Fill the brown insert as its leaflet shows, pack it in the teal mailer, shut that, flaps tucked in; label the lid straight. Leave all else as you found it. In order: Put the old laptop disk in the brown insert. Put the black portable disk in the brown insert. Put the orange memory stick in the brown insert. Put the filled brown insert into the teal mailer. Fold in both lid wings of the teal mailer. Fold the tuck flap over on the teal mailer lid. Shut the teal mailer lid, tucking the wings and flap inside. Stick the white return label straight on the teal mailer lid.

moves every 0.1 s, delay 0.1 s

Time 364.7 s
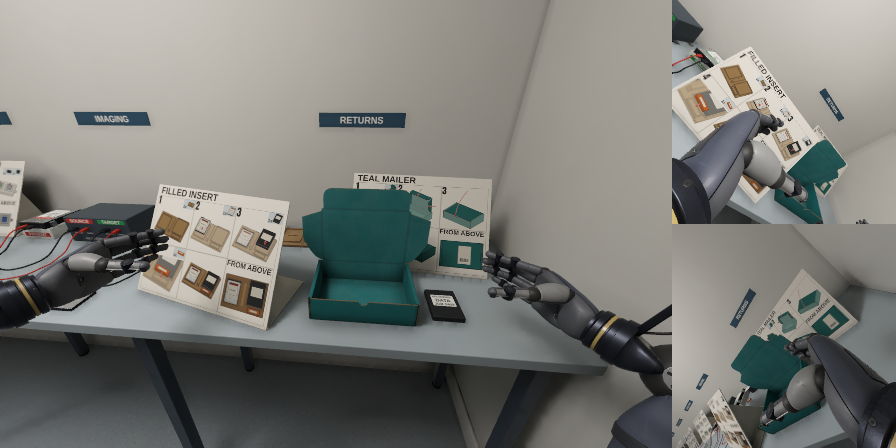C525 R573564344410497543543502590096t515488623i521606624m504606625r487607622l472604602e579635268 L424554346593500536536498407096t515512623i521394624m504394625r487393622l472396602e412616260 E482525

hold
R500499500 L500499500
R500496500e500496500 L500496500e500496500
R500493500e499492500 L500493500e500492500
R500489499e499489499 L500489499e500489499
R500486499e500486499 L500486499e500486499
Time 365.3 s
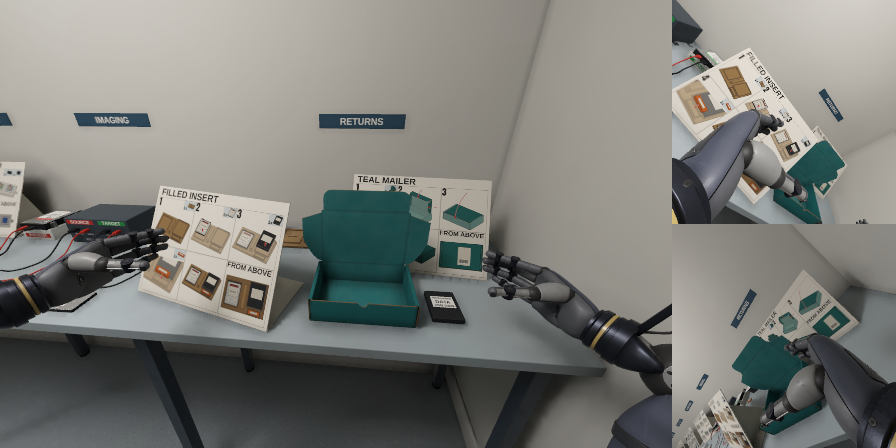C525 R573564344410497543543502590096t515488623i521606624m504606625r487607622l472604602e579635268 L424554346593500536536498407096t515512623i521394624m504394625r487393622l472396602e412615260 E482525

R500482500e500482499 L500483500e500482500
R500479500e500480500 L500480500e500480500
R500477500e502478502 L500476500e499478501
R500474500e504478504 L500473500e498476503
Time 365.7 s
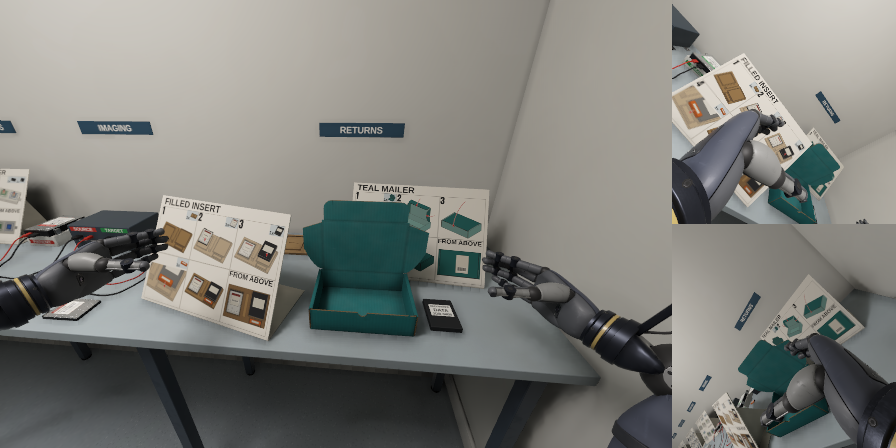C525 R573564344410497543543502590096t515488623i521606624m504606625r487607622l472604602e579635268 L424554346593500536536498407096t515512623i521394624m504394625r487393622l472396602e412615260 E482525

R500477500e502479502 L500477500e499478502
R500479500e501480500 L500480500e500480500
R500480500e500480500 L500480500e500480500
R500480500e500480500 L500479500e500480500
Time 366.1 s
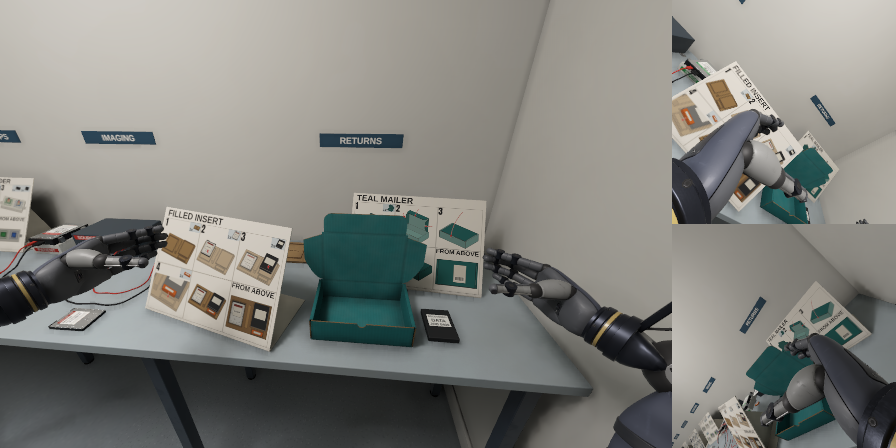C525 R573562344410497543543502590096t515488623i521606624m504606625r487607622l472604602e581634269 L424552346593500536536498407096t515512623i521394624m504394625r487393622l472396602e412615260 E482525

R500481500e499481499 L500481500e501481500
R500481499e499481499 L500481500e501481500
R500481499e499481499 L500481500e500481499
R500480500e500480500 L500479499e500480500
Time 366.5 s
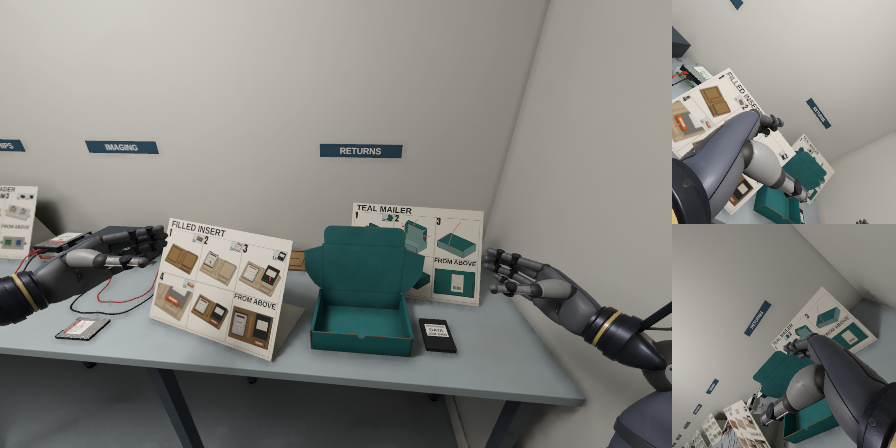C525 R573563344410497543543502590096t515488623i521606624m504606625r487607622l472604602e580633269 L424552347593500536536498407096t515512623i521394624m504394625r487393622l472396602e412613260 E482525

R500480500e500480500 L500480499e500480500
R500481500e499480500 L500481500e500481499
R500480500e500480500 L500480500e500480500
R500479500e500480500 L500480500e500480500
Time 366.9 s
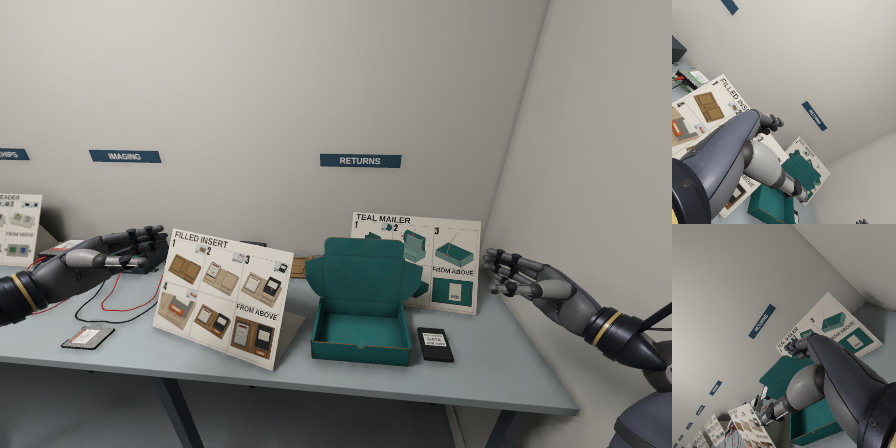C525 R573563344410497543543502590096t515488623i521606624m504606625r487607622l472604602e580634269 L424552346593500536536498407096t515512623i521394624m504394625r487393622l472396602e412615260 E482525

R500480500e499480500 L500480500e500480500
R500479500e500480500 L500479500e500480500
R500480500e500480500 L500480500e500480500
R500481500e499481499 L500481500e500481499
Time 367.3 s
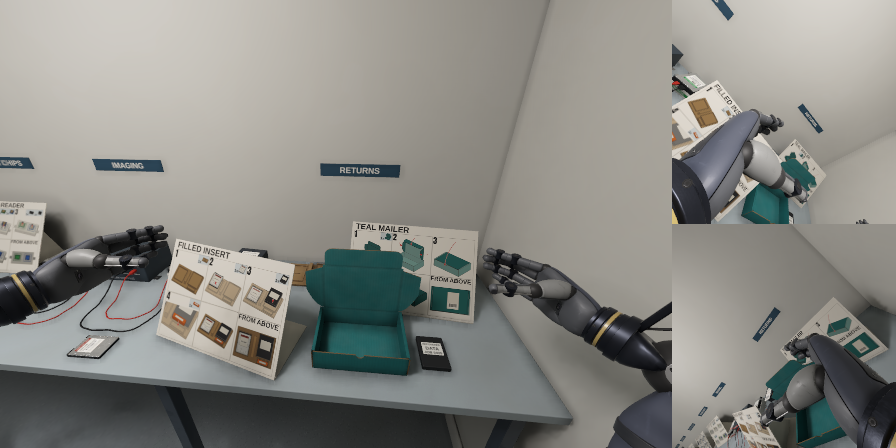C525 R573562344410497543543502590096t515488623i521606624m504606625r487607622l472604602e581634269 L424552347593500536536498407096t515512623i521394624m504394625r487393622l472396602e412614260 E482525

R500480500e500480500 L500480500e500480500
R500480499e500480500 L500480499e500480500
R500480499e500480500 L500480499e500480500
R500481500e499480499 L500481500e501481500
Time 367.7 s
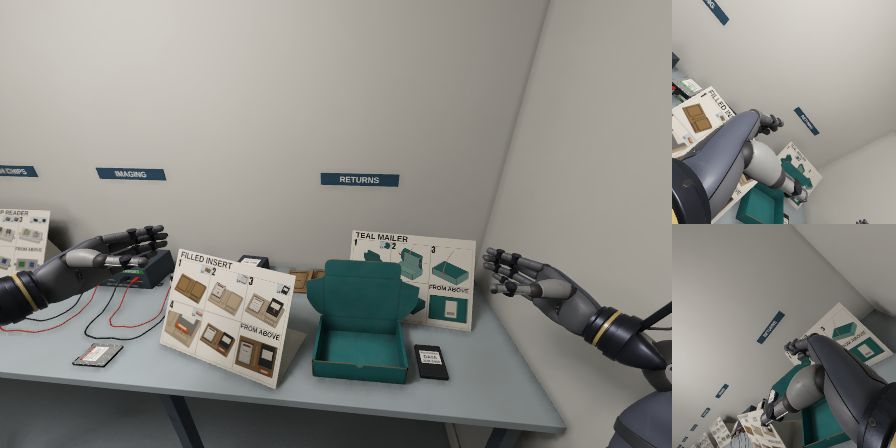C525 R573563344410497543543502590096t515488623i521606624m504606625r487607622l472604602e580634269 L424552346593500536536498407096t515512623i521394624m504394625r487393622l472396602e412615260 E482525

R500480500e499480499 L500480500e501480500
R500479500e501479500 L500479500e500479500
R500479500e501479500 L500479500e499479500
R500479500e500480501 L500479500e500479500
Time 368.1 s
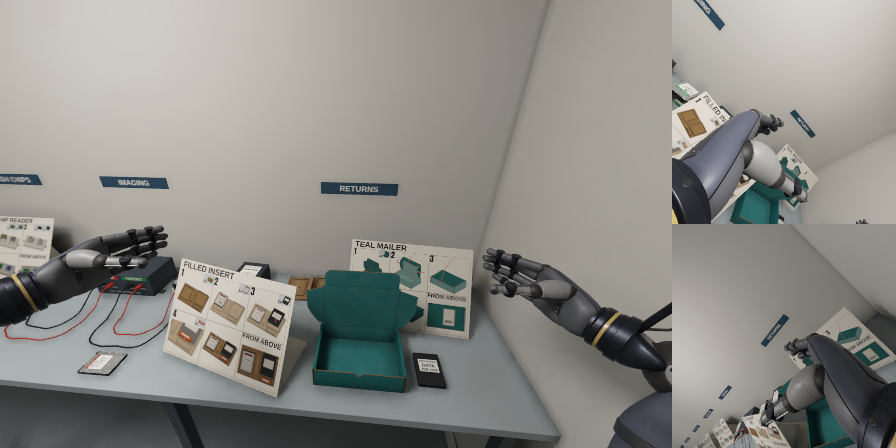C525 R573563344410497543543502590096t515488623i521606624m504606625r487607622l472604602e580634269 L424552346593500536536498407096t515512623i521394624m504394625r487393622l472396602e412615260 E482525

R500480500e499480500 L500480500e500480500
R500480500e499480500 L500480500e500480500
R500480500e500480500 L500480500e500480500
R500480499e500480499 L500480499e500481500
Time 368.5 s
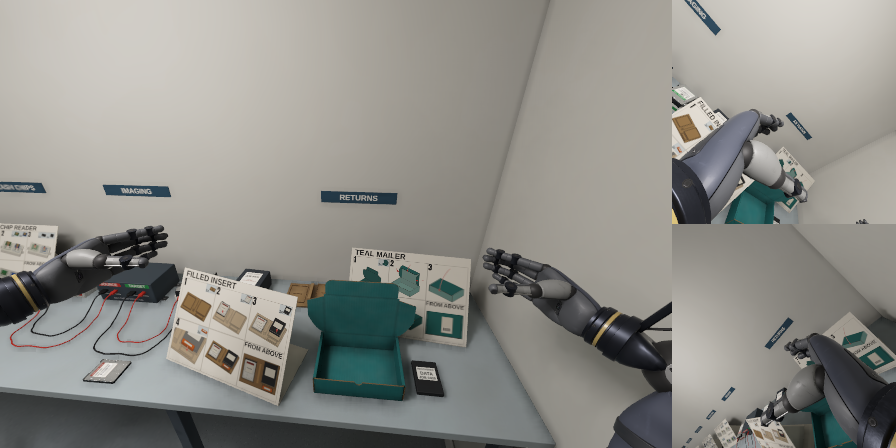C525 R573563344410497543543502590096t515488623i521606624m504606625r487607622l472604602e580634269 L424552347593500536536498407096t515512623i521394624m504394625r487393622l472396602e412615260 E482525

R500480499e500480499 L500480499e500481500
R500482500e498481499 L500482500e501481499
R500485500e496482497 L500485500e502482498
R500488500e496485496 L500488500e502486498
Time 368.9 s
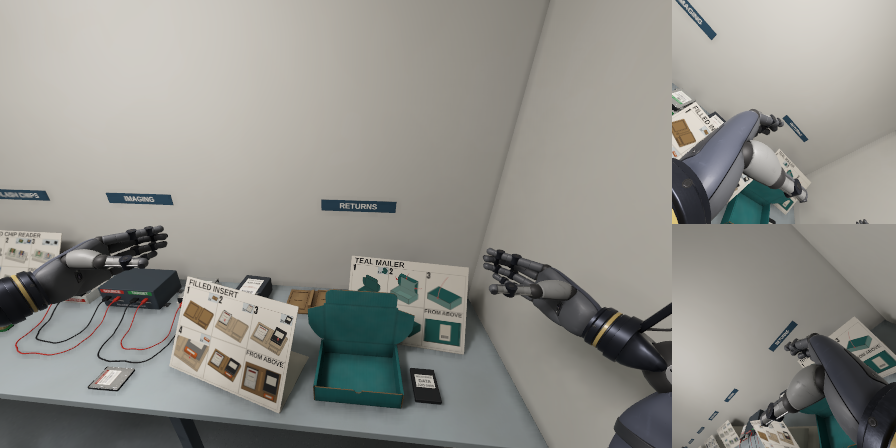C525 R573563344410497543543502590096t515488623i521606624m504606625r487607622l472604602e580634269 L424552346593500536536498407096t515512623i521394624m504394625r487393622l472396602e412615260 E482525

R500491500e498490498 L500491500e501490499
R500495500e500495500 L500495500e500495500
hold
hold
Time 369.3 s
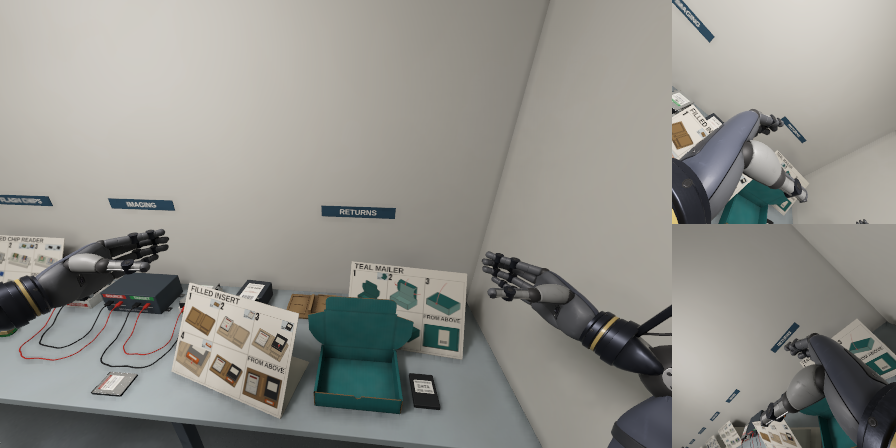C525 R573565344410497543543502590096t515488623i521606624m504606625r487607622l472604602e579635268 L424554346593500536536498407096t515512623i521394624m504394625r487393622l472396602e413616260 E482525

hold
B504500501
B512500502
B522500504
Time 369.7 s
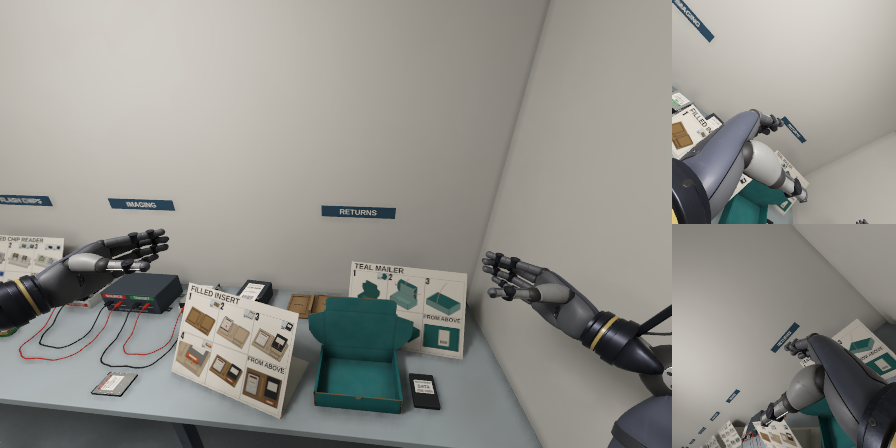C525 R573564344410497543543502590096t515488623i521606624m504606625r487607622l472604602e579635268 L424554347593500536536498407096t515512623i521394624m504394625r487393622l472396602e412616260 E482525

B531500506
B540500508
B548500509
B554501510
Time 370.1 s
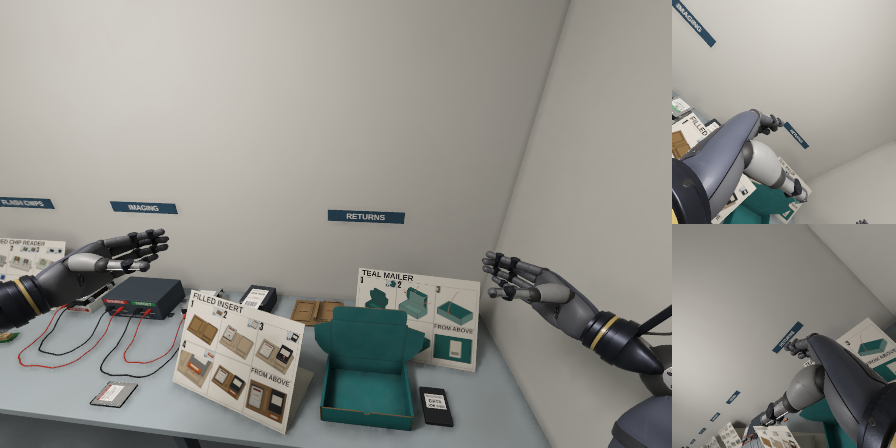C525 R573564344410497543543502590096t515488623i521606624m504606625r487607622l472604602e578635271 L424554347593500536536498407096t515512623i521394624m504394625r487393622l472396602e411616262 E482525

B559501512
B563501511
B566501510
B567501511
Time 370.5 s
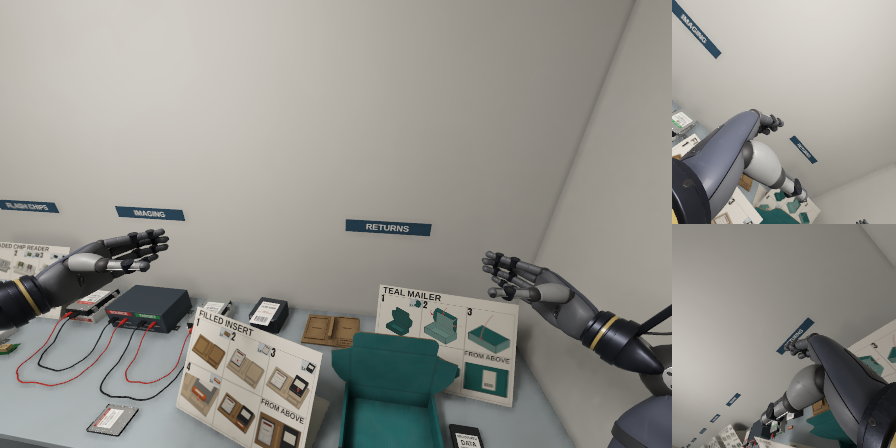C525 R573564344410497543543502590096t515488623i521606624m504606625r487607622l472604602e579635268 L424554347593500536536498407096t515512623i521394624m504394625r487393622l472396602e412616260 E482525

B566501512
B564501511
B560501510
B556500509
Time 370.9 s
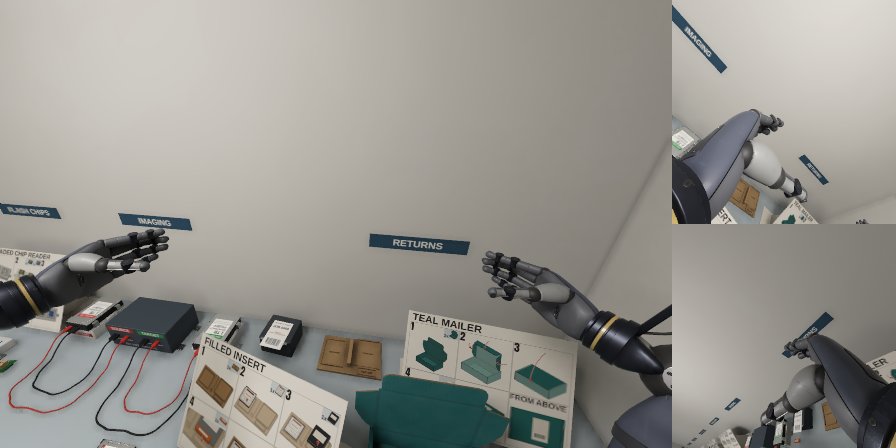C525 R573565344410497543543502590096t515488623i521606624m504606625r487607622l472604602e579635267 L424554346593500536536498407096t515512623i521394624m504394625r487393622l472396602e413615259 E482525

B550500508
R501499498 B542500509
B534500508
B525500505
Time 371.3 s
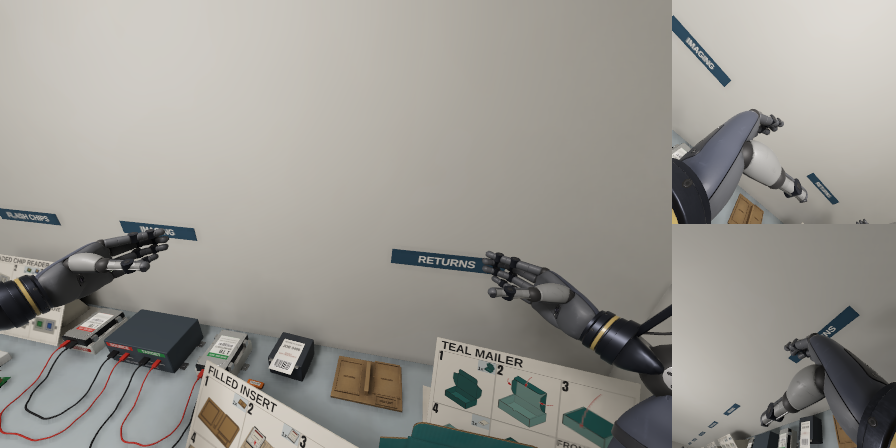C525 R573565344410497543543503590096t515488623i521606624m504606625r487607622l472604602e579635268 L424554346593500536536498407096t515512623i521394624m504394625r487393622l472396602e412615260 E482525

B516500503
hold
hold
hold
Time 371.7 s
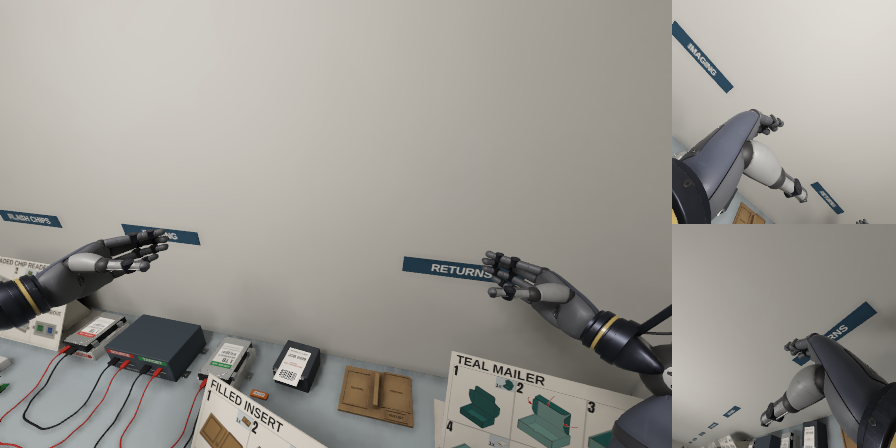C525 R573564344410497543543502590096t515488623i521606624m504606625r487607622l472604602e580635267 L424554346593500536536498407096t515512623i521394624m504394625r487393622l472396602e413615259 E482525

hold
hold
hold
hold
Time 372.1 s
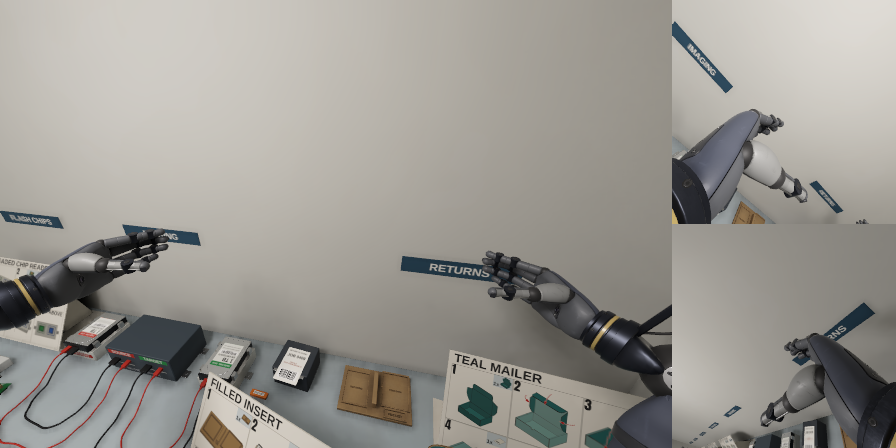C525 R573564344410497543543502590096t515488623i521606624m504606625r487607622l472604602e579635268 L424554347593500536536498407096t515512623i521394624m504394625r487393622l472396602e412616260 E482525

hold
hold
E507503
E529513
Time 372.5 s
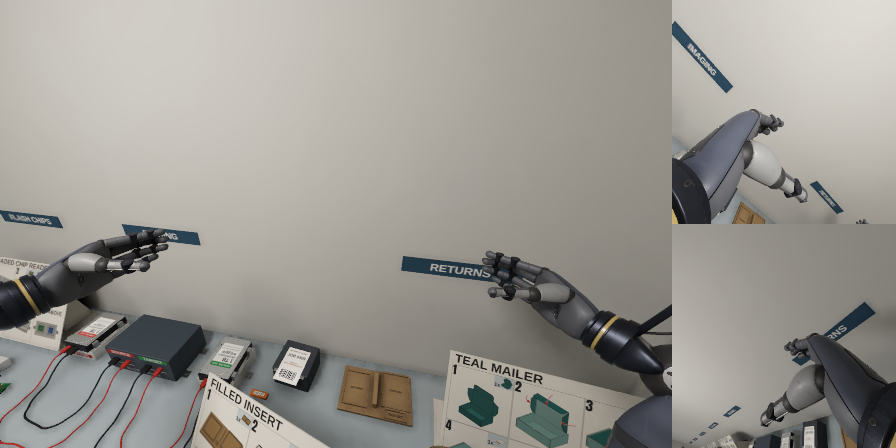C525 R573564344410497543543502590096t515488623i521606624m504606625r487607622l472604602e579635268 L424554346593500536536498407096t515512623i521394624m504394625r487393622l472396602e412616260 E482525

E560527
E594543
E620555
E636562
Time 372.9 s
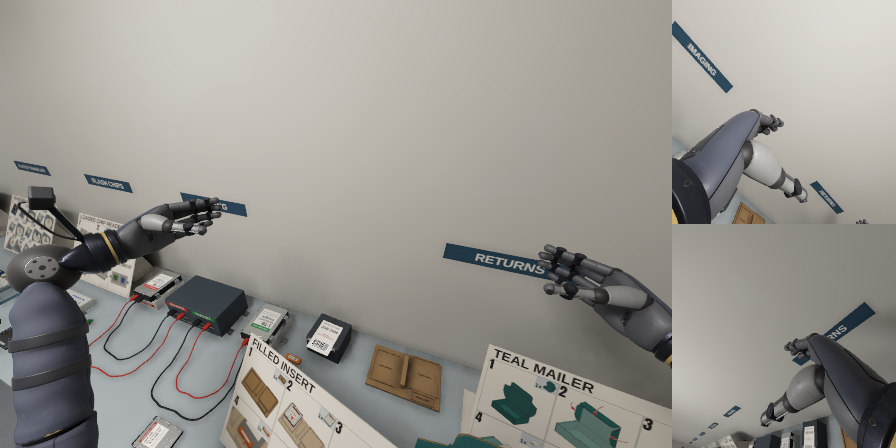C531 R597562328421497561561502579096t515488623i521606624m504606625r487607622l472604602e586633252 L451552362599500515515498401096t515512623i521394624m504394625r487393622l472396602e421613279 E494531

E638562
E628557
E604547
E571532
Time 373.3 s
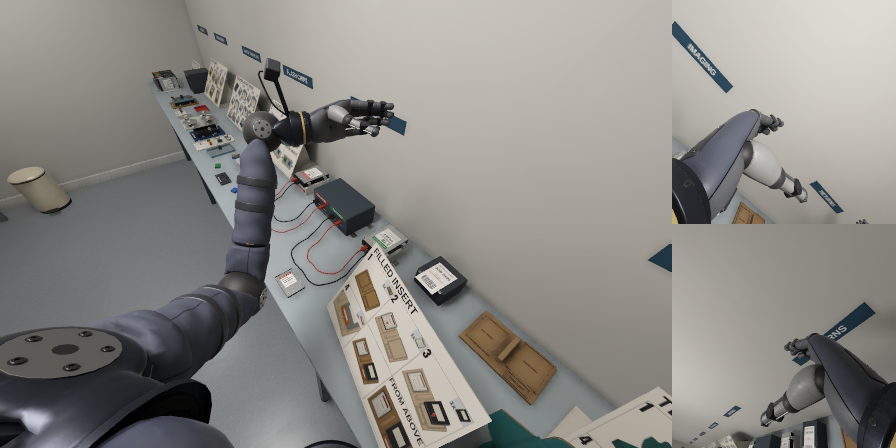C548 R638556255475497597597502525096t515488623i521606624m504606625r487607622l472604602e583627201 L543546371588500452452498412096t515512623i521394624m504394625r487393622l472396602e470607323 E531548

hold
hold
hold
hold
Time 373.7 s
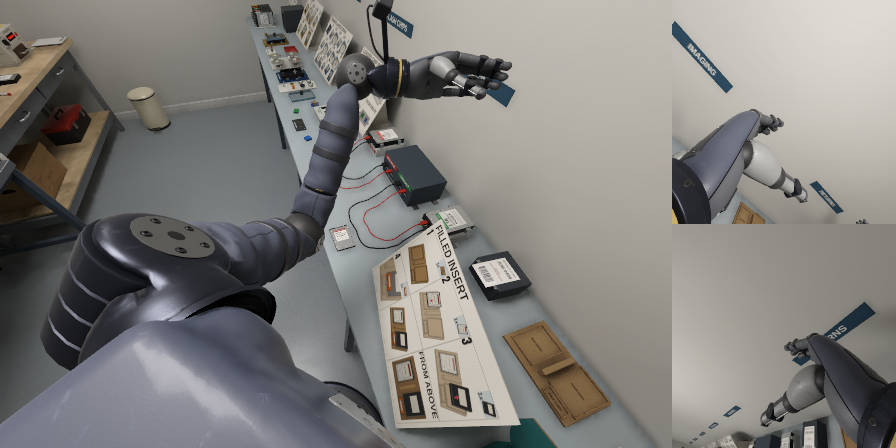C552 R640555232493497600600502507096t515488623i521606624m504606625r487607622l472604602e577625189 L568544363578500437437498422096t515512623i521394624m504394625r487393622l472396602e487606329 E542552

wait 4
Li501500500r500508501l500501501
Li502500500m501500500r500538496l502520507
Lm502500500r502563471l505552498
Li502500500r502555450l507563471
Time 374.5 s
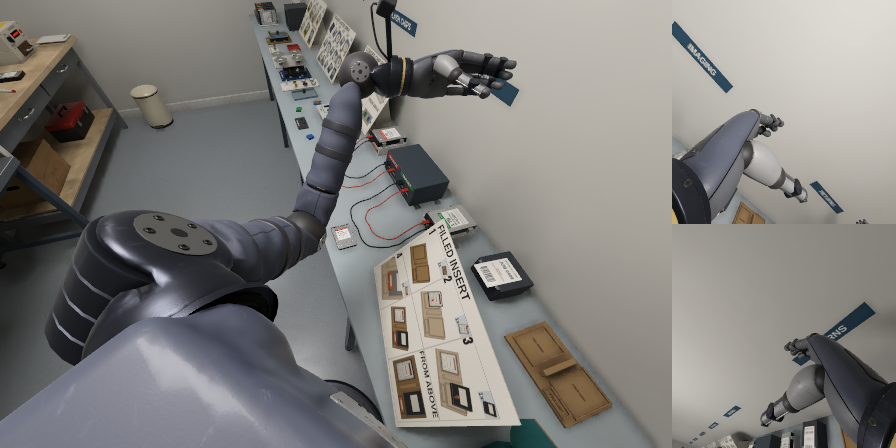C552 R640555231493497600600502507096t515488623i521606624m504606625r487607622l472604602e576625188 L568544362577500436436498423096t515512623i522395624m504394625r487406623l472400605e487606329 E542553

Lr503528451l505543452
Ll502514460
Ll501500484
Lr500499497l501500498
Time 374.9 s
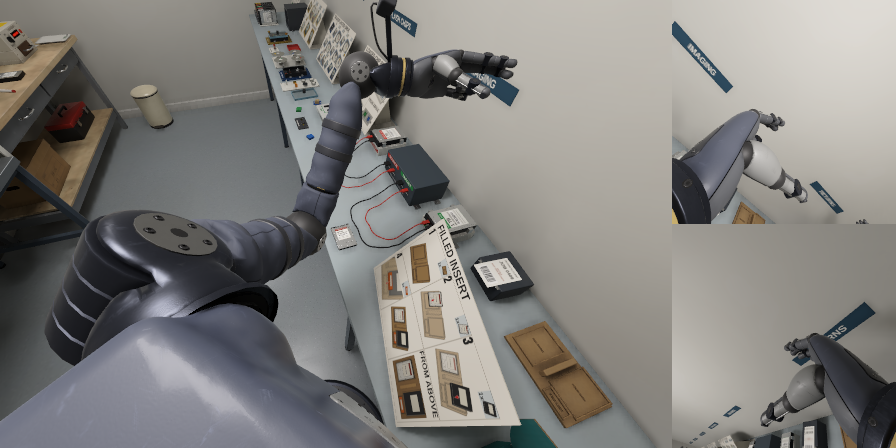C552 R640555231493497600600502507096t515488623i521606624m504606625r487607622l472604602e576625188 L568544362577500436436498423096t515512623i524395624m506394625r490460570l478462565e487606329 E542553

R501500504499500499500 L497503501502500501500t500492501i500508501m500508500r500500498l500500498
R502501510498499498500 L493509503505499504500t500489501m500511500
R502502519497498495500 L488516505509499507500t500492501i500507501m500505500
R501503528495497493500 L485521505512499509500t500496500i500503500m500504500
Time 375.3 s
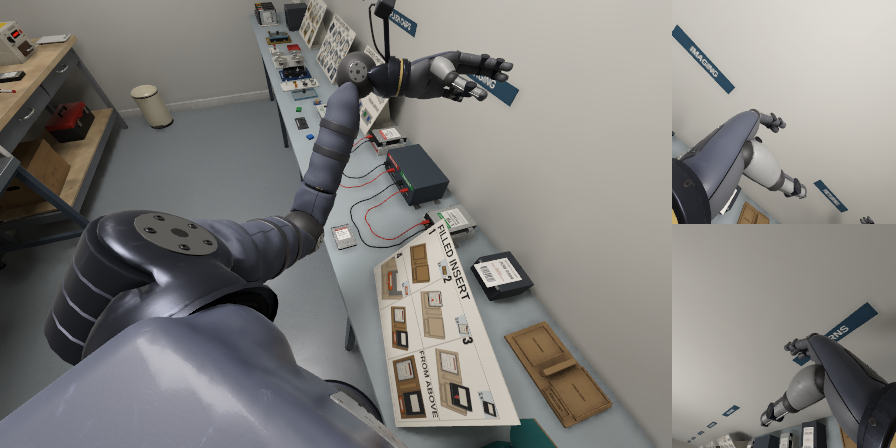C552 R640555233492498600600501508096t515488623i521606624m504606625r487607622l472604602e577625189 L567546363578504437437499422090t515506624i524401625m506400625r490460566l479461561e485606330 E542553

R500504533493496491500 L484523505513498511500t500494501i500504500m500503500l501500499
R498504532492496490500 L485524504513498511500t500499500i500501500m500503500
R495506529493496490500 L487523502513499511500
R493507527494496490500 L488523501513499512500i500499500
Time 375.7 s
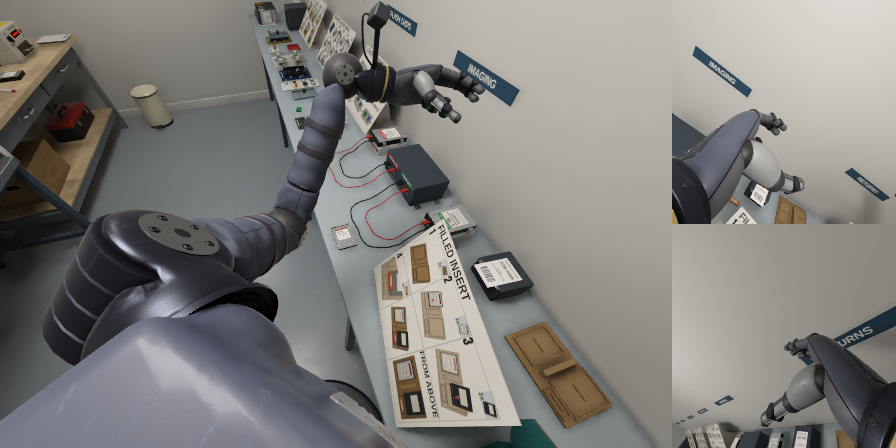C552 R640558248487511598598487515096t515488623i521606624m504606625r487607622l472604602e579625191 L559559365576531443439505421080t515500625i524405626m506405625r490460566l479461560e473607332 E542553

R491507525493496490500 L489522500513499512500
R490507524493497490500 L490523499513499513500
R489507524494497490500 L491524498513499513500
R488508524494497489500e496502507 L492524498512500512500
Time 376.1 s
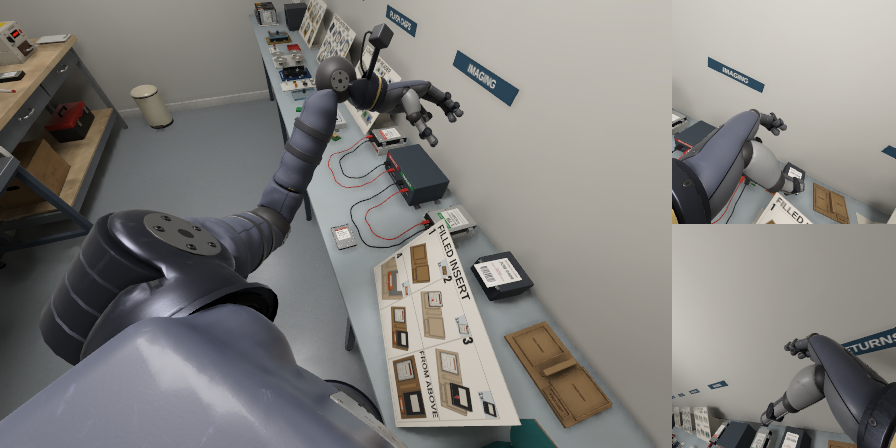C552 R636561258484522596595475521096t515488623i521606624m504606625r487607622l472604602e579625193 L555569366570552451439508421081t515501624i524405626m506405625r490460566l479461559e467606333 E542553

R488509523494497489500 L493524498512500513500
R488509522495497489500 L494525497512500513500
R488509522495497489500 L495526497512501513500
R488509522495497489500 L495527497511501514500
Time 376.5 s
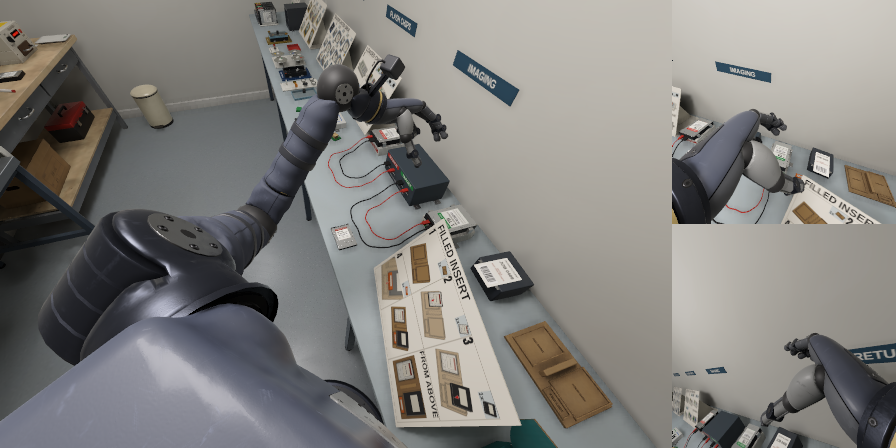C552 R631565268484533593588462529096t515488623i521606624m504606625r487607622l472604602e577626195 L551581365558573464437511423081t515501624i524405626m506405625r490460566l479461559e460606333 E542553

R489508522495498489500 L495527498511501514500
R489509522495499489500 L495529499511502513500
R489509523495499489500 L495531500510503513500
R490509522495498488500 L494533501510504514500
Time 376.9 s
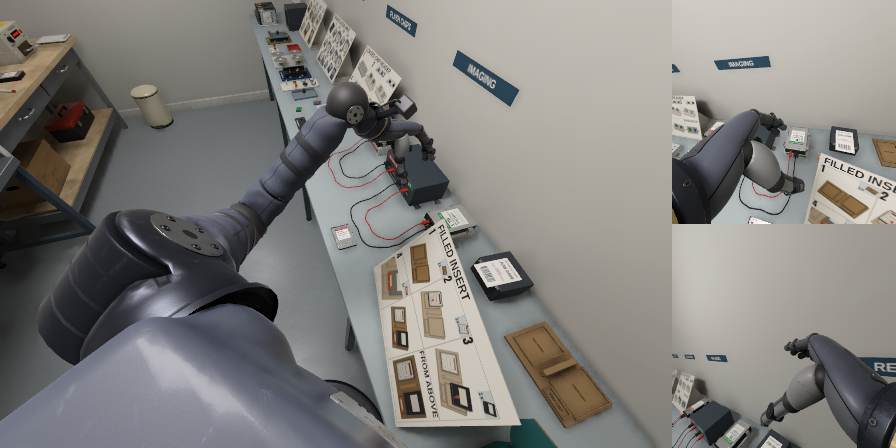C552 R626570278488543590579450535096t515488623i521606624m504606625r487607622l472604602e576626196 L548594365540589477433510426081t515501624i524405626m506405625r490460566l479461559e455605334 E542553

R490508522495499488500 L493536504510505514500
R490508521495500488500 L491540507509506513500e491502496
R490508521496500488500 L488543510508508512500
R490509521496500489500e502499499 L485544512507509510500
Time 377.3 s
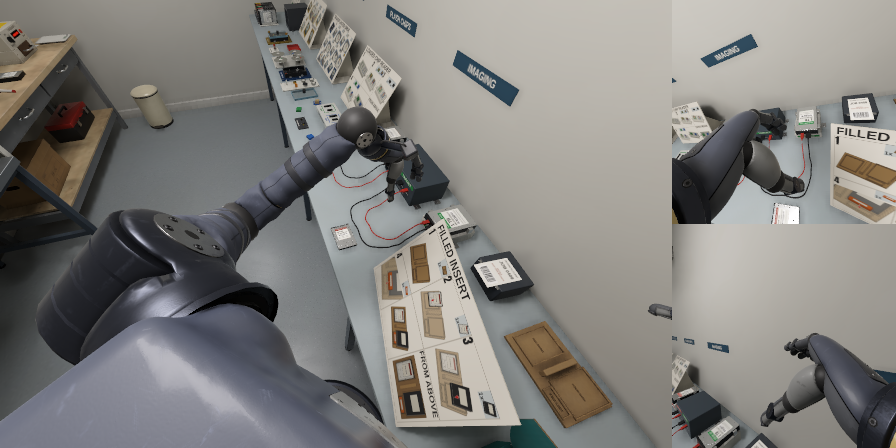C552 R621574288495551586568439540096t515488623i521606624m504606625r487607622l472604602e575627199 L544611367519598488426506433081t515501624i524405626m506405625r490460566l479461559e451605333 E542553

R489509520496500489500e504499496 L482544515506509508500
R489509519496500488500 L481543517505509507500
R488509518496501488500 L480542517504509505500
R487509518496501488500e494502505 L478542517503508503500
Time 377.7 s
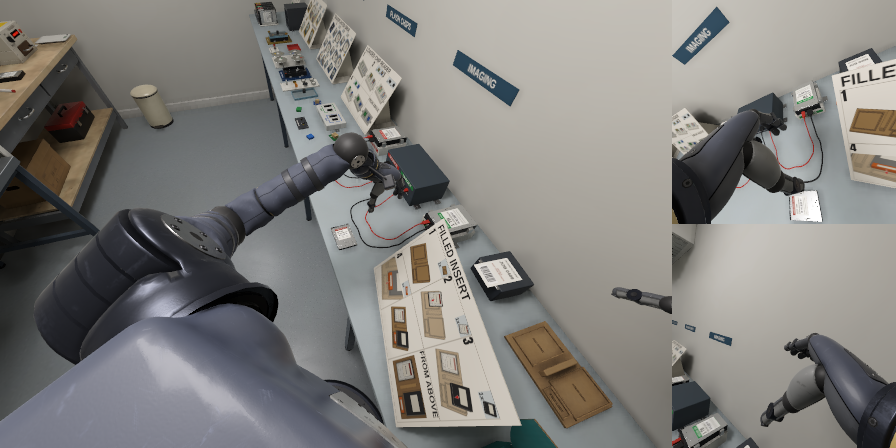C552 R617578298506557582555429545096t515488623i521606624m504606625r487607622l472604602e574627200 L535633375503600497416500446081t515501624i524405626m506405625r490460566l479461559e442604330 E542553

R485511517495501488500e498500500 L476541517502508502500
R483512515495502488500e499500497 L475540516502508501500
R481513513496502489500e498500495 L475540515501507501500
R479514512496501489500e494502497 L474541515501507500500
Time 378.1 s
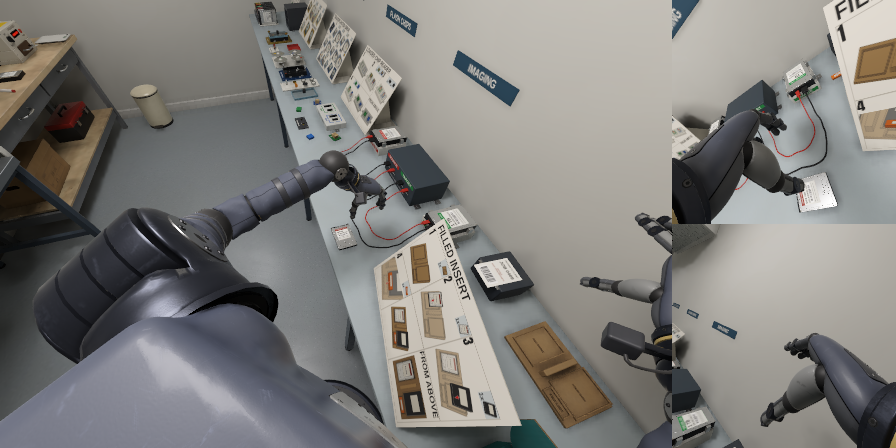C552 R611583305518560578544424549096t515488623i521606624m504606625r487607622l472604602e573627199 L526649381500600499410500456081t515501624i524405626m506405625r490460566l479461559e438604328 E542553

R479514510496501490500e492502497 L475539513501506500500
R479513508496502491500e494501496 L476537511500505500500
R483510506497501493500e497501496 L480530509500505499500
R489507503499500496500e499500496 L487520505
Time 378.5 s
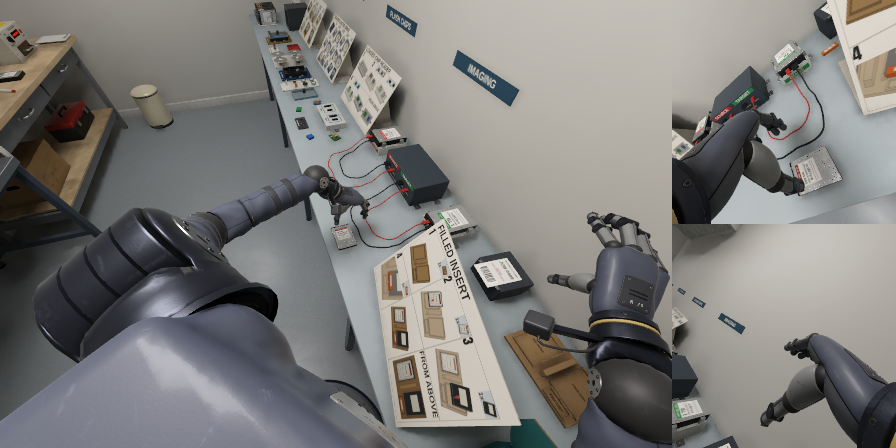C552 R601590309530561573532421553096t515488623i521606624m504606625r487607622l472604602e570628198 L513668388500600499406500465081t515501624i524405626m506405625r490460566l479461559e436605326 E542553

R495504500499500498500e500500497 L493510503501502500500
Re501500499 L498504501
hold
hold
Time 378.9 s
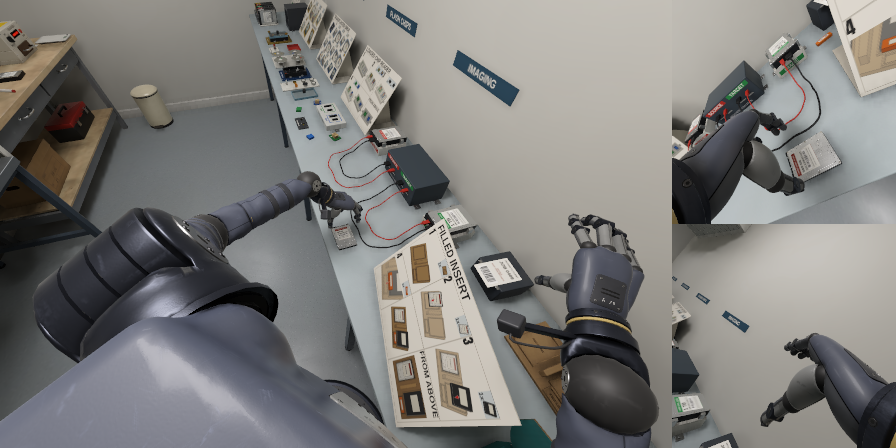C552 R599591310532561572530421554096t515488623i521606624m504606625r487607622l472604602e570628197 L511673389500600500405500468081t515501624i524405626m506405625r490460566l479461559e436606326 E542553

hold
hold
R500500500 L500506498
L500513497
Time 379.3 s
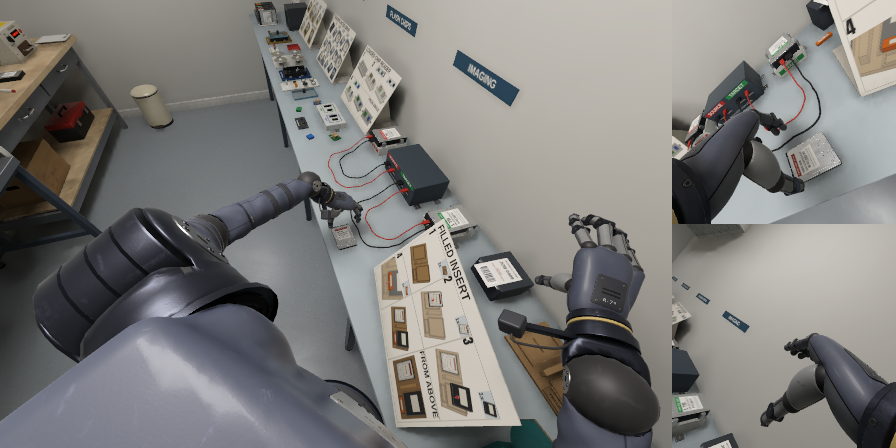C552 R599591310532561572530421554096t515488623i521606624m504606625r487607622l472604602e570628197 L511673389500600500405500468081t515501624i524405626m506405625r490460566l479461559e436606326 E542553

L501520495
L501524495500501500500
L501525496
L501522498
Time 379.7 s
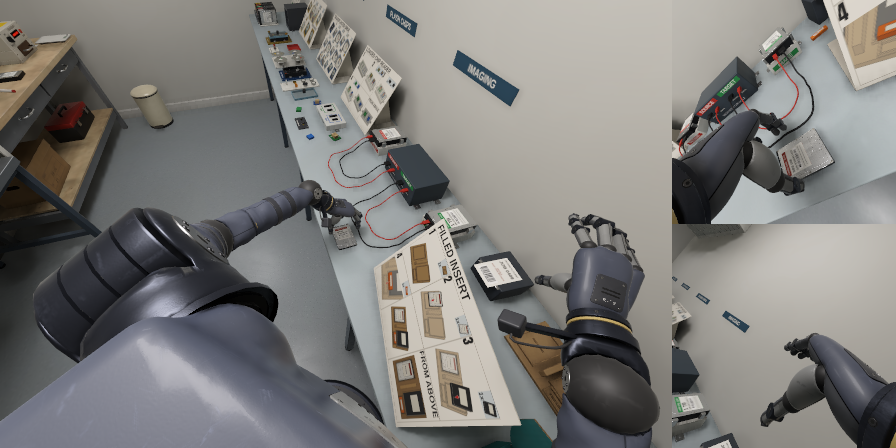C552 R599591310532561572530421554096t515488623i521606624m504606625r487607622l472604602e570628197 L511681387500600500405500468081t515501624i524405626m506405625r490460566l479461559e439608324 E542553

L500517499
L500511500
L500507500
hold
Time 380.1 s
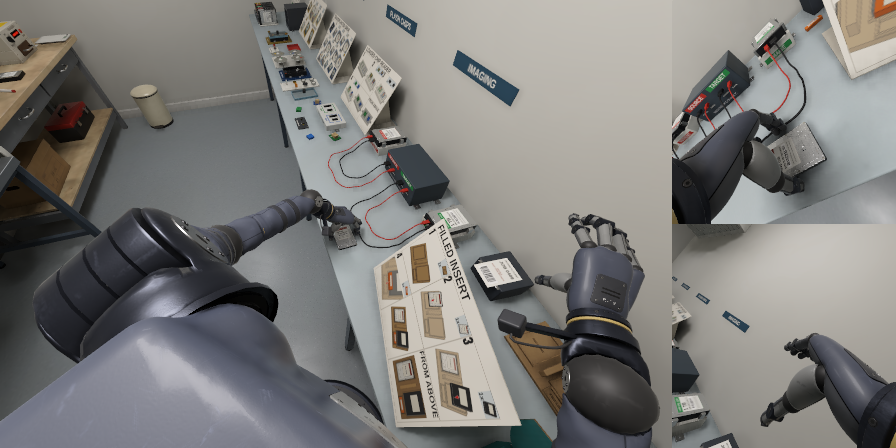C552 R599591310532561572530421554096t515488623i521606624m504606625r487607622l472604602e570628197 L511689387500600500405500469081t515501624i524405626m506405625r490460566l479461559e443611323 E542553

L500502500
Lm501499500
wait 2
L499502499t500491500i500508500m500509501
Lt500488500i500511500m500512501
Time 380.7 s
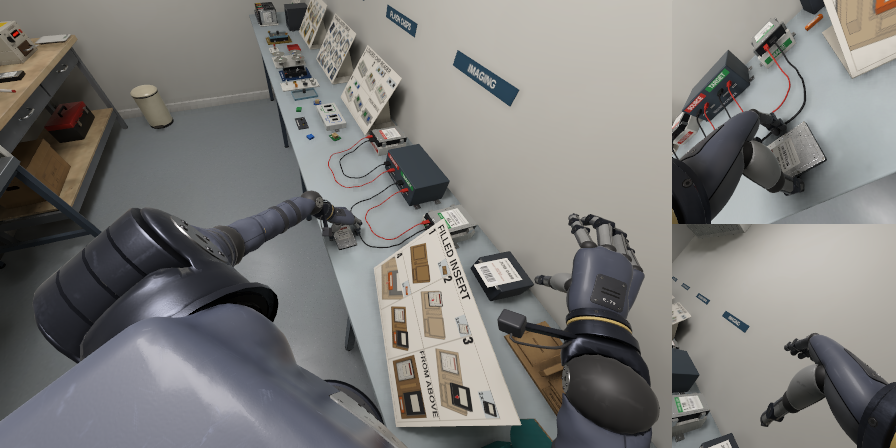C552 R599591310532561572530421554096t515488623i521606624m504606625r487607622l472604602e570628197 L511689387501600501405501468081t515501624i524405626m506406625r490460566l479461559e444611323 E542553

Lt500488500i500511500m500512500
Lt500496500i500501500m500502500
Lt500490500i499503500m500503499r500499498l500499498
Lt501483499i499506500m500506499r500500497l500500497
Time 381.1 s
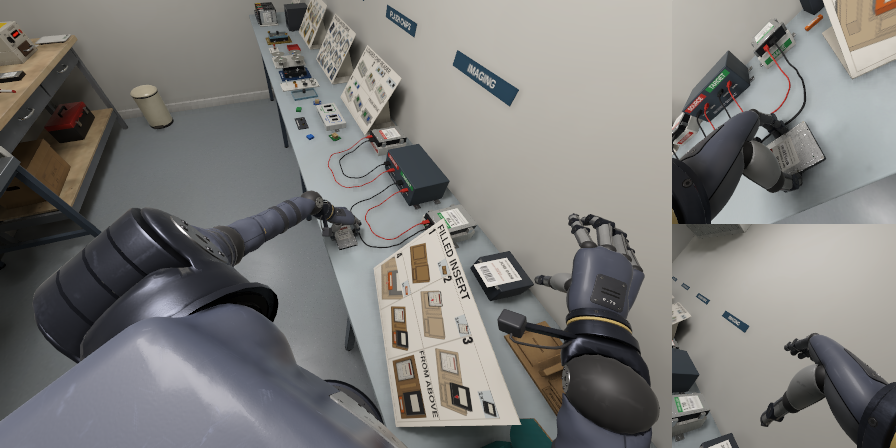C552 R599591310532561572530421554096t515488623i521606624m504606625r487607622l472604602e570628197 L511689387501600501405501468067t515494624i524412626m506412625r490460566l479461559e444611323 E542553

L499501500t501481499i499508500m500508499
L499500500t501480499i500511500m500510499r500500497l501500497
L500496500m500511499r500500497
L500490500l501499498
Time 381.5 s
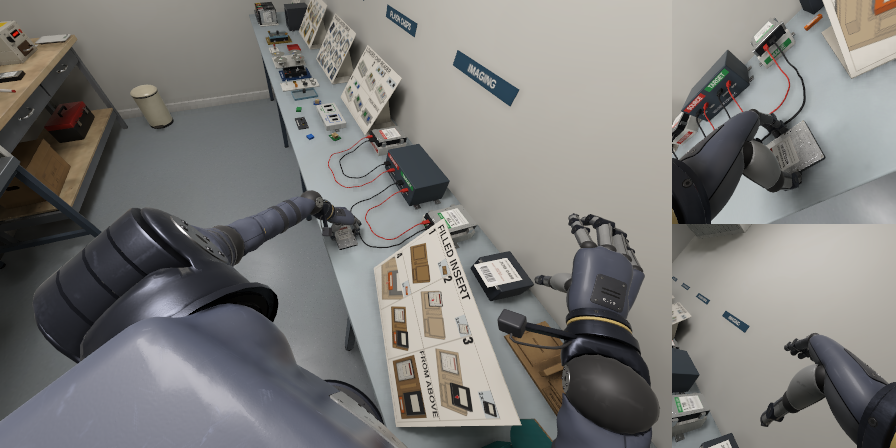C552 R599591310532561572530421554096t515488623i521606624m504606625r487607622l472604602e570628197 L511689387500600500405500469065t515492624i524413626m507412625r490460562l479461556e444611323 E542553

L500486500t501480498r500500497l500500498
L500485499
L500486500r500499497l500500498
L500491500
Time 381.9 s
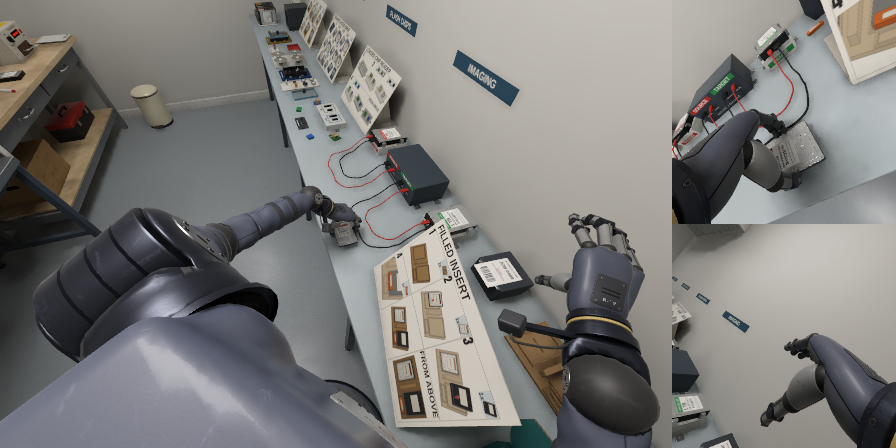C552 R599591310532561572530421554096t515488623i521606624m504606625r487607622l472604602e570628197 L511683387500600500405500469065t515493624i524413626m507413625r491460559l479461553e441610324 E542553

L500496500
L500498500r499499499l500499499
hold
hold
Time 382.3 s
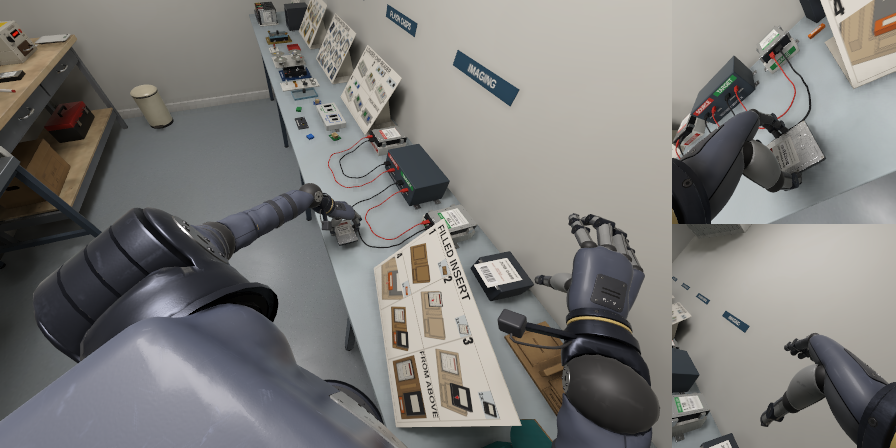C552 R599591310532561572530421554096t515488623i521606624m504606625r487607622l472604602e570628197 L511682387500600500405500469065t515493624i524413626m507413625r490459557l479459552e440609324 E542553

Lr500499499l500499499
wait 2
L503490492498501499500
L506479483496501498500
L508467478496502497500
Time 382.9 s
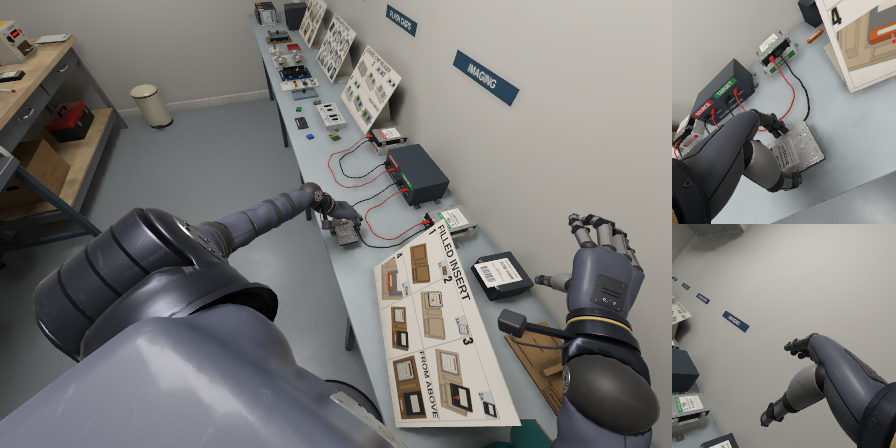C552 R599591310532561572530421554096t515488623i521606624m504606625r487607622l472604602e570628197 L512679384501600498405500469065t515493624i524413626m507413625r490458556l478459551e438608324 E542553

L509459476495502496500
L509454479495502497500
L510452483496503497500
L512451486497503497500
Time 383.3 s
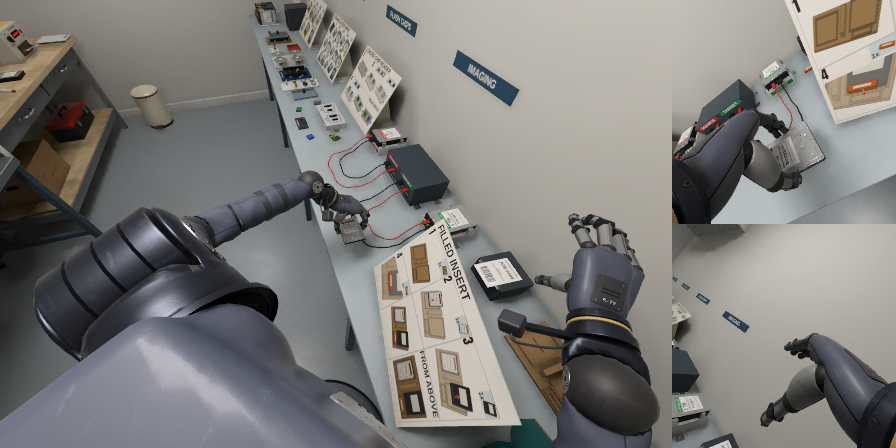C552 R599591310532561572530421554096t515488623i521606624m504606625r487607622l472604602e570628197 L516660375506600492404503472065t515493624i524413626m507413625r490458556l478459551e430604324 E542553

L514452488497502498500
L516452489498502499500
L517452488500503500500
L518453485501503501500
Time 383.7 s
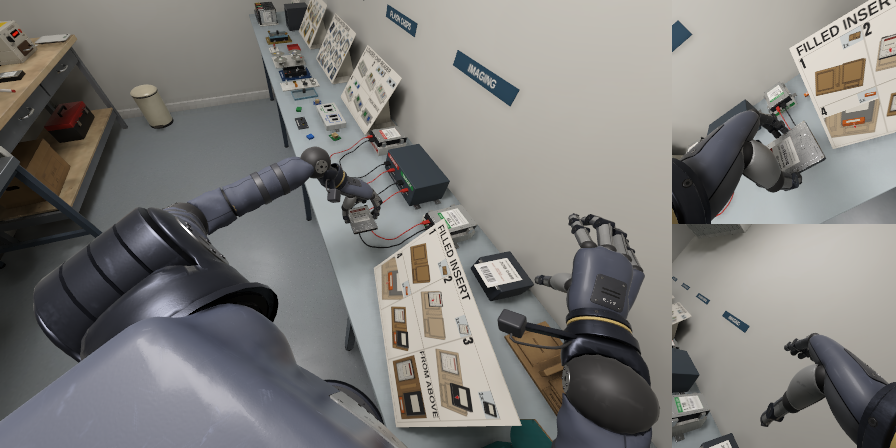C552 R599591310532561572530421554096t515488623i521606624m504606625r487607622l472604602e570628197 L523639369508599489403505476065t515493624i524413626m507413625r490458556l478459551e428599328 E542553

L518454482502502502500
L518457477504501502500
L517461472505502502500
L515466467504502503500
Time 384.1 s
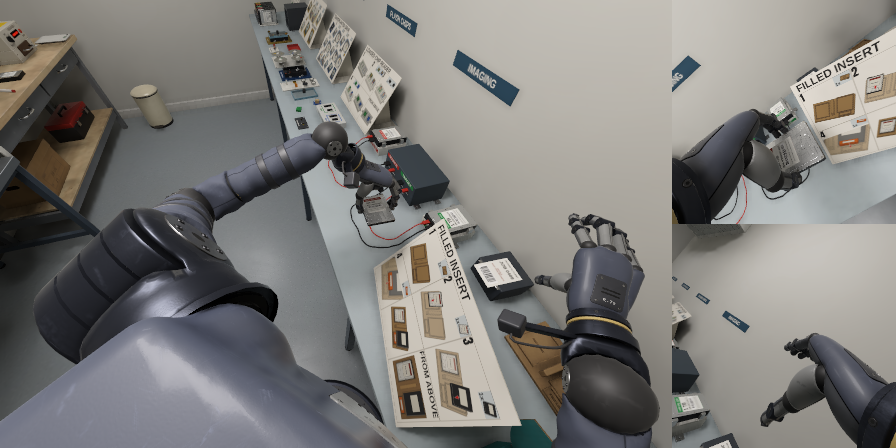C552 R599591310532561572530421554096t515488623i521606624m504606625r487607622l472604602e570628197 L531617358504600495402503479065t515493624i524413626m507413625r490458556l478459551e433594335 E542553

L513472466504501503500t502480498m499510499r500499499
L509482474504501502500
L505490484502501502500
L502495492
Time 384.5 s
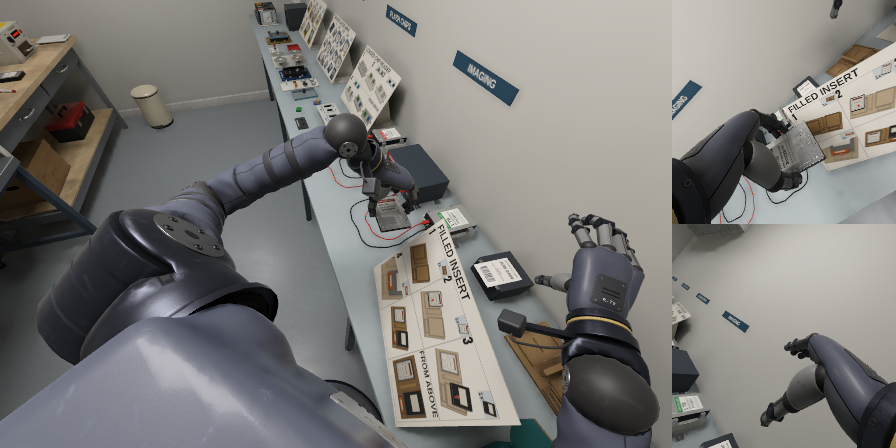C552 R599591310532561572530421554096t515488623i521606624m504606625r487607622l472604602e570628197 L535609348500600500402500481065t516493624i524413626m506413625r490457556l478459551e438594338 E542553

hold
hold
L500500500
hold
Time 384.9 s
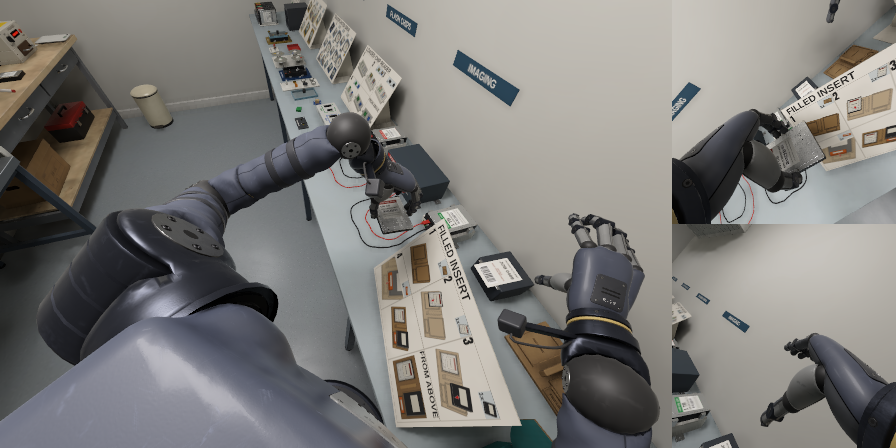C552 R599591310532561572530421554096t515488623i521606624m504606625r487607622l472604602e570628197 L535608347500600500402500481065t516493624i524413626m506413625r490457556l478459551e440594338 E542553

B501500495
B502500487
B504500477
B506500468
L502500500 B507500459
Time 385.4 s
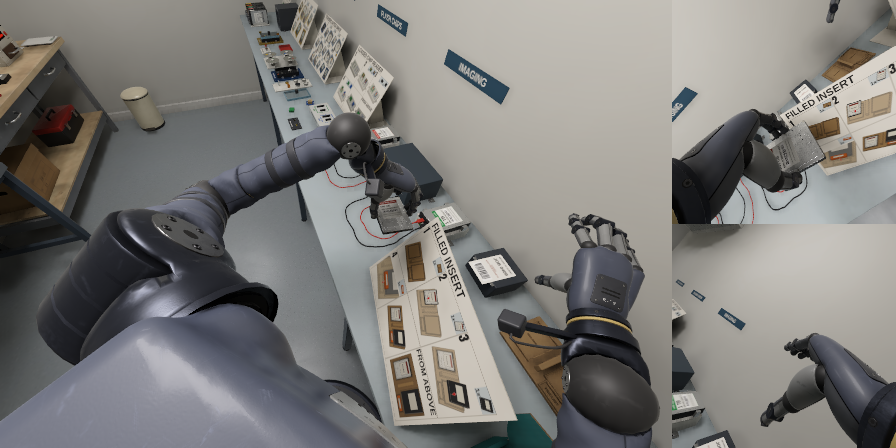C552 R599591310532561572529421554096t515488623i521606624m504606625r487607622l472604602e570628196 L536608347500600500402500481065t516493624i524413626m506413625r490457556l478459551e442594339 E542553

R502500499 B508500452
L502499499 B510499445
B511499439
B512499434
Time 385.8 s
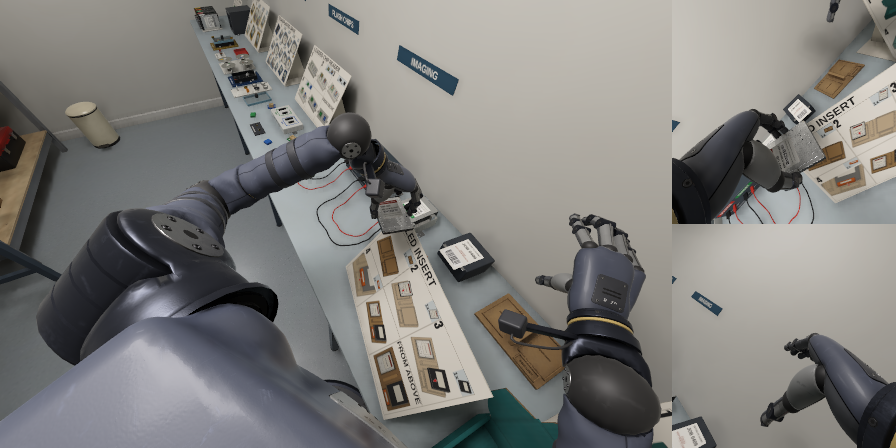C552 R599591310532561572529421554096t515488623i521606624m504606625r487607622l472604602e570628197 L536608347500600500402500481065t516493624i524413626m506413625r490457556l478459551e440594338 E542553

R501501499500501500500 B513499429
B513499425
R501500499 Lt500480498m500509499 B513499423
B514499422
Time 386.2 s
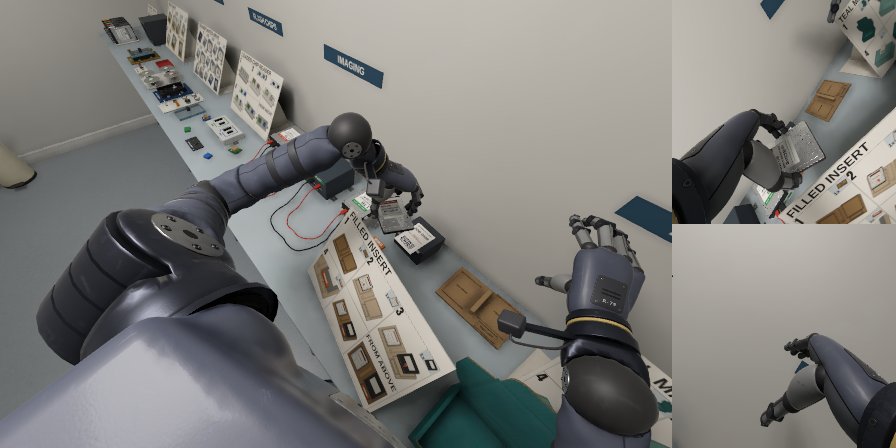C552 R599591309533561572530421554096t515488623i521606624m504606625r487607622l472604602e569628195 L536608346500600500402500481065t516493624i524413626m506413625r490457556l478459551e444594340 E542553

B514499421
L501500499 B514499422
B514499424
B513499427
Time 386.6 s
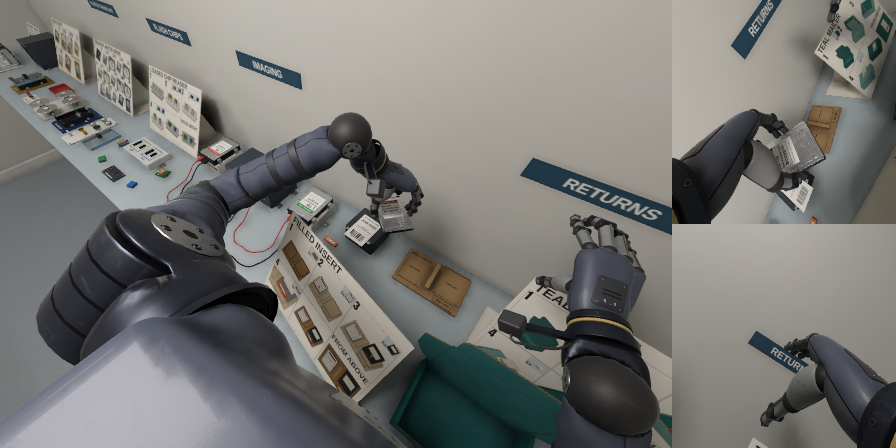C552 R599591309533561572530421554096t515488623i521606624m504606625r487607622l472604602e569628195 L536608346500600500402500481065t515493624i524413626m506413625r490457556l478459551e444594340 E542553

B512499430
L499499499 B511499436
R499499499 B510499442
B509499449
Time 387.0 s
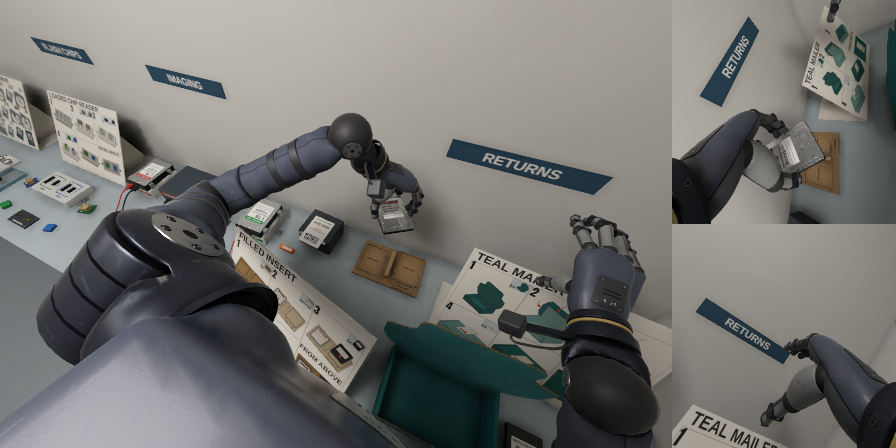C552 R599591309533561572530421554096t515488623i521606624m504606625r487607622l472604602e569628196 L536608346500600500402500481065t515493624i524413626m506413625r490457556l478459551e443594340 E542553

L498499500 B508499456
B507499464
B505500473
R499500501 B503500482
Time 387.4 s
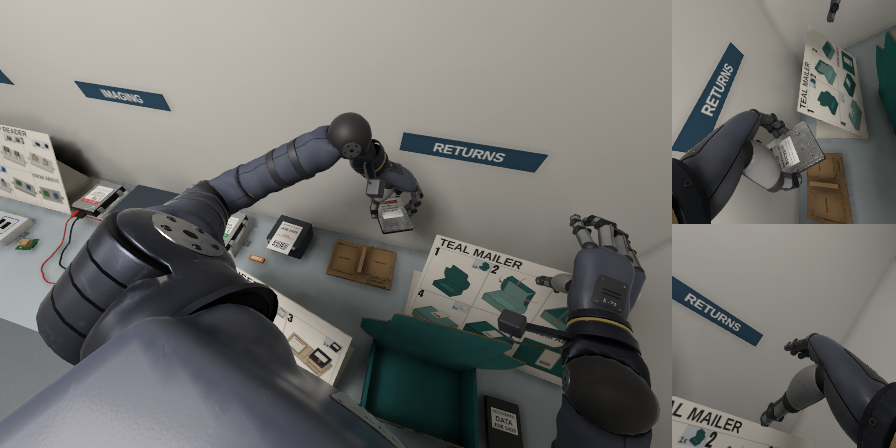C552 R599591309533561572530421554096t515488623i521606624m504606625r487607622l472604602e569628197 L536608347500600500402500481065t515493624i524413626m506413625r490457556l478459551e440594338 E542553

B501500491
R498499500500499500500 L498499500
hold
hold
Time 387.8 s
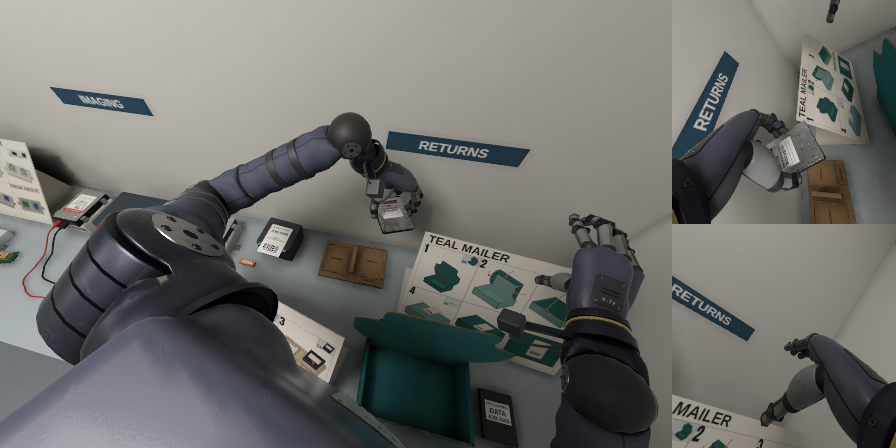C552 R599591310532561572530421554096t515488623i521606624m504606625r487607622l472604602e570628197 L535608347500600500402500481065t515493624i524413626m506413625r490457556l478459551e440594338 E542553

R500500500
hold
hold
hold
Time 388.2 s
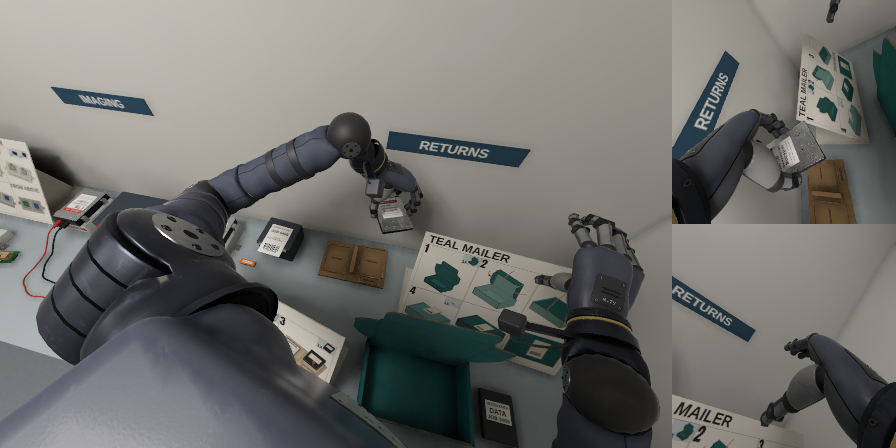C552 R599591310532561572530421554096t515488623i521606624m504606625r487607622l472604602e570628197 L535608347500600500402500481065t515493624i524413626m506413625r490457556l478459551e440594338 E542553

L498511500502498499500
L496524500505496497500
L491535500507495496500
L487541501508494496500
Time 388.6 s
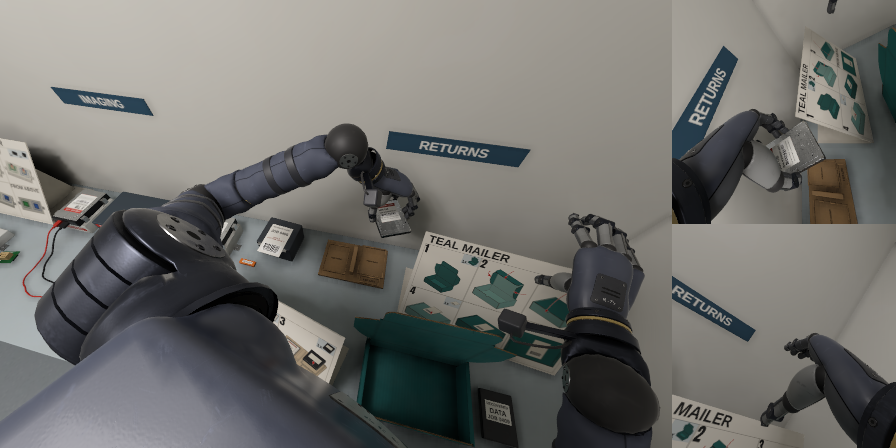C552 R599591310532561572530421554096t515488623i521606624m504606625r487607622l472604602e570628197 L535614347502600503402502478065t515493624i524413626m506413625r490457556l478459551e436595336 E542553

L482543500508496497500
L479543499506499497500
L478542500503502498500
L477542500501505499500
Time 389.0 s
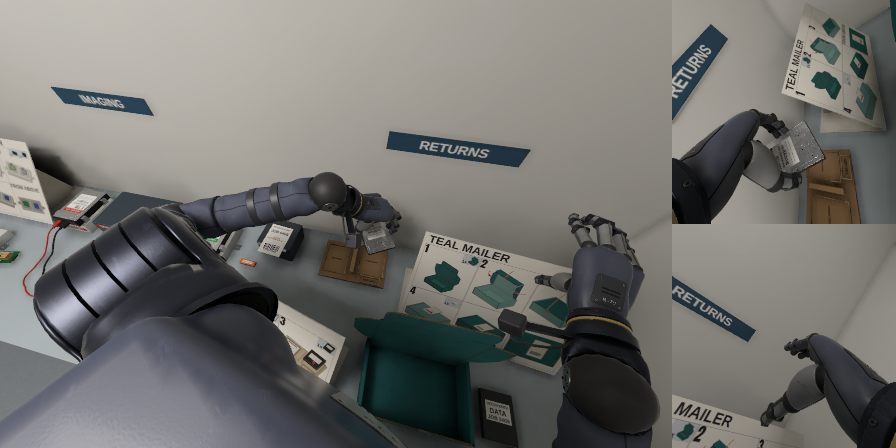C552 R599591310532561572530421554096t515488623i521606624m504606625r487607622l472604602e570628197 L526635348507599514404511474065t515493624i524413626m506413625r490457556l478459551e419596323 E542553

L477541502500508499500
L477541504498511499500
L478541507497513500500
L479540511496514500500
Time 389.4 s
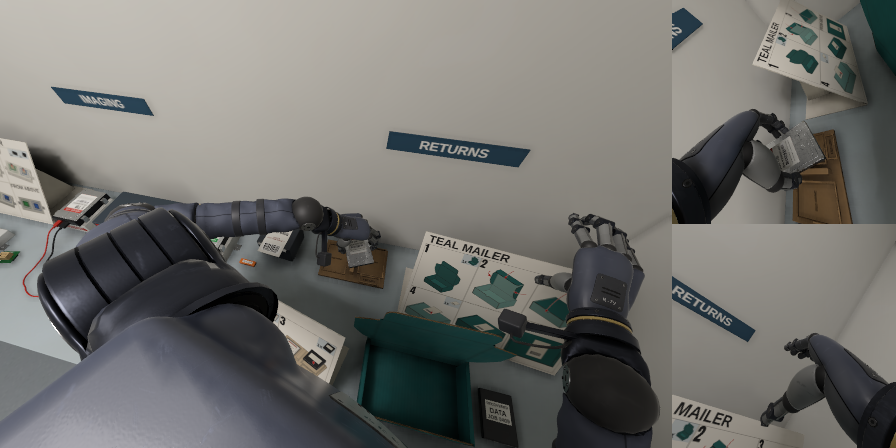C552 R599591310532561572530421554096t515488623i521606624m504606625r487607622l472604602e570628197 L517651348510599513402511485065t515493624i524413626m506413625r490457556l478459551e413590322 E542553

L482536516496513500500e507490515
L485531519496512500500e511505507
L487528519496513500500e514518500
L488526521496514500500
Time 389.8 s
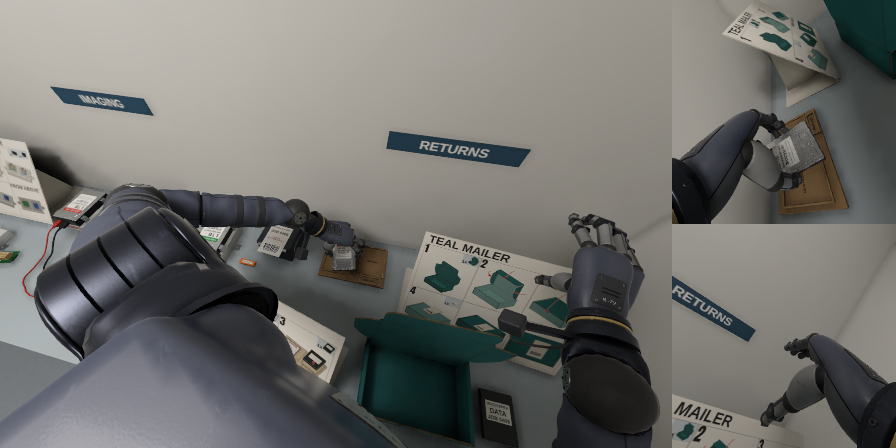C552 R599591310532561572530421554096t515488623i521606624m504606625r487607622l472604602e570628197 L509668354511599505401511504065t515493624i524413626m506413625r490457556l478459551e415586328 E542553

L491522519496512499500
L495514515498508499500
L497507508499504500500
hold
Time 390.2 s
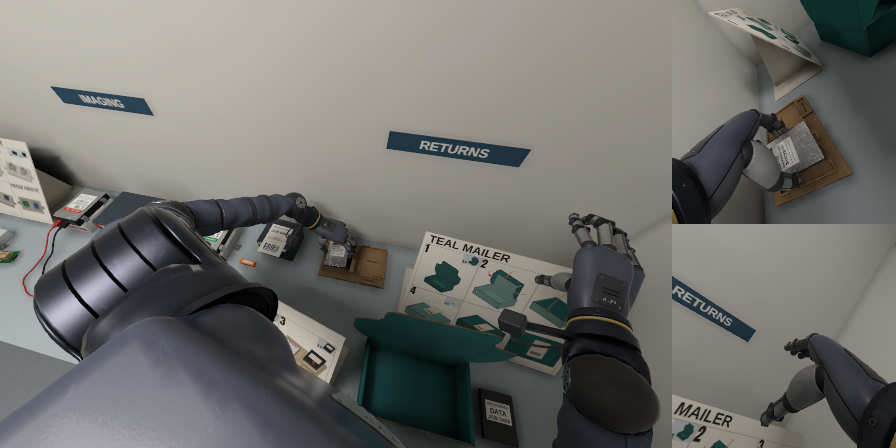C552 R599591310532561572530421554096t515488623i521606624m504606625r487607622l472604602e570628197 L505678362512599497403512520065t515493624i524413626m506413625r490457556l478459551e424596327 E542553

hold
L500499500501500500500
hold
hold
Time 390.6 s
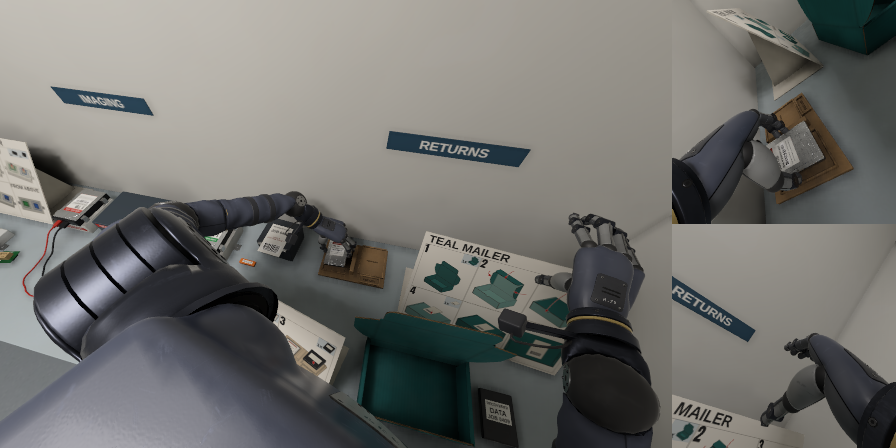C552 R599591310532561572530421554096t515488623i521606624m504606625r487607622l472604602e570628197 L505678363512599497403512521065t515493624i524413626m506413625r490457556l478459551e424596327 E542553

hold
L499502500
L498504499499499500500
L499506499
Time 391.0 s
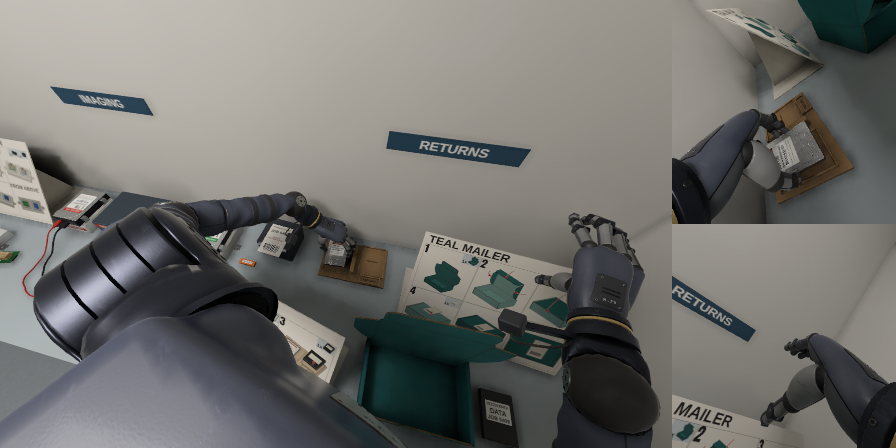C552 R599591310532561572530421554096t515488623i521606624m504606625r487607622l472604602e570628197 L504679363512599497403512521065t515493624i524413626m506413625r490457556l478459551e424597327 E542553

L500508500
L500507500
L500506500t502480498i498510499
L500505500
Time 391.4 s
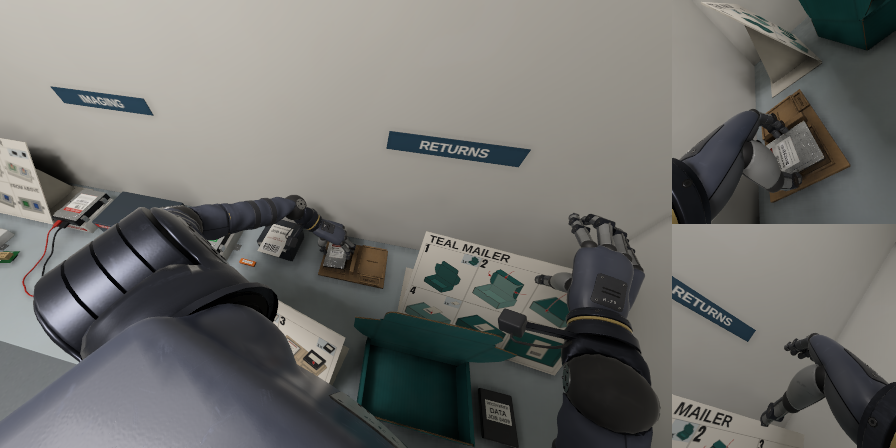C552 R599591310532561572530421554096t515488623i521606624m504606625r487607622l472604602e570628197 L504682363512599496403513520065t515493624i524413626m506413625r490457556l478459551e426599326 E542553

L500504499
hold
L500501500
hold
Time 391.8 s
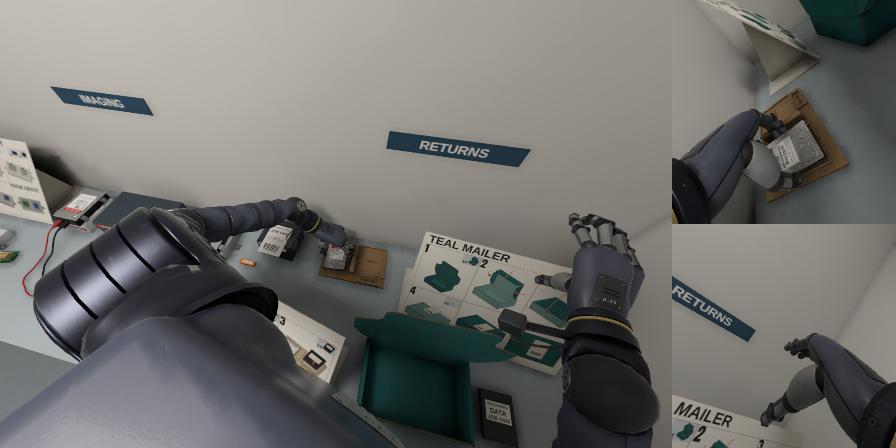C552 R599591310532561572530421554096t515488623i521606624m504606625r487607622l472604602e570628197 L504684363512599496403513520065t516492624i523413625m506413625r490457556l478459551e427600326 E542553

hold
hold
L500499500500502500500
L499499500500503500500
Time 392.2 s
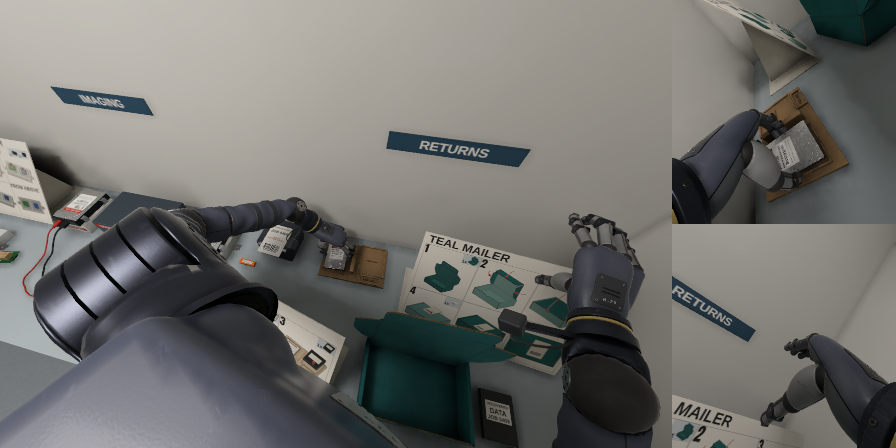C552 R599591310532561572530421554096t515488623i521606624m504606625r487607622l472604602e570628197 L504684363512599496403512520065t516492624i523413625m506413625r490457556l478459551e427600326 E542553

Lt500480498i500511500
hold
hold
L500500499
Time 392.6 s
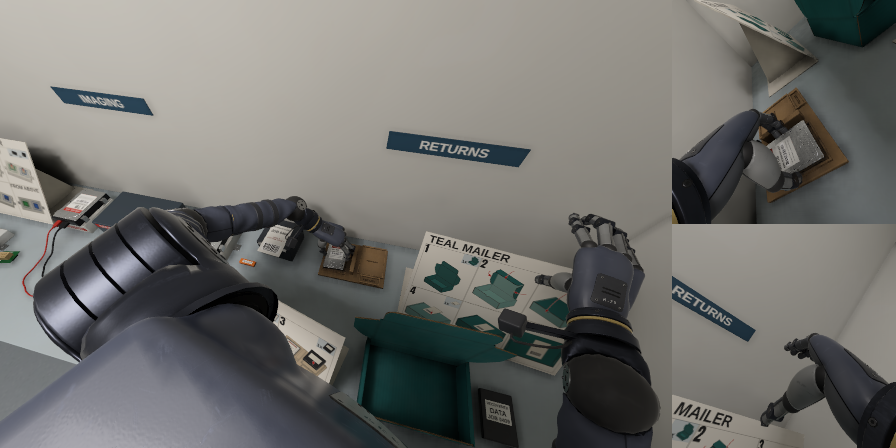C552 R599591310532561572530421554096t515488623i521606624m504606625r487607622l472604602e570628197 L504684363512599496403513523065t515492624i523413625m506413625r490457556l478459551e427600326 E542553

hold
hold
hold
L500499499500499500500
L500498499500498500500
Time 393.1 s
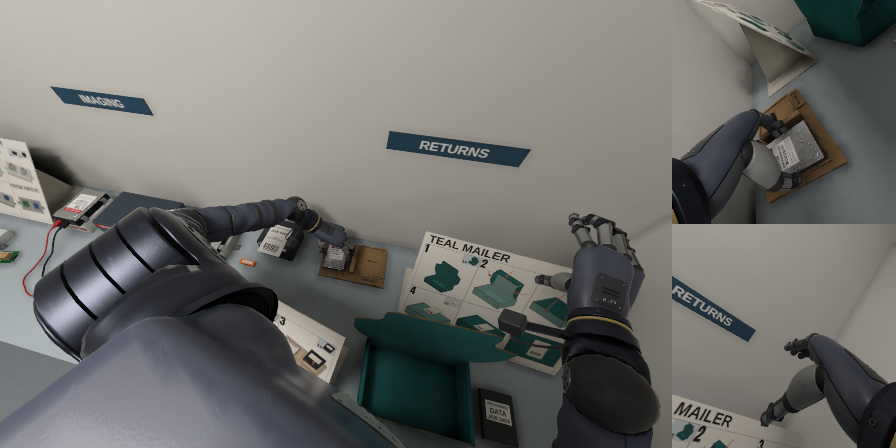C552 R599591310532561572530421554096t515488623i521606624m504606625r487607622l472604602e570628197 L504684363512599496403513522065t515492624i524413625m506413625r490457556l478459551e427600326 E542553

hold
hold
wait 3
Lt500490500i500505500m500505500
Lt501500500i500501500m500501500
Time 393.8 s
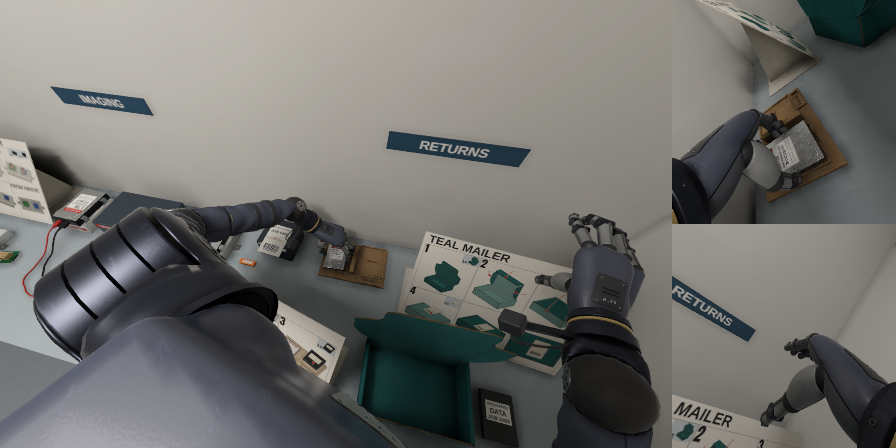C552 R599591310532561572530421554096t515488623i521606624m504606625r487607622l472604602e570628197 L504684363512599496403512521065t515492624i524413625m506413625r490457556l478459551e427600326 E542553

Lt500502500i500498500m500499500
Lt500502500i500497500m500497500
Lt500502500i500496500m500496500
Lt500502500i500498500m500498500r500501502l500501501
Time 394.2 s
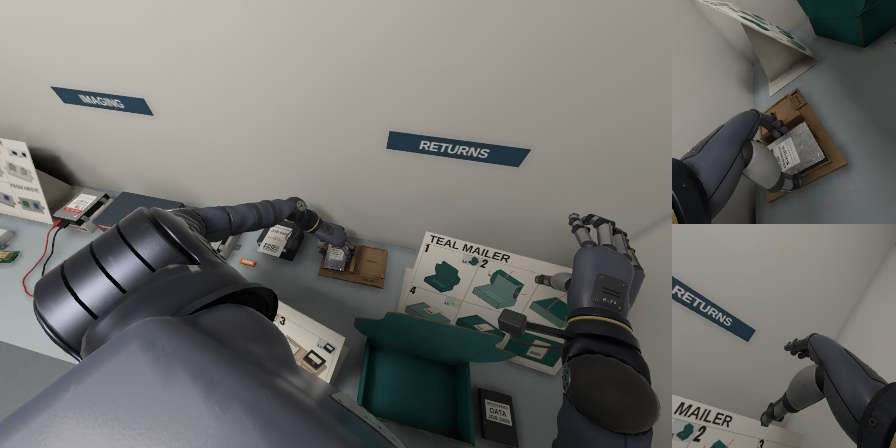C552 R599591310532561572530421554096t515488623i521606624m504606625r487607622l472604602e570628197 L504684363512599496403513521069t515495624i524411625m506412625r490457556l478459551e427600326 E542553

Lr500501504l500501503
Lr500502507l500501503
Ll501501506
Lr500501503l500500504
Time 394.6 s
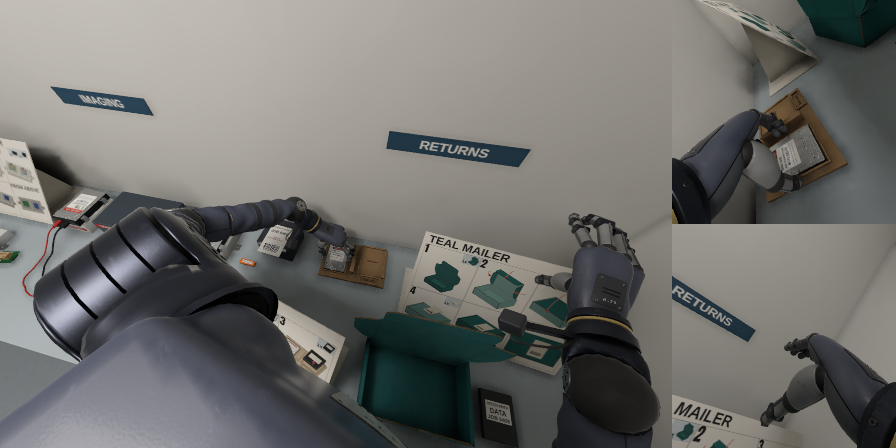C552 R599591310532561572530421554096t515488623i521606624m504606625r487607622l472604602e570628197 L504684363512599496403513521073t515497624i524409625m506409625r490459559l478460553e427600326 E542553

L500498500r500500502l500500503
L500495500r500500502l500500502
L499490500
L499484500r500500502
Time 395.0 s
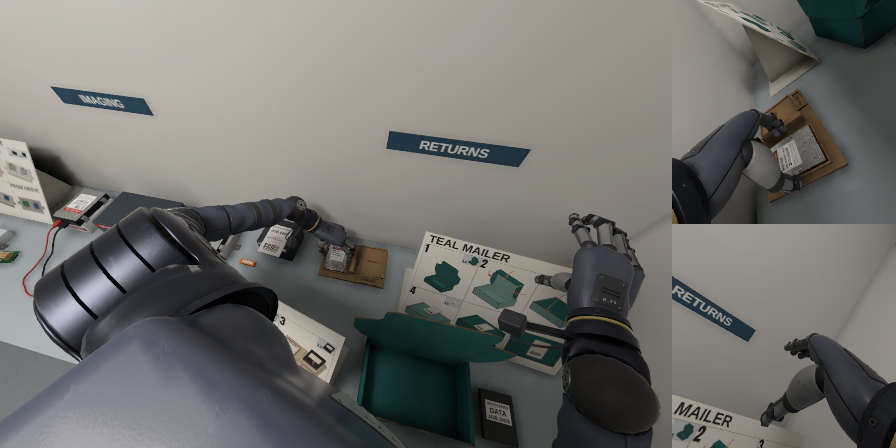C552 R599591310532561572530421554096t515488623i521606624m504606625r487607622l472604602e570628197 L504683363512599496403512521073t515497624i524409625m506409625r490459564l478460558e426599326 E542553

L499482499r500500502l501500501
L499485499
L500491500l500501501
hold
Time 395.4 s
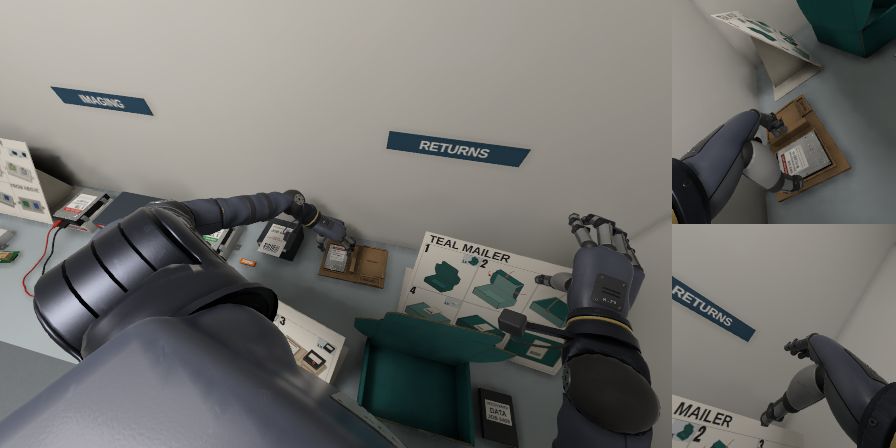C552 R599591310532561572530421554096t515488623i521606624m504606625r487607622l472604602e570628197 L504676363512599497403512521073t515497624i524409625m506409625r490460566l479460559e423595327 E542553

L500499500
hold
hold
hold
L502490499504500501500t500508500i500492500m500492500
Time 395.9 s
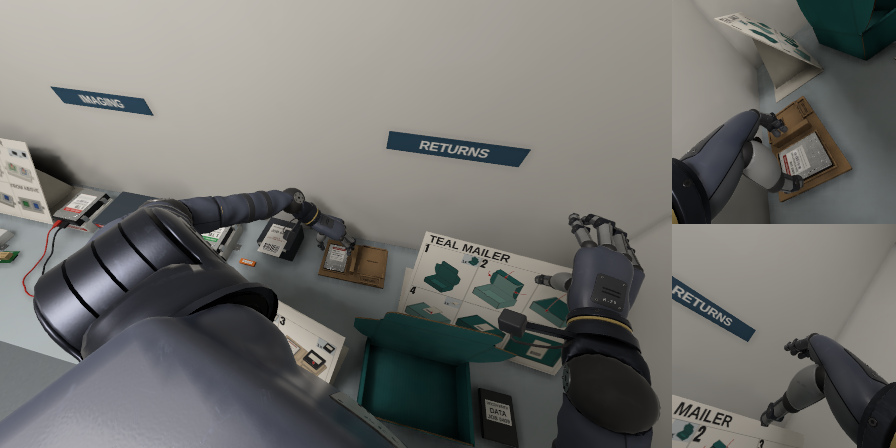C552 R599591310532561572530421554096t515488623i521606624m504606625r487607622l472604602e570628197 L504675363512599496403513521073t515497624i524409625m506409625r490460566l478461560e422594327 E542553

L505479497509501502500t500511500i500489500m500489500e488478507
L508470494513503502500
L511464491515503502500
L514463489517503502500
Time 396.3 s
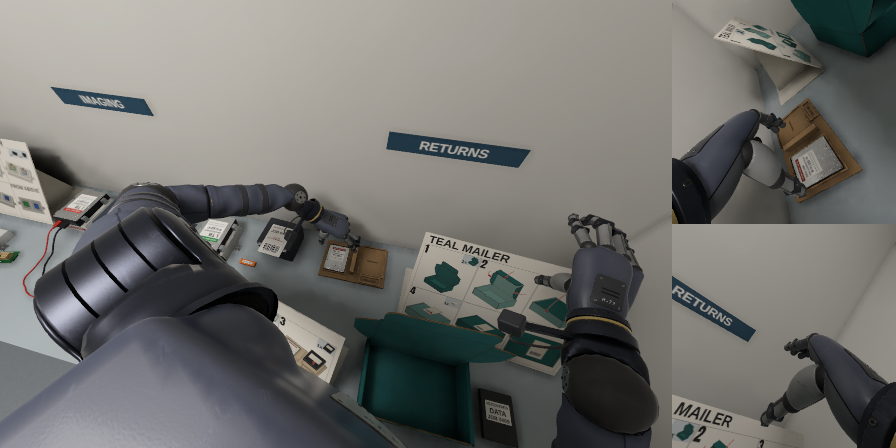C552 R599591310532561572530421554096t515488623i521606624m504606625r487607622l472604602e570628197 L506665362509599511403506525094t515508624i524398625m506399626r490460566l478461560e418587330 E542553

L517464488517504501500
L521464487517504500500
L524463487517503500500
L527462488515503499500
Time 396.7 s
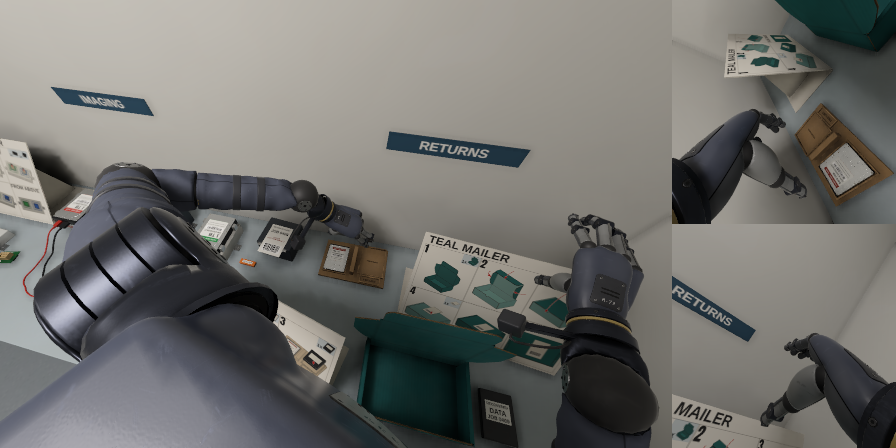C552 R599591310532561572530421554096t515488623i521606624m504606625r487607622l472604602e570628197 L514648357509593536405497531095t515508624i524398625m506399625r490460566l478461560e414578332 E542553

L530462489514502498500
L531462492511501497500
L531462494508501496500
L531461495506501495500
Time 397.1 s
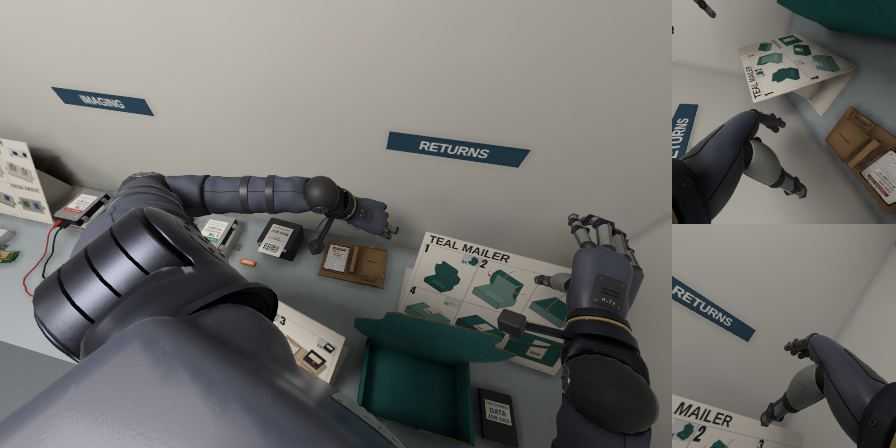C552 R599591310532561572530421554096t515488623i521606624m504606625r487607622l472604602e570628197 L530629353514583554406495533095t515508624i524398625m506399625r490460566l478461560e422585334 E542553

L530460496503500495500
L527458498500499495500
L525456499499499494500
L521455501497498494500
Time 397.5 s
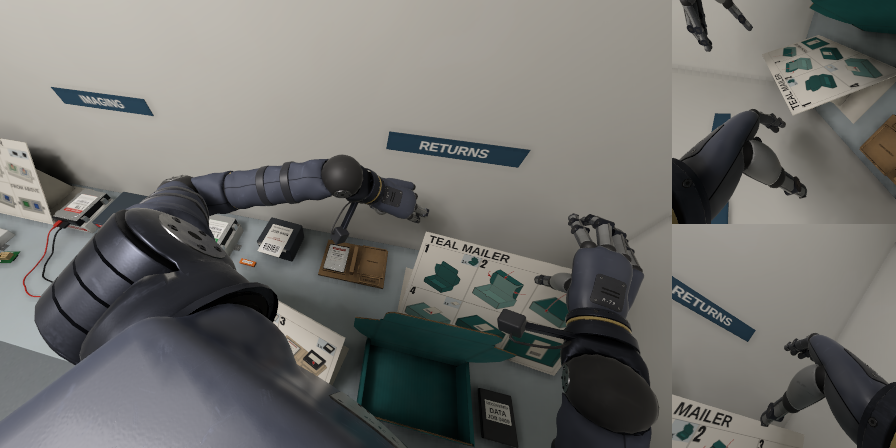C552 R599591310532561572530421554096t515488623i521606624m504606625r487607622l472604602e570628197 L541612352519581556405501532095t515508624i524398625m506399625r490460566l478461560e431589337 E542553

L517453502495497494500
L512451503494497494500e524496512
L508451502494497495500e522491513
L504453502494497495500e517487513
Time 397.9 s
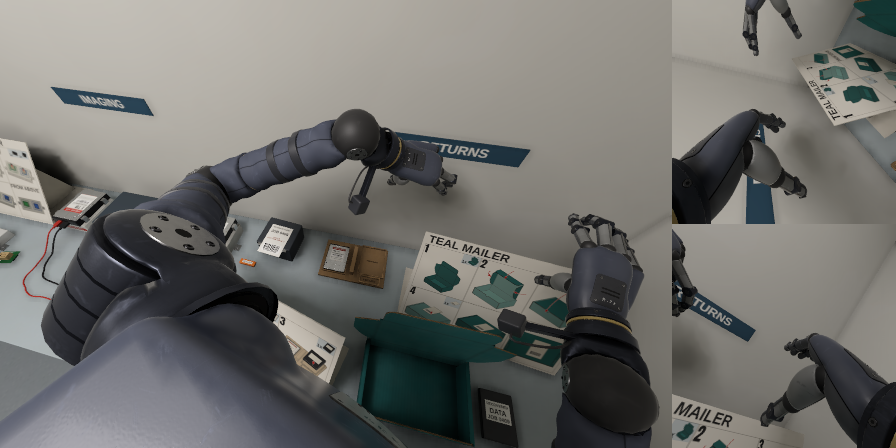C552 R599591310532561572530421554096t515488623i521606624m504606625r487607622l472604602e570628197 L548591353524583551405511527095t515508624i524398625m506399625r490460566l478461560e442588343 E542553

L500456502495497496500e513487511
L498468501496498497500
L498481501497499498500
L499492501
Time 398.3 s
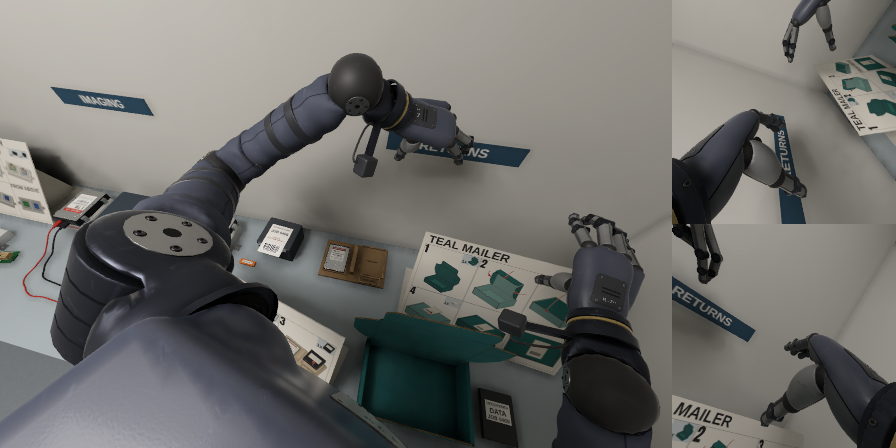C552 R599591310532561572530421554096t515488623i521606624m504606625r487607622l472604602e570628197 L548574353527585546404518523095t515508624i524398625m506399625r490460566l478461560e448583348 E542553

hold
L500500500
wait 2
B498500502
B491500508
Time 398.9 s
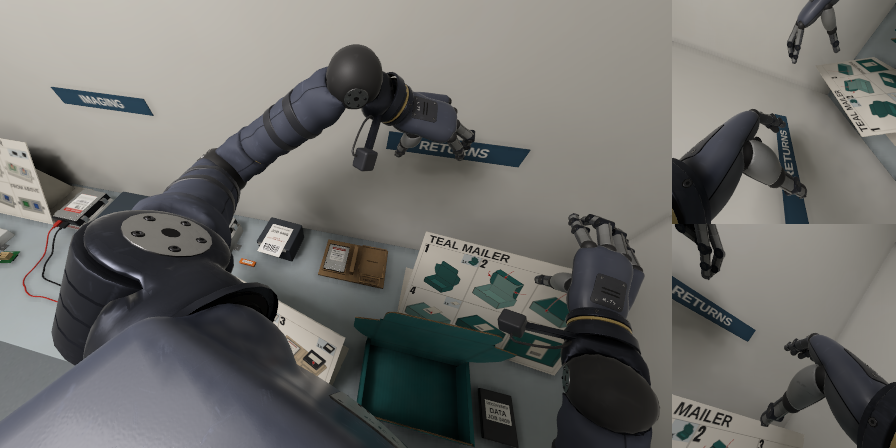C552 R599591310532561572530421554096t515488623i521606624m504606625r487607622l472604602e570628197 L548573354528585545404519523095t515508624i524398625m506399625r490460566l478461560e448582348 E542553

B482500517
B473499526
R495497497 L494498496 B464499534
L494498497 B456498540
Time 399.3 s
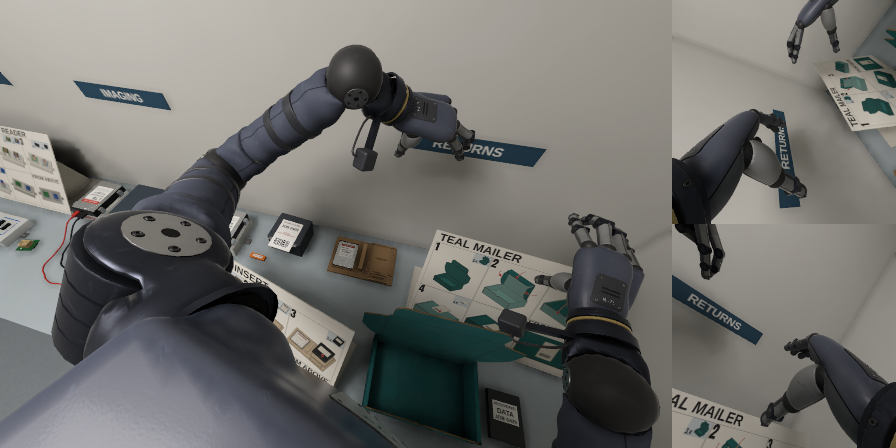C553 R599592310532562572530421554096t515488623i521606624m504606625r487607622l472604602e569628196 L547574353527585545404519522095t515508624i524398625m506399625r490460566l478461560e447582347 E542553

B449498546
B443497551
R499499498 B439497555
B436497559
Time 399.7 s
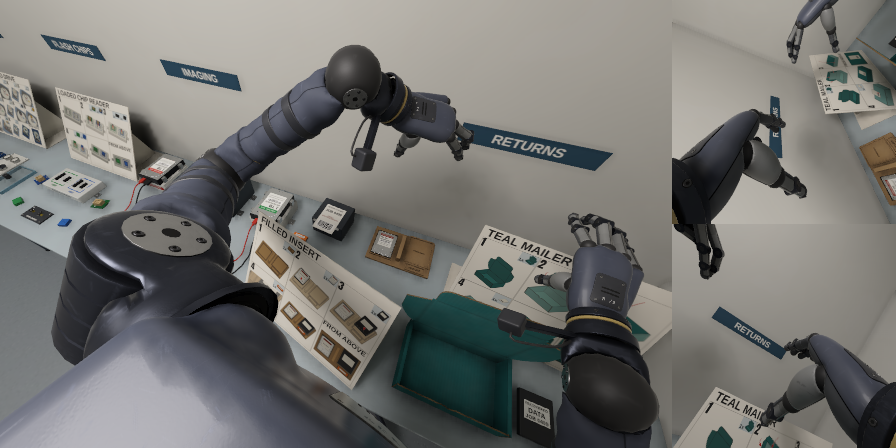C552 R599591310532562572530421554096t515488623i521606624m504606625r487607622l472604602e570628197 L547573354527585545404519523095t515508624i524398625m506399625r490460566l478461560e448582347 E542553

B434496560
B433496562
R500500499 B434496560
B436496557
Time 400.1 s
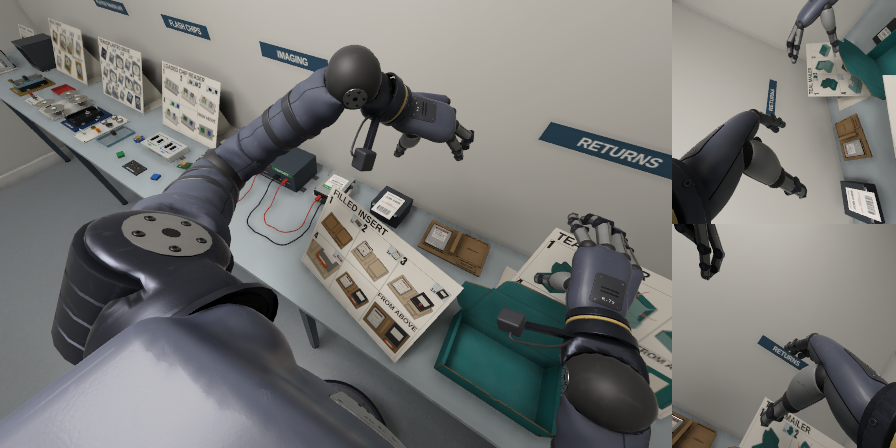C552 R599591310532561572530421554096t515488623i521606624m504606625r487607622l472604602e569628196 L548573354528585545404519523095t515508624i524398625m506399625r490460566l478461560e443582344 E542553

L502500499 B439497554
B444497550
B450497546
B457498539
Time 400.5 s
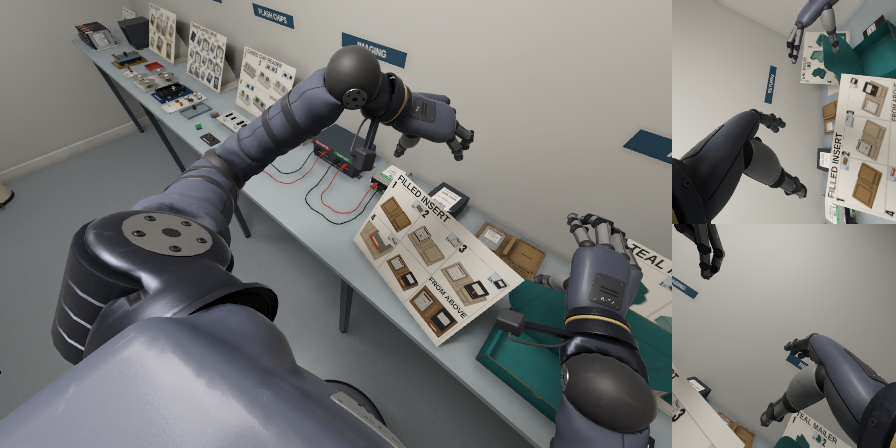C552 R599591310532561572530421554096t515488623i521606624m504606625r487607622l472604602e570628198 L548573354528585545405519523095t515508624i524398625m506399625r490460566l478461560e449582348 E542553

R503501501 B465499530
L504501501 B473499523
B482499516
R504501501 L504501501 B492499508
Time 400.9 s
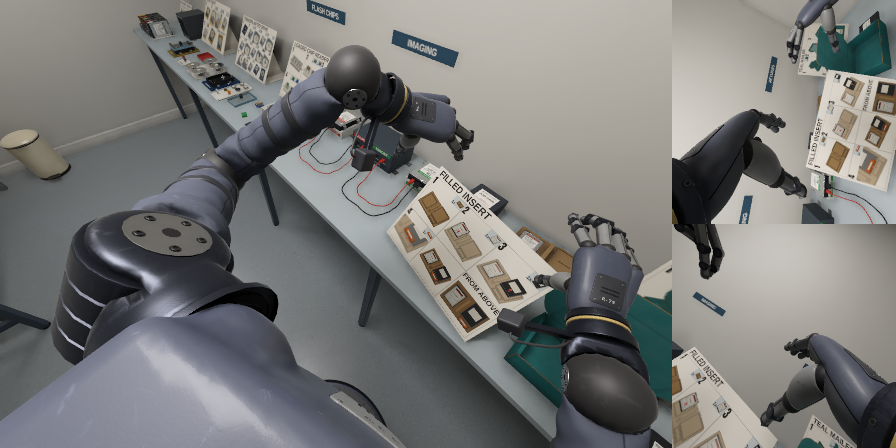C552 R599591310532561572529421554096t515488623i521606624m504606625r487607622l472604602e571628198 L548573354528585545405519523095t515508624i524398625m506399625r490460566l478461560e449582348 E542553

B499499501
R503502502 B501499495
B502499489
B502499483
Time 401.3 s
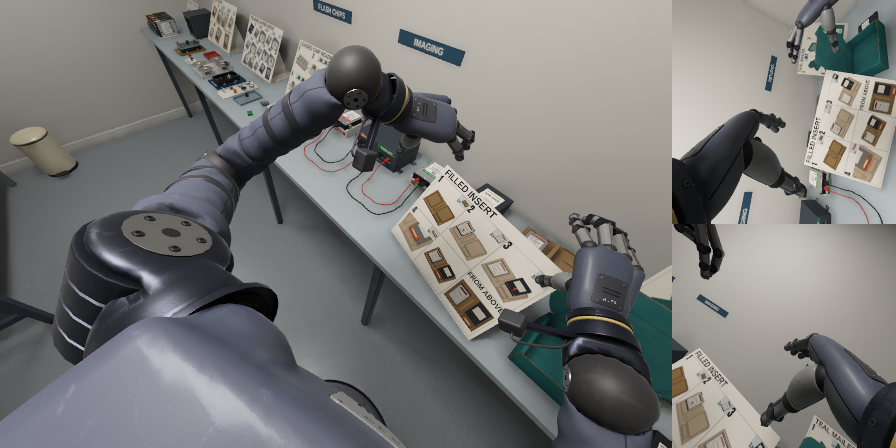C552 R599591310532561572530421554096t515488623i521606624m504606625r487607622l472604602e570628197 L548573353528585545404519523095t515508624i524398625m506399625r490460566l478461560e448582348 E542553

B502499478
L500499499 B503499472
L502500500 B504499467
B504499462
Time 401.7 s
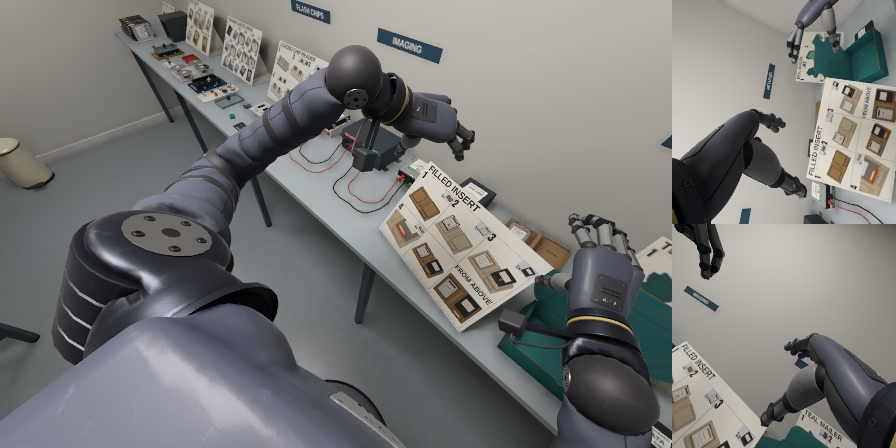C552 R599591310532561572530421554096t515488623i521606624m504606625r487607622l472604602e570628197 L548573354528585545404519523095t515508624i524398625m506399625r490460566l478461560e451582349 E542553

R502501500 B504499457
B505499451
R500499498 B505499447
B505499443
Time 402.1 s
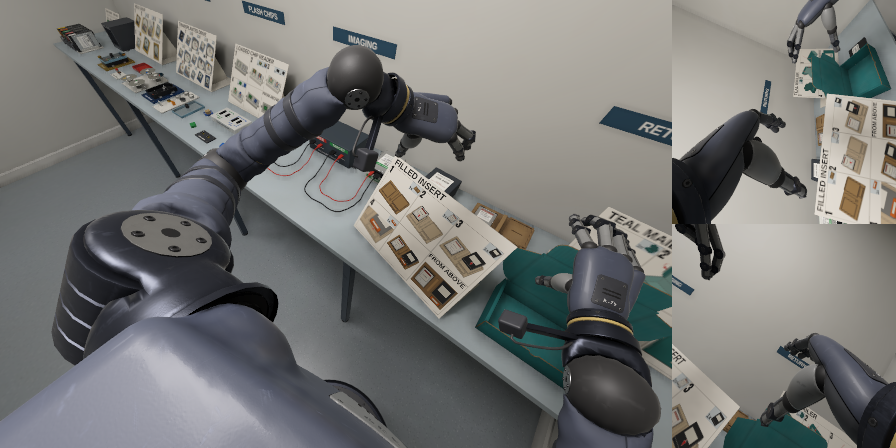C552 R599591310532561572530421554096t515488623i521606624m504606625r487607622l472604602e570628196 L548573353528585545404519523095t515508624i524398625m506399625r490460566l478461560e449582348 E542553

L501500499 B506499439
B507499435
B507499432
B506499429
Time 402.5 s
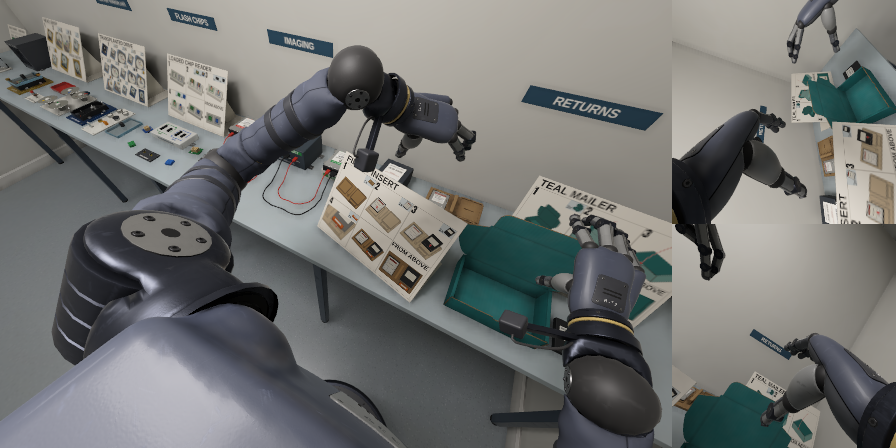C552 R599591310532561572530421554096t515488623i521606624m504606625r487607622l472604602e570628197 L548573353528585545404519523095t515508624i524398625m506399625r490460566l478461560e449582348 E542553

B507499426
B507499424
B507498422
B508498420
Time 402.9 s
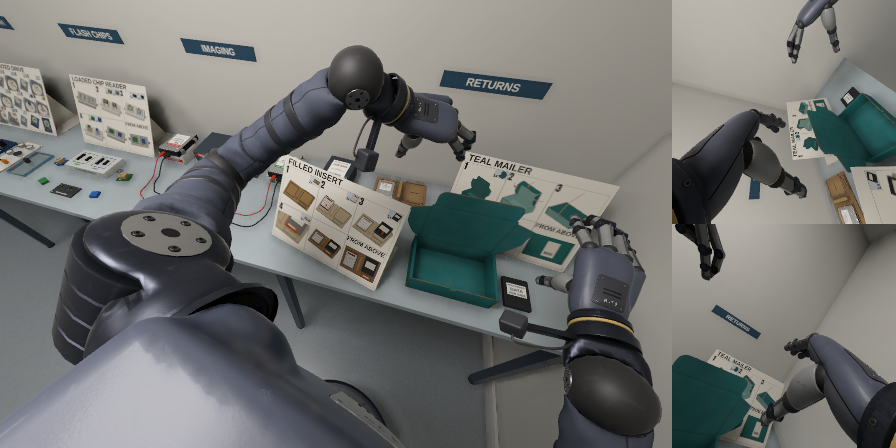C552 R599591310532561572530421554096t515488623i521606624m504606625r487607622l472604602e570628197 L548573353527585545404519523095t515508624i524398625m506399625r490460566l478461560e449582348 E542553

R501500499 B508498419
B508498419
B507498418
B507498418
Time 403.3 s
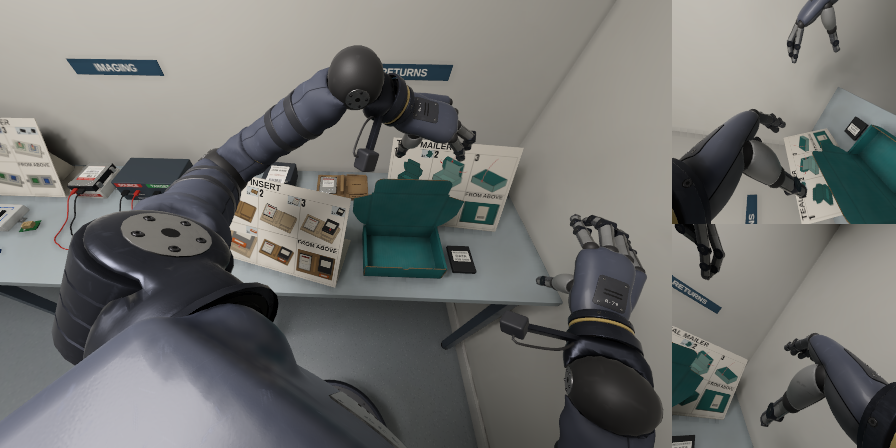C552 R600591309532561572530421554096t515488623i521606624m504606625r487607622l472604602e570628196 L548573353527585545404519523095t515508624i524398625m506399625r490460566l478461560e449582348 E542553

B507498417
L500499499 B508498418
R500500500 B508498420
B507498422
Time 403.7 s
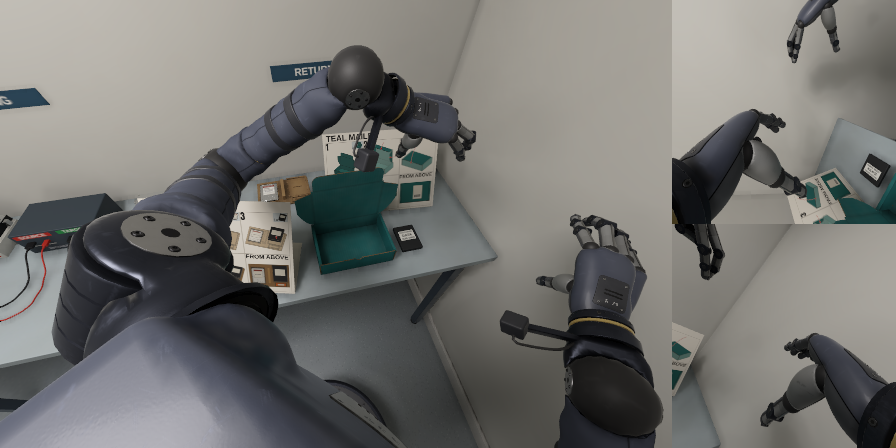C552 R600591309532561572530421554096t515488623i521606624m504606625r487607622l472604602e571628197 L548573353527585545404519523095t515508624i524398625m506399625r490460566l478461560e449582348 E542553

B506498423
B506498424
B507498426
B506498430
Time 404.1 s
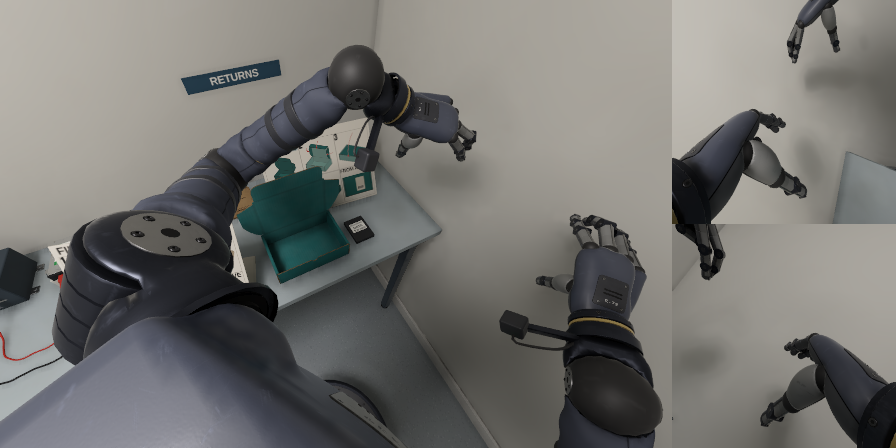C552 R599591309532561572530421554096t515488623i521606624m504606625r487607622l472604602e570628196 L548573353527585545404519523095t515508624i524398625m506399625r490460566l478461560e449582348 E542553

B505498434
B505497436
B505497439
L499500499 B504497445
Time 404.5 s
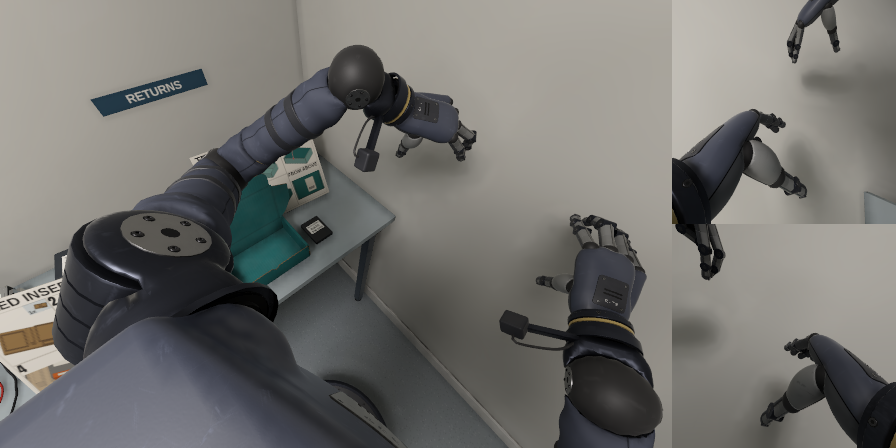C552 R599591309532561572530421554096t515488623i521606624m504606625r487607622l472604602e570628196 L548573353527585545404519523095t515508624i524398625m506399625r490460566l478461560e449582348 E542553

B504497449
B504497452
R499500501 B503497457
B502497463
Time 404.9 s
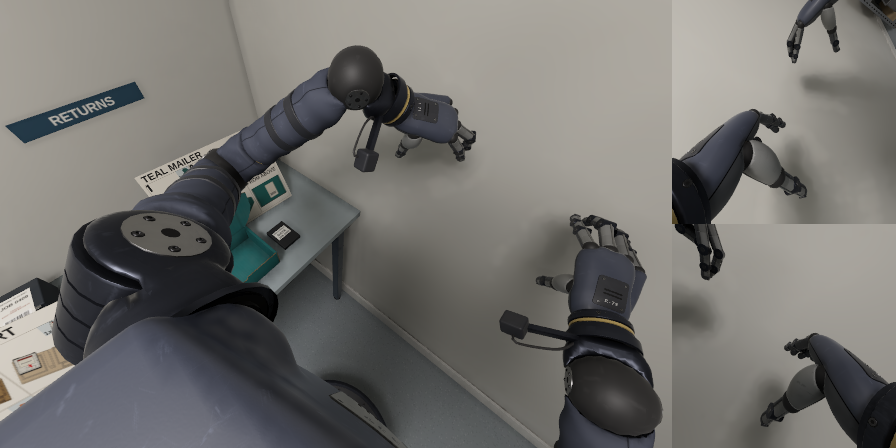C552 R599591310532561572530421554096t515488623i521606624m504606625r487607622l472604602e570628197 L548573353527585545404519523095t515508624i524398625m506399625r490460566l478461560e449582348 E542553

L498499500 B502497467
B502497472
B502497478
B501497484
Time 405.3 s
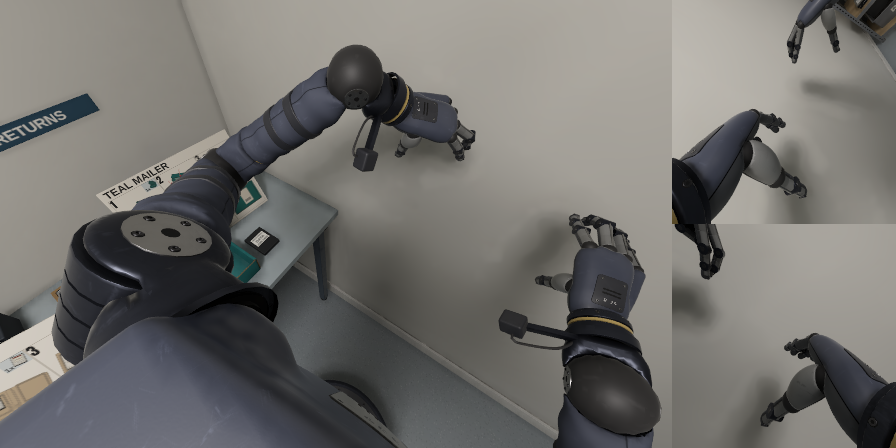C552 R599591310532561572530421554096t515488623i521606624m504606625r487607622l472604602e570628197 L548573353527585545404519523095t515508624i524398625m506399625r490460566l478461560e449582348 E542553

R499500501 B500497490
hold
L498500500
hold
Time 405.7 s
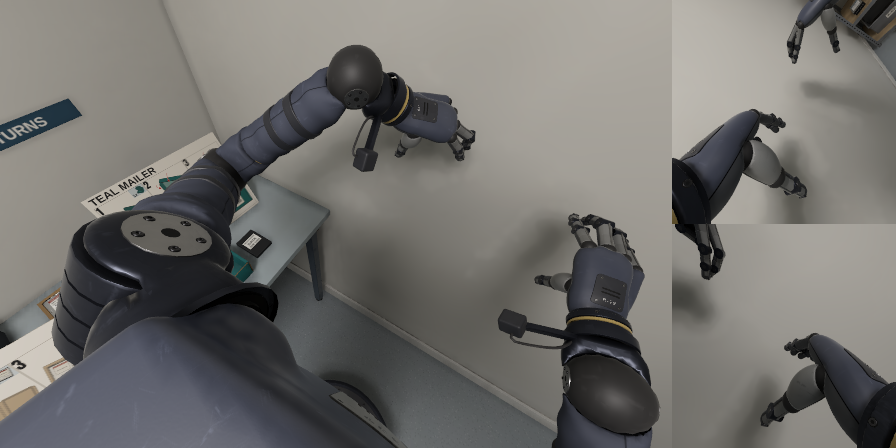C552 R599591310532561572530421554096t515488623i521606624m504606625r487607622l472604602e570628197 L548573353527585545404519523095t515508624i524398625m506399625r490460566l478461560e448582348 E542553

hold
hold
hold
hold
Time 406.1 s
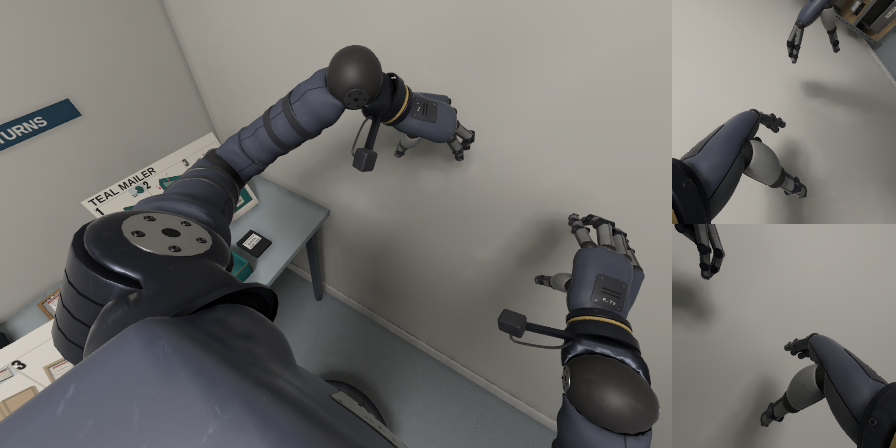C552 R599591310532561572530421554096t515488623i521606624m504606625r487607622l472604602e570628197 L548573354527585545404519523095t515508624i524398625m506399625r490460566l478461560e448582348 E542553

hold
L490505506499498499500 B500500500
L480512514498495497500
L471519519496493495500
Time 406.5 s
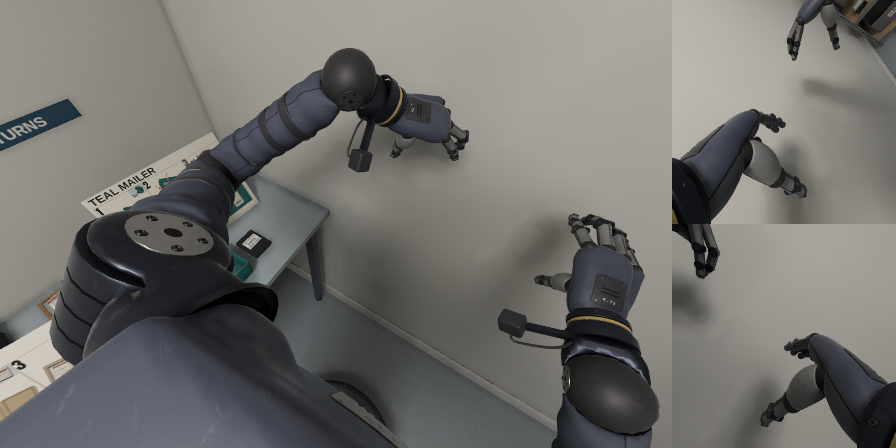C552 R599591310532561572530421554096t515488623i521606624m504606625r487607622l472604602e569628197 L545575356527585545404520520095t515508624i524398625m506399625r490460566l478461560e445582347 E542553

L465525522495492495500
L463529521495492496500
L464531519494491496500e451490472
L467532516494491497500e461494472
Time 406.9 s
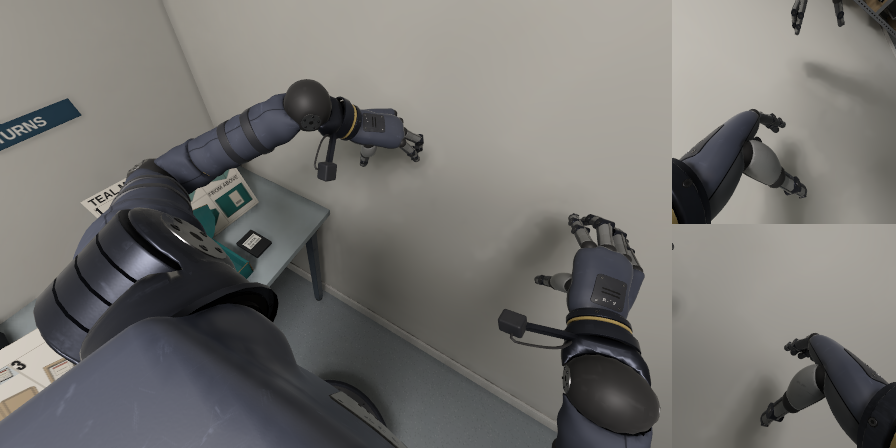C552 R599591310532561572530421554096t515488623i521606624m504606625r487607622l472604602e570628197 L530586365528586542404528506095t515508624i524398625m506399625r490460566l478461560e423580337 E542553

L468534514494491499500e469500472
L467535513494490499500e477510470
L465536512493490500500e483519468
L464537511493490500500e487520468
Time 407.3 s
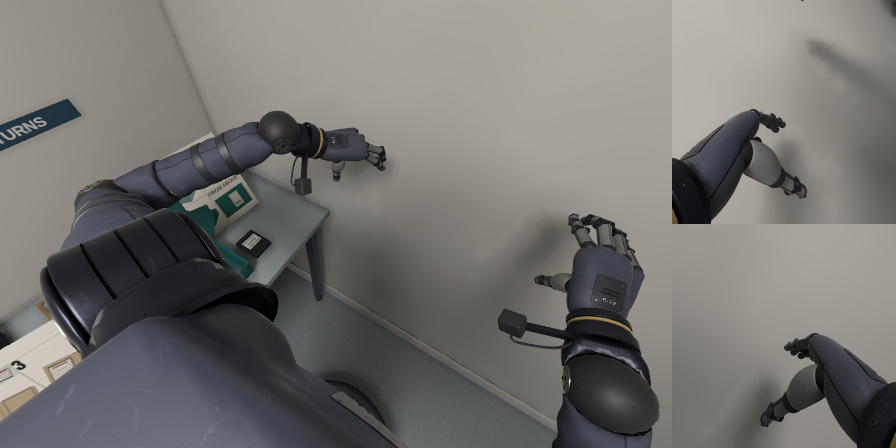C552 R599591310532561572530421554096t515488623i521606624m504606625r487607622l472604602e570628197 L515601371526589537406532490095t515508624i524398625m506399625r490460566l478461560e408580325 E542553

L465537510493489500500
L466536508493489501500
L466535508493489502500
L465535507493489502500
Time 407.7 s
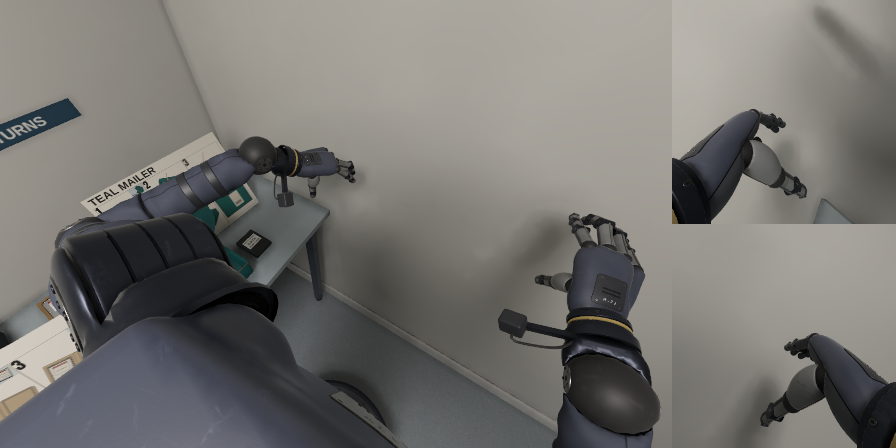C552 R599591310532561572530421554096t515488623i521606624m504606625r487607622l472604602e570628197 L499617375520593531409529471095t515508624i524398625m506399625r490460566l478461560e403588310 E542553

L465536507493489501500
L465535507494489501500
L464535506494489502500
L464535505493489502500
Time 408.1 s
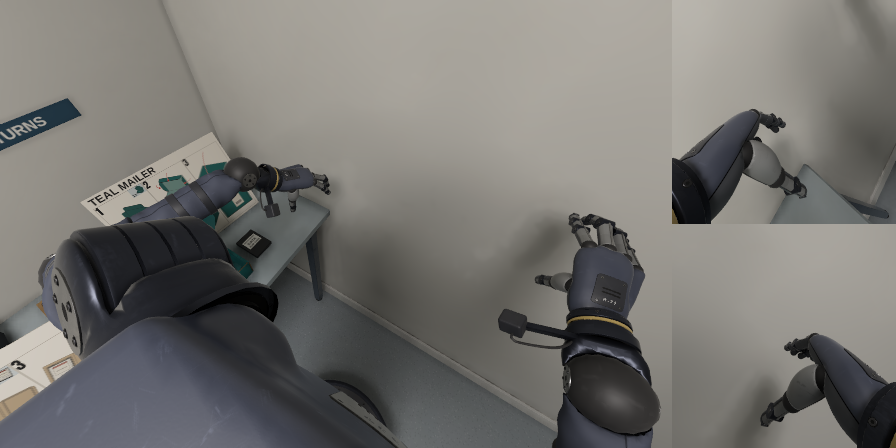C552 R599591310532561572530421554096t515488623i521606624m504606625r487607622l472604602e570628197 L483633378514596524415524453095t515508624i524398625m506399625r490460566l478461560e401592300 E542553

L464534505493489502500
L464534504494488502500
L464534504494488502500
L463534504494489503500
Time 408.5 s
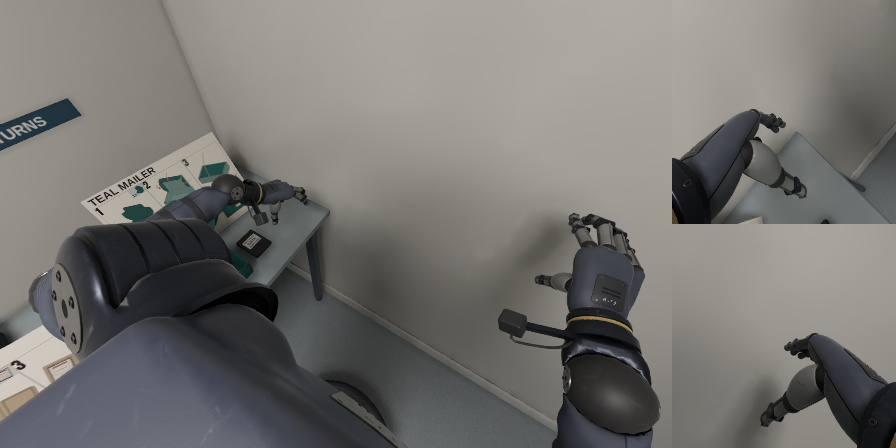C552 R599591310532561572530421554096t515488623i521606624m504606625r487607622l472604602e570628197 L466649379508598516424516437095t515508624i524398625m506399625r490460566l478461560e400594293 E542553

L462534503494489503500
L462534503494489502500
L463533503494489502500
L465531502495489502500
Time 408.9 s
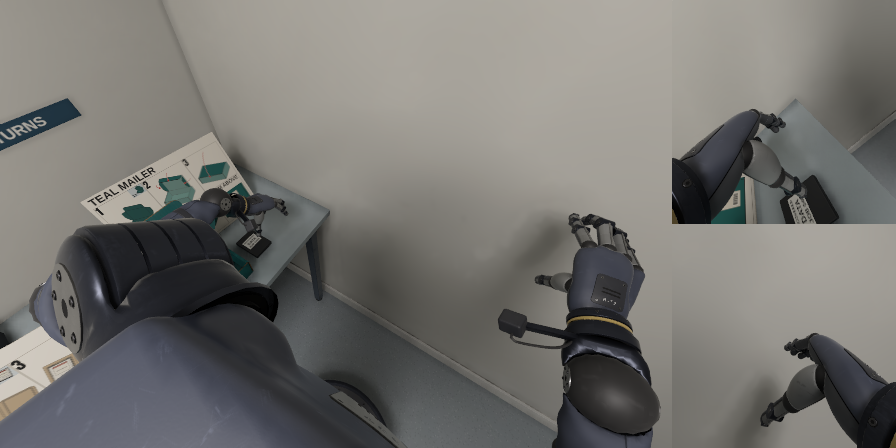C552 R599591310532561572530421554096t515488623i521606624m504606625r487607622l472604602e570628197 L447666381503600506438506422095t515508624i524398625m506399625r490460566l478461560e401597290 E542553

L467528502495490502500
L476520502496493502500
L485512501498496501500
L493506500
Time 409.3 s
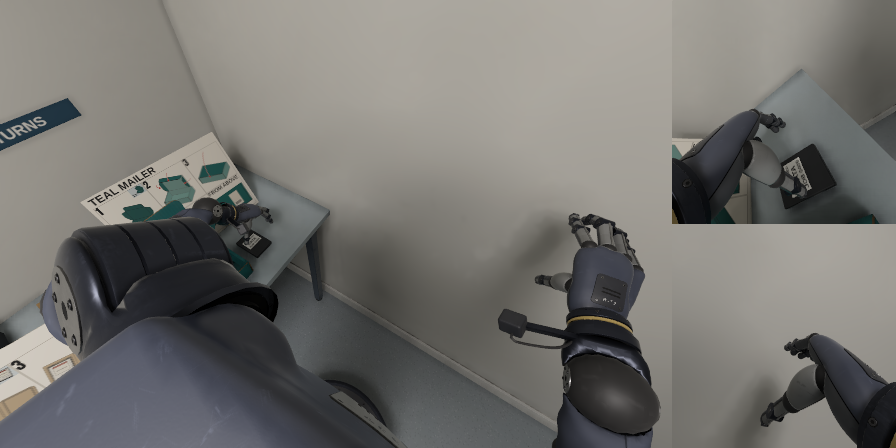C552 R599591310532561572530421554096t515488623i521606624m504606625r487607622l472604602e570628197 L437675381500600500446500416095t515508624i524398625m506399625r490460566l478461560e402598290 E542553

L498502500500499500500
hold
hold
hold
L497504498
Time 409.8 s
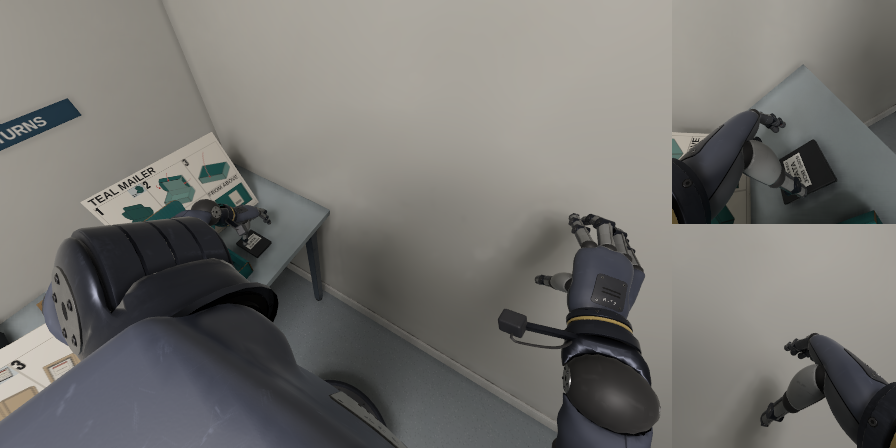C552 R599591310532561572530421554096t515488623i521606624m504606625r487607622l472604602e570628197 L435676381500600500447500415095t515508624i524398625m506399625r490460566l478461560e403599291 E542553

L494508497500500501500
L491513495
L490516495
L492518496
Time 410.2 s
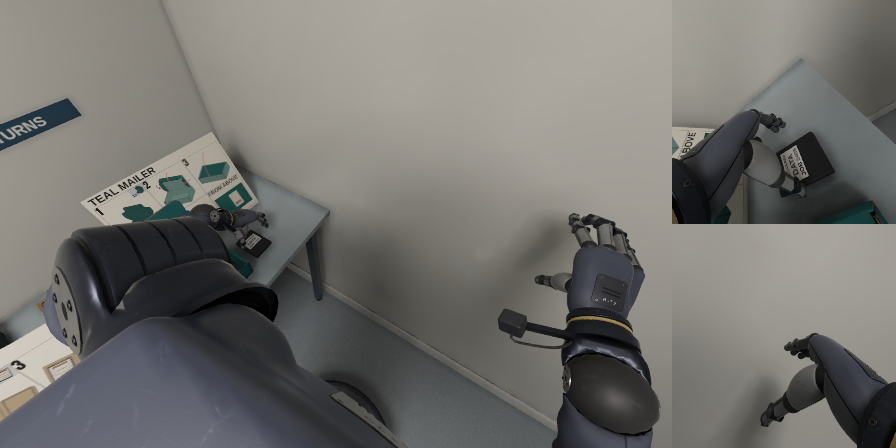C552 R599591310532561572530421554096t515488623i521606624m504606625r487607622l472604602e570628197 L432681379500600500447500415095t515508624i524398625m506399625r490460566l478461560e403600290 E542553

L496517498
L499513499
L500507500
L500504500
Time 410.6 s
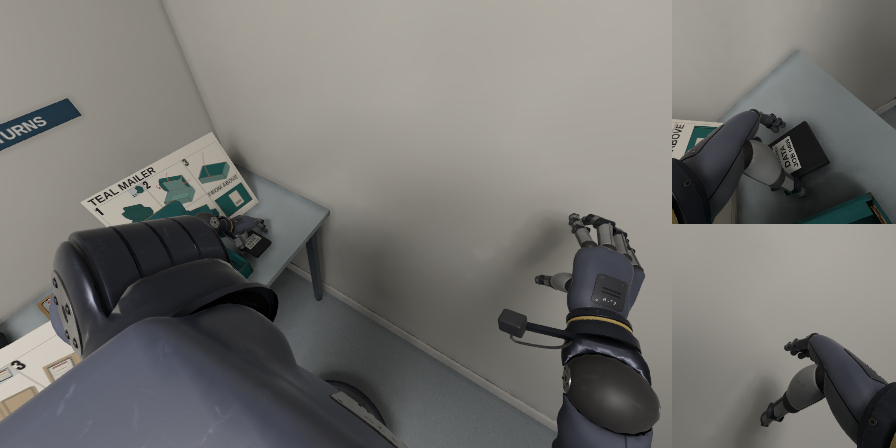C552 R599591310532561572530421554096t515488623i521606624m504606625r487607622l472604602e570628197 L431687379500600500447500415095t515508624i524398625m506399625r490460566l478461560e406603290 E542553

hold
L500501500
hold
hold
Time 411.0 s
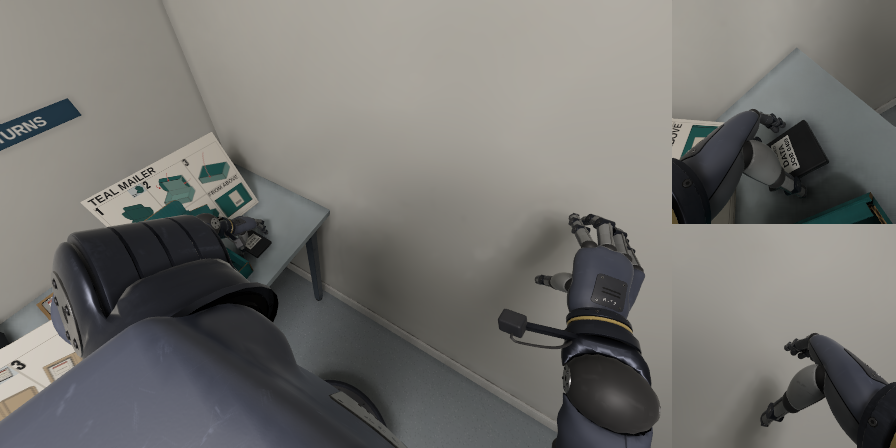C552 R599591310532561572530421554096t515488623i521606624m504606625r487607622l472604602e570628197 L431688379500600500447500415095t515508624i524398625m506399625r490460566l478461560e407603290 E542553

hold
Lt500492500i500509500m500508500
Lt500488500i500512500m500512500
Li500511500m500512500
Lt500499500i500499500m500501500
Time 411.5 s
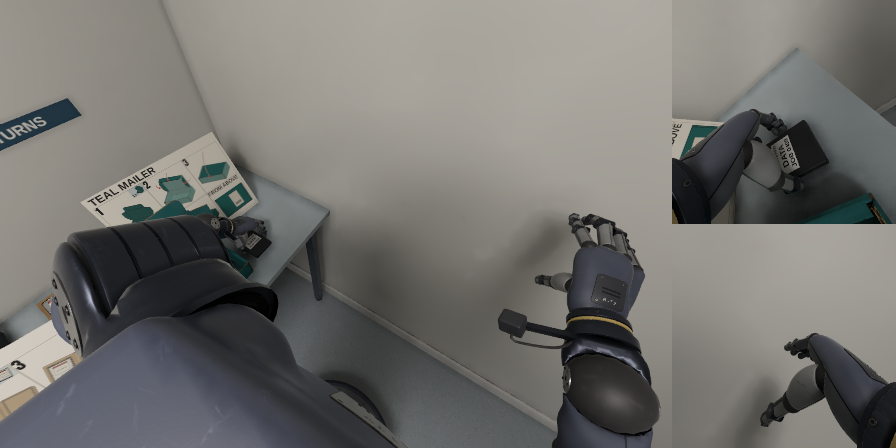C552 R599591310532561572530421554096t515488623i521606624m504606625r487607622l472604602e570628197 L431688379500600500447500415074t516498625i524409625m506409625r490460566l478461560e407603290 E542553

Lt500495501i500501501m500501500r500500499l501500499
Lt500483501i499507501m500506499r500500497l501500497
Lt501469498i499517500m500516498
Lr500500497
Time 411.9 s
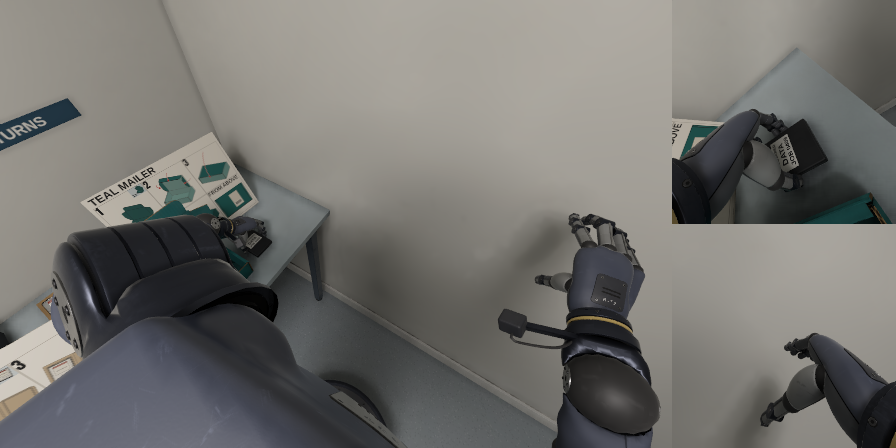C552 R599591310532561572530421554096t515488623i521606624m504606625r487607622l472604602e570628197 L431688379500600500447500415071t515495625i523410626m506409625r490460564l479461557e407603290 E542553

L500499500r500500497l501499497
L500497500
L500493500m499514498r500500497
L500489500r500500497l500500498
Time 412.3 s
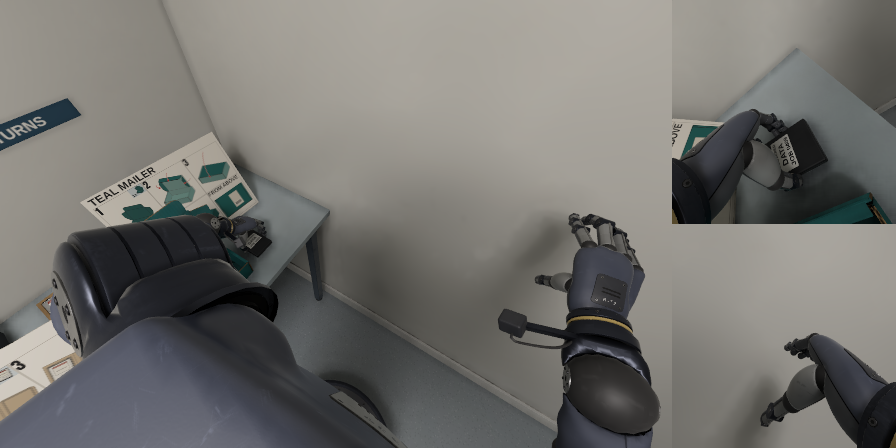C552 R599591310532561572530421554096t515488623i521606624m504606625r487607622l472604602e570628197 L431688379500600500447500415070t515495625i524410626m507410625r491460561l480460555e406603290 E542553

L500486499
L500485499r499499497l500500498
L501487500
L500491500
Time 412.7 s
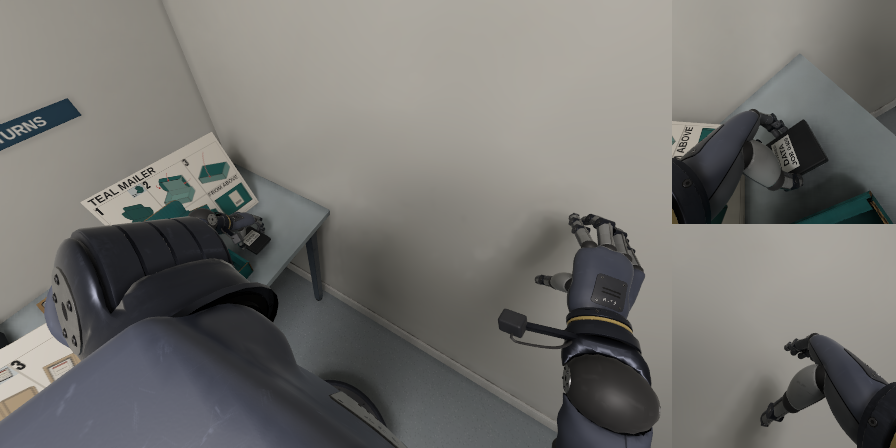C552 R599591310532561572530421554096t515488623i521606624m504606625r487607622l472604602e570628197 L431681379500600500447500415064t515492625i523413626m506413625r490459558l479460552e403600289 E542553

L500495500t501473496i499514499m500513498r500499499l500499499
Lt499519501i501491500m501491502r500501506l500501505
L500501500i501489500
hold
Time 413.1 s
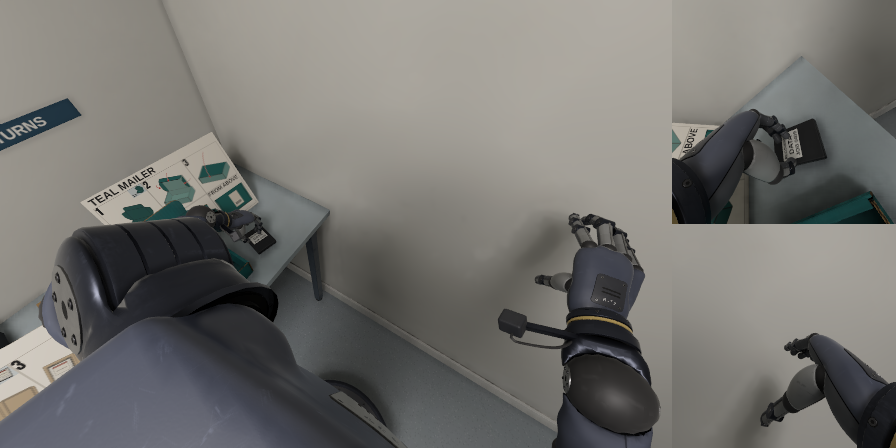C552 R599591310532561572530421554096t515488623i521606624m504606625r487607622l472604602e570628197 L431680379500600500447500415044t516478624i523420626m506419625r490460560l479461554e403599289 E542553

Lt500509499m500497500r500501503l501501502
Lt500502500i500500499m500501500r500500502l500500502
L500497500t500509500i500492500m500493500r500500502
L500494500t500516500i500487501m500485500
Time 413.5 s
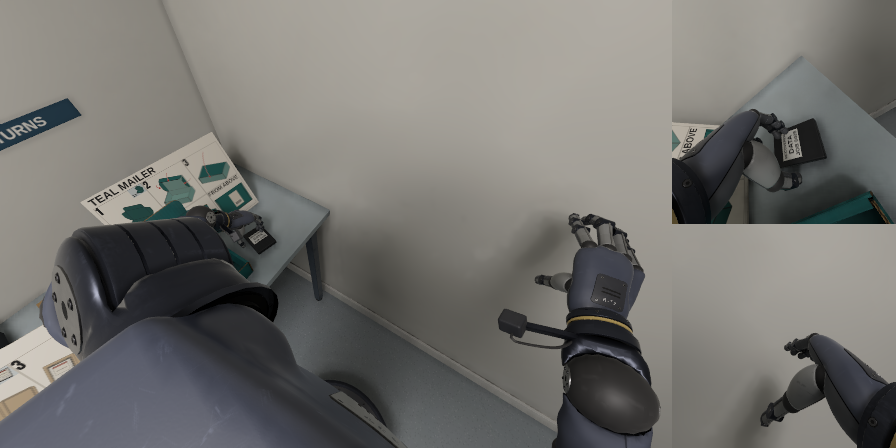C552 R599591310532561572530421554096t515488623i521606624m504606625r487607622l472604602e570628197 L431680379500600500447500415064t515493625i524414625m507413625r490460564l479462558e403599289 E542553

L500492500r500500501l500499501
L500493500i500493499
L500495500
Li500498499
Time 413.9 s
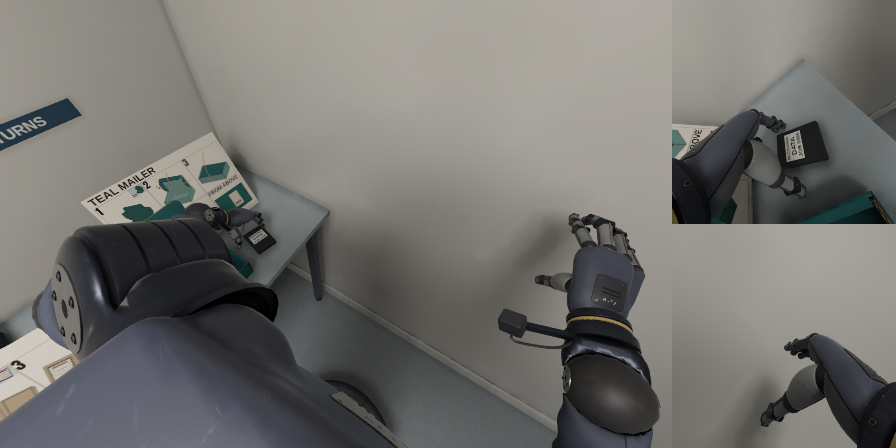C552 R599591310532561572530421554096t515488623i521606624m504606625r487607622l472604602e570628197 L431677379500600500447500415093t515508624i524401626m507399625r490460566l478461559e402598288 E542553

hold
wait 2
L503503502500504500500
L506507504500509500500
L509511507500512500500
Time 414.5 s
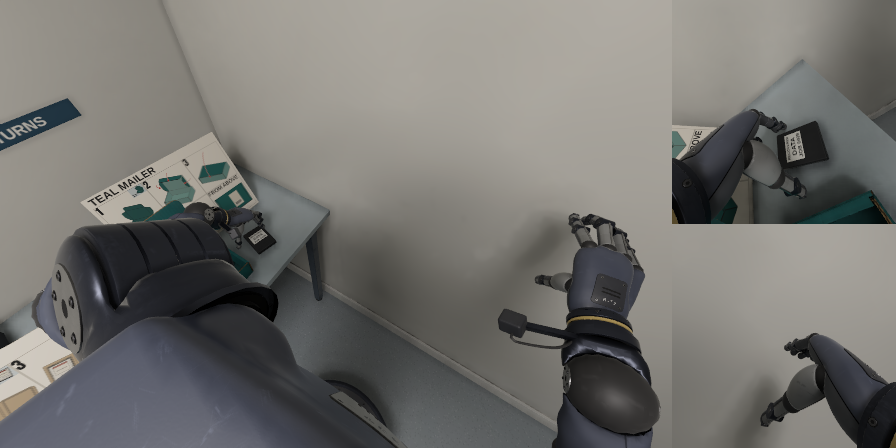C552 R599591310532561572530421554096t515488623i521606624m504606625r487607622l472604602e570628197 L432678379500600500444500417093t515508624i524403627m507398625r490460566l478461560e402598291 E542553

L511513508500514500500
L510516507500512499500
L506517504500508499500
L503514501500504500500
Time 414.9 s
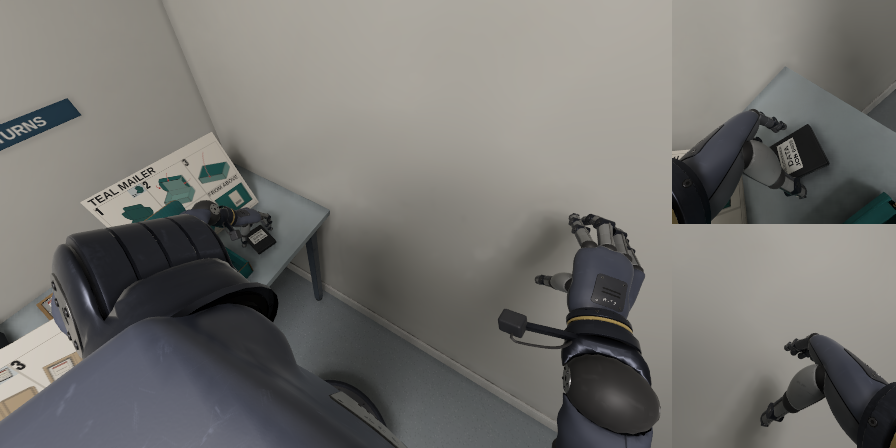C552 R599591310532561572530421554096t515488623i521606624m504606625r487607622l472604602e570628197 L435683382500600500431500428093t515508624i524403627m507398625r490460566l478461560e407601296 E542553

L501509500
L500505499
L499503499
L500501500
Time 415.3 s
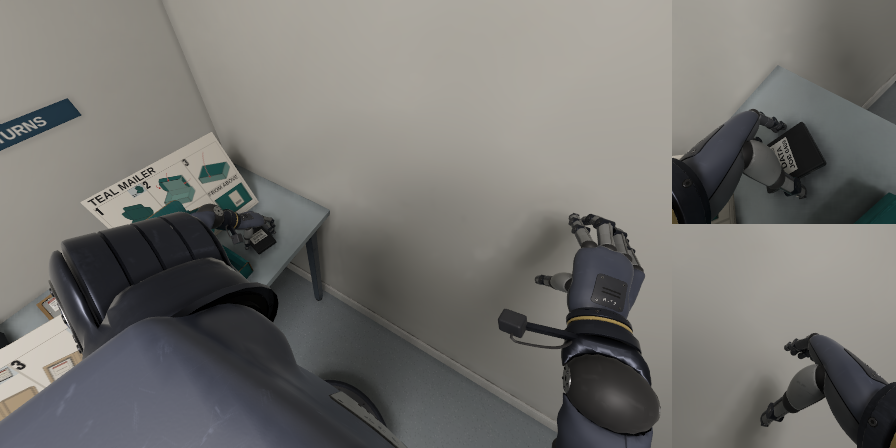C552 R599591310532561572530421554096t515488623i521606624m504606625r487607622l472604602e570628197 L436688383500600500428500431093t515508624i524403627m507398625r490460566l478461560e410604298 E542553

hold
hold
hold
Lt500491501i500501499m500508500
Lt500487501i500505499m500512500
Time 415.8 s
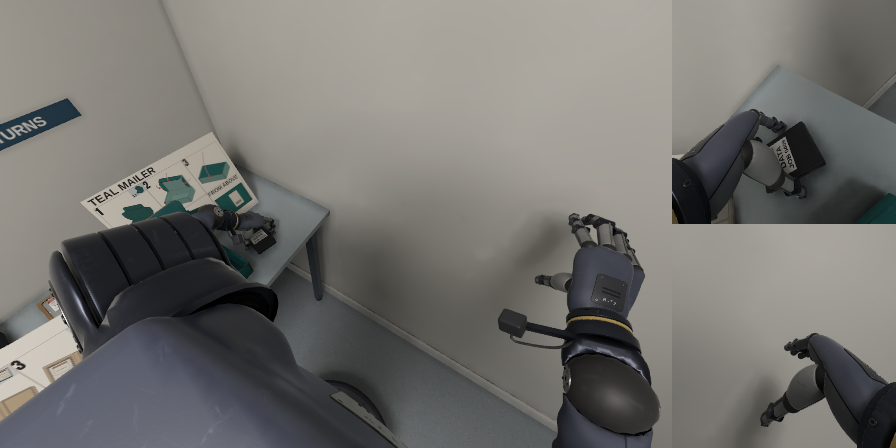C552 R599591310532561572530421554096t515488623i521606624m504606625r487607622l472604602e570628197 L436688383500600500428500431093t515508624i524403627m507399625r490460566l478461560e410604298 E542553

Lt500488500m500512500
Lt500495500m500505500
Lt500507500i500505499m499500500
Lt500492500i500499500m500505499r500499499l501500499
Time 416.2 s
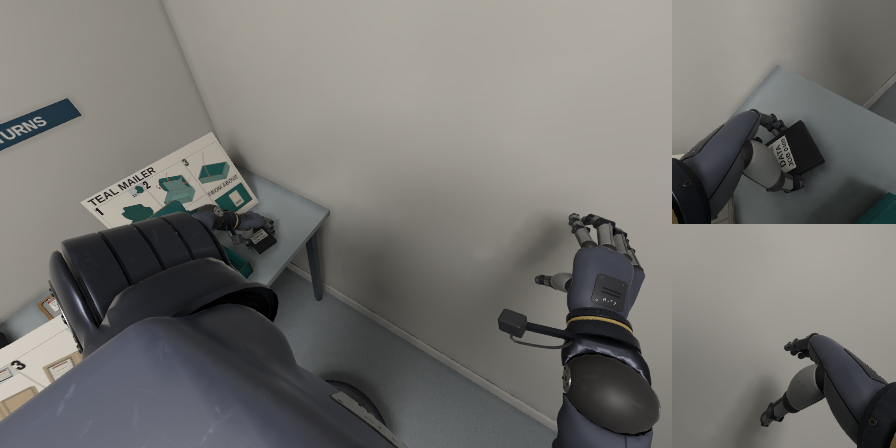C552 R599591310532561572530421554096t515488623i521606624m504606625r487607622l472604602e570628197 L436688383500600500428500431074t516498625i523408626m507409625r490460566l478461560e410604298 E542553

Lt500479500i500505501m500511499r500500497l501500497
Lt501468497i499508501m500515498r500500497
Li499511501m500516498r500500497
L500500500i499511500m499518497r500500497l501500498
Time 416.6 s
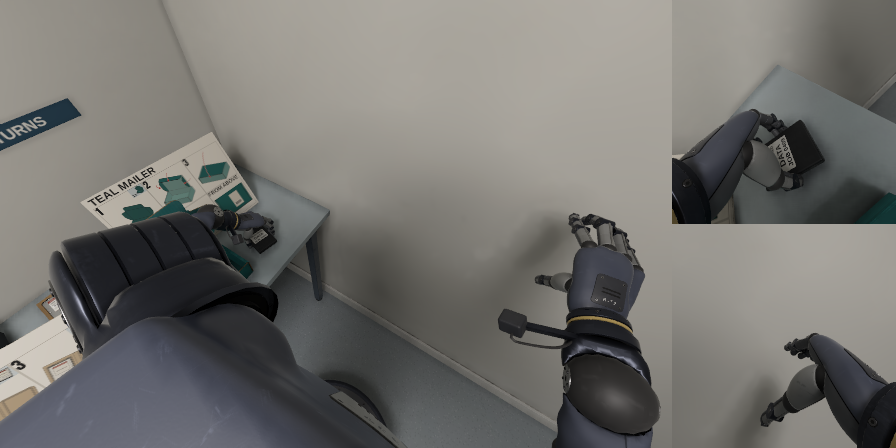C552 R599591310532561572530421554096t515488623i521606624m504606625r487607622l472604602e570628197 L436688383500600500428500431071t516495625i523409626m506410625r490460563l479461557e410604298 E542553

L500499500l501499498
L500497500r500500497l500499498
L500494500m500517498r500500497l500500498
L500489500
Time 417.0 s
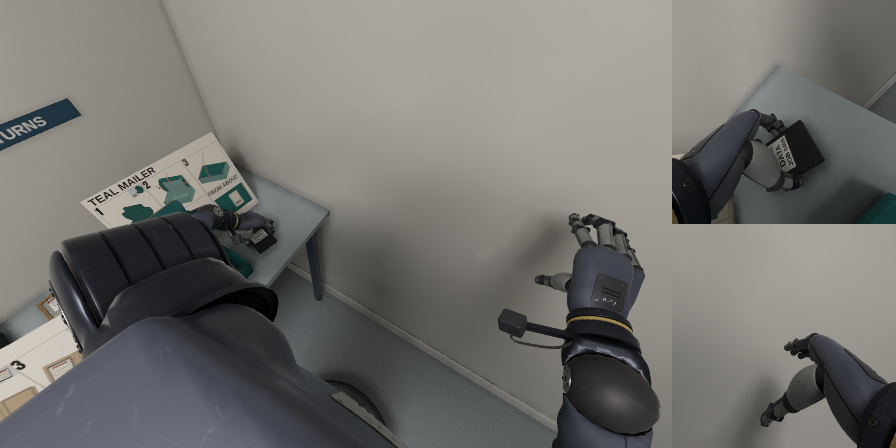C552 R599591310532561572530421554096t515488623i521606624m504606625r487607622l472604602e570628197 L436688382500600500428500431070t516495625i523410626m506410625r490460560l479460555e410604298 E542553

L500486500r500499498l500499498
L500485500
L500487500
L500491499t499473498r499499499l500499498
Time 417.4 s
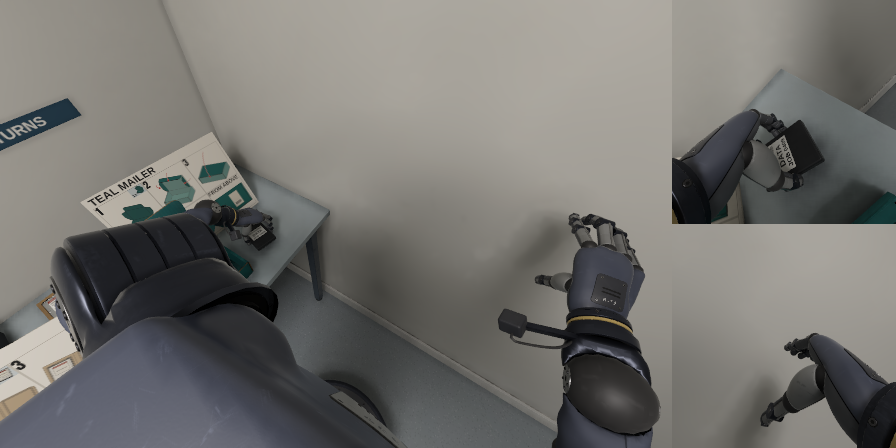C552 R599591310532561572530421554096t515488623i521606624m504606625r487607622l472604602e570628197 L436683383500600500428500431070t516495625i523410626m506410625r490459558l479459553e407602297 E542553

L500495500
L500498500
Lr500499499
hold
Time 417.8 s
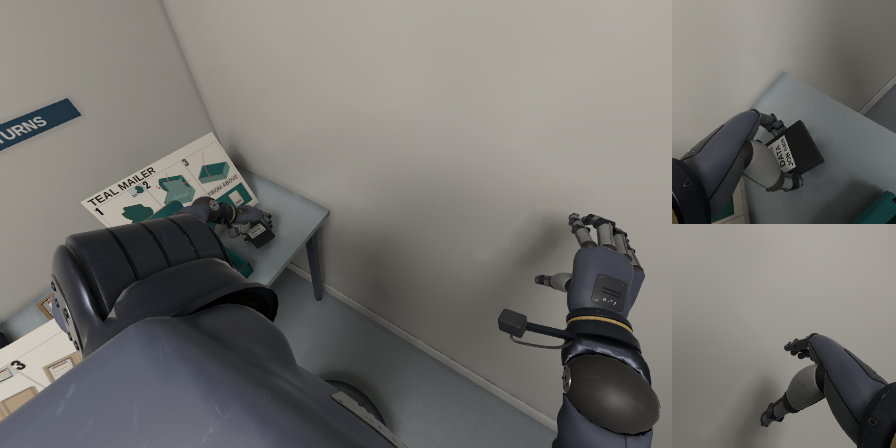C552 R599591310532561572530421554096t515488623i521606624m504606625r487607622l472604602e570628197 L436680383500600500428500431070t515495625i523410626m506410625r490458556l478458551e406600297 E542553

hold
hold
L510491501499502500500
L521481502498503500500
L529472500497504500500
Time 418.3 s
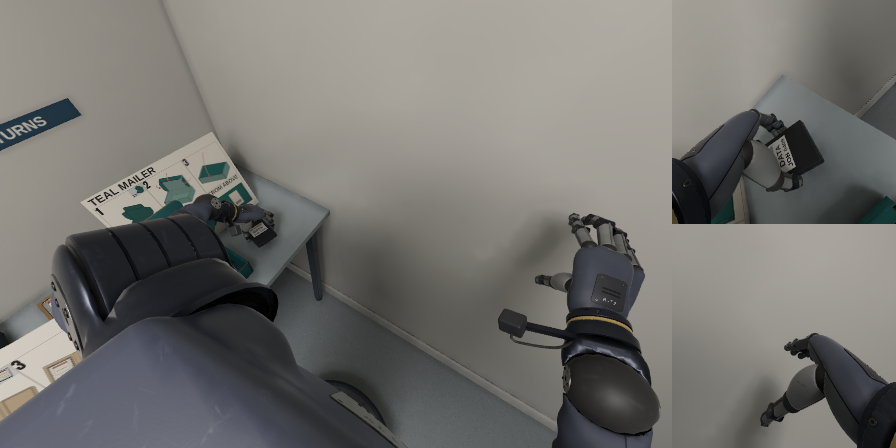C552 R599591310532561572530421554096t515488623i521606624m504606625r487607622l472604602e570628197 L439678383500600499427499432070t515495625i523410626m506410625r490458556l478458551e406600297 E542553

L535467497497506500500
L538464494497506500500
L538465490496506500500
L537466488496506500500e495484513
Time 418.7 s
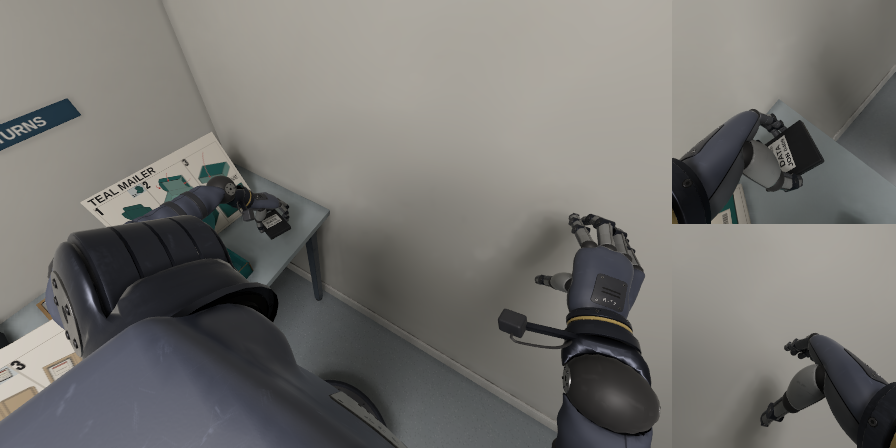C552 R599591310532561572530421554096t515488623i521606624m504606625r487607622l472604602e570628197 L455663381500600494421496438070t515495625i523410626m506410625r490458556l478458551e402593302 E542553

L537466486497505499500e496485512
L537467484497505499500
L537468483497505499500
L537468482498504500500
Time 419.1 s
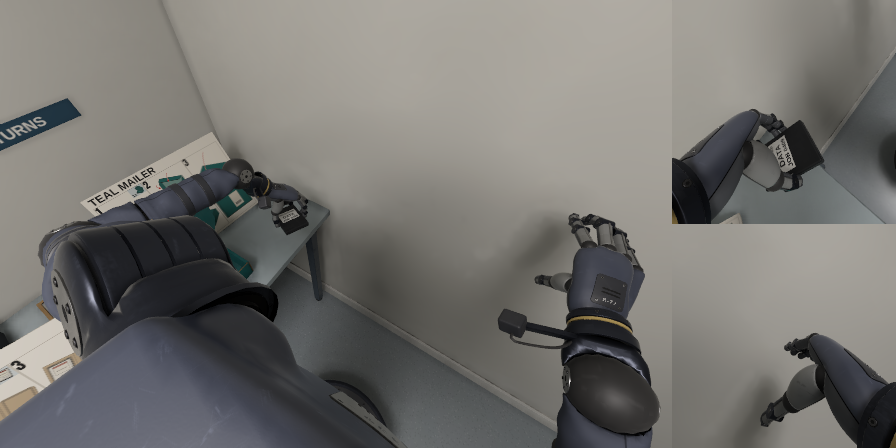C552 R599591310532561572530421554096t515488623i521606624m504606625r487607622l472604602e570628197 L473647374499599489416493446070t515495625i523410626m506410625r490458556l478458551e401586308 E542553

L537469480498504500500
L538470480498504499500
L538470480499504499500
L538471480499504499500
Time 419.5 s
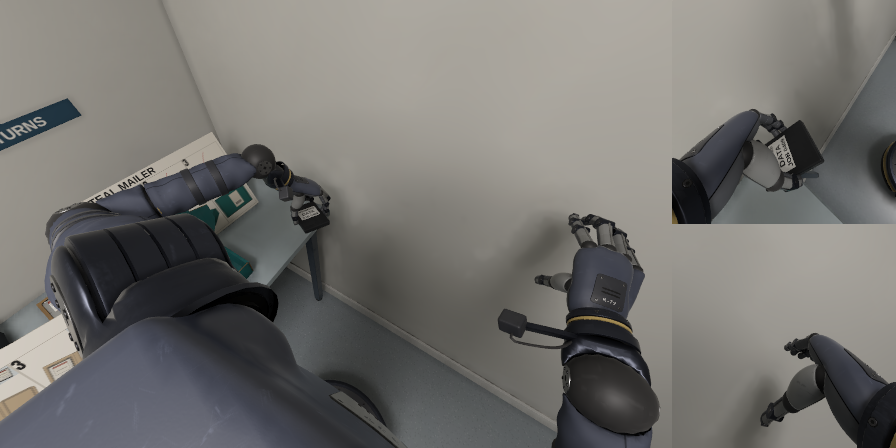C552 R599591310532561572530421554096t515488623i521606624m504606625r487607622l472604602e570628197 L488635366499599487413492451070t515495625i523410626m506410625r490458556l478458551e402583314 E542553

L538472480499503499500
L539472480500502499500
L539472480500503499500
L540473480500503499500
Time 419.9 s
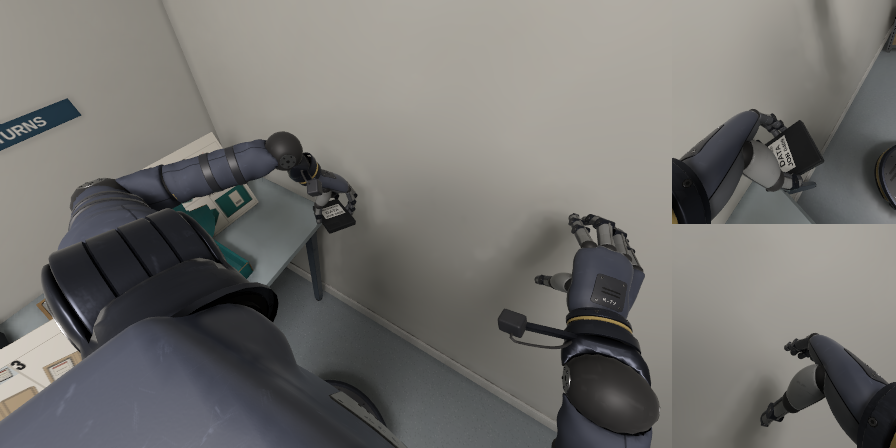C552 R599591310532561572530421554096t515488623i521606624m504606625r487607622l472604602e570628197 L505623357499599487411493455070t515495625i523410626m506410625r490458556l478458551e408580324 E542553

L541473480501502499500
L542473480502502499500
L542474480502502499500
L542475480502502499500
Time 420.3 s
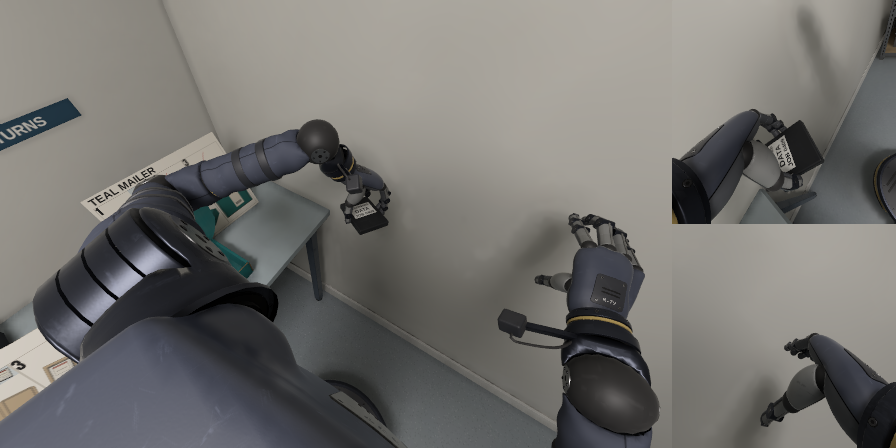C552 R599591310532561572530421554096t515488623i521606624m504606625r487607622l472604602e570628197 L523612348499599488409494458070t515495625i523410626m506410625r490458556l478458551e423586334 E542553

L543476480502501499500
L543477480503501499500t501472498i500509501r500499500
L543478481504501499500
L542482482505501499500
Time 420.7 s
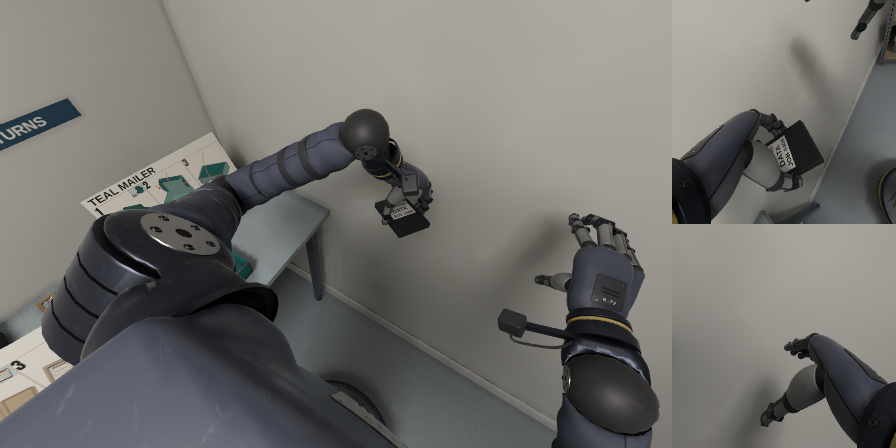C552 R599591310532561572530421554096t515488623i521606624m504606625r487607622l472604602e570628197 L542602339500600493409497459070t515495625i523410626m506410625r490458556l478458551e448593341 E542553

L539486483505501499500
L528490486504500499500
L517495491503500500500
L507498496
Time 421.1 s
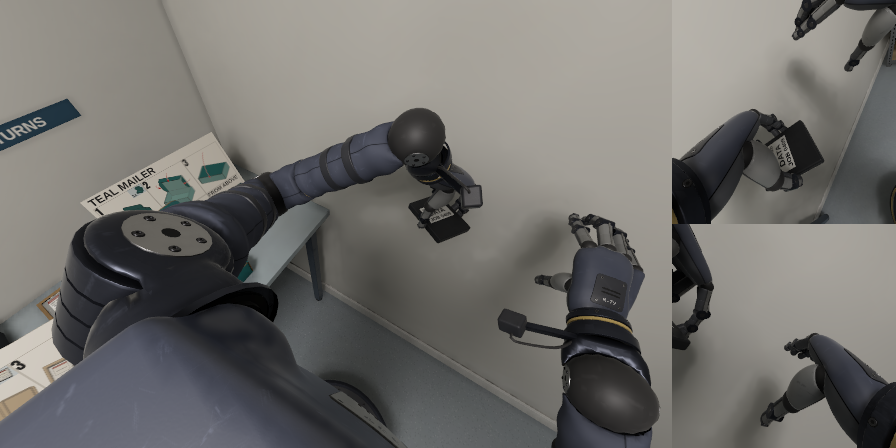C552 R599591310532561572530421554096t515488623i521606624m504606625r487607622l472604602e569628197 L557596333500600499408500460070t515495625i523409627m506410625r490457556l478458551e469593344 E542553

hold
hold
hold
hold
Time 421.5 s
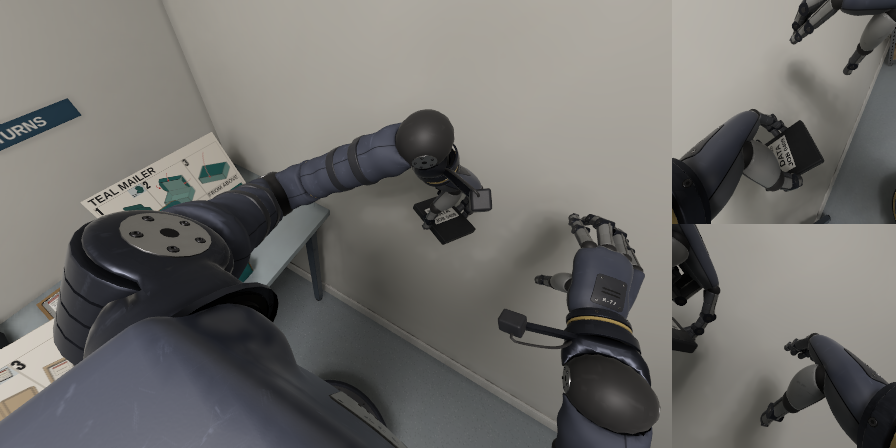C552 R599591310532561572530421554096t515488623i521606624m504606625r487607622l472604602e570628197 L558596333500600500408500460070t515495625i523410627m506410625r490457556l478458551e472593344 E542553

hold
B500500501
L500499500 B499500505
B498500511
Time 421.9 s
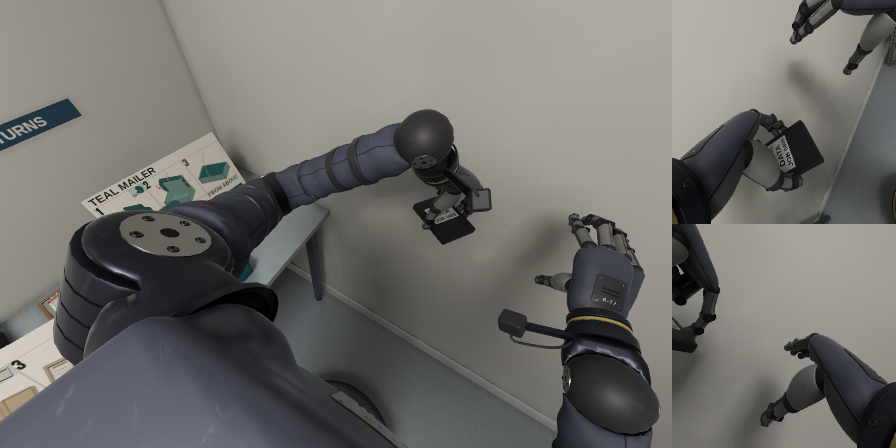C552 R599591310532561572530421554096t515488623i521606624m504606625r487607622l472604602e570628197 L558596333500600500408500460070t515495625i523410627m506410625r490457556l478458551e472593344 E542553

B497500517
B496500522
B495500527
R499500500 Lt502473497i500510500 B494500532
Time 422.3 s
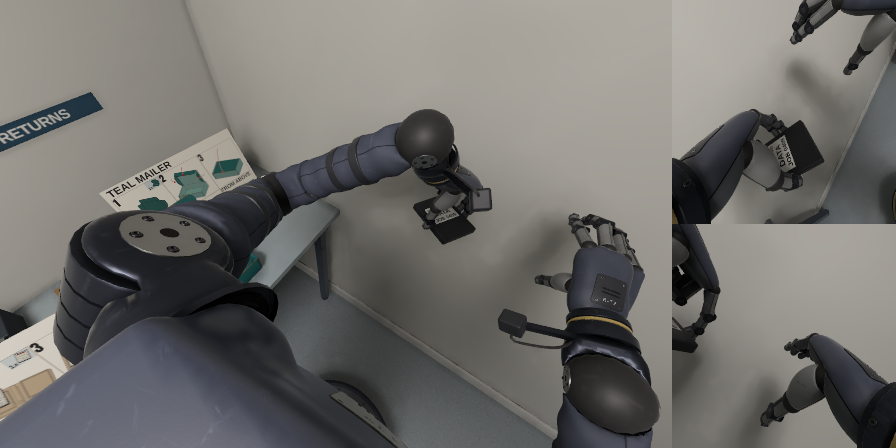C552 R599591310532561572530421554096t515488623i521606624m504606625r487607622l472604602e570628197 L558596333500600500408500460070t515495625i523410627m506410625r490457556l478458551e472593344 E542553

L499499500 B493500537
B492500542
R499499500 B491500547
B491500551
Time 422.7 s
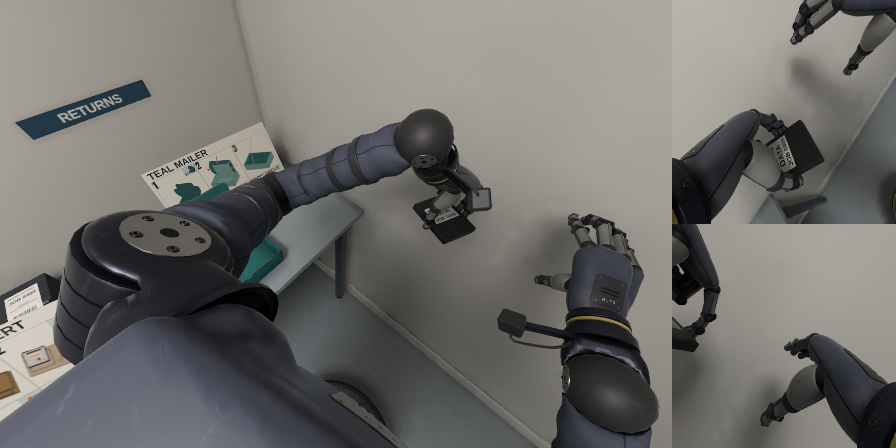C552 R599591310532561572530421554096t515488623i521606624m504606625r487607622l472604602e570628196 L558596333500600500408500460070t516495625i523410626m506410625r490457556l478458551e475593344 E542553

B490499555
R499500500 L499500500500499500500 B489499559
B488499563
B488499566
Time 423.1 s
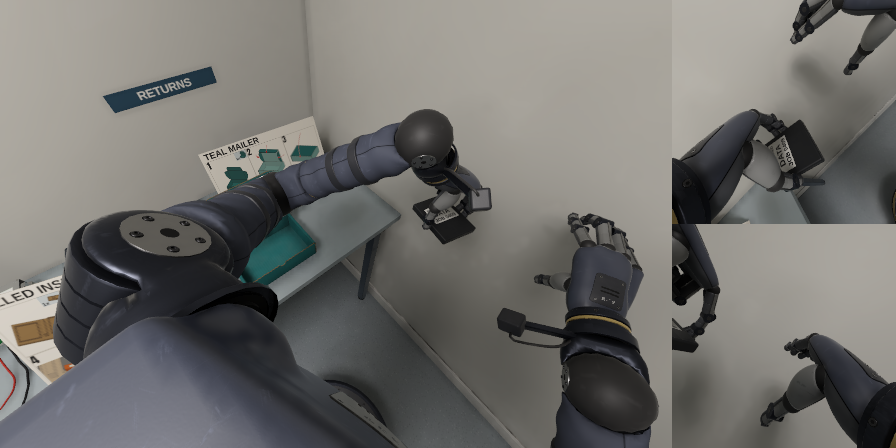C552 R599591310532561572530421554096t515488623i521606624m504606625r487607622l472604602e569628196 L558596333500600500409500459070t516495625i523410626m506410625r490457556l478458551e475593344 E542553

B487499569
B486499572
B486499575
R499499499 L499499499 B486499577
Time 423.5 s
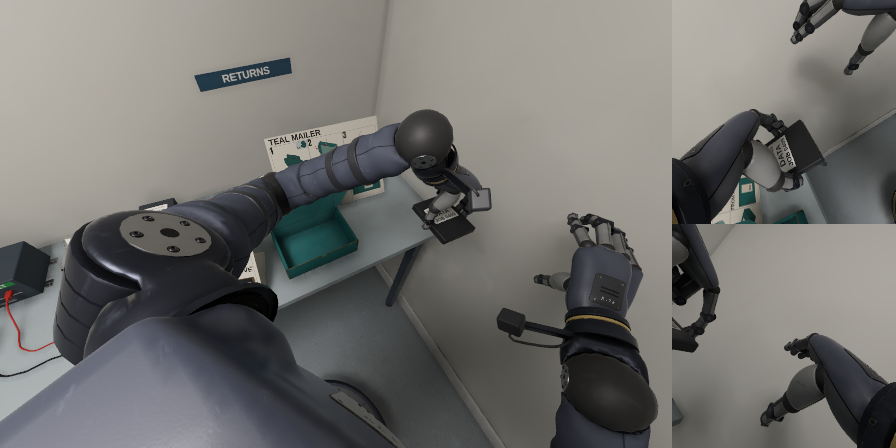C552 R599591310532561572530421554096t515488623i521606624m504606625r487607622l472604602e570628197 L558596333500600500409500459070t516495625i523410626m506410625r490457556l478458551e472593343 E542553

B485499579
B485499581
B485499582
B485499583
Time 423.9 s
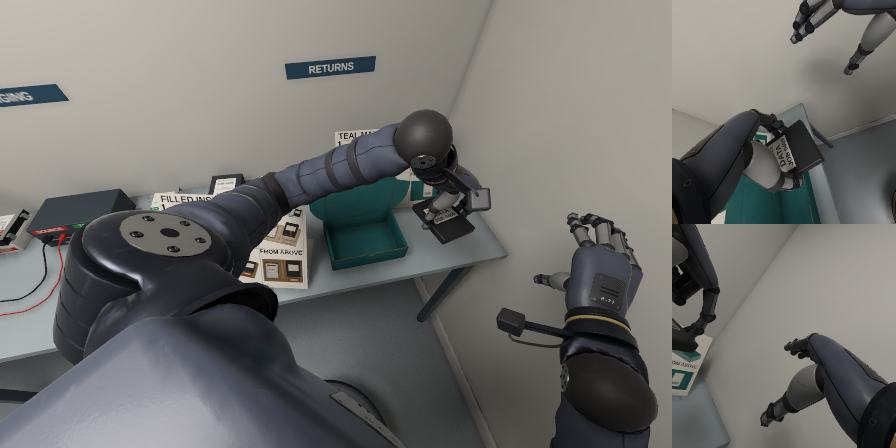C552 R599591310532561572530421554096t515488623i521606624m504606625r487607622l472604602e570628197 L558596333500600500409500459070t516495625i523410626m506410625r490457556l478458551e472593343 E542553

Lt500473498 B484499584
B484498584
B484498584
B485498582
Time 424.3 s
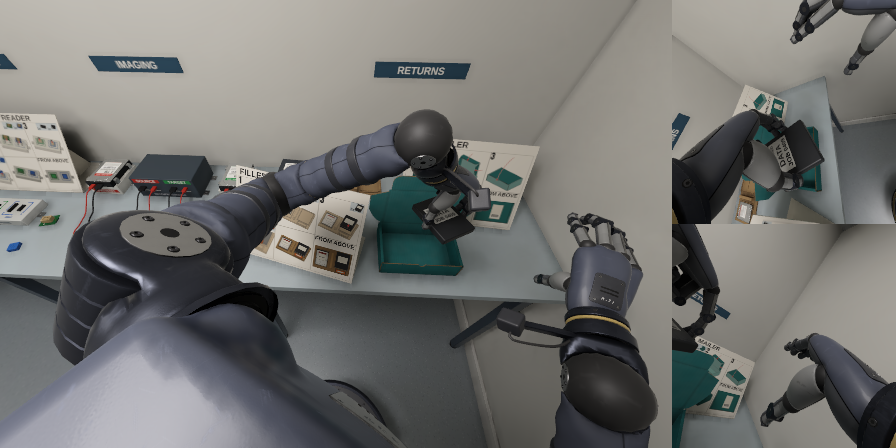C552 R599591310532561572530421554096t515488623i521606624m504606625r487607622l472604602e569628196 L558596333500600500409500459070t516495625i523410626m506410625r490457556l478458551e476593345 E542553

B485498580
B485498580
B485498578
B486498576
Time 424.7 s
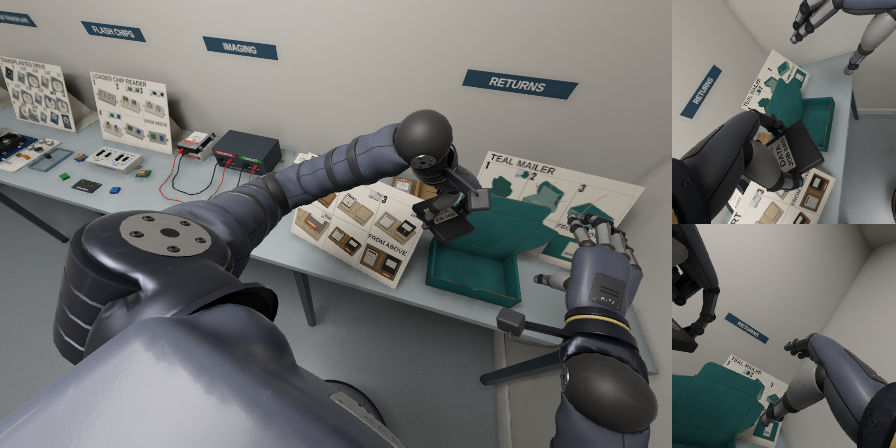C552 R599591310532561572530421554096t515488623i521606624m504606625r487607622l472604602e569628196 L558596333500600500409500459070t516495625i523410626m506410625r490457556l478458551e476593345 E542553

B487498574
B487498571
B487499568
B488499565
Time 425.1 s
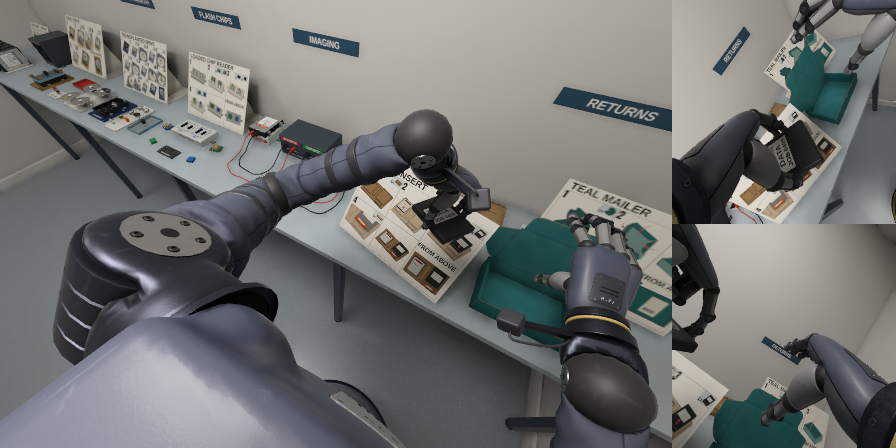C552 R599591310532561572530421554096t515488623i521606624m504606625r487607622l472604602e570628196 L558596333500600500409500459070t516495625i523410626m506410625r490457556l478458551e476593345 E542553

B489499563
B489499559
B490499555
B491499550
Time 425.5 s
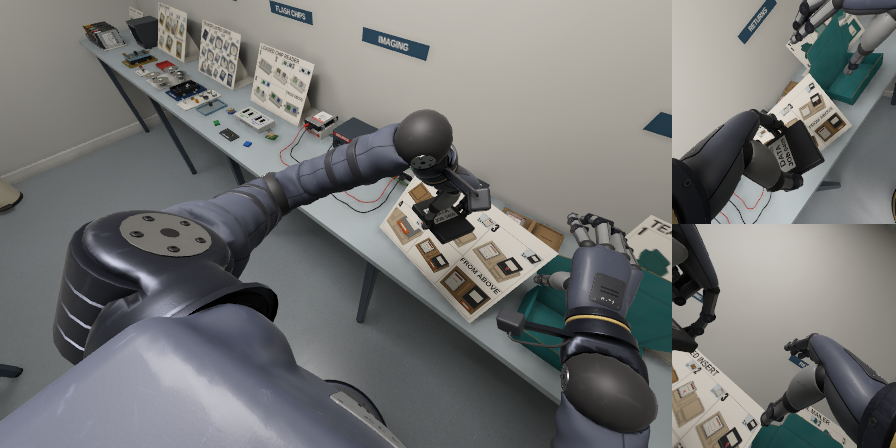C552 R599591310532561572530421554096t515488623i521606624m504606625r487607622l472604602e570628196 L558596333500600500409500459070t516495625i523410626m506410625r490457556l478458551e475593344 E542553

R501500499 L501499499 B492499546
B493499541
B493499537
B494499532
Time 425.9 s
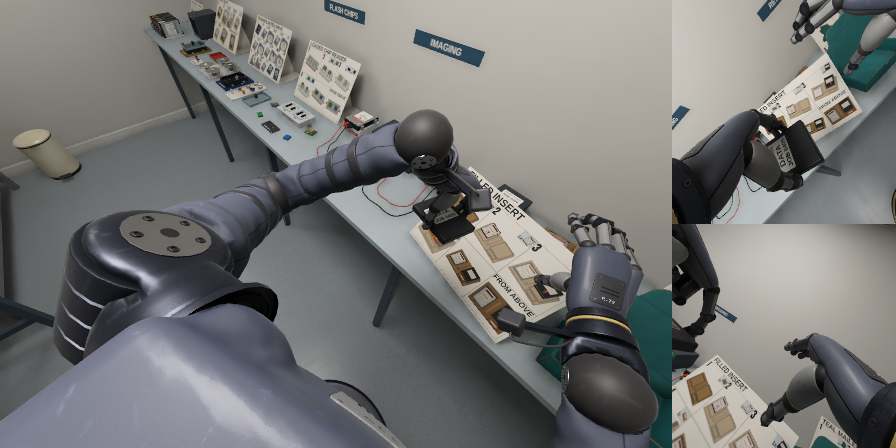C552 R599591310532561572530421554096t515488623i521606624m504606625r487607622l472604602e570628197 L558596333500600500409500459070t516495625i523410626m506410625r490457556l478458551e474593344 E542553

B496499526
B497499521
Lt499472497i500509500 B497499517
R502500499 L502499499 B498499511
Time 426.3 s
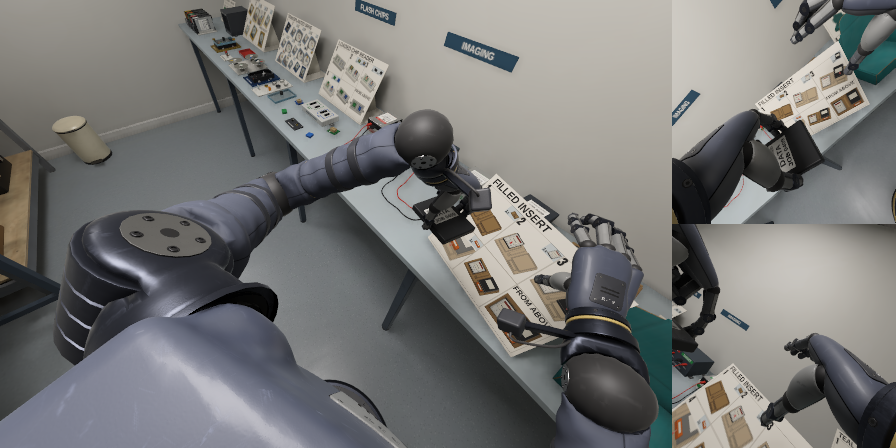C552 R599591310532561572530421554096t515488623i521606624m504606625r487607622l472604602e570628197 L558596333500600500409500459070t516495625i523410626m506410625r490457556l478458551e473593344 E542553

L501499499 B499499505
B503499499
B510499492
B519499485
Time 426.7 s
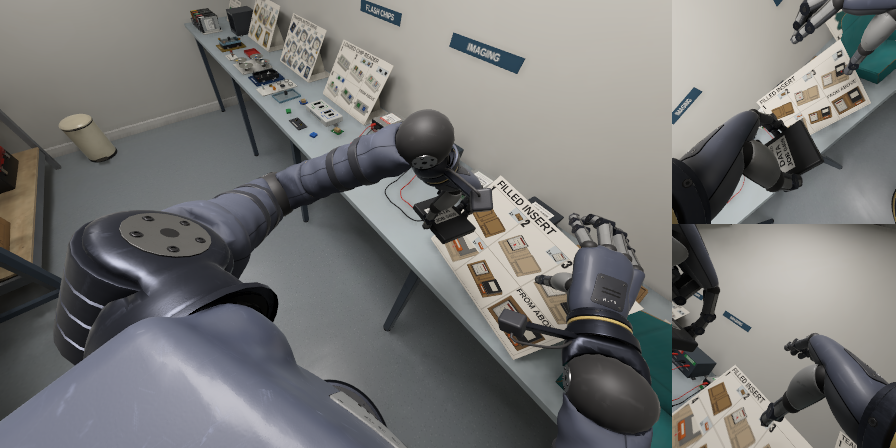C552 R599591310532561572529421554096t515488623i521606624m504606625r487607622l472604602e571628198 L558596333500600500409500459070t514495625i524410626m506410625r490457556l478458551e472593344 E542553

B528499481
Lt501472498 B536499477
R503502502 L504501502500501500500 B543499470
B549498462
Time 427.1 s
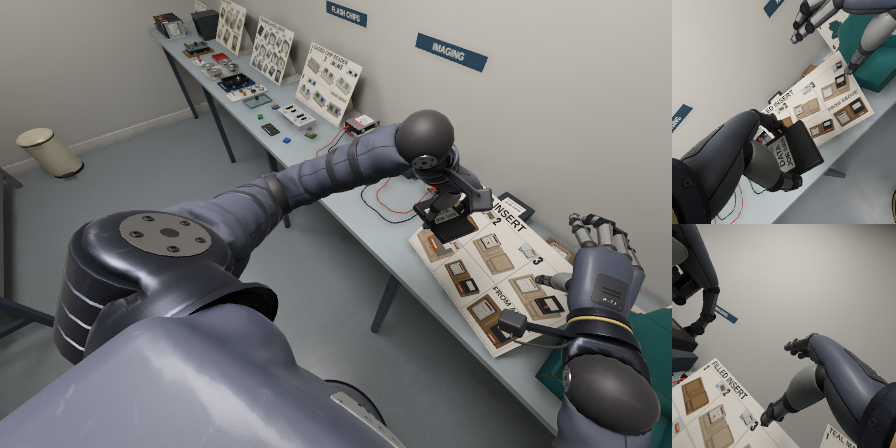C552 R599591310532561572530421554096t515488623i521606624m504606625r487607622l472604602e569628197 L558596333500600500409500459070t514495625i524410626m506410625r490457556l478458551e469593342 E542553

B554498456
B559498452
R503501499 B563497448
B566497444
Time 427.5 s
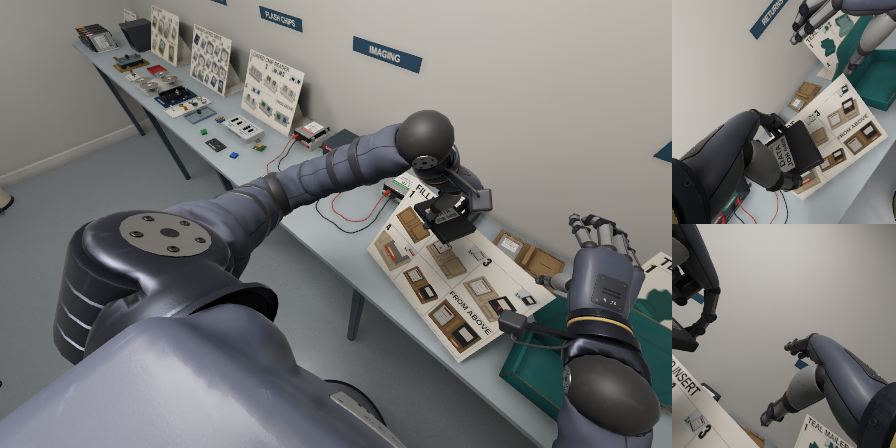C552 R599591310532561572529421554096t515488623i521606624m504606625r487607622l472604602e569628196 L559596333500600500408500460070t514495625i524410626m506410625r490457556l478458551e468593341 E542553

L502500500 B567497443
Lt502472498 B567497442
B567497442
B565497444
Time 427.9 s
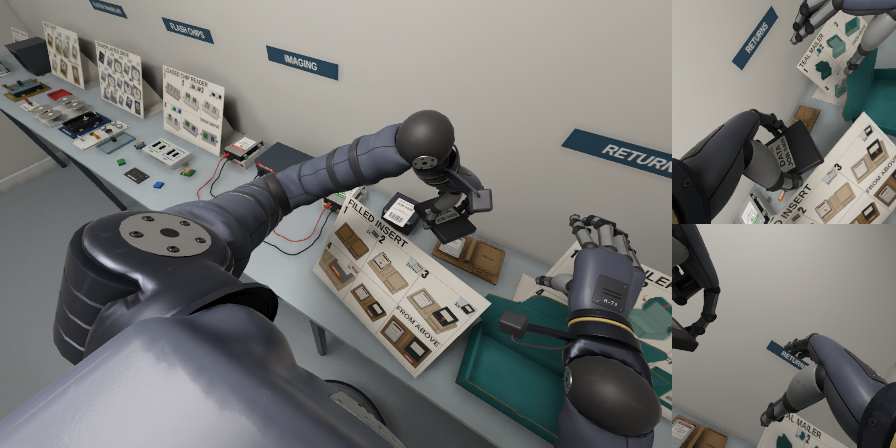C552 R599591309532562572530421554096t515488623i521606624m504606625r487607622l472604602e568628195 L559596332500600500408500460070t515495625i524410626m506410625r490457556l478458551e467593340 E542553

B561497446
B557498450
B552498455
B545498459
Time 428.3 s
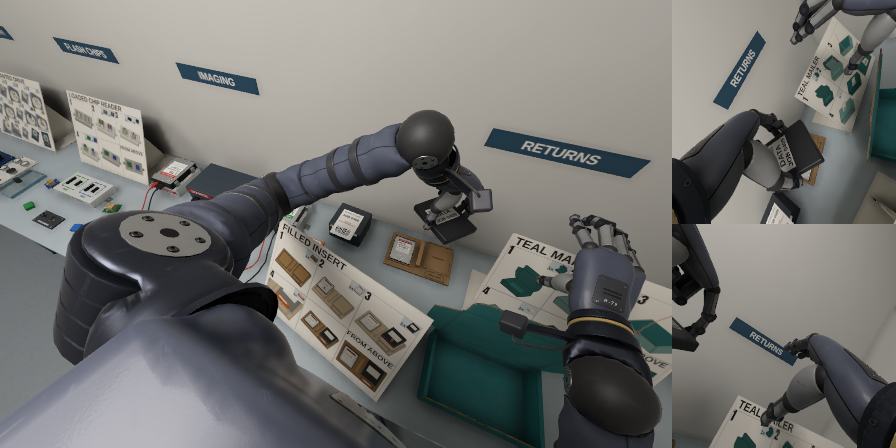C552 R599591309532562572530421554096t515488623i521606624m504606625r487607622l472604602e568628195 L558596332500600500408500460070t515495625i524410626m506410625r490457556l478458551e468593340 E542553

B538499465
B531499473
R497498498 L497498498 B524499480
B515500488
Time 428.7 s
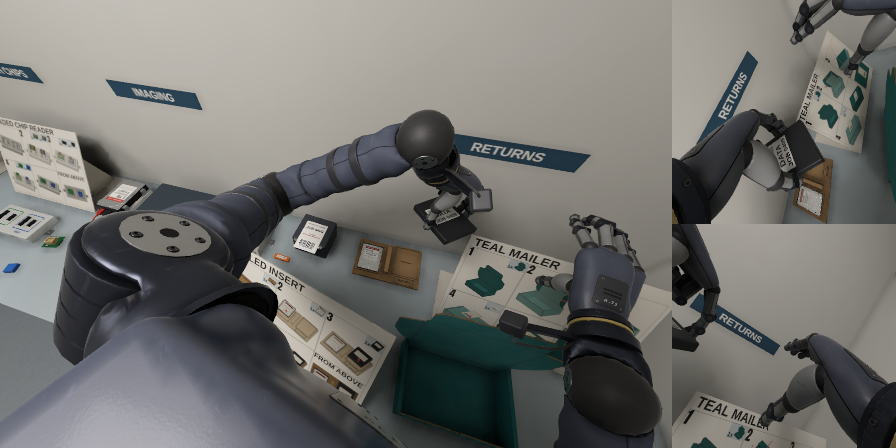C552 R599591310532562572530421554096t515488623i521606624m504606625r487607622l472604602e569628196 L558596332500600500408500460070t516495625i524410626m506410625r490457556l478458551e472593343 E542553

R497498499 B506500496
R496498499 L496498498
hold
hold
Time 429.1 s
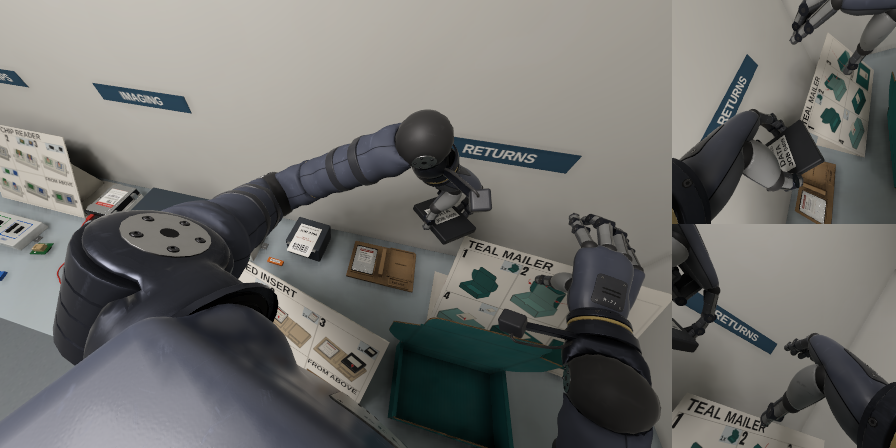C552 R599591310532561572530421554096t515488623i521606624m504606625r487607622l472604602e570628197 L558596333500600500408500460070t516495625i524410626m506410625r490457556l478458551e472593343 E542553

hold
hold
hold
hold
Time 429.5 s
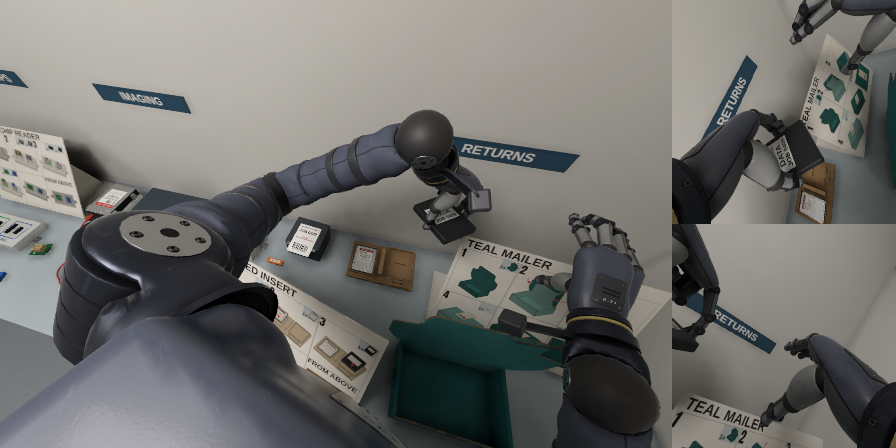C552 R599591310532561572530421554096t515488623i521606624m504606625r487607622l472604602e570628197 L558596333500600500408500460070t516495625i524410626m506410625r490457556l478458551e472593343 E542553

hold
hold
L500512498502501500500
L500526498504502500500
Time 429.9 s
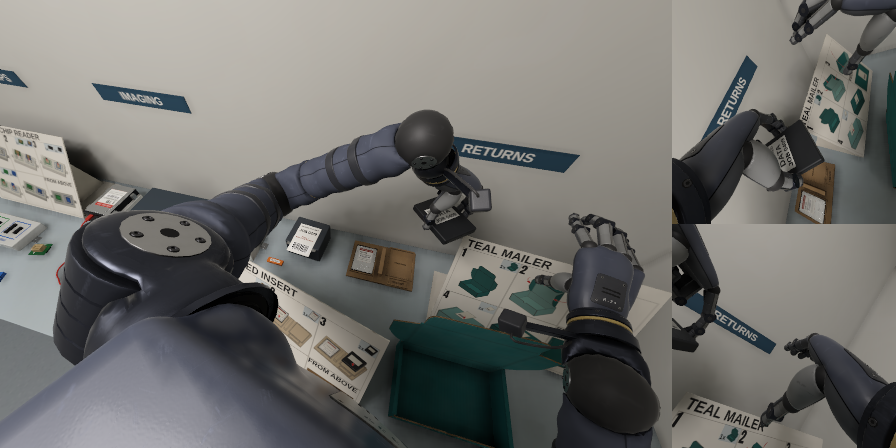C552 R599591310532561572530421554096t515488623i521606624m504606625r487607622l472604602e570628197 L558597333501600501408501460070t516495625i524410626m506410625r490457556l478458551e472593344 E542553

L497537499506505501500
L495544502507507501500
L493547506506508501500
L492547510505509502500
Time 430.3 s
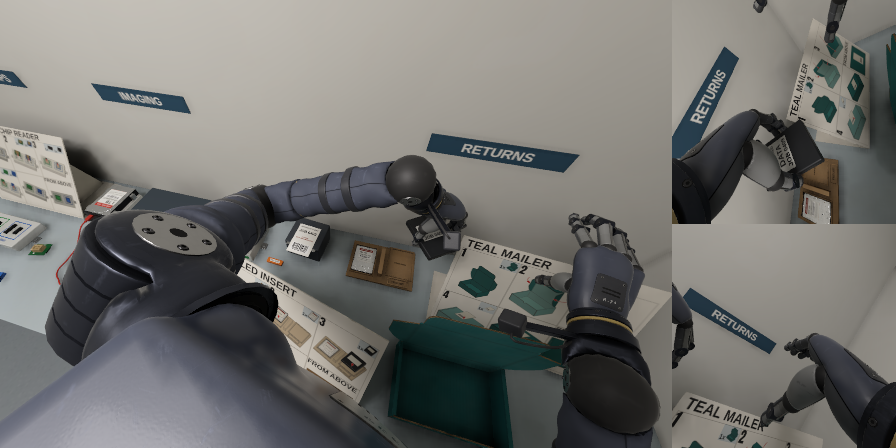C552 R599591310532561572530421554096t515488623i521606624m504606625r487607622l472604602e570628197 L557614333499600509405502468070t516495625i524410626m506410625r490457556l478458551e464598340 E542553

L493547513503511502500
L494546515501512502500
L495546516500512503500
L497546516499512503500
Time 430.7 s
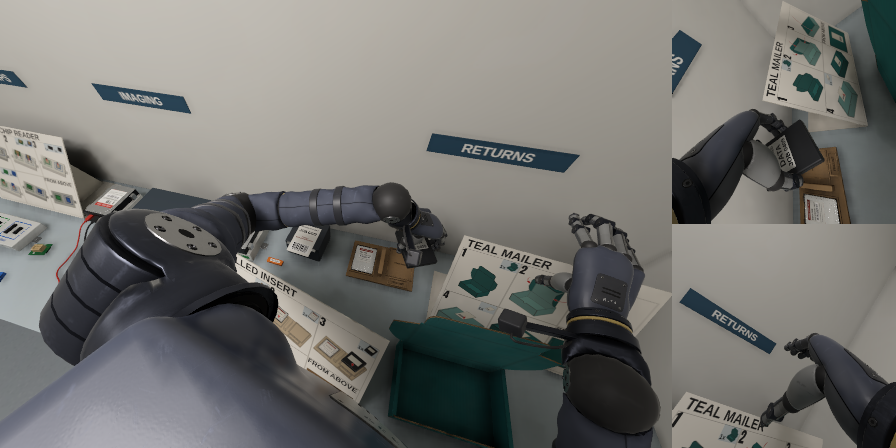C552 R599591310532561572530421554096t515488623i521606624m504606625r487607622l472604602e570628197 L554636340497599513401499485070t516495625i524410626m506410625r490457556l478458551e453600337 E542553

L500546516497513502500
L502545517497513502500
L504545517497513502500
L505545516496513502500
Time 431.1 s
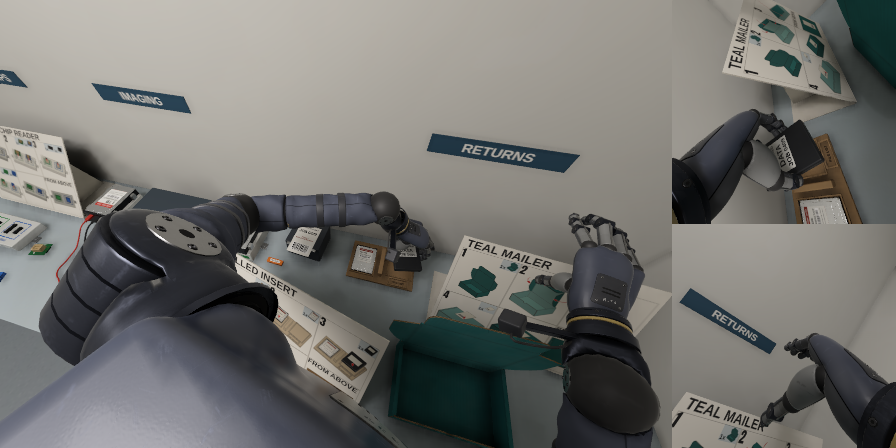C552 R599591310532561572530421554096t515488623i521606624m504606625r487607622l472604602e570628197 L554657347495599510400495505070t516495625i524410626m506410625r490457556l478458551e453601337 E542553

L506542515496512502500
L507536513497510501500
L506526509498507501500
L504516505499504500500
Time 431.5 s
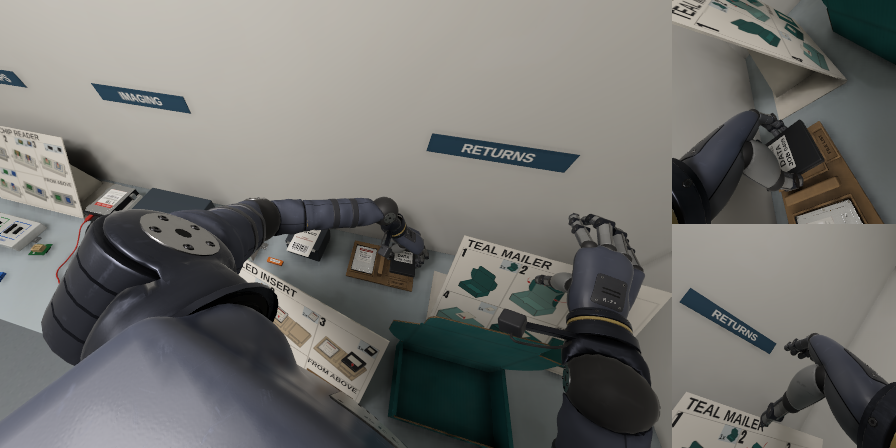C552 R599591310532561572530421554096t515488623i521606624m504606625r487607622l472604602e570628197 L557675353494600505403493522070t516495625i524410626m506410625r490457556l478458551e463603336 E542553

L501507502500502500500
L500501500
hold
hold
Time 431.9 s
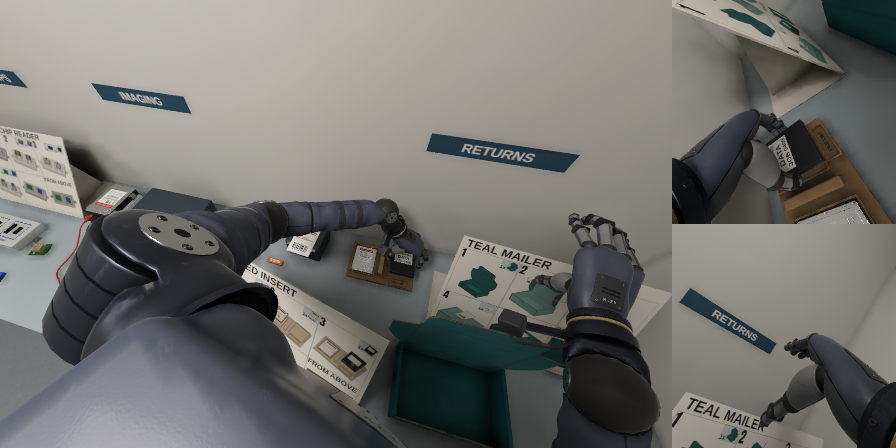C552 R599591310532561572530421554096t515488623i521606624m504606625r487607622l472604602e570628197 L557678354494600504403493524070t516495625i524410626m506410625r490457556l478458551e467604335 E542553

hold
L500501503
L500503505500501499500
L501506506
L501508506500501499500
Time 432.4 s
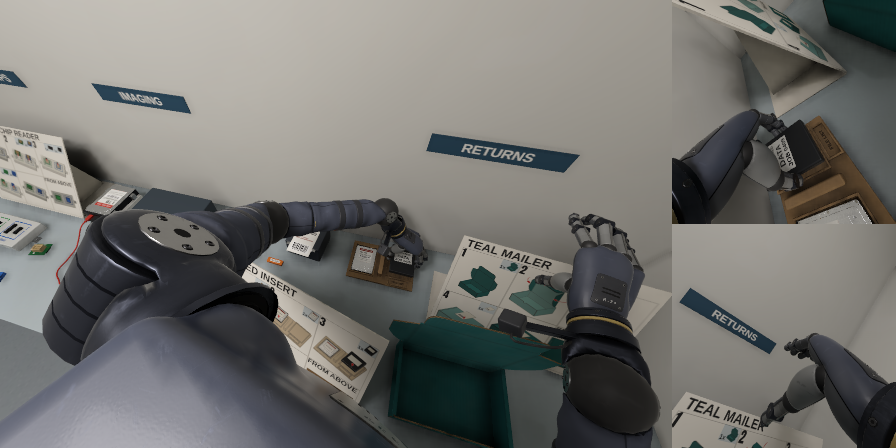C552 R599591310532561572530421554096t515488623i521606624m504606625r487607622l472604602e570628197 L557679355495600505403494525070t516495625i524410626m506410625r490457556l478458551e468604335 E542553

L501508504
L500509501
L500507500
L500505500
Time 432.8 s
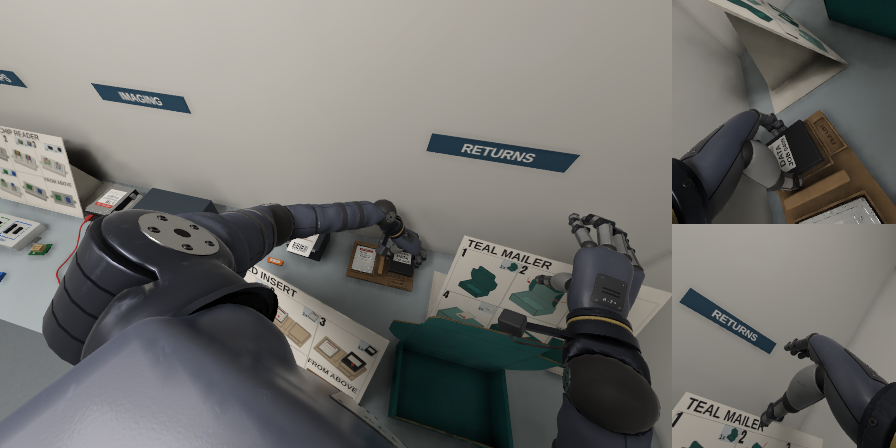C552 R599591310532561572530421554096t515488623i521606624m504606625r487607622l472604602e570628197 L558683357495600504404494526070t516495625i524410626m506410625r490457556l478458551e470605334 E542553

L500503499
hold
hold
hold
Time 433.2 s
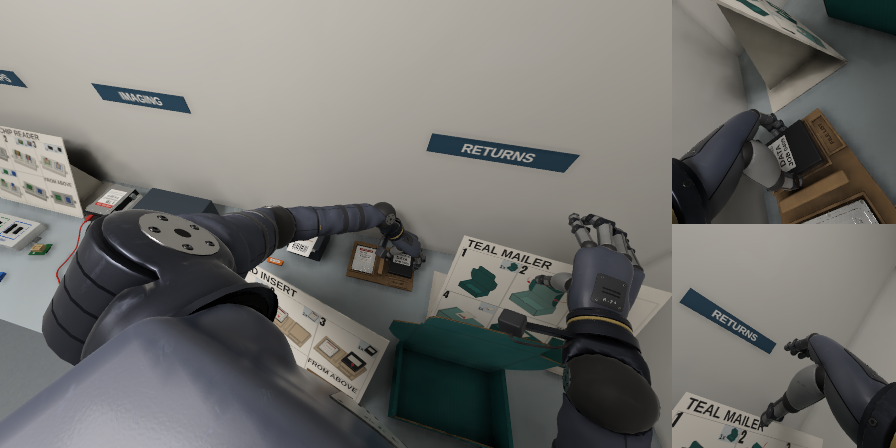C552 R599591310532561572530421554096t515488623i521606624m504606625r487607622l472604602e570628197 L558684357495600505404494526070t516495625i524410626m506410625r490457556l478458551e471606333 E542553

hold
L500500500t500486500i499505500m500509499
Lt499500500i500501500m500501500
Lt500501500i500498500m500498500
Lt500501500m500498500
Li500498500
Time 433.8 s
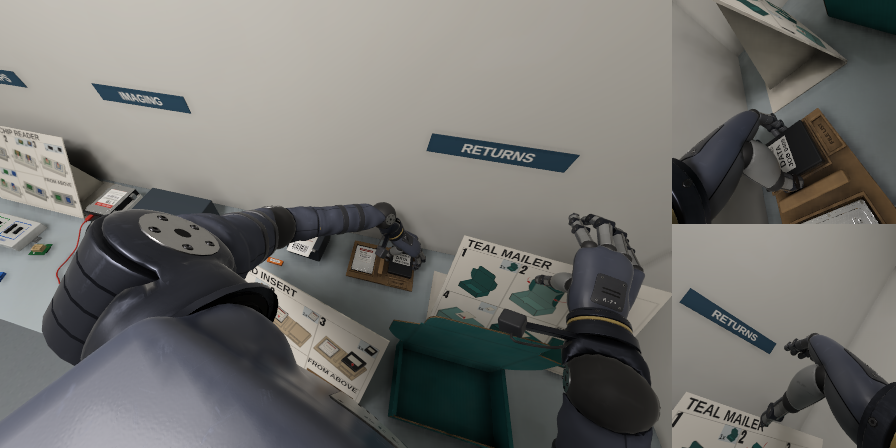C552 R599591310532561572530421554096t515488623i521606624m504606625r487607622l472604602e570628197 L558684357495600505404494526074t515498625i524408626m506408625r490457556l478458551e471606333 E542553

hold
L500498500i500501500
L500495500i500501500m500498500r500500501l500500501
L500490500t500502500i500499500r500501502l500502504
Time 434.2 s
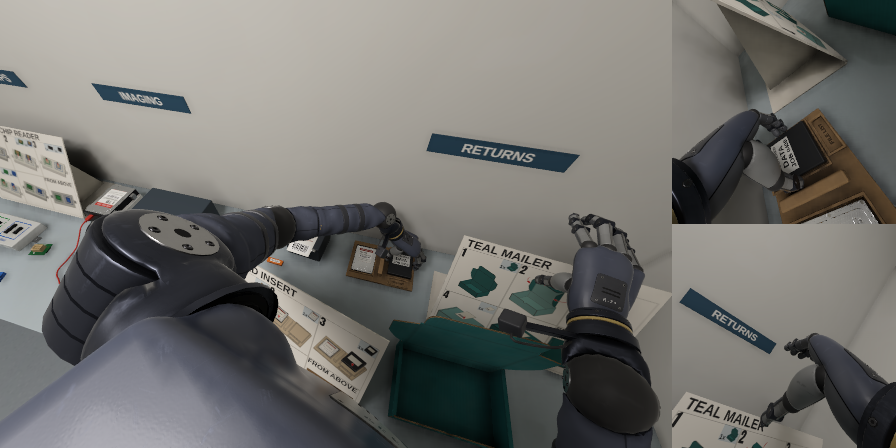C552 R599591310532561572530421554096t515488623i521606624m504606625r487607622l472604602e570628197 L558684357496600505404494526075t515498625i524407626m506408625r490457556l478458551e471606333 E542553

L500483500m500498500r500502506l500501503
L501481499t500502500r500501504l501502505
L501485500l500500503
L500491500t500501499r500502503l500500503
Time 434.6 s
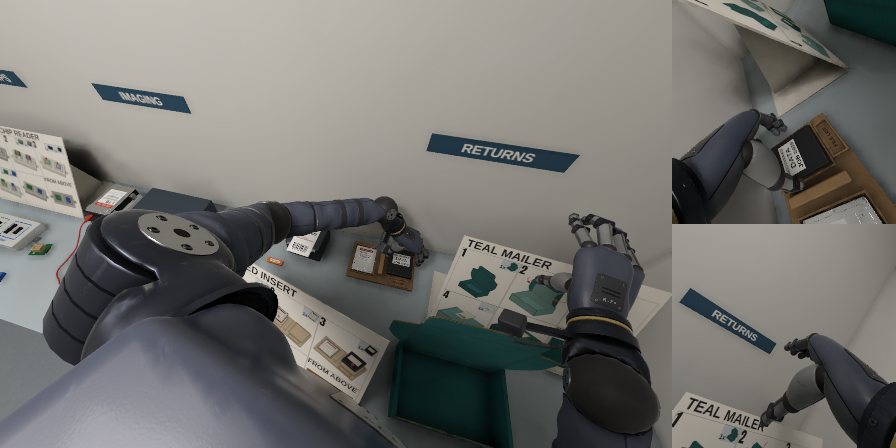C552 R599591310532561572530421554096t515488623i521606624m504606625r487607622l472604602e570628197 L558678357496600505404494526078t515500625i524407626m506406625r490459561l478460554e468604335 E542553

Lr500502504l500500502
Li500499499
Lr500500502l501500501
Lr500499501l501500501
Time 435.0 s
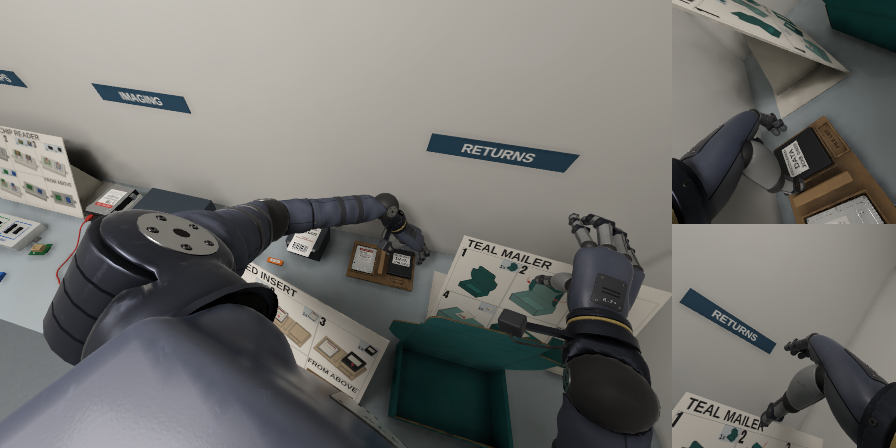C552 R599591310532561572530421554096t515488623i521606624m504606625r487607622l472604602e570628197 L558675357495600505404494526079t515500624i524406625m506406625r490461565l478460558e467603336 E542553

Lr500499501
hold
Ll500501501
hold
Lm500501500
Lt500503501i498496501m499514497
Lt500507500i495492500m499539481
Lt500510499i493491499m499545463
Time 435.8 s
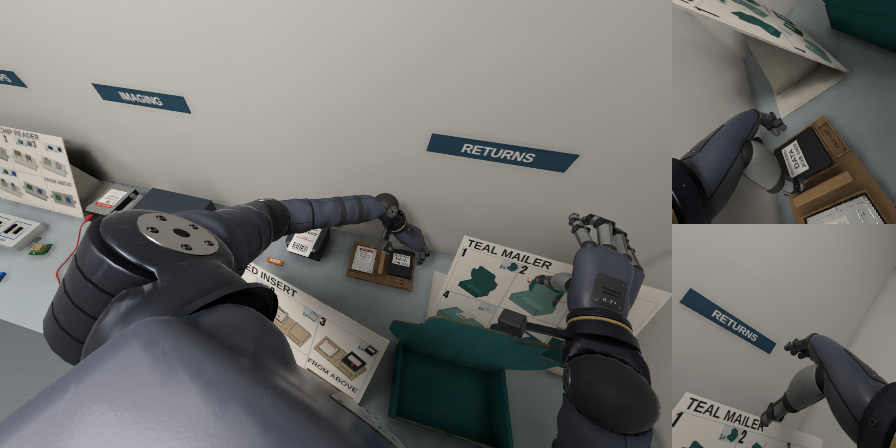C552 R599591310532561572530421554096t515488623i521606624m504606625r487607622l472604602e570628197 L558675357495600505404494526080t515501624i523404625m506409625r490460566l479461559e467603336 E542553

Lt500508498i494493498m500532457
Lt500505499i498497499m501514471
Li498499499m501504485
Lm501502493
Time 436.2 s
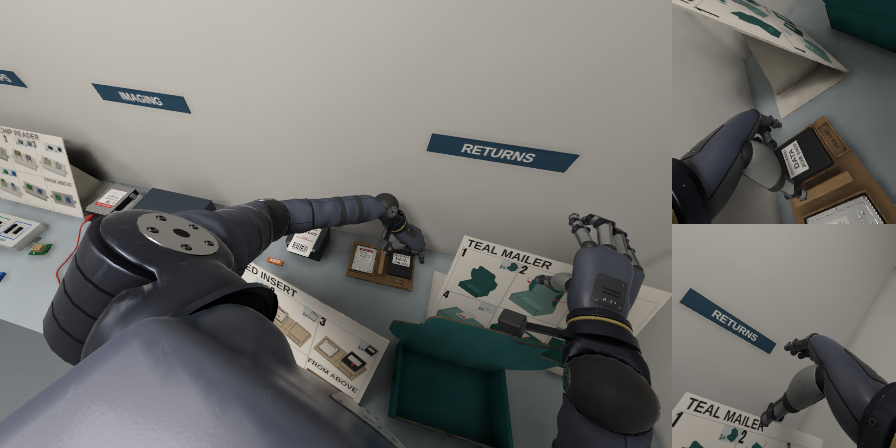C552 R599591310532561572530421554096t515488623i521606624m504606625r487607622l472604602e570628197 L558675357495600505404494526072t515512623i517394624m506456579r490460566l479461559e467603336 E542553

hold
hold
L489493500500500496500t500492501i500504500
L476486501499501492500t500489501i500504500
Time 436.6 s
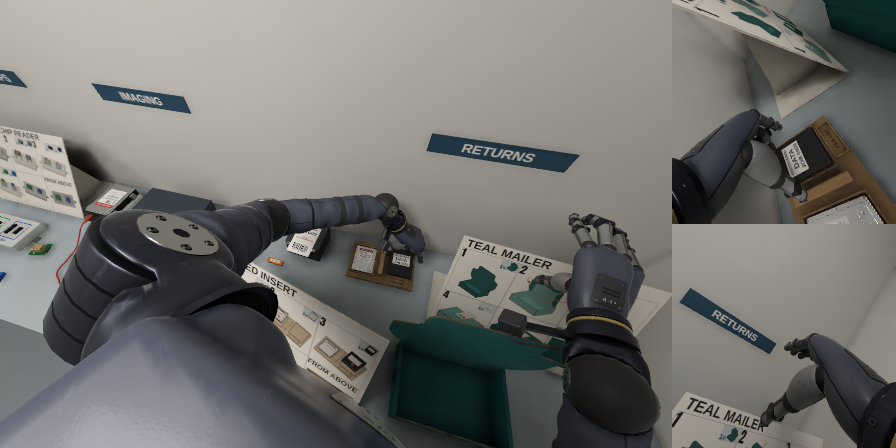C552 R599591310532561572530421554096t515488623i521606624m504606625r487607622l472604602e570628197 L558675357495600505404494526070t515512623i515399625m506457574r490460566l479461559e467603336 E542553

L463481503499502488500t500492501i500503500e449492501
L456478504499502485500t500495500i500498499e441488497
L452479505499501484500t500496500
L452481506499501484500t500499500i500494498
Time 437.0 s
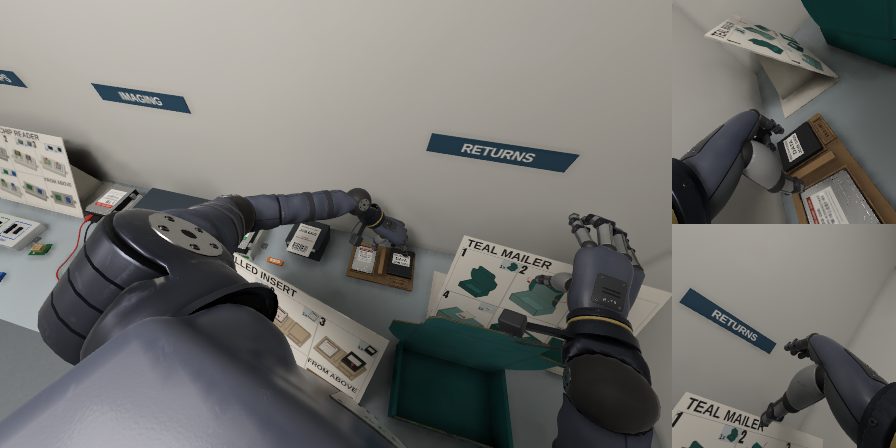C552 R599591310532561572530421554096t515488623i521606624m504606625r487607622l472604602e570628197 L544668358513599504405511528055t515502624i515407627m506457574r490460566l479461559e446600336 E542553

L452482506499501485500t500490501i500503500m500500499r500500499l500500499
L452484506499501486500t500499500i500494498m500499500r499500500l501500500
L451486506499501487500i500495498r500500501
L449489506500501488500m500500501r500500501l500500501
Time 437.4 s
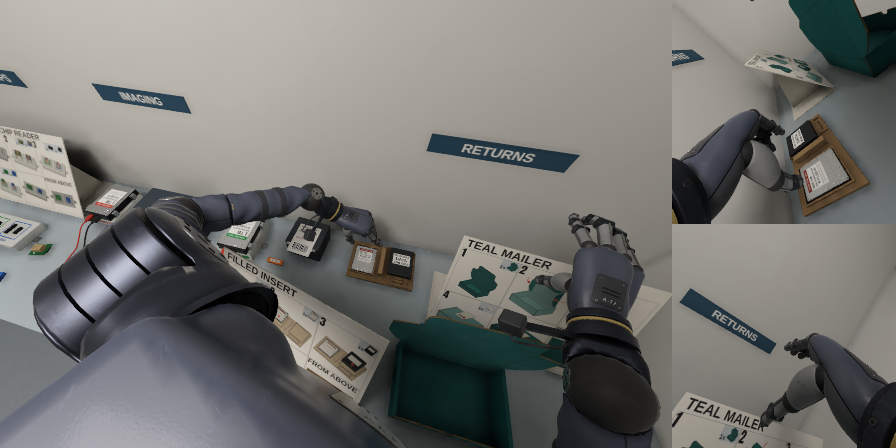C552 R599591310532561572530421554096t515488623i521606624m504606625r487607622l472604602e570628197 L523659360535594503410533529047t515495625i516410628m506457573r490460566l479461559e424595328 E542553

L449492506500501490500
L449494504500501492500
L449496502500500494500e477488484
L449499500501500496500t500492501i500499500m500500499r500500499l500500499e480491482
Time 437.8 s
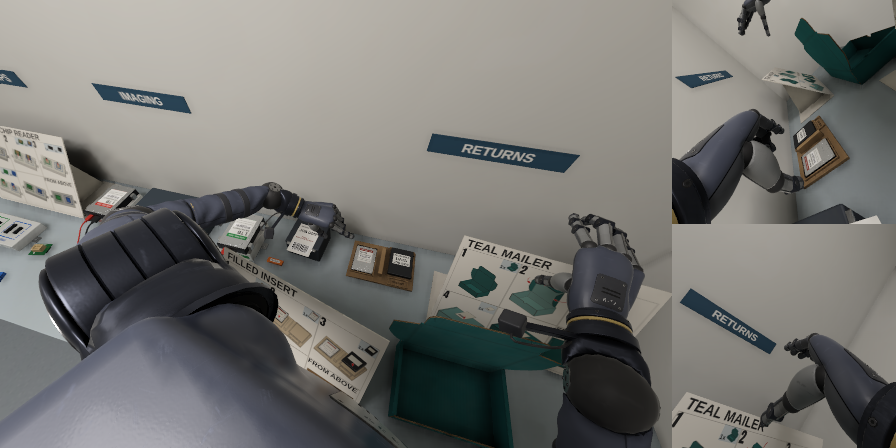C552 R599591310532561572530421554096t515488623i521606624m504606625r487607622l472604602e570628197 L502655362549587503417546530052t515498624i515407627m506456574r490460566l478461560e411591319 E542553

L450502497501500499500t500476499i500516501m500500497r500500497l501500498e483496479
L450506494501499502500t500501500i500496498m499500500r500500499l501500500e483493480
L452511491502499506500m500500501r500500501e483487484
L454514490503499509500i500490497l500500501e484484487
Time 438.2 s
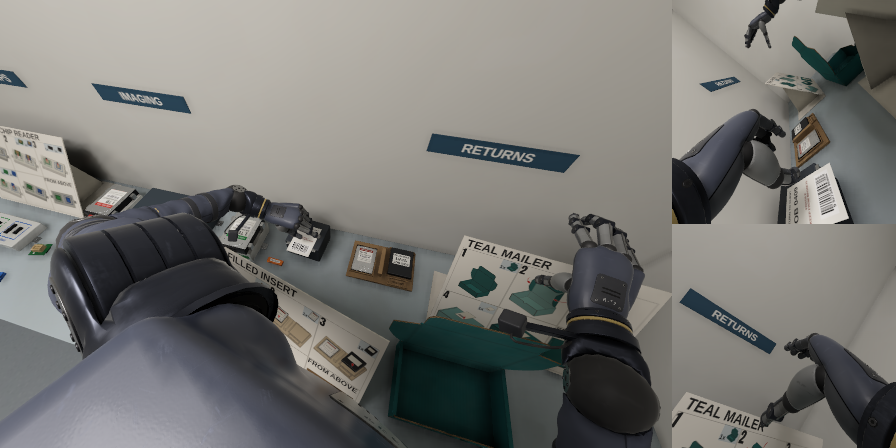C552 R599591310532561572530421554096t515488623i521606624m504606625r487607622l472604602e570628197 L479655361551586505417547531033t515484625i515415628m506456573r490460565l479461559e402587310 E542553

L459519488503499512500t500505499i500500499e485483489
L464523486503498515500t500486500i500514502m500500498r500500498l500500499e487483491
L471524488504498517500t500501500i500502500m499500500r500500499l500499500
L478525490504499517500m500500501r499500500l500500501
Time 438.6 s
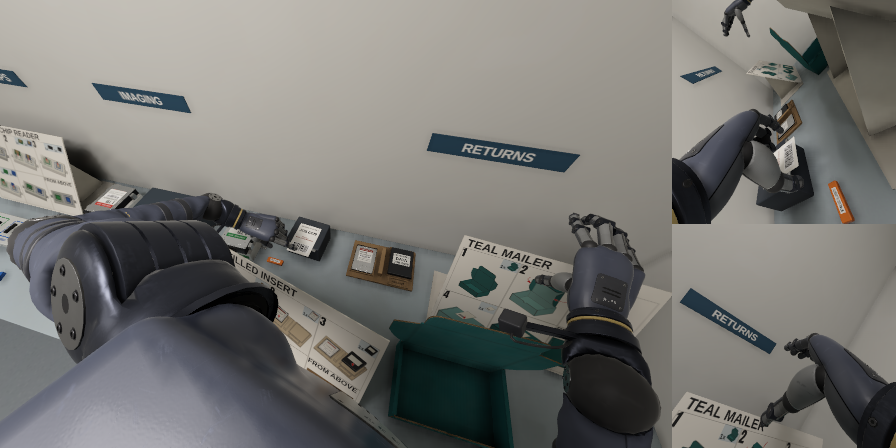C552 R599591310532561572530421554096t515488623i521606624m504606625r487607622l472604602e570628197 L460663356535593510410531530048t515495624i515409626m506456574r490460566l479461559e396580305 E542553

L484526493503499516500m500500501r500500501l500500501
L489524496503499515500
L494518498502499511500
L497511499501499506500e502495508
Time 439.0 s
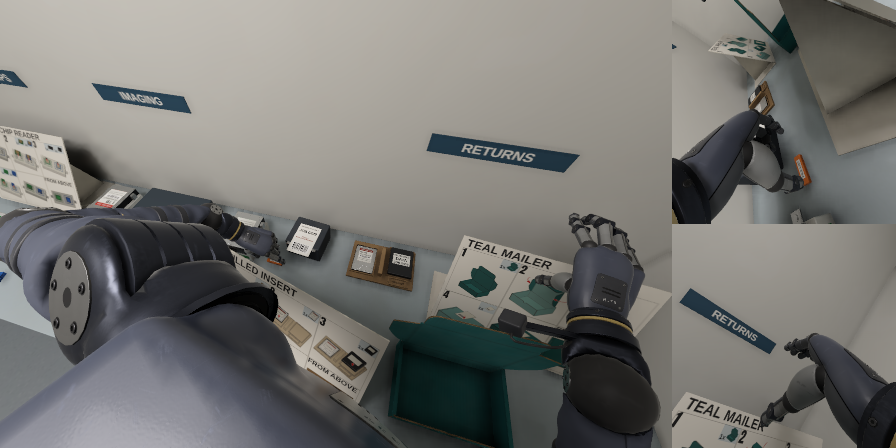C552 R599591310532561572530421554096t515488623i521606624m504606625r487607622l472604602e570628197 L451675353511598515405506530051t515498625i515408625m506456574r490460566l479461560e395576306 E542553

L499505500501500503500
L500501500
hold
hold
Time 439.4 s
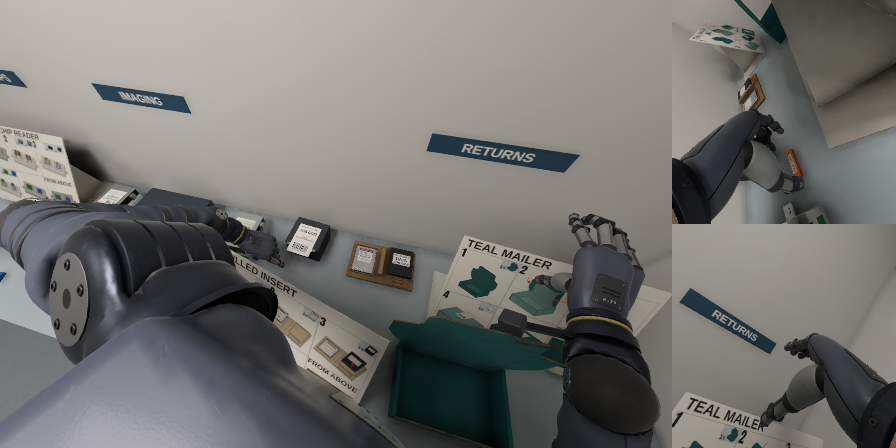C552 R599591310532561572530421554096t515488623i521606624m504606625r487607622l472604602e570628197 L450678353505598517404500529051t515499625i515408625m506456574r490460566l479461560e395575309 E542553

hold
L501503504
L502507508
L503511513
L503514515
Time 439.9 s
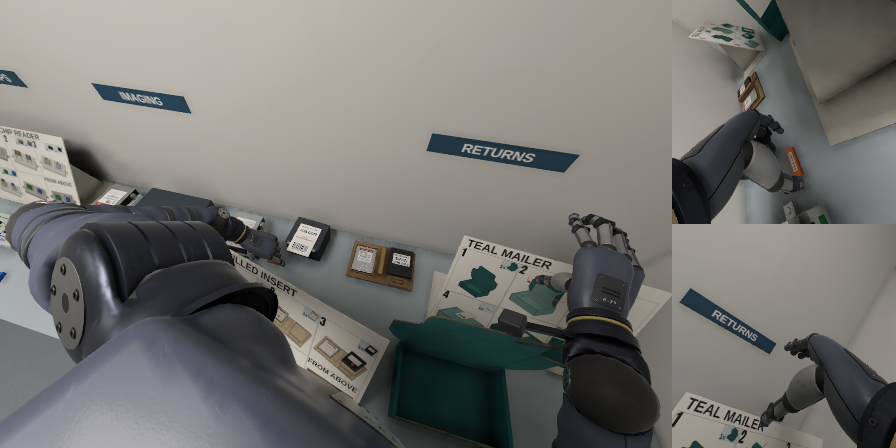C552 R599591310532561572530421554096t515488623i521606624m504606625r487607622l472604602e570628197 L451680355505598517404500529051t515499625i515408625m506456574r490460566l479461560e397577310 E542553

L503516511
L502517505
L500513502
L500508500
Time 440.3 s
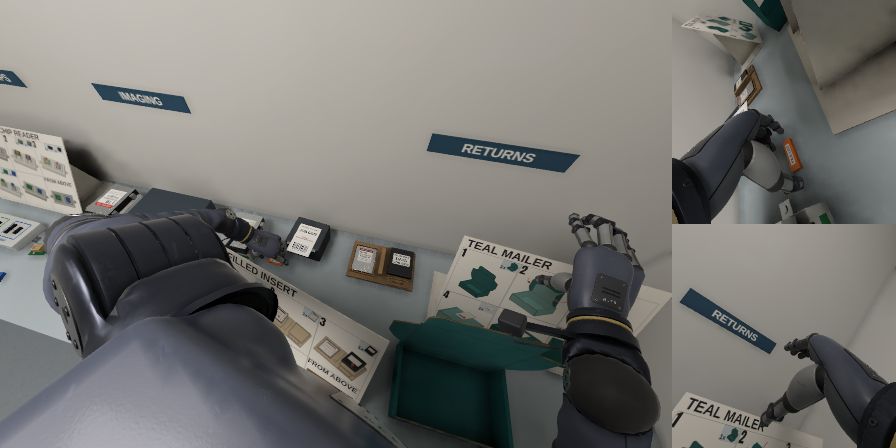C552 R599591310532561572530421554096t515488623i521606624m504606625r487607622l472604602e570628197 L452688359505599516404500530051t515499625i515408625m506456574r490460566l479461560e402587310 E542553

L500504500
L500502499
L500501500
hold
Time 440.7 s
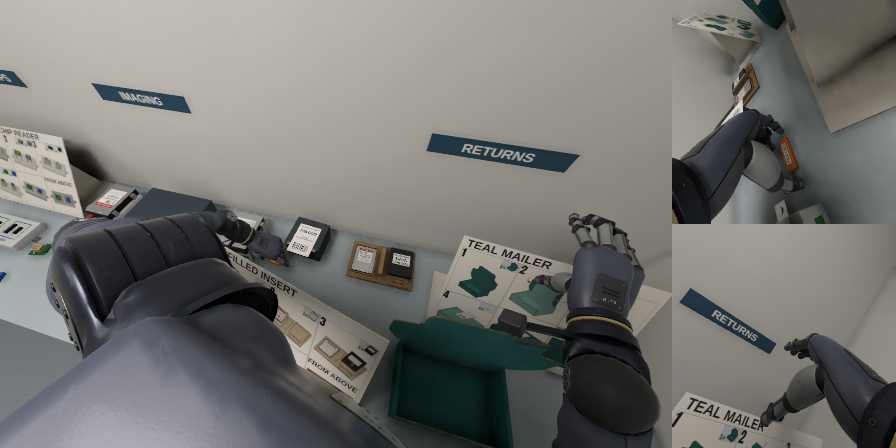C552 R599591310532561572530421554096t515488623i521606624m504606625r487607622l472604602e570628197 L452689359505598517404500530051t515499625i515408625m506456574r490460566l479461560e403588310 E542553

hold
Lt500497500i500505500
Lt500489500i500513500
hold
Lt500489500i500511500
Lt500497500i500505500
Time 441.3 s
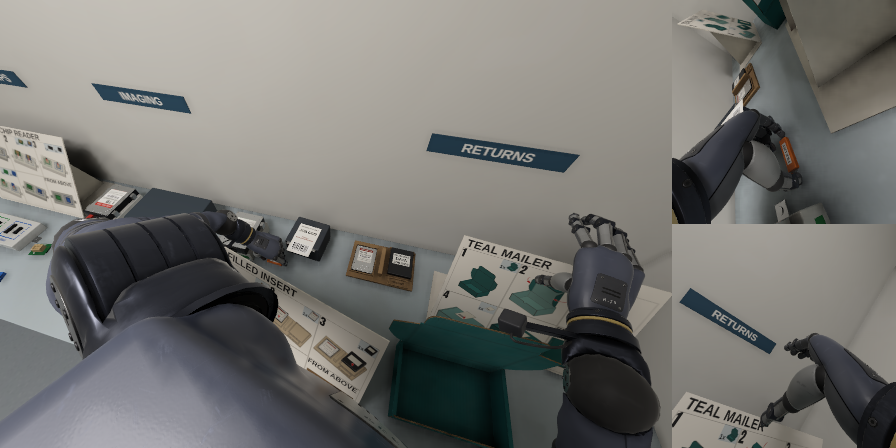C552 R599591310532561572530421554096t515488623i521606624m504606625r487607622l472604602e570628197 L452689360505598517404500530039t515491625i515418625m506456574r490460566l479461560e403588310 E542553

Lt500502500i500501500
Lt500497500i500505500l500500499
Lt501492499i501509499m500500497r500500497l500500497
Lt501487499i501513499l501500497
L500499500m500500497r500500497
L500497500t500487499i501515498m500500497r500500497l501499497
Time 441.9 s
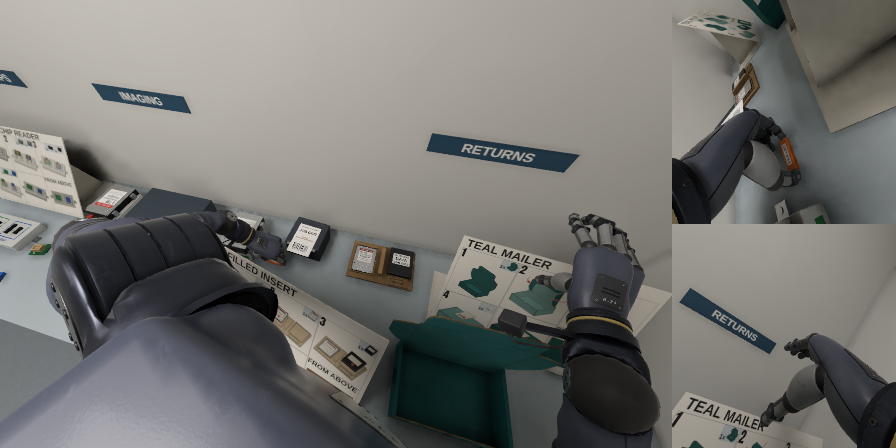C552 R599591310532561572530421554096t515488623i521606624m504606625r487607622l472604602e570628197 L452689360505598517404500530034t515488624i515421625m506456572r490460564l479461558e403588310 E542553

L500492500t500486499m500500497r500500497
L500488500m500500497r500500497
L500486500m500500497r500500497l500500498
L500486500e495485505
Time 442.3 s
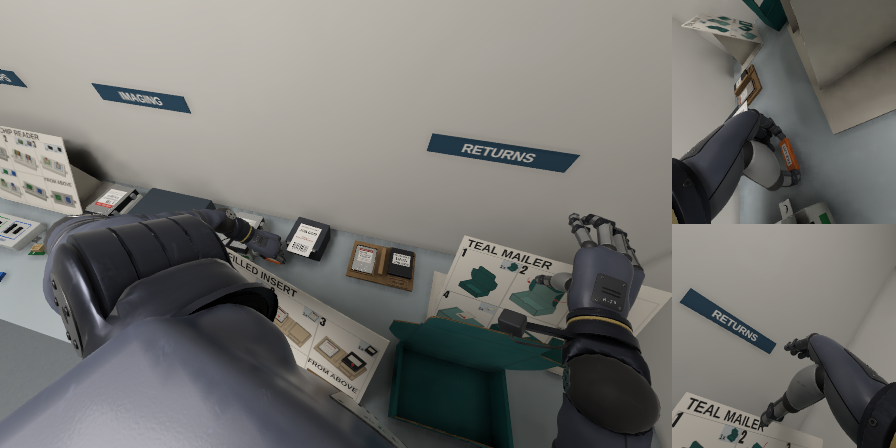C552 R599591310532561572530421554096t515488623i521606624m504606625r487607622l472604602e570628197 L452686360505598517404500529034t515488625i515422625m506456569r490460561l479460555e401585310 E542553

L500490500m500500497r500499497l500500498
L500494500
Lm500500497l500499498
hold
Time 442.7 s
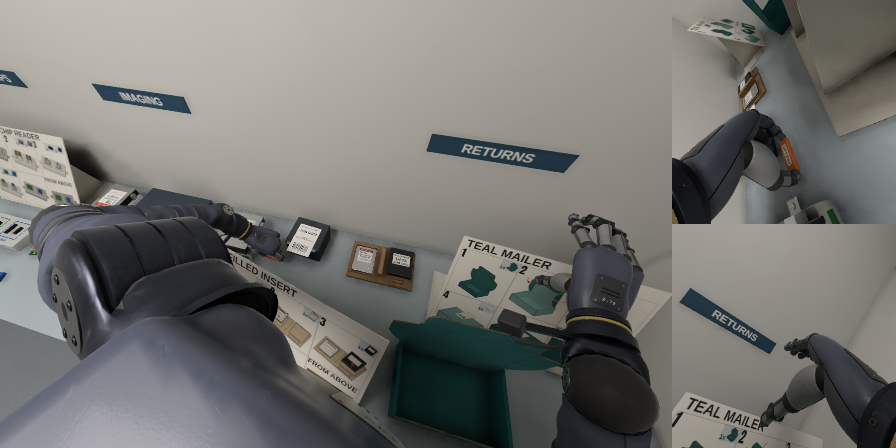C552 R599591310532561572530421554096t515488623i521606624m504606625r487607622l472604602e570628197 L452682359505598517404500529034t515488625i515422625m506456565r490459557l479460553e399580312 E542553

Lm500499498r499499499
hold
hold
L502490493499504498500r500498499l500499500
L504479485499507495500
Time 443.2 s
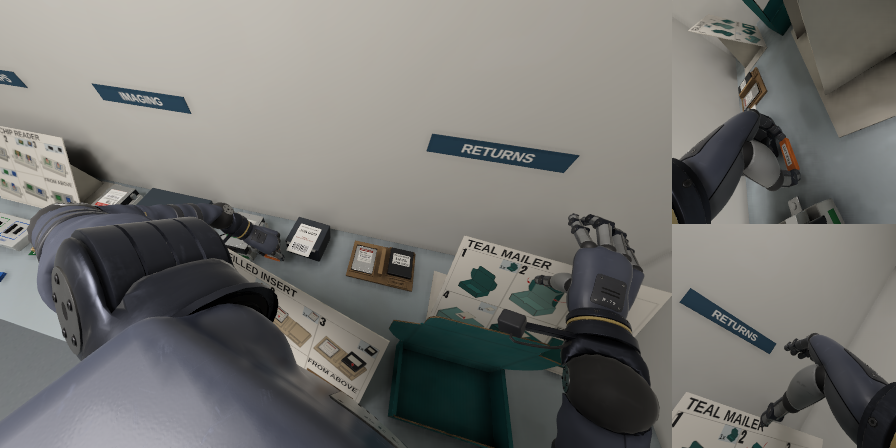C552 R599591310532561572530421554096t515488623i521606624m504606625r487607622l472604602e570628197 L452680358507599516405501532034t515488625i515422625m506455563r490458556l478459551e399579311 E542553

L507472482498511493500
L512468482498514492500
L519470488498514491500e498489505
L526475495497514491500
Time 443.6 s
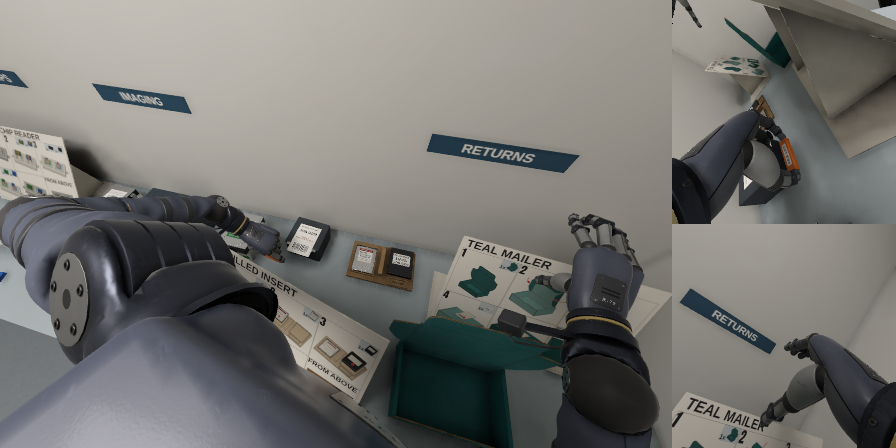C552 R599591310532561572530421554096t515488623i521606624m504606625r487607622l472604602e570628198 L458666351521597511414513549034t515488625i515422625m506455563r490457556l478458551e396573311 E542553

L536480502498513492500
L544486505500511494500
L549492504501507496500
L550497502502503499500
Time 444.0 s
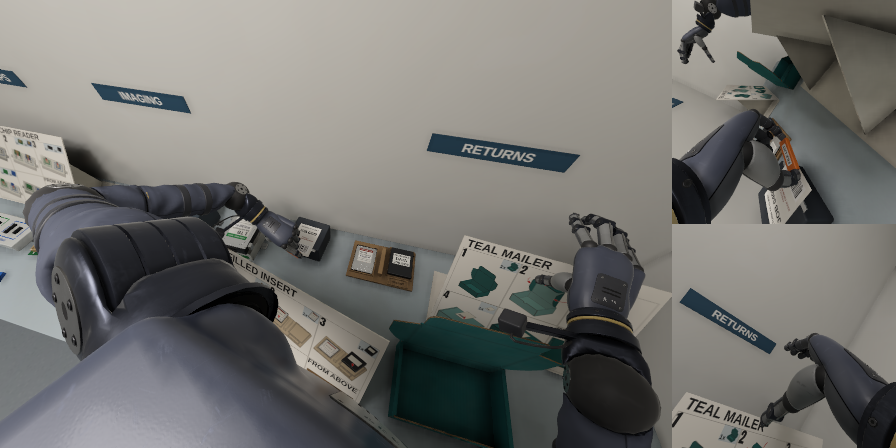C552 R599591310532561572530421554096t515488623i521606624m504606625r487607622l472604602e570628197 L474660352531595506424521562034t515488625i515422625m506455563r490457556l478458551e400575316 E542553

L551501498503499502500
L551504495504497504500
L550507493504494506500
L549508491504492507500
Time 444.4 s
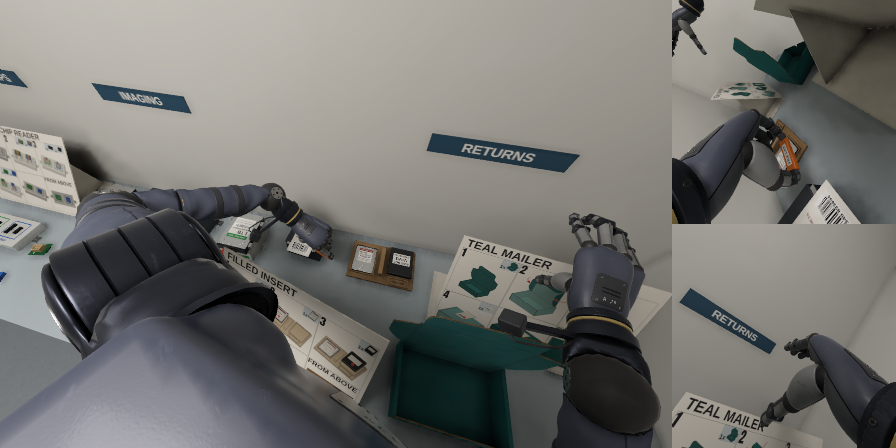C552 R599591310532561572530421554096t515488623i521606624m504606625r487607622l472604602e570628197 L497661351526596511422514561034t515488625i515422625m506455563r490457556l478458551e408584322 E542553

L547510490505492507500
L542510490505493506500
L530507493503494505500
L518505496502496503500
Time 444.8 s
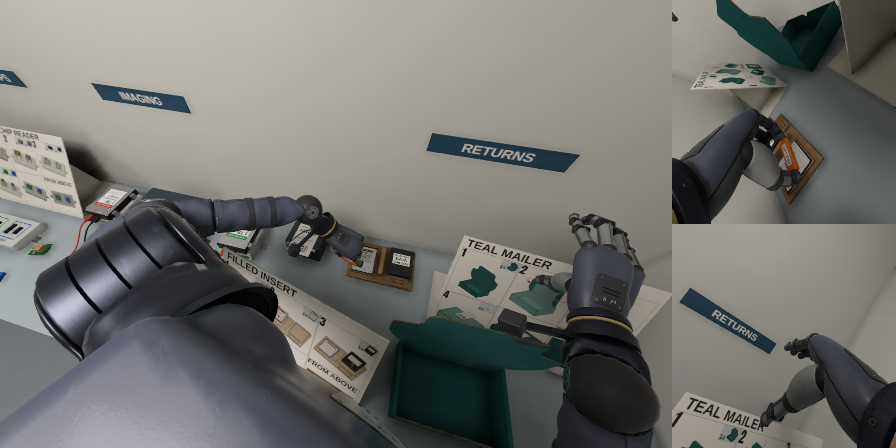C552 R599591310532561572530421554096t515488623i521606624m504606625r487607622l472604602e570628197 L516666347514597519415502553034t515488625i515422625m506455563r490457556l478458551e419593326 E542553

L508503498
hold
hold
hold
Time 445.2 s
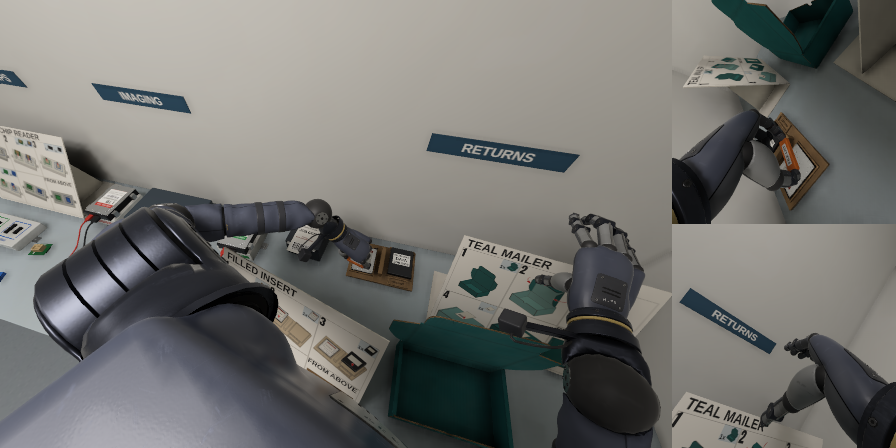C552 R599591310532561572530421554096t515488623i521606624m504606625r487607622l472604602e570628197 L519667347512597521414500550034t515488625i515422625m506455563r490457556l478458551e423597326 E542553

hold
Le500496503
Le501489510
Le501484515
Le502482516
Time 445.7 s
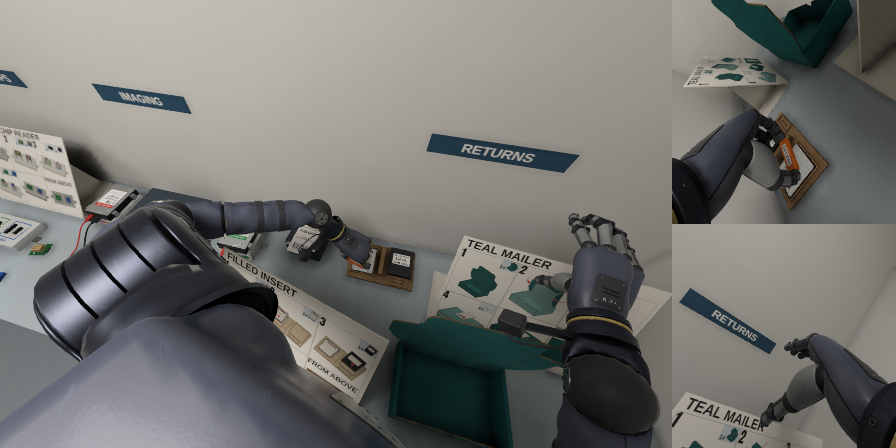C552 R599591310532561572530421554096t515488623i521606624m504606625r487607622l472604602e570628197 L519667347512597521414500550034t515488625i515422625m506455563r490457556l478458551e423594328 E542553

Le503482515
Le504483514
Le504485513
Le505486512
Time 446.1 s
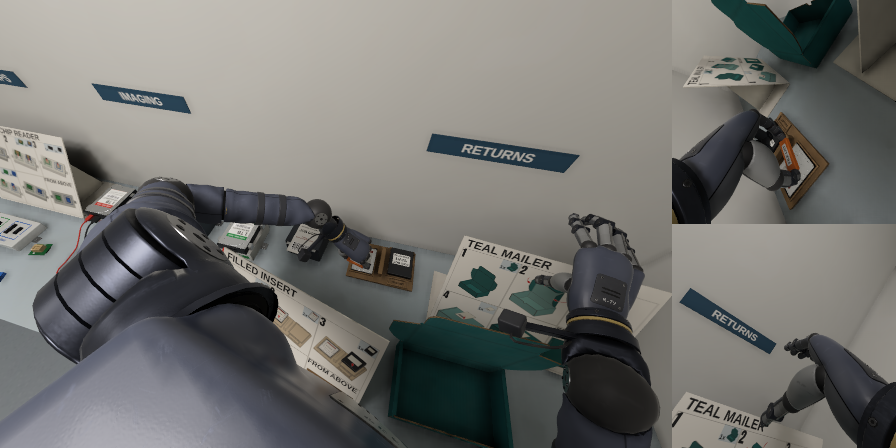C552 R599591310532561572530421554096t515488623i521606624m504606625r487607622l472604602e570628197 L519667347512597521414500551034t515488625i515422625m506455563r490457556l478458551e424586335 E542553

Le505486511
Le506487510
Le506487510
Le506488509
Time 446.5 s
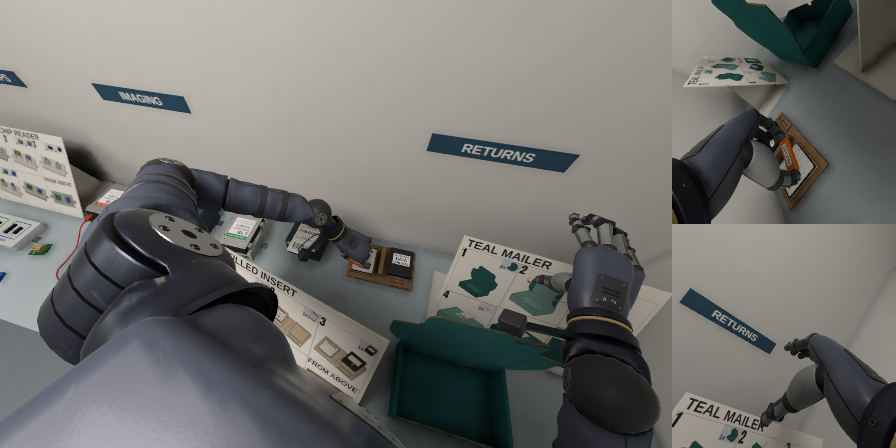C552 R599591310532561572530421554096t515488623i521606624m504606625r487607622l472604602e570628197 L519667347512597521414500550034t515488625i515422625m506455563r490457556l478458551e426580340 E542553

hold
hold
hold
L511502500497498502500
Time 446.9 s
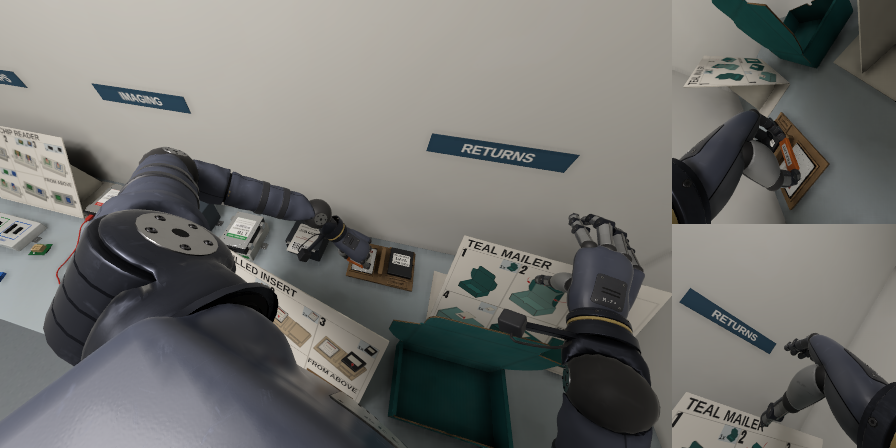C552 R599591310532561572530421554096t515488623i521606624m504606625r487607622l472604602e570628197 L519667347512597521414500550034t515488625i515422625m506455563r490457556l478458551e427577342 E542553

L525504501495497503500
L538506500495495503500
L545507497497492503500
L547507492500490501500e537517504
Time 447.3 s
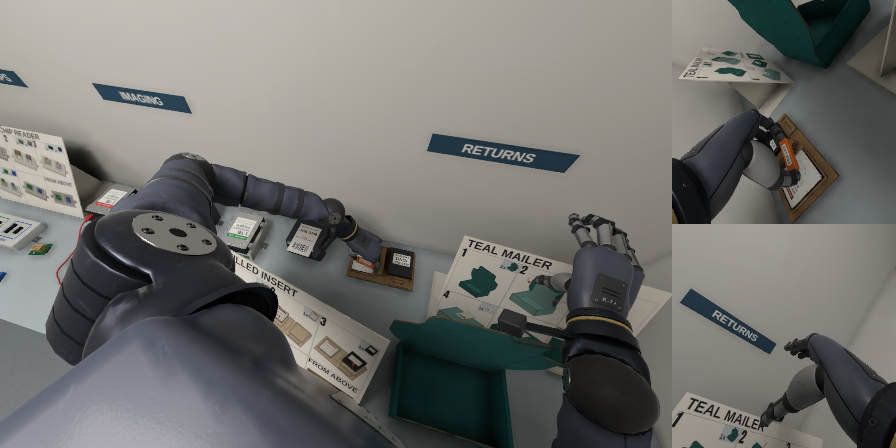C552 R599591310532561572530421554096t515488623i521606624m504606625r487607622l472604602e570628197 L529669347508598515411500546034t515488625i515422625m506455563r490457556l478458551e436582344 E542553

L545508487502490499500
L540512485504490498500
L532517486505490498500
L521516490504493498500
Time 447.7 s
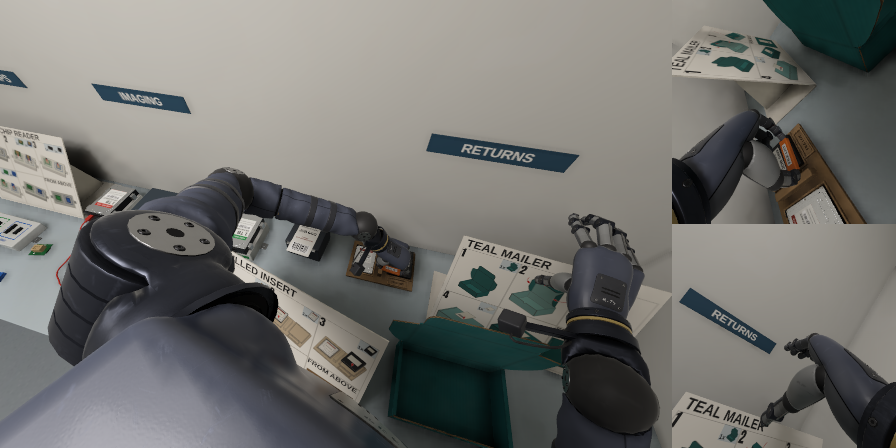C552 R599591310532561572530421554096t515488623i521606624m504606625r487607622l472604602e570628197 L548673342505598518405499532034t515488625i515422625m506455563r490457556l478458551e451592343 E542553

L510512494503496498500
L503506498502498499500
hold
hold
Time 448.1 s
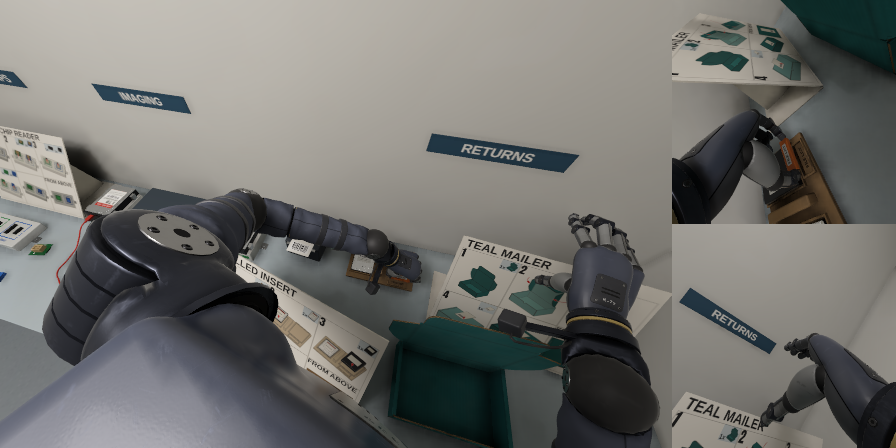C552 R599591310532561572530421554096t515488623i521606624m504606625r487607622l472604602e570628197 L554678340506597523403500525034t515488625i515422625m506455563r490457556l478458551e456600338 E542553

hold
L500500500
hold
hold
L500503500
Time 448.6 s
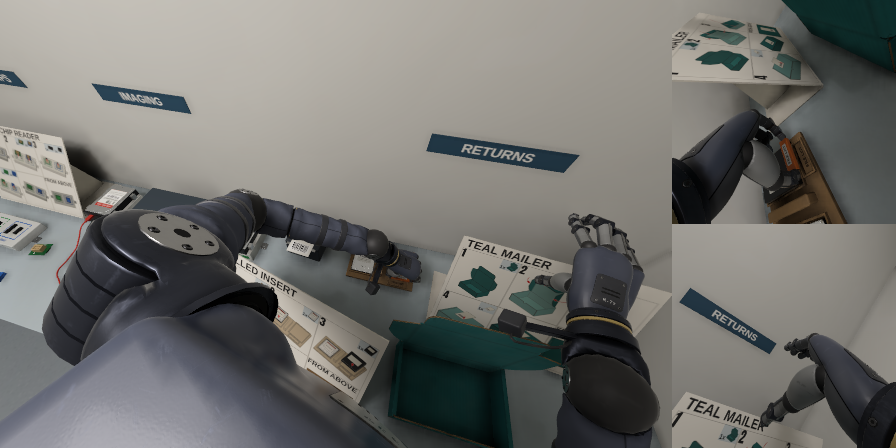C552 R599591310532561572530421554096t515488623i521606624m504606625r487607622l472604602e570628197 L554678340506597523403500525034t515488625i515422625m506455563r490457556l478458551e456600338 E542553

L500506500500499500500
L500509499
L500510499
L500510500
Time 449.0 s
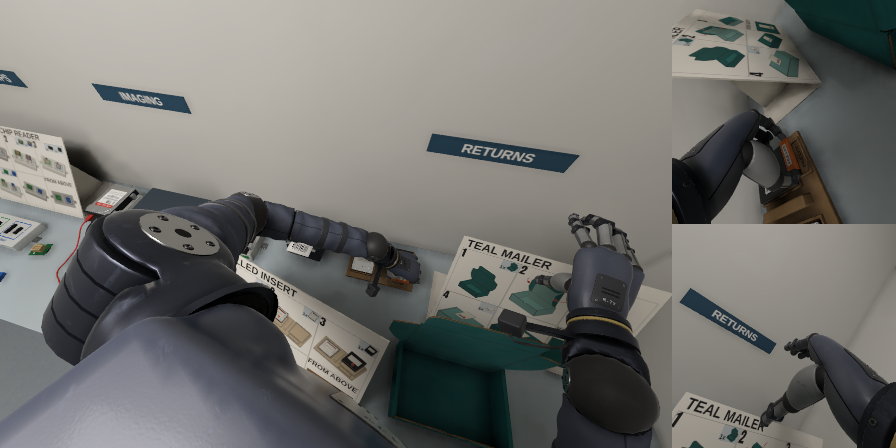C552 R599591310532561572530421554096t515488623i521606624m504606625r487607622l472604602e570628197 L554682340505597523403500524034t515488625i515422625m506455563r490457556l478458551e456601337 E542553

L500508500
L499507500
L499505500
L500502500
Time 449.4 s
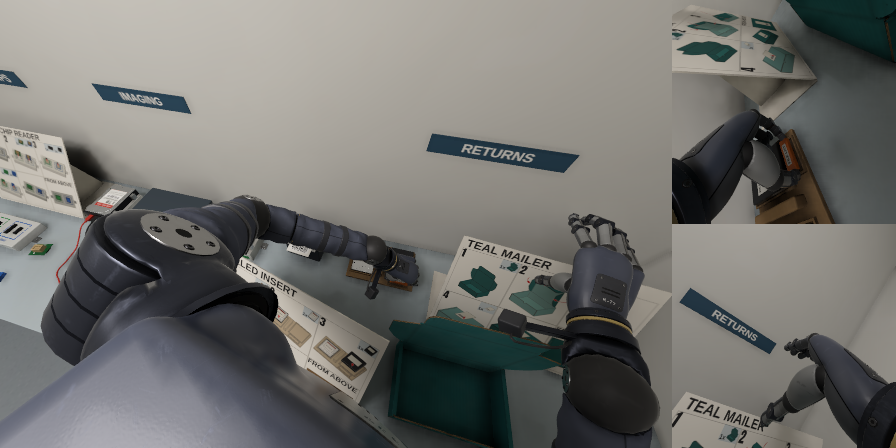C552 R599591310532561572530421554096t515488623i521606624m504606625r487607622l472604602e570628197 L554685340505597523403500524034t515488625i515422625m506455563r490457556l478458551e457602336 E542553

L500501500
hold
hold
L500501500
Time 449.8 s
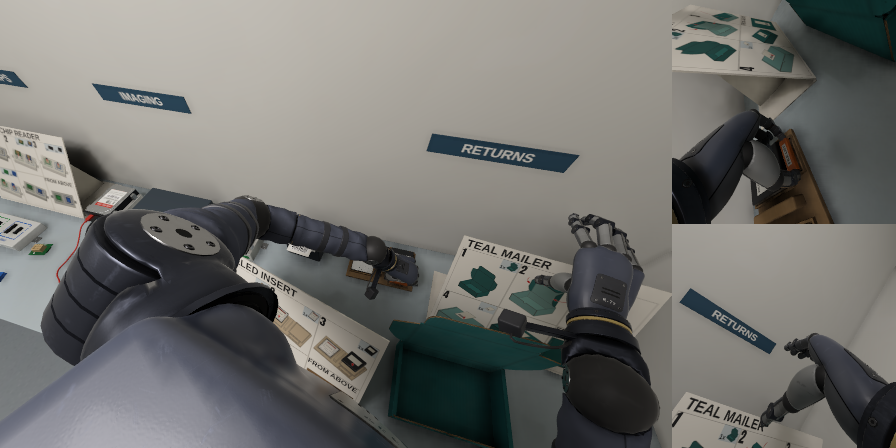C552 R599591310532561572530421554096t515488623i521606624m504606625r487607622l472604602e570628197 L554685340506597523403500524034t515488625i514423625m506455563r490457556l478458551e458602336 E542553

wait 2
Lt500493499i501507499
Lt501500500i500501500
Lt500502500i500498500
Lt500502500i500497500
Lt500503500i500496500
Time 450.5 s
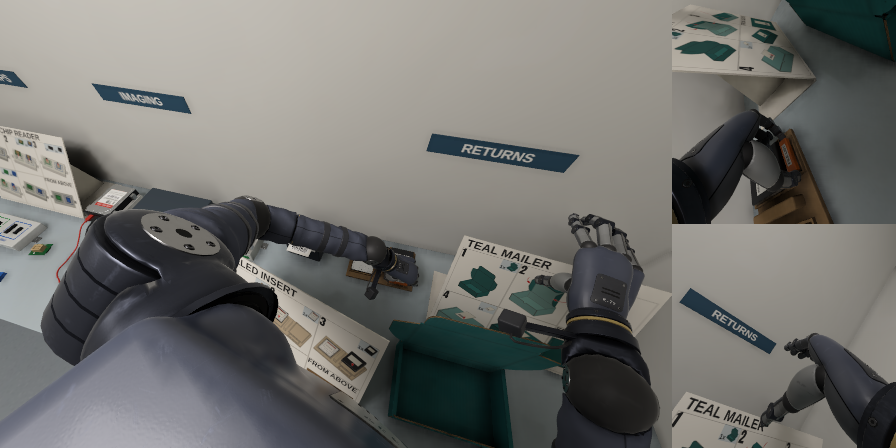C552 R599591310532561572530421554096t515488623i521606624m504606625r487607622l472604602e570628197 L554686340506597523403500524037t515490624i514421625m506455563r490457556l478458551e458602336 E542553

Lt500505500i500493500m500501503r500501502l500501501
Li500495500m500501506r500504503l501502505
Lt500501500r500501505l500501503
Lt500498500m500500506r500501503l501502505
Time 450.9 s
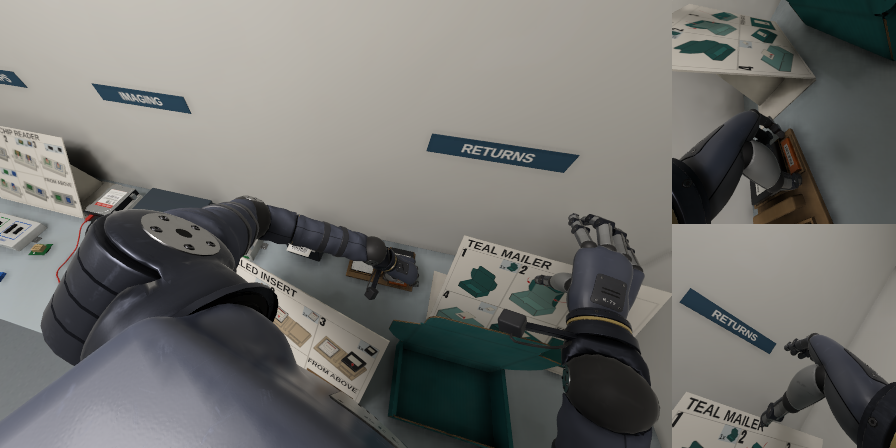C552 R599591310532561572530421554096t515488623i521606624m504606625r487607622l472604602e570628197 L554686340505597523403500524044t515494625i514415625m506456565r490458557l478459553e458602336 E542553

Lm500500506r500499505l501501504
L501498500
L501495500m500500503r500499503l500500502
L500489500r500500502l500500502
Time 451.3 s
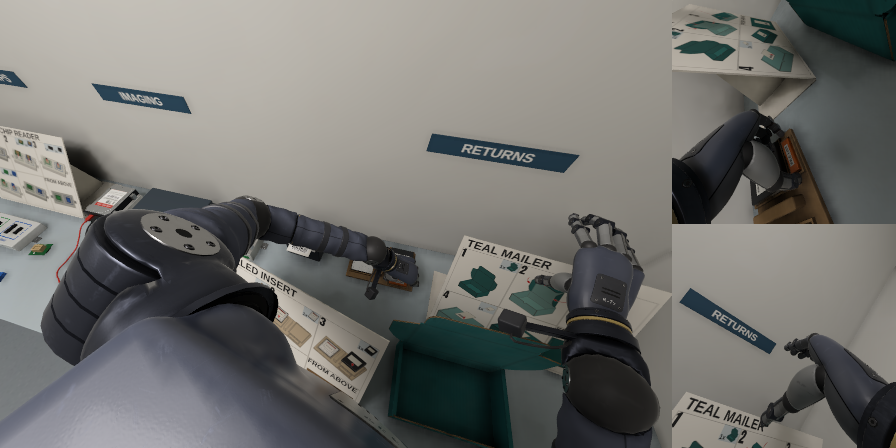C552 R599591310532561572530421554096t515488623i521606624m504606625r487607622l472604602e570628197 L554685340506597523403500524042t515493624i514415625m506457573r490459563l479461558e458602336 E542553

L499483500l500500501
L499482500
L500485500r500501501
L500491499
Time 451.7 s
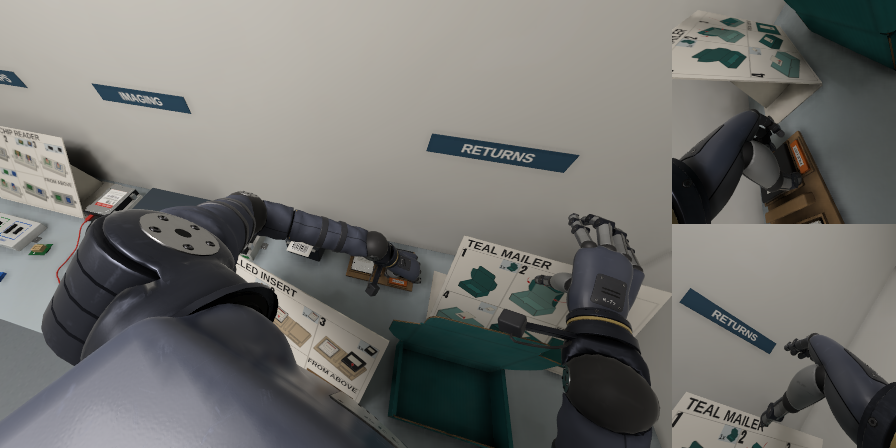C552 R599591310532561572530421554096t515488623i521606624m504606625r487607622l472604602e570628197 L554678340506597523403500524042t515493624i514415625m506457574r490459565l479461559e455600338 E542553

L500496500
hold
hold
hold
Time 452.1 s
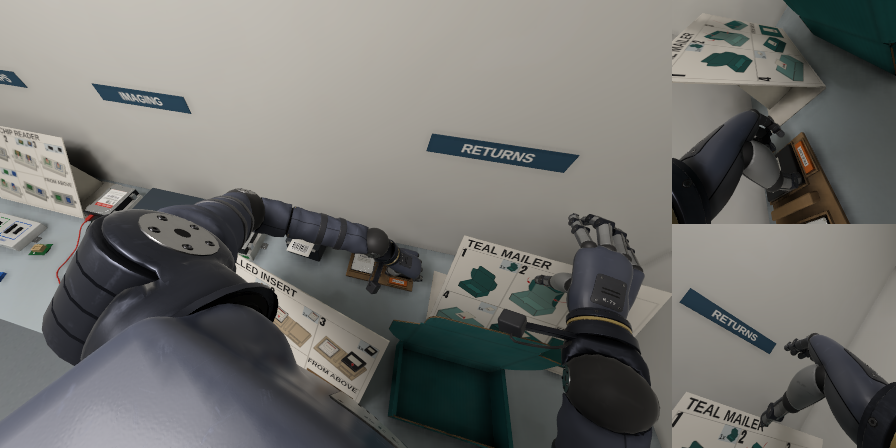C552 R599591310532561572530421554096t515488623i521606624m504606625r487607622l472604602e570628197 L554677340506597523403500524042t515493624i514414625m506457574r490460566l479461559e455599338 E542553

hold
Li501499500m500500501
Lt500504501i503494501m499499512
Lt500512501i505487501m499486535
Lt500517499i506486500m499463547
Lt501515497i506487498m501442537
Li505492498m501455517
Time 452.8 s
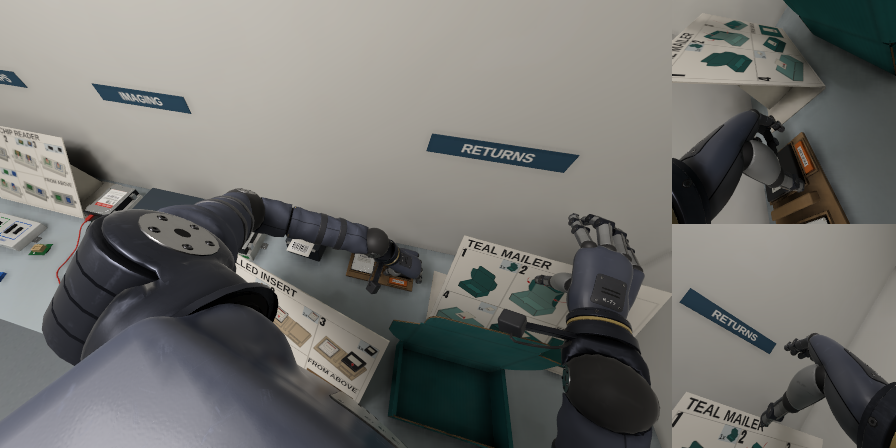C552 R599591310532561572530421554096t515488623i521606624m504606625r487607622l472604602e570628197 L554677340506597523403500524065t515504625i519402626m505445608r490460566l479461559e455599338 E542553

Lm501473502
Lm501488500
Lm500493500
hold
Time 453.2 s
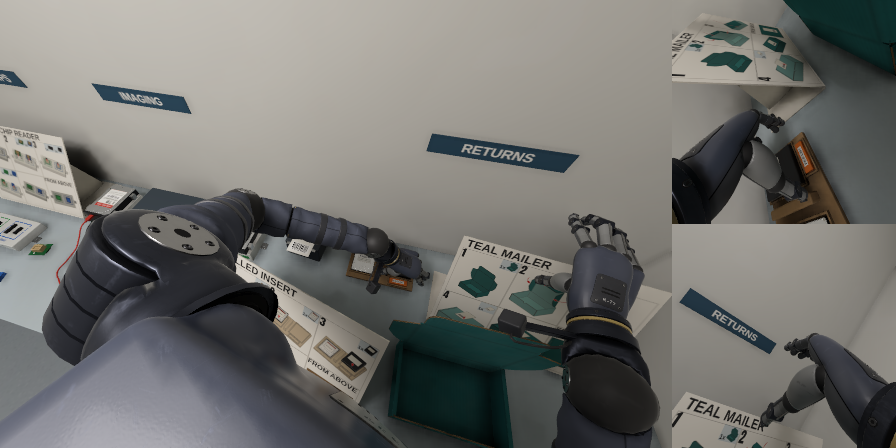C552 R599591310532561572530421554096t515488623i521606624m504606625r487607622l472604602e570628197 L554677340506597523403500524096t515512623i524394624m506397625r490460566l479461559e455599338 E542553

hold
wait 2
L499500501t499485502i500508501m500508500
L498499503499500500500t499482502i500512501m500512500
L497498506498500500500t500483501i500514501m500512500
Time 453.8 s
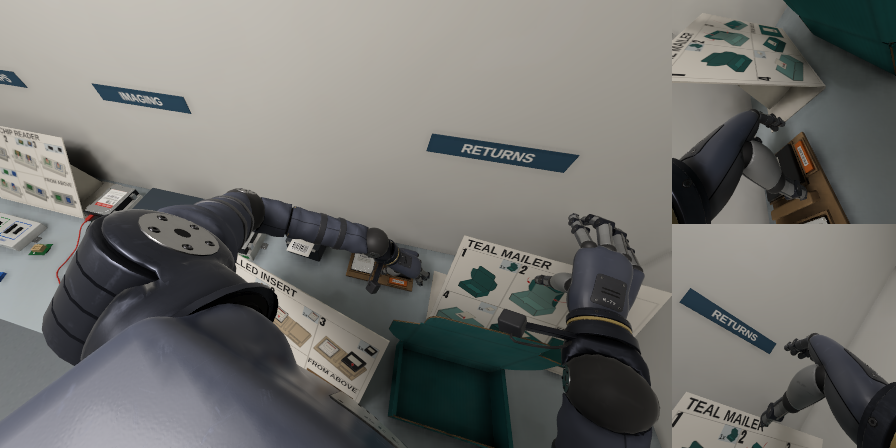C552 R599591310532561572530421554096t515488623i521606624m504606625r487607622l472604602e570628197 L554677340506597523403500524092t515505624i524399625m506398625r490460566l479461559e455599339 E542553

L496498508497500501500t500488500i500512500m500512500
L494497511496500501500t500487500i500512500m500512500
L493496514496499501500t500484500i500511500m500512500
L492496515496499501500t500486500i500512500m500512500
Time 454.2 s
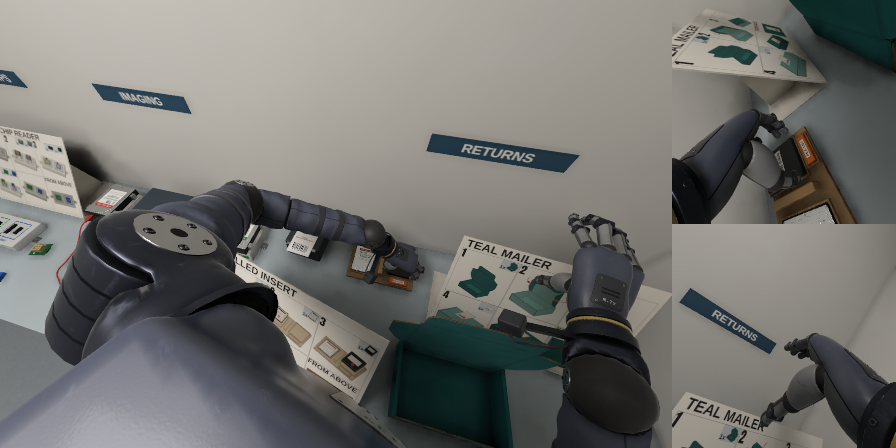C552 R599591310532561572530421554096t515488623i521606624m504606625r487607622l472604602e570628197 L552675344504598518403500524058t515487624i524415626m506414626r490460566l479461559e454596341 E542553

L492496514495500502500t500490500i500512500m500512500
L491496515495501502500t500492500i500512500m500512500
L492496515495501501500t500498500m500512500
L492497514495500501500t500497500i500506500m500506500
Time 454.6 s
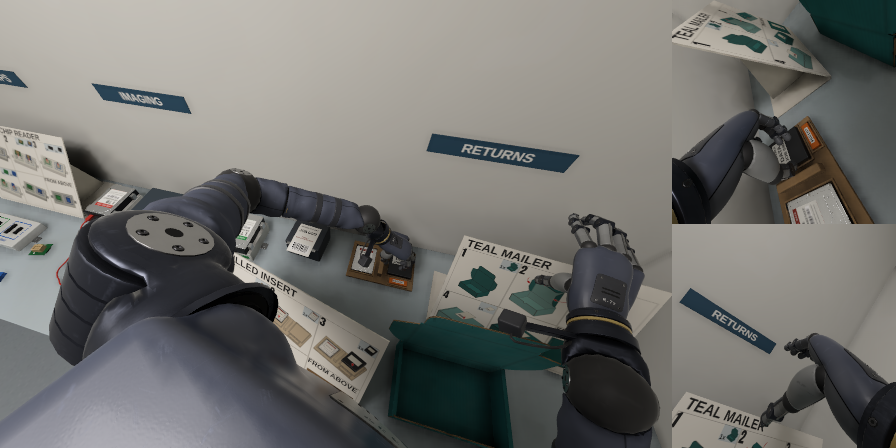C552 R599591310532561572530421554096t515488623i521606624m504606625r487607622l472604602e570628197 L547674351502599510403500525028t515474625i524431626m506430626r490460566l479461559e453590344 E542553

L493497514495500501500t500501500i500501500m500501500
L493498512496500501500t501493498i499504499m500502499r500500499l500500499
L493498510497500501500t500498500i500502500m500502500r500500501l501500500
L494498509497500501500t500494499i499504499m500504499r500500499
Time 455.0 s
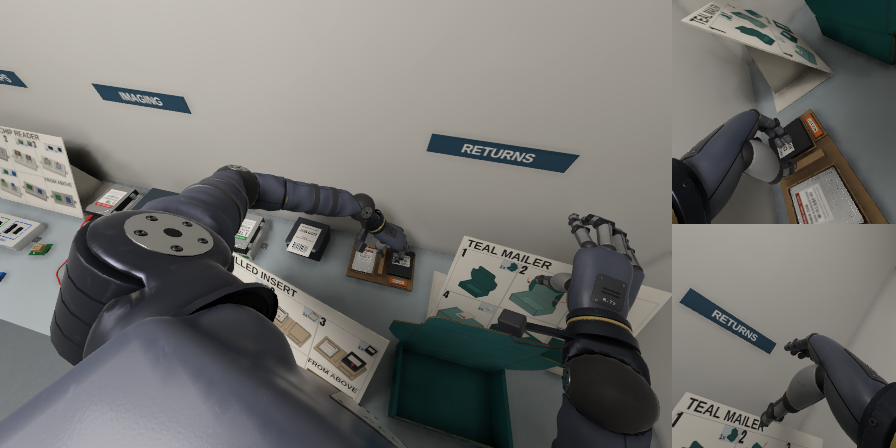C552 R599591310532561572530421554096t515488623i521606624m504606625r487607622l472604602e570628197 L545673356501600504403500525022t515471624i524434625m506433625r490460565l478461559e453589345 E542553

L496498507497500500500t501491498i499506499m500506498r500500497l500500498
L497498506498500500500t500502500i500499500m501500500r500500501l500500501
L497499504r500500501l500500501
L499499503499500500500
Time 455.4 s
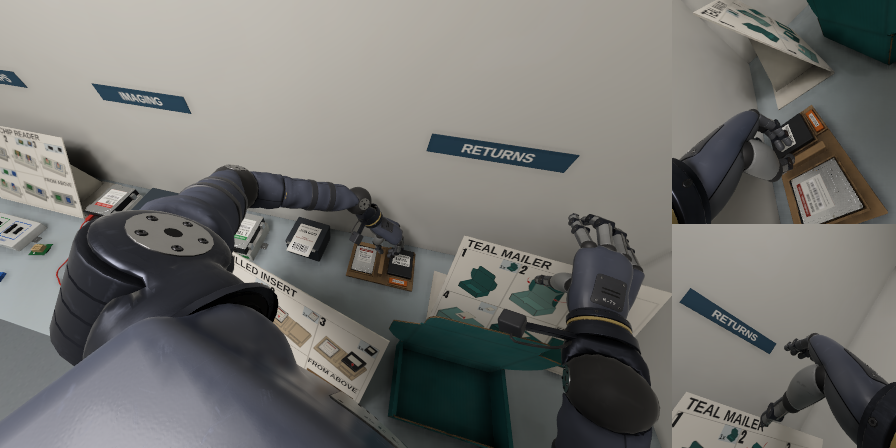C552 R599591310532561572530421554096t515488623i521606624m504606625r487607622l472604602e570628197 L543672359500600501403500525018t515469624i523436625m507436625r490460566l479461559e452589345 E542553

L499500502
hold
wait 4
L500506500
L501514500500500501500
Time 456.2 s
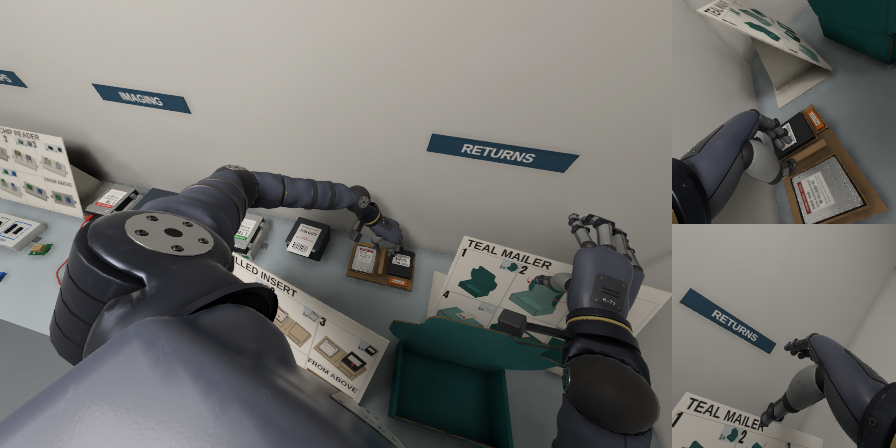C552 R599591310532561572530421554096t515488623i521606624m504606625r487607622l472604602e570628197 L542672360500600500403500525022t515472624i524435625m507435625r490460566l479461560e452589345 E542553

L501520499e509507497
L500522499
L500518500
L500514500
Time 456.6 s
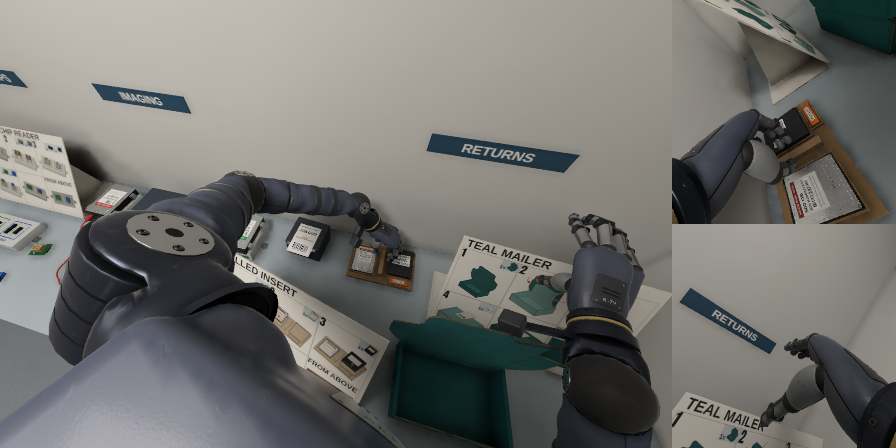C552 R599591310532561572530421554096t515488623i521606624m504606625r487607622l472604602e570628197 L542680359500600500403500525022t515472624i524435625m507435625r490460566l479461560e456593343 E542553

L500508500
L500504500
hold
Lm499499500
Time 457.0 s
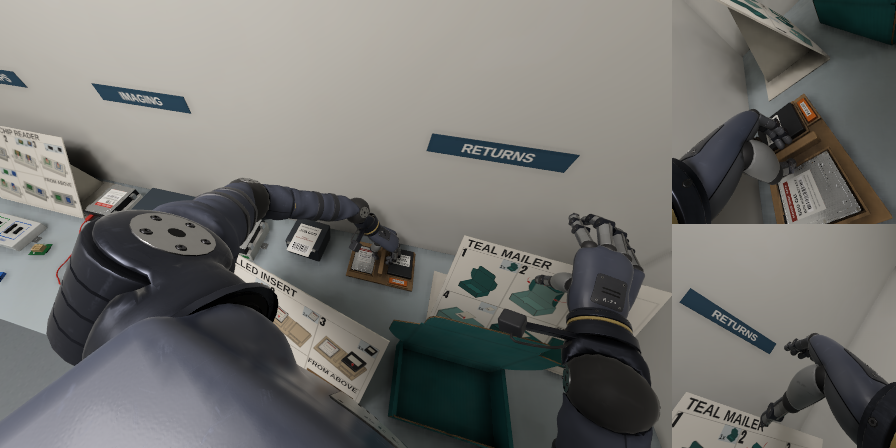C552 R599591310532561572530421554096t515488623i521606624m504606625r487607622l472604602e570628197 L543684360500600500403500525022t515472624i524435625m507435625r490460566l479461560e458595342 E542553

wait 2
Lt500496500i500504500m500504500
hold
Li500504500
Lt500497500i500504500m500504500
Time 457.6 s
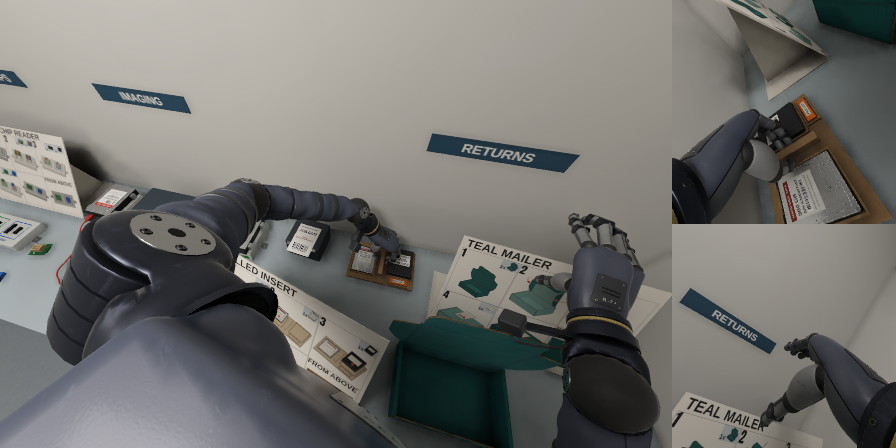C552 R599591310532561572530421554096t515488623i521606624m504606625r487607622l472604602e570628197 L543684359500600500403500525015t515468624i524438625m506439625r490460566l479461560e458595342 E542553

Lt500497500i500504500m500504500
Lt500497500i500505500m500502500
Lt499500500i500501500
Lt501488496i499506497m500506497r500500499l500500499
Lt503475490i498512495m499512494r500500497l500500497
Lt504467485i497516493m499516492l501500497
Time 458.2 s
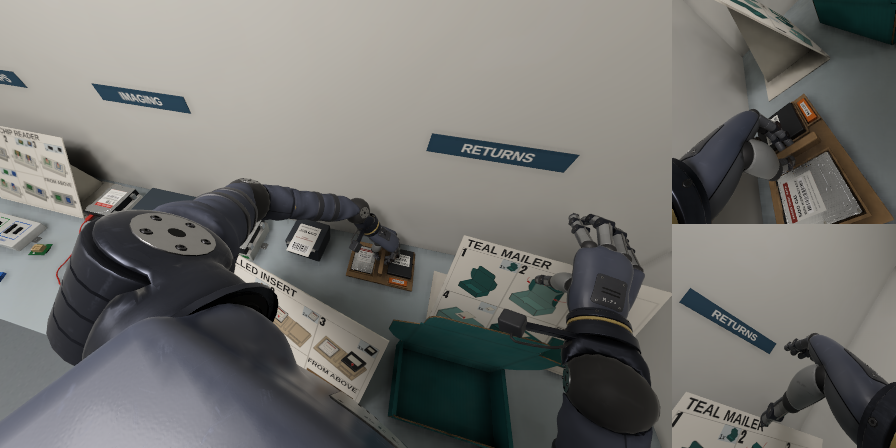C552 R599591310532561572530421554096t515488623i521606624m504606625r487607622l472604602e570628197 L543684359500600500403500525011t515467624i524441626m506440625r490460566l479461560e458595342 E542553

L500499500t504469485r500500497
L500497500t504469485i496517493m499516492r500500497l501499497
L500493500
L500488500r500500497
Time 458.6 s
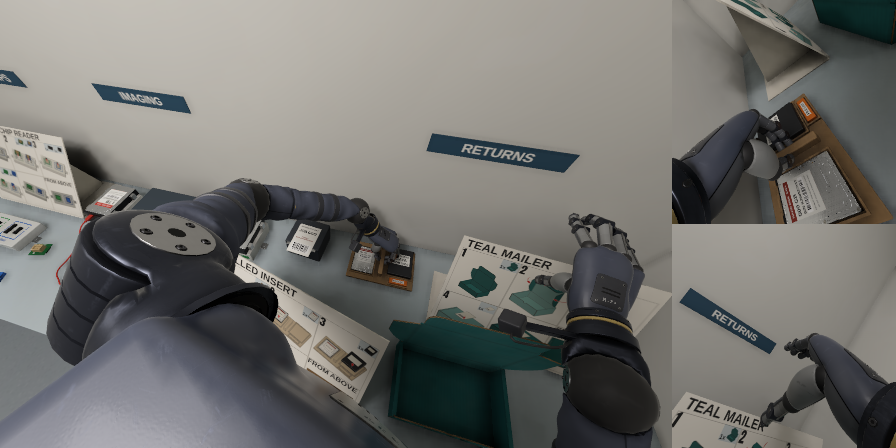C552 R599591310532561572530421554096t515488623i521606624m504606625r487607622l472604602e570628197 L542684359499600500403500525008t515464623i523441625m506441625r490460562l479461556e457595342 E542553

L500485499r500500497l500500498
L500484500
L501486500i499519492r500499498l500500498
L501490500
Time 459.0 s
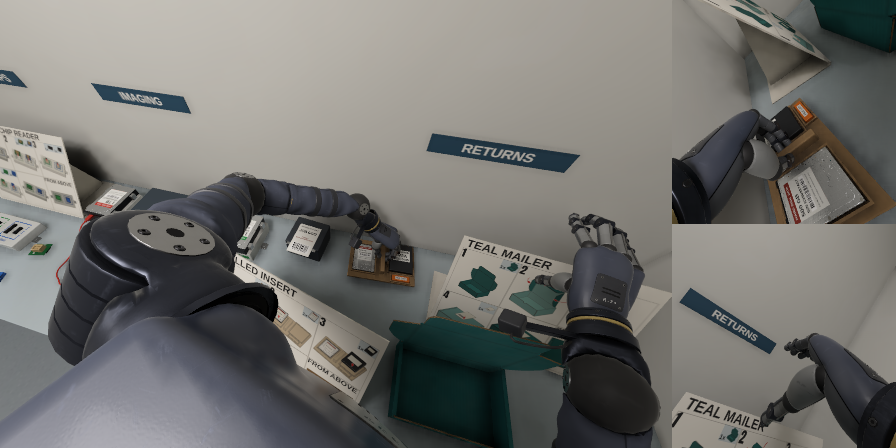C552 R599591310532561572530421554096t515488623i521606624m504606625r487607622l472604602e570628197 L542678359499600500403499525008t515464623i522440625m504442625r491460559l479460553e455592343 E542553

L500494500
Lt503470486r499499499l500499499
hold
hold
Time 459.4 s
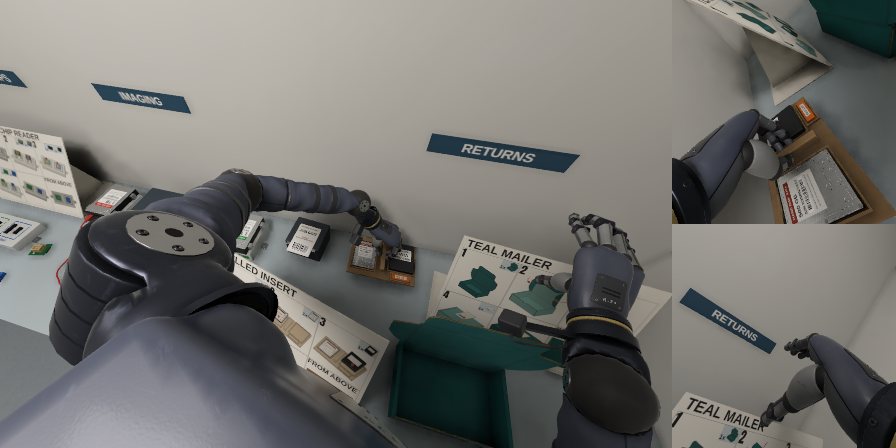C552 R599591310532561572530421554096t515488623i521606624m504606625r487607622l472604602e570628197 L542676359499600500403499525008t516464623i525441625m504441625r490459557l479460552e454591344 E542553

Lr500499499l500499499
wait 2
L492491494500499500500
L484481488500498500500
L478470486500497499500
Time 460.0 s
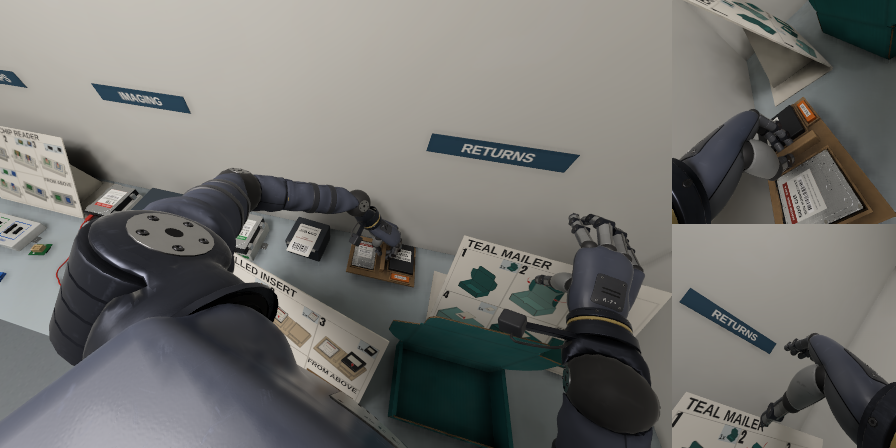C552 R599591310532561572530421554096t515488623i521606624m504606625r487607622l472604602e570628197 L540674358499600500403499524008t516464623i525441625m504441625r490458556l478458551e449588344 E542553

L476461486500496499500e465471505
L479455489500496500500e470468505
L485452493499497500500t502470486i496519492r500499499
L490450496499497500500
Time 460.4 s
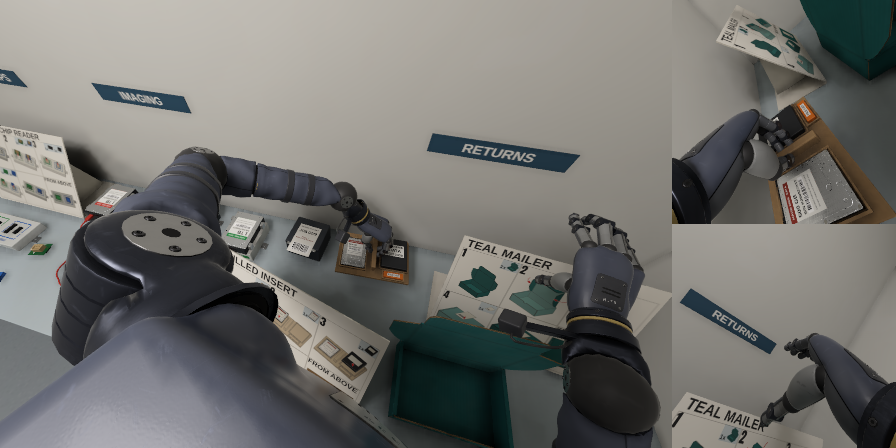C552 R599591310532561572530421554096t515488623i521606624m504606625r487607622l472604602e570628197 L532659353500600501402500519008t516464623i525441625m504441625r490458556l478458551e438578346 E542553

L494449497
L495449497
L497449496500501500500
L498449495500503500500
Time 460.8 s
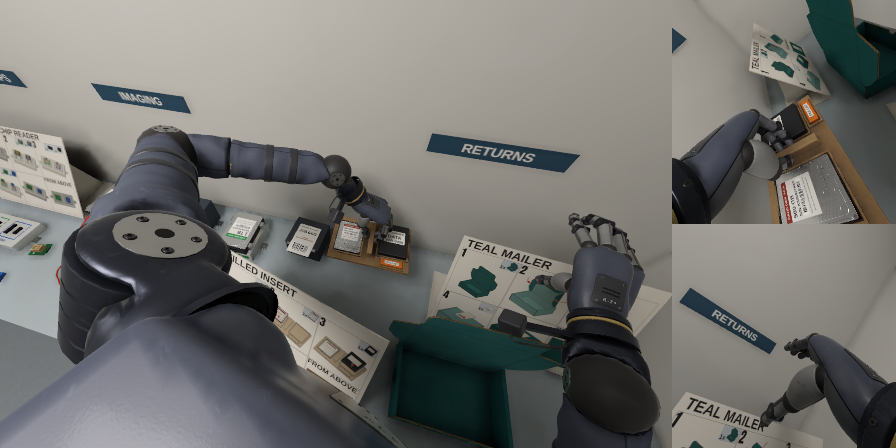C552 R599591310532561572530421554096t515488623i521606624m504606625r487607622l472604602e570628197 L528637351500600500401500516008t514465624i526443625m504441625r490457555l478458551e429568346 E542553

L499449495499504500500
L500449493499505500500
L499450492500507500500
L497450491500508500500
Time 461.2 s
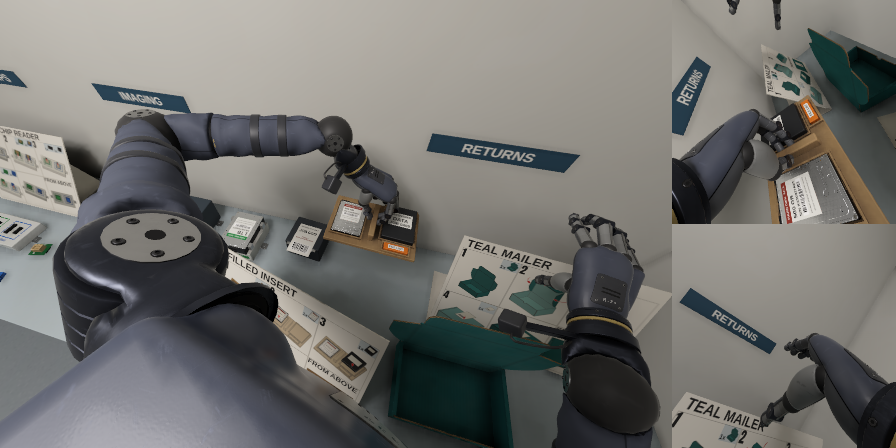C552 R599591310532561572530421554096t515488623i521606624m504606625r487607622l472604602e570628197 L527612348500600500403500523008t514465624i526443625m504441625r490457555l478458551e426560346 E542553

L494450490500508500500e501484502
L491454490500508500500
L490460490499507500500
L492471492499505500500
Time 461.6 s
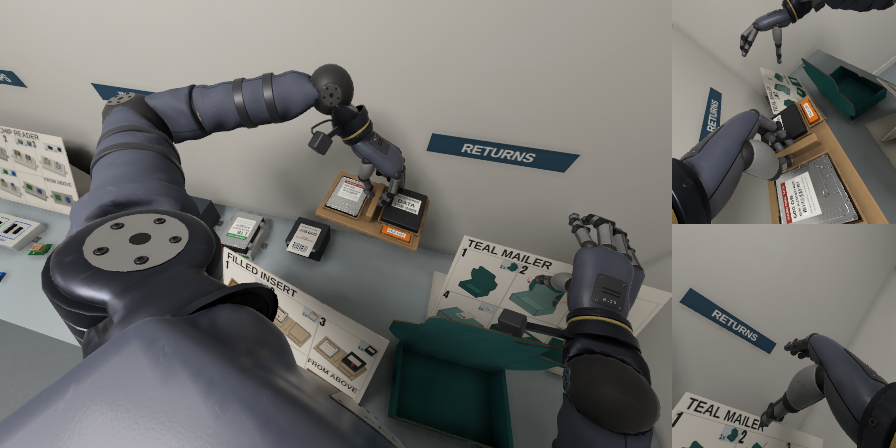C552 R599591310532561572530421554096t515488623i521606624m504606625r487607622l472604602e570628197 L524591344500600500406500535008t514465624i526443625m504441625r490457555l478458551e425554346 E542553

L495482496500503500500t505469485i494518492m501517491
L497491498
hold
Li499518492m499515492
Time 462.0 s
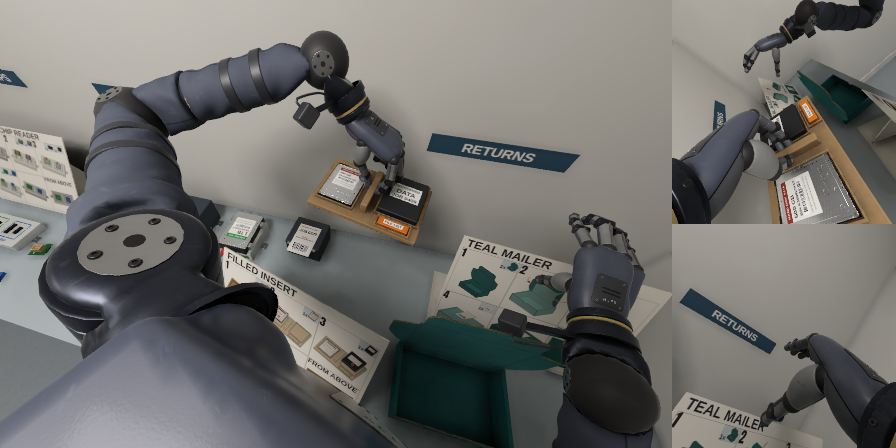C552 R599591310532561572530421554096t515488623i521606624m504606625r487607622l472604602e570628197 L522584342500600500408500538008t515464624i521442625m507442625r490457555l478458551e424553346 E542553

hold
hold
B500500502
B498500507
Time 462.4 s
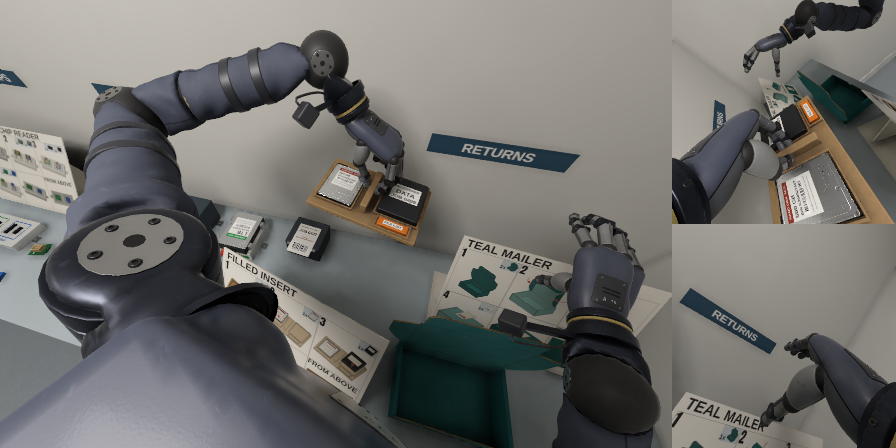C552 R599591310532561572530421554096t515488623i521606624m504606625r487607622l472604602e570628197 L522584342500600500408500538008t515464624i523442625m508441625r490457555l478458551e424553346 E542553

B496500515
L499499499500500500500 B494500523
L498498499 B492500531
R498499500 B490500539
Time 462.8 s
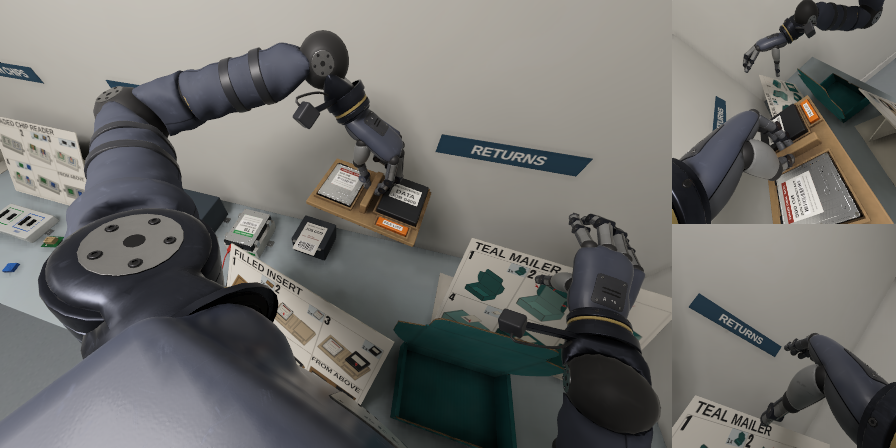C552 R599591310532561572530421554096t515488623i521606624m504606625r487607622l472604602e570628197 L522584342500600500408500538008t515464624i524442625m509441625r490457555l478458551e424553346 E542553

R498499500 L498498499 B488500545
B486499551
L499499499 B485499557
B484499562
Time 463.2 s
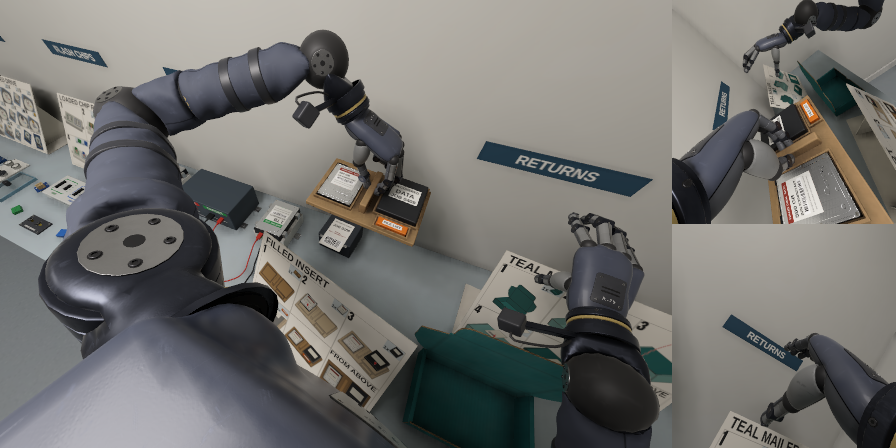C552 R599591310532561572530421554096t515488623i521606624m504606625r487607622l472604602e570628197 L522584342500600500408500538008t515464624i524442625m509441625r490457555l478458551e424553346 E542553

B482499566
L499498499 B481499571
R499500499 B480499575
B479498578
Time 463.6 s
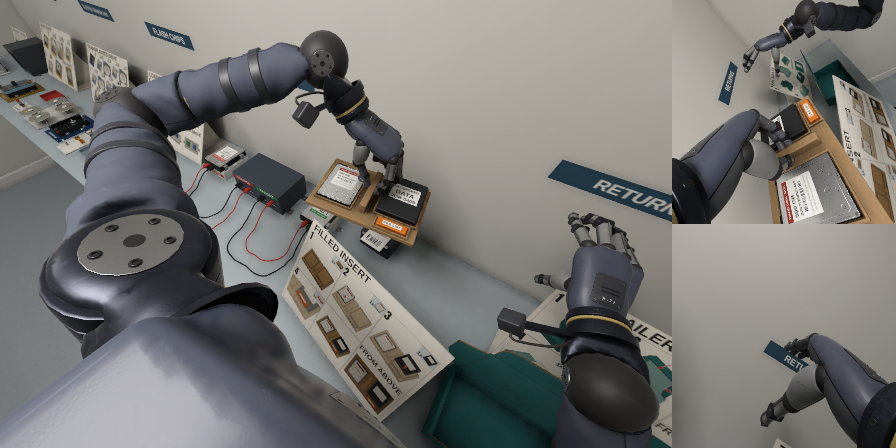C552 R599591310532561572530421554096t515488623i521606624m504606625r487607622l472604602e570628197 L522584343500600500408500538008t515464624i524442625m509441625r490457555l478458551e424553345 E542553

B479498580
B479498581
R500499499 L500499499 B478498581
B478498581
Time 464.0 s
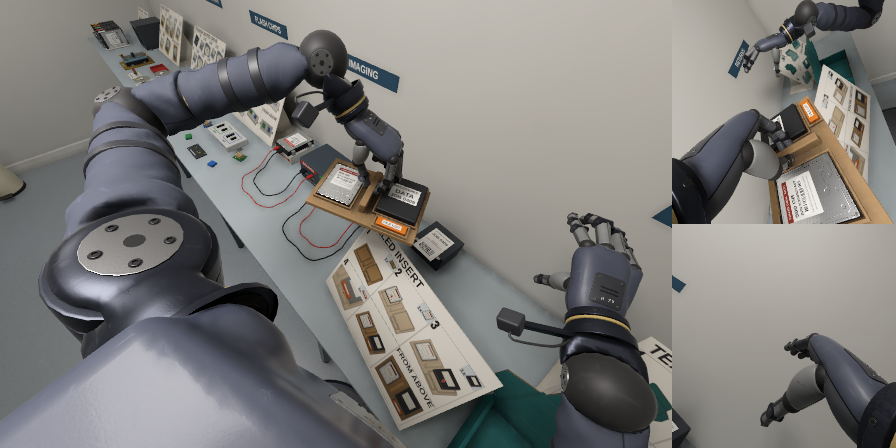C552 R599591310532561572530421554096t515488623i521606624m504606625r487607622l472604602e570628197 L522584343500600500408500538008t515464624i524442625m509441625r490457555l478458551e424553346 E542553

B479498579
B479498577
Lt505470485m497516491 B480498575
B481498572
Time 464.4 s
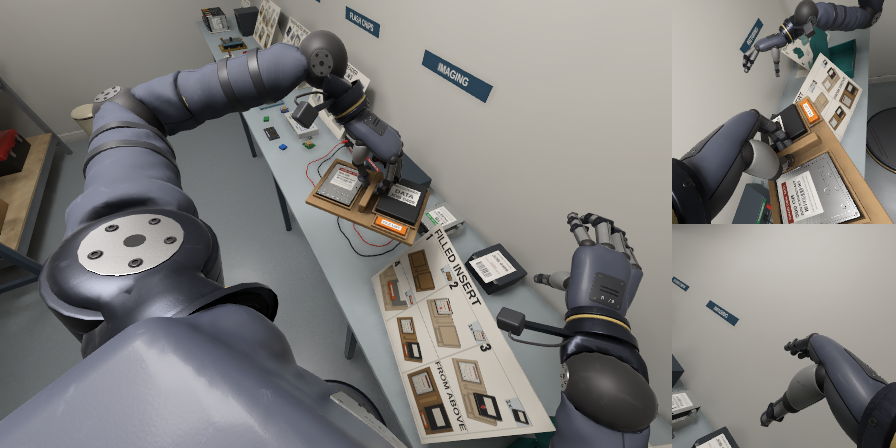C552 R599591310532561572530421554096t515488623i521606624m504606625r487607622l472604602e570628198 L522584343500600500408500538008t515464624i524442625m509441625r490457555l478458551e424553345 E542553

B482498567
B483499562
B484499558
B486499554
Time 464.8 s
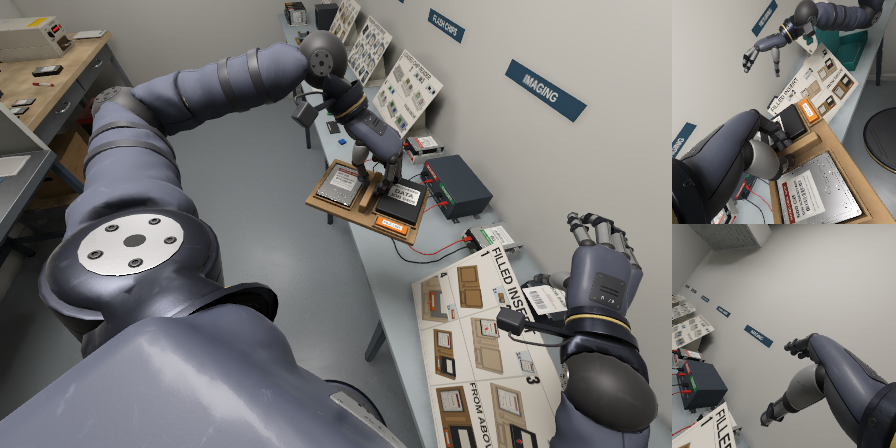C552 R599591310532561572530421554096t515488623i521606624m504606625r487607622l472604602e570628198 L522584343500600500408500538008t516465623i524442625m509442625r490457555l478458551e424553346 E542553

R501500499 B488499547
R501500499 L502499499 B489499540
B491499533
B493499526
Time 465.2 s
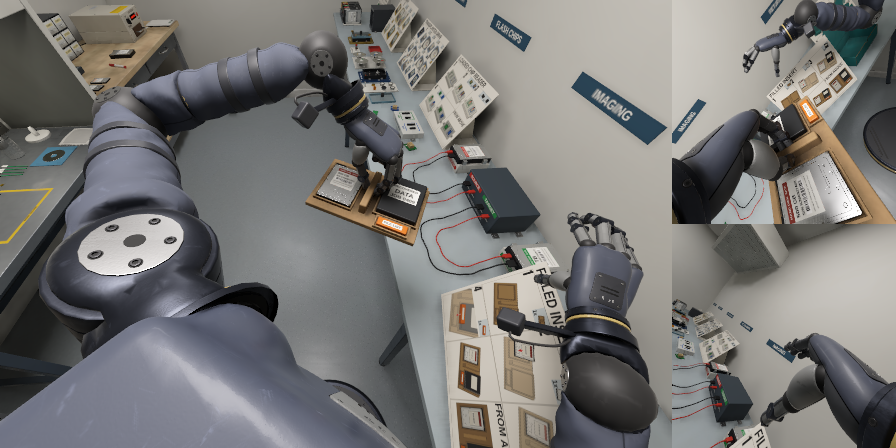C552 R599591310532561572530421554096t515488623i521606624m504606625r487607622l472604602e570628198 L522584343500600500408500538008t516465623i524442625m509442625r490457555l478458551e425553346 E542553

R502500499 B495499519
B497499511
R502500499 L502499500 B498499503
B491499497
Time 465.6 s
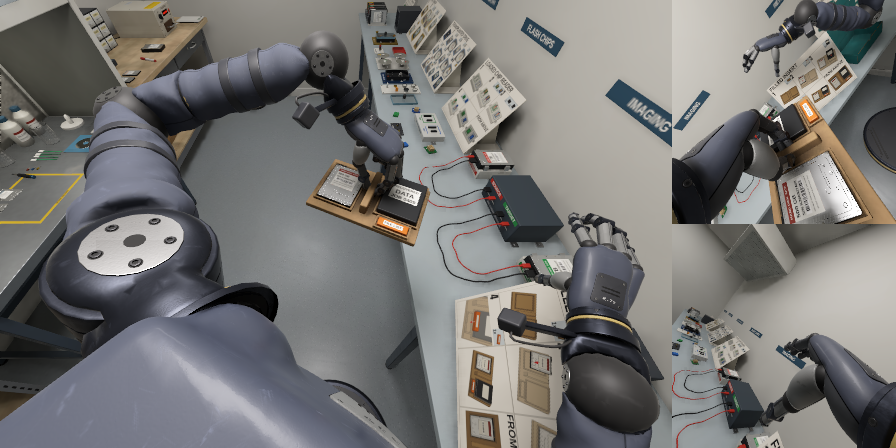C552 R599591310532561572530421554096t515488623i521606624m504606625r487607622l472604602e570628198 L522584343500600500408500538008t516465623i524442625m509442625r490457555l478458551e425553346 E542553

B477500490
B463500481
Lt504470486i497517493m496517491 B452501474
R494496491 B445501472
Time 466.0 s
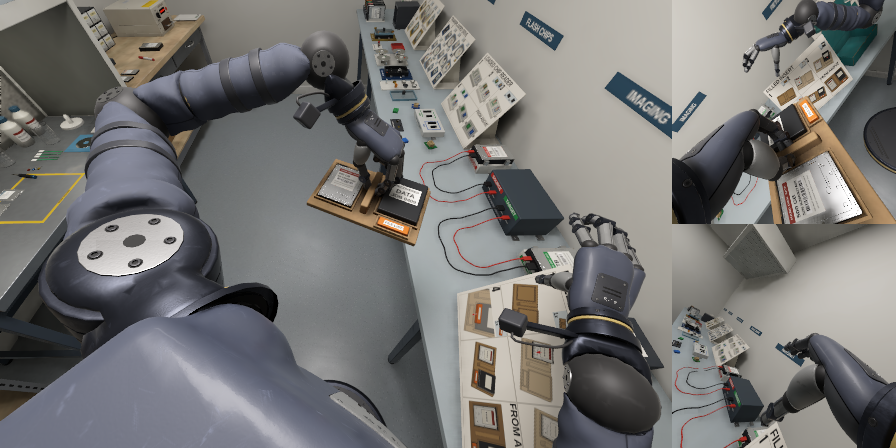C553 R599592309532562572530422554096t515488623i521606624m504606625r487607622l472604602e568628195 L522585342499600499408500538008t516465623i524442625m509442625r490457555l478458551e423553344 E542553

L498496495 B442502471
B443502471
B448502474
B457501479
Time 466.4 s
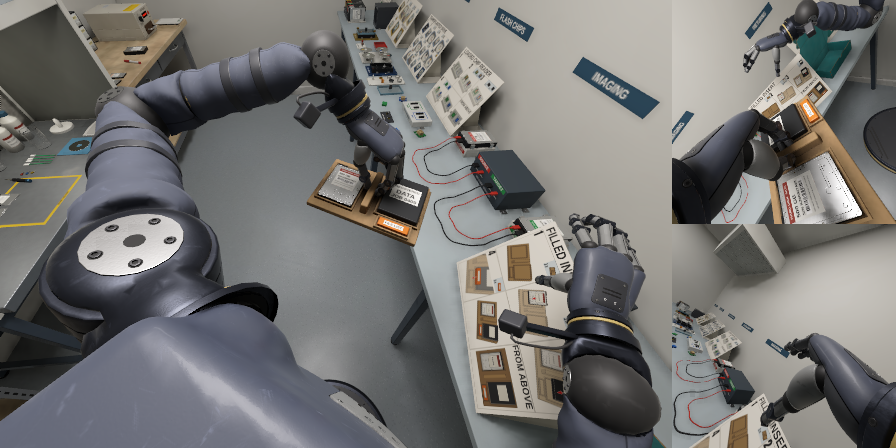C552 R599591310532561572530421554096t515488623i521606624m504606625r487607622l472604602e568628195 L522584343500600500408500538008t517465624i525442625m510442625r490457555l478458551e424553346 E542553

B468501485
L500500502 B482501490
B495501495
B501501494
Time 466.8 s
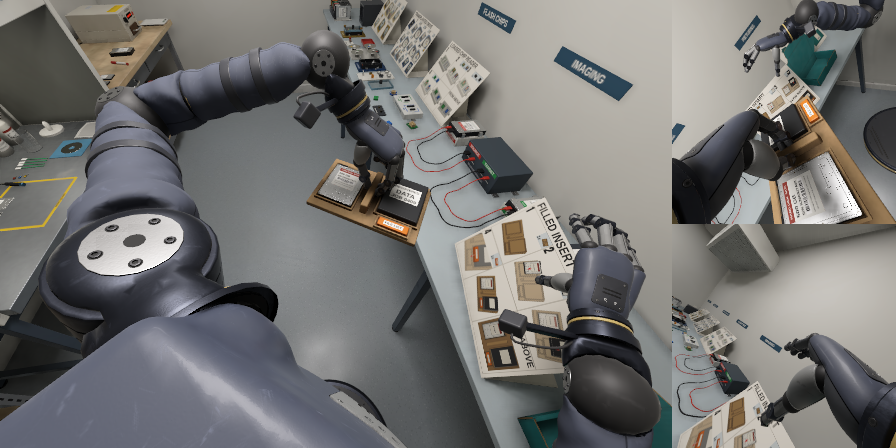C552 R600590310532561572529421554096t515488623i521606624m504606625r487607622l472604602e572628199 L522584343500600501408500538008t517465624i525442625m510442625r490457555l478458551e426553348 E542553

R504503505 B501501486
B500501476
L499497496 B500501467
Lt504470486i496516493m495518490 B500501458
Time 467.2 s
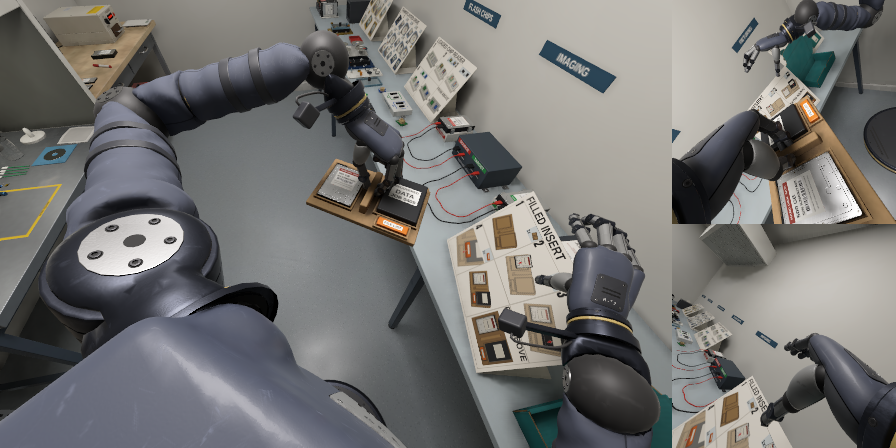C553 R599591310532562572530421554096t515488623i521606624m504606625r487607622l472604602e569628196 L522585342500600500408500538008t517465624i525442625m510442625r490457555l478458551e424553344 E542553

R501499497 L501498497 B499501450
B499501444
L502500501 B500501438
L501499500 B501501432
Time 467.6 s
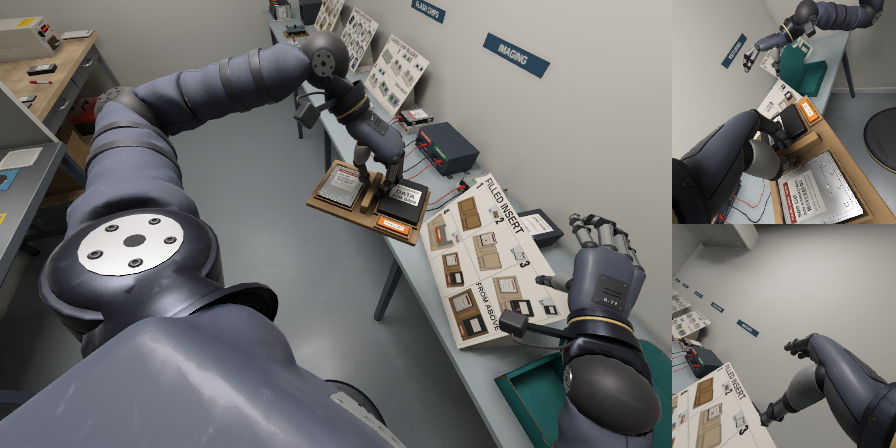C552 R599591310532561572530421554096t515488623i521606624m504606625r487607622l472604602e570628197 L522584343500600500408500538008t517465624i525442625m510442625r490457555l478458551e425553346 E542553

R500499498 B500501428
B500501424
B500501422
B500501421
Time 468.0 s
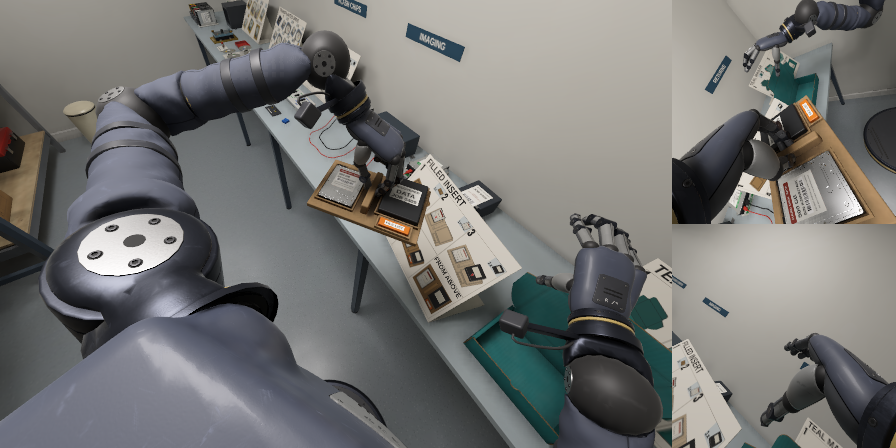C552 R599591310532561572530421554096t515488623i521606624m504606625r487607622l472604602e569628195 L523584343500600500408500538008t517465624i525442625m510442625r490457555l478458551e429553348 E542553

R500500499 B500501421
B501501421
R500500499 L500498499 B501501423
B500501426
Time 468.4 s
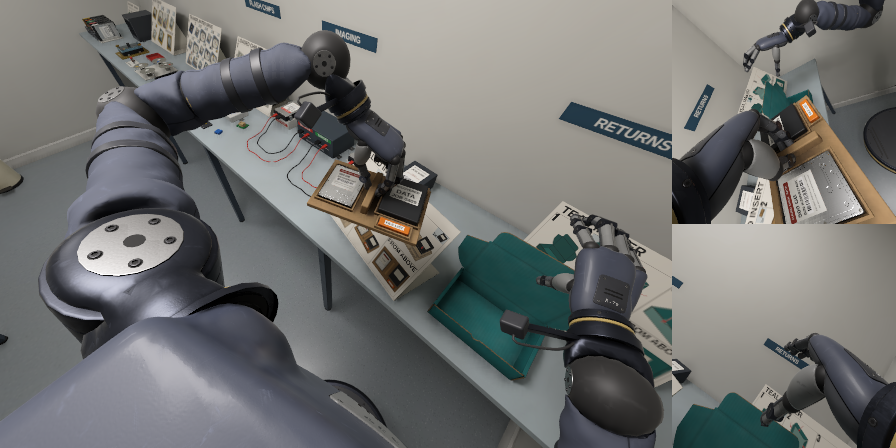C552 R599591309532561572530421554096t515488623i521606624m504606625r487607622l472604602e570628197 L523584343500600500408500538008t517465624i525442625m510442625r490457555l478458551e425553346 E542553

B500501430
R499499499 B501501435
B501501441
B500501447
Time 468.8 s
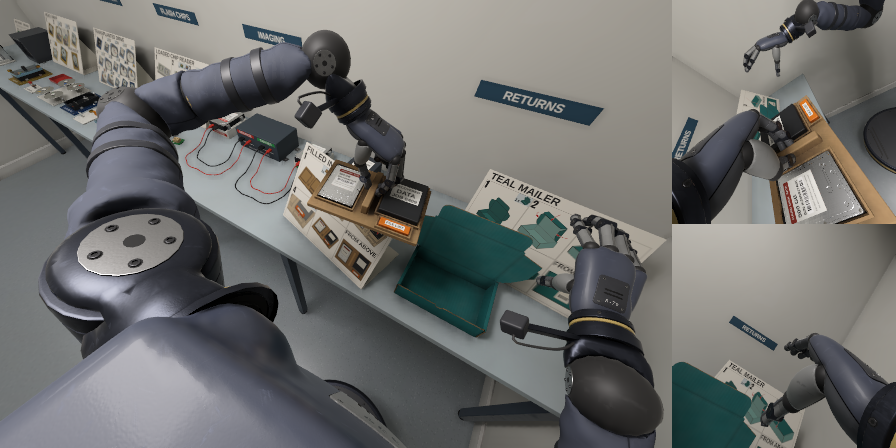C552 R599591310532561572530421554096t515488623i521606624m504606625r487607622l472604602e570628197 L523584343500600500408500538008t517465624i525442625m510442625r490457555l478458551e425553346 E542553

L499499500t505469486m495519489 B500501455
R499500500 B501501463
B501501471
L499499500t504469485m499515491 B500501479
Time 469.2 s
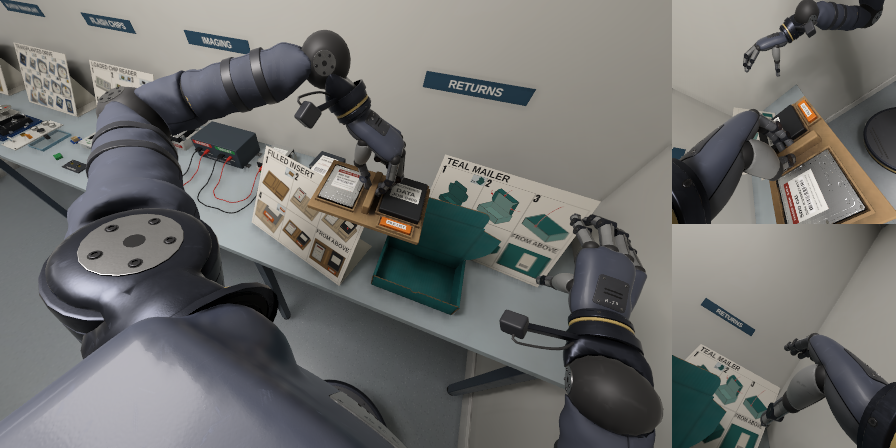C552 R599591310532561572530421554096t515488623i521606624m504606625r487607622l472604602e570628196 L523584343500600500408500538008t518465624i525442625m506444624r490457555l478458551e426553347 E542553

R499499500 L498499500m499513492 B500501488
R498499500
Lt502469485m497515491
Lm501513493
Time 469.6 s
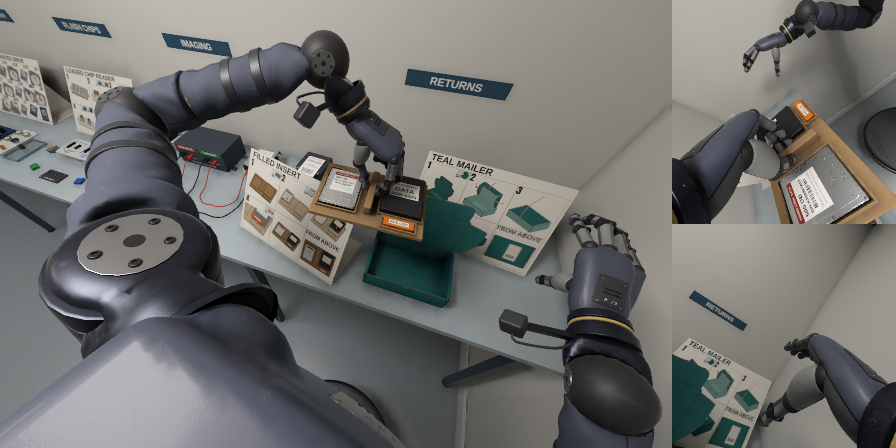C552 R599591310532561572530421554096t515488623i521606624m504606625r487607622l472604602e570628197 L522584343500600500408500538008t519465624i525441625m505444624r490457555l478458551e424553346 E542553

Lm502511494
hold
Lt501469486m500513493
hold
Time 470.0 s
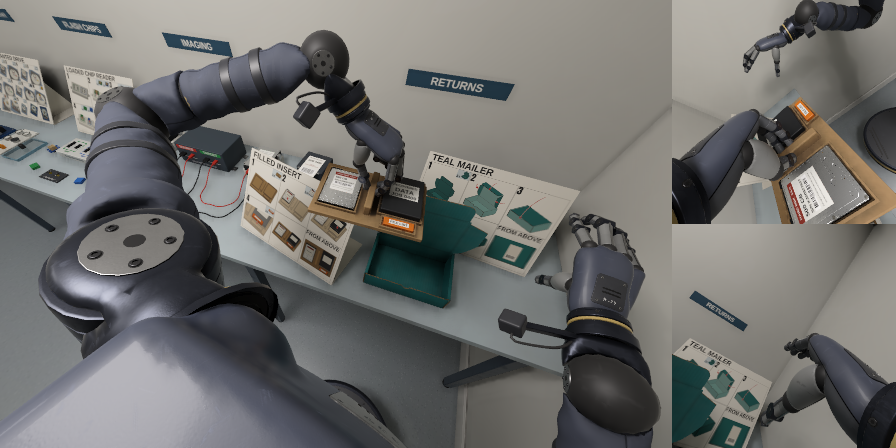C552 R599591310532561572530421554096t515488623i521606624m504606625r487607622l472604602e570628197 L522584343500600500408500538008t519465624i525441626m505443624r490457555l478458551e425553346 E542553

hold
R500501500 L500500500t500470486 B500500500
R500506500e500506500 L500505500e500506500
R500514499e500515500 L500513499e500515500
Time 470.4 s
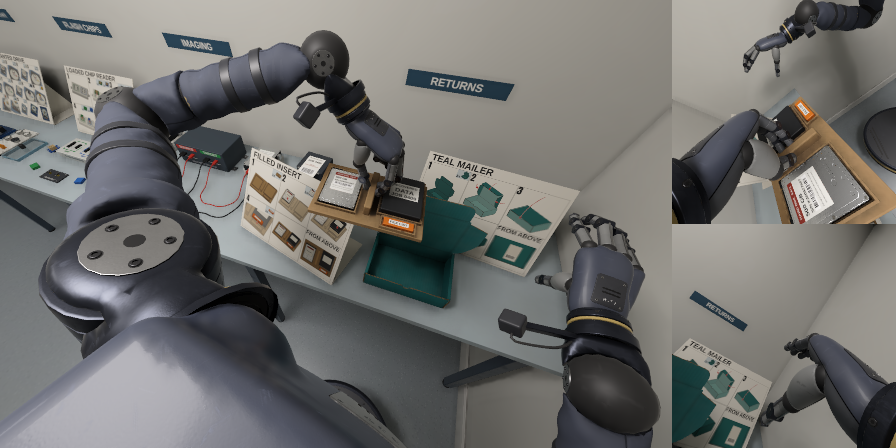C552 R599591310532561572530421554096t515488623i521606624m504606625r487607622l472604602e570628197 L522584343500600500408500538008t519465624i525441626m506443624r490457555l478458551e425553346 E542553

R500521499e499521499 L500520499e500520500
R500525500e498522498 L500524500t499470486e499521500
R500525500e498521498 L500524500e499522500
R500522499e499520499 L500521499e500521500
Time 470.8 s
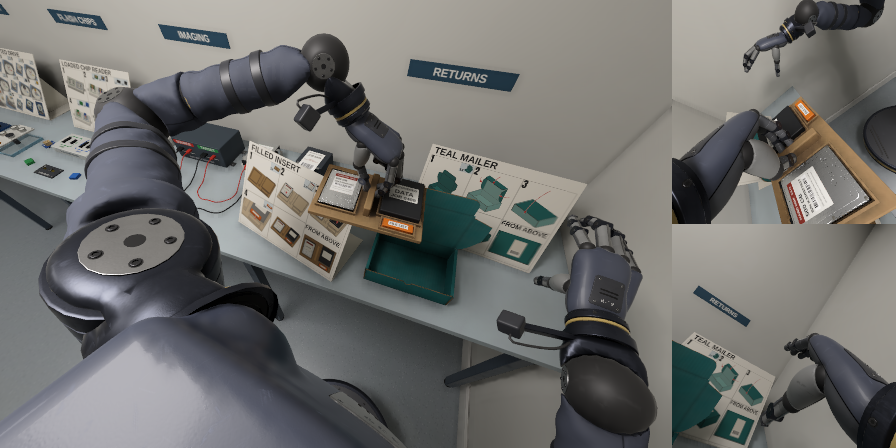C552 R599592310532561572530421554096t515488623i521606624m504606625r487607622l472604602e569628196 L522586343500600500408500538008t519465624i525441626m506443624r490457555l478458551e424553346 E542553

R500519499e500520500 L500518499e500520500
R500519499e501520501 L500517499e500519500
R500518500e501520501 L500517499t498470486e500520500
R500514500e503519503 L500513500e501519501
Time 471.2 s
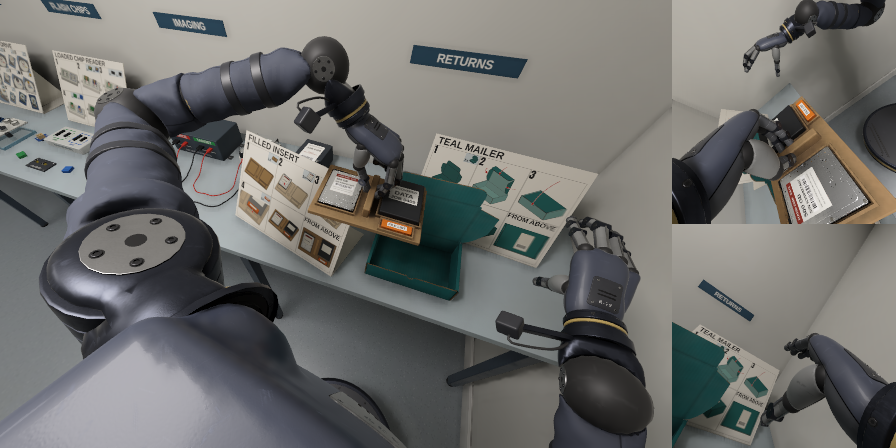C552 R599593310532561572530421554096t515488623i521606624m504606625r487607622l472604602e569628196 L522586343500600500408500538008t518465624i525441625m506443625r490457555l478458551e424553346 E542553

R500507500e503513504 L500506500e501512501
hold
hold
hold
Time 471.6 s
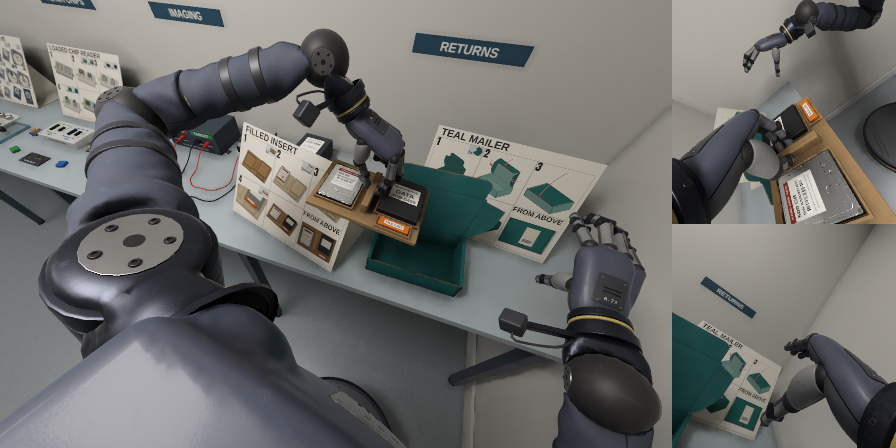C552 R599591310532561572530421554096t515488623i521606624m504606625r487607622l472604602e570628197 L522584343500600500408500538008t516465624i525442625m506442625r490457555l478458551e425553346 E542553

hold
R502506501497498501500t500502501i500498501m500498500r500498500l500498501
R504511504494495501500t500510501i500490501m500489500r500489500l500492504
R504514507491492501500t500511501i500489501m500488500r500488500l500492504
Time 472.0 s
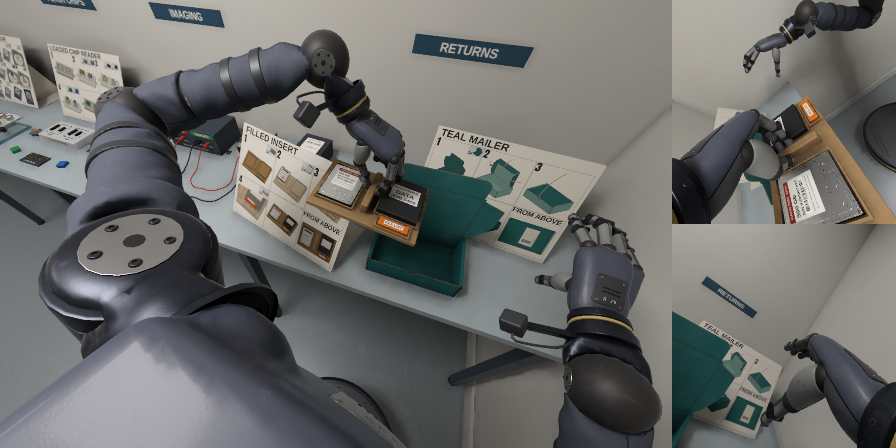C552 R600593310530564571529423557096t515489623i521604625m504605625r487605622l472603603e575627197 L522584343500600500408500538008t516465624i525442625m506441625r490457555l478458551e425553346 E542553

R502516508488491502500t500513500i500488500m500488500r500488500
R498514510487491503500t500512500i500489500m500488500r500488500l501495503
R493511512487491503500t500513500i500488500m500488500r500488500l501488503
R487509513487491502500t500514500i500488500m500488500r500488500l500483503
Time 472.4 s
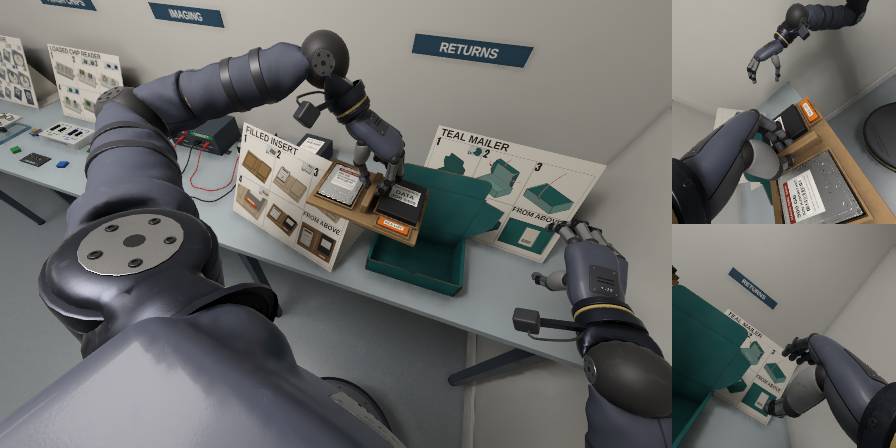C552 R599599315519577562522436573068t515505624i521588626m504589625r488589622l472595607e588621200 L522584343500600500408500538008t516465624i525442625m506441625r490457555l478458551e424553346 E542553

R480508514487492502500t500513500i500489500m500488500r500488500l500488501
R472508516486493502500t500510500i500488500m500488500r500488500l500494499
R466510517487495502500t500509500i500488500m500488500r500488500l500494499
R462514515489498502500t500508500i500494500m500495500r500495500l500491500
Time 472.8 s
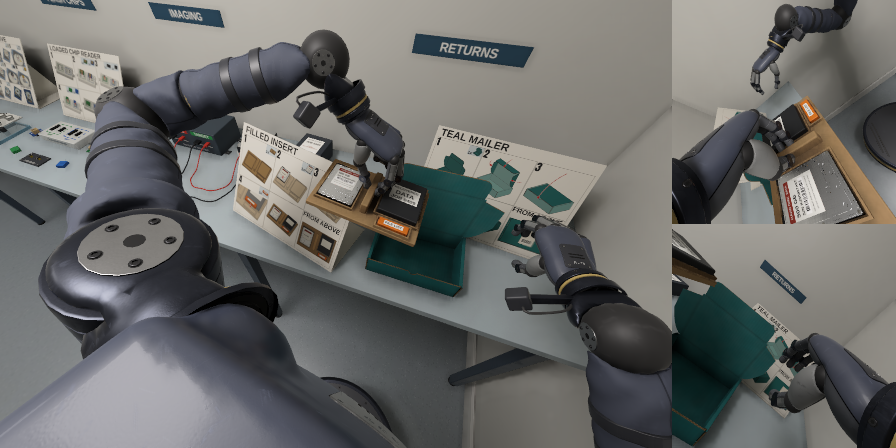C552 R589604321510588546515453587039t515520624i521573626m504574625r488574622l473579610e591618214 L522584343500600500408500538008t516465624i525442625m506441625r490457555l478458551e424553346 E542553

R461519513492500502500t500502500i500496500m500495500r500496500l500497500e482504523
R464525511496502501500t500503500m500498500l500496500e488503511
R469532508498504500500t500503499i500496499e494502503
R476537505500506500500t500502500i500499500e492505496
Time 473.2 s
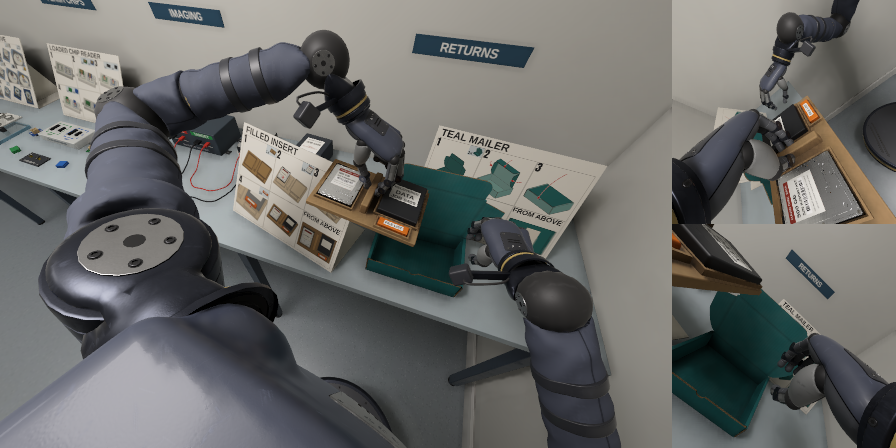C552 R572614326509593536517463591028t515525624i521568626m504568625r488568622l473572610e586619220 L522584343500600500408500538008t516465624i525442625m506441625r490457555l478458551e425553346 E542553

R481541504502506501500e483511490
R485544502502505501500e477514486
R488544501503505500500e476513485
R492541500503505500500e478510485
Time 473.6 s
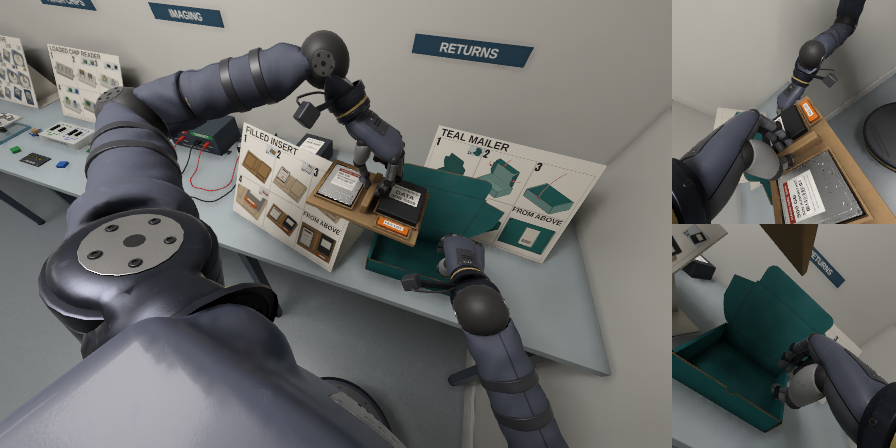C552 R565631328511592536524462589026t515526624i521567626m504568625r488568622l473570610e579623216 L522584343500600500408500538008t516465624i525442625m506441625r490457555l478458551e424553346 E542553

R496537499503504500500e481508488
R499527500502503500500e487505492 Li495517492m499516492
R500516500501502500500e493503496
R500507500
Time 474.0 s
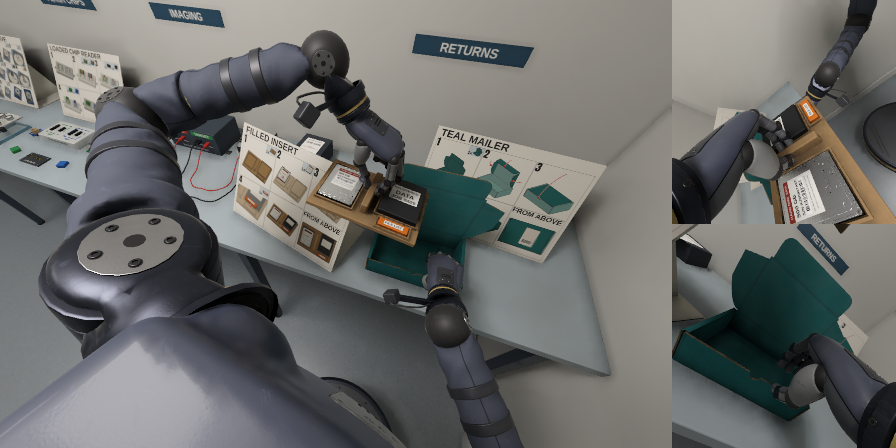C552 R563647328513591539530458586026t515526624i521567626m504568625r488568622l473570610e572627211 L522584343500600500408500538008t516465624i524442625m506442625r490457555l478458551e425553346 E542553

hold
hold
hold
hold
hold
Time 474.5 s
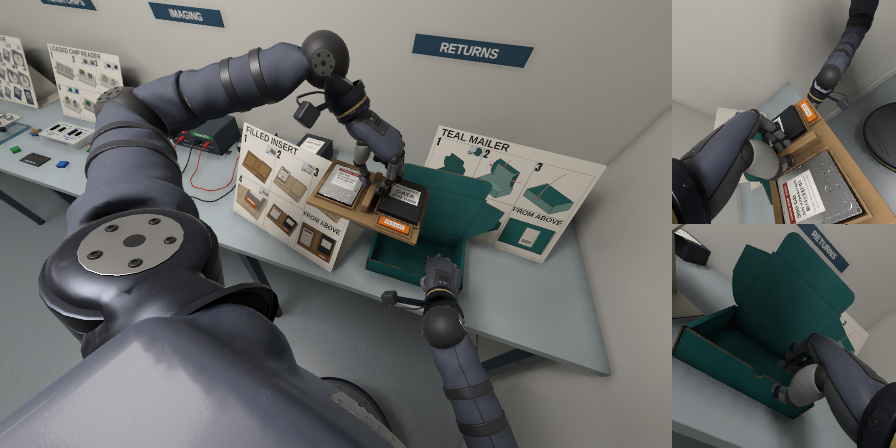C552 R563648328514591540530458586026t515526624i521567626m504568625r488568622l473570610e571627211 L522584343500600500408500538008t515464624i522442625m506442625r490457555l478458551e425553346 E542553

hold
R501499499
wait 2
Lt500471487i498518492
hold
R500500500
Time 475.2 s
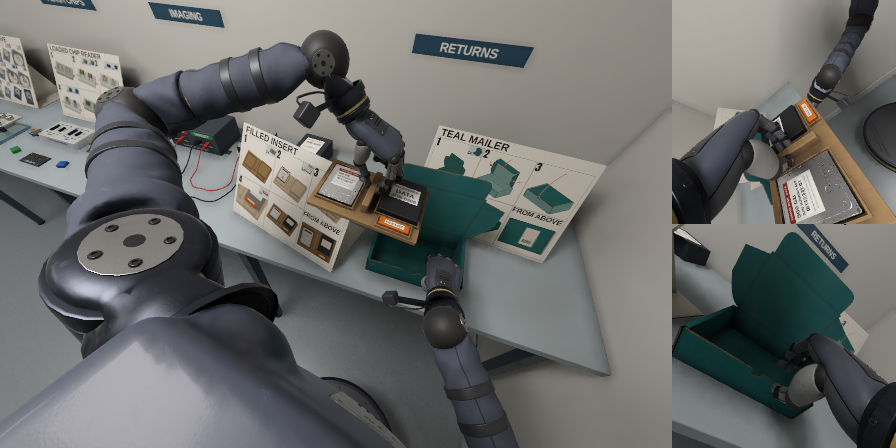C552 R563648328514591540530458586026t515526624i521567626m504568625r488568622l473570610e571627211 L522584343500600500408500538008t515465624i522442625m506442625r490457555l478458551e425553346 E542553

R500503500
R500507500
R500511500
R500513501
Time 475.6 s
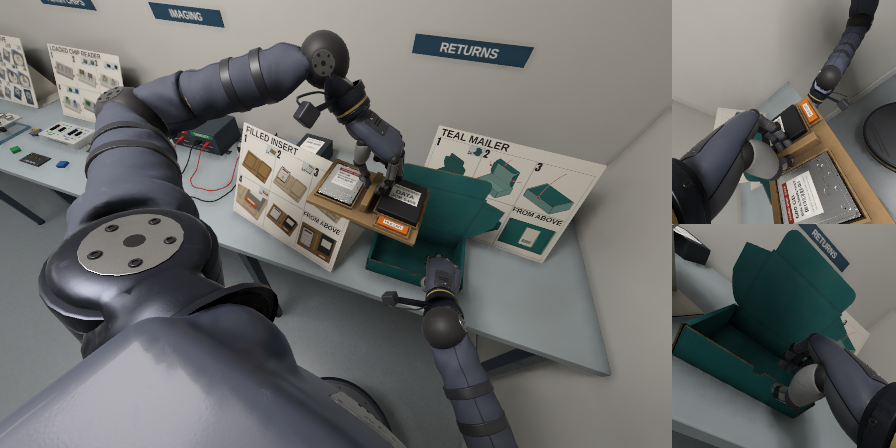C552 R563650328514591539530458586026t515526624i521567626m504568625r488568622l473570610e571627210 L522584343500600500408500538008t515465624i523442625m506442625r490457555l478458551e425553346 E542553

R500513501
R500512500501501499500
R500509499
R500505499500500500500
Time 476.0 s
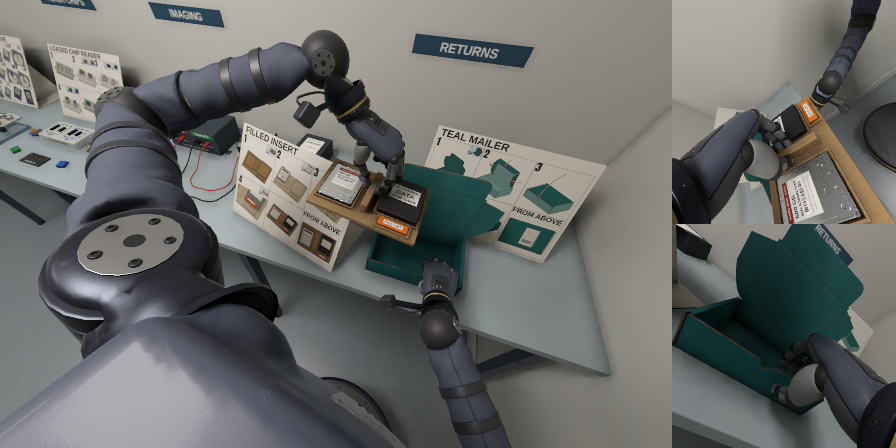C552 R563655329515591540531457585026t515526624i521567626m504568625r488568622l473570610e569628210 L522584343500600500408500538008t515465624i523442625m506442625r490457555l478458551e425553346 E542553

hold
R501500500
hold
hold
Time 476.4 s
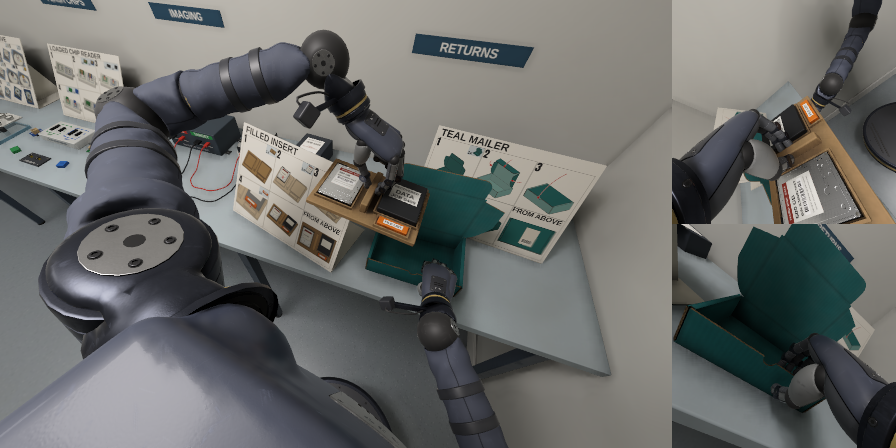C552 R563657329514591540531458585026t515526624i521567626m504568625r488568622l473570610e568628210 L522584343500600500408500538008t515465624i523442625m506442625r490457555l478458551e425553346 E542553

Rt500504500i500495500m500496500r500495500l500496500
Rt500505500i500494500m500495500l500495500
Ri500494500m500495500r500495500l500495500
Rt500504500i500494500m500495500r500494500l500494500
Rt500504500i500494500m500495500r500495500l500494500
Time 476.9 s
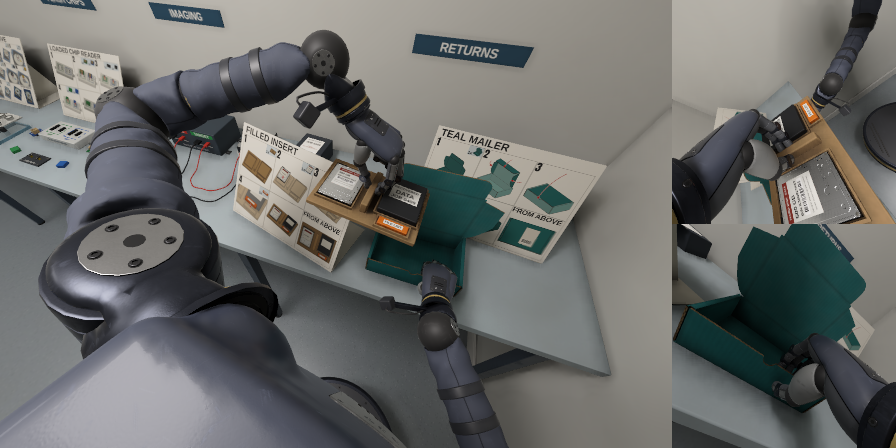C552 R563657329515591540531458585017t515530624i521562626m504563625r488563622l472566610e568628210 L522584343500600500408500538008t515465624i523442625m506442625r490457555l478458551e425553346 E542553

Rt500504500i500494500m500495500r500494500l500494500
Rt500504500i500493500m500494500r500494500l500494500
Rt500505500i500494500m500494500r500494500l500494500
Rt500505500m500494500r500495500l500499499
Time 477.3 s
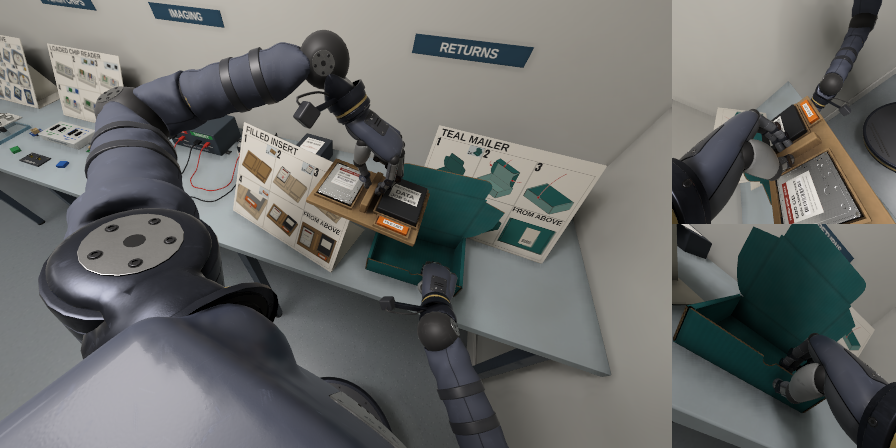C552 R563657329515591540531458585006t515535624i521555626m504557626r488556622l472559610e568628210 L522584343500600500408500538008t515465624i523442625m506442625r490457555l478458551e425553346 E542553

Rt500505498i500495498m500499499r500493500l501498499 Lt500470486i498517492m499516491
Rt501516494i499489496m500498498l501498499
Rt503526489i498484493m500496497r501495498l500499500
Rt503529487m500495497r501493497l500499500 Li497515493
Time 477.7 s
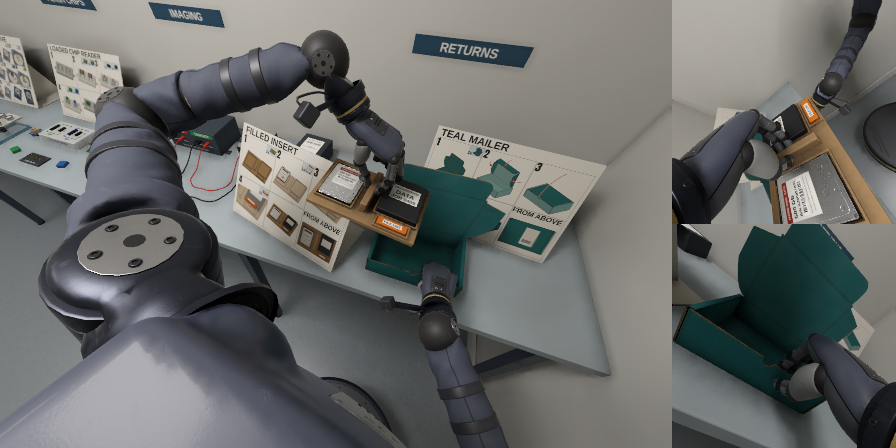C552 R563657329514591540531458585001t515535625i521551626m504553625r487551623l472557609e568628210 L522584343500600500408500538008t514465624i524443625m505441625r490457555l478458551e425553346 E542553

R503500496500501500500i499485493m500495497l500499500
R507499492501503500500i501483493r501496498
R511499489501504500500i501482492m501496498
R514499487500504500500i501481492l500499500
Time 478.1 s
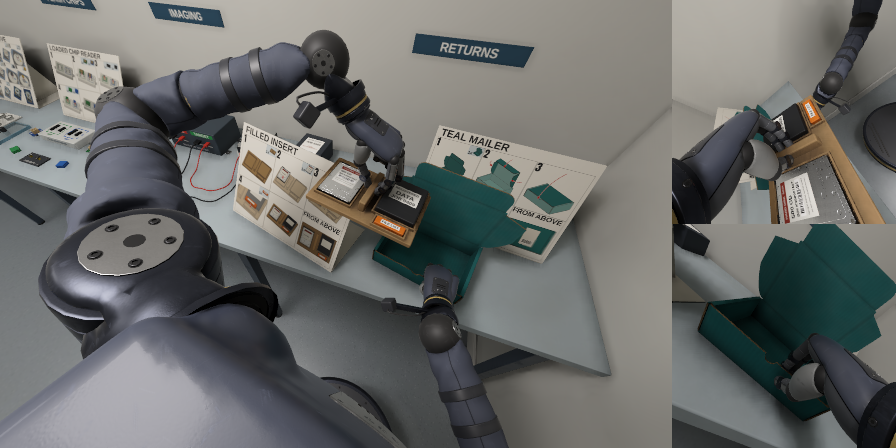C552 R565657327515591539532458585000t516539624i518552626m504551623r487547621l472555609e568628208 L522584343500600500408500538008t513465624i523443625m505441625r490457555l478458551e425553346 E542553

R514499486500505500500e504500488 Lt503471487m500517491
R514500486500505500500
R514499486501505500500
R514500486501505499500
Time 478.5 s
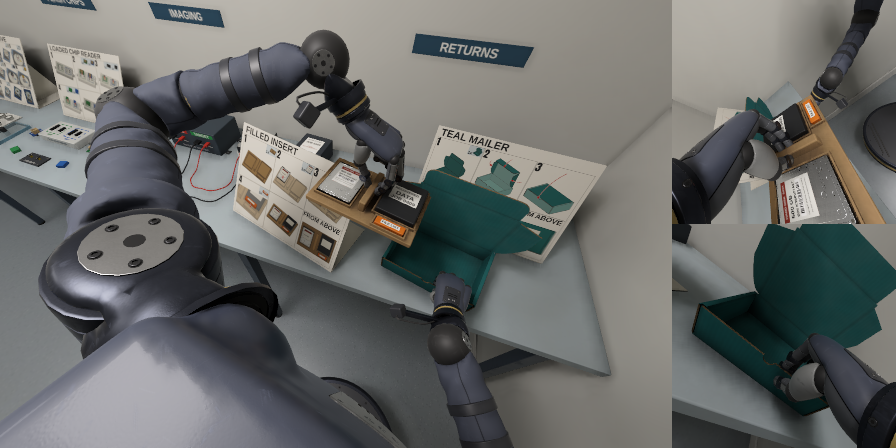C552 R572657320518591538539458582000t516538624i521551626m505551623r488549622l472555609e570628201 L522584343500600500408500538008t514465624i523443625m506441625r490457555l478458551e425553346 E542553

R513499486500504499500
R512499487500504500500
R509500491500503500500
R505500495500502500500
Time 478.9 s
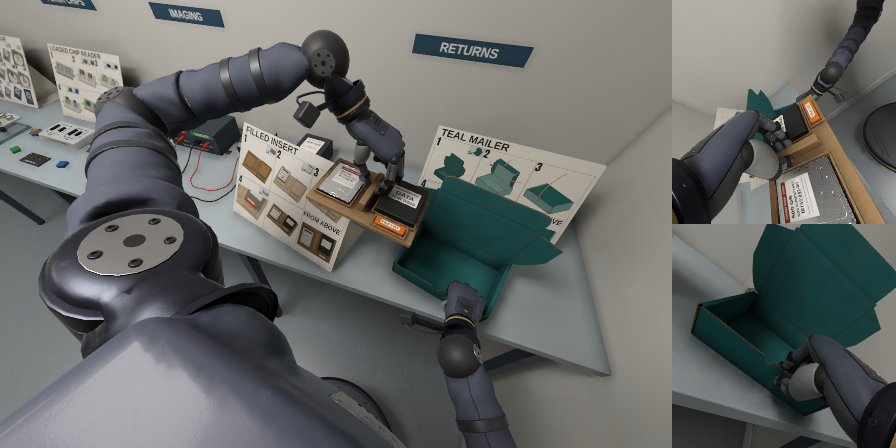C552 R577657315521591537544458579000t516538624i521551626m505551623r488549621l472555609e570628198 L522584343500600500408500538008t514465624i523443625m506441625r490457555l478458551e425553346 E542553

hold
R501499499
hold
hold
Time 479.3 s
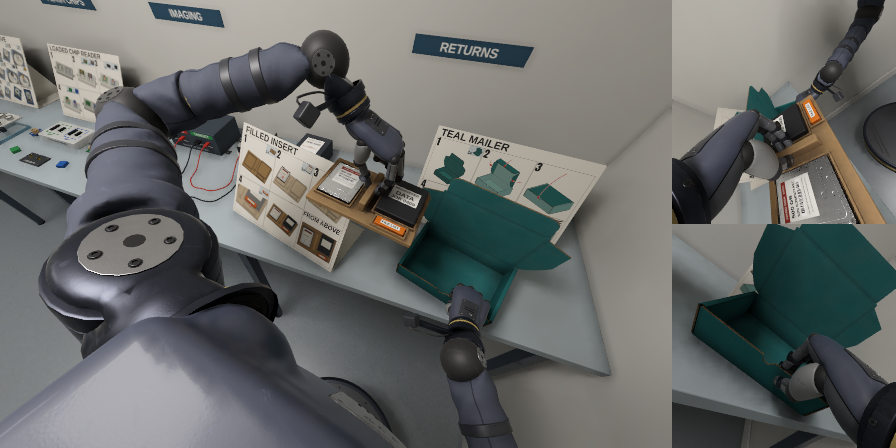C552 R579657314521591536545458579000t516538624i521551626m505551623r488548621l472554609e570628197 L522584343500600500408500538008t514465624i523443625m506441625r490457555l478458551e425553346 E542553

R500500500498497501500
R500499500495494502500 Lt503470486
R501499500493492503500t501526488i499483492m500496499r500498499l500499500
R501499500492491504500
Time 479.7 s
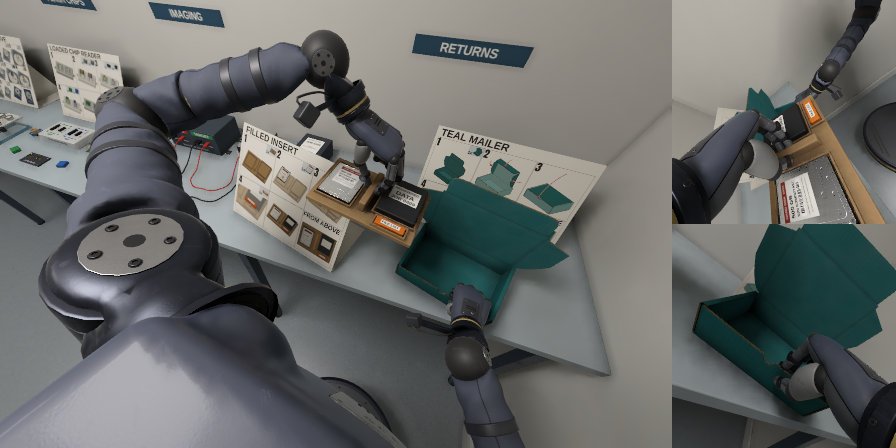C552 R579657314518592534542462582000t516539624i521551626m505551623r488548621l472554609e573627197 L522584343500600500408500538008t514465624i523443625m506441625r490457555l478458551e425553346 E542553

R501499501494492503500
R501499500496495502500
hold
Rt501526488i501482492r501497499l500499500
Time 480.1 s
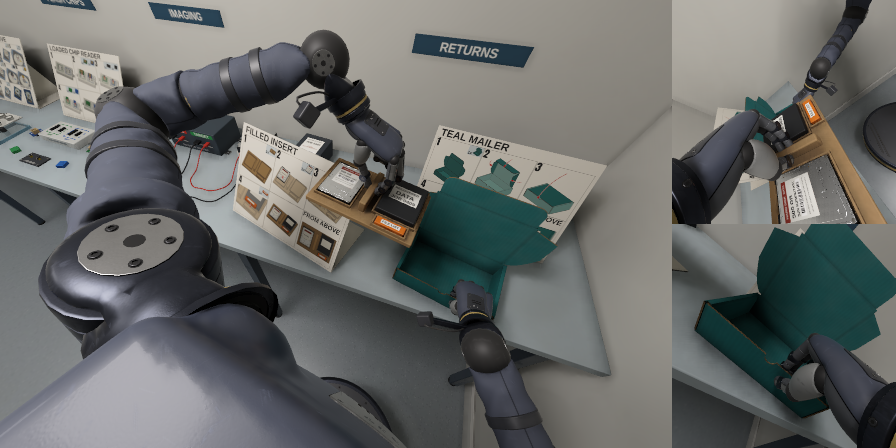C552 R579657314510596526534472590000t515539624i518552626m504551624r487548621l472554609e582624200 L522584343500600500408500538008t514465624i523443625m506441625r490457555l478458551e424553346 E542553

hold
hold
hold
Rt500513495i499491497m500498499r500499499 Lt504470486m499518490
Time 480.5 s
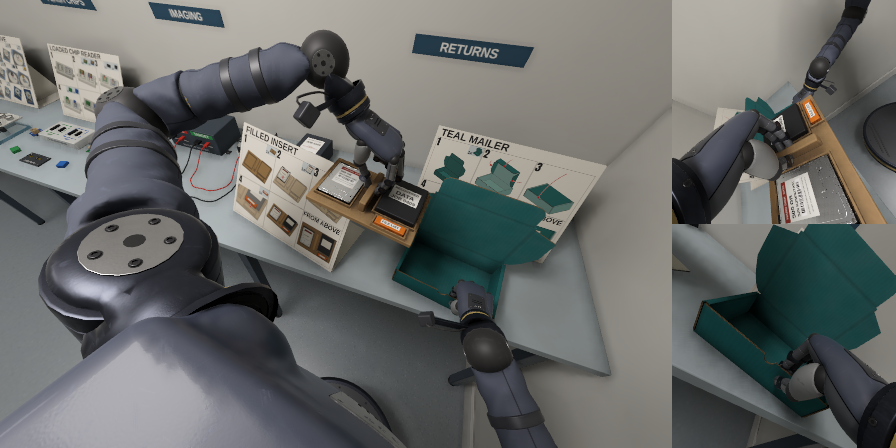C552 R579657314510596526534472590000t516539624i521552626m504550624r488548622l472553609e582624200 L522584343500600500408500538008t514465624i523443625m506441625r490457555l478458551e425553346 E542553

Rt499500500i499500500m500499500r500499500
Rt500499500i500501500m500502500r500501500l500502500
Rt500498500i500503500m500503500r500503500l500504500 Lm502516491
Rt500497500i500504500m500504500r500504499l500505500
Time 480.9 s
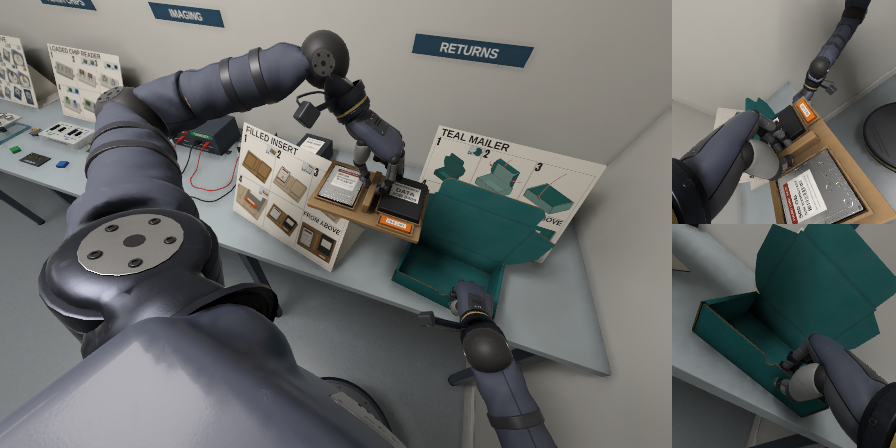C552 R579657314510596526534472590001t516536624i520553626m504551624r488549622l472553609e582624200 L522584343500600500408500538008t515465624i523442625m502443624r490457555l478458551e425553346 E542553

Rt500493500i500510500m500509501r500514501l500510500
R500500500t500489500i500515500m500513501r500517501l500513500
Rt499493500i501511499r500513500
Rm500507500r500507499l500507500
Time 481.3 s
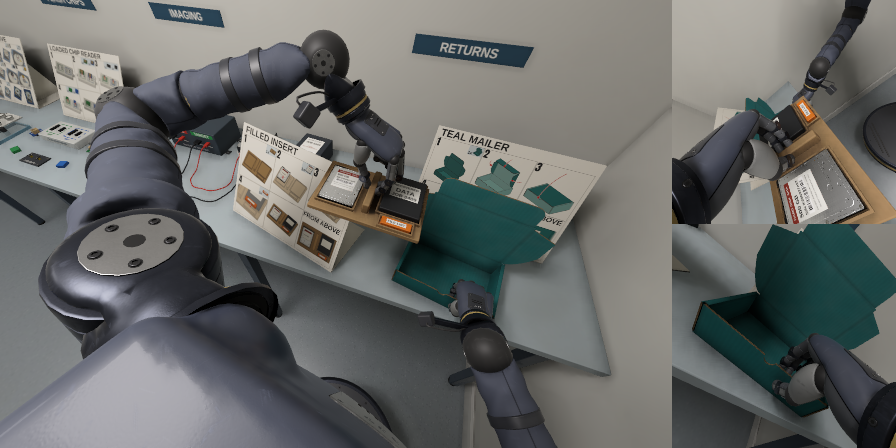C552 R579657314510596526534472590021t516528624i520565626m504563625r488564623l472566609e582624200 L522584343500600500408500538008t516465624i523442625m504442624r490457555l478458551e425553346 E542553

hold
Rl500501500
hold
R500496500 Lt501470486i497517493m501515492
R500490500e506497502
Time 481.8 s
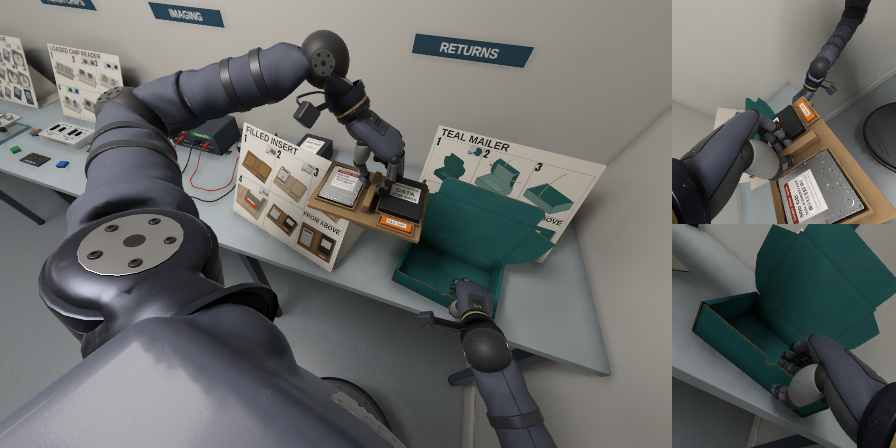C552 R579657314510596526534472590026t515526624i521568625m504567625r488568621l472570609e582624200 L522584343500600500408500538008t516465624i523442625m504442624r490457555l478458551e425553346 E542553

R500484499
R500480499i500499500
R500482500
R500487500
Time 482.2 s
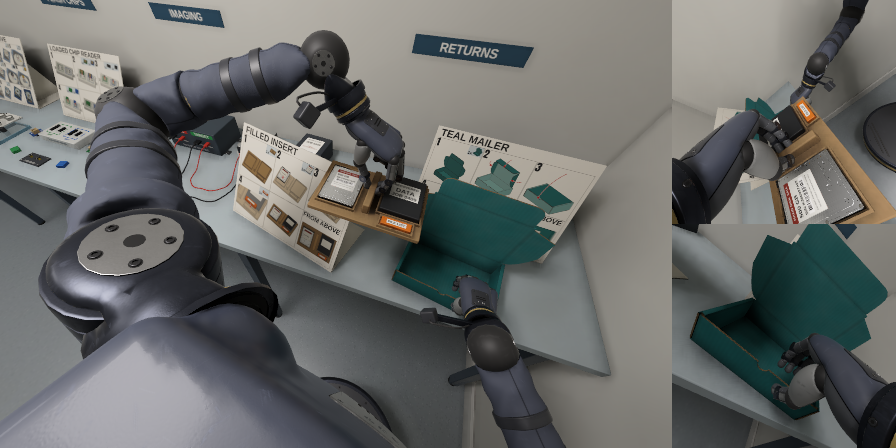C552 R579649314510596526534472590026t515526624i521567625m504567625r488568621l472570609e584623202 L522584343500600500408500538008t515465624i522442625m504442624r490457555l478458551e425553346 E542553

R500492500
hold
hold
hold
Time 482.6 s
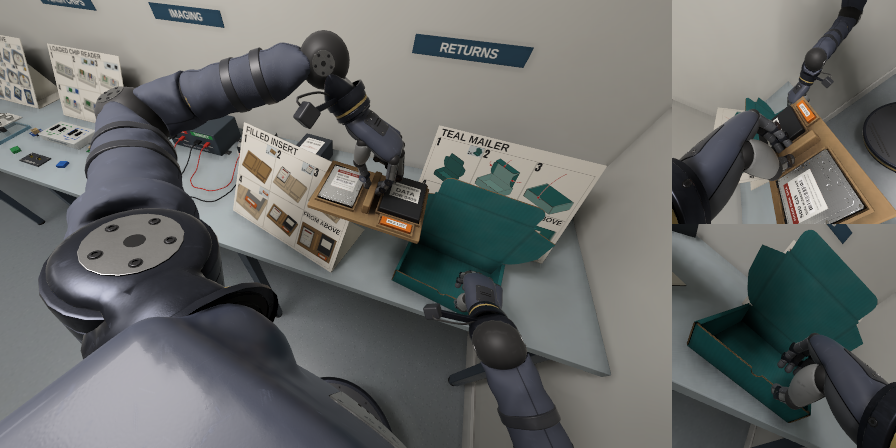C552 R579647314510596526534472590026t515526624i521567625m504567625r488568621l472570609e585623202 L522584343500600500408500538008t515465624i522442625m504442624r490457555l478458551e425553346 E542553

Lt500470486
hold
hold
hold
hold
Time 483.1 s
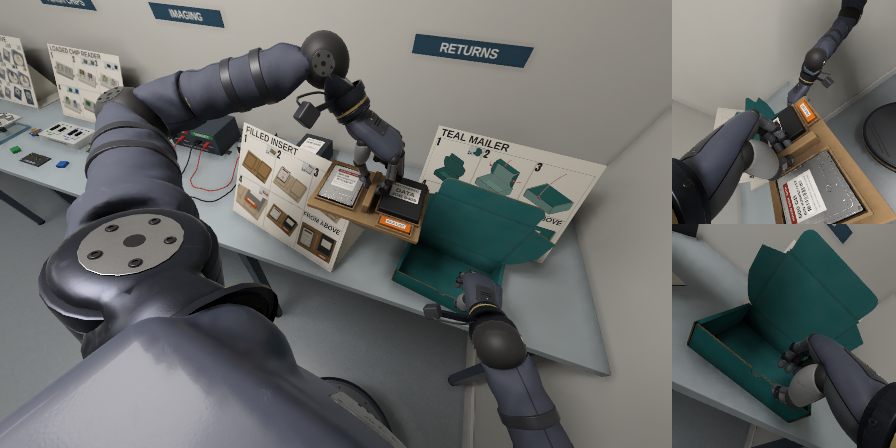C552 R579647314510596526534472590026t515526624i521567625m504567625r488568621l472570609e585623202 L522584343500600500408500538008t515465624i522442625m504442624r490457555l478458551e425553346 E542553

R499500499
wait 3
R507492502500502501500
R516482504501504503500
R524473506501506504500
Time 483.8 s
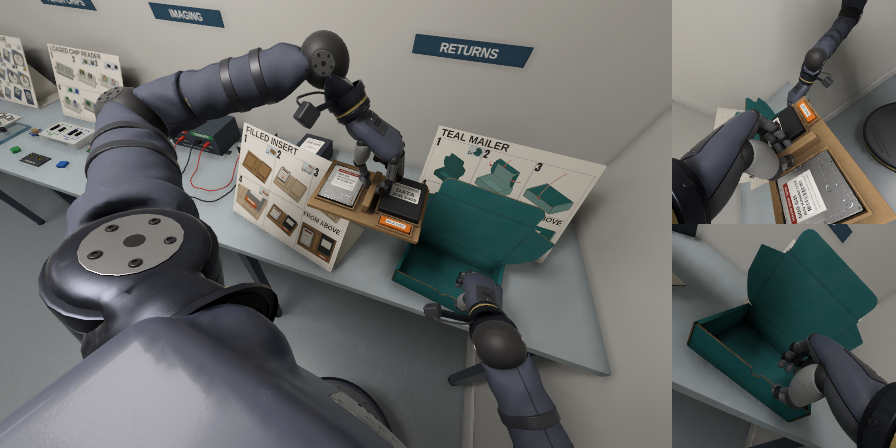C552 R580646314510596526535472589026t515526624i521567625m504567625r488568621l472570609e585622203 L522584343500600500408500538008t515465624i522442625m504442625r490457555l478458551e425553346 E542553

R531467506501507505500 L501500498
R534466505502506505500 L507504494500501500500
R535467505502506505500e520487510 L514509488t499470486
R535467505502505506500e521485510 L523517483500502499500
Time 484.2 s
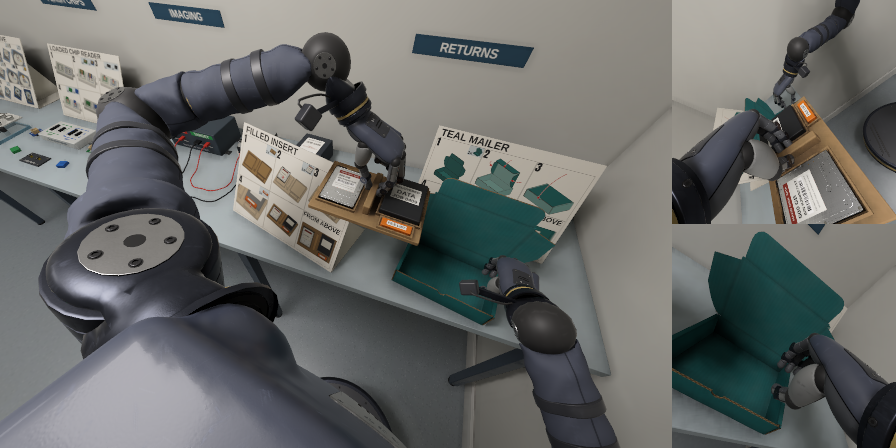C552 R592632317506596527545473585026t515526624i521567625m504567625r488568621l472570609e591619207 L524585342500600500408500539008t515465624i522442625m504442624r490457555l478458551e426554347 E542553

R536468505503504506500 L529523482500503498500
R537470508503502506500 L530528483500504498500
R537471511503500507500 L529530486500504498500
R536473516503498508500 L528532489499504498500
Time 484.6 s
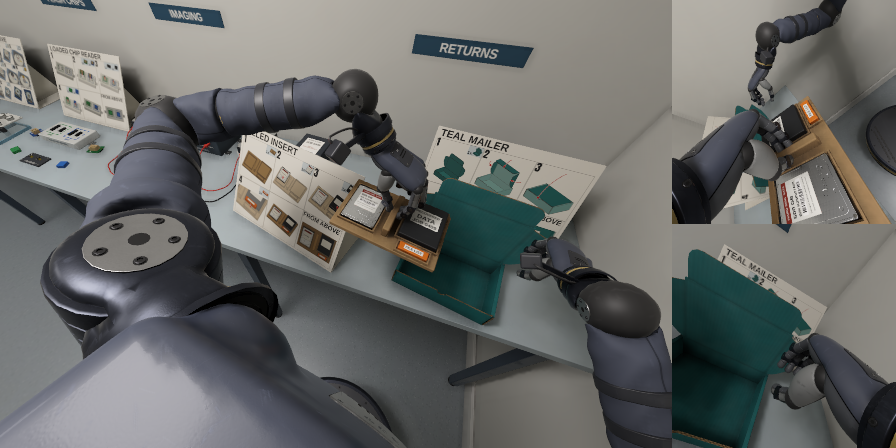C552 R608618320498595531553475581026t515526624i521567625m504567625r488568621l472570609e600612212 L535596334501600500410501543008t513465624i522442625m504441625r490457555l478458551e436559351 E542553

R534478521503497510500 L528533492499503498500
R524489526504495510500 L528533495500503498500
R513500528504493510500 L528533497
R504506521503495507500 L528533498500501499500
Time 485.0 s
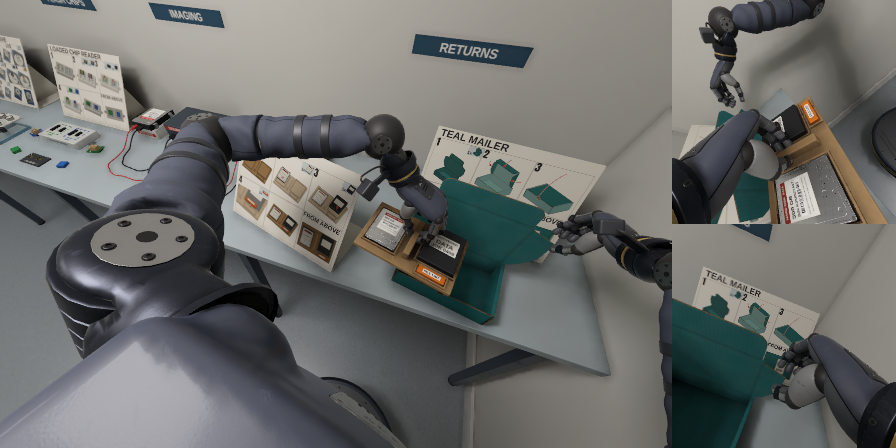C552 R621609330483592535552479583026t515526624i521567625m504567625r488568621l472570609e606604220 L548611331504600499412504548008t513465624i522442625m504441625r490457555l478458551e448568353 E542553

R498506512502497504500 L529532499500502498500e528516499
R497504505 L531530501e529515498
R498501501 L532528504e531516496
L533527506500500498500e532516494
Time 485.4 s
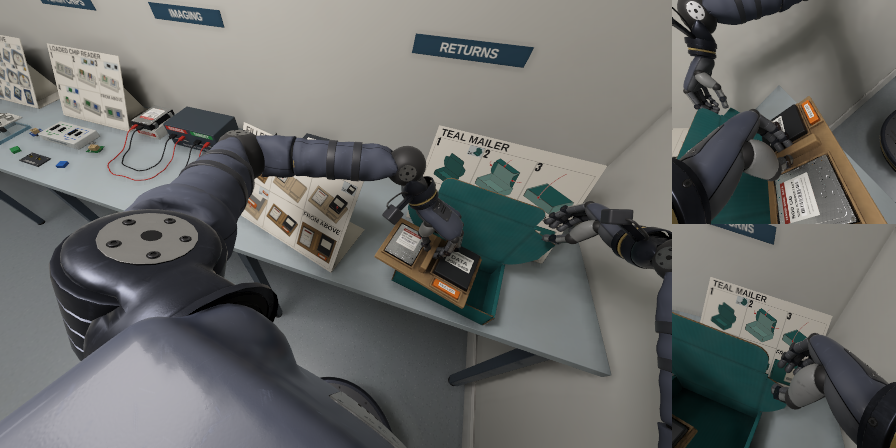C552 R622611336473590536549480585026t515526624i521567625m504567625r488568621l472570609e606603225 L562626331505600499413505550008t513465623i522442625m504441625r490457555l478458551e461576352 E542553

L534526509500501498500e532514493
L531523511
L527518510t502471486m501517491
L519511507
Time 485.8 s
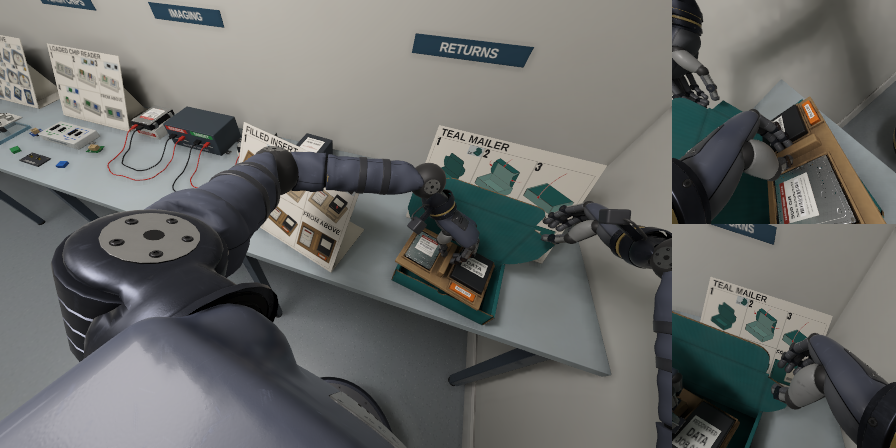C552 R621611336474590536549480585026t515526624i521567625m504567625r488568621l472570609e605603225 L576638335506600498414506551008t512465623i522442625m504441625r490457555l478458551e475582349 E542553

L511506505
hold
L500499501500500499500
L500498500
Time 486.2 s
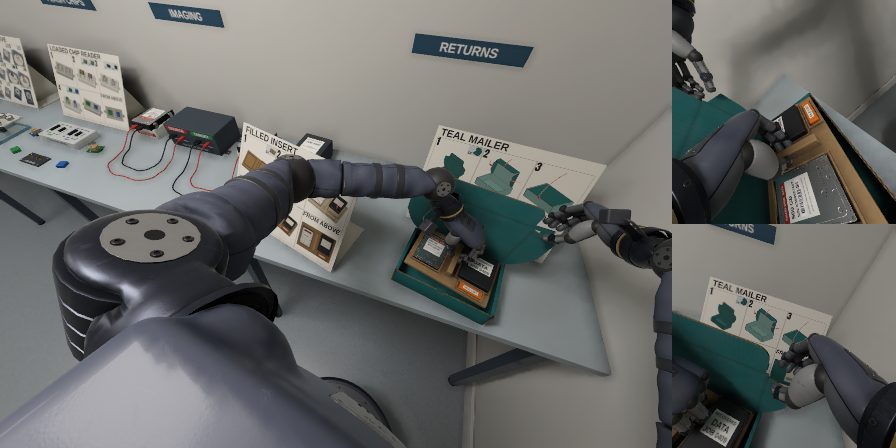C552 R621611336474590536549480585026t515526624i521567625m504567625r488568621l472570609e605603225 L582642337506600498414506550008t513465623i522442625m504441625r490457555l478458551e482585347 E542553

hold
hold
hold
hold
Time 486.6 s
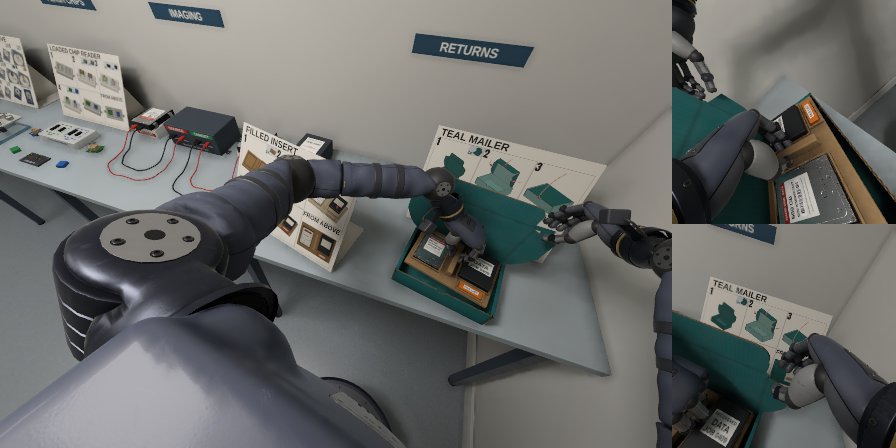C552 R621611336474590536549480585026t515526624i521567625m504567625r488568621l472570609e606603225 L582642337507600498414507551008t513465623i522442625m504441625r490457555l478458551e482585347 E542553

Lt503470487
L499498500
hold
L500498499
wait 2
L500500500500498498500
L500503501500495497500
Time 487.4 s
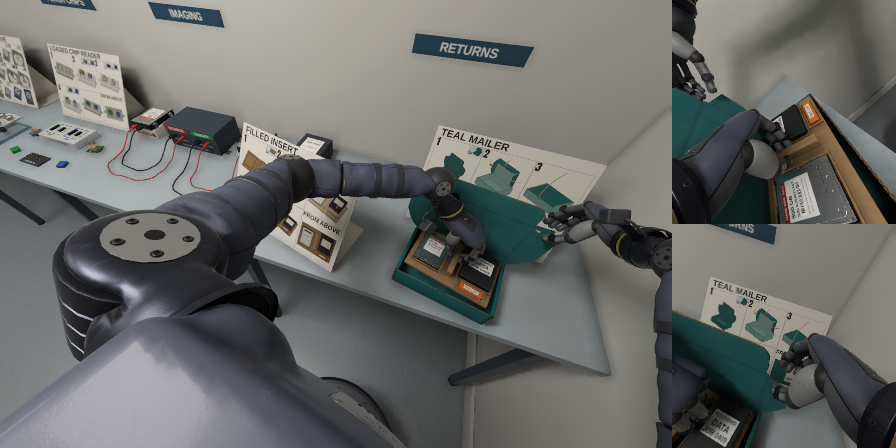C552 R621611336474590536549480585026t515526624i521567625m504567625r488568621l472570609e606603225 L582642337507600498414507551008t513465624i522442625m504441625r490457555l478458551e482585347 E542553

L500506501500496498500
L500508500500498499500
L500509499
L500507500
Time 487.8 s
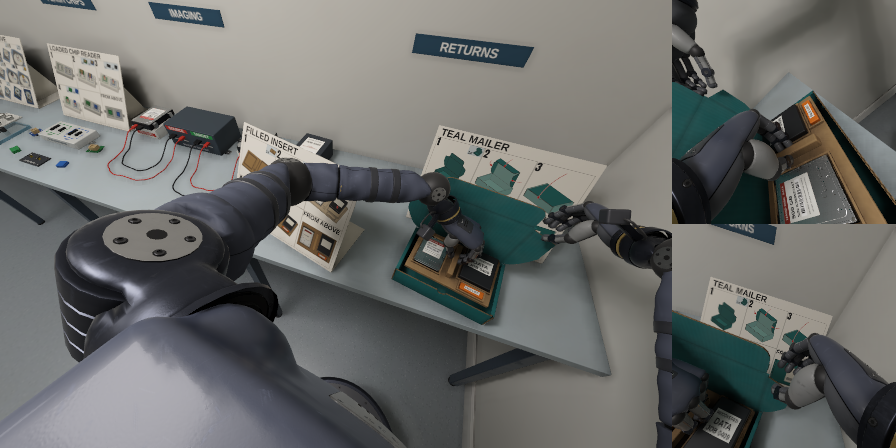C552 R621611336474590536549480585026t515526624i521567625m504567625r488568621l472570609e606603225 L583644337510600499412509546008t513465624i522443625m504441625r490457555l478458551e480586346 E542553

L500504500
L499502499
hold
hold
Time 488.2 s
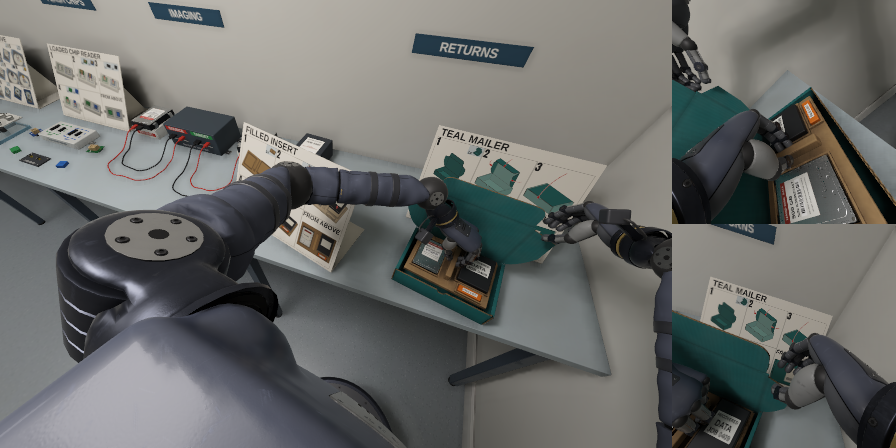C552 R621611336474590536549480585026t515526624i521567625m504567625r488568621l472570609e606603225 L583647337510600499412509546008t513465624i522442625m504441625r490457555l478458551e480588345 E542553

L500499500
hold
Lt504470486
hold
hold
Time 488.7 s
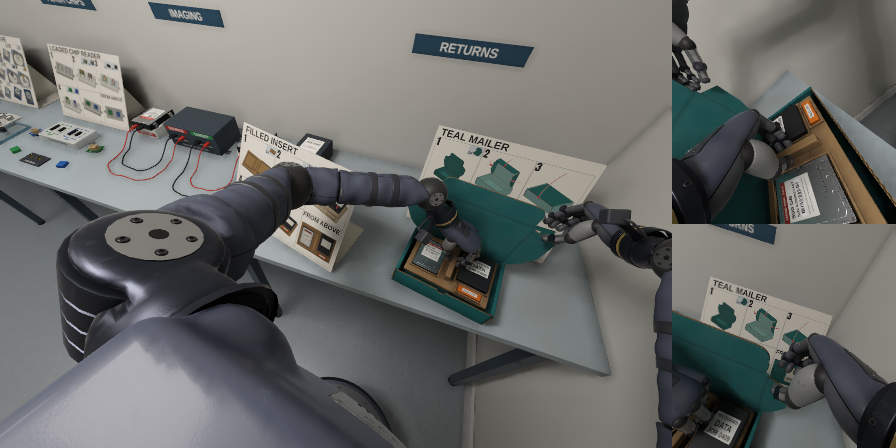C552 R621611336474590536549480585026t515526624i521567625m504567625r488568621l472570609e606603225 L583647337510600499412509546008t513465624i522442625m504441625r490457555l478458551e480588345 E542553

L499503500
L499509500
L500514499
L501516499500499500500
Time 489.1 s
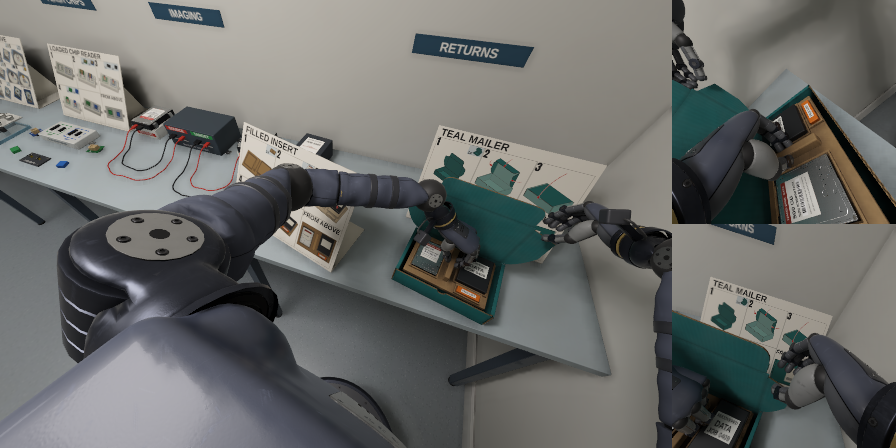C552 R621611336474590536549480585026t515526624i521567625m504567625r488568621l472570609e606603225 L582651338510600499412509546008t514465624i522442625m504441625r490457555l478458551e481590344 E542553

L500517500500499501500
L499516500
L499511500
L500506499
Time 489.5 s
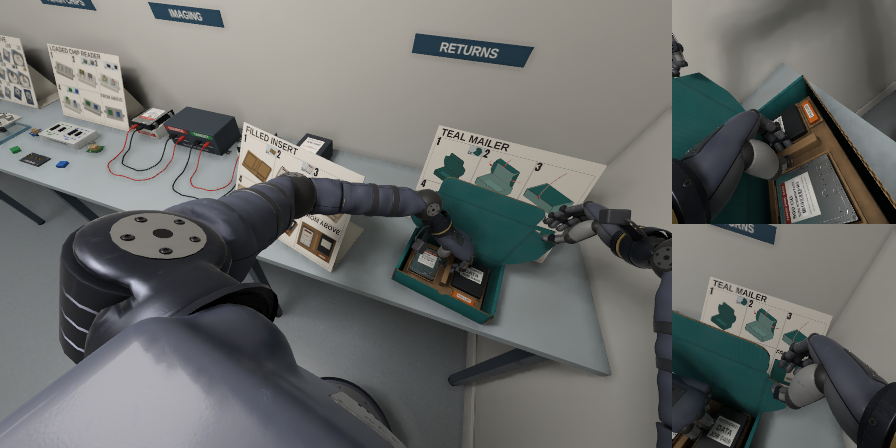C552 R621611336474590536549480585026t515526624i521567625m504567625r488568621l472570609e606603225 L582658338509600499411508545008t514465624i522442625m504441625r490457555l478458551e482592342 E542553

L500503499
L499501500
hold
hold
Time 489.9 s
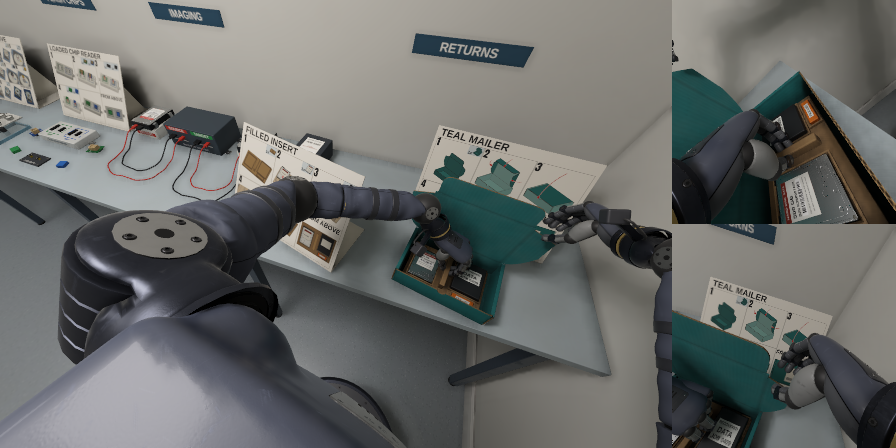C552 R621611336474590536549480585026t515526624i521567625m504567625r488568621l472570609e606603225 L582660337509600499411508545008t514465624i522442625m504441625r490457555l478458551e482593341 E542553

hold
L500500500t501484494i499509497m501509496
Lt500501500i500501500m500501500
Lt500501500i500498500m500499500
Lt500502500i500497500m499497500
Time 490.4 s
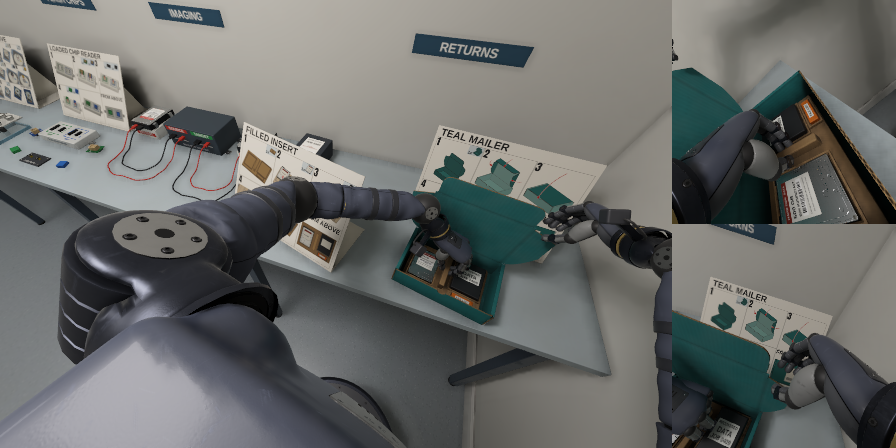C552 R621611336474590536549480585026t515526624i521567625m504567625r488568621l472570609e606603225 L582660338509600499411508545010t514466624i522442625m505441625r490457555l478458551e482594341 E542553

Lt500502500i500496500m499496500
Lt500502500
Lm500499500
Lt501502500i500499500m501499500r500502504l500501503
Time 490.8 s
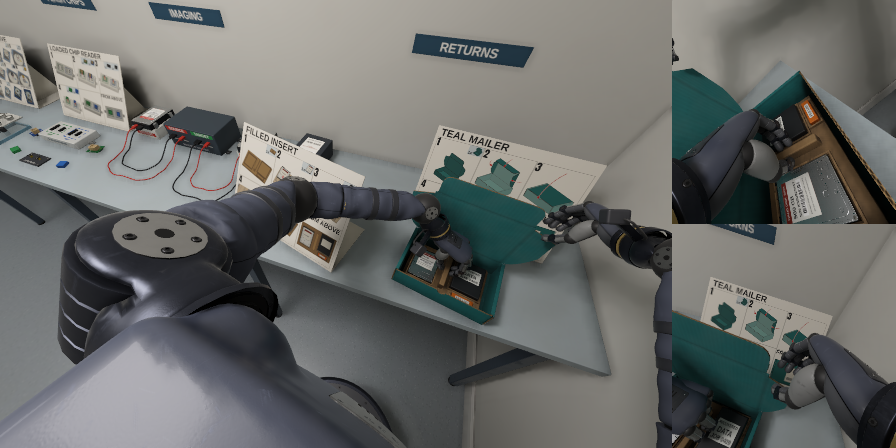C552 R621611336474590536549480585026t515526624i521567625m504567625r488568621l472570609e606603225 L582660338509600499411509545016t514469624i523438625m504437625r490457555l478458551e482594341 E542553

Li501499500m502499500r500501503
Li501499500r500502507l501502506
L500498500i501499500r500501504l500501503
L499495500m501500500l500500503e500495503
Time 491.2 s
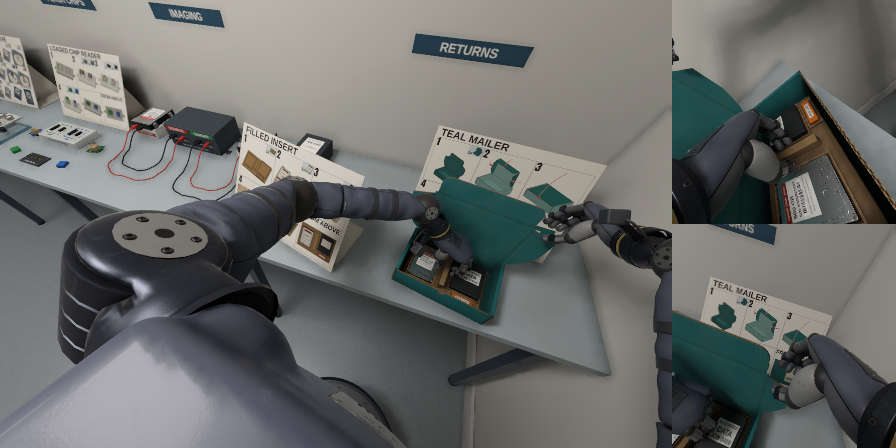C552 R621611336474590536549480585026t515526624i521567625m504567625r488568621l472570609e606603225 L582660338509600499411508545020t514471624i523437625m506436625r490459561l478460555e482593342 E542553

L499491500i500499500r500500502l500500502e498493505
L499486500e497493506
L500479500r500500502e497491507
L500472500r500500502l500500501e496488508
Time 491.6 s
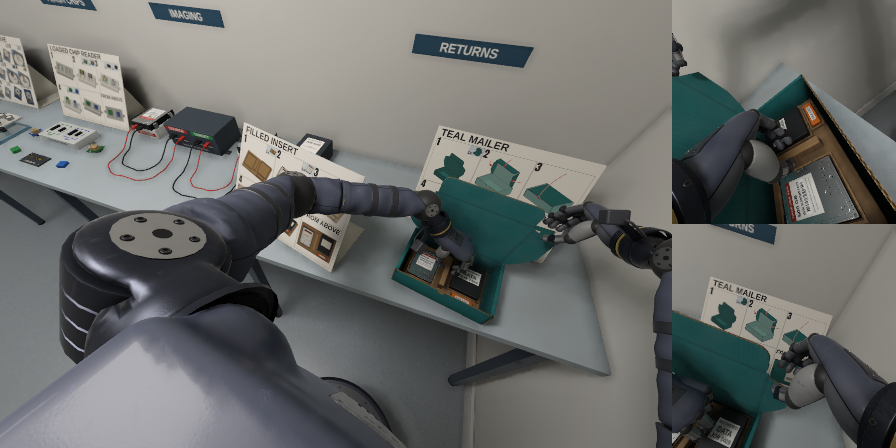C552 R621611336474590536549480585026t515526624i521567625m504567625r488568621l472570609e606603225 L582656338509600499411508545020t514471624i524436625m506436625r490459563l478460558e482591343 E542553

L499471500e496487508
L500473500r500500502
L500479500
L500486500l501501501
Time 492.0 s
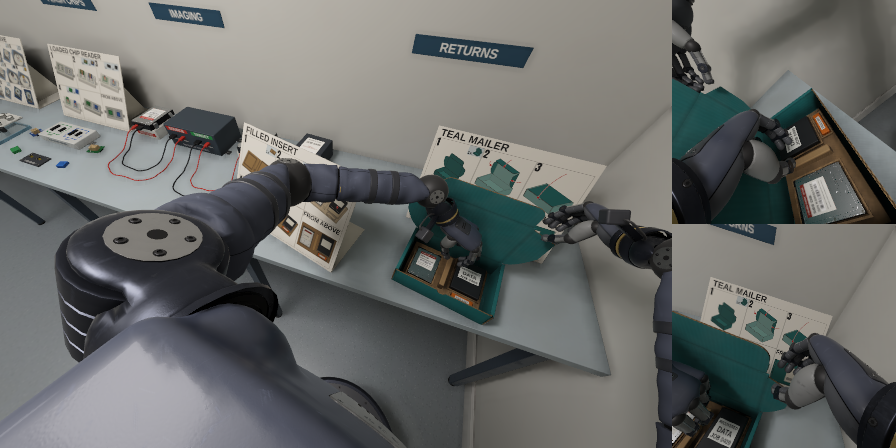C552 R621611336474590536549480585026t515526624i521567625m504567625r488568621l472570609e606603226 L582643338509600499411508545020t514471624i523436625m506436625r490460566l478460559e480585347 E542553

L500492500
hold
hold
hold
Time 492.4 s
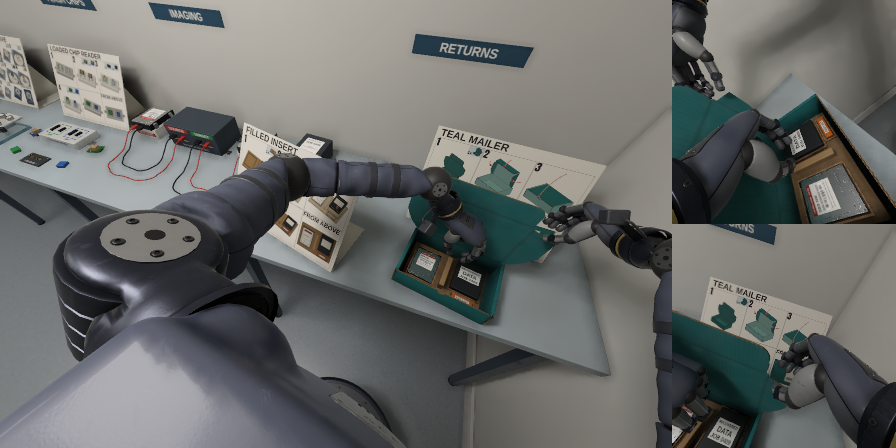C552 R621611336474590536549480585026t515526624i521567625m504567625r488568621l472570609e606603225 L582640338509600499411508545020t514471624i523436625m506436625r490460566l479461559e479584348 E542553

L500500499
hold
hold
L500500500
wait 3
Lt500504501i500494501m500497500r500500501
Lt500517503i500481503m500487502r500502512l500501504
Lt500531501i499469501m499472502r498492537l500499526
Lt501534498i497469498m498468501r495457553l497476546
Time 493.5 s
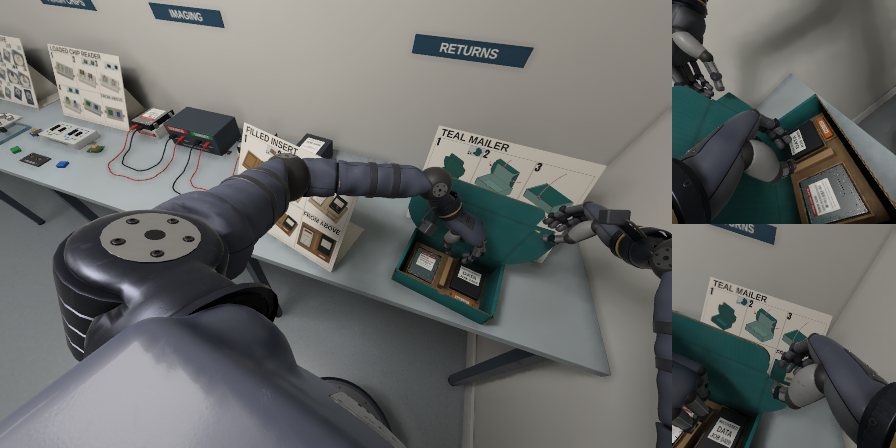C552 R621611336474590536549480585026t515526624i521567625m504567625r488568621l472570609e606603225 L582640338509600499411508545030t514476625i524429627m506432626r491461569l479461560e479584348 E542553

Lt501526496i497478496m498476499r495433541l492441540
Li499488497m498483497r498442518l490437517
Lm499491498r502475501l496458496
Lr502491498l501487495
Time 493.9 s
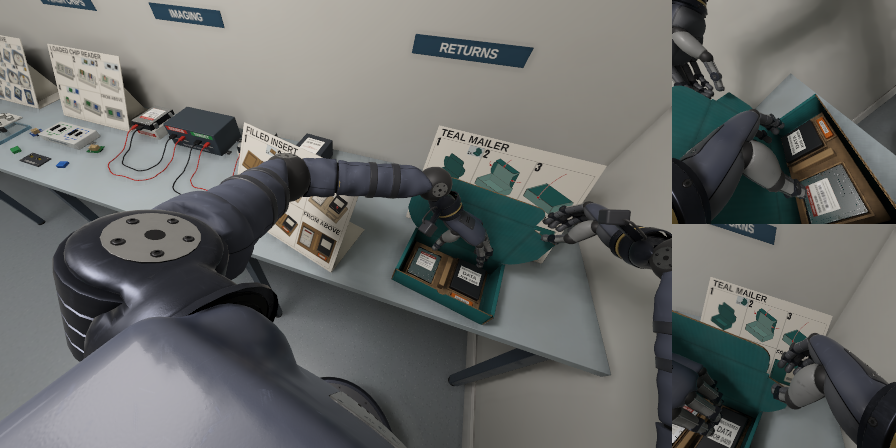C552 R621611336474590536549480585026t515526624i521567625m504567625r488568621l472570609e606603225 L582640338509600499411508545096t515510623i521396625m504399626r485402623l472411609e479584348 E542553

Lt500501500l501494497
hold
hold
hold
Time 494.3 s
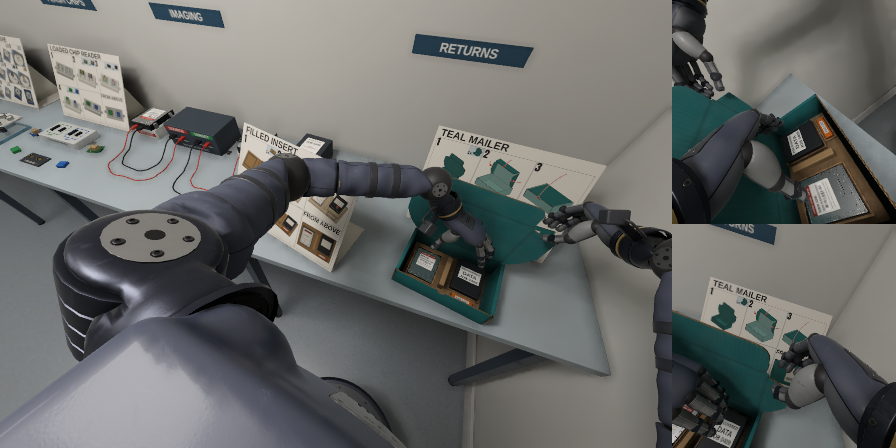C552 R621611336474590536549480585026t515526624i521567625m504567625r488568621l472570609e606603225 L582640338509600499411508545096t515512623i521394624m504394625r487394621l472397603e479584348 E542553

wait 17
L493495500499496499500t500488501i500511501m500508500r500508500l500506503
L486490500499491497500t500483501i500516501m500512500r500513500l501510505
L479486500499486496500t500485501i500514501m500512500r500512500l501510505
L475483500499483495500t500487500i500512500m500512500r500512500l500512503
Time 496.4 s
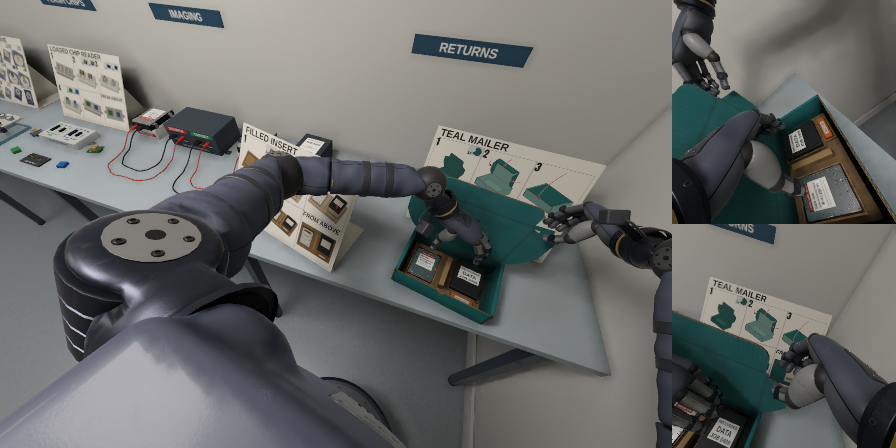C552 R621611336474590536549480585026t515526624i521567625m504567625r488568621l472570609e605603225 L579638338511599499409511539085t515502624i521405626m504401625r487401621l472403606e474584349 E542553

L473481501498483494500t500486500i500512500m500512500r500513500l500511502
L474481503497483493500t500487500i500511500m500512500r500512500l500512501
R501500500 L476481506497483493500t500488500i500512500m500512500r500512500l500511500
L476481508497483494500t500491500i500512500m500512500r500512500l500511500
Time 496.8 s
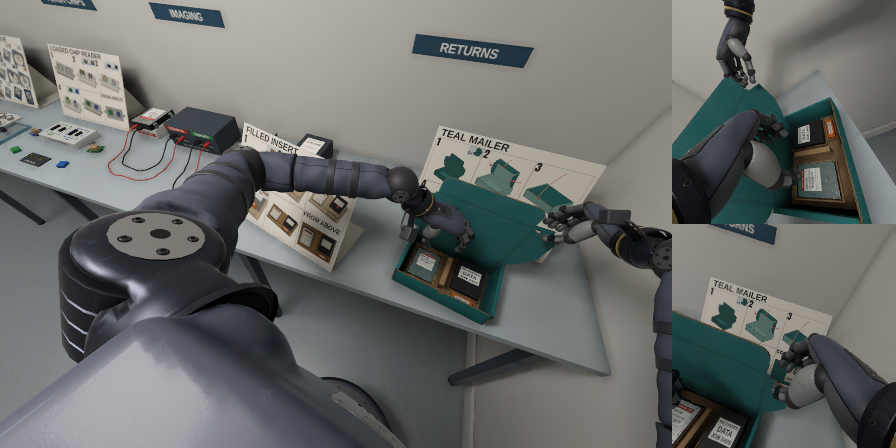C552 R621611336474590536549480585026t515526624i521567625m504567625r488568621l472570609e606603225 L568630339520598500403520514053t515486624i521420626m504416625r488417621l473417609e456582350 E542553

R501500500499500500500 L477481511496484494500t500491500i500506500m500512500r500512500l500509500
L478482514495484493500t500498500i500506500m500505500r500505500l500504500
L480482517494483493500t500498500m500505500r500505500l500503500
L482482519494484494500t500499500m500501500
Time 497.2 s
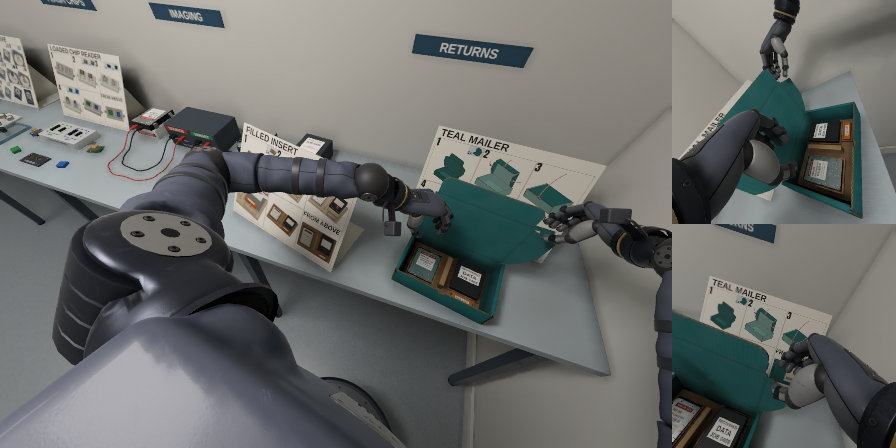C552 R622611336474590535549481585026t515526624i521567625m504567625r488568621l472570609e606602226 L558621344530595501406530488031t515476624i521430626m504429625r488430621l473429610e441580347 E542553

R500500500 L485483521493484495500t501489497i499506498m500504499l500501500
L489485524492484495500t500498500i500502500m500501500
L493486526492484496500t500491498i500505499m500503499
R501500500 L497488527491484497500t499504501i500497500m500499500
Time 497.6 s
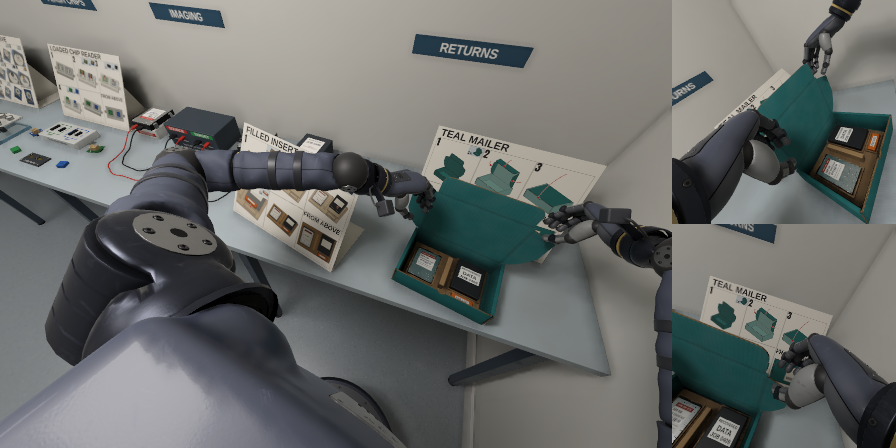C552 R622611336474590535549481585026t515526624i521567625m504567625r488568621l472570609e606602226 L551613355539592499417536458022t516471623i521435625m504432625r488432621l472430610e431578344 E542553

L502490526490484497500i500497500m500500501
L506493525490485498500m500500501e511503504
L511496522491485500500
L516499518491484500500
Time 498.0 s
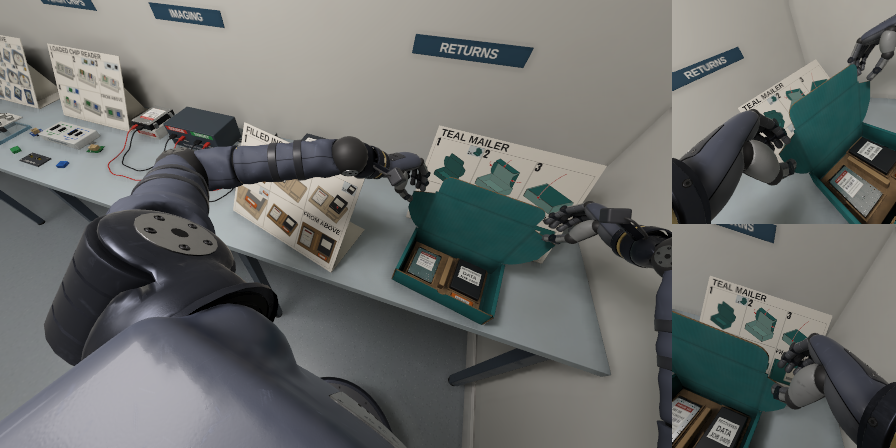C552 R622611336474590535549481585026t515526624i521567625m504567625r488568621l472570609e606602226 L552609365543590496429531437025t515473624i521433625m504432626r488432621l472430610e434578344 E542553

R500500500500501501500 L519503513492484500500
L519506508493486501500
R500500500500500500500 L515505504495490501500
L510503501498493501500
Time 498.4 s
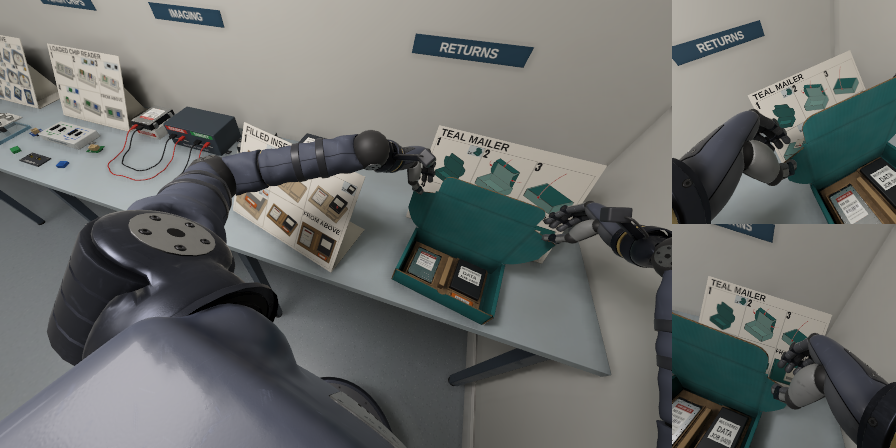C552 R622611336473590535550481585026t515526624i521567625m504567625r488568621l472570609e606602226 L560610371544590494446521419026t515474624i521433625m504433626r488432621l472430610e445585346 E542553

L504502499
L501501499500499500500
hold
hold
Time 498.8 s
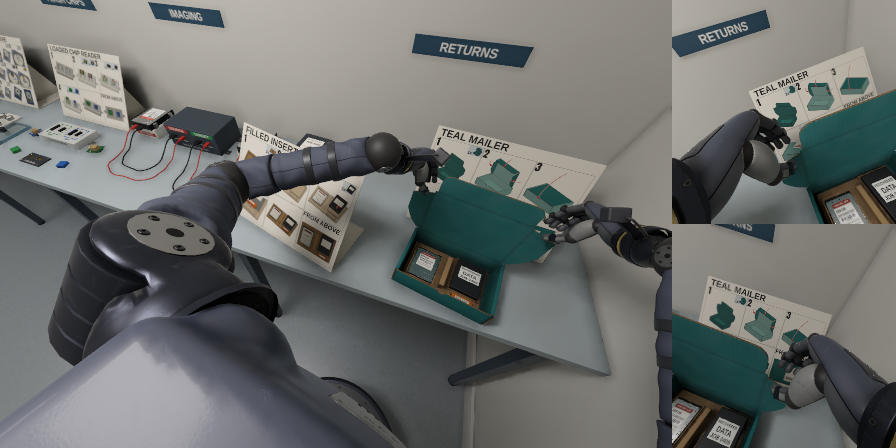C552 R622611337473590535549481585026t515526624i521567625m504567625r488568621l472570609e606602226 L563611371543590495451519415026t515474624i521433625m504433626r488432621l472430610e450587346 E542553

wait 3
L499500500
hold
hold
L500500500
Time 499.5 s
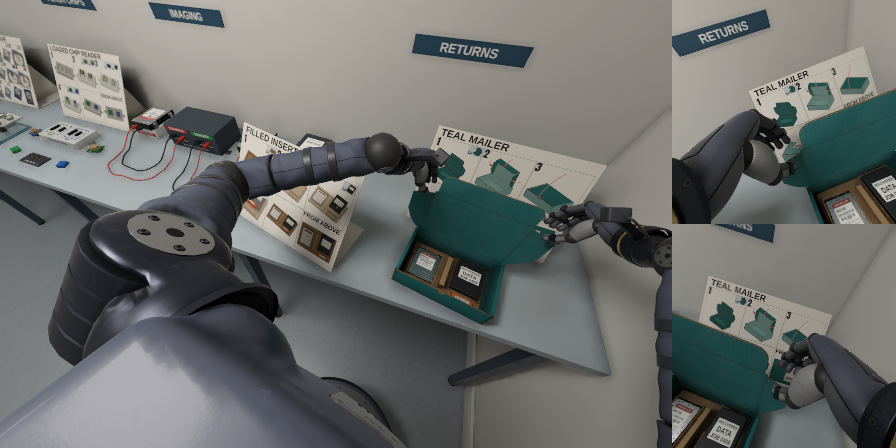C552 R622611337473590535549481585026t515526624i521567625m504567625r488568621l472570609e606602226 L562611371543590495451519415026t515474624i521433625m504433626r488432621l472430610e449587345 E542553

hold
R500500500 L500501500
R500505500 L500506500
R500511500 L500511500
R500517500 L500517500
R500521500 L500521500499500500500
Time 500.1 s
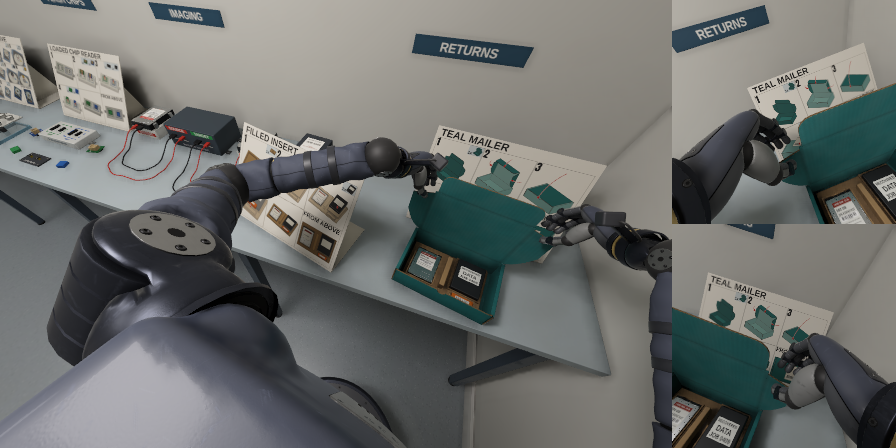C552 R622615337473590535549481585026t515526624i521567625m504567625r488568621l472570609e605603226 L562615371543590495451519415026t515474624i521433625m504433626r488432621l472430610e449588345 E542553

R499521500 L500521499
R499518500499500500500 L499518500
R500513500 L499513499
R500508499 L500508500
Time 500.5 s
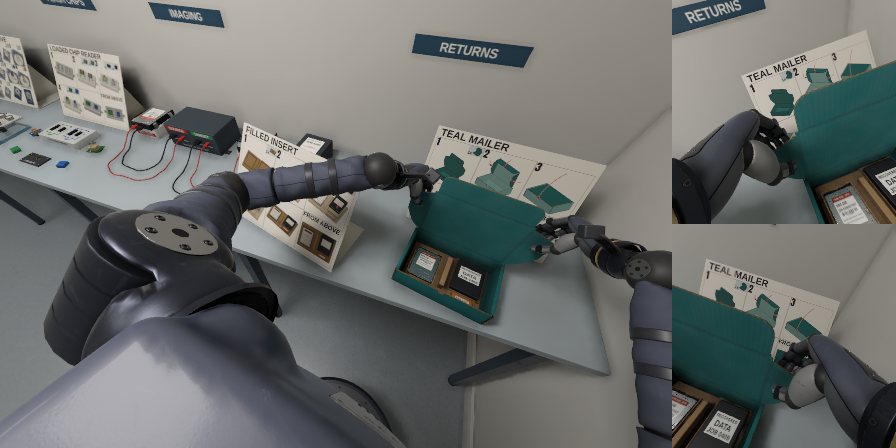C552 R622624337473590534549482585026t515526624i521567625m504567625r488568621l472570609e603606224 L562624371543590494451518415026t515474624i521433625m504433626r488432621l472430610e449592342 E542553

hold
R500501500 L500501499
hold
hold
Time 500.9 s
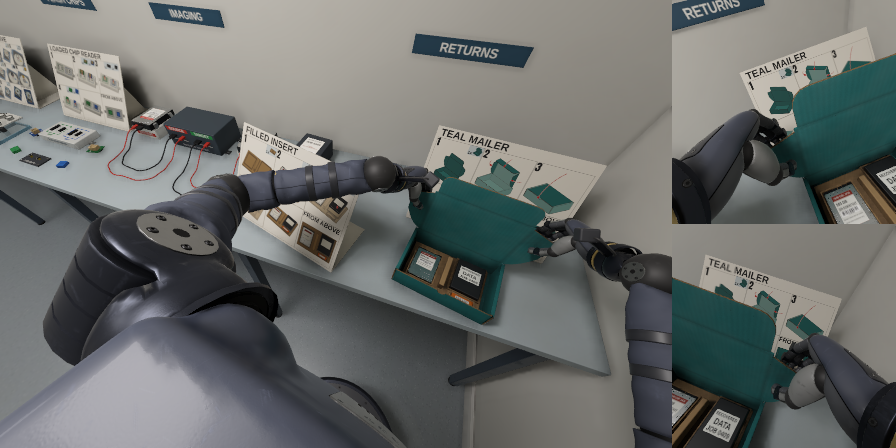C552 R622625337473590534549482585026t515526624i521567625m504567625r488568621l472570609e603606224 L562625371543590494451518415026t515474624i521433625m504433626r488432621l472430610e449593342 E542553

Rt500504500i500497500m500497500r500496500l500496500 Lt500497500i500503500m500505499r500504500l500504500
Ri500496500m500496500r500495500l500495500 Lt500496500i500504500r500505500l500505500
Rt500504500m500496500r500495500l500495500 Lm500505500r500505500l500506500
Rt500504500i500496500m500496500r500495500l500495500 Lt500496500i500504500m500504500r500505500l500506500
Rt500504500i500496500m500496500r500495500l500495500 Li500504500m500504500r500505500l500506500
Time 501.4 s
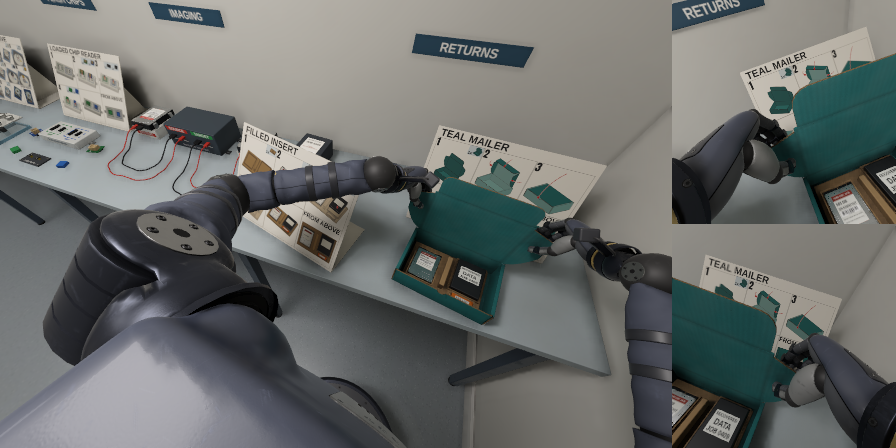C552 R622625337473590534549482585019t515530624i521563625m504564625r488564622l472565609e603606224 L562625371543590494451518415019t515470624i521436625m504438625r488437621l472435610e449593342 E542553

Rt500504500i500496500m500496500r500495500l500495500 Lt500497500i500504500m500505500r500505500l500506500
Rt500504500i500496500m500496500r500495500l500495500 Lt500497500i500504500m500505500r500505500l500506500
Rt500504500i500496500m500496500r500495500l500495500 Lt500496500i500504500m500505500r500505500l500506500
Rt500504500i500496500m500496500r500495500l500495500 Li500504500m500505500r500505500
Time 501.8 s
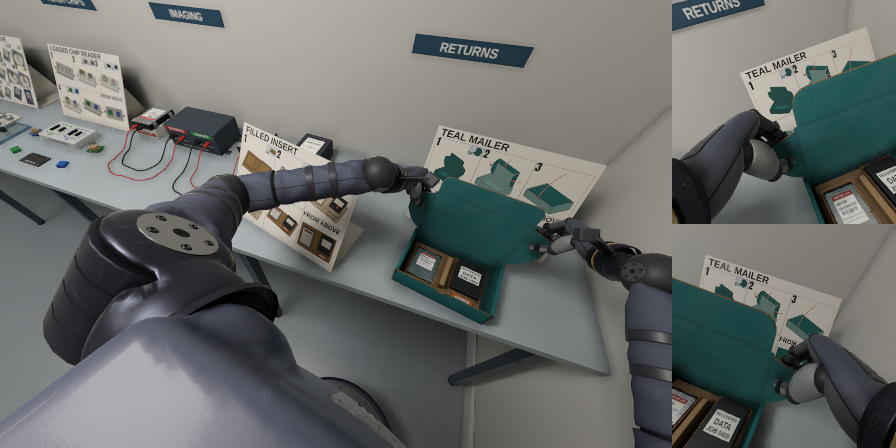C552 R622625337473590534549482585009t515534624i521559625m504559625r488558622l472559609e603606224 L562625371543590494451518415010t515467624i521441625m504443625r488443622l472442610e449593342 E542553

Rt500504500i500495500m500496500r500495500l500495500 Lt500496500i500504500m500505500r500505500
Rt500499500i500495500m500496500 Lt500496500i500504500
Rt500499500i500495500m500495500 L500500500t500496500i500505500m500499500
Rt501507498i500498499m500500499r500497500l500498500 Lt500499500i500502500m500501499r500502500l501502500
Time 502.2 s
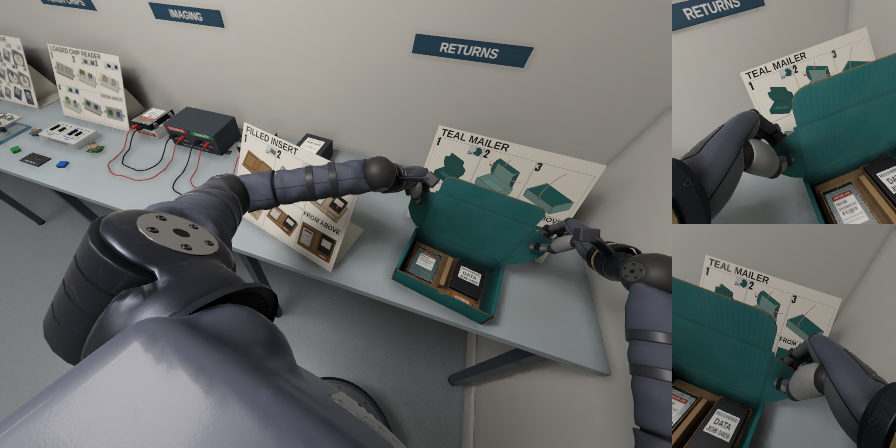C552 R622625337473590534549482585002t515537625i521554626m504554625r488552622l472553609e603606224 L562625371543590494451518415001t515463624i521445625m504448626r487448622l472446610e449593342 E542553

R499500499500504500500t502518494i499493496m500498498 L500501499500497500500t501490496i499504498m500504498r500504500l500504500
R498500498500508500500t503527489i499489494m500496497 L500501498500493500500t502479491i499509495m501507497
R497500498500511500500t503527487i499487493r501494497 L499500496500488500500t503473487i499513493m501508496r501505498e507508496
R497500498500514500500t503526488i499486493m500494497r501493497 L499500496500485500500r501506497
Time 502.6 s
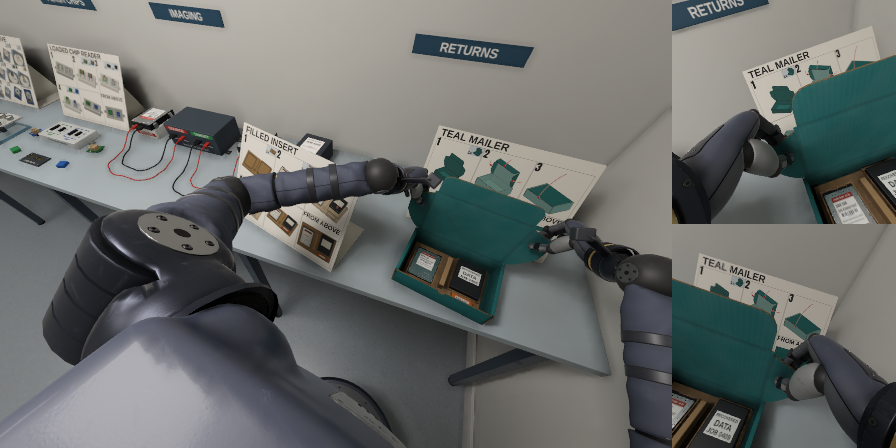C552 R622625336476590536554482582000t515540624i521553625m504553624r487551623l472552609e601608224 L562625371544590496455518412000t515461624i521447625m504449625r487450623l472450610e450594341 E542553

R497499497500516500500t503525489 L500499496500484500500m500508496
R497499497500517499500i499485494r501493497 L500499495500484500500t503476489
R496499498500517499500 L500499495501483500500r502507497
R496499498500516500500i499486494e490505504 L500499495501483500500
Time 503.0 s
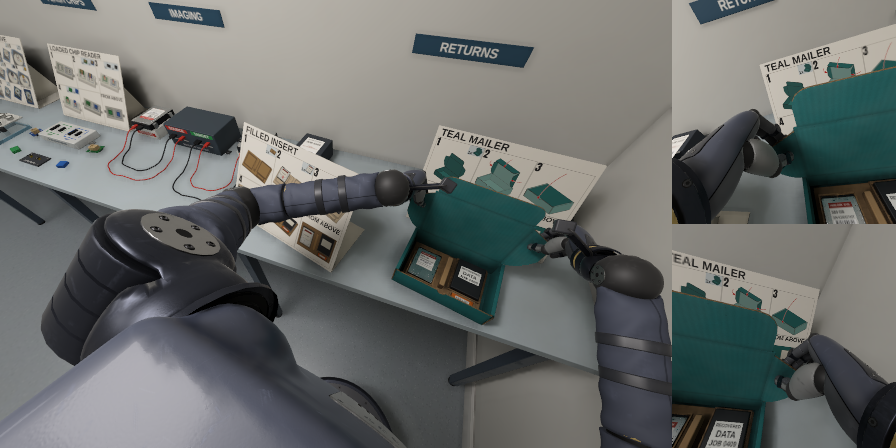C552 R621625335487590541574482565000t515540624i522553625m504553624r487551623l472551609e593613225 L562625369543590508480518404000t515460623i521448624m504449625r486450623l472450610e457601338 E542553

R495499498500516500500e498500503 L501499495500484500500
R495499498500516500500e499499505 L501499495500484501500
R496499499500515500500e500498506 L501499495500485501500
R496499499500513500500e502496507 L501499496500486500500
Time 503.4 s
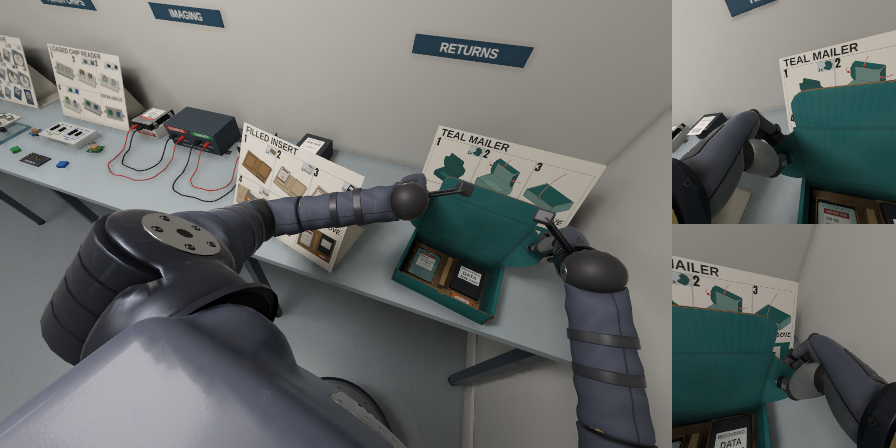C552 R619625334496590543586481548000t515540624i521552625m504552624r487551623l472551609e592614226 L561625368539590518501519402000t515460623i521448624m504449625r487450623l472450610e463604335 E542553

R497499499499510500500e503495505 L501499497500490500500
R498499499499506500500 L501499498500494500500
hold
R499500500500501500500
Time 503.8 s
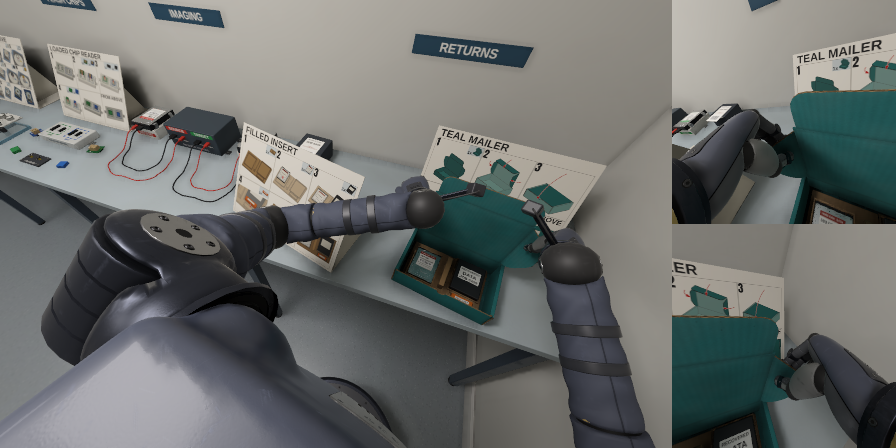C552 R619625334502591542592481534000t515540624i521553625m504553624r487551623l472551609e593612228 L561625367536590524516519403000t515460623i521447624m504449625r487450623l472450610e469606333 E542553

Re503499500
Rt502525489r502492496 Lt502476489i499512495r502508496
hold
R500499500t502519492i499489495m501496498r502494497 Lt501481492i499509496m501506497r501506497
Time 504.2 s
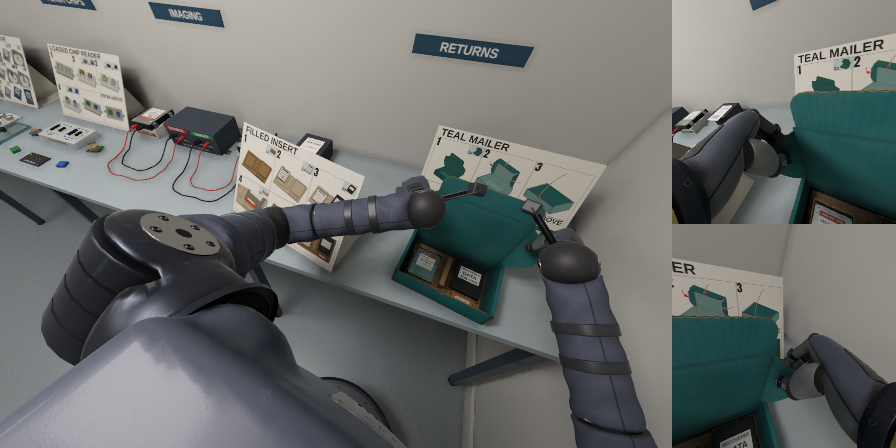C552 R619625334503591542592481534000t515540624i521553625m504552624r487551623l472551609e594612228 L562625367536590523516519403000t515460623i521447624m504449625r487450623l472450610e470606333 E542553

R500496500500497500500t501507498i500496499m500498500r500498499 L500495500500504500500t500494498i499503499m500502499r500502499
R501493500500494500500t500499500i500501500m500501500r500501500l500501500 L500490502500508500500t500501500i500499500m500499500r500499500l500499500
R502489501501490500500t500498500i500502500m500502500r499502500l500503500 L500484503500511499500t500502500i500498500m500498500r500497500l500497500
R502486501501487500500t500497499i500503499m500503499r500503500l500504500 L499480503500513499500t500503500i500497500m500497500r500497500l500496500e485485513
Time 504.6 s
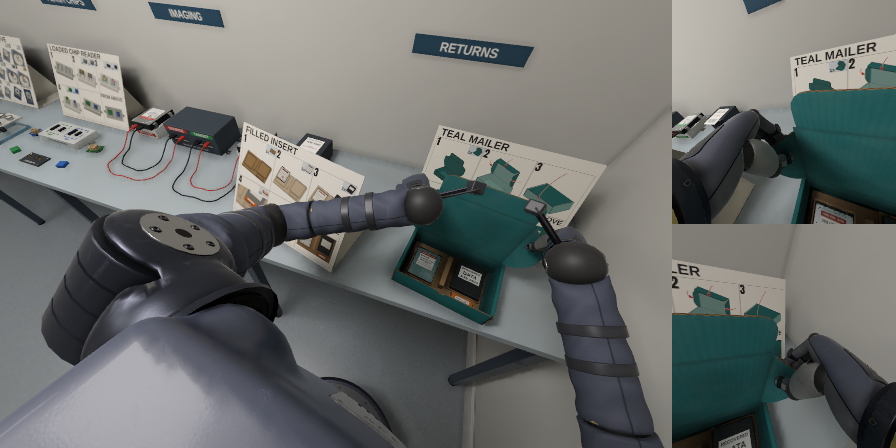C552 R619623334501591542591481538000t515539624i521554625m504553625r487552623l472552609e595611227 L562623367537590521510519402000t515462624i521446625m504448625r487449623l472450610e468605334 E542553

R503482501500488500500t501497500i500505500m500504500r500504500l500505500 L499477503500511500500t501503500i500496500m500496500r500496500l500495500
R503479501500491500500t501489499i500512500m500512500r501514499l500514500 L499475502499508500500t501512500i500487501m500487500r500484499l500481500
R502480501500492501500t501481500i500520501m500517501r501522499l500521500 L500474502499507500500t500520500i500480500m500478500r499477498l500475500
R503480501500493501500t500483500i500518500m500515500r501516499 L500475503500506500500t500517500i500482500r501483499
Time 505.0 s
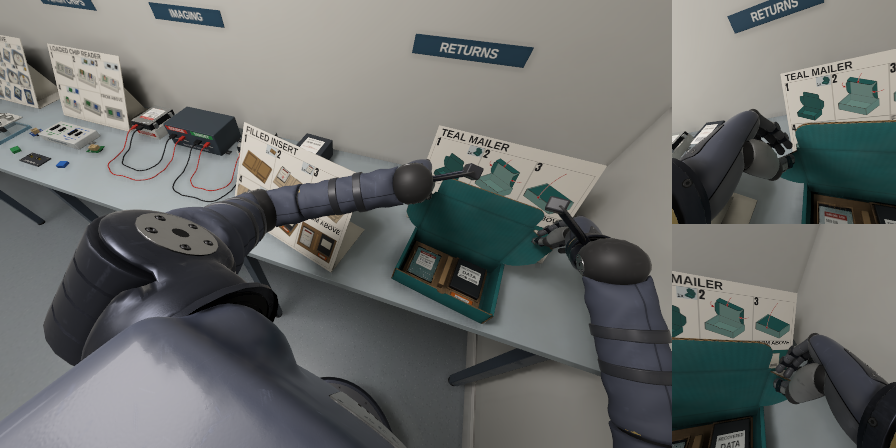C552 R620616335493590543582481553011t515534624i521559625m504559624r486559623l472559609e601607226 L562613368541590514494518402011t516467624i521441625m504442625r487442623l472443610e463599339 E542553

R503482501500494500500m500512500r501510499l500512500 L500477502500506500500m500488500r501489499
R502484501500494500500i500504500m500507500r500504499l500507500 L500479502500505500500t500503500l501495499
R501489500500496500500 L500484501500504500500
R501494500500498500500 L500490501
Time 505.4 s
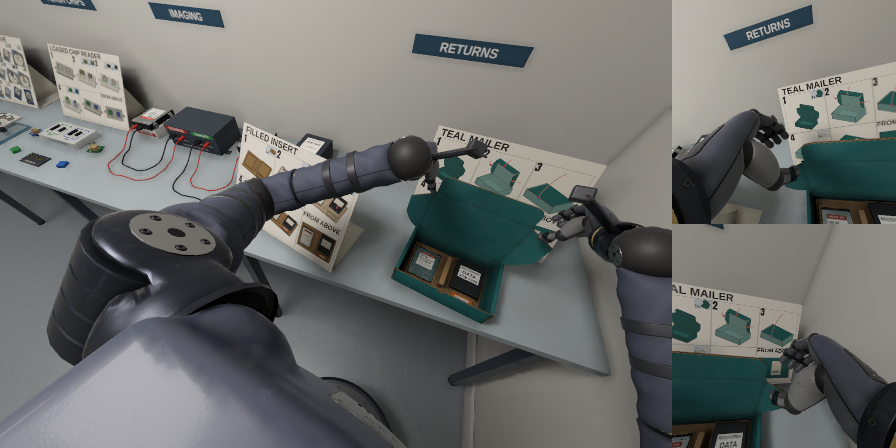C552 R620608335488590541577482562044t515517624i521577625m504576625r488577622l472578609e605603226 L562603369542590511485518403045t515484624i521423625m504423625r488423621l472422609e463595342 E542553

R500498500 L500495500500501500500
hold
L500500500
hold
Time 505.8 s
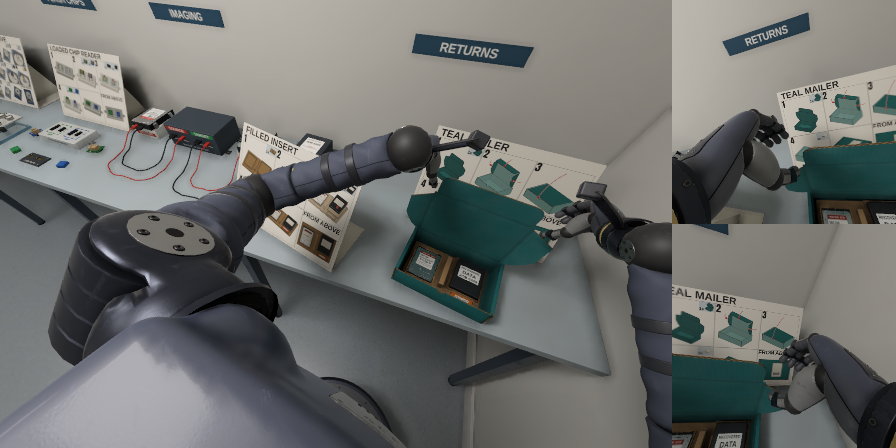C552 R621606335488590541575482563046t515516624i521577625m504578625r487578621l472580609e606602227 L562600370542590510483518403046t515484624i521423625m504423625r488422621l473420609e463594343 E542553

hold
Li500499500
Lt509495501i501488500m500495501r499499500
Lt535477496i505464495m500473503r498487501l498497500
Lt551455482i510444479m501446494r496468498l492483496
Lt542437464i510452476m502432476r492442482l485470487
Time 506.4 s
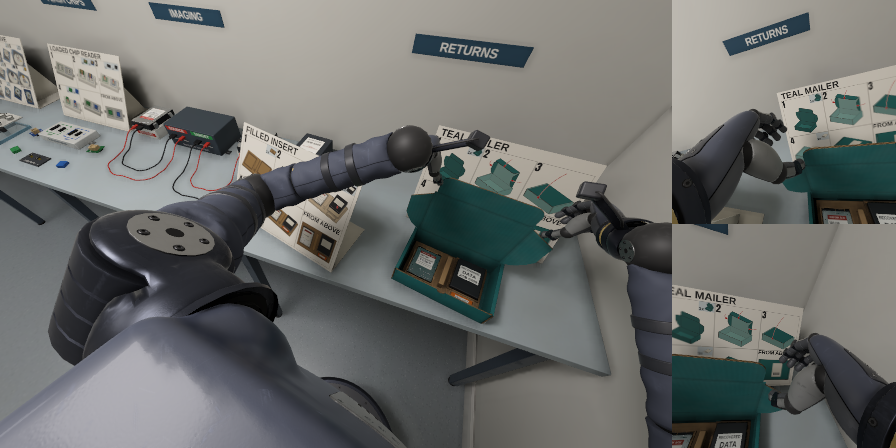C552 R621606335488590541575482563046t515516624i521577625m504578625r487578621l472580609e606602227 L562600370542590510483518403058t549465621i526388620m504395628r486409622l470415608e463594343 E542553

Lt518447465i508467475m502453476r492448476l482466480
Lt502469477i504484484m501477482r494465476l486473478
Lt498490493i502492491m501490488r497485485
Lt499497499m500494492l497494492
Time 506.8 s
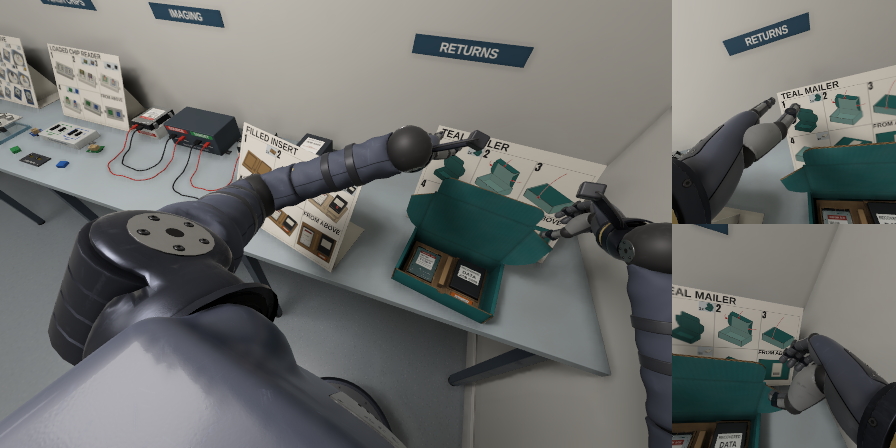C552 R621606335488590541575482563046t515516624i521577625m504578625r487578621l472580609e606602227 L562600370542590510483518403047t569414588i534356595m505348604r478356598l452380587e463594343 E542553

R500499499 L500500499t500499499
R499495499500499499500 L501501496503503499500
R499489498499499499500 L503503492507506499500t500499499
R498480498498498497500 L504505487511507499500e490502498
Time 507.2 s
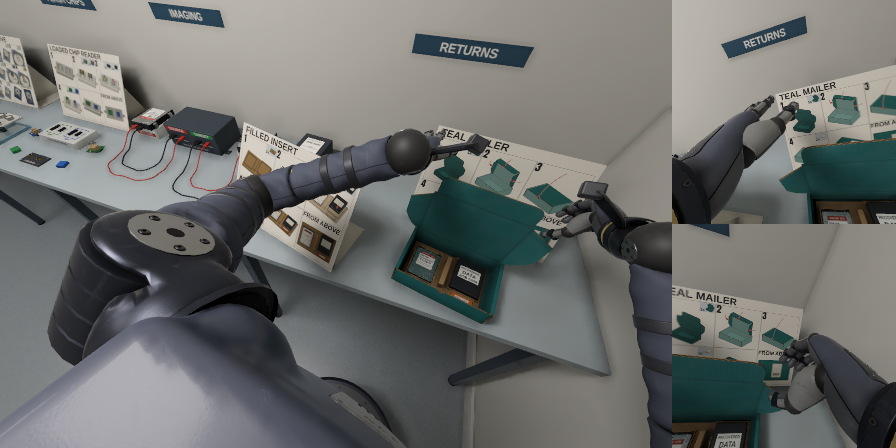C552 R620604335488591540575481564046t515516624i521577625m504578625r487578621l472580609e606601227 L563601368543589512478523405049t569413587i534354593m505343597r477352594l451376582e461594343 E542553

R497472500498497495500 L504506482514509498500
R496471506497496495500 L504507478514510496500
R495473513497495494500 L505508474514509495500
R493479521497495493500 L505509472514508494500
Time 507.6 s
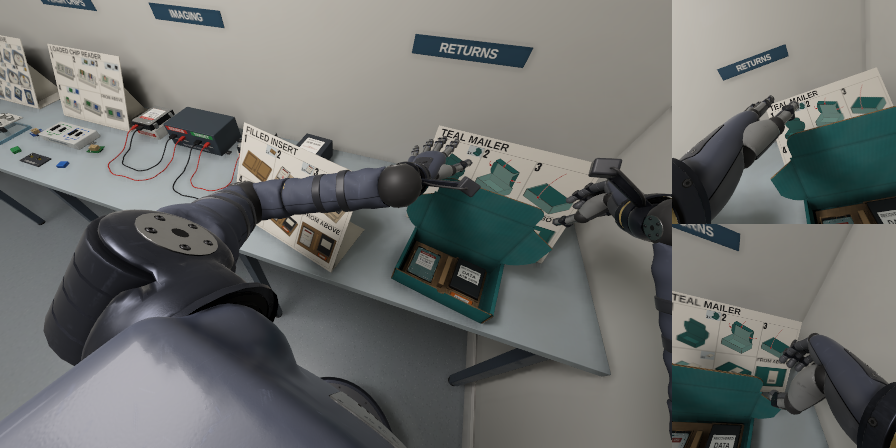C552 R619592338493593536569478569046t515516624i521577625m504578625r487578621l472580609e609594233 L565603359550583525468544416049t569412587i534354593m505343597r477352594l451376582e456598340 E542553

R491486526497495493500e499480525 L506511470514508494500
R490493528497496493500 L506513470514508494500
R489499529497496493500 L507515470515507494500
R486504528497496494500 L508520472516505494500e498519482
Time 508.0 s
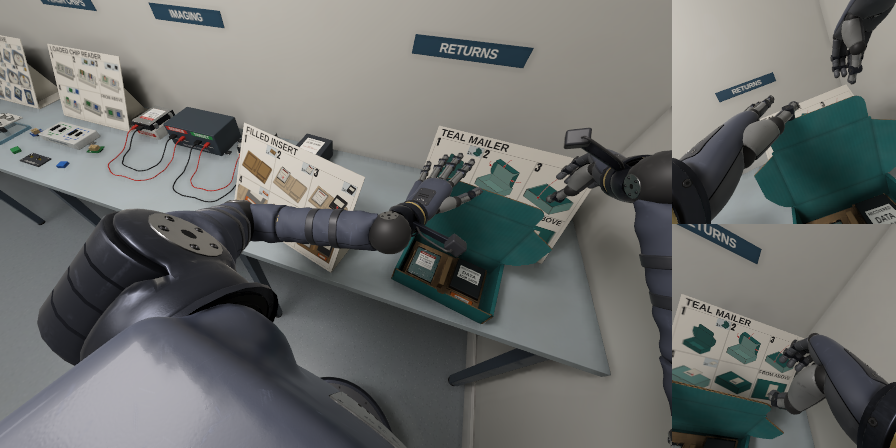C552 R616589348500595532563475574046t515516624i521577625m504578625r487578621l472580609e608588242 L568608348559573534464562430049t569412587i534354593m505343597r477352594l451376582e453603335 E542553

R484507527497496494500 L510525476516504495500
R483510525497496494500 L513533481516504496500
R481511522498496494500 L515540487516503497500e508516481
R480513518498497495500 L517545494515502499500e514513485
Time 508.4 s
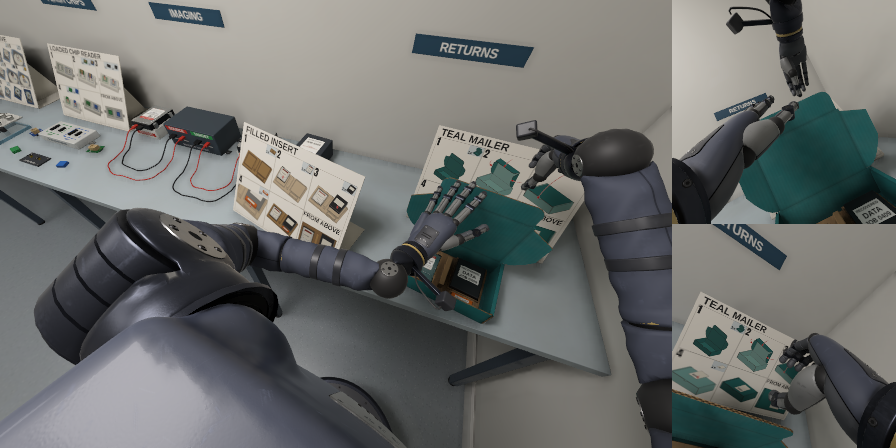C552 R607593361508596527554473580046t515516624i521577625m504578625r487578621l472580609e601584254 L574623338567557548465581453049t569412587i534354593m505343597r477352594l451376582e455613324 E542553

R480513514498497495500 L518546501513502500500e519511488
R482512510498497496500 L518544507510501500500e521509491
R485510506498497497500 L516538509507500500500e523506493
R490507503499498498500 L512527508505500500500
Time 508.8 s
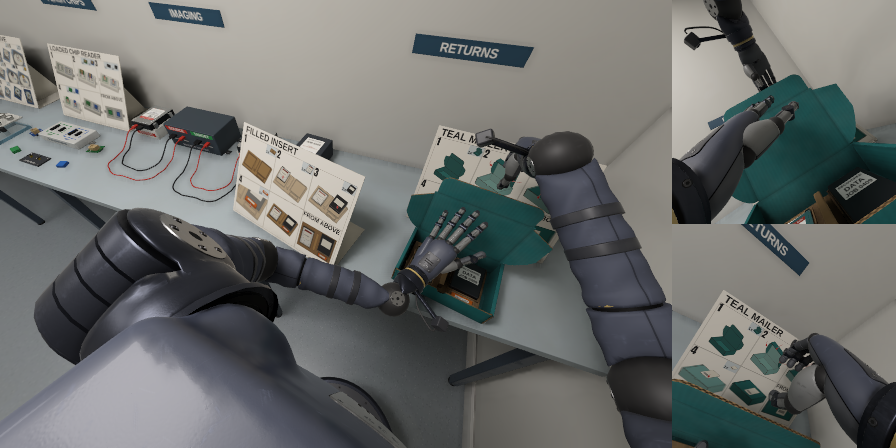C552 R600597365513596524549473583046t515516624i521577625m504578625r487578621l472580609e597584257 L581640339568549555464587466049t569412587i534354593m505343597r477352594l451376582e462617320 E542553

R494504501 L507516506503500500500
L502507502501500501500
R499500500 L500501500
hold
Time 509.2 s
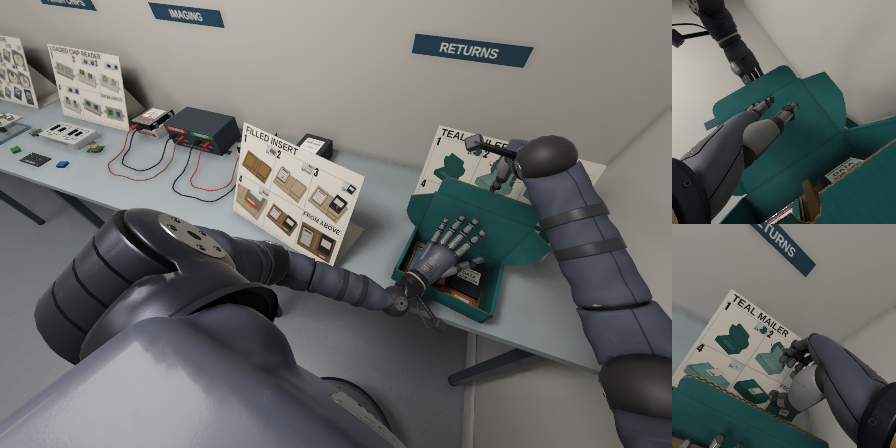C552 R598599366513596524548472583046t515516624i521577625m504578625r487578621l472580609e595584258 L584646341568547557464588470049t569412587i534354593m505343597r477352594l451376582e467618319 E542553

L500500501
hold
hold
hold
R497500494498500500500 L499499498
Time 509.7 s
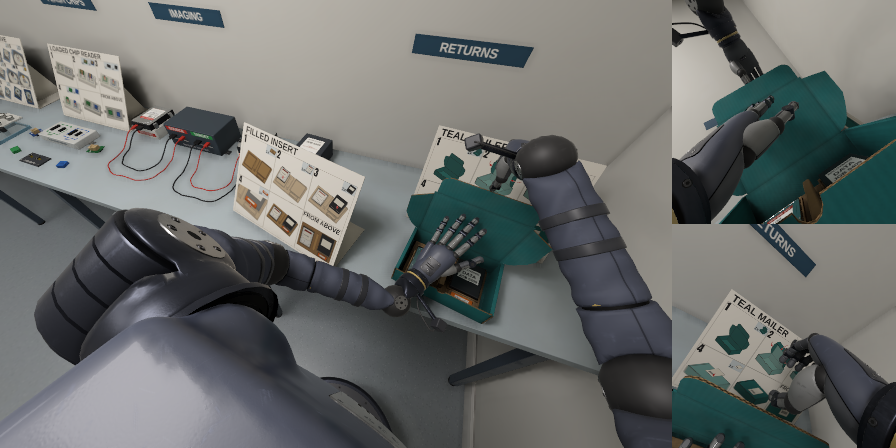C552 R598599366513596524548472583046t515516624i521577625m504578625r487578621l472580609e595584258 L584646342567547557464588470049t569412587i534354593m505343597r477352594l451376582e467618319 E542553

R494501488497500501500
R491501483497500502500 L499500498500501500500
R488501480496500502500
R488502479495501502500
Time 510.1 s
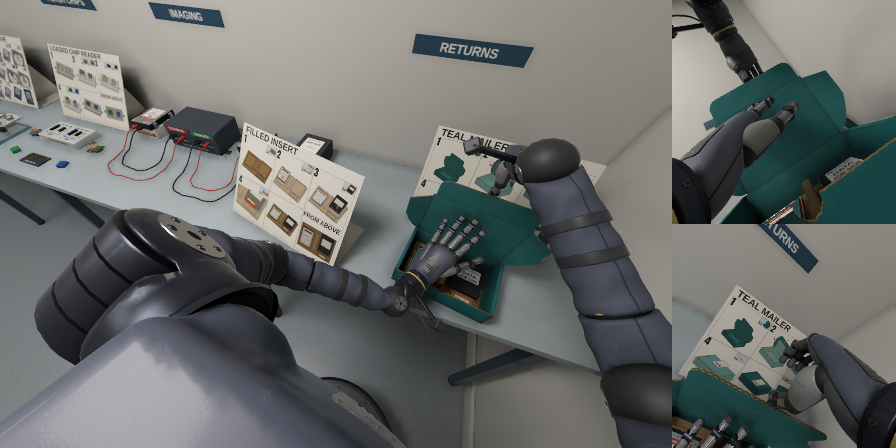C552 R595599360512597520549477584046t515517624i521577625m504578625r487578621l472580609e596586256 L583646341568547556464588470049t569412587i534354593m505343597r477352594l451376582e467618319 E542553

R488503479496501502500e505505492
R488504480497500502500t500498501
R489507481
R490512483t500493501 Lr498500499
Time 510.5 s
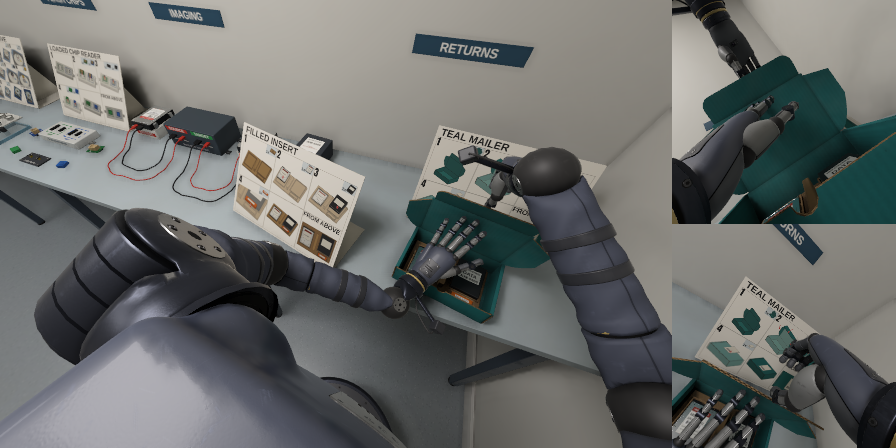C552 R590601351509598515550482585040t515522624i521577625m504578625r487578621l472580609e598589253 L583646340568547556464588471049t569412587i534354593m506343597r479352594l451376582e467618318 E542553

R491515486t500490501
R493519489t499487501 Lr497499499
R495521493t499485501 L501498504
R497521496t499484501
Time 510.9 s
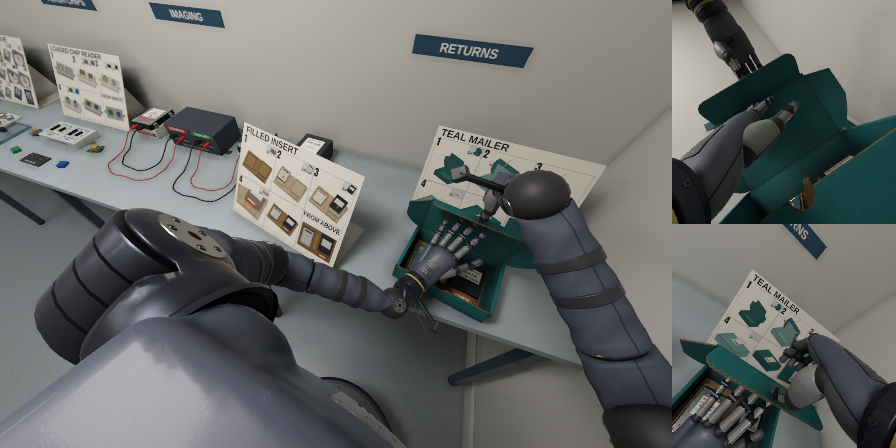C552 R587607345509598515550482585039t515524624i521577625m504578625r487578621l472580609e598595248 L583646340568546557464589471048t569412587i534354593m507344598r477352593l451376582e467618319 E542553

R499519499t500483501 Lm498499500
R500515500499500500500t500484500
R501510500t500488500 L500500502
R501508502 L496506499m498500499
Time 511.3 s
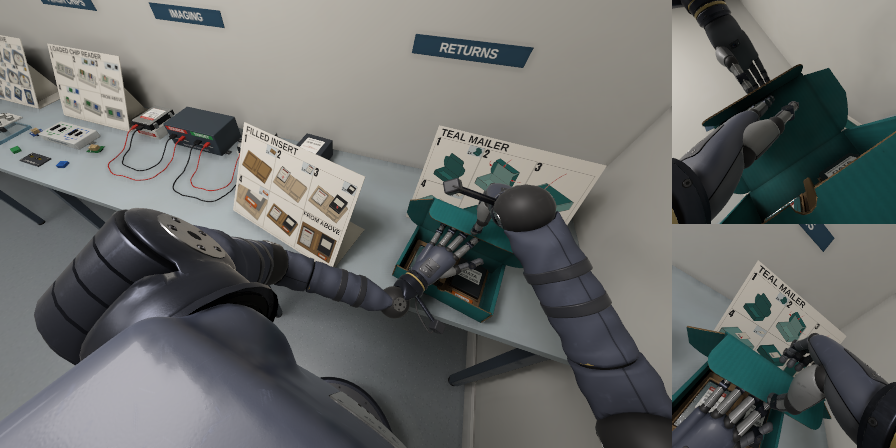C552 R586612345509599515550483585052t515510624i521577625m504578625r487578621l472580609e597597246 L583646341568546557464589471049t569412587i534354593m506343598r477352593l451376582e467618319 E542553

R502509503t500498500 L491513494
R503511504t500502500 L485519489r501500500
R504513505t500505500 L479520486m501499500
R504512505t500507500 L472515484
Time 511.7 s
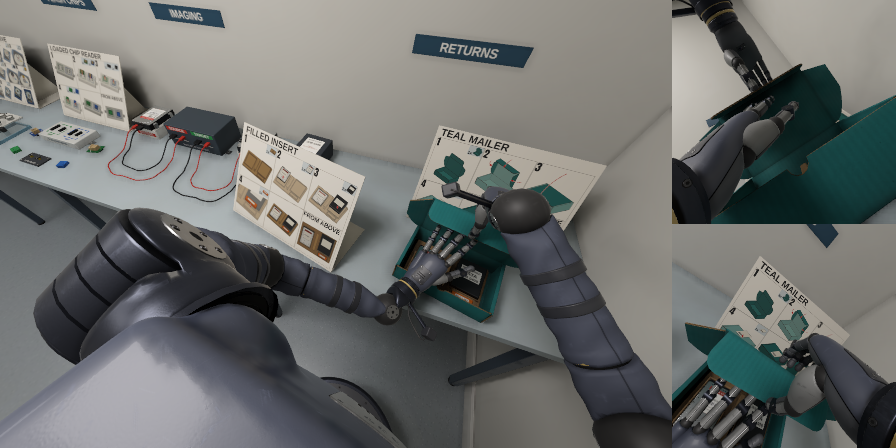C552 R587615346509599514550483585056t515506624i521577625m504578625r487578621l472580609e597598246 L578652337568547556464588470049t569412587i534354593m504343597r476352593l451376582e465619317 E542553

R503510505t500508500 L466509484
R503508505t500507500 L465506485
R502506504t500506500 L469505486
Rt501505500 L478503490
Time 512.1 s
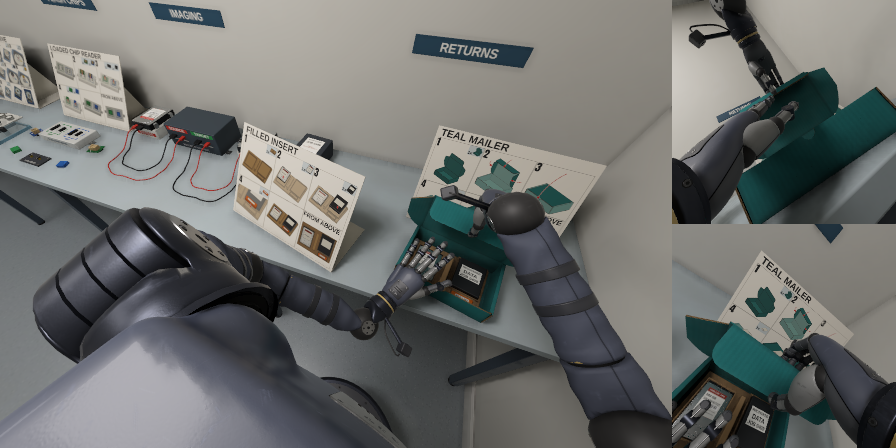C552 R588619348509599514550483585048t514515624i521577625m504578625r487578621l472580609e596599246 L562656329568547556464588470049t569412587i534354593m506343597r477352593l451376582e451619314 E542553

R501502501 L486502494
R500498499 L494501497
R499493497t501502501
R497487494t501501501
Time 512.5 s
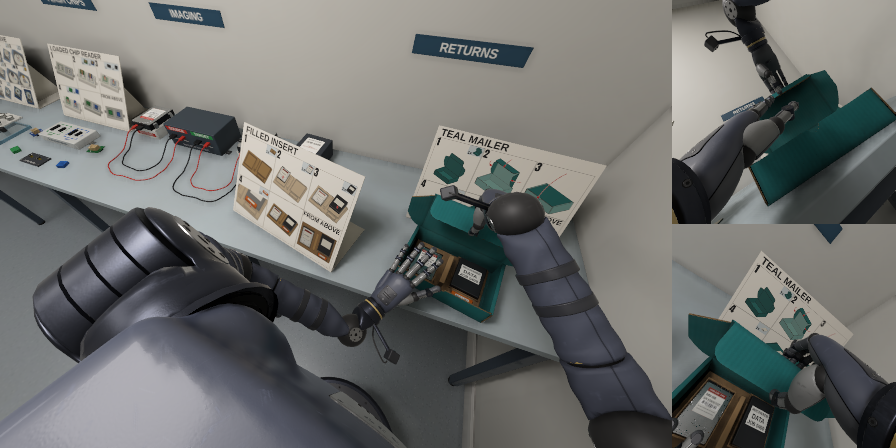C552 R587618347509599514550483585045t515518624i521577625m504578625r487578621l472580609e596599246 L558657327568547556464588470049t569412587i534354593m506343597r477352593l451376582e448619314 E542553

R496481492e506494500
R495475492502500499500t501501500
R496471493503500498500
R497471495503500498500
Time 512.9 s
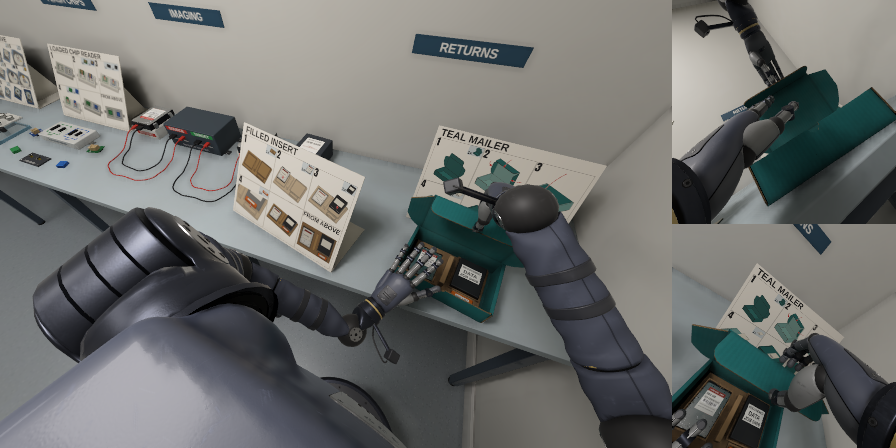C552 R585607343510598517550480585044t516518625i521577626m504578625r487578621l472580609e598596246 L558657328568547556464588470049t569412587i534354593m506343597r477352593l451376582e448619314 E542553

R498474496503500498500t500498500
R498482497
R499489498501500499500t499498500
R499495500
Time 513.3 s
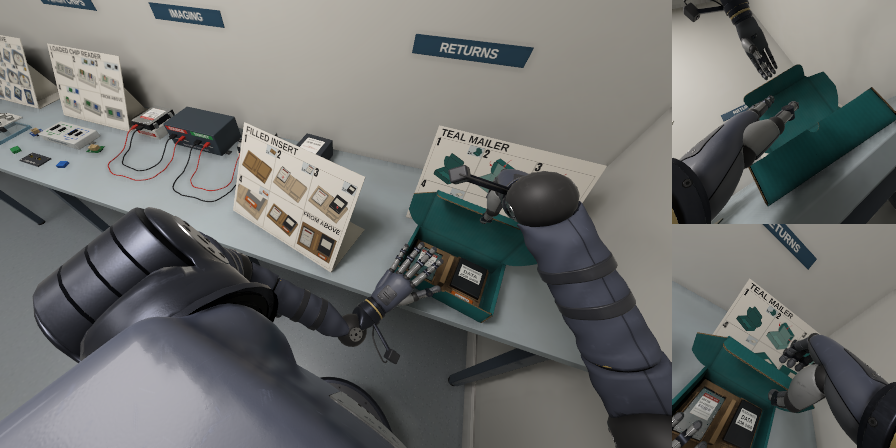C552 R585599342512597520549477584046t515517625i521577626m504578625r487578621l472580609e599594247 L558657328568547556464588470049t569412587i534354593m506343597r477352593l451376582e448619314 E542553

R500498500
R500500500
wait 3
Rt508509500i500496500m500508500r500508500l502501501
Rt517515500m500517502r501517500l502511498
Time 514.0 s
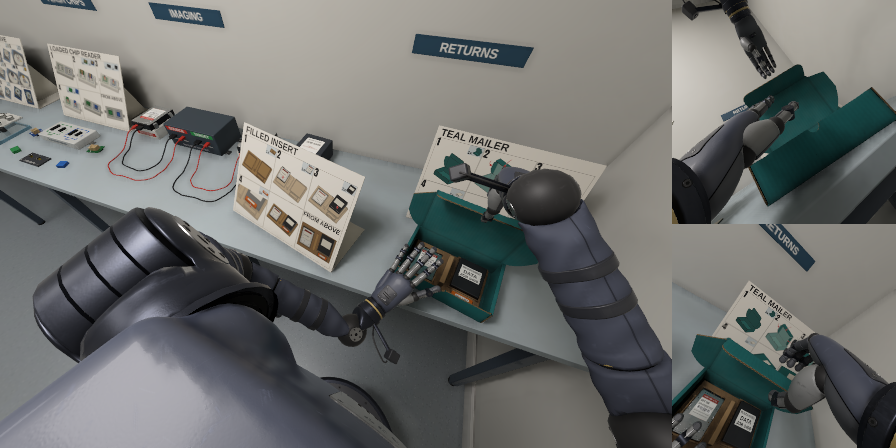C552 R585598342513597520549476584045t516517625i521577626m504579625r487579621l472581610e599594247 L558657328568547556464588470049t569412587i534354593m506343597r477352593l451376582e448619314 E542553

Rt516513499i500497500m501517501r500517500l500515496
Rt514508499m501517500r499517498l498514496
Rt512503498m501517498r498517497l495513495
Rt511501498m500517497r498517496l495512495
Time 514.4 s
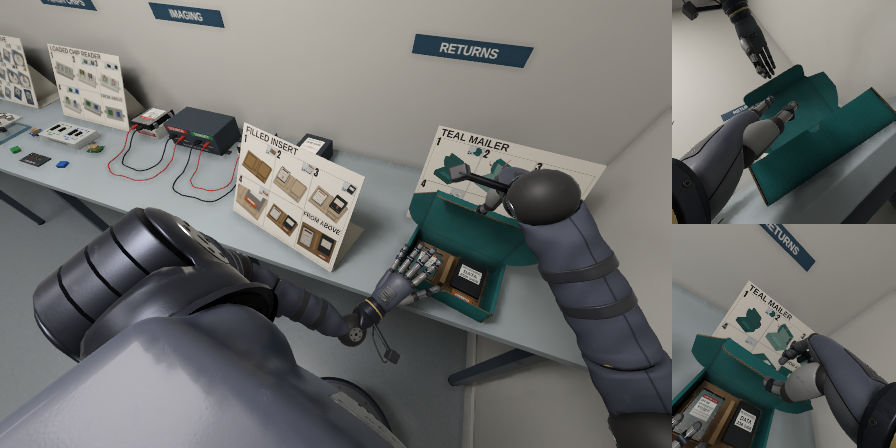C552 R585598342513597520549476584041t534530624i521574626m504599626r487599621l472596606e599594247 L558657328568547556464588470049t569412587i534354593m506343597r477352593l451376582e448619314 E542553

Rt510500498m500517496r498516495l496509495
Rt510500498m500517495r498516493l497508495
Rt509500498m500517494r498516492l498505496
Rt509501497m500516492r499515491l498507494
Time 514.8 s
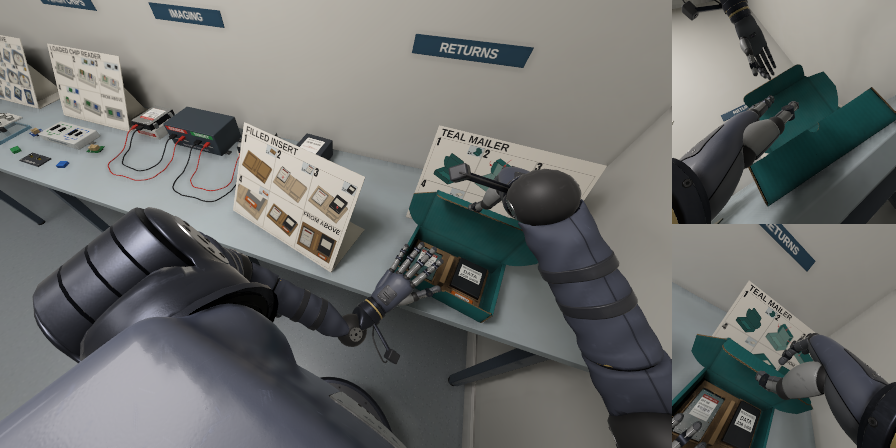C552 R585598342513597520549476584053t549531621i521574626m504624620r484623613l467609599e599594247 L558657328568547556464588470049t569412587i534354593m506343597r477352593l451376582e448619314 E542553

Rt509501497m500516491r499513491l498507494
Rt508501497m500512493r499510493l497509492
Rt508500497m500508495r499507495l497509491 Lt507506499i491508510m499504505r505503505l509499501
Rt507501497m500506497r500505497l497508492 Lt510504492i490509512
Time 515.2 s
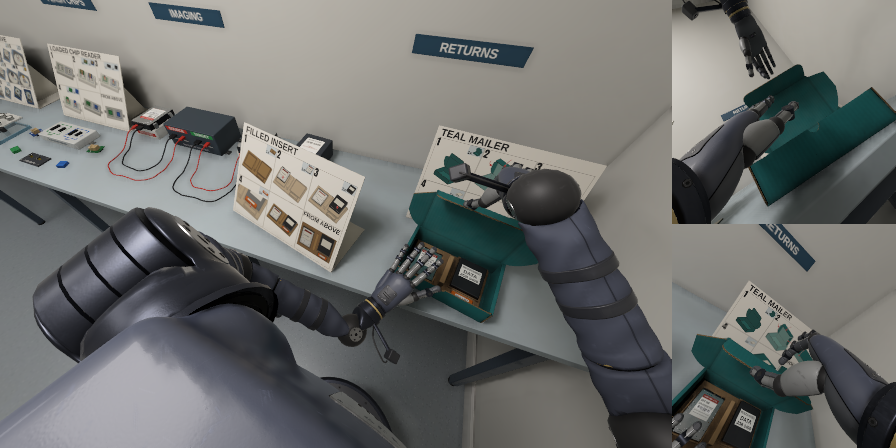C552 R585598342513597520549476584060t559532618i521574626m504640611r483638603l464619590e599594247 L558657328568547556464588470049t570413587i533355595m505343598r478352594l452376582e448619314 E542553

Rt507501497m500505497r500504497 Lt510505492i491507509
Rt507501496m500505497r500504497 Lt510506493i496513511r502500500l503501501
Rt508501495m500505496r500504496l500500499 Lt511510497i499514511
Rt512502492m500505497l499501498 Lt512512498i500514510r500498498l500501501
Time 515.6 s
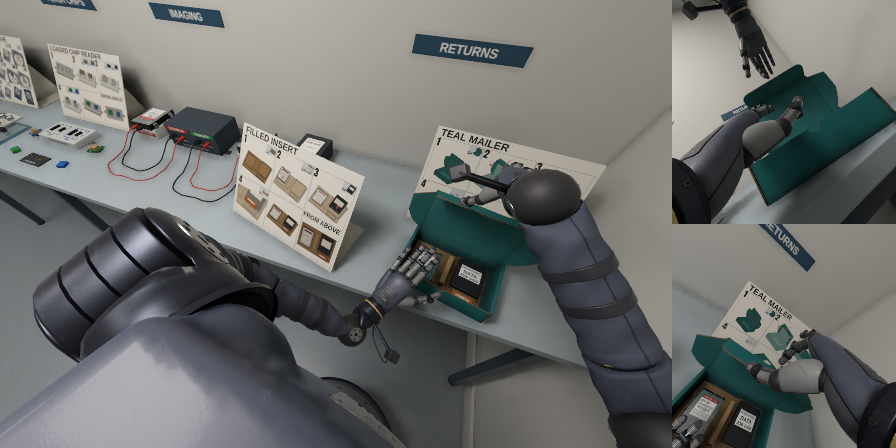C552 R585598342513597520549476584062t567533614i521574626m504646608r483642600l462624585e599594247 L558657328568547556464588470047t581419578i524368609m505346602r482355598l460376584e448619314 E542553

Rt515504490m500504497r500502498 Lt512513498i500515509r500498497
Rt515505489m500504497l499503495 Lt511513497i499516508
Rt514505488m500503497 Lt510513497i499516507r500501501
Rt513506487 Lt509513497i499516505r500502502
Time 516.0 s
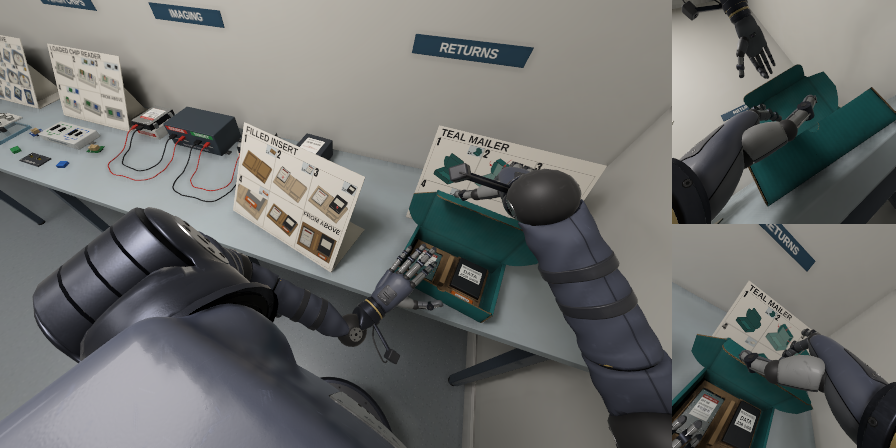C552 R585598342513597520549476584061t584537602i521574626m504652603r483645597l461623586e599594247 L558657328568547556464588470052t595434576i523387620m505346602r482353595l460377585e448619314 E542553

Rt512506485 Lt508513497i499517504
Rt510507485 Li499517503
Rt508507485 Li499517502
R502499500501500501500t507506487 L500497500499499499500i499517501
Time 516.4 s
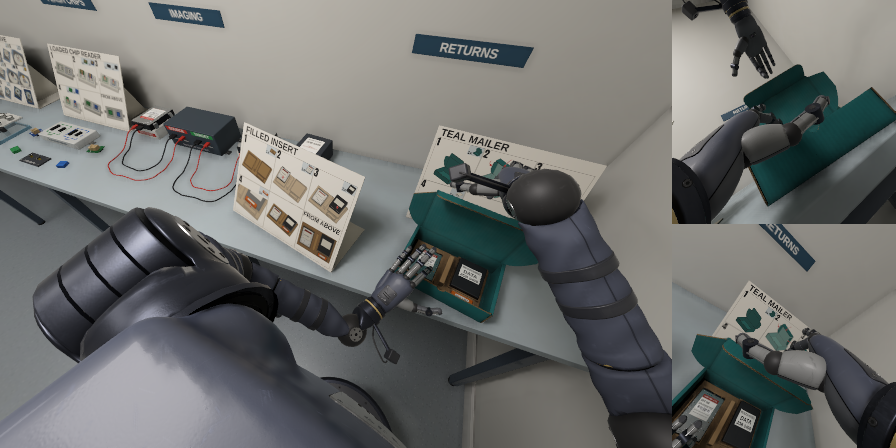C552 R585598342513597520549476584054t599545584i521574626m504653602r483645597l461623585e599594247 L558657328568547556464588470056t604448573i522408625m505346602r482355597l460377585e448619314 E542553

R512496503506499503500t505504490 L500486500494498498500i499515500
R524494507510499507500 L499473501489496497500e491495504
R537495512513501513500 L499460502484494495500i500505499e489494505
R546497517513502518500 L499450503480492493500e490496503
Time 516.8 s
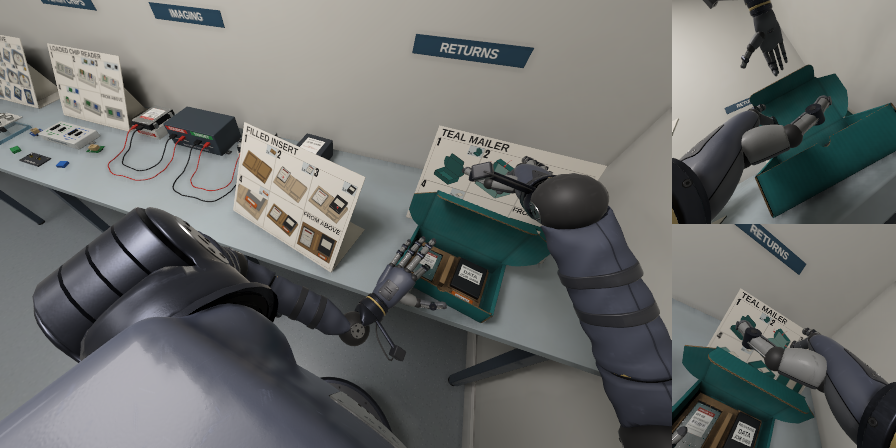C552 R592596345505595530550472582049t605550572i521574626m504653602r483645597l461623585e601595244 L558648328567551553469585458049t605449572i521425626m505347602r482355597l460377585e446618314 E542553

R548500518511504521500 L499447506478491492500t500500499e494498501
R546501518508505523500e510490498 L499448509478491491500e500499501
R542503517505506524500e513482502 L500450512478492490500e505500503
R539502515502507525500 L501452514478492489500t500500499e511501504
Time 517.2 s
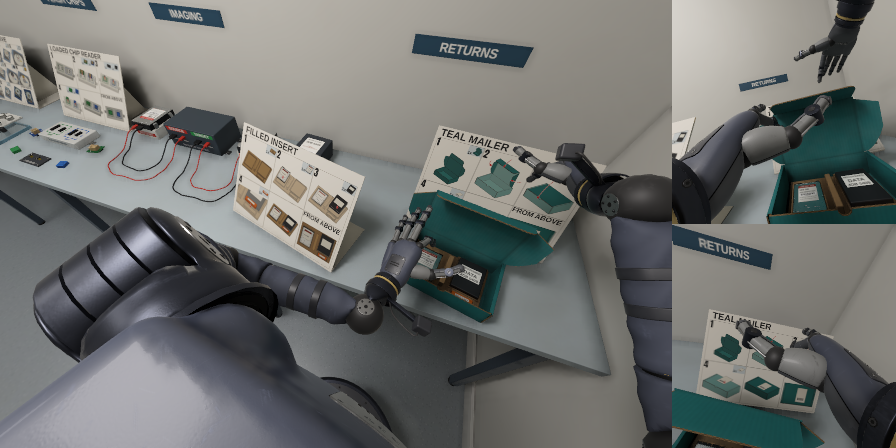C552 R611596353476587544564480574049t605550572i521574626m504653602r483645597l461624585e605594240 L557625331568559543486568428048t605449571i521426625m505347602r482355597l460377585e443616315 E542553

R534503512500508525500 L502456518478492489500e515501504
R529504510499508524500 L503460522478492488500e518501505
R524505507498508523500 L504467525478492487500t501499499e518500507
R521506504498509523500 L505474529479493487500
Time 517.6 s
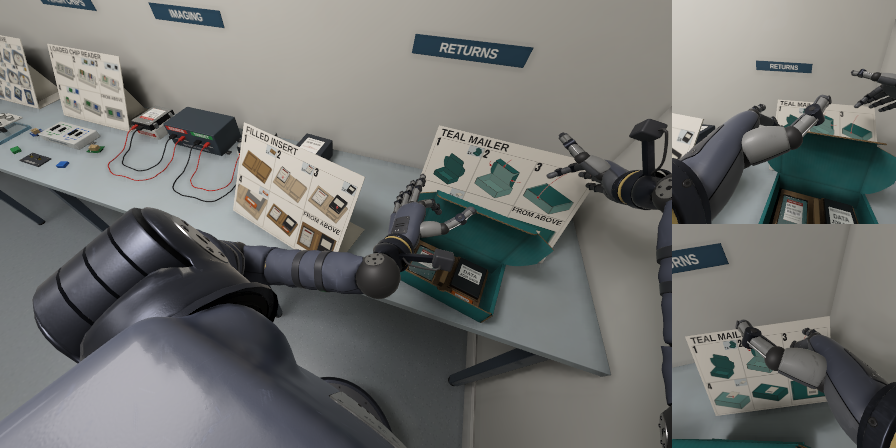C552 R625597359448571548575511565049t605550572i521574626m504653602r483645597l461624585e606585247 L559605340576558530509536407048t605449570i521426625m505347602r482355597l460377585e451616318 E542553

R519507501498511523500 L505483533479493487500
R515507499498511523500 L506491534478494486500t500499499
R512507496499512522500 L506499535479494486500t501501499
R509507494499514521500t499501500 L505506535479494486500e504499502
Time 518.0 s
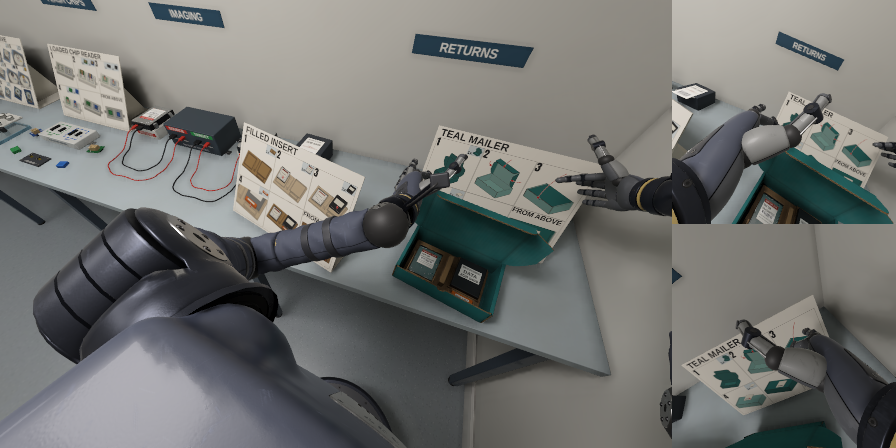C552 R632600359435553555576537554049t605550572i521574626m504653602r483645597l461624585e606582250 L562600353584551520521505402047t606448569i521426625m505347602r482355597l460377585e455616320 E542553

R507510491500515520500 L504511533479495485500t501501499
R504510489502516519500 L503513532480495485500
R501511485503517518500 L503515529480495485500
R499512483504518517500 L502516525480495484500t500500499
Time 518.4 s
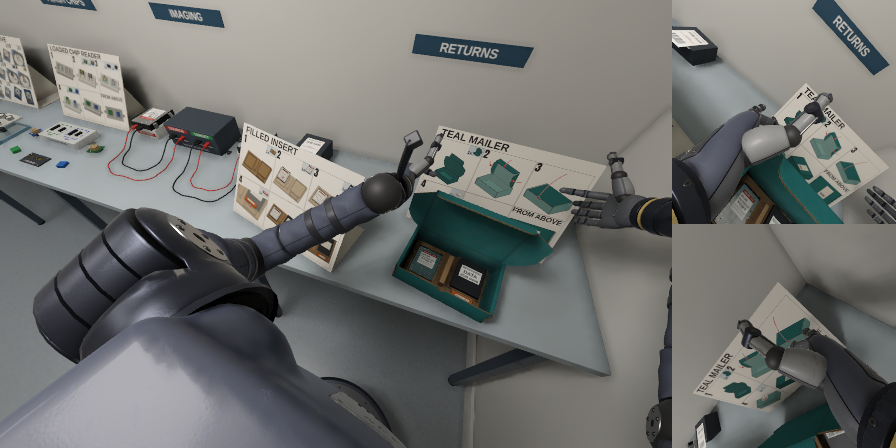C552 R634603356437533571572560536048t604551572i521574626m504653602r483645597l461624584e605588246 L564604368593535513525468408048t607449568i521426625m505347602r482355597l460377585e457617319 E542553

R495514481506519516500t499501500e493536467 L502515522481495483500e502505493
R492515479508520514500e490536462 L501514520482495483500t500499499e502504494
R489515478509519511500 L501512517483495484500t499499500e504505492
R489513479509517509500 L500510514485495485500e505506491
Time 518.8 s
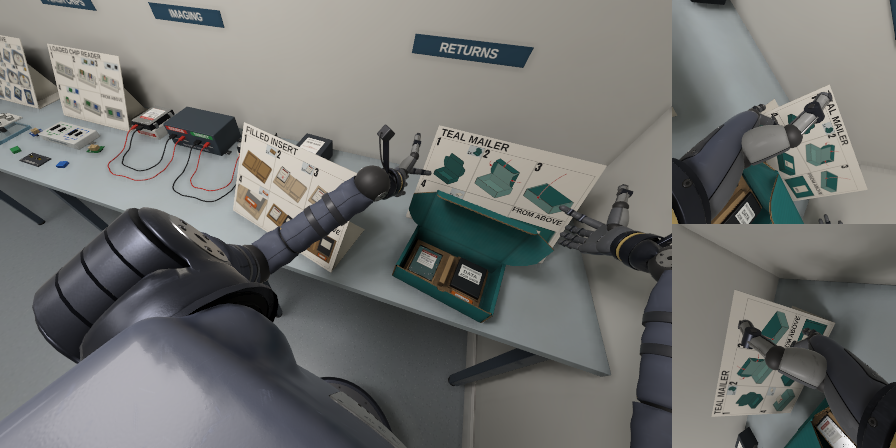C552 R632609348456512589565572522047t603552572i521574626m504653602r483645597l461624584e601604232 L565610378598514512518437424047t607449567i521426625m505347602r482355597l460377585e458619316 E542553

R491510484507513506500t499501500 L500507510489496489500e504504493
R494506491505508503500 L500504506493497493500
R497503496 L500502503
L500501500499500499500
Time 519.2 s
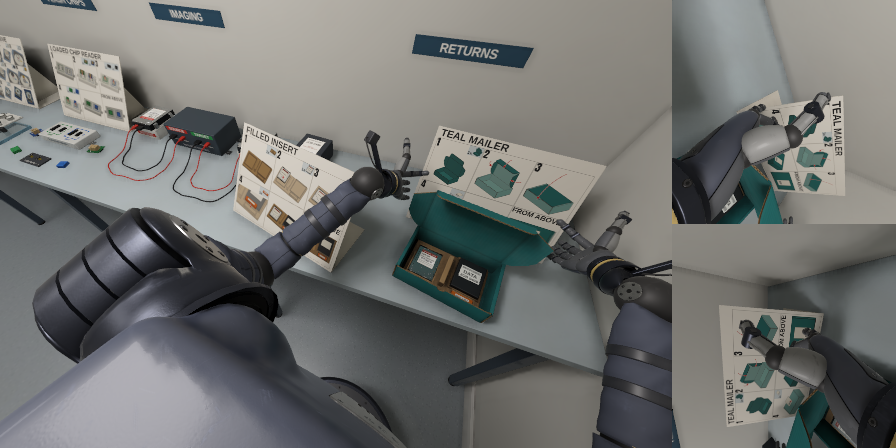C552 R630612342472501596563575518046t602552572i521574626m504653602r483645597l461624584e591616223 L565612382599501517511424435047t606448568i521426625m505347602r482355597l460377585e460621313 E542553

R501500500t499501500
Lt500499500
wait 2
R497500501 L502500497
R494500502500501501500t499501500e502500498 L504500494
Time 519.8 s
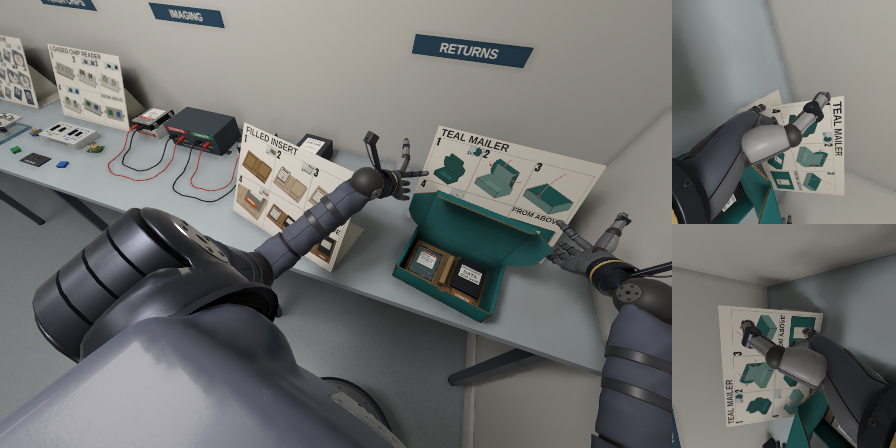C552 R630612342471501596563575518045t601553572i521574626m504653602r483645597l461624584e591616223 L565612382599500516511424436046t606447568i521426625m505347602r482355597l460377585e460621313 E542553

R490500501e503500496 L505500492500500501500
R489500500e501501495 L505500490
R490500499 L503500490
R491500497500500499500l500501499 L501501491501499500500
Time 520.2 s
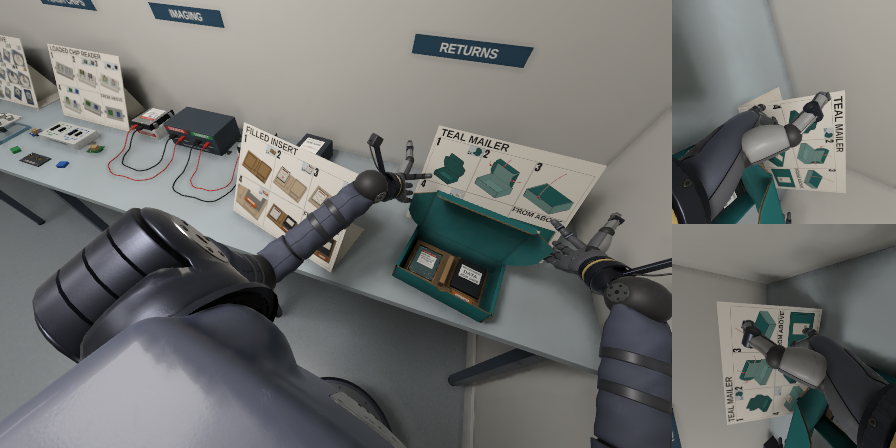C552 R626612342472501596563576518045t601554572i521574626m504653602r483645597l461624584e591616221 L567612379599501516512424436046t606447568i521426625m505347602r482355597l460377585e461622311 E542553

R490500495500501499500l498503496 L500500490
R489501494l496503495 L499500488501499501500l500501501
R487500494500501499500l494502495 L500500485501498501500l500502502
R485501494500502498500l493502495 L503501483501498501500l500503503
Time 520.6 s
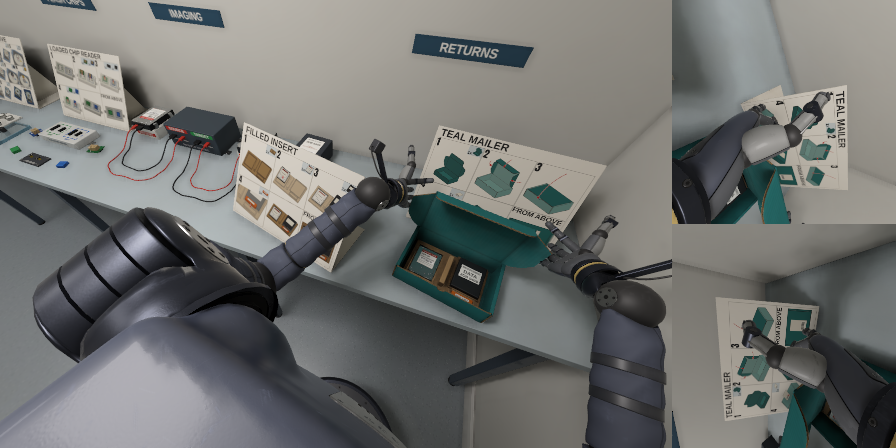C552 R622612340473501596564575517044t601554572i521574626m504653602r483645597l460627580e589618219 L567613374598502518513426435046t606447568i521426625m505347602r482355597l460376584e462623308 E542553

R483502496500503499500l495501497e492506493 L505501483501498500500l500503503
R481503497501502499500l497501497e496504492 L505502483501498499500l499503503
R481504497501502500500l502499502e492506492 L506502482501498498500
R482505497502502500500l506497506e487507494 L506504481501498498500l498502502
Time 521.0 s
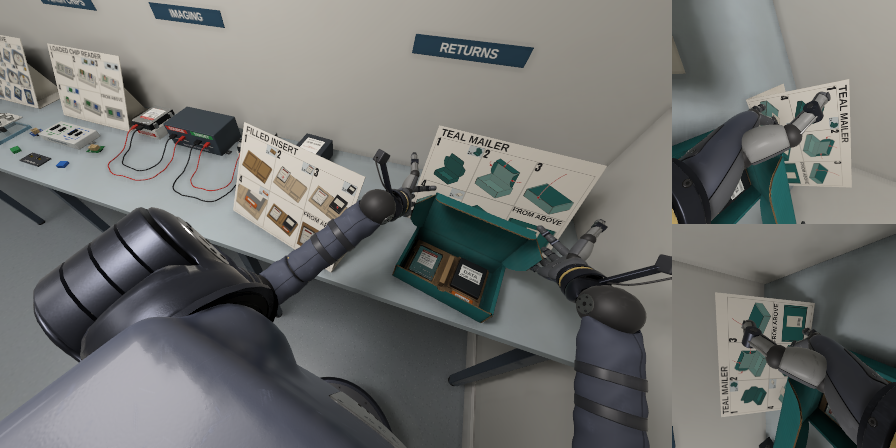C552 R616613338476502597567573515044t601554572i521574626m504653602r483645597l455629576e586620216 L568613367598503521516427433046t606447568i521426625m505347602r482355597l461378586e463626301 E542553

R483504497502502500500l508498505e490506493 L505504483501498499500l498502503
R483504497502502500500l507498504e495504492 L505504484502498499500l498503503
R483504497503501499500l503498503e492505492 L504505483502499498500l497501502
R484505495503501498500l497497503e486507492 L502505482503499497500l497499499
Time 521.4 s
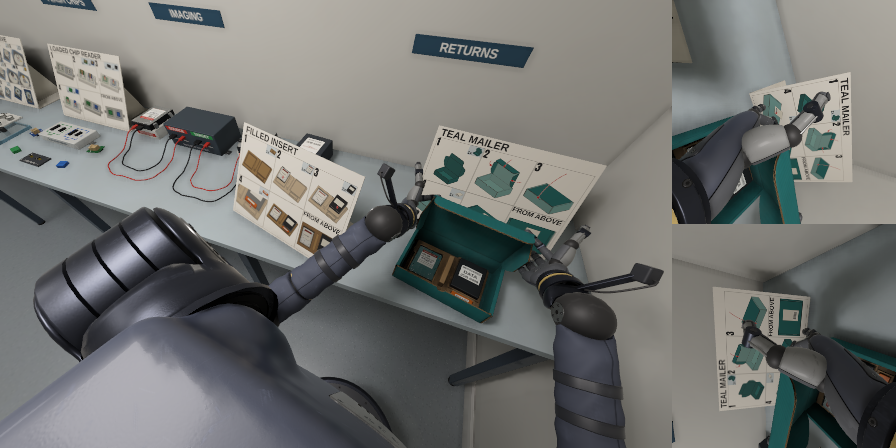C552 R608615336479501598568572514045t601554572i521574626m504653602r483645597l464626581e583623212 L570615360597501523517429431046t606447568i521426625m505347602r482355597l461379588e465628293 E542553

R484506491506501496500i499499499l492497502 L497508481506499495500l496497496
R484509486509500495500i498497499l491498502 L492511480508500493500i499503501l496498496e483503470
R485511483511500495500i498497499l493494505 L490513480509500493500i498504501l497497495e482502468
R487514483511500495500i498498500l494491509 L490514481509500493500i498504501l497497495
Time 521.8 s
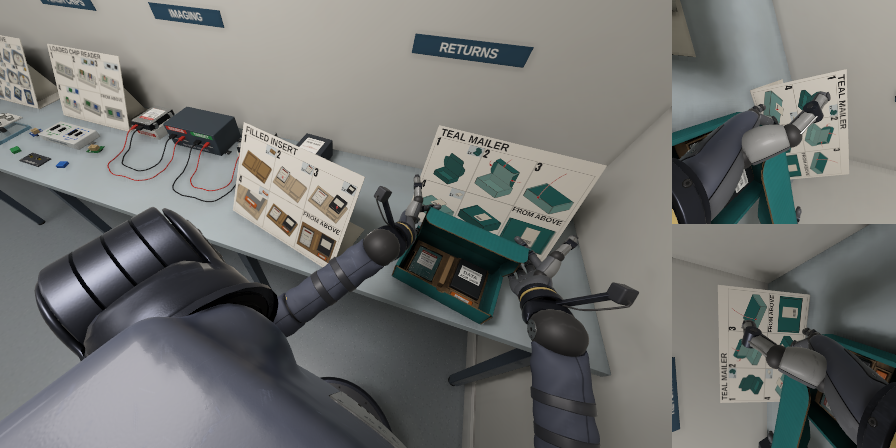C552 R602618332479494598573565519044t601554572i521574625m504653602r483645597l460625582e576626205 L568618353597493524514436425046t606447568i521426625m505347602r482355597l459376584e461630283 E542553

R488517484509500496500i499499501l496491509 L491517482507500494500i499503500l499497495
R489517485507499497500i501501502l500493507 L492518484505501496500i500501499l500497495
R491514487502497496500i503503502l503497504 L493514486504503501500i501496499l501497495
R494511489496496495500i504504501l506502499 L493509489503505506500i502493499
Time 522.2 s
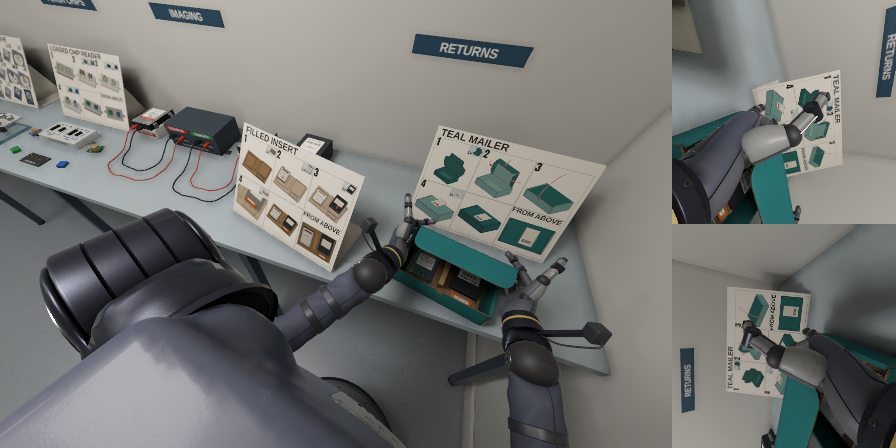C552 R597623325478483596578556528044t601554572i520572626m504653602r483645597l456619589e567629196 L564624346596484522509445417044t606447568i520429626m505347602r482355597l459374581e456630269 E542553

R496505491493493493500i504503499l507507494 L493504493503508510500i503493498l500497495
R497500493491490491500i502504498l506508491 L494501495504509512500i502494498l499497495
R499499495490490489500i499504498 L496500497505510513500i500499500l499499499e474490545
R501502496491490489500i495499498l498502497 L498501498506511513500i498503502l500502503e477487548
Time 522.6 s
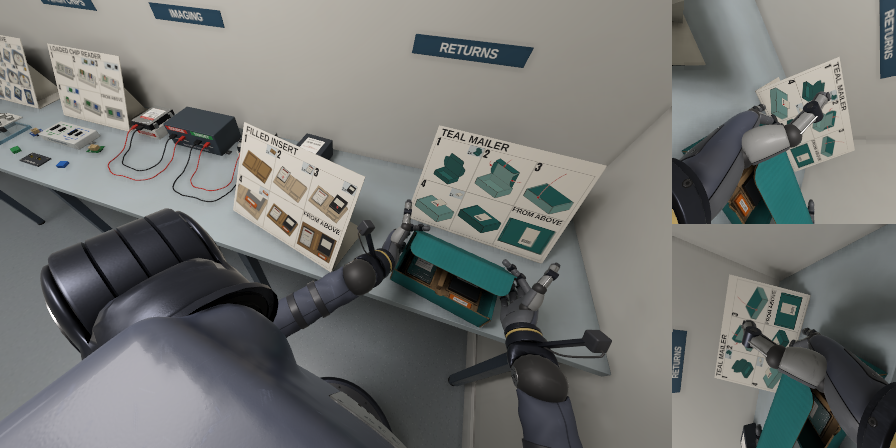C552 R595626320466495594581550532046t601554572i524577626m504653602r483645597l464624584e578625189 L561626341599496511508451413048t606447568i523422624m505347602r482355597l460372578e446628278 E542553

R500503498491489489500i496496500l496499501 L498504499507511513500i497507502l500504506
R500506498491488489500i496491500l496498503 L498506499507511512500i496507501l501504506
R499510496492489489500i497493501l499497503 L498509497506511511500i497509501l500503504
R498513495494491490500i499493501 L498513495506509510500i498509500
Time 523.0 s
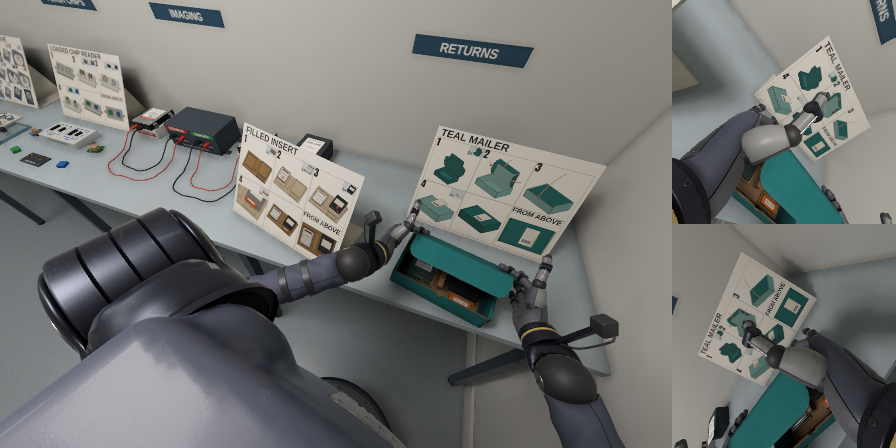C552 R594629319452515587583540539045t601554572i520575625m504653602r483645597l462626582e595616188 L560629340599516495501461408046t606447568i520425626m505347602r482355597l460375582e437622297 E542553

R496515495496493493500i501495501l499501499 L497516495505507507500i500507499
R496517495498495495500i503500501 L497517494503505504500i502500499l500501500
R496517495499497496500i505505501 L498517494503503502500i505493499
R497516496500498496500i505509500 L498516496503502501500i505493499e498500497
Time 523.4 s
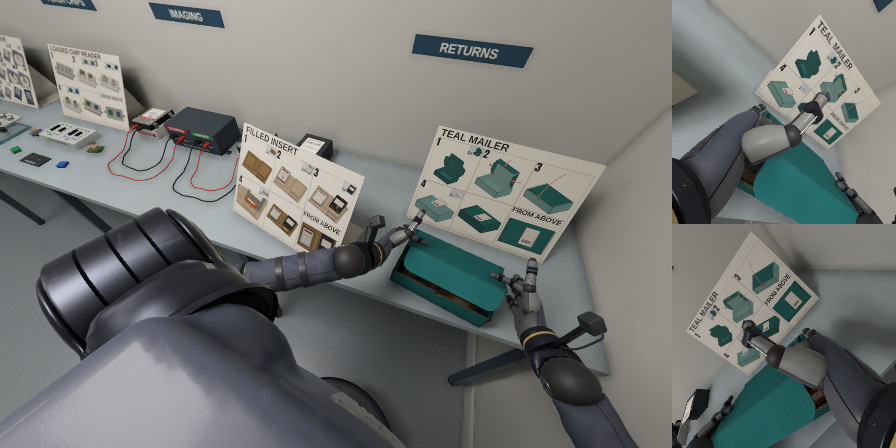C552 R593636317446527580583533546041t601554572i520568626m504653602r483645597l461624585e601612187 L559636338595527486495468405042t606447568i520433625m505347602r482355597l460377585e434619303 E542553

R499512498500498497500i503507499 L499512498502502501500i504493499e498500500
R500507499i500507498 L499508499501501501500i501490499e499500499
R502498499i495507498 Li497490500
R503489498i495504498 L500502500i495492501
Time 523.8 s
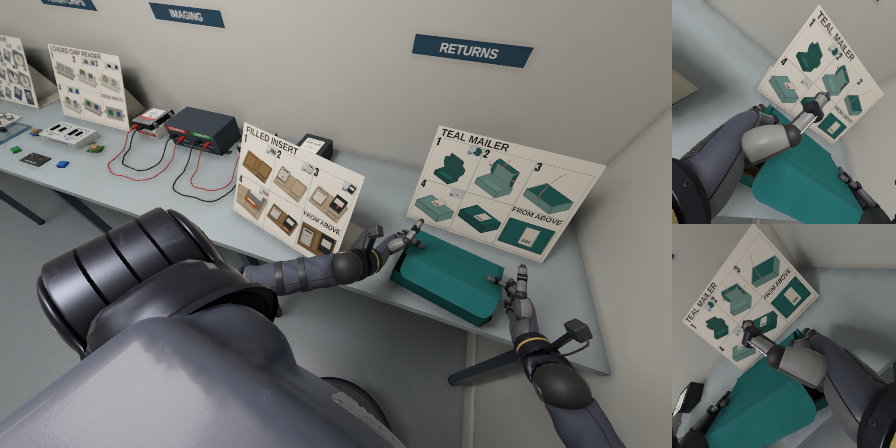C552 R592641315445529578583529548046t601554572i524577625m504653602r483645597l461625583e600612186 L558641336594530484493471404047t606447568i525423624m505347602r482355597l460377585e433619302 E542553

R507479498i494499500 Li494503502
R510473499i499495501 Li494507501
R512473501i501495502 Li495507501
R513474502 Li498510500
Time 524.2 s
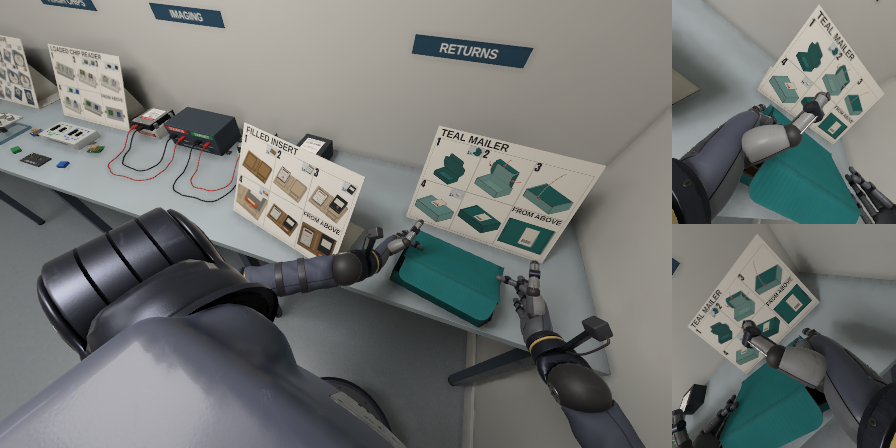C552 R595631315445529578583529548046t601554572i519577625m504653602r483645597l461625583e606607185 L558641336594530484493471404047t606447568i519423626m505347602r482355597l460377585e433619302 E542553

R510480502 Li501512499
R506488501i501499500 Li504512498
R502494500 Li505505498
Li505495499
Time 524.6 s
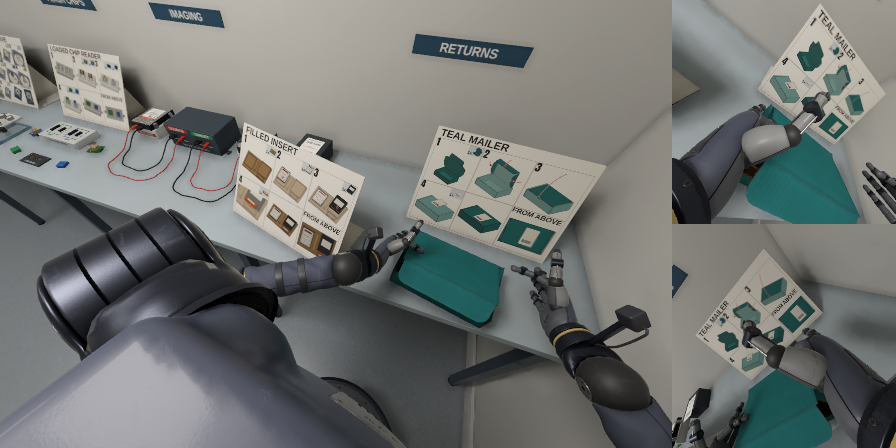C552 R599624315445529578583529548045t601554572i521574626m504653602r483645597l461625583e609603186 L558642336594530484493471405041t606447568i520435625m505347602r482355597l460377585e433619302 E542553

R500500500 Li504492499
Li501490500
Li497486501
Li495487501
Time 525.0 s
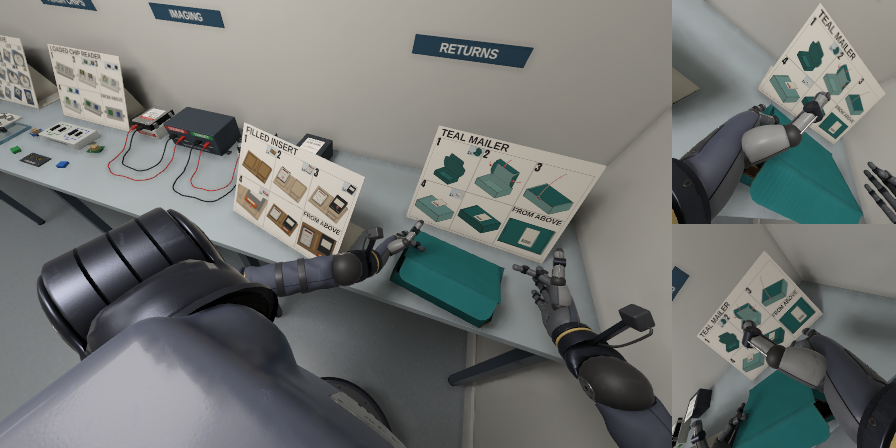C552 R599624315445529578583529548045t601554572i521574625m504653602r483645597l461625583e609603186 L558642336594530484493471405045t606447568i524427624m505347602r482355597l460377585e433619302 E542553

Li494493501
Li494502501
Li495507501
Li498509501
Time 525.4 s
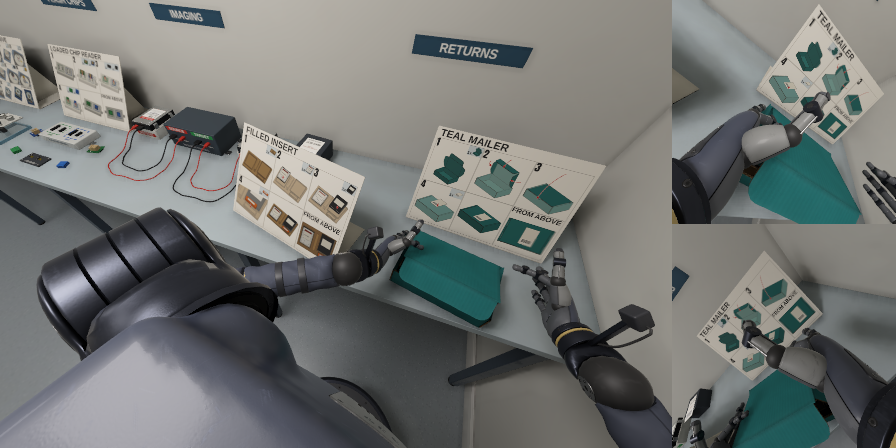C552 R599624315445529578583529548045t601554572i521574625m504653602r483645597l461625583e609603186 L558641336594529484493471404049t606447568i519419625m505347602r482355597l460377585e433619302 E542553

R500500501 Li500509500
hold
Li500505500
R500500500 Li499505500
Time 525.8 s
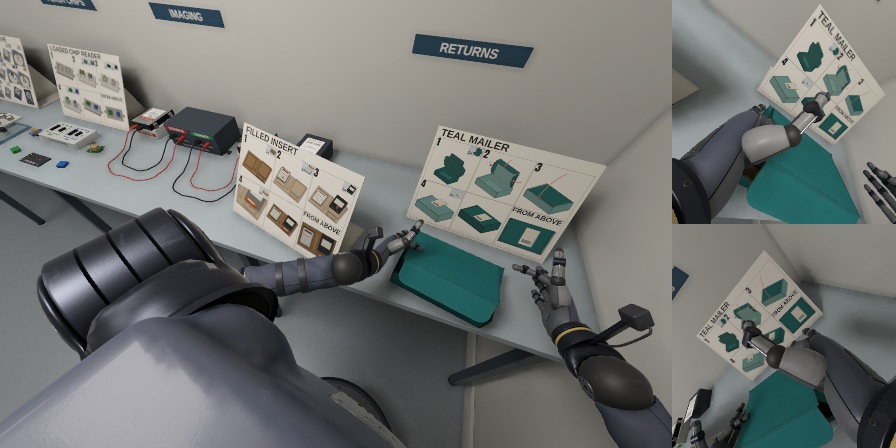C552 R599624315445529578583529548045t601554572i521574625m504653602r483645597l461625583e609603186 L558641336594529484493471404045t606447568i518427626m505347602r482355597l460377585e433619302 E542553

hold
hold
hold
R492501503499498496500t490483521i500508500m500453523r505453524l509482518e501501505
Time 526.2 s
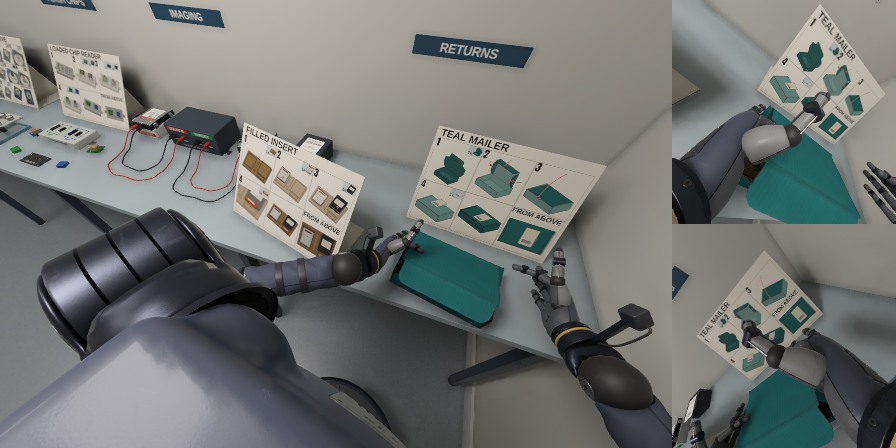C552 R599624315445529578583529548045t601554572i521574625m504653602r483645597l461625583e609603186 L558641336594529484493471404044t606447568i518430627m505347602r482355597l460377585e433619302 E542553

R483503506497497491500t470470539m500441523r505450524l511471524e498505509
R477505508495497487500t444464546e494508513
R475505508494497485500t424472533r501482503e493509516
R475504508494496484500m500489500r500486501
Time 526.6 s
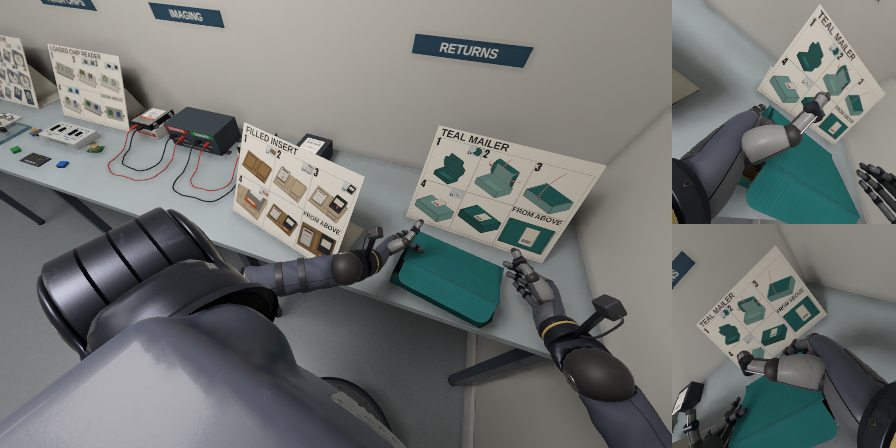C552 R593626318446539575584521550049t574526609i521581626m504600625r487598621l471600604e608605190 L558641336594530484493471404044t606447568i517430627m505347602r482355597l460377585e433619302 E542553

R478504508493496484500t467481503m500487500r500487500l501496502
R480503507492496484500m500492501r500495500l501489503
R483502506492496484500t498500500i500495500m500499500r500496500
R486500505492497485500t499500499i499500500m500497500
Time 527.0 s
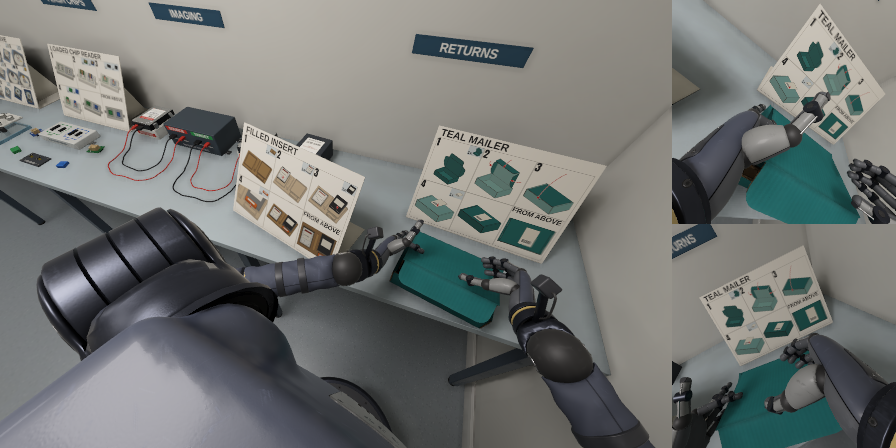C552 R583628321454559566584506553066t516503625i521582625m504585625r488584621l472592608e606608198 L558641336594530484493471405044t606447568i517430627m505347602r482355597l460377585e433619302 E542553

R488499504491497485500t500510500i500501500r500498500
R489499503490496485500t500510500i500496500m500495500e504494524
R491498503490496486500t501527498i500487498m500492499e506491525
R493498503489496487500t500501500i500501500m499500500
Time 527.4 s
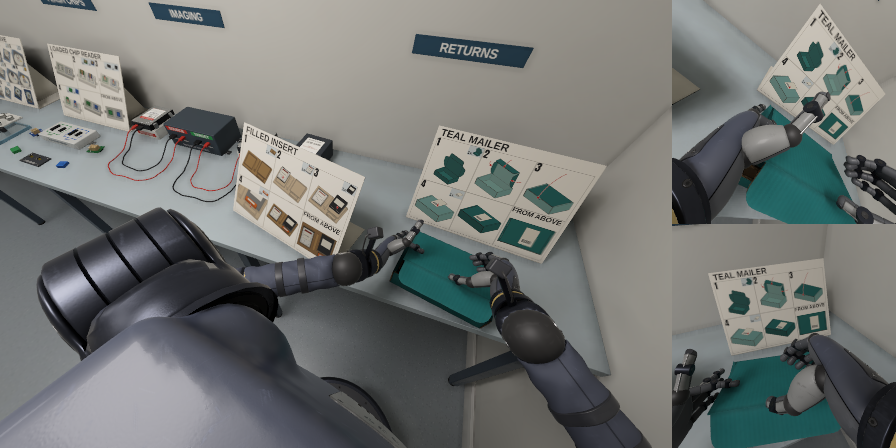C552 R578629322467577555581494558057t515509625i521580626m504582625r488582622l472585609e606607208 L558641336594530484493471405044t606447568i517430627m505347602r482355597l460377585e433619302 E542553

R494498503488495488500t500496500
R496498502487494489500m500503501
R497498502486494490500m500501500
R497499502486493491500i500501500
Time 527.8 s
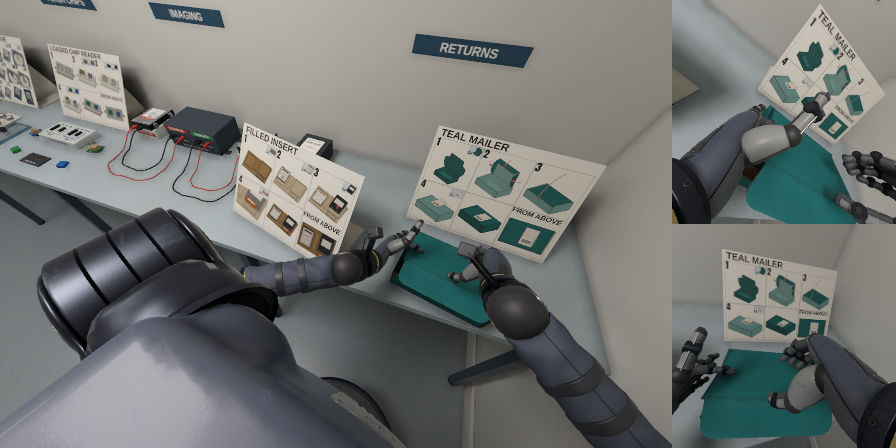C552 R576628323480590538575490565053t515513625i521581626m504582625r488583622l472585609e608603219 L558641336594530484493471405044t606447568i517430627m505347602r482355597l460377585e433619302 E542553

R497500501487492491500
R497502501488491492500
R496503501488490492500e502486519
R495504500489489492500e502487517
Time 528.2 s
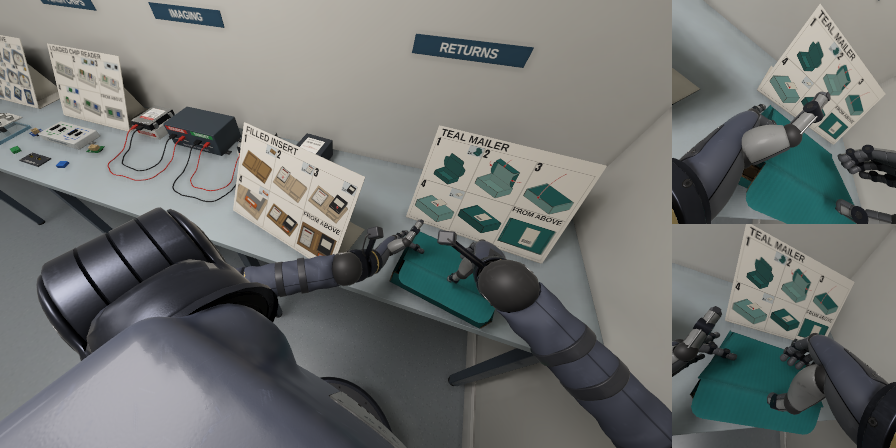C552 R574629322491599514564495577054t515512625i521581626m504582625r488583622l472585609e609596231 L558641336594530484493471405044t606447568i517430627m505347602r482355597l460377585e433619302 E542553

R494504500492490492500e500491513
R496504499494493494500
R497503499497495497500
R498501500499497499500
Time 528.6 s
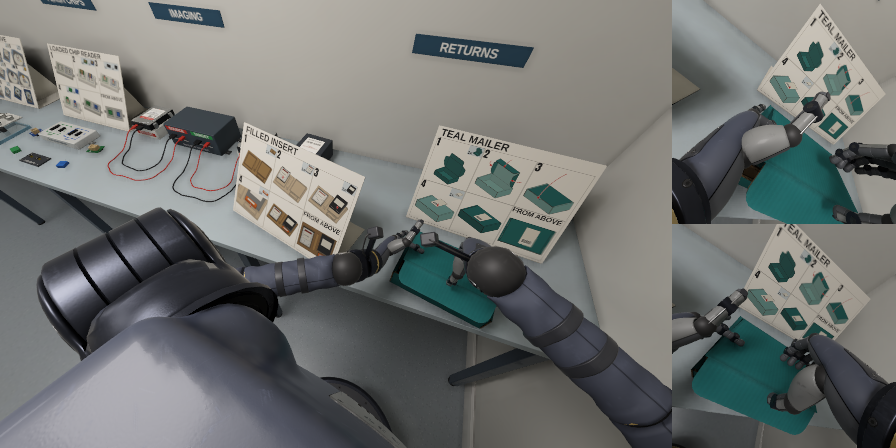C552 R573631322500600502553498584054t515512625i521581626m504582625r488583622l472585609e609593235 L558641336594529484493471405043t606447568i517430627m505347602r482355597l460377585e433619302 E542553

R500500500
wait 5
R500500499
hold
R500499499
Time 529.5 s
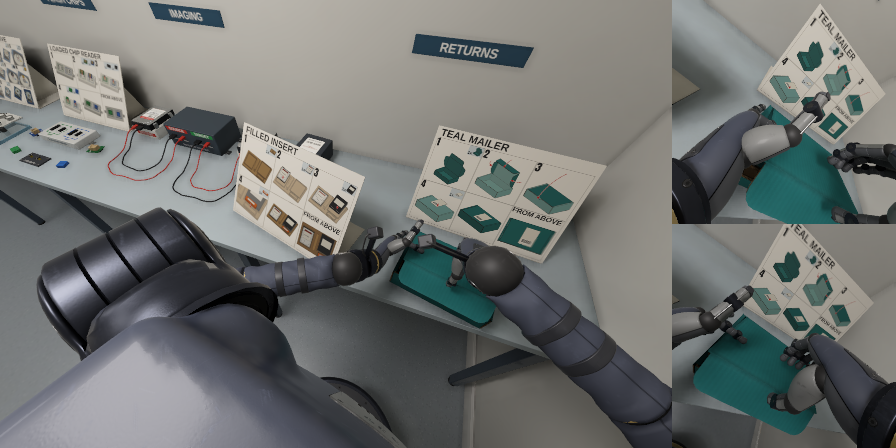C552 R573631322501600502551498586054t515512625i521581626m504582625r488583622l472585609e609593235 L558641336594530484493471405043t606447568i517430627m505347602r482355597l460377585e433619302 E542553

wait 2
R500502500 Lt493491507i502482500m501504505r496506507l493508507
R500505499 L500499500t474474517i513446487m501513512r497515514l495514512
R500507499 L500493500t464467518i514444484l495509508
R500508499 L500486501m500511509r499506505l500507506
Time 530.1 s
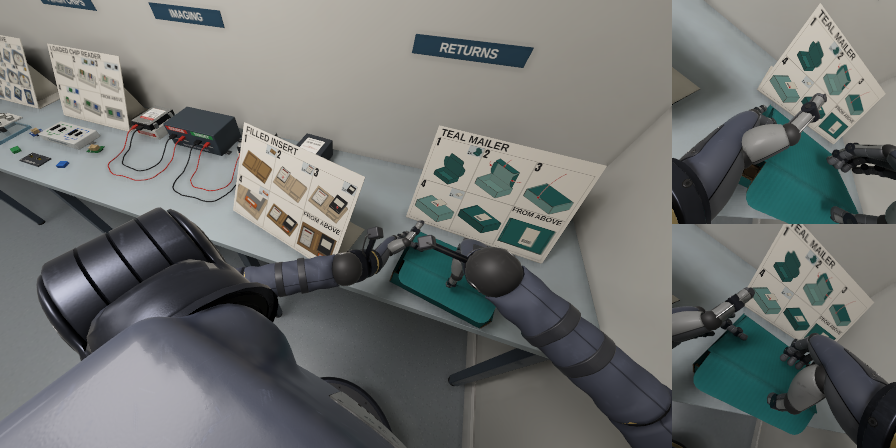C552 R573632322501600502551498586054t515512625i521581626m504582625r488583622l472585609e609594235 L558641336594530484493471405042t599438575i520411626m505351607r479361604l455384591e433619302 E542553

R500507499 L501478504m500506505r500499499
R500505499 L504473507500501500500i500506503m500501501r500501500l500502501
L511474511500503503500t496497499i499509505m500502501r500502502l500502501
L518477516499506506500i499509505m500502501r501504503l500502502
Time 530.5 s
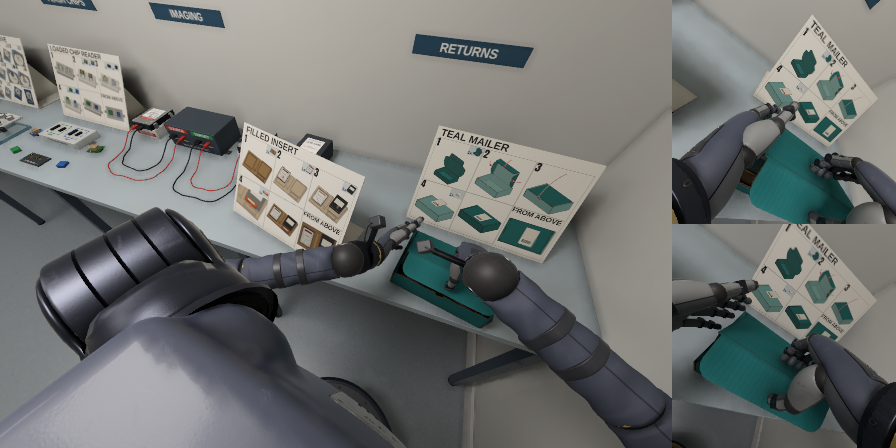C552 R573635321501600502551498586055t515512625i521581626m504582625r488583622l472585609e608595234 L559633338594530484493471405030t569413587i531374612m505362617r479367609l455391597e433617307 E542553

L526486518498510509500t500500499i501493496m500502501r501503502l500500501e525475553
Rm500500501 L531495517497512512500t501501500
L534499516497512513500
L535500514497513513500
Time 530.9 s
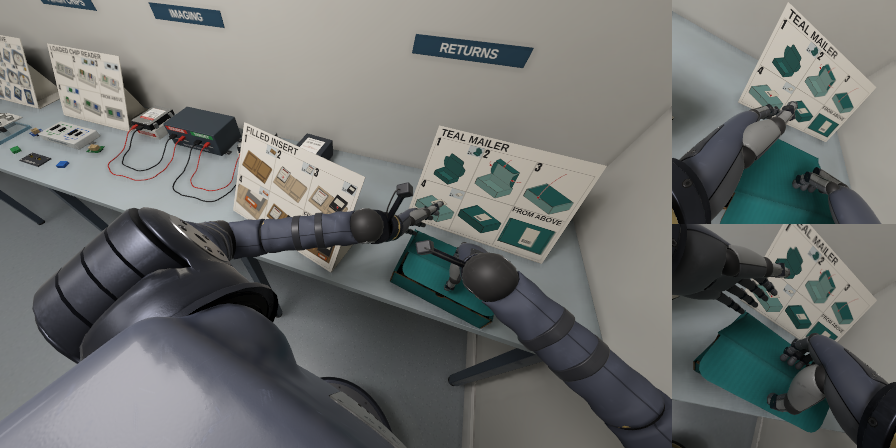C552 R573635321501600502551498586055t515512625i521581626m504582625r488583622l472585609e608595234 L571627345585543468483465408028t568412586i531374612m505364617r480371612l455391597e449605332 E542553

L535502512497513513500
L535504510497512512500
Rm501499500 L534507507497512512500
L532509504497513512500
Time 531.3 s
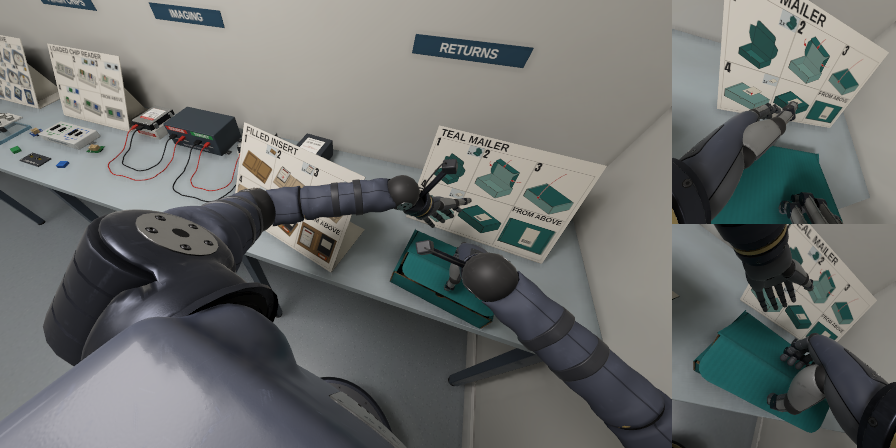C552 R573635321501600502551498586055t515512625i521582626m504582626r488583622l472585609e608595234 L584628349570554453474458413029t568412586i532373611m505364617r480371612l455391597e464598340 E542553

L528511500497514511500
Rm500499500 L525513496497514510500
L521515492497514510500
L516517489497514510500
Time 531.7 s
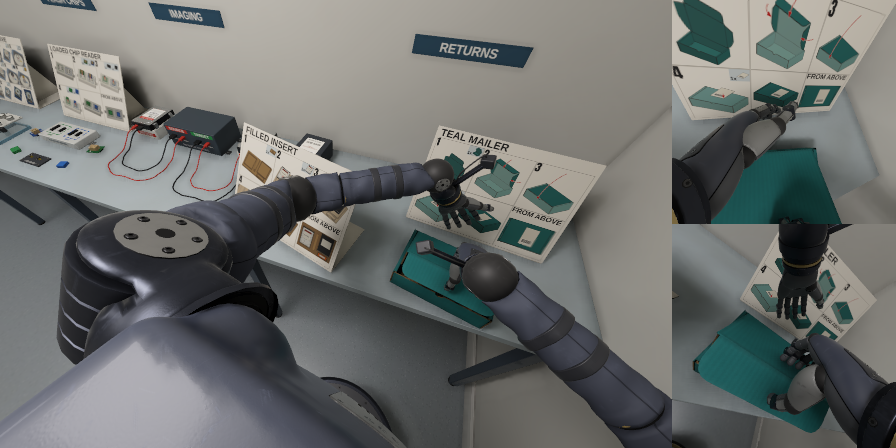C552 R573635321501600502551498586055t515512625i521582626m505582626r488583622l472585609e608595234 L596634349548561437464448422029t568412586i532373611m505364617r480371612l455391597e485593341 E542553

L510518485498513508500
L505517483498513507500
L501513486498510505500
L499508491499506503500
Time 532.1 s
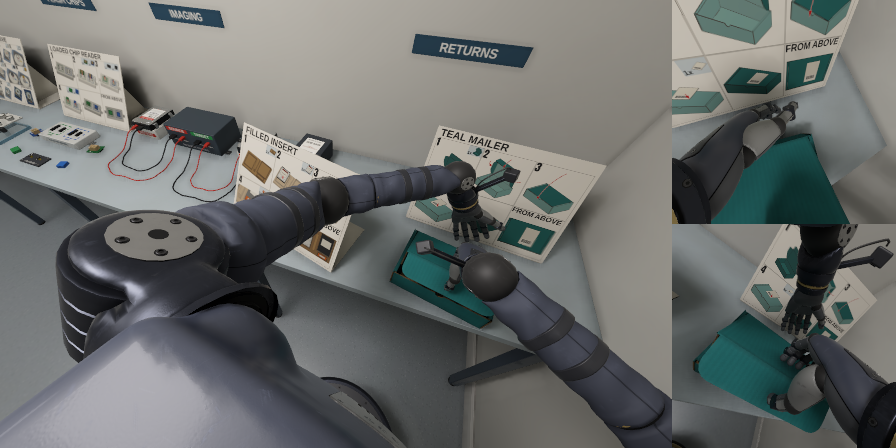C552 R573635321501600502551498586055t515512625i521582626m504582626r488583622l472585609e608595234 L600642341523562425455439435029t568412586i532373611m505364617r480371612l455391597e501590336 E542553

L498504496
hold
hold
hold
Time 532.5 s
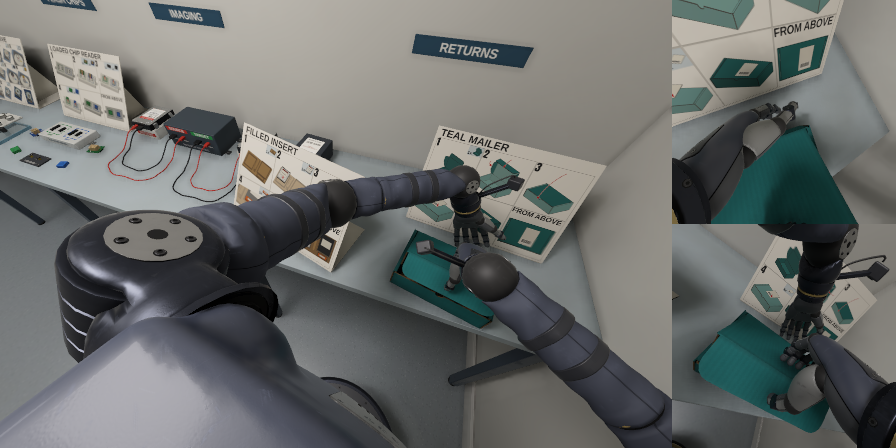C552 R573635321501600502551498586055t515512625i521582626m504582626r488583622l472585609e608595234 L600644340519563424454438437029t568412586i532373611m505364617r480371612l455391597e502590336 E542553

Rm499498500
hold
Rm499498499
hold
L500500499
L499501497
R501501500500500499500m501499500 L498502496
R502504501503500498500t499500499 L497502494
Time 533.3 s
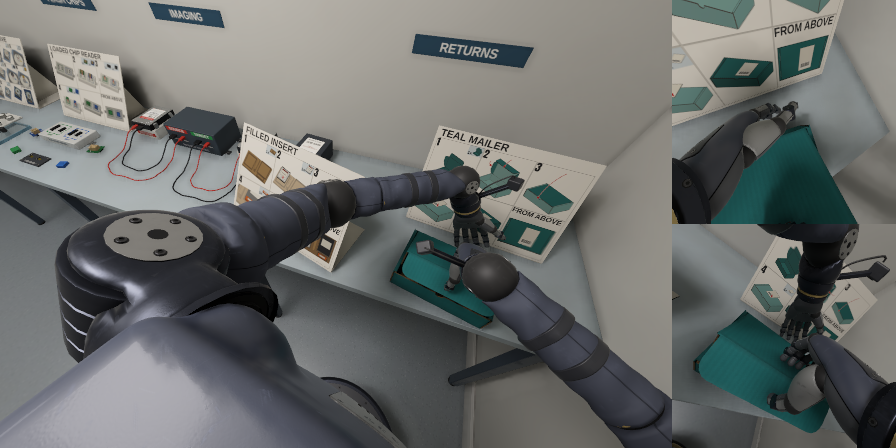C552 R573635321501600502551498586055t515512625i521582626m503582625r488583622l472585609e608595234 L600644339519563424454438437029t568412586i532373611m505364617r480371612l455391597e502590336 E542553

R503507503506500496500 L496503493500499500500
R504510505508500495500 L497503495
R505512506508499496500t499502500m500500501 L499502498
R507512508t499503500m500501501
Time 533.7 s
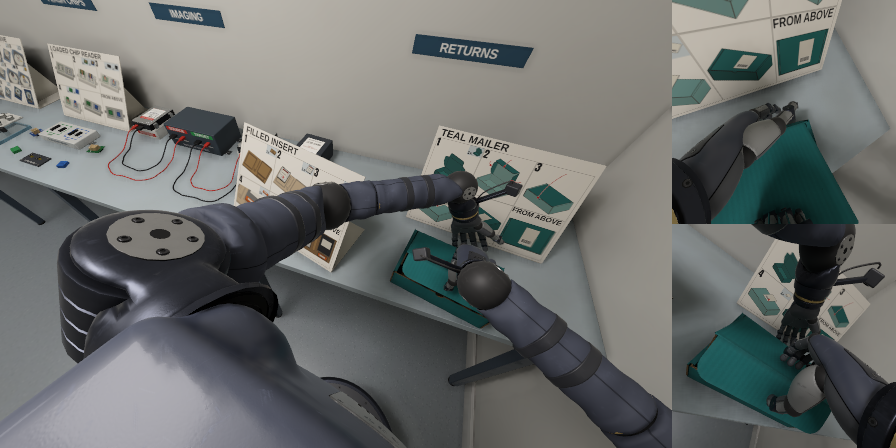C552 R574637323506599509551489586057t515509624i521582626m504581625r488583622l472585609e608597232 L598645337520563425455438436029t568412586i532373611m505364617r480371612l455391597e499592336 E542553

R508511509502500499500t499505501
R506510508 Ll500501500
R504510505502500498500t500506500i500499500m500499500r500497500l500497500 L500500499l500502500
R501511501505500496500t501511500i500497500m500498500r500493500l500493500e498504496 L500500499
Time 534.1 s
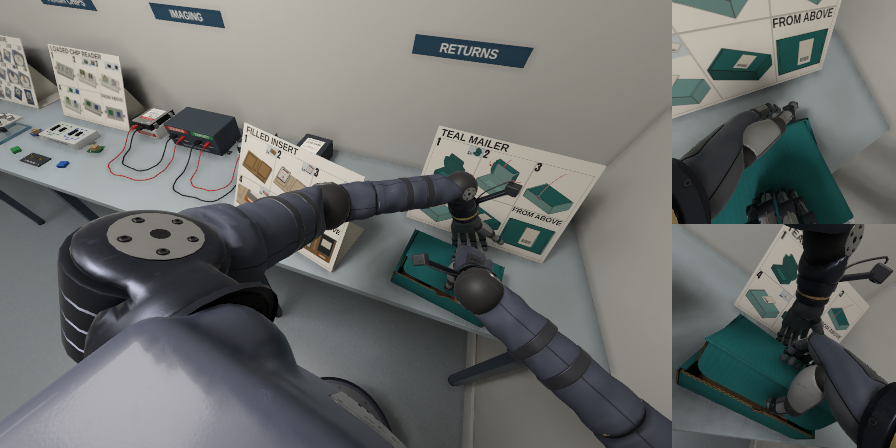C552 R576642326508599514550484585061t515506624i521582626m504582626r488583622l472585609e607599231 L598645337520563425454438436029t568412586i532373611m505364617r480371612l455390596e499592336 E542553

R499511498508500495500t501512500i500496500r500494500
R499511496508500496500 Ll499503502
R498510495506500497500 Ll499504502
R496507493500500500500m500497500 Ll499504503
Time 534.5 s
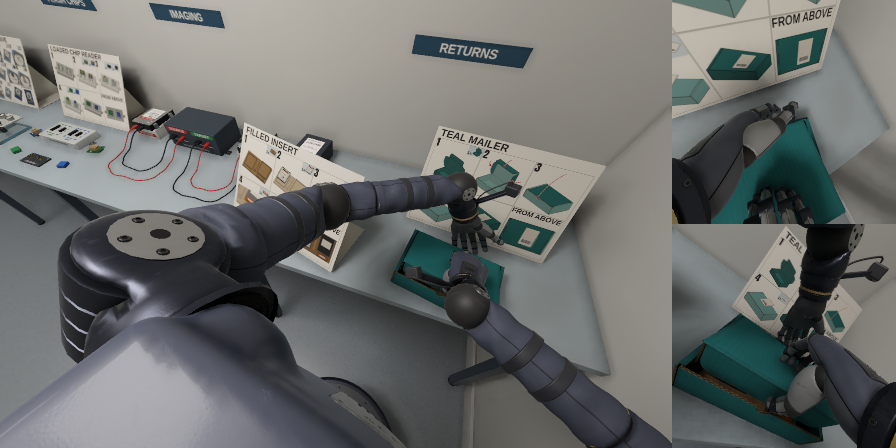C552 R576646326514596523548473583058t515508624i521580626m504582626r488576622l472578609e606601229 L598645337520563425454438436029t568412586i532373611m505364617r480371612l455390595e499592336 E542553

R495504492492500504500t500508500m500495499
R496504491488501507500t500508499m500495499 Ll500503502
R496505493487501508500t500509499m500494499r500499500
R497507495488500507500t500509499i500494499m500494499r500499500l500499500
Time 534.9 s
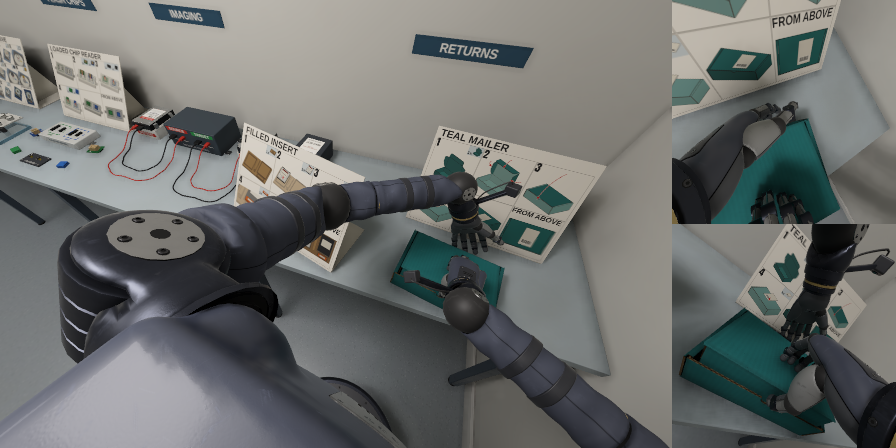C552 R574648322509599514550483585054t515513624i521581626m504583625r488576622l472578609e606601229 L598645336520563425454438436029t568412586i532373611m505364617r480371612l454392597e499592336 E542553

R498509497491500506500t500509499i500493499m500493499l500498500e501495507
R499508499494500504500t500506500m500494500r500499500l500497500e501497505
R499507499496500502500t500502500l500497500 L500499500l500501501e500497503
R499506498m500498500l500496500 L502498503
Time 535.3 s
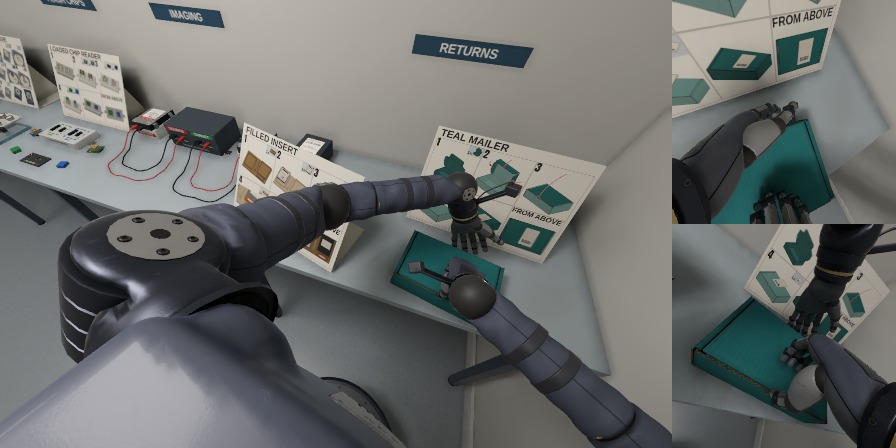C552 R573650321502600504551496586042t515521624i521578625m504576625r488575622l472576609e606600231 L598645336520563425455438436029t568412586i532373611m505364617r480371612l454393597e499592336 E542553

R499504498498500501500t500493501i500503501m500504501r500505500l500507500 L504495507
R500500499t500491501i500506501m500507501r500507500l501507500 L505486508l500499500
R500494499i500507500m500506500l501507500 L504476507l500498499
R498486498503500498500t500496500m500503500l500505500 L502471504
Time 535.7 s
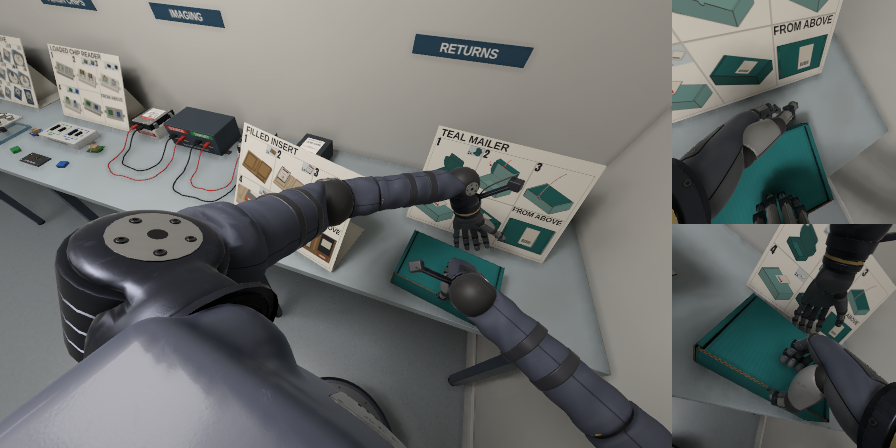C552 R573651321501600502551498586048t515516625i521579626m504579625r488579622l472580609e606600231 L600642339520563425455438436029t568412586i532373611m505364617r480371612l454393598e501589337 E542553

R497480495507500496500i500501500 L500471501
R495478492510499494500i500499500 L500477500
R495478491513500492500 L500486499
R495479491513500493500e503501491 L500493499
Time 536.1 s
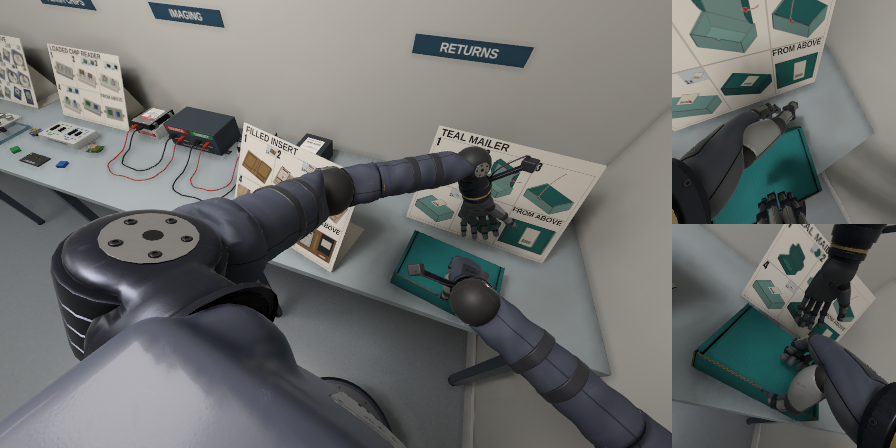C552 R572643319507599511550487586056t515512625i521583625m504582625r488582622l472584609e607600228 L600630340520563425455438436029t568412586i532373611m505364617r480371612l454392597e501585340 E542553

R496482492511500494500e503500493
R496487496508500495500e501501496 L500500501
R497493497504500497500
R499497499502500499500
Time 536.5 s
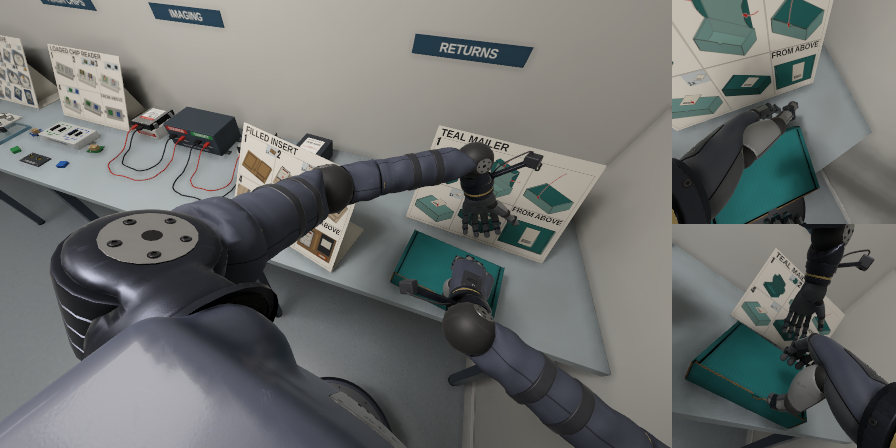C552 R570635316516595528548468582055t515512625i521582625m504582625r488582622l472585609e608600225 L600628340520563425455438436029t568412586i532373611m505364617r480371612l454392597e500584340 E542553

hold
hold
hold
hold
R500498500 L500498500
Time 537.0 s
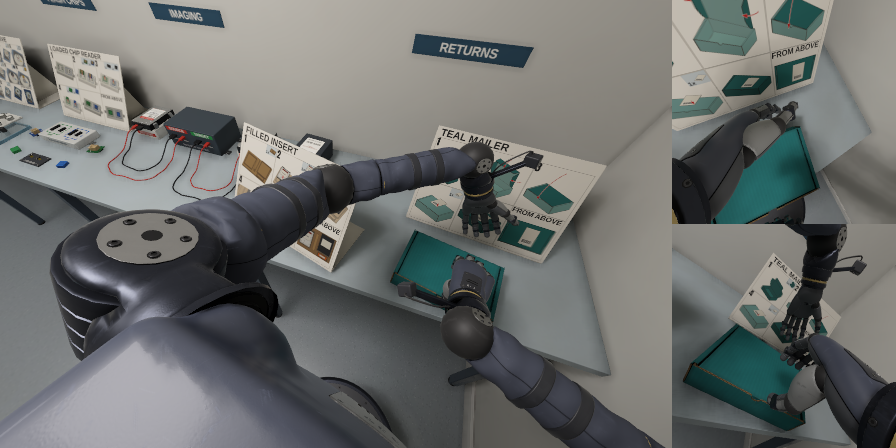C552 R570634316517594530548466581055t515512625i521582625m504582625r488582622l472585609e608601225 L600628340520563425455438436029t568412586i532373611m505364617r480371612l454392597e500584340 E542553

R500492500e500492500 L500492500e499491501
R500483499e500483500 L500484500e499482501
R500477499e500478500 L499477500e499478501
R499474499e501478501 L499474499e499478501
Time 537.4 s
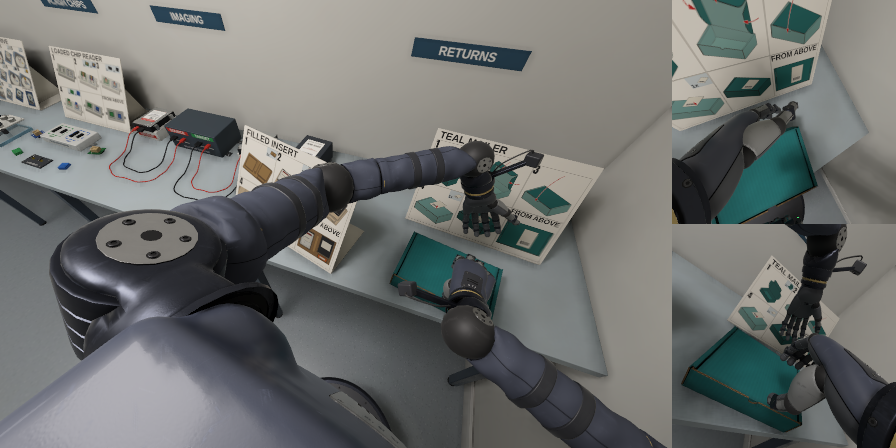C552 R570633316517594530548466581055t515512625i521582625m504582625r488582622l472585609e608600224 L600628340520562425455438436029t568412586i532373611m505364617r480371612l454392597e500584340 E542553

R500477500e500479501 L500477499e500479501
R500480501e500480500 L500480500e500480500
R500480501e500480500 L500481501e500480500
R500480500e500480500 L500481500e500480500
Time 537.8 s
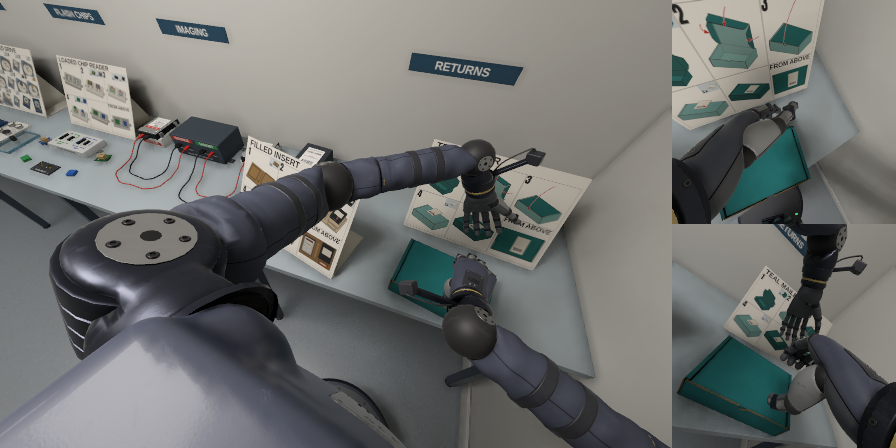C552 R570632316517594530548466581055t515512625i521582625m504582625r488582622l472585609e609600225 L600627340520563425455438436029t568412586i532373611m505364617r480371612l454392597e500583341 E542553

R500483499e500481499 L500483500e500481499
R500489499e499484498 L500488500e500485498
hold
hold
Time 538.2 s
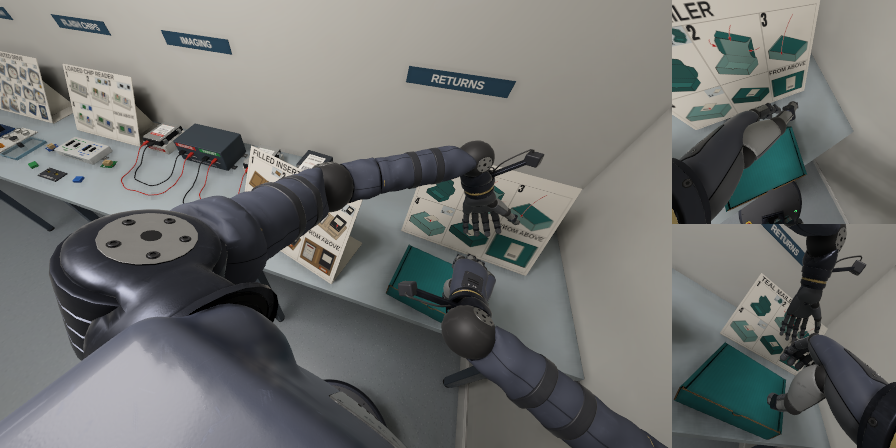C552 R570634316517594530548466581055t515512625i521582625m504582625r488582622l472585609e608600225 L600628340520563425455438436029t568412586i532373611m505364617r480371612l454392597e501584340 E542553

hold
hold
hold
Lt501501501
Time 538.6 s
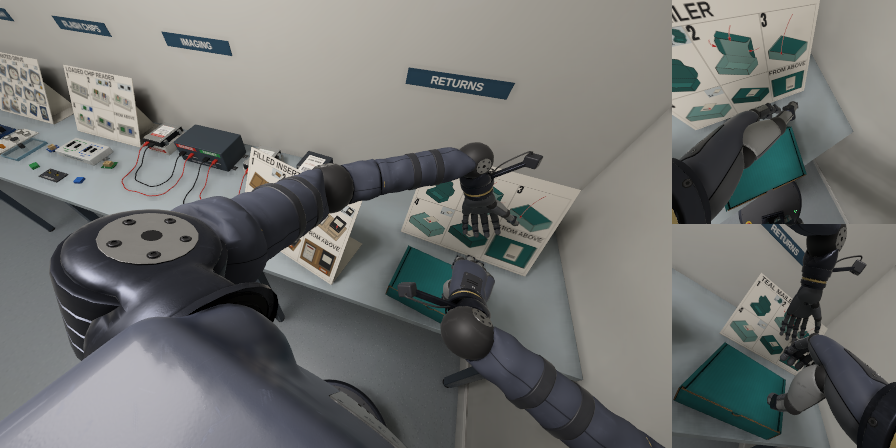C552 R570634316517594529548466581055t515512625i521582625m504582625r488582622l472585609e608600224 L600629340520563425455438436029t568412586i532373611m505364617r480371612l454392597e500584340 E542553

Lt508516509i498504504m500503502r500506503l500501500
Lt501544528i495512509m501512506r503535511l504515507
Lt475574537i494515510m501521507r508576493l515547504
Lt446579529i494517509m501522506r510579460l523566477
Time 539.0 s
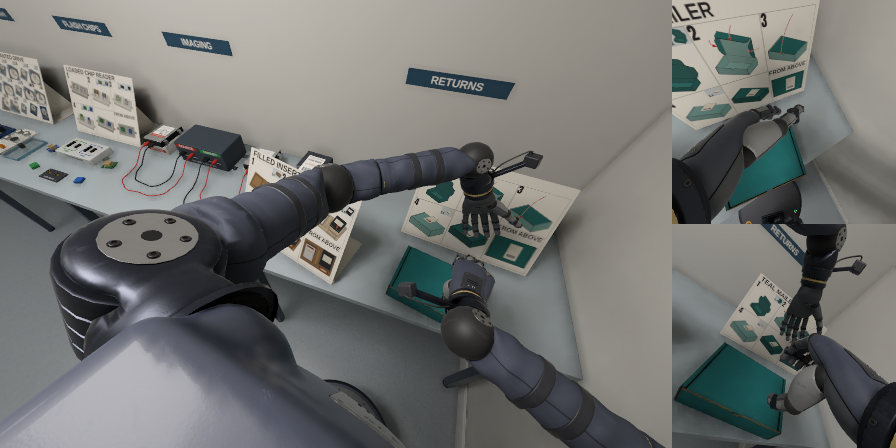C552 R570634316517594530548466581055t515512625i521582625m504582625r488582622l472585609e608600225 L600628340520563425455438436040t574427596i530376615m506368619r480381617l455395599e500584340 E542553

Lt447560512i497512506m500517503r507551446l518552457
Lt469533499i498507503m500510501l512521459
Lt488514496l504502481
Lt494505498r500500495l502500495
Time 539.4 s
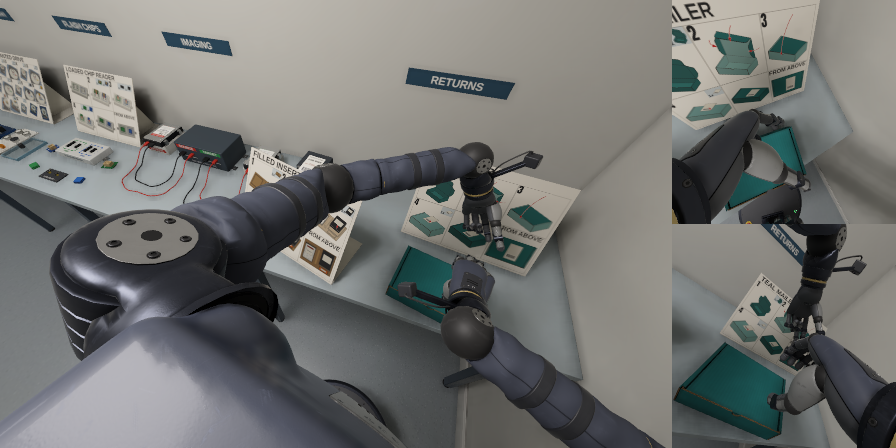C552 R570634316517594530548466581055t515512625i521582625m504582625r488582622l472585609e608600224 L600628340520563425455438436096t521507625i524393624m506392625r490460571l478461565e500584340 E542553

L497499502502502500500t496491501i500507501m500507500l501500498
R500498500 L490498507505506501500t498484502i500512501m500512500
R500496499501502501500 L483496512509511503500i500512500m500512500
R499493498501503502500 L476495517513516504500t500492500m500512500
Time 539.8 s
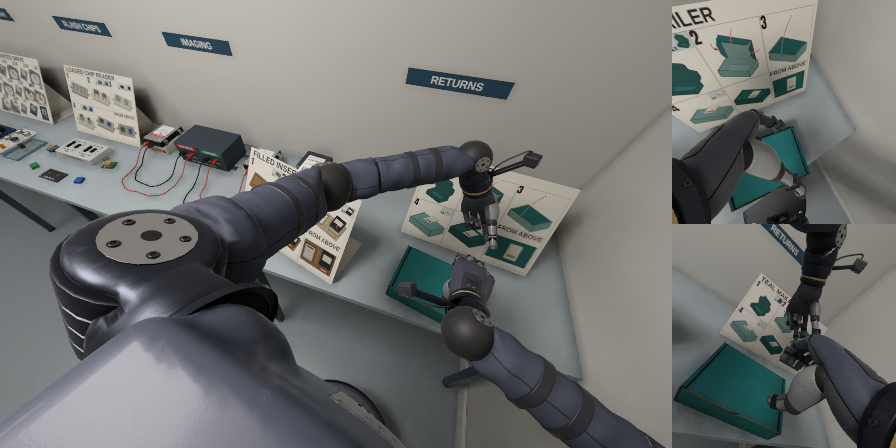C552 R570634316517594530548466581055t515512625i521582625m504582625r488582622l472585609e608600225 L598628341517565426452440436090t515505624i523401627m506399625r490460566l479461560e499583341 E542553

R499491497501504502500 L472494521516518505500t500496500i500508499m500512500
R500488497501504503500 L471494522516519506500t500500498i500512500m500512500
R501485496502505504500 L472494522515519507500t499499498i500513500m500512500
R503483496502506504500 L473494522515519507500t499492499i500512500m500512500
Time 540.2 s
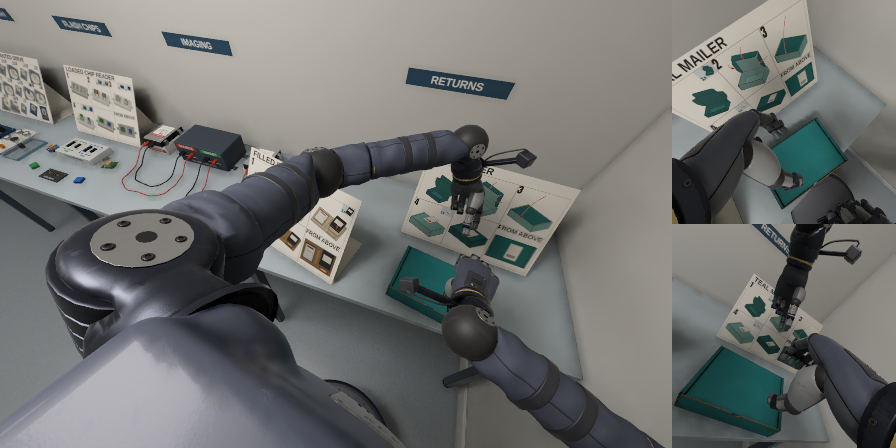C552 R570630315515594530553466578055t515512625i521582625m504582625r488582622l472585609e608601225 L586627351493581442440450438066t516495625i523414625m506415625r490460566l479461559e495578346 E542553

R504483496501505503500 L473493522515520507500t500489500i500512500m500512500e490484510
R504484496501504503500 L472494523514520508500t500489500i500505500m500505500e490484509
R504485497501504503500 L473494523514520509500t500489500i500505500m500505500e490487507
R503488498500503502500 L473494523513520509500t500493500i501500500m500501500e490488507
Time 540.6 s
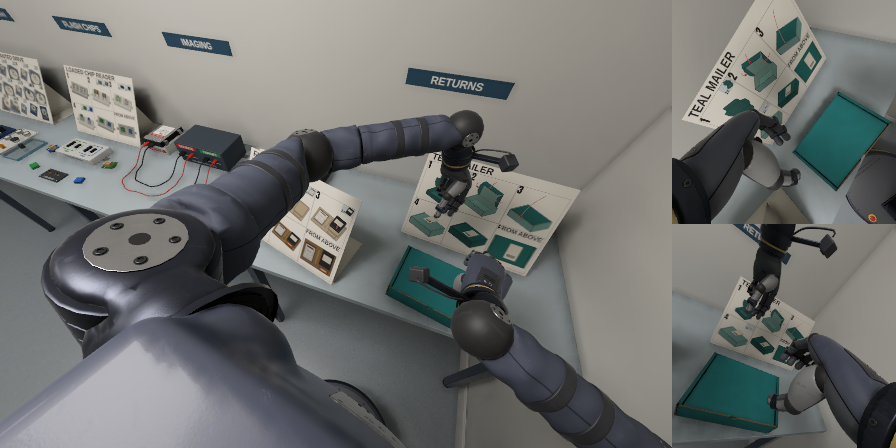C552 R572623313512594532561468572055t515512625i521582625m504582625r488582622l472585609e608601225 L572624362469589467428456447043t515486624i523428625m506428625r490460566l479461559e490572350 E542553

R503490498500502502500 L473493524512521509500t500494499i500506499m500506498r500500499
R503491499500502502500 L472493524511521509500t500499500i500501500m500501500r500499500
R502494499e503496502 L471493524510521509500t500496500i500502500m500502500
R501496499500501501500 L471492525509522509500t501484497i499506499m500506499r500499498l500499498
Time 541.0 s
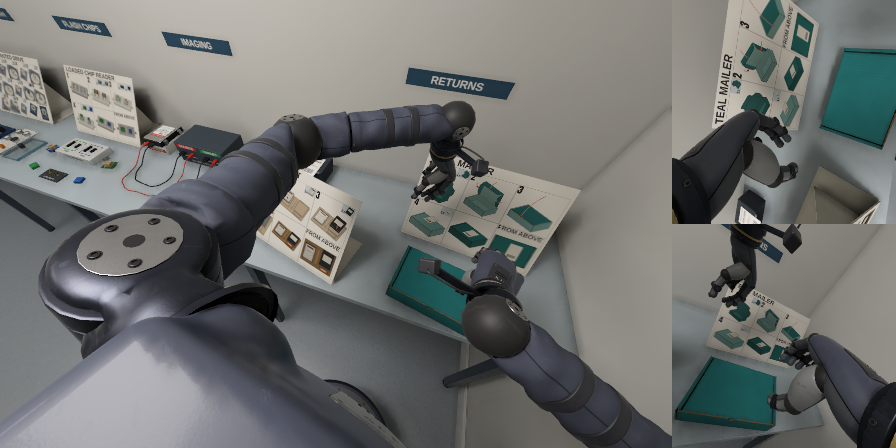C552 R573618313510594531565470570055t515512625i521582625m504582625r488582622l472585609e609600225 L559621373451587497419454463031t515478624i524432625m506432624r490460566l479461559e485567353 E542553

R501498499 L470492525509522509500t500499500i500499500m500499500r500500501l500500501
R500499500 L469492524508523508500t500501500r500500501l500500501
L467491524506524508500
L465490524504524508500
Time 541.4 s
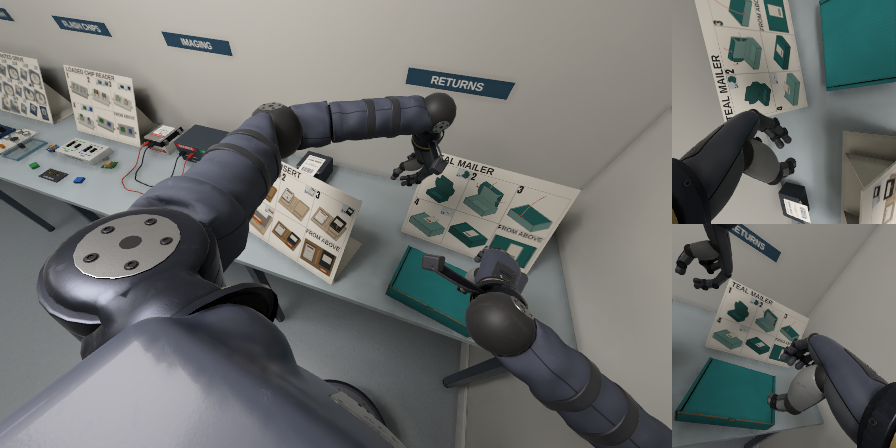C552 R573617312509595531566471569055t515512625i521582625m504582625r488582622l472585609e609599226 L545618386444579527417446485026t515473624i523432625m506432625r490460566l479461560e475563355 E542553

L463490523504524507500e466488503
L461489523503524505500
L459487523502525504500
L457487522501525504500
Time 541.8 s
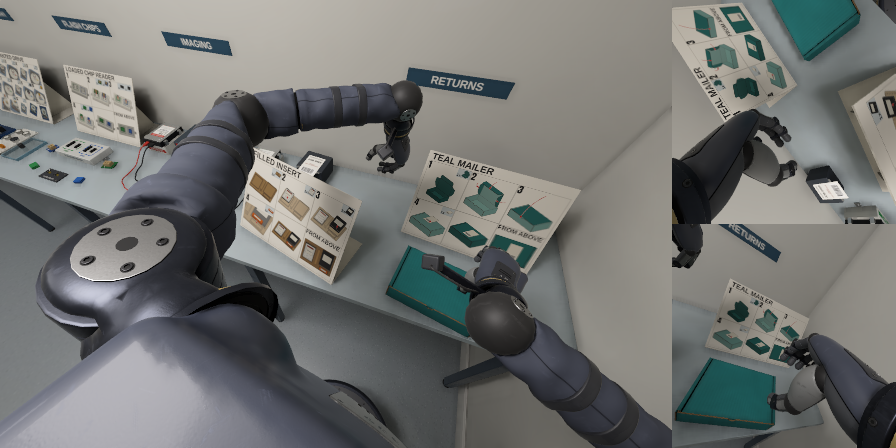C552 R573617312509595531566471569055t515512625i521582625m504582625r488582622l472585609e609599226 L529613397451571551422438512029t515475624i524430625m506431625r490459566l479461560e460559356 E542553

L456487520501524503500
L458487518500522501500
L464489515500518501500
L475493510500512501500
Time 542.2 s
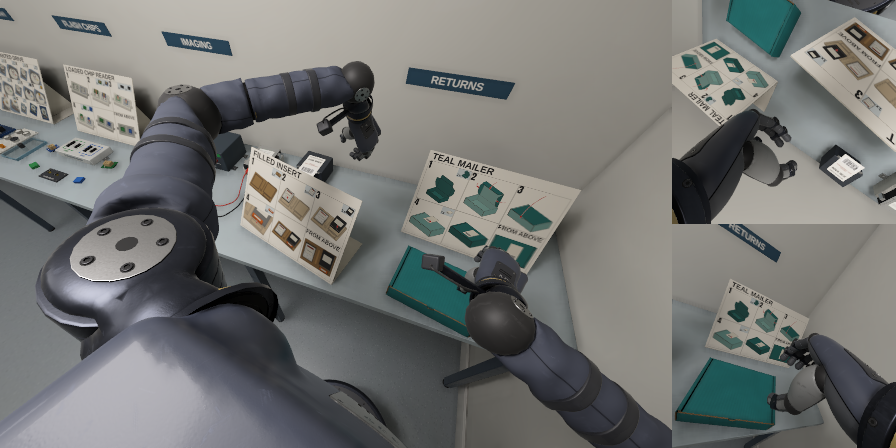C552 R573617312510595531566471569055t515512625i521582625m504582625r488582622l472585609e609599226 L511607407471568567434435538029t515475624i524430625m506431625r490459566l479461560e441555353 E542553

L486496506500507500500
hold
L499500500
hold
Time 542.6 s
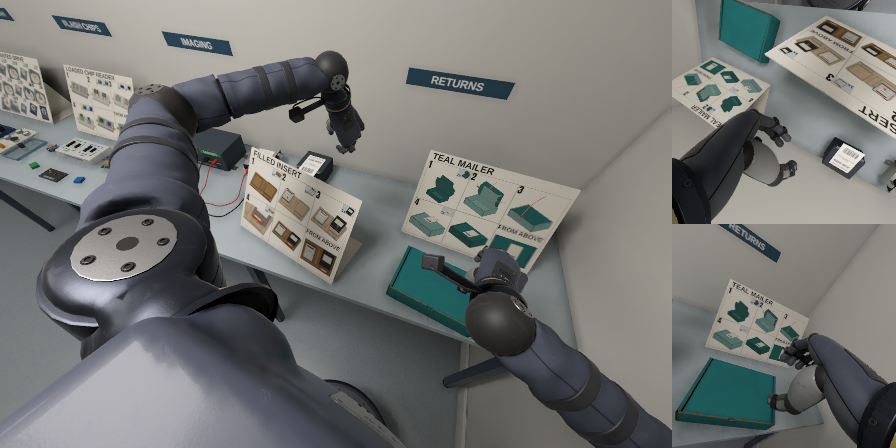C552 R573617312510595531566471569055t515512625i521582625m504582625r488582622l472585609e609599226 L504605410480568570439435545030t515475624i524430625m506431625r490459566l479461560e434554351 E542553

hold
Rt501501500i500502500 L500500500
Rt519511500i502517499m500509502r500503500
Rt545534491i506538490m500532500r498519500l497506498
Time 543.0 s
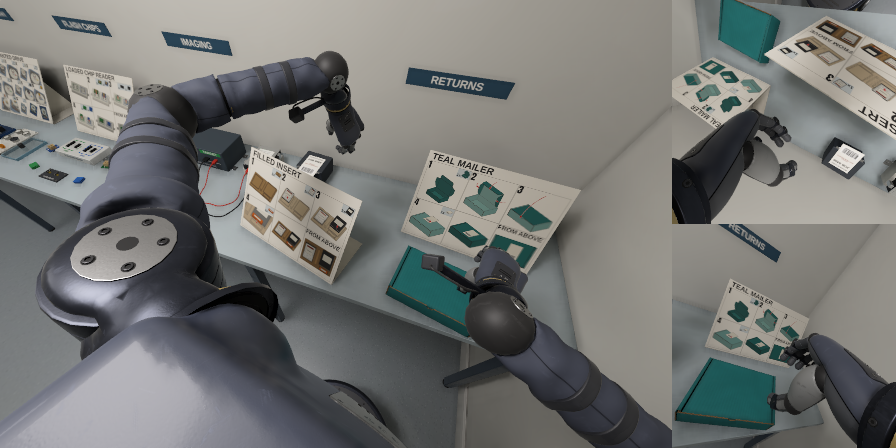C552 R573617312510595531566471569056t516512625i521583625m504582626r488582622l472585609e609599226 L504605410479568570439435545030t515475624i524430625m506431625r490459566l479461560e434554351 E542553

Rt551557474i511552476m501555489r494542493l491517494
Rt532565463i511544473m501558477r491556477l483531482
Rt511548468i507522483m501542473r492545472l483530478
Rt499524483i503512487m501521481l488520482
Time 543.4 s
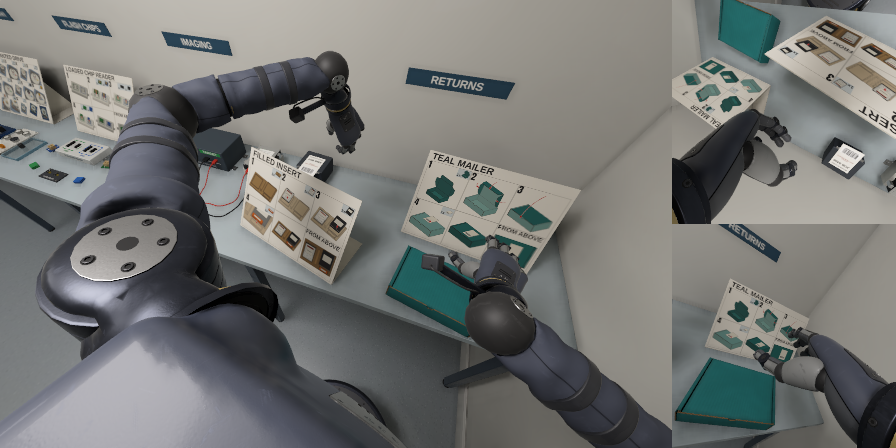C552 R573617312510595531566471569053t571573597i533639602m505643612r480632609l460608599e609599226 L504605410479568570439435545030t515475624i524430625m506431625r490459566l479461560e434554351 E542553

Rm501509490r498509490l494510487
Rt499502499
hold
B500500502
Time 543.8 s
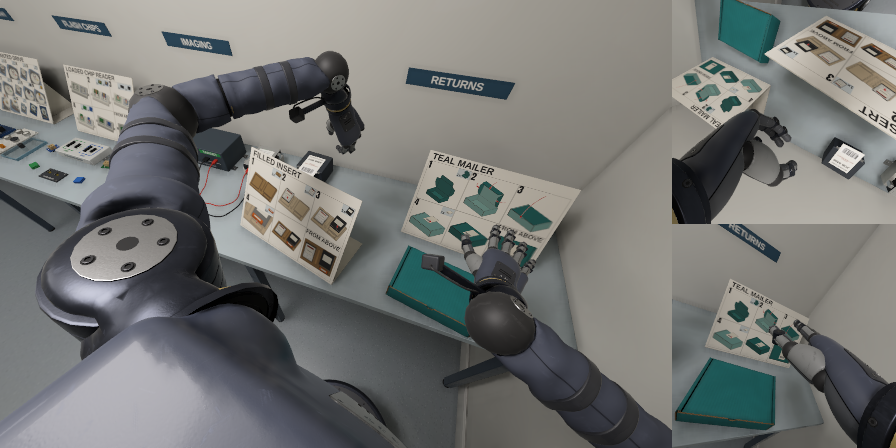C552 R573617312510595531566471569049t569587587i534646593m506657598r477648594l451622585e609599226 L504605410479568570439435545030t515475624i524430625m506431625r490459566l479461560e434554351 E542553

B500500510
B500500523
L498500500 B500500537
B500500548
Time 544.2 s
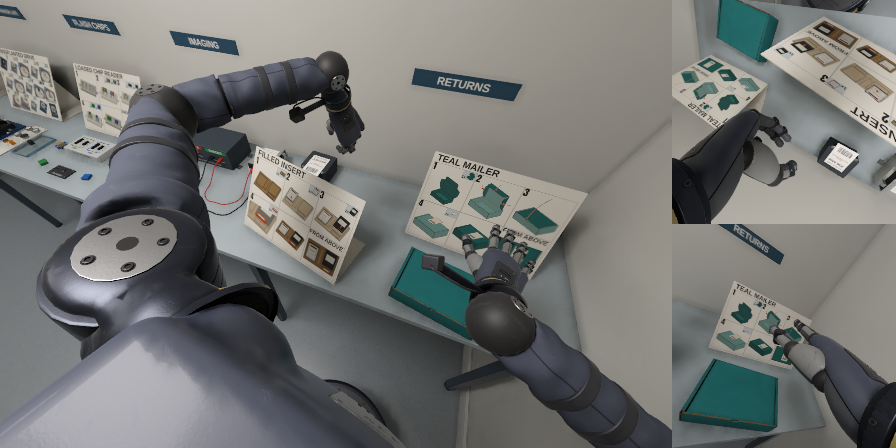C552 R573617312509595531566471569049t569588587i534646593m506657598r477648594l451622585e609599226 L504605410479568570439435545030t515475624i524430625m506431625r490459566l479461560e433554351 E542553

R497499501 L496500501 B500500557
B500500564
B500500570
B500500573
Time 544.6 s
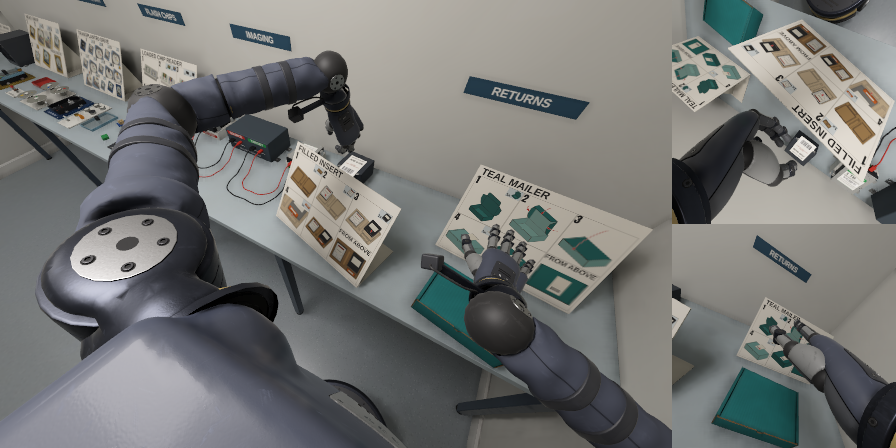C552 R573617312509595531566471569049t569588587i534646593m506657598r477648594l451622585e609599226 L503605410479568570439435545030t515475624i524430625m506431625r490459566l479461560e434554350 E542553

L499500499 B500500573
L499500499 B500500570
B500500566
B500500559
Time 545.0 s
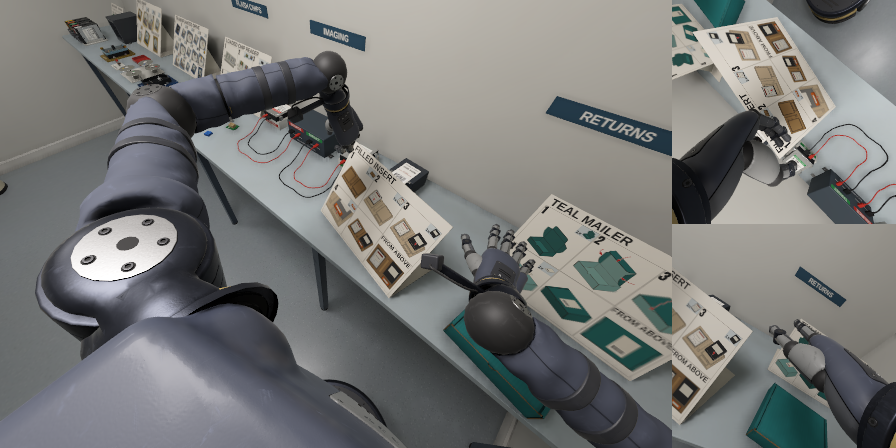C552 R573616312510595531566471569049t569588587i534646593m506657598r477648594l451622585e609599226 L503605410479568570439435545030t515475624i524430625m506431625r490459566l479461560e433554350 E542553

B500500549
L502499499 B500500538
L503499499 B500500526
R502500499 B500500513
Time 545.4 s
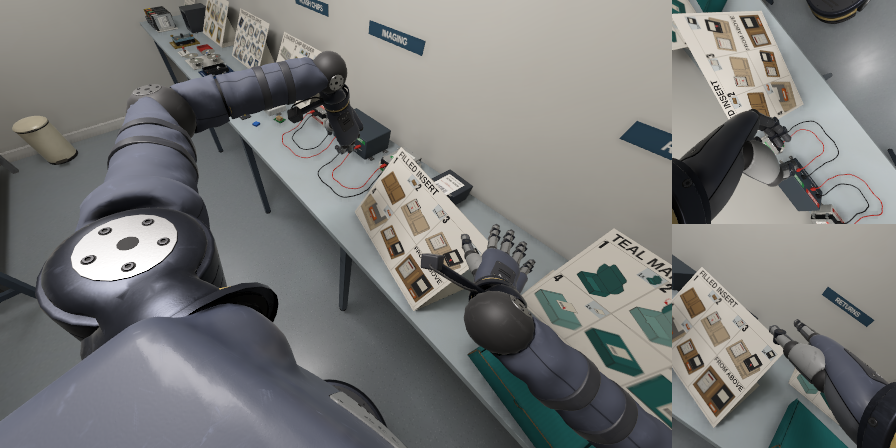C552 R573616312510595531566471569049t569588587i534646593m506657598r477648594l451622585e610599226 L503605410479568570439435545030t515475624i524430625m506431625r490459566l479461560e434554350 E542553

L503500499 B504500503
R502500499 B515500500
B530500499
B542500500
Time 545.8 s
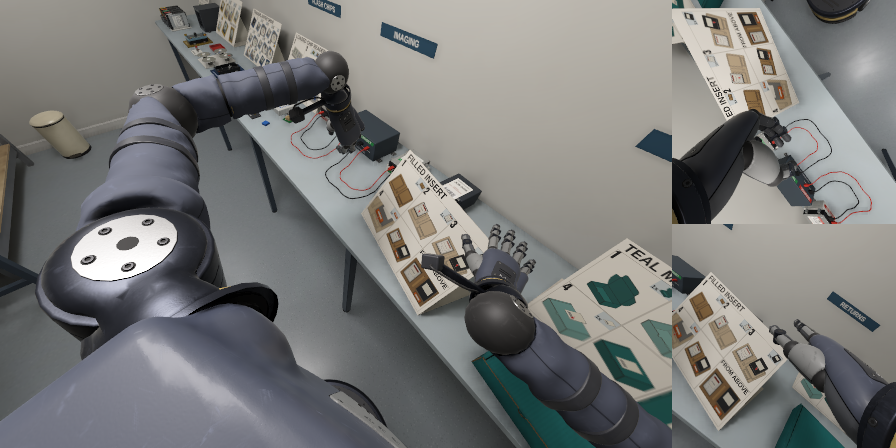C552 R574616313510594532566470569049t569588587i534646593m506657598r477648594l451622585e612599229 L504604411479568571439435545030t515475624i524430625m506431625r490459566l479461560e437554354 E542553

B551500500
B555500500
R501501501 B554500500
B549500500
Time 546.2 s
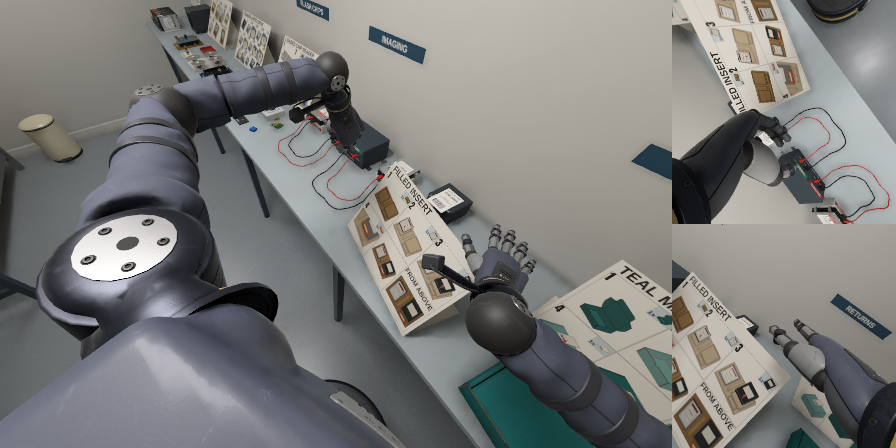C552 R573617312510595531566471569049t569588587i534646593m506657598r477648594l451622585e609599225 L504605410479568570439435545030t515475624i524430625m506431625r490459566l479461560e433554350 E542553

B540500500
B528500500
B514500500
B503500495
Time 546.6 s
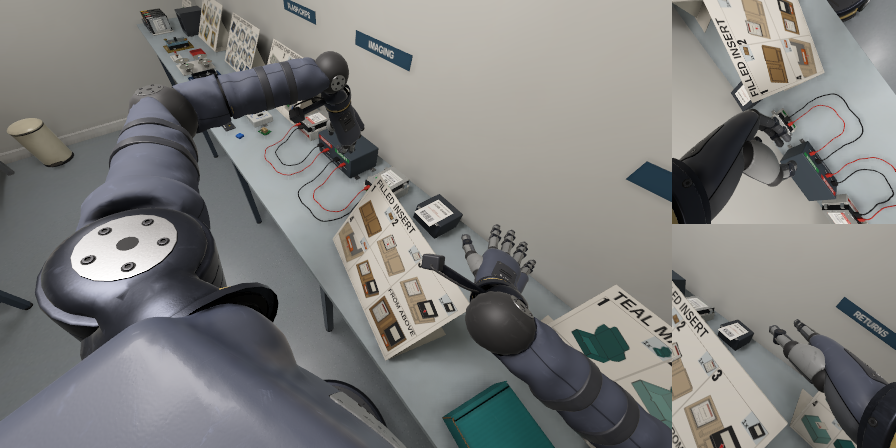C553 R573617312509595531566471569049t569588587i534646593m506657598r477648594l451622585e608599225 L503605410479568570439435545030t515475624i524430625m506431625r490459566l479461560e433554350 E542553

B499500484
B499500469
R502500498 L503499499 B500500455
B500500444
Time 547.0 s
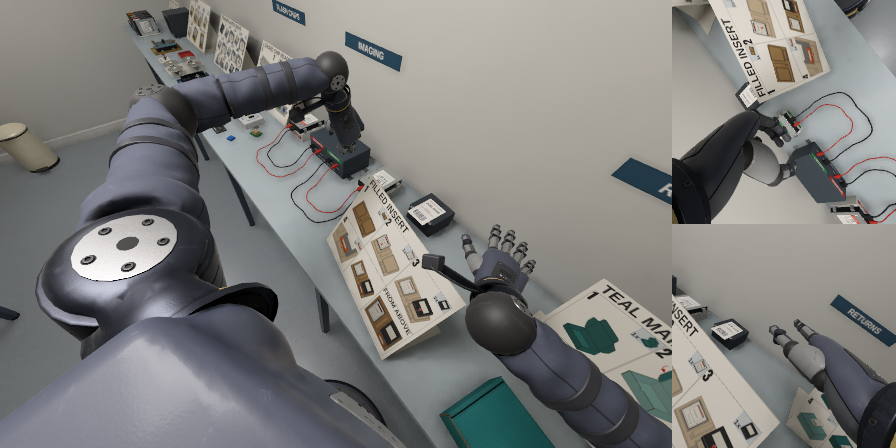C552 R574616313510594531566470569049t569588587i534646593m506657598r477648594l451622585e611599224 L504604410479568570439435545030t515475624i524430625m506431625r490459566l479461560e438554353 E542553

B500500437
L502500499 B500500432
R499498497 B500500429
B500500430
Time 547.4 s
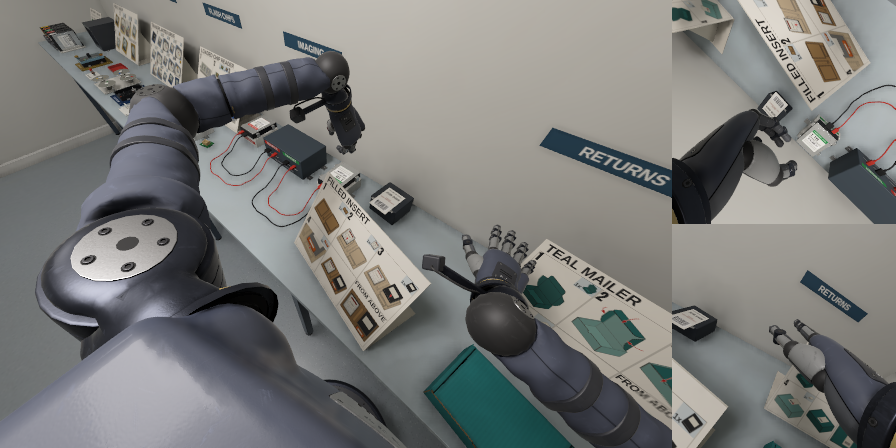C552 R573617312509595531566471569049t569588587i534646593m506657598r477648594l451622585e609599222 L504605410479568570439435545030t515475624i524430625m506431625r490459566l479461560e438554352 E542553

L500499499 B500500435
B500500442
B500500451
L498500501 B500500463
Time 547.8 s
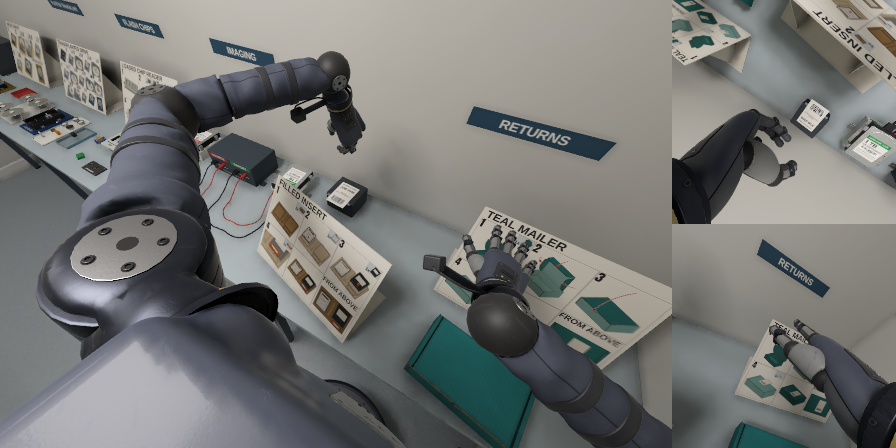C552 R574616312509595531566471569049t569588587i534646593m506657598r477648594l451622585e609599225 L504605410479568570439435545030t515475624i524430625m506431625r490459566l479461560e434554351 E542553

R498500500 L497499500 B500500477
L497499499 B500500491
R497500501 L497500500
hold
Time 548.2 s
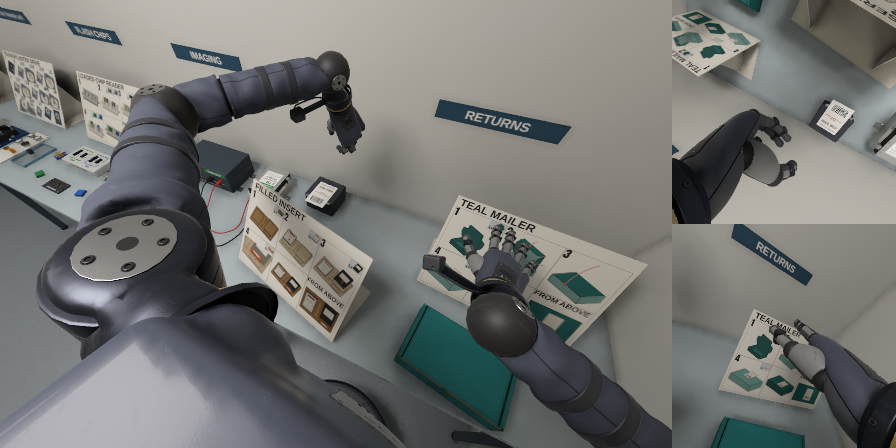C552 R574617312509595531566471569049t569588587i534646593m506657598r477648594l451622585e609599226 L504605410479568570439435545030t515475624i524430625m506431625r490459566l479461560e434554351 E542553

hold
hold
hold
hold
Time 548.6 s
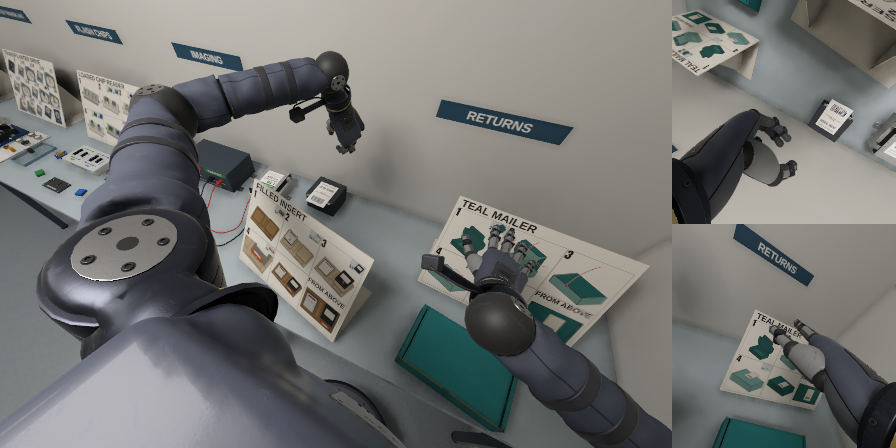C552 R573617312510595531566471569049t569588587i534646593m506657598r477648594l451622585e609599225 L504605410479568570439435545030t515475624i524430625m506431625r490459566l479461560e434554350 E542553

hold
L499500500
hold
L500501500
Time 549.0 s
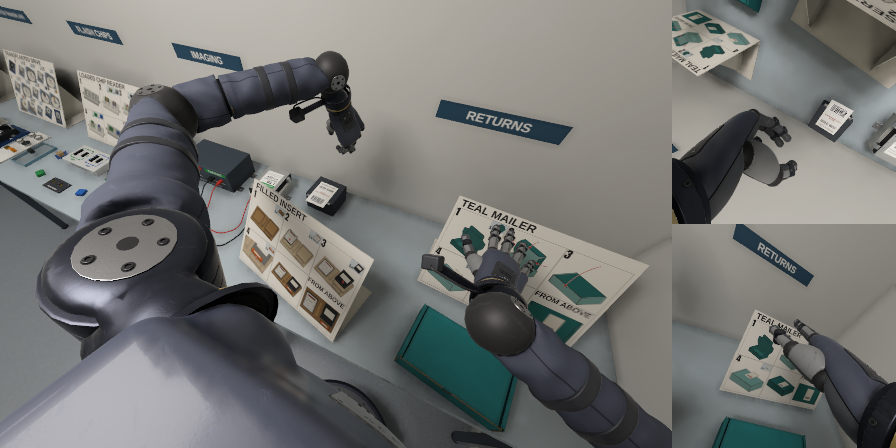C552 R573617312510595531566471569049t569588587i534646593m506657598r477648594l451622585e609599226 L504605410479568570439435545030t515475624i524430625m506431625r490459566l479461560e434554351 E542553

L500507499502504502500
L498514498504507504500
L497522497505510506500
L496527497505514508500
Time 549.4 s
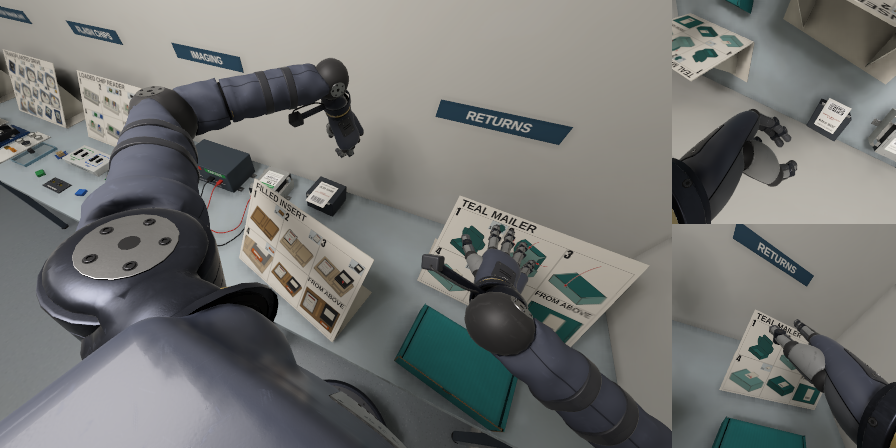C552 R573617312510595531566471569049t569588587i534646593m506657598r477648594l451622585e609599226 L503608410481565573444432547030t515475624i524430625m506431625r490459566l479461560e433555350 E542553

L495531496505515508500
L495533496504515508500
L494533496503515508500
L493532496502516507500
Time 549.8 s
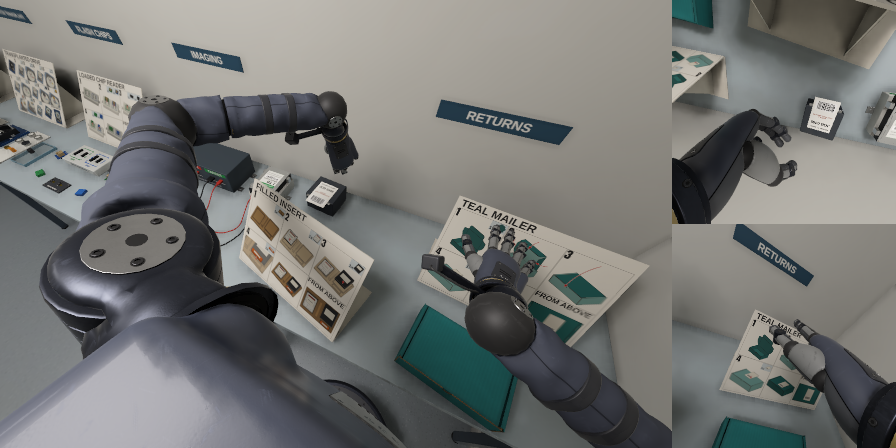C552 R573617312510595531566471569049t569588587i534646593m506657598r477648594l451622585e609599226 L502621409490558581464422551030t515475624i524430625m506431625r490459566l479461560e432559349 E542553

L491532496501516507500
L490531497500516507500
L488530498499516506500
L487529498499517506500
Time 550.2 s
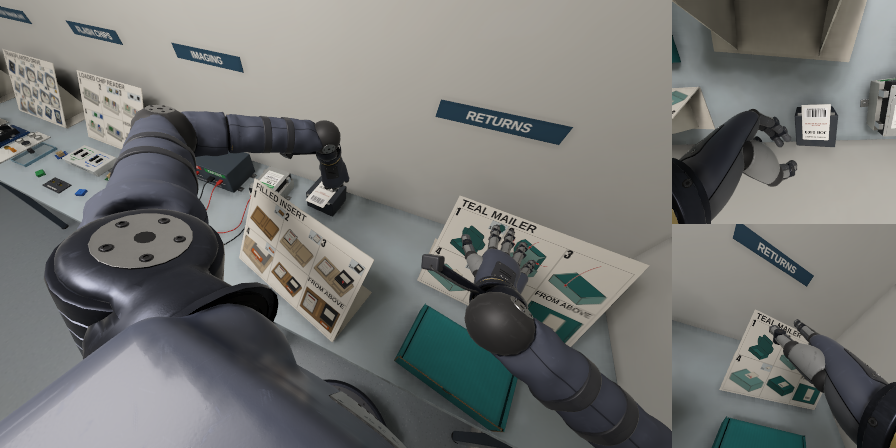C552 R573617312510595531566471569049t569588587i534646593m506657598r477648594l451622585e609599226 L498636407504556583486418556030t515475624i524430625m506431625r490459566l479461560e431562348 E542553

L485528498499517506500
L484526499498516505500
L483525500497516504500
L481524499497517504500
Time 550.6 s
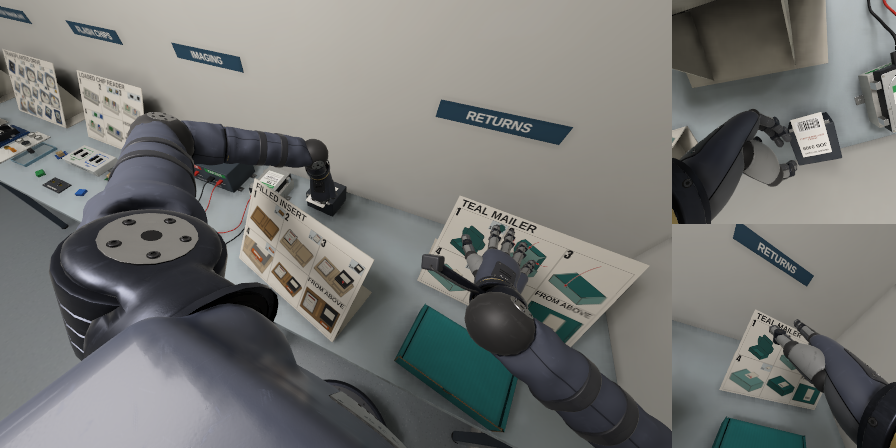C552 R573617312510595531566471569049t569588587i534646593m506657598r477648594l451622585e609599226 L493648407520559578508419558030t515475624i524430625m506431625r490459566l479461560e429564347 E542553

L480522499498516504500e496500498
L481519500498514504500e498500499
L487513500499511502500
L492508499499507501500
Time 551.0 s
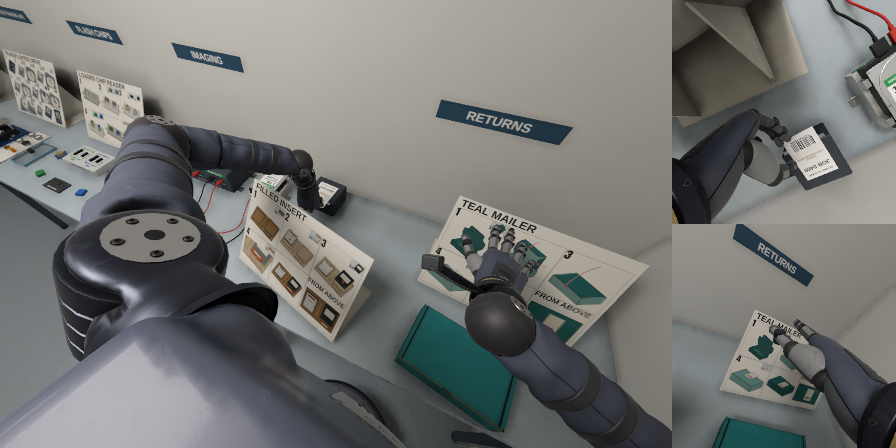C552 R573617312510595531566471569049t569588587i534646593m506657598r477648594l451622585e609599226 L484659406535564569529423557030t515475624i524430625m506431625r490459566l479461560e427565346 E542553

L496503500
hold
hold
hold
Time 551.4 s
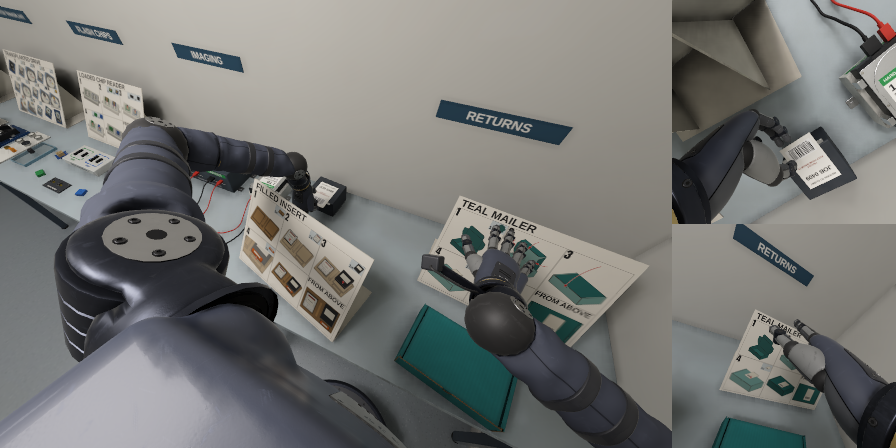C552 R573617312510595531566471569049t569588587i534646593m506657598r477648594l451622585e609599226 L483661406538564567531423556030t515475624i524430625m506431625r490459566l479461560e427565345 E542553

hold
L500504499
L500509500
L500514500500501500500
L500516500
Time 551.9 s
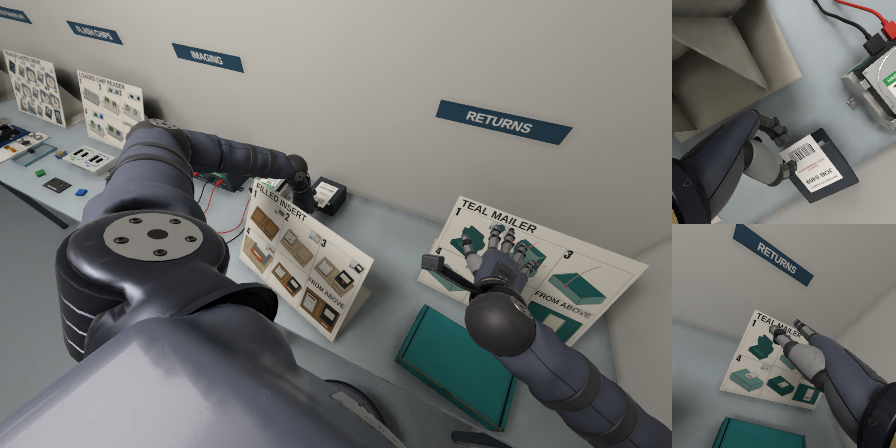C552 R573617312510595531566471569049t569588587i534646593m506657598r477648594l451622585e609599226 L483663406538564567531423556030t515475624i524430625m506431625r490459566l479461560e428566346 E542553

L499516502
L501515503
L503510505
L504506507
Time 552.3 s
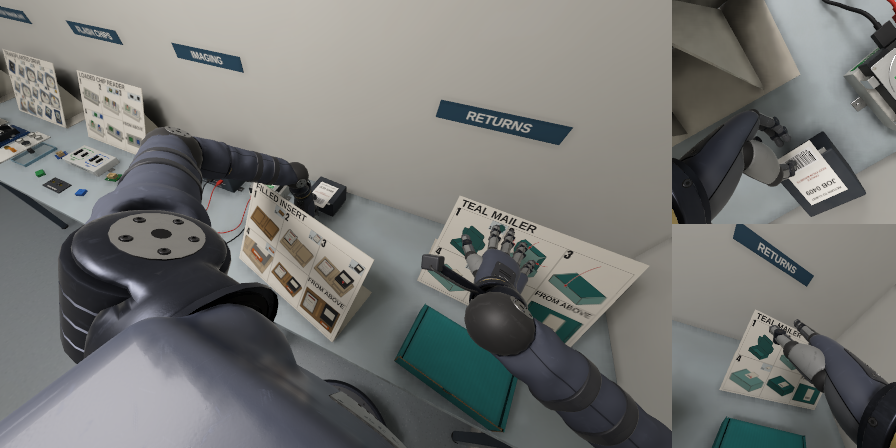C552 R573617312510595531566471569049t569588587i534646593m506657598r477648594l451622585e609599226 L483670407538564566532423556030t515475624i524430625m506431625r490459566l479461560e431570346 E542553

L504503508
L504502507
L503501505
L502500503
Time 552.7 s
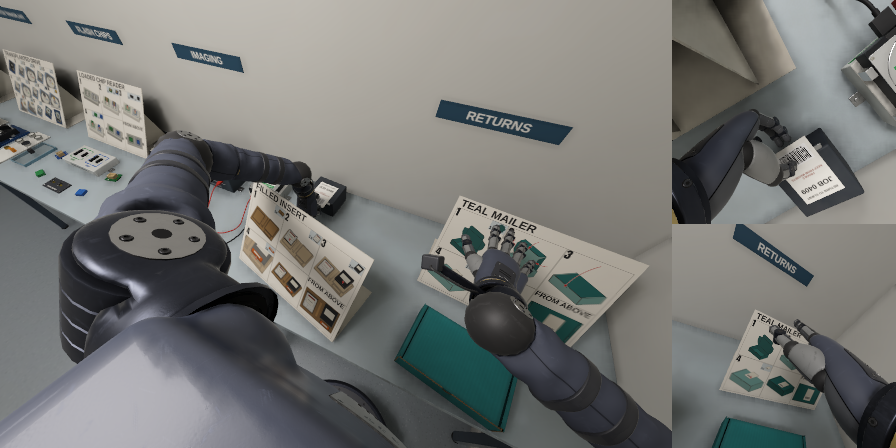C552 R573617312510595531566471569049t569588587i534646593m506657598r477648594l451622585e609599226 L485672410538564566532423556030t515475624i524430625m506431625r490459566l479461560e435572347 E542553

hold
hold
L500500500
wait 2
Lt500497500i500503500m500504500
Lt500496500i500504500
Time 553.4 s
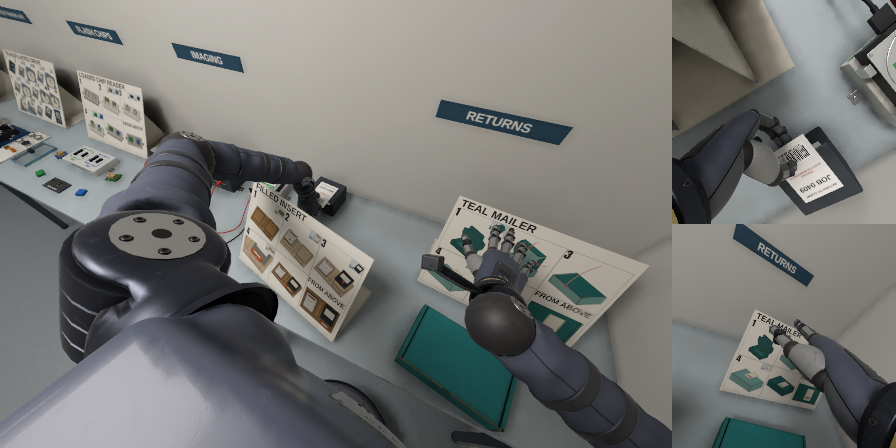C552 R573617312510595531566471569049t569588587i534646593m506657598r477648594l451622585e609599226 L485672411538564566532423556029t515475624i524430625m506431625r490459566l479461560e435573347 E542553

Lm500505500
Lt500497500i500504500m500505500
Lt500497500i500504500m500504500
Li500504500m500505500
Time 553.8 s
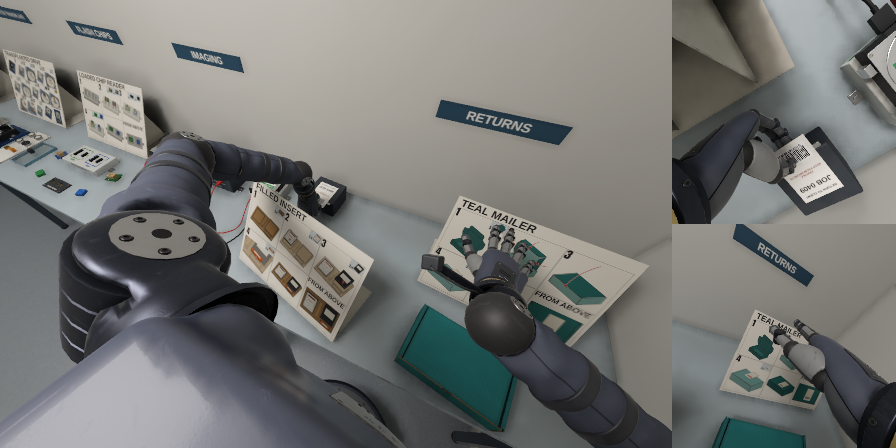C552 R573617312510595531566471569049t569588587i534646593m506657598r477648594l451622585e609599226 L485672411538564566532423556020t515471624i524435625m506437625r490459566l479461560e435573347 E542553

Lt500497500i500504500m500505500
Lt500497500i500504500m500505500
Lt500497500i500504500m500505500
Lt500497500i500504500m500505500
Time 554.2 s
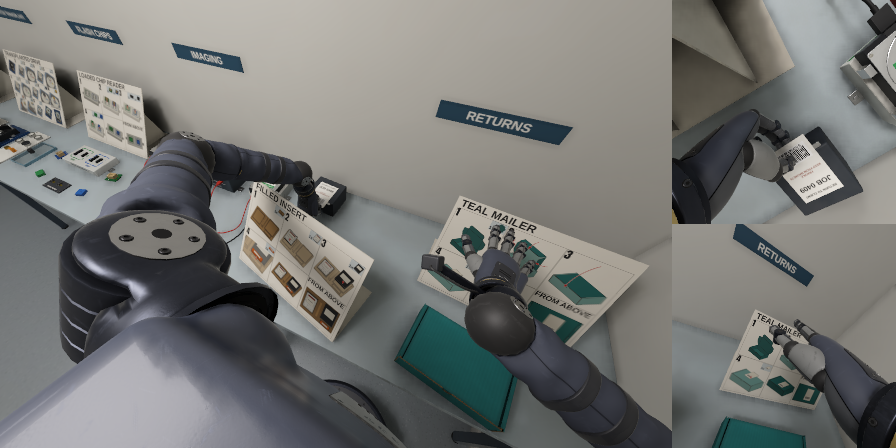C552 R573617312510595531566471569049t569588587i534646593m506657598r477648594l451622585e609599226 L485672411538564566532423556011t515467624i524440625m506443625r490459566l479461560e435573347 E542553

Lt500497500i500504500m500505500
Lt499497500i500505500m500505500
Lt499497500i500505500m500503500
Lt500501500i500505500
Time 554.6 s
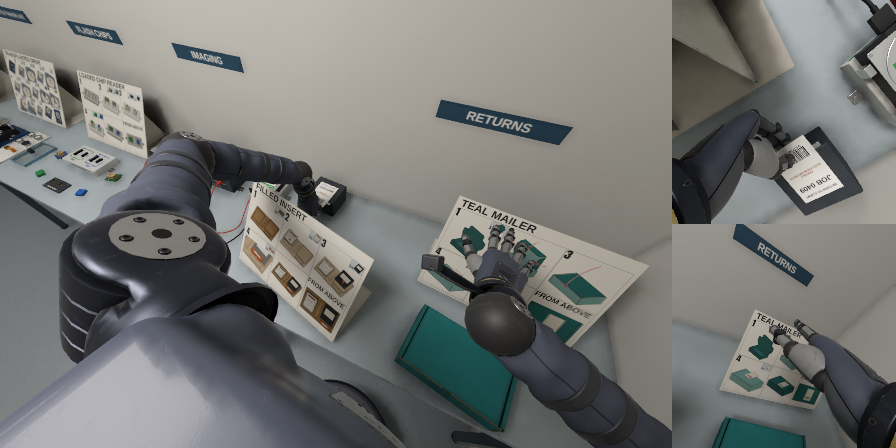C552 R573617312510595531566471569049t569588587i534646593m506657598r477648594l451622585e609599226 L485672411538564566532423556002t515464624i524446625m506448626r490459566l479461560e435573347 E542553

Lt500496499i499501499m500503498r500500499l500500499
Lt501488496i498504498m499506497r500500497l500500497
Lt502480492i498507496m499508495l501500497
Lt502480492m499509495r500500497
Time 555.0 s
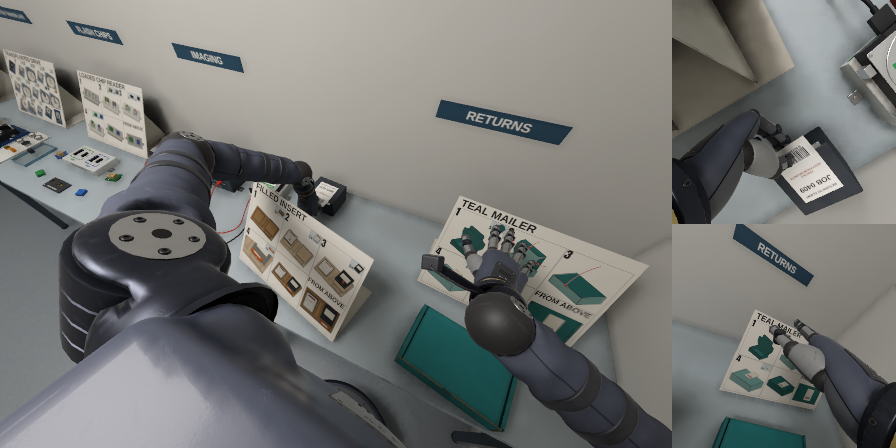C552 R573617312510595531566471569049t569588587i534646593m506657598r477648594l451622585e609599226 L485672411538564567532423556000t515463624i523449624m506449625r490459565l478461558e435573347 E542553

Li499507497m499509495r500500497l501499497
hold
Lr500500497
Lr500500497l500500498
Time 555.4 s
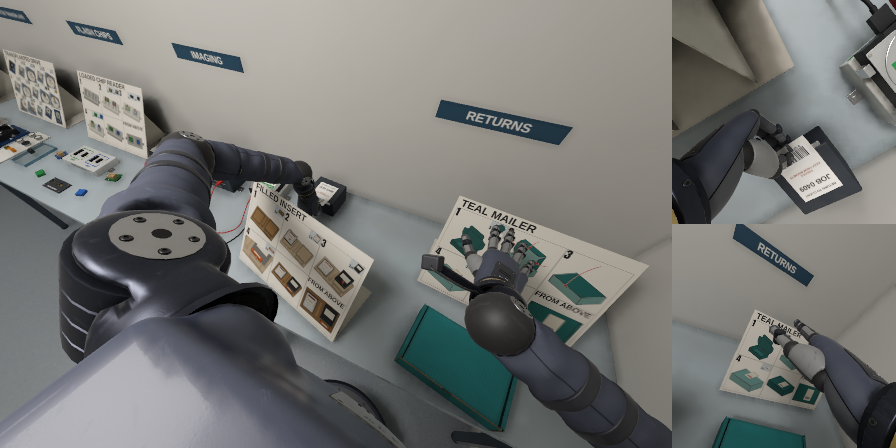C552 R573617312510595531566471569049t569588587i534646593m506657598r477648594l451622585e609599226 L485672411538564567531423556000t515462623i523450624m504450624r490459561l479460555e435573347 E542553

L500500499l500500498
L500498499r500499497l500500498
L500496500
L500492500l500499498
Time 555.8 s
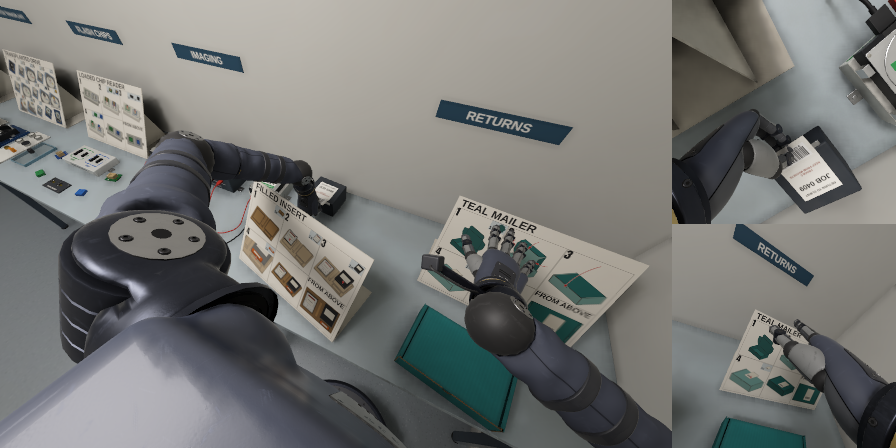C552 R573617312510595531566471569049t569588587i534646593m506657598r477648594l451622585e609599225 L485671411538564567532423556000t515462623i523450624m504450624r490459558l479460553e435572347 E542553

L500489499r499499498
L500487498
L499485498
L499483499
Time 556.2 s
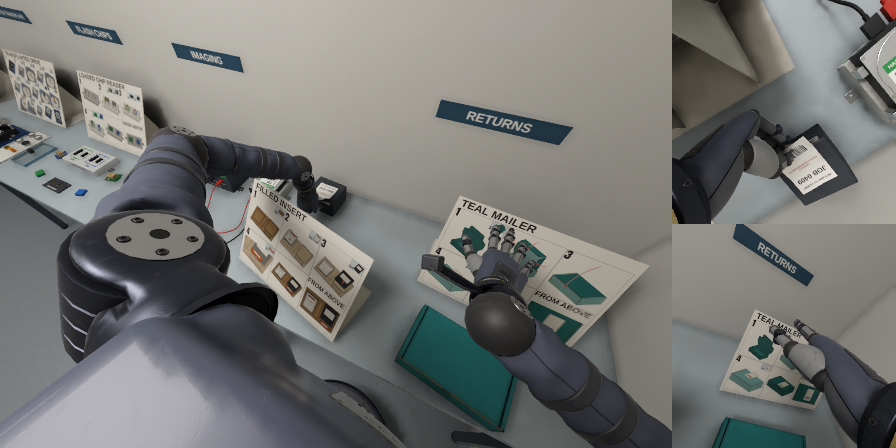C552 R573617312510595531566471569049t569588587i534646593m506657598r477648594l451622585e609599226 L485666411538564566532423556000t515461623i523450624m504452624r490458556l478459551e433570347 E542553

L499482499
L499479498
L499477498t501482493i498507497m501507497r500499500l500499500
L499476498
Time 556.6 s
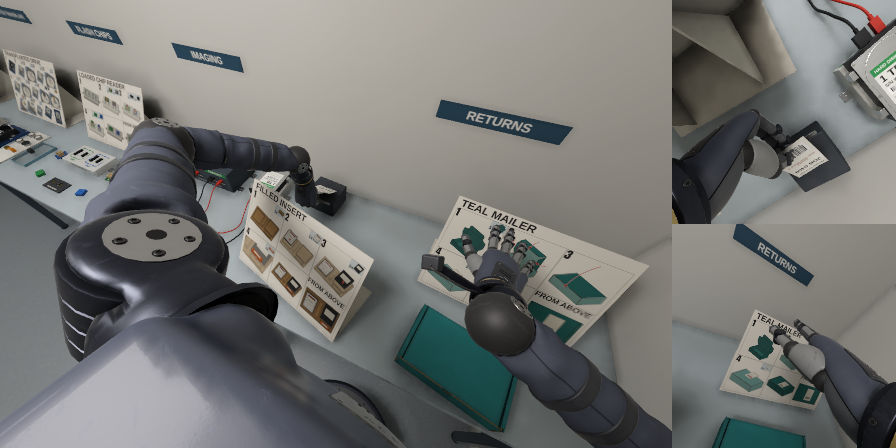C552 R573617312510595531566471569049t569588587i534646593m506657598r477648594l451622585e609599225 L484657410538564566532423556000t515461623i523450624m504452624r490458556l478459551e428565346 E542553

L499476498
L499478498
L499481498
L499486499
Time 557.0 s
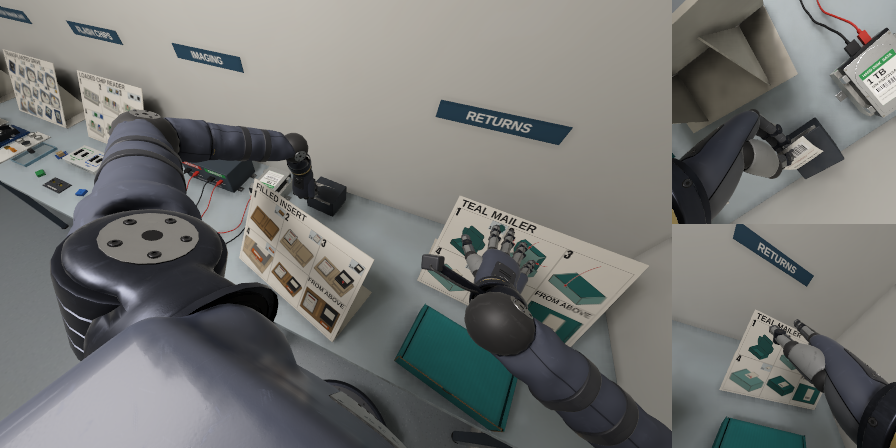C552 R573617312510595531566471569049t569588587i534646593m506657598r477648594l451622585e609599226 L484647409538564567532423556000t515461623i523450624m505452624r490457556l478458551e424561345 E542553

L500492499
L500496499
hold
hold
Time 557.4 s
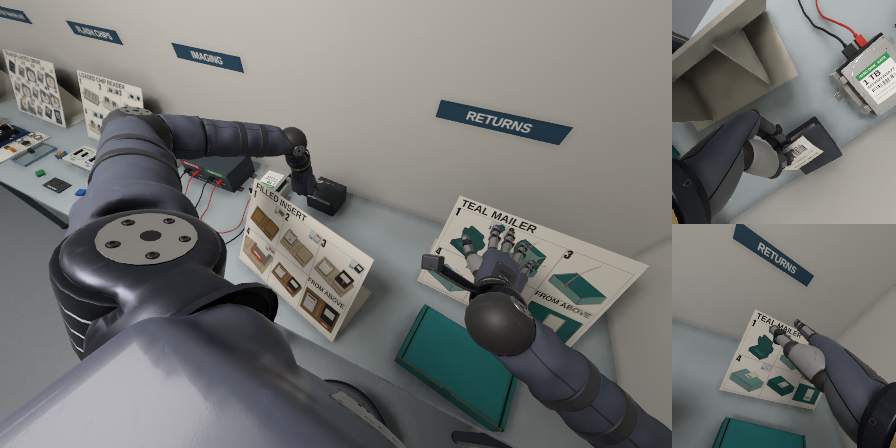C552 R573617312510595531566471569049t569588587i534646593m506657598r477648594l451622585e609599226 L484644409538564566532423556000t515461623i523450624m505452624r490457556l478458551e423560344 E542553

hold
hold
R500500500497501503500i499492509m500492509r501492509l501496504 L511497493500501501500e504497503
R501500500495502506500i498489512m500488513r501488512l502493507 L522494485
R502500501493503509500r501488512 L533491479500502500500
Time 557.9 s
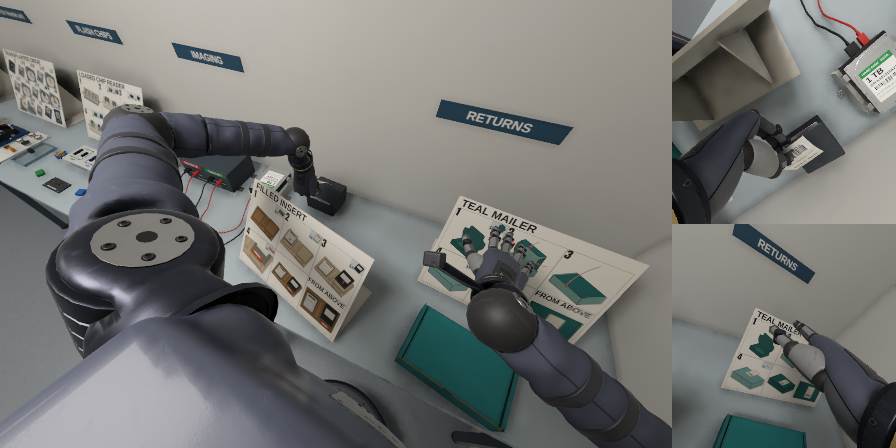C552 R573617312507596528568475569044t569588587i534642598m506652604r478644599l452619589e609599226 L487643407538564566533424556000t515461623i523450624m505452624r490457556l478458551e424559345 E542553

R503501501491502511500i498488510m500494505r501487511l501495504 L540490474500503500500t500482493i498508496m500506497
R503503499491501513500i500494505m500495503r501493506l501496503 L542490472501503500500
R504504497492501514500i500494505m500495502r501494504l501496502 L541490472501503500500
R505507496493501514500i500498501m500509491r500498501l498507493 L541490471500503500500
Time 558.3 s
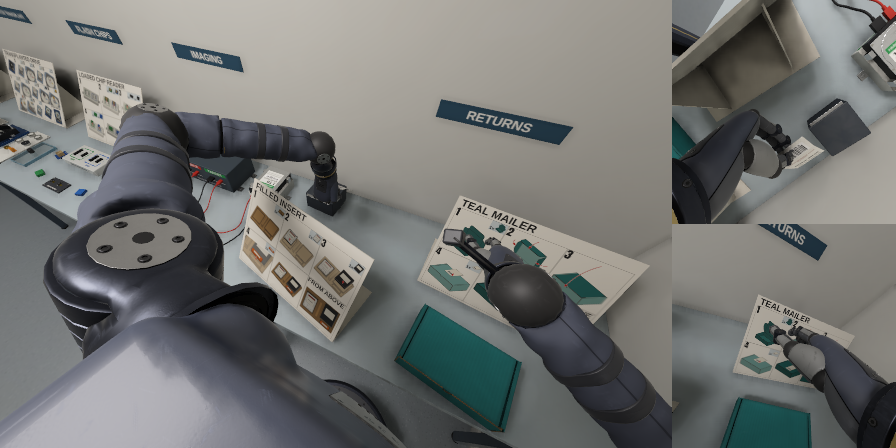C552 R574618312490598516572496569031t569588587i532630609m506637618r479630611l455608598e608599227 L504639395541564565535423554000t515461623i523450624m505451625r490457556l478458551e428560347 E542553

R505509495493500514500t498501500i499496503m500504495r501495504l499504496 L541491470500503500500
R506511494493499515500t497502499i499493504m500493504r501491506l501497502e504500488 L540492469500503500500e527503510
R507513493493499515500t497502499i499493505l502493505 L540492469500503500500
R508515491494499514500t496503499i499494504m500492506 L538494467500503501500
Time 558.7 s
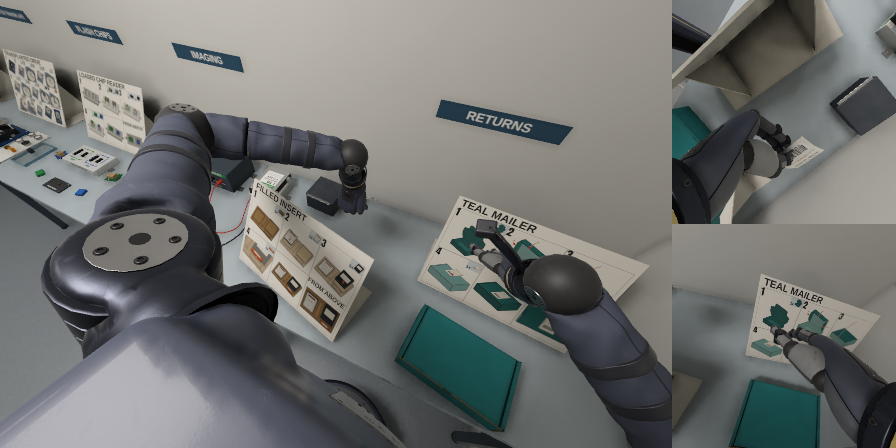C552 R575623309465594503569523568024t566590586i531623614m506634618r480621617l455608598e610600222 L525635380544564563538423552000t515461623i523450624m505451625r490457556l478458551e442563352 E542553

R508517490494498514500t503498501i501505497m500502499r499507495l500500499 L536495465500503501500
R509519489493498515500i501506496 L535495463500503500500
R509521489493499515500 L533496461501502500500
R510523488494499514500t501499500 L529498459501502500500
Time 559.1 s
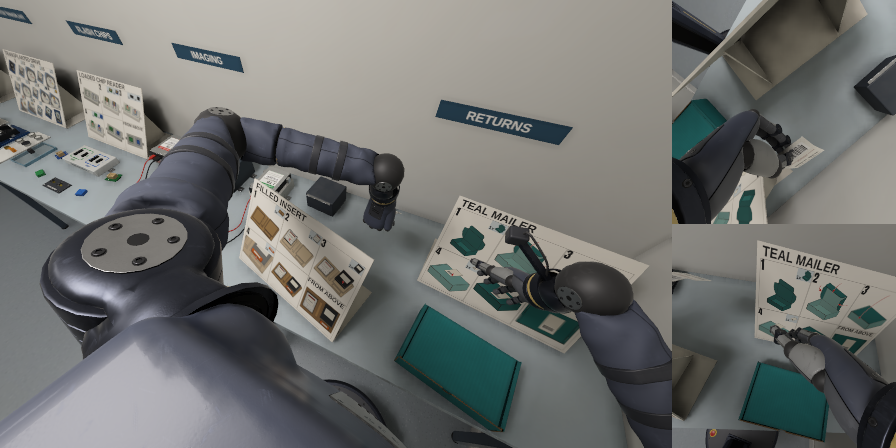C552 R578630304447585494561543567028t568588587i532627612m506636618r480627613l455608597e610602217 L539633366546564562540423550000t515461623i523450624m505451625r490457556l478458551e452565354 E542553

R510524487494498514500r500501500 L526500457500502500500
R510524487494498513500 L523501455499502500500
R509523488495498512500 L520503453500502500500e534508497
R507516491496499508500 L517504452
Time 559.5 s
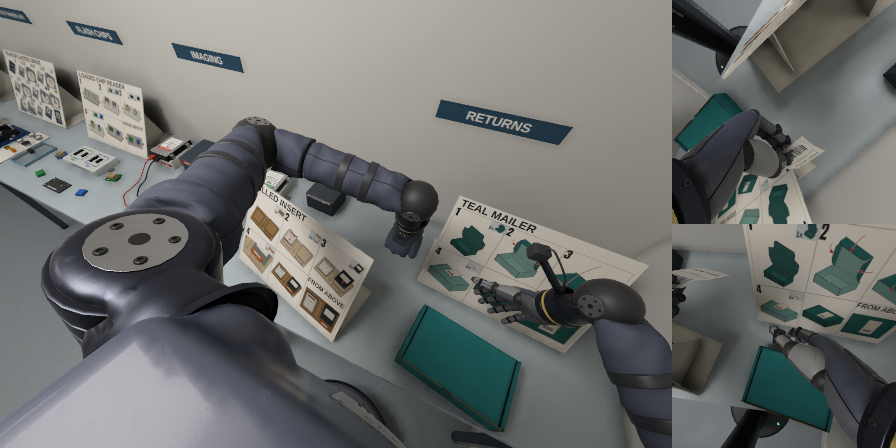C552 R582640298431571485548561563029t569588587i532627611m506636618r479629612l455608597e609604211 L550633346548564560542423549000t515461623i523450624m505451625r490457556l478458551e467570354 E542553

R504510494498499504500 L515505451
R501505497499500502500 L512507451
L510508451
L510509451499499500500
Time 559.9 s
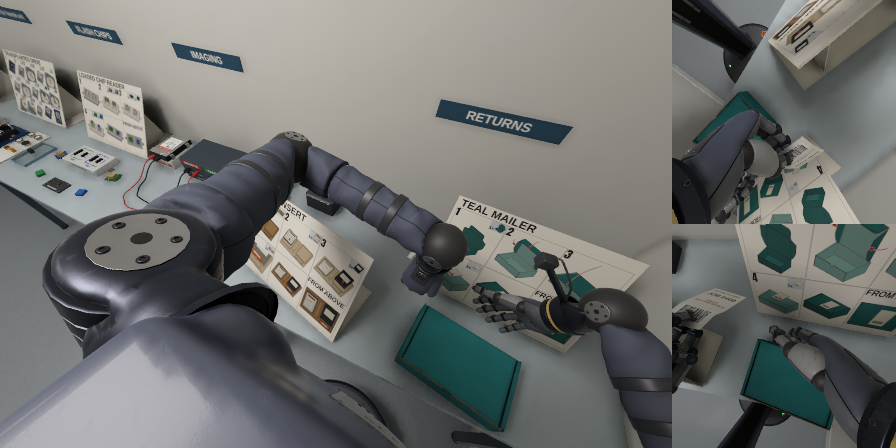C552 R583644296427565482543566562029t569588587i532627611m506636618r479629612l455608597e609605209 L556636325548564560542423548000t515461623i523450624m505451625r490457556l478458551e482575351 E542553

L511510451
L513512452499499499500
L515513453499498499500
L518513454499498500500
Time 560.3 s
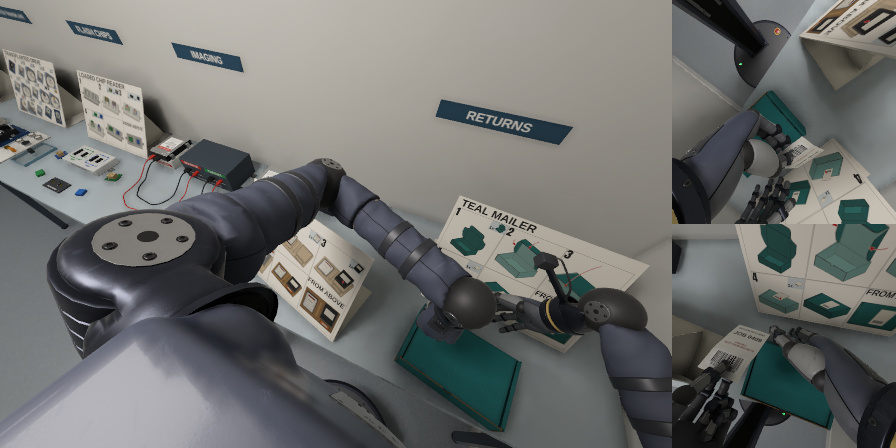C552 R583644296427566482543566562029t569588587i532627611m506636618r479629612l455608597e609605209 L563641300547564561540423550000t515461623i523450624m505451625r490457556l478458551e502585339 E542553

L522514457499498500500
L526514463500498499500
L527513469500498499500
L522510479
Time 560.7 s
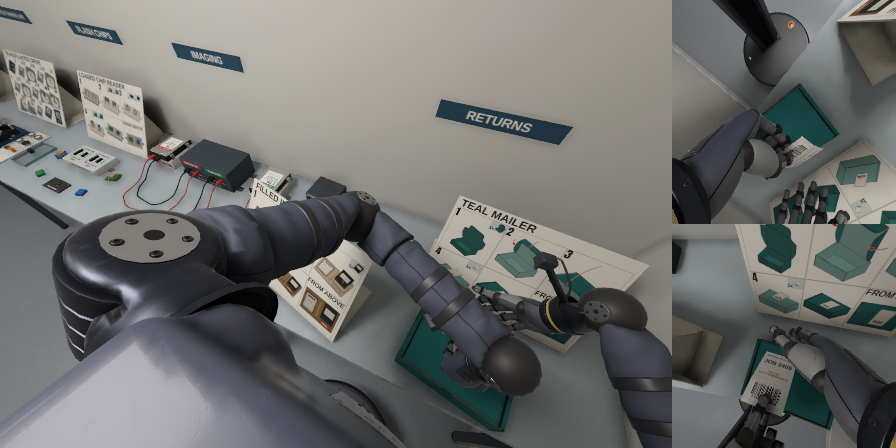C552 R583644296427566482543566562029t569588587i532627611m506636618r479629612l455608597e609605209 L573647285545564562538423551000t515461623i523450624m505451625r490457556l478458551e513590328 E542553

L514506489499499500500e508507484
L506502496e501507492
hold
hold
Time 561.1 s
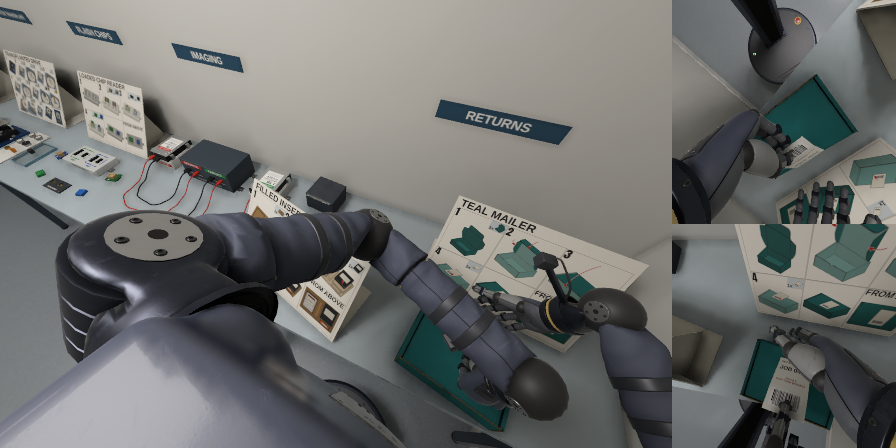C552 R583644296427566482543566562029t569588587i532627611m506636618r479629612l455608597e609605209 L578649281544565562538424552000t515461623i523450624m505451625r490457556l478458551e518593320 E542553

hold
hold
L503505498
L506510496500501499500e499509491
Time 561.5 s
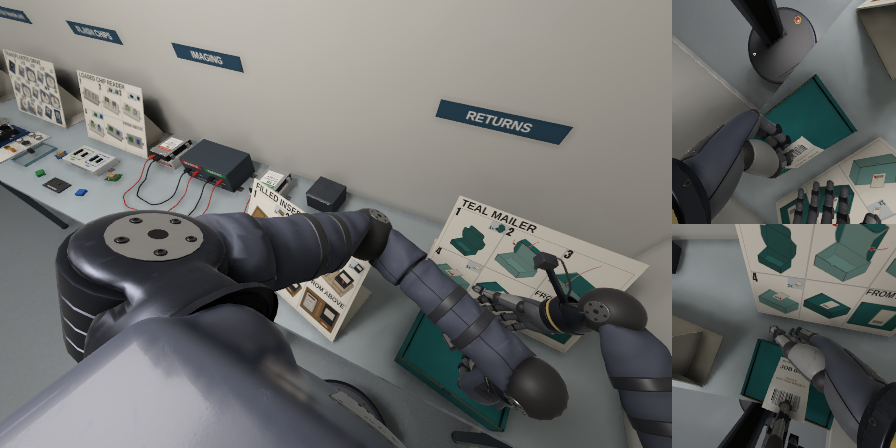C552 R583644296427566482543566562029t569588587i532627611m506636618r479629612l455608597e609605209 L578649281544564562538424552000t515461623i523450624m505451625r490457556l478458551e518593320 E542553

L509514494e498516485
R500500500 L511516492500502500500e498517482
L507517492e496517483
L502517493t499482493e495514487
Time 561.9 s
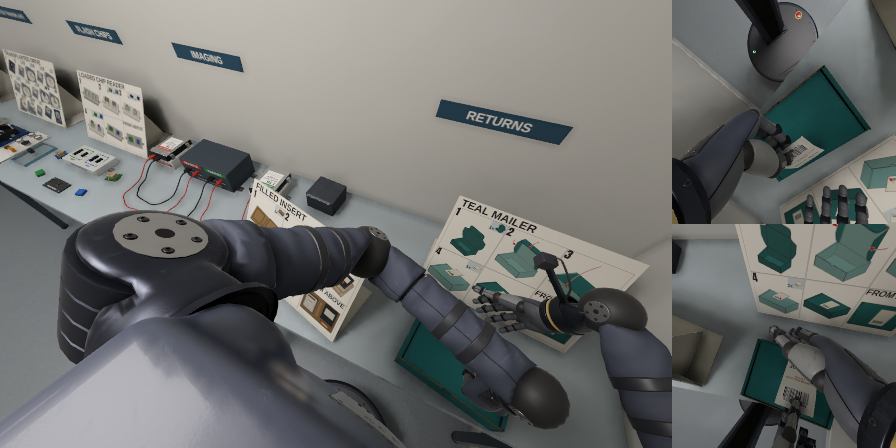C552 R583644296427566482543566562029t569588587i532627611m506636618r479629612l455608597e609605209 L582656278546564561538423552000t515461623i523450624m505451625r490457556l478458551e518599314 E542553

L497517493e492514489
L494516493e490516489
L494514494e492512491
L496513495
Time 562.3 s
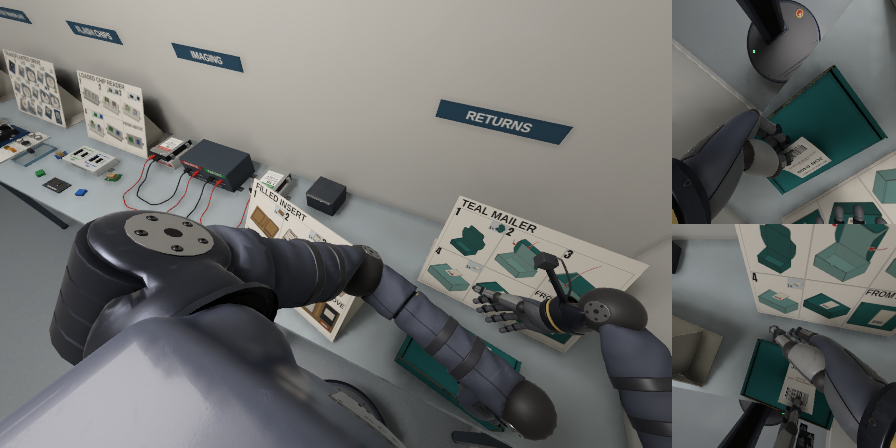C552 R583644296427566482543566562029t569588587i532627611m506636618r479629612l455608597e609604209 L581663275546564561539423552000t514461624i523450624m505451625r490457556l478458551e514605308 E542553

L498509497
L499506498
hold
hold
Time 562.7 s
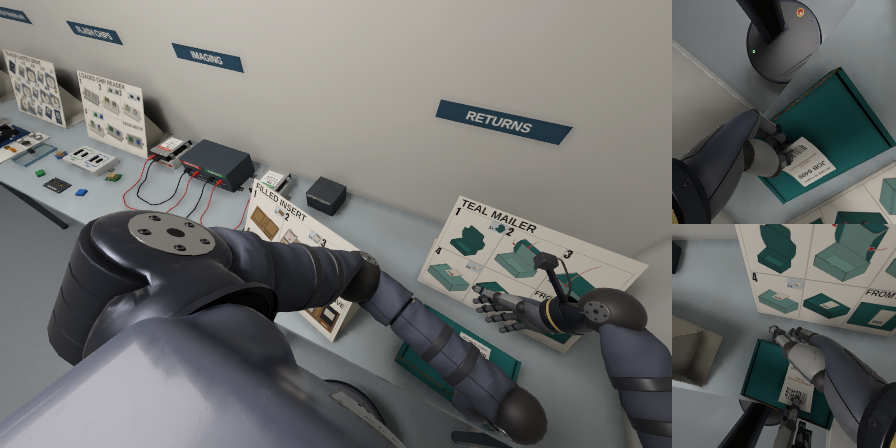C552 R583644296427566482543566562029t569588587i532627611m506636618r479629612l455608597e609605209 L580667274546564561538423551000t514461624i523450624m505451625r490457556l478458551e513608306 E542553

hold
hold
hold
R498503493 L498500498
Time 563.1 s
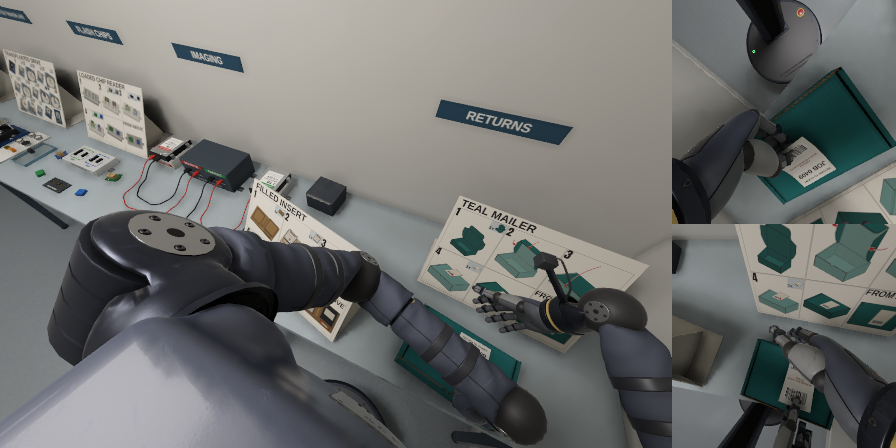C552 R583644296427566482543566562029t569588587i532627611m506636618r479629612l455608597e609605209 L580667274546564561538423551000t514461624i523450624m505451625r490457556l478458551e513608306 E542553

R495507486 L497500496500501500500
R492510479 L496500496e496504498
R491512475 L497500497e495506496
R490512473500499500500 L498500498
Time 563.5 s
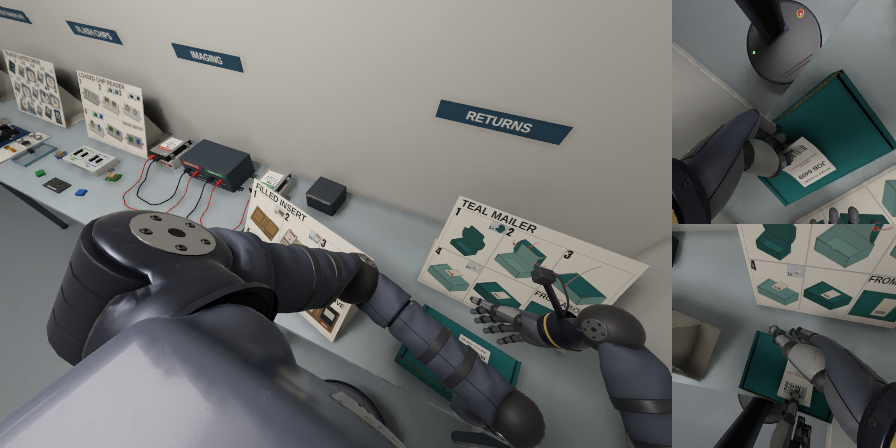C552 R580648288427566482544565562029t569588587i532627611m506636618r479629612l455608597e608606200 L579667272547564561539423551000t514461624i523450624m505451625r490457556l478458551e512609305 E542553

R491513474
R494516481
R496518488
R497516495
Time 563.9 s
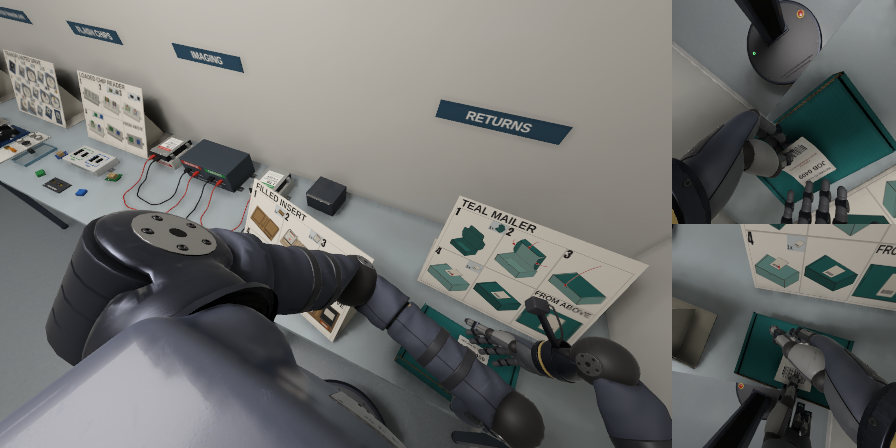C552 R577654280427566481543565562029t569588587i532627611m506636618r479629612l455608597e607607193 L579667272546564561539423551000t514461624i523450624m505451625r490457556l478458551e512609305 E542553

R499513499
R499508500
R499504500
R499504500
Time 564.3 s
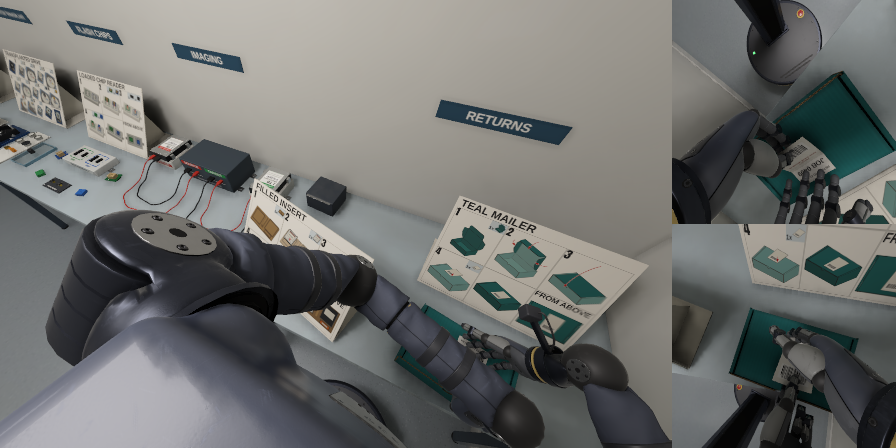C552 R577658279428567482544565562029t569588587i532627611m506636618r480627613l455608597e606608191 L579667272546564561539423551000t514461624i523450624m505451625r490457556l478458551e512609305 E542553

Rr499502498
hold
Rr498503498
Rm499501499r498503498
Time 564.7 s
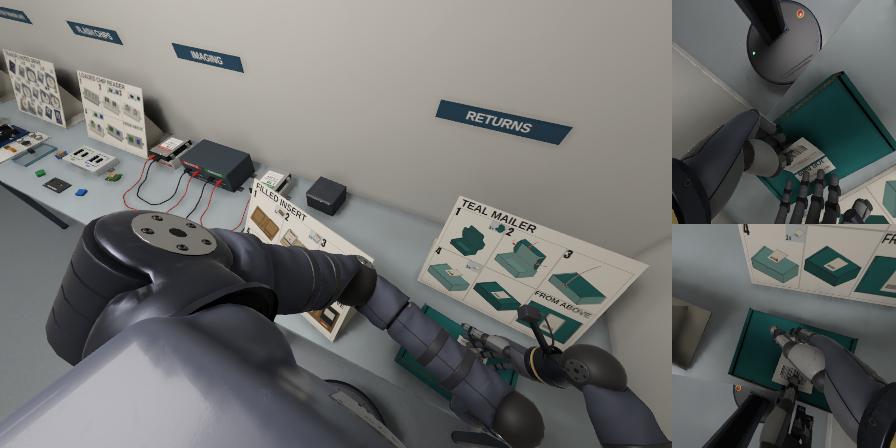C552 R577658279428567482544564563029t569588587i532627611m506636618r480627613l455608597e606608191 L579667272546564561539423551000t514461624i523450624m505451625r490457556l478458551e512609305 E542553

Rr498503498
Rm499502499r498504498
Rr498504497
Lt500486494i499506497m500505497
Lt500495498i499502499m500502499
Rm500501499r498504497 Lt500501500i500499500m500499500
Lt500502500i500498500m500498500
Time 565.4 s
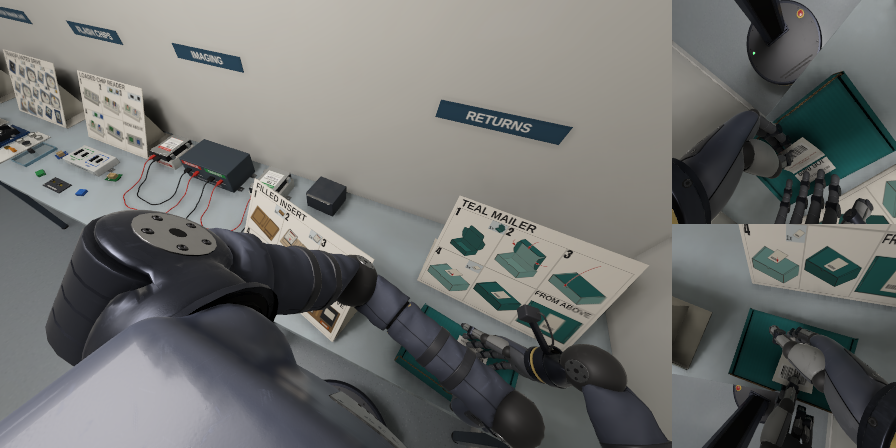C552 R577658279428567482544564563029t569588587i532627611m505636618r480628612l455608597e606608191 L579667272546564561539423551000t514462624i523450623m505450625r490457556l478458551e512609305 E542553

Lt500503500i500496500m500497500
Lt500504500i500495500m500496500
Rm500502499 Lt500505500i501491501m500489500r500501502l501502502
Rr498504497 Lt501503501i501490502m500489500r500502506l500501503
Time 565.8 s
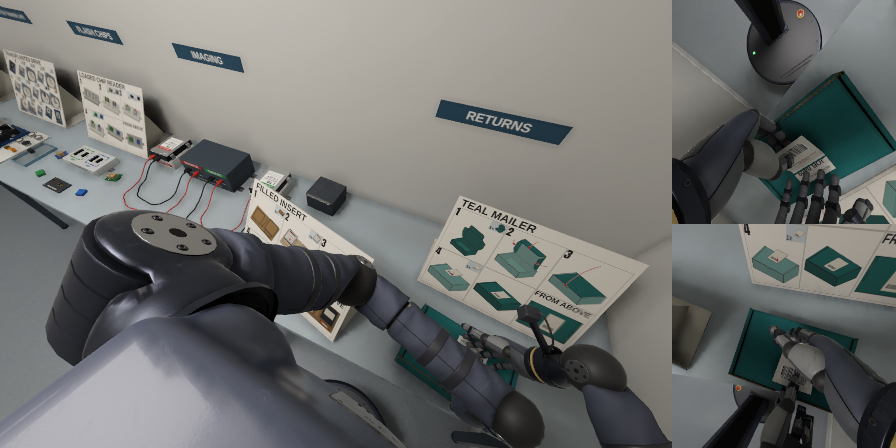C552 R577658279428567482544564563029t569588587i532627611m506636617r480628612l455608597e606608191 L579667272547564561539423551005t514465624i523446624m505446625r490457556l478458551e512609305 E542553

Li501490502m501492500r500501505l501502506
Li501493501m501498500r500501503l500501503
Rm500501498 Lm501501500r500500502
L499499500m500502500r500500502l500500502
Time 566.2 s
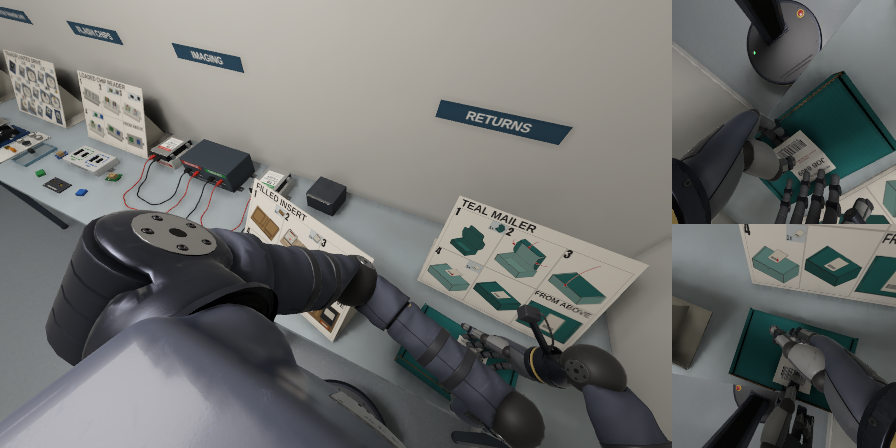C552 R577658279428567482544564563029t569588587i532627611m505637617r480628612l455608597e606608191 L579667272547564561539423551017t515468625i524435626m506436625r490459561l478460556e512609305 E542553

L498499498i500503500m500502500r500500502
Rm500500501r497504497 L497498497r500500502
L496498495i500504500r500500502l501500502
Rm500499501r497505497 L496498494m500501499r500500502
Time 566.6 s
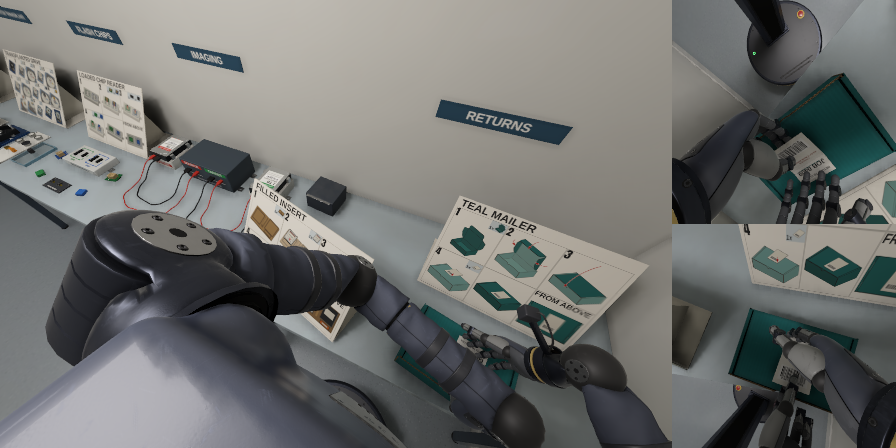C552 R577658279428567482544564563030t569588587i532627611m506637617r480628612l455608597e606608191 L578666271546564561539423551016t515468625i524437626m506438626r490459564l478460558e512610305 E542553

R499503499 L496498493
L496499493r500501501
L497500495m500499500
L498500496
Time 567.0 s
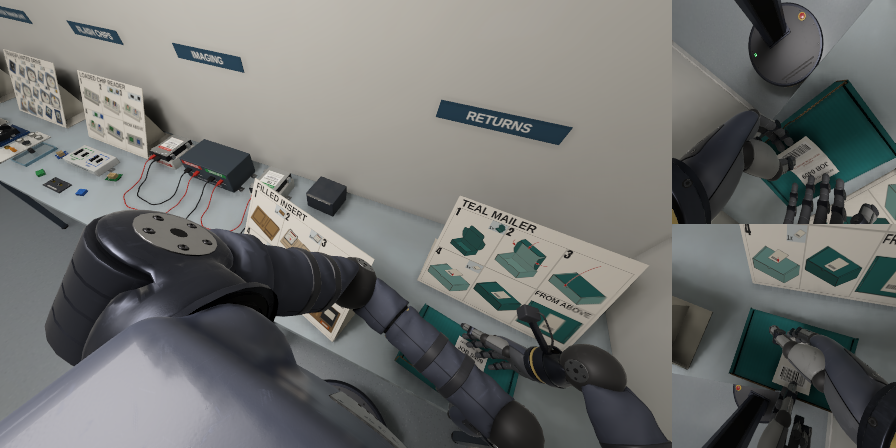C552 R577658279428567482544564563029t569588587i532627611m506636617r479629612l455608597e606608191 L576666268547564561539423551014t515468625i524438626m506439625r490460566l479460559e512610304 E542553

L498500496
L497500495e497504496
L496500495e494507494
L495499493e494507493
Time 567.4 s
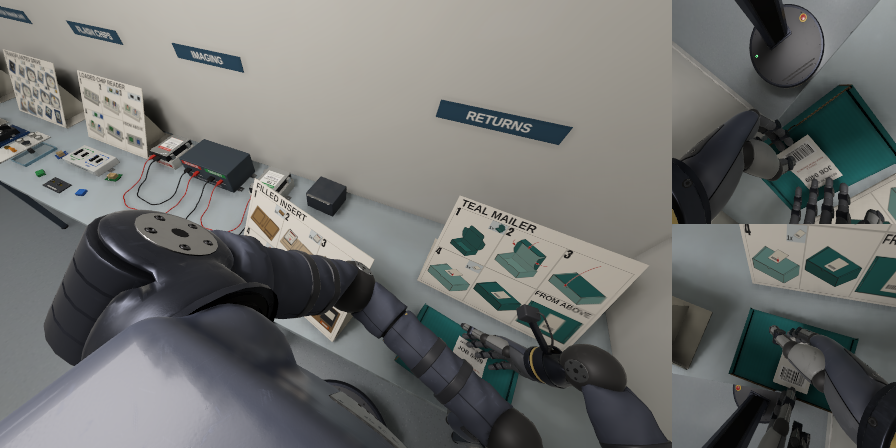C552 R577658279428567482544564563029t569588587i532627611m506636617r479629612l455608597e606608191 L575666266547564561539423551015t515468625i524438626m506438625r490460566l479460559e510612302 E542553

L493498490e494507492
Rr498503497 L491495486e496506491
L487492482
L486489481
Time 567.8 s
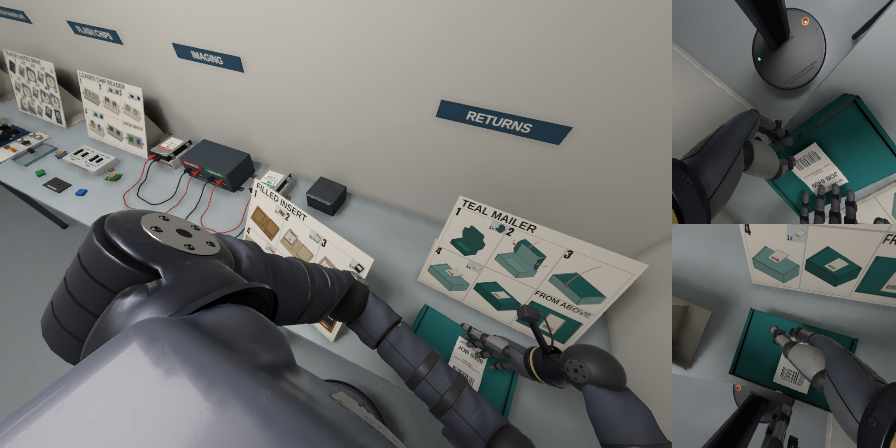C552 R577658279428567482544564563029t569588587i532627611m506636617r480629612l455608597e606608191 L571664261547564561539423551015t515468625i524438626m506438625r490460566l479460559e509614299 E542553

Rr497503497 L487489482
L491492486
L495496492
Rr497502498 L498498496
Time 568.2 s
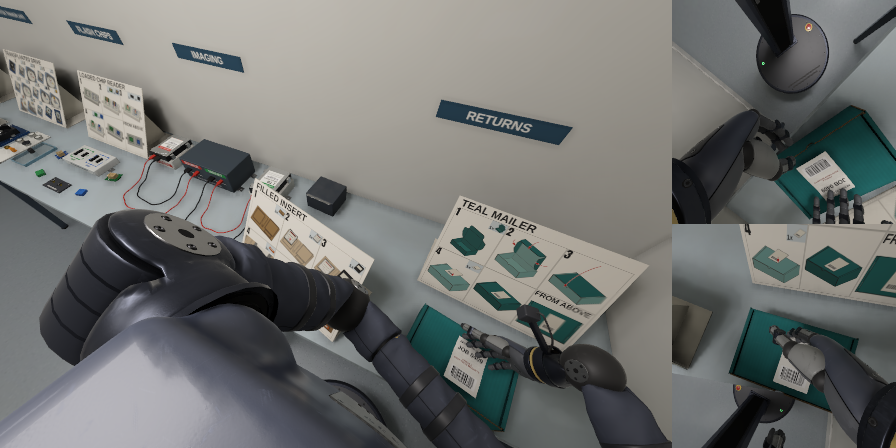C552 R577658279428567482544564563029t569588587i532627611m506636617r480629611l455608597e606608191 L566660254547564561539423551015t515468625i524438626m506438625r490460566l479460559e509616296 E542553

hold
hold
L500501501
Rr497502499
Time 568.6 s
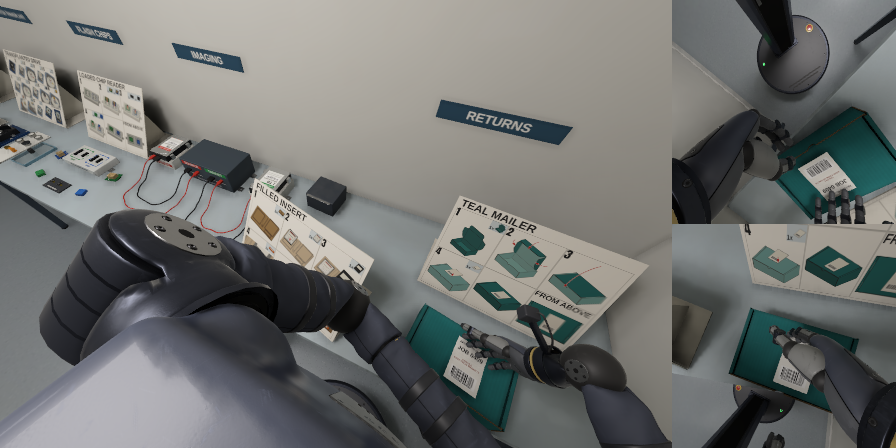C552 R577658279428567482544564563029t569588587i532627611m506636617r479629611l455608597e606608191 L566660253547564561539423551015t515468625i524438626m506438625r490460566l479460559e509616295 E542553

hold
hold
hold
hold
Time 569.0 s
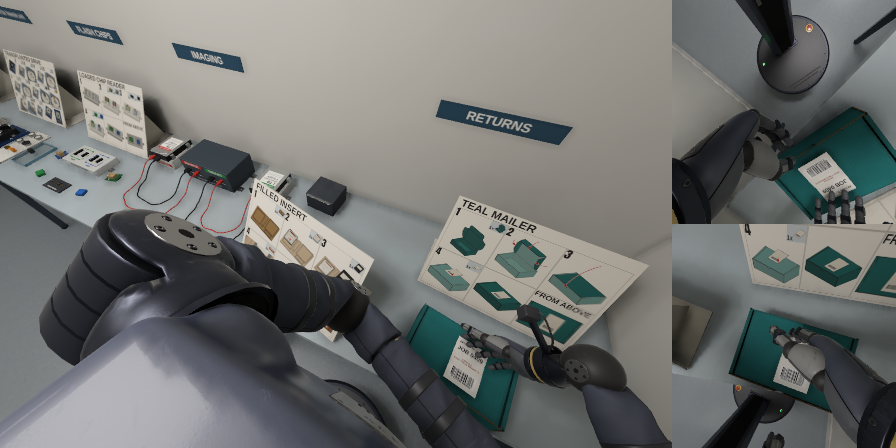C552 R577658279428567482544564563029t569588587i532627611m506636617r479629612l455608597e606608191 L566660253547564561539423551015t515468625i524438626m506438625r490460566l479460559e508616295 E542553

L501500501
Rr497502499
hold
hold
R499496499
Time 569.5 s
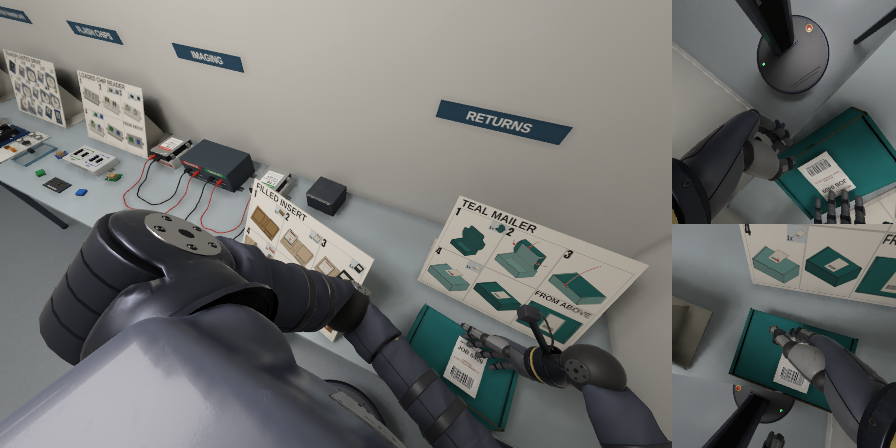C552 R577658279428567482544564563029t569588587i532627611m506636617r479629612l455608597e606608191 L566660253547564561539423551015t515468625i524438626m506438625r490460566l479460559e508616295 E542553

R498489497
R496484494r500499500
R492485489r502498501
R488492484
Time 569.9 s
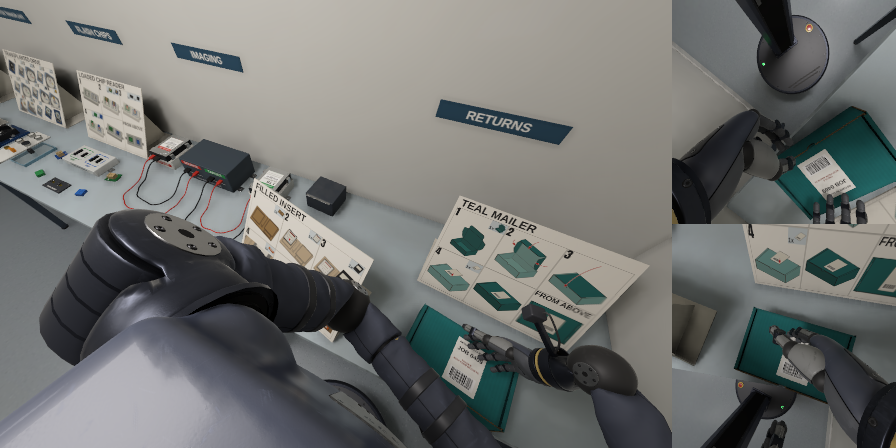C552 R575653276427566481543565562029t569588587i532627611m506636617r477630611l455608597e606607189 L566660253546564561539423551015t515468625i524438626m506438625r490460566l479460559e508616295 E542553

R487500482r502499501
R491509487
R495515494r501500500
R499515498
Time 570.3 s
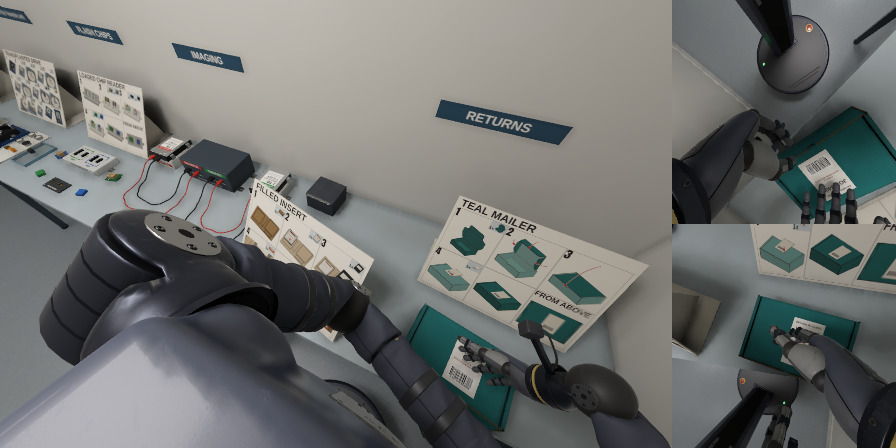C552 R571655271427566481543565562029t569588587i532627611m506636617r479628612l455608597e606606184 L566660253547564561539423551015t515468625i524438626m506438625r490460566l479460559e508616296 E542553

R499513500
R499508500
R499503499
R499496499
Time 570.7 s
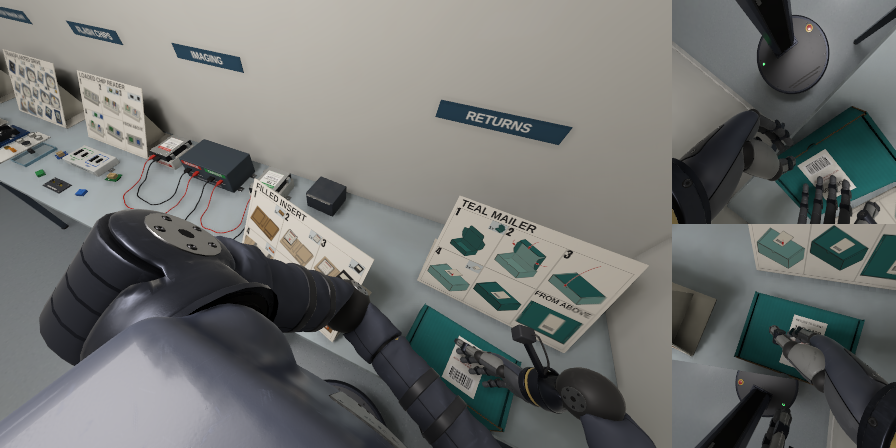C552 R571658270427566482544565562029t569588587i532627611m506636617r480627613l455608597e605607183 L566660253547564561539423551015t515468625i524438626m506438625r490460566l479460559e508616295 E542553

R499488499r499501499
R497483496
R493484491e506492492
R489492486
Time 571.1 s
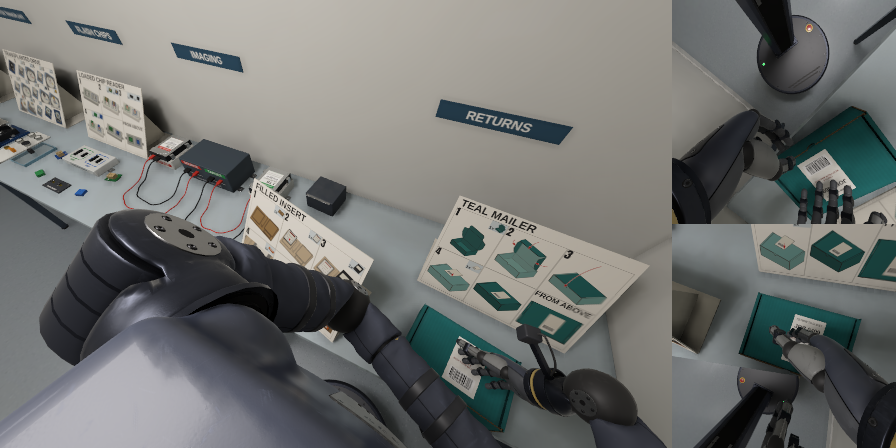C552 R570653268427566481543565562029t569588587i532627611m506636617r480629612l455608597e605606182 L566660253546564561539423551015t515468625i524438626m506438625r490460566l479460559e508616295 E542553

R488501484
R491509488
R496514494
R499515498
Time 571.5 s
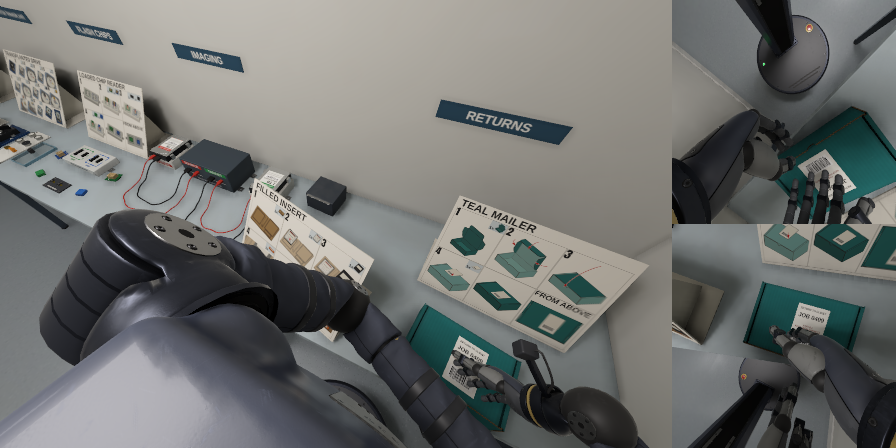C552 R566655263427566481543565562029t569588587i532627611m506636617r479629611l455608597e606604177 L566660253546564561539423551015t515468625i524438626m506438625r490460566l479460559e508616295 E542553

R499514500
R500508500
Rr500501500
R499495499
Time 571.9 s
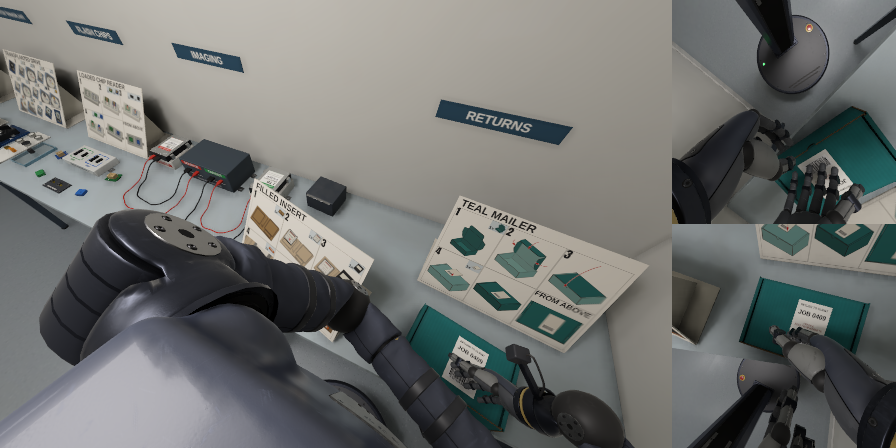C552 R566659263427566482543565562029t569588587i532627611m506636617r480627612l455608597e604605176 L566660253547564561539423551015t515468625i524438626m506438625r490460566l479460559e508616295 E542553

R500487500m499501500
R501480502
R501478501
R500476501
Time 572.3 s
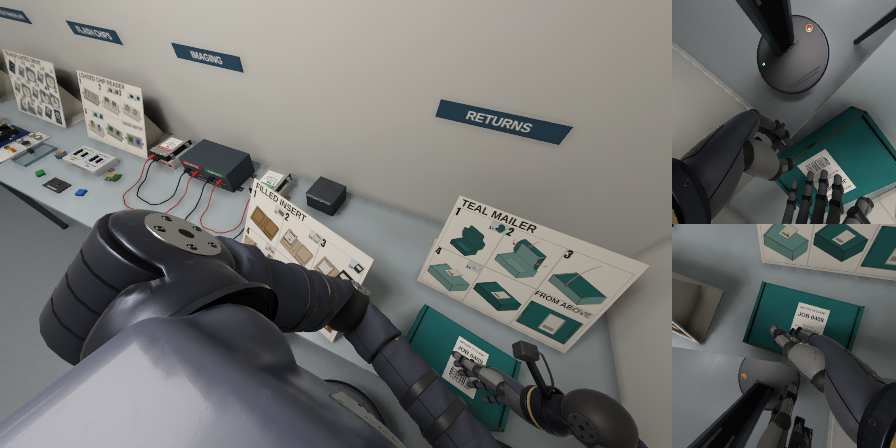C552 R566652263427566482543565562030t569588587i532627611m505637617r480629612l455608597e605604176 L566660253546564561539423551015t515468625i524438626m506438625r490460566l479460559e508616295 E542553

R501474502
R502476503
R502480503
R501486502
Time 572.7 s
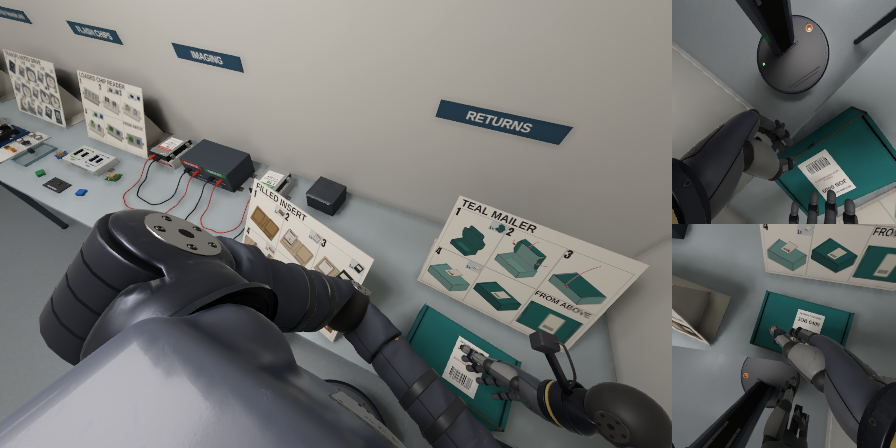C552 R566642264427566482543565562030t569588587i532627611m505637617r480629612l455608597e608602178 L566660253546564561539423551015t515468625i524438626m506438625r490460566l479460559e508616295 E542553

R501491501
hold
hold
hold
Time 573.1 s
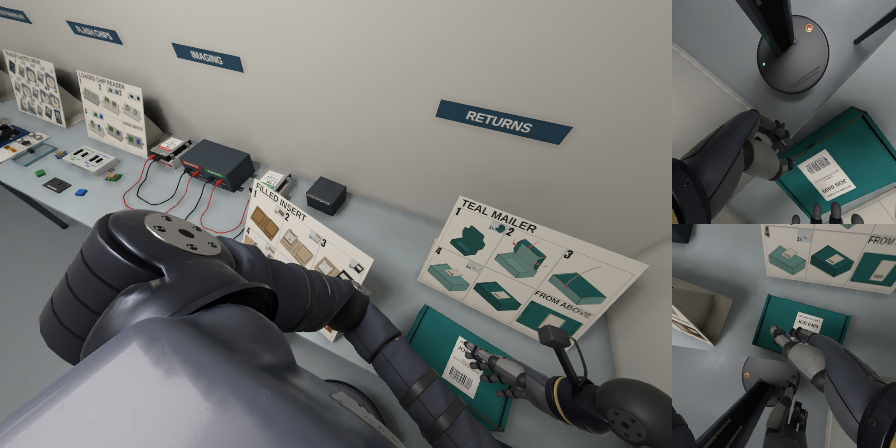C552 R567638264427566481543566562030t569588587i532627611m505637617r480629612l455608597e610601179 L566660253546564561539423551015t515468625i524438626m506438625r490460566l479460559e508616295 E542553

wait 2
L498498500t500508500i500492500m500492500
L495495500t500517500i500484500m500484500
L492492500t500524500i499477500m500477500
L491490500t500521500i499480500m500480500
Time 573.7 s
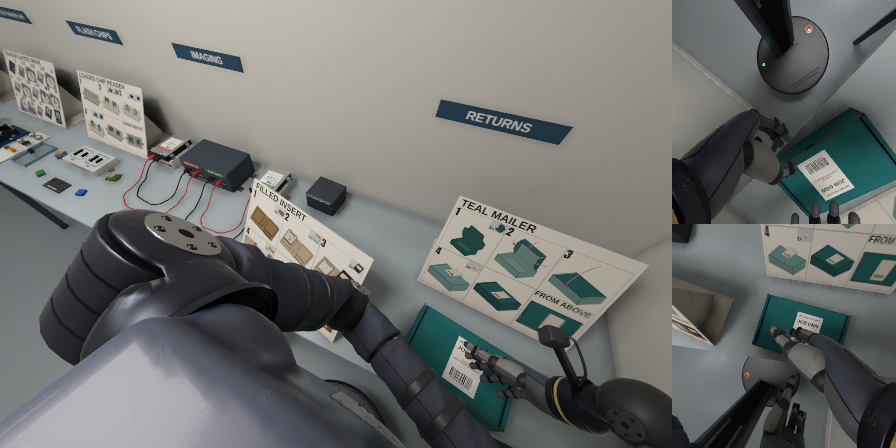C552 R567638264427566481543566562030t569588587i532627611m505637617r480629612l455608597e609601179 L564658253546564561539423551036t515478625i524427626m506427626r490460566l479460559e508616296 E542553

L491490500
L492491500
L494494500
L497497500
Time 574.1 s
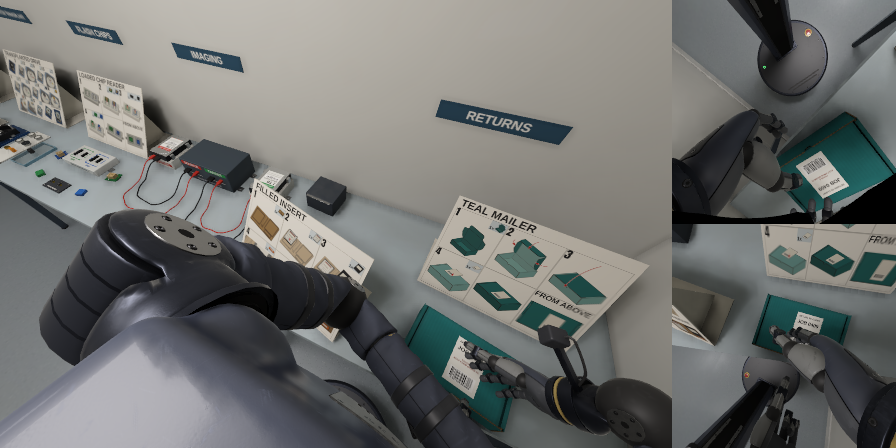C552 R567638264427566481543566562030t569588587i532627611m505637617r480629612l455608597e610601179 L561654253547564561539423551069t515495625i523411626m506411625r490460566l479460559e507616297 E542553

hold
hold
B499500500
B492500500
B479500500
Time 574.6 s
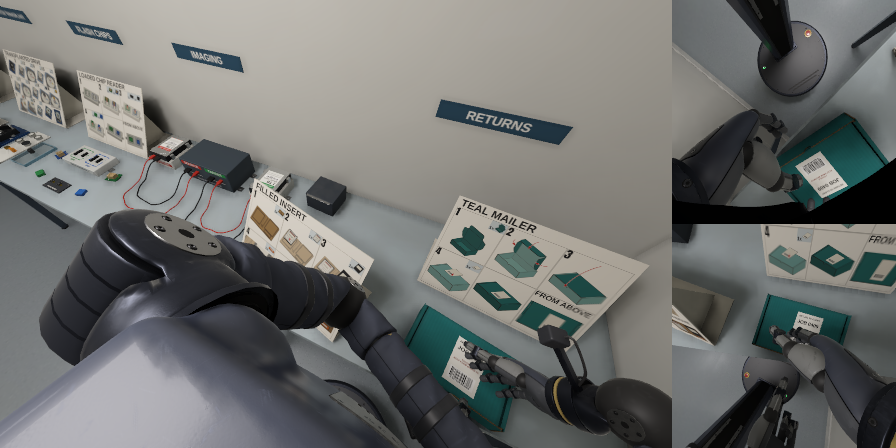C552 R567639264427565481543566562030t569588587i532627611m505637617r480629612l455608597e609601178 L560654253546564561539423551069t515496625i523411626m506411625r490460566l479460559e506616296 E542553

B465500500
B453500500
B446500500
B444500500
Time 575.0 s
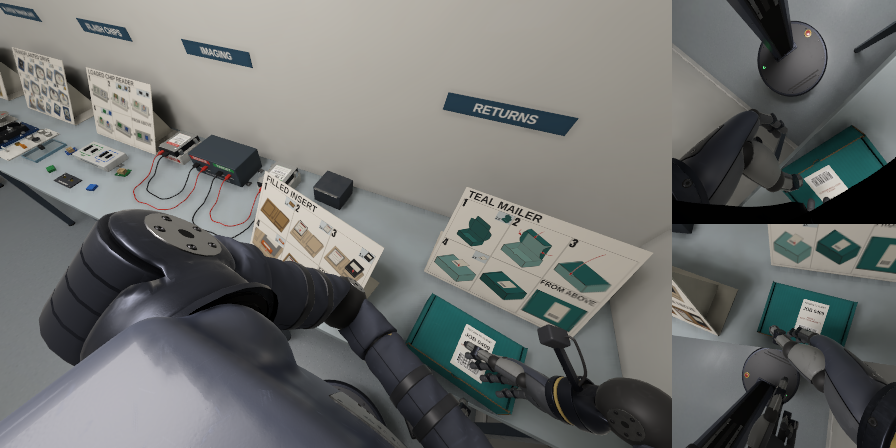C552 R567639264427565481543566562030t569588587i532627611m505637617r480629612l455608597e607601176 L560654253546564561539424551069t515496625i523411626m506411625r490460566l479460559e504616294 E542553

B445500500
B451500500
B462500500
B475500500
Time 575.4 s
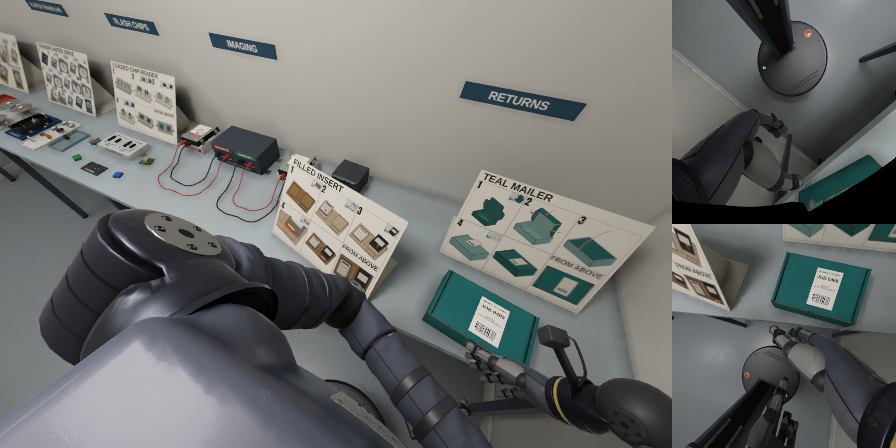C552 R567638264427566481543565562030t569588587i532627611m505637617r480629612l455608597e610601180 L560654253547564561539423551069t515496625i523411626m506411625r490460566l479460559e507616298 E542553

B489500500
R503501504
L503501504
hold
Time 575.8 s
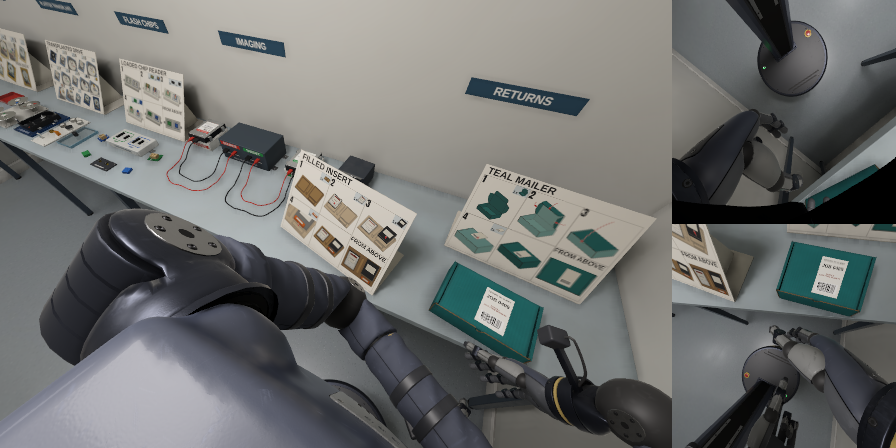C552 R567638265427566482543565562030t569588587i532627611m505637617r480629612l455608597e610601180 L560654253547564561539423551069t515496625i523411626m506411625r490460566l479460559e507616298 E542553

hold
hold
hold
hold
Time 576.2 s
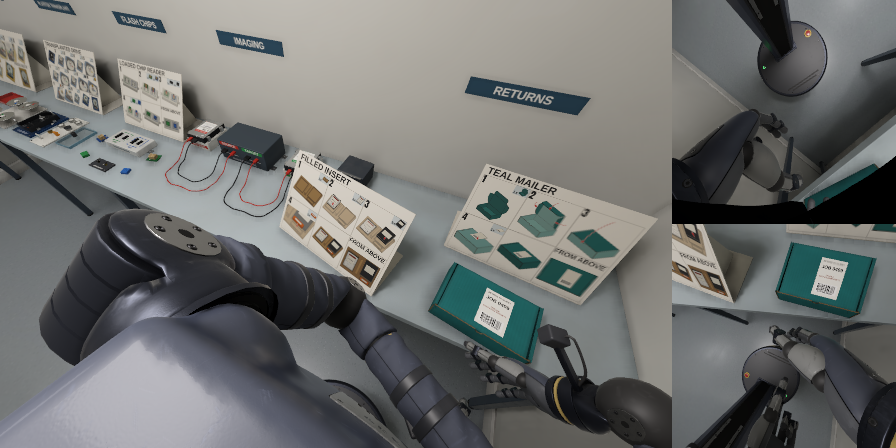C552 R567638265427566481543565562030t569588587i532627611m505637617r480629612l455608597e610601180 L560654253547564561539423551069t515496625i523411626m506411625r490460566l479460559e507616298 E542553

hold
hold
hold
hold
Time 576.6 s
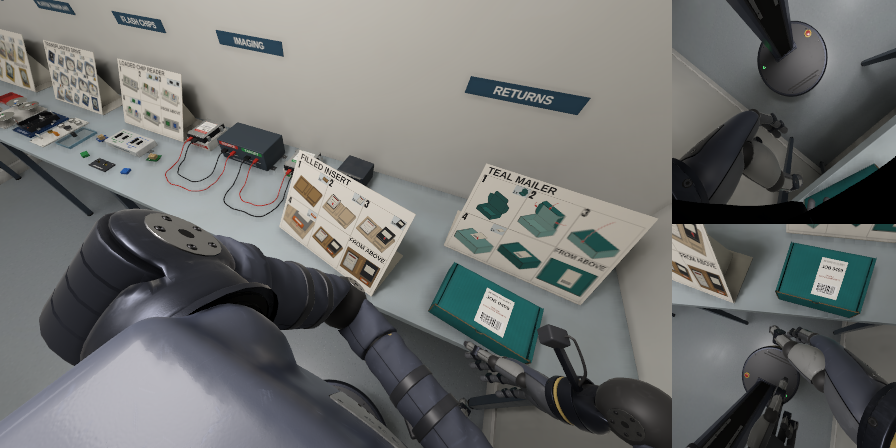C552 R567638264427565481543566562030t569588587i532627611m505637617r480629612l455608597e609601179 L560654253546564561539423551069t515496625i523411626m506411625r490460566l479460559e506616297 E542553

hold
hold
hold
hold
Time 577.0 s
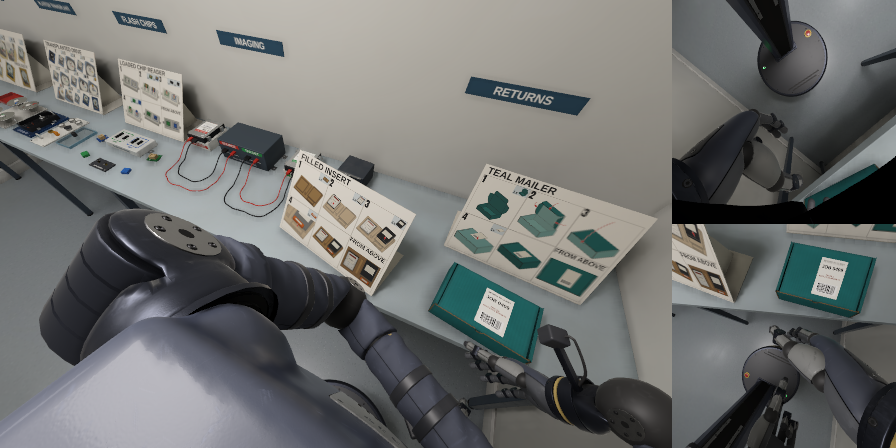C552 R567638264427566481543566562030t569588587i532627611m505637617r480629612l455608597e610601179 L560654253546564561539423551069t515496625i523411626m506411625r490460566l479460559e507616297 E542553

hold
hold
hold
hold
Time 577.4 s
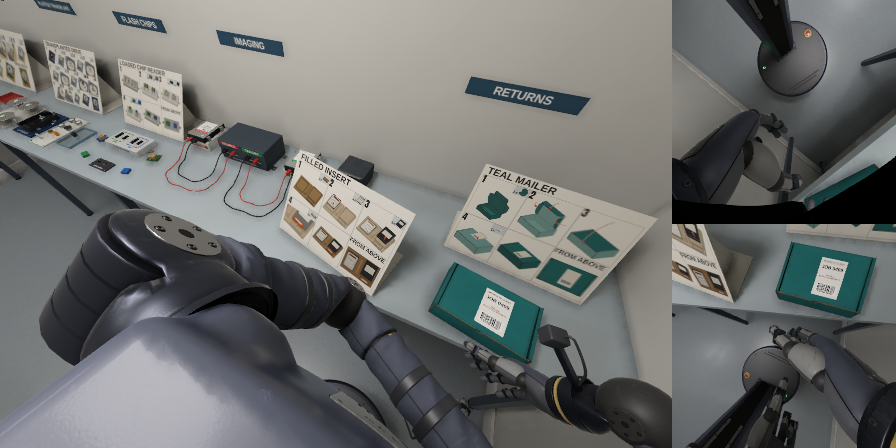C552 R567638264427566481543566562030t569588587i532627611m505637617r480629612l455608597e610601179 L560654253546564561539423551069t515496625i523411626m506411625r490460566l479460559e507616297 E542553

hold
hold
hold
hold
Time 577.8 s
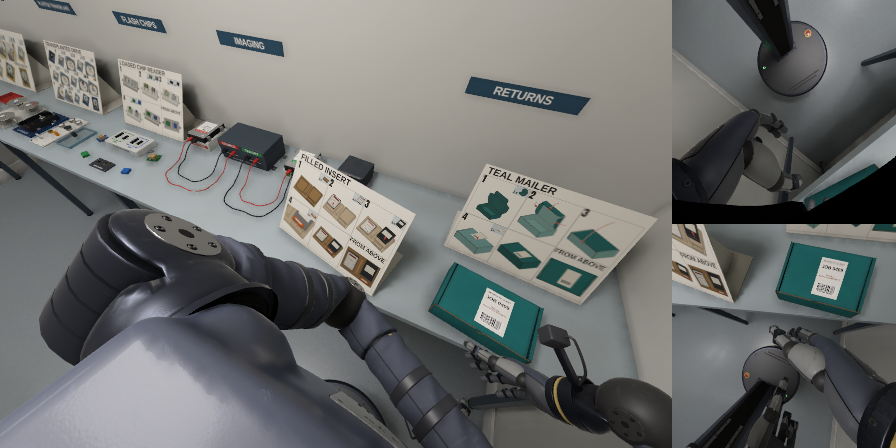C552 R567638264427566481543566562030t569588587i532627611m505637617r480629612l455608597e609601179 L560654253546564561539423551069t515496625i523411626m506411625r490460566l479460559e507616297 E542553

done
